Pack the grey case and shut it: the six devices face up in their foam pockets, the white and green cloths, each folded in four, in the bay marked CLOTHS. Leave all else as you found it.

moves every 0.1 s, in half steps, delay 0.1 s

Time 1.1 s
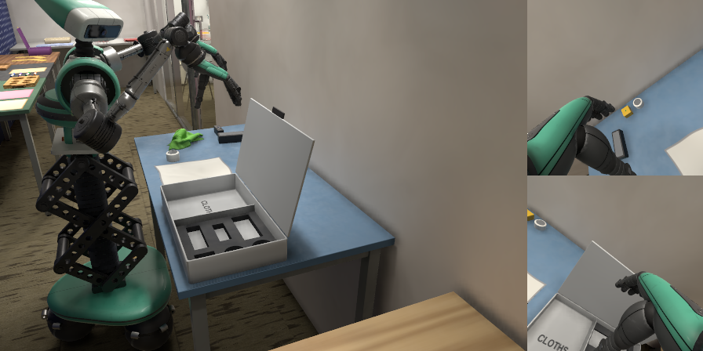C524 R466573549501600500593499536096t515488623i521606624m504606625r487607622l472604602e390582509 L446574665499600500407500463096t515512623i521394624m504394625r487393622l472396602e374550723

hold
Lm500502500
Li498500500m500519499r500511501l500502501
Li496500500m500544485r500542494l502524507
Li495500500m501556462r502564467l506554496
Li496500500m502543456r503553447l507562469
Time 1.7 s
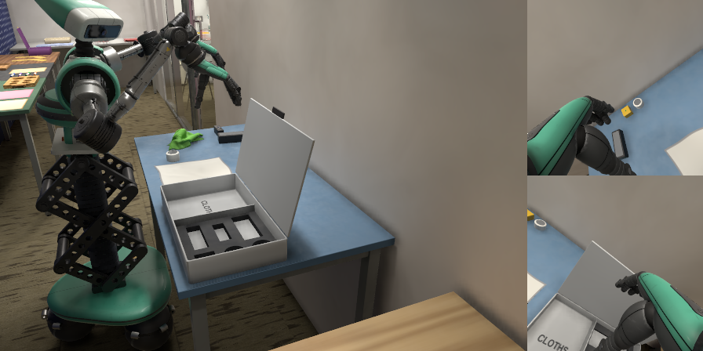C524 R466573549501600500593499536096t515488623i521606624m504606625r487607622l472604602e390582509 L446574665499600500407500463081t515512623i518394624m504437611r488435615l474421609e374550723

Lm502520467r502526452l504540454
Lm501505486l502514464
Lm501502493l501500484
Lm500500495r500500498l501500497
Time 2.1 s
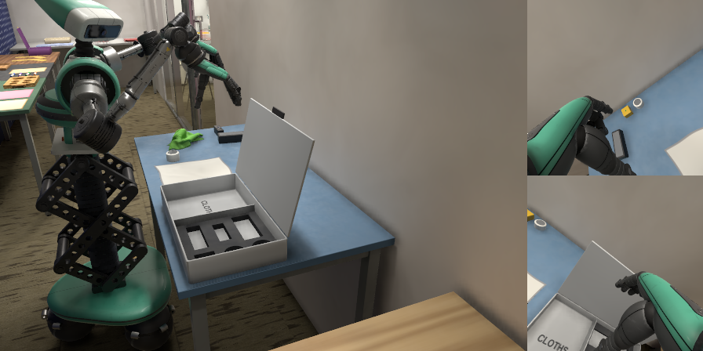C524 R466573549501600500593499536096t515488623i521606624m504606625r487607622l472604602e390582509 L446574665499600500407500463071t515512623i515395624m506457577r490461567l479462563e374550723

Lr500499499l501500498
Ri501500500r500489501l500498501 Ll500500498
Ri502500500m501500500r500458494l502476507
Rm502500500r502436467l506446496 Ll500500498
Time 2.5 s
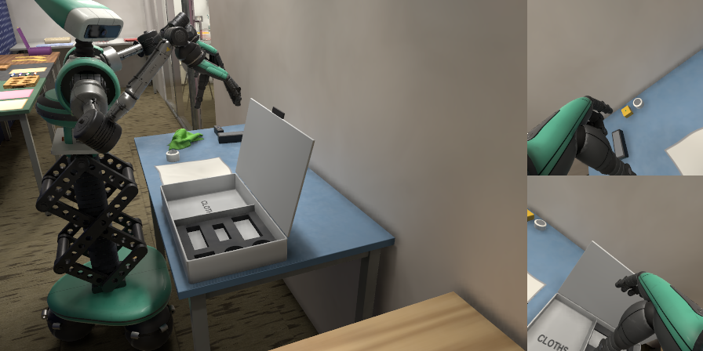C524 R466573549501600500593499536096t515488623i522605624m504606625r487592623l472599605e390582509 L446574665499600500407500463072t515512623i515395624m506456574r490460566l479461562e374550723

Rm502500500r503447447l507438468
Ri501500500r502475452l504460454
Rl502486464
Rr500500493
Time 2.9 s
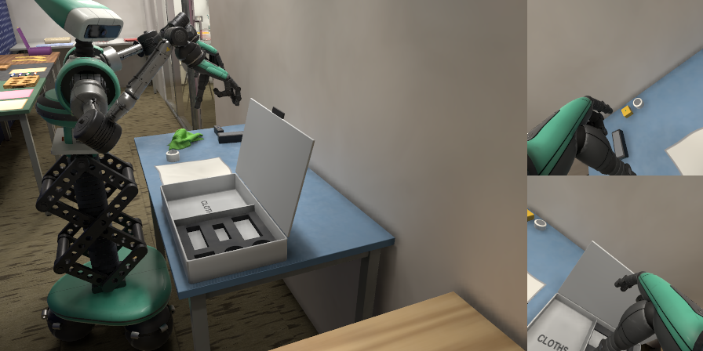C524 R466573549501600500593499536096t515488623i524605624m506606625r490540568l478538565e390582509 L446574665499600500407500463072t515512623i515395624m506456574r490460566l478461560e374550723

Rr500500498l501500497
Rl501500498
Rr500500499l501500498e512514508
Re520524515
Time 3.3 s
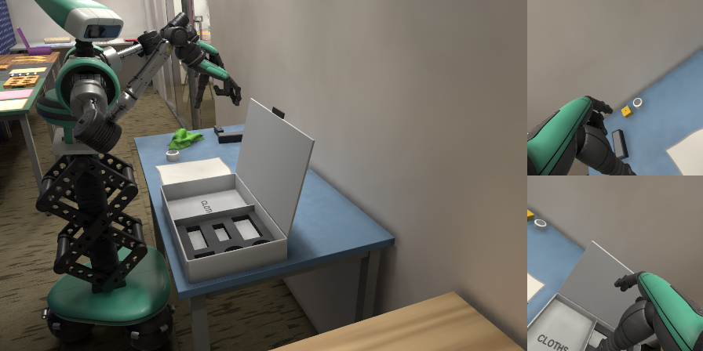C524 R466573549501600500593499536096t515488623i524605624m506606625r490540567l479538562e391583510 L446574665499600500407500463072t515512623i515395624m506456574r490460566l478461560e375550723

Rl500500498e522526518
Re525524521
R498498501e523528522
Rl500501499e526526525
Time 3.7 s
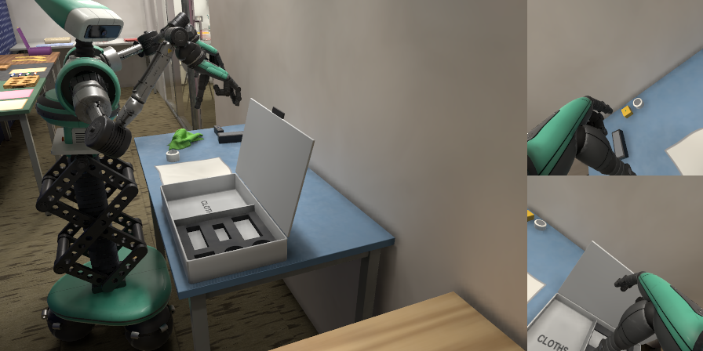C524 R466573549501600500593499536096t515488623i524605624m506606625r490540566l479538561e396589514 L446574665499600500407500463072t515512623i515395624m506456574r490460566l478461560e375550723

Re525522524
R501500502
hold
hold
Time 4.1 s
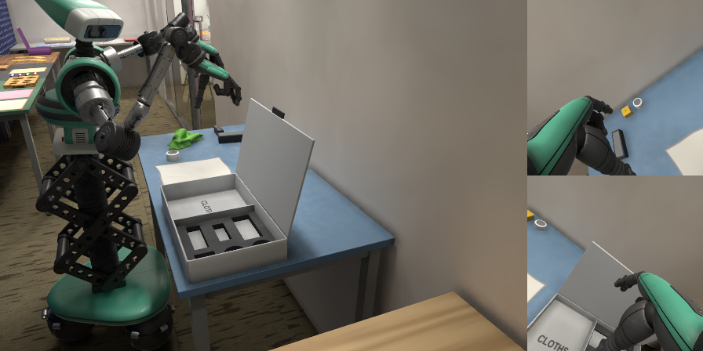C524 R466573549501600500593499536096t515488623i524605624m506606625r490540566l478539560e399592517 L446574665499600500407499463072t515512623i515395624m506456574r490460566l478461560e375550723

hold
R492508522499494498500t500504501i500493501m500496500e489500493 L498510523500498500500t500496501i500509501
R485518548500488497500t500510501i500487501m500490500e481494487 L498522548502494499500t500490502i500515502
R477526576500482497500t500511501i500486501m500488500e480502488 L497534575502492499500t500489501i500515501
R471532594500476497500t500511500i500495500m500488500e492512499 L497544593500490497500t500487500i500506500
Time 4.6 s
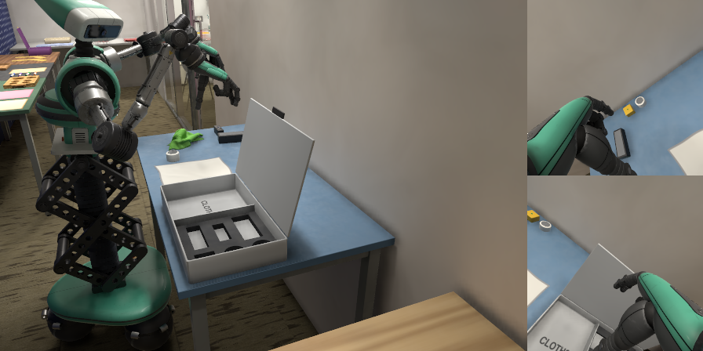C524 R464576556502600500591498541089t515494624i524595626m506600625r490540566l478539560e396592515 L446577672500600501408500461060t515506625i515406625m506456574r490460566l478461560e370553728

R469536601502474496500t500505500i500497500m500495500e501516507 L499548602500488497500t500495500
R469538601502474496500t500501500i500500499m500499500 L499550602502488499500t500492501i500510500m500500499r500500499l501499498
R469538601500474497500t500507501i500495500m500497500r500501499l500500499 L499548599502488499500t500498500i500502500m500500501l500499499
R468536599502474496500t500502500i500499500m500498500 L499546599502488499500t500492500i500507500m500500499
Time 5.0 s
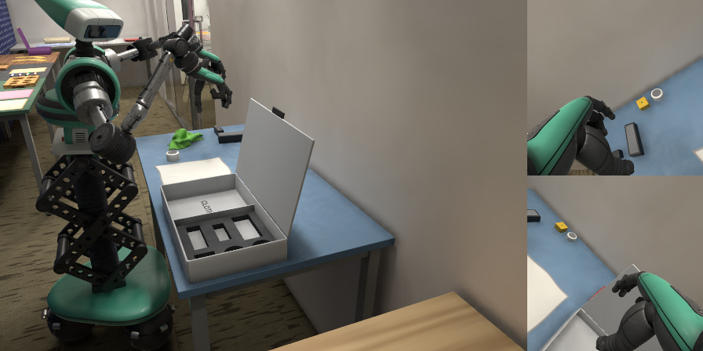C524 R458584578505600500581496558076t515501624i524591625m506593625r490540566l478539560e397594516 L445588694501600501412502453045t515496625i515414625m506456574r490460566l479461560e359561739

R468536599502474496500t500506500i500498500r500500499 L497548601503488497500t500500499i500496500m500500501e450522531
R466536600502474496500t500498500i500501500r500500501l501500500 L497548601503488497500r500500501e452520527
R463536600501474494500i500501500r500500501 L497546601503488497500e452520524
R463538600501474494500e535514533 L497550601502488499500e458520519
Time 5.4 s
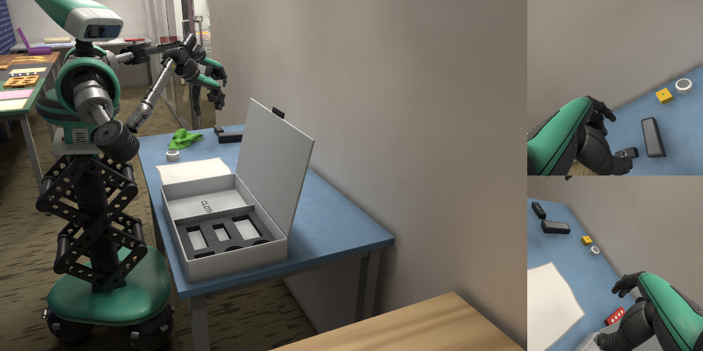C524 R450594602508600501566494575071t515504625i524589625m506590625r490540566l479539559e401592518 L445600718503600503417504445045t515495624i515412625m506456575r490460566l478461559e349565745

R462536599502474496500e542532548 L499548599500488497500e460518515
R461536600502472496500 L499548599503490497500
R458536597502472496500 L499548599503490497500
R457536595501472494500 L499546599502488496500
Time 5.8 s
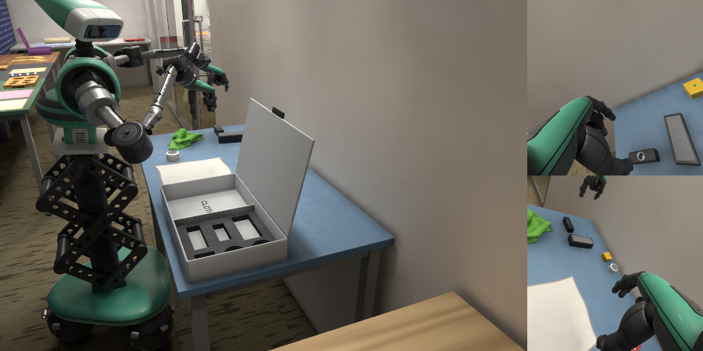C524 R441602623510599503550493586073t515503625i524590625m506590625r490540566l479539559e410600530 L445610740504600504422506438046t515495624i515412625m506456575r490460566l478461559e342570748

R453536593501472494500 L496548599502488496500
R450536593502472496500 L496548599503488497500
R449536592502470496500 L497546601502488499500e496508501
R447536590501470494500 L499546599502488499500
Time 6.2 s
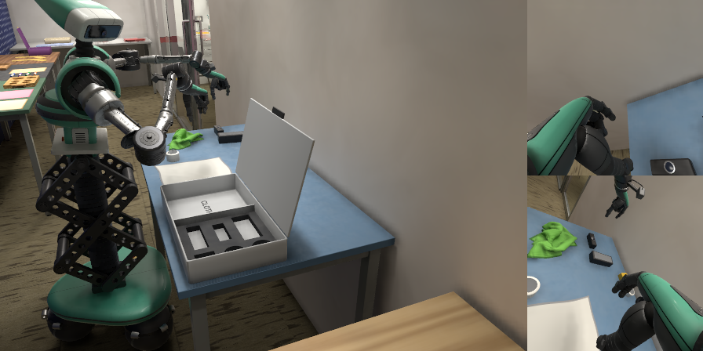C524 R432609641513599504532492594073t515503625i524590625m506590625r490540566l479539559e416607546 L445620759505600505427507432046t515495624i515412625m506456575r490460566l478461559e339573748

R446534589501470494500 L499546597502488496500
R442536587502470496500 L498546592503488497500
R439536587502470496500 L498536577503490497500
R439534584501468494500 L499526552503494497500
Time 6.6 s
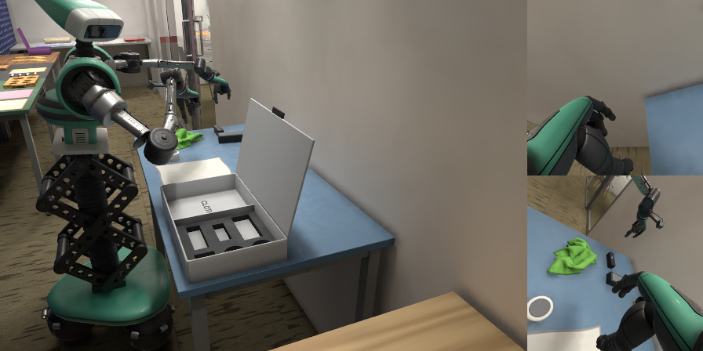C524 R420617661515599507510491599073t515503625i524590625m506590625r490540566l479539559e418613562 L445630781505600507433509426046t515495624i515412625m506456575r490460566l478461559e341576747

R438534582501468494500 L500512526
R435534582502468496500 L501502507
R434536580502466496500
R434536580501466494500
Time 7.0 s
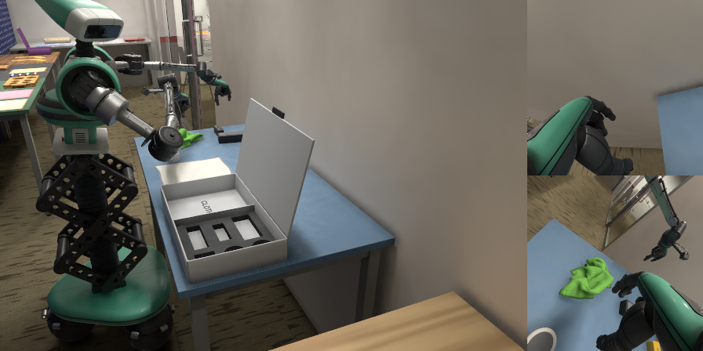C524 R406625680516598511485492599073t515503625i524590625m506590625r490540566l479539559e417616578 L445633786506600508435510425046t515495624i515412625m506456575r490460566l478461559e342577747

R434534580501464494500
R433534579502464496500
R437534575502464496500
R444532570501466494500
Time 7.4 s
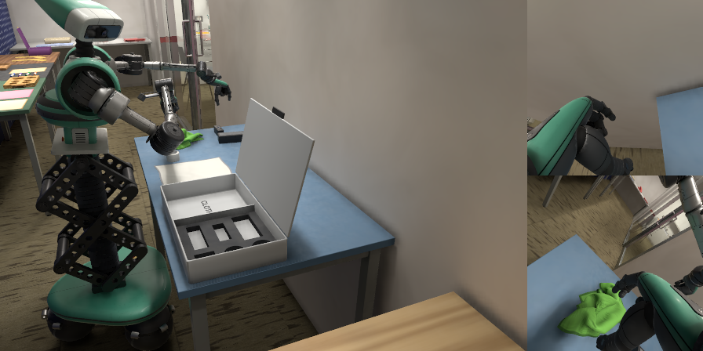C524 R392633697517597515459493591073t515503625i524590625m506590625r490540566l479539559e413615595 L445633786506599508435510425046t515495624i515412625m506456575r490460566l478461559e342577747

R455526558500472497500
R467520545502478499500e490484542
R485510523502488499500e501486520
R497502505
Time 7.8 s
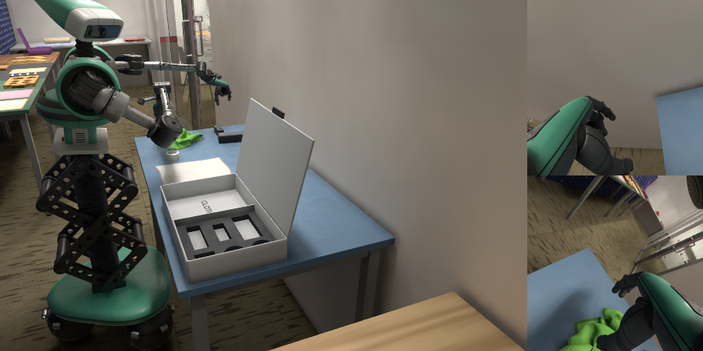C524 R383638709517597518441495581073t515503625i524590625m506590625r490540566l479539559e411612604 L445632786506599508435510425046t515495624i515412625m506456575r490460566l478461559e342577747

hold
R502498499501500502500
hold
B500500499
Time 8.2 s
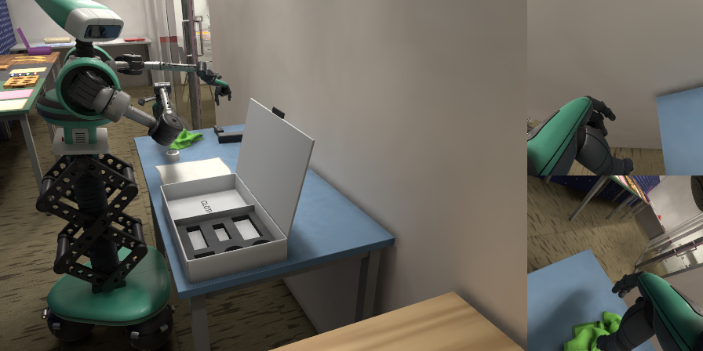C524 R383638709516597519441494581073t515503625i524590625m506590625r490540566l479539559e411613604 L445632786506599508435510425046t515495624i515412625m506456575r490460566l478461559e342577747

B498499492
B495497480
B491495465
B487493453
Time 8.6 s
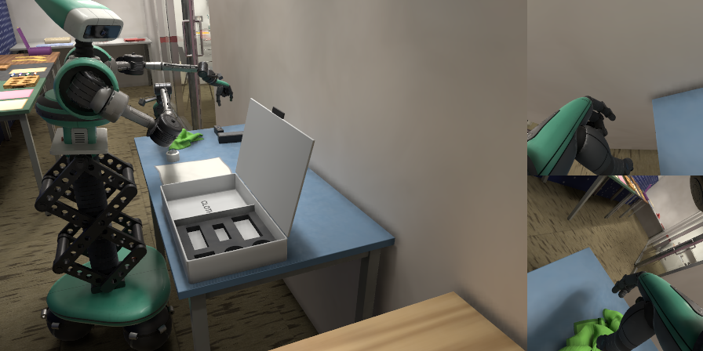C524 R386639705517597517446495584073t515503625i524590625m506590625r490540566l479539559e409613598 L453633777507600507430510429046t515495624i515412625m506456575r490460566l478461559e348577744

B484492442
B482491434
B481491429
B480491428
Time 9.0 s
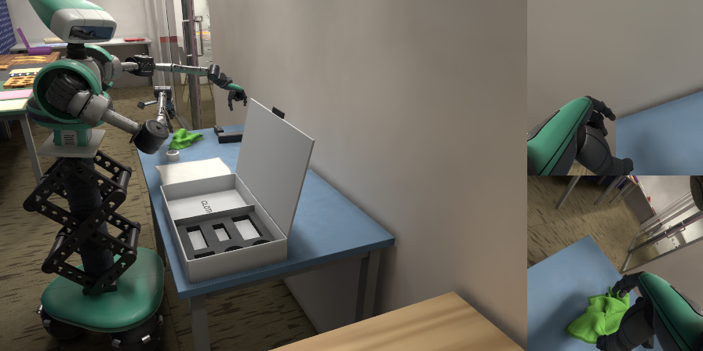C524 R394638688520597515461494592073t515503625i524590625m506590625r490540566l479539559e396613577 L472633749508599506420510442046t515495624i515412625m506456575r490460566l478461559e365577732

B480491429
B482491433
B484492441
B487494451
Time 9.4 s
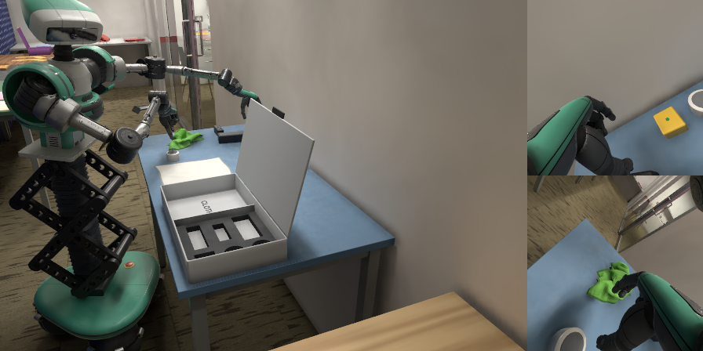C524 R400638667523597510481494598073t515503625i524590625m506590625r490540566l479539559e380613558 L488632710509599505409510460046t515495624i515412625m506456575r490460566l478461559e380577717

B490495463
B494497477
hold
hold
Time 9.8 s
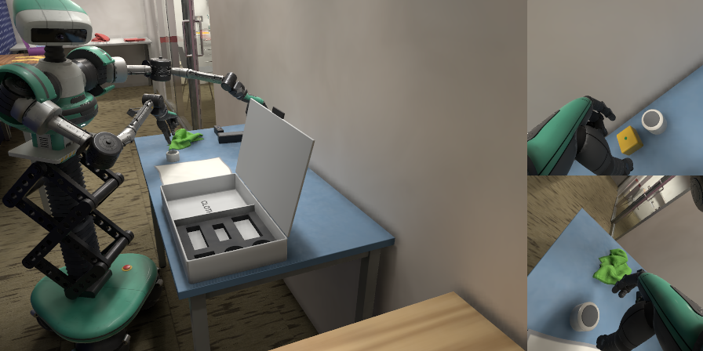C524 R401638657524597508490494599073t515503625i524590625m506590625r490540566l479539559e372613552 L493632691510599504406510469046t515495624i515412625m506456575r490460566l478461559e385577710

hold
hold
hold
L500498500
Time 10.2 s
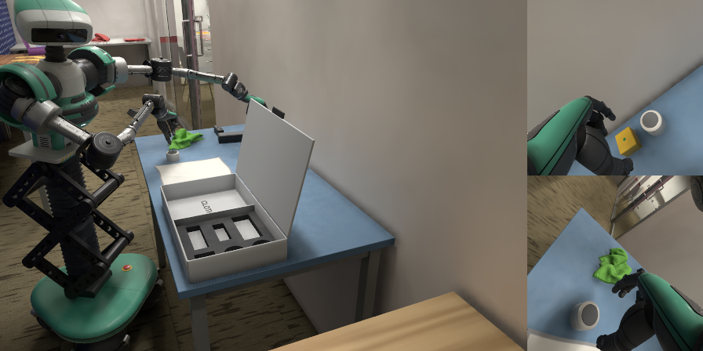C524 R401639657523597508490494599073t515503625i524590625m506590625r490540566l479539559e373613552 L494633692509599504406510468046t515495624i515412625m506456575r490460566l478461559e385577710

L506506511500498500500
L512514524500496500500
L519520536500496500500
L524522545499494498500
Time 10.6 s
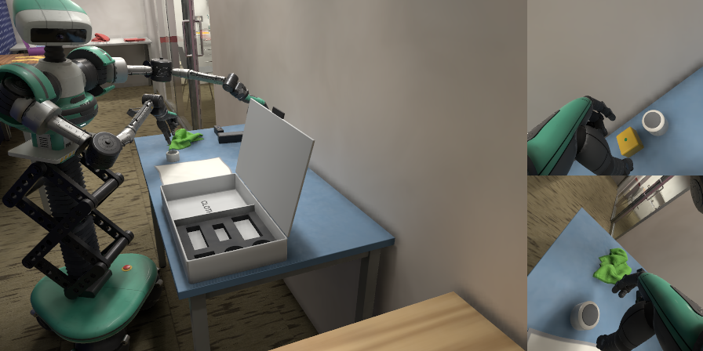C524 R401638657524597508490494599073t515503625i524590625m506590625r490540566l479539559e373613552 L496635696509600504406510466046t515495624i515412625m506456575r490460566l478461559e387578709

L522520539
L514516527502496499500
L506508513
hold
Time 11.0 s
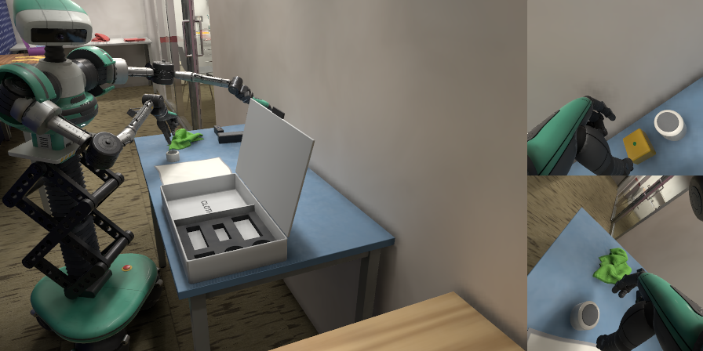C524 R401638657524597508490494599073t515503625i524590625m506590625r490540566l479539559e373613552 L500639702510599504407510464046t515495624i515412625m506456575r490460566l478461559e389580705

hold
L500498500
hold
R500504500 L502502499
R498524501 L500524497
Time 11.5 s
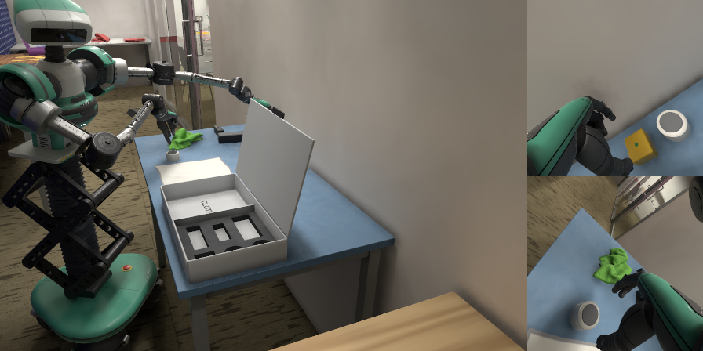C524 R401639657524597508490494599073t515503625i524590625m506590625r490540566l479539559e373613552 L500640703510599504408511464046t515495624i515412625m506456575r490460566l478461559e389580705

R498546501500498500500 L500548497
R498562501 L502564496
R498566501t500501500i500497500m500497500 L503566497t500496500i500503500
R500556500t500506500i500492500m500492500 L500554497t500491500i500508500
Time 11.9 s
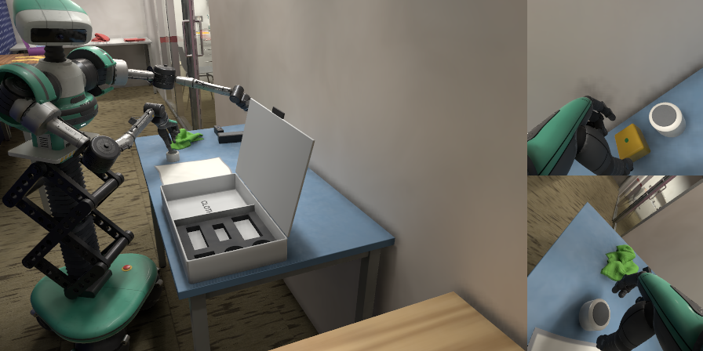C524 R401651658523597508489495599072t515503625i524590625m506590625r490540566l479539559e369617552 L500652702510599504407510464045t515495624i515412625m506456575r490460566l478461559e390585701

R500538500t500510500i500488500m500488500 L499536498t500487500i500512500
R498520501t500510500i500489500m500489500 L500518500t500499500i500503500
Rt500509500i500495500m500495500 Lt500492499i500508499m500500498r500500499l501500499
R500498500t500500499 Lt501481497i502518497m500500497r500500497l501500498
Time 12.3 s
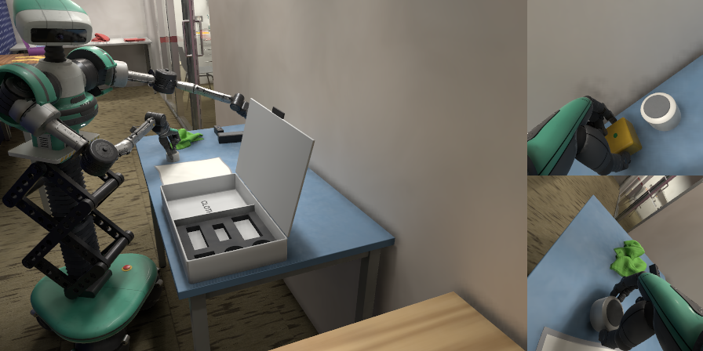C524 R401657658523597508489495599052t515512625i524578625m506579626r490540566l479539559e368618552 L500657702510599504408511463031t515486624i515421625m506456574r490460566l479461559e391588699

Rt501513498i499494499m500494498r500500498l500500499 Lt502467492i503532492m500500497l501500497
Rt502525495i499487497m500487496r500500497l500500497 Lt503467492i504532491m500500497r500500497
Rt502532493i499484497m500484495 Lt503466491i504534490m500500497r500500497l501500498
Rt501528495i499486498m500486497r500500497 Lt503467491i504533490m500500497r500500497l501500498
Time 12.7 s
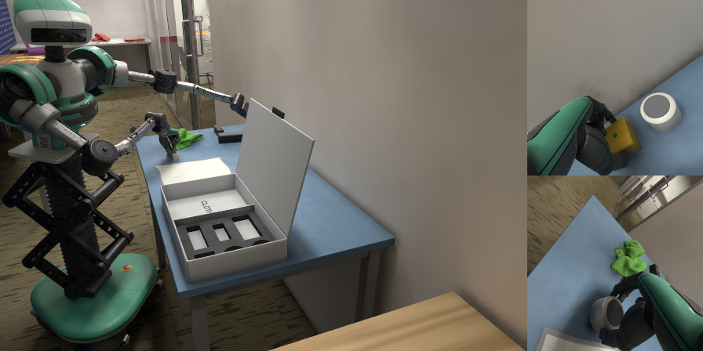C524 R401656658523597508489494599048t516514624i524576625m506577625r490540563l479539557e368618552 L500657702510599504408511463029t515484624i517423625m506456570r490460562l479460556e391588699

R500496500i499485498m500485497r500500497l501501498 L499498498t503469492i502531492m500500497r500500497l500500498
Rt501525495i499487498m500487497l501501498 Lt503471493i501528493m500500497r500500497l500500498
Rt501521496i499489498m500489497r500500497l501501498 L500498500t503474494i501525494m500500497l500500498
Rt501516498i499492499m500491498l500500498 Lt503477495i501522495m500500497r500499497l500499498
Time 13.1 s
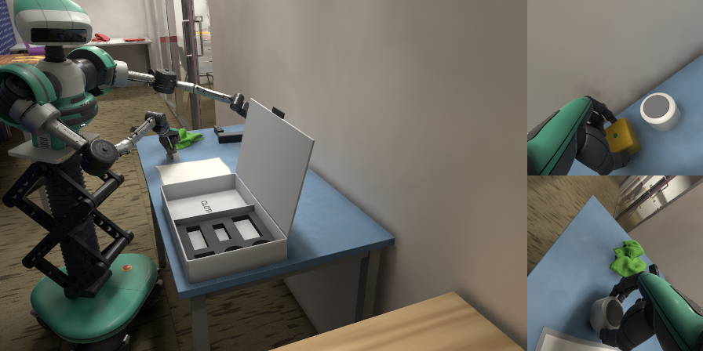C524 R401656658523597508489494599048t515513624i524576625m506577625r490540561l479540555e368618552 L500657702510599504408511463029t515484624i516423625m506456567r490460559l479460554e391588699

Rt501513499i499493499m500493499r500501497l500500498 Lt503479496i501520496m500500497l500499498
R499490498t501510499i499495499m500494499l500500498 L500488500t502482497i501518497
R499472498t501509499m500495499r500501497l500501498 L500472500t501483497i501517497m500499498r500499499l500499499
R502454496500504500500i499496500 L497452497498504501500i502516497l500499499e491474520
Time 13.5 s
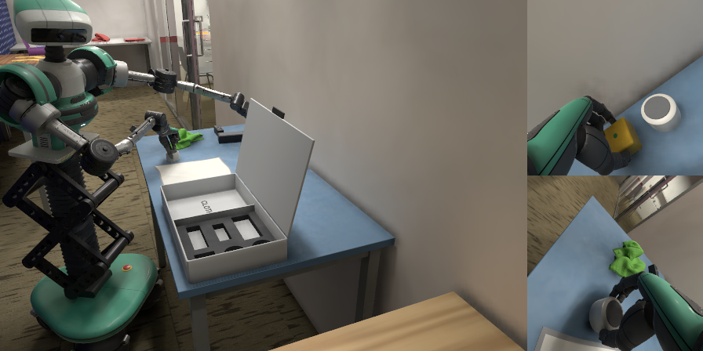C524 R401652658523597508489494599049t516512624i524576625m506577625r490541557l479541552e369618552 L500653702510599504407511464030t516484624i514423625m506456563r490459557l478459552e391587700

R505442491500510500500t500512499i499495500m500494499r500501498 L491440492498508501500r500499499e489468530
R518440475501518502500t500515498i499494499m500493498l500501499 L477442475500514500500t501481497i503518497r500499499
R533446455501528504500r499502499 L458458449500524500500t501479496i503520496
R544456437501534504500t500513499 L444480429500532503500t500478496i502521496r499498499
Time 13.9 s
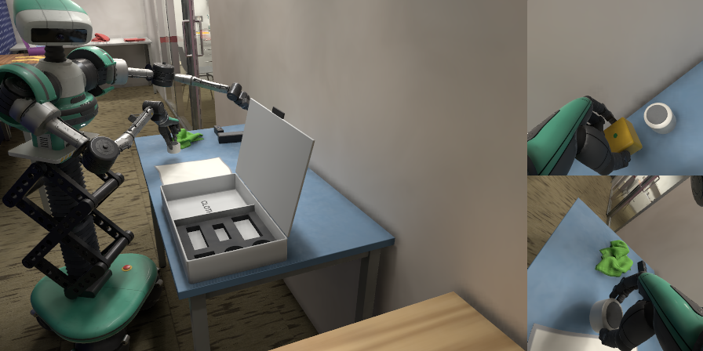C524 R405641652523597506503494600047t515514624i524575625m506576625r490542556l478542551e371615548 L495643696510599503404510474030t516484624i515423625m506455563r490458556l478458551e386581709

R551464430501536502500t501511499 L439498420500534503500t500477496i502522496
R556472423501536502500t501509499m500496499 L438514419498532501500i502522495
R558478419501534504500t500508499i500495499 L438522422498532501500
R559482418501534504500i500496500m500497500 L445520434500528503500e483496517
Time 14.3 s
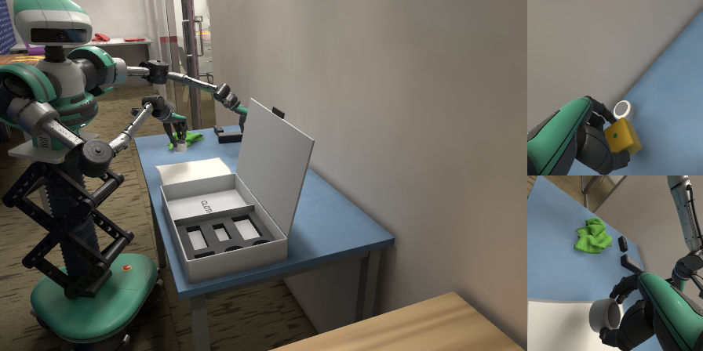C524 R418635633521598501532492594047t515514624i524575625m506575625r490543556l478542551e370614538 L480645677509600500400509501030t515484624i515423625m506455563r489457556l478458551e378581716

R559484418501534502500t500507500 L458516449500522503500t502478496i503521496
R560486419501534502500 L475510466498514501500
R559488420501534504500r500500501 L489504486
R557488422501534504500t501505499i499497499m500498499l501499501
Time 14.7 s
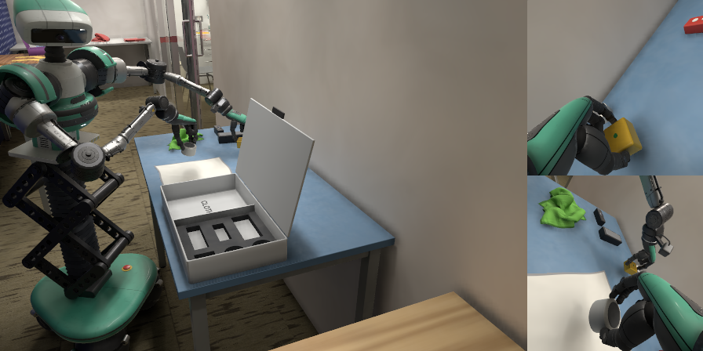C524 R431632615518598497556492583047t515514625i524575626m506575625r490543556l478542551e368613530 L476647671509600499401509509030t515484625i516423625m506455563r489457556l478458551e377580718

R556488423501534502500t501504499r500499502l501499502 L500500500498500501500
R548490432501530502500t501503500i499498500m500499500r500499502
R538492448501522502500t500506500i500497500r500499502l500499502 L500498500
R523494468500514500500t500509500i500496500m500497500l500500501
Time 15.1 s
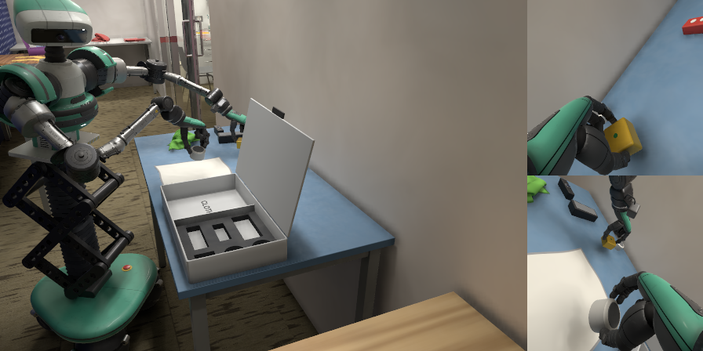C524 R440630602516599495570492571047t516513624i524576626m506575625r490542558l478541553e367612525 L476647671508600499401508509030t515484625i516423625m506455563r489457556l478458551e377580718

R508496488t500509499r500501499l500500499
R500498497498502501500i499494499m500495499r500501498
R498498501t500506499m500496499
Rt500504499i499495499r500499501l501500501
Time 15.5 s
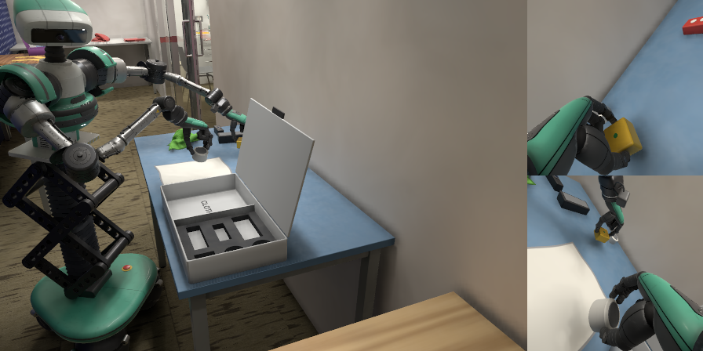C524 R441630601515599494572493569047t515514624i524575625m506575626r490543557l478541552e367611525 L476647672508600499401508509030t515484624i516423625m506455563r489457556l478458551e377580718

Rt500503500i500497500m500498500r500499502l501500502 B502498500
Rr500499503l501499503 B506490500
Rt501505500i500497500r500499503 B513478500
R502502493502500499500m500498499 B519467501
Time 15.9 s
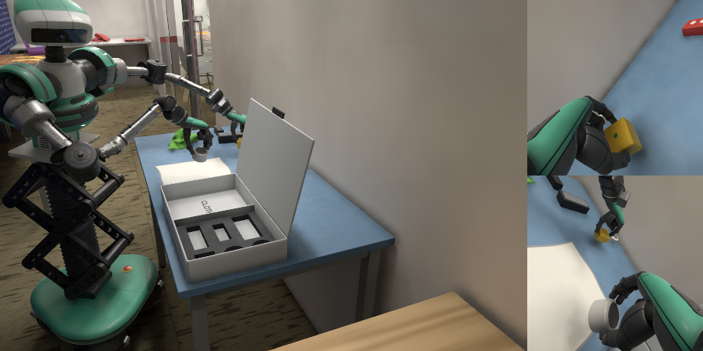C524 R443629598516599493572493569047t515513624i524575626m507575626r490541560l479540555e369611520 L477647668509600498401509509030t515484625i516423625m506455563r489457556l478458551e379580713

Rt501504500l500500501 Lt503477495 B524458501
R502502490t500503500m500499499r500500501l500500501 B528451501
Rr500500502l500500502 B531447501
B531446501
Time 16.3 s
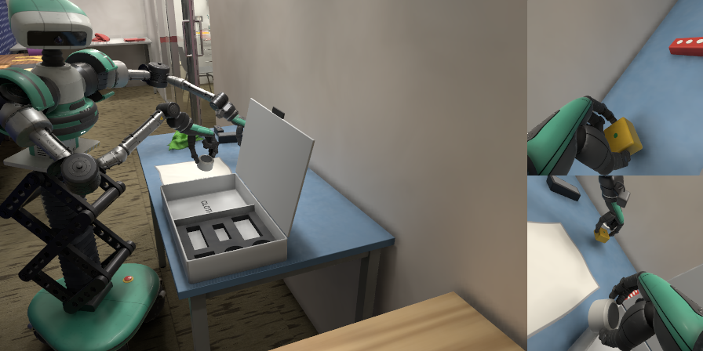C524 R453630571516599494572492569047t516512625i524575626m506574625r490541562l478540556e378611498 L487647642508600499401508509030t516484624i516423625m506455563r489457556l478458551e387580691

Rt500505500 B530448501
Rt500506500m500498500l501500500 B528452501
Rr500500499 B525458501
Rl500500499 B520465501
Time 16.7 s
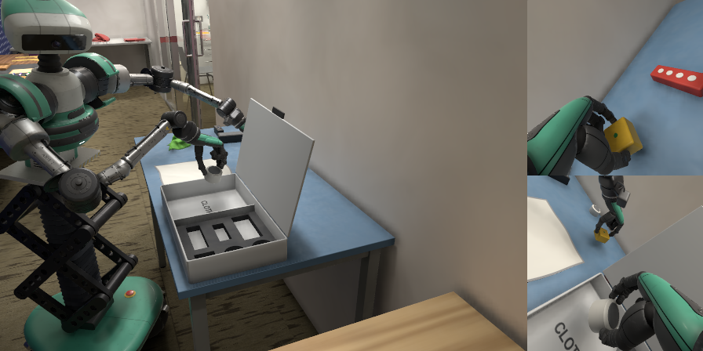C524 R461630551516599495572492569047t516513625i524575626m506575625r490541563l479540557e387612475 L495647622508600499401508508030t516484624i516423625m506455563r489457556l478458551e396580668

Rt500504499l500500499 B514475500
B508487500
Rt500503500m500499500
Rr500500501l500500501
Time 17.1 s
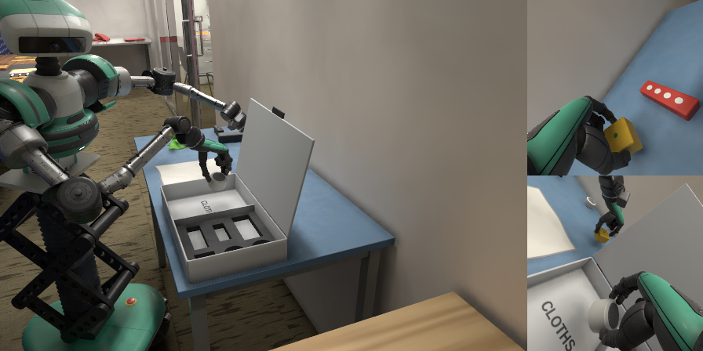C524 R464630544516599495572492569047t515513624i524575626m506574626r490541562l479540556e390612468 L498647615508600499401508508030t516484624i516423625m506455563r489457556l478458551e399580661

Ri499498499
hold
Rr500500501l501500501
Rt500505499i500497500
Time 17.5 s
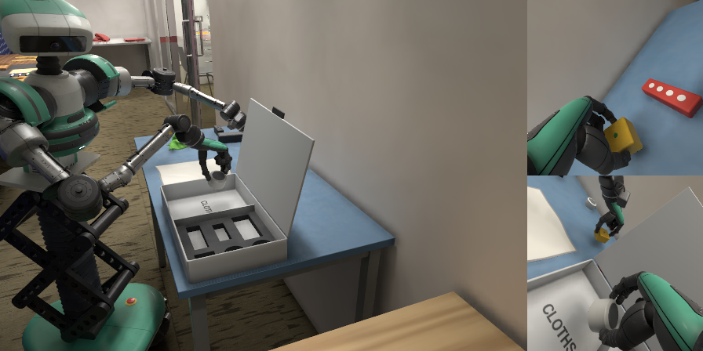C524 R464630545516599494572492569047t515512625i524575625m506574626r490541563l478540557e390612468 L498647616508600499401508508030t516484624i516423625m506455563r489457556l478458551e399580661

Rt500507499m500498499r500500499l501500499
Rt501508499i500496500r500500498l500500498
Rt501506500r500500497
Rt501505500
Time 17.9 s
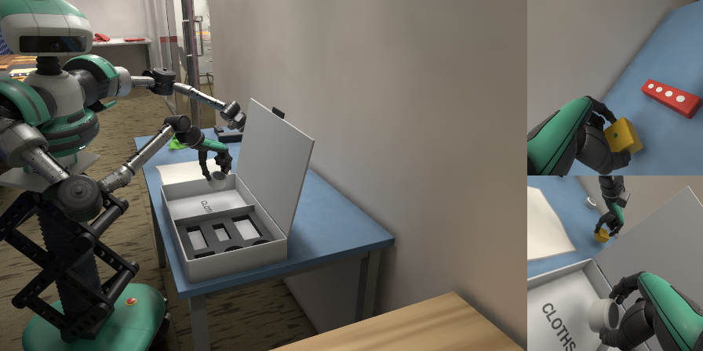C524 R464630545516599494572492569047t516513624i524575626m506575625r490541562l479540556e390612468 L498647616508600499401508508030t516484624i516423625m506455563r489457556l478458551e399580661

R503500487500504500500t500504500i499497500r500500499
R507504471500512500500t500504500r500500501
R513508450497522500500t500503500m500498500l500500501
R520512429496528501500r500500502
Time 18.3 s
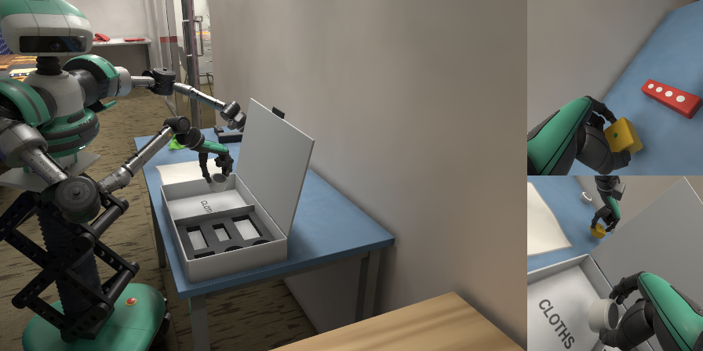C524 R465631538515598492578493563047t516513625i524575626m506574625r490541562l478540556e388612465 L498647616508600499401508508030t516484624i516423625m506455563r489457556l478458551e399580661

R523514418497532500500i500498499m500499500
R524514413496534498500l501500501
R524514413494534499500t500503500r500500501l501500501
R524514416496536501500t500504500
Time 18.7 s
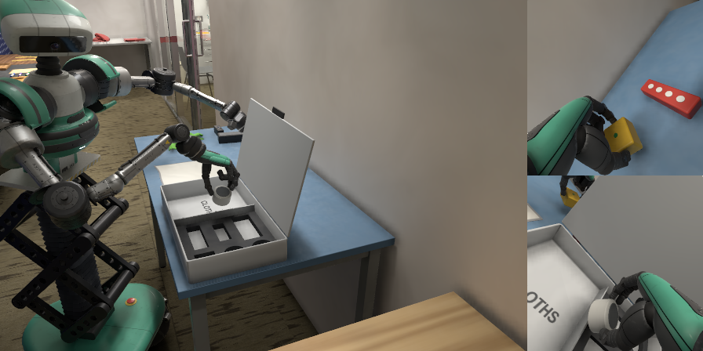C524 R471634520513598486591494542047t516512625i524575625m506574626r490541563l479539557e384612460 L498647615508600499401508508030t516484624i516423625m506455563r489457556l478458551e399580661

R524514416496536501500t500506500i500497500
R525514414494534499500t500507499m500498499r500500499l500500499
R525514414496534498500r500500498
R524514416496534498500t500505499l500501498
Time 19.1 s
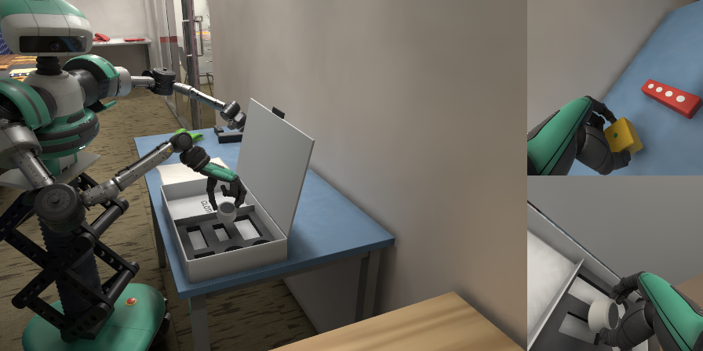C524 R476638498508598480599495513047t515514624i524575626m507575625r490541562l479539556e382612457 L498647615508600499401508508030t516484624i516423625m506455563r489457556l478458551e399580661

R524514416494534499500t500504500
R525514417496534501500t500503500i499497500e502490490
R523512427497530500500m500498500r500500501l500499501
R517508442496524498500i499498500
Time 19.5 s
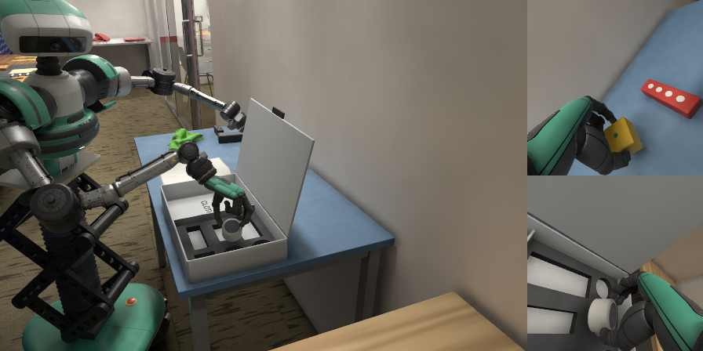C524 R481641483503597477600495492043t515515624i524573626m506573625r490541562l479540555e382610455 L498647615508600499401508508030t516484624i516423625m506455563r489457556l478458551e399581661

R509504464497514500500t500502500i500503500m500504501r500500502l500500502
R503502485r500500502l500500502
Rm500503500
Rr500500502l500500502
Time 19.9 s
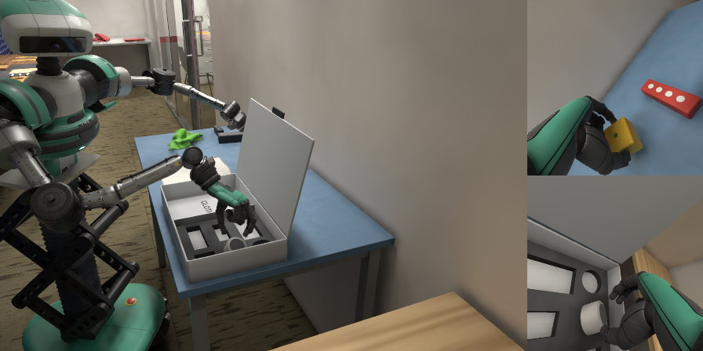C524 R482641478501597476599495486044t516517624i524576626m507576626r490541564l478540558e382610455 L498647616508600499401508508030t516484624i516423625m506455563r489457556l478458551e399580661

hold
Rr500500502
R498500501500502500500l501499501
hold
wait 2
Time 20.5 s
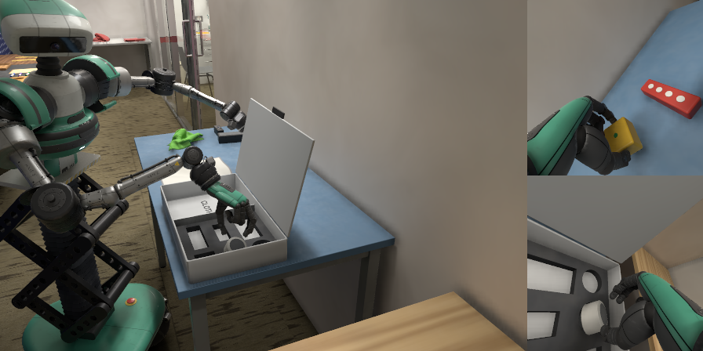C524 R482642478501597475599495485044t516517624i524576626m507576625r490541566l479539560e383610455 L498647615508600499401508508030t516484624i516423625m506455563r489457556l478458551e399580661

Rt500499500i500502500m500499500
Rt499493501i498509501m499490495
Rt499483501i495519501m498475479
Rt499475500i493525499m499469459
Rt500477498m501480461 Lt501478496
Ri496512497m501491473
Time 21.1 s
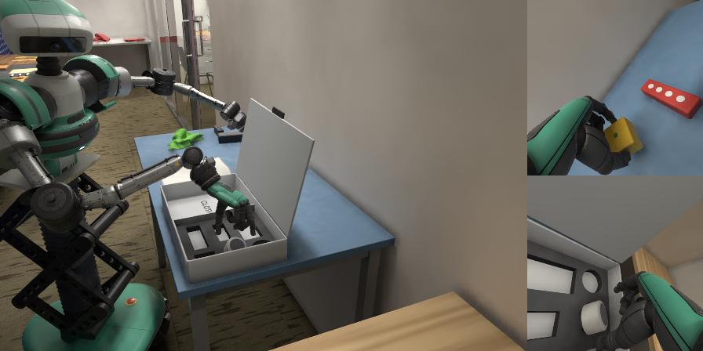C524 R482641478501597475599495485068t515491624i517602625m506545584r490541566l479539560e383610455 L498647615508600499401508508030t516484624i516423625m506455563r489457556l478458551e399580661

Rm501499488
Rm500499493
hold
R499500498503494500500t500505501i499495501
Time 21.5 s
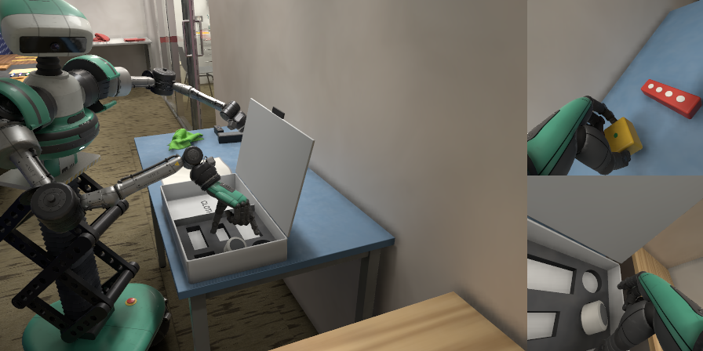C524 R482641478501597475599495485072t515488623i515605624m506544575r490541566l479539560e383610455 L498647615508600499401508508030t516484625i516423625m506455563r489457556l478458551e399580661

R499500496507482502500t500511501i499489501
R499500496509474505500t500515501i500488501
R499500496514470507500i500491499
R499500496514468507500t500505500i500498499
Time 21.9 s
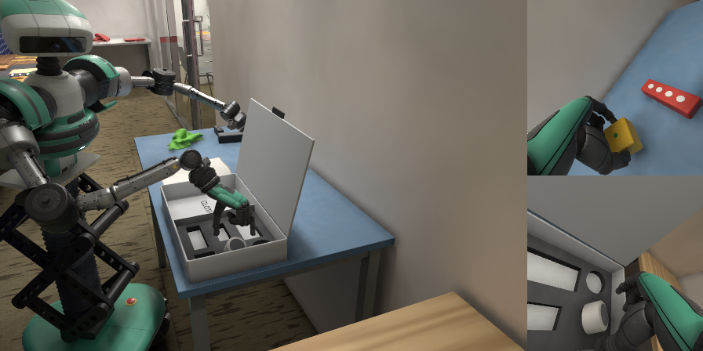C524 R482642478501598482600499502051t515502624i515591625m506544575r490541566l479539560e380609452 L498647615508600499401508508030t516484625i516423625m506455563r489457556l478458551e399580661

R499500496514468507500t500504500i500498500
R500500497514468507500t500501500
R501500494515468506500
R501502494515468506500
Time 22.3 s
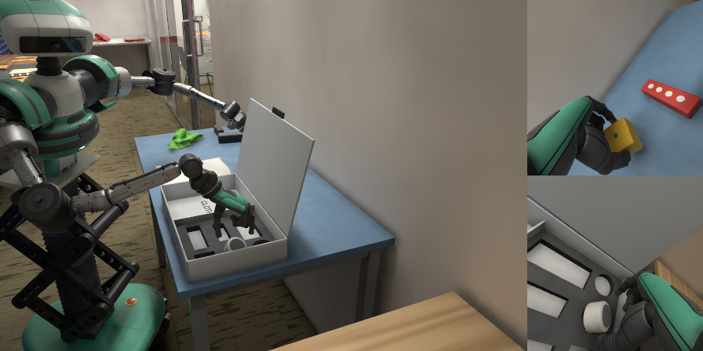C524 R482642477499600494596503529048t515504624i515590625m506544575r490541566l479539560e380608450 L498647616508600499401508508030t516484625i516423625m506455563r489457556l478458551e399580661

R501502494514470507500
R500500497512470505500
R500500497514468504500
R500504497512470505500
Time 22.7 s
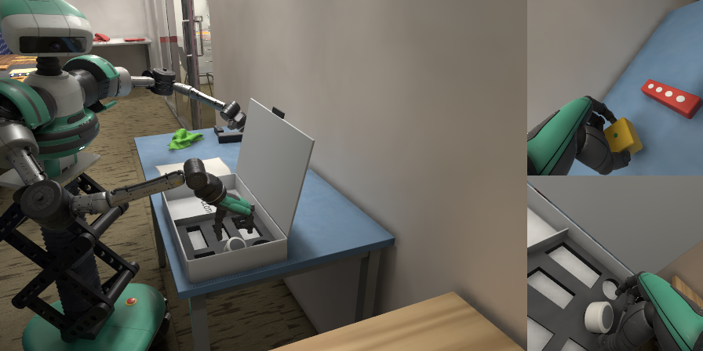C524 R482643477496600502587503548048t515504624i515590625m506544575r490541566l479539560e382606451 L498647616508600499401508508030t516484625i516423625m506455563r489457556l478458551e399580661

R500508497512474505500
R500516497508482504500
R499530498
R499536498
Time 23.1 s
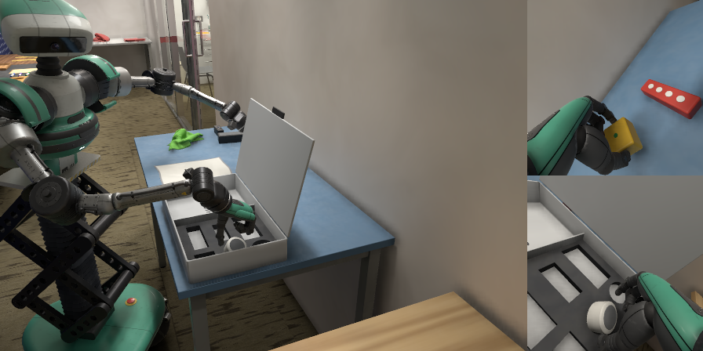C524 R482648476492599507580502560048t515504624i515590625m506544575r490541566l479539560e385605454 L498647616508600499401508508030t516484625i516423625m506455563r489457556l478458551e399580661

R499532498
R500522500
hold
hold
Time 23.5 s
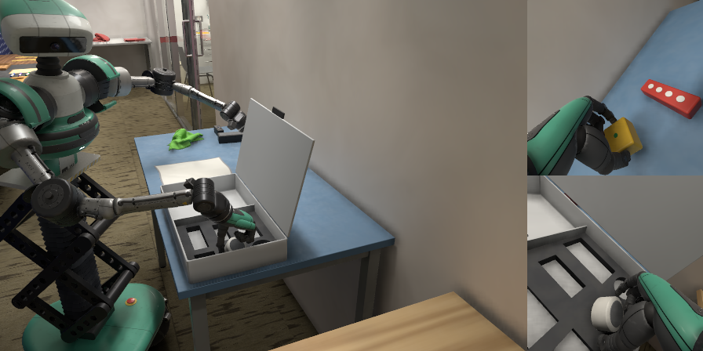C524 R482652476492599507580502560048t515504624i515590625m506544575r490541566l479539560e385607455 L498647615508600499401508508030t516484625i516423625m506455563r489457556l478458551e399580661

Rt500503500i500497500
Rt500509500i500492500
Rt500512500i500488500
Rt500503500i500497500
Rt501513499i501487499m500500498r500500498l500501498
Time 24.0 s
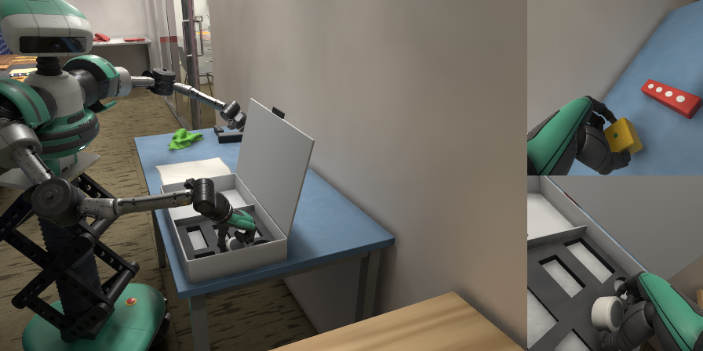C524 R482652476492599507580502560034t515513624i515581626m506544575r490541566l479539560e385607455 L498647615508600499401508508030t516484625i516423625m506455563r489457556l478458551e399580661

Rt502524496i503476496m500500497r500500497l500500497
Rt503534491i504466491
Rt502532492m501500497r500500497l501500497
Rm501500497r500500497
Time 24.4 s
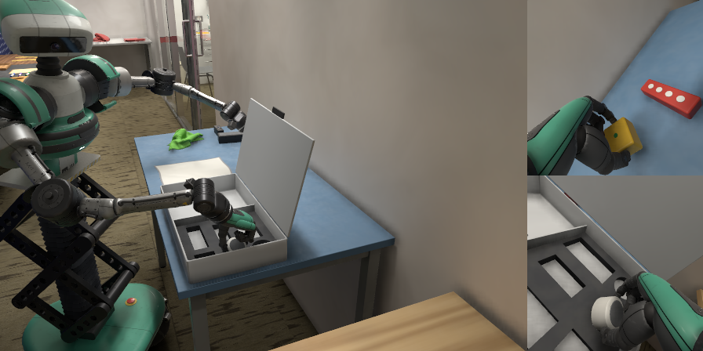C524 R482652476492599507580502560031t515516624i516579625m506544572r490540564l479539557e385607455 L498647615508600499401508508030t516484625i516423625m506455563r489457556l478458551e399580661

Rt502528494i502471493m500500497l501501498
Rt502524495i502475495m500500497r499500497l500500498
R500498500t502520496i501480496m500500497l500500498
R498490501499500498500t502519497m500500497r500500497l500500498
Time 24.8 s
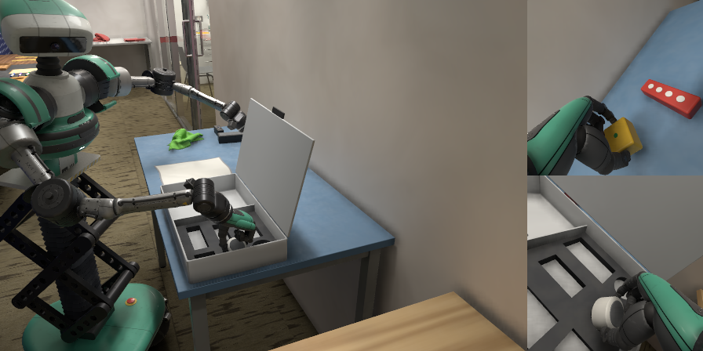C524 R482652476492599507580502560031t515516624i515579625m506544568r490540560l479540554e385607455 L498647615508600499401508508030t516484625i516423625m506455563r489457556l478458551e399580661

R497484503493500495500i502481497m500500497r500501497l500501498
R495486504484500487500t501520496i502479496m500500497
R495492507479500481500
R494494508477500478500t501523495i502477495m500501498r500501499l500501499e470504476
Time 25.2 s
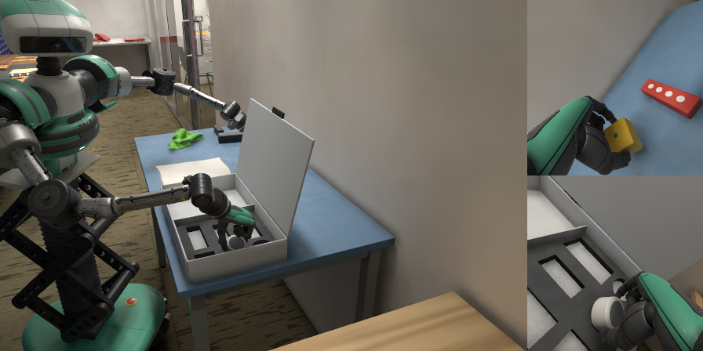C524 R482649477501600497580501560031t515515624i514579625m506544564r490541557l479540552e381608452 L498647615508600499401508508030t516484625i516423625m506455563r489457556l478458551e399580661

R494496508474500478500t501525495i503475495
R494496508474500478500t501526495r500501499l500501499
R494498508474500478500r499501499
R495496507475500479500i504475495
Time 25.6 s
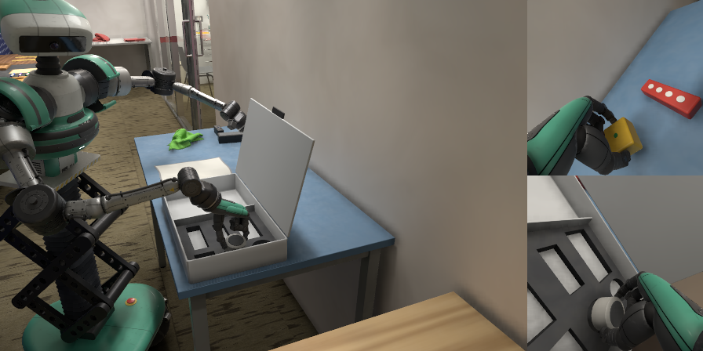C524 R481648478518596477580500560032t515515624i514579625m506545563r490542556l478542551e375609447 L498647615508600499401508508030t516484625i516423625m506455563r489457556l478458551e399580661

R495496507479500481500t501525495
R497498505488500489500
R498498501
hold
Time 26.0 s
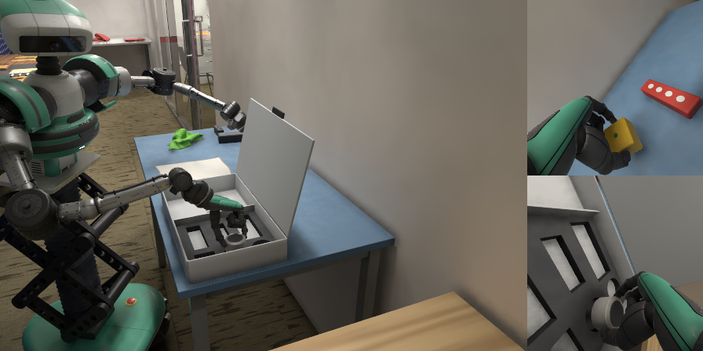C524 R481648478526591468580499560032t515515624i515579625m506545563r489542556l478542551e373610447 L498647615508600499401508508030t516484625i516423625m506455563r489457556l478458551e399580661

hold
R499508498
R499516498500500503500
R499520498
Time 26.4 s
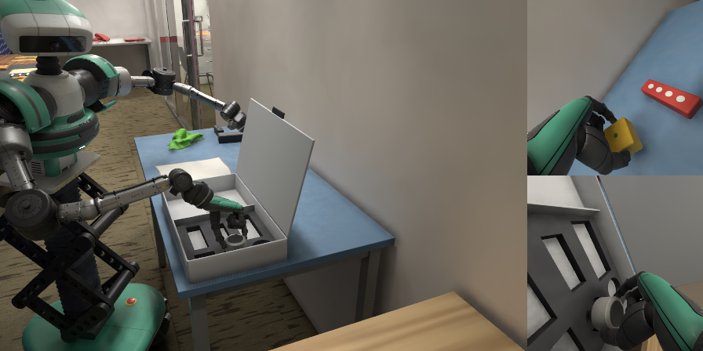C524 R481650478525591467580499560032t515515624i516579625m506545563r489542556l478542551e373611447 L498647615508600499401508508030t516484625i516423625m506455563r489457556l478458551e399580661

R500516500
R500510500
R500506497
hold
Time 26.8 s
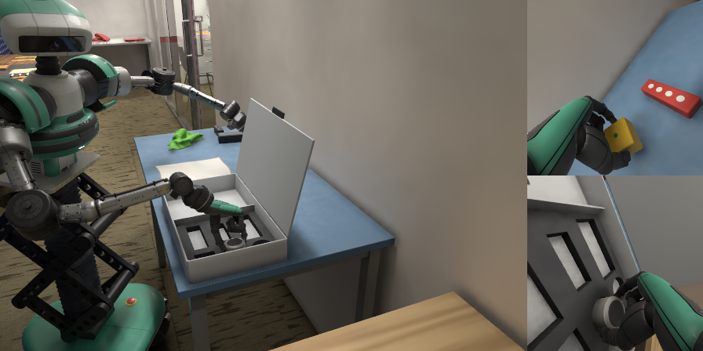C524 R480652478525591468580499560032t515515624i516579625m506545563r489542556l478542551e373611447 L498647616508600499401509508030t516484625i516423625m506455563r489457556l478458551e399580661

hold
R502516496 L481490495500506500500
R502528496t501519497i501481497 L457480492500514500500
R501524494t499507499i500494499 L433470485500520500500
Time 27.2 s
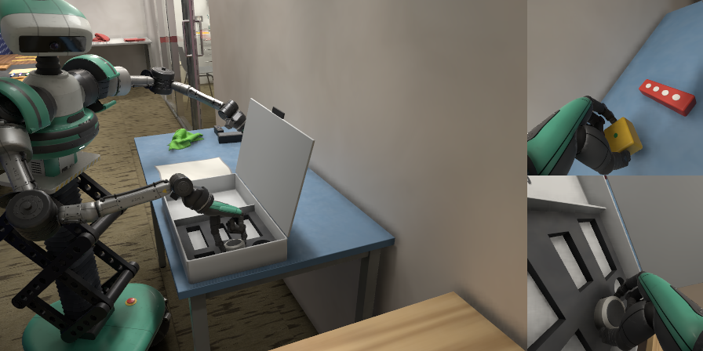C524 R480653479525591468580499560033t516514624i515578625m506545563r489542556l478542551e373612448 L491644615509600498402509515030t516484625i516423625m506455563r489457556l478458551e395579664

R501516492t499501500i500501500 L417462478500526500500
Rt499500500i501502500 L412460469500530500500
R501506494t500499500i501502500 L414460459500532500500
R499482496t500498500i500502500 L420464444498534501500
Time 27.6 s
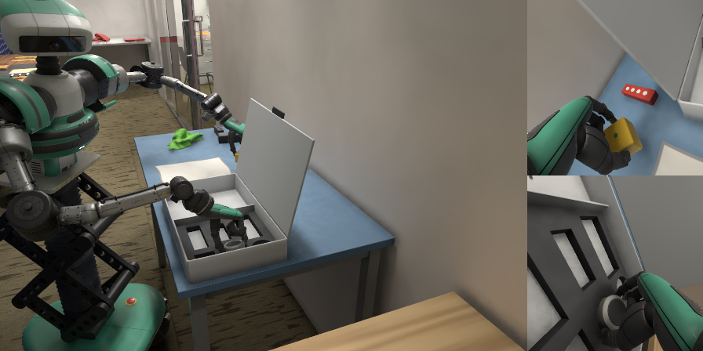C524 R481654478525591467580500560035t515513624i516580625m506545563r489542556l478542551e373612448 L474637609509600497406510534030t516484625i516423625m506455563r489457556l478458551e383575671

R499456496t500494500i500506500m500500502r500499501l500499501 L427468431498534501500
R501430494500502500500m500499506r501497503 L441472416500532500500
R499420486503504500500t500497500i500503500r500498506l501498505 L456478406501530502500
R496432454504506502500m500500506r500499505l501499504 L468486399500528503500
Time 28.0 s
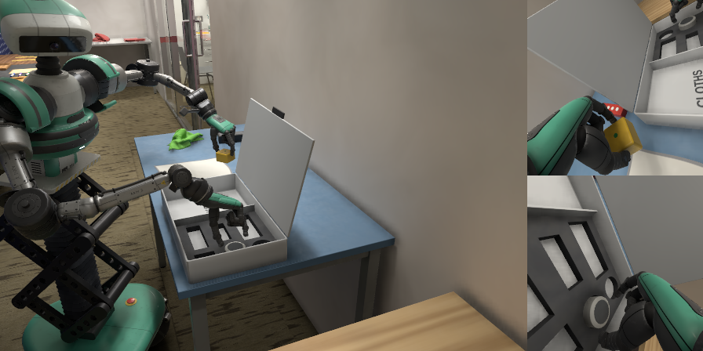C524 R480639475524592468581499558042t515508624i516586625m506544568r490540560l478540554e374608445 L460631589508600495418509557030t516484625i516423625m506455563r489457556l478458551e383574671

R493452423504508502500m500500506 L479492396498526501500e558508470
R491476404506510501500r500500502l501499503 L487498394500522500500e568508460
R490496397507510502500r500500502 L495500393500520500500
R490508394507510502500r500500502l501499503 L497502393497518500500
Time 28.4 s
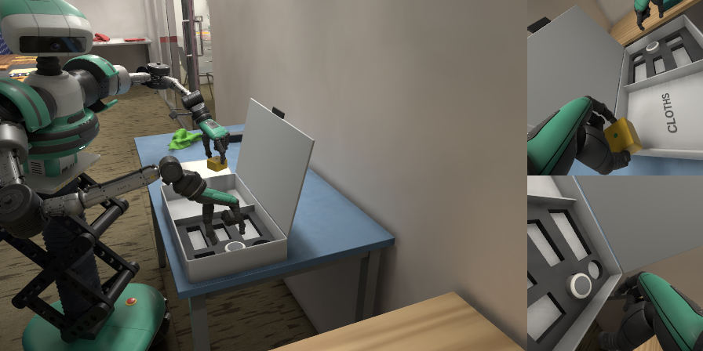C524 R478635457521593470585498553042t515508624i516586625m506544573r490540563l479539557e369603439 L458630569506600494428509569030t516484625i516423625m506455563r489457556l478458551e397577663

R491516401504510502500m500500501r500500502l500500502 L500504393497518500500
R493512420503508500500r500500502 L502506395500518500500
R495508444503506500500 L504508395500516500500e563510425
R496504470 L504508395499514498500e556508420
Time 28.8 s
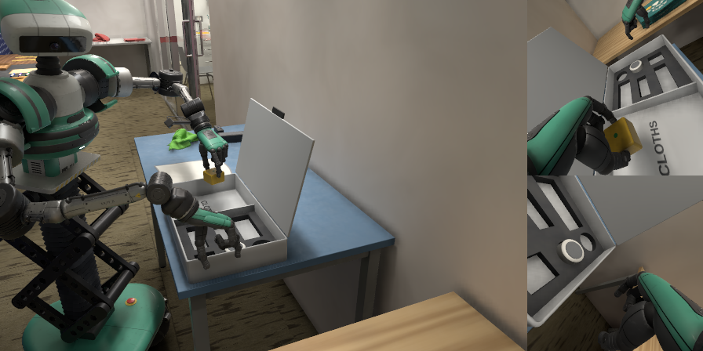C524 R477638440519594472588497547042t515508624i516586625m506544574r490540565l479539559e365602436 L458632546505600493437509578030t516484625i516423625m506455563r489457556l478458551e411580648

L504508395499514498500e549512418
L506508397499512498500e542512413
L507510396499512498500e536512411
L507510396499512498500e529510406
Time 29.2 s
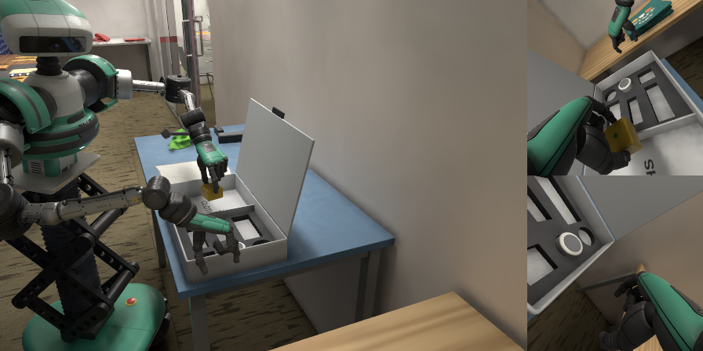C524 R476638439518594472588497547042t515508624i516586625m506544574r490540566l479539559e364601436 L460635519505600492447509584030t516484625i516423625m506455563r489457556l478458551e421583628

L506514397499512498500e522510404
L506514397499510498500
L506514397499510498500
L506514397499510498500
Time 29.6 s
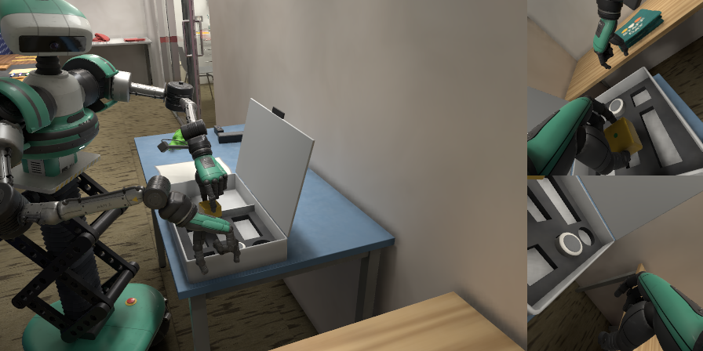C524 R476638439518594472588497547042t515508624i516586625m506544574r490540566l479539559e364601436 L461637499504600492453509588030t516484625i516423625m506455563r489457556l478458551e425585606

L506514397499510498500
L504514398499510498500
L504512404499508498500
L504510424499506498500
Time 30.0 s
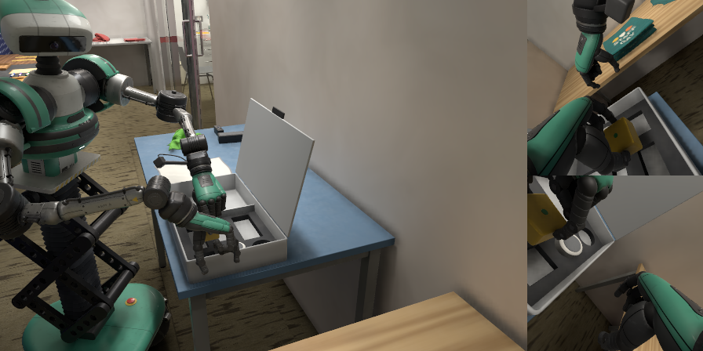C524 R476638439518594472588497547042t515508624i516586625m506544574r490540566l479539559e364601436 L461641475503600491461509592030t516484625i516423625m506455563r489457556l478458551e420587582

L505506447499506498500
L504502473
L502500493
hold
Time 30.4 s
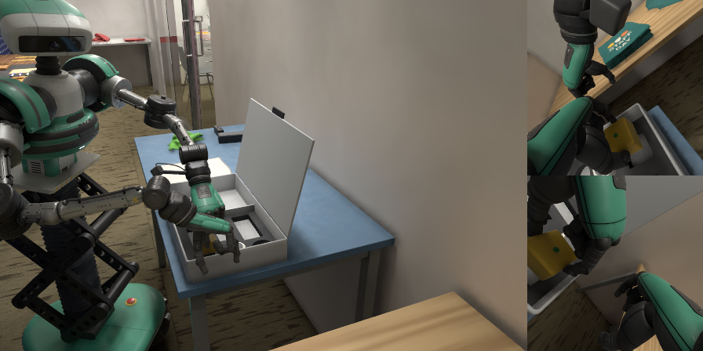C524 R476638439518594472588497547042t515508624i516586625m506544574r490540566l479539559e364601436 L462642469503600491463509592030t516484625i516423625m506455563r489457556l478458551e416587572

L501500502
hold
L500502500
L498514504
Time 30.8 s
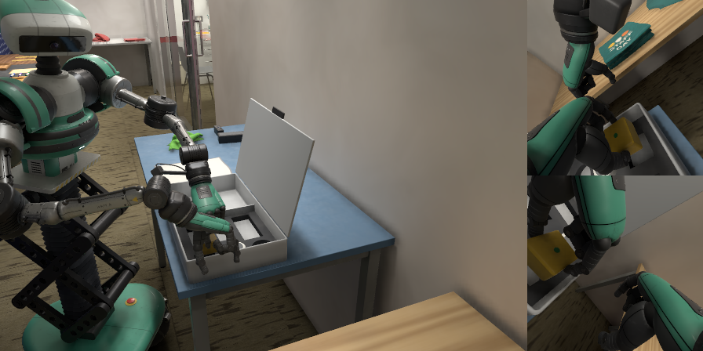C524 R476638439518594472588497547042t515508624i516586625m506544574r490540566l479539559e364601436 L462642469503600491463510592030t516484625i516423625m506455563r489457556l478458551e416587572

L497528505502500499500e500506503
L497536505
L497534503
L497528503
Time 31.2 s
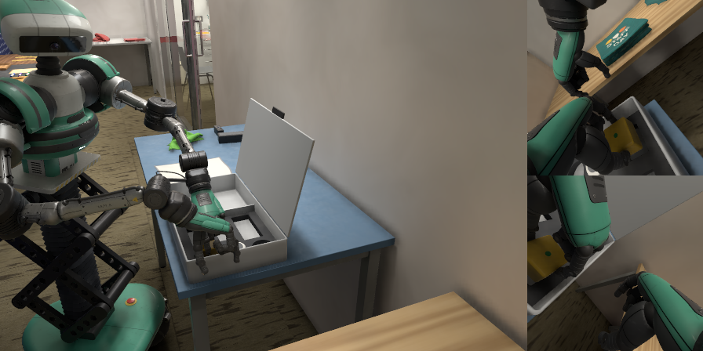C524 R476638439518594472588497547042t515508624i516586625m506544574r490540566l479539559e364602436 L461650470504600492463509592030t516484625i516423625m506455563r489457556l478458551e416590572

L498522501
L500512500
hold
hold
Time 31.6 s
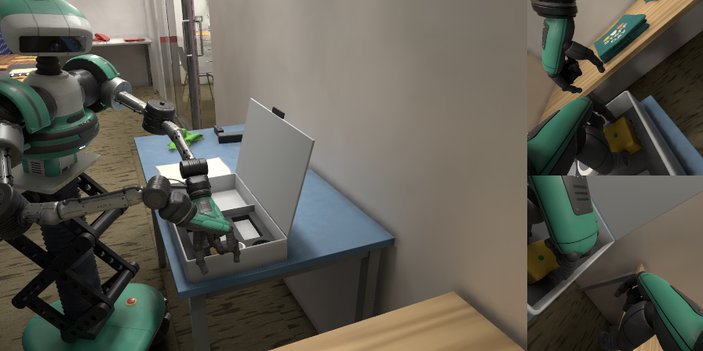C524 R476638439518594472588497547042t515508624i516586625m506544574r490540566l479539559e364602436 L461652470504600491463509592030t516484625i516423625m506455563r489457556l478458551e415591571

hold
L498508501
L498518501t501484497i501515497
L498514501t500494499i500505499
Lt500501500i500499500
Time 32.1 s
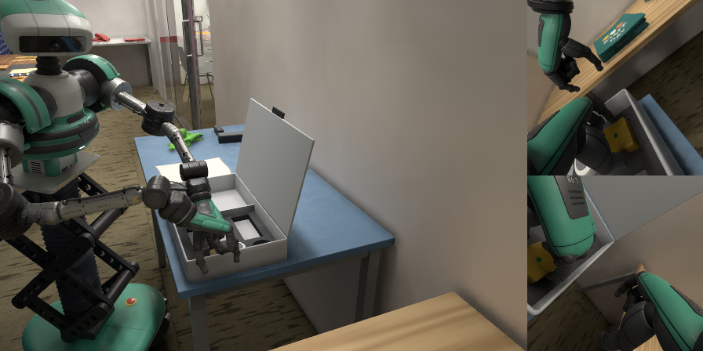C524 R476638439519594472588497547042t515508624i516586625m506544574r490540566l479539559e364601436 L461654470504600491463509592030t516484624i516422625m506455563r489457556l478458551e414592571

Li500499500
L501500502t500503500i500499500
L501478502t500504500i500499500
L501452502500498500500t500507500i500496500m500500502r500501501l500501501
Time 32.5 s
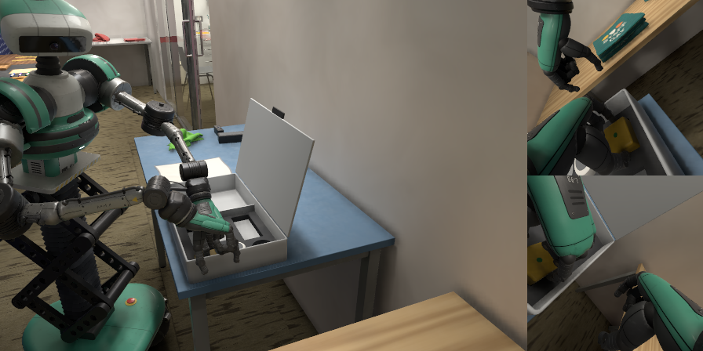C524 R476638439518594472588497547042t515508624i516586625m506544574r490540566l479539559e364602436 L461651471504600492463509592035t516487624i516419625m506455563r489457556l478458551e415592572

L499438506500492500500t500504500m500501506l500500503
L499440508500484500500i500498500r500502506l500501503e522466526
L498456517500476500500i499500500m500500506r500501504l501502506e523468531
L498472525500468500500m500500506r500502507e520476533
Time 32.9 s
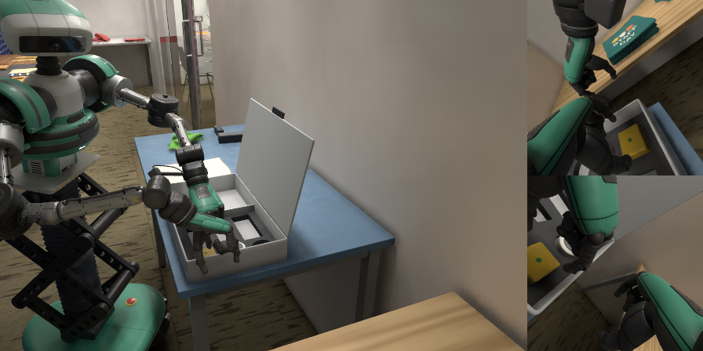C524 R476638439518594472588497547042t515508624i516586625m506544574r490540566l479539559e364602436 L461641473505600492452509587039t516490624i516416625m506456569r490459560l478460555e419585577

L498482535500464500500l501500503e518482537
L497486544500462500500t499502500i500497500r500501504l501500502
L497492549500462500500t499505500i500494500
L496494552500462500500m500500501r500500502
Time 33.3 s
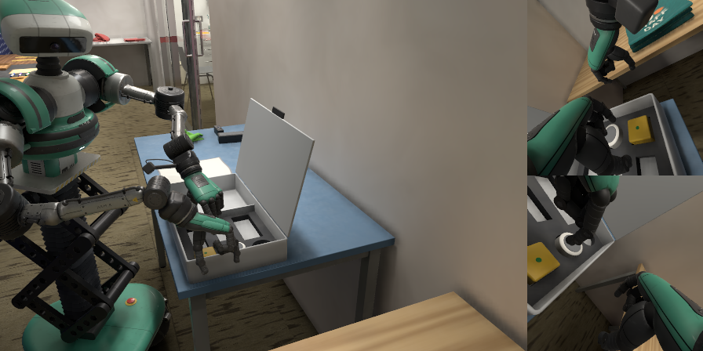C524 R476638439518594472588497547042t515508624i516586625m506544574r490540566l479539559e364602435 L461638482508600494430510571042t515492624i515414625m506456574r490460565l479461558e423582586

L497494559502462499500l500500501
L497494565502462499500
L496496571500462500500e507494543
L497498575501464502500
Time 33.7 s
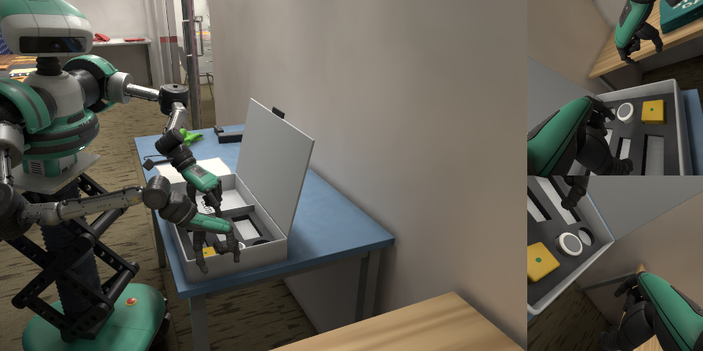C524 R476638439519594472588497547042t515508624i516586625m506544574r490540566l479539559e364602435 L460637498511599496411511545047t515495624i515411625m506456574r490460566l478461559e425582595

L498498579503464500500
L496500583503462500500
L496500586501462502500e501498546
L497500591501462502500e499496550
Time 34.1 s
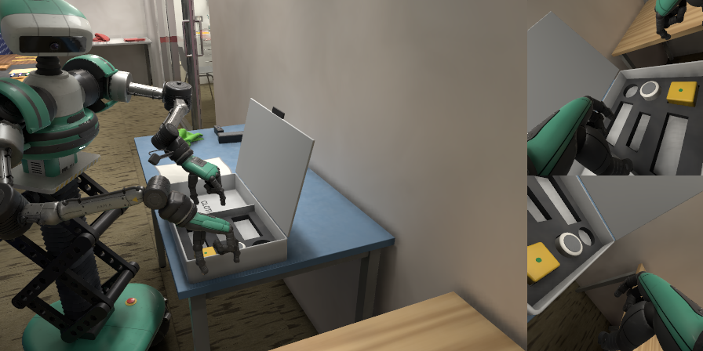C524 R476638439518594472588497547042t515508624i516586625m506544574r490540566l479539559e364602436 L460636514511599499403511522047t515495624i515411625m506456574r490460566l478461559e425582606

L498498595503462500500e496498552
L496498599503462500500e495500553
L497500603503462500500e492500559
L497500606501462502500e488502561
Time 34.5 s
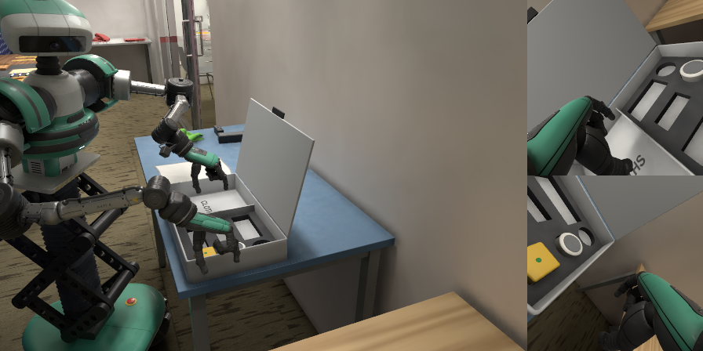C524 R476638439518594472588497547042t515508624i516586625m506544574r490540566l479539559e364602436 L459636536512599503401512494047t515495624i515411625m506456574r490460566l478461559e424582618

L498498608501462502500e484500565
L498500611503464500500e480500563
L498500611503464500500e477498563
L497500609501464502500e474496563
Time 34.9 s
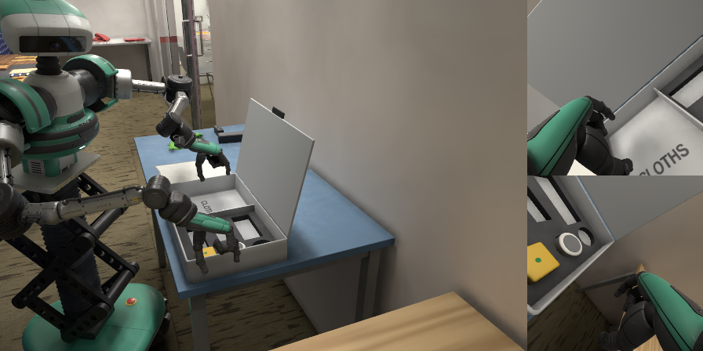C524 R476638439519594472588497547042t515508624i516586625m506544574r490540566l479539559e364601436 L459635559512599506406513467047t515495624i515411625m506456574r490460566l478461559e420582633

L498500611501466502500e468496565
L498500611501466502500e464494563
L498500611501468502500
L498498611503468500500
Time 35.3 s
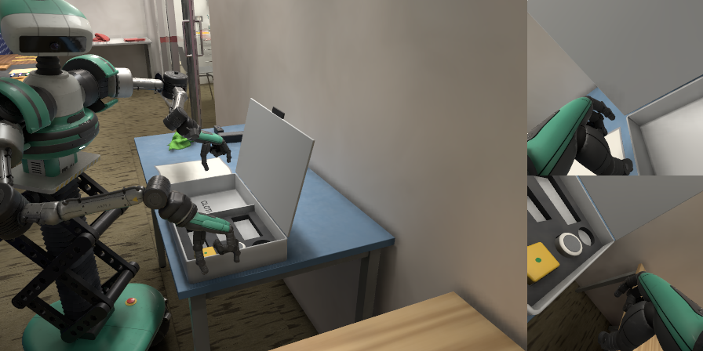C524 R476638439519594472588497547042t515508624i516586625m506544574r490540566l479539559e364601436 L459635583510599509418513445047t515495624i515411625m506456574r490460566l478461559e412580647

L498498608503468500500
L498500608502468499500
L499500609500470500500e451484551
L499500609500470500500e450482546
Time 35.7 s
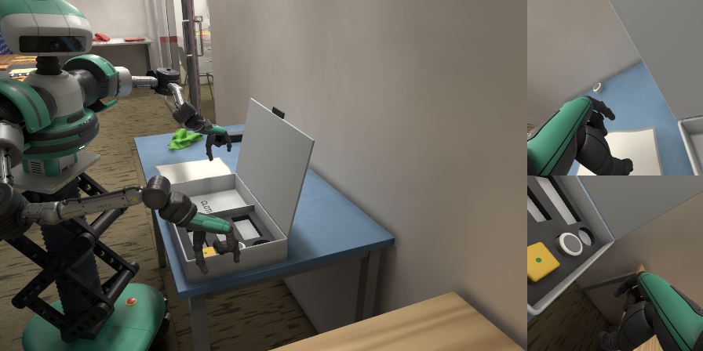C524 R476638439518594472588497547042t515508624i516586625m506544574r490540566l479539559e364602436 L458635610507599512435514425047t515495624i515411625m506456574r490460566l478461559e401578659

L499498609502470499500e449486542
L498498611502470499500e450488536
L498500611502470499500e451488532
L499500609500472500500
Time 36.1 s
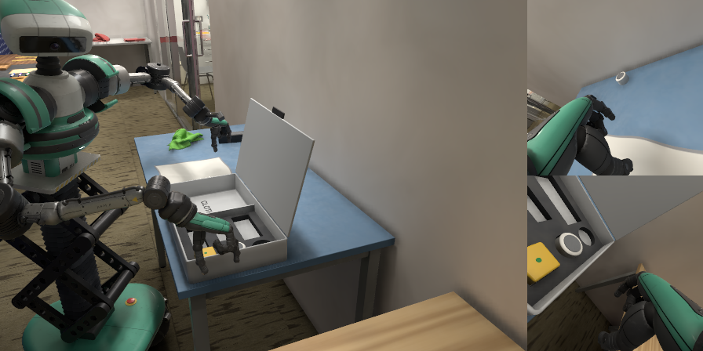C524 R476638439518594472588497547042t515508624i516586625m506544574r490540566l479539559e364602436 L458635631506599514451515414047t515495624i515411625m506456574r490460566l478461559e390575668

L498502608500472500500
L499502609502472499500
L501502608502472499500
L499502609502472499500
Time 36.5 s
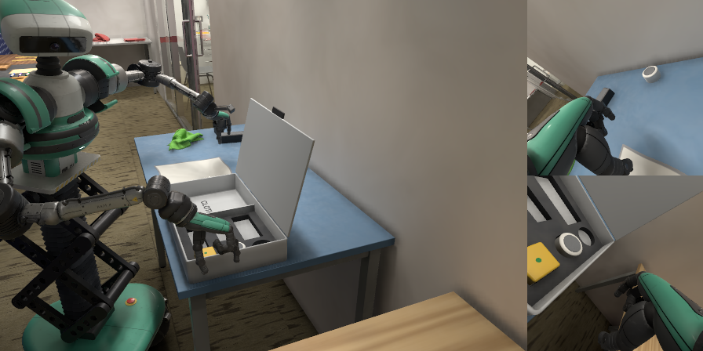C524 R476638439519594472588497547042t515508624i516586625m506544574r490540566l479539559e364602436 L458635655503599514471515406047t515495624i515411625m506456574r490460566l478461559e381574672

L498502608502472499500
L499502609502472499500
L499504609502474499500
L498504608502474499500
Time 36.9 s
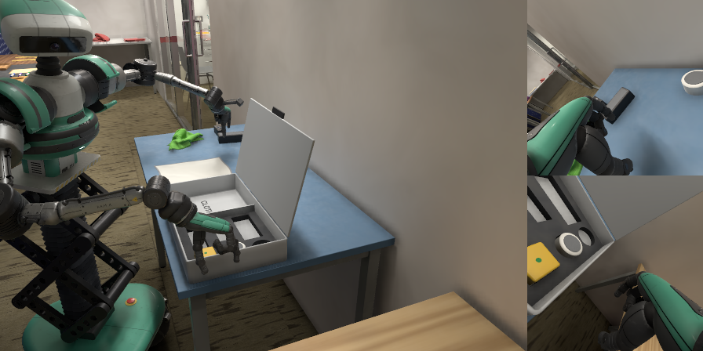C524 R476638439519594472588497547042t515508624i516586625m506544574r490540566l479539559e364602436 L458637682500599515493515401047t515495624i515411625m506456574r490460566l478461559e377573674

L498504608502474499500
L501506608502474499500
L501508608502474499500
L500508601502474499500
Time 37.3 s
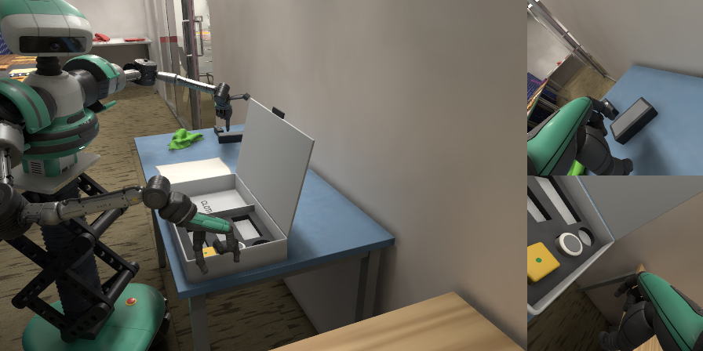C524 R476638439519594472588497547042t515508624i516586625m506544574r490540566l479539559e364602436 L458638706497599515513515402047t515495624i515411625m506456574r490460566l478461559e379574673

L501504582502480499500e525502490
L502502558502486499500
L501498530
hold
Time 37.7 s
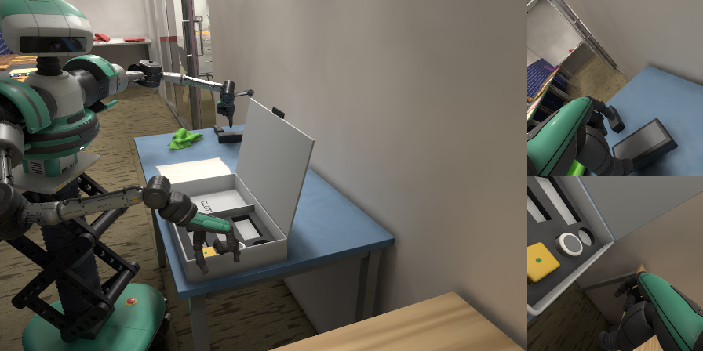C524 R476638439518594472588497547042t515508624i516586625m506544574r490540566l479539559e364602435 L458639717496599515522515404047t515495624i515411625m506456574r490460566l478461559e383575671

hold
hold
L503524497
L507548496500498500500
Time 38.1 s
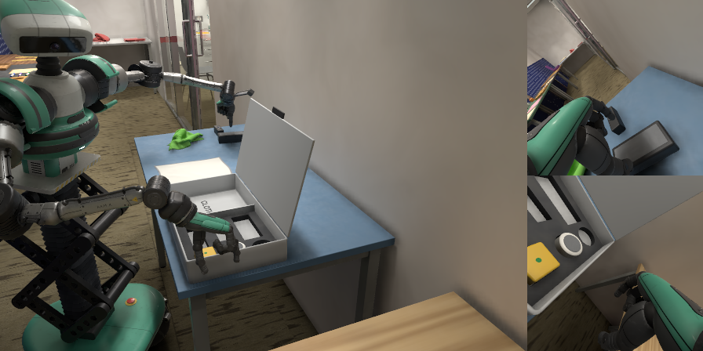C524 R476638439519594472588497547042t515508624i516586625m506544574r490540566l479539559e364602435 L458641716496599515522516404047t515495624i515411625m506456574r490460566l478461559e384575671

L509562498
L506564498t500497500i500503500
L503554497502500499500t500491500i500508500
L500536500t500488500i500512500
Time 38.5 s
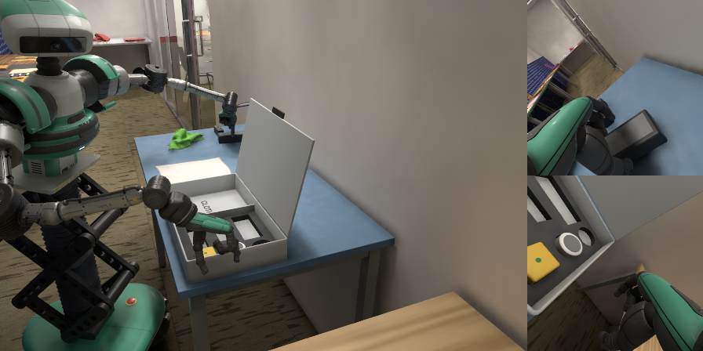C524 R476638439518594472588497547042t515508624i516586625m506544574r490540566l479539559e364602435 L460655716496599516523516404039t515491624i515416625m506456574r490460566l478461559e389580668

L500518500t500499500i500503500
Lt501492500i501508500m500500499r500500499l501500499
Lt502482497i502519497m500500497r500500497l501500498
Lt502468493i503531493l501500497
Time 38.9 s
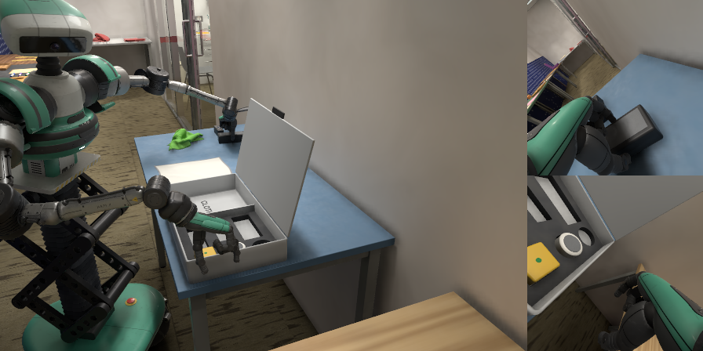C524 R476638439518594472588497547042t515508624i516586625m506544574r490540566l479539559e364602435 L460656716496599516523516404031t515485624i515421625m506456572r490460565l479461558e390581667

L500494500t502468492i503532492m500500497r500500497
L500478500t503465491i504535490m500500497r500500497l501500498
L499460498500502500500t502467491i504533491m500500497r500500497l501500498
L497450490500510500500t502469492i504530492m500500497r500500497l500500498
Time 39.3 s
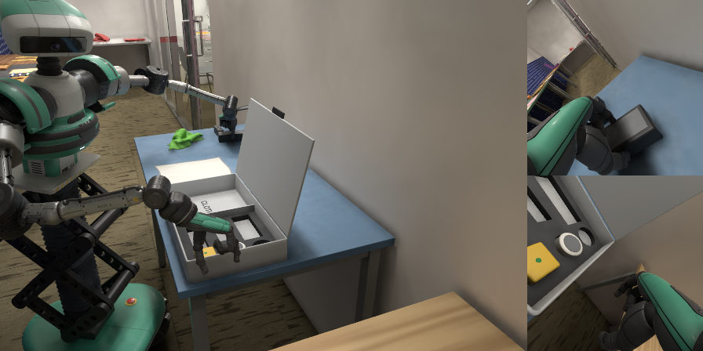C524 R477638439518594472588497547042t515508624i516586625m506544574r490540566l479539559e364602435 L460652716497599516522516404031t515485624i515422625m506456569r490460562l479461556e388579668

L497446477500520500500t502473494i503526494m500500497r500500497l500500498
L494452458500530500500t501477495i502523495m500500497l500500498
L492462440500534500500t501480496i501520496m500500497r500499497l500499498
L488470419500536500500t501482497i501518497m500500497l500499498
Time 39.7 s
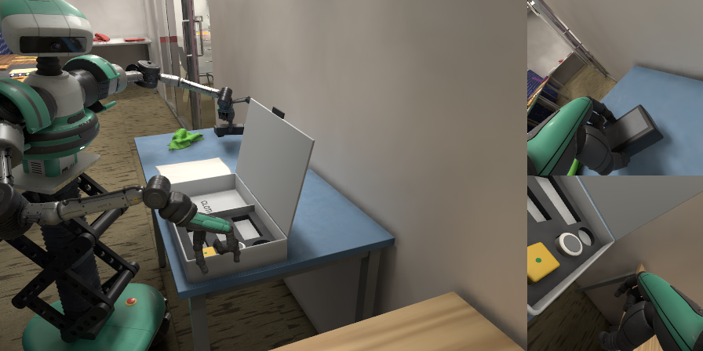C524 R476638439518594472588497547042t515508624i516586625m506544574r490540566l479539559e364602435 L459642705501599516499516401031t515485624i514422625m506456565r490460558l478460553e377574674

L485472406498536501500t501483498i502516498
L481474399498532501500t501484498i502515498m500499498r500499499l500499499
L482476396500530500500i502516498l500499499
L483478395500528500500t501481497i502518497r500499499
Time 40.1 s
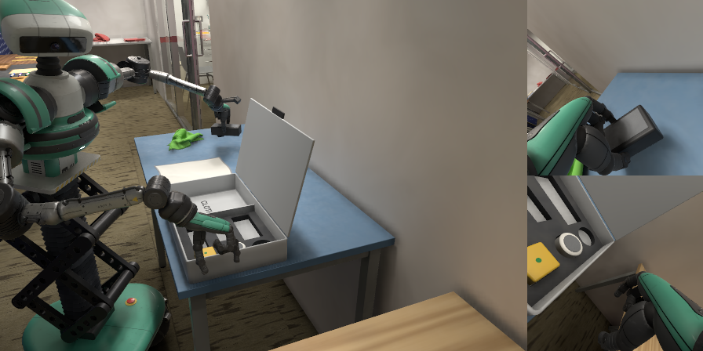C524 R476638439518594472588497547042t515508624i516586625m506544574r490540566l479539559e364602435 L455636683505599516475517405032t515486625i515422625m506455563r490459557l478459551e368571676

L483480395498526501500t501479496i502519496r500499499
L486482395498526501500i502520496
L489482392498524501500r499498499
L492484393498522501500t501478496
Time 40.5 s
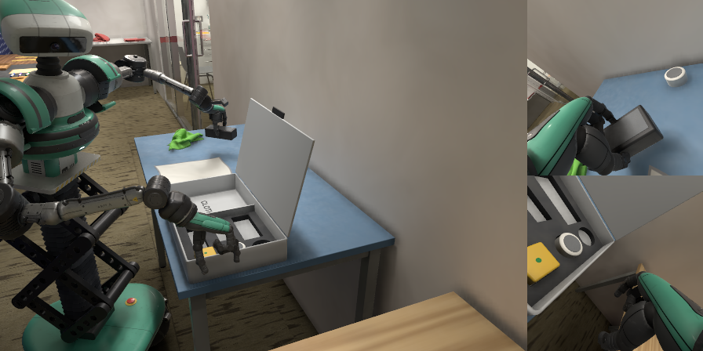C524 R476638439518594472588497547042t515508624i516586625m506544574r490540566l479539559e364602436 L452632660507599515458517411032t515486625i515422625m506455563r490457556l478458551e367570677

L495486393498522501500t501477495i502521496
L496486392498520501500
L499486392498520501500
L502488392500520500500e562512478
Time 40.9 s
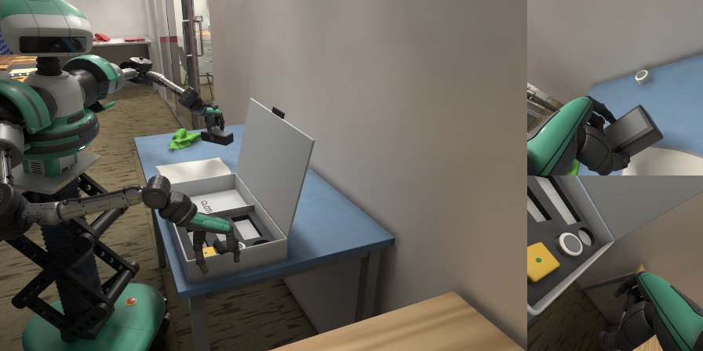C524 R476638439518594472588497547042t515508624i516586625m506544574r490540566l479539559e364602435 L451630637509599513444516418032t515485624i515422625m506455563r489457556l478458551e376573674

L503490391500518500500e568508475
L507492393500518500500t501478496i502520496
L507496393498518501500
L510496393498516501500
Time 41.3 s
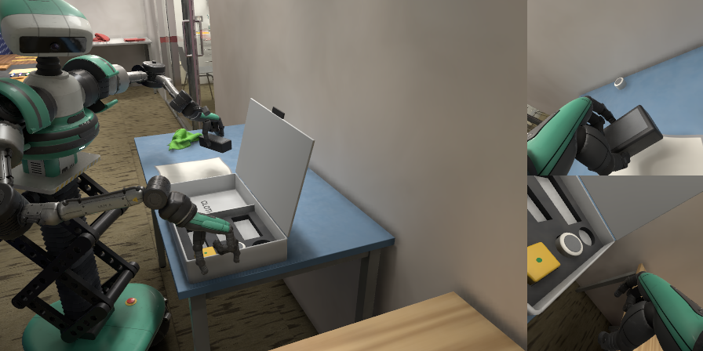C524 R476638439518594472588497547042t515508624i516586625m506544574r490540566l479539559e364602435 L452628616511599512435516426032t515485624i514422625m506455563r489457556l478458551e392576667

L513498393500516500500
L517500395500516500500e573512435
L520500395500516500500e569508427
L522502394500514500500e564510424
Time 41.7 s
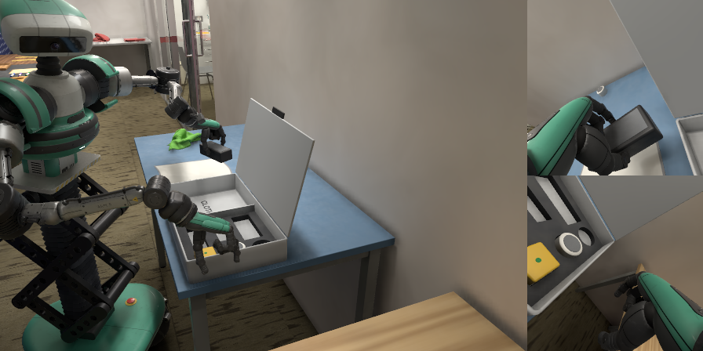C524 R476638439519594472588497547042t515508624i516586625m506544574r490540566l479539559e364601436 L456629593512599511427516434032t515485624i514422625m506455563r489457556l478458551e408579652

L523504396497514500500t501479497i503519497e556514420
L526504396497514500500e549510421
L528506396499514498500e542508416
L531508399500514500500t501478496i502520496e535508414
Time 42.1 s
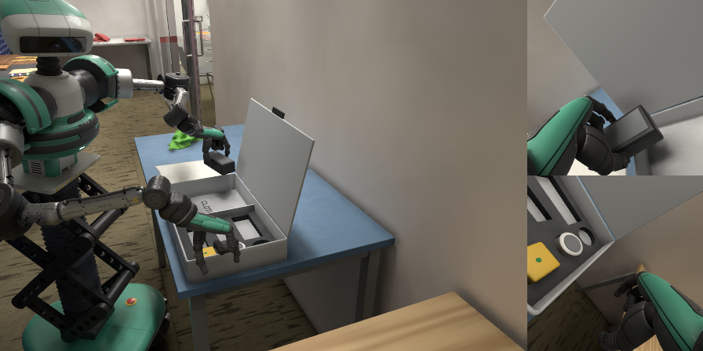C524 R477638439518594472588497547042t515508624i516586625m506544574r490540566l479539559e364602436 L463630567513599510420516443032t515485625i515422625m506455563r489457556l478458551e419581634

L532510401500514500500e529508416
L532514401499514498500e524508416
L535512401499512498500e517504414
L539512403499512498500e510502411
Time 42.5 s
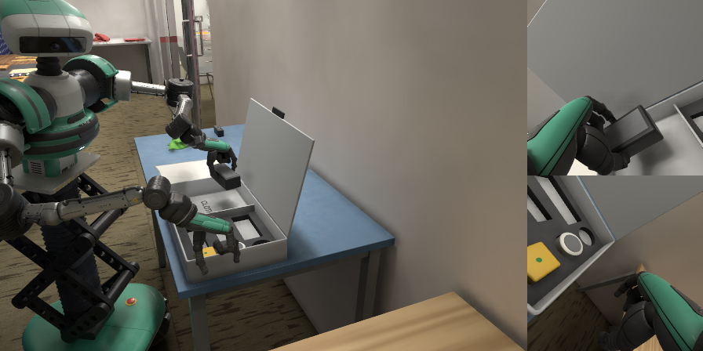C524 R476638439518594472588497547042t515508624i516586625m506544574r490540566l479539559e364602436 L469633548513599509415516450032t515485625i515422625m506455563r489457556l478458551e424583615

L540514404499512498500e504504411
L542518406499512498500e500506409
L545520406499512498500e492506405
L546518408499512498500e484504402
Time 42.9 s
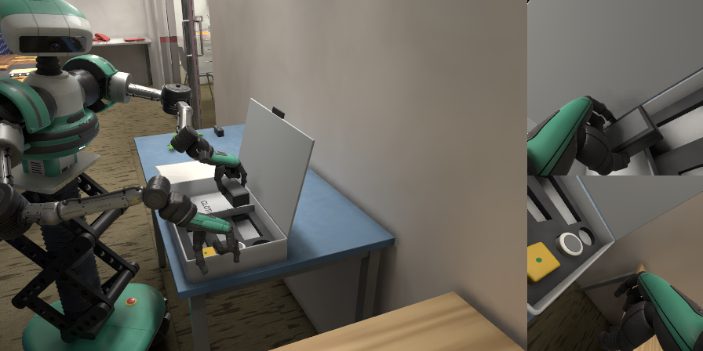C524 R476638439518594472588497547042t515508624i516586625m506544574r490540566l479539559e364602436 L478638527513599508411515457032t514485625i515422625m506455563r489457556l478458551e424584594

L543516410499510498500e474500399
L532514429499508498500
L525508451499508496500
L517504476
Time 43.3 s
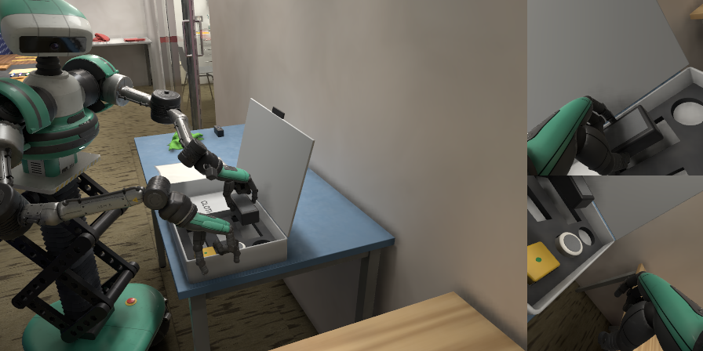C524 R476638438518594472588497547042t515508624i516586625m506544574r490540566l479539559e364602436 L485641510514599507408516463032t514485625i515422625m506455563r489457556l478458551e419584575

L506500495
hold
hold
hold
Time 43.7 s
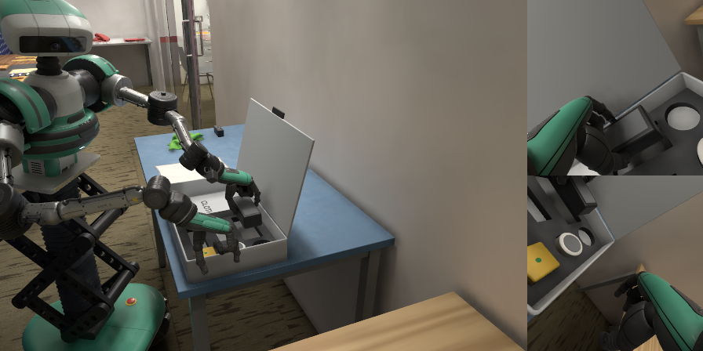C524 R476638439518594472588497547042t515508624i516586625m506544574r490540566l479539559e364602436 L486641510515599506408516464032t514485625i515422625m506455563r489457556l478458551e418584574

hold
L500514500498498501500
L498530501498498504500
L498536501498498504500
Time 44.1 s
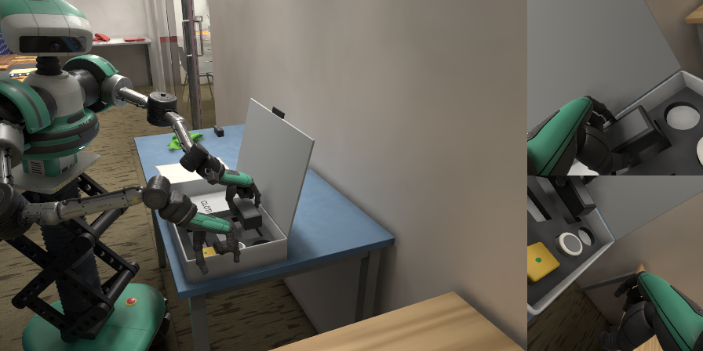C524 R476638439518594472588497547042t515508624i516586625m506544574r490540566l479539559e364602436 L486645510514599505408515463032t514485625i515422625m506455563r489457556l478458551e417586573

L500532500497498503500t502477495i502521496
L500528500
L500520500
L498510501
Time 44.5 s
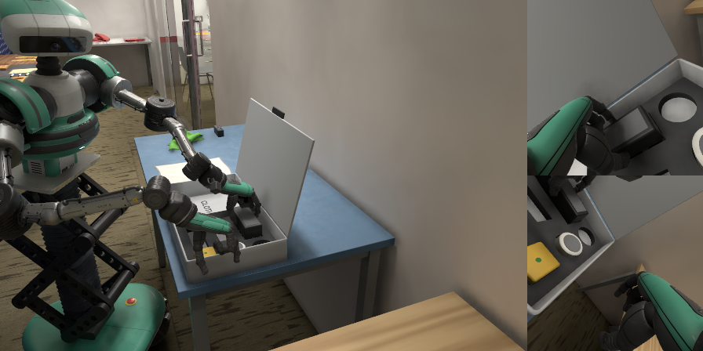C524 R476638439518594472588497547042t515508624i516586625m506544574r490540566l479539559e364602436 L486651510512599504408513462032t515485624i515422625m506455563r489457556l478458551e415589571

hold
Lt502478496i502520496
hold
L500498500
L500508500
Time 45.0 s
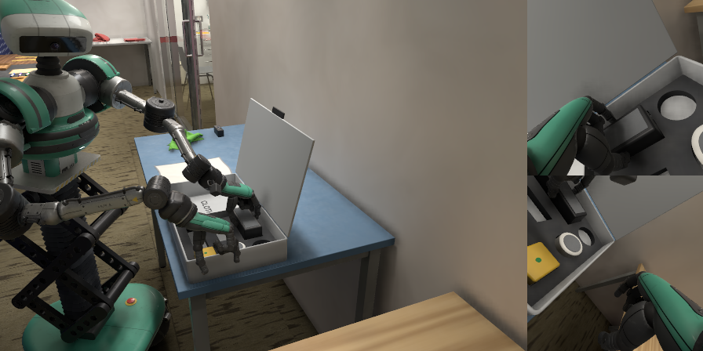C524 R476638439518594472588497547042t515508624i516586625m506544574r490540566l479539559e364602436 L486652510513599504409513462032t515485624i515422625m506455563r489457556l478458551e415589571

L499516498t501484498i501515498
L497512500t500495500i500505500
Lt500501500i500499500
Li500499500
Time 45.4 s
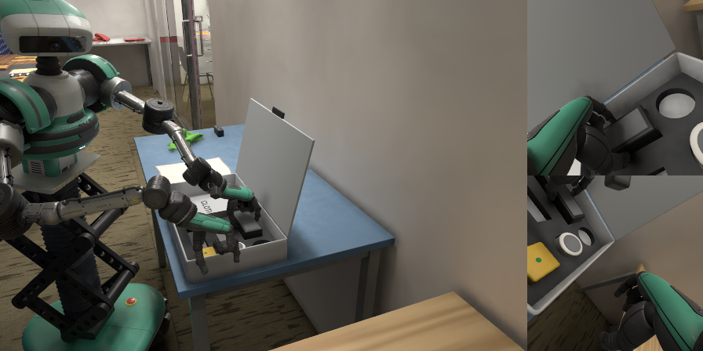C524 R476638439519594472588497547042t515508624i516586625m506544574r490540566l479539559e364602436 L486654510512599504409513462033t515486624i515419626m506455563r489457556l478458551e415590571

Lt500502500i500499500
Lt500503500i500499500
Lt500507500i500496500m500500502r500501501l500501501
Lt500507500m500501505r500501502
Lt500507500m500502507r500502506l501502505
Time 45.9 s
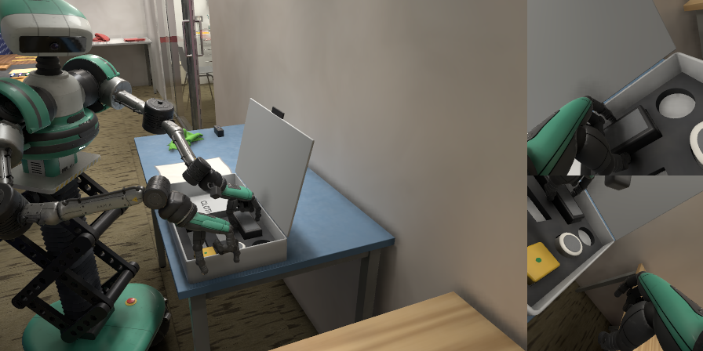C524 R476638439518594472588497547042t515508624i516586625m506544574r490540566l479539559e364602436 L486654510512599504409513462038t515489624i515415626m506456566r490458557l478459552e415590571

Lt500506500i501500500m500501508r500501504l501501504
Li500501500m500500506r501503504
Lr500501505l501501503
L500500500m500500502
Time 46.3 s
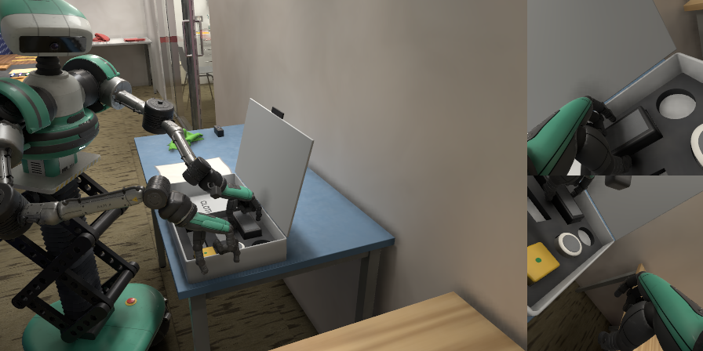C524 R476638439518594472588497547042t515508624i516586625m506544574r490540566l479539559e364602436 L486654510512599504409513462040t515492624i515416626m506456573r490460563l479461557e415590571

L500476500l501501503
L498450501
L489430512501500502500t500498500r500500501e528466537
L475428526503502503500t500501500i500495500l500499501e534464557
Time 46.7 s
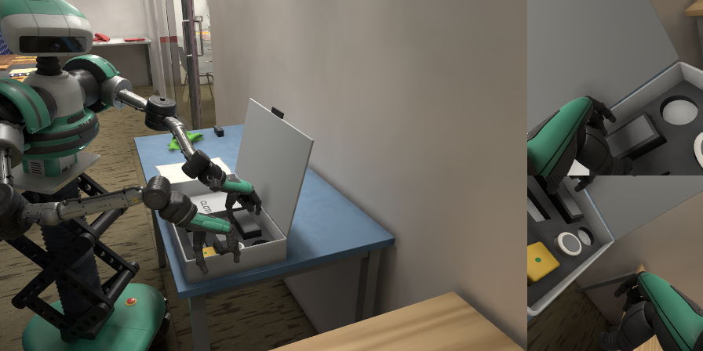C524 R476638438518594472588497547042t515508624i516586625m506544574r490540566l479539559e364602436 L485645510512599504408513462043t515494624i515416626m506457574r490460566l479462559e418586575

L457440551504504502500t500503500i500494500
L442458574505506503500
L439472589505506503500t500502500
L441478595505504503500
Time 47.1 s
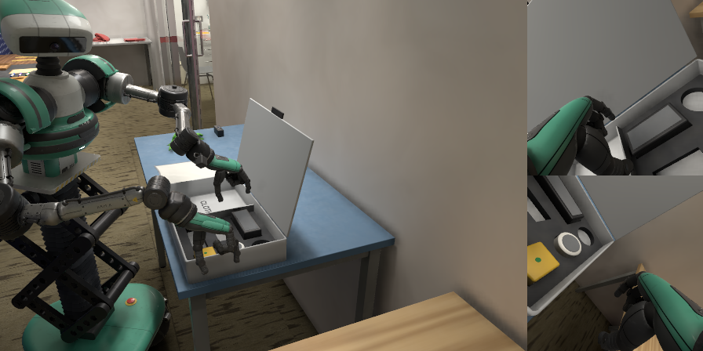C524 R476638439518594472588497547042t515508624i516586625m506544574r490540566l479539559e364602435 L474634525512599507407513466048t515497624i515410626m506457574r490460566l479461560e425583596

L447484599507504505500e503490604
L453488601507504505500e496488602
L460490603505504503500e487488604
L467492608505504503500e478490606
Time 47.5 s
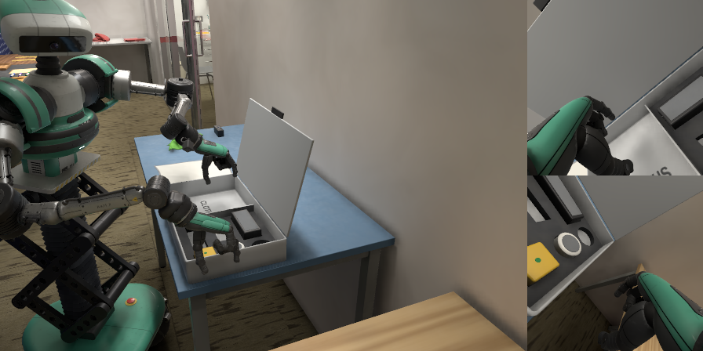C524 R476638439518594472588497547042t515508624i516586625m506544574r490540566l479539559e364602436 L464631547510599510406513470048t515497624i515410626m506457574r490460566l479461560e424581619

L475492611507504505500e470488605
L482496613507504505500e462486604
L492496613505504503500e450484603
L499496612505506503500e441486598
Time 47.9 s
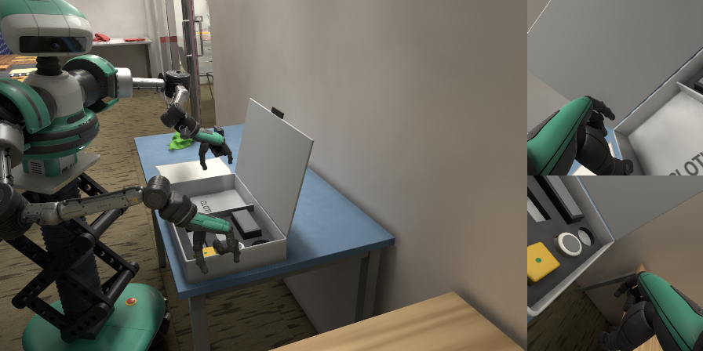C524 R476638439518594472588497547042t515508624i516586625m506544574r490540566l479539559e364602436 L460630571509599513404512473048t515497624i515410626m506457574r490460566l479461560e416578642

L506498611505504503500e436484592
L512500612505504503500
L521500610504504502500
L527500608504504502500
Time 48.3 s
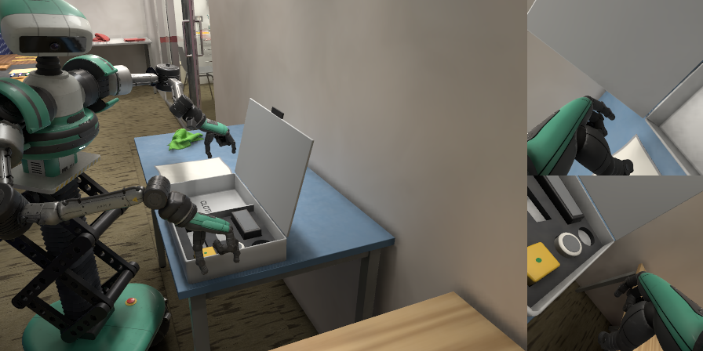C524 R476638439518594472588497547042t515508624i516586625m506544574r490540566l479539559e364602436 L463630595507598516403511477048t515497624i515410626m506457574r490460566l479461560e401575660

L532502608504504502500
L535504606504504502500
L538506606504504502500
L541506603
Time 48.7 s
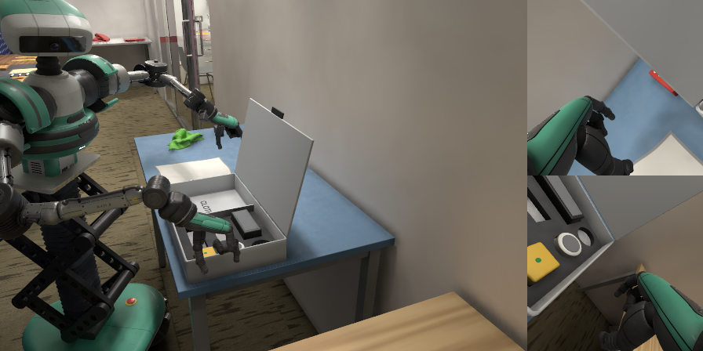C524 R476638439519594472588497547042t515508624i516586625m506544574r490540566l479539559e364602436 L470631618506598519402510481048t515497624i515410626m506457574r490460566l479461560e388573669

L547506601503502500500
L549508600504504499500
L550510599504504499500
L552510597503504500500e498494501
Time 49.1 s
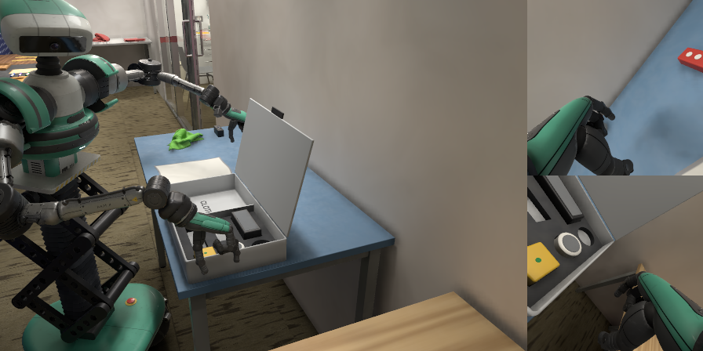C524 R476638439519594472588497547042t515508624i516586625m506544574r490540566l479539559e364602436 L481633640506598521402509484048t515497624i515410626m506457574r490460566l479461560e383573672

L553510596503502500500
L555510595503502500500
L558512592503504500500
L559512594504504499500
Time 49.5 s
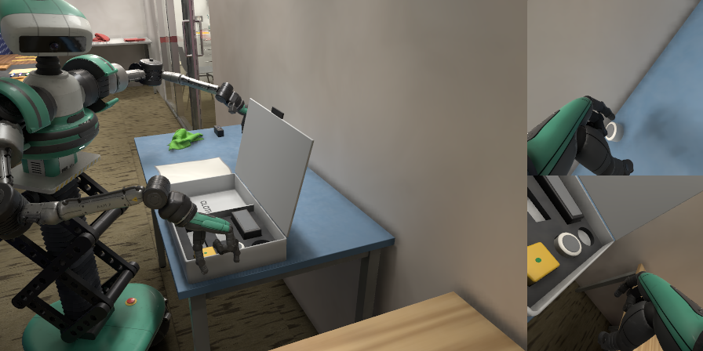C524 R476638439518594472588497547042t515508624i516586625m506544574r490540566l479539559e364602436 L495636664505597522401508487048t515497624i515410626m506457574r490460566l479461560e386573670

L559514591504502499500
L556516586503502500500
L546512568503502500500
L532508549e540504473
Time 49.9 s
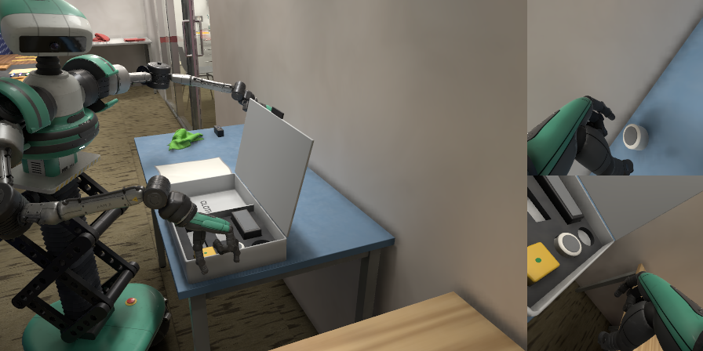C524 R476638439518594472588497547042t515508624i516586625m506544574r490540566l479539559e364602436 L505639680505597524401508488048t515497624i515410626m506457574r490460566l479461560e396576664

L519504523
L507498505502500499500
hold
hold
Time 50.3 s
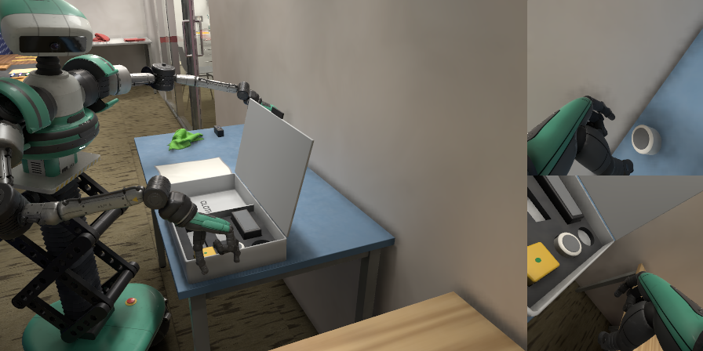C524 R476638439518594472588497547042t515508624i516586625m506544574r490540566l479539559e364602436 L507639683505597525401508488048t515497624i515410626m506457574r490460566l479461560e399576662

hold
L500500500
L502514499
L505536496
L506556495500502500500
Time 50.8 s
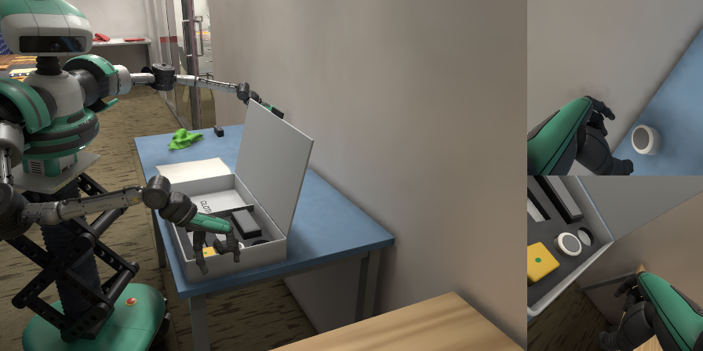C524 R476638439519594472588497547042t515508624i516586625m506544574r490540566l479539559e364602436 L508641683505597525401508488048t515497624i515410626m506457574r490460566l479461560e400577661

L505568496502502499500
L503564497t500494500i500505500
L502548499t500488500i500510500
L500528500t500488500i500511500
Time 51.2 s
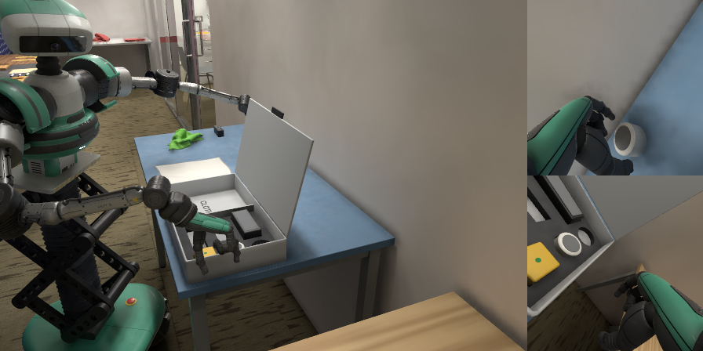C524 R476638439518594472588497547042t515508624i516586625m506544574r490540566l479539559e364602436 L509655682506597525401509489044t515494624i515413626m506457574r490460566l479461560e403583656

Lt500497500i500502500
Lt501488499i501512499m500500498r500499498l500500498
Lt502476495i503525495m500500497r500500497
Lt503466492i504534492m500500497l501500497
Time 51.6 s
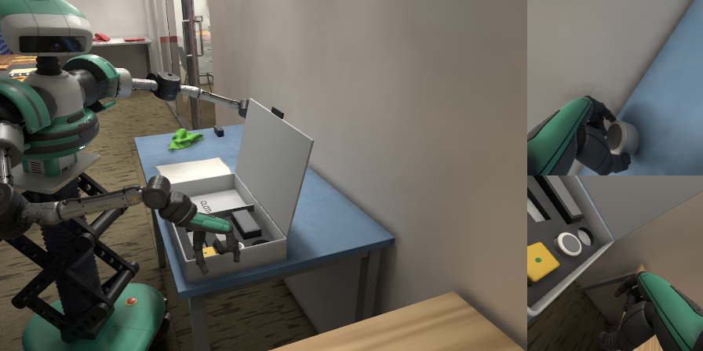C524 R476638439518594472588497547042t515508624i516586625m506544574r490540566l479539559e364602436 L509657682506597525401509489031t515485624i515421625m506457572r490460565l478461558e404584656

R500492500 L500490500t502468492i503531492m500500497r500500497
R500480503 L500472500i503532492m500500497r500500497l501499498
R499464506 L496454493t502472494i503528494m500500497l501500498
R498450507 L492446478t501477495i503523495m500500497r500500497l500500498
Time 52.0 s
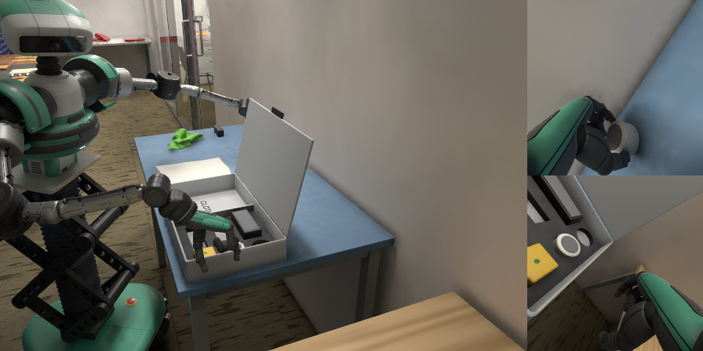C524 R477634439519594472588497547042t515508624i516586625m506544574r490540566l479539559e365600435 L509652681506597525401509489030t515484624i514421625m506457569r490460561l479460556e402581658

R497448505 L487460453500504500500t501481497i502519497m500500497l500500498
R498460504 L481490427498508501500t501485498i501515498m500500497r500499497l500500498
R500476503 L481510420498510501500t501487498i502513498m500500497r500499497l500499498e483490514
L485514435500508500500t501488499i502511499l500499498
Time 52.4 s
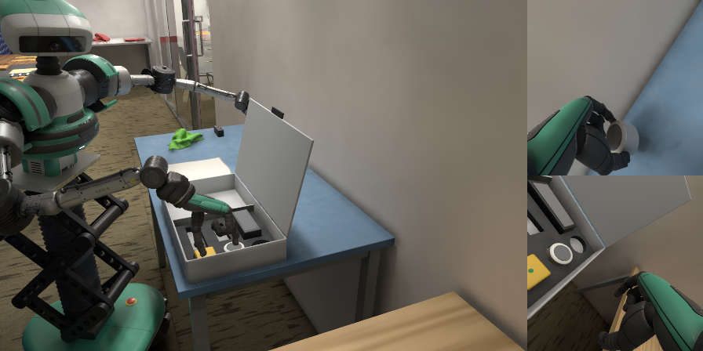C524 R476625440519594472588497547042t515508624i516586625m506544574r490540566l479539559e366598435 L505648668507597525401509494031t515485624i515421625m506457565r490459558l479460553e397578663

L490508459i501511499m500499498r500499498
L495504481t501485498i501514498l500499499
Lt501482497i501517497r500499499l500499499
Lt501481497i502518497r499498499
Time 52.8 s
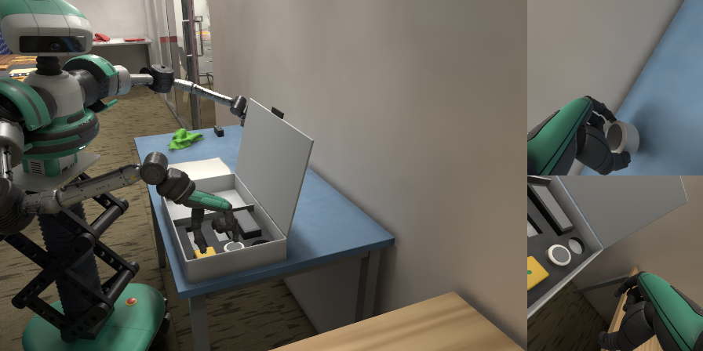C524 R476625440518594472588497547042t515508624i516586625m506544574r490540566l479539559e366598435 L504650663508597525401509495032t515485625i515421625m506456563r490459557l478459552e396578663

Lm500499500
Li501517497 B502497500
B507488500
B514476500
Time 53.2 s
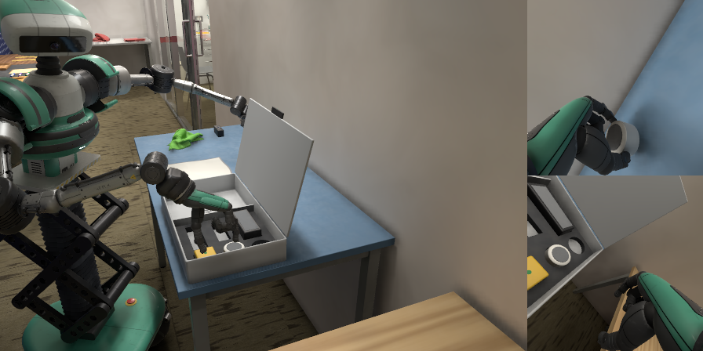C524 R477624439519594471588497547042t515508624i516586625m506544574r490540566l479539559e367598432 L504650661508597524401509495032t515485625i515421625m506455563r490457556l478458551e397578661

B522465500
Lt501483497 B527456500
B530451499
B531449499
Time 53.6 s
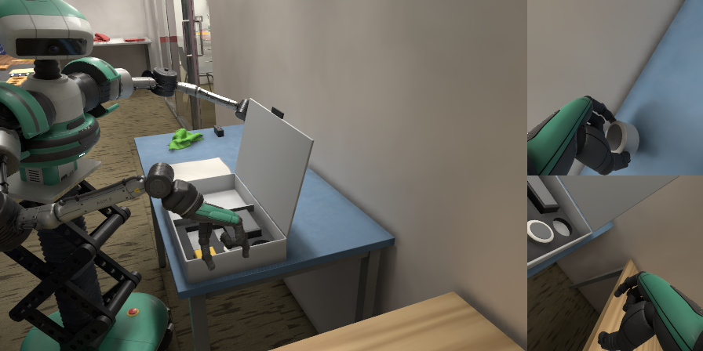C524 R485625419518594472588497547042t515508624i516586625m506544574r490540566l479539559e375598413 L513650641508597525400509496032t515485625i515421625m506455563r490457556l478458551e406578641

Li502516498 B530452500
B526457501
B521465500
B515476500
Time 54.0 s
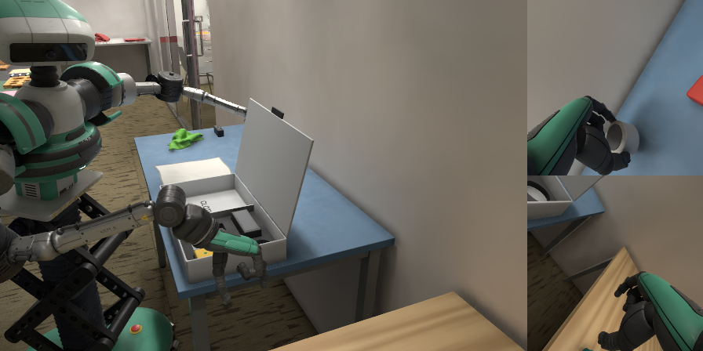C524 R494626397518594472588497547042t515508624i516586625m506544574r490540566l479539559e384598392 L522650620507597525400509496032t515485624i515421625m506455563r490457556l478458551e414578621

B507489500
hold
hold
hold
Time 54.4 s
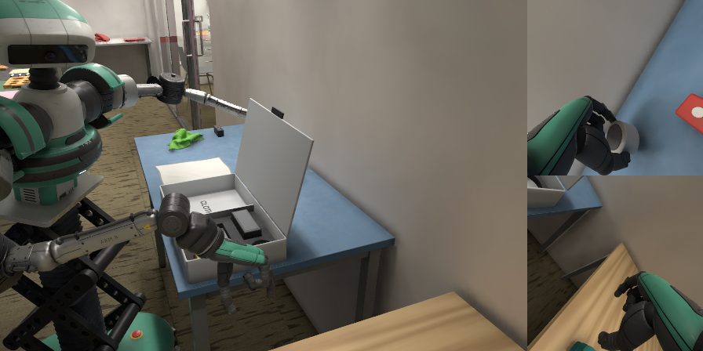C524 R495624396519594472588497547042t515508624i516586625m506544574r490540566l479539559e385598389 L523650618508597525401509495032t515485624i515421625m506455563r490457556l478458551e416578618

hold
R501504494501502502500
hold
R500496503500500500500
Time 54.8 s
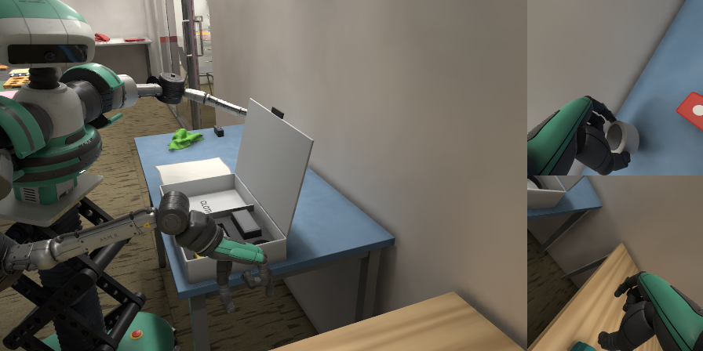C524 R495625395518594472589497546042t515508624i516586625m506544574r490540566l479539559e385598389 L523650617508597525400509496032t515485624i515421625m506455563r490457556l478458551e416578618

hold
hold
L487490519500504500500
L472480541500510500500
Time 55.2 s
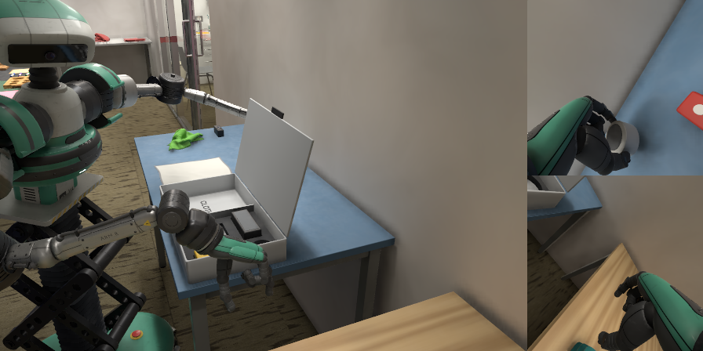C524 R495625395518594472588497547042t515508624i516586625m506544574r490540566l479539559e385598389 L522649619508597525400509497032t515485624i515421625m506455563r490457556l478458551e414577619

L455470565500512500500
L440464578500512500500
L426460574500508500500
L416458556500500500500
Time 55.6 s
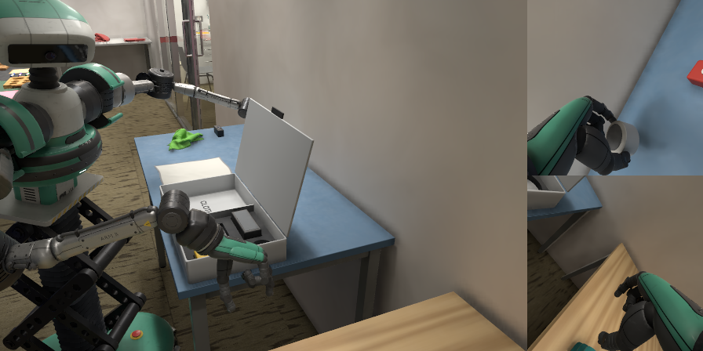C524 R495625395518594472588497547042t515508624i516586625m506544574r490540566l479539559e385598389 L508641635510596524401509505032t515485624i515421625m506455563r490457556l478458551e400574627

L411460527500486500500
L410466501500474500500
L417474478500466503500
L423478463500462503500
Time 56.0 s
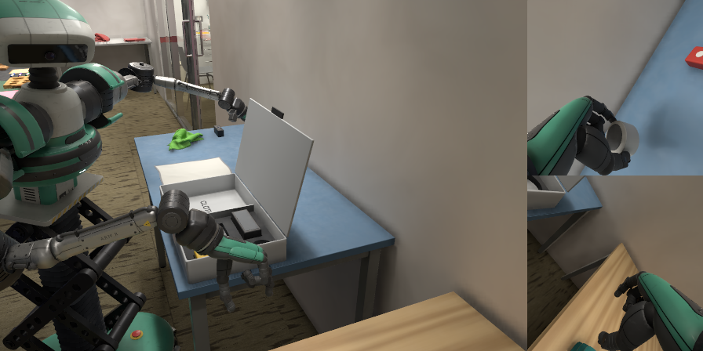C524 R495625395518594472588497547042t515508624i516586625m506544574r490540566l479539559e385598389 L491634636506596526401509489032t515485624i515421625m506455563r490457556l478458551e382569632

L429480452498460501500
L436482444500460500500
L441484435501460502500e494506502
L443484428500462503500
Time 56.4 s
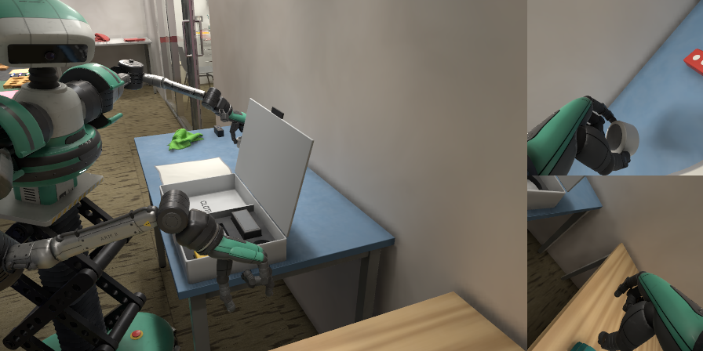C524 R495625395518594472588497547042t515508624i516586625m506544574r490540566l479539559e385598389 L476631624498596527409509461032t515485624i515421625m506455563r490457556l478458551e376568633

L448480415498462501500
L452482405498462501500
L460482398501466502500
L469482393501472502500
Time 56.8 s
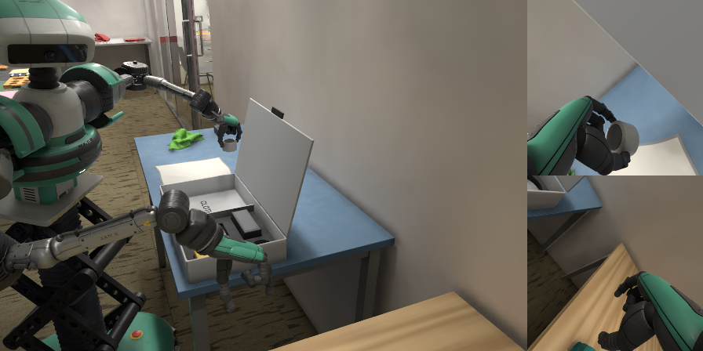C524 R495625395518594472588497547042t515508624i516586625m506544574r490540566l479539559e385598389 L465627605491596525422509438032t515485624i515421625m506455563r490457556l478458551e384570632

L478482388498480501500
L487486386498484501500
L494488396
L502492405501496502500e594500454
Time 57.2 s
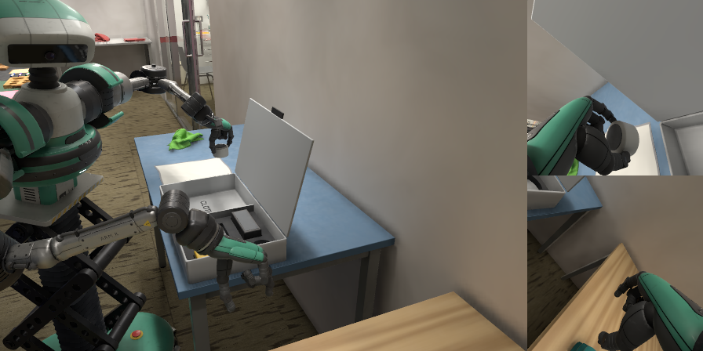C524 R495625395518594472588497547042t515508624i516586625m506544574r490540566l479539559e385598389 L461623582488596524429509430032t515485624i515421625m506455563r490457556l478458551e404572625

L508494406501500502500e592476448
L514494398500506500500e591462435
L518498389500510500500e590458423
L522502388498516501500e581454413
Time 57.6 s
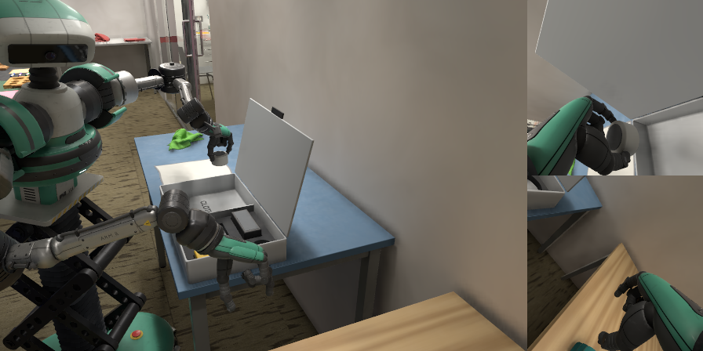C524 R495625395518594472588497547042t515508624i516586625m506544574r490540566l479539559e385598389 L464623557489596525426509434032t515485624i515421625m506455563r490457556l478458551e424566611

L527506392498522501500e567452411
L532508394499528498500e554448409
L534514397500532500500e545468413
L538516401500536500500e536490424
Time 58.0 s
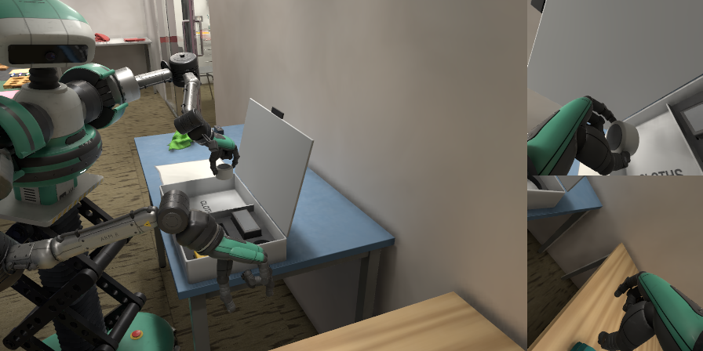C524 R495625395518594472588497547042t515508624i516586625m506544574r490540566l479539559e385598389 L472626534494596528413509451032t515485624i515421625m506455563r490457556l478458551e437556591

L539520409497538500500e526502440
L538520414497538500500e521508447
L538522420499538498500e518512449
L539522424499540498500e514520460
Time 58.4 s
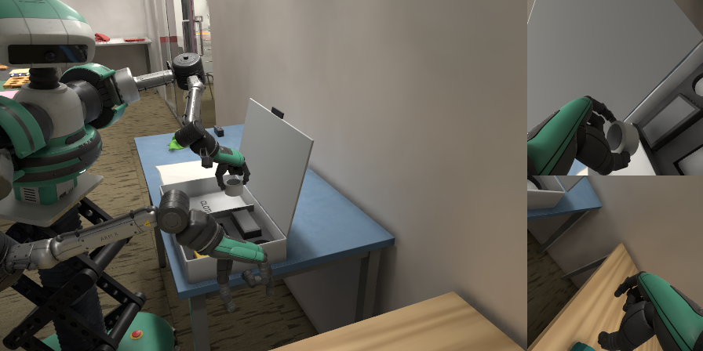C524 R495625395518594472588497547042t515508624i516586625m506544574r490540566l479539559e385598389 L480631516502596528403509477032t515485624i515421625m506455563r490457556l478458551e442557578

L540520426499540498500e510520465
L538522430499540498500
L538524433499540498500
L539524434500538500500
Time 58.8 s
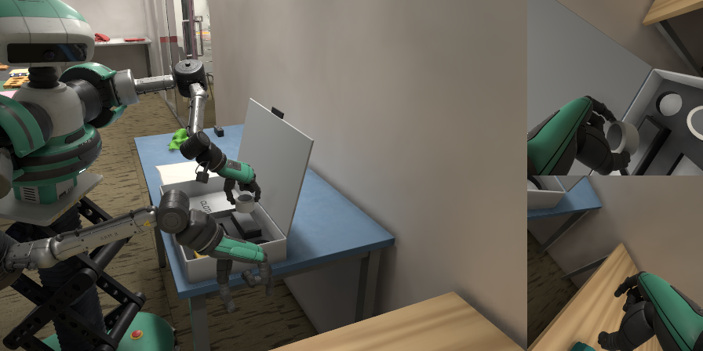C524 R495625395518594472588497547042t515508624i516586625m506544574r490540566l479539559e385598390 L488635502509596527400508502032t515485624i515421625m506455563r490457556l478458551e444561570

L539522437499538498500
L537522438497540500500
L535520445497538500500
L530518452499532498500e502512477
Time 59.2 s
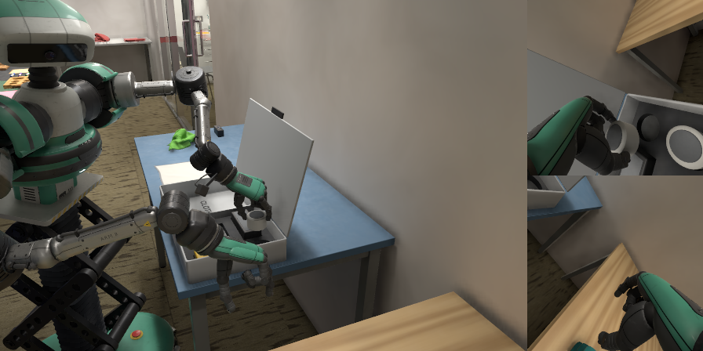C524 R495625395518594472588497547042t515508624i516586625m506544574r490540566l479539559e385598390 L497641487516596523406508533032t515485624i515421625m506455563r490457556l478458551e445565563

L522512467499522498500
L511504485499510498500
hold
hold
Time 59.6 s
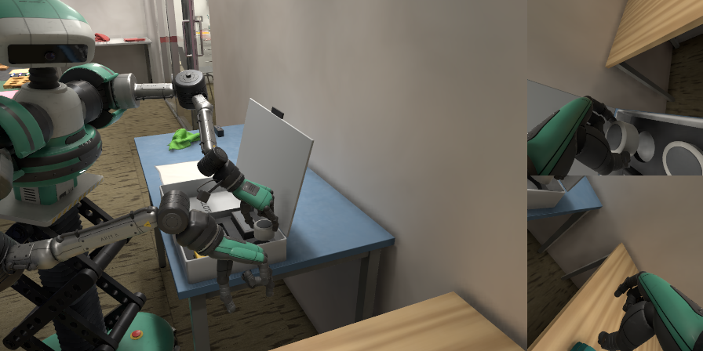C524 R495625395518594472588497547042t515508624i516586625m506544574r490540566l479539559e385598389 L499642484518596521408508539032t515485624i515421625m506455563r490457556l478458551e445566560

hold
L500500500
L500502500
L496514501
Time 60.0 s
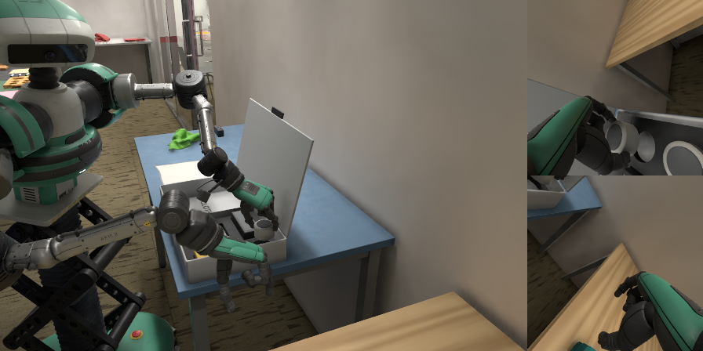C524 R495625395518594472588497547042t515508624i516586625m506544574r490540566l479539559e385598389 L499642484518596521408508539032t515485624i515421625m506455563r490457556l478458551e445566560

L491528502500502500500
L491536502501502502500
L494536502
L496532501
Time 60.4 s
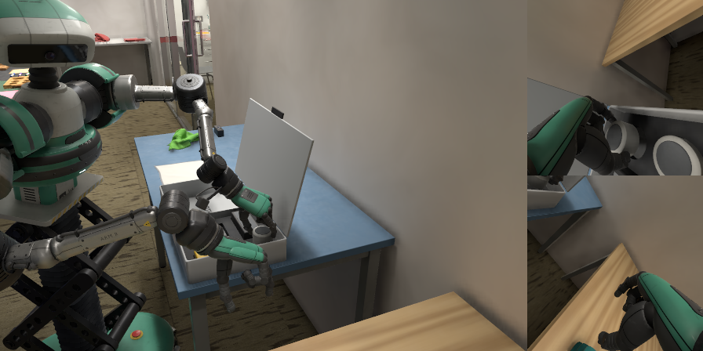C524 R495625395518594472588497547042t515508624i516586625m506544574r490540566l479539559e385598389 L498649484517596522409507540032t515485624i515421625m506455563r490457556l478458551e445570560

L497524500
L498512501
L498504501
hold
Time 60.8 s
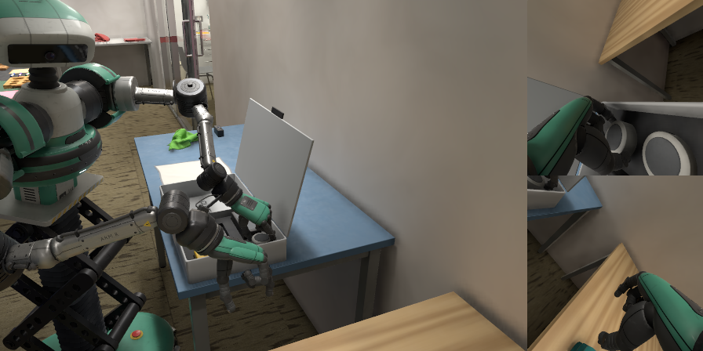C524 R495625395518594472588497547042t515508624i516586625m506544574r490540566l479539559e385598389 L497653484517596521409508540032t515485624i515421625m506455563r490457556l478458551e445573559

hold
L500508500e501498492
L500516500t500486498i501513498
L500512500t500495500i500504500
Lt501500500i500499500
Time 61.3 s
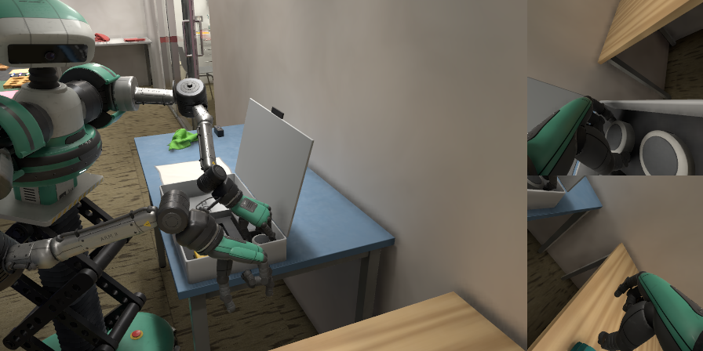C524 R495625395518594472588497547042t515508624i516586625m506544574r490540566l479539559e385598389 L497654484517596521409508540032t514485624i515421625m506455563r490457556l478458551e445573558

Lt501501500i500499500
Lt501502500i500499500
L498504501t501503500i500499500
Lt502507500i500495500m500501502r500501501l500501501
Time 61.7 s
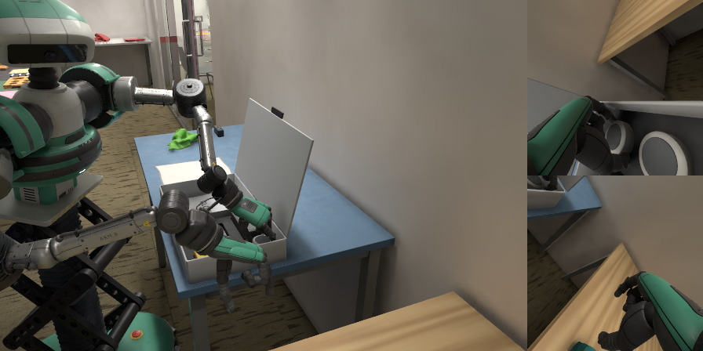C524 R495625395518594472588497547042t515508624i516586625m506544574r490540566l479539559e385598389 L497655484517596522409507540035t514486624i515418626m506455563r490457556l478458551e445573558

Lt502508500m500501505r500501502l500500503
Lt502508500i500497500m500502507r500502506l500501504
Lt502508500m500501507r500501504l501503504
Li500501500m500500506r501503504l501502505
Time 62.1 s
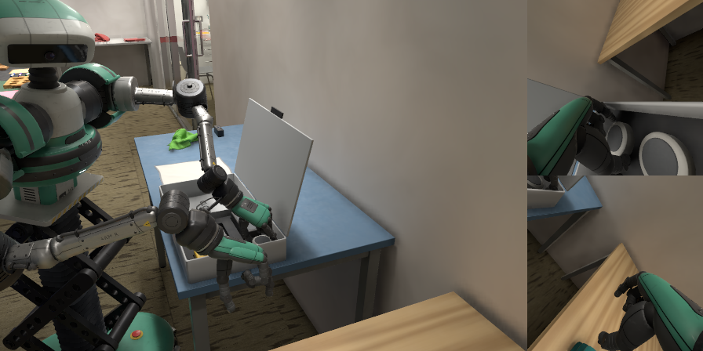C524 R495625395518594472588497547042t515508624i516586625m506544574r490540566l479539559e385598389 L498655484517596522409508540039t514489624i515414626m506457570r490459560l478460555e445573558

Lt503508500r501502503l501500503
L496500501r500501503l500499503
L496478501t503508500m500500501r500500502l500500502
L497452503r500500502
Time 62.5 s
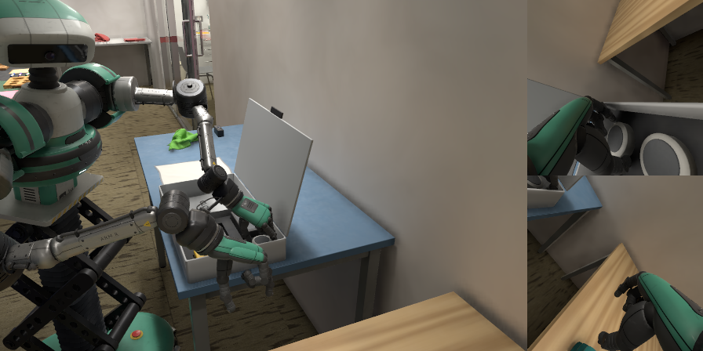C524 R495625395518594472588497547042t515508624i516586625m506544574r490540566l479539559e385598389 L497653484517596521409507540045t516496624i515415626m506456573r490461564l478460559e445572559

L494434515500502500500t499498500r500499502
L487430531500506500500t498495500e497454547
L476436559501508502500l501500500e490450570
L465448580501510502500e481460593
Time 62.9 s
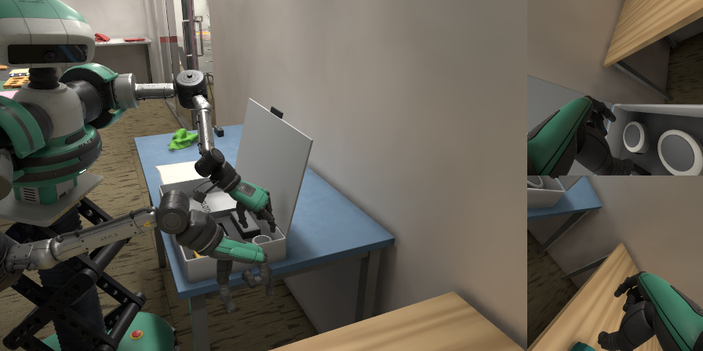C524 R495625395518594472588497547042t515508624i516586625m506544574r490540566l479539559e385598389 L494639491518596521410508543043t515493624i515415626m506456574r490460566l478461559e444563570

L464456592501510502500e470468608
L464462595501508502500t500497500i500502500e462474604
L464464597501508502500t500496500i500503500e452478602
L464466597501508502500t501486499i501514499m500500498r500500498l500500499e442484602
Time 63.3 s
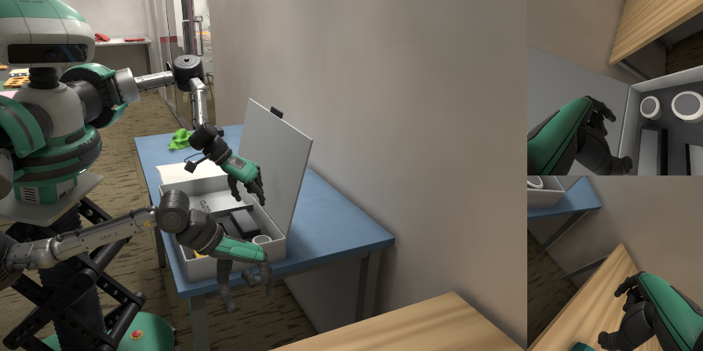C524 R495625395518594472588497547042t515508624i516586625m506544574r490540566l479539559e385598390 L488631509520596520413508549040t515491624i515415626m506456574r490460566l479461559e436557593

L466466598500508503500t500497500i500503500m500500501r500500501l500501500e430494604
Re500502500 L467470602503508503500t501488499i501511499m500500499r500500499l500500499e419502600
L467470602503510503500t499504500i499495500m500500501r500500501l500500501e407510595
L470470602501510502500e398522587
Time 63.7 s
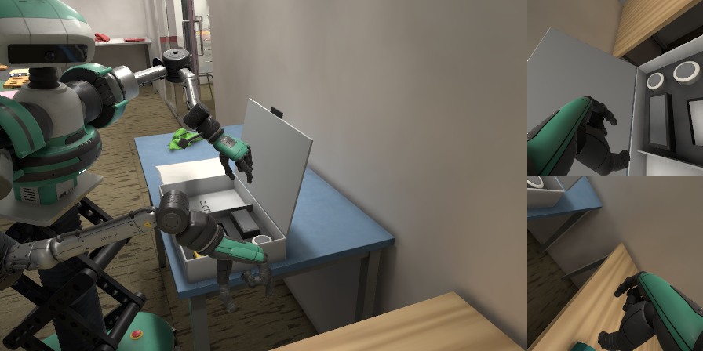C524 R495625395518594472588497547042t515508624i516586625m506544574r490540566l479539559e385598390 L480624530520596519416507554026t516482624i516425625m506456573r490460565l479461559e419557615

L470472602501508502500m500500501
L470474602501508502500i500497500
L473474603501510502500
L477474604501510502500
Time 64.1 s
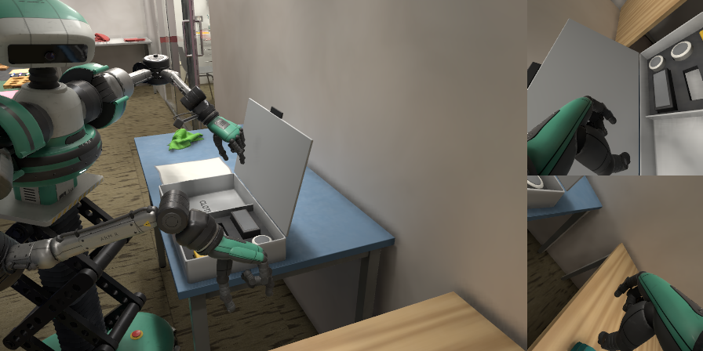C524 R495625395518594472588497547042t515508624i516586625m506544574r490540566l479539559e385598390 L474616554521596518421506561034t515487624i515419625m506456574r490460566l479461560e394567629

L478474606503510503500
L481474606503510503500
L485478608501510502500e422554500
L488480608501512502500
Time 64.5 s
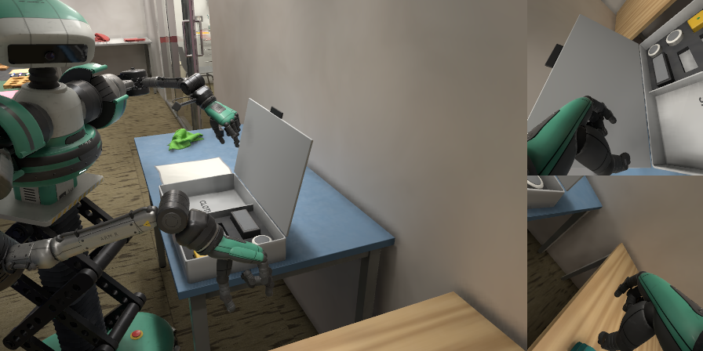C524 R495625395518594472588497547042t515508624i516586625m506544574r490540566l479539559e385598390 L470611577522596516426505567034t515487624i515419625m506456574r490460566l479461560e373580632

L493482607501514502500
L498484608503514503500
L508488607503516503500e496508498
L521496604503520503500e514500501
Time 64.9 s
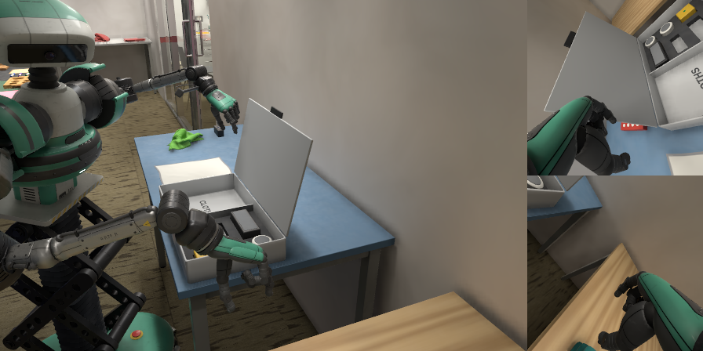C524 R495625395518594472588497547042t515508624i516586625m506544574r490540566l479539559e385598390 L469608600522596514434504575034t515487624i515419625m506456574r490460566l479461560e367584631

L545510590503526503500e544480506
L566524567503530503500
L578540529504528502500
L582552492506526501500
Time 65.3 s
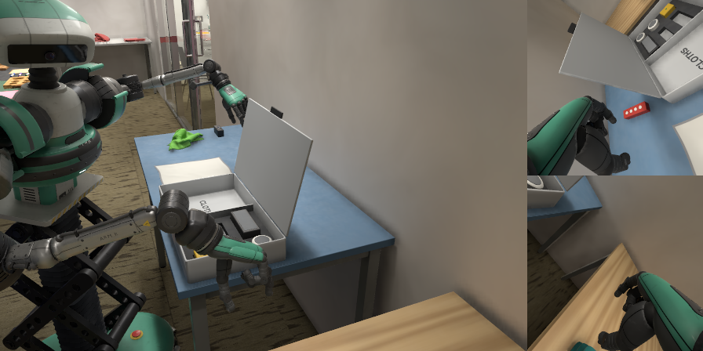C524 R495625395518594472588497547042t515508624i516586625m506544574r490540566l479539559e385598389 L480611614523597510449503586034t515487624i515419625m506456574r490460566l479461560e380576632

L576558463503522500500
L569560448503520500500
L562564436503518500500
Re500498500 L555564429502516499500e577488468
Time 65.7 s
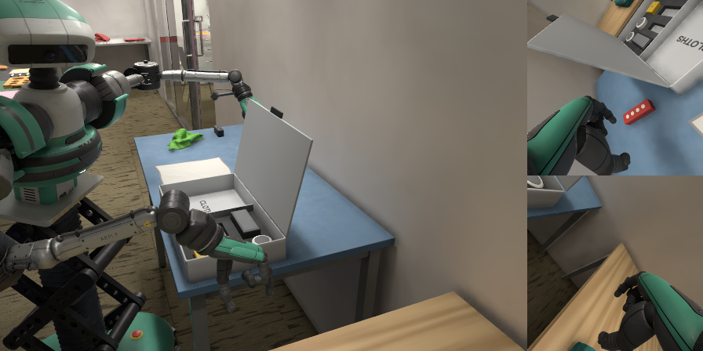C524 R495625395518594472588497547042t515508624i516586625m506544574r490540566l479539559e385598389 L498625604523597508466500594034t515487624i515419625m506456574r490460566l479461560e400565627

L547562425502514499500e569504467
L540562426500514500500e566510464
L530550439500512500500e551510468
L520536455502508499500e533512478
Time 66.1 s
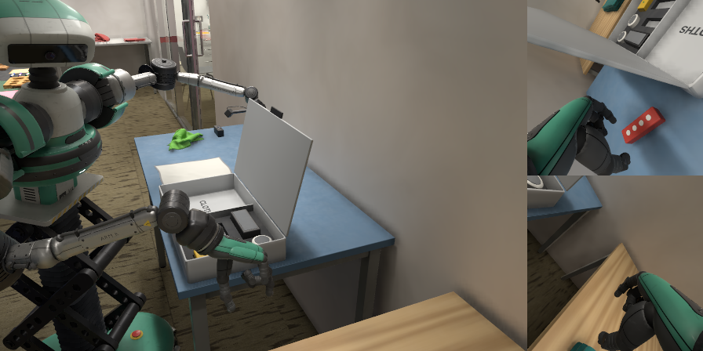C524 R495625395518594472588497547042t515508624i516586625m506544574r490540566l479539559e385598389 L507638589523597506476500597034t515487624i515419625m506456574r490460566l479461560e414567620

L509518477
hold
hold
hold
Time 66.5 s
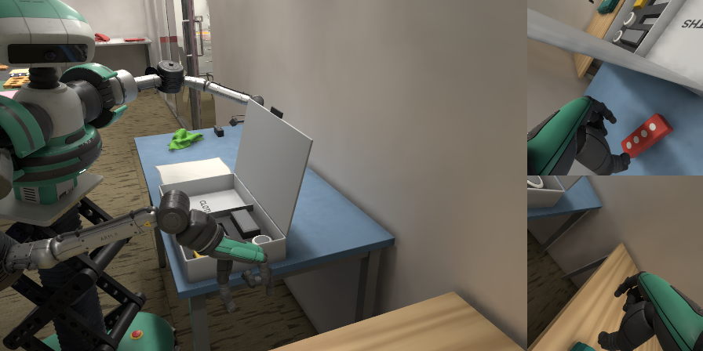C524 R495625395518594472588497547042t515508624i516586625m506544574r490540566l479539559e385598389 L508640586524597506477500597034t515487624i515419625m506456574r490460566l479461560e416568618

hold
Lt500501501i500499501m500500501
Lt500506501i502492501m499499511
L500498500t500515501i505486501m499487534
Lt501521500i507480499m499457548
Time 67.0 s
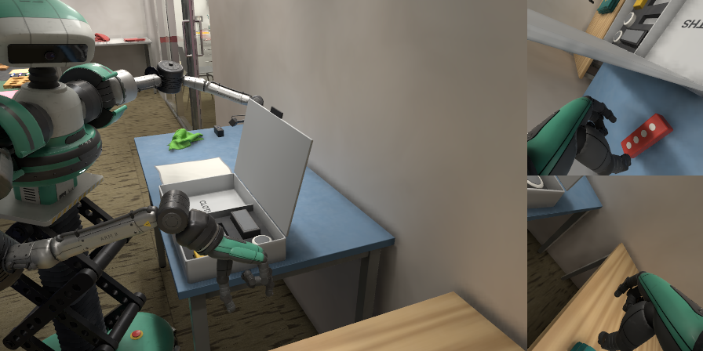C524 R495625395518594472588497547042t515508624i516586625m506544574r490540566l479539559e385598389 L508640586524597506477500597044t514493625i517411626m505456587r490460566l479461560e416568618

Lt501519498m501442539
Li504490498m501456518
Lm501475502
Lm501489499
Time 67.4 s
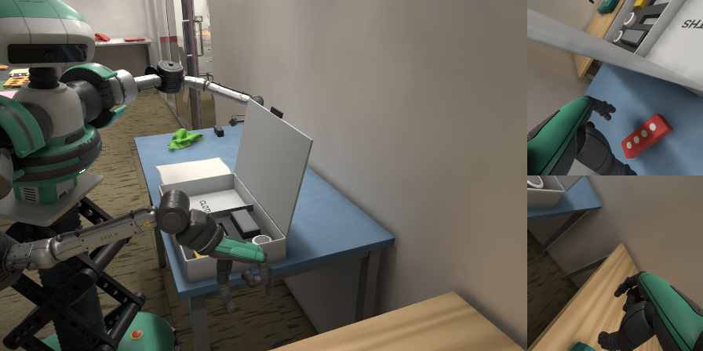C524 R495625395518594472588497547042t515508624i516586625m506544574r490540566l479539559e385598389 L508640586524597506477500597096t515511623i523395625m506401626r490460566l479461560e416568618

Lt500501500
Lm500496500
hold
hold
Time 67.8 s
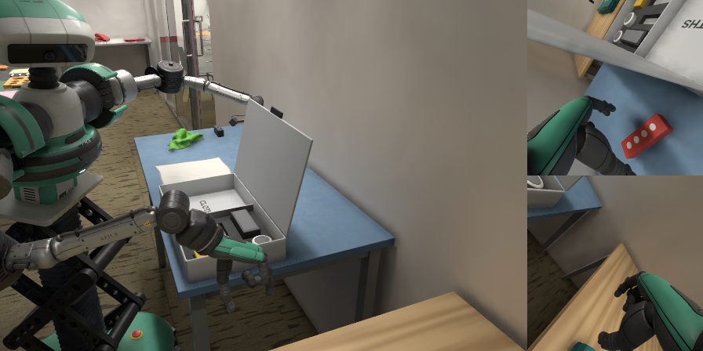C524 R495625395518594472588497547042t515508624i516586625m506544574r490540566l479539559e385598389 L508640586524597506477500597096t515512623i523395624m506394625r490460566l479461560e416568618

L499524498t500495501i500505501m500506500
L495548497t500489501i500511501m500512500
L495562497t500489501i500512501m500512500
L497562497t500487500i500511500m500512500
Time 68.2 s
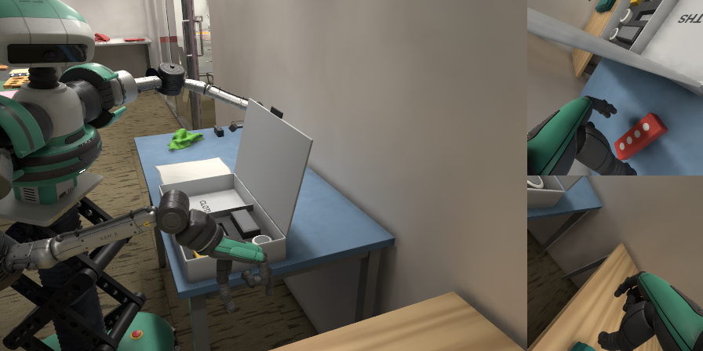C524 R495625395518594472588497547042t515508624i516586625m506544574r490540566l479539559e385598389 L507649585524597506477500597083t515503624i523405626m506404625r490460566l479461560e417571617

L499552498t500487500i500510500m500512500
L500538500t500487500i500510500m500512500
L500518500500500500500t500486500i500510500m500512500
Lt500488500i500511500m500512500
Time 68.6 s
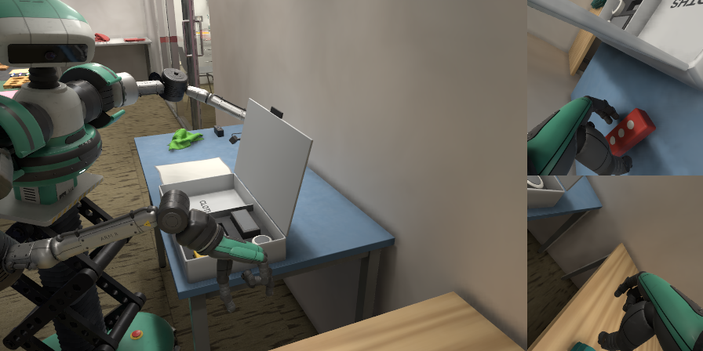C524 R495625395518594472588497547042t515508624i516586625m506544574r490540566l479539559e385598389 L507658585523597506477500597055t515488624i523417626m506418625r490460566l479461560e419575616

Lt500490500i500511500m500512500
Lt500491500i500512500m500511500
Lt500493500i500506500m500505500
L500498500t500502500i500501500m500501500
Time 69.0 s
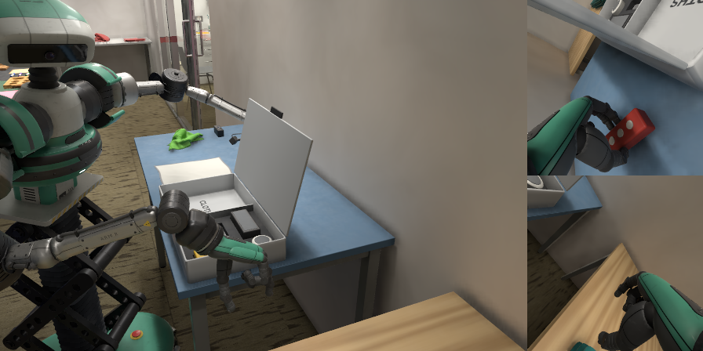C524 R495625395518594472588497547042t515508624i516586625m506544574r490540566l479539559e385598389 L507657585523597506477500597035t515479625i523429626m506429626r490460566l479461560e419575616

L498482501t501489497i500505498m500506497r500500499l500500499
L495462504500498500500t502477493i499512496m500512495r500500497l500500497
L483450517498492501500t503468490i499515496m499515494l501500497
L466448534498484501500t502469490i498515496m499515495r500500497
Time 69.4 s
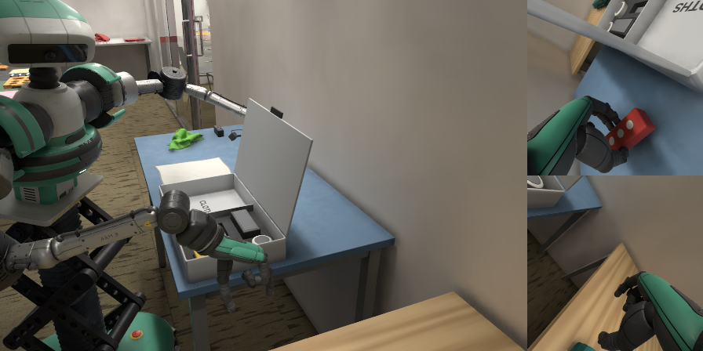C524 R495625395518594472588497547042t515508624i516586625m506544574r490540566l479539559e385598389 L506651587523597506474500597032t516477624i524430625m506430625r490460564l479461557e415572619

L451454556500478500500t502468489i498517496m499517494r500500497l501499498
L439462574500476500500l501500498
L433470582500476500500t502470490i499516496m500516495r500500497l500500498
L435474585500478500500t502472491i499515496m500514495r500500497l500500498
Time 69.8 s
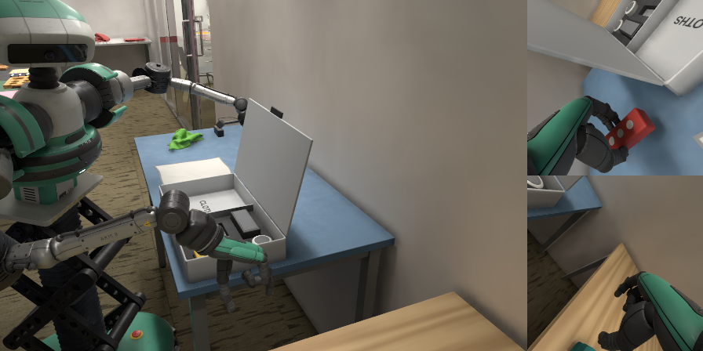C524 R495625395518594472588497547042t515508624i516586625m506544574r490540566l479539559e385598389 L491642604522597511456500590032t515477624i524430625m506430625r490460560l479460555e396570629

L438474585498478501500t502475492i499513496m500513495l500500498
L439476587498478501500t501478494i499512497m500512496r500499497l500499498e418518513
L442476590500478500500t501480494i499511497m499511496l500499498e424522508
L445478590501476502500t501480495i499510498m499510497
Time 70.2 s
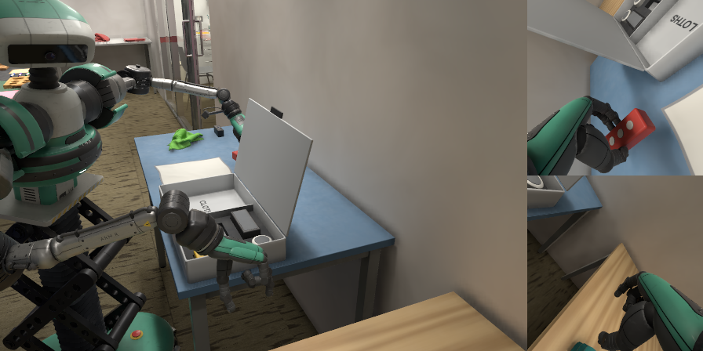C524 R495625395518594472588497547042t515508624i516586625m506544574r490540566l479539559e385598389 L479636623520597514441500581032t515478624i524431625m506430625r491459557l479459552e378574632

L446476591501474502500t501481495i498509498r499499499l500499499
L447476593501472502500t501480495l500499499
L451474592500470500500t502479495i499510498r499499499
L455476587500466500500t502478494i499511497m500511496r500498499
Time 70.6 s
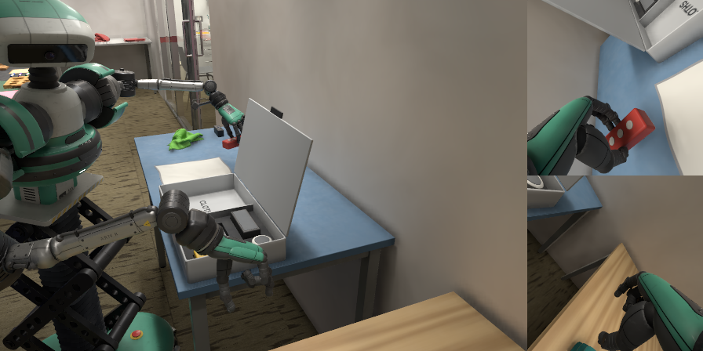C524 R495625395518594472588497547042t515508624i516586625m506544574r490540566l479539559e385598389 L469632641517597518427500569033t515478624i523430625m506430625r490459556l478458551e365576632

L465476573500464500500t502477494
L474478553500464500500e472502494
L483482524501462502500i499511497e472498494
L493486495501462502500e472494494
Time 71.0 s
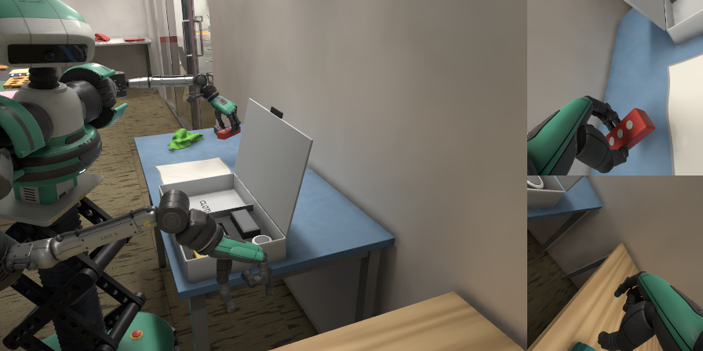C524 R495625395518594472588497547042t515508624i516586625m506544574r490540566l479539559e385598389 L462628653511597522411500546032t515478624i523430625m506430625r490457556l478458551e358576631

L499490462500464500500t502476493m499512496
L504494432500464500500
L507498408500468500500
L507504393500472500500i499512497m500512496e498490501
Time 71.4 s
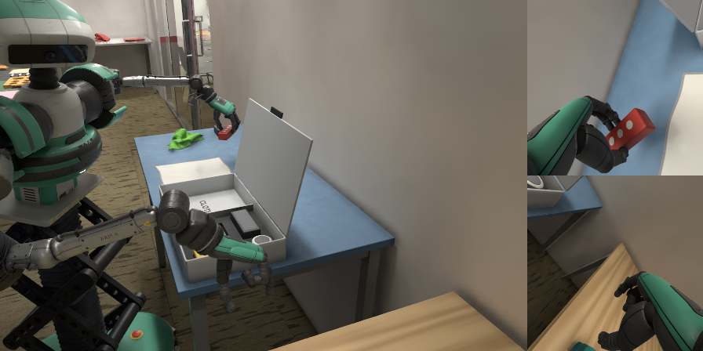C524 R495625395518594472588497547042t515508624i516586625m506544574r490540566l479539559e385598389 L463626640504597524402499521032t516478624i524430625m506430625r490457556l478458551e354573630

L505506390500474500500e510502502
L503506391499478498500
L501512391498482501500
L502508389498482501500
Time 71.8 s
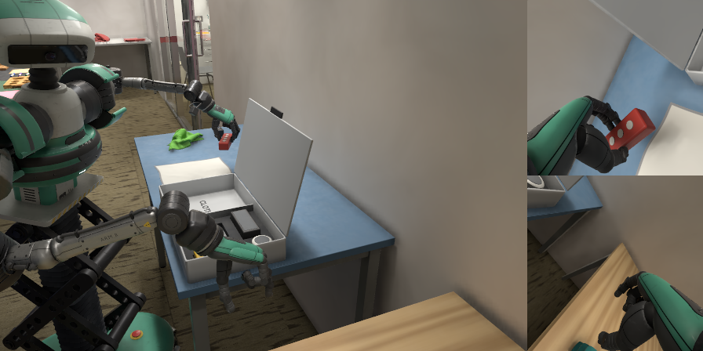C524 R495625395518594472588497547042t515508624i516586625m506544574r490540566l479539559e385598389 L463628616500597525400499504032t516478624i524430625m507430625r490457556l478458551e358572631

L499510389500482500500t502477494i498511497
L499510389500484500500
L496512389498486501500
L495512390498488501500
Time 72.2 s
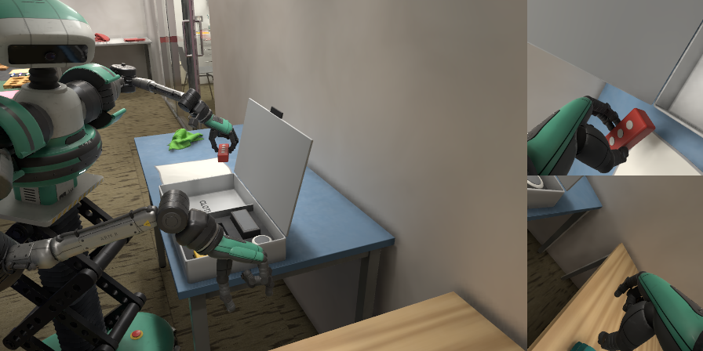C524 R495625395518594472588497547042t515508624i516586625m506544574r490540566l479539559e385598389 L462631592497597525400499492032t516478624i523430625m507430625r490457556l478458551e374571633

L493512391498488501500
L493512391500488500500
L492512390500490500500e626494464
L492512390500490500500e630494444
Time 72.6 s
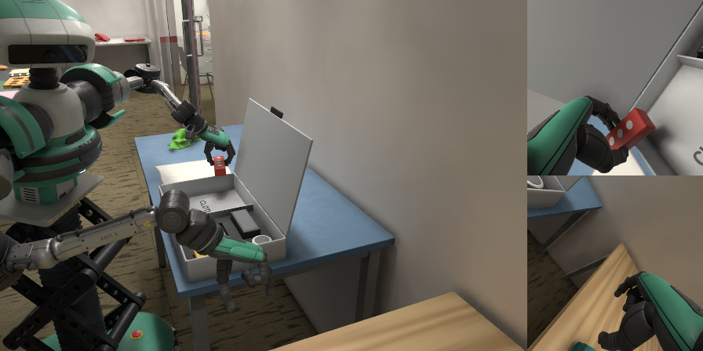C524 R495625395518594472588497546042t515508624i516586625m506544574r490540566l479539559e385598389 L460634568495597525401499484032t516478624i523430625m507431625r490457556l478458551e399571628

L492510390500488500500e627498431
L488514388498490501500e619506418
L486512389498492501500e607508407
L485514391498492501500e593516400
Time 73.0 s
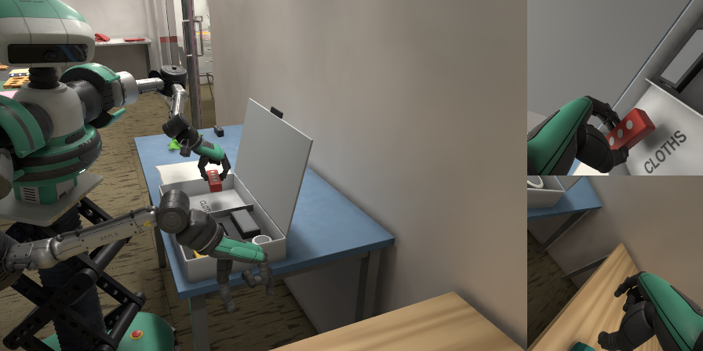C524 R495625395518594472588497547042t515508624i516586625m506544574r490540566l479539559e385598389 L458637542493597524403499475032t516478624i523430625m507431625r490457556l478458551e425571610

L485512391499492498500e581518391
L485512391499492498500e570510380
L484512389498492501500e560486375
L485512391498492501500e547466368
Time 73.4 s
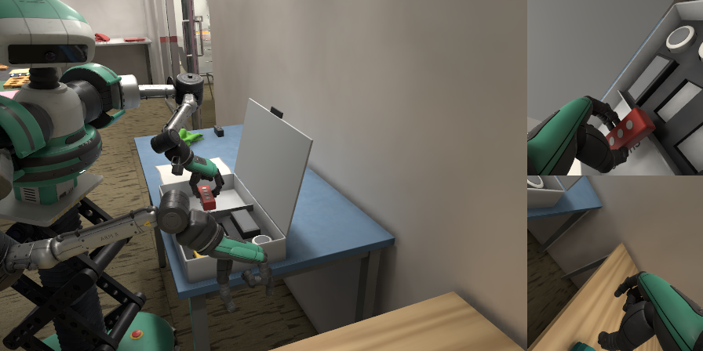C524 R495625395518594472588497546042t515508624i516586625m506544574r490540566l479539559e385598389 L455639521492597524405499470032t516478624i523430625m507431625r490457556l478458551e441572585

L483512392500492500500e533460367
L484510396500492500500e518460371
L488510416498494501500e506470397
L491506442497496500500e499488436
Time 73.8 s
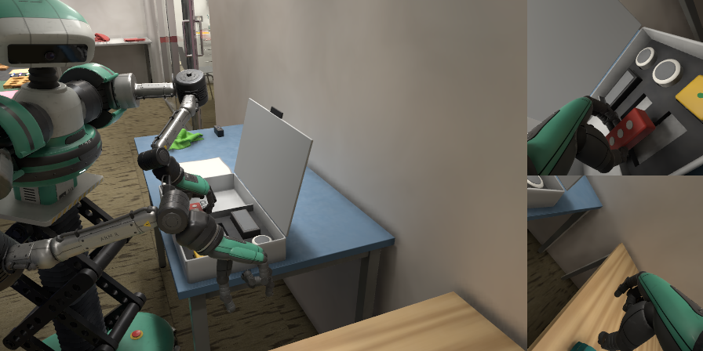C524 R495625395518594472588497547042t515508624i516586625m506544574r490540566l479539559e385598389 L452642500490597524407499464032t516478624i523430625m507431625r490457556l478458551e445565558

L496502470
L498500491
hold
hold
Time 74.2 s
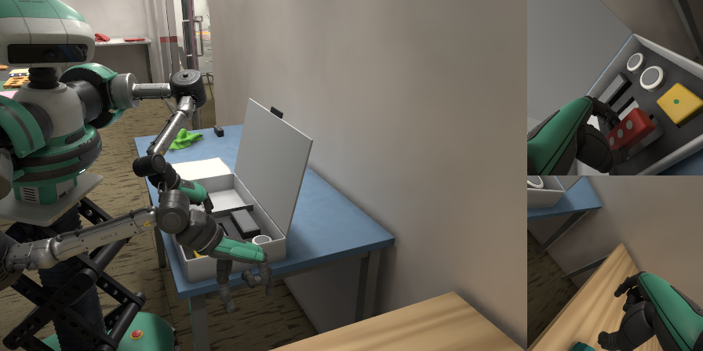C524 R495625395518594472588497547042t515508624i516586625m506544574r490540566l479539559e385598389 L451643496490597523407499463032t516478624i523430625m507431625r490457556l478458551e445565554

hold
hold
L500514503503500500500
L499528506504500502500
L499534506
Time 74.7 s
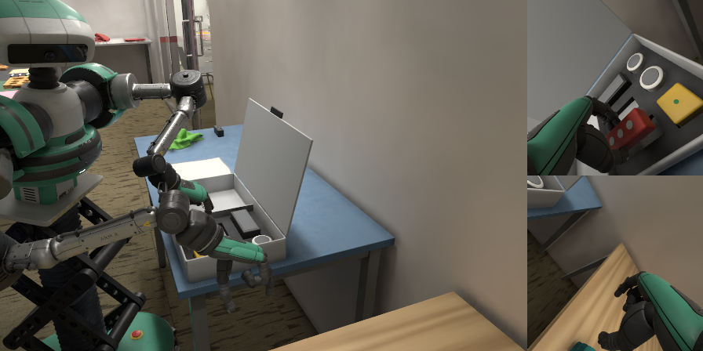C524 R495625395518594472588497547042t515508624i516586625m506544574r490540566l479539559e385598389 L451645496490597524407499463032t516478624i523430625m507431625r490457556l478458551e445567553

L498534504501502502500
L498528501
L498522501
hold
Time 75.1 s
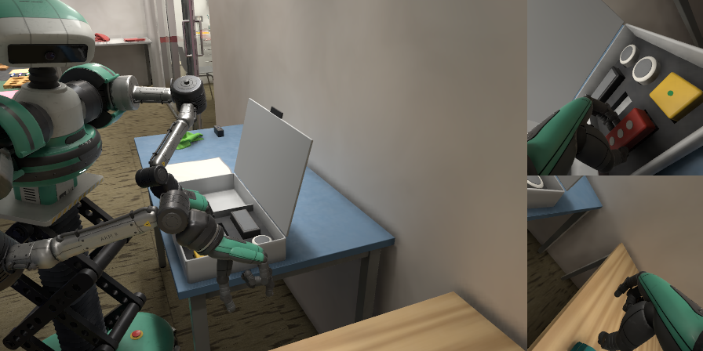C524 R495625395518594472588497547042t515508624i516586625m506544574r490540566l479539559e385598389 L451652497489596525407499464032t516478624i523430625m507431625r490457556l478458551e445570553

L500502500
hold
hold
L500510500
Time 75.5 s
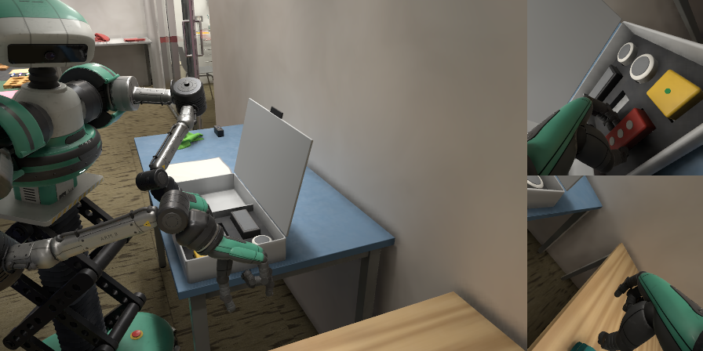C524 R495625395518594472588497547042t515508624i516586625m506544574r490540566l479539559e385598389 L451653497489596525407499464032t516478624i523430625m507431625r490457556l478458551e445571553

L500520500t501483496i499508498m499508497
L497514500t500494499i500503499m500503499
L494508499501500502500t501500500i501499500m500499500
Lt500501500i501498500m501498500
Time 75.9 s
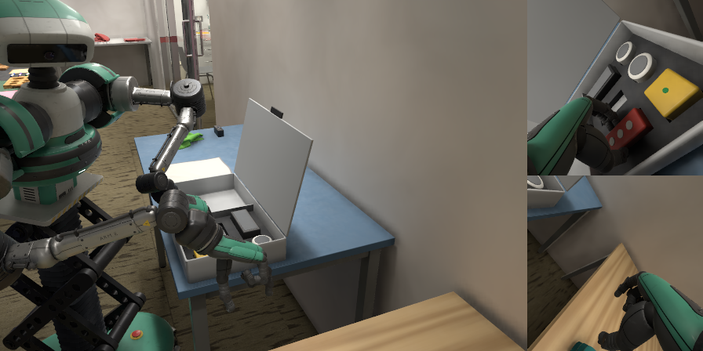C524 R495625395518594472588497547042t515508624i516586625m506544574r490540566l479539559e385598389 L451654497490596525407500464034t516479624i523430625m506430625r490457556l478458551e445572552

L497504500t500501500i500498501m500498500
L498482501t500502500i500497501m500498500e501484504
L498454504t500504500i500495501m500495500r500501501l500501501e502468512
L503430516t499503500r500501502l500500503e502458527
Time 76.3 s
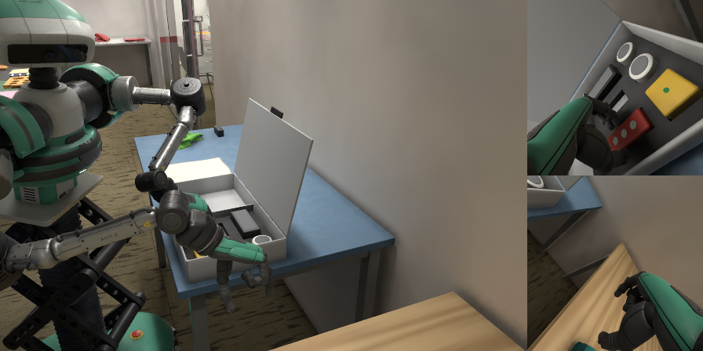C524 R495625395518594472588497547042t515508624i516586625m506544574r490540566l479539559e385598389 L451650497489596525407499464040t516482624i523426626m507427625r490457556l478458551e445568553

L508422532499500498500t499501500i501497500r500502506l500501503e500450547
L515424555r500501504l501502506e494430565
L520430577499500498500r500502504e485424582
L521438589499500498500r500502503l500500503
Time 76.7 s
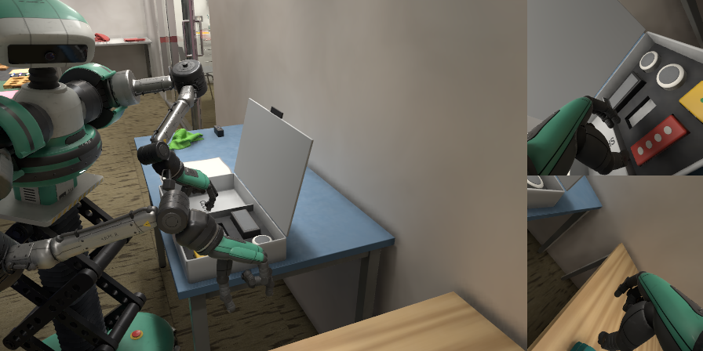C524 R495625395518594472588497547042t515508624i516586625m506544574r490540566l479539559e385598389 L454632511491597524407500464044t515483624i524424626m507424625r490460562l479461557e444555566

L522442593499500498500r500501503l500500502
L522446596499500498500l500500502
L521446597t500502500i500498500m500498500r500500502e450474609
L519448598500500497500r500500502e440480604
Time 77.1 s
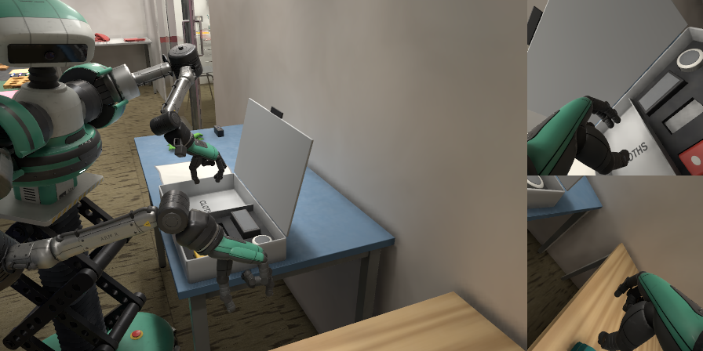C524 R495625395518594472588497547042t515508624i516586625m506544574r490540566l479539559e385598389 L459622529492597522407500464045t515483624i524423626m507423625r490461564l478461559e435548590

L516450598
L516454601499500498500r500499501
L514458602499500498500
L514458602500500497500
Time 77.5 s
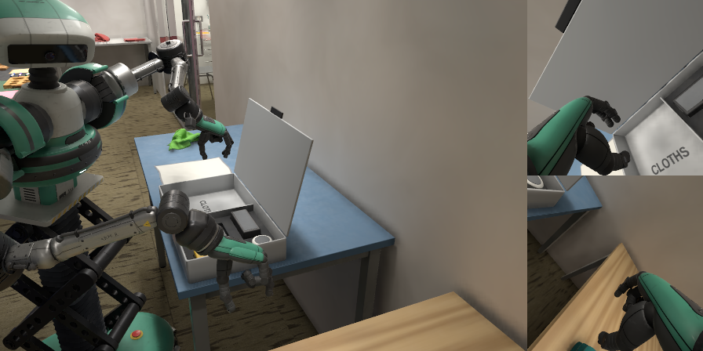C524 R495625395518594472588497547042t515508624i516586625m506544574r490540566l479539559e385598389 L463610553494598521406502465048t515485624i524422626m507422625r490460566l478461559e418550613

L513460604500500497500
L510464606
L508466607499498498500
L507468609499500496500
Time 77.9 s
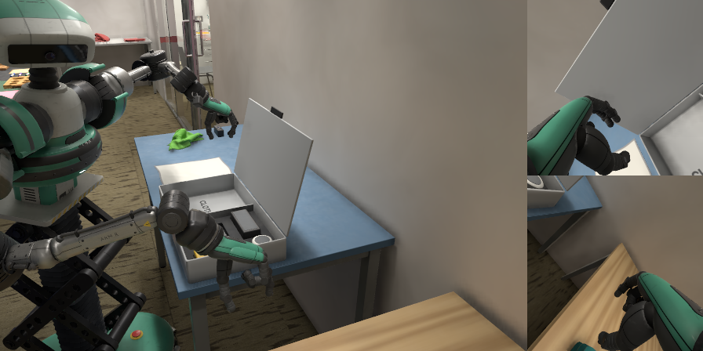C524 R495625395518594472588497547042t515508624i516586625m506544574r490540566l479539559e385598389 L465604573495598520407502464048t515485624i524422626m507422625r490460566l478461559e398562628

L505472610
L502476610500500497500
L499480609e430562509
L498484611497500497500e440562500
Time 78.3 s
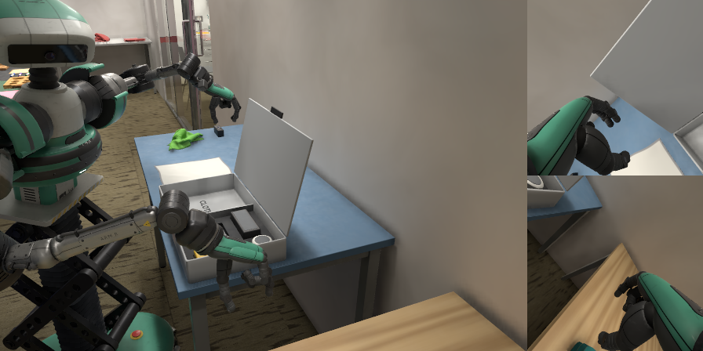C524 R495625395518594472588497547042t515508624i516586625m506544574r490540566l479539559e385598389 L466598600498598518406504465048t515485624i524422626m507422625r490460566l478461559e381575632

L497490609497500497500e443554497
L491498611500500497500e450550492
L488498611499500496500
L484506609
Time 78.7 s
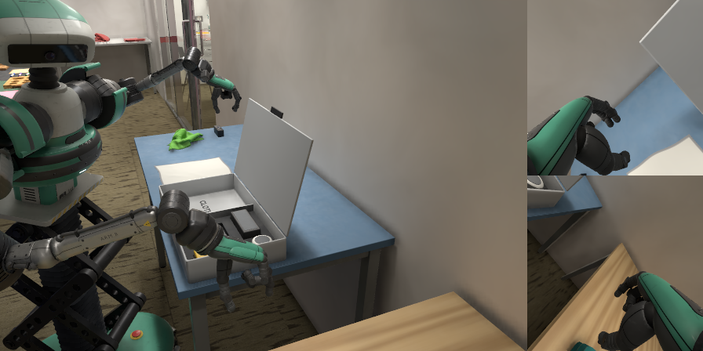C524 R495625395518594472588497547042t515508624i516586625m506544574r490540566l479539559e385598389 L464597624500599516407506465048t515485624i524422626m507422625r490460566l478461559e369587631

L481514609499500496500
L478522606499500496500e464536485
L474530604497500497500e469534484
L473538600496500495500e469530484
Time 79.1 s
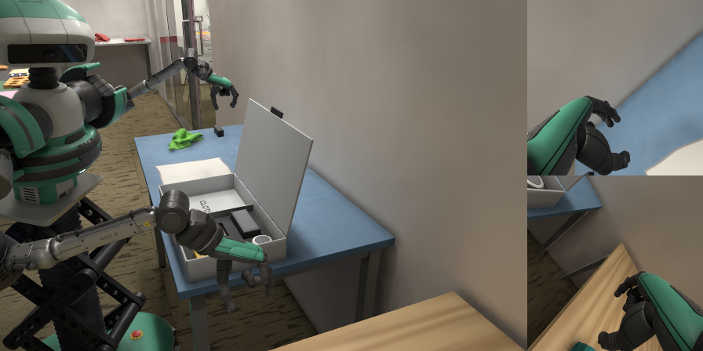C524 R495625395518594472588497547042t515508624i516586625m506544574r490540566l479539559e385598389 L460601644502599514407507465048t515485624i524422626m507422625r490460566l478461559e361593628

L471546597498500494500e469526484
L471554591499500496500e474524485
L472560588499500496500e481520487
L476568584498500494500e488518489
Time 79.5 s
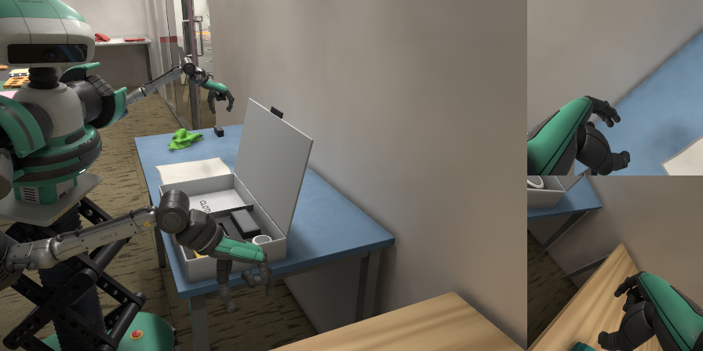C524 R495625395518594472588497547042t515508624i516586625m506544574r490540566l479539559e385598389 L454613665506599511407509465048t515485624i524422626m507422625r490460566l478461559e356598625

L481572583496500495500e495516491
L489572581496500495500e512510498
L501574580498500494500e527506504
L517568580496500493500e546496511
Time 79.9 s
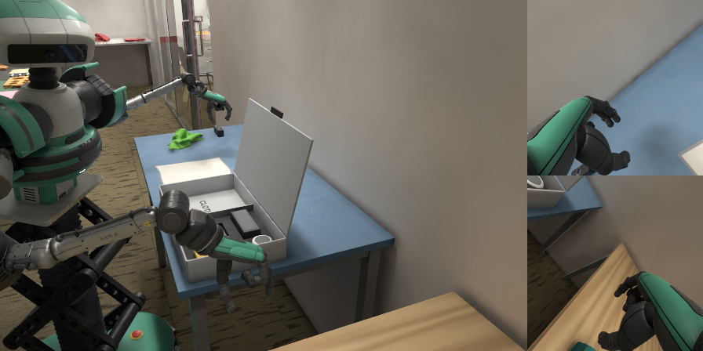C524 R495625395518594472588497547042t515508624i516586625m506544574r490540566l479539559e385598389 L453631685510599507407512465048t515485624i524422626m507422625r490460566l478461559e358601624

L531558578495500494500e562474522
L535542564e560460523
L528524547500500497500e548460517
L515506524
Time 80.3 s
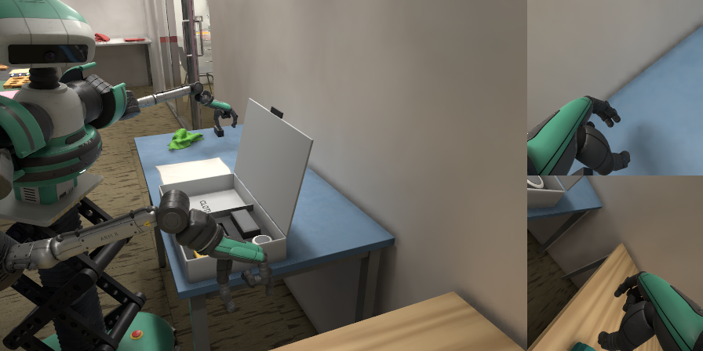C524 R495625395518594472588497547042t515508624i516586625m506544574r490540566l479539559e385598389 L459639697512599505407513465048t515485624i524422626m507422625r490460566l478461559e371594629

L506498508
hold
hold
hold
hold
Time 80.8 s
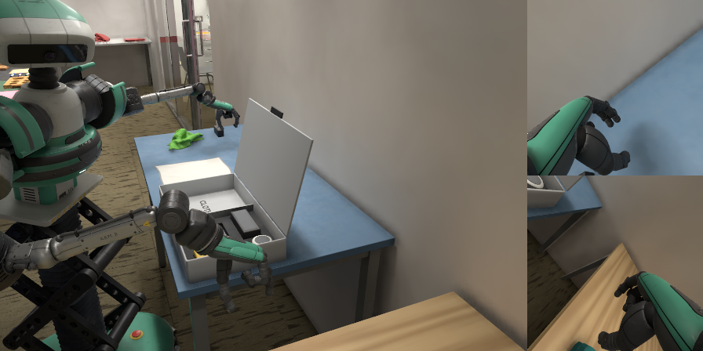C524 R495625395518594472588497547042t515508624i516586625m506544574r490540566l479539559e385598389 L459639698513599505407514465048t515485624i524422626m507422625r490460566l478461559e372593629

B499502500
B496507500
L498500501 B491514500
B487522500
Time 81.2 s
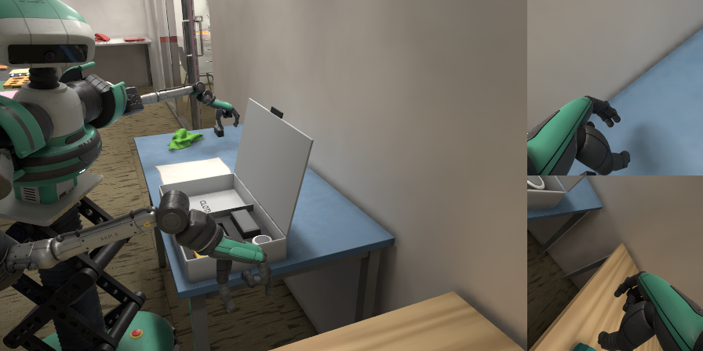C524 R494626399518594472588497547042t515508624i516586625m506544574r490540566l479539559e384598393 L458639701513599506407514465048t515485624i524422626m507422625r490460566l478461559e371593632

B483529500
B480533499
B478536499
B477538500
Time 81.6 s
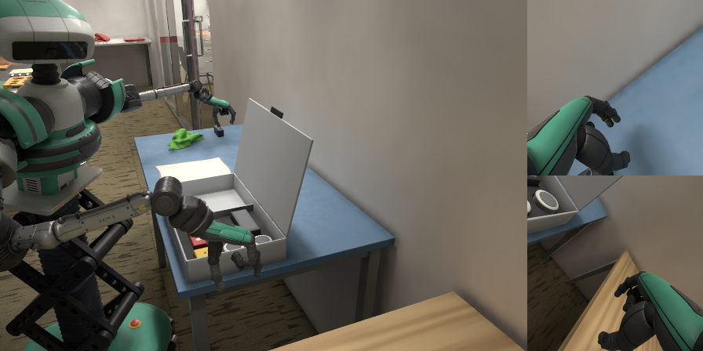C524 R487625413518594472589497546042t515508624i516586625m506544574r490540566l479539559e377598408 L452639716513599505407514465048t515485624i524422626m507422625r490460566l478461559e365593647

B477539500
B478538500
B479535500
B481531500
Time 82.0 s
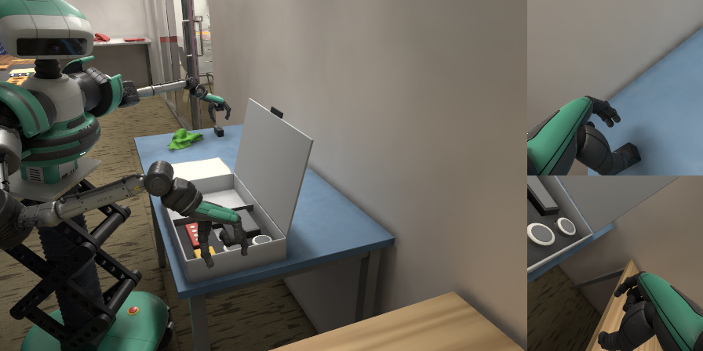C524 R479625433518594472589497546042t515508624i516586625m506544574r490540566l479539559e370598425 L444640736513599505407514465048t515485624i524422626m507422625r490460566l478461559e357593665

B485525499
B489518500
B494510500
B498504500
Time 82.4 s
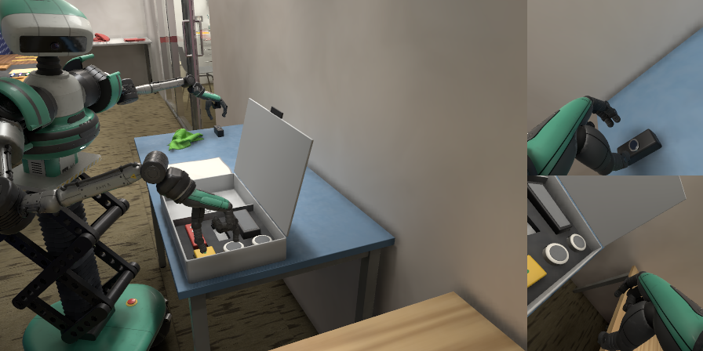C524 R476624441518594471589497546042t515508624i516586625m506544574r490540566l479539559e366598434 L441640743513599505407514465048t515485624i524422626m507422625r490460566l478461559e354593674

hold
hold
hold
hold
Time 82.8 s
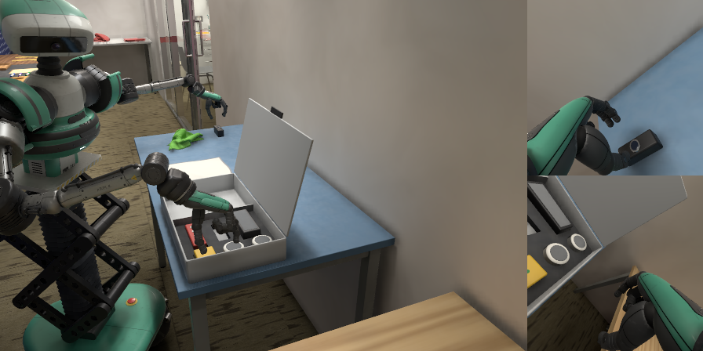C524 R476625440518594472589497546042t515508624i516586625m506544574r490540566l479539559e367598434 L442639742513599505407514465048t515485624i524422626m507422625r490460566l478461559e354593674

hold
hold
hold
L500522497
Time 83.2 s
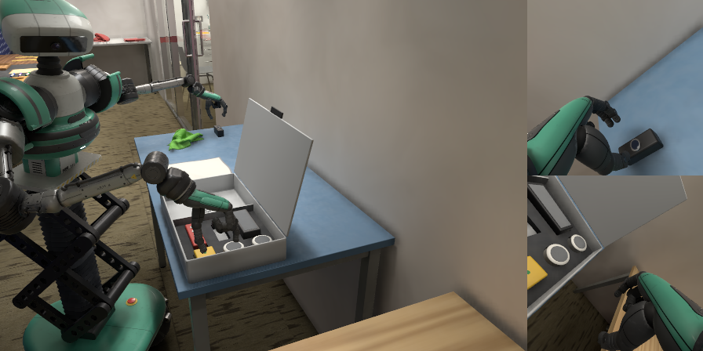C524 R476625440518594472589497546042t515508624i516586625m506544574r490540566l479539559e366598435 L442640743513599505407514465048t515485624i524422626m507422625r490460566l478461559e354593674

L500546497e499498498
L500560497
L500560497t500497500i500503500m500503500
L500550497t500491500i500509500m500509500
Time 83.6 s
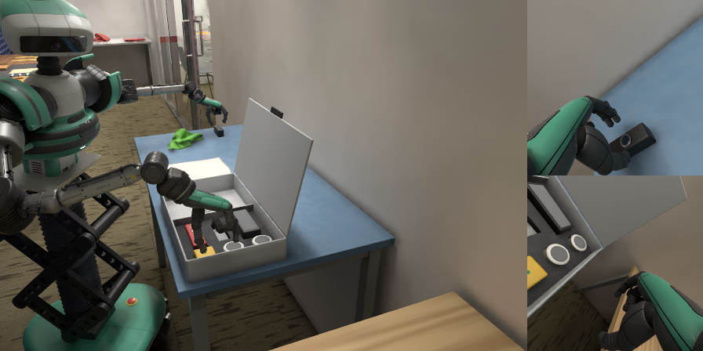C524 R476625440518594472589497546042t515508624i516586625m506544574r490540566l479539559e366598435 L442651742513599505407514465047t515484624i524422626m507422625r490460566l478461559e355594674

L500536500t500488500i500512500m500512500
L500518500t500489500i500511500m500511500
Lt501494499i499503499m499503499r500500499
Lt502484495i499506498m499506497r500500497l501500498
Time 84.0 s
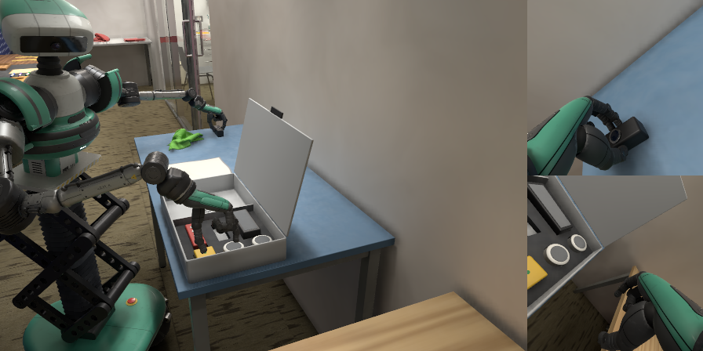C524 R476625440518594472589497546042t515508624i516586625m506544574r490540566l479539559e366598435 L442656742513599505407514465029t515476625i524432626m507432626r490460566l478461559e357596673

Lt503472490i498512496m499511494
Lt503471489i498514495m500513494r500500497l501500497
Lt503470489i498518495m500516494r500500497
R495494497 L500488500r500500497l500500498
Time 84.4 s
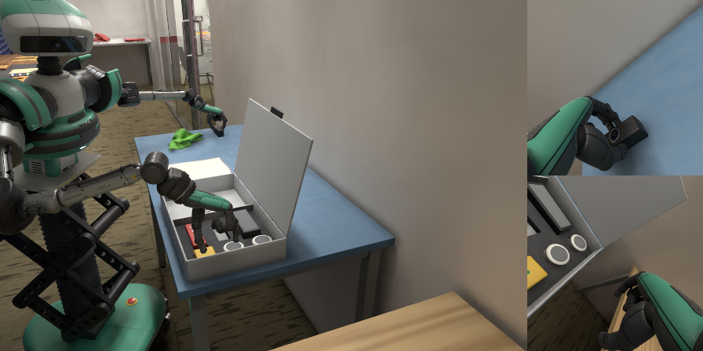C524 R476625440518594472589497546042t515508624i516586625m506544574r490540566l479539559e366598435 L442656742513599505407514465026t516473624i524432625m507432625r490460562l479461556e357596673

R487484490 L500470500t502470488m499516494r500500497l500500498
R482476484 L504456489t502469488i498516495r500500497l500500498
R480476482 L512452467t502471490i498515496m499514495l500499498
R484482487 L519462438t502474491i498514496m499513496r500499497l500499498
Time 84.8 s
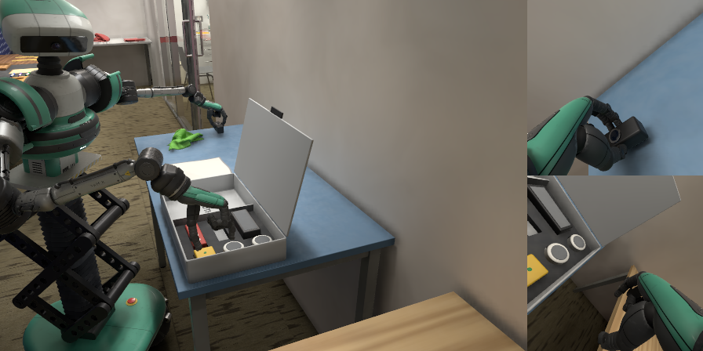C524 R473621437518594472589497546042t515508624i516586625m506544574r490540566l479539559e364596433 L443648739513599505407514465026t515474624i524433625m507432625r491460559l479460554e352593674

L523478411t503475492i498513496m499512496l500499498e452504495
L521490397t502477493i498511497m499511496l500499498e451510491
L520492393499500498500t502479493m500510496r499499499e457506492
L518490389t502480494i499510497l500499499e465506492
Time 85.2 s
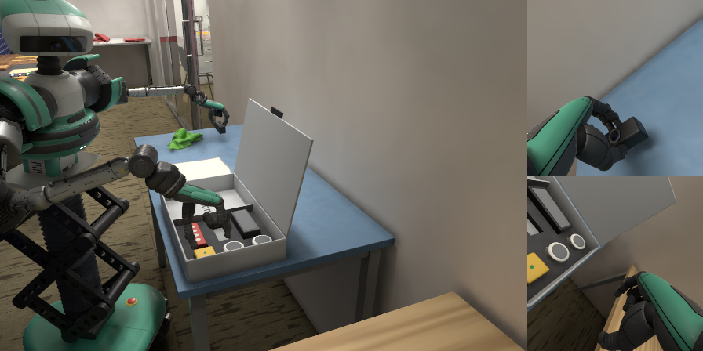C524 R472620437518594472589497546042t515508624i516586625m506544574r490540566l479539559e363596432 L447645718513599506407514465026t515474624i523433625m506432625r490459557l478459552e342594673

L516486388t502481494m500509497r499498499e475508492
L515486389t502478494i499511497m499510497e481508492
L515484389t502476493m499511496e488506495
L512486389t503475492i498512497m499512496e493508495
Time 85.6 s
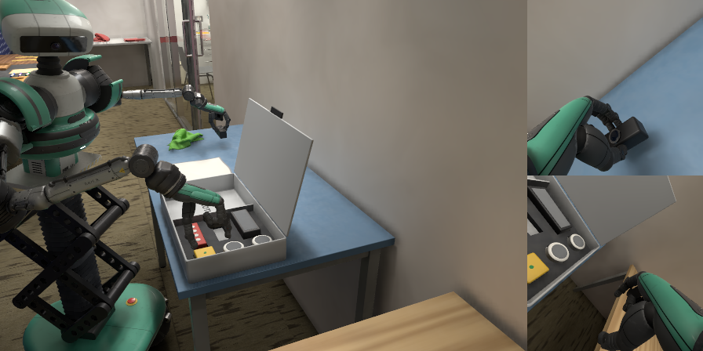C524 R472620437518594472589497546042t515508624i516586625m506544574r490540566l479539559e363596432 L450642694513599506407514465027t515474624i524433625m506432625r490457556l478458551e337596671

L512486389e500508497
L511484390e510506500
L511482390t502476492m500511496e518488509
L512482392e529456523
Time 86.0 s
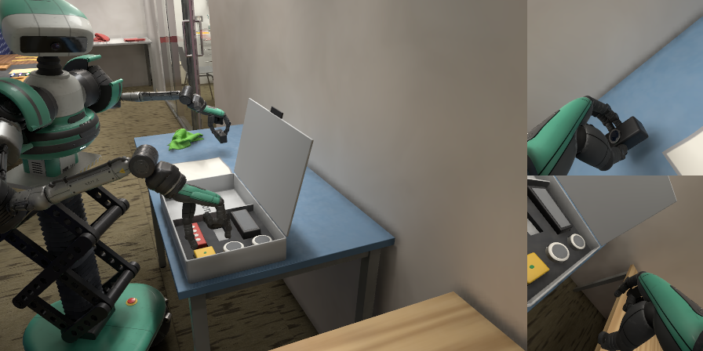C524 R472620437518594472589497546042t515508624i516586625m506544574r490540566l479539559e363596432 L453639667513599506408514465026t515474624i523433625m506433625r490457556l478458551e339596671

L512484392e543436530
L511484390e559432527
L509484389t502477493i499511497m499510496e572432521
L509484389e584436514
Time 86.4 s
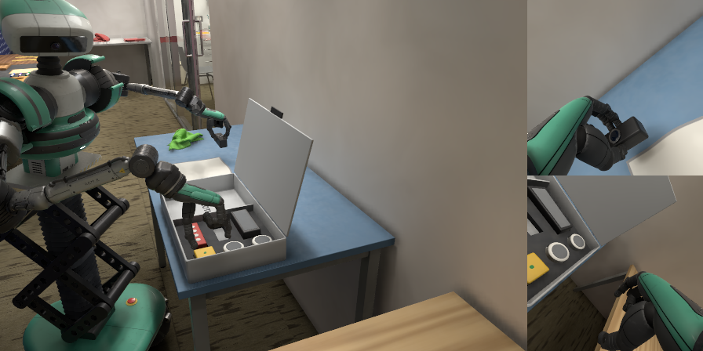C524 R472620437518594472589497546042t515508624i516586625m506544574r490540566l479539559e363596432 L454636646513599506407514465026t515474624i523433625m506433625r490457556l478458551e351582677

L511484390e596442504
L509488389497498500500
L511488387
L509488389
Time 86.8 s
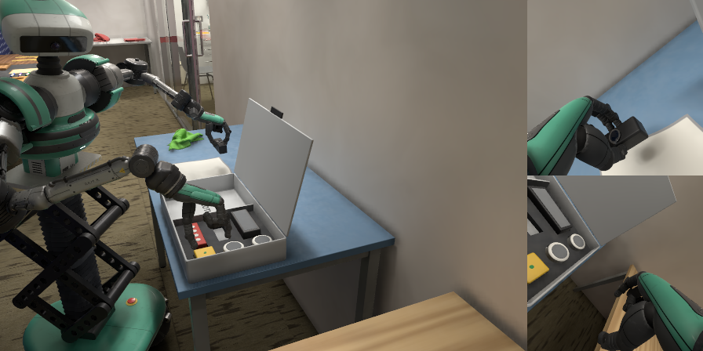C524 R472620437518594472589497546042t515508624i516586625m506544574r490540566l479539559e363596432 L456633618513599505408514464026t515474624i523433625m506433625r490457556l478458551e373571675

L509488389
L509490389
L509492389
L508492387
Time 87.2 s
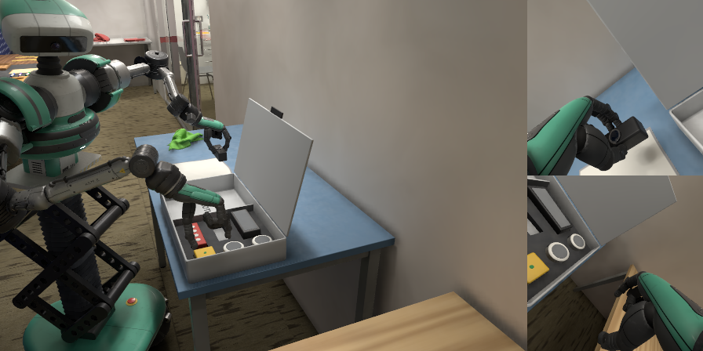C524 R472620437518594472589497546042t515508624i516586625m506544574r490540566l479539559e363596432 L458632597513599505408514464026t515474624i523433625m506433625r490457556l478458551e398564663

L509494389
L509498389e582486404
L509498389e571490400
L511498387e559498399
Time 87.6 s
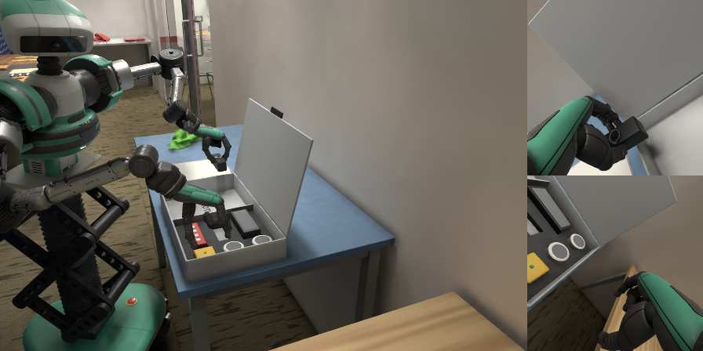C524 R472620437518594472589497546042t515508624i516586625m506544574r490540566l479539559e363596432 L460631570513599505408514464026t515474624i523433625m506433625r490457556l478458551e416561642

L509502389t501478493e550504397
L509506389e540506394
L511508390e532516394
L511508390e522516394
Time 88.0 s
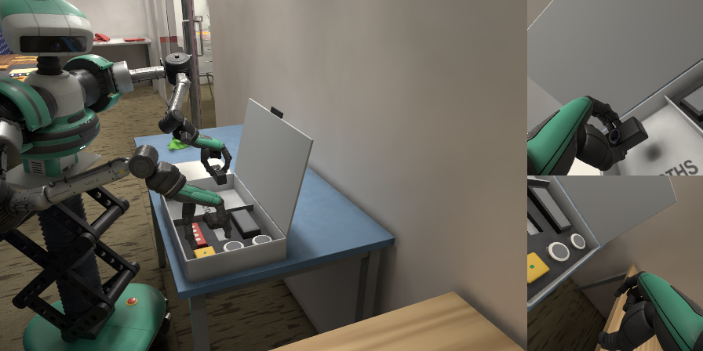C524 R472620437518594472589497546042t515508624i516586625m506544574r490540566l479539559e363596432 L463633546513599506408514464026t514474624i523433625m506432625r490457556l478458551e426563619

L509512391e513522396
L512512392e503520394
L512520395e494524396
L513522393
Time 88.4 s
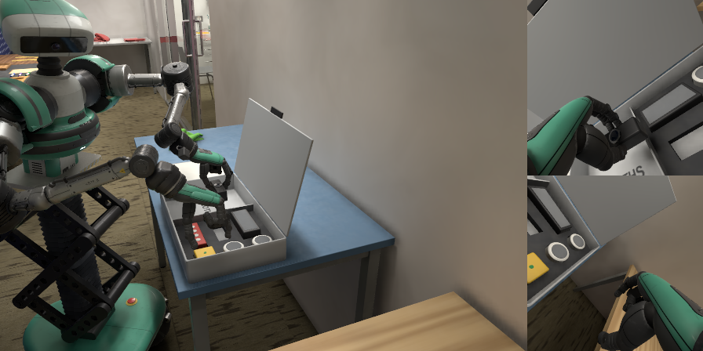C524 R472620437518594472589497546042t515508624i516586625m506544574r490540566l479539559e363596432 L465636525513599506408514464026t514474624i523433625m506432625r490457556l478458551e427568595

L514522395e477552400
L512520407e470562413
L508518431499500498500e471552433
L507510461e478530458
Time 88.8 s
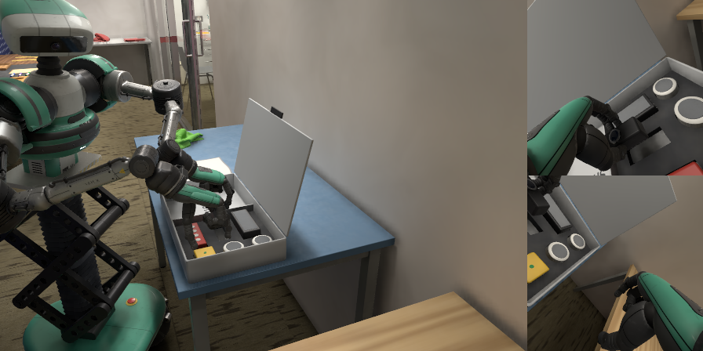C524 R472620437518594472589497546042t515508624i516586625m506544574r490540566l479539559e363596432 L467641504512599505408513463026t514474624i523433625m506432625r490457556l478458551e420579575

L504504486e492514484
hold
hold
hold
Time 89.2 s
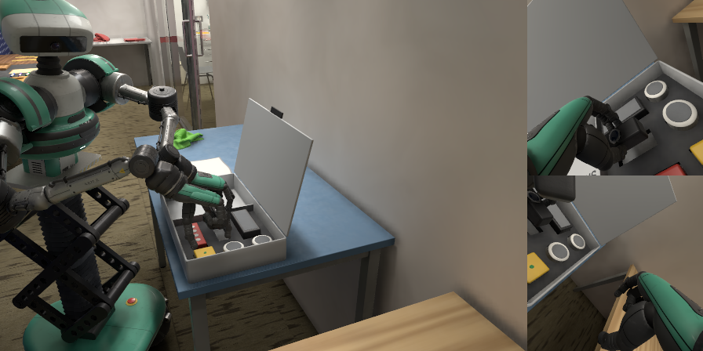C524 R472620437518594472589497546042t515508624i516586625m506544574r490540566l479539559e363596432 L468641503513599505408514464026t514474624i523433625m506432625r490457556l478458551e419580573

hold
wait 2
L501500502
hold
hold
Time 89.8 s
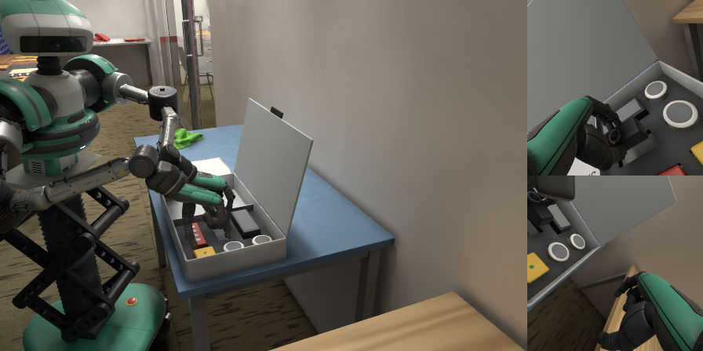C524 R472620437518594472589497546042t515508624i516586625m506544574r490540566l479539559e363596432 L468641503513599505408514464026t514474624i523433625m506432625r490457556l478458551e419580574

hold
L498516501498500504500e499518498
L500532500497498505500e494534502
L501540502497498505500e491540502
L501538502497500503500e491538502
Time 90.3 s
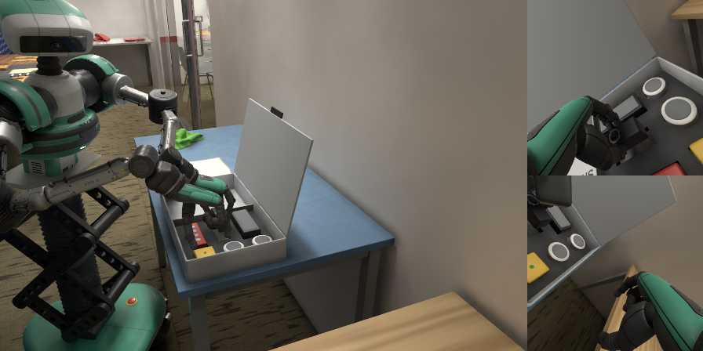C524 R472620437518594472589497546042t515508624i516586625m506544574r490540566l479539559e363596432 L468646503510599503408511463026t514474624i523433625m506432625r490457556l478458551e418586574

L500532500498500501500e490532500
L498524501e492524499
L498512501
hold
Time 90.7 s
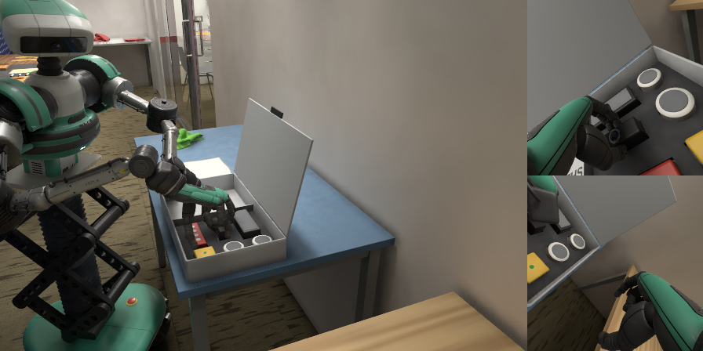C524 R472620437518594472589497546042t515508624i516586625m506544574r490540566l479539559e363596432 L468653503509600503408509462026t514474624i523433625m506432625r490457556l478458551e417591574

hold
hold
L500508500
L500518500t501483495i499509497m500508497
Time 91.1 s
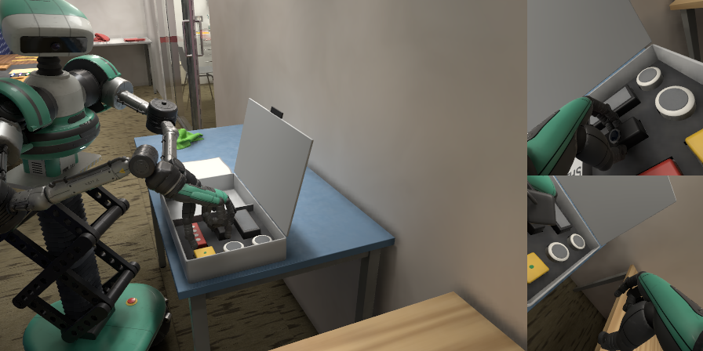C524 R472620437518594472589497546042t515508624i516586625m506544574r490540566l479539559e363596432 L468654503509600503408509462026t514474624i523433625m506432625r490457556l478458551e416592574

L497514500t500494499i500503499m500503499
L497508500t500501500i500499500m500499500
Lt500502500i500499500m500499500
L497504500t500503500i500498500m500499500
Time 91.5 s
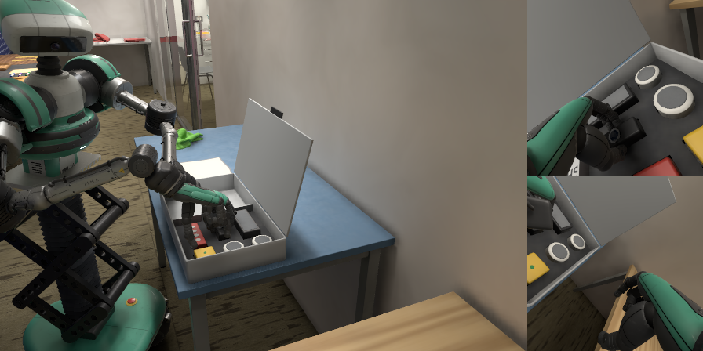C524 R472620437518594472589497546042t515508624i516586625m506544574r490540566l479539559e363596432 L468654503509600502408509462029t514475624i524430625m506430625r490457556l478458551e416592573

L498484501t501503500i500498500m500498500
L498458501t501506501i500496500m500496500r500501501l500501501
L499432506500504503500i500497500r500503503l500500503
R498498504t500502500i500496500 L497426515499508506500t501500500i499500500m500501500r500502506l501502505
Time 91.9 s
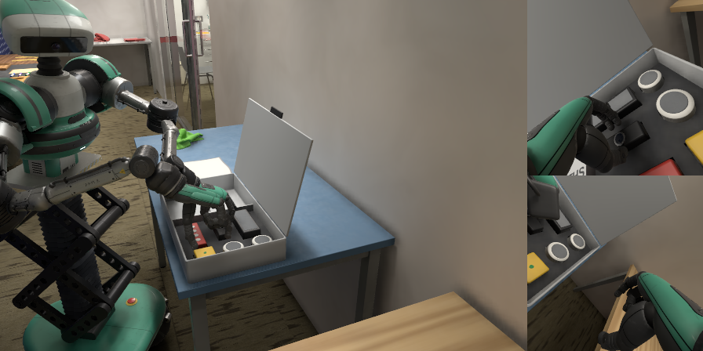C524 R472620437518594472589497546042t515508624i516585625m506544574r490540566l479539559e363596432 L467644504508600502407508464038t515480625i524427625m506426625r490459558l478459553e418589576

R492500525501504502500t500508500i500491500 L493442548501516507500t500498500i500502500m500502500l501501503e533472574
R487506550505510503500t500512500i500487500 L487466578499522508500r500500503l501503504e536482610
R480508576507514505500t500511500 L483484599499522511500r500500502e526494626
R474512597508518506500t500508500i500496500 L482494603499518511500r500500502l501501503e514500623
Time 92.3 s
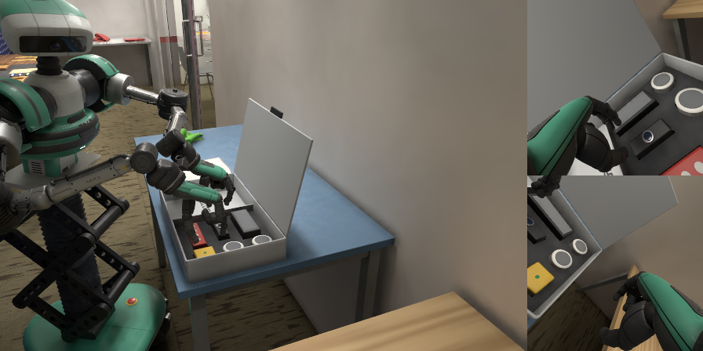C524 R470621447514596474591498541026t515518624i516574625m506544574r490540566l479539559e362597432 L465638518503600501403503477034t515478624i524429625m506429625r490460562l479461557e425586596

R470512605508520506500t500502500i500498500 L482496603499516508500r500500502e501498618
R470512605509520508500t500502500 L479498603501516507500r500500502e492496616
R472512604509520508500i500496500 L479496603501514507500r500500502l500499501e482492613
R471514607509520508500t501509498i501489498m500500498r500501498l500501499 L482496603501512507500r500500502e474492610
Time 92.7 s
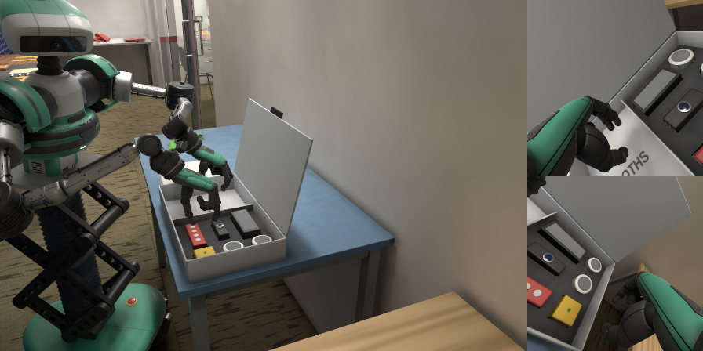C524 R463624470506598479596500526022t515521624i516572625m506544574r490540566l479539559e366602436 L460637540498600500401498488034t515478624i524429625m506429625r490460565l479461559e423585622

R471512607508520506500t500502500i500498500m499500500r500500501l500500501 L483496602501512507500e464488607
R470512605508518506500t500499500i499503500r500500501l500500501 L483496602501512507500
R472510604511518507500i499506501m500500501 L483494602501512507500
R470512605511520507500 L484494604501512507500
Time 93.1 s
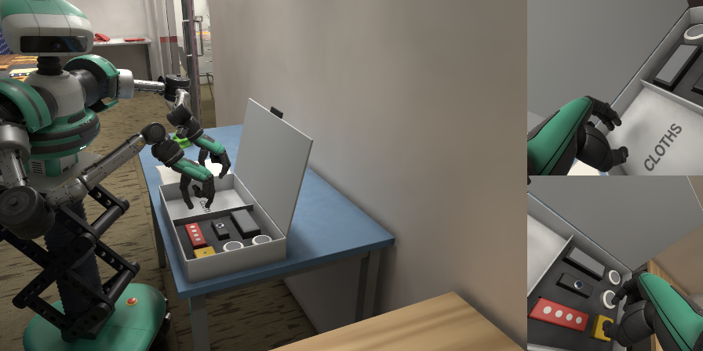C524 R457627493498599485599503512019t515523624i515570625m506544574r490540566l478539560e373608445 L456636562493600501400494498034t515478624i524429625m506429625r490460566l479461560e414582645

R470512605509520508500 L486494602501512507500
R472514604509520508500 L489494603499512506500
R472514604508520506500 L490494604499512506500
R469512604508518506500 L492494603499512506500
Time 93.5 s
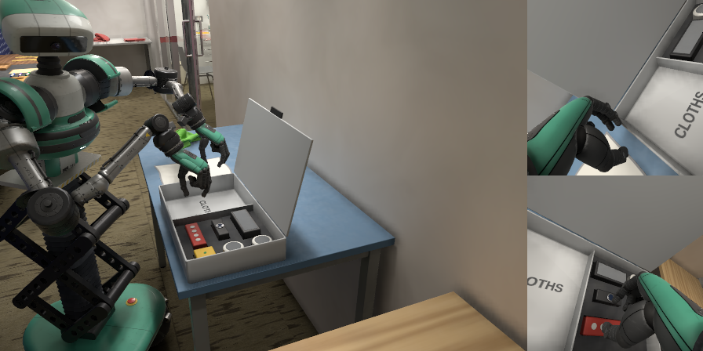C524 R449631519491599494600509495021t515522624i515571625m506544574r490540566l478539560e382614459 L453634588489599502401489508034t515478624i524429625m506429625r490460566l479461560e397578663

R470512602509518508500 L493494602499512506500
R472512598508518506500 L496496599501512507500
R478510580507514505500 L500496578501510504500
R485508557505510503500e513506541 L501498554500506503500
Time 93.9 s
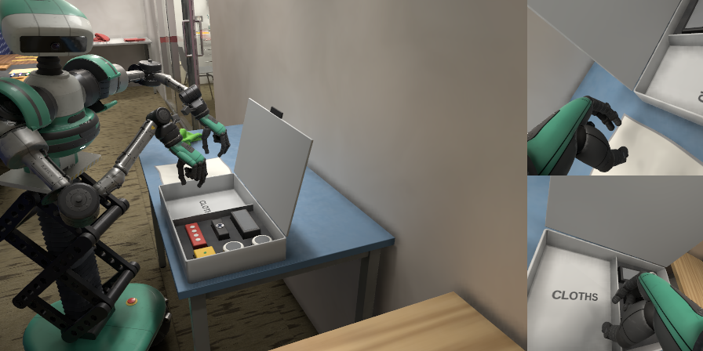C524 R444633539486599501598514484021t515522624i515571625m506544574r490540566l478539560e387619474 L453633607485599502402485516034t515478624i524429625m506429625r490460566l479461560e380573673

R490504529504506502500 L500500528
L501500507501502502500
hold
hold
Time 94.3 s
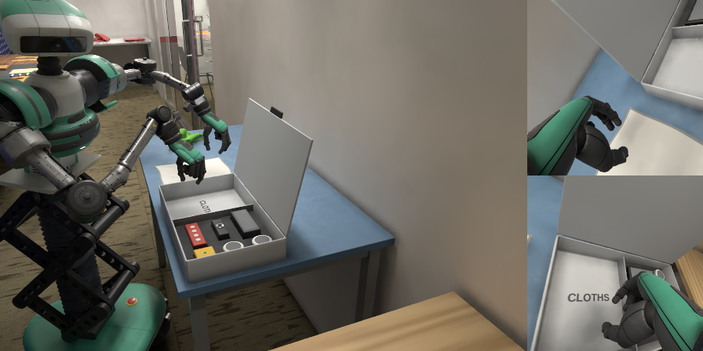C524 R443634541486599503597514483021t515522624i515571625m506544574r490540566l478539560e388619477 L453634609484599503403484518034t515478624i524429625m506429625r490460566l479461560e378572674

R500500500 L500498500
Rt500497501i500505501m500500504
Rt500486502i501515502m499505523
Rt500476501i504526501m497528544
Rt500471498i507528498m498549544
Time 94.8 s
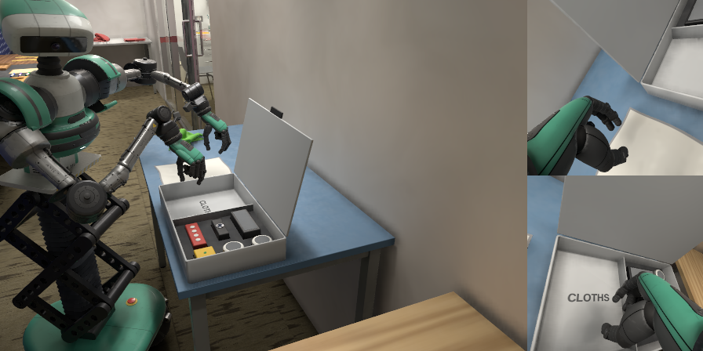C524 R443634541486599503597514483042t515510626i516586627m505548597r490540566l478539560e388619477 L453633609484599503403484517034t515478624i524429625m506429625r490460566l479461560e378572674

Rt500478497m498555528
Ri505510497m503536508
Rm503520501
hold
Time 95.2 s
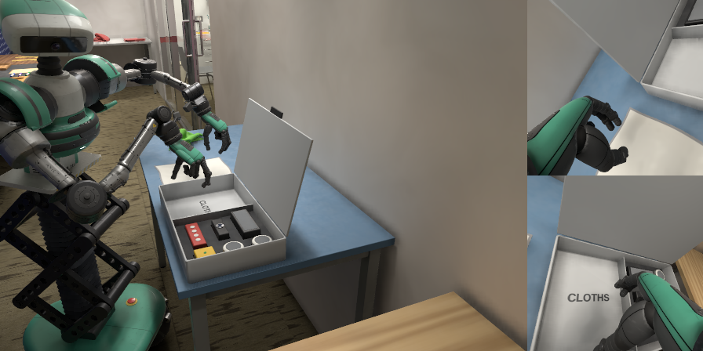C524 R443634541486599503597514483096t515488623i523605624m505602625r490540566l478539560e388619477 L453633609484599503403484517034t515478624i524429625m506429625r490460566l479461560e378572674

hold
B500500501
B500499508
B501497520
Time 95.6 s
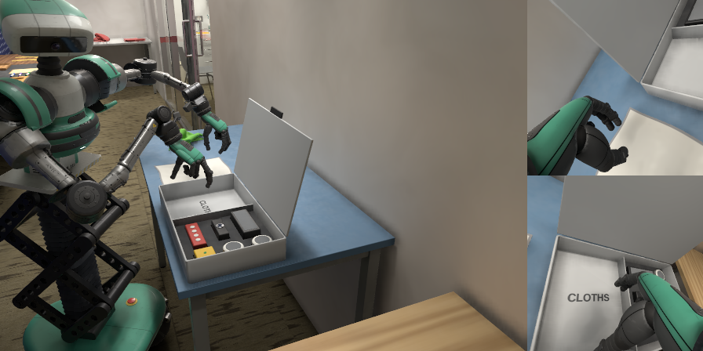C524 R443634542486599503598514483096t515488623i524606624m506606625r490540566l478539560e389619477 L453633609484599503403484517034t515478624i524429625m506429625r490460566l479461560e377572674

B501494534
B501492547
B502491558
B502490566
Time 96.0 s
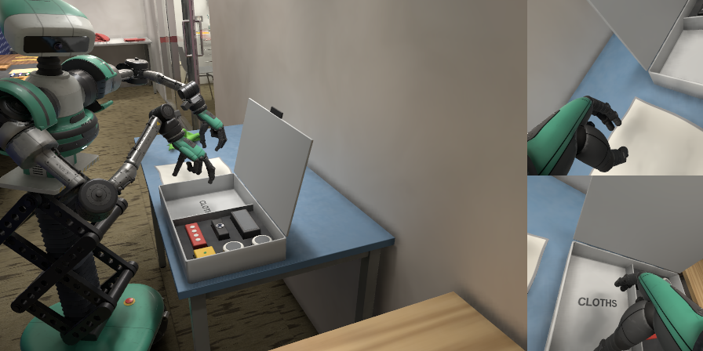C524 R444634551486599501599514494096t515488623i524606624m506606625r490540566l478539560e398619482 L445633620484599501401484506034t515478624i524429625m506429625r490460566l479461560e360572676

B502489571
B503488573
B503489572
B502490567
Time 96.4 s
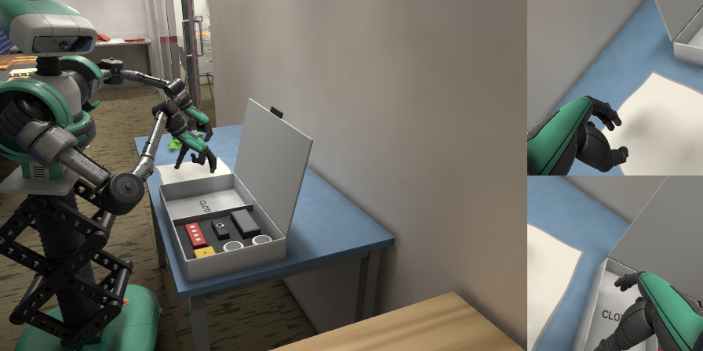C524 R441634572486599497597514518096t515488623i524606624m506606625r490540566l478539560e413619493 L426633639484599497403484482034t515478624i524429625m506429625r490460566l479461560e333572673

B502491560
L498500501 B502492551
B501494539
B500496525
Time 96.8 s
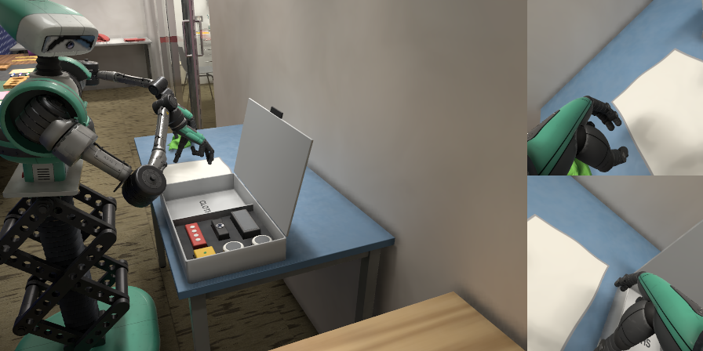C524 R437634585487599495593514534096t515488623i524606624m506606625r490540566l478539560e421619502 L412634649485599495407484467034t515478624i524429625m506429625r490460566l479461560e314572668

B500498511
hold
hold
R495500504498502501500t500502501i500494502m500498500
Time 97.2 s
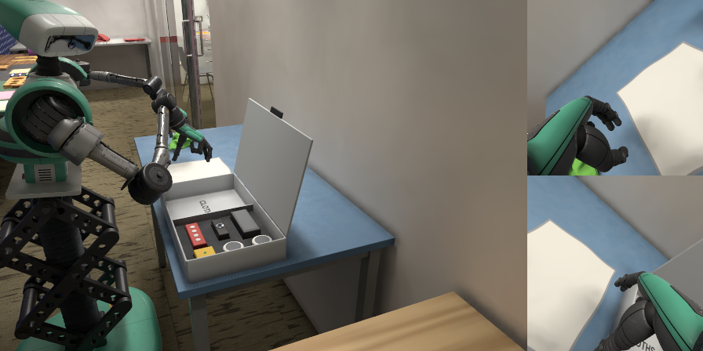C524 R436634587487599495592514535096t515488623i524606624m506606625r490540566l478539560e422619503 L410633650485599494408484465034t515478624i524429625m506429625r490460566l479461560e312572667

R491498505t500507501i500487501m500492500e506492508
R493498504500502503500t500511501i500484501m500488500e508490504
Rt500514501i500488500m500488500
Ri500489500m500488500
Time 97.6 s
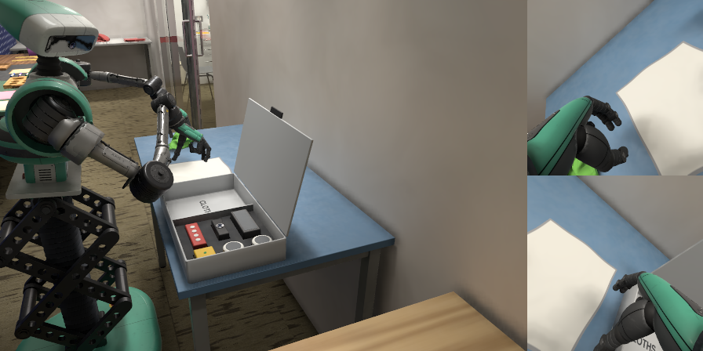C524 R435634588485599495593516534084t515495624i524591625m506597625r490540566l478539560e423618504 L410633650485599494408484465034t515478624i524429625m506429625r490460566l479461560e312572667

Ri500487500m500488500
Rt500503498i500488500m500488500
Rt500507499i500488500m500488500
Rt500510500i500495500m500488500
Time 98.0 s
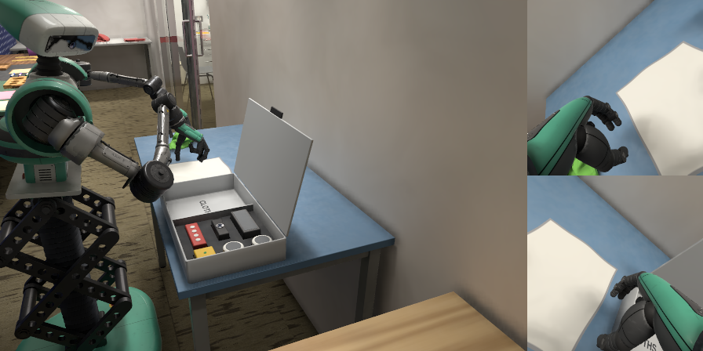C524 R435634588485599495593516534057t515506624i524576625m506581625r490540566l478539560e423618504 L410634650485599494408484465034t515478624i524429625m506429625r490460566l479461560e312572667

Rt500511500i500495500m500495500
Rt500511500i500498500m500495500
Rt500501500m500499500
Rt501509499i499494499m500492499r500500498l501500498
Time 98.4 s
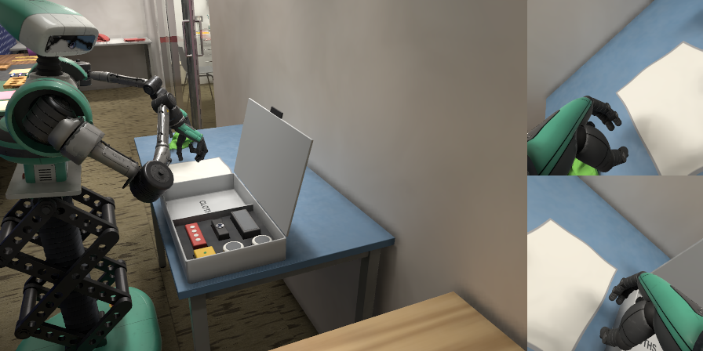C524 R435634588485599495593516534040t515518624i524572625m506574625r490540566l478539560e423618504 L410634650485599494408484465034t515478624i524429625m506429625r490460566l479461560e312572667

Rt500502500i500499500m500498500r500500499l501500500
Rt500505500i500501500r500500501
Rr500500501l500500501
hold
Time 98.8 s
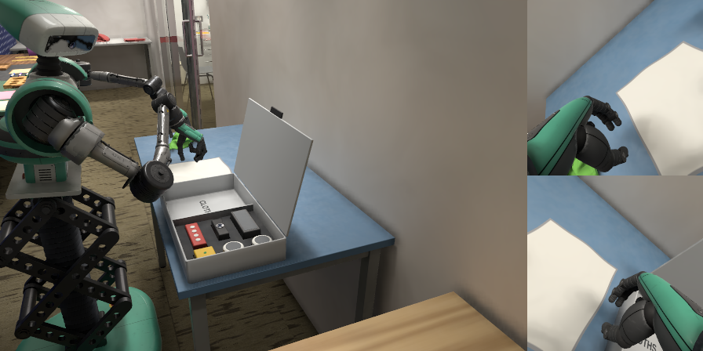C524 R435634588485599495593516534034t515521624i523570625m506571625r490540566l479539560e423618504 L410634650485599494408484465034t515478624i524429625m506429625r490460566l479461560e312572667

R501504502500500497500 L502504499502500499500
R508520504502500493500 L509520498502500493500
R516540507504500489500 L519540495504500489500
R523560509506498482500 L528560493506502482500
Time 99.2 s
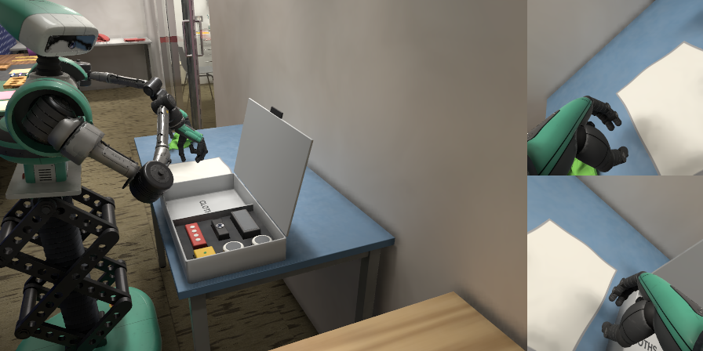C524 R436637588488599496593512534034t515522624i523571625m506571625r490540566l479539560e422619503 L411637650488599496407487465034t515478624i524429625m506429625r490460566l479461560e313574667

R526572510508498481500 L531572493508502481500
R521572506507500486500 L523572494507500486500
R514564504504500492500 L515566496504500492500
R507556502 L507558499
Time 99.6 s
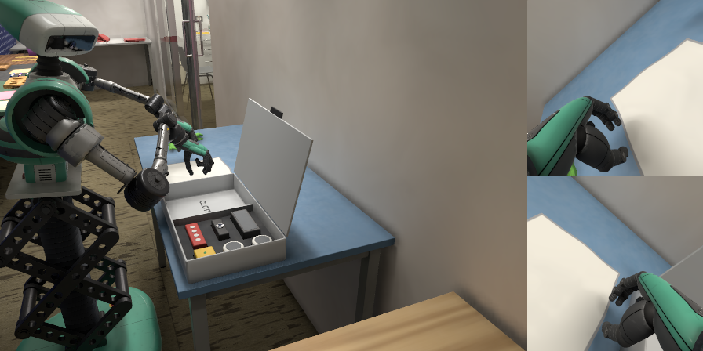C524 R441651590500600499594501535034t515522624i523571625m506571625r490540566l479539560e419622498 L417651648499600500406499465034t515478624i524429625m506429625r490460566l479461560e318579668

R504548502 L502548499
R500538500 L500536500
R500524500e499502496 L500524500
R500512500e503498497 L500512500
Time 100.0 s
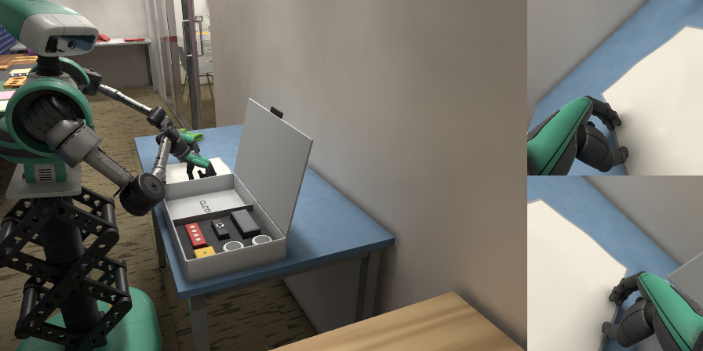C524 R442661591501600500594499535034t515522624i523571625m506571625r490540566l479539560e418624497 L418661648500600500406500465034t514478624i524429625m506429625r490460566l479461560e320582667

hold
Lt501500500i500499500
Rt500504500i500496500m500496500 Lt501496500i500504500m500504500
Rt500505500m500495500 Lt501495500i500505500m500505500
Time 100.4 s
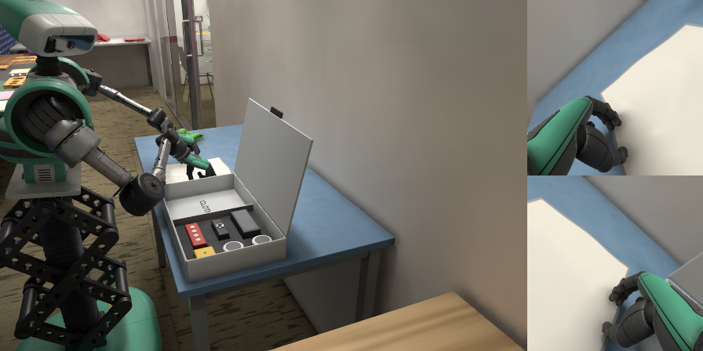C524 R442661591501600500594499535033t515523624i523571625m506571625r490540566l479539560e418624497 L418661648500600500406500465033t514478624i524429625m506429625r490460566l479461560e320582667

Ri500495500
R502506499t500505500i500495500m500495500 Lt501496500i500505500m500505500
Rt501505500i500495500m500495500 Lt501496500i500505500m500505500
Ri500495500 Lt501496500i500505500m500505500
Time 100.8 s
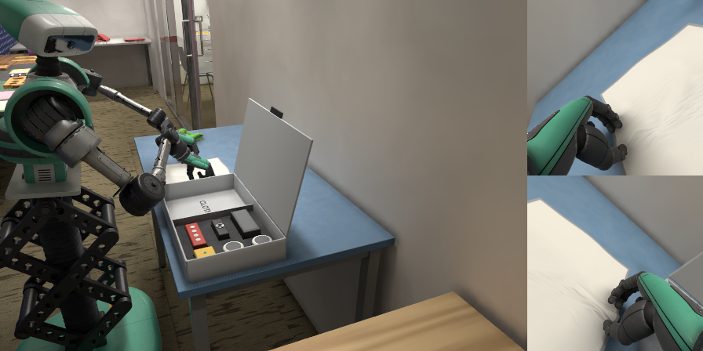C524 R442661591500600500594500535021t515528624i523564625m506563625r490540566l479539560e418624497 L418661648500600500406500465022t514473624i524436625m506437625r490460566l479461560e320582667

Rt501505500i500495500m500495500 Lt501496500i500505500m500505500
Rt500505500i500495500m500495500 Lt501495500i500505500m500505500
Rt500505500i500495500m500495500 Li500506500m500505500
Rt500505500i500495500m500495500 Lt500495500i500507500m500505500
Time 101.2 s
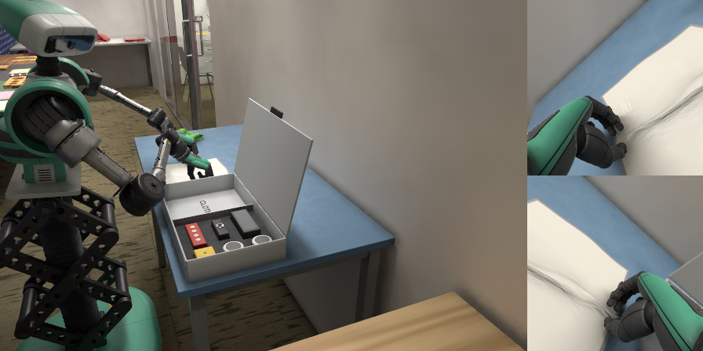C524 R442661591500600500594500535011t515532625i524558625m506558625r490540566l479539560e418624497 L418661648501600500406501465014t515470625i524440626m506442625r490460566l479461560e320582667

Rt500505500i500495500m500495500 Lt500494500i500507499m500505500
Rt500505500i500495500m500495500 Li500508499m500505500
Rt500506500i500495500m500495500 L498508501t500495500i499508499m500505500
Rt500506500i500494500m500495500 Lm500505500
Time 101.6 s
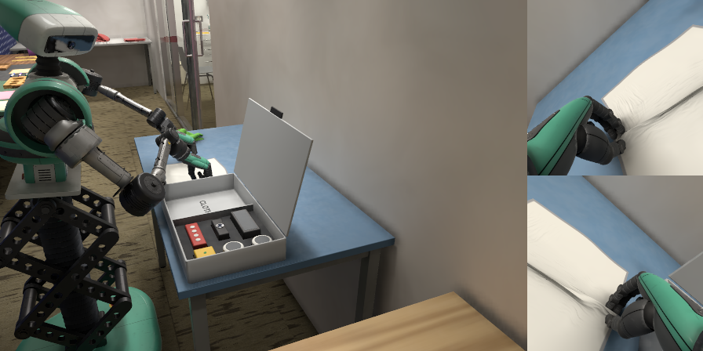C524 R442661591501600500594499535001t515537625i524552626m506552626r490540566l479539560e418624497 L418661648501600500406501465003t515466625i525447626m506448626r490460566l479461560e320582667

Rt500506500i500494499m500495500 Lt500499500i499507499m500505500
Rt501504499i500498499m500498499 Lt500496499i499504499m500501499
Rt501512496i498494498m499494497r500500499l500500499 Lt501489497i498507498m500504498r500500499l500500499
Rt502519493i497491496m499491495r500500497l501500497 Lt502482494i497508497m499507496r500500497l500500497
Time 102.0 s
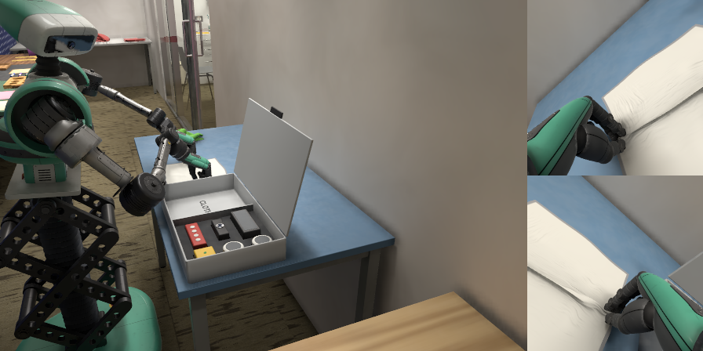C524 R442661591501600500594499535000t515537625i524549625m507551626r490540566l479539560e418624497 L418661648501600500406501465000t515465625i524450626m506450625r490460566l479461559e320582667

Rt502523492i497491496m499490495 Lt502480493i497510496m499508495l501500497
Rr500500497 Lm499507496r500500497
Rr500500497l501500497 Lr500500497l501499498
Ll501500498
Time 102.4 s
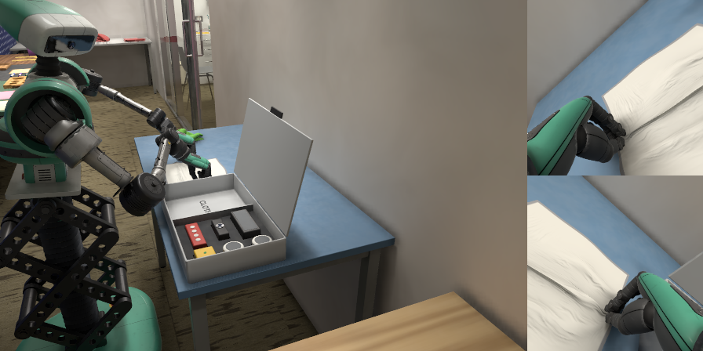C524 R442661591501600500594499535000t515537625i523548625m508550626r490540562l479539556e418624497 L418661648501600500406501465000t515462624i524451625m505452624r490460562l479460556e320582667

Rr500500497 Lr500500497l500500498
R502502499r500500497l500500498 L500500503r500500497l500500498
R502484499l500500498 L500482503l500500498
R504462499r500501497 L501460502r500499497l500499498
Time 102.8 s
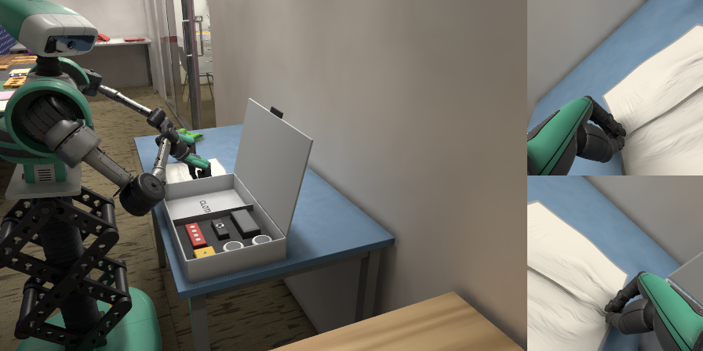C524 R442659591500600500594500535000t515538625i523548625m508550626r490540559l479539553e418624497 L418659648500600500406500465000t515462624i524451625m505452624r490460559l479460553e320581668

R506442501l500501498 L505442503l500499498
R510430502502500499500 L511432504502500499500
R522418508502500496500r500501499 L522418508502500496500r500499499l500499499
R534412513501500494500l500501499e529464525 L531410513501498494500l500499499
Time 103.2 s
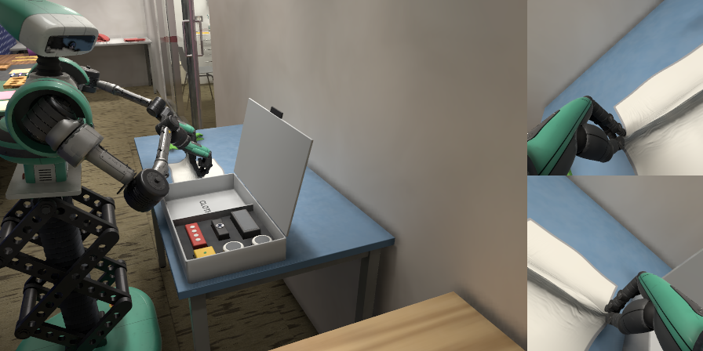C524 R446642592503600501594497535000t515538625i523548625m508550626r490541557l479540552e422620500 L422643650502600501406503465000t515462624i524451625m505452624r490459557l478459552e318578668

R541412518501498494500r499501499e531458529 L541410515501498494500r500498499
R552418519502498493500r499501499l500501500 L552418519502500493500
R567436525502500493500r499501499l500501500 L567436525503500495500e549496503
R581456532502500493500r500502499 L581454529503500495500e564498502
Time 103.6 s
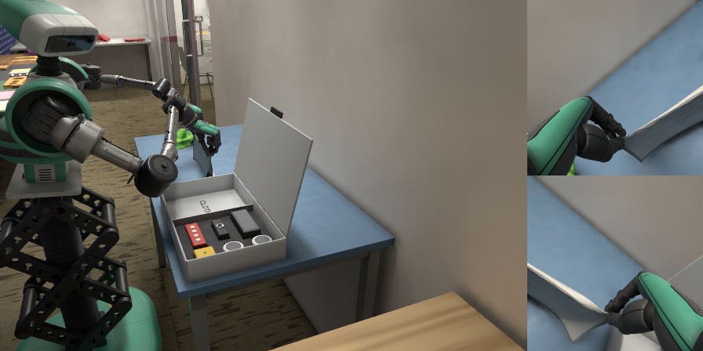C524 R459627597507600502593492536000t515538625i523548625m508550626r490542556l478541551e428611506 L435627654507600503407507465000t515462624i524451625m505452624r490458556l478458551e325576669

R592472536505500493500 L590470534504500492500
R595480536505500493500 L593480537504498492500
R593482537504498492500 L593484535502498493500
R593484537504498492500 L593482535504498492500
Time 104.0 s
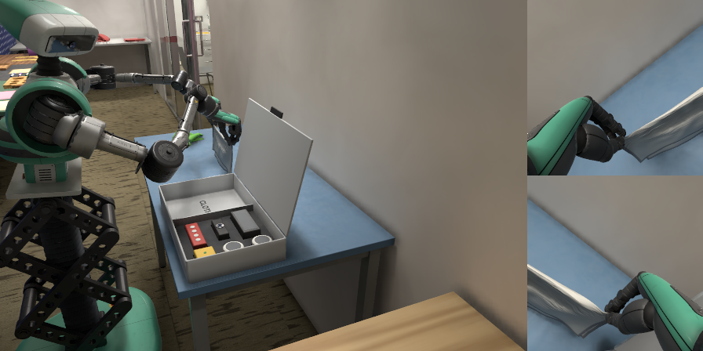C524 R477622604511599504592488536000t515537625i523548625m508550626r490543556l478542551e430604514 L453623661511599504407511464000t515462624i524451625m505452624r490457556l478458551e341577667

R592484536504500492500 L592482536504500492500
R586484532504500492500e505454540 L584484532504500492500e570496478
R567488525 L564488525
R545492517503500495500 L544492518503498495500
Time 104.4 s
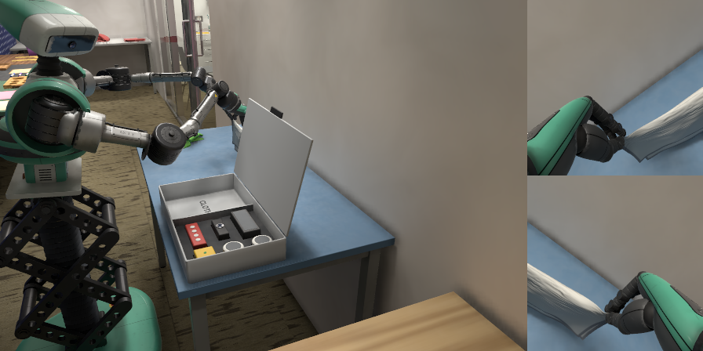C524 R495619611515599505592484536000t515537625i523548625m508550626r490543556l478542551e431594523 L471619668515599505408516464000t515462624i524451625m505452624r490457556l478458551e356577662

R520496509 L520496509
hold
hold
hold
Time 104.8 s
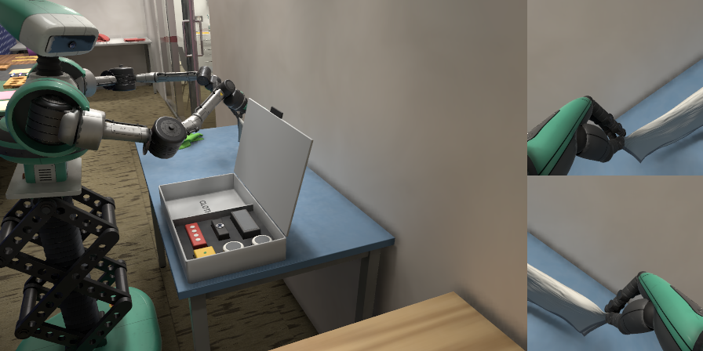C524 R498618612517598506592482536000t515537625i523548625m508550626r490543556l478542551e431593524 L474618669516598507408518464000t515462624i524451625m505452624r490457556l478458551e358577661

hold
hold
R500500500
R501500502 L497500500
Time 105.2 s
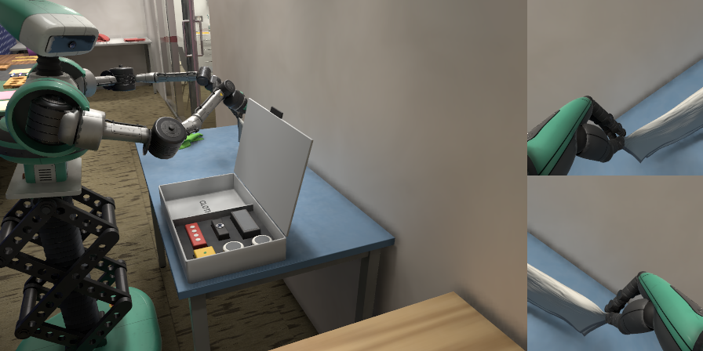C524 R498619612517598506592482536000t515537625i523548625m508550626r490543556l478542551e431593524 L474619669516598507408518464000t515462624i524451625m505452624r490457556l478458551e358577661

hold
L500500500
hold
hold
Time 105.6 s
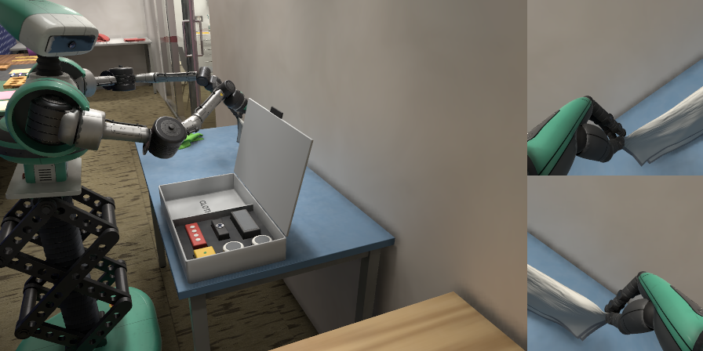C524 R498619612517598506592482536000t515537625i523548625m508550626r490543556l478542551e431593525 L474619669516598507408518464000t515462624i524451625m505452624r490457556l478458551e358578662

hold
hold
hold
hold
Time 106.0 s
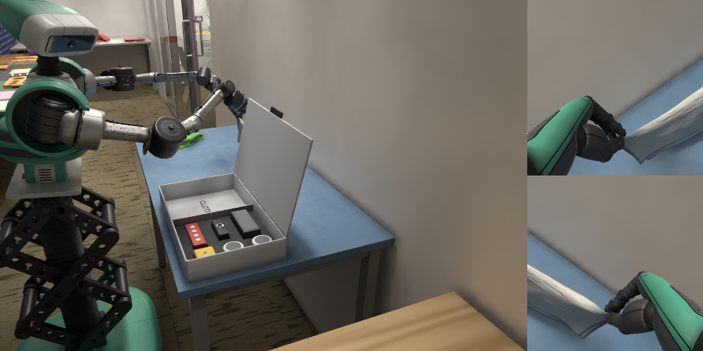C524 R498619612517598506592482536000t515537625i523548625m508550626r490543556l478542551e431593525 L473619669516598507408518464000t515462624i524451625m505452624r490457556l478458551e358578662

hold
hold
hold
hold
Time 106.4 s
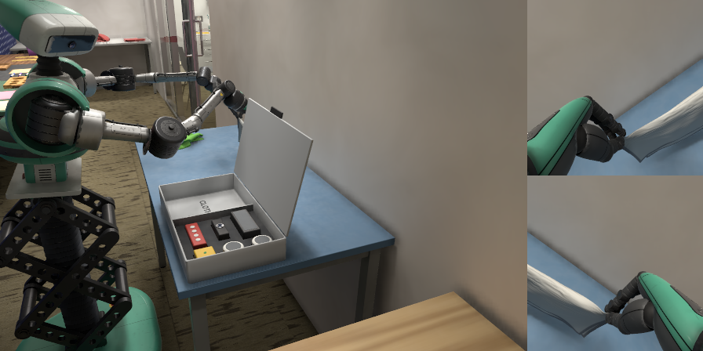C524 R498619612517598506592482536000t515537625i523548625m508550626r490543556l478542551e431593525 L474619669516598507408518464000t515462624i524451625m505452624r490457556l478458551e358578662

hold
hold
hold
hold
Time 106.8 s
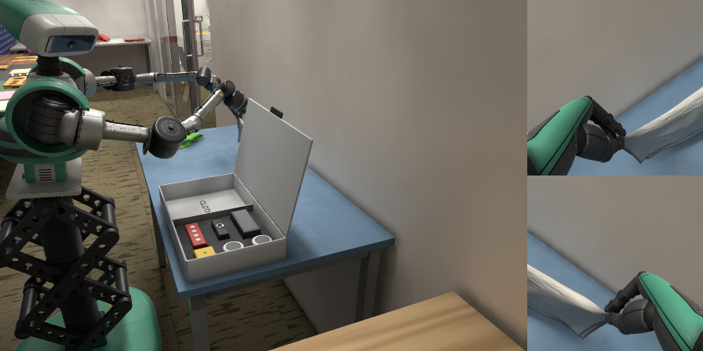C524 R498619612517598506592482536000t515537625i523548625m508550626r490543556l478542551e431593525 L474619669516598507408518464000t515462624i524451625m505452624r490457556l478458551e358578662

hold
hold
hold
hold
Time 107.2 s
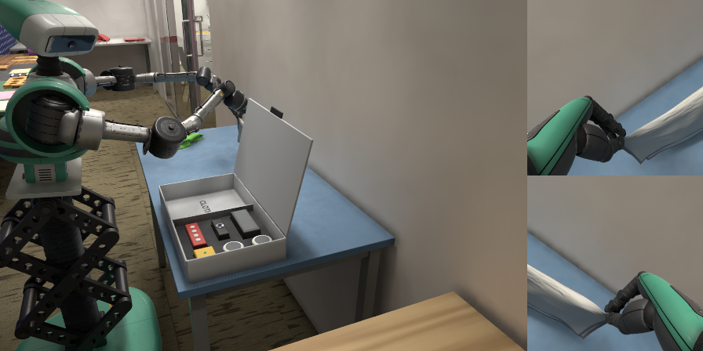C524 R498619612517598506592482536000t515537625i523548625m508550626r490543556l478542551e431593525 L474619669516598507408518464000t515462624i524451625m505452624r490457556l478458551e358578662

hold
R492520496 L492520496
R480542491 L481542492
R463558484 L464560485
R445564478 L448566478
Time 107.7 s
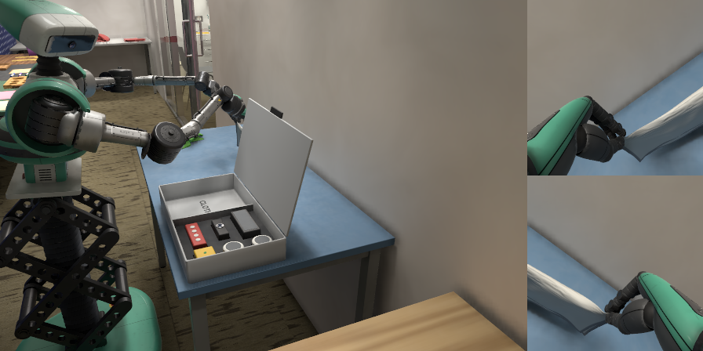C524 R494627611517598506592482536000t515537625i523548625m508550626r490543556l478542551e430599521 L469627668516598507409518464000t515462624i524451625m505452624r490457556l478458551e354580663

R429558470 L430560472
R418548467e490550444 L418548467
R414546465502500499500 L414546465500502497500
R414550465502500496500 L415552466502502496500
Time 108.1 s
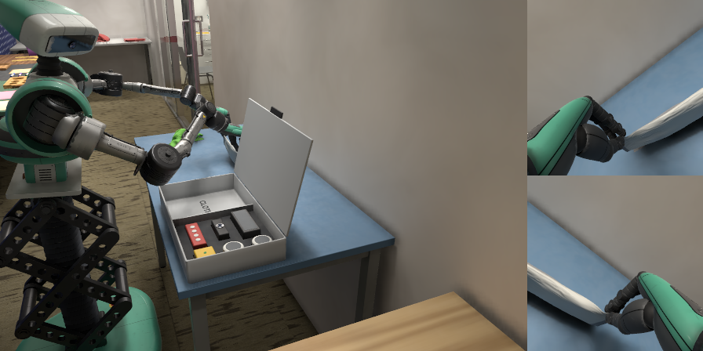C524 R477638604518598507591481536000t515537625i523548625m508550626r490543556l478542551e427611509 L453639661518598507409519464000t515462624i524451625m505452624r490457556l478458551e339583666

R415554466502500493500 L416556468503500495500
R419554468502500493500 L418556467502500493500e436496504
R422552468501500494500 L421552467501500494500
R425548469502500496500e477530462 L423548470502500496500
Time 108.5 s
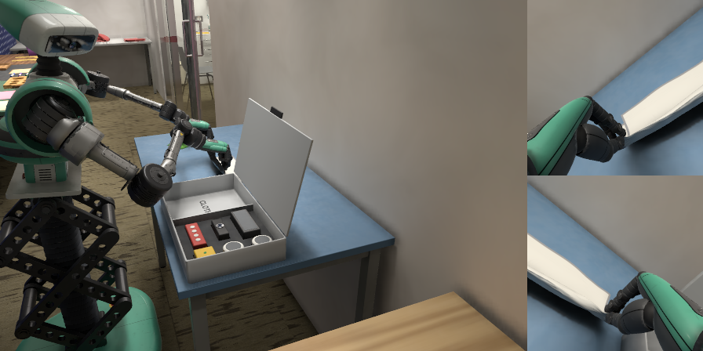C524 R459650597523597509590475536000t515537625i523548625m508550626r490543556l478542551e421621499 L435650654523597509410525464000t515462624i524451625m505452624r490457556l478458551e325583667

R426542470e478524467 L426544470
R433536472e477522472 L433536472
R445528478e479516481 L445528478
R458524483e484514487 L458526483t501484494i497508496r499499500
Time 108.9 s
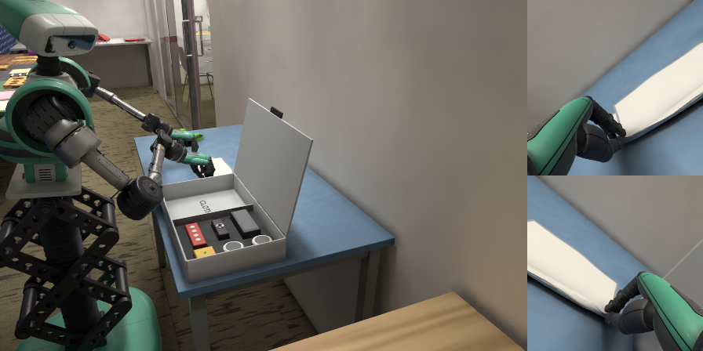C524 R444658591524597510590474536000t515537625i523548625m508550626r490543556l478542551e416625492 L421658648524597510410526464000t515462624i524451625m505452624r490457556l478458551e316582667

R478512492t502515495i499497499m498496497r500499502l500499501 L478514492t501490496i499503498m501500498r500500502l500501501
Rt501501498i501508501m499507499r500497506l500499503 Lt500501499i500490501m501490500r500501503l501501503
R500500500t500492499i501515502m499515500r500497509l501498507 Lt500510500i501486500m501484501r500502508l501503506
Rt501490499i501517500m499515500 Lt499512502i500485501m500484502r500501505l501502507
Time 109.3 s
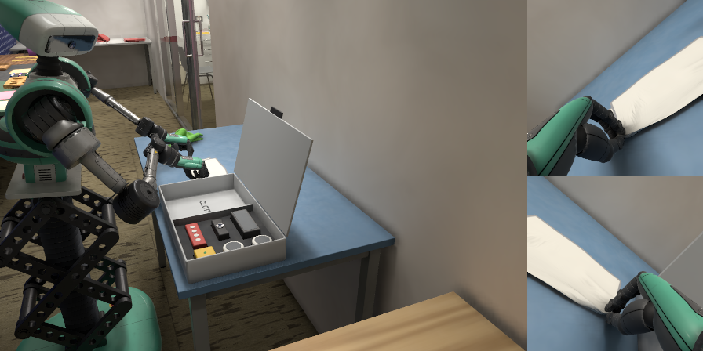C524 R442660590524597510590474536002t515537624i524553627m507556625r490541561l478540554e415626491 L418660647524597510410526464003t516462623i524444626m506444624r490458560l479460554e315582667

Ri500514499 Lt499510502i500490500
Ri500507498m500504500r500500502l500500502 Lt500504501i499496500m500496501r500500502
Rt500499500i500502500l500500502 Lt500503500r500500502l500500502
Lm500501500l500500501
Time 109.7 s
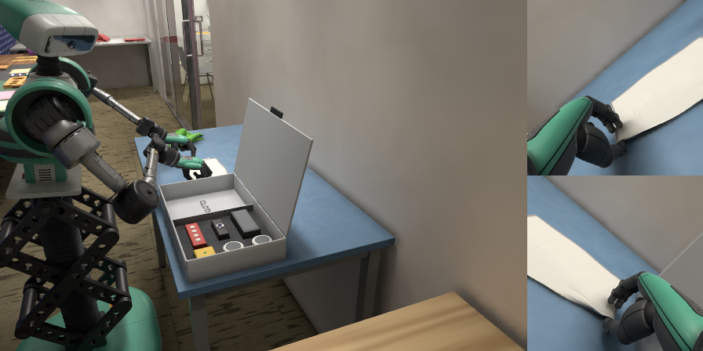C524 R442660590524597510590474536023t515528624i524566626m506566625r490540566l479539559e415626491 L418660647524597510410526464021t515471624i523434626m506434626r490459565l479461560e315582667

Ri500499500 Lt500503500r500500502
R500496500t500497500i500502500m500502500 L498496501t500505501i500498500m500498500r500501501
R500476500t500494500i500505500m500506500 L500478500t500510501i500495500m500494500r500501501
R500456500t500497500i500503500m500502500 L503456500500502500500t500505500i500498500m500497500
R503452503498492501500t500494500i500506500m500506500 L510452502500510503500t500506500i500494500m500494500
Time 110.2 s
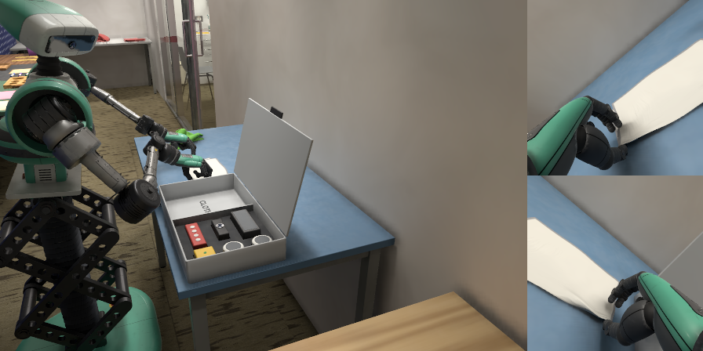C524 R442654590523597510590475536031t515524624i524569625m506570625r490540566l479539560e416626492 L418654647523597509409525466032t515478625i523431626m506430626r490460566l479461560e313580667

R505456503495482504500t500490500i500510500m500510500 L517458504499518506500t500508500i500490500m500490500
R507466505492474506500 L526464507500526510500
R508472506492468509500m500506500e528470487 L533470509500532513500
R506476508490464510500e530468486 L536474509500534513500
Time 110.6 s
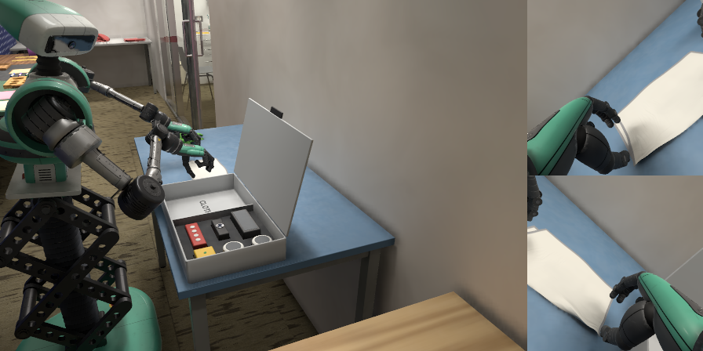C524 R443647591518598509583481553049t515515624i524579626m507579625r490540566l479539560e421621490 L423648648518598506403519482049t515485625i523421626m506421626r490460566l479461560e314578667

R509474508490464510500 L536474509499534511500
R509474508492464509500 L535474508499536511500
R509474508493464511500 L535472508500536513500
R506474508493464511500 L535474508500536513500
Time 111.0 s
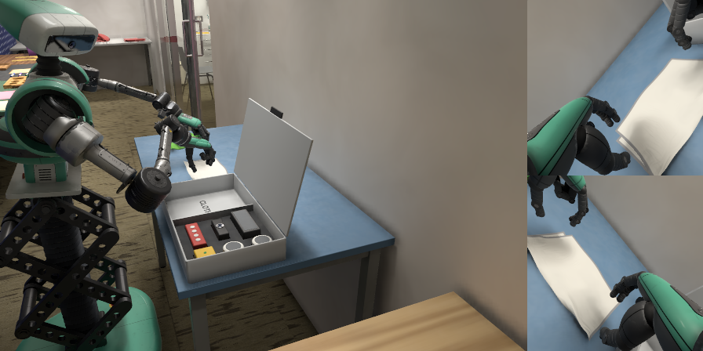C524 R444642593508600505566490574050t515514624i524579626m507579625r490540566l479539560e426615489 L430642650509600502401509508050t515486625i523421626m506420626r490460566l479461560e321578668

R508474509492466509500 L535474508500536513500
R508478509492468509500 L532476507500534513500
R506480508492470509500 L528480506499528511500
R503488503497482505500 L517488502499518506500
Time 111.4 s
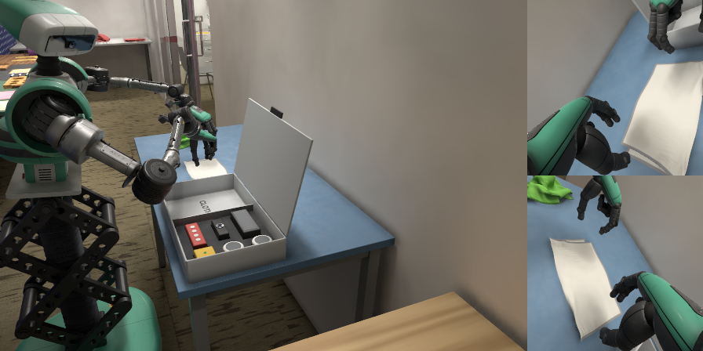C524 R446637595500600500545500589051t515514624i524579626m507579625r490540566l479539560e430610491 L438637652500600500406500534050t515486625i523421626m506420626r490460566l479461560e332579668

hold
R499498498500500500500
L497498500
hold
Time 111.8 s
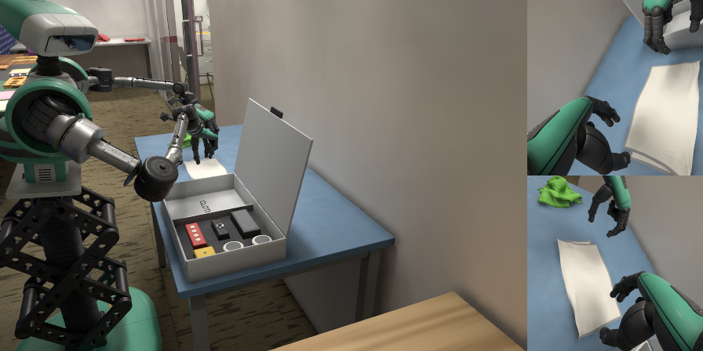C524 R445636595500600500544500590051t515514624i524579626m507579625r490540566l479539560e430609491 L438637652500600500407500535050t515486625i523421626m506420626r490460566l479461560e333579668

hold
R495506512500488500500 L508506488498512501500
R486512524500474497500 L515512474498526501500
R484516531500468497500 L519516469498532501500
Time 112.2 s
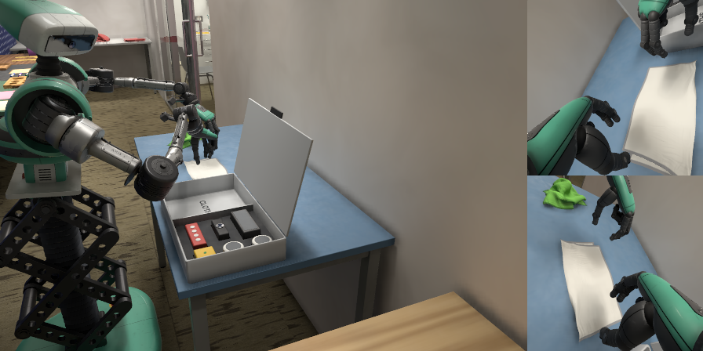C524 R444638598501600500533500594051t515514624i524579626m507579625r490540566l479539560e430609493 L440639648499600499412500547050t515486625i523421626m506420626r490460566l479461560e336580667

R483518532500466497500 L520518468500534503500
R481516534500466497500 L519518466500536503500e548510489
R483516532500466497500 L519516466497536503500e548510486
R483516532500466497500 L520516465497536503500e548514483
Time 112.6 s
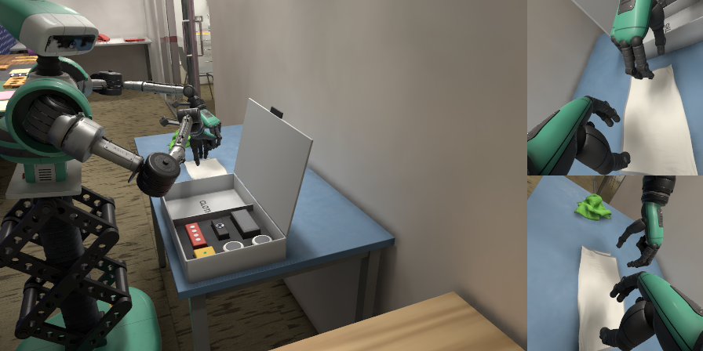C524 R440642606503600500507500600051t515514624i524579626m507579625r490540566l479539560e430609498 L444642641497600498428499569050t515486625i523421626m506420626r490460566l479461560e346583665

R483516532502464496500 L520518465498536501500e552516481
R483518532500464497500 L520516468498534501500
R483516532500466497500 L520516468497534503500
R484516531502466499500 L517518468497536503500
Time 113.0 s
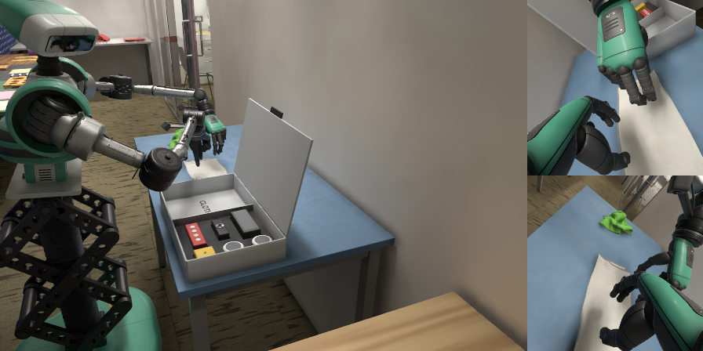C524 R436646613505600501481500598051t515514624i524579626m507579625r490540566l479539560e430608506 L448646634495600497449500586050t515486625i523421626m506420626r490460566l479461560e357587660

R486520527502468499500 L516522472498534501500
R486530524500474497500 L515530474501526502500
R486540524500484497500 L515540474501516502500
R490548519e488508520 L512548480
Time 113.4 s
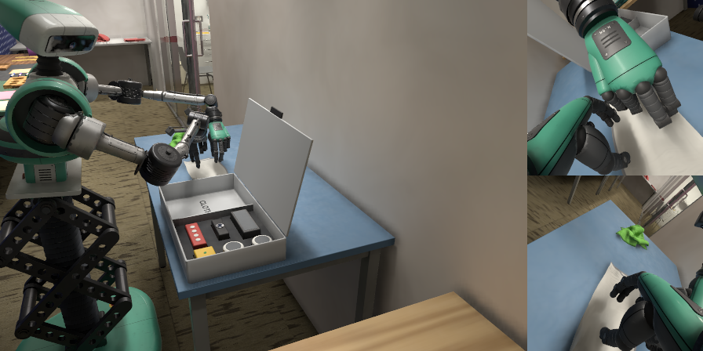C524 R434652618506600502465500594051t515514624i524579626m507579625r490540566l479539560e427608513 L451652629493600498464500593050t515486625i523421626m506420626r490460566l479461560e367590653

R493552514500498500500 L505552488500502500500
R495544507 L502542493
R498530501 L500530497
R499514498 L500516500
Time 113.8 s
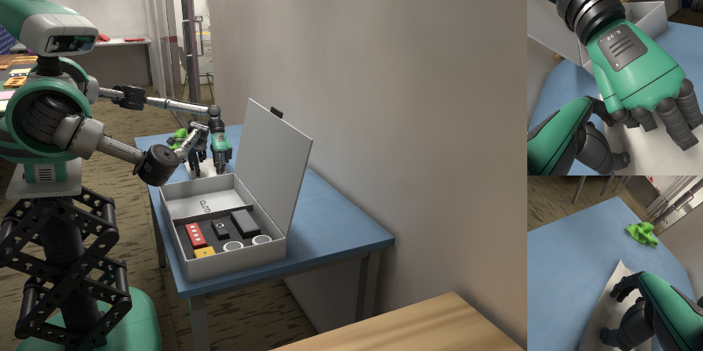C524 R433661620506600503464500593050t515514624i524579625m507579625r490540566l479539560e425610516 L452661626494600497464500593050t515486625i523421626m507422625r490460566l479461560e369594650

R500510497
hold
Rt500504500i500498500m500497500 Lt501494500i500503500m500502501
Rt500506500i500495500m500495500 Lt500492500i500505500m500504501
Rm500495500 Li500506500
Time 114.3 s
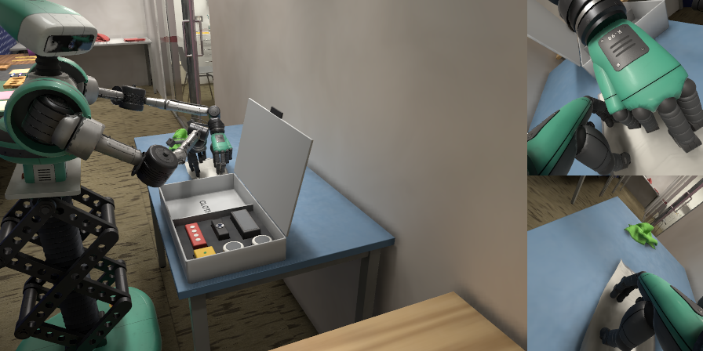C524 R433661620506600503464499593049t515515624i523578625m507578625r490540566l479539560e425611516 L452661626494600498464500593048t515485625i523422626m507422625r490460566l479461560e369594650

Rm500495500 Li500506500m500504501
Rt501504500i500495500m500495500 Lt500494500i500506500m500504501
Rt501504500m500495500 Li500506500m500504501
Rt501504500i500495500m500495500 Lt500494499i500506499m500504500
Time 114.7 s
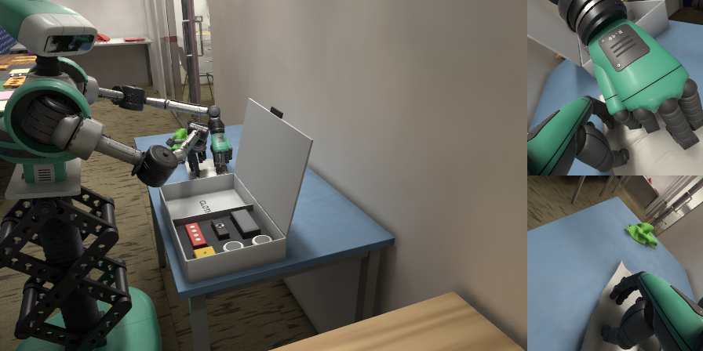C524 R433661620506600503464500593038t514519624i523574625m506571625r490540566l479539560e425611516 L452661626494600498464500593035t515479625i524430626m507429625r490460566l479461560e369594650

Rt501504500i500495500m500495500 Lt500493499i500507499m500505500
Rt500505500m500495500 Li500506500
Ri500496500m500495500 Lm500504501
Rt500505500i500496500m500495500 Lt500496500i500504500m500503501
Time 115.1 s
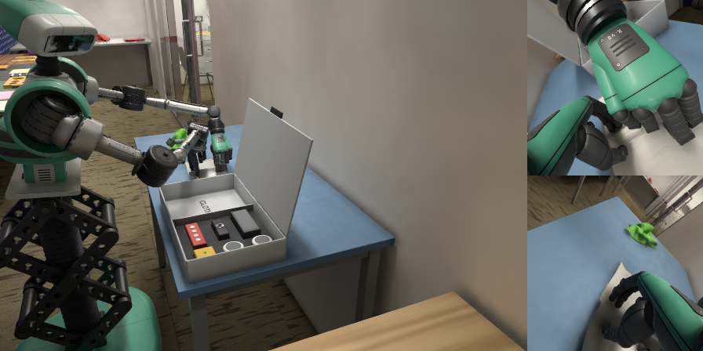C524 R433661620506600503464500593031t514522624i523570625m506566625r490540566l479539560e425611516 L452661626494600498464500593024t515474624i524436625m507434624r490460566l479461560e370594650

Rt501505500i501496500m500495500 Lt500496500i500506500m500504501
Rt501505500i501496500m500495500 Lt500496500i500506500m500504501
Rt501505500i500496500m500495500 Lt500496500i500505500m500504501
Rt501505500i500496500m500495500 Lt500496500i500506500m500504501
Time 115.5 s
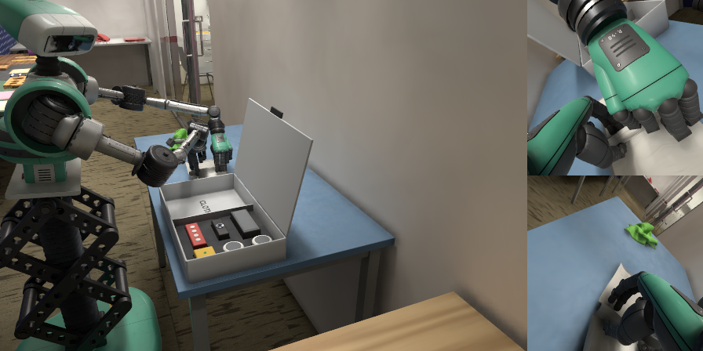C524 R433661620507600503464500593022t514527625i524566625m506560626r490540566l479539560e425611516 L452661626494600497464500593015t515471624i524441626m507439625r490460566l479461560e370594650

Rt501506500i500496501m500494500 Lt500495500i500506500m500504501
Rt501506500i500496501m500494500 Lt500494500i500507500m500504501
Rt501506499i500495500m500493499 Lt500498500i500503499m500505500
Rt501507500i500493500m500492499 Lt500496499i500505499m499501500
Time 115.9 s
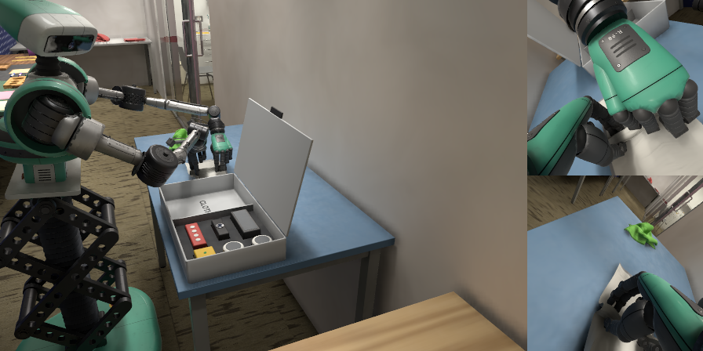C524 R433661620507600503464500593014t514530625i524561626m507556627r490540566l479539560e425611516 L452661626494600497464500593011t515470625i524445627m507443626r490460566l479461560e370594650

Rt501503499i500493499m500497498 Lt501488497i498509497m499505498r500500499l500500499
Ri500494499 Lt501480495i498510496m499507497r500500497l501500497
Ri500493500 Lt501476493i497512495m499509496
Rm499498499 Li498507497r500500497
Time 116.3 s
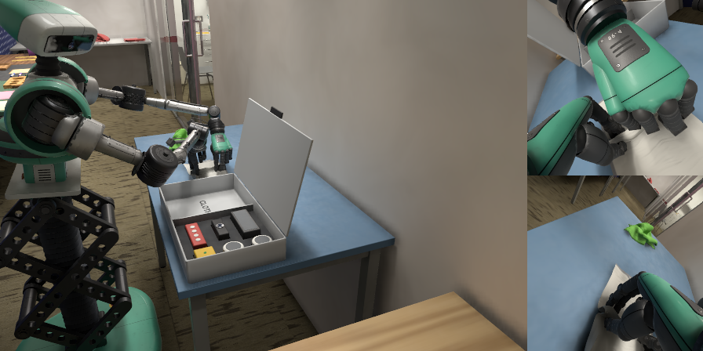C524 R433661620507600503464500593009t514530625i524554626m507554626r490540566l479539560e425611516 L452661627494600498464500593001t516466625i524451625m506448624r490460563l479461557e369594650

Rt502504499i500500499 Li497508497m500506498r500500497l501500497
Rt502511498i499498498m499495499r500500499l500500499
Rt502517496i498495497m499492497r500500497l501500497 Lr500500497
Rt503519494i498493497m499491496 Lt501481493r500500497l500500498
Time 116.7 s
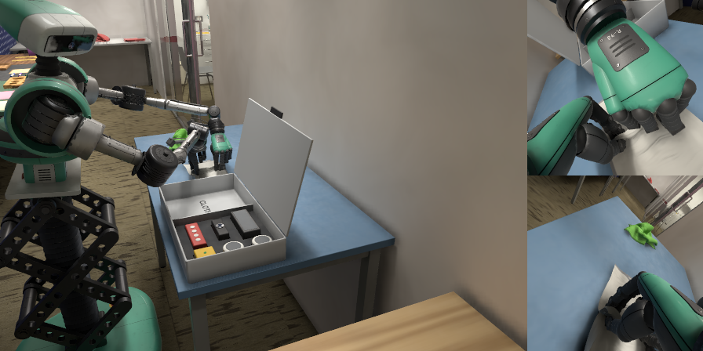C524 R433661620507600503464500593002t514534624i523552625m506551625r490540565l479539559e425611516 L452661627494600498464500593001t516466625i523451625m506449624r490460560l479461555e369594650

Rr500500497 Lt501480493i498509496l500500498
Rt503518494r500500497l501500498 Lr500499497l500499498
Rt503517494l500500498
Rr500500497l500500498 Ll500499499
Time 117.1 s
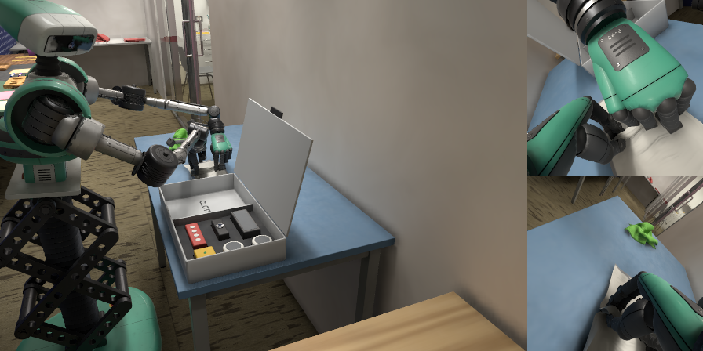C524 R433661620507600503464500593001t514535624i523551625m506551625r490540562l479539556e425611516 L452661627494600498464500593000t516465624i524450625m507449624r491460558l479460553e369594650

Rr500500497l500500498 Lr499499499l500499499
Rl500501498
R502504499r500501497l500501498 L498506501r499499499l500499499
R502486499l500501498 L498488501r500498499
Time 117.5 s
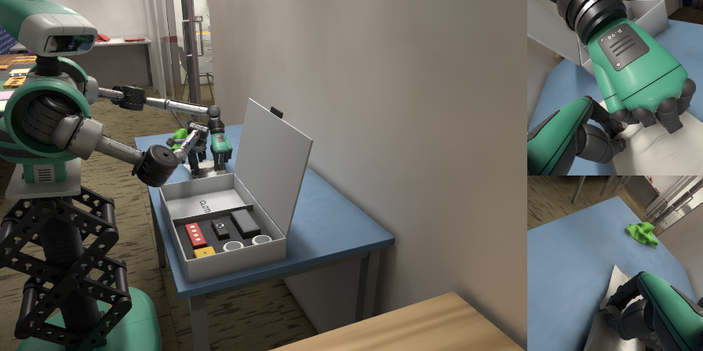C524 R433661620507600502464500593001t514536624i523551625m506551625r490540558l479540553e425611516 L452661627494600498464500593000t516465624i524450625m507449624r490459556l479459551e369594650

R502464499l500501498 L500464500e495480512
R499440493r500501499 L499438496m499506497e491470518
R494424484l500501499 L496424485e487468519
R493412472r499502499 L491412474e485466520
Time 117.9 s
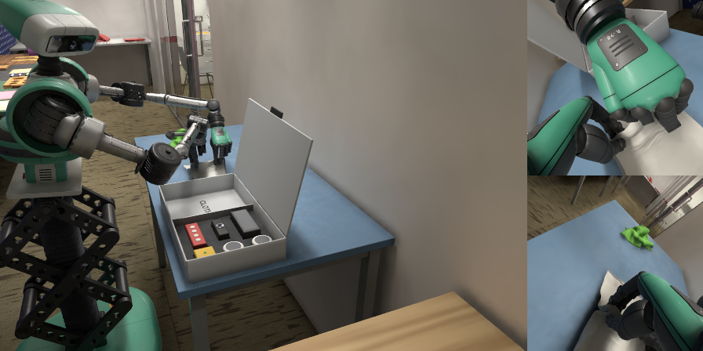C524 R432647618507600502464500593001t514536624i523551625m506551625r490541557l478541551e428607514 L452647625494600498464499593000t516465624i524450626m506449625r490457556l478459551e368589653

R489404462 L489402462498498501500e485464520
R486404452 L488402451e488464517
R483410442 L483408442
R479422427498498501500 L479422427
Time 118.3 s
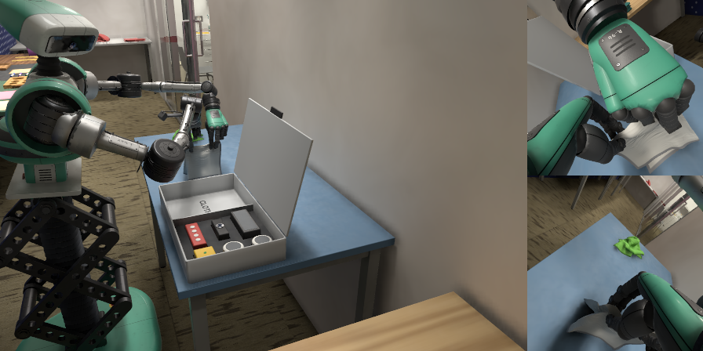C524 R430629608507600503464500593001t514536624i523551625m506551625r490542556l478542551e434602505 L449629615493600498463499593000t516465624i524450626m506449625r490457556l478459551e365582657

R476436414 L476436414
R475446407e509486423 L473446408
R476452408e506484422 L475450409
R479462424 L480462426497498500500
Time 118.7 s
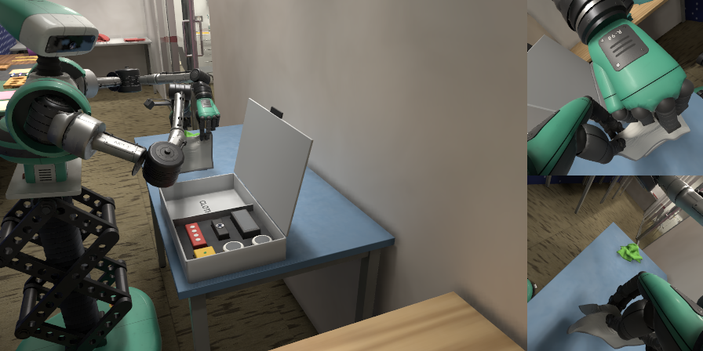C524 R424616589507600503464500593001t514536624i523551625m506551625r490543556l478542551e436599489 L443616596493600498463499593000t516465624i524450626m506449625r490457556l478459551e366577657

R482476447498498501500 L485476447
R491488474 L492486475
L498496494
hold
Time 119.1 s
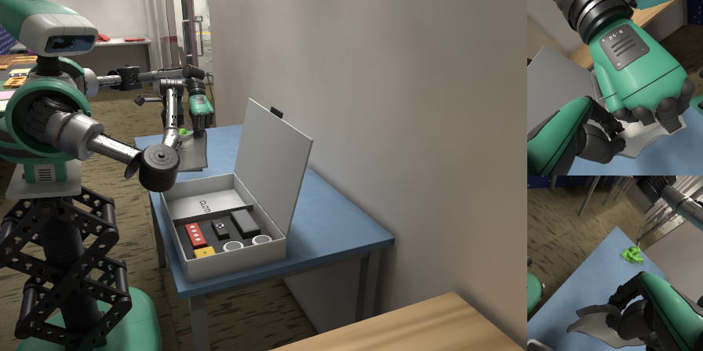C524 R422613582507600503463500593001t514536624i523551625m506551625r490543556l478542551e436598483 L441613589494600497462500593000t516465624i524450626m506449625r490457556l478459551e367576657

L500500500
hold
hold
hold
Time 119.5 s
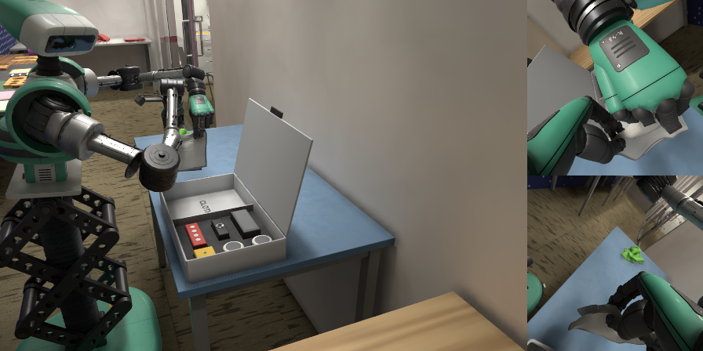C524 R422613582507600502463500593001t514536624i523551625m506551625r490543556l478542551e436598483 L441613589493600497462500593000t516465624i524450626m506449625r490457556l478459551e367576657

L500498500
hold
hold
hold
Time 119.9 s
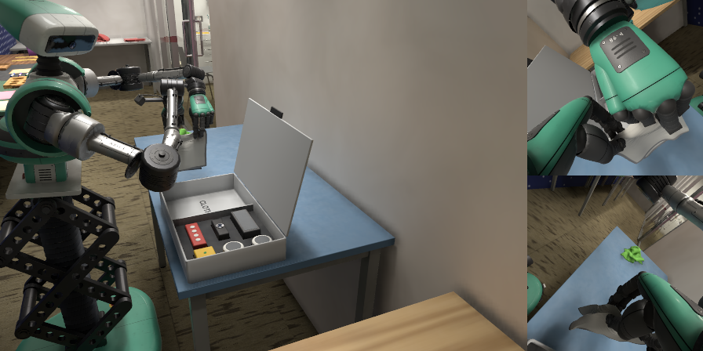C524 R422613582507600502463500593001t514536624i523551625m506551625r490543556l478542551e436598483 L441613589493600497462500593000t516465624i524450626m506449625r490457556l478459551e367576657

hold
hold
hold
hold
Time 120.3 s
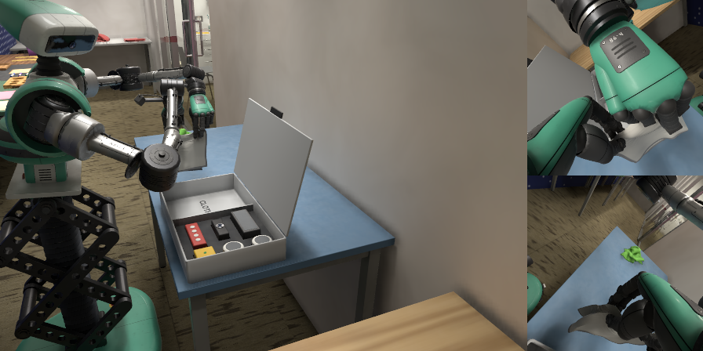C524 R422613582507600502463500593001t514536624i523551625m506551625r490543556l478542551e436598483 L441613589493600497462500593000t516465624i524450626m506449625r490457556l478459551e367576657

hold
hold
hold
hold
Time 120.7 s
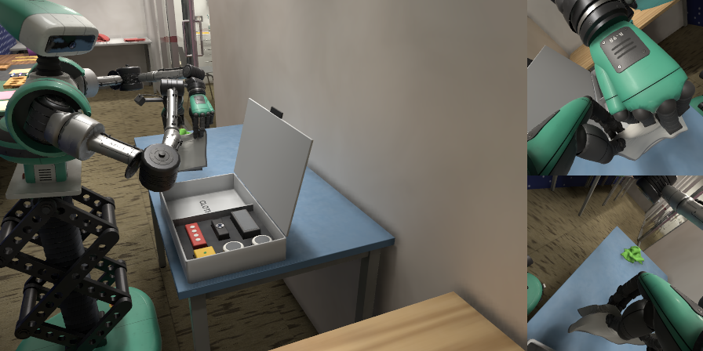C524 R422613582506600502463500593001t514536624i523551625m506551625r490543556l478542551e436598483 L441613589493600497462500593000t516465624i524450626m506449625r490457556l478459551e367576657

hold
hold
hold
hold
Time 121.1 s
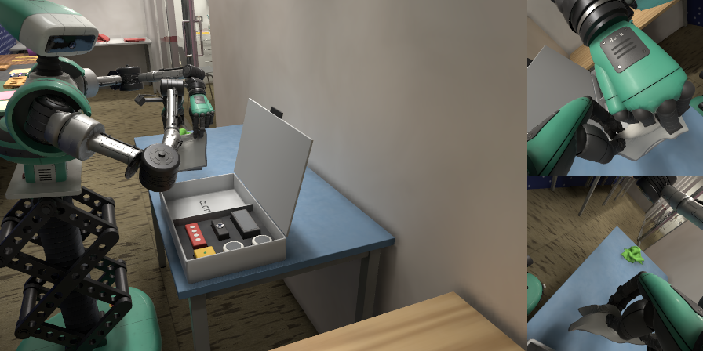C524 R422613582506600502463500593001t514536624i523551625m506551625r490543556l478542551e436598483 L441613589493600497462500593000t516465624i524450626m506449625r490457556l478459551e367576657

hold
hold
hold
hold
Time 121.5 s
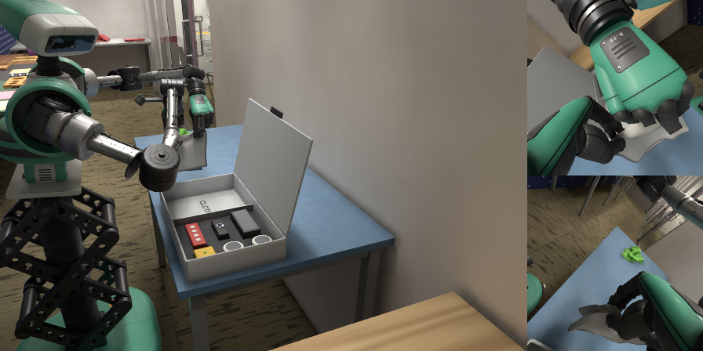C524 R422613582506600502463500593001t514536624i523551625m506551625r490543556l478542551e436598483 L441613589493600497462500593000t516465624i524450626m506449625r490457556l478459551e367576657

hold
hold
R509500477 L509502477
R519504451 L520506449500502500500e535494476
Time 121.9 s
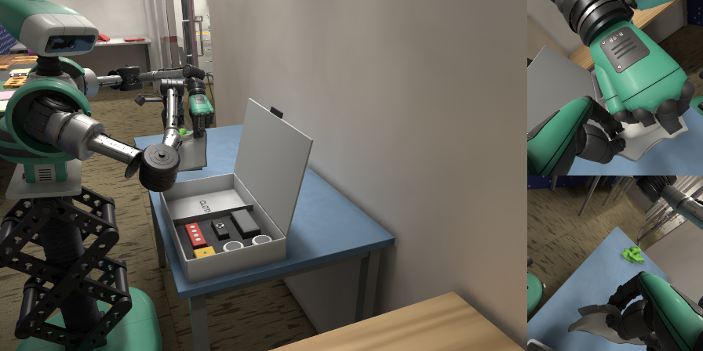C524 R423613580507600502463500593001t514536624i523551625m506551625r490543556l478542551e435598481 L442613588493600497462500593000t516465624i524450626m506449625r490457556l478459551e368576656

R530512423 L530514423
R536524408501500502500 L536526408
R534548412 L534550412502500499500
R528570427500500500500 L529572425
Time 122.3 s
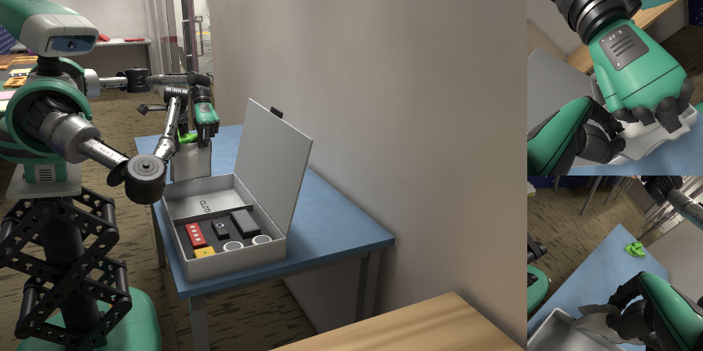C524 R430619562506600503463499593001t514536624i523551625m506551625r490543556l478542551e429598462 L449619570493600498464499593000t516465624i524450626m506449625r490457556l478459551e380578646

R524580438 L524582438
R522582445 L521584447e528530456
R520580449 L520580449
R519576448 L520576449
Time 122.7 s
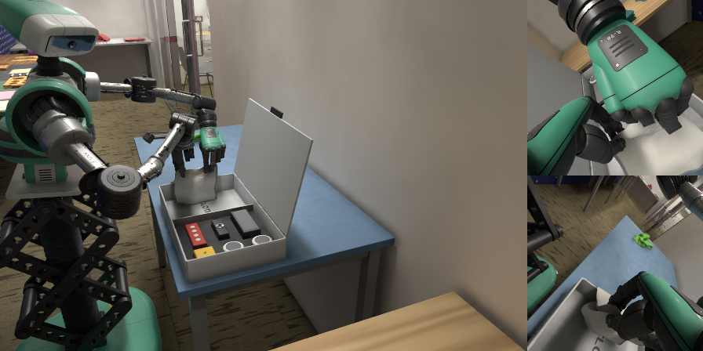C524 R435637550507600503463500593001t514536624i523551625m506551625r490543556l478542551e419598448 L454637557493600498463499593000t516465624i524450626m506449625r490457556l478459551e387585635

R519570448 L520572449
R520560449 L519564451
R519552453 L519554453
R517546458 L517546458
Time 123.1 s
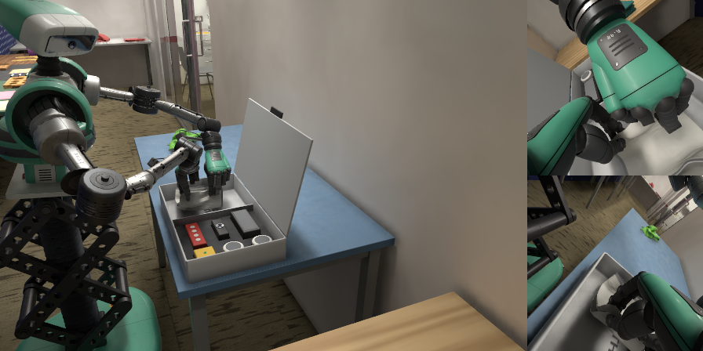C524 R439651539506600503463500593001t514536624i523551625m506551625r490543556l478542551e413596441 L458651546493600498463500593000t516465624i524450626m506449625r490457556l478459551e391592623

R515538462 L513538463
R511528470 L511528470t501482494
R506516482t502510497i500499499m500498498r500500502l500499501 L507514484t500488496i498503498m500500498r500501502l500500501
Rt501498500i501510501m501510500r500498506l501499503 L503504495t499501499i500490501m500490500r500501504l501501505
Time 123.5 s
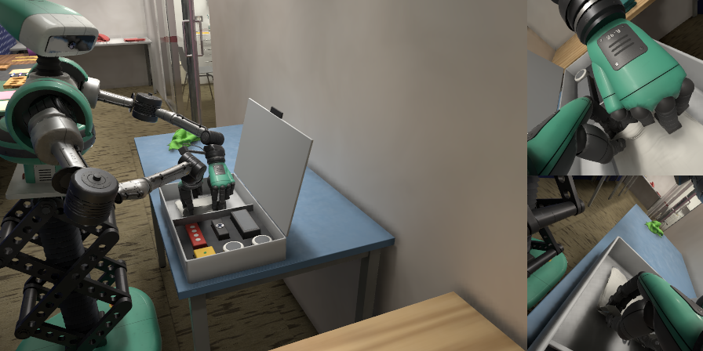C524 R442657532507600503463500593001t514536624i523552625m506551625r490542556l478542551e411594438 L461657539493600497463500593001t516465624i524450626m506448625r490457556l478459551e393595615

Rt501490500i501517501m501516500l501497506 Lt499510500i501483500m500483501r500503507l501503506
Rt501487501i500516500m501518500r500498508l501498507 Lt499513500i500484500m500484501r500502508l501502507
Rm500511501 Li499487499l500501504
Rt500495500m500505500r500499503 Lt500505500i499494500m500497500l500500503
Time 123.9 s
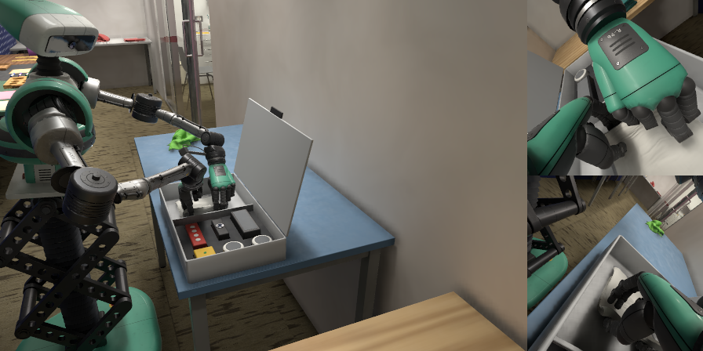C524 R442657532507600502463500593030t515525624i524569625m506569625r490540565l479539559e411594438 L461658539494600497463500593029t515475624i524431625m506430625r490460565l479461559e393595615

Rt500499500i500501500r500500501l500500501 Li500498500
R500494503 L498496501r500500501
R500476500 L498478501e505482506
R500458500 L500456500
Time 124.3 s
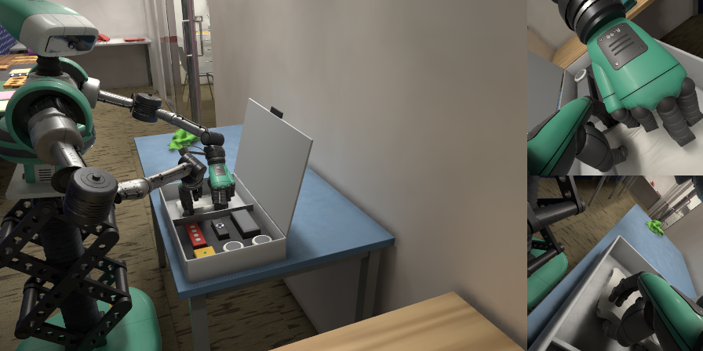C524 R442654532507600502463500593031t515524624i524570625m506570625r490540566l478539559e411593438 L461654540494600498463500593031t515476624i524430626m506431625r490460566l479461560e393594616

R500444497 L498440501
R502438493 L495436507
R508430481 L492430519
R511430470 L489428530
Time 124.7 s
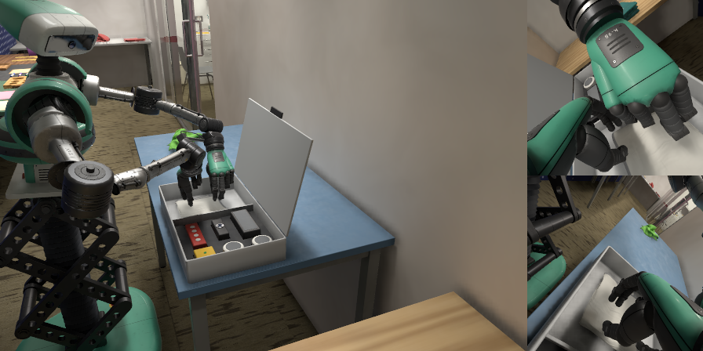C524 R443642530507600503463500593031t515524624i524570625m506570625r490540566l478539559e410587436 L460642542494600498463500593031t515476624i524430626m506431625r490460566l479461560e393588621

R511440470501500502500 L487440529
R508458478 L489458522e495476525
R505478488 L496478511
hold
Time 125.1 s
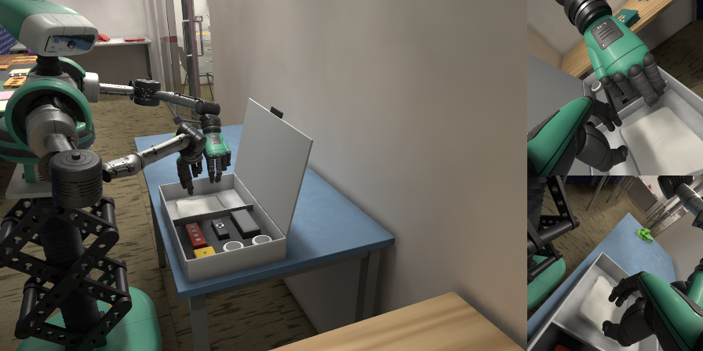C524 R444632525506600503463499593031t515524624i524570625m506570625r490540566l478539559e409581433 L458633547494600498463500593031t515476624i524430626m506431625r490460566l479461560e392583627

L500498500
hold
R498500504500502500500t500498500i500502500m500502500 L498498504t500501500i500498500m500498500
R498498523500510500500 L496500524500496500500
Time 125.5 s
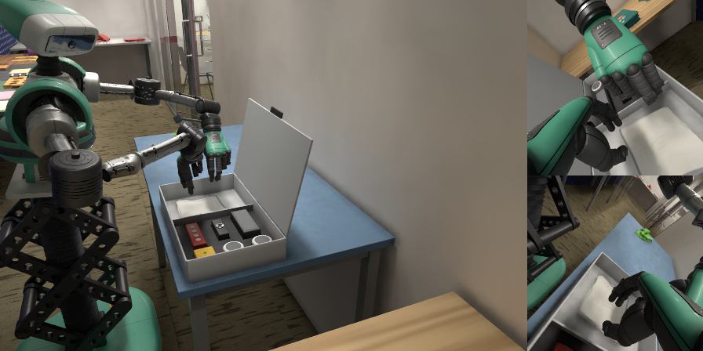C524 R444632526506600503465499593032t515524624i524571625m506571625r490540566l478539559e409581433 L458632547494600498463500593032t515477624i524430626m506430625r490460566l479461560e392583627

R497498547500520500500 L494500549500490500500
R495498569498530501500e529532528 L490500579502482499500
R493498583498534501500 L485498598502480499500
R493496589501536502500 L483498608502478499500e446490573
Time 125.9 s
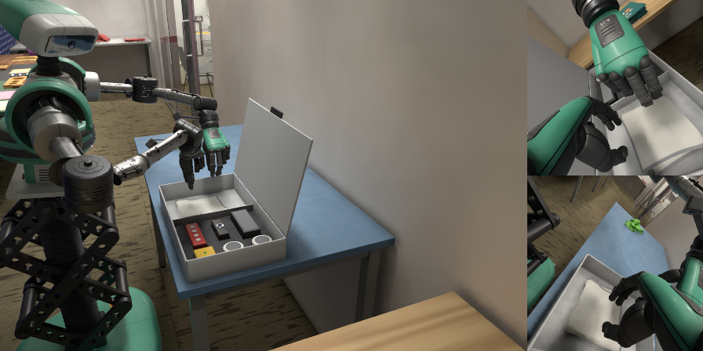C524 R444632539506600501483500599034t515522624i524572625m506572625r490540566l478539559e415589439 L456632562495600498453499588033t515477624i524428626m506429625r490460566l479461560e385583639

R492496587501538502500 L484498606500478500500e442486568
R492498587500538500500 L483498605500478500500
R493498586500538500500 L481500606503478500500
R494496588501538502500 L483500608503478500500
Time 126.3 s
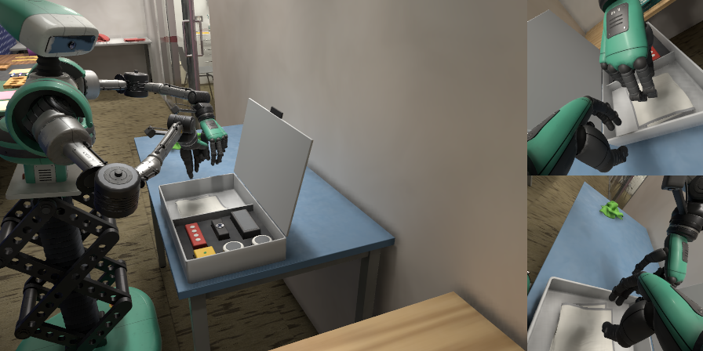C524 R442631560504600500514499599034t515522624i524572625m506572625r490540566l478539559e423599453 L452632588496600498437499578033t515477624i524428626m506429625r490460566l479461560e371581653

R492498587501538502500 L484500606502478499500
R492498587500538500500 L484498606500476500500
R493498586500540500500 L484498606500476500500e439488532
R493498586501538502500 L484498606503478500500e442486527
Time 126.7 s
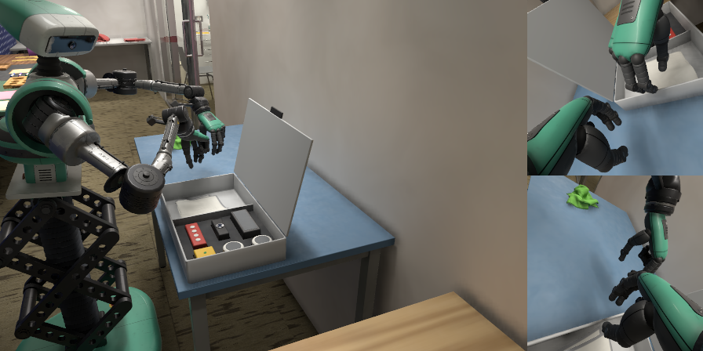C524 R441631580503600499542499591034t515522624i524572625m506572625r490540566l478539559e429607474 L448632612497600498424500565033t515477624i524428626m506429625r490460566l479461560e357580662

R493498583501536502500 L483498608503478500500e444490523
R493500570500532500500 L483500608502478499500e448494519
R495500553502524499500 L484498606502478499500e453494515
R497498528502512499500 L483498605502478499500e456494513
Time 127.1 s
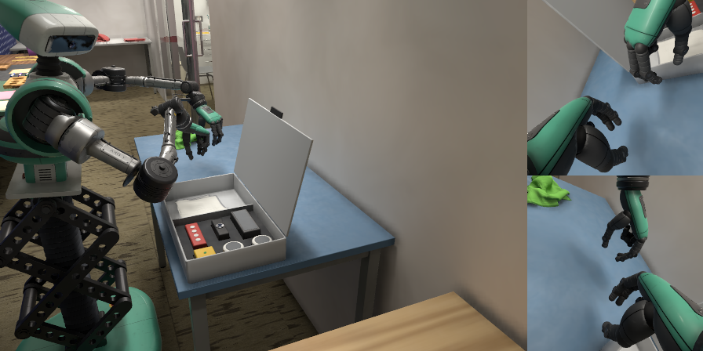C524 R439631594502600500560499580034t515522624i524572625m506572625r490540566l478539559e430609492 L445632635498600498414500551033t515477624i524428626m506429625r490460566l479461560e346578666

R499498508500504500500 L483498605502476499500e459494510
R500500500 L483498605503476500500e467496507
L484498606503478500500e473496504
L483500605502478499500e477496503
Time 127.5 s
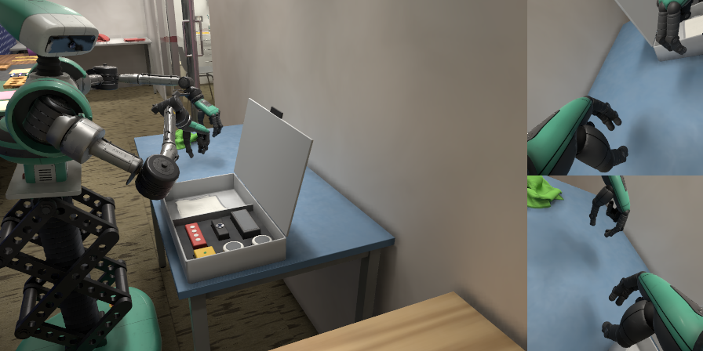C524 R440631594502600500561499579034t515522624i524572625m506572625r490540566l478539559e430609494 L442632656499600499407499538033t515477624i524428626m506429625r490460566l479461560e338577668

L485498601502478499500e478498502
L487498581502482499500e488498502
L490500557502488499500e494496502
L496498529502494499500
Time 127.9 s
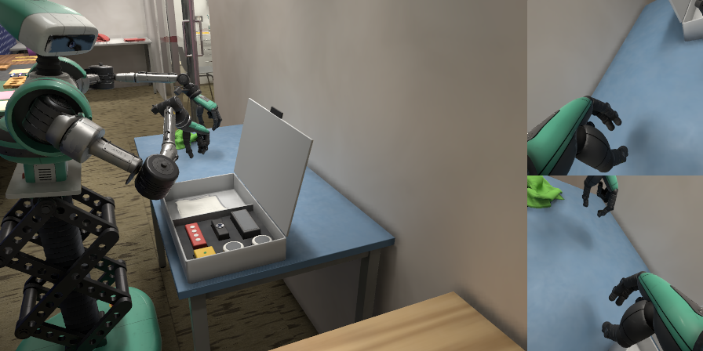C524 R440631594502600500561499580034t515522624i524572625m506572625r490540566l478539559e430609494 L439632674500600499403500525033t515477624i524428626m506429625r490460566l479461560e335576668

hold
hold
hold
hold
B499504501
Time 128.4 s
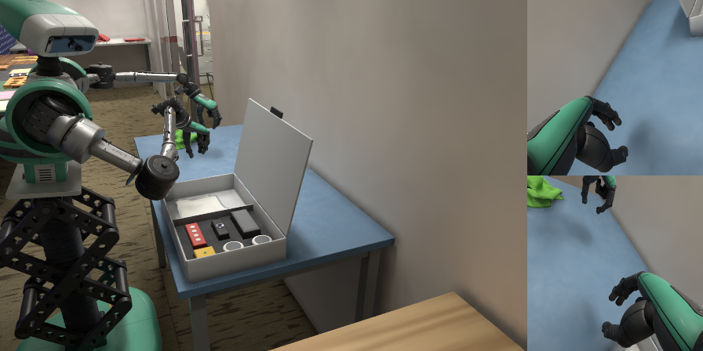C524 R440631594502600500561499580034t515522624i524572625m506572625r490540566l478539559e430610494 L439632675500600500403500524033t515477624i524428626m506429625r490460566l479461560e334576668

B498511500
B497518499
B496526499
B495533500
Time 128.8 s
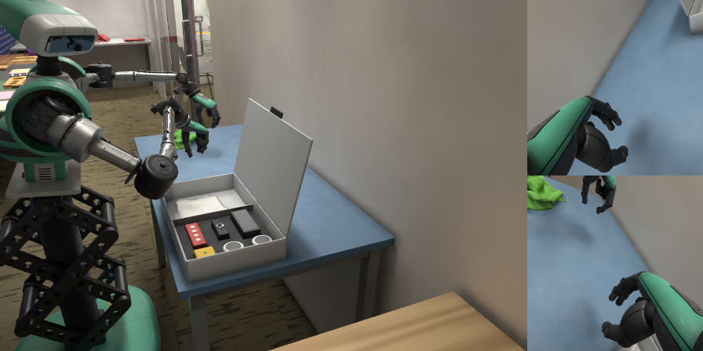C524 R436631600502600500561499580034t515522624i524572625m506572625r490540566l478539559e426610500 L436631680500600500403500524033t515477624i524428626m506429625r490460566l479461560e331576674

B494538499
B493543499
B492547499
L498500501 B491550499
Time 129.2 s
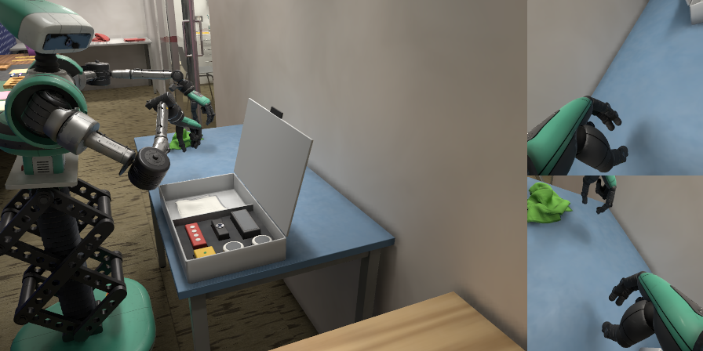C524 R428631613502600500561499579034t515522624i524572625m506572625r490540566l478539559e417610516 L428631694500600500403500524033t515477624i524428626m506429625r490460566l479461560e321576690

B491551499
B492552499
B492551499
B492550498
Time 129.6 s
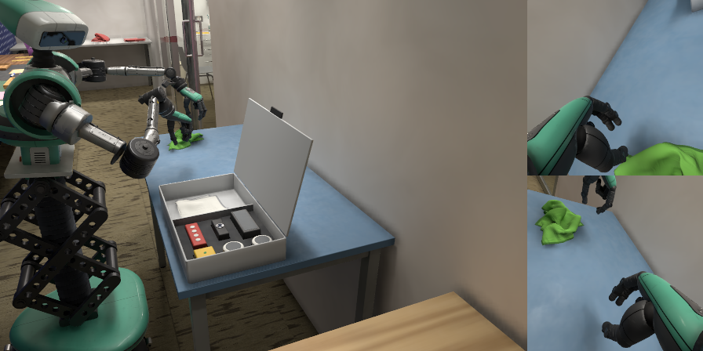C524 R416631633502600500561499579034t515522624i524572625m506572625r490540566l478539559e404610535 L416632713500600500403500525033t515477624i524428626m506429625r490460566l479461560e310576710

B492547498
B493543499
B493538500
B494532499
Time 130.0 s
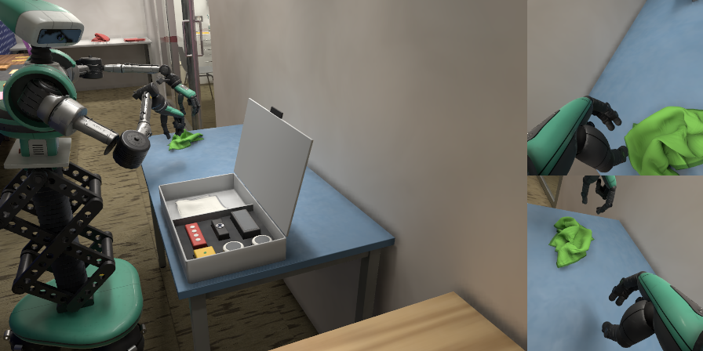C524 R405631650502600499561499579034t515522624i524572625m506572625r490540566l478539559e394610551 L406632731500600500403500525033t515477624i524428626m506429625r490460566l479461560e300576727

B496525499
B497518500
L502498496501500502500 B498511500
hold
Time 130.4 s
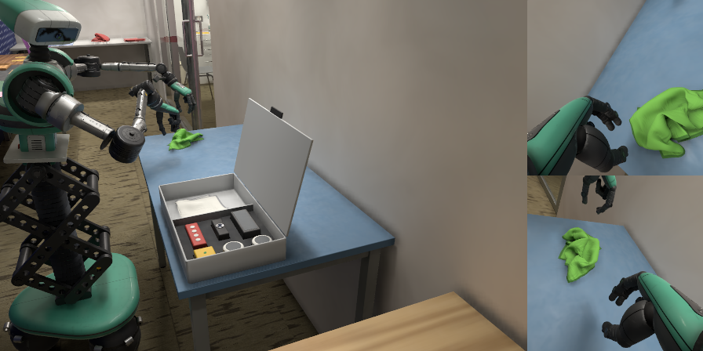C524 R400631659502600499561499579034t515522624i524572625m506572625r490540566l478539559e390610558 L401632739500600500403500525033t515477624i524428626m506429625r490460566l479461560e296576734

L502498496
hold
hold
hold
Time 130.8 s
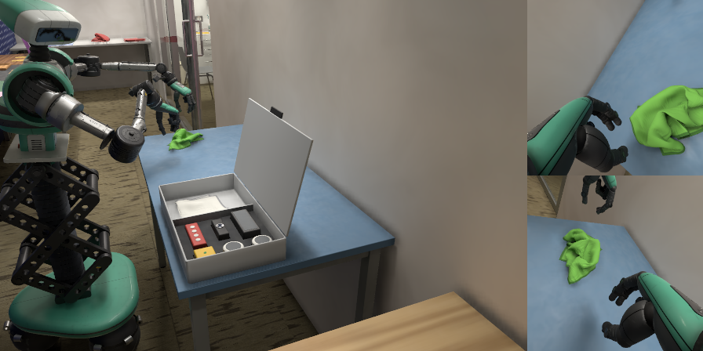C524 R400631658502600500562499579034t515522624i524572625m506572625r490540566l478539559e390610558 L401632739500600500403500525033t515477624i524428626m506429625r490460566l479461560e296576734

R501500520500508500500
R506500539500516500500
R512500555500524500500
R514500567500530500500
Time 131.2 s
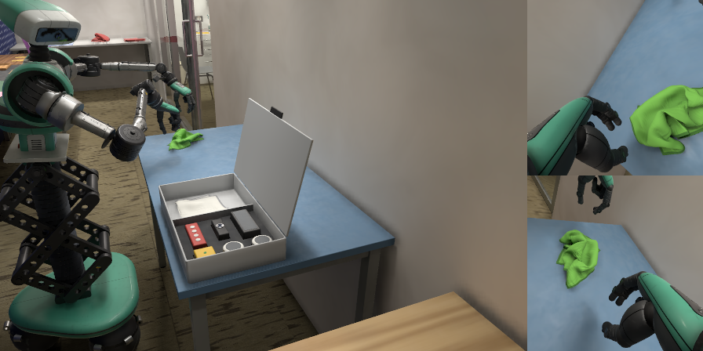C524 R401631664502600499568499574034t515522624i524572625m506572625r490540566l478539559e389609567 L401632739500600500403500525033t515477624i524428626m506429625r490460566l479461560e296576734

R513500572500532500500
R513500572500532500500
R513500572501532502500
R510500569503532500500e482464579
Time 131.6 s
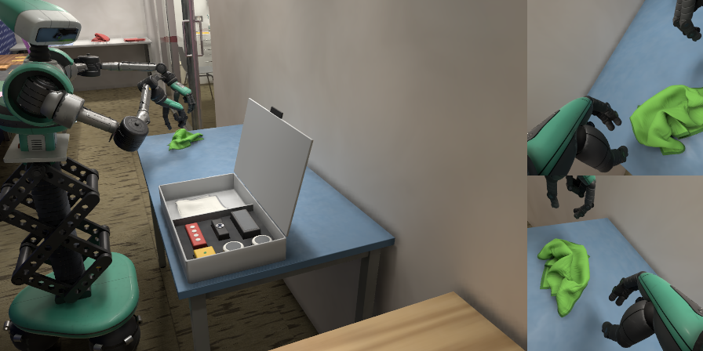C524 R404631680500600499583500555034t515522624i524572625m506572625r490540566l478539559e385606586 L401632739500600500403500525033t515477624i524428626m506429625r490460566l479461560e296576734

R510500556502526499500e493454563
R509498542502520499500e494458546
R505500522e496478527
R501498507
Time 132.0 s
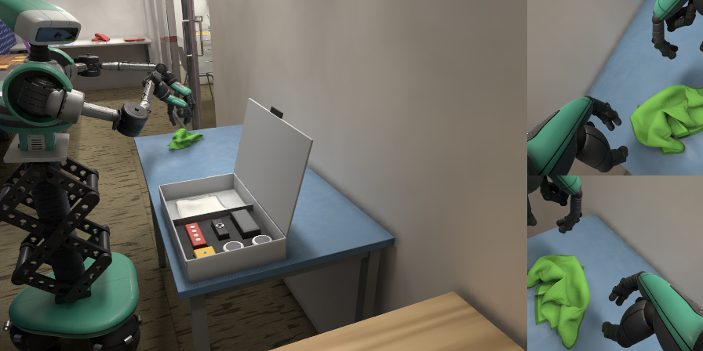C524 R406631691500600500592500540034t515522624i524572625m506572625r490540566l478539559e383598597 L401632739500600500403500525033t515477624i524428626m506429625r490460566l479461560e296576734

hold
R502498499500500500500
hold
hold
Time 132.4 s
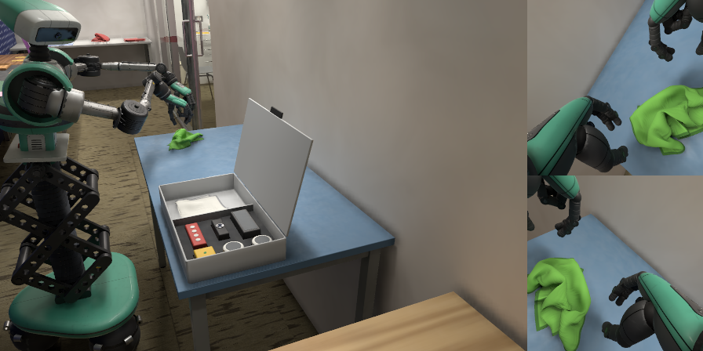C524 R406631691500600500592500540034t515522624i524572625m506572625r490540566l478539559e384598597 L401632739500600500403500525033t515477624i524428626m506429625r490460566l479461560e296576734

hold
hold
hold
R500498497
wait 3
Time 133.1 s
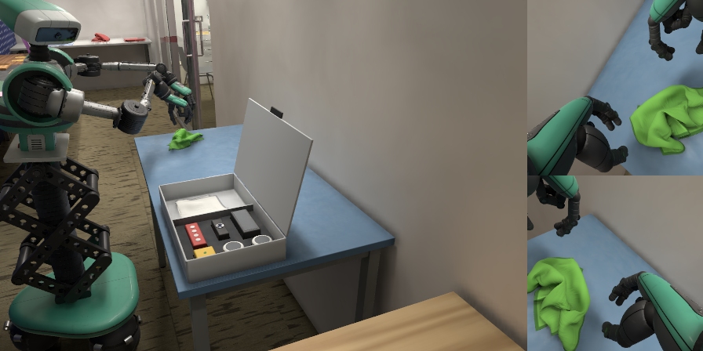C524 R406631691500600500592500540034t515522624i524572625m506572625r490540566l478539559e384598597 L401632739500600500403500525033t515477624i524428626m506429625r490460566l479461560e296576734

R494514499t500502500e505498496 L511514494500510500500t500498500i500502500m500501500
R486532499t500507499i500498500m500498500r500501499e508494494 L523530487500520500500t500493499i499504499m500503499r500500499l500499499
R483544498t500502500r500501500e511492491 L534544482500528500500t500498500i500502500m500501500r499500500l500499500
R480548498502498499500t500504500e509490492 L539548481500532500500t500494499i499504499m500504499r500500499l500500499
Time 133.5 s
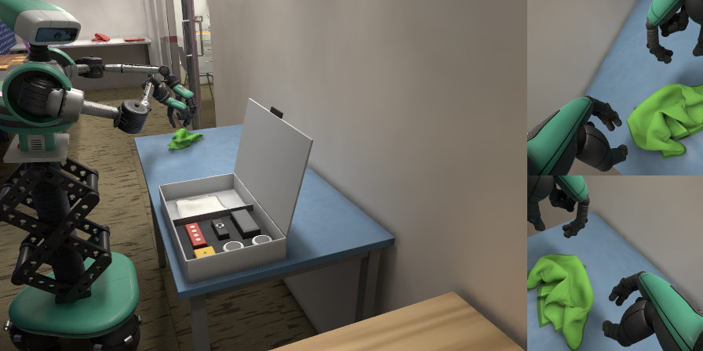C524 R404637691500600500592500540029t515527624i524570625m506570625r490540565l478539559e385597596 L405637737500600500407500538027t515473624i523431625m506431625r490460566l479461559e303579733

R479552497t501508498i499496499m500496499r500500498l501501498e508492494 L535552479500534500500t500503501i500499501m500500501r500500501l500500501
R482552497500498500500t500498500i500499500m500499500r500500501l501500500e503496497 L530550483502530499500i500499500
R486558499e497510500 L523556487502518499500
R489560499 L516558492
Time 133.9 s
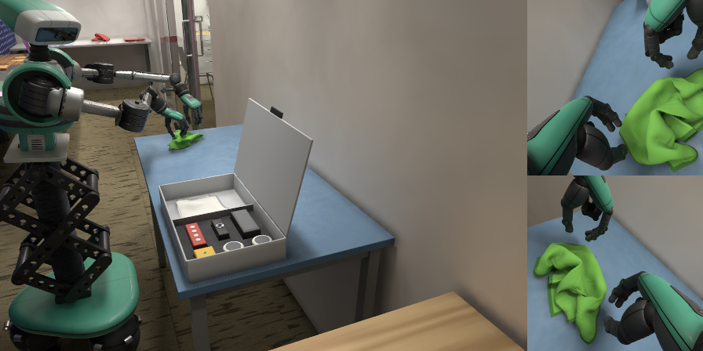C524 R400649690501600500591499541026t515527624i523568625m506568625r490540566l479539559e386597595 L412649733500600500417500556029t515475624i523431625m506431626r490460566l478461560e315585728

R492556499l500500501 L512556495500502500500
R494548499 L506548498
R497536500 L500538497
R499528498 L499528498
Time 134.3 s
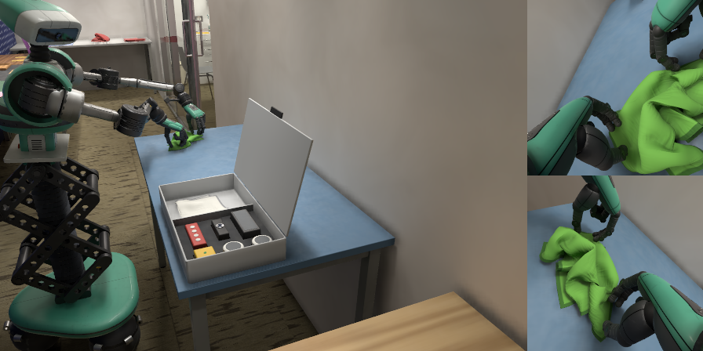C524 R399660690500600500591500541030t515524624i524569625m506569625r490541566l479539560e383602595 L414660732500600499418500557030t515476625i524431625m506431626r490460567l478461560e319590724

R500514500 L500514500
Lm500499500
R500508500 L498508501501500502500
Rt500501500i500498500m500498500 Lt500496500i500501501m500502500
Rt501504500i500496500m500496500 L498506501t500494500i500503501m500504501
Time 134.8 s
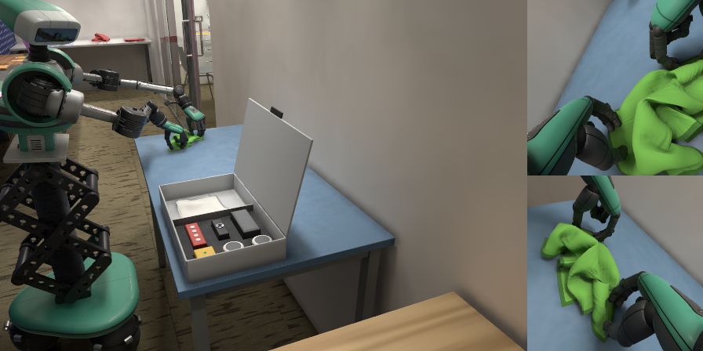C524 R399661690501600500591499541029t514525624i524569625m506569625r490541566l479539560e383602595 L414661732501600499418501557029t515476625i523431625m506431625r490460567l478461560e319591724

hold
Ri500496500m500496500 Lt500495500i500505500m500505500
Rt500503500i500496500m500496500 Lt500495500i500506500m500506500
Ri500496500m500496500 Lt500495500i500506500m500506500
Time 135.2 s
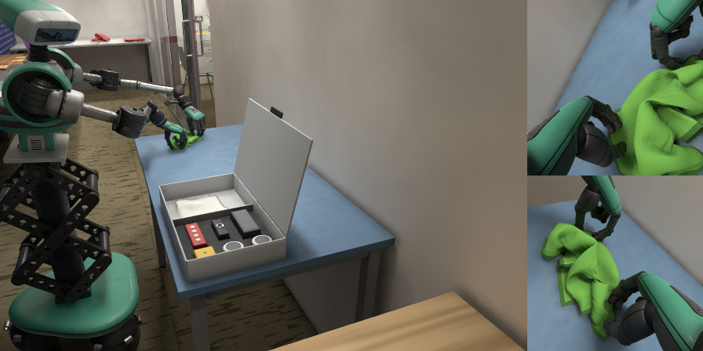C524 R399661690500600500591499541021t515528624i524564625m506564625r490541566l479539560e383602595 L414661732501600499418501557017t515468625i523436626m506437625r490460567l478461560e319591724

Rt500503500i500496500m500496500 Lt500495500i500506500m500505500
Rt500503500i500496500m500496500 Lt500495500i500506500m500506500
Rt500504500i500496500m500496500 L500508503t500495500i500506500m500506500
Ri500496500m500496500 Lt500495500i500506500m500505500
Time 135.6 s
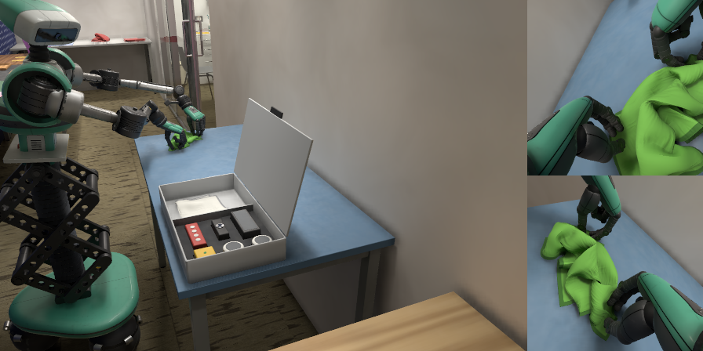C524 R399661690500600500591499541014t515530624i524559625m506559625r490541566l479539560e383602595 L414661732501600499418501557003t515463625i523444626m506445626r490460567l478461560e319591724

Rt500504500i500496500m500496500 Lt500495500i500506500m500506500
Rt500504500i500496500m500495500 Lt500494500i500506500m500505500
Ri500496500m500495500 Lt500494500i500506499m500505500
Rt500504500i500496500m500495500 Lt500494499m500505499
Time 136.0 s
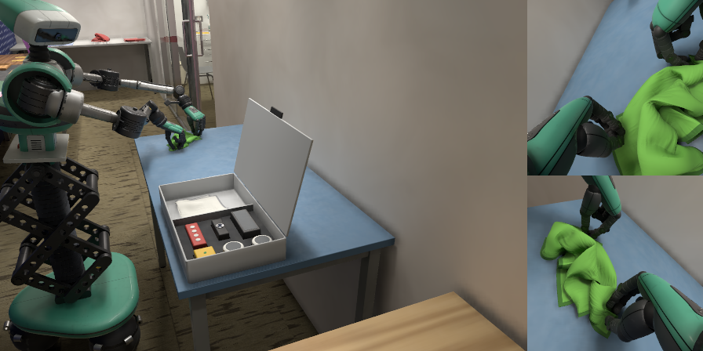C524 R399661690500600500591499541005t515534624i524554625m506553625r490541566l479539560e383602595 L414661732501600500418501557000t515459626i524450626m506450626r490460567l478461560e320591724

Rt500504500i500496500m500495500 Lt500493498i499504499m500503499r500500499l501500499
Ri500496500m500495500 Lt501485495i498508497m499507497r500500497l501500498
Rt501505500i500496500m500495500 Lt502479492i497510496m499510495l501500497
R502508499t501501500i500496499 Lt502479492i497510496r500500497
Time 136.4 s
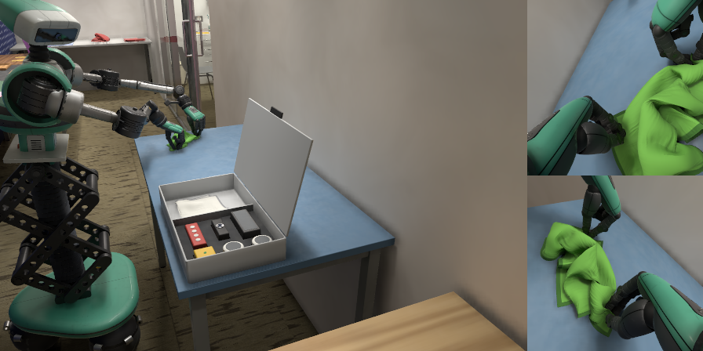C524 R399661690501600500591499541000t514535625i524551625m507550626r490541566l479539560e383602595 L414661732500600500418500557000t515457625i524452625m506452625r490460565l479461559e319591724

Rt501508498i499497499m499496498r500500499l500500499 Lr500500497l501500497
Rt502516495i498494498m499492496r500500497l500500498 Lr500500497
Rt502521493i497492497m498490495l501500497 Lr500500497l500500498
Rr500500497 Lr500500497l500500498
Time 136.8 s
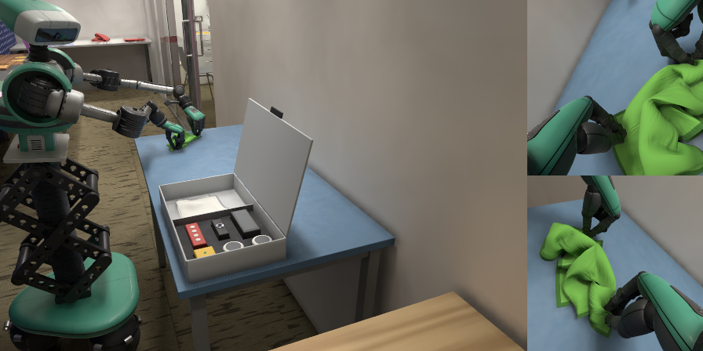C524 R399661690501600500591499541000t515536625i524548625m507549626r490541564l479539558e383602595 L414661732500600500418500557000t516457625i525452625m508453625r490460561l479461555e320591724

Rr500500497l501501497 Ll500500498
Rr500500497 Lr500499497l500499498
Rm501492495r500500497l500500498 Ll500499498
Rr500500497l500500498 L500506500l500499498
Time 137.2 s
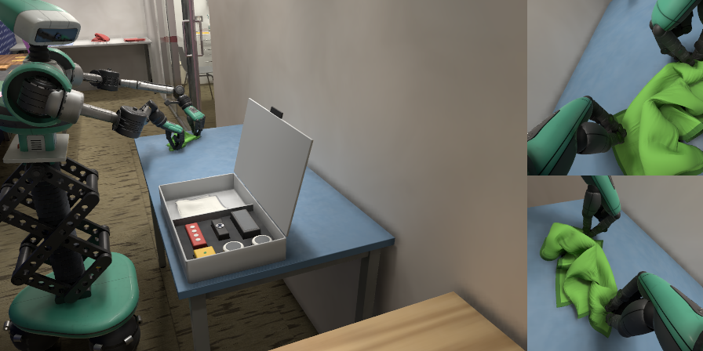C524 R399661690500600500591499541000t514537625i523548625m504547626r490541561l479540555e383602595 L414661732500600500418500557000t516457625i525453625m507453625r490460558l479460553e320591724

Rl500500498 L500498500r499499499
Rr500501497l500501498 L500488500l500499499
Rl500501498 L500482500r500499499
Rr500501498 L500480500r500499499
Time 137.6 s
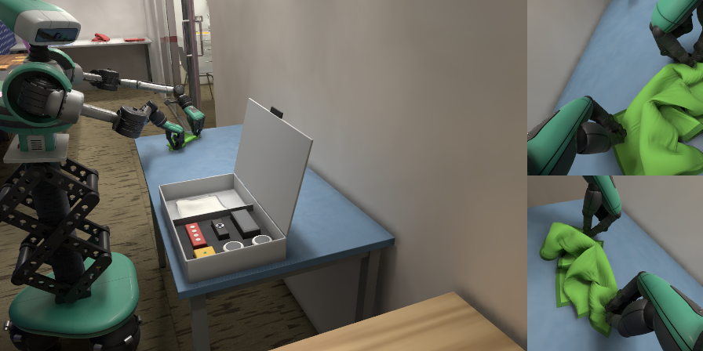C524 R399661690500600500591500541000t514537625i523548625m504548625r490541558l479540553e383602595 L414659732500600500418500557000t516457625i525452625m507454625r490459557l478459551e319590725

Rr500501498l500501499 Lr500499499
Rl500501499 L501496502r500498499
Rr500501499
Rr499501499
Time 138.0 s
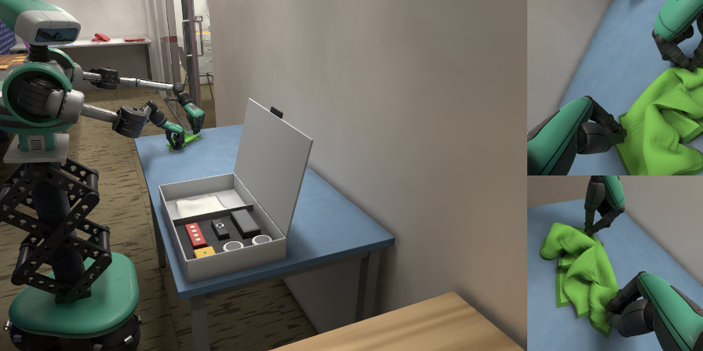C524 R399661690500600500591500541000t514537625i523548625m504548625r490542556l478542551e383602595 L413657732500600500418500557000t516457625i525452625m507454625r490457556l478458551e318589725

Lt499500499i499497500m499496500r500501504l501501503
Lr500502506l501502505
Rr500501500 Lt499501499r500502507l501502506
L503502500m499497501r500502506l500501505
Lt500498499m499498501
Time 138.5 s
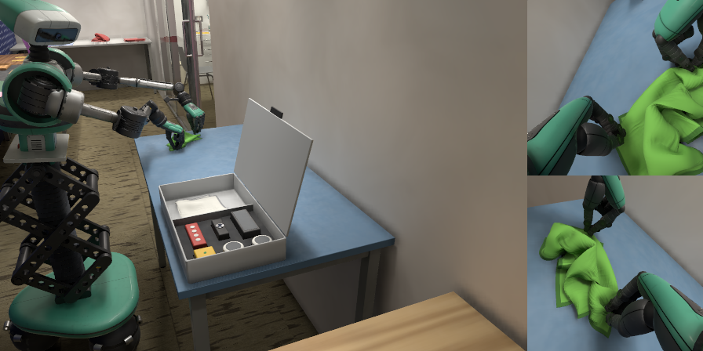C524 R399661690500600500591500541000t514537625i523548625m504548625r490543556l478542551e383602595 L414657732500600500418500557000t515459625i524452625m506450625r490459563l479461557e319589725

Lt501497498m499499500
Lt501496498
Lm500501499r500500499l500500499
Lt501495498i501498500m501502499r500499498l500500498
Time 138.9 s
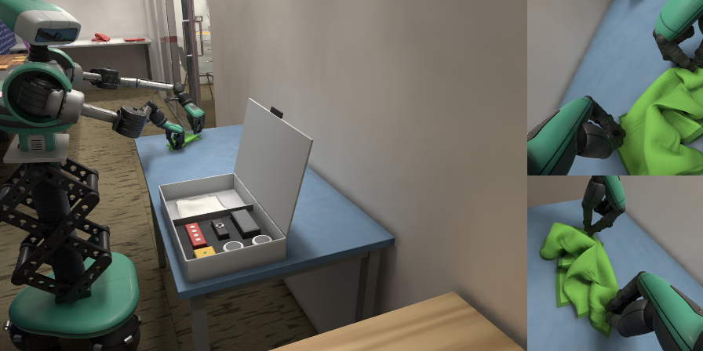C524 R399661690500600500591500541000t514537625i523548625m504548625r490543556l478542551e383602595 L414657732500600500418500557000t514459624i523452625m505449625r490460565l479461558e319590725

L500490500t502497499i501495501m500499500l500500499
L500470500t501507501i503488502m501490502r499500500l501500500
L501472494496496501500t501518501i503479502m500484501r500500502l500500502
L500498484488488505500t501522500i502477501m500483500
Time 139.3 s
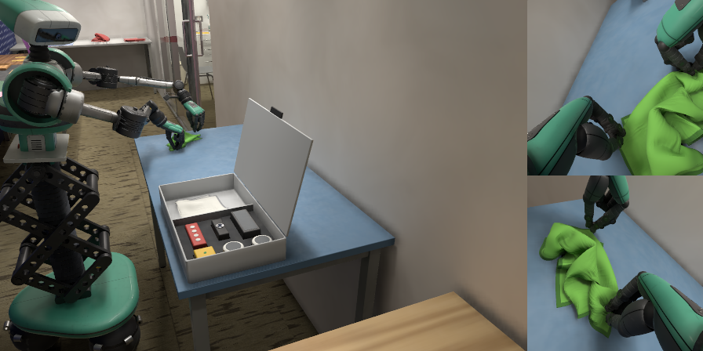C524 R399661690500600500591500541000t514537625i523548625m504548625r490543556l478542551e383602595 L414653731499600498416501555014t515469625i526440628m506438626r490460564l479461558e317588726

L499516483487486506500i500483499m500485499r500500502
Li499489499m500491500e502498499
L502514499t500502500i498496499l501500501
L502528499
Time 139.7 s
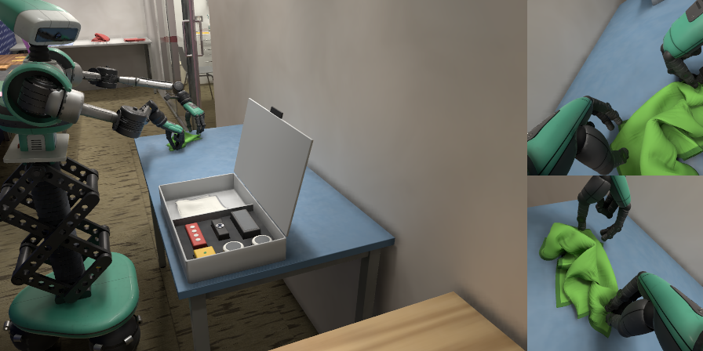C524 R399661690500600500591500541000t514537625i523548625m504548625r490543556l478542551e383602595 L413655729498600493414501551039t515481624i525426626m506427625r490460566l478461559e318588725

L497540497
L500532500
L501522502
L500512500
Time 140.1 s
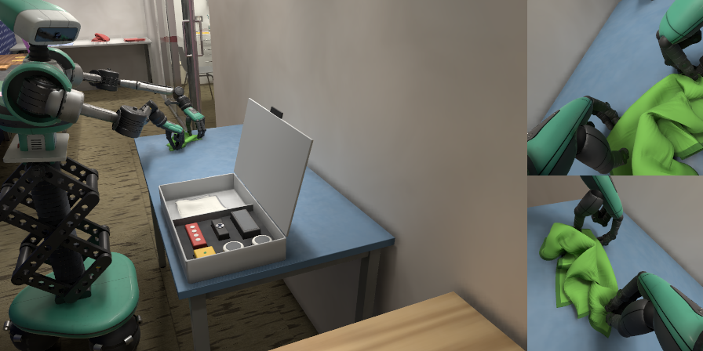C524 R399661690500600500591499541000t515537625i523548625m504548625r490543556l478542551e383602595 L413661729498600493414502551038t515481624i524426626m506428625r490460566l479461560e319591724

Lt499496500i500504500m500502500
Lt500494500i500506500m500505500
Li500506500
Li500506500m500504500
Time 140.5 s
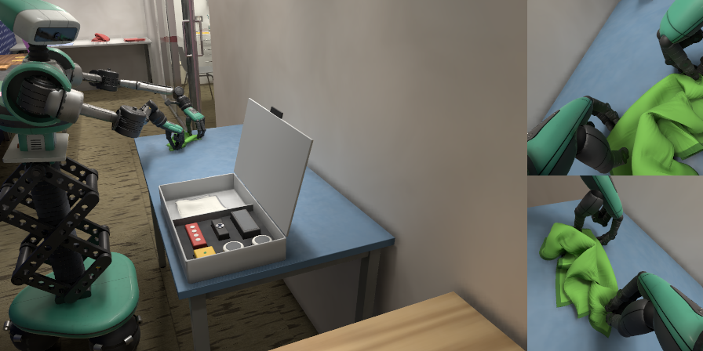C524 R399661690501600500591499541000t515537625i523548625m504548625r490543556l478542551e383602595 L413661729498600493414501551030t515478624i524432626m506432625r490460566l479461560e319591724

Lt500496500i500506500m500504500
Lt500496500i500506499m500504500
Li500506499m500504500
Lt500495500i500506500m500504501
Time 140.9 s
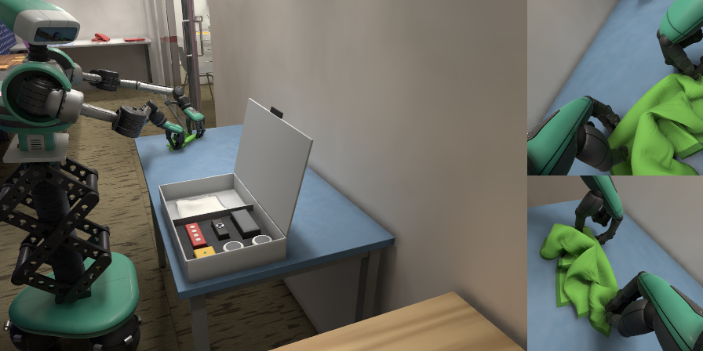C524 R399661690501600500591499541000t515537625i523548625m504548625r490543556l478542551e383602595 L413661729497600493414501551023t515476624i524439625m506437625r490460566l479461560e319591724

Lm500504500
Lt500495500i500504500m500504500
L500512500t500494500i500506500m500504500
Lm500504501
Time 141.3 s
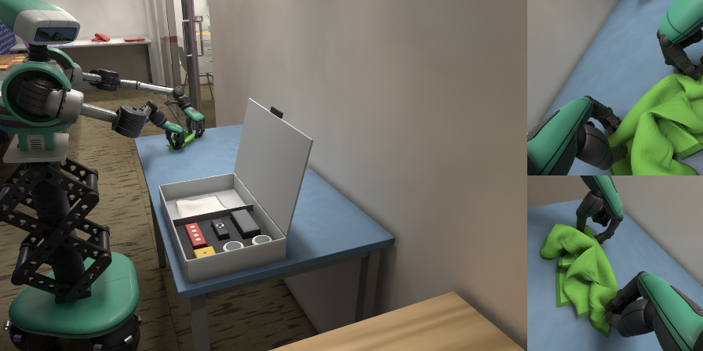C524 R399661690501600500591499541000t515537625i523548625m504548625r490543556l478542551e383602595 L413661729497600493414501551016t516473625i524444625m506441625r490460566l479461560e319591724

Lt499494500i500505500m500504501
Lt499494500i500506499m500504500
Lt499494500i500506499m500505500
Lt500493500m500505500
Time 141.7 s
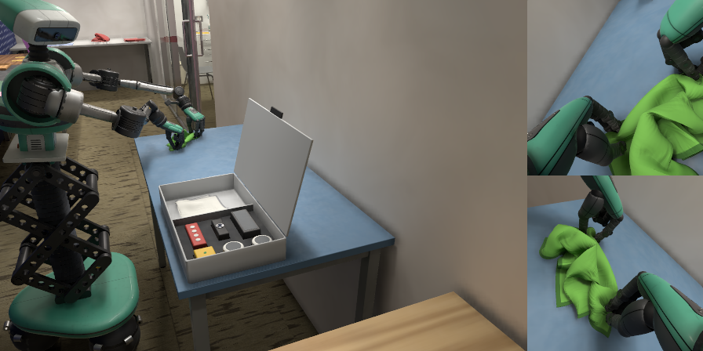C524 R399661690501600500591499541000t515537625i523548625m504548625r490543556l478542551e383602595 L413661729498600493414501551004t515468625i525451625m506447625r490460566l479461560e319591724

Lt500498499i499503499m500505500
Lm500505500
Lt500495499m500500499
Lt500487497i499504498m500502498r500500499l500500499
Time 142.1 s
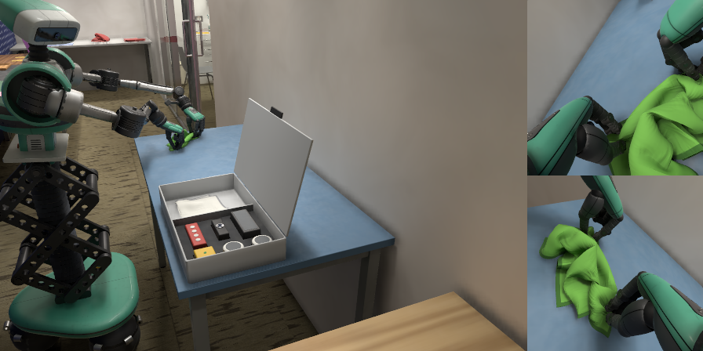C524 R399661690500600500591499541000t515537625i523548625m504548625r490543556l478542551e383602595 L413661729498600493414501551001t515468625i524452625m506450625r490460566l479461560e319591724

Lt501481495i498507497m500504497r500500497l500500497
Lt501479493i497509496m499507496
Lr500500497
Lr500500497l501499498
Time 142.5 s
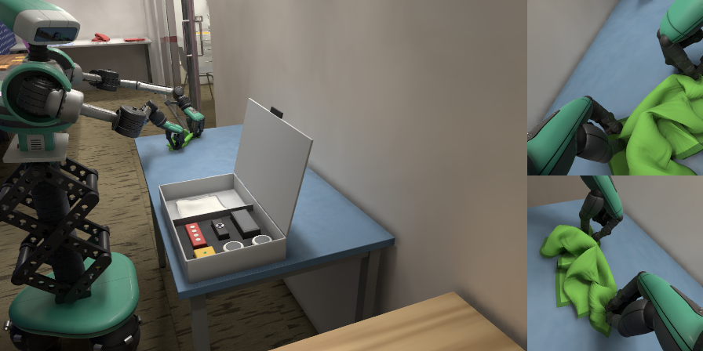C524 R399661690501600500591499541000t515537625i523548625m504548625r490543556l478542551e383602595 L413661729498600493414501551000t515464624i525452625m505451624r490460563l479461557e319591724

Li496508497m500506497l501499498
Lr500500497l501499498
Lr500500497l500500498
Li497509496l500500498
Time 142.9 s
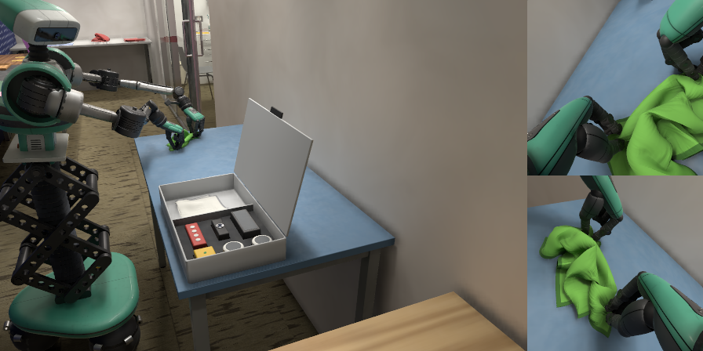C524 R399661690501600500591499541000t515537625i523548625m504548625r490543556l478542551e383602595 L413661729498600493414501551000t514464624i524452625m506451624r490460560l479460554e319591724

Lr500499497l500500498
R502504499 L500508500l500499498
R502488499 L500490500
R504468499 L500468500r500499499l500499498
R507448496 L505446496i495508497
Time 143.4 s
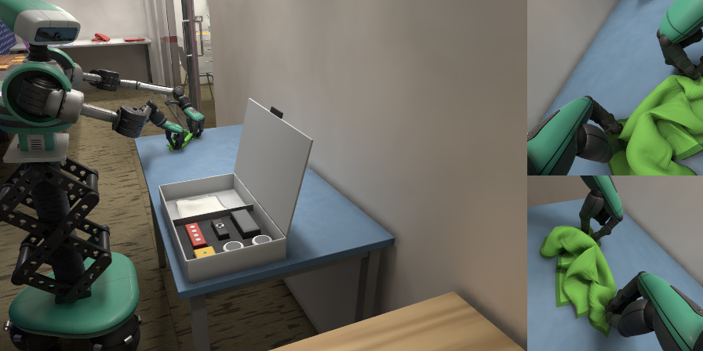C524 R399658690500600500591500541000t515537625i523548625m504548625r490543556l478542551e383601595 L413659729497600493414501551000t515464624i526453625m506450624r490459557l478459552e318590725

R514438489500498497500e523472487 L511436491500496497500r499499499
R532432479501492494500e532466473 L522430482502492496500r499499499
R551430471501490494500e538466461 L534426475501488494500
R563428466501490494500 L541426468501486492500e505466506
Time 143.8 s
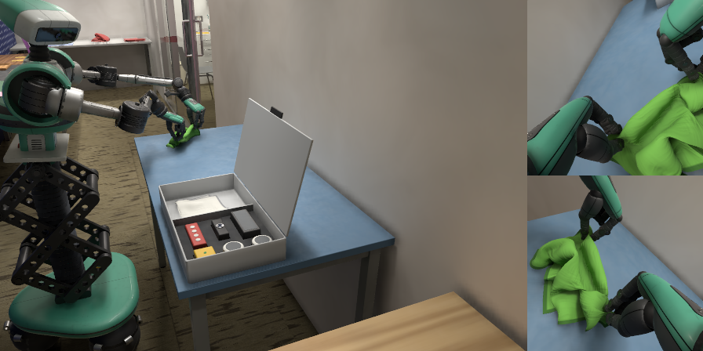C524 R404645687503600500590497544000t515537625i523548625m504548625r490543556l478542551e390594589 L417646726500600494412503547000t514464624i523453625m506450624r490458556l478458551e317584727

R566428464501488494500 L543428467501484492500
R566428461499488493500 L544426466501484492500r500499500
R566432461499488493500 L543430464502484493500
R569434461502486493500 L545432463501484492500
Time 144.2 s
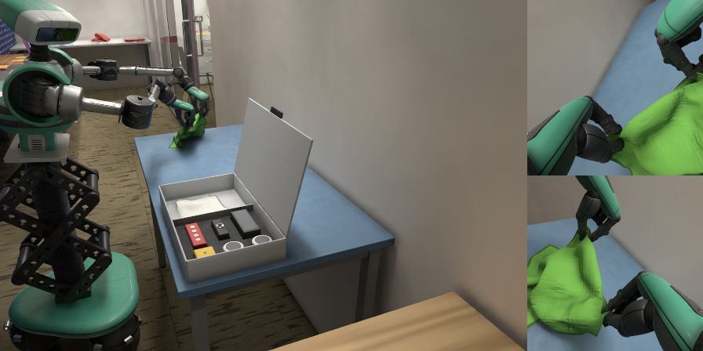C524 R421628678509600501585492553000t515537625i523548625m504548625r490543556l478542551e396587579 L428628718507600496407508535000t514464624i523453625m506450624r490457556l478458551e319578727

R573438460501486492500 L548436463502484490500
R573438460501488492500 L546438462502484490500
R573436460501488492500e514468457 L546438462501484492500e530466486
R573440460501486492500e511468460 L548438461501482492500
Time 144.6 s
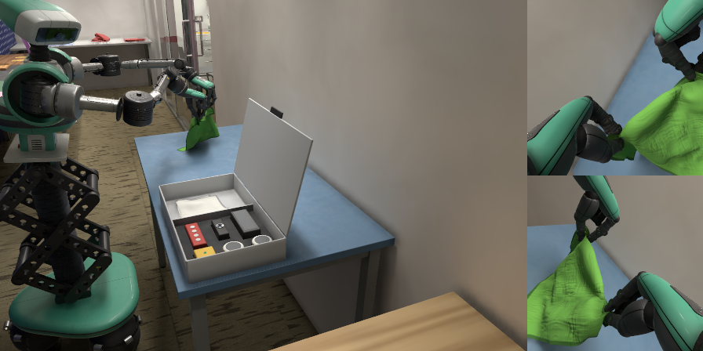C524 R437614669515599503578486561000t514537625i523548625m504548625r490543556l478542551e400581569 L438614710514599498404514523000t514464624i523453625m506450624r490457556l478458551e325572724

R575442459501486492500 L549440459502482490500
R579446458501486492500 L551446458502482490500
R581452457502486490500 L552454457502480490500
R584458457502486490500 L554458453502480490500
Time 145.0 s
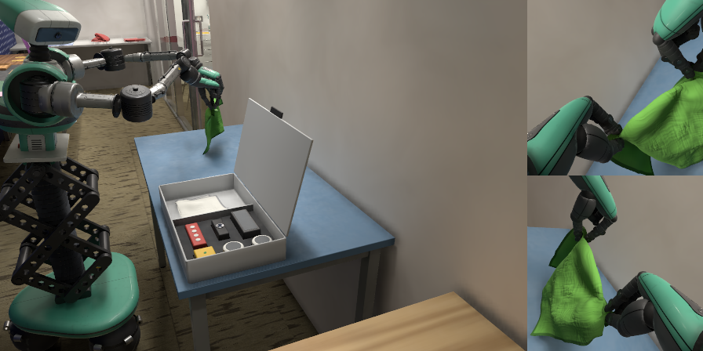C524 R454602660521598506570481569000t514537625i523548625m504548625r490543556l478542551e401576562 L450603701520598502403520510000t514464624i523453625m506450624r490457556l478458551e333565718

R587462457502484490500 L556460451502480490500
R587464457502484490500 L555462450504480489500
R587466454501484489500 L555464450504480489500
R585466456501484489500 L553466451501480489500
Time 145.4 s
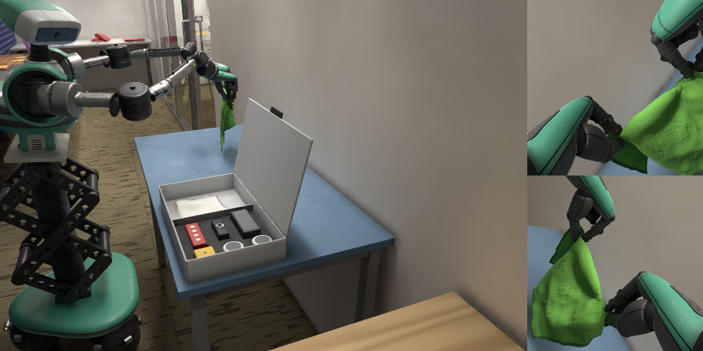C524 R474594651527596510560476576000t514537625i523548625m504548625r490543556l478542551e401574559 L462594691527596508404527495000t514464624i523453625m506450624r490457556l478458551e344561708

R581466459501486489500 L553466454501480489500
R564472468501488492500 L542472463504484492500
R546480477501492494500 L530482473503490495500
R522490489 L514490489502494496500
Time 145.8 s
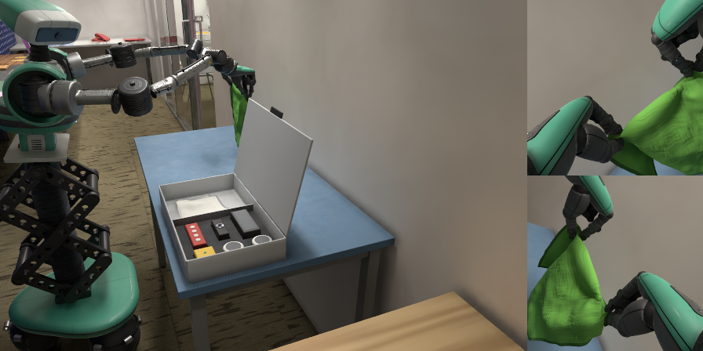C524 R487589644531594513552472581000t514537625i523548625m504548625r490543556l478542551e401571564 L471589683531594512407532485000t514464624i523453625m506450624r490457556l478458551e352559695

R506496498 L503494497500498497500
R498500501499500498500
hold
R500500500 L499500498
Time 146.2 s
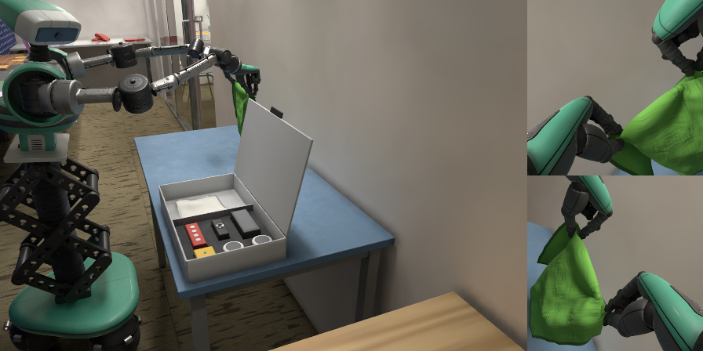C524 R489588643532594513551472581000t514537625i523548625m504548625r490543556l478542551e401570564 L472588683532594513407534484000t514464624i523453625m506450624r490457556l478458551e352559694

hold
hold
hold
hold
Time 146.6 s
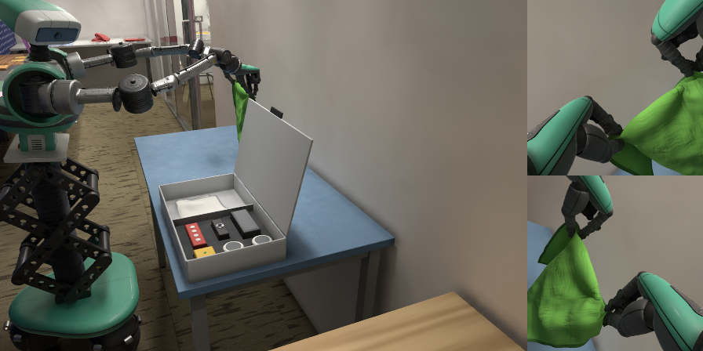C524 R489588643532594513551472581000t514537625i523548625m504548625r490543556l478542551e401570565 L472588682532594513407534484000t514464624i523453625m506450624r490457556l478458551e352559695

hold
hold
hold
hold
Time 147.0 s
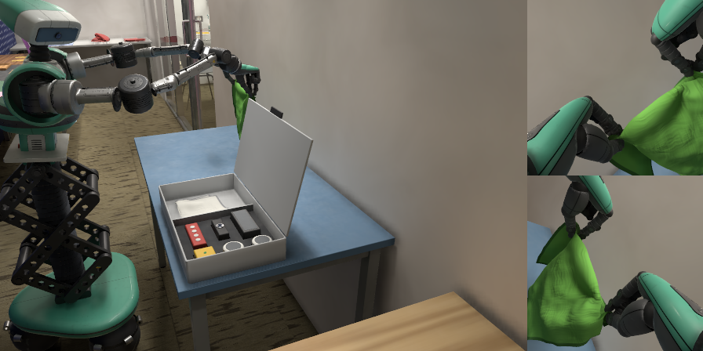C524 R489588643532594513551472581000t514537625i523548625m504548625r490543556l478542551e401570565 L472588682532594513407534484000t514464624i523453625m506450624r490457556l478458551e352559695

hold
hold
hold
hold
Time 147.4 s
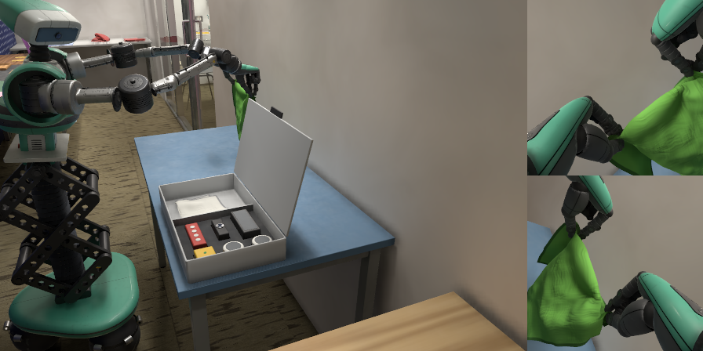C524 R489588643532594513551472581000t514537625i523548625m504548625r490543556l478542551e401570565 L472588683532594513407534484000t514464624i523453625m506450624r490457556l478458551e352559695

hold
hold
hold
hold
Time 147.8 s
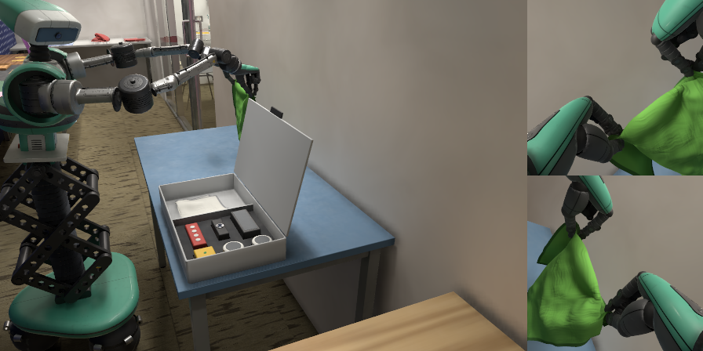C524 R489588643532594513551472581000t514537625i523548625m504548625r490543556l478542551e401570565 L472588683532594513407534484000t514464624i523453625m506450624r490457556l478458551e352559695

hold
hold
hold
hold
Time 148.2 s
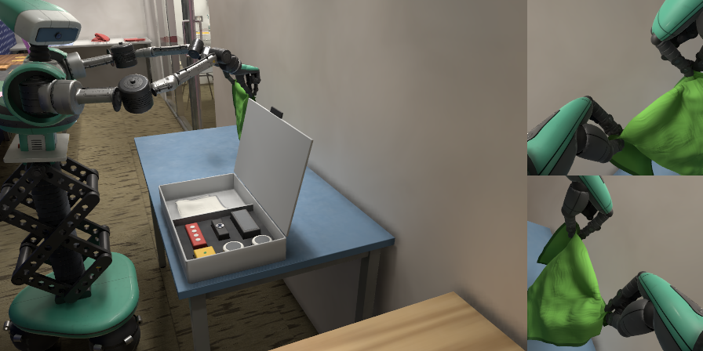C524 R489588643532594513551472581000t514537625i523548625m504548625r490543556l478542551e401570565 L472588683532594513407534484000t514464624i523453625m506450624r490457556l478458551e352559695

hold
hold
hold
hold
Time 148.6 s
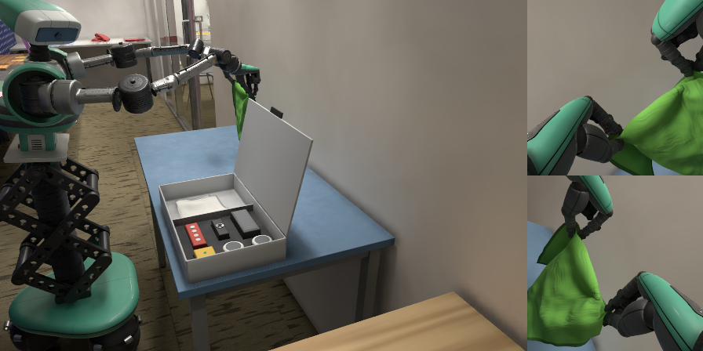C524 R489588643532594513551472581000t514537625i523548625m504548625r490543556l478542551e401570565 L472588682532594513407534484000t514464624i523453625m506450624r490457556l478458551e352559695

R489518496 L489518496498500501500e495500512
R477538491500498503500e502520462 L477540491498500504500e486502524
R462556482498498507500 L459558485498500507500
R446564475496500508500 L444566476496500508500
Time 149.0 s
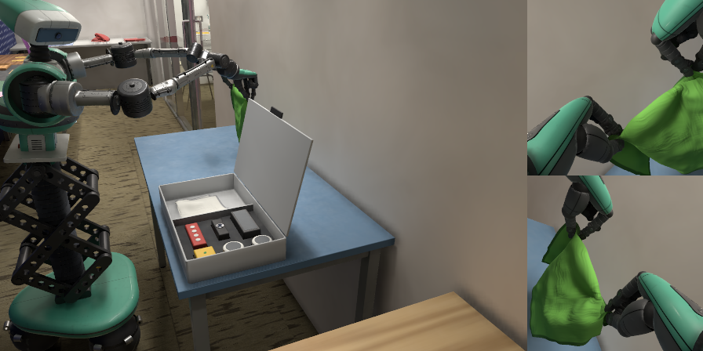C524 R485595641530595512551473582000t514537625i523548625m504548625r490543556l478542551e401574557 L467596680530595512406531484000t514464624i523453625m506450624r490457556l478458551e349560700

R429560470495500509500 L427560472495500509500
R418548467496500511500 L419550468496500511500
R414544465496500511500 L415544466496500511500e468502540
R415548466496500511500 L415548466496500511500e471504534
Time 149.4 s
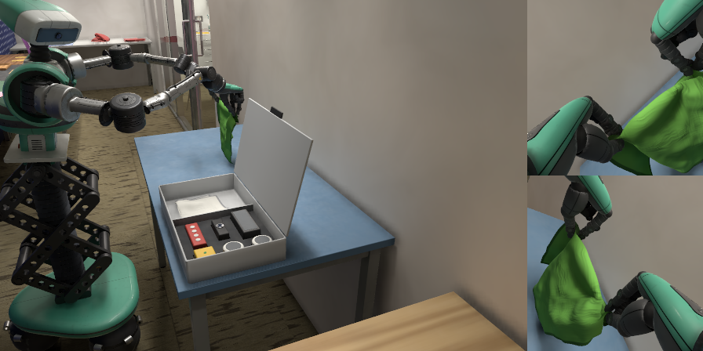C524 R468607634524597509553479582000t514537625i523548625m504548625r490543556l478542551e398581541 L450608674523597509405525483000t514464624i523453625m506450624r490457556l478458551e342562710

R419554468496498511500 L419554468496500511500e475510529
R423560470496498511500 L425562469495500512500e478516523
R428562469496500511500 L427562472496500511500e480518519
R428564469496500511500 L427566472496500511500e483520517
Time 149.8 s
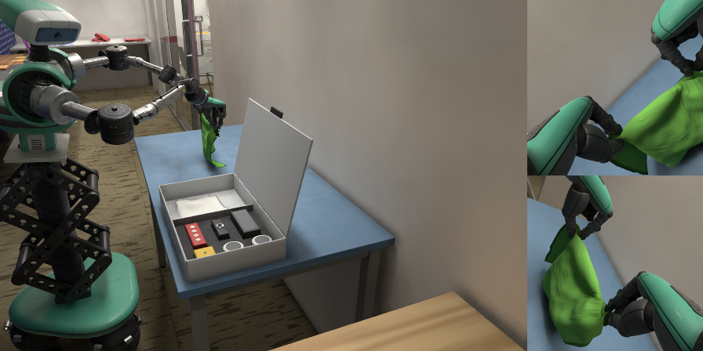C524 R451620628517598507554485583000t514537625i523548625m504548625r490543556l478542551e393585529 L433621667516598506403517482000t514464624i523453625m506450624r490457556l478458551e337566716

R426566470496500511500 L427566472496500511500e486522514
R427568472496500511500 L428568469496500511500e486526514
R430564472495500509500 L429566470496500511500e488526510
R427564472495500509500 L429568470498500510500e489526509
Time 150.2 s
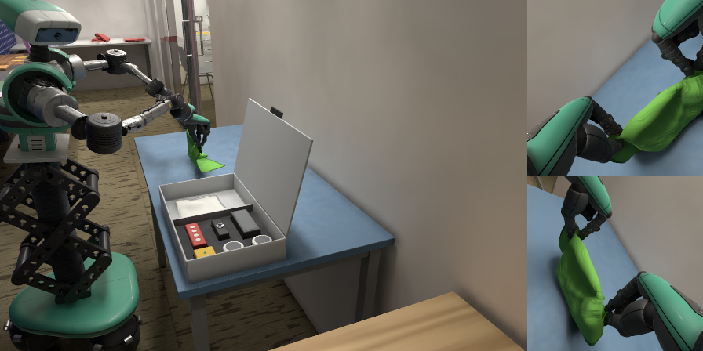C524 R432636620509600503555492583000t514538625i523548625m504548625r490543556l478542551e387588520 L415637660508600503402508481000t514464624i523453625m506450624r490457556l478458551e334571718

R426566470496500511500 L427566472498500510500e491528505
R427566472496500511500 L427566472496500511500e491530505
R430562472496500508500 L430562472495500509500e491530502
R434558474496500508500 L434560474496502508500e494528499
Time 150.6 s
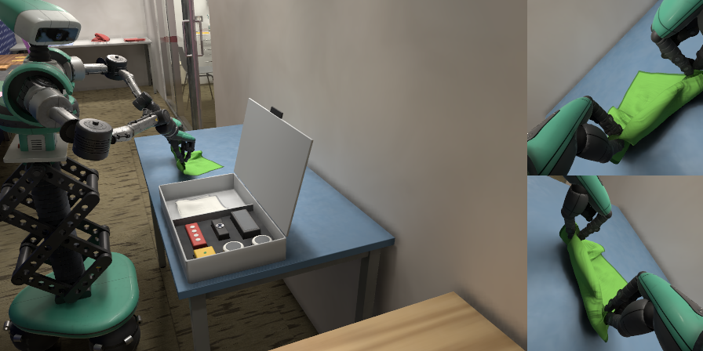C524 R416651614502600501555498583000t514538625i523548625m504548625r490543556l478542551e382590513 L399651654501600500402501481000t514464624i523453625m506450624r490457556l478458551e332577720

R442546477 L442546477499502506500
R451536481500500503500 L449538480
R456528482 L456530482
R460524483i498493497 L460524483
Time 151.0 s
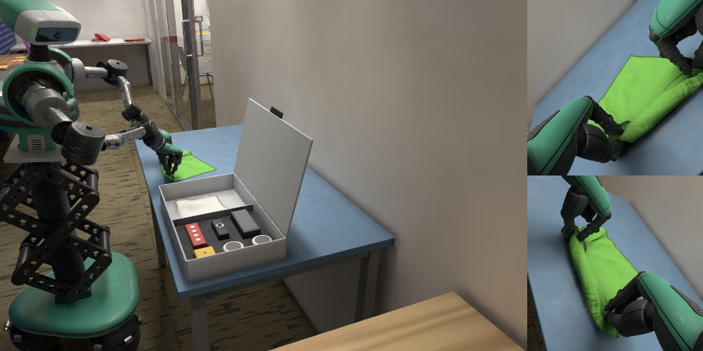C524 R407658610500600500555500583000t514538625i523548625m504548625r490543556l478542551e377591508 L389658650500600500402500482000t514464624i523453625m506450624r490457556l478458551e330583719

R475514492t502512496i499498499m501497497r500499502l500499501 L477514491t503488496i499502499m500501499r500501502l500501501
R492504496t501500499i500509501m501509500r500499503l500499503 L490506498t502499499i501491501m501492500r500501503l501501503
Rt501491500i500515500m502516500r500498508l501497506 Lt501507500i500488500m501485501r500502508l501502507
Rt500489500i500515500m501517500r500498507l501498507 Lt501509500i501483501m500485501r500502507l500501505
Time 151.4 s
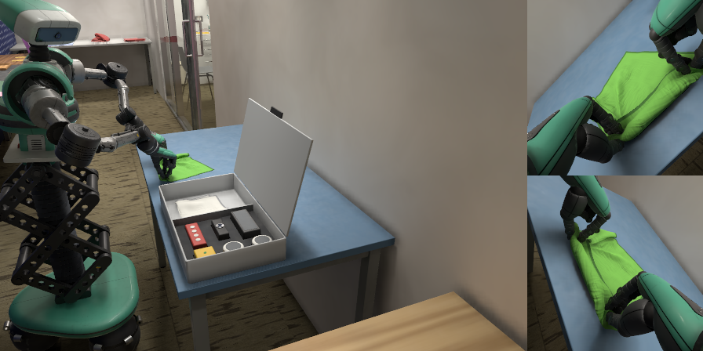C524 R404659609500600500555500583003t515538624i523555626m505555625r490542559l478540554e376591507 L386660649500600500402500482003t515464624i524447625m506444624r490458560l479460554e330585719

Rm501512500l501499505 Li500484500m500490501l500501503
Rm500504500r500499503 Lt500504500i500492500r500501503l500500502
Rt500499500i500501500l500500501 Lm500499500
R500496500t500498500i500502500m500501500 L501494502t500502500i500499500m500499500
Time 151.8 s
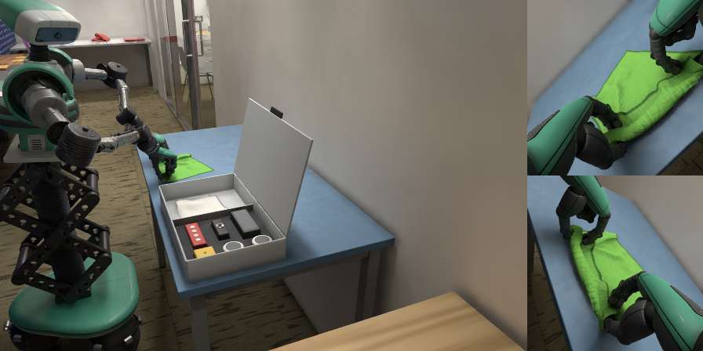C524 R404659609500600500555500583023t515528624i524566626m506566625r490540565l478539559e376591507 L386660649500600500402500482023t515472624i524434625m506434625r490460566l478461558e330585719

R500476500t500494500i500506500m500506500 L501476502t500506500i500495500m500495500l500500502e503482503
R503456500 L501456502500498500500
R514448499498508501500m500504500 L508448509500496503500m500496500l501500501
R526452497495520504500 L518450519497494505500
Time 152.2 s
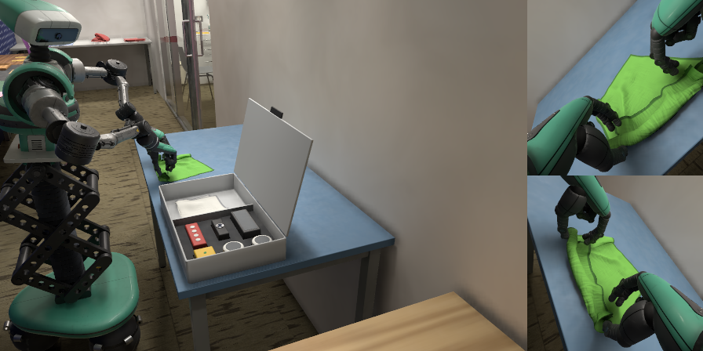C524 R405652609500600500557500582034t515523624i524571626m506571625r490540566l478539559e376589506 L387653650499600500402499480033t515477624i524429625m506429625r490460566l478461560e330580721

R539458497495528507500e517488514 L527456530496492508500
R549464496494534508500 L531462537498490510500
R553464495492536506500 L535464539498488510500
R550464495494536508500 L535464539496488508500
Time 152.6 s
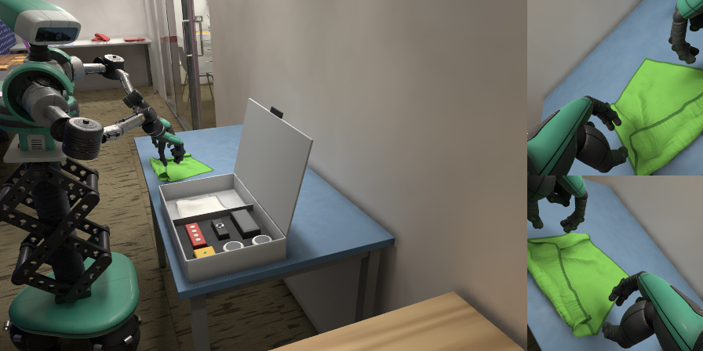C524 R415643608494600496575507566034t515522624i524572626m506571625r490540566l478539559e380587510 L393644657492600497404492473034t515478624i524429625m506429625r490460566l479460559e328575722

R550464495494536508500 L533462540498488507500
R550464495494536505500 L532464539499488508500e501476502
R546468496494534505500 L531468534499490508500e504476499
R539472497494528505500 L526472528498492507500
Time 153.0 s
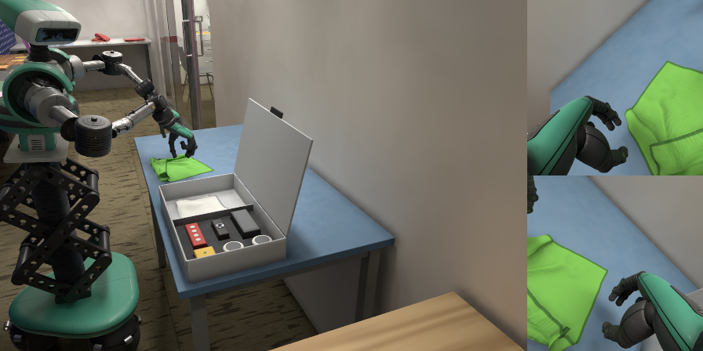C524 R425636607487599495589514543034t515522624i524572626m506571625r490540566l478539559e385587516 L400637665487599495407486466034t515478624i524429625m506429625r490460566l479460559e328570723

R522482498497516503500 L514482517
L504494507
hold
R500500500
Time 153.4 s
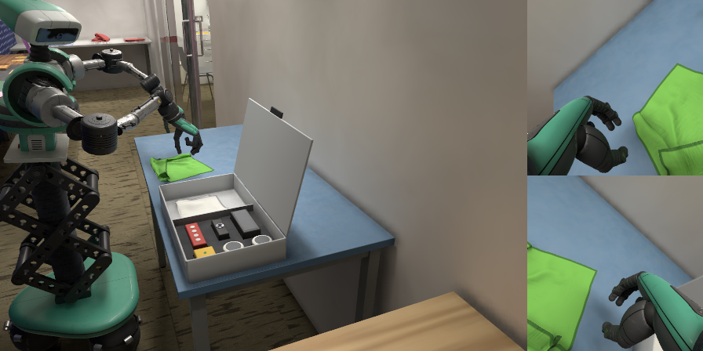C524 R428634606486599495592515536034t515522624i524572626m506571625r490540566l478539559e387587518 L402634667485599494408484464034t515478624i524429625m506429625r490460566l479460559e328569723

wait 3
R500500500
hold
hold
R507510512502488499500t500502500i500498500m500498500 L505508496500500497500t500498500i500502500m500502500
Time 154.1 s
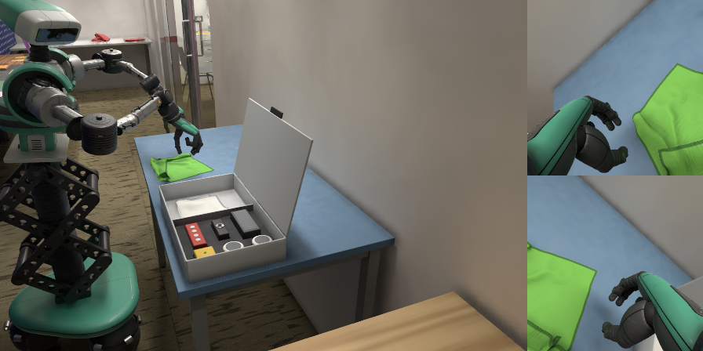C524 R428634606486599495592515536034t515522624i524572626m506571625r490540566l478539559e387587518 L402634667485599494408484464034t515478624i524429625m506429625r490460566l479460559e328569723

R514518527503476495500t500504500i500497500 L509516495502500496500t501496500
R520522533505470493500t500502500i500498500 L509520495502500493500t500498500
R521522535505468493500t500504499i500497499m500498499 L509522495504500492500t500496499i500502499m500502499
R521524535505468493500t500499500i500500499m500499500 L511524494504500492500t500501500i500501500m500500499
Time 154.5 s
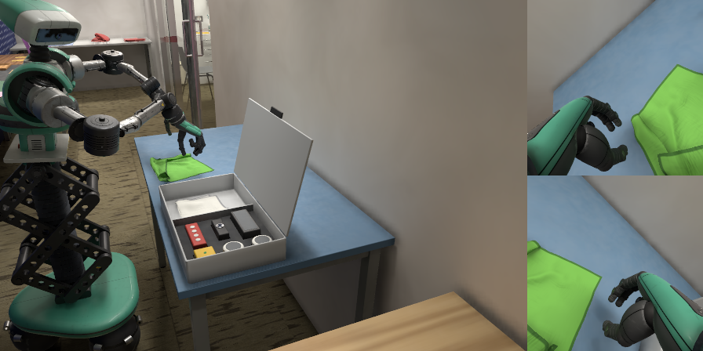C524 R432638613491599495583511555029t515525624i524569625m506569625r490540566l478539559e388590521 L404639666490599496407489464029t515475624i524431625m506431625r490460566l479460559e329572722

R521524535506468492500i500501500e507506515 L511522494504500492500i500500501m500499500
R521524532508468494500m500501501 L509520495504500492500i500499501m500499501
R521524532508466494500 L508522494504500492500
R518526532506466492500 L506522495504500492500
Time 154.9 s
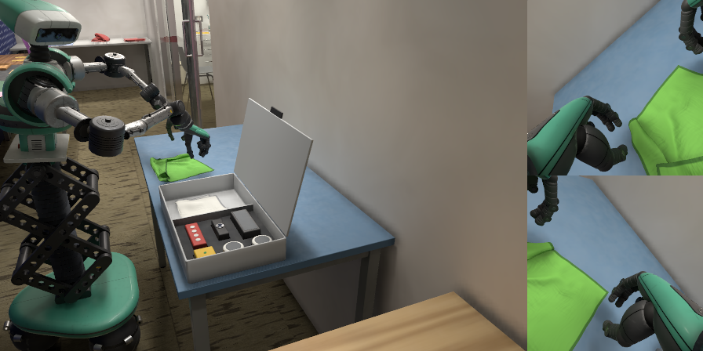C524 R436643619496600497569505572030t515524624i524570625m506569625r490540566l478539559e390592525 L406643665495600498407495464030t515476624i524431626m506430625r490460566l479460559e331574720

R517528527506470492500 L506524495504500492500
R515538524505482496500 L507538496e510514490
R512550521502494499500 L510552497e513520487
R510552515 L507556496e511524488
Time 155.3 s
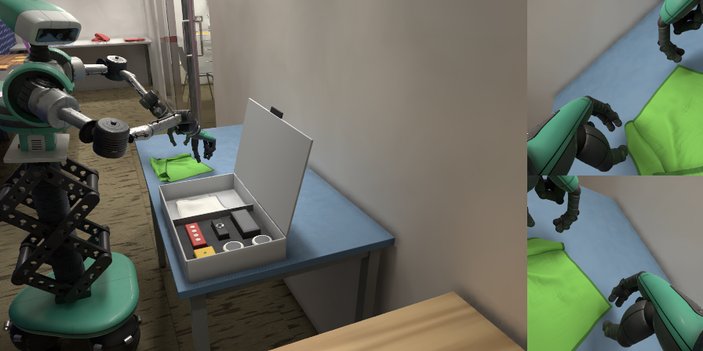C524 R441652626500600500555500584031t515524624i524570625m506569625r490540566l478539559e391595531 L409652664499600500407499464030t515476624i524431626m506430626r490460566l479460559e333578718

R505550509 L502552499e508524491
R504538505 L500538500
R500530500 L498528501
L490516510499494498500
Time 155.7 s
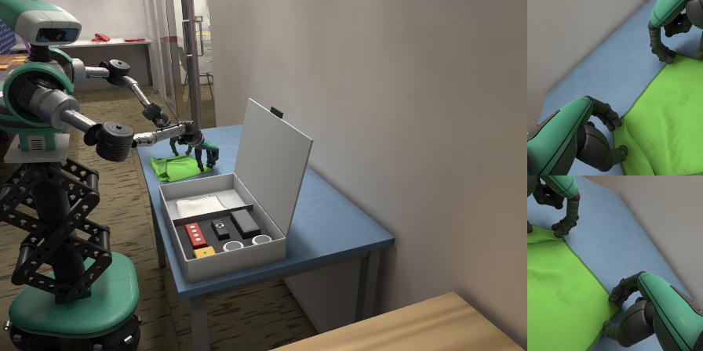C524 R442661628500600500555500583030t515524624i524569625m506568625r490540566l478539559e391599533 L409661664499600500407500464030t515476624i524431626m506430626r490460566l479460559e334582717

R497510497 L482508522500490500500
L479508531501490502500
L477508532500488503500
Rt501500501 L477508532500488503500
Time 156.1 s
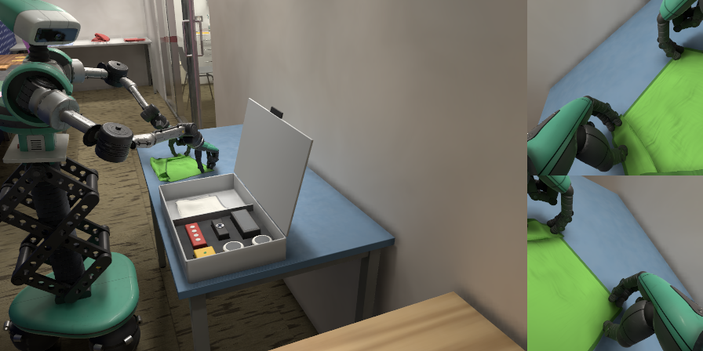C524 R442661627501600501555499584030t514524624i524569625m506569625r490540566l478539559e390599533 L406661668501600500409500458030t515476624i524430626m506431626r490460566l479460559e330583720

L480506527501490502500
L487506516
R499512498m501501500 L495506507500496503500
hold
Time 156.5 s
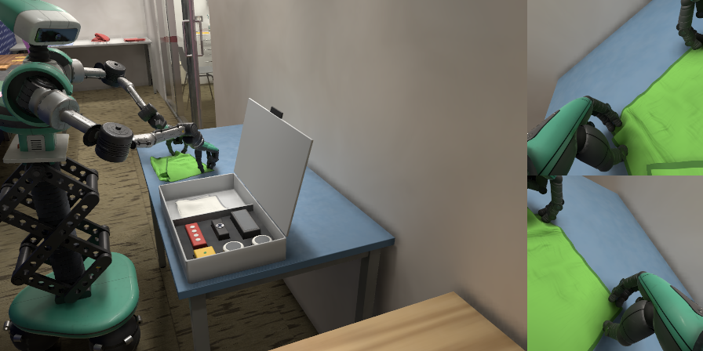C524 R442661627500600500555500583030t514525625i524569625m506569625r490540566l478539559e391599533 L403661672501600500412500452029t515476624i524431626m506431625r490460566l479460559e328583721

Lt500500501
Rt501503500i500497500m500498500 L498506501t500498501i500503500m500503500
Rt501505500i500495500m499496500 Lt500496500i500505500m500505500
Rt501506500m499495500 L498508501t500494500i500506500m500505500
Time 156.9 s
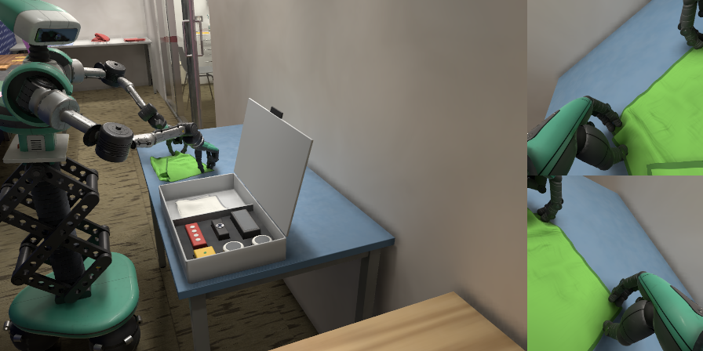C524 R442661627500600500555500583026t514526625i524566625m506567625r490540566l478539559e391599533 L402661672500600500412500452024t515474625i524434626m506434625r490460566l479460559e328583721

Ri500495500m500495500 Lt500494500i500506500m500505500
Rt501506500i500495500m500496500 Li500506500m500505500
Ri500495500m500496500 Lt500495500i500506500m500505500
Rt500506500i500495500m500495500 Lt500494500i500506500m500505500
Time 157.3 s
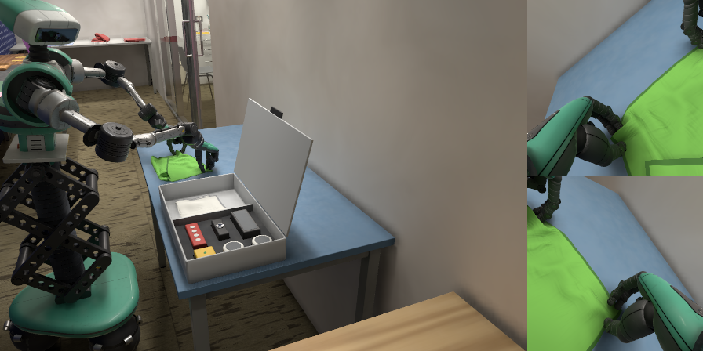C524 R442661627500600500555500583017t515530625i524562625m506562625r490540566l478539559e391599533 L402661672500600500412500452014t515469625i524440626m506440625r490460566l479460559e328583721

Rt500506500i500495500 Lt500494500i500506500m500505500
Rt500506499i500495500m500495500 Lt500494500i500506500m500505500
R502512499t501507499i500494500m500495500 Lt500494500i500506500m500505500
Rt501506500i500494500m500495500 Lt500493499i500507499m500505500
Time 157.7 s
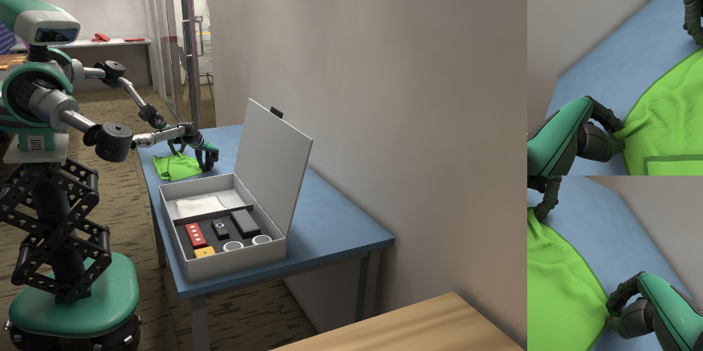C524 R442661627500600500555500583006t515535624i524556626m506557625r490540566l478539559e391599533 L402661672500600500412500452004t515465625i524446626m506445626r490460566l479460559e328583721

Ri500494500m500495500 Lt500497499i500507498m500506499
Rt500505500i500494499m500495500 Lm500507499
Rt500501500i500494499m500494500 Lm500506499
R499510498t500501499m500494499 L501506502t501492498i498502500m500502499
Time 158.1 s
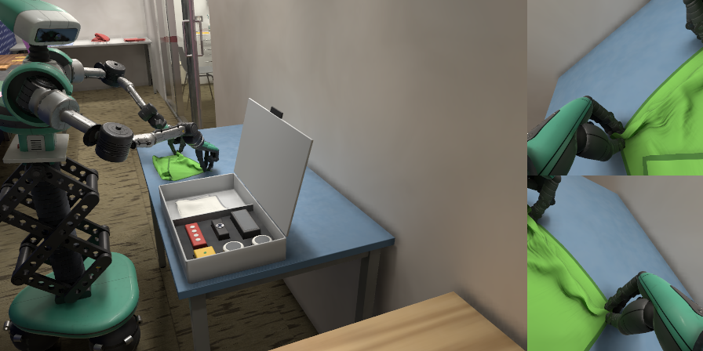C524 R442660628501600500555499583000t515537625i525551626m507553626r490540566l478539559e391599533 L402661672500600500412500452000t515464625i525451625m507450626r490460566l479460559e328583721

R497492497t500508498i498496499m500497499 L500488500t501485495i497504498m499503497r500499498l500500498e500486503
R499472496t501516496i497494498m499495497r500501498l501501499 L500466500t502479493i496508497m499506496r500500497e497478505
R506448498t502523493i497492497m499492495r500500497l501501497 L507444499502502499500t502479492l500500497e496470508
R510436500502500499500t502523492i497490496 L514434501t503480493m499507496r500500497
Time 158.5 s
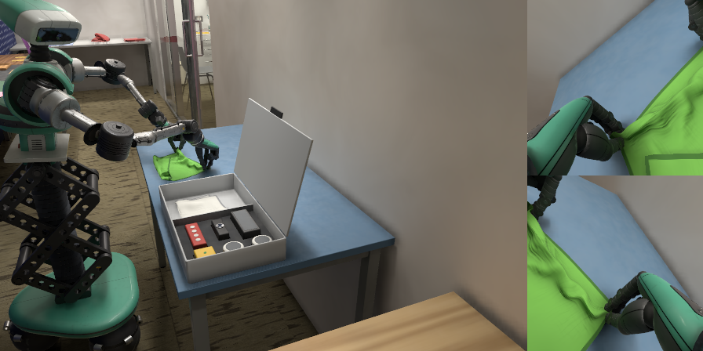C524 R442653627500600500555500583000t515538626i524550626m507553627r490540564l479540557e391596532 L403653672500600500412500453000t514462625i523449626m506449625r490460563l479460557e327579722

R523426497502504496500m499490494r500500497 L531426503502504496500r500500497l501499498
R537418495503508495500r500500497l501500498 L548418502502506493500l501499498
R546414496505508493500i496489496l500500498 L557416503505508493500r500500497l501499498e516462492
R549416493505508493500r500500497l500500498e511466504 L559416503505508493500l500500498e518460488
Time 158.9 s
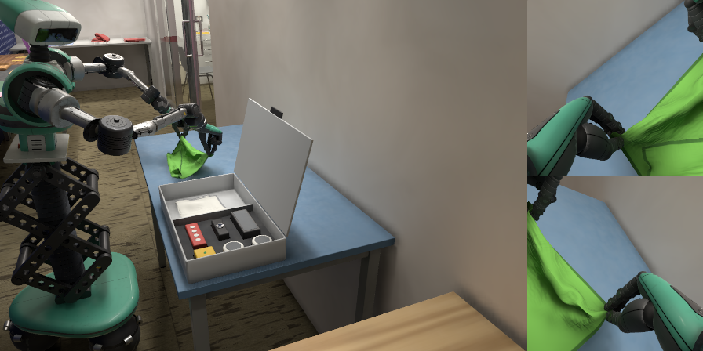C524 R451635626505600503559495580000t515540625i525550626m507552626r490540561l479540555e393591532 L414635673504600503410505457000t514461625i523449626m505449625r490460560l479459554e329572722

R550418492504508492500l500500498 L562416503504508492500r500499497l500500498e520466486
R549422493504508492500r500501497l500501498 L565418503505510491500l500500498e520470483
R550426495504510492500l500501498 L568424504505510491500r500499498l500499498e523474481
R556422495505510491500r500501498l500501498 L571422504505510491500
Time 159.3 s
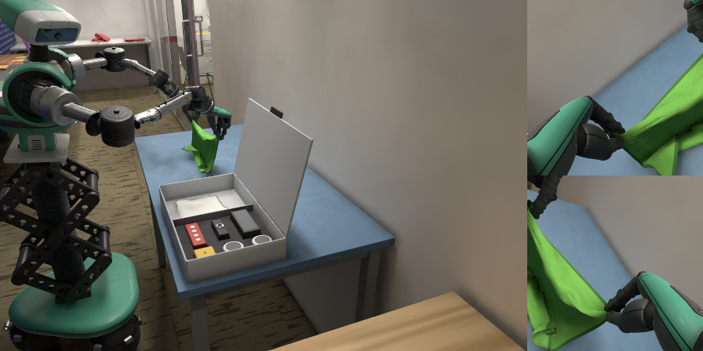C524 R461620625510599505563489577000t515540625i524550625m507552625r490541558l478540553e395585534 L427620674510599505408512463000t514461625i523449626m505449625r490459558l479459552e334565718

R556430493505510491500r500501498 L569430505505510491500r500499499l500499499
R560428492505510491500l500501499 L572426505505510491500
R562434493505510491500r499501499 L576432504507510489500r499499499
R563440492507512489500r499502499 L582440505507510489500r499499499e532482460
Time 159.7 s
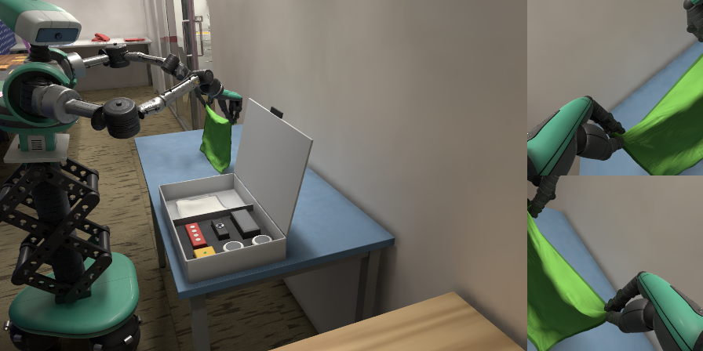C524 R474605624517598508568482571000t515540625i524550625m507552625r490542556l478542551e398580538 L444604675517598508406519471000t514461625i523449626m505449625r490458557l478458551e340561712

R566446492508512488500 L585448505505512488500e534482456
R569450492507512486500 L588450506507512486500r500499499
R568456491505514488500 L588456506507512486500
R565456493507512489500 L585458505507512486500
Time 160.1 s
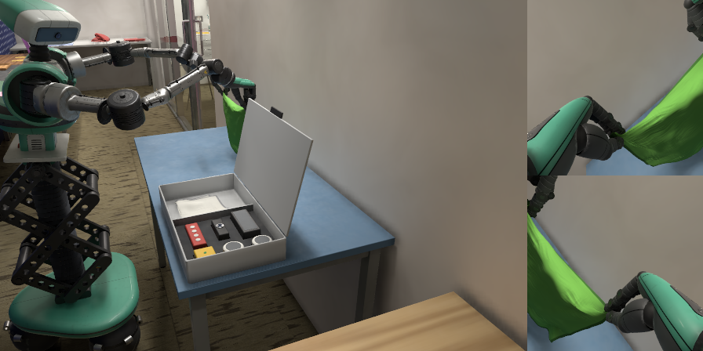C524 R489594622526596511573473563000t515540625i524550625m507552625r490543556l478542551e400576545 L463593676526596511406527480000t514461625i523449626m505449625r490457556l478458551e349559700

R553464495505510491500 L568468506507510489500
R536474496504508492500 L548476505505506493500
R519486498 L524488504502502496500
L506496501
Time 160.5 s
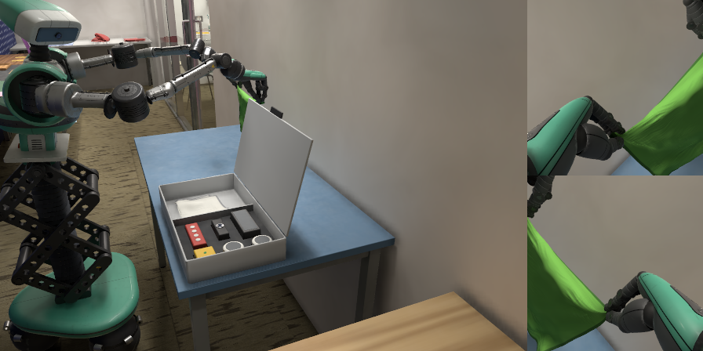C524 R498588621531594512574468558000t515540625i524550625m507552625r490543556l478542551e401573551 L474588677531594512406532486000t514461625i523449626m505449625r490457556l478458551e354559690

R498498501
hold
L500500500502500499500
L500500500
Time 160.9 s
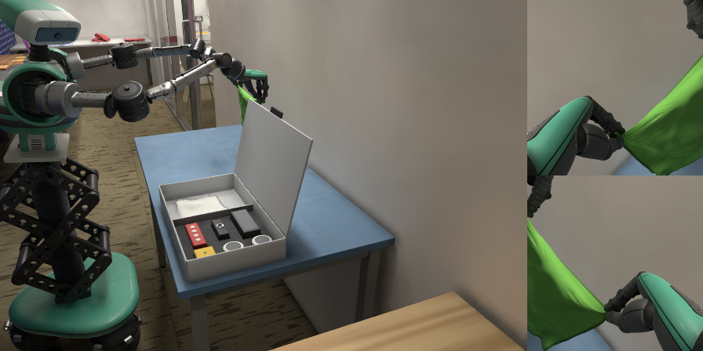C524 R498588621532594512574467558000t515540625i524550625m507552625r490543556l478542551e401573551 L474588677531594513407533486000t514461625i523449626m505449625r490457556l478458551e354559690

hold
R499498498
hold
hold
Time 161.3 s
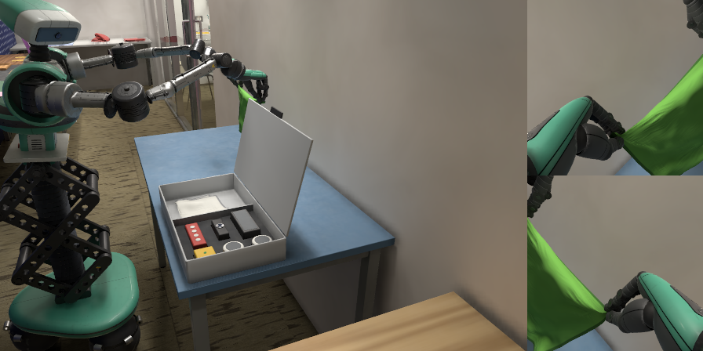C524 R498588621532594512574467558000t515540625i524550625m507552625r490543556l478542551e401573551 L474588677532594513407533486000t514461625i523449626m505449625r490457556l478458551e354559690

hold
hold
hold
hold
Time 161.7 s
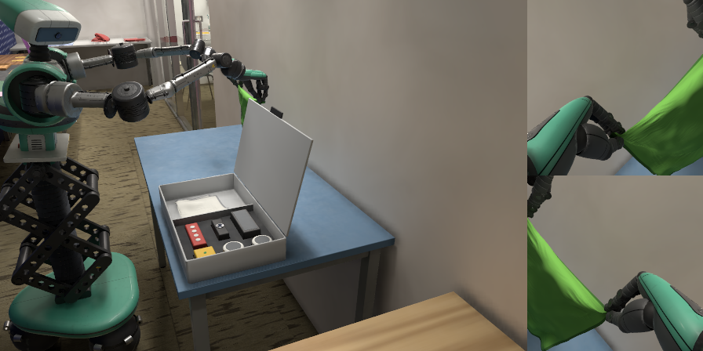C524 R498588621532594512574467558000t515540625i524550625m507552625r490543556l478542551e401573551 L474588677532594513407533486000t514461625i523449626m505449625r490457556l478458551e354559690

hold
hold
hold
hold
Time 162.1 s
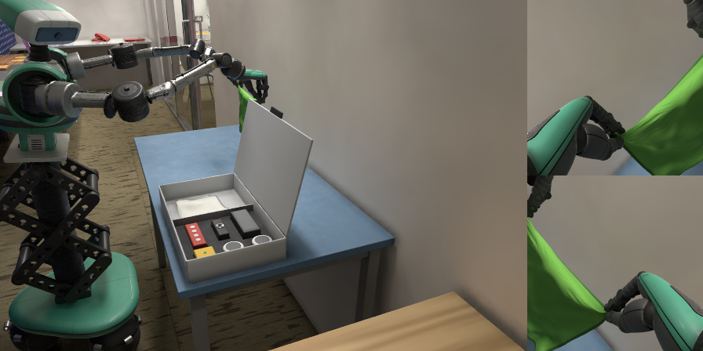C524 R498588621532594512574467558000t515540625i524550625m507552625r490543556l478542551e401573551 L474588677532594513407533486000t514461625i523449626m505449625r490457556l478458551e354559690

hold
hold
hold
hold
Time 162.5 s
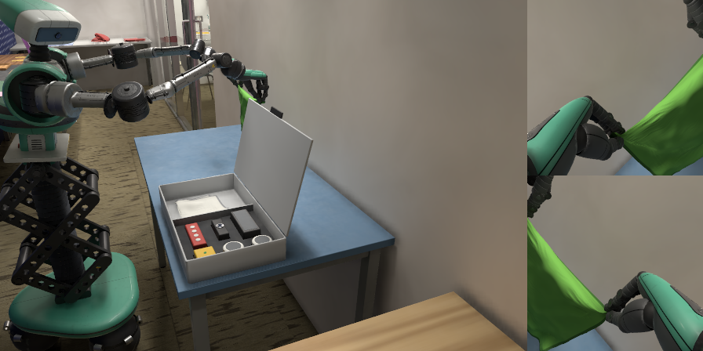C524 R498588621532594512574467558000t515540625i524550625m507552625r490543556l478542551e401573551 L474588677532594513407533486000t514461625i523449626m505449625r490457556l478458551e354559690

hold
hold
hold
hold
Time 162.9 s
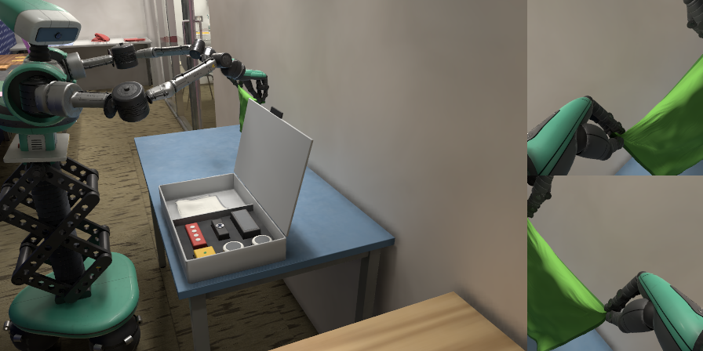C524 R498588621532594512574467558000t515540625i524550625m507552625r490543556l478542551e401573551 L474588677532594513407533486000t514461625i523449626m505449625r490457556l478458551e354559690

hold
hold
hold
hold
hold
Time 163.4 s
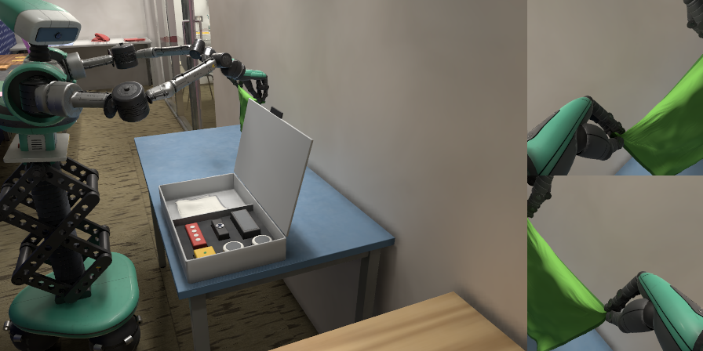C524 R498588621532594512574467558000t515540625i524550625m507552625r490543556l478542551e401573551 L474588677532594513407533486000t514461625i523449626m505449625r490457556l478458551e354559690

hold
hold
R489518496 L489518496498500501500
R475538492498500501500 L477538491498500504500
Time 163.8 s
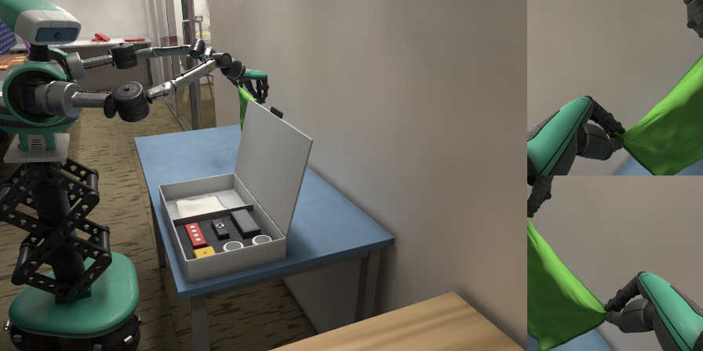C524 R498588621532594512574467558000t515540625i524550625m507552625r490543556l478542551e401574550 L474588677532594513407533486000t514461625i523449626m505449625r490457556l478458551e354560691

R459558482497500505500e490526446 L460558483497500505500
R444566476496500508500e484526433 L444566476498500507500e473512549
R428560469498500510500e477526428 L427560472498500510500e469506554
R418548467496500511500e473518426 L418546469496502511500e467502551
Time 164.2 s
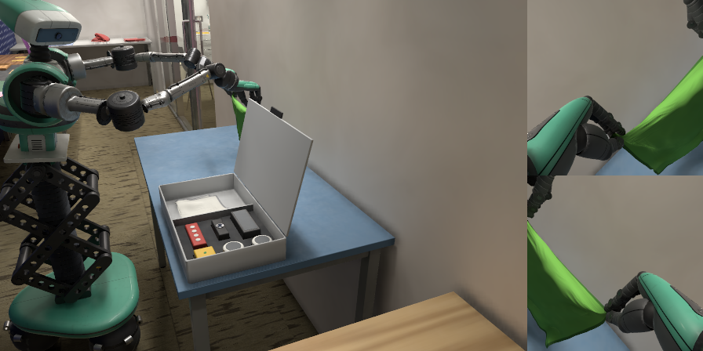C524 R486602616527596510576472559000t515540625i524550625m507552625r490543556l478542551e397580536 L462603672527596511405528486000t514461625i523449626m505449625r490457556l478458551e349562701

R414544465496500511500 L415544466495502512500e469506544
R414548465496500511500 L416548468495500512500e472508536
R419556468496500511500 L421554467496500511500e476514530
R423562470495500512500 L425562469496500511500e479518525
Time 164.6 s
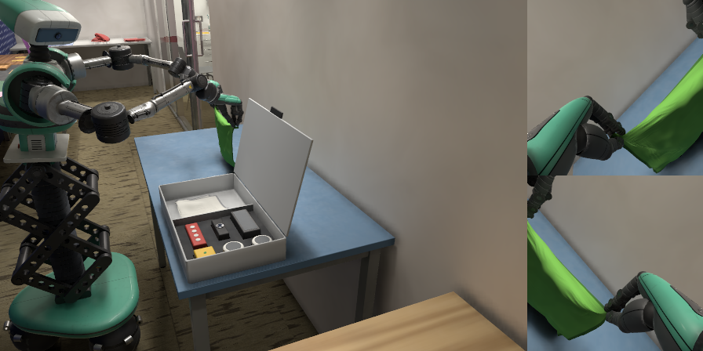C524 R467613609521597508577479560000t515540625i524550625m507552625r490543556l478542551e390582522 L443613665520598508403521485000t514461625i523449626m505449625r490457556l478458551e342564710

R425566469495500512500 L426566470496500511500e481520521
R428564469496500511500 L427564472496500511500e484520518
R426566470496500511500 L427566472496500511500e487524513
R426566470496500511500 L427568472496500511500e487526513
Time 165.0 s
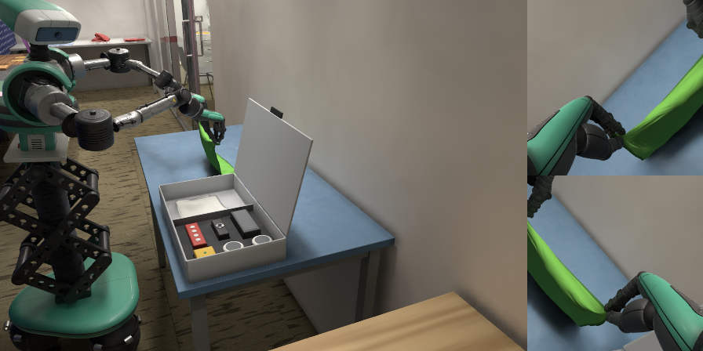C524 R453626603514599505579486560000t515540625i524550625m507552625r490543556l478542551e383584512 L429626659513599505402514485000t514461625i523449626m505449625r490457556l478458551e339569714

R429562470498500510500 L429564470495500509500e488524510
R426568470496500511500 L426570470496500511500e491528508
R429564470496500511500 L429564470498500510500e493530504
R429564470498500510500 L427566472498500510500e493530504
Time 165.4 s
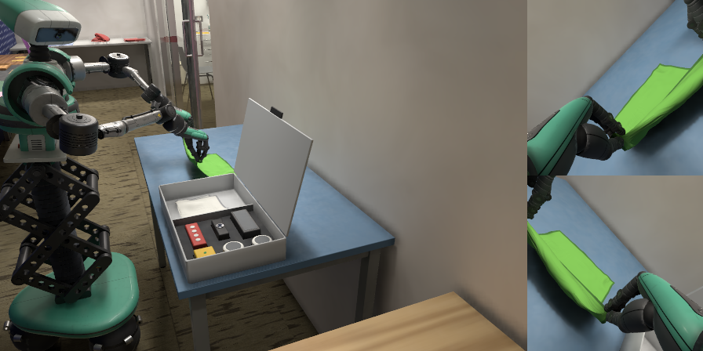C524 R436640597507600502580493560000t515540625i524550625m507552625r490543556l478542551e376583504 L413641653506600502401507484000t514461625i523449626m505449625r490457556l478458551e336575716

R430562472496500508500 L430562472498500510500e494528502
R434558474496500508500 L434558474498500510500e494530499
R442546477 L444548476e496528498
R451536481 L451538481e496524498
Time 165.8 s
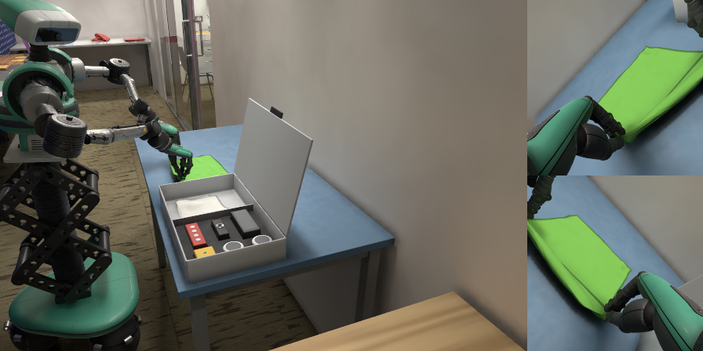C524 R422653591501600500580499560000t515540625i524550625m507552625r490543556l478542551e370582499 L398654647500600500401500484000t514461625i523449626m505449625r490457556l478458551e335582716

R455528483498500501500 L453530481498502501500e496518501
R460522483i497490496 L460524483
R477514491t502513494i498496498m499496497r500499502l500500501 L477514491500500500500t502488496i499504498m500502498r500501502l500501501
Rt501499498i500507500m499506499r500498506l501499503 Lt502501499i501492501m501493500r500502507l501503503
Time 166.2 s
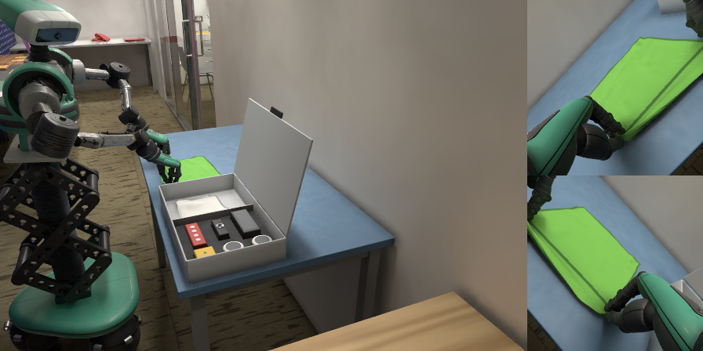C524 R412659587500600500580500560000t515540625i525549625m507552625r490543556l478542551e367581497 L389660643500600500401500485000t514461625i523449626m505449625r490457556l478458551e334585716

Rt500490499i500514501m500513500r501497507l501497506 Lt501509500i500487500m501487500r500502506l501502507
R500500500t501488500i500516500m500514501r500498508l501498507 Lt501512500i500486499m501487500
Ri499514500 Lr500500502l500500504
Rt500495500i499506499m500503500r500500502 Lt500505500i500496499r500500502l500500502
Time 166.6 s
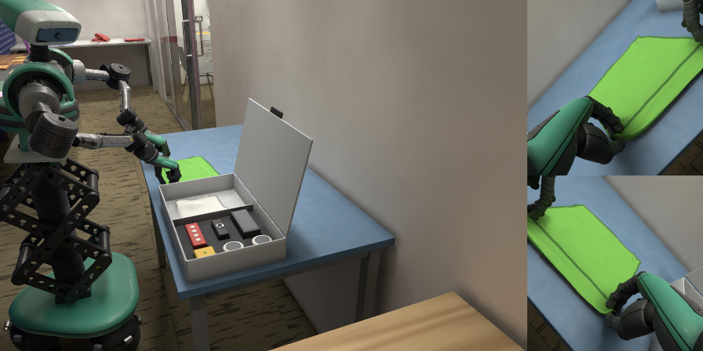C524 R412660587500600500580500560021t515529624i524564626m506565625r490540565l479539558e367581497 L389660643500600500401500484020t515471624i524435625m507435625r490459562l479461558e334585716

Rt500499500i500501500r500500501l500500501 Li500499500r500500502
R500496500t500499500i500501500m500501500r500500501 L500496500t500502500i500498500m500498500r500500502l500500501
R500480500t500494500i500505500m500506500 L500480500t500506500i500494500m500494500r500500502
R503462500 L501462502
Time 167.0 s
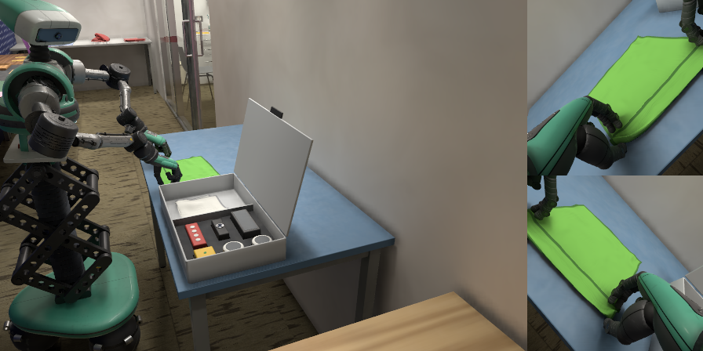C524 R412658587500600500580500560026t515527624i523567625m506567625r490540566l478539559e366580497 L389658643500600500401500484026t515474624i524432625m507432625r490459565l478461559e334585716

R510452502498502501500 L507452505500496503500
R522448505498508504500 L519448510498492504500r500500501
R543446511496516508500 L541444521496488508500e507464499
R562444519493522511500 L557444531496482514500
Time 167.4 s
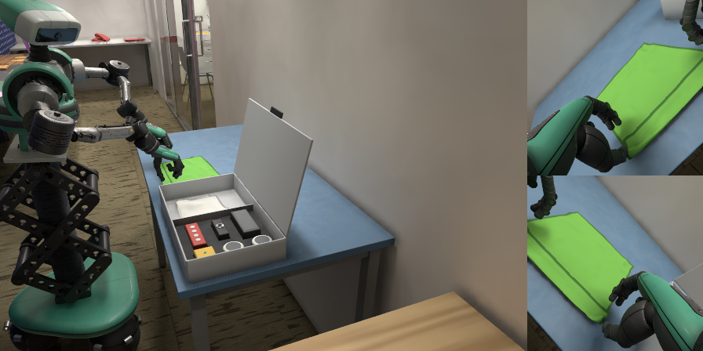C524 R417647588497600498583503555034t515522624i523571625m506571625r490540566l478539559e368579498 L393647646497600499402496479034t515478624i524428625m507428625r490460566l478461559e334579717

R569444521493524514500 L565442535497480515500
R568448519493524514500 L562446534496480514500
R554456515493520511500 L549456525496484511500
R535468510495514507500 L531470516498490507500
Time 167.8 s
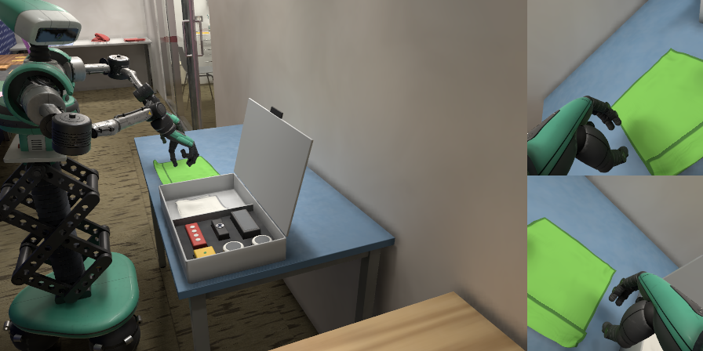C524 R430637592488599495590513541034t515522624i523571625m506572625r490540566l478539559e379583507 L405637652487599495407486467034t515478624i524428625m507428625r490460566l478461559e338574715

R517484504 L515484509500494503500
hold
L500498500
hold
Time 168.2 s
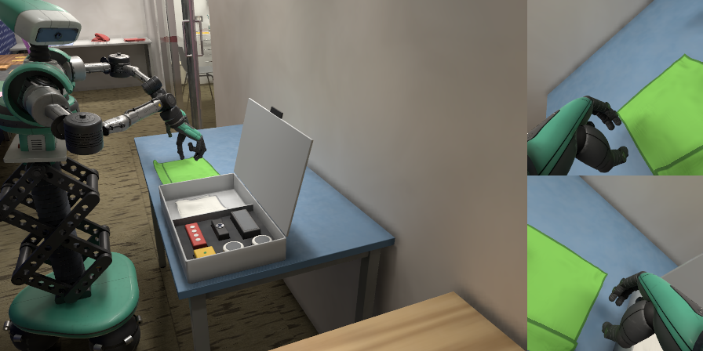C524 R433634593486599494592515537034t515522624i523571625m506572625r490540566l478539559e380584509 L407634653485599494408484463034t515478624i524428625m507428625r490460566l478461559e338573714

R500502500 L500502500
R495516504502498496500 L492518496503498495500e500500500
R489534509504494489500 L481536492505494491500
R485556513507490484500 L470554486507488484500
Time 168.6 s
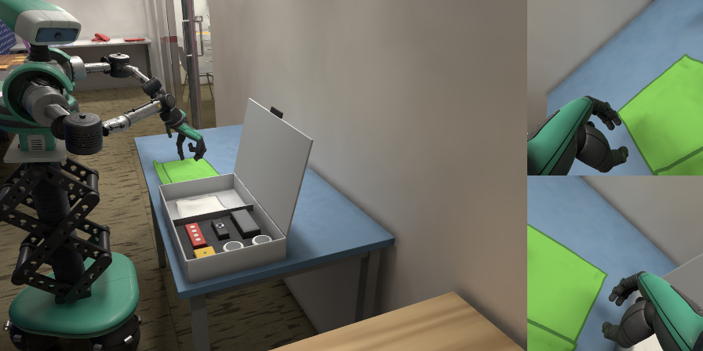C524 R432638593489599495591512539034t515522624i523571625m506572625r490540566l478539559e379584508 L406638652489599496409488461034t515478624i524428625m507428625r490460566l478461559e338574714

R481570515509488480500 L466570484509486480500
R483572511506490485500 L473574486507490484500
R489566509 L484568490e507532486
R497558505503498497500 L491558495502498499500e507524486
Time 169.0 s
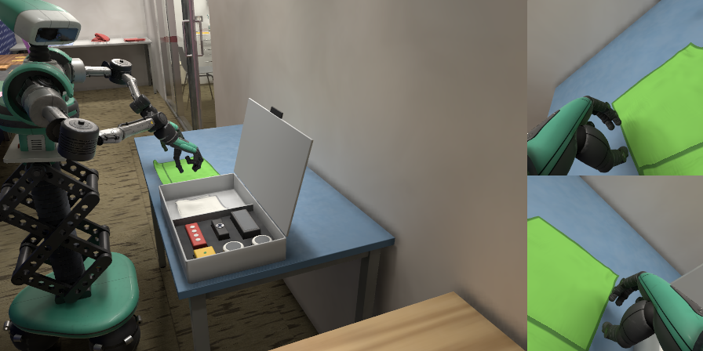C524 R429653596500600499589501545034t515522624i523571625m506572625r490540566l478539559e377589507 L401653650500600500411500454034t515478624i524428625m507428625r490460566l478461559e340582712

R497550503502500499500 L496550498e504522492
R497538500e502508506 L497538500e501518494
R500526500 L498526501e499512496
R502512499 L501514502
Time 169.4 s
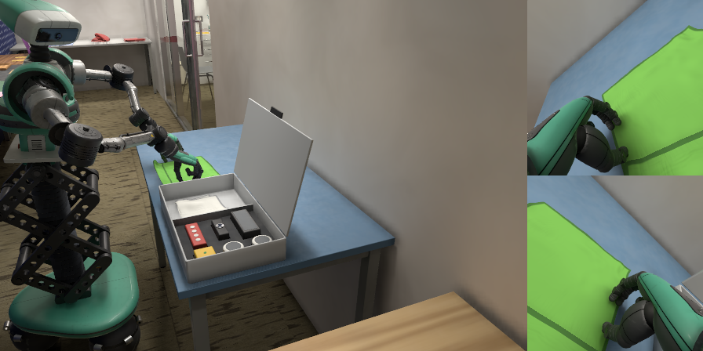C524 R429661597500600500589500546034t515522624i523571625m506571625r490540566l478539559e377591509 L400661649500600500411500454034t515478624i524428625m507428625r490460566l478461559e340585710

Lt500499500i500499500
Rt500504500i500496500m500496500 Lt501493499i500502500m500502500r500500499
Lt501488498i499505499m499505499r500500497l501500497
Rm500496500 L500508503t502482496i499508499m499507498
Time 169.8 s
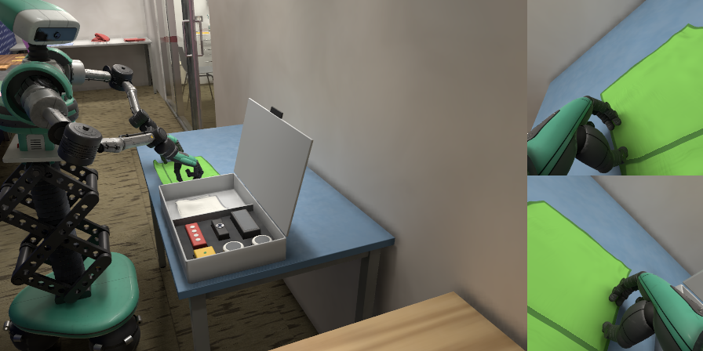C524 R429661597501600500589499546030t515523624i523568625m506569625r490540566l478539559e377591509 L400661649500600500411500454029t515474623i524430625m506430624r490460565l478461559e340586710

Rt500504500i500496500m500496500 Li499507499m500507498r500500497
Rm500496500 Lt501490498i500506500m500506499r500500497l501500498
Rt501504500i500497500m500496500 Li500504499l501500498
Rt501504500i500496500m500496500 Lt500496500i500504500m500504500r500500497l500500498
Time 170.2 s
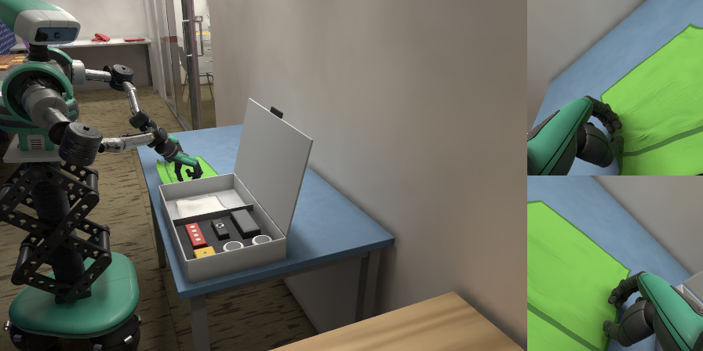C524 R429661597501600500589500546025t514525624i523565625m506565625r490540566l478539559e377591509 L400662650501600500411501454008t516460620i523437624m506437623r490460562l479461556e340586710

Rt501504500m500496500 Lt500496499i500504499m500504499r500500497l500500498
Rt500505500i500497500m500496500 Li500504500l500500498
Ri500497500m500496500 Lt500496499i500504500m500504500r500499497l500499498
Rt500505500i500497500m500496500 Ll500499498
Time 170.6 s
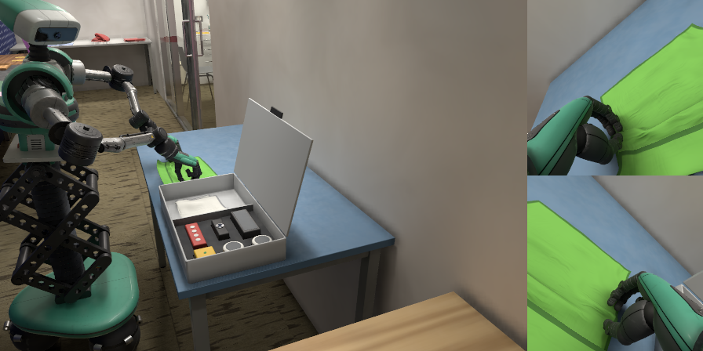C524 R429661597500600500589500546018t515528624i523561625m506560625r490540566l478539559e377591509 L400662650501600500411501454000t517456620i523441623m506441622r490460559l479460553e340586710

Rt501505500i500497500m500496500 Lt500497500m500503500
Rt501505500i500497500m500496500 Lt500496499i499503499m500503499r500499499l500499499
Rt501506500i500497501m500496501 Lt500495499i499504499m500504499
Rt501506500i500497501m500496501 Lr499499499l500499499
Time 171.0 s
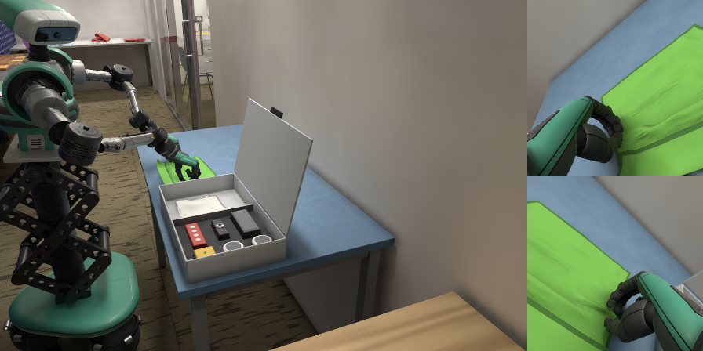C524 R429661597500600499589500546009t515532625i523557625m506555625r490540566l478539559e377591509 L400662650501600500411501454000t516455620i523443623m506443623r490458557l478459551e340586710

Rt501500500i500496500m500495500 Lr499499499
Rt500498500i500495500m500494500 Li500503500m500504499
Ri501495500m500494500 Lt500494498i500503500r500499499
Ri501495500 Lm499505499
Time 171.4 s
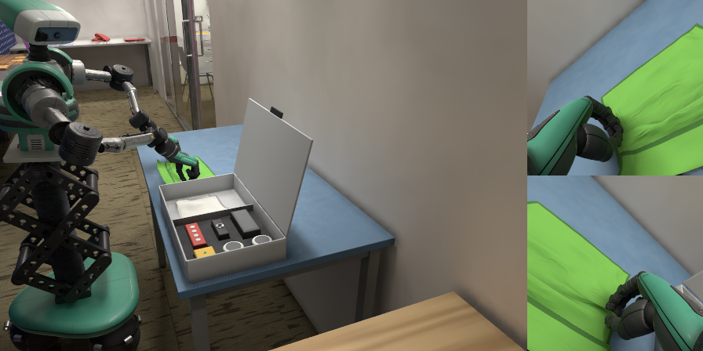C524 R429661597501600500589499546003t515533624i523552625m507550625r490540566l478539559e377591509 L400662650501600500411501454000t516455621i522445623m506444623r490458556l478458551e340586710

Rt500504499i500499499m500498499 Li500504499r500499500
Rt501511497i499497498m499496497r500500498l501500499 Lt500493498
Rt502517495i498494497m499494496r500500497l501500497 Lm500505498
Rt502519494i498493497m499493496
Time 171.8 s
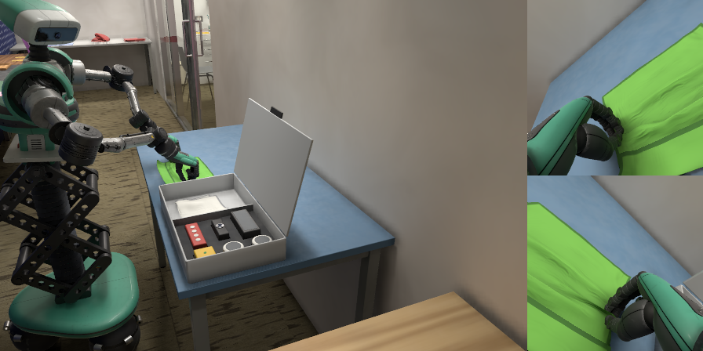C524 R429661597501600500589500546000t515534624i524549625m506547625r490540565l479539559e377591509 L400662650501600500411501454000t516454621i523446623m505444624r490457556l478458551e340586710

Rr500500497 Lt501493497i499504499m500506498
Rr500500497l501500498
Rl501501498
Rr500500497l500500498
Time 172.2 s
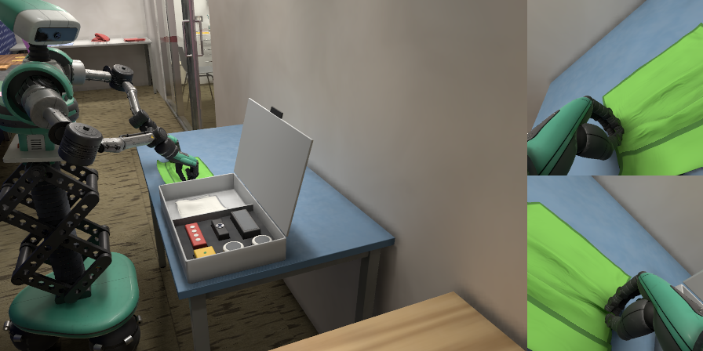C524 R429661597500600499589500546000t515535624i524549625m507548625r490540561l479540555e377591509 L400661650501600500411501454000t516454621i523447624m506445624r490457556l478458551e340586710

Rl500500498
Rr500501497l500500498 Lt501492497
Rl500501498 L498502501
Rr500501498l500501498 L498492501
Rr500501498 L500484500
Rl500501499 L502480499i499505498m500506497
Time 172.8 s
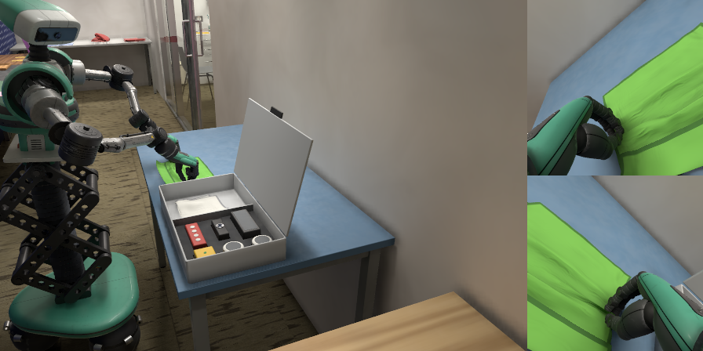C524 R429661597500600499589500546000t515535624i524549625m507548625r490541558l479541552e377591509 L400660650500600500411500454000t516453621i523446624m506446624r490457556l478458551e340585710

Rr500501499 L503484500m500505498
Rr499502499 Li499506498
L500498500t501493497
hold
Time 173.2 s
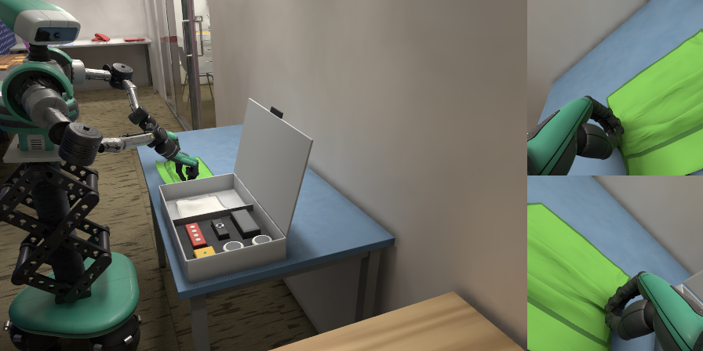C524 R429661597500600499589500546000t515535624i524549625m507548625r490542556l478541551e377591509 L400658650500600500411500454000t515453621i523445624m506449623r490457556l478458551e340584711

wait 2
Lt501496498i499504498m500501499l500500501
Lt500508501i500495500m500492501r500500503
Lt500522503i501489500m500483502r500502505l501502505
Lt499526503i501483501m500485502r500503508l501502508
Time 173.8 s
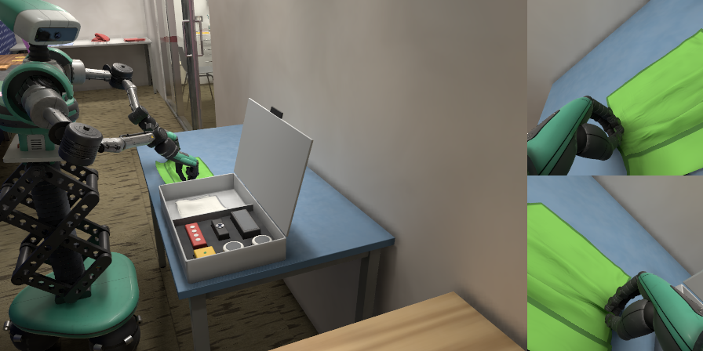C524 R429661597500600499589500546000t515535624i524549625m507548625r490543556l478541551e377591509 L400658650500600500411500454011t515465623i524439624m506438624r490458560l478460554e340584711

Li500485501m500485501r500502507
Ll500501504
Lr500500502
Li500499500r500500501
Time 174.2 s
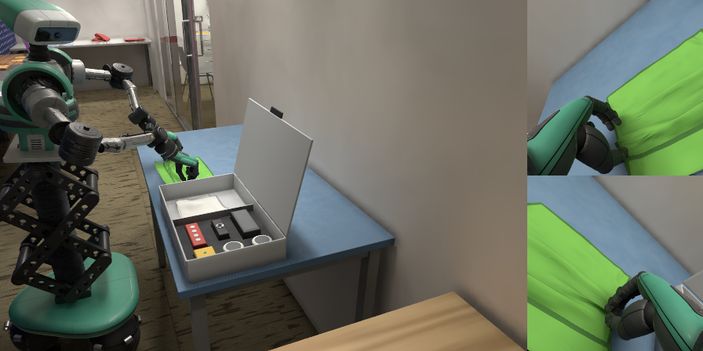C524 R429661597500600499589500546000t515535624i524549625m507548625r490543556l478541551e377591509 L400658650500600500411500454037t515479624i523427625m506427625r490460565l478461559e340584711

hold
hold
L503506497
L505516496
L503522495
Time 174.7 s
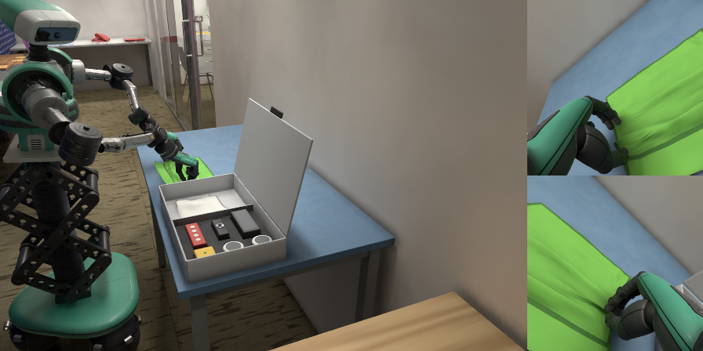C524 R429661597500600499589500546000t515535624i524549625m507548625r490543556l478541551e377591509 L400660649500600500411500454038t515480624i524427625m506427625r490460566l478461559e340585710

L503522497
L503518500
hold
Rm498492496 Lt501495500i500504500m500504500
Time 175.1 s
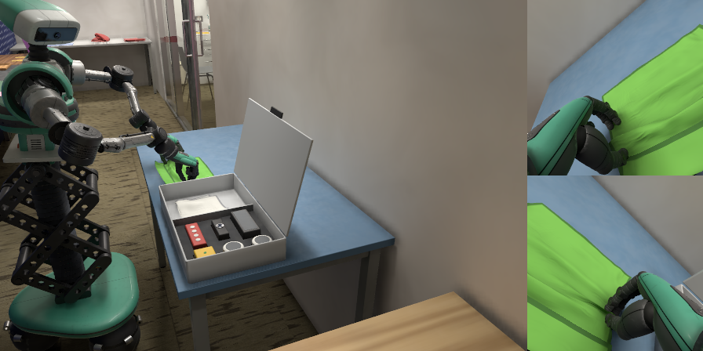C524 R429661597501600500589500546000t515536624i524549625m507548625r490543556l478541551e377591509 L400661649500600500411500454038t514480624i524427625m506427625r490460566l478461559e340586709

hold
Li500504500
Li500504500m500504500
Lt501496500i500504500
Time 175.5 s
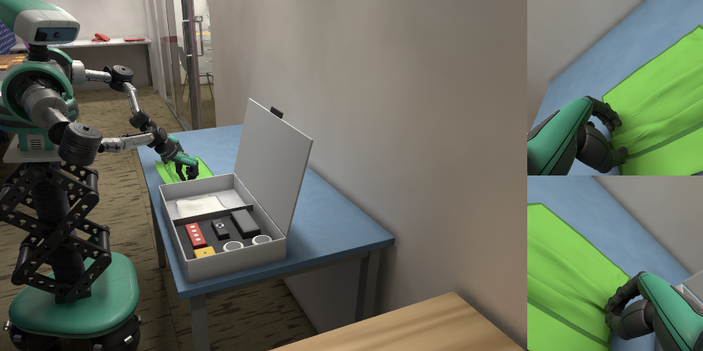C524 R429661597501600500589500546000t515536624i524549625m507548625r490543556l478541551e377591509 L401661649500600500411500454032t514478624i524431625m506431625r490460566l478461559e340586709

Li500504500m501504500
Li500504500m501504500
Lt501496500i500504500
Li500504500m500504500
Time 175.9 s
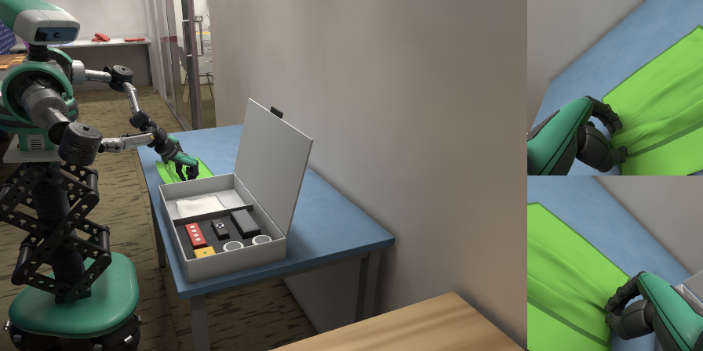C524 R429661597501600500589500546000t515536624i524549625m507548625r490543556l478541551e377591509 L401661649500600500411500454025t514476624i524436625m507436625r490460566l478461559e340586709

Lt501496500i500504500m500504500
Lt501496500i500504500
Lt501496500i500504500m500504500
Lt501495500i500504500m500504500
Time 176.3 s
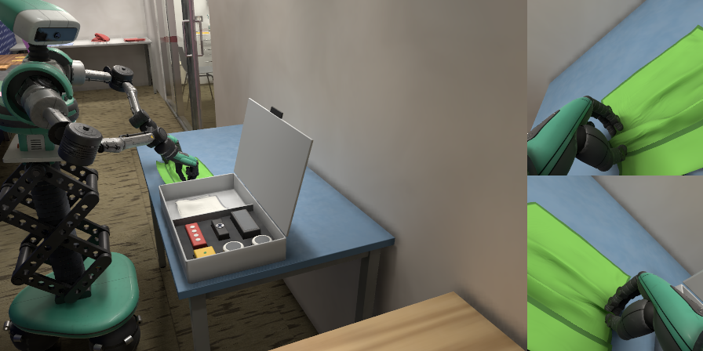C524 R429661597501600500589500546000t515536624i524549625m507548625r490543556l478541551e377591509 L401661648500600500411500454018t514474624i524440625m507441625r490460566l478461559e340586709

Li500505500
Lt501495500i500505500m500504500
Lt500495500i500505500m500504500
Lt500495500i500505500m500504500
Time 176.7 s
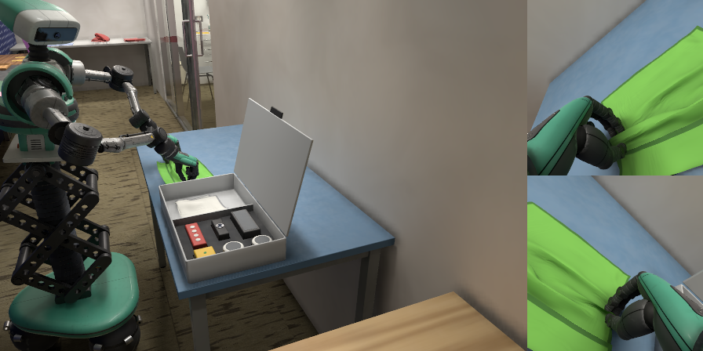C524 R429661597501600500589500546000t515536624i524549625m507548625r490543556l478541551e377591509 L401661649500600500411500454011t515471624i524445625m507445625r490460566l478461559e340586709

Lt500495500i500505500m500505500
Lt500499500i500506499m500505500
Li500502499m500505500
Lm499505500
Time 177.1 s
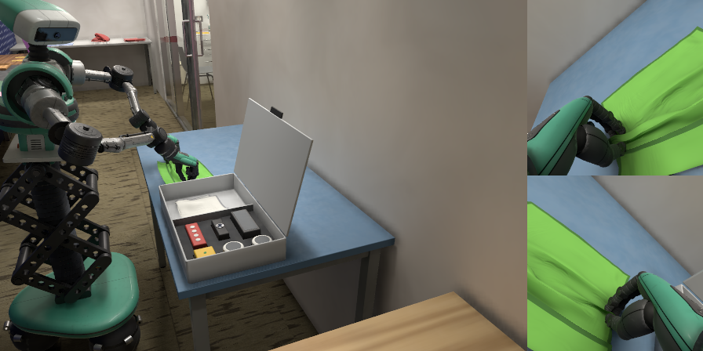C524 R429661597501600500589500546000t515536624i524549625m507548625r490543556l478541551e377591509 L401661649501600500411501454007t514471625i525448626m507450625r490460566l478461559e340586709

Lt501490498i498505498m499502499
Lt502484496i497509497m499504497r500500497l501499498
Lt502479494i497511496m499505496
Lt503480494r500500497l501499497
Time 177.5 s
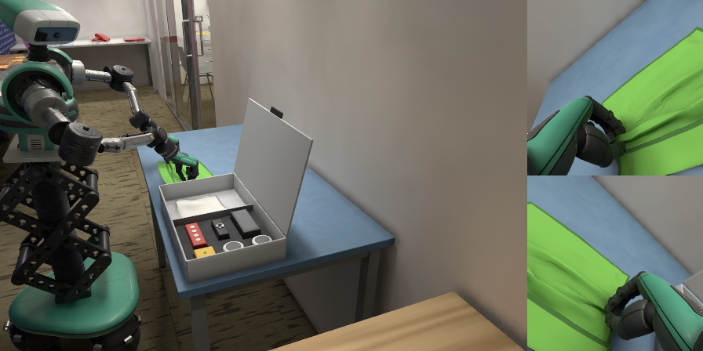C524 R429661597501600500589500546000t515536624i524549625m507548625r490543556l478541551e377591509 L401661649501600500411501454004t513469624i525447626m506451625r490460564l479460558e340586709

Li496512496r500500497
Lt504481494l500500498
Lr500500497l500500498
Lm500507496r500500497l500500498
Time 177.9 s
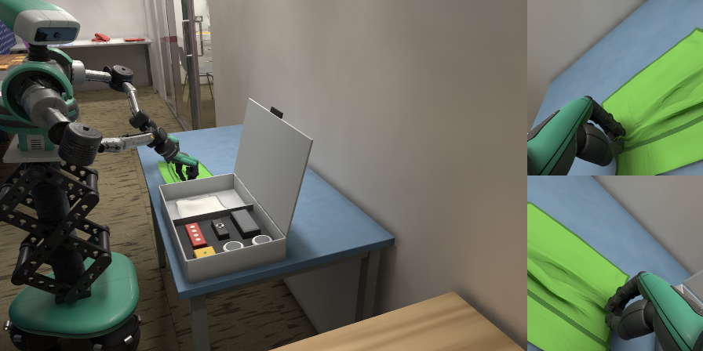C524 R429661597501600500589500546000t515536624i524549625m507548625r490543556l478541551e377591509 L401661648501600500411501454000t513466624i523450626m505450625r490460560l479460555e340587709

Ll500499498
R499500498 L498500501r500499497l500499498
R499480498 L498480501t504483495l500499498e501482507
R503456500 L504456502m499508496l500499498e502472509
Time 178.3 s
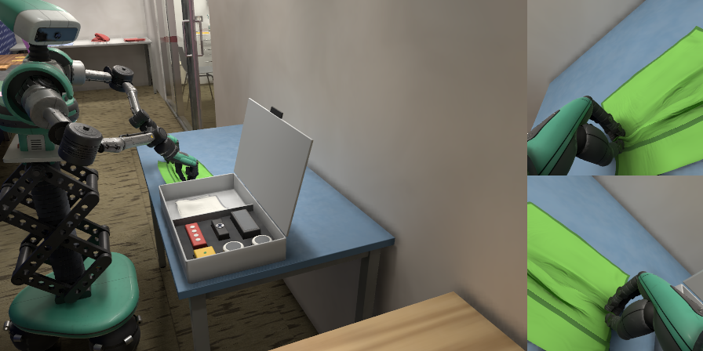C524 R429658597500600499589500545000t516536624i524549625m507548625r490543556l478541551e377591508 L401658649500600500411500454000t513466624i523451625m506450625r490459557l478459552e340585710

R507440502 L507438505502502499500i498509496r500499499e498468510
R514428507502502496500 L513426510502502496500e496464511
R522416511503504495500 L526416515502502496500t504483494r500499499e496458511
R530412514502504496500 L537412519502504496500r499499499e496456511
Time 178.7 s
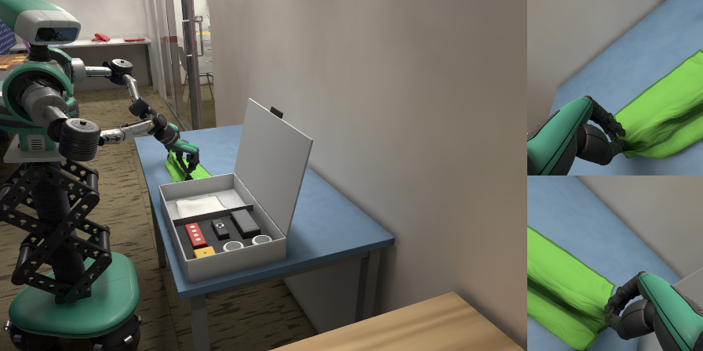C524 R432644598503600501590497544000t516536624i524549625m507548625r490543556l478541551e378586507 L404644651502600501411503455000t513465624i523451625m505450625r490458557l478458551e340577712

R539412519502504496500 L546410524503504495500e495456509
R550424526502504493500 L555424529503504495500e497466505
R564442533504504492500 L569442536502504493500e500474500
R573462538503504495500 L580462543502504493500e505484496
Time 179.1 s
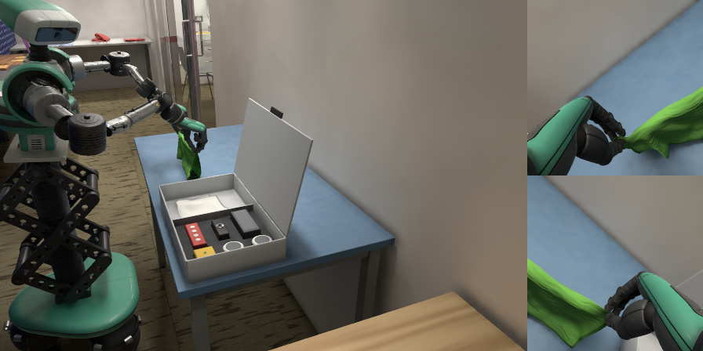C524 R443628604507600503591492541000t516536624i524549625m507548625r490543556l478541551e384585513 L416628657507600503410507458000t513465624i524451625m505450625r489457556l478458551e339570713

R580474540502504493500 L588474547504504492500e508492494
R582482543502504493500 L591480547504504492500e514498486
R582484543504504492500 L589482548504504492500e516500482
R581482542504504492500 L589482548504504492500e519500476
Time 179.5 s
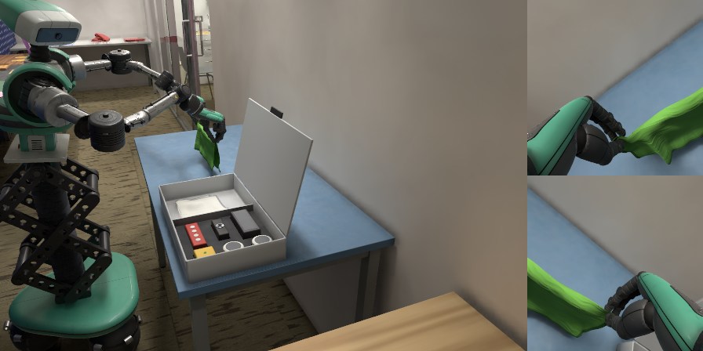C524 R463622614512599505592488538000t516536624i524549625m507548625r490543556l478541551e392587527 L439622668512599505409513461000t513465624i524451625m505450625r489457556l478458551e342568710

R580482540504504492500 L586484548504504492500e522502474
R572486537502504493500 L576486541502504493500e522504474
R556490527502502493500 L560490531502504496500e521504475
R534492516 L538492521502502496500
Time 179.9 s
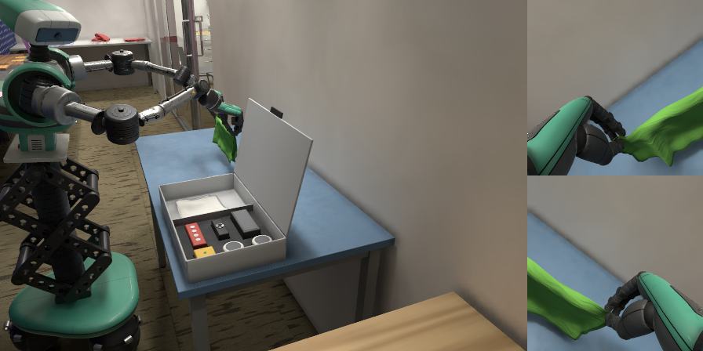C524 R477619621515599506592484536000t516536624i524549625m507548625r490543556l478541551e397586540 L454619676515599506408516464000t513465624i524450625m505450625r489457556l478458551e347568704

hold
R502498499
hold
hold
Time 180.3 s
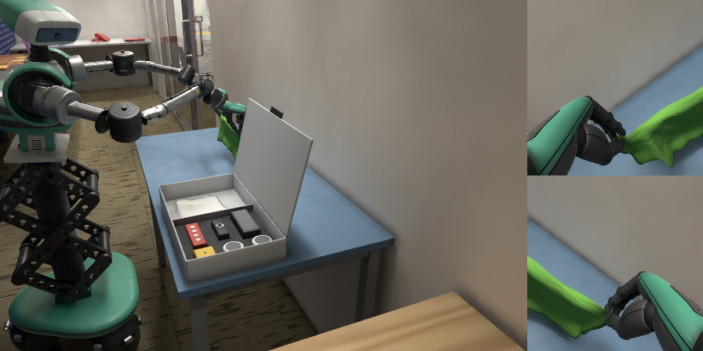C524 R478619622516599506592483536000t516536624i524549625m507548625r490543556l478541551e398586541 L454619676516598506408517464000t513465624i524450625m505450625r489457556l478458551e348569704

hold
hold
hold
hold
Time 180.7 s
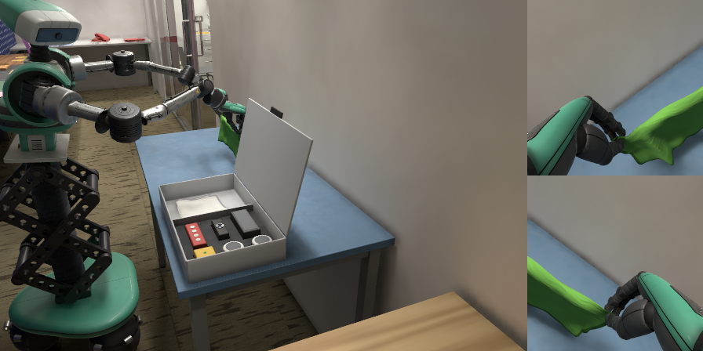C524 R478619622516598506592483536000t516536624i524549625m507548625r490543556l478541551e398586541 L455619677516598506408517464000t513465624i524450625m505450625r489457556l478458551e348569704

hold
hold
hold
hold
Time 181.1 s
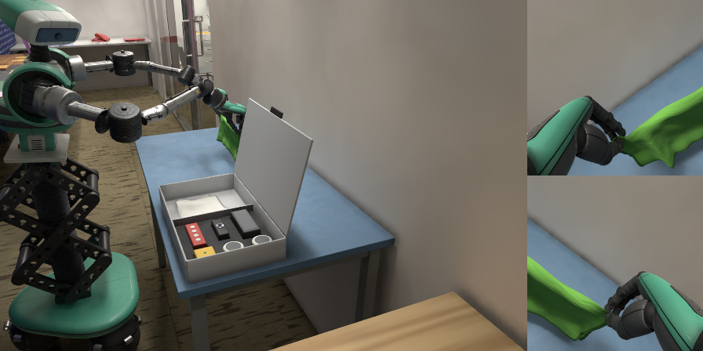C524 R478619622516598506592483536000t516536624i524549625m507548625r490543556l478541551e398586541 L455619677516598506408517464000t513465624i524450625m505450625r489457556l478458551e348569704

hold
hold
hold
hold
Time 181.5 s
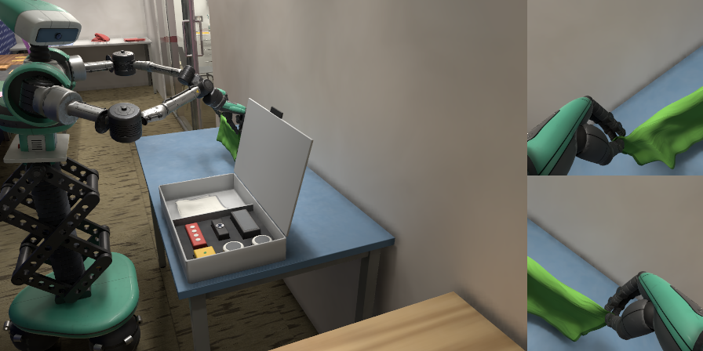C524 R478619622516598506592483536000t516536624i524549625m507548625r490543556l478541551e398586541 L455619677516598506408517464000t513465624i524450625m505450625r489457556l478458551e348569704

hold
hold
hold
hold
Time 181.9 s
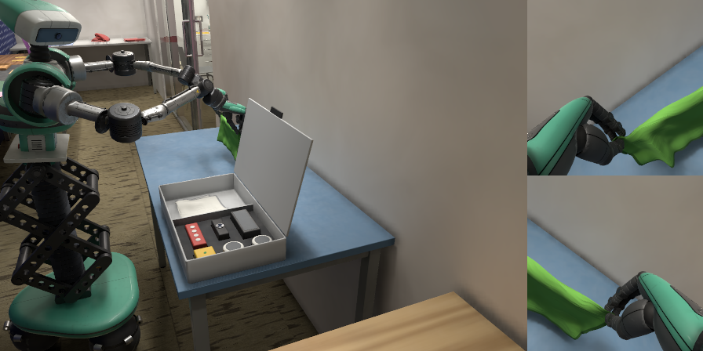C524 R478619622516598506592483536000t516536624i524549625m507548625r490543556l478541551e398586541 L455619676516598506408517464000t513465624i524450625m505450625r489457556l478458551e348569704

hold
R492518496 L493520498
R481540492 L482542494
R464558485 L463560487
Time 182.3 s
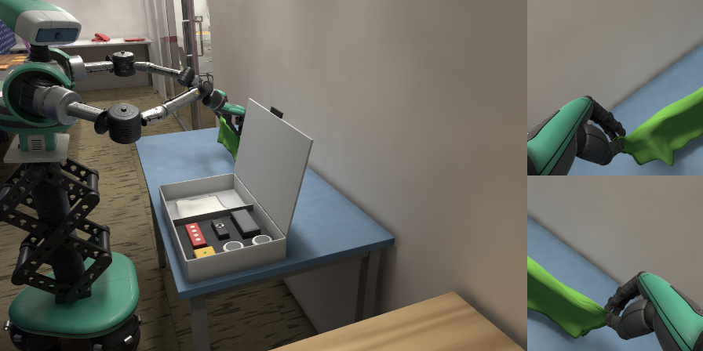C524 R475625621516598506592483536000t516536624i524549625m507548625r490543556l478541551e397588540 L452625676516598506408518464000t513465624i524450625m505450625r489457556l478458551e347571704

R448564478 L447566479
R429558470e473516442 L429560473e475516529
R417548465 L416550468e471510531
R413546463500500497500 L412546466503500497500e472516529
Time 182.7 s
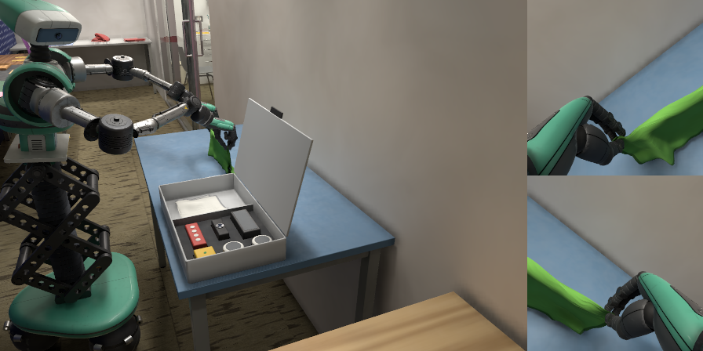C524 R462636615517598506592482536000t516536624i524549625m507548625r490543556l478541551e391592528 L439636670517598506409518464000t513465624i524450625m505450625r489457556l478458551e342575711

R414552465503500495500 L415552466503500495500e474526524
R416554468505500493500 L418554467502500493500e476530518
R418554467502500493500 L418558467503500495500e480534511
R419552468502500493500 L421552470503500495500e484530508
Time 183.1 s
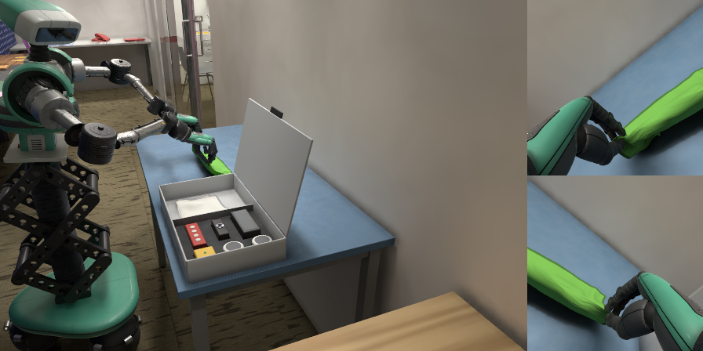C524 R444647608522597508590476535000t516536624i524549625m507548625r490543556l478541551e382594515 L420648663522597509410524464000t513465624i524450625m505450625r489457556l478458551e336581715

R422550468503500495500 L421550470502500496500e487530506
R426540470 L427542472e488528502
R433536472 L433538472e492526499
R445530478 L445530478e493520498
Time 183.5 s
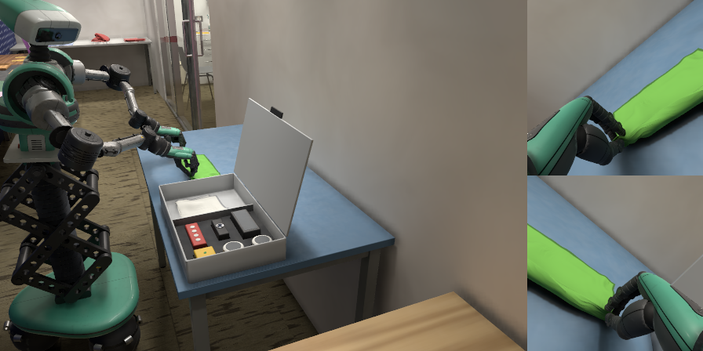C524 R428656602525596510590473535000t516536624i524549625m507548625r490543556l478541551e375595508 L404657657524596509410526464000t513465624i524450625m505450625r489457556l478458551e334588715

R458524483 L459524485r500499500e496518498
R478512489t500511496i499498499m499498497r500499502l500500501 L478514492t503489496i499504498m500503497r500500502l500501501e499510498
Rt500500499i500509501m500509500r500499504l501498505 L492506496t502499499i501490501m501493499r500501503l501503503
R500500500t499493500i501515500m499516500r501497507 Lt502506500i501486500m501486500r500502508l501502507
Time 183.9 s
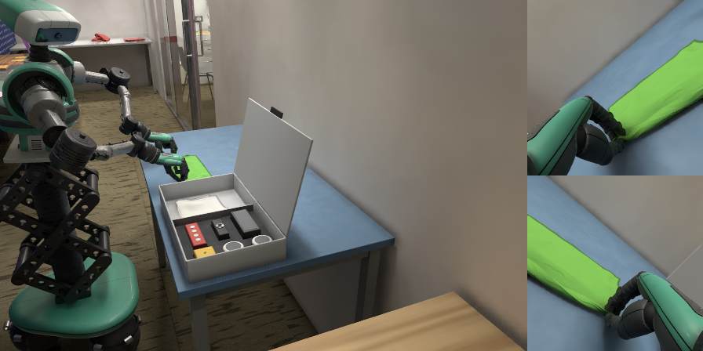C524 R422660600525596510590474535000t516537623i524551625m507550624r490542558l478541553e372595506 L399660655524597510410526464001t514464623i524448626m506448625r490458558l478459552e333590715

Rt499490501i500513500m499517501r500498508l501498507 Lt501508501i500485501m501486501r500501505
Ri500511500r500499505 Li499490499
Rt500496501i499505501m500504501r500501503 Lt500506501i499496499r500500502l500500502
Ri500502500r500500501 Lt500506501i499500499
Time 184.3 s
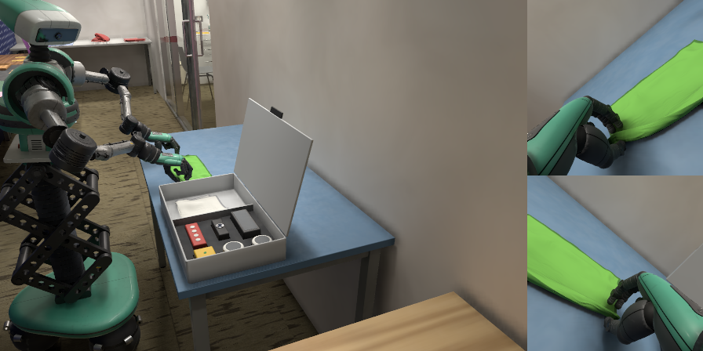C524 R422660599525596510590474535022t515529624i524566625m506566625r490540565l479539559e372595506 L399660655524597510410526464020t515469624i524434625m507434626r490459563l478461558e333590715

R500496500t500496500i500502500m500501500r500500501 L500498500t500508501i500499500m500498500r500500502
R500478500t500491500i500505500m500506499 L500478500t500513501i500495500m500495499l501500501
R503458500t500496500i500502500m500502499 L500456500502502499500t500510501i500497500m500497500r500501501
R511452504497492503500t500494500i500506500m500506500 L503450500501510502500t500507500i500493500m500493500
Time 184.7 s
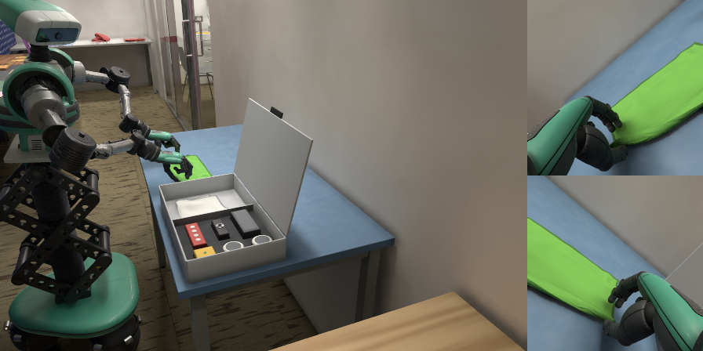C524 R422655599524597510590474535032t515523624i524569625m506570625r490540566l479539560e372593505 L399656655524597510410526465034t515480625i524431625m507430625r490459565l479461560e333588716

R518458509494482505500t500492500i500509500m500509500 L506456501499518506500t500507500i500490500m500490500r500501501e490462519
R523466512494474508500t500491500i500510500m500510500 L510466502500526510500t500505500
R527472514492468509500 L510472502500532513500
R531472516492464509500 L510474502499534514500
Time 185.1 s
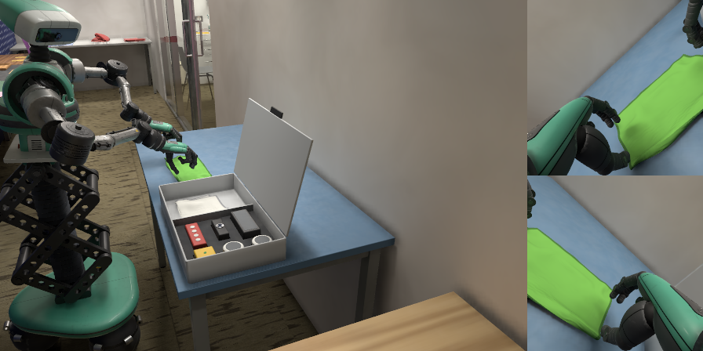C524 R427648602517598508583481552049t515515624i524579625m506579625r490540566l479539560e374588504 L400648655519598506404520482049t515486625i524421625m507421625r490460566l479461560e330580721

R532472517492464509500 L511472501499536511500
R531474516492464509500 L513472503499536511500
R531476516492464509500 L511474501500534513500e489458509
R531474516492464509500 L511474501499534514500e495456504
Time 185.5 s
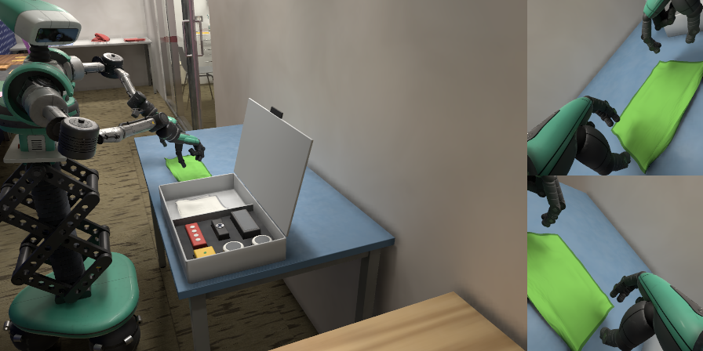C524 R433642605509599505567490573051t515514624i524579625m506579625r490540566l479539560e379586508 L402643655510599502401510509050t515486625i524421625m507421625r490460566l479461560e326572724

R531474516492464509500 L511474501499536514500
R528478516492466509500 L510478502500534513500
R526478515494470508500 L510478502500528510500
R515486509497482505500 L504486499499516506500
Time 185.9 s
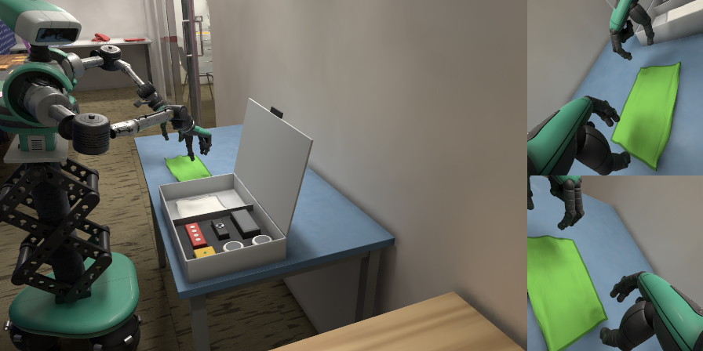C524 R440637608501600501547499588051t515514624i524579625m506579625r490540566l479539560e385585515 L404638655501600500405501533050t515486625i524421625m507421625r490460566l479461560e326565724

hold
hold
R497500500 L498500501500500500500
hold
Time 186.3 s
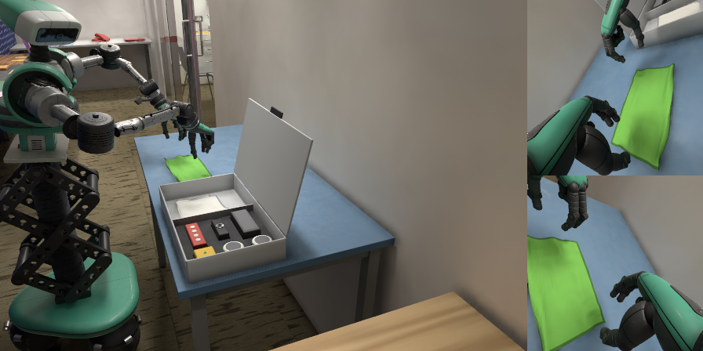C524 R440636609500600500545499589051t515514624i524579625m506579625r490540566l479539560e386585516 L404637655501600500406500535050t515486625i524421625m507421625r490460566l479461560e326564724

hold
L500508518501506492500
L498514538499512483500
L492520553499516477500
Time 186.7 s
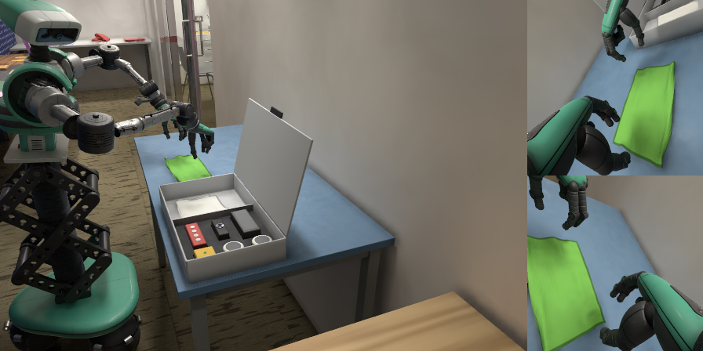C524 R440637609500600500545499589051t515514624i524579625m506579625r490540566l479539560e386585516 L405639659507600500408506539050t515486625i524421625m507421625r490460566l479461560e322566726

L491524562500520474500e438518528
L494526565500520472500e441514523
L495526563500520472500e441520520
L495526563500520472500e452518514
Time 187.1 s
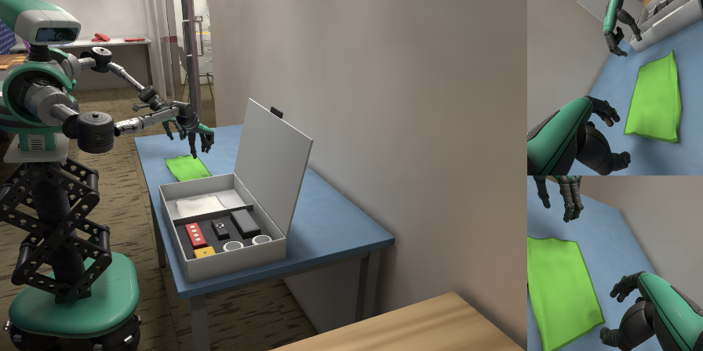C524 R440637609500600500545499589051t515514624i524579625m506579625r490540566l479539560e386585516 L404645674529596496420527553050t515486625i524421625m507421625r490460566l479461560e308570732

L497526565498520473500
L497526565498520473500
L497524562498518473500
L495522553500516474500
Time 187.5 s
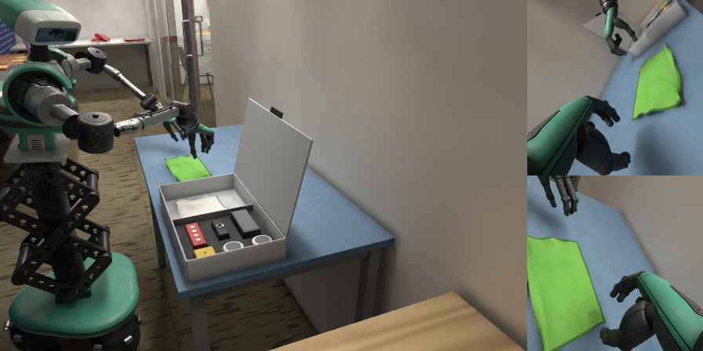C524 R440637609500600500545499589051t515514624i524579625m506579625r490540566l479539560e386585516 L404650687547588490435542563050t515486625i524421625m507421625r490460566l479461560e303570733

L496518542499514480500
L498510525500508490500
hold
hold
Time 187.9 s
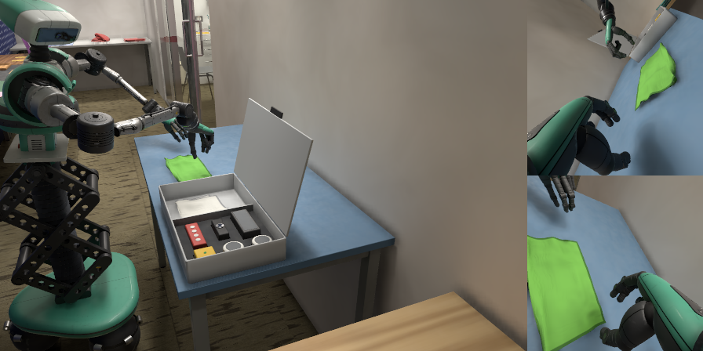C524 R440637609500600500545499589051t515514624i524579625m506579625r490540566l479539560e386585516 L404652692553584487442547566050t515486625i524421625m507421625r490460566l479461560e302572733

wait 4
L499498498
hold
hold
L500498500
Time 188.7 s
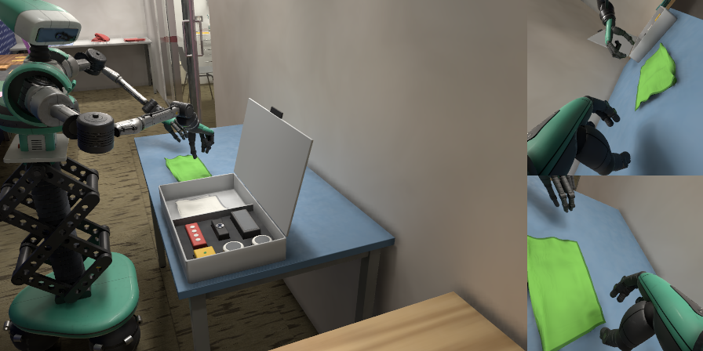C524 R440637609500600500545499589051t515514624i524579625m506579625r490540566l479539560e386585516 L404651691552584487441547566050t515486625i524421625m507421625r490460566l479461560e302572733

hold
R499502506500494500500 L501500486501502502500
R496506517500484503500 L506500464504506507500
R490512526500474503500 L510502440509510514500
R491514533500468503500 L513502425511514517500
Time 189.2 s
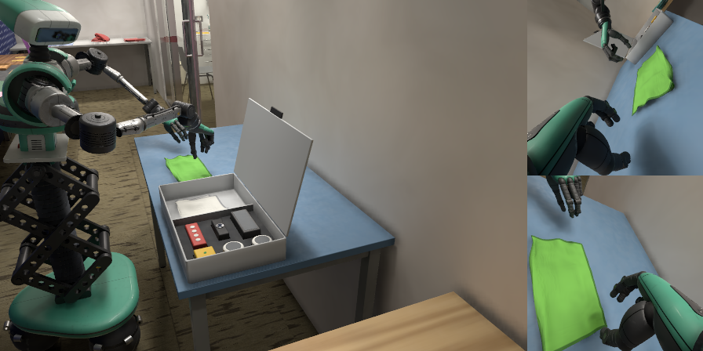C524 R439638613499600500532500595051t515514624i524579625m506579625r490540566l479539560e387587519 L405652682546588488442540571050t515486625i524421625m507421625r490460566l479461560e307570732

R491516536500464503500e522510539 L512502415511516520500
R491516539500462503500e520512543 L513502412512516521500
R488516539501462504500e520514546 L513502412514516520500
R488516539501462504500 L514500410512516518500
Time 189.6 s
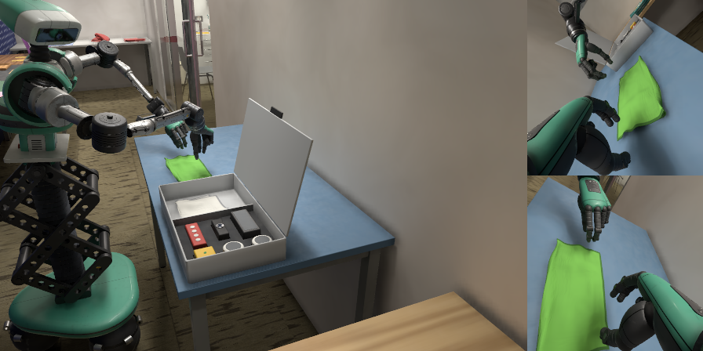C524 R437642620496600499508501600051t515514624i524579625m506579625r490540566l479539560e392589528 L407653665533594491446526580050t515486625i524421625m507421625r490460566l479461560e325559723

R489516537500464503500 L513502412511514520500
R489516540501464502500 L514500410511514520500
R489516537501462502500 L513502412514516520500e578456394
R490518535500462503500 L513502412514516520500e565474397
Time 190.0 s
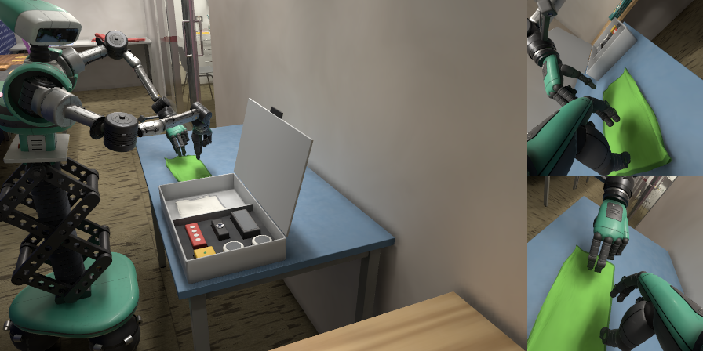C524 R434646630494600498476501597051t515514624i524579625m506579625r490540566l479539560e395593540 L409654645516599499455509589050t515486625i524421625m507421625r490460566l479461560e344548703

R491522533500468503500 L511506419511514517500e549484408
R491532533500476503500 L507510427507510515500e540500420
R492544528500484503500 L504518442505506509500e528512446
R494550521500492500500 L505520459e520520471
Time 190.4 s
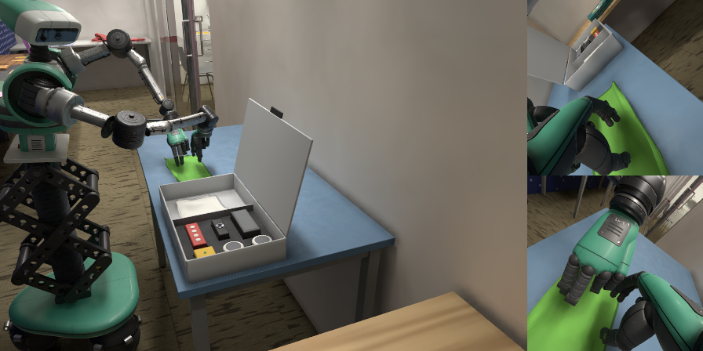C524 R433652635493600497461500592051t515514624i524579625m506579625r490540566l479539560e397595553 L411656632507600503460500592050t515486625i524421625m507421625r490460566l479461560e353547685

R495554512 L502526475e511528488
R498540507 L501526489
R500524503 L500520497
L499510498
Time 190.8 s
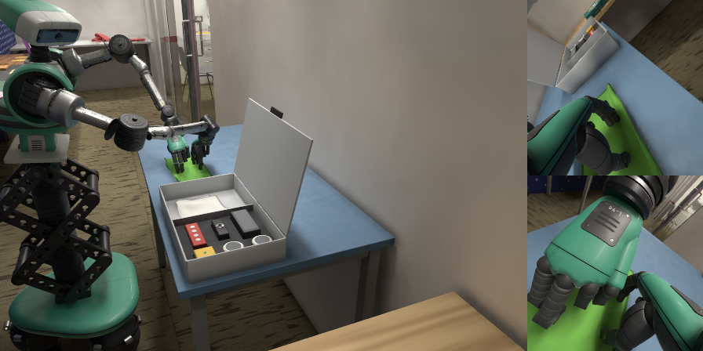C524 R432661637493600497460500592051t515513624i524579625m506579625r490540566l479539560e396599556 L411662628508600503460500592050t515486625i523421625m507421625r490460566l479461560e355552684

R499508498
Rt500501500m500501501
Rt500506500i500495500m500496501 Lt500493500i500504501m500505501
hold
Ri500495500 Li500504501m500505500
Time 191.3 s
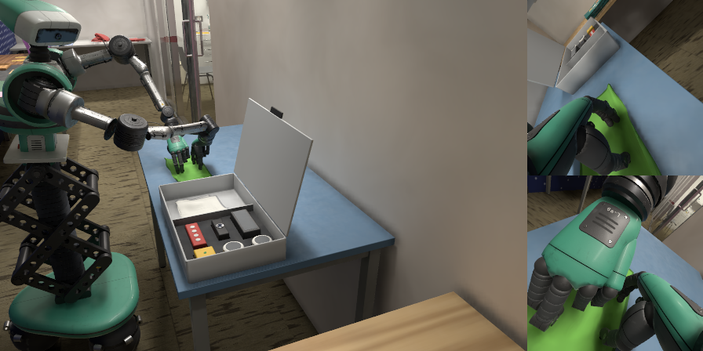C524 R432661638493600497460500592048t515515624i524577625m506578625r490540566l479539560e396599556 L411661628508600503460501592046t515484625i523422625m507423626r490460566l479461560e355552684

Rt500505500i500495500m500495500 L500506503t500495500i501505500m500506500
Ri500495500 Lt500495500i501506500m500506500
Rt500504500i500495500m500496500 Li500506500m500506500
Rt500505500i500495500m500496500 Lt500495500i500506500m500506500
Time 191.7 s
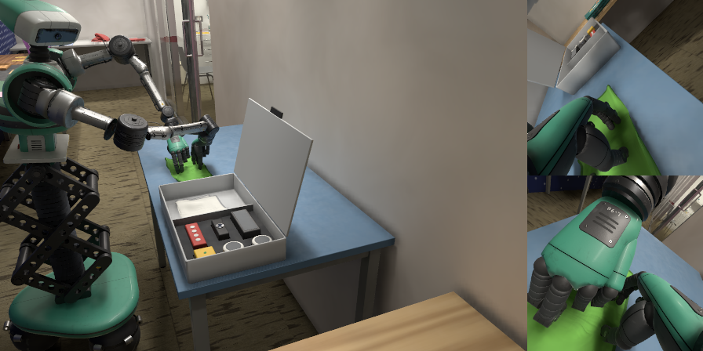C524 R432661637493600497460500592038t515518624i524571625m506572625r490540566l479539560e396599556 L411661628508600502460501592033t515476625i524426626m507431626r490460566l479461560e355552684

Ri500495500m500496501 L498506504501500502500t500495500i500507500m500506500
Rt500505500i500495500m500496501 Lt500495500i500507500m500506500
Rt500505500i500495500m500496500 Lt500495500i500507500m500506500
Rt500505500i500495500m500495500 Lt500495500i500507500m500506500
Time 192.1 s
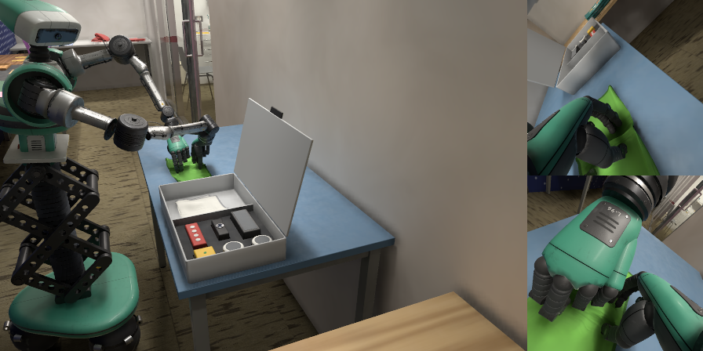C524 R432661637493600497460500592031t516521625i524566625m506567625r490540566l479539560e396599556 L411661628508600502460501592022t515472625i524432626m507437626r490460566l479461560e355552684

Rt499506500i500495500m500495500 Lt500495500i500507500m500506500
Ri500495500m500496500 Lt500495499i500507499m500506499
Rt499506500i500495500m500496500 Lt500494499i500507499m500506499
Rt500507500i500494500m500496501 Li500507500m500506500
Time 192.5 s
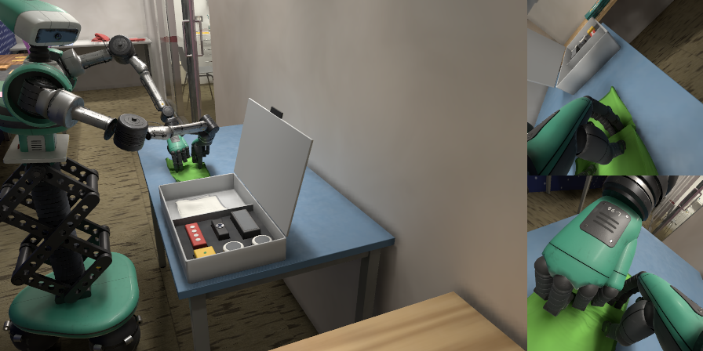C524 R432661637493600496460501592021t515525625i524559626m506561625r490540566l479539560e396599556 L411661628508600502460501592008t515466624i524440625m507445625r490460566l479461560e355552684

Ri500494500m500496501 Lt500496500i500505500m500505500
Rt500508499i499494499m500495500 Lt500495500i499500500m499506500
Rt500508500i499494500m500495500 Lt500494500m499507499
Ri500494500m500495500 Lt501493498i499506499m499505498
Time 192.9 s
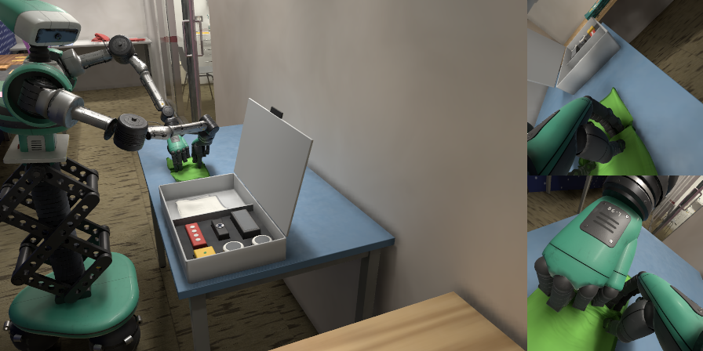C524 R432661637494600496460501592010t516530625i524553625m506556625r490540566l479539560e396599556 L411661628508600503460501592006t514466625i524442626m507448627r490460566l479461560e355552684

Rt499506500i500494499m500495500 Lt502486496i499510498m499508496r500499498l500500498
Rt499508499m500495500 Lt503479492i498514496m499511493r500500497
Rt499503499m500495500 Li498512496l501500497
Rt500507498m500498499 Lr500500497
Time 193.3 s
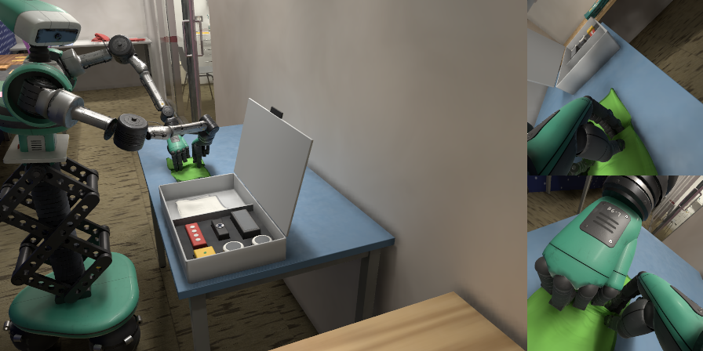C524 R432661637493600496460501592001t516534625i525550626m506550626r490540566l479539560e396599556 L411661628508600503460500592001t514465625i523448625m507449626r490460563l479461558e355552684

Rt500514496i498494498m499496497r500500498l500500499 Lr500500497l501499497
Rt501521494i497491497m499493496r500500497l501500497
Rt501522493i496490496m499492496 Lr500500497l500500498
Rr500500497 Ll500500498
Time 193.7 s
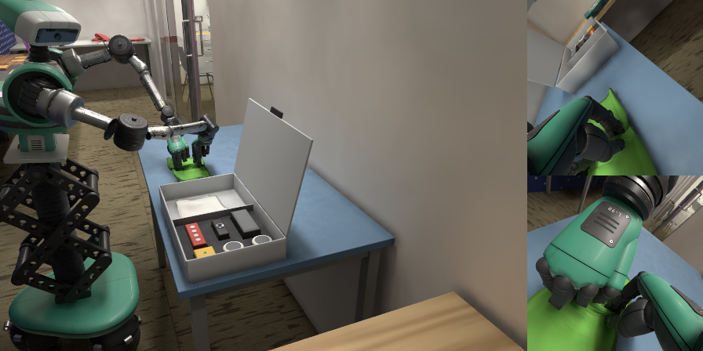C524 R432661637493600496460501592000t516536625i525549625m506550625r490540564l479539558e396599556 L411661628508600503460500592000t514464625i523449625m507449626r490460561l479460555e355552684

Rr500500497l501500497 Lr500499497l500500498
Ll500499498
Rr500500497 Lr500499498l500499498
Rr500500497l500500498 Lr500499498
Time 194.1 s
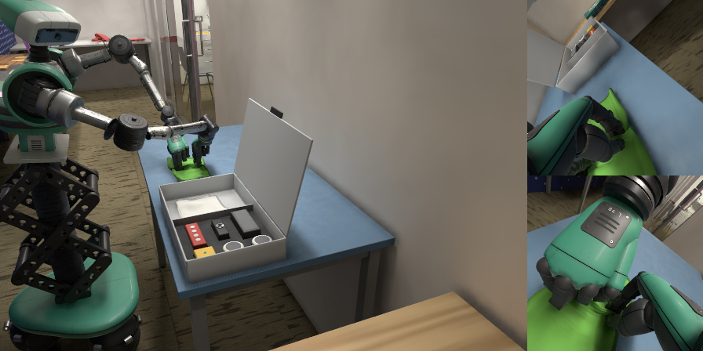C524 R432661637493600496460501592000t515536625i523549625m506550625r490540560l480539555e396599556 L411661628508600503460500592000t514464625i523449625m507449626r490459558l478459552e355552684

Rl500500498 Ll500499499
Rr500501498l500501498 Lr500499499l500499499
R502498499r500501498 L499496498r500498499
R502478499l500501499 L499474498
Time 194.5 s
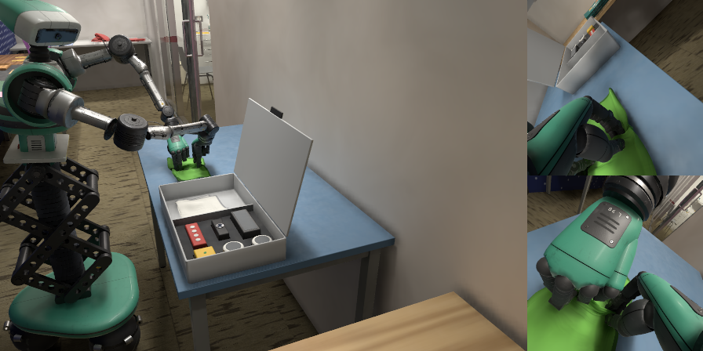C524 R432660637493600496460501592000t515536625i523549625m506549625r490540558l479540552e396599556 L411661628508600503460500592000t514464625i523449625m507450626r490458556l478458551e355551684

R500452500r499501499l500501499 L499452498m498510495
R499432498e509470485 L497434500
R499418498r499501499l500501499e509462485 L496420501e477446506
R499404498500502500500r500502499e510460487 L498404501e467442514
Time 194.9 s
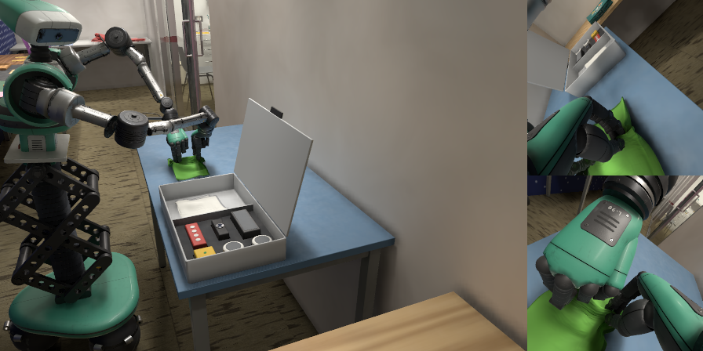C524 R432644637493600497460500592000t515536625i523549625m506549625r490541557l478541551e397593553 L411645628508600503460500592000t514464625i523449625m506450626r490457556l478458551e351541684

R500396500e511460488 L498396501498502501500e463442515
R500392500e511458494 L498392501e460444515
R502394499500502500500e509458495 L498392501501502502500e460452517
R500394497 L497392500501502502500e463462521
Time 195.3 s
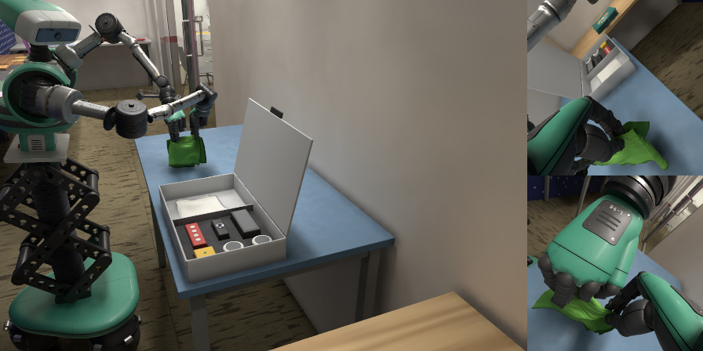C524 R432621637493600497462500592000t515536625i523549625m506549625r490543556l478541551e400584551 L411621628508600503462500592000t514464625i523448625m506450626r490457556l478458551e342528688

R499406498498502501500 L497408500e468476524
R500428500 L498428501500502500500e477486519
R500458500500502500500 L501456502e486492511
R500482500 L500482500
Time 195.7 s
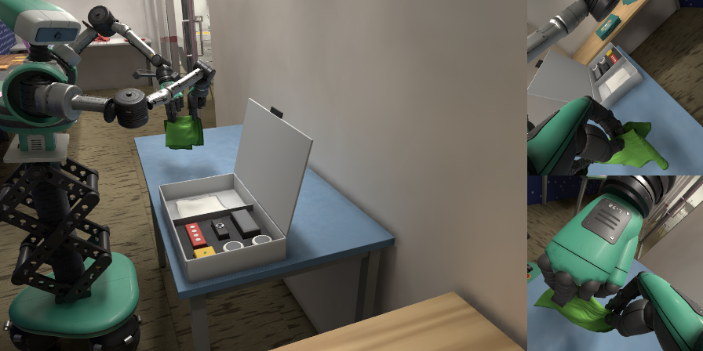C524 R432608637493600497463500593000t515536625i523549625m506549625r490543556l478541551e401578551 L411608628508600503463500593000t514464625i523448625m506450626r490457556l478458551e337524691

hold
hold
L500500500
hold
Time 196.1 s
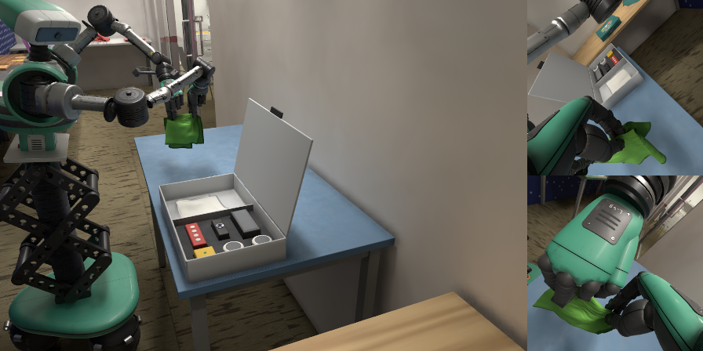C524 R432608637493600497463500593000t515536625i523549625m506549625r490543556l478541551e401577551 L411608628508600503463500593000t514464625i523448625m506450626r490457556l478458551e337524692

hold
hold
hold
hold
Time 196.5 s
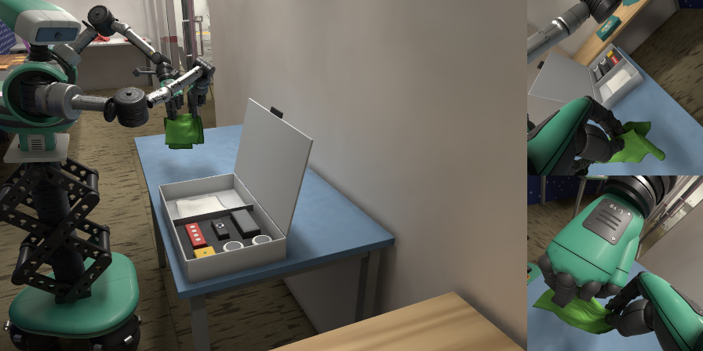C524 R432608637493600497463500593000t515536625i523549625m506549625r490543556l478541551e401577551 L411608628508600503463500593000t514464625i523448625m506450626r490457556l478458551e337524692

hold
hold
hold
hold
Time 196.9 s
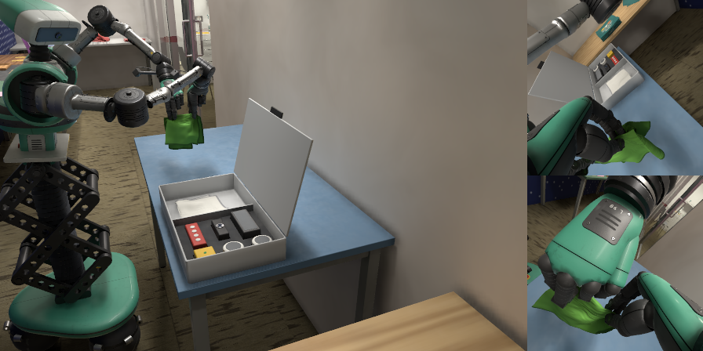C524 R432608637493600497463500593000t515536625i523549625m506549625r490543556l478541551e401577551 L411608628508600503463500593000t514464625i523448625m506450626r490457556l478458551e337524692

hold
hold
hold
hold
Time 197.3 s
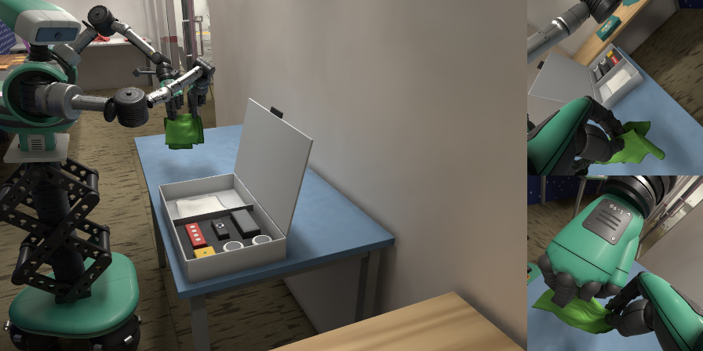C524 R432608637493600497463500593000t515536625i523549625m506549625r490543556l478541551e401577551 L411608628508600503463500593000t514464625i523448625m506450626r490457556l478458551e337524691

hold
hold
B500499500
B500494500
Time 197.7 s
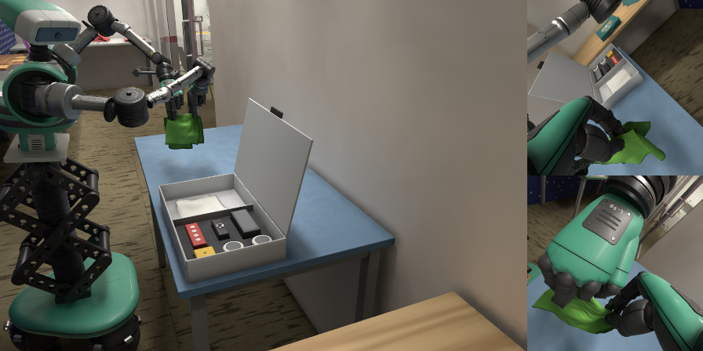C524 R432608637493600497463500593000t515536625i523549625m506549625r490543556l478541551e401577551 L411608628508600503463500593000t514464625i523448625m506450626r490457556l478458551e337524691

B500484500
B499472500
B499461500
B499454500
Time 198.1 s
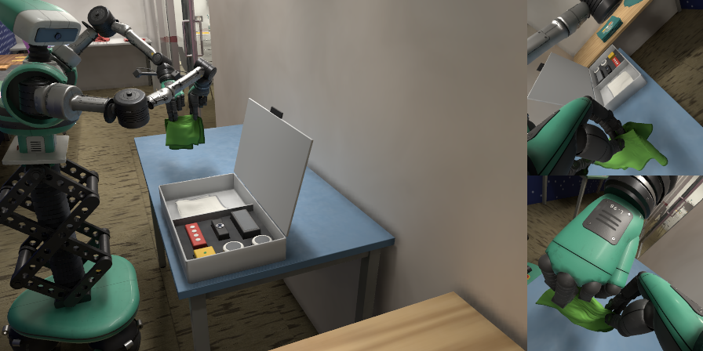C524 R435608627493600497463501593000t515536625i523549625m506549625r490543556l478541551e404577541 L414608619508600502463501593000t514464625i523448625m506450626r490457556l478458551e341524681

B499449500
B499447500
B499447500
B499450500
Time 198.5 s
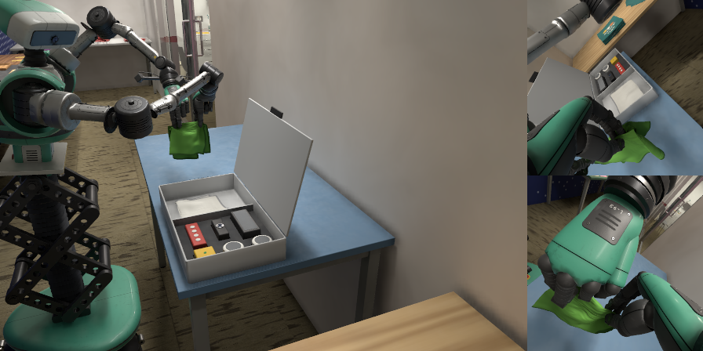C524 R444608605493600497463500593000t515536625i523549625m506549625r490543556l478541551e412577519 L423608596508600503463500593000t514464625i523448625m506450626r490457556l478458551e349524660

B499455500
B499463500
B499473500
B500485500
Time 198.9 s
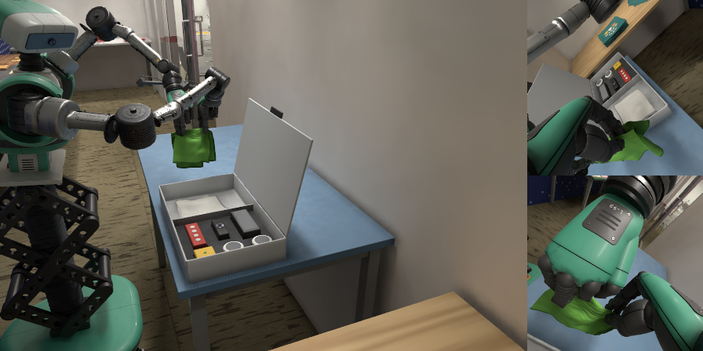C524 R450608587493600498463500593000t515536625i523549625m506549625r490543556l478541551e418577503 L429608579507600503463500593000t514464625i523448625m506450626r490457556l478458551e355524644

hold
hold
hold
R500498500
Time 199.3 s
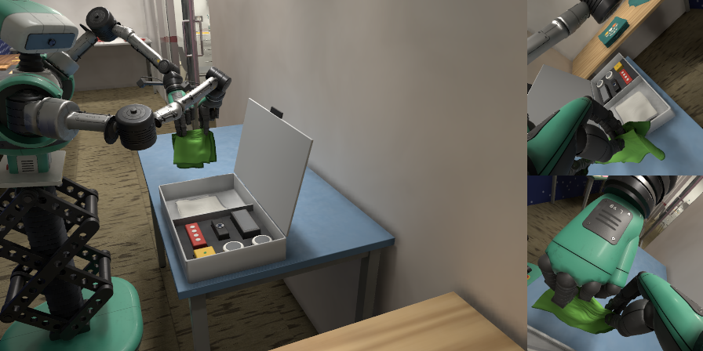C524 R450608589493600497463500593000t515536625i523549625m506549625r490543556l478541551e419577503 L429608581508600502463501593000t514464625i523449625m506450626r490457556l478458551e355524643

hold
hold
hold
hold
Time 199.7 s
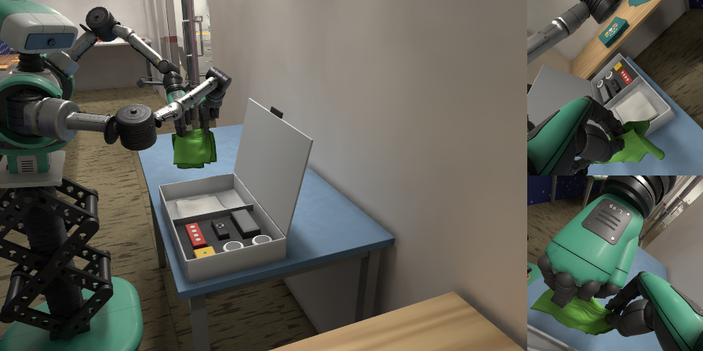C524 R450608588493600497463500593000t515536625i523549625m506549625r490543556l478541551e419577503 L429608580508600503463500593000t514464625i523448625m506450626r490457556l478458551e355524643

hold
hold
hold
hold
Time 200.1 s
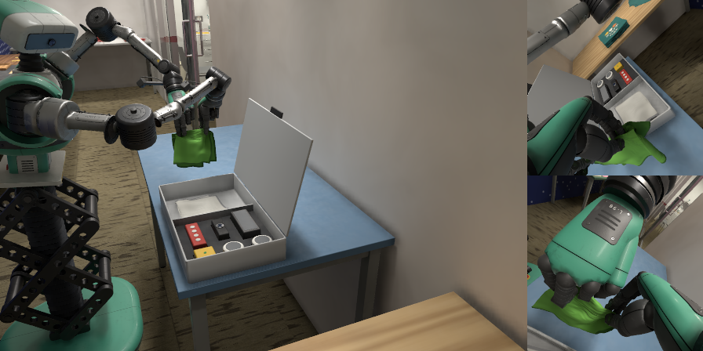C524 R450608588493600497463500593000t515536625i523549625m506549625r490543556l478541551e419577503 L429608580508600503463500593000t514464625i523448625m506450626r490457556l478458551e355524643

hold
hold
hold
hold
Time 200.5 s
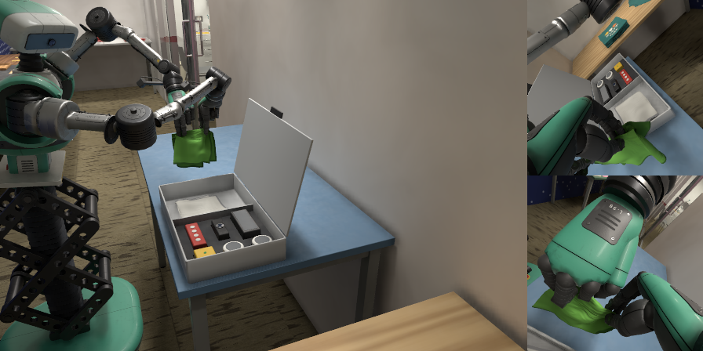C524 R450608588493600497463500593000t515536625i523549625m506549625r490543556l478541551e419577503 L429608580508600503463500593000t514464625i523448625m506450626r490457556l478458551e355524643

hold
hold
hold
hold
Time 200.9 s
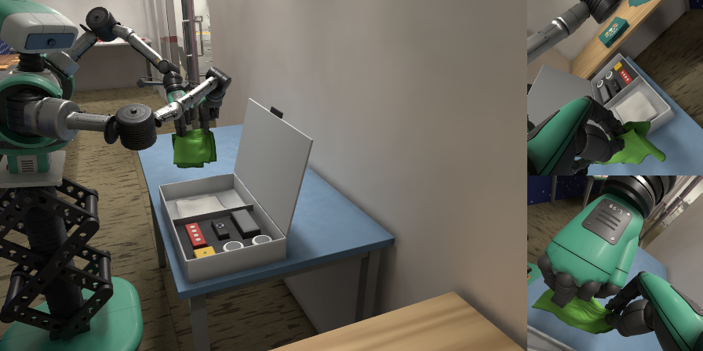C524 R450608588493600497463500593000t515536625i523549625m506549625r490543556l478541551e419577503 L429608580508600503463500593000t514464625i523448625m506450626r490457556l478458551e355524643

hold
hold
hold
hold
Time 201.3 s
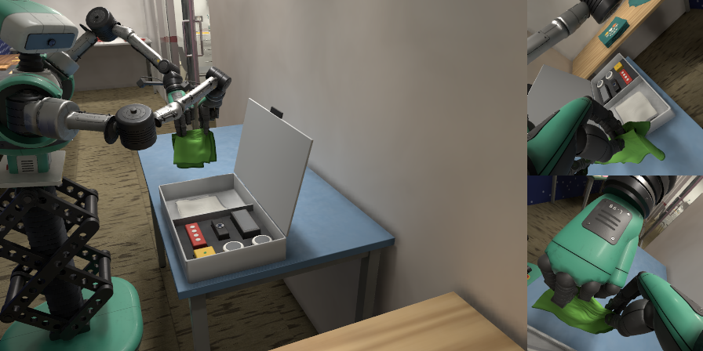C524 R450608588493600497463500593000t515536625i523549625m506549625r490543556l478541551e419577503 L429608580508600503463500593000t514464625i523448625m506450626r490457556l478458551e355524643

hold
R498508478 L498508478e509506492
R496520454 L494520455e520512483
R498534429 L495536431e533520470
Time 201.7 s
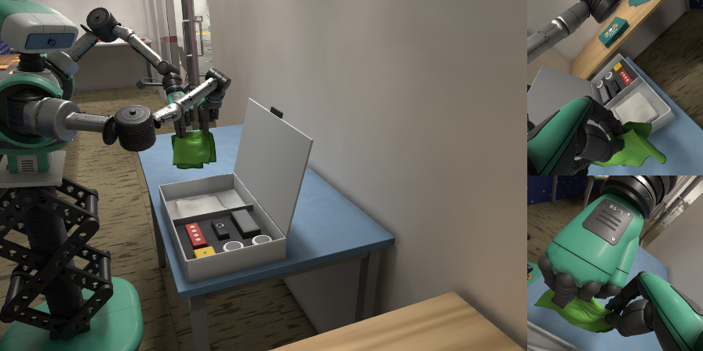C524 R449611582493600497463500593000t515536625i523549625m506549625r490543556l478541551e418579498 L428611574507600503463500593000t514464625i523449625m506450626r490457556l478458551e357526641

R501548413 L500548415e541524453
R509564417 L509564417
R518576428 L518576428500500500500e551548442
R523580437 L522580438e550564454
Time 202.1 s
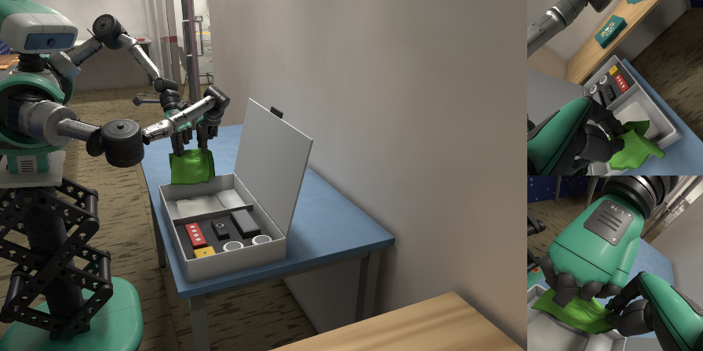C524 R452625565493600497463500593000t515536625i523549625m506549625r490543556l478541551e413584484 L431625557507600503463500593000t514464625i523448625m506450626r490457556l478458551e367533630

R523578442 L523580442e545574463
R522574445 L521576444e539578465
R522568445e495514491 L521570444e533580465
R521562444500500500500e489514486 L522564445e526580463
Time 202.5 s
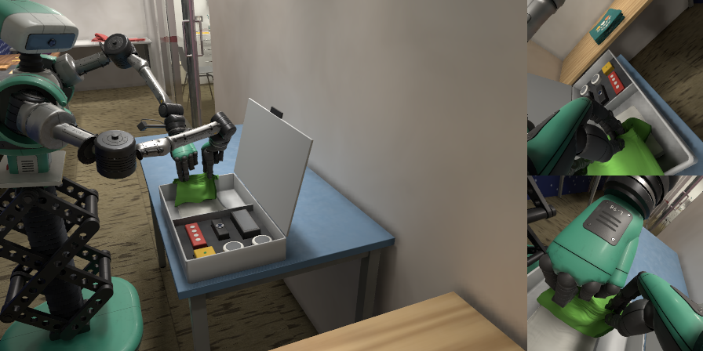C524 R457641552493600497463500593000t515536625i523549625m506549625r490543556l478541551e410588480 L436641544507600503463500593000t514464625i523449625m506450626r490457556l478458551e376550622

R521552447 L521554447e521576459
R517546452 L517548452e513574466
R518536459 L517538458e509568467
R516530463 L515532464e503558469
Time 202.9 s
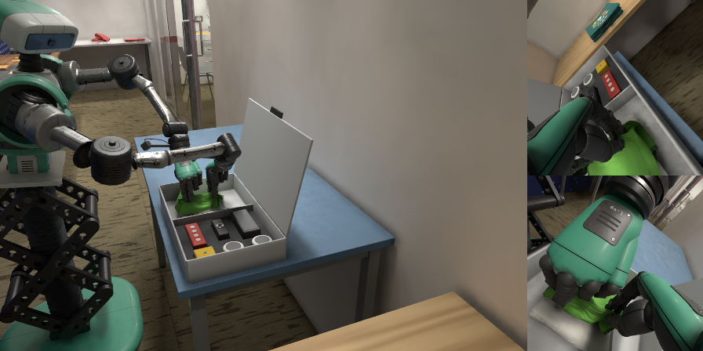C524 R461651542493600497463500593000t515536625i523549625m506549625r490543556l478541551e408591478 L440651534507600503463500593000t514464625i523449625m506450626r490457556l478458551e379566614

R511524470500500500500 L513526471e501552473
R506512482t501513495i499496498m500499498r500499502l500500501 L507514484t502488495i499501498m500503497r499501502l500501501e500532484
Rt500499498i501509501m501511500r500499504l501499503 Lt501501498i500490500m500490499r500502506l501501503e502514496
Rt500489499i501518500m501519500r500498508l501498507 L500500500t501511500i500484501m500482500r500501506l501503506
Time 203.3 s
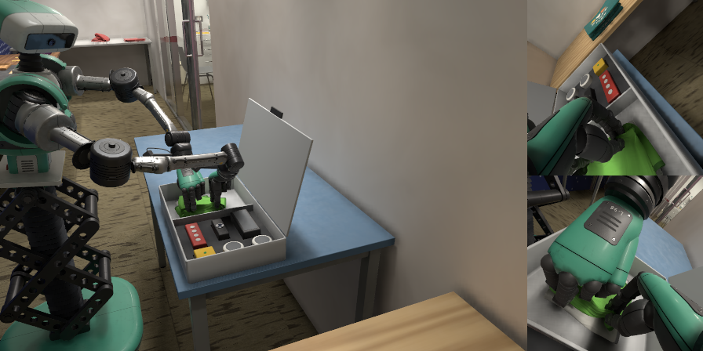C524 R462653539493600497463500593000t515536625i523550626m506551624r490542558l478541552e408592478 L441653531507600502463500593001t514463624i523446625m507448625r490458558l478459552e379573611

Rt500487500i501520500m500519501l500498505 Lt501514501i501483501m500482501r500502508l501502507
Ri500516498l500499503 Lt500512501i500490500m500488500
Rt500495500i500507499m500504500r500500502l500500502 Lt500505500i500496500m500496500
R500500500r500500502 Lt500501500l500500501
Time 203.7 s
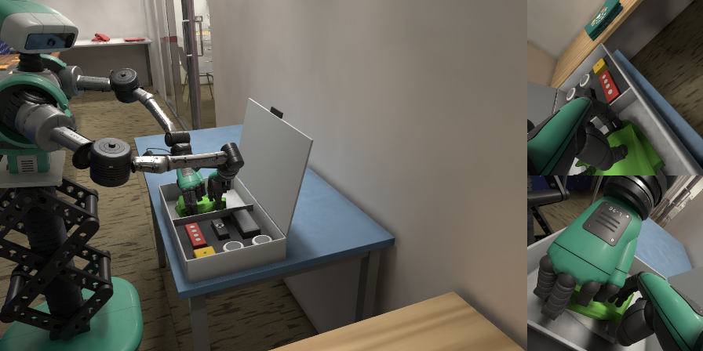C524 R462653539493600497463500593031t515524624i524570625m506570625r490541564l478539558e408592478 L441654531507600502463501593030t515476624i523430625m506430625r490460565l479461559e379573611

Lr500500501l500500501
Rl500500502
R500496500 L500496500
R500476500 L500478500501500502500e499494506
R500456500 L498458501e500488516
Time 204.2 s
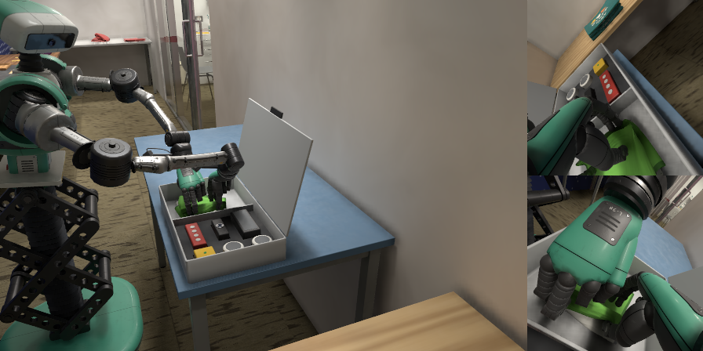C524 R462651539493600497463500593031t515524624i524569625m507569625r490541566l478539560e408591477 L441652531507600503463500593030t515476625i523430626m506430625r490460566l478461560e379573611

R500444497 L498444504e499482524
R502436493 L496438508e498488533
R508430481 L491430518e499490543
R511428470 L489430530e495496556
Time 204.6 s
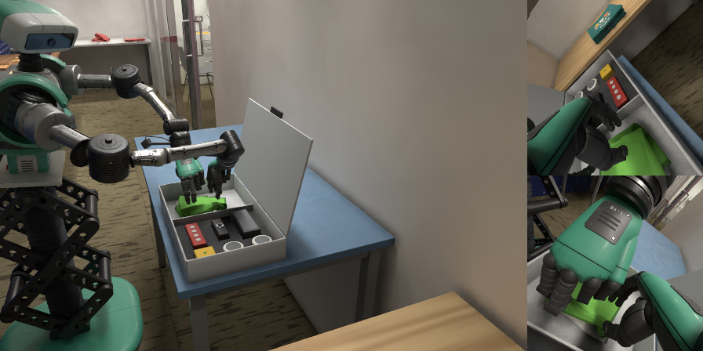C524 R463640538493600497463500593031t515524624i524569625m507569625r490541566l478539560e408586475 L440640532507600503463500593030t515476625i523430626m506430625r490460566l478461560e379570618

R510440471 L489440530e494498549
R508458478 L489458525e495502535
R505478488 L495478512e497502518
Le498502504
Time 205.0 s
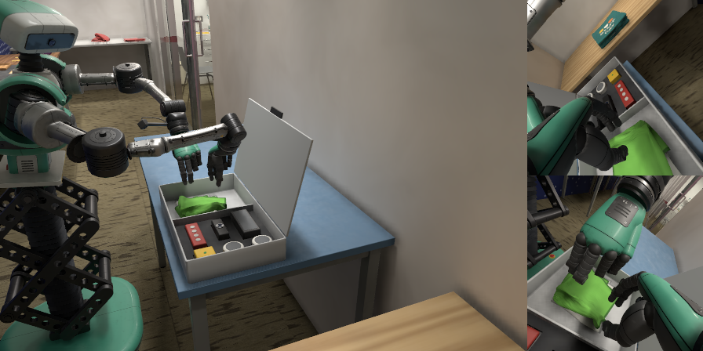C524 R465628532493600497463500593031t515524624i524569625m507569625r490541566l478539560e408583473 L438629538507600503463500593030t515476625i523430626m506430625r490460566l478461560e378570626

hold
hold
hold
hold
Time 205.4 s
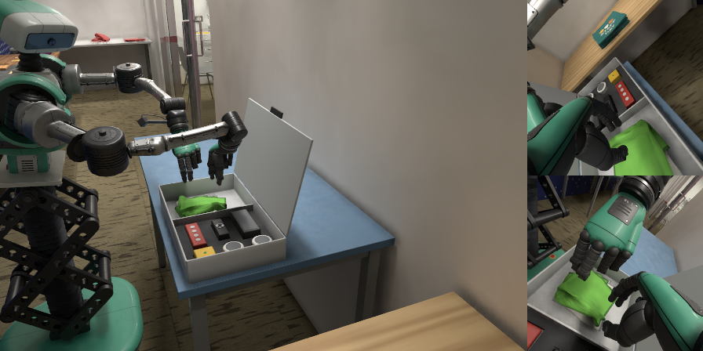C524 R465628532493600497463500593031t515524624i524569625m507569625r490541566l478539560e408583474 L438629538507600503463500593030t515476625i523430626m506430625r490460566l478461560e378570626

L498500501
R500498503
hold
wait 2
R494518505t500501500i500499500 L501516492e502520490
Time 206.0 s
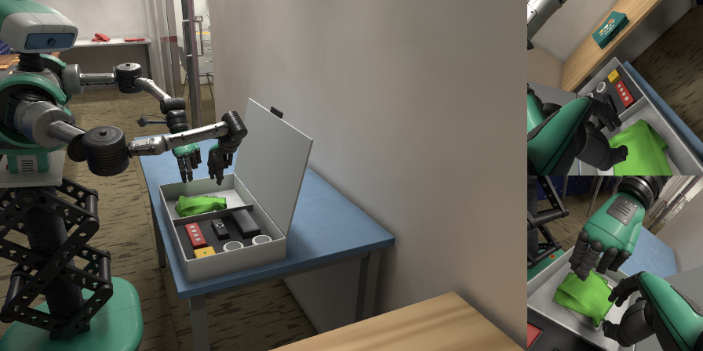C524 R465628532493600497463500593031t515524624i524569625m507569625r490541566l478539560e408583474 L438629538507600503463500593030t515476625i523430626m506430625r490460566l478461560e378570626

R488538510t500507499i499496499m500497499r500500499l501500499 L502534480502500499500e502540480
R483560517500500503500t500501500i500499500m500499500r500499500l501500500 L506556469e499562467
R479572522t500507499i499497499m500497499r500500499l501500499 L506566464500500497500e495574460
R481572518500502503500t500498501i500501501m500500501r500500501l500500501 L504568471500500497500e494560464
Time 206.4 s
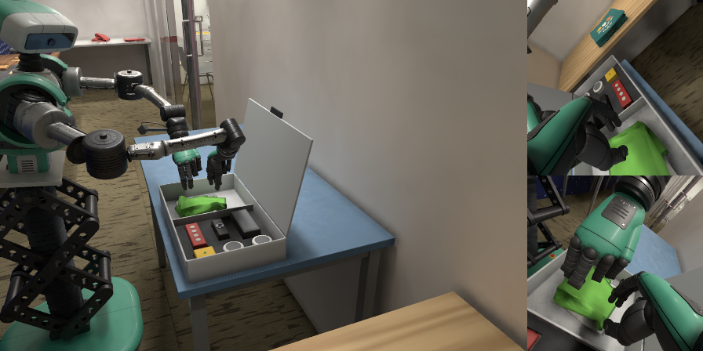C524 R462640536492600497463500593025t515527624i524567625m506568625r490540566l479539559e408587474 L439639532508600503464500593030t515476625i523430626m506430625r490460566l478461560e377582620

R487562513l499500500 L503558482e494538471
R494550505l500500501 L502548490500500497500e492534481
R497540503 L500542497e491536489
R498532501l501500500 L498532501e493528495
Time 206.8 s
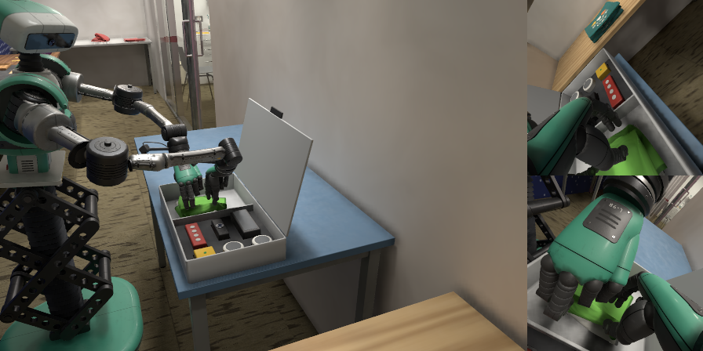C524 R460652537491600497464500593027t515526625i523568626m507568625r490540566l479539560e407591476 L440651529509600504463500593030t515476625i523430626m506430625r490460566l478461560e376590615

R500524500 L498524501
R502512499 L500512500
hold
hold
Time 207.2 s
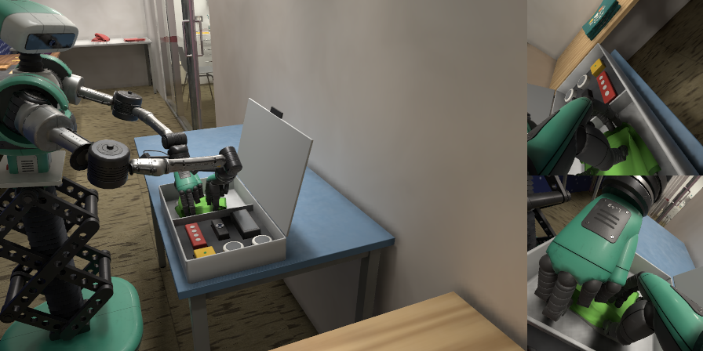C524 R460655537491600497464500593027t515526625i523568626m507568625r490540566l479539560e407592476 L440654529509600503463500593030t515476625i523430626m506430625r490460566l478461560e375593614

Rt500504500i500496500m500497500 Lt500497500i500504500m500503500
Rt500506500i500493500m500495500 Lt500494500i500506500m500505500
Rm500495500 Li500506500m500505500
Rt500505500i500493500m500494500 Lt500495500i500506500m500505500
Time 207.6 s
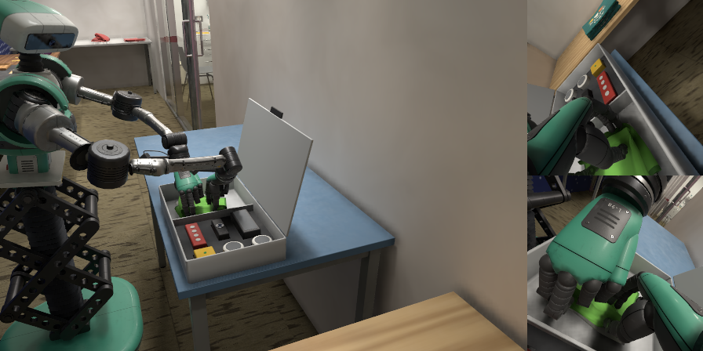C524 R460655537491600497464500593016t516531625i524562626m507563625r490540566l479539560e407592476 L440654529509600503463500593020t515471625i523436626m506435625r490460566l478461560e375593614

Rt500505500i500493500m500495500 Lt500495500i500506500m500505500
Rt499505500i500493500m500494500 Li500506500m500505500
Rt499505500i500493500m500494500 Lt500495500i500507500m500505500
Rt500506500i500493499m500494500 Lt500495500i500507500m500505500
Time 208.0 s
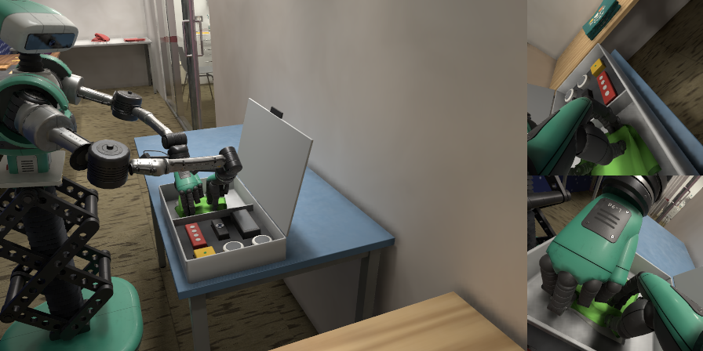C524 R460655537491600497464500593004t515536625i524554627m507556626r490540566l479539560e407592476 L440654529509600503463500593009t515466625i524443626m506441626r490460566l478461560e375593614

Rt500506499i500492498m500494499 Lt500495500i500507500m500505500
Rt500506499m500494499 Lt500494500i500507499m500506500
Rt500508499m500494499 Lt500494499i500507498m500506499
Rt500503499m500494499 Lt500493499m500506499
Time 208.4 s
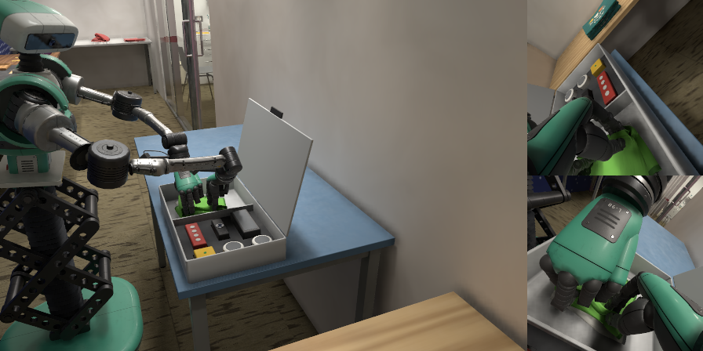C524 R460655537491600497464500593000t515538626i525550626m507552626r490540566l479539560e407592476 L440654529509600503463500593002t515464626i525449626m507446626r490460566l478461560e375593614

Rt500507498m499497498 Lt500495499m500507499
Rt501514495i497494498m499493496r500500498l500500498 Li499502500
Rt502521493i496491497m498491495r500500497l500500497 Lt500491497i498503499m499503498
Rt502522492i496490496m499490495 Lt501483495i497507498m499506496r500500498l501500498
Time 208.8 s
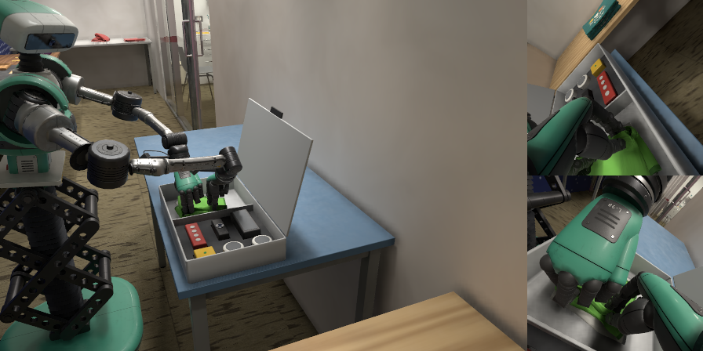C524 R460655537491600497464500593000t515538625i524550626m507551626r490540565l479539558e407592476 L440654529509600504463500593001t515465626i524450626m507449627r490460566l478461560e375593614

Rr500500497l501500497 Lt502476492i497510496m499509495r500500497
Rr500500497 Lt502475491i497510496m499510495l501500497
Rl501501498 Lr500500497l501500497
Rr500500497l500500498 Lr500500497
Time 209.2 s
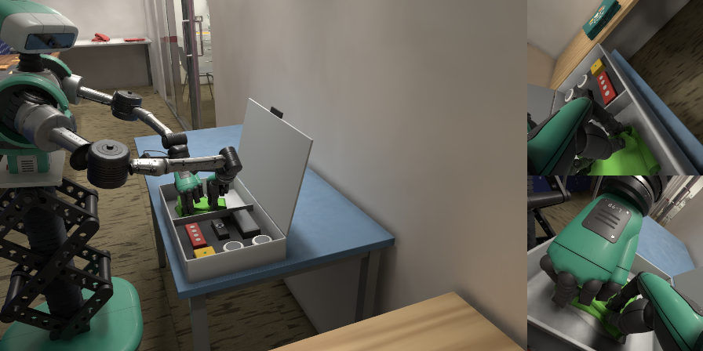C524 R460655537491600497464500593000t515538625i523550626m507551626r490540561l479539555e407592476 L440654529509600504463500593000t515464626i524449626m507448626r490460563l479461557e375593614

Rl500500498 Lr500500497l501500498
Rr500500497l500500498 Lr500500497l500500498
Rr500501497l500501498 Ll500500498
R498496501l500501498 L498498501r500499497l500500498
R498488504 L498490504l500499498
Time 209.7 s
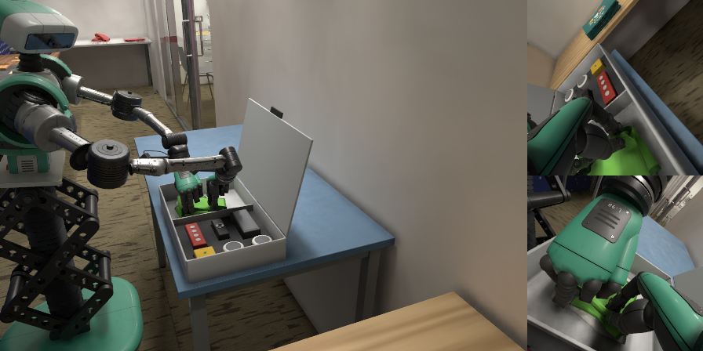C524 R460655537491600497464500593000t515538625i523550626m507551626r490541557l479540552e407592476 L440654529509600503463500593000t515464626i524449626m507448626r490460559l479461553e375593614

R498476507r499501499l500501499 L497478505r500499498
R496468508 L496470508r500499498
R496466508r499501499l500501499 L495468509l500499499
R496468508r500502499 L496472508r499499499
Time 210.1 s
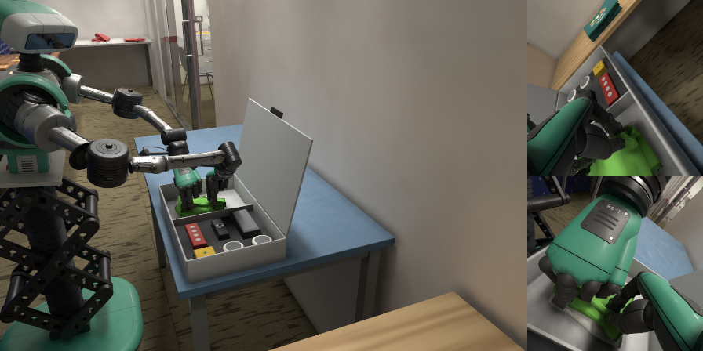C524 R459649539491600497464500593000t515538625i523550626m507551626r490542556l478541551e407591475 L439648531509600504463500593000t515464626i524449626m507448626r490459557l479460552e376590618

R496474508 L496476508r499499499l500499499
R497484505 L498486504l500499499
Lr500498499
hold
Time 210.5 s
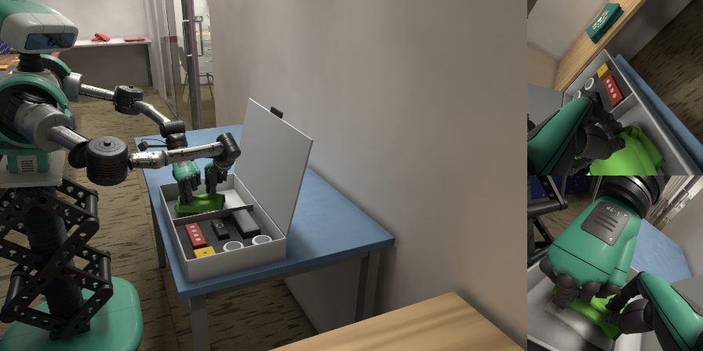C524 R459645540491600497464500593000t515538625i523550626m507551626r490543556l478542551e407590475 L439645532509600504463500593000t515464626i524449626m507448626r490458556l478459551e376589619

hold
L498498501
R498488504 L497488505
R496468514 L496468514
R493446524 L492448522
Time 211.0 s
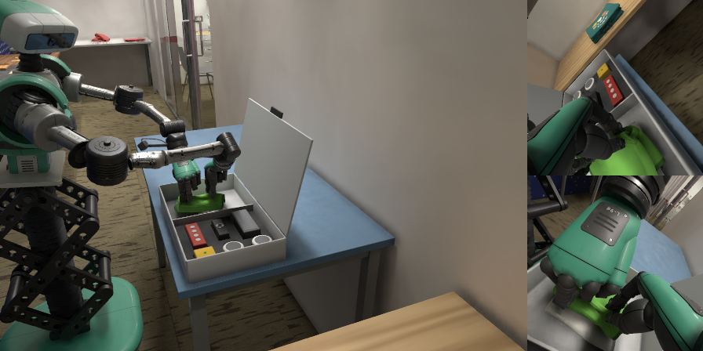C524 R459644541491600497464500593000t515538625i523550626m507551626r490543556l478542551e407589475 L438644533509600504463500593000t515464626i524449626m507448626r490457556l478458550e376587622

R493430532 L489432530500500503500
R489428540499498498500e512474511 L487430537
R486434546 L486434546
R482440551 L482442551
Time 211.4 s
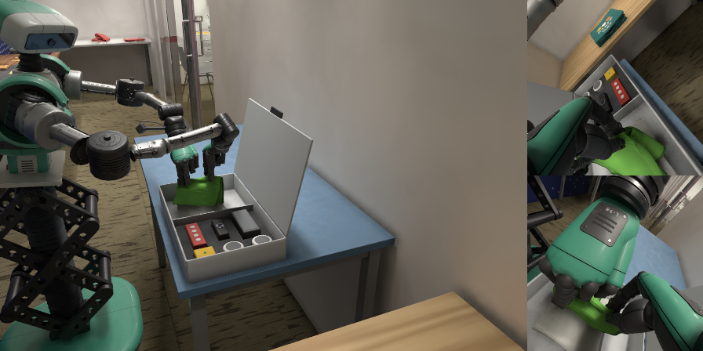C524 R456628550492600496463500593000t515538625i523550626m507551626r490543556l478542551e410584477 L436628542509600503463500593000t515464626i524449626m507448626r490457556l478458550e376581631

R481448555 L481448555
R482454554 L481456552
R486464546 L483464545
R491474530 L489474530
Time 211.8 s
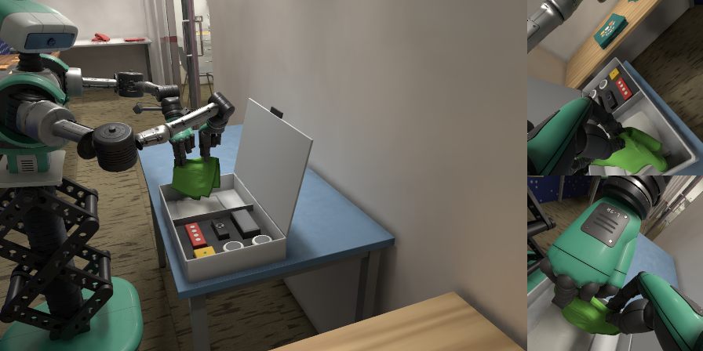C524 R453619560492600496463500593000t515538625i523550626m507551626r490543556l478542551e413582482 L432619552509600503463500593000t515464626i524449626m507448626r490457556l478458550e372577642

R496488511
hold
hold
R500500500
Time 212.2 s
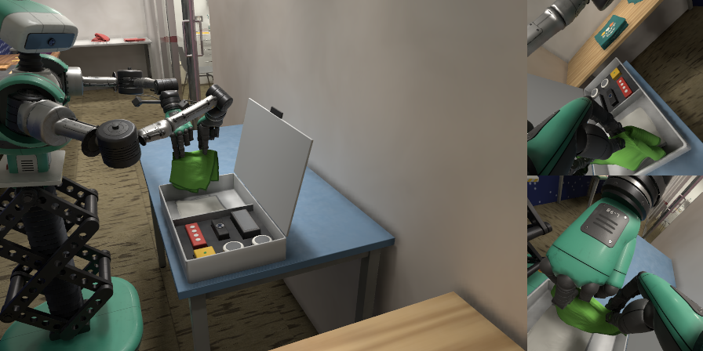C524 R452616562492600496463500593000t515538625i523550626m507551626r490543556l478542551e413582483 L431617554508600504463500593000t515464626i524449626m507448626r490457556l478458550e372577643

hold
hold
hold
R497508513 L495508512498500501500
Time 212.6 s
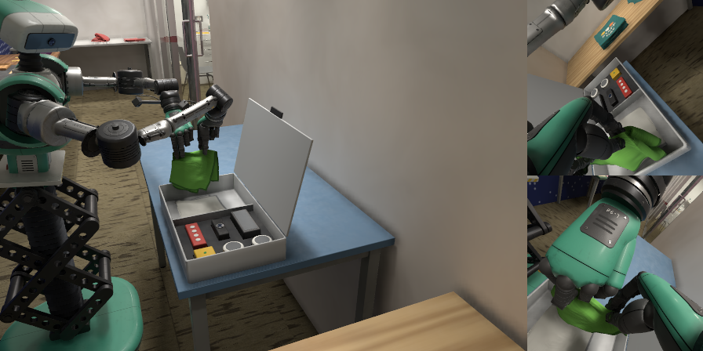C524 R452616563492600497463500593000t515538625i523550626m507551626r490543556l478542551e413582483 L431617554508600504463500593000t515464626i524449626m507448626r490457556l478458550e372577643

R493518526 L490518526
R495526525499502498500 L492528525497500500500
R497532513496502498500 L496532511496500498500
R504534492495500497500 L502534493493500498500
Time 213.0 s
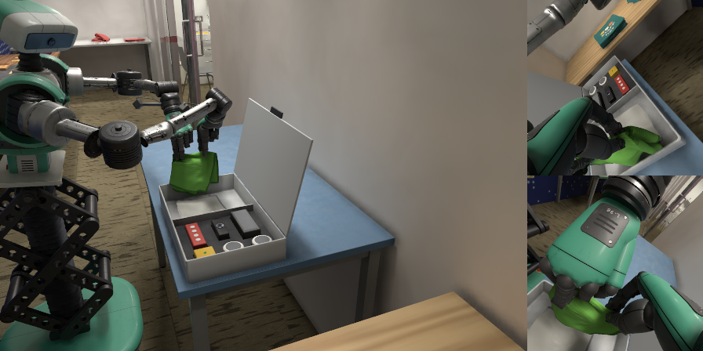C524 R451622567492600495464502593000t515538625i523550626m507551626r490543556l478542551e413584485 L430622559508600501464502593000t515464626i524449626m507448626r490457556l478458550e369581648

R511530475493500495500e498498491 L508532475490500498500
R517524460492500496500 L515528459492500496500
R519520451489500496500 L518522449492500496500
R521520447489500496500 L519522445490500498500
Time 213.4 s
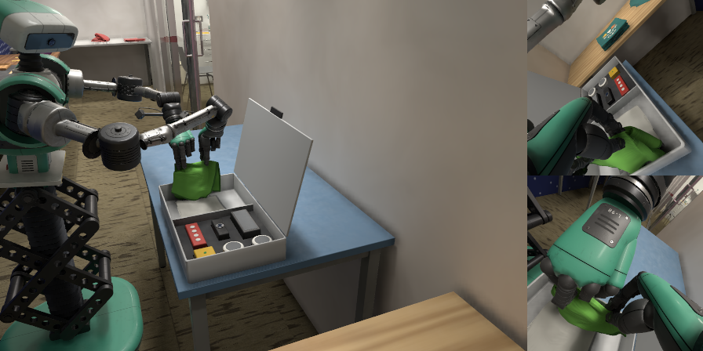C524 R454627560495599490464508593000t515539625i523550626m507551626r490543556l478542551e413584483 L433628552510599496464508593000t515464626i524449626m507448626r490457556l478458550e371585643

R522522445492500496500 L519524445491500495500
R522530448492498496500 L518532446491500495500
R520536449492498496500 L518538449492500496500
R518542456492500496500 L516544453493500498500
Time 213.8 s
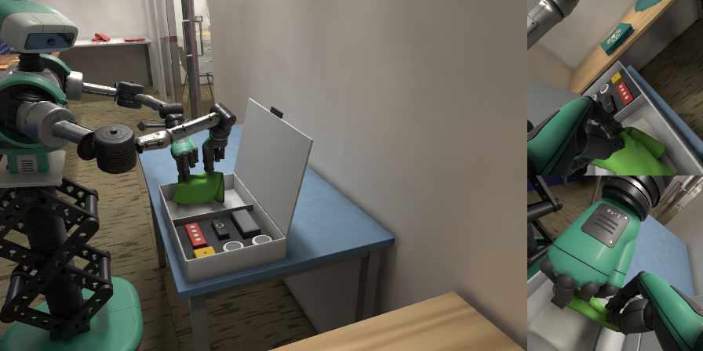C524 R458633549498599483464515592000t515539625i524550626m507551626r490543556l478542551e411585479 L437634541513599489464515592000t514464626i524449626m507448626r490457556l478458550e373590633

R515546462493500498500 L512548459493500498500
R513550466495500497500 L512552464495500497500
R513550471496500498500e496506495 L509552470495500497500
R509544477 L508546475
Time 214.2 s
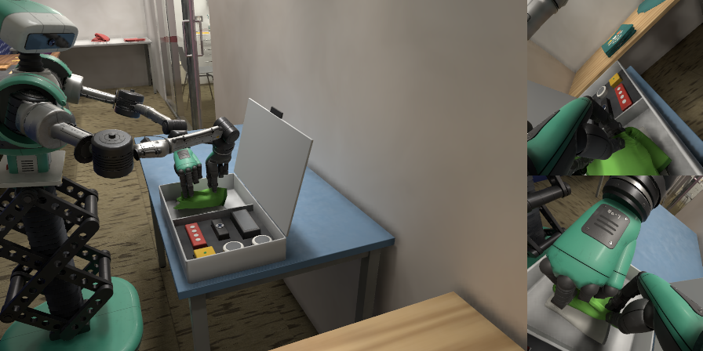C524 R462645539499598478464520591000t515539625i524550626m507551626r490543556l478542551e410587478 L441645531514598484464520591000t514464626i524449626m507448626r490457556l478458550e373596625

R507536484499500498500 L506540482
R507532486 L504534483
R505530488 L503530485
R504518492 L500520490
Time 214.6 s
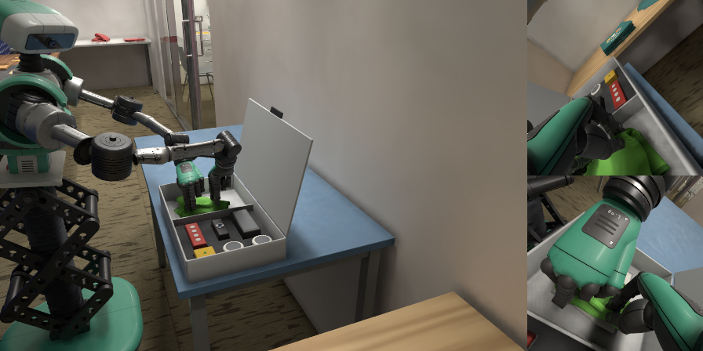C524 R463652536500597478465521591000t515539625i524550626m507551626r490543556l478542551e409589478 L442652528514598484464520591000t514464626i524449626m507448626r490457556l478458550e372600619

L499508496
hold
hold
hold
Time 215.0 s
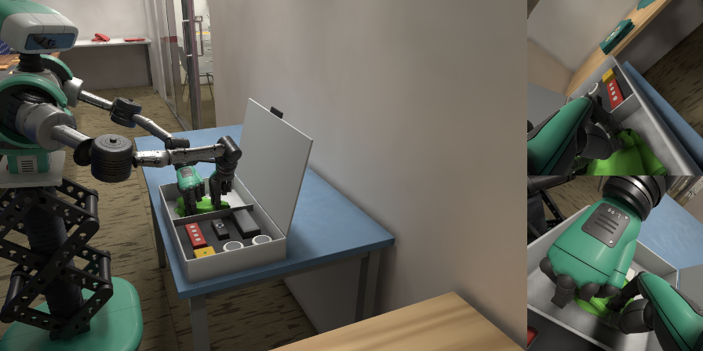C524 R463654536500597478465521591000t515539625i524550626m507551626r490543556l478542551e409589478 L442654527515598484464521591000t514464626i524449626m507448626r490457556l478458550e372600619

R498478507503500500500 L495480504503498500500
R496454511505500503500 L495458509506498501500
R494438515508498504500 L493442514507500502500
R492430519508498504500 L491434518508500504500e512456524
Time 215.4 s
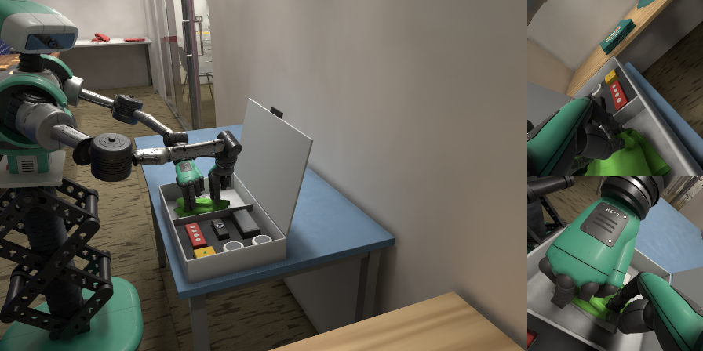C524 R462645538498598482464516592000t515539625i524550626m507551626r490543556l478542551e409587477 L441645530514598488464516592000t514464626i524449626m507448626r490457556l478458550e373596622

R490424526508500504500 L489428522508500504500e510452528
R489420530508500504500 L488424526508500504500
R487416534508500504500 L485418533508500504500e506446536
R485414541508500504500 L483414540508500504500e503442539
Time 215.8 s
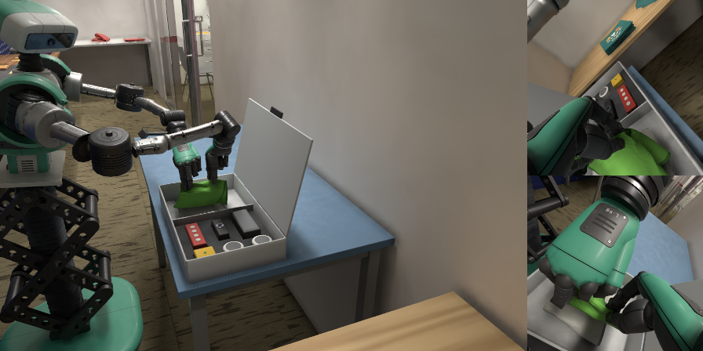C524 R460630544496599487463511592000t515539625i524550626m507551626r490543556l478542551e410583477 L439630536512599493463511592000t514464626i524449626m507448626r490457556l478458550e375585629

R481414549508500504500 L480418545508500504500e499440543
R478418555508500504500 L478422552508500504500e493444545
R472430570507500505500 L471436568507500505500e483458558
R466442585505500503500 L467444582505500503500
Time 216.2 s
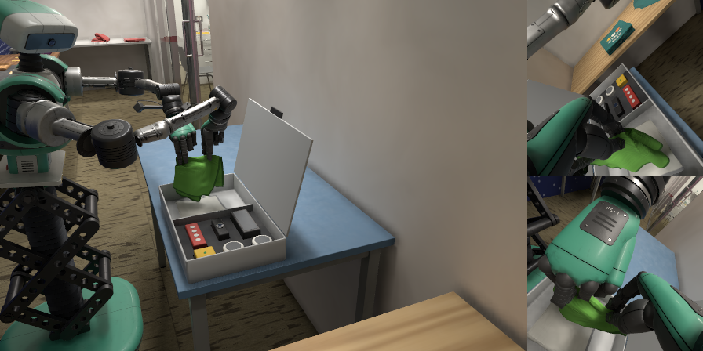C524 R454612558493600493463504593000t515539625i524550626m507551626r490543556l478542551e413580481 L433613550510599500463504593000t514464626i524449626m507448626r490457556l478458550e374573640

R463454593507500502500e519488542 L463456590505500503500
R462460596507500502500e517488546 L463464593505500503500
R461472597e516492554 L461474594
R461482600e516494560 L461484597503502503500
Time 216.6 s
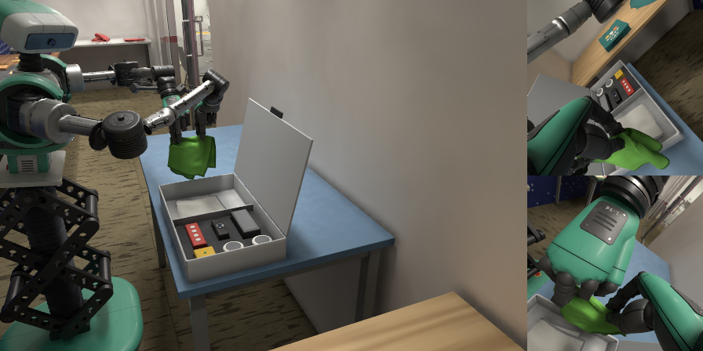C524 R446605579492600496463500593000t515539625i524550626m507551626r490543556l478542551e417577492 L425606571509600502463501593000t514464626i524450626m507448626r490457556l478458550e365570656

R459492601e514498564 L459496598
R459498601e510498569 L459502598
R459500601e506496570 L461502600
R459502601e503496576 L459502601
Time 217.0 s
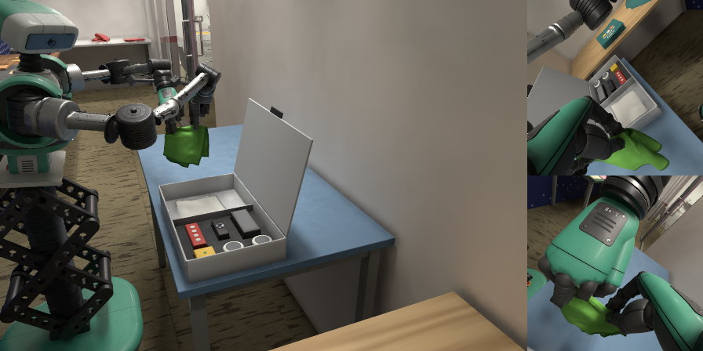C524 R439605598492600496463500593000t515539625i524550626m507551626r490543556l478542551e419577507 L418606590509600503464501593000t514464626i524450626m507448626r490457556l478458550e350572671

R459504601e498496579 L458506600
R459504601e494496580 L459506598
R459512598e488496580 L461512597
R461518597 L461520597
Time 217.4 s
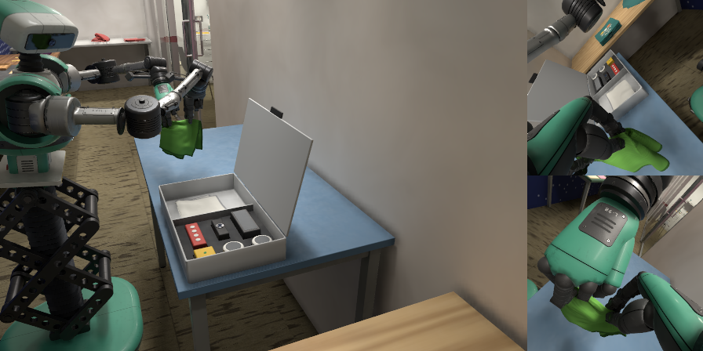C524 R430607621492600496463500593000t515539625i524550626m507551626r490543556l478542551e418576525 L409608612509600503464501593000t514464626i524449626m507448626r490457556l478458550e332574681

R462522596 L461524597
R462528596 L460528596
R461528594e462490586 L460528596
R463530590e457478582 L463530593
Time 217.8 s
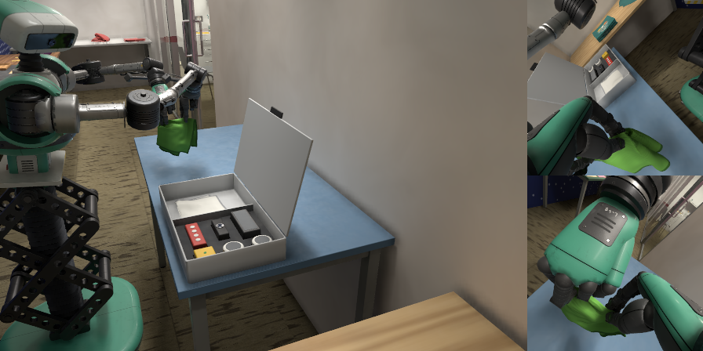C524 R422613642491600496463500593000t515539625i524550626m507551626r490543556l478542551e411575544 L401613633509600503464501593000t514464626i524449626m507448626r490457556l478458550e314575686

R472538573e458486568 L470540574
R481550549e464508551 L478554549
R495558519e482524520 L492562519
R503560497e499528498 L502560499
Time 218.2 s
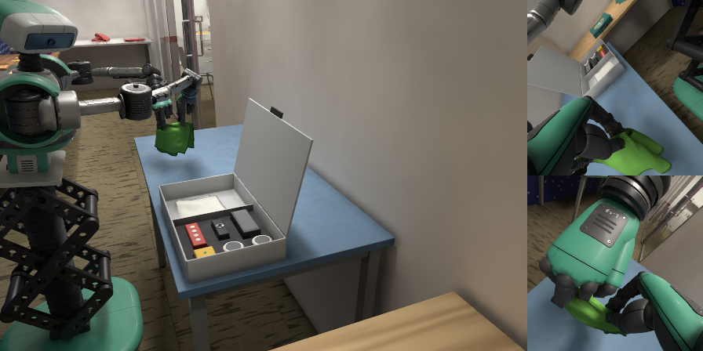C524 R417623653492600496463500593000t515539625i524550626m507551626r490543556l478542551e403576556 L396624645509600503463501593000t514464626i524450626m507448626r490457556l478458550e305576686

R506540492 L502538490
L502512493
hold
hold
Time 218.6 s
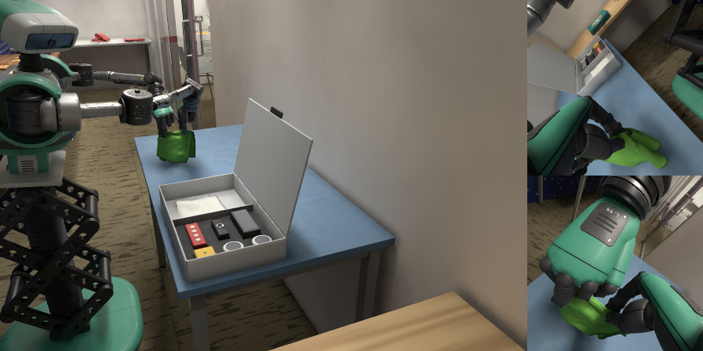C524 R418629652492600497463500593000t515539625i524550626m507551626r490543556l478542551e403578555 L397629644508600503463500593000t514464626i524450626m507448626r490457556l478458550e306577686

hold
hold
hold
hold
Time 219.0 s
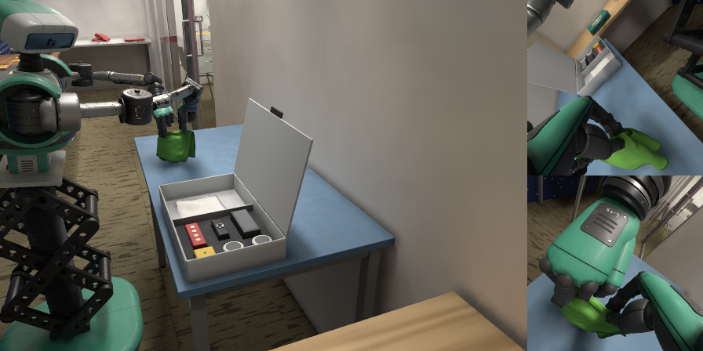C524 R418629652492600497463500593000t515539625i524550626m507551626r490543556l478542551e403578555 L397629644508600503463500593000t514464626i524450626m507448626r490457556l478458550e306577686

R511510470 L509512470
R523526442e542512437 L521526441
R529536432e541514430 L528536430
R528540433 L528542433
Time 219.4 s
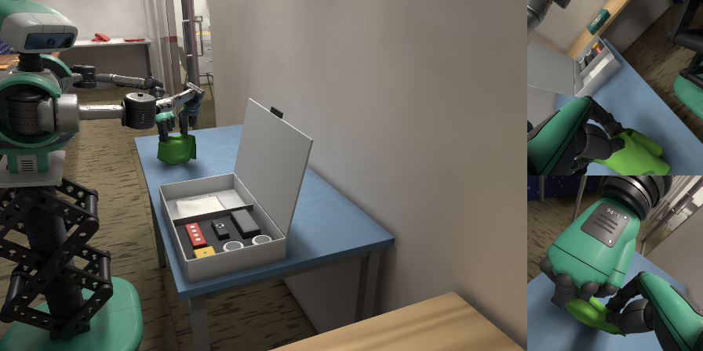C524 R422635642492600497463500593000t515539625i524550626m507551626r490543556l478542551e410580545 L401635633508600503464500593000t514464626i524450626m507448626r490457556l478458550e312580685

R524548438 L524548438
R521550444 L521552444
R520552449 L519554448
R519552453 L516554450
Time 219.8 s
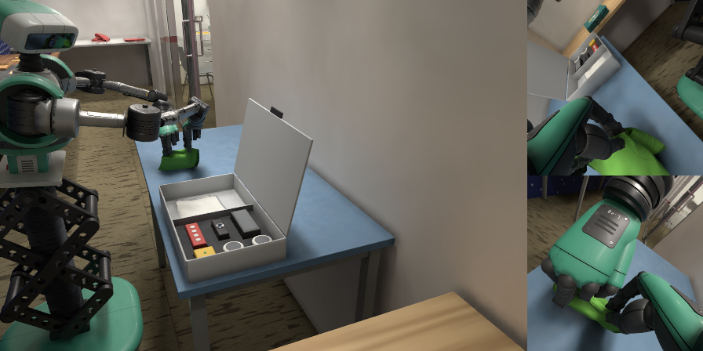C524 R426646630492600497463500593000t515539625i524550626m507551626r490543556l478542551e413587534 L405647622508600503464500593000t514464626i524450626m507448626r490457556l478458550e321586683

R517550458 L517552455
R517548460 L515548459
R513542469e501516479 L512542467
R509534477m498491495e500510484 L507536474i497510496
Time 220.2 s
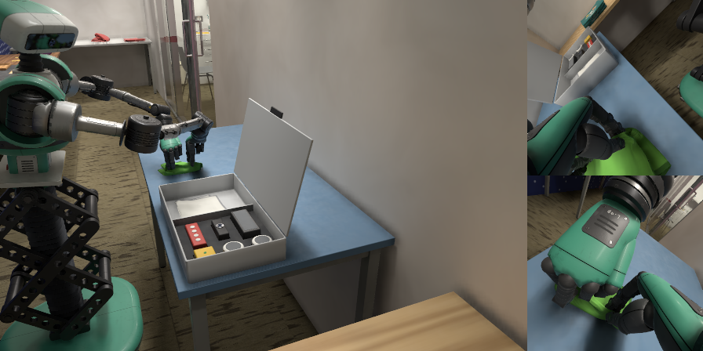C524 R429656623492600497463500593000t515539625i524550626m507551626r490543556l478542551e414592528 L408657615508600503463500593000t514464626i524450626m507448626r490457556l478458550e328591679

R504520486t501513495i499496498m499497497r500499502l500499501 L504520483t502485495i499504499m499504497r500501502l500501501
R502506496t500498498i500509500m499509499r500499504l501498505 Lt501500498i500490501m500492499r500503506l501501503
Rt500487499i501516500m500516499r500496507l501497506 Lt501511499i501484500m500484499r500503509l501503506
Rt500484500i500518500m499518501r500498508l501499507 Lt501513499i499482499m500483500l501502507
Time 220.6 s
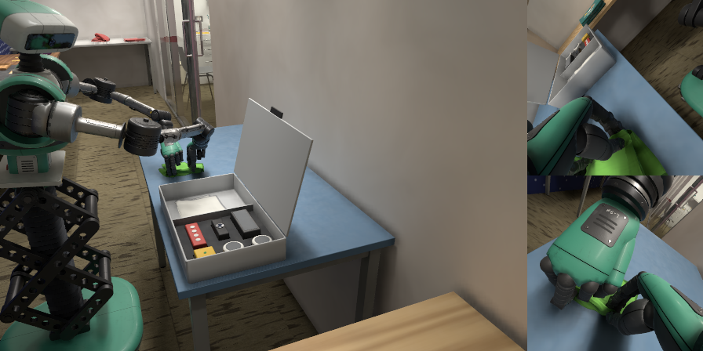C524 R430658622492600497463500593005t515537624i524557626m507558624r490541560l479539555e414592527 L408659613508600503463500593007t515464624i524443626m507441625r490459561l479460553e329593678

Ri500514500m500512501 Lt500513500
Rt500494500i500506499 Lt500506500i499494499m500496500r500500502
Ri500502500l500500501 Lt500501500i500499500l500500502
Rm500499500r500500501 Lr500500501
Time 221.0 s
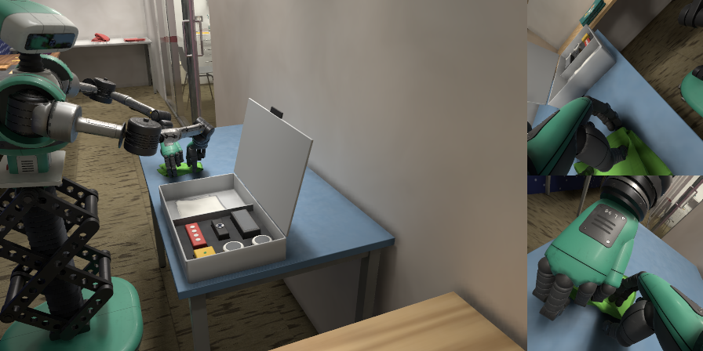C524 R430658622492600497463500593031t515524624i524570625m506570625r490540566l479539559e414592527 L409659613508600503463500593030t515476624i524430625m507430625r490460566l479461559e329593678

Rm500499500
R499494498 L500496500
R499474498 L500474500
R500452500 L498450501
R503442497500504500500 L498442510500496500500
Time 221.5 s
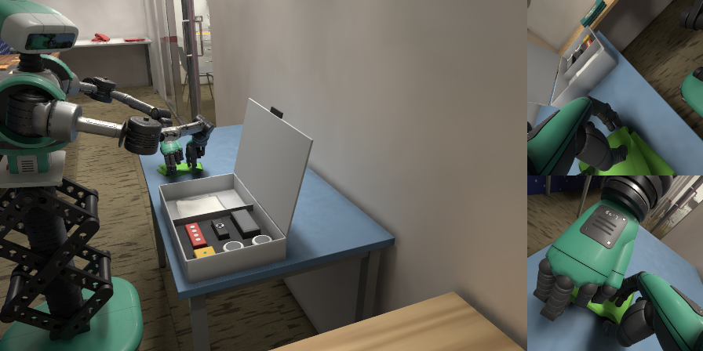C524 R430653622492600497463500593031t515524624i524570626m506569625r490540566l479539559e415590526 L409653613509600503463501593030t515476624i524431625m507430625r490460566l479461560e328591679

R505444496500508500500 L495446522498490501500
R505458496500518497500 L492458550498478501500
R506472495500526497500e511472470 L489472571497468503500
R506480495500530497500 L485478582497464503500
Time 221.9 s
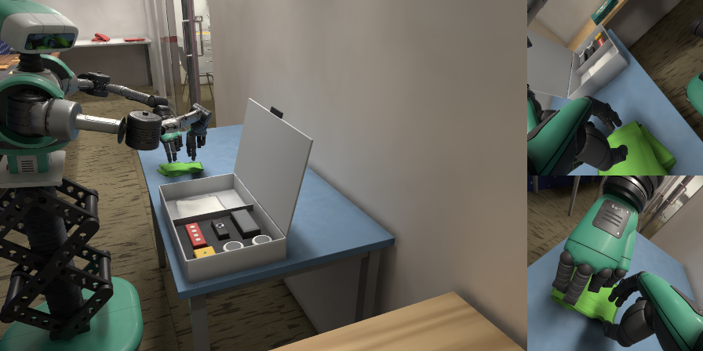C524 R431643621493600498475500597031t515524624i524570626m506569625r490540566l479539559e417585521 L407644623507600503450501586030t515475624i524431625m507430625r490460566l479461560e320586683

R506480495500532497500 L485480585498462504500
R508482494499532496500 L485482585498462504500
R509482492499532496500 L485482585497462503500
R509482495501532494500 L483482586497462503500
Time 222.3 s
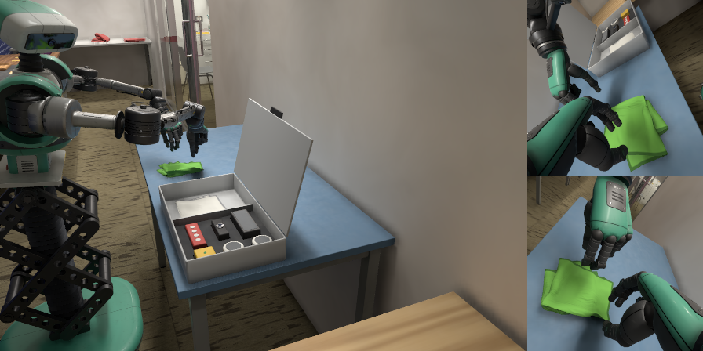C524 R433639620496600499499501600031t515524624i524570626m506569625r490540566l479539559e419579515 L404640642504600502427502568030t515475624i524431625m507430625r490460566l479461560e307581685

R509482495501532494500 L483482586498462504500
R508482494500530497500 L485480585500464503500
R509482492500530497500e502470490 L485482582498464501500
R506484495500526497500 L488484570497468503500
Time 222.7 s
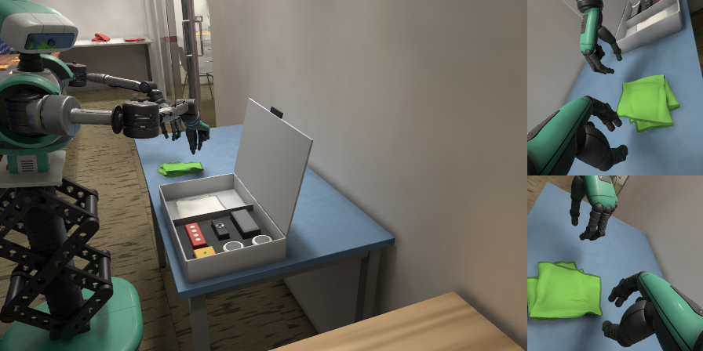C524 R435635618499600500522500597031t515524624i524570626m506569625r490540566l479539559e419574512 L400636660502600501411501545030t515475624i524431625m507430625r490460566l479461560e297576685

R505488496500520497500 L491488554498476501500
R503494497499512498500 L494492531501488502500
L498498510501496502500
hold
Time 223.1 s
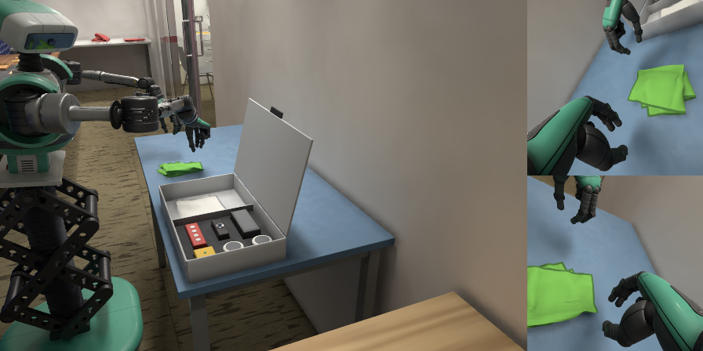C524 R435634618500600500532500595031t515524624i524570626m506569625r490540566l479539559e419571512 L399634668500600500406500535030t515475624i524431625m507430625r490460566l479461560e294575685

hold
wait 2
L500498497499500498500
L507494489496502495500
L515490477492506491500
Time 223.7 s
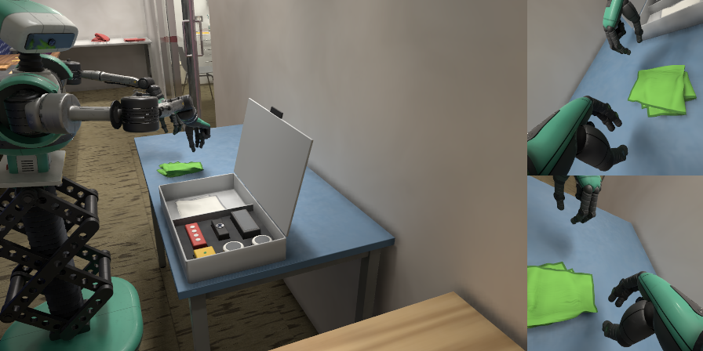C524 R435634618500600500532500595031t515524624i524570626m506569625r490540566l479539559e419571512 L400634667502600499406502535030t515475624i524431625m507430625r490460566l479461560e294575685

L523482462486508483500
L532474450481508477500
L538462443477508469500
L546452439474504462500
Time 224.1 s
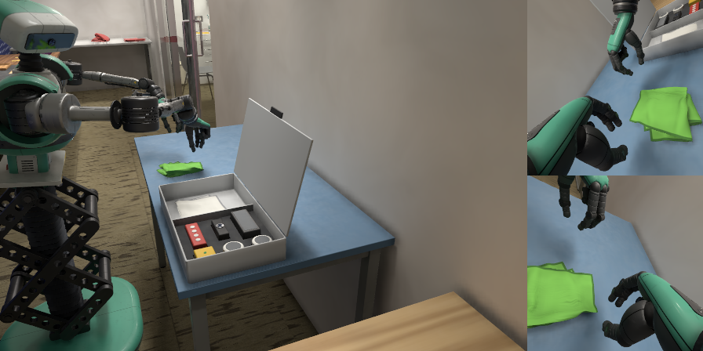C524 R435634618500600500532500595031t515524624i524570626m506569625r490540566l479539559e419571512 L407628656518597485411522539030t515475624i524431625m507430625r490460566l479461560e295576685

L551442442470498457500
L553434451469492456500e508502501
L553430467469482456500e508500501
L552434488471472459500e506506501
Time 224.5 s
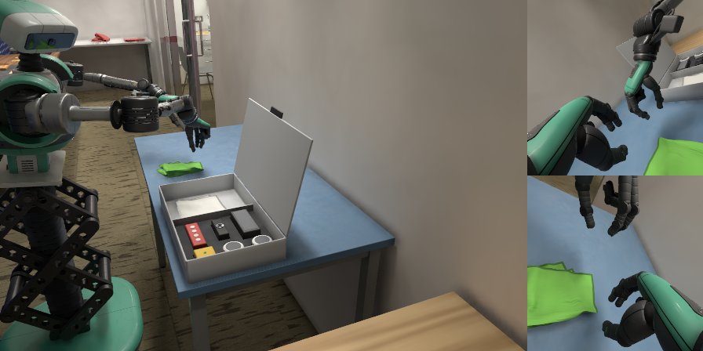C524 R435634618500600500532500595031t515524624i524570626m506569625r490540566l479539559e419571512 L419614645549581467422557525030t515475624i524431625m507430625r490460566l479461560e297576685

L548446507473462468500
L540464529477452478500
L530486543481446490500e506510501
L515514553485444504500e507514499
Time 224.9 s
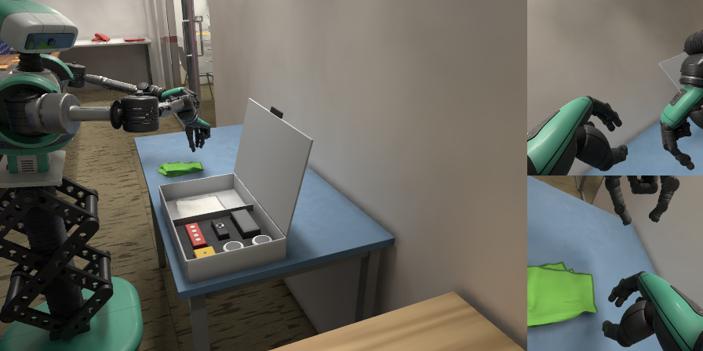C524 R435634618500600500532500595031t515524624i524570626m506569625r490540566l479539559e419571512 L429606653572566478431570483030t515475624i524431625m507430625r490460566l479461560e298578685

L497546557488444520500e507512499
L481566552493446532500e507510499
L463580541496454542500e507510499
L449588526498462548500e507510499
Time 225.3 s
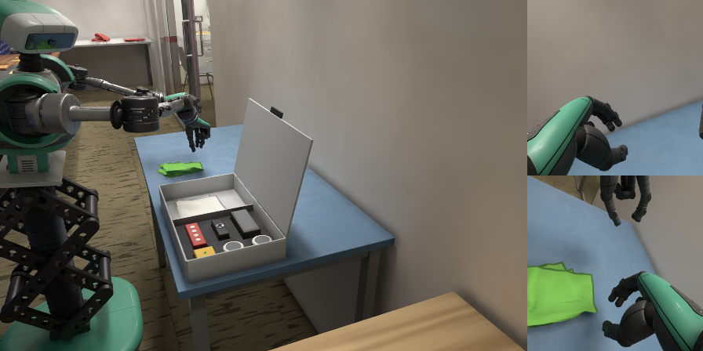C524 R436634618500600500532500595031t515524624i524570626m506569625r490540566l479539559e419571512 L425619663560580497428553456030t515475624i524431625m507430625r490460566l479461560e300580685

L438588512499470552500e507510499
L432580502498478554500e504508499
L431570492497486549500
L437554490497492544500
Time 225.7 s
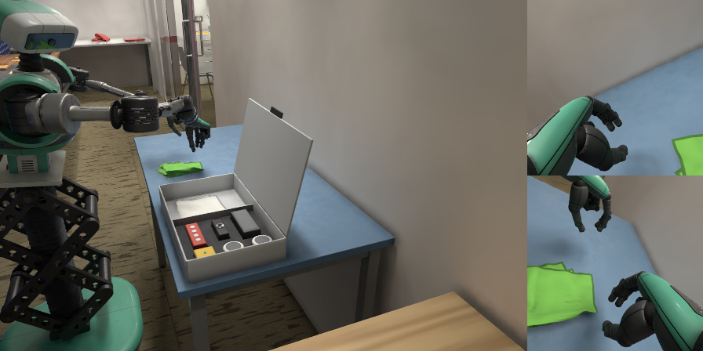C524 R435634618500600500532500595031t515524624i524570626m506569625r490540566l479539559e419571512 L407639664522598504421520442030t515475624i524431625m507430625r490460566l479461560e301582685

L447540489498496535500
L463526489498498525500
L479514494500498516500
L492504499
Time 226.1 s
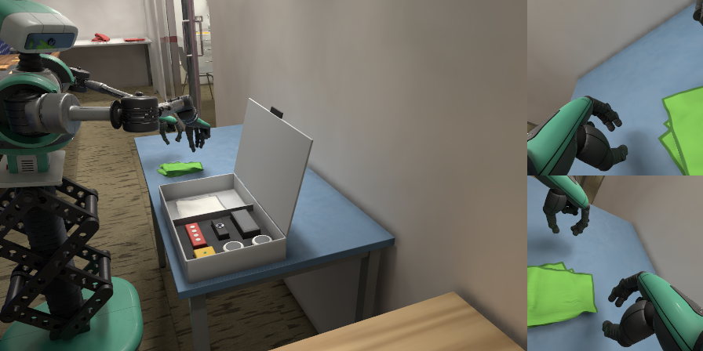C524 R435634618500600500532500595031t515524624i524570626m506569625r490540566l479539559e419571512 L400644663506600503420507441030t515475624i524431625m507430625r490460566l479461560e301583685

hold
hold
hold
R496508514500488500500 L498494488495496507500t500499500i500501500
R493516529500474500500 L496488480492490509500t500493499i500504499m500503499r500500499l500499499
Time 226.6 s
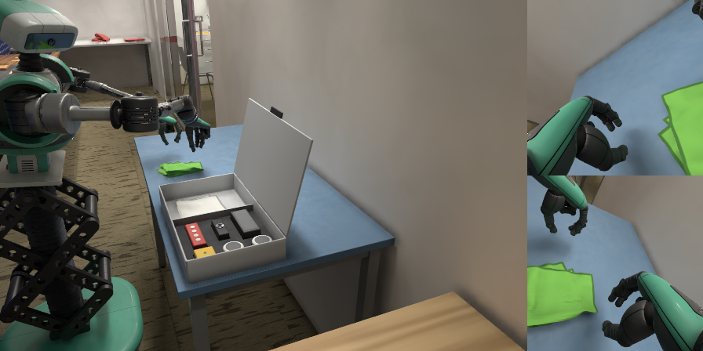C524 R435634619500600500528500596031t515524624i524570626m506569625r490540566l479539559e419572513 L399644662503600502421504439030t515475624i524431625m507430625r490460566l479461560e302583685

R491522539500466500500 L497490484494492508500t500499500i500501500m500501500r500500501l500499500
R492524540501464502500 Lt500493498i500504499m500504499r500500499l500500499
R492524540500464500500 Lt500502501i500500501m500501501r500500501l501500501
R492522540500464500500 L500500500
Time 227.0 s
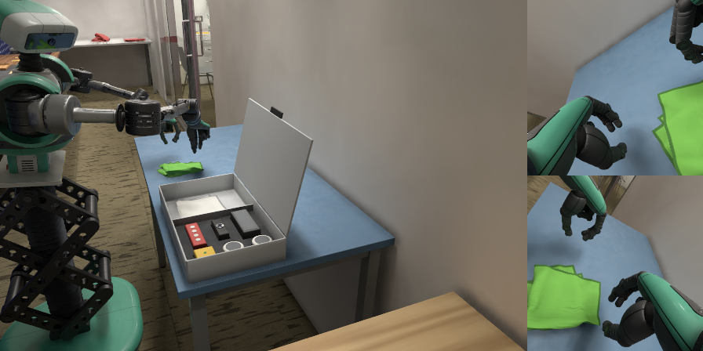C524 R434639627500600500506500600031t515524624i524570626m506569625r490540566l479539559e418578523 L399643660500600499423499437022t515471623i524434625m507433624r490460566l478461559e304583685

R490522542502464499500 Lm500499501
R491522539502464499500 Li500499500
R491524536500462500500
R493528532500464500500
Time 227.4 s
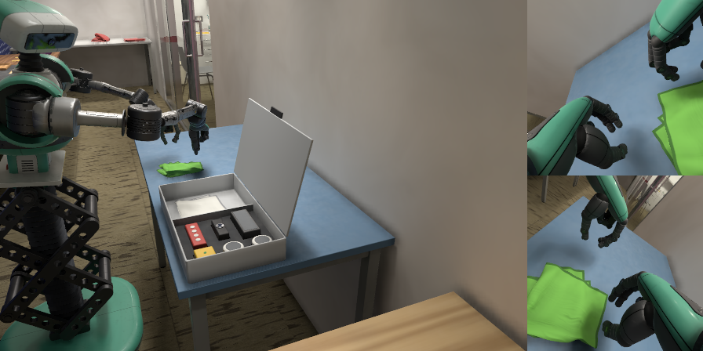C524 R432645636500600499475500597031t515524624i524570626m506569625r490540566l479539559e413585536 L399643660500600500423500437026t515474625i524433626m507433625r490460567l479461560e304584685

R493538529502476499500
R494546528502488499500
R497552521
R497552513
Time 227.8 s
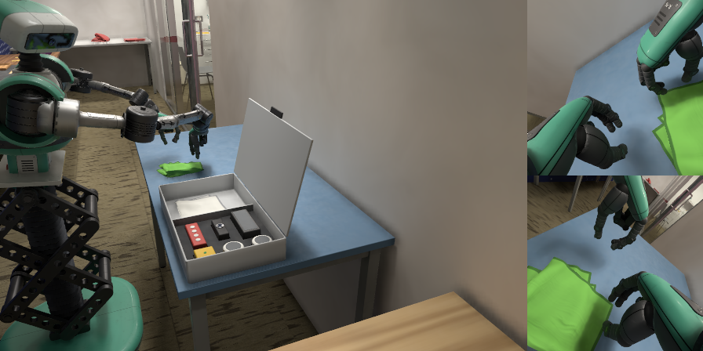C524 R430653642499600500463500593031t515524624i524570626m506569625r490540566l479539559e405590549 L399643660500600500423500437026t515474625i524432626m507433625r490460567l479461560e304584685

R499542506
R500530503
R500516500
hold
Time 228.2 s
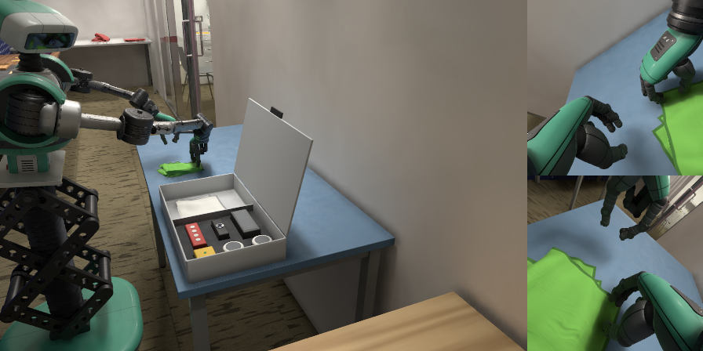C524 R430661643500600500464500593031t515523624i524569625m506568625r490540566l479539559e401593552 L399643660500600499423500437026t515474625i524432626m507433625r490460567l479461560e304583685

Rt500504500i500495500m500495500
hold
Ri500495500m500495500
Rt500504500i500495500m500495500
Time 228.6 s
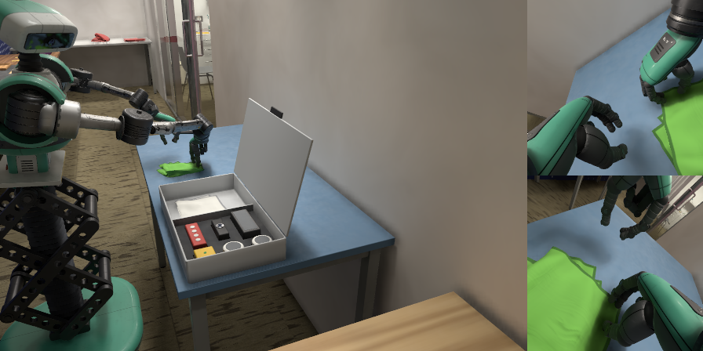C524 R430661643500600500464500593024t515526624i524565625m506564625r490540566l479539559e401593552 L398643660500600499423500437026t515474625i524432626m507433625r490460567l479461560e304584685

Rt500504500i500495500m500495500
Rt500504500i500495500m500495500
Rt500505500i500495500m500495500
Rt500505500i500495500m500495500
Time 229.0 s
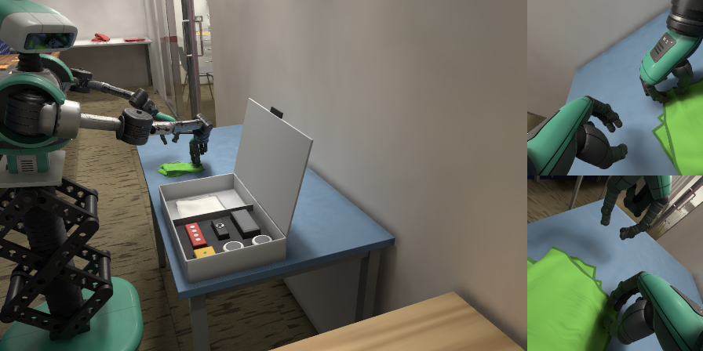C524 R430661643500600500464500593017t515528624i524560626m506560625r490540566l479539559e401593552 L398643660500600500423500437026t515474625i524432626m507433625r490460567l479461560e304584685

Rt500505500i500494500m500494500
Rt500506500i500494500m500494500
Rt500505500i500494500m500495500
Rt500505500i500494500m500494500
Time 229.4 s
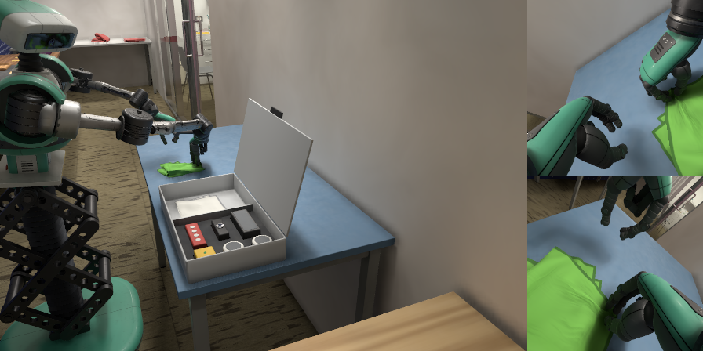C524 R430661643500600500464500593005t515534625i524553626m507553626r490540566l479539559e401593552 L398643660500600500423500437026t515474625i524432626m507433625r490460567l479461560e304584685

Rt500506500i500494499m500494500
Rt500503500i499496499m500497500
Rt501510497i498494498m499496498r500500499
Rt501518494i497491496m499492495r500500497l500500497
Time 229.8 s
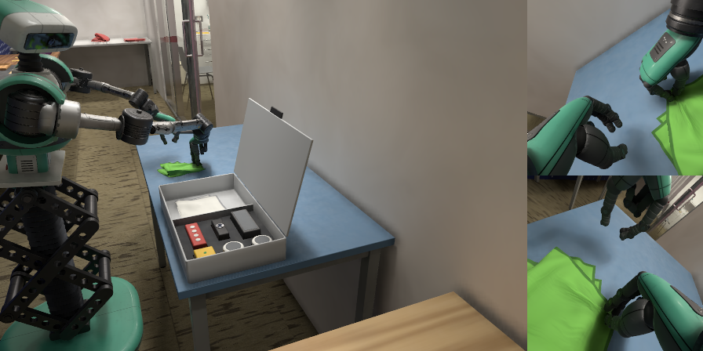C524 R430661643500600500464500593001t515534626i525550626m507550626r490540566l479539559e401593552 L398643660500600500423500437026t515474625i524432626m507433625r490460567l479461560e304584685

Rt502522492i496489495m498490494l501500497
Rr500500497
Rm499490495r500500497l501501498
Rl501501498
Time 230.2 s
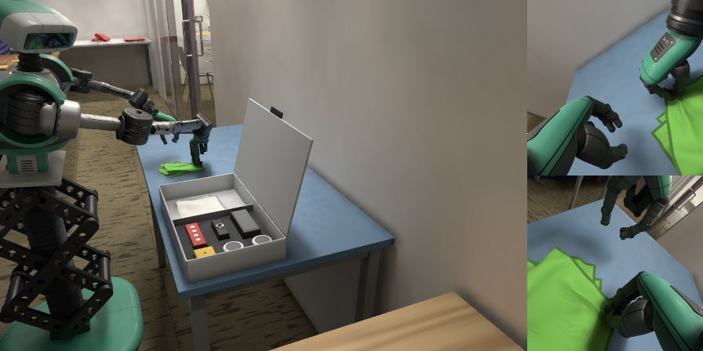C524 R430661643500600500464500593000t514536625i523548625m504548625r490540563l479539556e401593552 L398643659500600500423500437026t515474625i524432626m507433625r490460567l479461560e304584685

Rr500500497l500500498
Rr500500497l500500498
Rl500500498
Rr500501497l500501498
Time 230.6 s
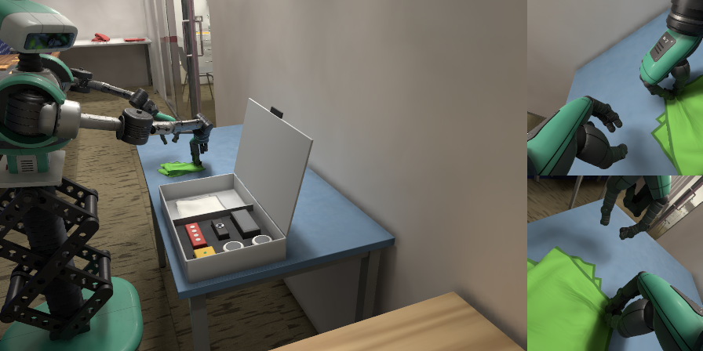C524 R430661643500600500464500593000t516536625i523548625m508548625r490540559l479540554e401593552 L399643660500600500423500437026t515474625i524432626m507433625r490460567l479461560e304584685

Rl500501498
L503500500
Rr499501499l500501499
hold
Rr499501499 L501502502
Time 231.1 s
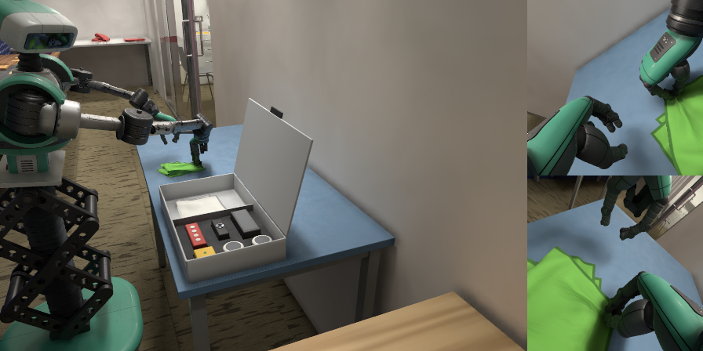C524 R430661643500600500464500593000t516536625i523548625m508548625r490541557l478541551e401593552 L399643659500600500423500437026t515474625i524432626m507433625r490460567l479461560e304584685

Rr500502499
R500506497 L502502499
R501492492 L505502491
R500478482e534488459 L508506481
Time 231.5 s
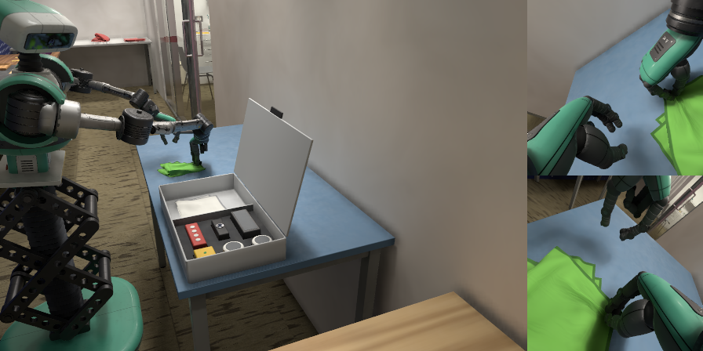C524 R430660642500600500464500593000t516536625i523548625m508548625r490543556l478542551e402593551 L399643659500600499423500437026t515474625i524432626m507433625r490460567l479461560e305584685

R498468466 L508508475
R493466451 L509510470
R489472442 L510508468
R488478438 L511508470
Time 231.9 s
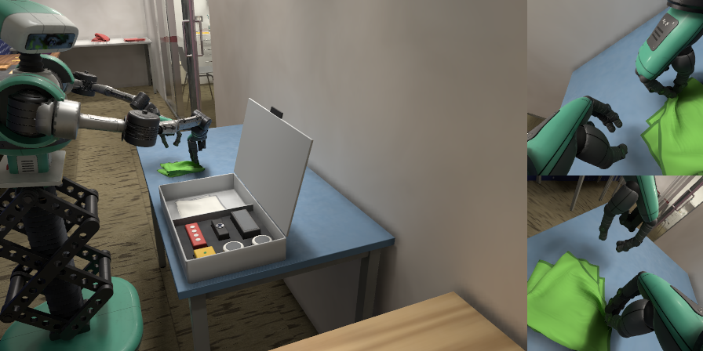C524 R429653631501600500464500593000t516536625i523548625m508548625r490543556l478542551e412590535 L402645652500600499423500437026t515474625i524432626m507433625r490460567l479461560e310588684

R488482445 L510508474
R492486455 L506508479
R495492475 L503504487
R498498491
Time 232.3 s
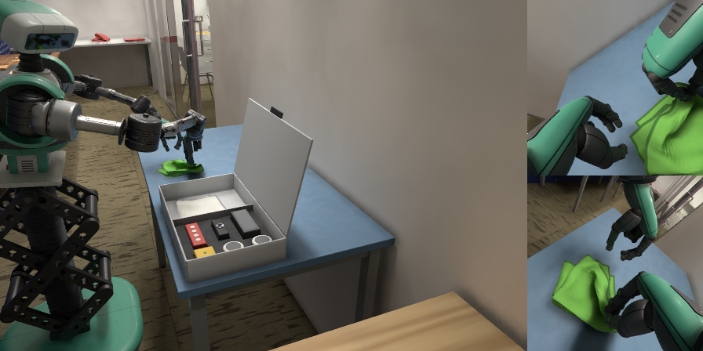C524 R427651624500600500464500593000t516536625i523548625m508548625r490543556l478542551e416589523 L403647648500600500423500437026t515474625i524432626m507433625r490460567l479461560e314590683

hold
hold
hold
hold
L499514493502496499500
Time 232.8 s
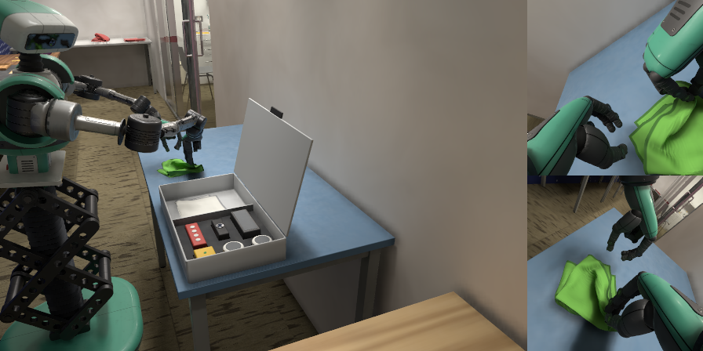C524 R427651624500600500464500593000t516536625i523548625m508548625r490543556l478542551e416589523 L403647648500600499423500437026t515474625i524432626m507433625r490460567l479461560e314590683

L497530487502494499500
L497544490500496500500
L497552497
L499548498
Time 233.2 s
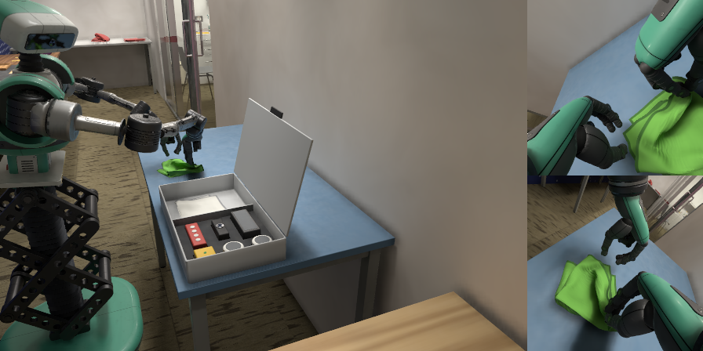C524 R427651624500600500464500593000t516536625i523548625m508548625r490543556l478542551e416589523 L402655647500600500425500434026t515474625i524432626m507433625r490460567l479461560e315595681

L499538498
L500528500
L500522500
L497516500
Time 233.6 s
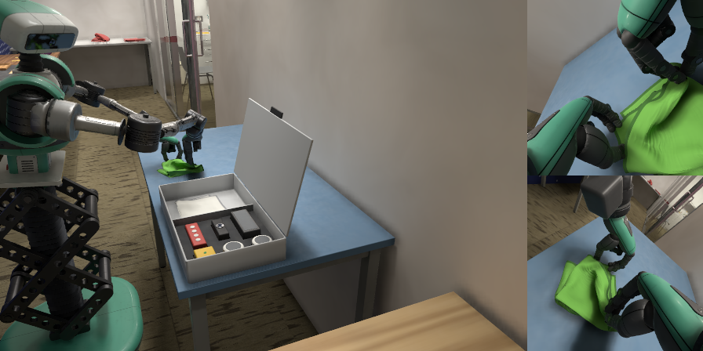C524 R427651624500600500464500593000t516536625i523548625m508548625r490543556l478542551e416589523 L403661646501600500425500434026t514474625i524433626m507433625r490460567l479461560e315597680

Lt501493500i500505500m500505500
L498514501
Li500506500m500505500
Lt501492499i500506500m500505500
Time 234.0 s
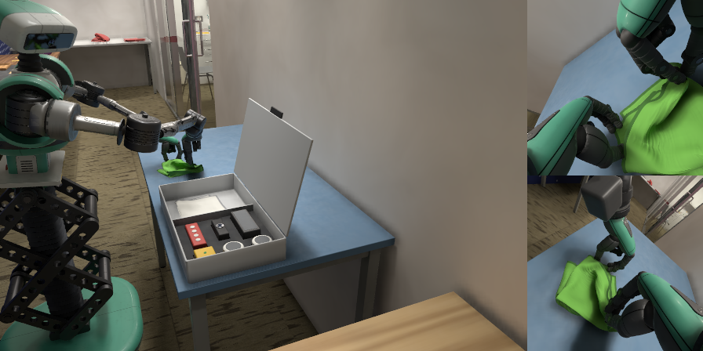C524 R427651623500600500464500593000t516536625i523548625m508548625r490543556l478542551e416589523 L403661646501600500424500434019t514472625i524437626m507437625r490460567l479461560e315597680

Lt501492499i500506500m500505500
Lt501492499i500506500m500505500
Lt501494500i500506500m500505500
Lt501495500i500506500m500505500
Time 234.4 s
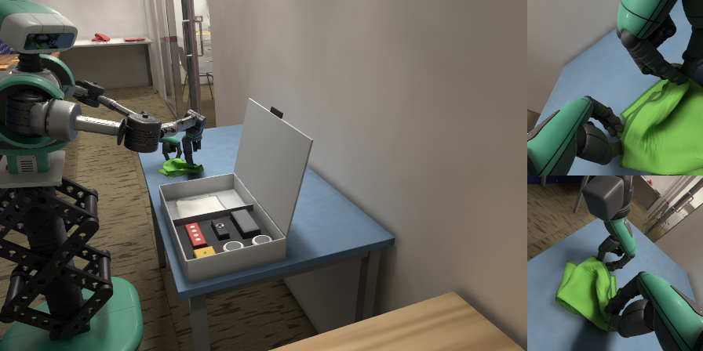C524 R427651623500600500464500593000t516536625i523548625m508548625r490543556l478542551e416589523 L403661647501600500425501434005t514464624i524444626m507443625r490460567l479461560e315597680

Lt501495500i500506500m500505500
Lt501494500i500506499m500505500
Lt501494500i500506499m500505500
Lm500505500
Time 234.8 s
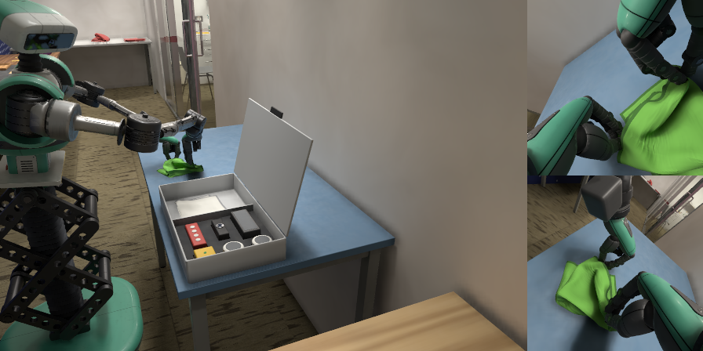C524 R427651623500600500464500593000t516536625i523548625m508548625r490543556l478542551e416589523 L403661646501600500425501434000t514462625i524449626m507448626r490460567l479461560e315597680

Lt501493498i498504499m499503499r500500499
Lt502485495i497507498m499506497r500500497l500500498
R501500502 Lt502478492i496510496m499509495
Lt503477492m499510495r500500497l500500497
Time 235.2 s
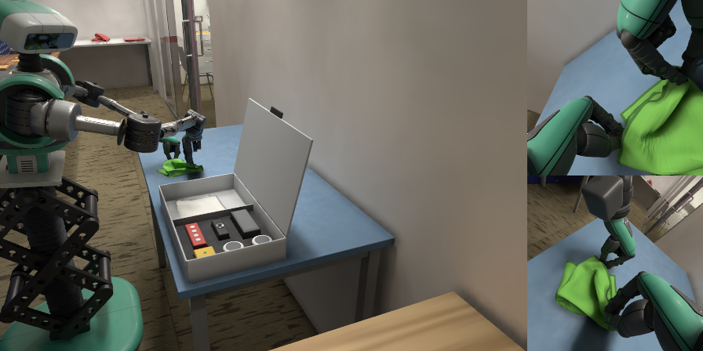C524 R427651623500600500464500593000t516536625i523548625m508548625r490543556l478542551e416589523 L403661646501600500424501434000t514461625i524451625m506449626r490460565l479461559e315597680

Lr500500497l501500497
Lr500500497
Lr500500497l501499498
Lr500500497l500500498
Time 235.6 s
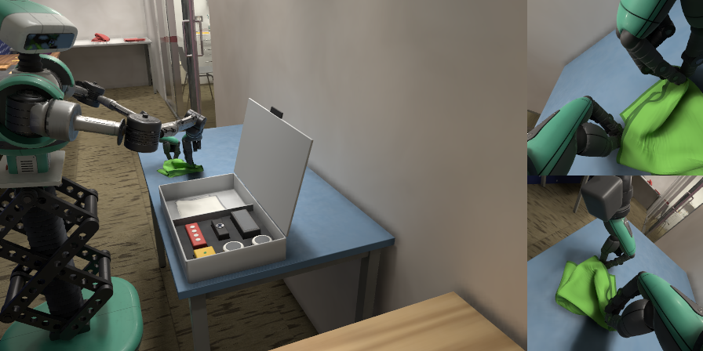C524 R427651623500600500464500593000t516536625i523548625m508548625r490543556l478542551e416589523 L403661646501600500425501434000t514461626i524451625m507450626r490460560l479460554e315597680

Ll500500498
Lr500499497l500500498
L497510503l500499498
L497502503
L497494503r500499498l500499498
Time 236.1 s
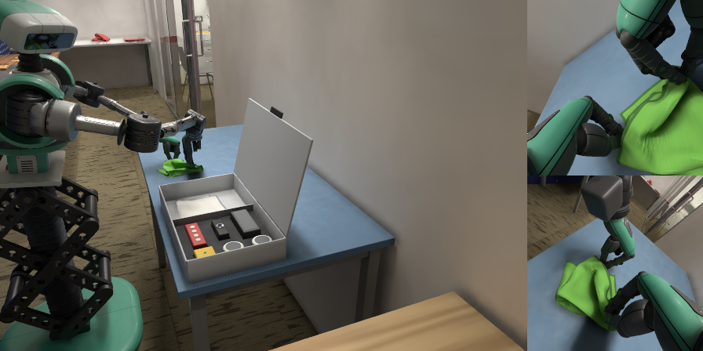C524 R427651624500600500464500593000t516536625i523548625m508548625r490543556l478542551e416589523 L403661646500600500425500434000t513460625i524452625m507450626r490459558l479459552e315597680

L498484501
L497484500r499499499l500499499
L499492498r499498499
hold
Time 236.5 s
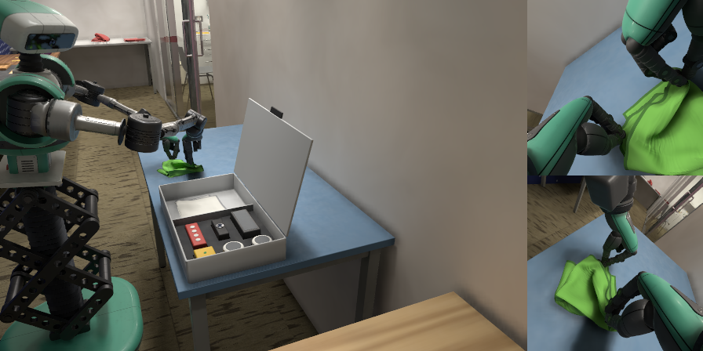C524 R427651624500600500464500593000t516536625i523548625m508548625r490543556l478542551e416589523 L402658646500600500425500434000t514457625i523454624m506451626r490457556l478458551e315596681

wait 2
Lt501500500i501496501m500499500r500501503l501501503
Lr500502506l501502505
L499498498r500502507l501502506
Lr500501506l500501505
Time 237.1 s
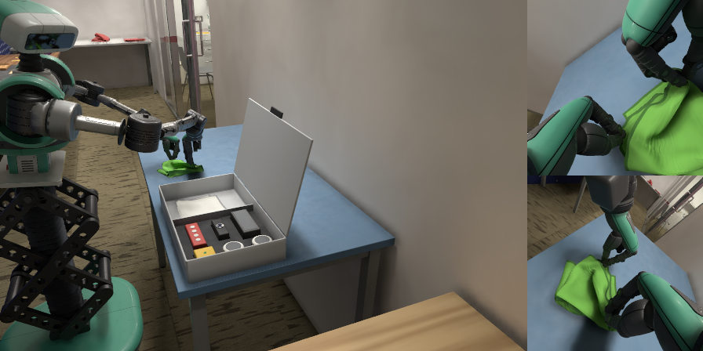C524 R427651624500600500464500593000t516536625i523548625m508548625r490543556l478542551e416589523 L402658646500600500425500434000t514458625i523453625m506449626r490459560l479460554e315596681

Lt501498499r500501504
Ll500500502
hold
hold
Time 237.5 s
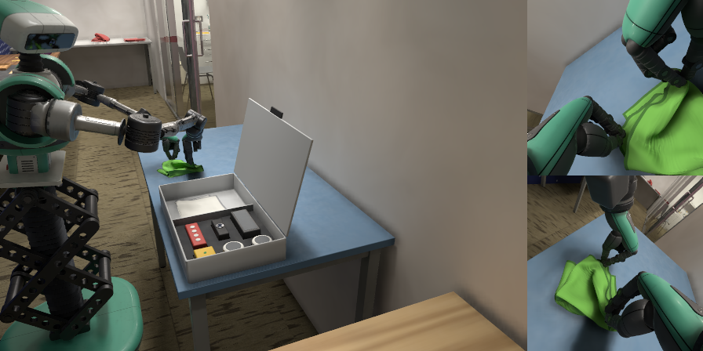C524 R427651624500600500464500593000t516536625i523548625m508548625r490543556l478542551e416589523 L402658646500600500425500434000t514459624i523453625m506449626r490460565l478461559e315596681

hold
hold
hold
Lt501498499
hold
hold
Lt501497499
Lm500501499l500500499
Li501496501r500500499
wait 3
Li502497501r500499499l501500499
hold
Lt500497499
Lt500498499i501497501
Li501497500m499501500
Li500498500
Lt500497499
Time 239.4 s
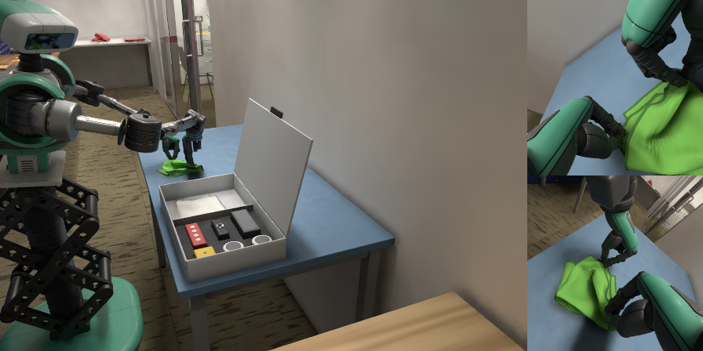C524 R427651624500600500464500593000t516536625i523548625m508548625r490543556l478542551e416589523 L402658646500600500425500434000t514458624i524452625m506449625r490459563l479460557e315596681

Li500498500m500501499r500500499
Ll500500499
Li501498500
Lt500496498r500500499
R495500494 L498496501t500498499i502493502m500500499
R486500483e506492479 L497488505t500506500i502489502m501493501r500500501l500500501
R479500471 L496482511t500515500i501481501m501484501r500500502l500500502
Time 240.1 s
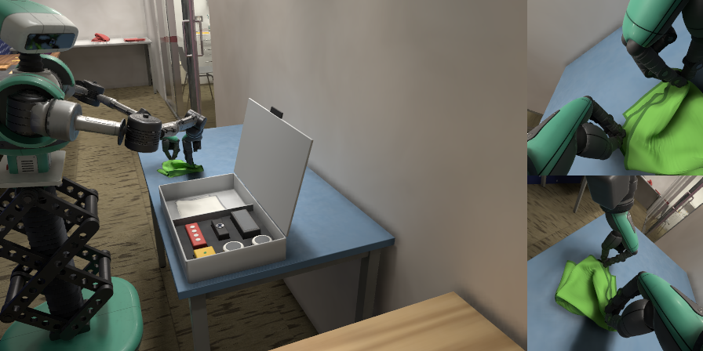C524 R426651623500600500464500593000t516536625i523548625m508548625r490543556l478542551e416588521 L402658647500600500424500434000t514458623i524451625m506449625r490459562l479460556e314595681

R471500462 L494478515t500519501i500481500m500486501
R467502460 L494474515i500486499m500487500r500500502l500500502
R466502458 L494474515t500507500i500492499r500500502
R470502460 L493476514e489480506
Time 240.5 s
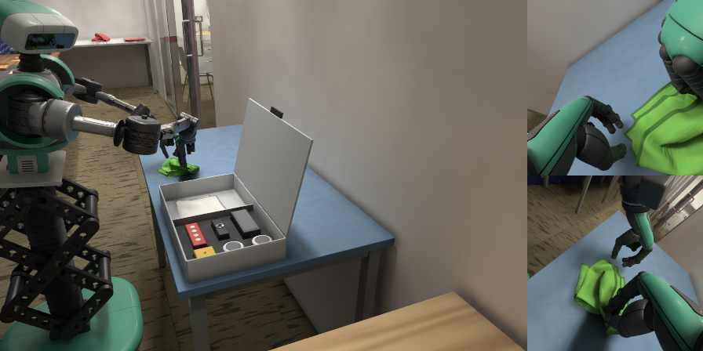C524 R420651615500600500464500593000t516536625i523548625m508548625r490543556l478542551e417587511 L401653650501600500424500434029t514476624i525431626m506433626r490460565l478461559e312592682

R475502466 L495480512t501500500i499499499m500499500e492480506
R481502477 L496486508i499500500
R491502489 L498494504
Lt501499500i499501500
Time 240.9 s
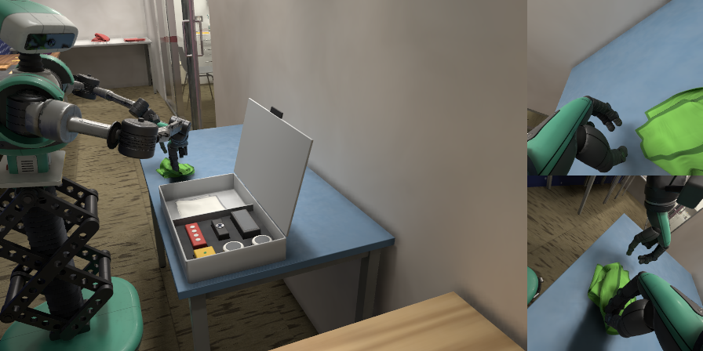C524 R415651609500600500464500593000t516536625i523548625m508548625r490543556l478542551e417587506 L400649652500600500424500434031t515477624i524430626m506430625r490460566l478460559e310589683

Li500501500
Lt500499500
hold
hold
L504500492500512500500
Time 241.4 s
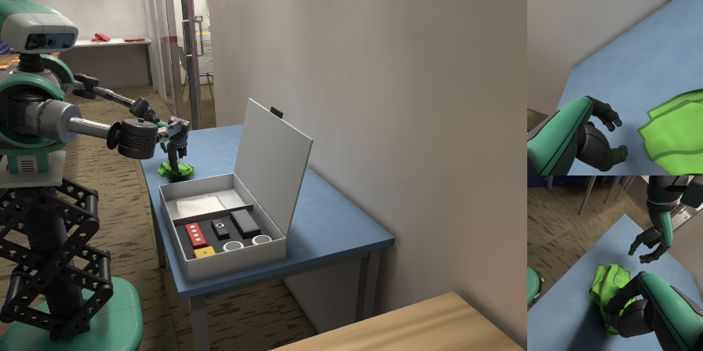C524 R415652609500600500464500593000t516536625i523548625m508548625r490543556l478542551e417587506 L400649652500600500424500434030t515476624i524431626m506430625r490460566l478460559e310589683

L509500482502524499500
L511500478502532499500
L511502478502534499500
L512502480500534497500
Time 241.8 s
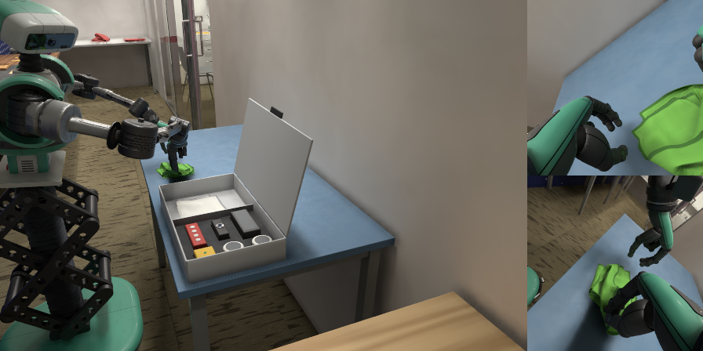C524 R415652609500600500464500593000t516536625i523548625m508548625r490543556l478542551e417587506 L402650648501600501412501452030t515476624i524431626m506430625r490460566l478460559e309589683

L512506483500534497500
L510518481502526499500
L509532480500516500500
L507542484500508500500
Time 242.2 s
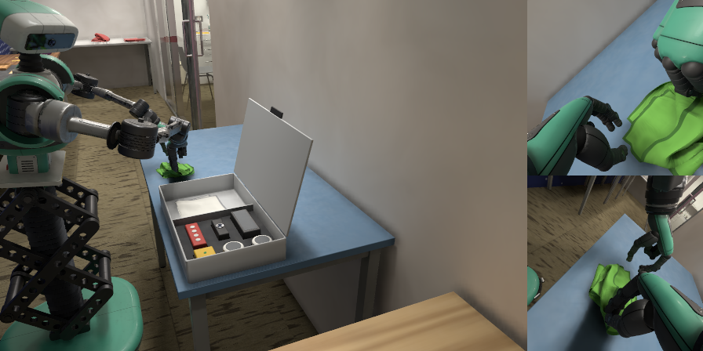C524 R415652609500600500464500593000t516536625i523548625m508548625r490543556l478542551e417587506 L404652644502600501405502469030t515476624i524431626m506430625r490460566l478460559e310590683

L504546492
L503540497
L499530498
L498516501
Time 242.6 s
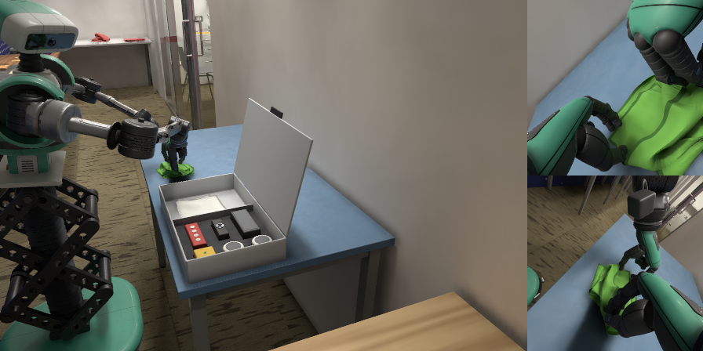C524 R415651609500600500464500593000t516536625i523548625m508548625r490543556l478542551e417587506 L406661643502600501404503471029t515476624i524432625m506430625r490460566l478460559e311594682

R500500500 Lt500498500i500503500m500503500
Lt500496500i500505500m500505500
Lm500505500
Li500505500m500505500
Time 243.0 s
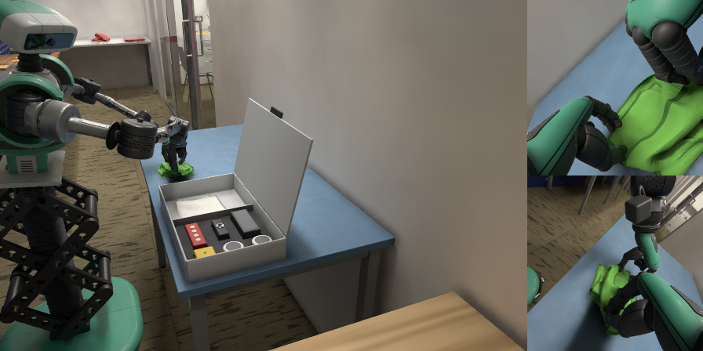C524 R415651608500600500464500593000t516536625i523548625m508548625r490543556l478542551e417587506 L406661643503600501404503471024t514473624i524434625m506434626r490460566l478460559e311594682

Lt501497501i500505500m500505500
Lt501497501i500505500m500505500
Lt501496500i500506500m500506500
Lt501495500i500506500m500506500
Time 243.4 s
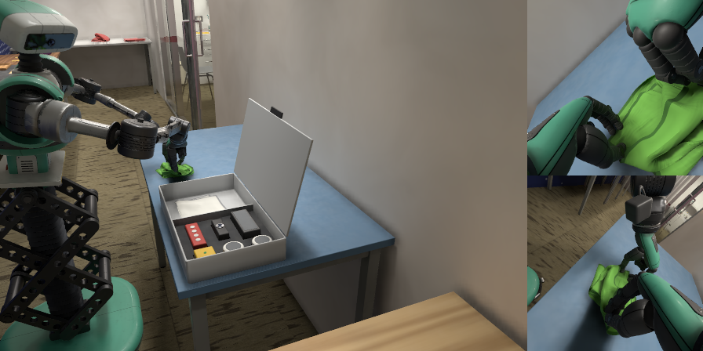C524 R415651608500600500464500593000t516536625i523548625m508548625r490543556l478542551e417587506 L406661642503600501404503471017t514471625i524439626m506439626r490460566l478460559e311594682

Lt501494500i500506500m500506500
Li500506500m500506500
Lt500495500i499500500m500506500
Lt500494500m500506500
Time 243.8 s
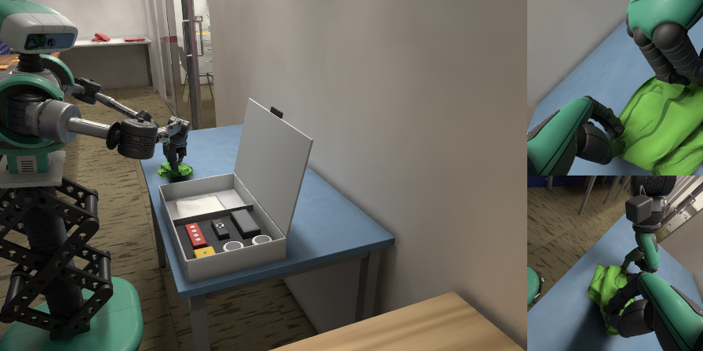C524 R415651608500600500464500593000t516536625i523548625m508548625r490543556l478542551e417587506 L406661643503600501404504471004t515465625i524446626m506447626r490460566l478460559e311594682

Lt500494500i500497500m500506500
Lt500494499m500505499
Lt501492497i500504499m500505497
Lt501484494i499508498m499508495r500500497l501500498
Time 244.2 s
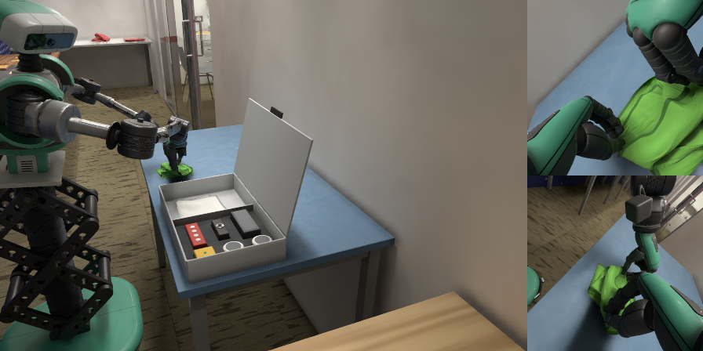C524 R415651608500600500464500593000t516536625i523548625m508548625r490543556l478542551e417587506 L406661643503600501404503472001t515464625i524445625m507449627r490460566l478460559e311594682

Lt502479492i498510497m498511494
Lr500500497l501499497
Lr500500497
Lr500500497l500500498
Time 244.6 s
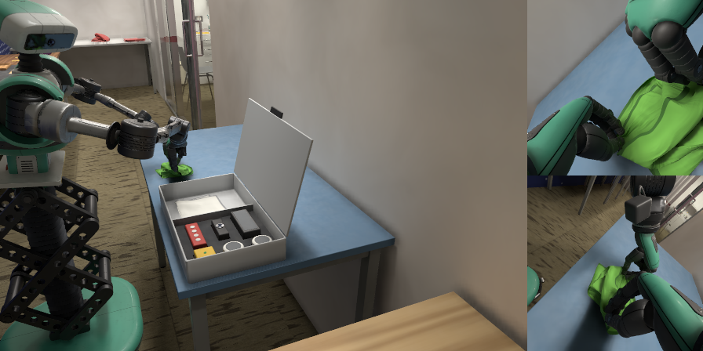C524 R415651608500600500464500593000t516536625i523548625m508548625r490543556l478542551e417587506 L406661642503600501404503471000t515462625i523448625m503452625r490460563l479460557e311594682

Lm502508496l500500498
Lr500500497l500500498
Ll500499498
Lr500499497l500499498
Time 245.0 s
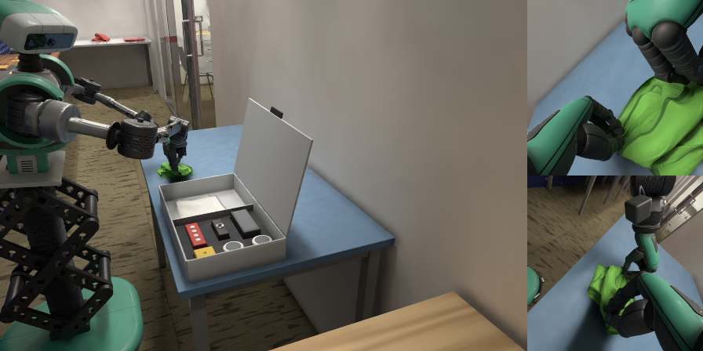C524 R415651608500600500464500593000t516536625i523548625m508548625r490543556l478542551e417587506 L406661643503600501404503471000t515462625i523448625m505452625r490460559l478459553e311594682

L497514500l500499498
R501496502 L497502500l500499498
R501490502 L497480500r499499499
R503484500 L500456500
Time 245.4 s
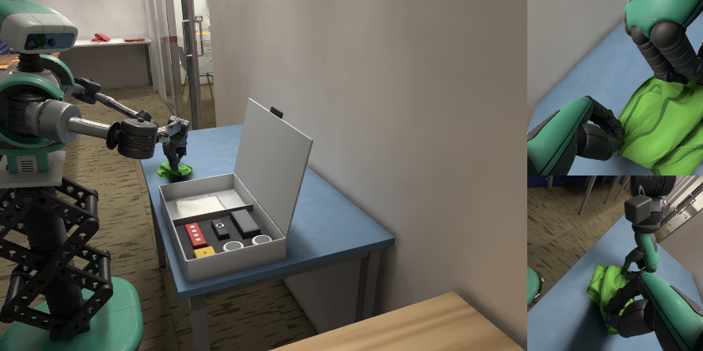C524 R415650609500600500464500593000t516536625i523548625m508548625r490543556l478542551e417586506 L406658643502600501404502471000t515461624i523448625m505452625r490458557l478458551e311593682

R503480500 L501438502e498470510
R508472501500504500500 L507430502499498498500r500499499
R521460503503510500500e503476495 L519428508497494497500
R540444508507516499500 L535426518498492494500r500499499
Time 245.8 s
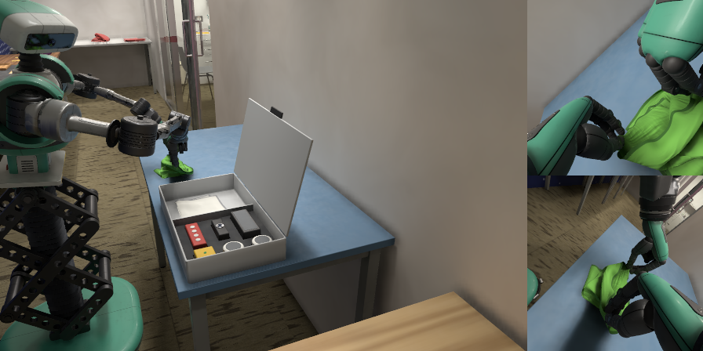C524 R417644609500600501467499594000t516536625i523548625m508548625r490543556l478542551e418583505 L407645643504600500405504469000t515461624i523448625m505452625r490458556l478458551e311588684

R557430513509524498500 L552422525496488493500
R568424514509528498500 L561420527496484493500
R574422514510530500500 L566420526495484491500
R575424516512532498500e504468502 L565422529495484491500
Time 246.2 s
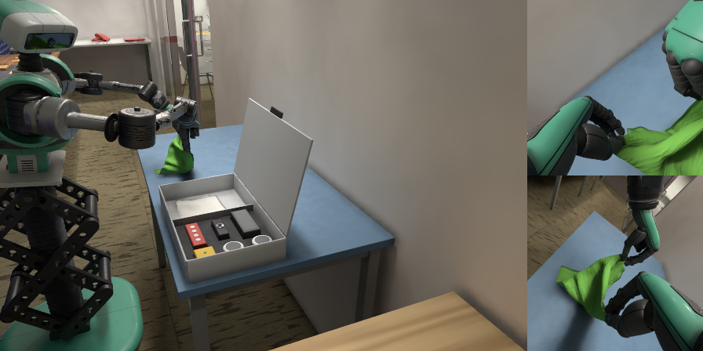C524 R432628612502600508486493599000t516536625i523548625m508548625r490543556l478542551e419577504 L420628649509600498409508460000t516461624i523448625m505452625r490457556l478458551e319586683

R578426516512532498500e504466505 L567424531495482491500
R579428518512532498500e502470509 L568428532495482488500
R579428518512532495500e502472512 L568430532495482488500
R581432516512534495500e502472519 L568432532497482490500
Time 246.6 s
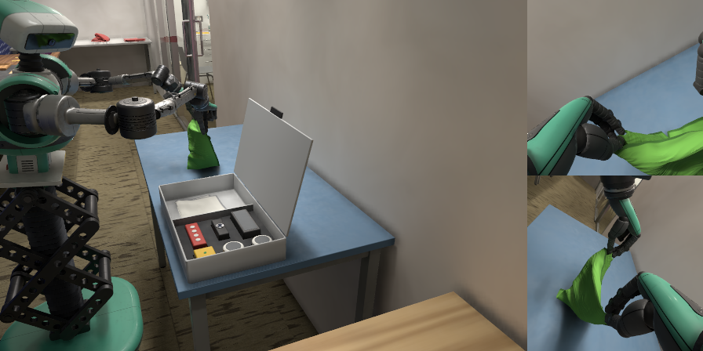C524 R449612616506599516510484598000t516536625i523548625m508548625r490543556l478542551e419570505 L436612656517598496416512447000t516461624i523448625m505452625r490457556l478458551e330583681

R581438516512534498500e502476524 L570438531497482490500
R584444517513534497500e500478526 L571444532495482488500
R585454518513534497500e499480530 L571454532495482488500
R585460518513536497500 L571460535495482488500
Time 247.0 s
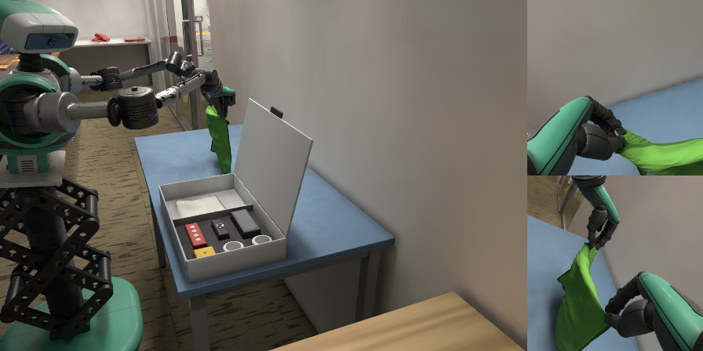C524 R470599620513596523537474589000t516536625i523548625m508548625r490543556l478542551e419565511 L453599664526597495426516435000t516461624i523448625m505452625r490457556l478458551e342580675

R585462518512536495500 L572462534495480488500
R585464518512536495500 L572464534497480487500
R586464520513536497500 L572466534497482487500e555472460
R578468516510532497500 L564468530497484490500
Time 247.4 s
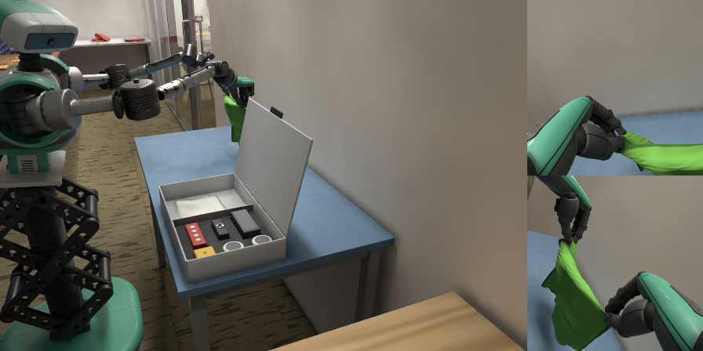C524 R487592624520594527557467575000t516536625i523548625m508548625r490543556l478542551e418563522 L468592670533594495436519426000t516461624i523448625m505452625r490457556l478458551e354576667

R561474514507526496500 L550474523498486491500
R539484509506518498500 L531484516499490493500
R517492504503508497500
L501498502
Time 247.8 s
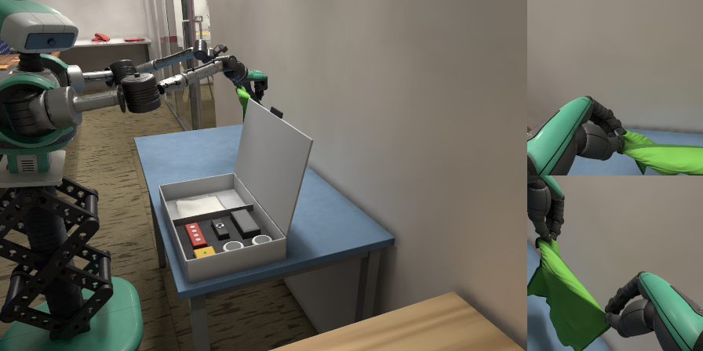C524 R496588626524593528566463566000t516536625i523548625m508548625r490543556l478542551e416562531 L475588674537593496442520421000t516461624i523448625m505452625r490457556l478458551e361572661

hold
hold
hold
hold
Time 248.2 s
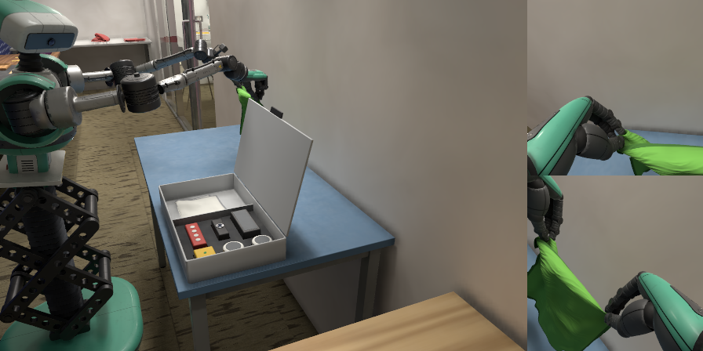C524 R496588626525593528566463566000t516536625i523548625m508548625r490543556l478542551e416562531 L475588674537593497442520421000t516461624i523448625m505452625r490457556l478458551e360572661

hold
hold
hold
hold
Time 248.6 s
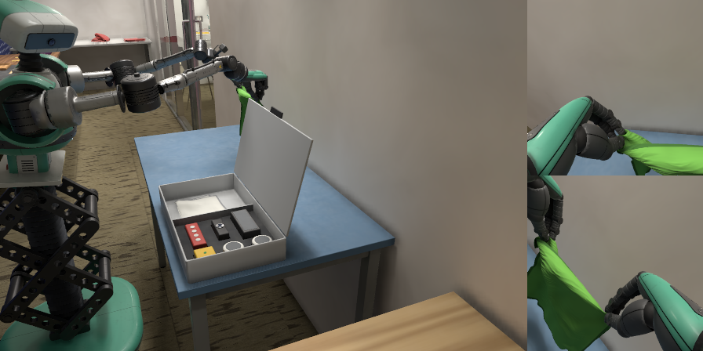C524 R496588626525593528565463566000t516536625i523548625m508548625r490543556l478542551e416562531 L475588674537593497442520421000t516461624i523448625m505452625r490457556l478458551e360572661

hold
hold
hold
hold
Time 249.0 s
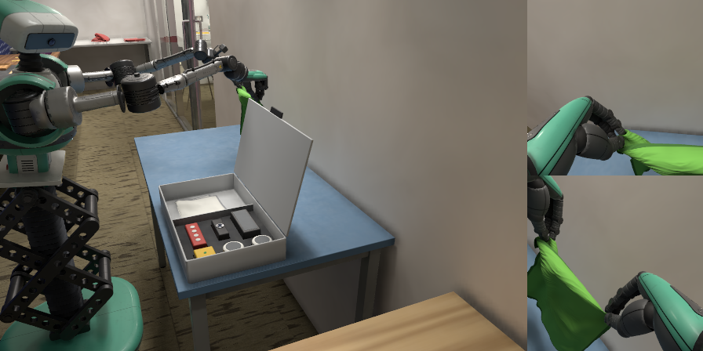C524 R496588626525593528565463566000t516536625i523548625m508548625r490543556l478542551e416562531 L475588674537593497442520421000t516461624i523448625m505452625r490457556l478458551e360572661

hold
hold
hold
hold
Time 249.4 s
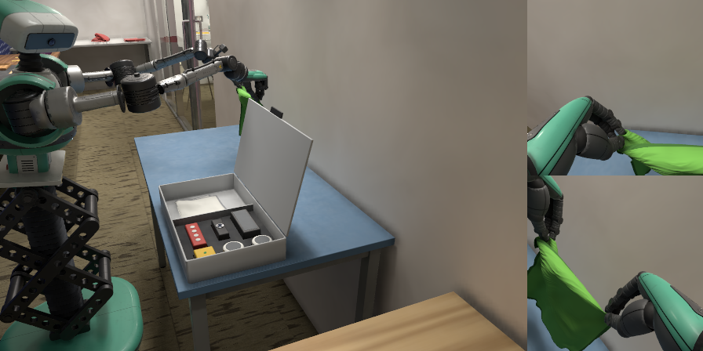C524 R496588626525593528565463566000t516536625i523548625m508548625r490543556l478542551e416562531 L475588674537593497442520421000t516461624i523448625m505452625r490457556l478458551e360572661

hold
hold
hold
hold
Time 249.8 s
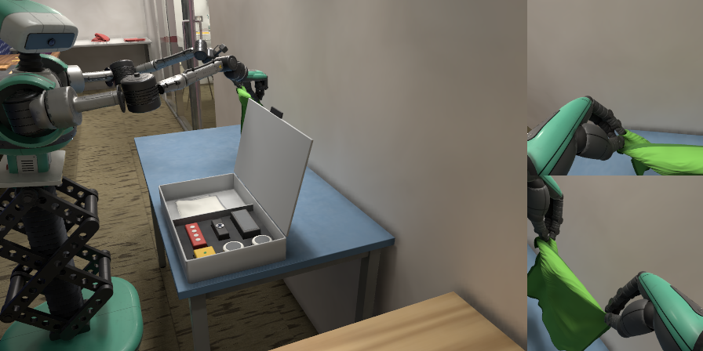C524 R496588626525593528565463566000t516536625i523548625m508548625r490543556l478542551e416562531 L475588674537593497442520421000t516461624i523448625m505452625r490457556l478458551e360572661

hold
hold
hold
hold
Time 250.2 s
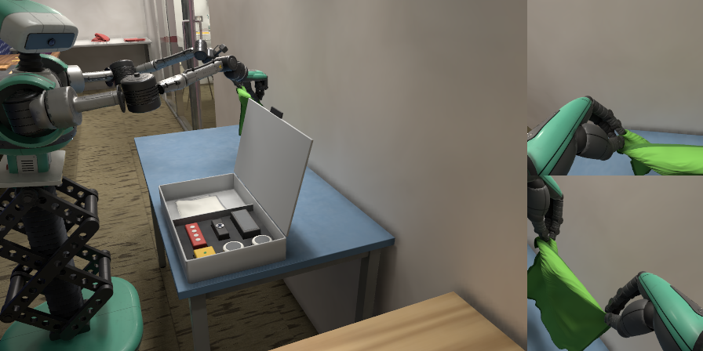C524 R496588626525593528565463566000t516536625i523548625m508548625r490543556l478542551e416562531 L475588674537593497442520421000t516461624i523448625m505452625r490457556l478458551e360572661

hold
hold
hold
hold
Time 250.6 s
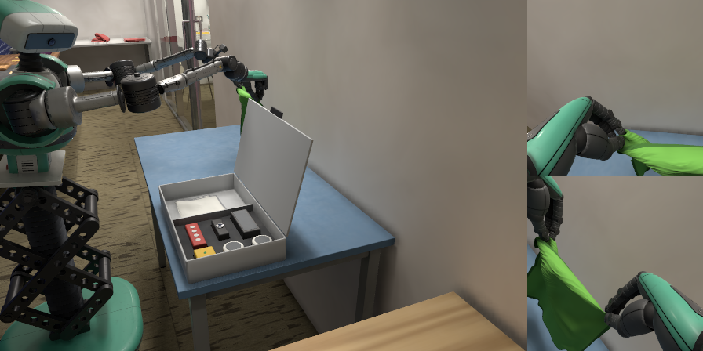C524 R496588626525593528565463566000t516536625i523548625m508548625r490543556l478542551e416562531 L475588674537593497442520421000t516461624i523448625m505452625r490457556l478458551e360572661

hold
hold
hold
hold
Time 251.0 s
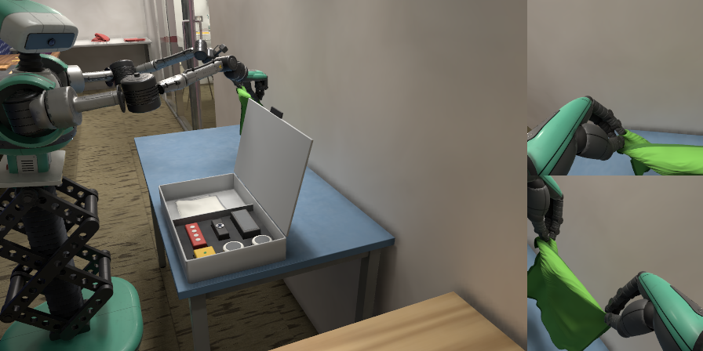C524 R496588626525593528565463566000t516536625i523548625m508548625r490543556l478542551e416562531 L475588674537593497442520421000t516461624i523448625m505452625r490457556l478458551e360572661

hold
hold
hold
R489518493 L490518498501500502500
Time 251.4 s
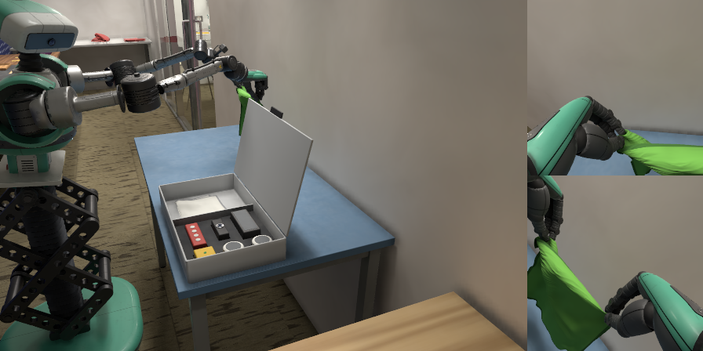C524 R496588626525593528565463566000t516536625i523548625m508548625r490543556l478542551e416562531 L475589674537593497442521421000t516461624i523448625m505452625r490457556l478458551e360572661

R477540488498502501500 L478538492501500504500
R461560481495502504500e513504450 L460556486499498506500
R446566475495500507500 L445564481498498507500
R429560468495500509500 L429560473498500510500
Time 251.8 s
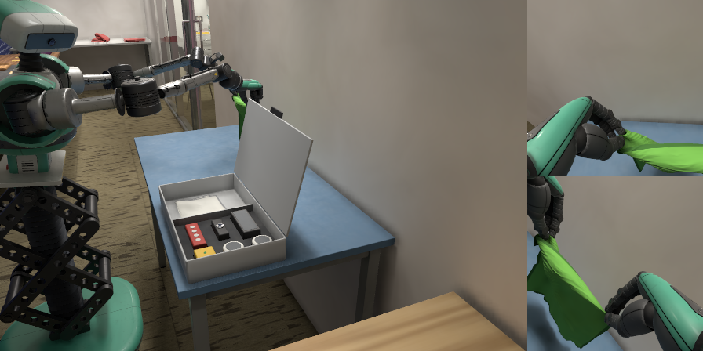C524 R486601621522594525567467566000t516536625i523548625m508548625r490543556l478542551e418563520 L466601670533594497442518420000t516461624i523448625m505452625r490457556l478458551e354579667

R417550465495500509500 L419550468496500511500e445524540
R414544465495500509500 L415544466496500511500e442518537
R415546466495500512500 L415548466495500512500e445518530
R419552468495500512500 L419554468495500512500e446518526
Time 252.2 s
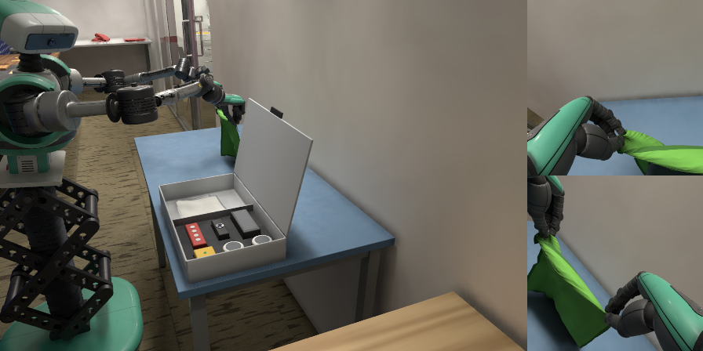C524 R470610615516596523569473567000t516536625i523548625m508548625r490543556l478542551e419565507 L449610664527596495441512420000t516461624i523448625m505452625r490457556l478458551e342584675

R423560470496500511500 L423562470496502511500
R426564470496500511500 L426566470496502511500
R429564470495500509500e496520470 L427564472495500509500
R427566472495500509500e496518473 L426566470495500509500
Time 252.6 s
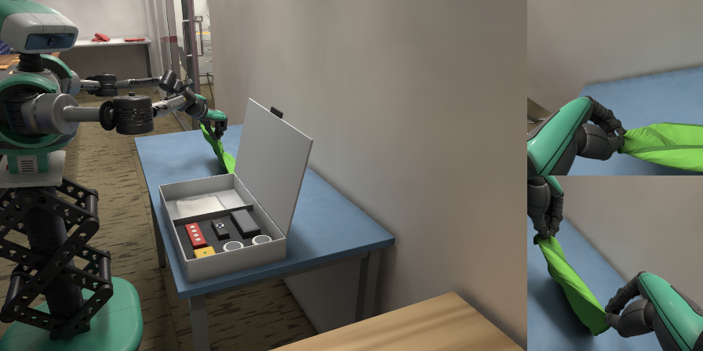C524 R453624608509598520571480567000t516536625i523548625m508548625r490543556l478542551e419569499 L433624657520598492440506420000t516461624i523448625m505452625r490457556l478458551e331589679

R426566470496498511500e495524475 L426566470496500511500
R426566470496500511500e495528475 L426568470496500511500
R427564472495500509500e495526481 L427566472496500511500
R429566470495500509500 L427566472496500511500
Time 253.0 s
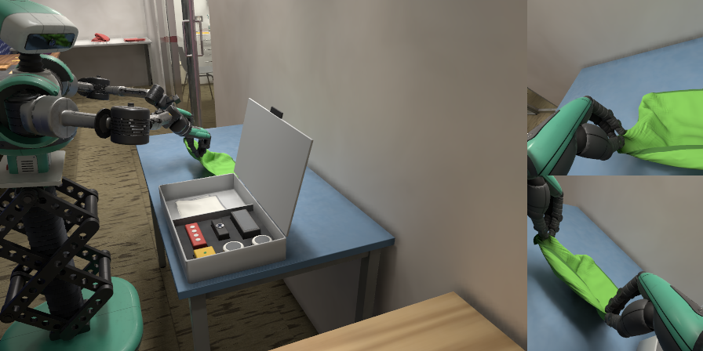C524 R437639602502599517572487568000t516536625i523548625m508548625r490543556l478542551e417575494 L416639651513599490440499420000t516461624i523448625m505452625r490457556l478458551e321592681

R427566472496500508500 L429564473495500509500
R430564472496500508500 L430564472495500509500
R434556474496498508500 L434558474496500508500
R442546477498500507500e494522489 L442548477499500506500
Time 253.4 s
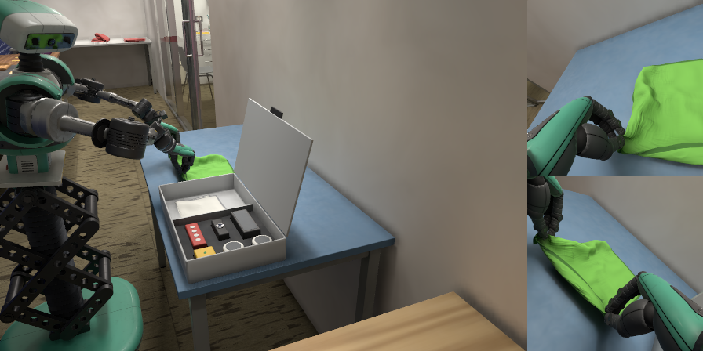C524 R421652596496599514572493569000t516536625i523548625m508548625r490543556l478542551e415583490 L401653645507599486441493420000t516461624i523448625m505452625r490457556l478458551e313594682

R449536480 L449538480e478498502
R455528483 L456528482
R460524483m498492496 L462522485t501483493
R475516489t500513495i500497498m498498497r500499502l500500501 L475516492t501489496i499502499m501502497r500501502l500501501
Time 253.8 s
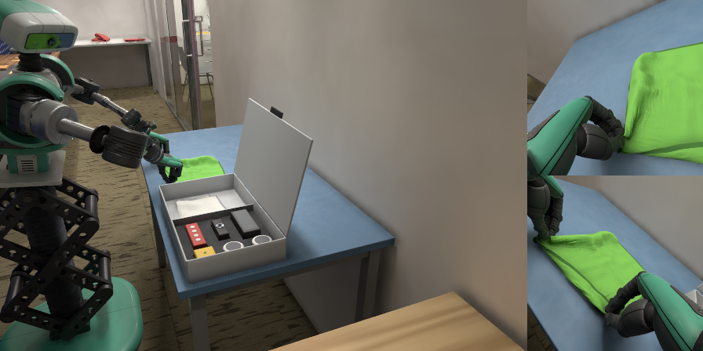C524 R411659592495599514573494568000t516536625i523548625m508548625r490543556l478542551e414587488 L391659641506599487441493420000t516461624i523448625m505452625r490457556l478458551e308594682

Rt499501498i501508500m499508499r500500504l501498505 Lt500502499i500493500m501491499r500501503l501501503
Rt499493499i501516501m500515500r500498507 L499500498t499510500i500487501m501484500r500502508l501502507
Rt498490500i500515501m499517501l501498506 Lt498513500i500488500m500484500r500501505l501502506
Ri500512500l500499504 Lt499511501m500489501
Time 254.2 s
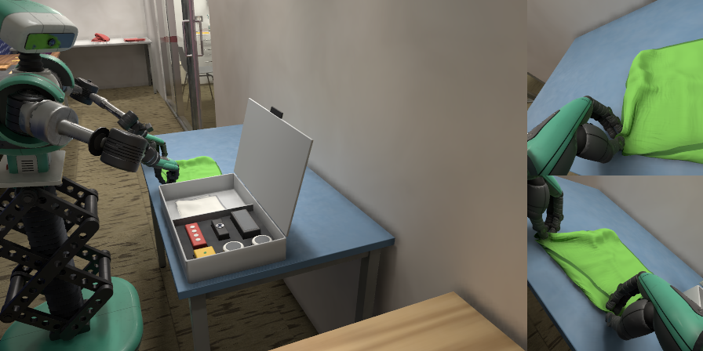C524 R410660591495599514573494568014t515532624i524561625m507561625r490541562l479539556e414588488 L390660641506599487441493420014t515467624i523437625m506438625r490459562l479460557e308594682

Rt500496501i500504500m499505500r500500502l500500503 Lt500505500m500496500r500500502l500501502
Rr500500502l500500502 Li501499500r500500502l500500502
R500496500t500498500i500502500m500502500r500500502 L500496500t500503500i501498500m500498500r500500502
R500476500t500494500i500506500m500505500 L500478500t500506500i500494500m500495500r500500502
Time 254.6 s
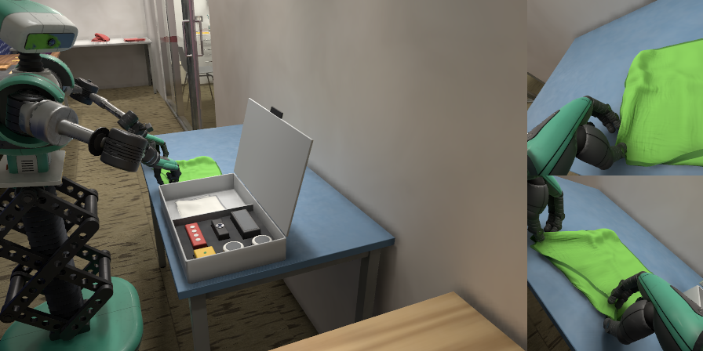C524 R410659591494599514573494568024t515527624i524566625m506567625r490541565l479539560e414588488 L390659640506599486441492420025t515473624i524433625m506433625r490459565l478461559e308594682

R503458500m500505500r500499501 L501458502500502500500
R511450501496504501500 L511450507500508503500
R523452502493510504500 L520450515501516504500
R534456506489516506500e512466521 L529456523502526506500
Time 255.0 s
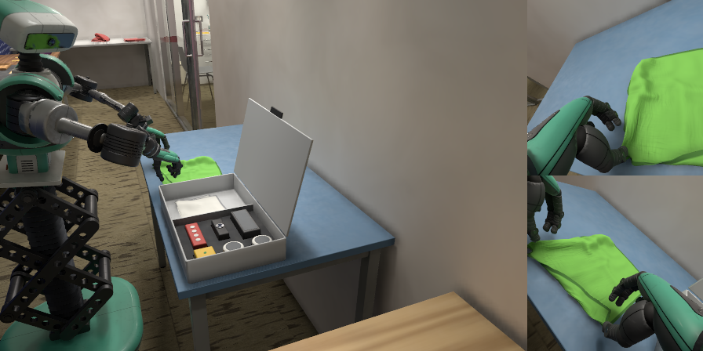C524 R413650592494599512575497566034t515522624i524571625m506571625r490540566l479539560e415583488 L392650642503599487436492424034t515478624i523428625m506429625r490459566l478461560e307590683

R544462506487522506500e514466530 L536460528504532507500
R548462507485522504500 L540462529504534507500
R546464506484522506500 L539464528502534509500
R546462506485522507500 L539462528504534507500
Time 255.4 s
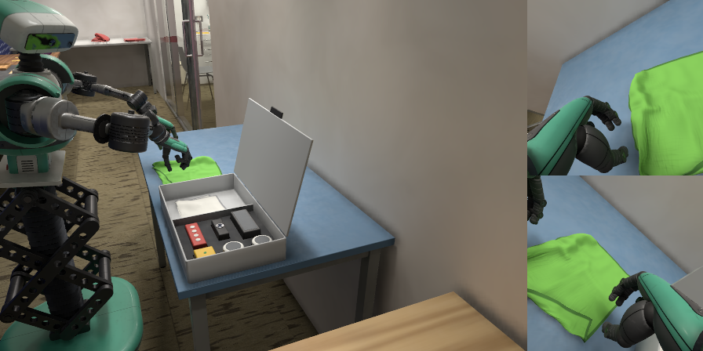C524 R424641593490599502586508550034t515522624i524571625m506571625r490540566l479539560e417576494 L400641649493599490418488444034t515478624i523428625m506429625r490459566l478461560e309586684

R546464506487522506500 L539462528504534507500
R544468506487520506500 L534466526504532507500
R537474504488518505500 L528472521502526506500
R521484503 L516484510503514503500
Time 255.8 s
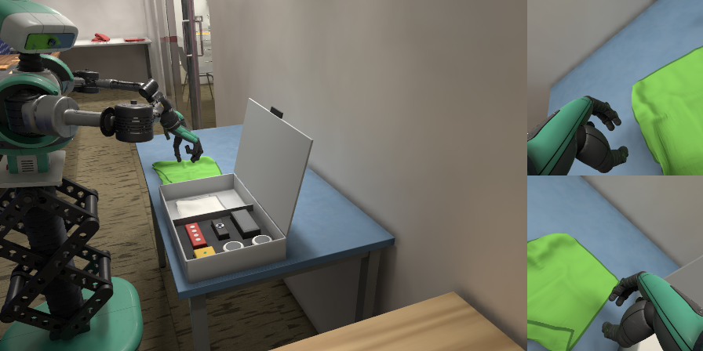C524 R432635593486599495591515537034t515522624i524571625m506571625r490540566l479539560e419573501 L407635654486599494409485462034t515478624i523428625m506429625r490459566l478461560e313584684

L505494503
L499498498500502500500
hold
hold
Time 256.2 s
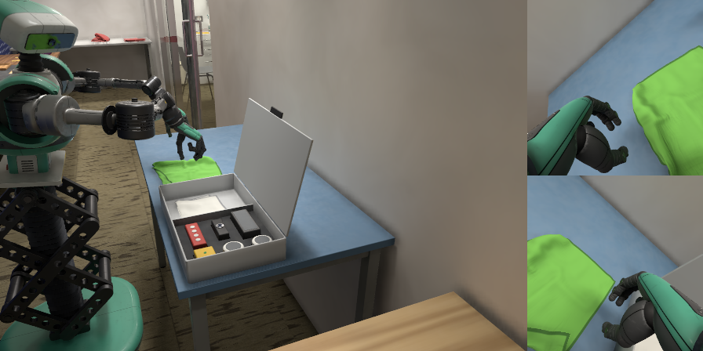C524 R433634593486599495592515537034t515522624i524571625m506571625r490540566l479539560e419572502 L407634654486599494408485464034t515478624i523428625m506429625r490459566l478461560e314584684

R497516503502502496500 L506520498501506494500
R494534505506502492500e500510503 L513538497503514487500
R489548509511500488500 L517550496504522483500
R490552510511500485500 L519554495505524481500
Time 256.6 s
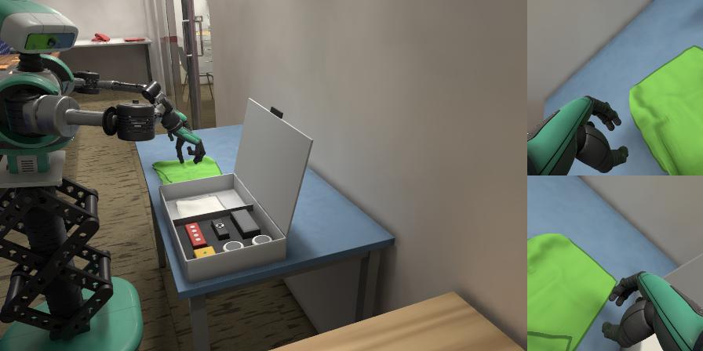C524 R431642595492600500593507537034t515522624i524571625m506571625r490540566l479539560e419575502 L411643653494600498403494475034t515478624i523428625m506429625r490459566l478461560e312586684

R491556508511502488500 L518558490503520482500e493512498
R492554506508502491500 L515558487501516486500
R495552504 L510556481501510492500
R498548501 L506552479
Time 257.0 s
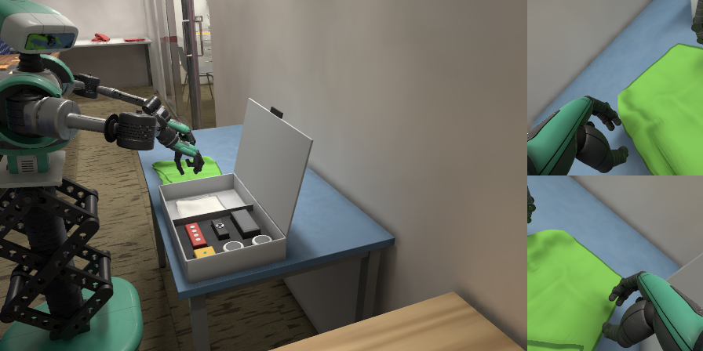C524 R430653597498600504593501536034t515522624i524571625m506571625r490540566l479539560e418582503 L414654651502600499401502485034t515478624i523428625m506429625r490459566l478461560e312590683

R500540500502500499500 L505542478
R500534500e497512505 L505532481
R500528500e498506507 L504524483
R500522500 L501520489
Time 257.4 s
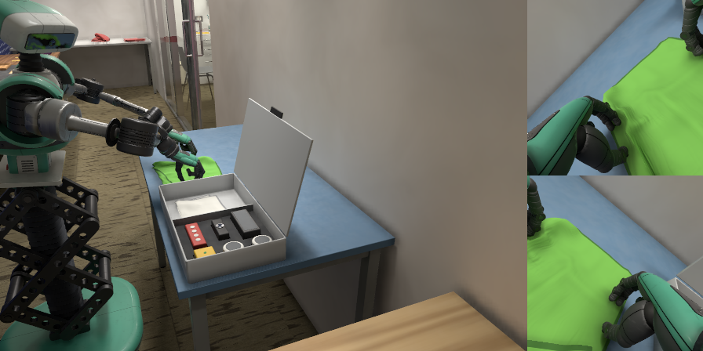C524 R431661597499600505593500536034t515522624i524571625m506571625r490540566l479539560e417585505 L415661646503600499401503485034t513478624i523428625m506429625r490459566l478461560e315594681

L498516494
R499510498t500504500i500497500m500499501 L499516498t502499501i500501500m500502500
Rt500505500i500495500m500496501 Lt503498501i500504500m500505500
hold
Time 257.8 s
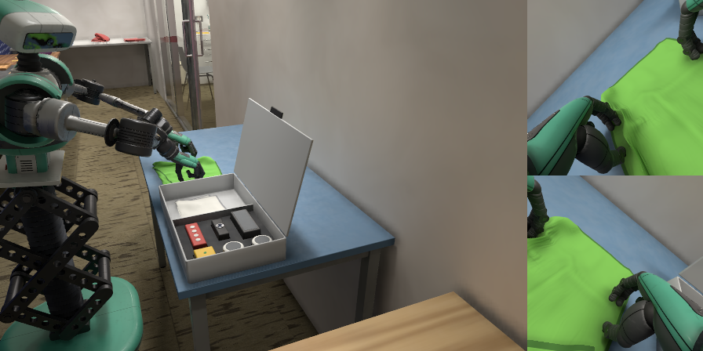C524 R430661597499600505593499536031t514524624i524569625m506569625r490540566l479539560e417585505 L415661646503600499401503485031t512477624i523429625m506431625r490459566l478461560e315595681

Rt501505500i500495500m500496500 Lt503497501m500505500
Rt500504500i500495500m500496500 Li500504500m500505500
Rt500504500i500495500m500496500 Lt503496500m500505500
Rt500504500i500495500m500496501 Lt503495500i500504500m500505500
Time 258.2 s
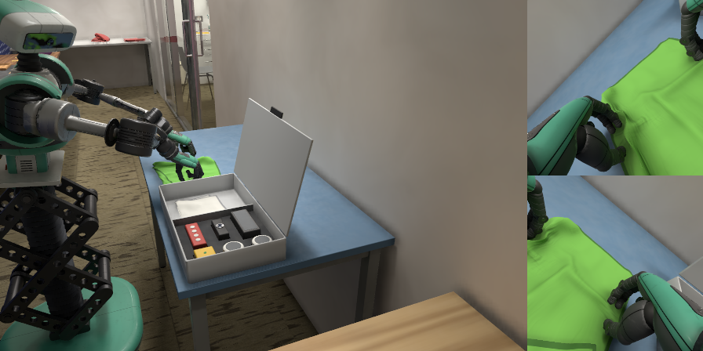C524 R430661597498600505593500536021t515527624i524563625m506564625r490540566l479539560e417585505 L415661646503600499401502485025t512476624i523434625m506437625r490459566l478461560e316595681

Rt500505500i500495500m500496501 Lt503500500i500504500m500505500
Ri500495500m500496501 Li500504500m500505500
Rt500505500i500494500m500496500 Li500504500m500505500
Rt500505500i500494500m500496500 Li500504500m500505500
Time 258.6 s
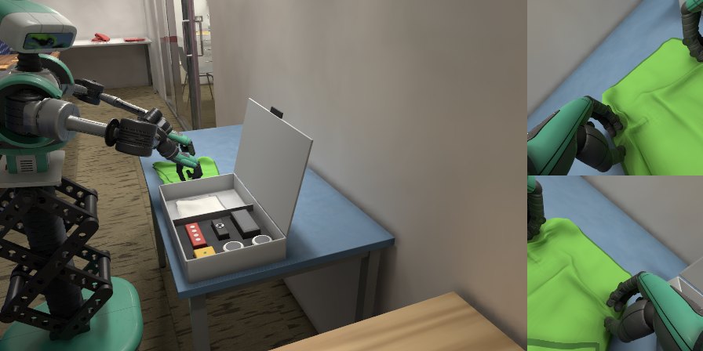C524 R430661597498600505593500536013t515531625i524558626m506558625r490540566l479539560e417585505 L415661646503600499401502485019t512475624i523439625m506443625r490459566l478461560e316595681

Rt500506500i500494500m500496501 Li500504500m500505500
Rt501500500i500493500m500496501 Li500504500m500505500
Rt500499500i500493499m500496500 Li500504500m500505500
Ri499494498m500495500 Li500504500m500505500
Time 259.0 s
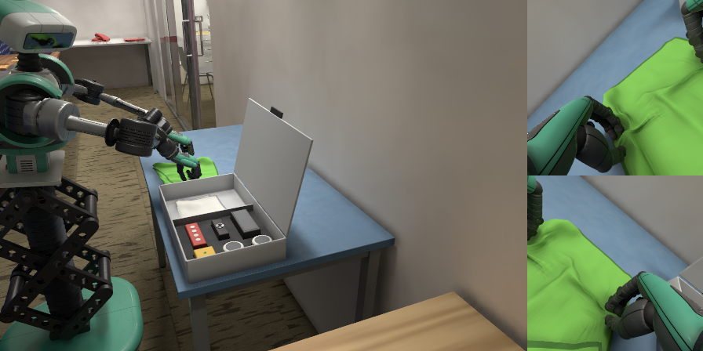C524 R430661597499600505593499536003t515533624i524550626m506552625r490540566l479539560e417585505 L415661646503600499401503485013t512476624i523444625m506450625r490459566l478461560e316595681

Li500504500m500505500
Rm500496500 Li500504500
Rt500502499i500501500m500501500 Li500505500
Rt501509498i499498500m500499499r500500499l500500499 Li500505500
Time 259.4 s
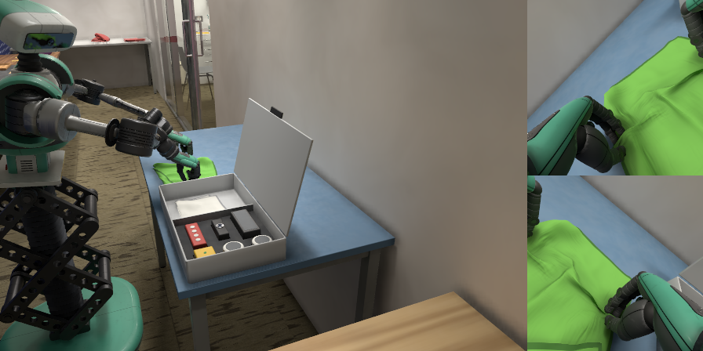C524 R430661597499600505593499536000t515533624i524548625m506549625r490540566l479539560e417585505 L415661646503600499401503485009t512475624i524448625m506454625r490459566l478461560e316595681

Rt501515495i498495498m500496497r500500497l501500497 Li500505499
Rt502518494i498493497m500494496 Lt503494500i499502499m500502499
Rm499494497r500500497 Lt504487498i499504498m499504498r500500498l501500498
Rr500500497l501500497 Lt504480496i498504498m499507496r500500497
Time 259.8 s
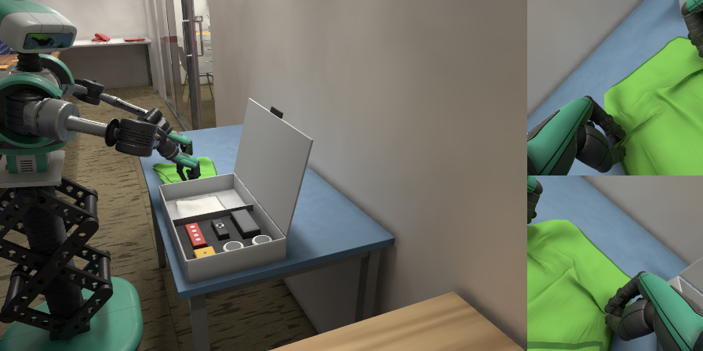C524 R430661597498600505593500536000t515535624i524548625m506549624r490540563l479539557e417586505 L415661646503600499401503485000t513470623i522457623m506456624r490459565l479461559e315595681

Lt504482496i499504499l501500497
Rr500500497 Lr500500497
Rr500500497l500500498 Lt503484496r500500497l501500497
Rl500500498 Li499505498
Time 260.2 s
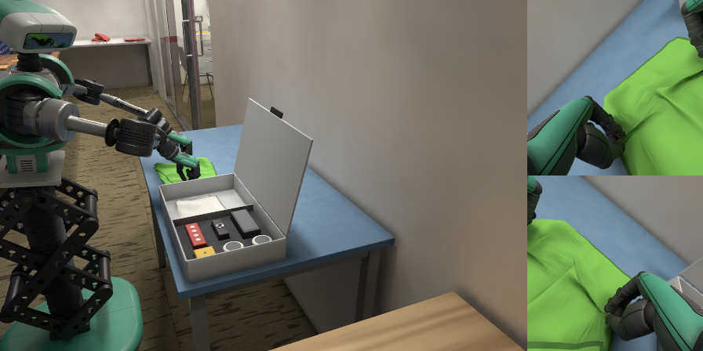C524 R430661597498600505593500536000t515535624i524548625m505549624r490540559l479539554e417586505 L415661646503600499401503485000t514468623i523455624m507455624r490460561l479461556e315595681

Rr500501498l500501498 Lr500500497l500500498
Rr500501498 Lt503485496l500500498
R502506499l500501499 L500512503t503484495i498506497r500499497l500500498
R502490499r499501499l500501499 L500494503l500499498
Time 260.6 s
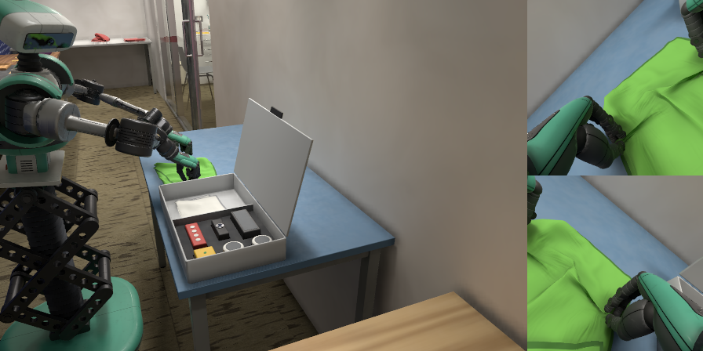C524 R430661597498600505593500536000t515535624i524548625m505549624r491541557l479540552e417586505 L415661646503600499401502485000t514468623i524455624m507455624r490459558l479461553e315595681

R504470499 L501474502r500499498l500499498
R507450502r499501499l500501499 L504450502
R508436504m500494497r500502499l500501499 L505436503500498497500r499499499l500499499
R518424506500498497500e506460495 L515422509502496496500
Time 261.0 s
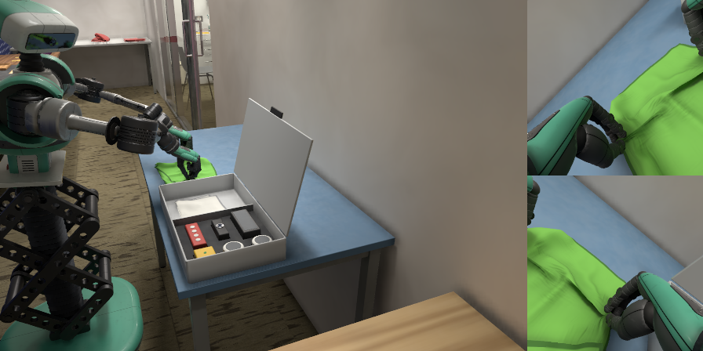C524 R432649597499600505593499536000t514536624i524548625m505549624r490542556l478542551e418582503 L416650646504600499401504484000t515467623i524455624m507455624r490458557l478459552e315592682

R532416510501498494500e506454498 L524414517502494496500l500499499
R540414514499498493500e504458502 L532412520502494496500r500499499
R547416516499498493500e503462503 L538416523502494496500
R559428521501498492500e503470513 L547428529502492493500r500499499
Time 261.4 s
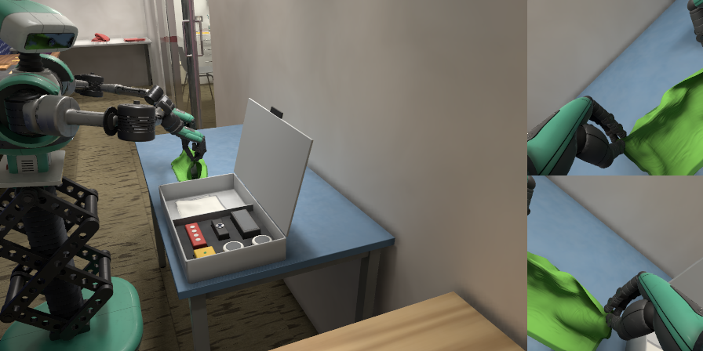C524 R442631600504600505593494538000t514536624i524548625m505549624r490543556l478542551e419572503 L424632651507600501402507479000t515467623i524455624m507455624r490457556l478459551e318587683

R573444528501498492500e502476519 L559444534502490493500
R582460533501498492500e502486527 L569460539502490493500
R588470534502498490500e501492533 L573470541504490492500
R588476534502496490500e500496534 L573476541504490492500
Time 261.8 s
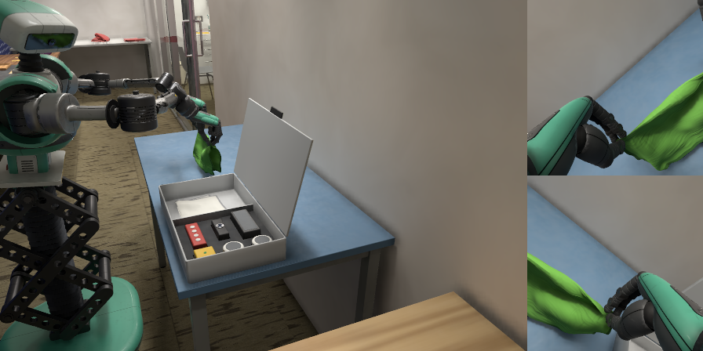C524 R457623606509599506591489539000t514536624i524548625m505549624r490543556l478542551e419569509 L437624659512599503404512473000t515467623i524455624m507455624r490457556l478458551e328587681

R584478532501496489500e499498540 L570476541504492492500
R567482525502498490500e498498535 L555480532504494492500
R547490516502500493500 L538490523503494495500
R524494507 L519494513
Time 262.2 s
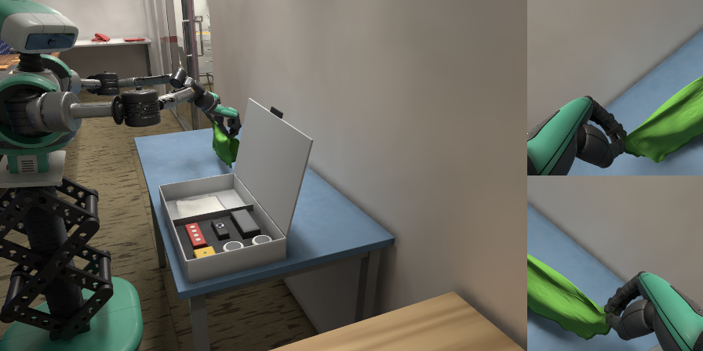C524 R473619613515599507590483541000t514536624i524548625m505549624r490543556l478542551e419568517 L450620666516599505407517468000t515467623i524454624m507455624r490457556l478458551e337586677

L505498503
R500502497
L498500501
hold
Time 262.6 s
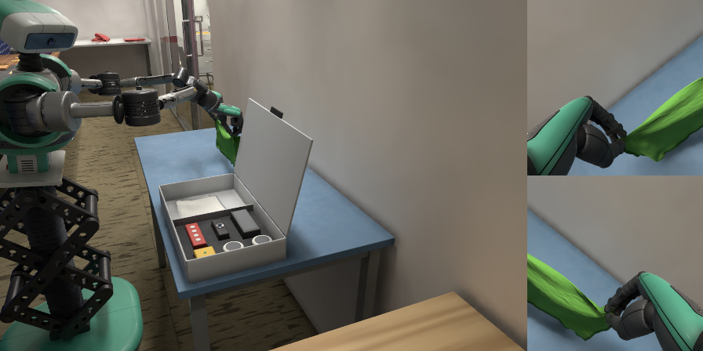C524 R473619612516599507590483540000t515536624i524548625m505549624r490543556l478542551e419568517 L451619666517598506407518468000t515467623i524454624m507455624r490457556l478458551e337586677

hold
hold
hold
hold
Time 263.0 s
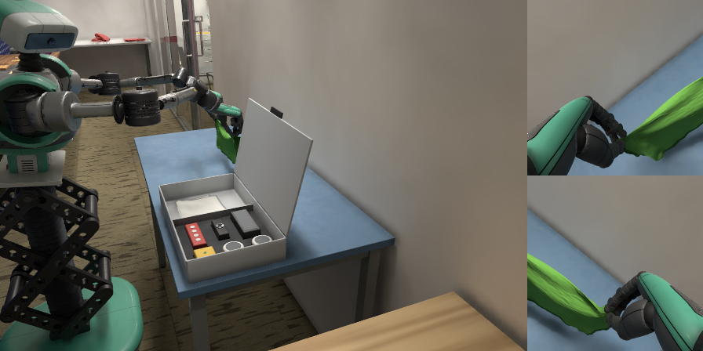C524 R473619613516598507590483540000t515536624i524548625m505549624r490543556l478542551e419568517 L451620666517598506407518468000t515467623i524454624m507455624r490457556l478458551e337586677

hold
hold
hold
hold
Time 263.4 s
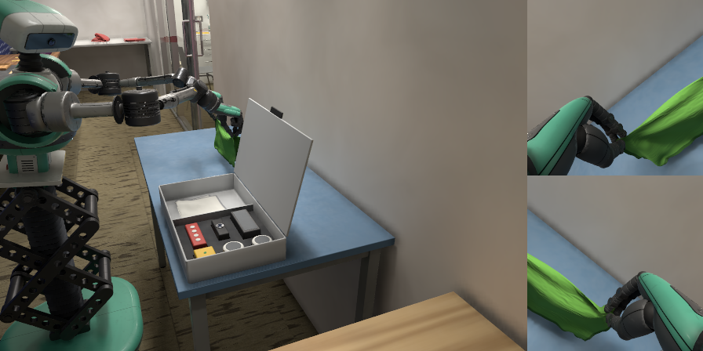C524 R473619613516598507590483540000t515536624i524548625m505549624r490543556l478542551e419568517 L451620666517598506407518468000t515467623i524454624m507455624r490457556l478458551e337586677

hold
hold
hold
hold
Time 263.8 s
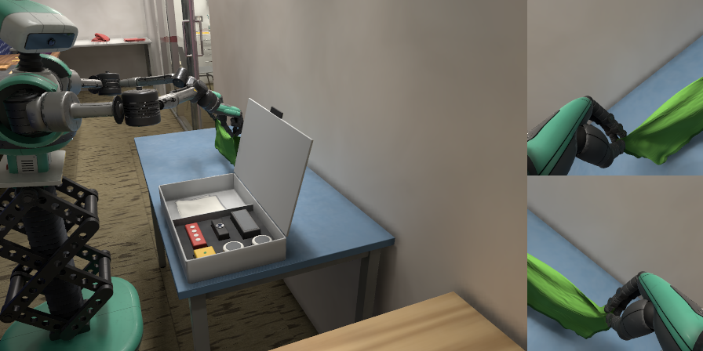C524 R473619613516598507590483540000t515536624i524548625m505549624r490543556l478542551e419568517 L451620666517598506407518468000t515467623i524454624m507455624r490457556l478458551e337586677

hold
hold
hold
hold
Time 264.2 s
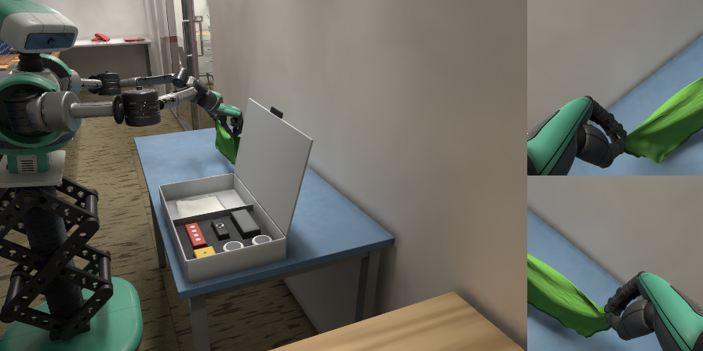C524 R473619613516598507590483540000t515536624i524548625m505549624r490543556l478542551e419568517 L451620666517598506407518468000t515467623i524454624m507455624r490457556l478458551e337586677

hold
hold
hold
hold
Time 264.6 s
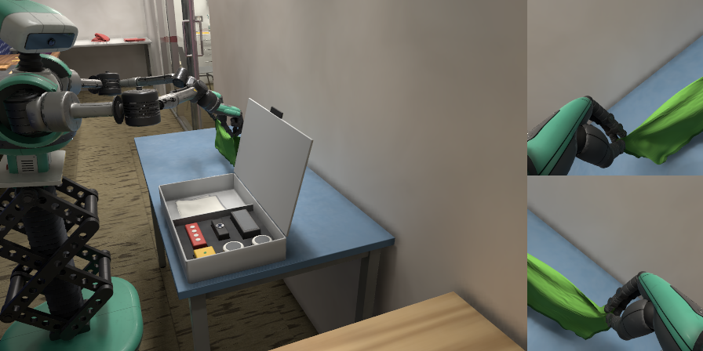C524 R473619613516598507590483540000t515536624i524548625m505549624r490543556l478542551e419568517 L451620666517598506407518468000t515467623i524454624m507455624r490457556l478458551e337586677

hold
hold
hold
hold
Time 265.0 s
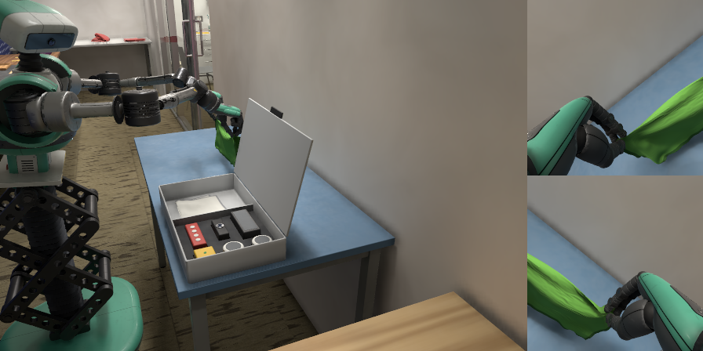C524 R473619613516598507590483540000t515536624i524548625m505549624r490543556l478542551e419568517 L451620666517598506407518468000t515467623i524454624m507455624r490457556l478458551e337586677

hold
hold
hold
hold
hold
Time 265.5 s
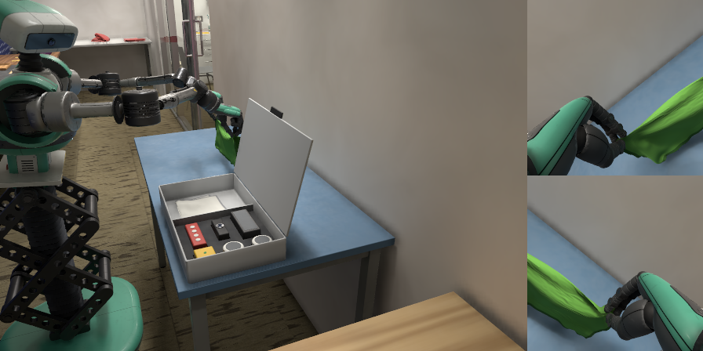C524 R473619613516598507590483540000t515536624i524548625m505549624r490543556l478542551e419568517 L451620666517598506407518468000t515467623i524454624m507455624r490457556l478458551e337586677

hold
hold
R493520495 L490520500
R483542488 L479540497
R465560480 L461558491
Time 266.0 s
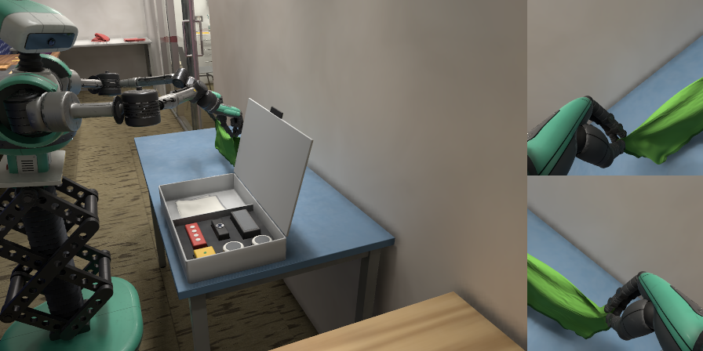C524 R472622612516598507590483540000t515536624i524548625m505549624r490543556l478542551e419570516 L449622666517598506407518468000t515467623i524454624m507455624r490457556l478458551e335588677

R449566472 L442566483e450514518
R431560466e501520463 L426560476e437508521
R417550462e499514462 L415550469
R414548462500502497500e498516466 L411548467500498497500
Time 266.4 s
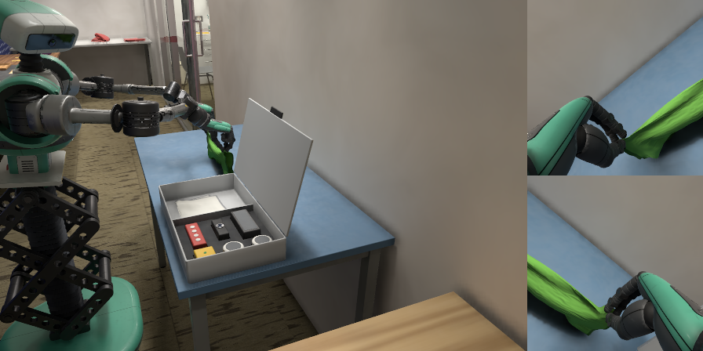C524 R460634607516598507590482540000t515537623i524548625m505549624r490543556l478542551e419575508 L437635661517598506407518468000t516467623i525454624m507455624r490457556l478458551e323590681

R414554462501504494500 L411554467502496496500
R415556463502504493500 L414558468502496493500
R417558462502504493500 L415558469502496493500
R420554465502506493500e494534492 L415556469503496495500
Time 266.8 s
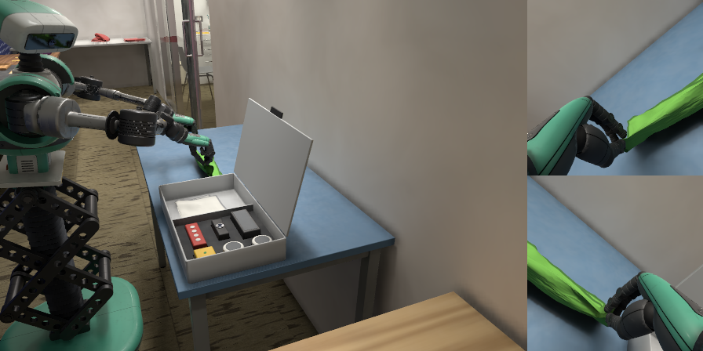C524 R442646599520597509590478538000t515537623i524548625m505549624r490543556l478542551e418582503 L419646654522597508409523466000t516467623i525454624m507455624r490457556l478458551e309592683

R421550467502504493500e493530498 L418552469502498496500
R425544469e492530496 L423544473
R430538469e492528496 L429538473500500500500
R443532475e493524498 L441532479
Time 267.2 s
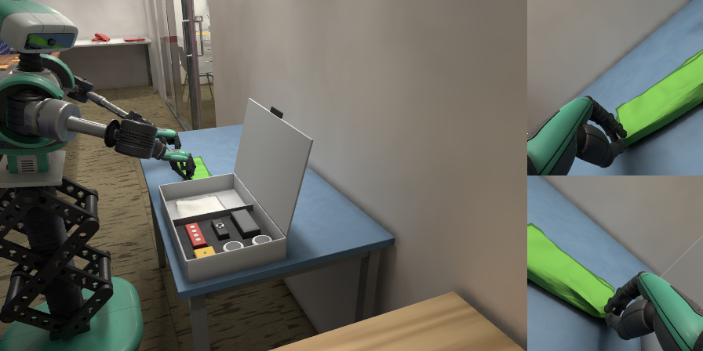C524 R425656593524596510590474536000t515537623i524548625m505549624r490543556l478542551e417588502 L402656648525596509410526465000t516466623i525454624m507455624r490457556l478458551e300591682

R458524480e496520501 L456526484t501486496i496507497
R477514488t501510497i498498499m501499498r500499502l500499501 L475516492t500490497i498501499m499500498r500501502l500501501
Rt500499499i500509501m501509500r500499504l501499503 Lt499499500i499491501m500488500r500502507l501502505
R497502497t500492501i500515501m501515501r500498509l501498507 Lt499505501i500485501m500481502r500502506l501503506
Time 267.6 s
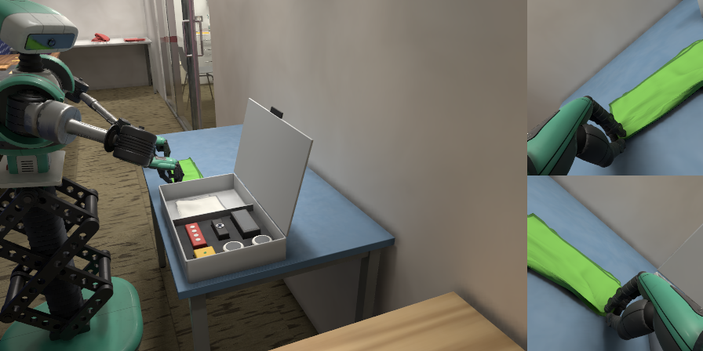C524 R418660590524596510590474536000t516537623i524549625m506550624r490542557l478541551e416591502 L395660645525596509410526465000t516466623i524452625m507454624r490458557l478459551e297591682

Rt499490501i500515501m500515501l500499505 Lt498507501i501485501m500482501r500501508l501501507
Ri500511500r500499505 L497500500t499507501i500487500
Rm500503501r500500502l500500502 Lt499506501i500494500r500501503
Rr500500501 Lt499506501m500499500r500500501l500500501
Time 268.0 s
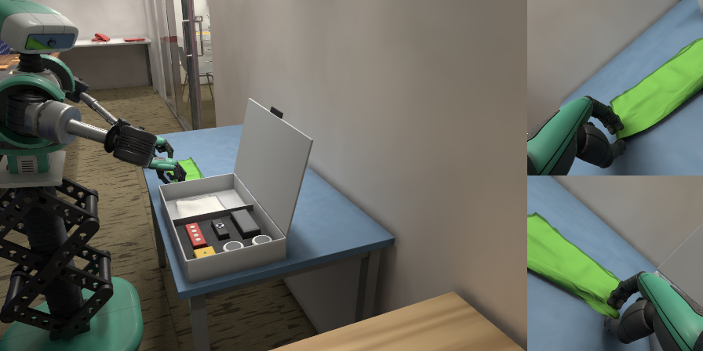C524 R418660590524597509590474536021t515530624i524565626m506566625r490540565l478540557e416591502 L394660645525597509410526465018t515469623i524436625m506435625r490459565l479461559e297591682

R500496500t500495501i500502500m500501500 L499498498t499508501i500498500m500498500
R500478500t500490501i500506500m500506500l500500501 L499478498t500514501i500494500m500494500
R501458502t500496501i500502500m500502500 L502458499t500510501i500498500m500497500
R508452504498492501500t500494500i500506500m500506500 L504450499500508503500t500507500i500493500m500493500
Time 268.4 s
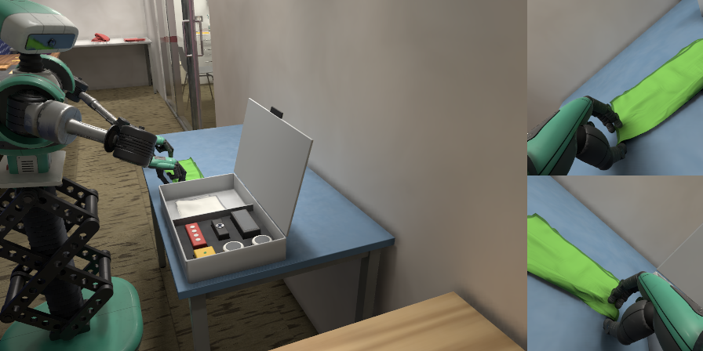C524 R418655590524597509590474536032t515523625i524570625m506569626r490541566l478540559e416589501 L394656645524597509410526465034t515480624i524430625m506430625r490460566l479461559e296589683

R516458507495482504500t500492500i500510500m500510500e506458479 L506456501501518507500t500507500i500490500m500490500
R525466511494474508500l501499501 L508466501500526510500t500505500
R530472514490468510500 L510472502499532511500
R533476515490466510500 L510474502500534513500
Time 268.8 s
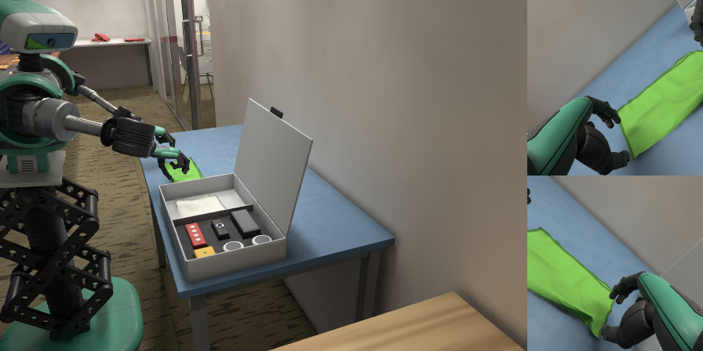C524 R422648591519598509584479550048t515516625i524578626m506578626r490541566l479539559e417580496 L395649645520598506404521479049t515485625i524421625m507421625r490460566l479461559e294583684

R531474516492464509500 L511472501500536513500
R531474516492464509500 L511472501500536513500
R531474516492464512500e501458492 L513474503500534513500
R533474515492464512500e501456502 L511476501499534514500
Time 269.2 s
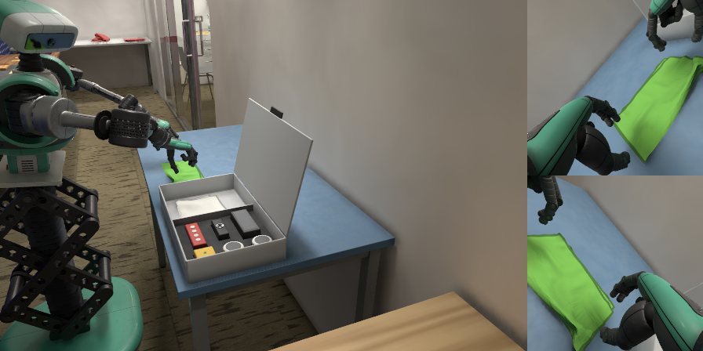C524 R428643595510599505569489572050t515515625i524579625m506579626r490540566l479539560e417572493 L397643645511599502401511505050t515486625i524421625m507420625r490460566l479461559e295580685

R533474515492466509500e502460509 L511476501497536513500
R530476514492468509500 L510476500499534511500
R524480514494470508500 L509478498500528510500
R515486509497482505500 L504486499499518506500
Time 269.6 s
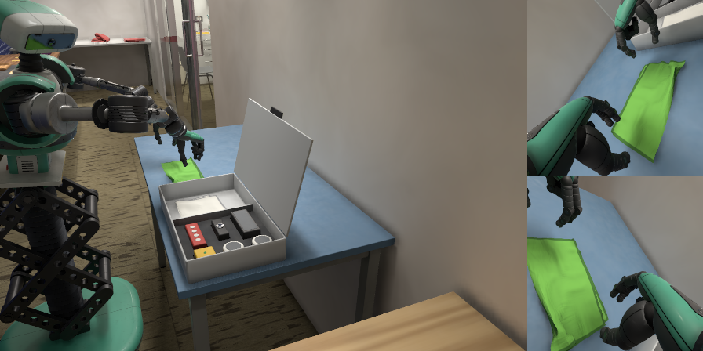C524 R435638598501600501549499587050t515515625i524579625m506579626r490540566l479539560e418565495 L399638645502600500405502530050t515486625i524421625m507420625r490460566l479461559e299580685

hold
hold
hold
hold
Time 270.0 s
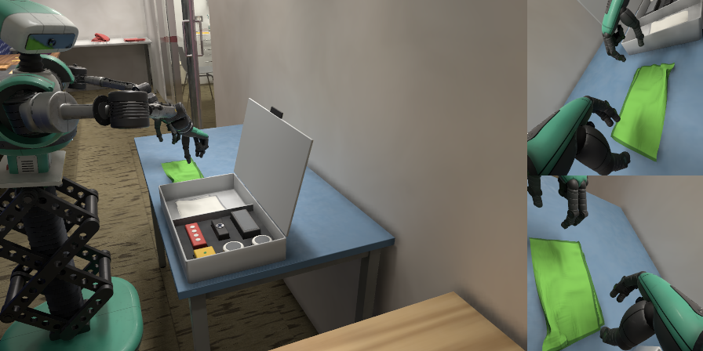C524 R436637599500600500545500590050t515515625i524579625m506579626r490540566l479539560e418564496 L400637645501600500406501535050t515486625i524421625m507420625r490460566l479461559e299580685

hold
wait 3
R496506514500486500500 L504506486501512502500
R492514528501474502500 L507512474503526500500
R492518535500468503500 L510516468503532497500
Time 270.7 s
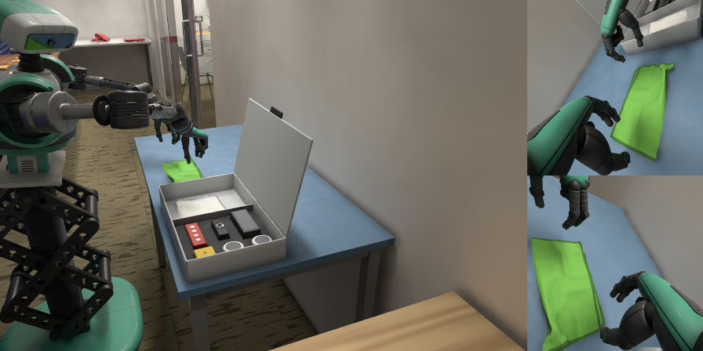C524 R435638601500600500538500592050t515515625i524579625m506579626r490540566l479539560e418565498 L400638643500600500409500541050t515486625i524421625m507420625r490460566l479461559e302581685

R492516538500466503500e505512537 L509518467503534497500e527510498
R491516539501464504500e504518543 L508518465503536497500
R489514537501464504500 L510514465503536497500
R489516537501464504500 L510518465503536497500
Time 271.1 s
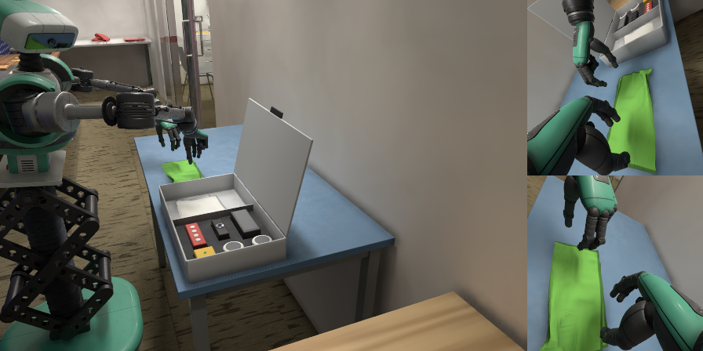C524 R433642610497600499510501599050t515515625i524579625m506579626r490540566l479539560e419570507 L403642635503600502425500566050t515486625i524421625m507420625r490460566l479461559e308584685

R491516539501464504500 L510518465503536497500
R491516539503464503500 L508518465502534499500
R489516537501464502500 L506516466502534499500
R491518533501464502500 L509518470503536497500
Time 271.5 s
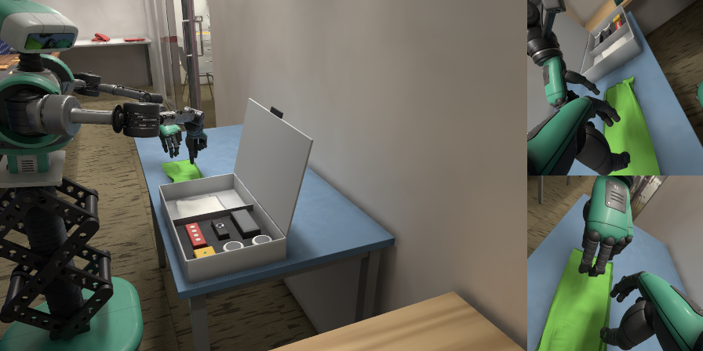C524 R431645617494600499486501599050t515515625i524579625m506579626r490540566l479539560e418579518 L404646629505600503442500582050t515486625i524421625m507420625r490460566l479461559e316589683

R491520530503466503500 L508520472503534497500
R491530530500474503500 L507530474502524499500
R491538530500484500500 L507540474502516499500
R492546522e487522537 L505548481
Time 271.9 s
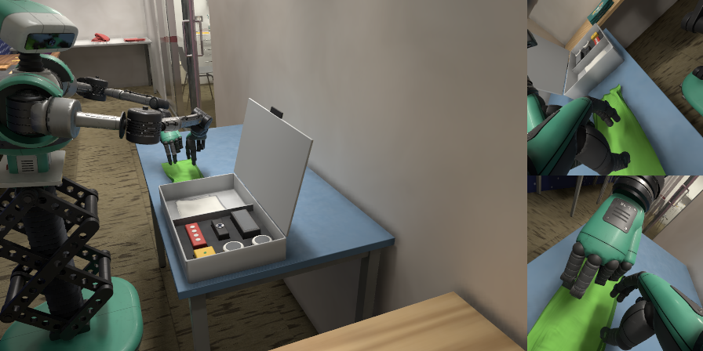C524 R429651624493600497465500594050t515515625i524579625m506579626r490540566l479539560e415586529 L406651622507600503461499592050t515486625i524421625m507420625r490460566l479461559e323594680

R496550514e488522526 L501550486e511514491
R499544506500500500500e488522517 L502544493
R498532501 L502530499
R500516500 L497516500
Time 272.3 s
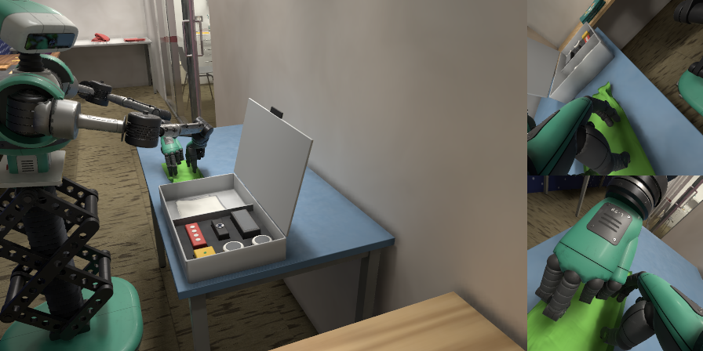C524 R428661627492600498463499593050t515514625i524579625m507578625r490540566l479539560e412590534 L407661620508600503463500593049t515486625i524422625m507420625r490460566l479461559e324596678

L497514503
Rt501507500i500495500m500496501 Lt500493500i500504501m500505501
hold
Ri500495500m500496501 Li500504500m500505500
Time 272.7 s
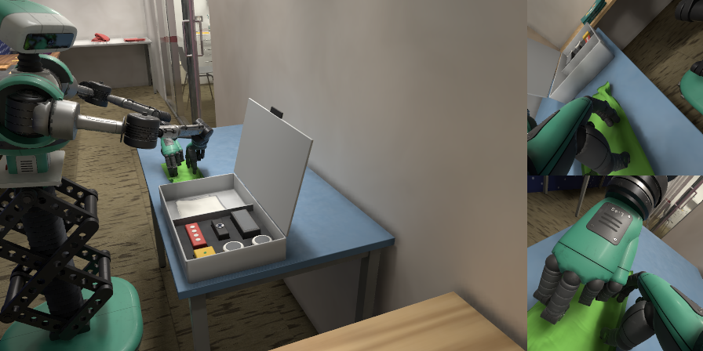C524 R428661627493600498463499593044t515517625i524576626m507576625r490540566l479539560e412590534 L407661619508600502463501593043t515482625i523423625m506424626r490460566l479461559e324597678

Rt500506500i500495500m500496501 Lt500495500i500505500m500506500
Rt500505500i500495500m500496501 Lt500495500m500506500
Rt500506500i500495500m500496501 Li501500500m500505500
Rt500506499i500494500m500495500 Lt501495500m500506500
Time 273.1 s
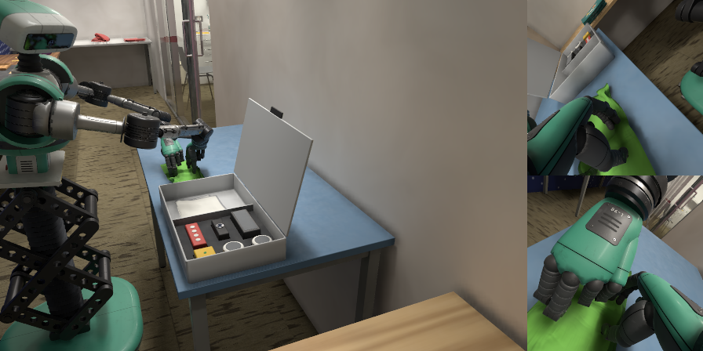C524 R428661627493600498463499593035t515521625i524570626m507572625r490540566l479539560e412590534 L407661619508600502463501593034t514476625i523425625m506430626r490460566l479461559e324597678

Rt500506499i500494500m500495500 Lt501495499m500506499
Rt500506500i500494500 Lt500495500m500506500
Ri500494500m500496501 L498512504t500495500i500499501m500506500
Rt499504500i500494500m500497501 Lm500506500
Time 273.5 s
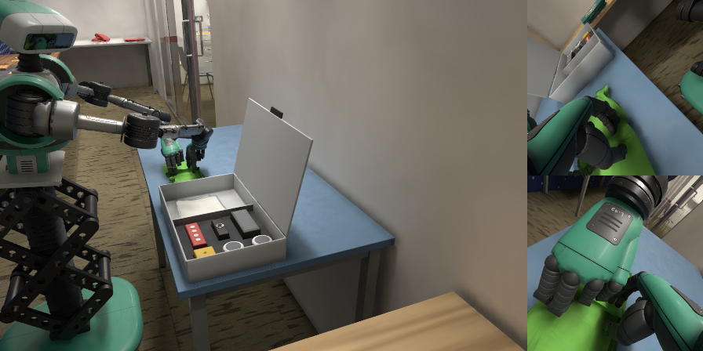C524 R428661627493600498463500593025t516526625i524564626m507567624r490540566l479539560e412590534 L407661619508600502463501593028t515472624i524424625m507435626r490460566l479461559e324597678

Rt499506500i500494500m500496501 Lt500496500m500506500
Rt499506500i500494500m500496501 Lt500496500m500507499
Rt500506500i500494500m500496501 Lt500495500m500502499
Rt500507499i500494499m500496500 Lt500495500
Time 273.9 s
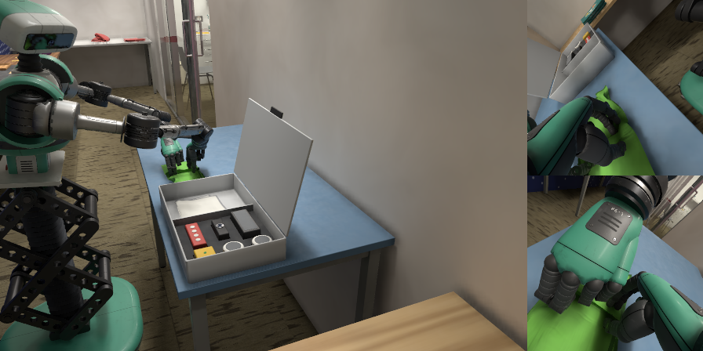C524 R428661627493600497463500593015t515529625i524557626m507561625r490540566l479539560e412590534 L407661619508600502463501593021t515468625i523425625m507439626r490460566l479461559e324597678

Ri499493499m500495500 Lt500495500
Rt500503499i499493499 Lt500495500
Rm500496500 Lt500495500
Ri499493498m500495500 Lt500495500
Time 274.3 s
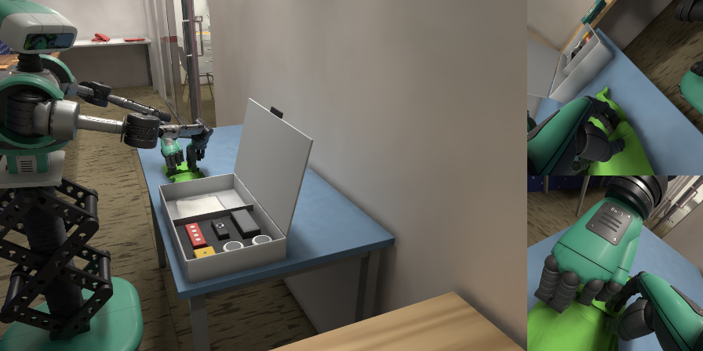C524 R428661627493600497463500593011t515529625i524552626m507557625r490540566l479539560e412590534 L407661619508600502463501593016t515462625i523424625m507439625r490460566l479461559e324597678

Lt500494500
Rm499496500 Lt500493499
Rm499495500
Rt500507499i499498500m499499500 Lt501494499
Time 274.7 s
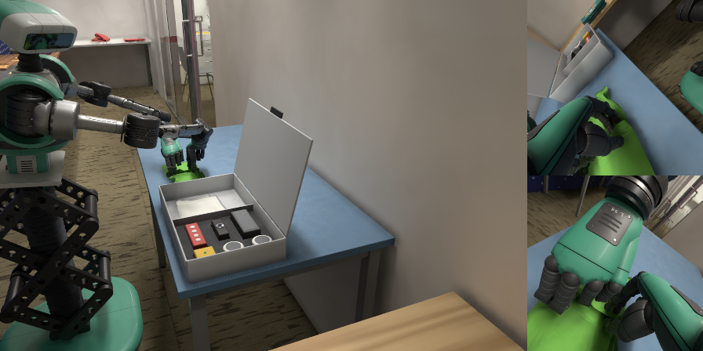C524 R428661627493600497463500593008t515528625i525550625m506553625r490540566l479539560e412590534 L407661619508600502463501593011t514457625i523424625m507438626r490460566l479461559e324597678

Rt501514496i498495498m500497498r500500499l500501498
Rt501521494i497492497m500494497r500500497l500500497
Rt502523493i497491496m500492496l501500497 Lt501495498i500503500m499504499
Rr500500497l501500497 Lt501487495i500508499m499510497r500500497l500500498
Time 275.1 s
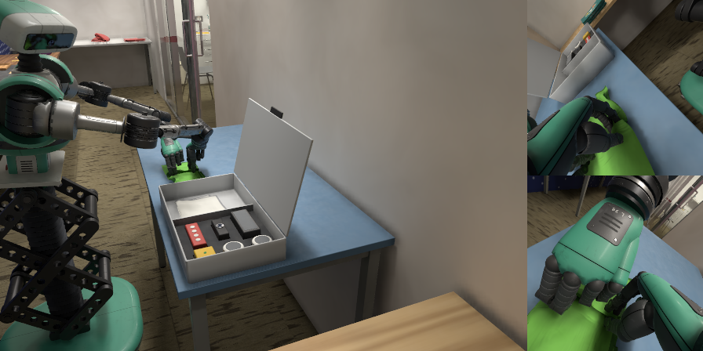C524 R428661627493600497463500593003t515532625i524548625m507551624r490540563l479539557e412590534 L407661619508600502463501593009t515455625i523425625m506437626r490460566l479461559e324597678

R503512497500500500500m499494497r500500497 Lt502482493i500511499m499512496l501500497
Rl500500498 Li500509499r500500497
Ri497492496r500500497l500500498 Lr500500497l501499497
Rm499493497l500500498 Lr500500497
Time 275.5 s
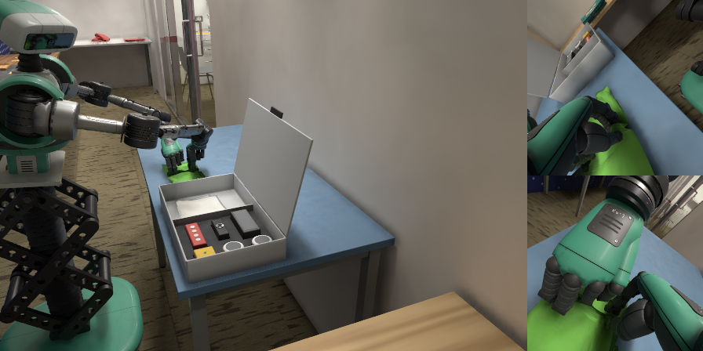C524 R428661627493600498463500593002t515533625i524548625m506551624r490540560l479539555e412590534 L407661619508600503463501593001t516452624i523432625m506439626r490460562l479461556e324597678

Rr500501497l500501498 Lt501485494i500505499m500512496l500500498
Rl500501498 Lt501484494r500500497l500500498
Rr500501498 Ll500500498
Rl500501499 Lr500499497l500499498
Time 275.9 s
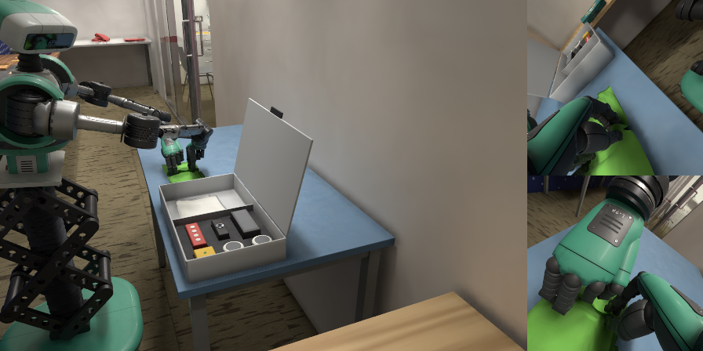C524 R428661627493600498463500593002t515533625i524548625m506550624r490541557l479540552e412590534 L407661619509600503463500593001t516451624i523433624m506439626r490460559l479460553e324597678

Rr499501499l500501499 L495508504t501484493l500499498
Rr499501499 L497500503
Rl500501499 L497490503r500499499l500499499
Rr500501499 L498484501m500513495
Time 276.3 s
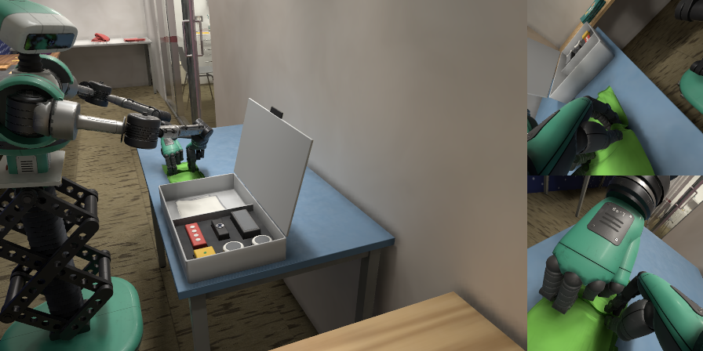C524 R428661627493600498463500593002t515533625i524548625m506550624r490542556l478542551e412590534 L407659620508600504463500593000t516450624i523434624m506438627r490459557l478459551e324596679

L500484503
Rt502520494 L500492500r499499499
Lt501484494
hold
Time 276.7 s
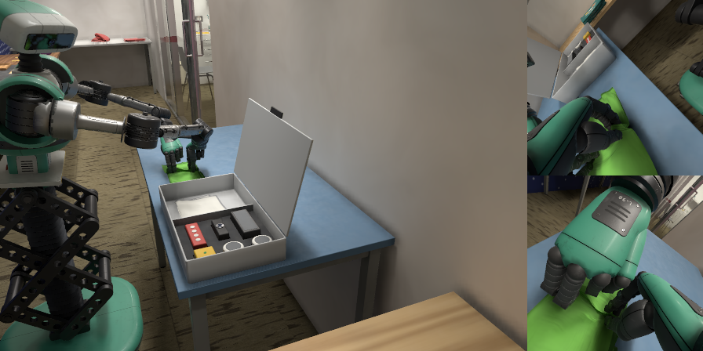C524 R428661627493600498463500593002t515533625i524548625m506550624r490543556l478542551e412590534 L407658620507600504463499593000t516450624i523434624m507438627r490458556l478458551e324595679

Ri497491497
Rt502521493 Li499504499
Lr500499500
R503502497 L500494500
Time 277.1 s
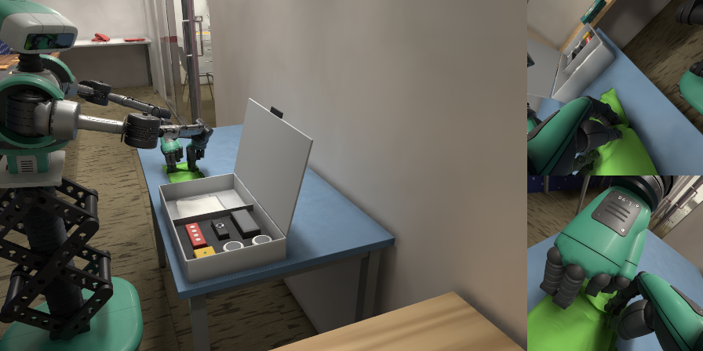C524 R428661627493600498463500593001t516534625i524549625m507551624r490543556l478542551e412590534 L407658620507600504463499593000t516450624i523434624m507438627r490457556l478458551e324595679

R503482497 L500484500
R505462496 L500474497
R505444493m499492496 L501464494
R504432486 L504448486
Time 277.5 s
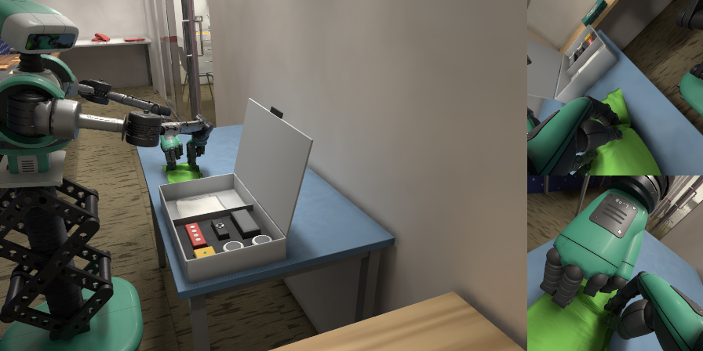C524 R429652626493600497463500593000t516535624i524549625m507551625r490543556l478542551e414587531 L407651619507600504463499593000t516450624i523434624m507438627r490457556l478458551e324594680

R508420475e519454466 L510428474
R512414467e518448459 L512416464
R515412462 L515410459
R517416455 L517416452
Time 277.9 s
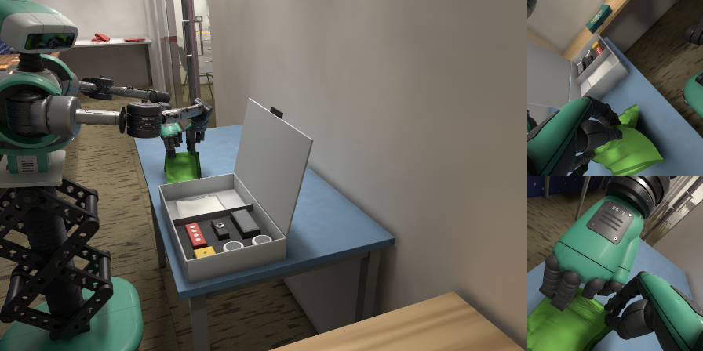C524 R431635620493600498463500593000t516535624i524549625m507551625r490543556l478542551e418577522 L410636613507600504463499593000t516450624i523434624m507438627r490457556l478458551e330590679

R520424442 L520426439e554478484
R525436430 L524438428e563480476
R529448422 L529448419e569484467
R530456421 L532456416e571488460
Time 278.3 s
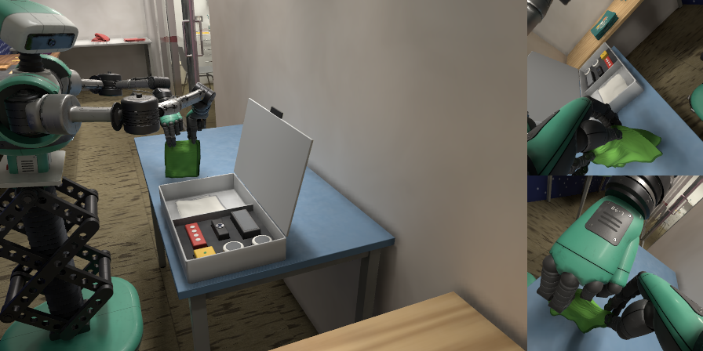C524 R436621606493600498463500593000t516535624i524549625m507551625r490543556l478542551e419571509 L415622598507600504463499593000t516450624i523434624m507438627r490457556l478458551e343586674

R530458421 L531458418497500500500e567486455
R525464430 L524464428
R519472448 L518472446
R510484468498498501500 L510484468
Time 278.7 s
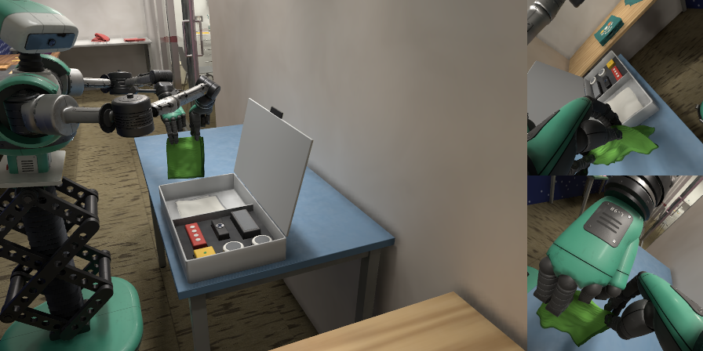C524 R441614591493600498463499593000t516535624i524549625m507551625r490543556l478542551e418569498 L421614583507600504463499593000t516450624i523434624m507438627r490457556l478458551e355583665

R505492488 L504494489
R502498499
L498500501
hold
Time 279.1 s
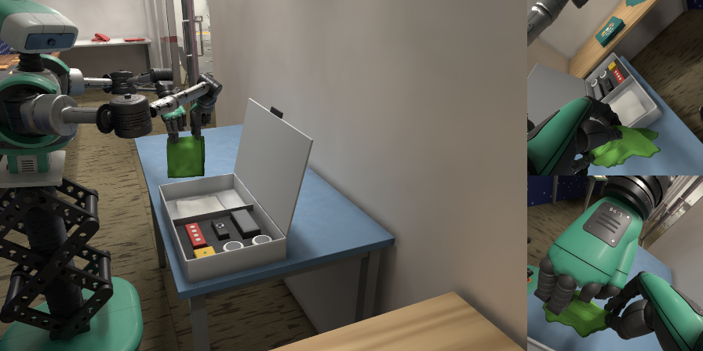C524 R442613590492600497463500593000t516535624i524549625m507551625r490543556l478542551e418568497 L421613581507600503463500593000t516450624i523434624m507438627r490457556l478458551e357582664

hold
hold
hold
hold
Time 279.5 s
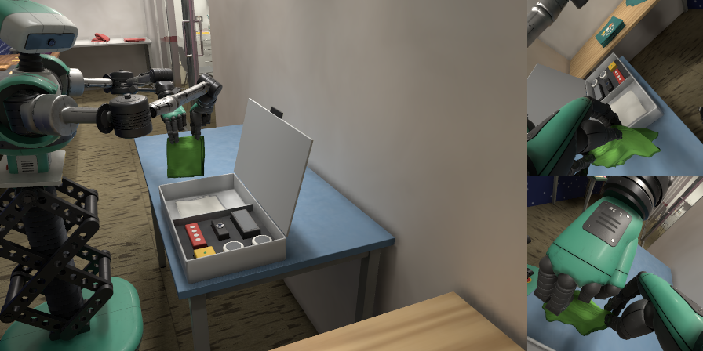C524 R442613590492600497463500593000t516535624i524549625m507551625r490543556l478542551e418568497 L421613581507600503463500593000t516450624i523434624m507438627r490457556l478458551e357582664

hold
hold
hold
hold
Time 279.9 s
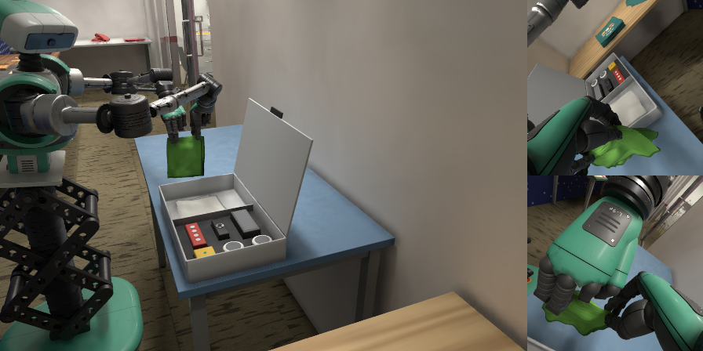C524 R442613590492600497463500593000t516535624i524549625m507551625r490543556l478542551e418568497 L421613581507600503463500593000t516450624i523434624m507438627r490457556l478458551e357582664

hold
hold
hold
hold
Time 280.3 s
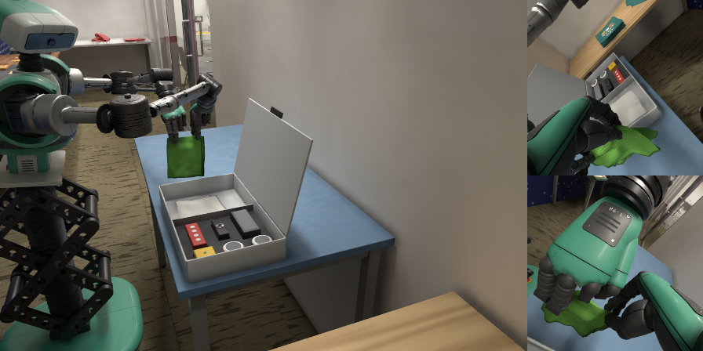C524 R442613590492600497463500593000t516535624i524549625m507551625r490543556l478542551e418568497 L421613581507600503463500593000t516450624i523434624m507438627r490457556l478458551e357582664

hold
hold
R509500480 L508500478
R518504456e493496469 L517504455
R528512430 L528512430
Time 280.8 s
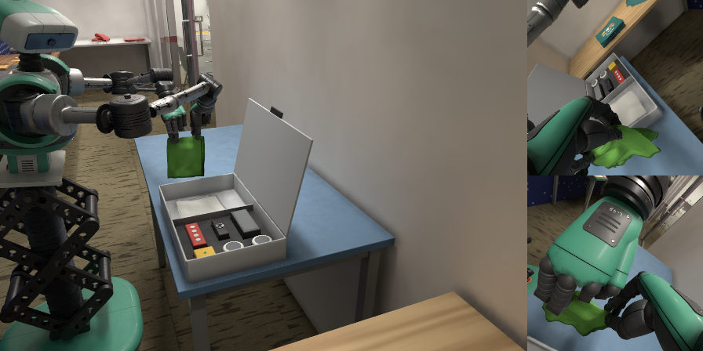C524 R444613585493600497463500593000t516535624i524549625m507551625r490543556l478542551e418568494 L423614577507600503463500593000t516450624i523434624m507438627r490457556l478458551e360582660

R535520414500502500500 L534520415
R534542415 L532542416
R528562427 L529564425e533518439
R524572438501500502500 L525574436503500500500
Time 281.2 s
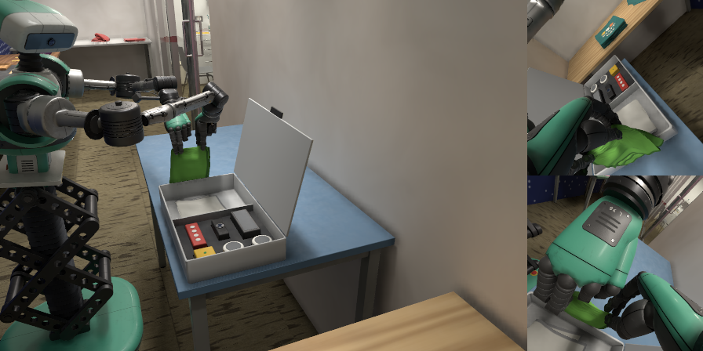C524 R450620569493600498464500593000t516535624i524549625m507551625r490543556l478542551e414572483 L429620561507600503463499593000t516450624i523434624m507438627r490457556l478458551e369585647

R524574444504500502500e488526476 L523576442506500501500
R522572445508500504500e488524479 L521574444508500501500
R522568445510500502500 L519570445510500502500
R519560448510500502500 L519562448510500502500
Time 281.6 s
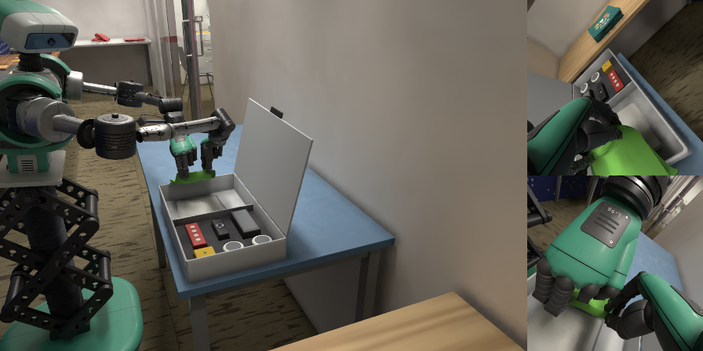C524 R455636557490600502464495593000t516535624i524549625m507551625r490543556l478542551e412578479 L434636549505600508463494593000t516450624i523434624m507438627r490457556l478458551e374589632

R519550453508500504500 L517554452508500501500
R517546455508500504500 L516548453508500501500
R517542458507500502500 L517544455507500502500
R515534462504500502500 L514536460
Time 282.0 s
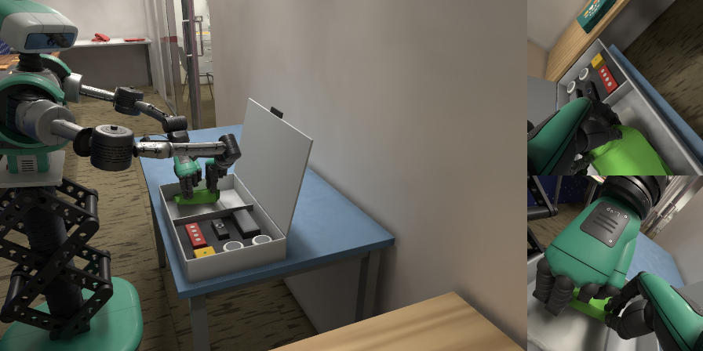C524 R459648547488599508464488593000t516535624i524549625m507551625r490543556l478542551e410584477 L438648538503599515464487592000t516450624i523434624m507438627r490457556l478458551e376591615

R513526469 L512528467
R511522473 L511524473
R511520475t501518494m499492496 L508520475
R506512485t500512496i498497499m499498498r500500502l500499501 L504512483t500494497i500502500m499509496r500501501l500500501
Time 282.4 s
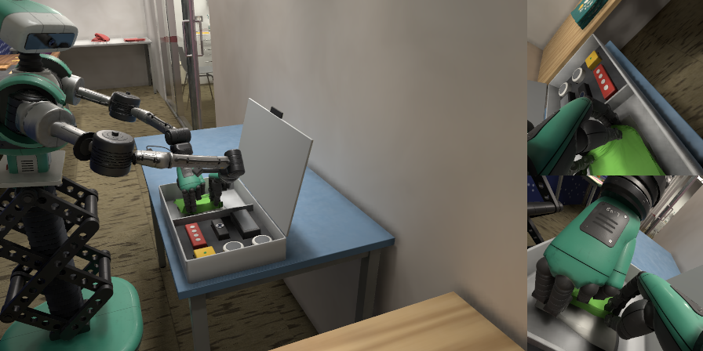C524 R462654540487599510464486592000t516535624i524549625m507551625r490543556l478542551e410586478 L441654531502599516464486592000t516450624i523434624m507438627r490457556l478458551e375592605

R502502496t500499499i500510501m500509500r500499503l501499503 Lt499515502i500499501m499499498r501504504l501502505
Rt499490500i500518500m500516500r500498508l501497506 Lt499521501i501497501m499493498r500502508
Rt499488500i500515499m500517500r500499505l501498507 Lt499523500i501496501m500491499r500501507l501502507
Ri499514499 Lt500517499r500500505
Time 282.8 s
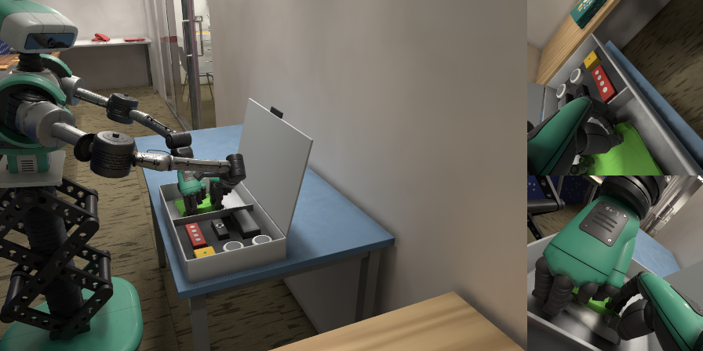C524 R462654538487599510464487592015t515531624i524560626m506562625r490541561l479540555e410587478 L441655530502599516464486592014t515464625i523433625m506435625r490460562l479460556e375592604

Rm500505500r500500502 Lt500509499i500499500m500497500l500501502
Rt500499500i500504500m500501500r500500502l500500502 Lt500503500r500500502l500500501
R500496500l500500501 L500496500
R500478500m500499500r500500502e499486493 L500478500
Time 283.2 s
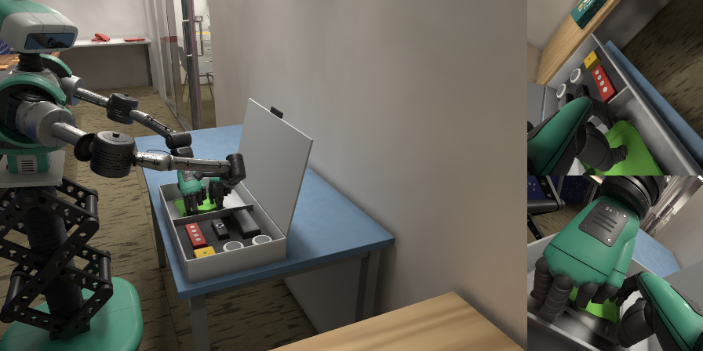C524 R462654538487599509464487592031t515524624i523570625m506570625r490541564l479539559e410587478 L441655530503599516464486592030t515476624i524431625m506430625r490460566l479461559e375592604

R500456500e500476487 L500456500
R500442497r500499501e497474484 L498442504
R501436492499500498500 L496436508
R506430482492500496500 L494430521492500496500e510466559
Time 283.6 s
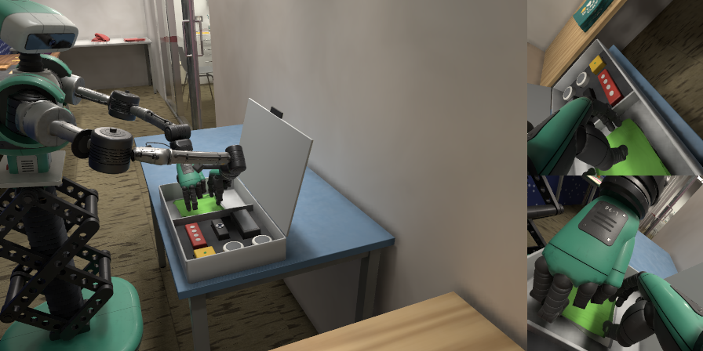C524 R463643538488599509464487592030t515524624i524570625m506569625r490540566l479539560e409581475 L441643531503599516463486592030t515476625i524431625m506430625r490460566l478461559e376588608

R511428473482500494500 L487428531482500494500e506466589
R511440475482500494500 L487440534482500494500e499480581
R508456481488500495500 L489456527486500496500e496484558
R503480487493498498500 L493478514493500498500e499488530
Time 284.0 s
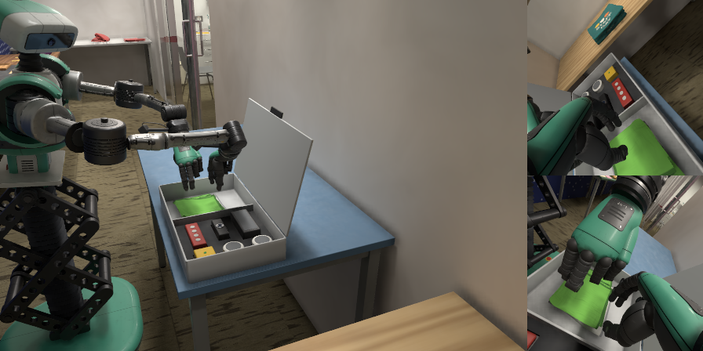C524 R465630532493600498464499593030t515524624i524570625m506569625r490540566l479539560e409575472 L438631537507600504463499593030t515476625i524431625m506430625r490460566l478461559e377583624

hold
hold
hold
R500498503
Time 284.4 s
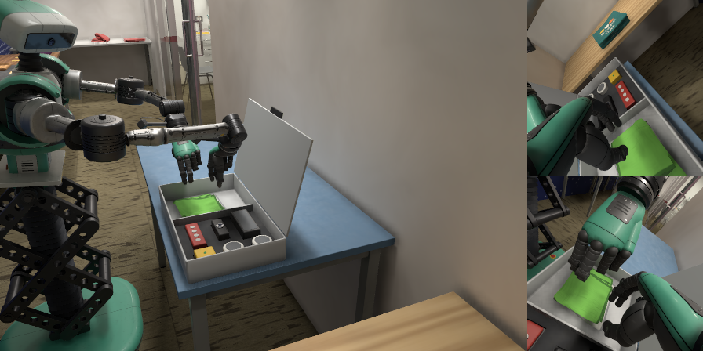C524 R465630531493600497463500593030t515524624i524570625m506569625r490540566l479539560e409574473 L438630537508600504463500593030t515476625i524431625m506430625r490460566l478461559e377582625

hold
R496504508 L498506501
R488518520 L498518501
R479532538 L497532503
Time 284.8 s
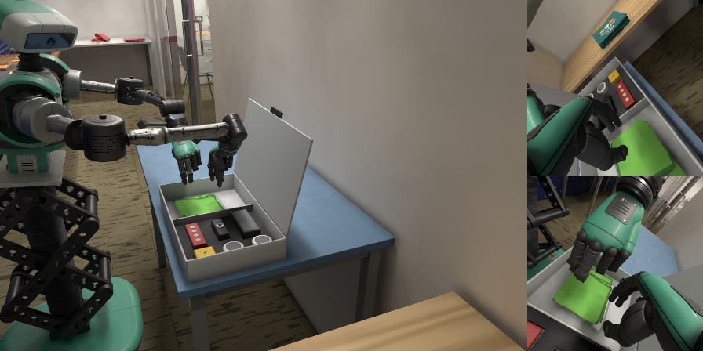C524 R464631534492600497463500593030t515524624i524570625m506569625r490540566l479539560e409575473 L438632537508600503463500593030t515476625i524431625m506430625r490460566l478461559e377583625

R474544553 L494546505
R472554557500502500500 L492554506498502501500
R474558550 L494558505
R481558534 L495560504
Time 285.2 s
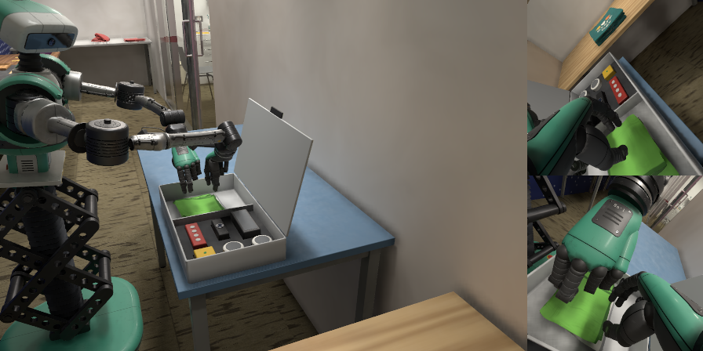C524 R459641544492600497464500593030t515524624i524570625m506569625r490540566l479539560e410579476 L437641538507600503464500593030t515476625i524431625m506430625r490460566l478461559e375589626

R491560515e505516512 L498562501e495524497
R498552504 L500554500e496518493
R500538500 L500540500
R500528500 L499526498
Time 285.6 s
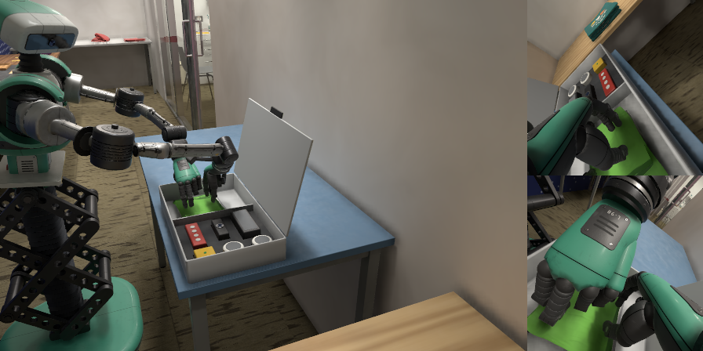C524 R458654547492600497464500593030t515524624i524570625m506569625r490540566l479539560e411583478 L437654538507600503464500593030t515476625i524431625m506430625r490460566l478461559e374593624

R499524498 L497524500
R500516500 L498516501
hold
hold
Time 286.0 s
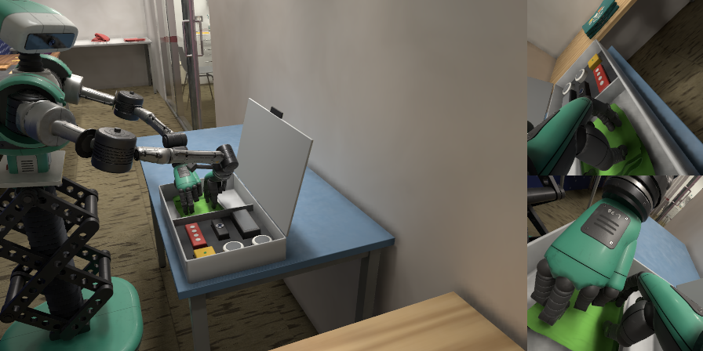C524 R458657547492600497464500593030t515524624i524570625m506569625r490540566l479539560e411584479 L437657538507600502464500593029t515475624i524431625m506430625r490460566l478461559e373595623

Rm500501501
Lt501501500
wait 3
R498502501 L499502506
R497500505m500502501 L496502508
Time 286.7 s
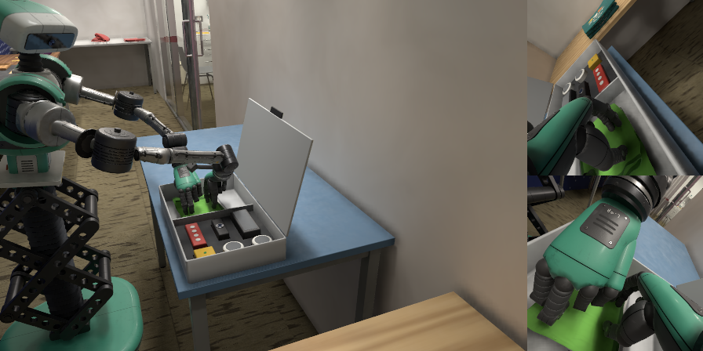C524 R457657547493600497464500593030t515524624i524570625m506568625r490540566l479539560e411584479 L437657538507600503464500593029t515475624i524431625m506430625r490460566l478461559e373595624

R496500511 L496500511
R494500515t501501500 L496500514
R493500516t501501501 L497502515t501503500
R493500516m500503502 L494502515
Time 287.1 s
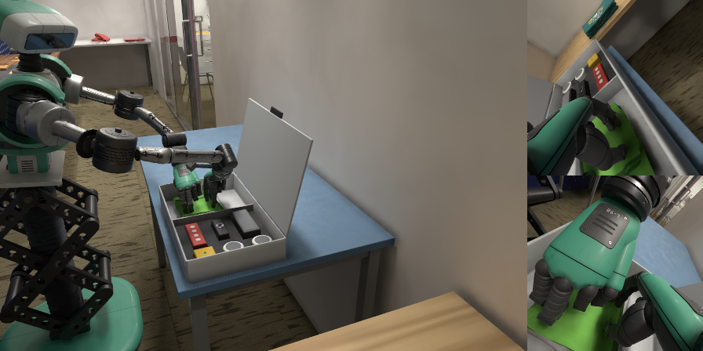C524 R457657550493600497464500593030t515524624i524570625m506568625r490540566l479539560e411585480 L436658541507600503464500593029t515474624i524431625m506430625r490460566l478461559e373595627

R493500516m500504502 L495500512
R493498514 L495498512t501503501
R496484508 L498482510
R500466503t500500499 L500464503t500499500i500501500m500501500
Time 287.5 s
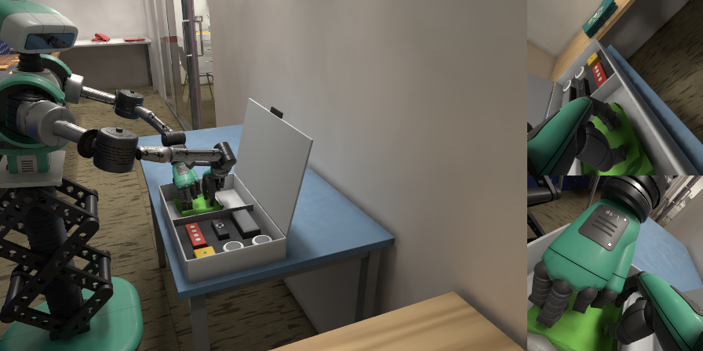C524 R455655552493600497464500593031t516525625i524570625m506571627r490540566l479539560e411584480 L435655543507600503464500593031t516477625i524431625m506430625r490460566l478461559e372595630

R502452496 L499452498t500493498i500504499m500504499r500500497l500500498
R504448489m500499499 L500448497t499499500i501500500m500500501r500500499l501500500
R511442473m500498499 L502442496i500499500m500499500r500500501e508468504
R516438456m500498499 L502438493r500500502
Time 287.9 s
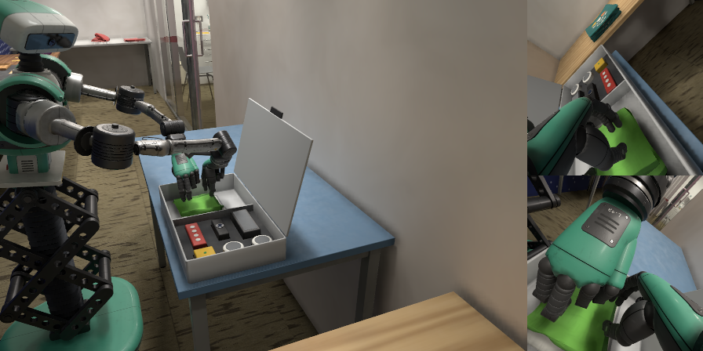C524 R457645550493600497464500593031t516525624i524570625m506571626r490540566l479539560e411580477 L435645543507600503464500593028t515475624i524432625m506431625r490460565l479461559e374589631

R522436445 L502436490r500500501l500500501
R523440442e495472481 L502438490
R519450453 L502450493
R511466470 L502464496
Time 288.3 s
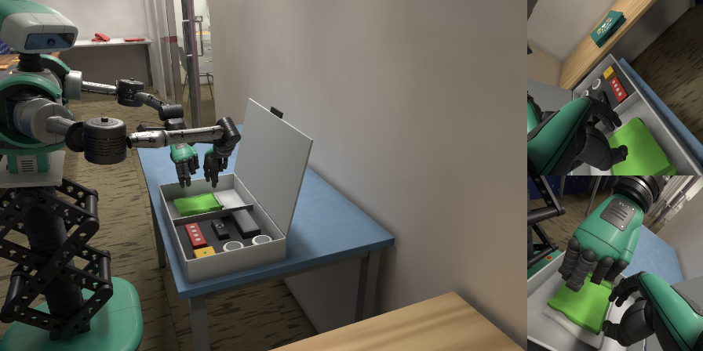C524 R461632538493600498464500593030t516524624i524570625m506570626r490540566l479539560e409575472 L436632541507600503464500593030t515476625i524431625m506431625r490460566l479461560e375584630

R506482485 L500482497
hold
L500500500
hold
R500496500499502498500t499496500i500503500m500503499 L498500504500498500500
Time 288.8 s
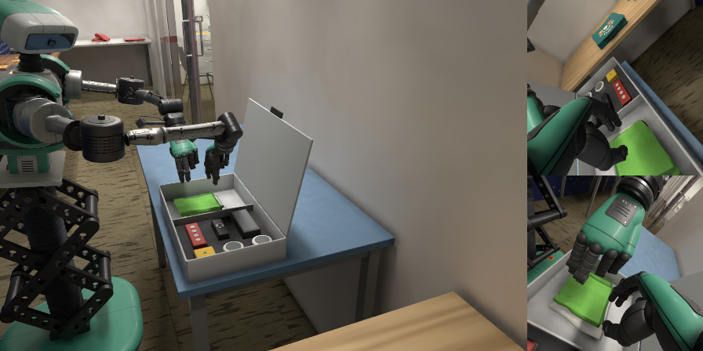C524 R462630536493600497464500593031t516524624i524570625m506570626r490540566l479539560e409574472 L436630541507600503464500593030t515476625i524431625m506431625r490460566l479461560e376583630

R504480499503512497500t499495500i500505500m500505499 L492496519500490500500
R510464497507524496500m500504500 L488492536497482500500
R515450496511532494500 L481490552497474500500e482486559
R517444496509534492500t500499500 L476490562498468501500e477482566
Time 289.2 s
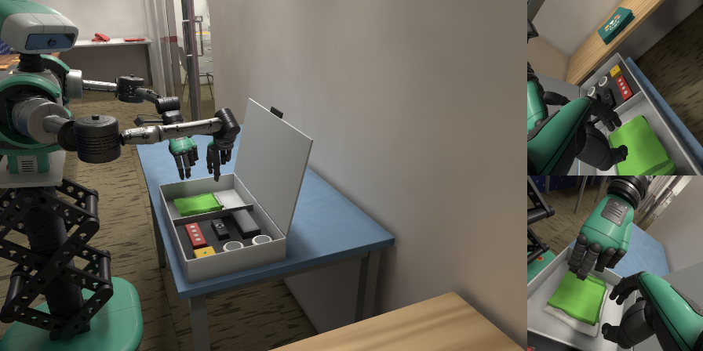C524 R465621536496600504482496598040t515520624i524575625m506574625r490540566l479539560e405573467 L433629550507600503450501586030t515476625i524431625m506431625r490460566l479461560e373581639

R517440496509534492500 L475488567498466501500e473486564
R518442493511536494500 L475490567498466501500e470490561
R519440492512536493500 L477488566498466501500
R519440495512536493500 L477488566500466503500
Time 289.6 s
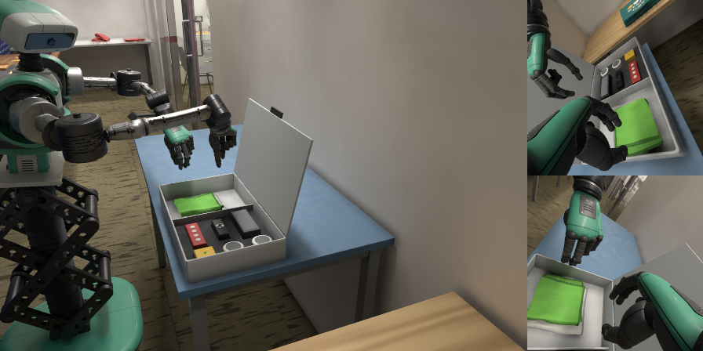C524 R468610535503599511505489599040t515520624i524575625m506574625r490540566l479539560e400570460 L428627563506600503431502573030t515476625i524431625m506431625r490460566l479461560e366579653

R520438496511536494500 L477488566498466504500
R522438495509536492500 L477490566498466501500
R525438495509536492500 L477488566498466501500
R526440494511536494500 L477488566498466501500e462490542
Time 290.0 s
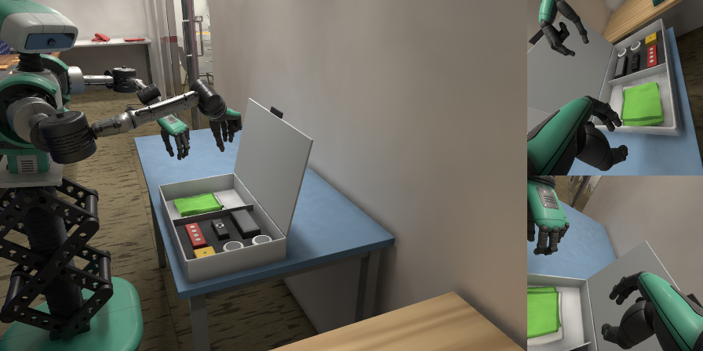C524 R474596534512598517531481593040t515520624i524575625m506574625r490540566l479539560e396568456 L423624577504600503415502552030t515476625i524431625m506431625r490460566l479461560e358578663

R529438494512536493500 L477490566498466501500e462488536
R532438497511536491500 L475490564500468503500
R536440499509536492500 L481490555500472503500
R540444501511536494500 L485494541498478501500
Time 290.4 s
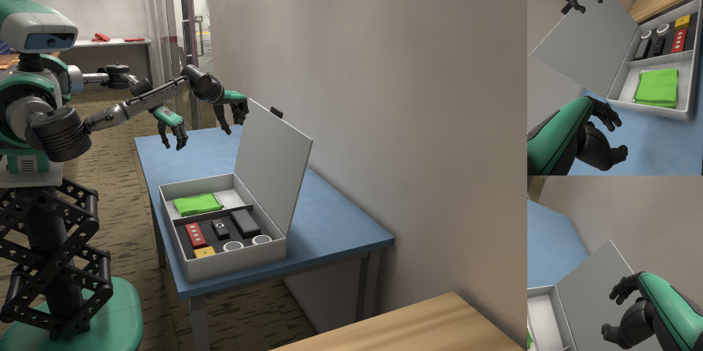C524 R481583533522596520554471579040t515520624i524575625m506574625r490540566l479539560e395565455 L418622591503600502405502530030t515476625i524431625m506431625r490460566l479461560e350577671

R547446500511536494500 L492496522500488500500
R551450502509536492500 L498498507
R559454506511536491500e519482520
R564458509511536491500e523480528
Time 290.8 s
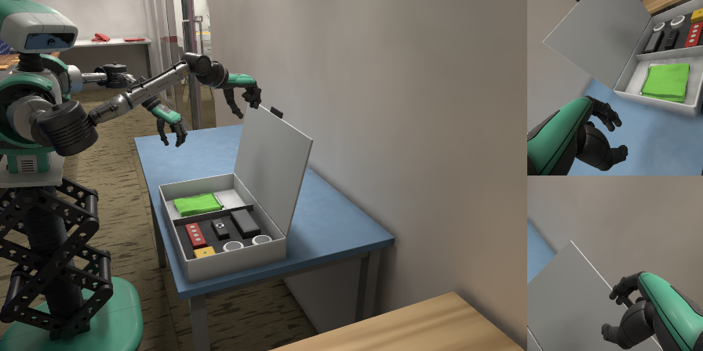C524 R495571534533592521572461557040t515520624i524575625m506574625r490540566l479539560e398562459 L417621594503600502403502525030t515476625i524431625m506431625r490460566l479461560e348577672

R571464511509536492500e532480539
R574472514509534492500
R567480515508530494500
R554486512506524495500
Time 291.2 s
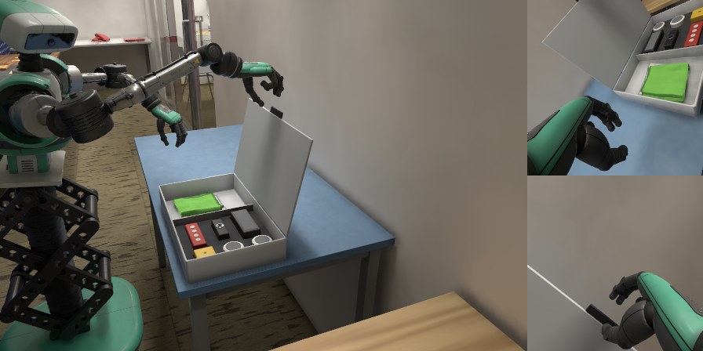C524 R508565536541589518581455538040t515520624i524575625m506574625r490540566l479539560e406559468 L417622594503600502403502525030t515476625i524431625m506431625r490460566l479461560e348577672

R531494506
R508500501500504497500
hold
hold
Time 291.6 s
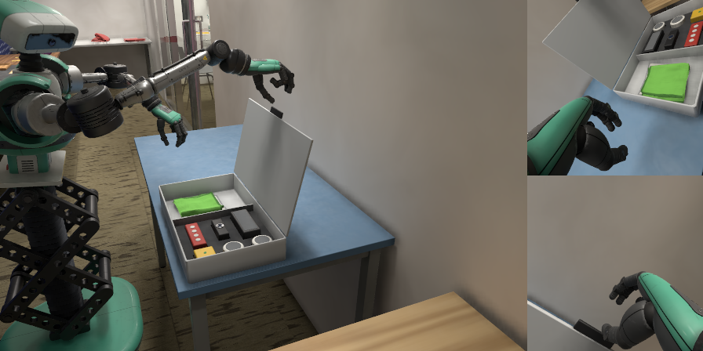C524 R512564537544588517582453532040t515520624i524575625m506574625r490540566l479539560e407558471 L417621594503600502403502525030t515476625i524431625m506431625r490460566l479461560e348577672

R495522497
R491544495
R486558493
R485560491t500503500i500498500m500497500
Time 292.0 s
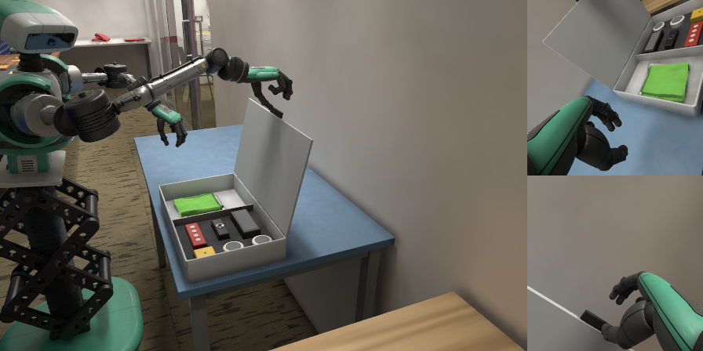C524 R511572536544588517582453532040t515520624i524575625m506574625r490540566l479539560e406561468 L417622594503600502403502525030t515476625i524431625m506431625r490460566l479461560e348577672

R478548489500498500500t500505500i500492500m500495500
R469530487502496499500i500490500m500495500
R458510483502494499500t500504500i500496500m500495500
R445496478502492499500t500504500i500502500m500495500
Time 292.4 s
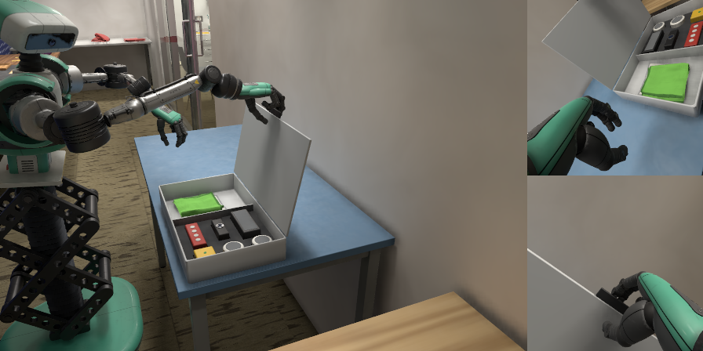C524 R504579533544588519581452534029t515524624i524567625m506569625r490540566l479539560e400565461 L417622594503600502403502525030t515476625i524431625m506431625r490460566l479461560e348577672

R428494469502490496500m500496500
R413498463503488495500t500504500
R404504460503488495500t500501500i500497500m500499499
R400512458503486495500t501507498i499493499m500496498r500500498l500500498
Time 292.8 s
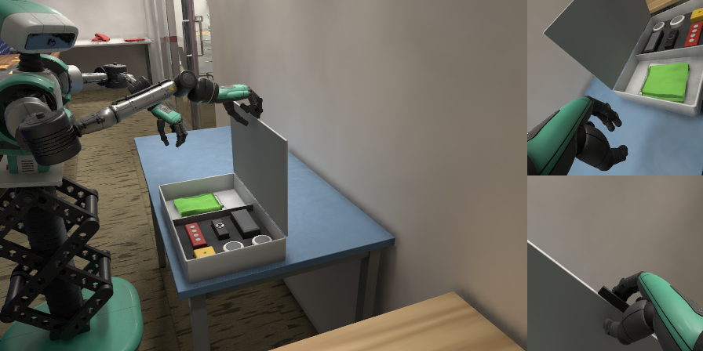C524 R486579526546585524576448539025t515528624i524570625m506565625r490540566l479539560e385567448 L417622594503600502403502525030t515476625i524431625m506431625r490460566l479461560e348577672

R399522459505484496500t501513496i499490498m500493497r500500497l501500497
R402532459505484496500t500501500i500497500m500500501r500500501l501500500e393520456
R406542461503486497500t500499501i500501501m500502501r500500501e390522467
R410550463505486496500t500502500i500501500m500501500r500501500l500501500e388520478
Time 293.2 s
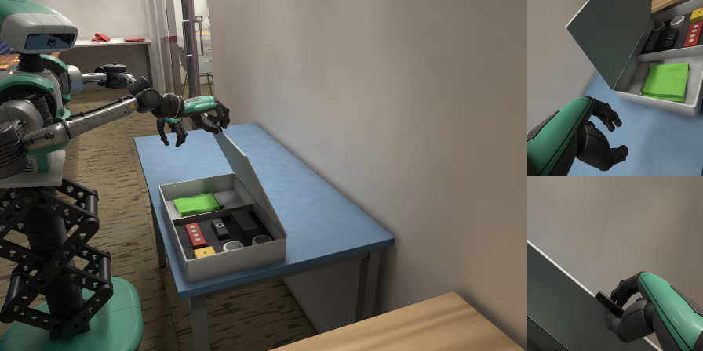C524 R465586517547583531569444546017t516532623i524564625m506563625r490540565l479539559e361571438 L417622594503600502403502525030t515476625i524431625m506431625r490460566l479461560e348577672

R414560465505484496500t499497501i500500501m500502500r500500501l500500501e388512486
R420568465505484496500m500501501e398522499
R428574466505486496500t499496501e401546506
R435580468503486495500e408580521
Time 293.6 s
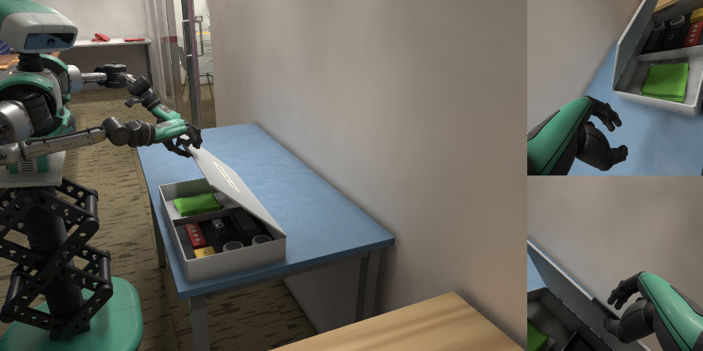C524 R447601510546580538562440551022t515528625i524564626m506564625r490540566l479539560e338577437 L417622594503600502403502525030t515476625i524431625m506431625r490460566l479461560e348577672

R441586473503486495500e417600535
R445592478505484496500e432594543
R456596482506484495500e451566538
R464596485506486495500t500502500e469542528
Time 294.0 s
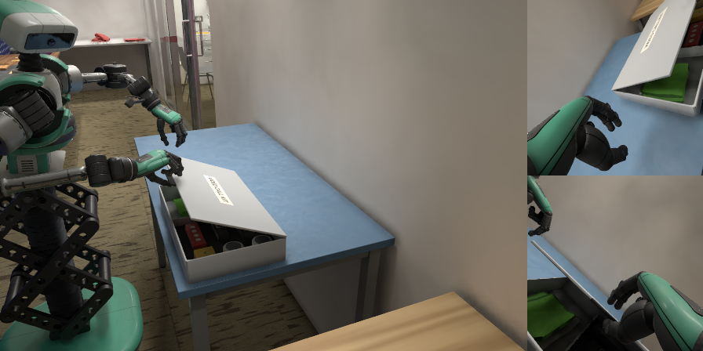C524 R434623505545576547553435555023t515527625i524564626m506564625r490540566l479539560e323596446 L417621594503600502403502525030t515476625i524431625m506431625r490460566l479461560e348577672

R474586488503488497500t500503500e487524516
R484572490502490499500t500502500i500502500m500502500e501510504
R490560490500490500500t500498499i500505500m500505500e507506499
R491550489495492504500
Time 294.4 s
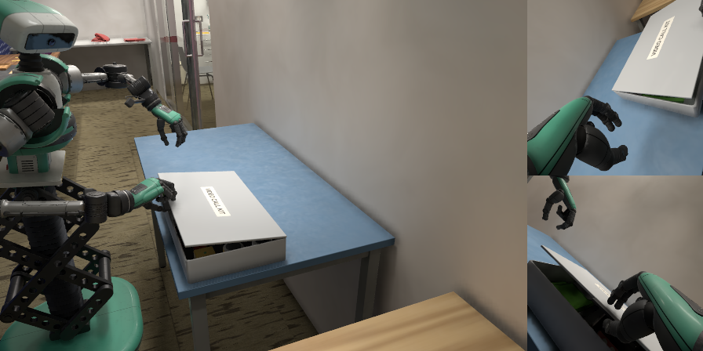C524 R431638503542575551548434558027t515525625i524567626m506567625r490540566l479539560e321600448 L417621594503600502403502525030t515476625i524431625m506431625r490460566l479461560e348576672

R493528485485494513500
R493508485474496522500t500499499
R496500493469498525500
R497500500471500521500
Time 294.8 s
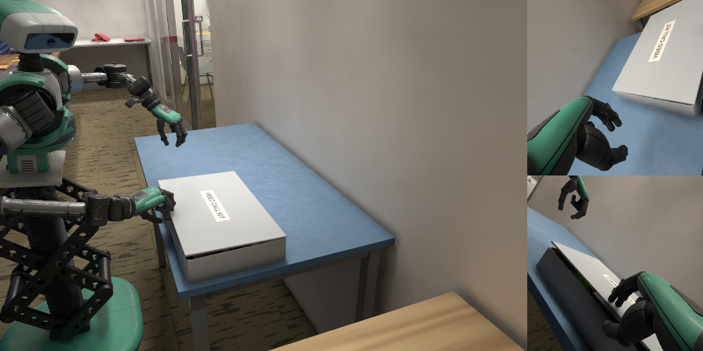C524 R429641500530587539554451568030t515524624i524569626m506569626r490540566l479539560e327587441 L417621593503600502403502525030t515476625i524431625m506431625r490460566l479461560e348577672

R498506501480500514500t500500501
R498514501491500508500
R497522500
R499528498
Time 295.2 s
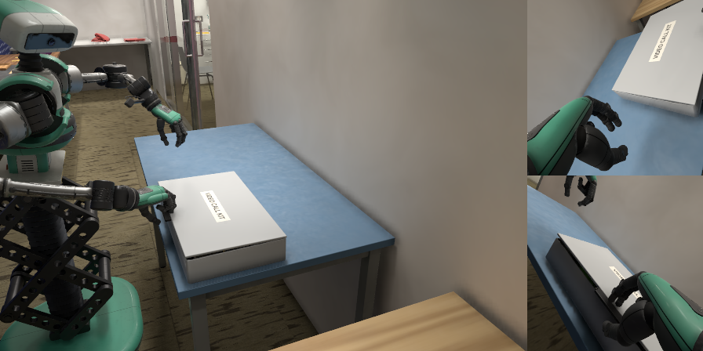C524 R429643500525592531557460572031t515524625i523570626m506570625r490540566l479539560e332580439 L417621594503600502403502525030t515476625i524431625m506431625r490460566l479461560e348577672

R500532500i500500499
R500532500
R499532498m500498501
Ri500499500
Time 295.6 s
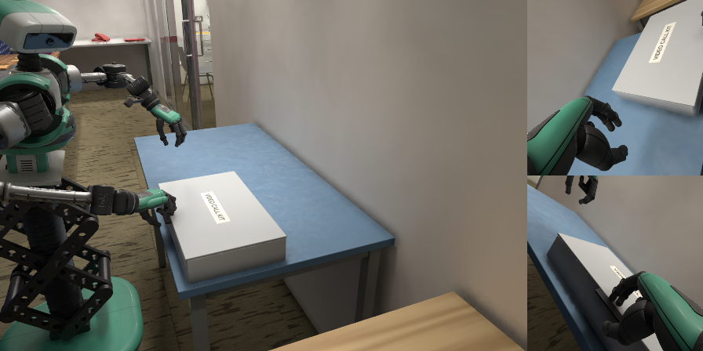C524 R429644500527591532556458571033t515524625i523571625m506572624r490540566l479539560e332582439 L416621594503600502403502525030t515476625i524431625m506431625r490460566l479461560e348577672

hold
Ri500497500m501496502
hold
R500532500i500497501m501495503
R500536500i500497501m500495503
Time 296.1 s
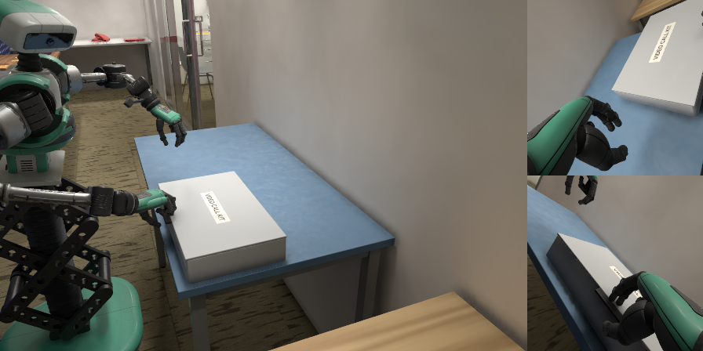C524 R429644500527591533556458571032t515524625i524570625m506571624r490540566l479539560e332583439 L416621594503600502403502525030t515476625i524431625m506431625r490460566l479461560e348577672

hold
R500538500
Ri500497500m500495502
hold
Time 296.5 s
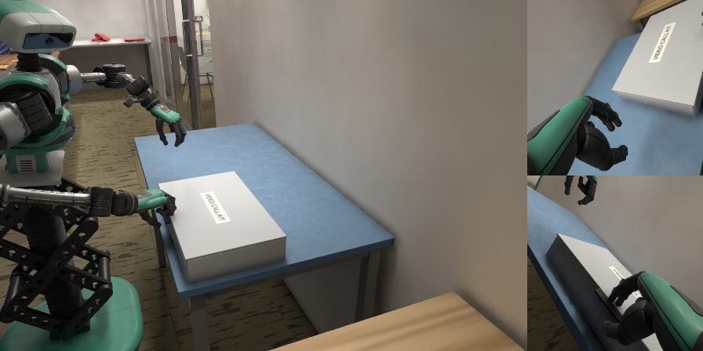C524 R429644500528590533556457571031t515524625i524570626m506571625r490540566l479539560e331583439 L416621594503600502403502525030t515476625i524431625m506431625r490460566l479461560e348577672

R500536500m500495503
R500520500m500494503
R500500500497500505500
R499476498498500501500
R498454494i500502500m500496500
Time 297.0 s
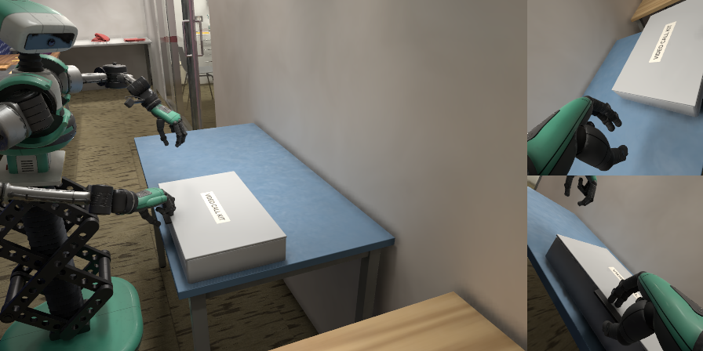C524 R429640500527591532556458571027t515524625i524567626m506565628r490540566l479539560e330582439 L417622594503600502403502525030t515476625i524431625m506431625r490460566l479461560e348577672

R490434482494500505500t500494499i500508499m500508498
R485426469486500511500t500489500i500513500m500516498
R483424460483498517500t500486500i500515500m500518498
R484426456483498517500t500490500
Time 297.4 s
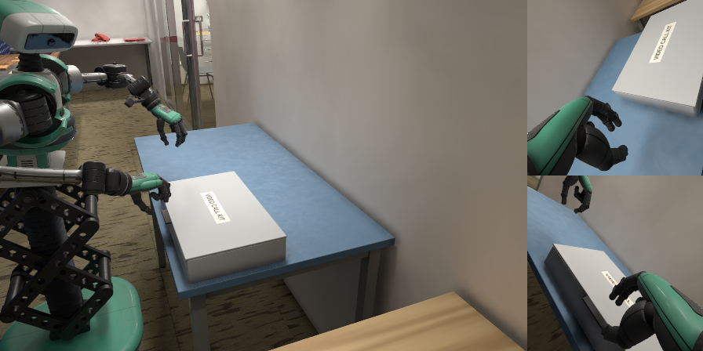C524 R425624492519596523559470575054t515513625i524581626m506581626r490540566l479539560e326571439 L417621594503600502403502525030t515476625i524431625m506431625r490460566l479461560e348576672

R488438461485500513500
R491456474488500510500
R494478487
hold
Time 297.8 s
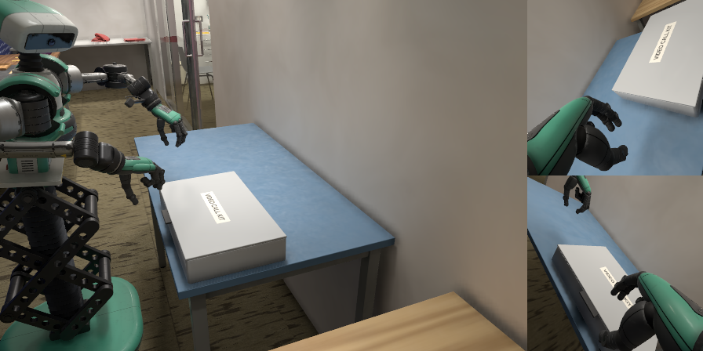C524 R423617487513598516561479577060t515510624i524584626m506584625r490540566l479539560e324565440 L417621594503600502403502525030t515476625i524431625m506431625r490460566l479461560e348576672

hold
hold
hold
hold
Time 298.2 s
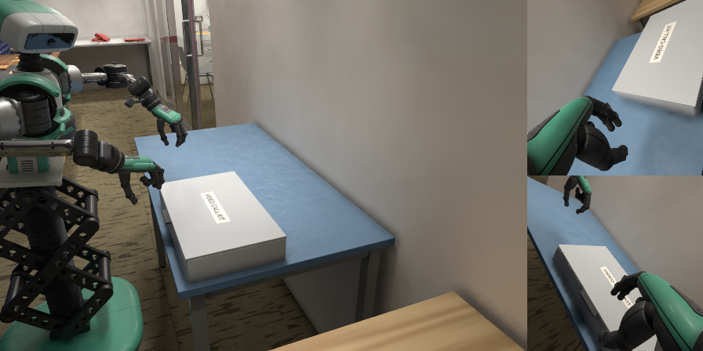C524 R423617487513598516561479577060t515510624i524584626m506584625r490540566l479539560e324566440 L417621594503600502403502525030t515476625i524431625m506431625r490460566l479461560e348577672

hold
hold
hold
hold
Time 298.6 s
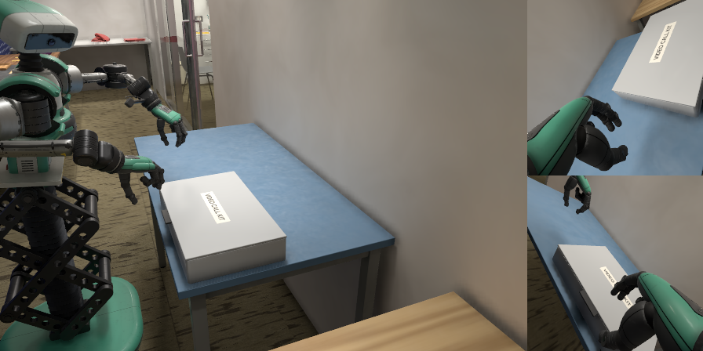C524 R423617487513598516561479577060t515510624i524584626m506584625r490540566l479539560e324566440 L417621594503600502403502525030t515476625i524431625m506431625r490460566l479461560e348577672

done
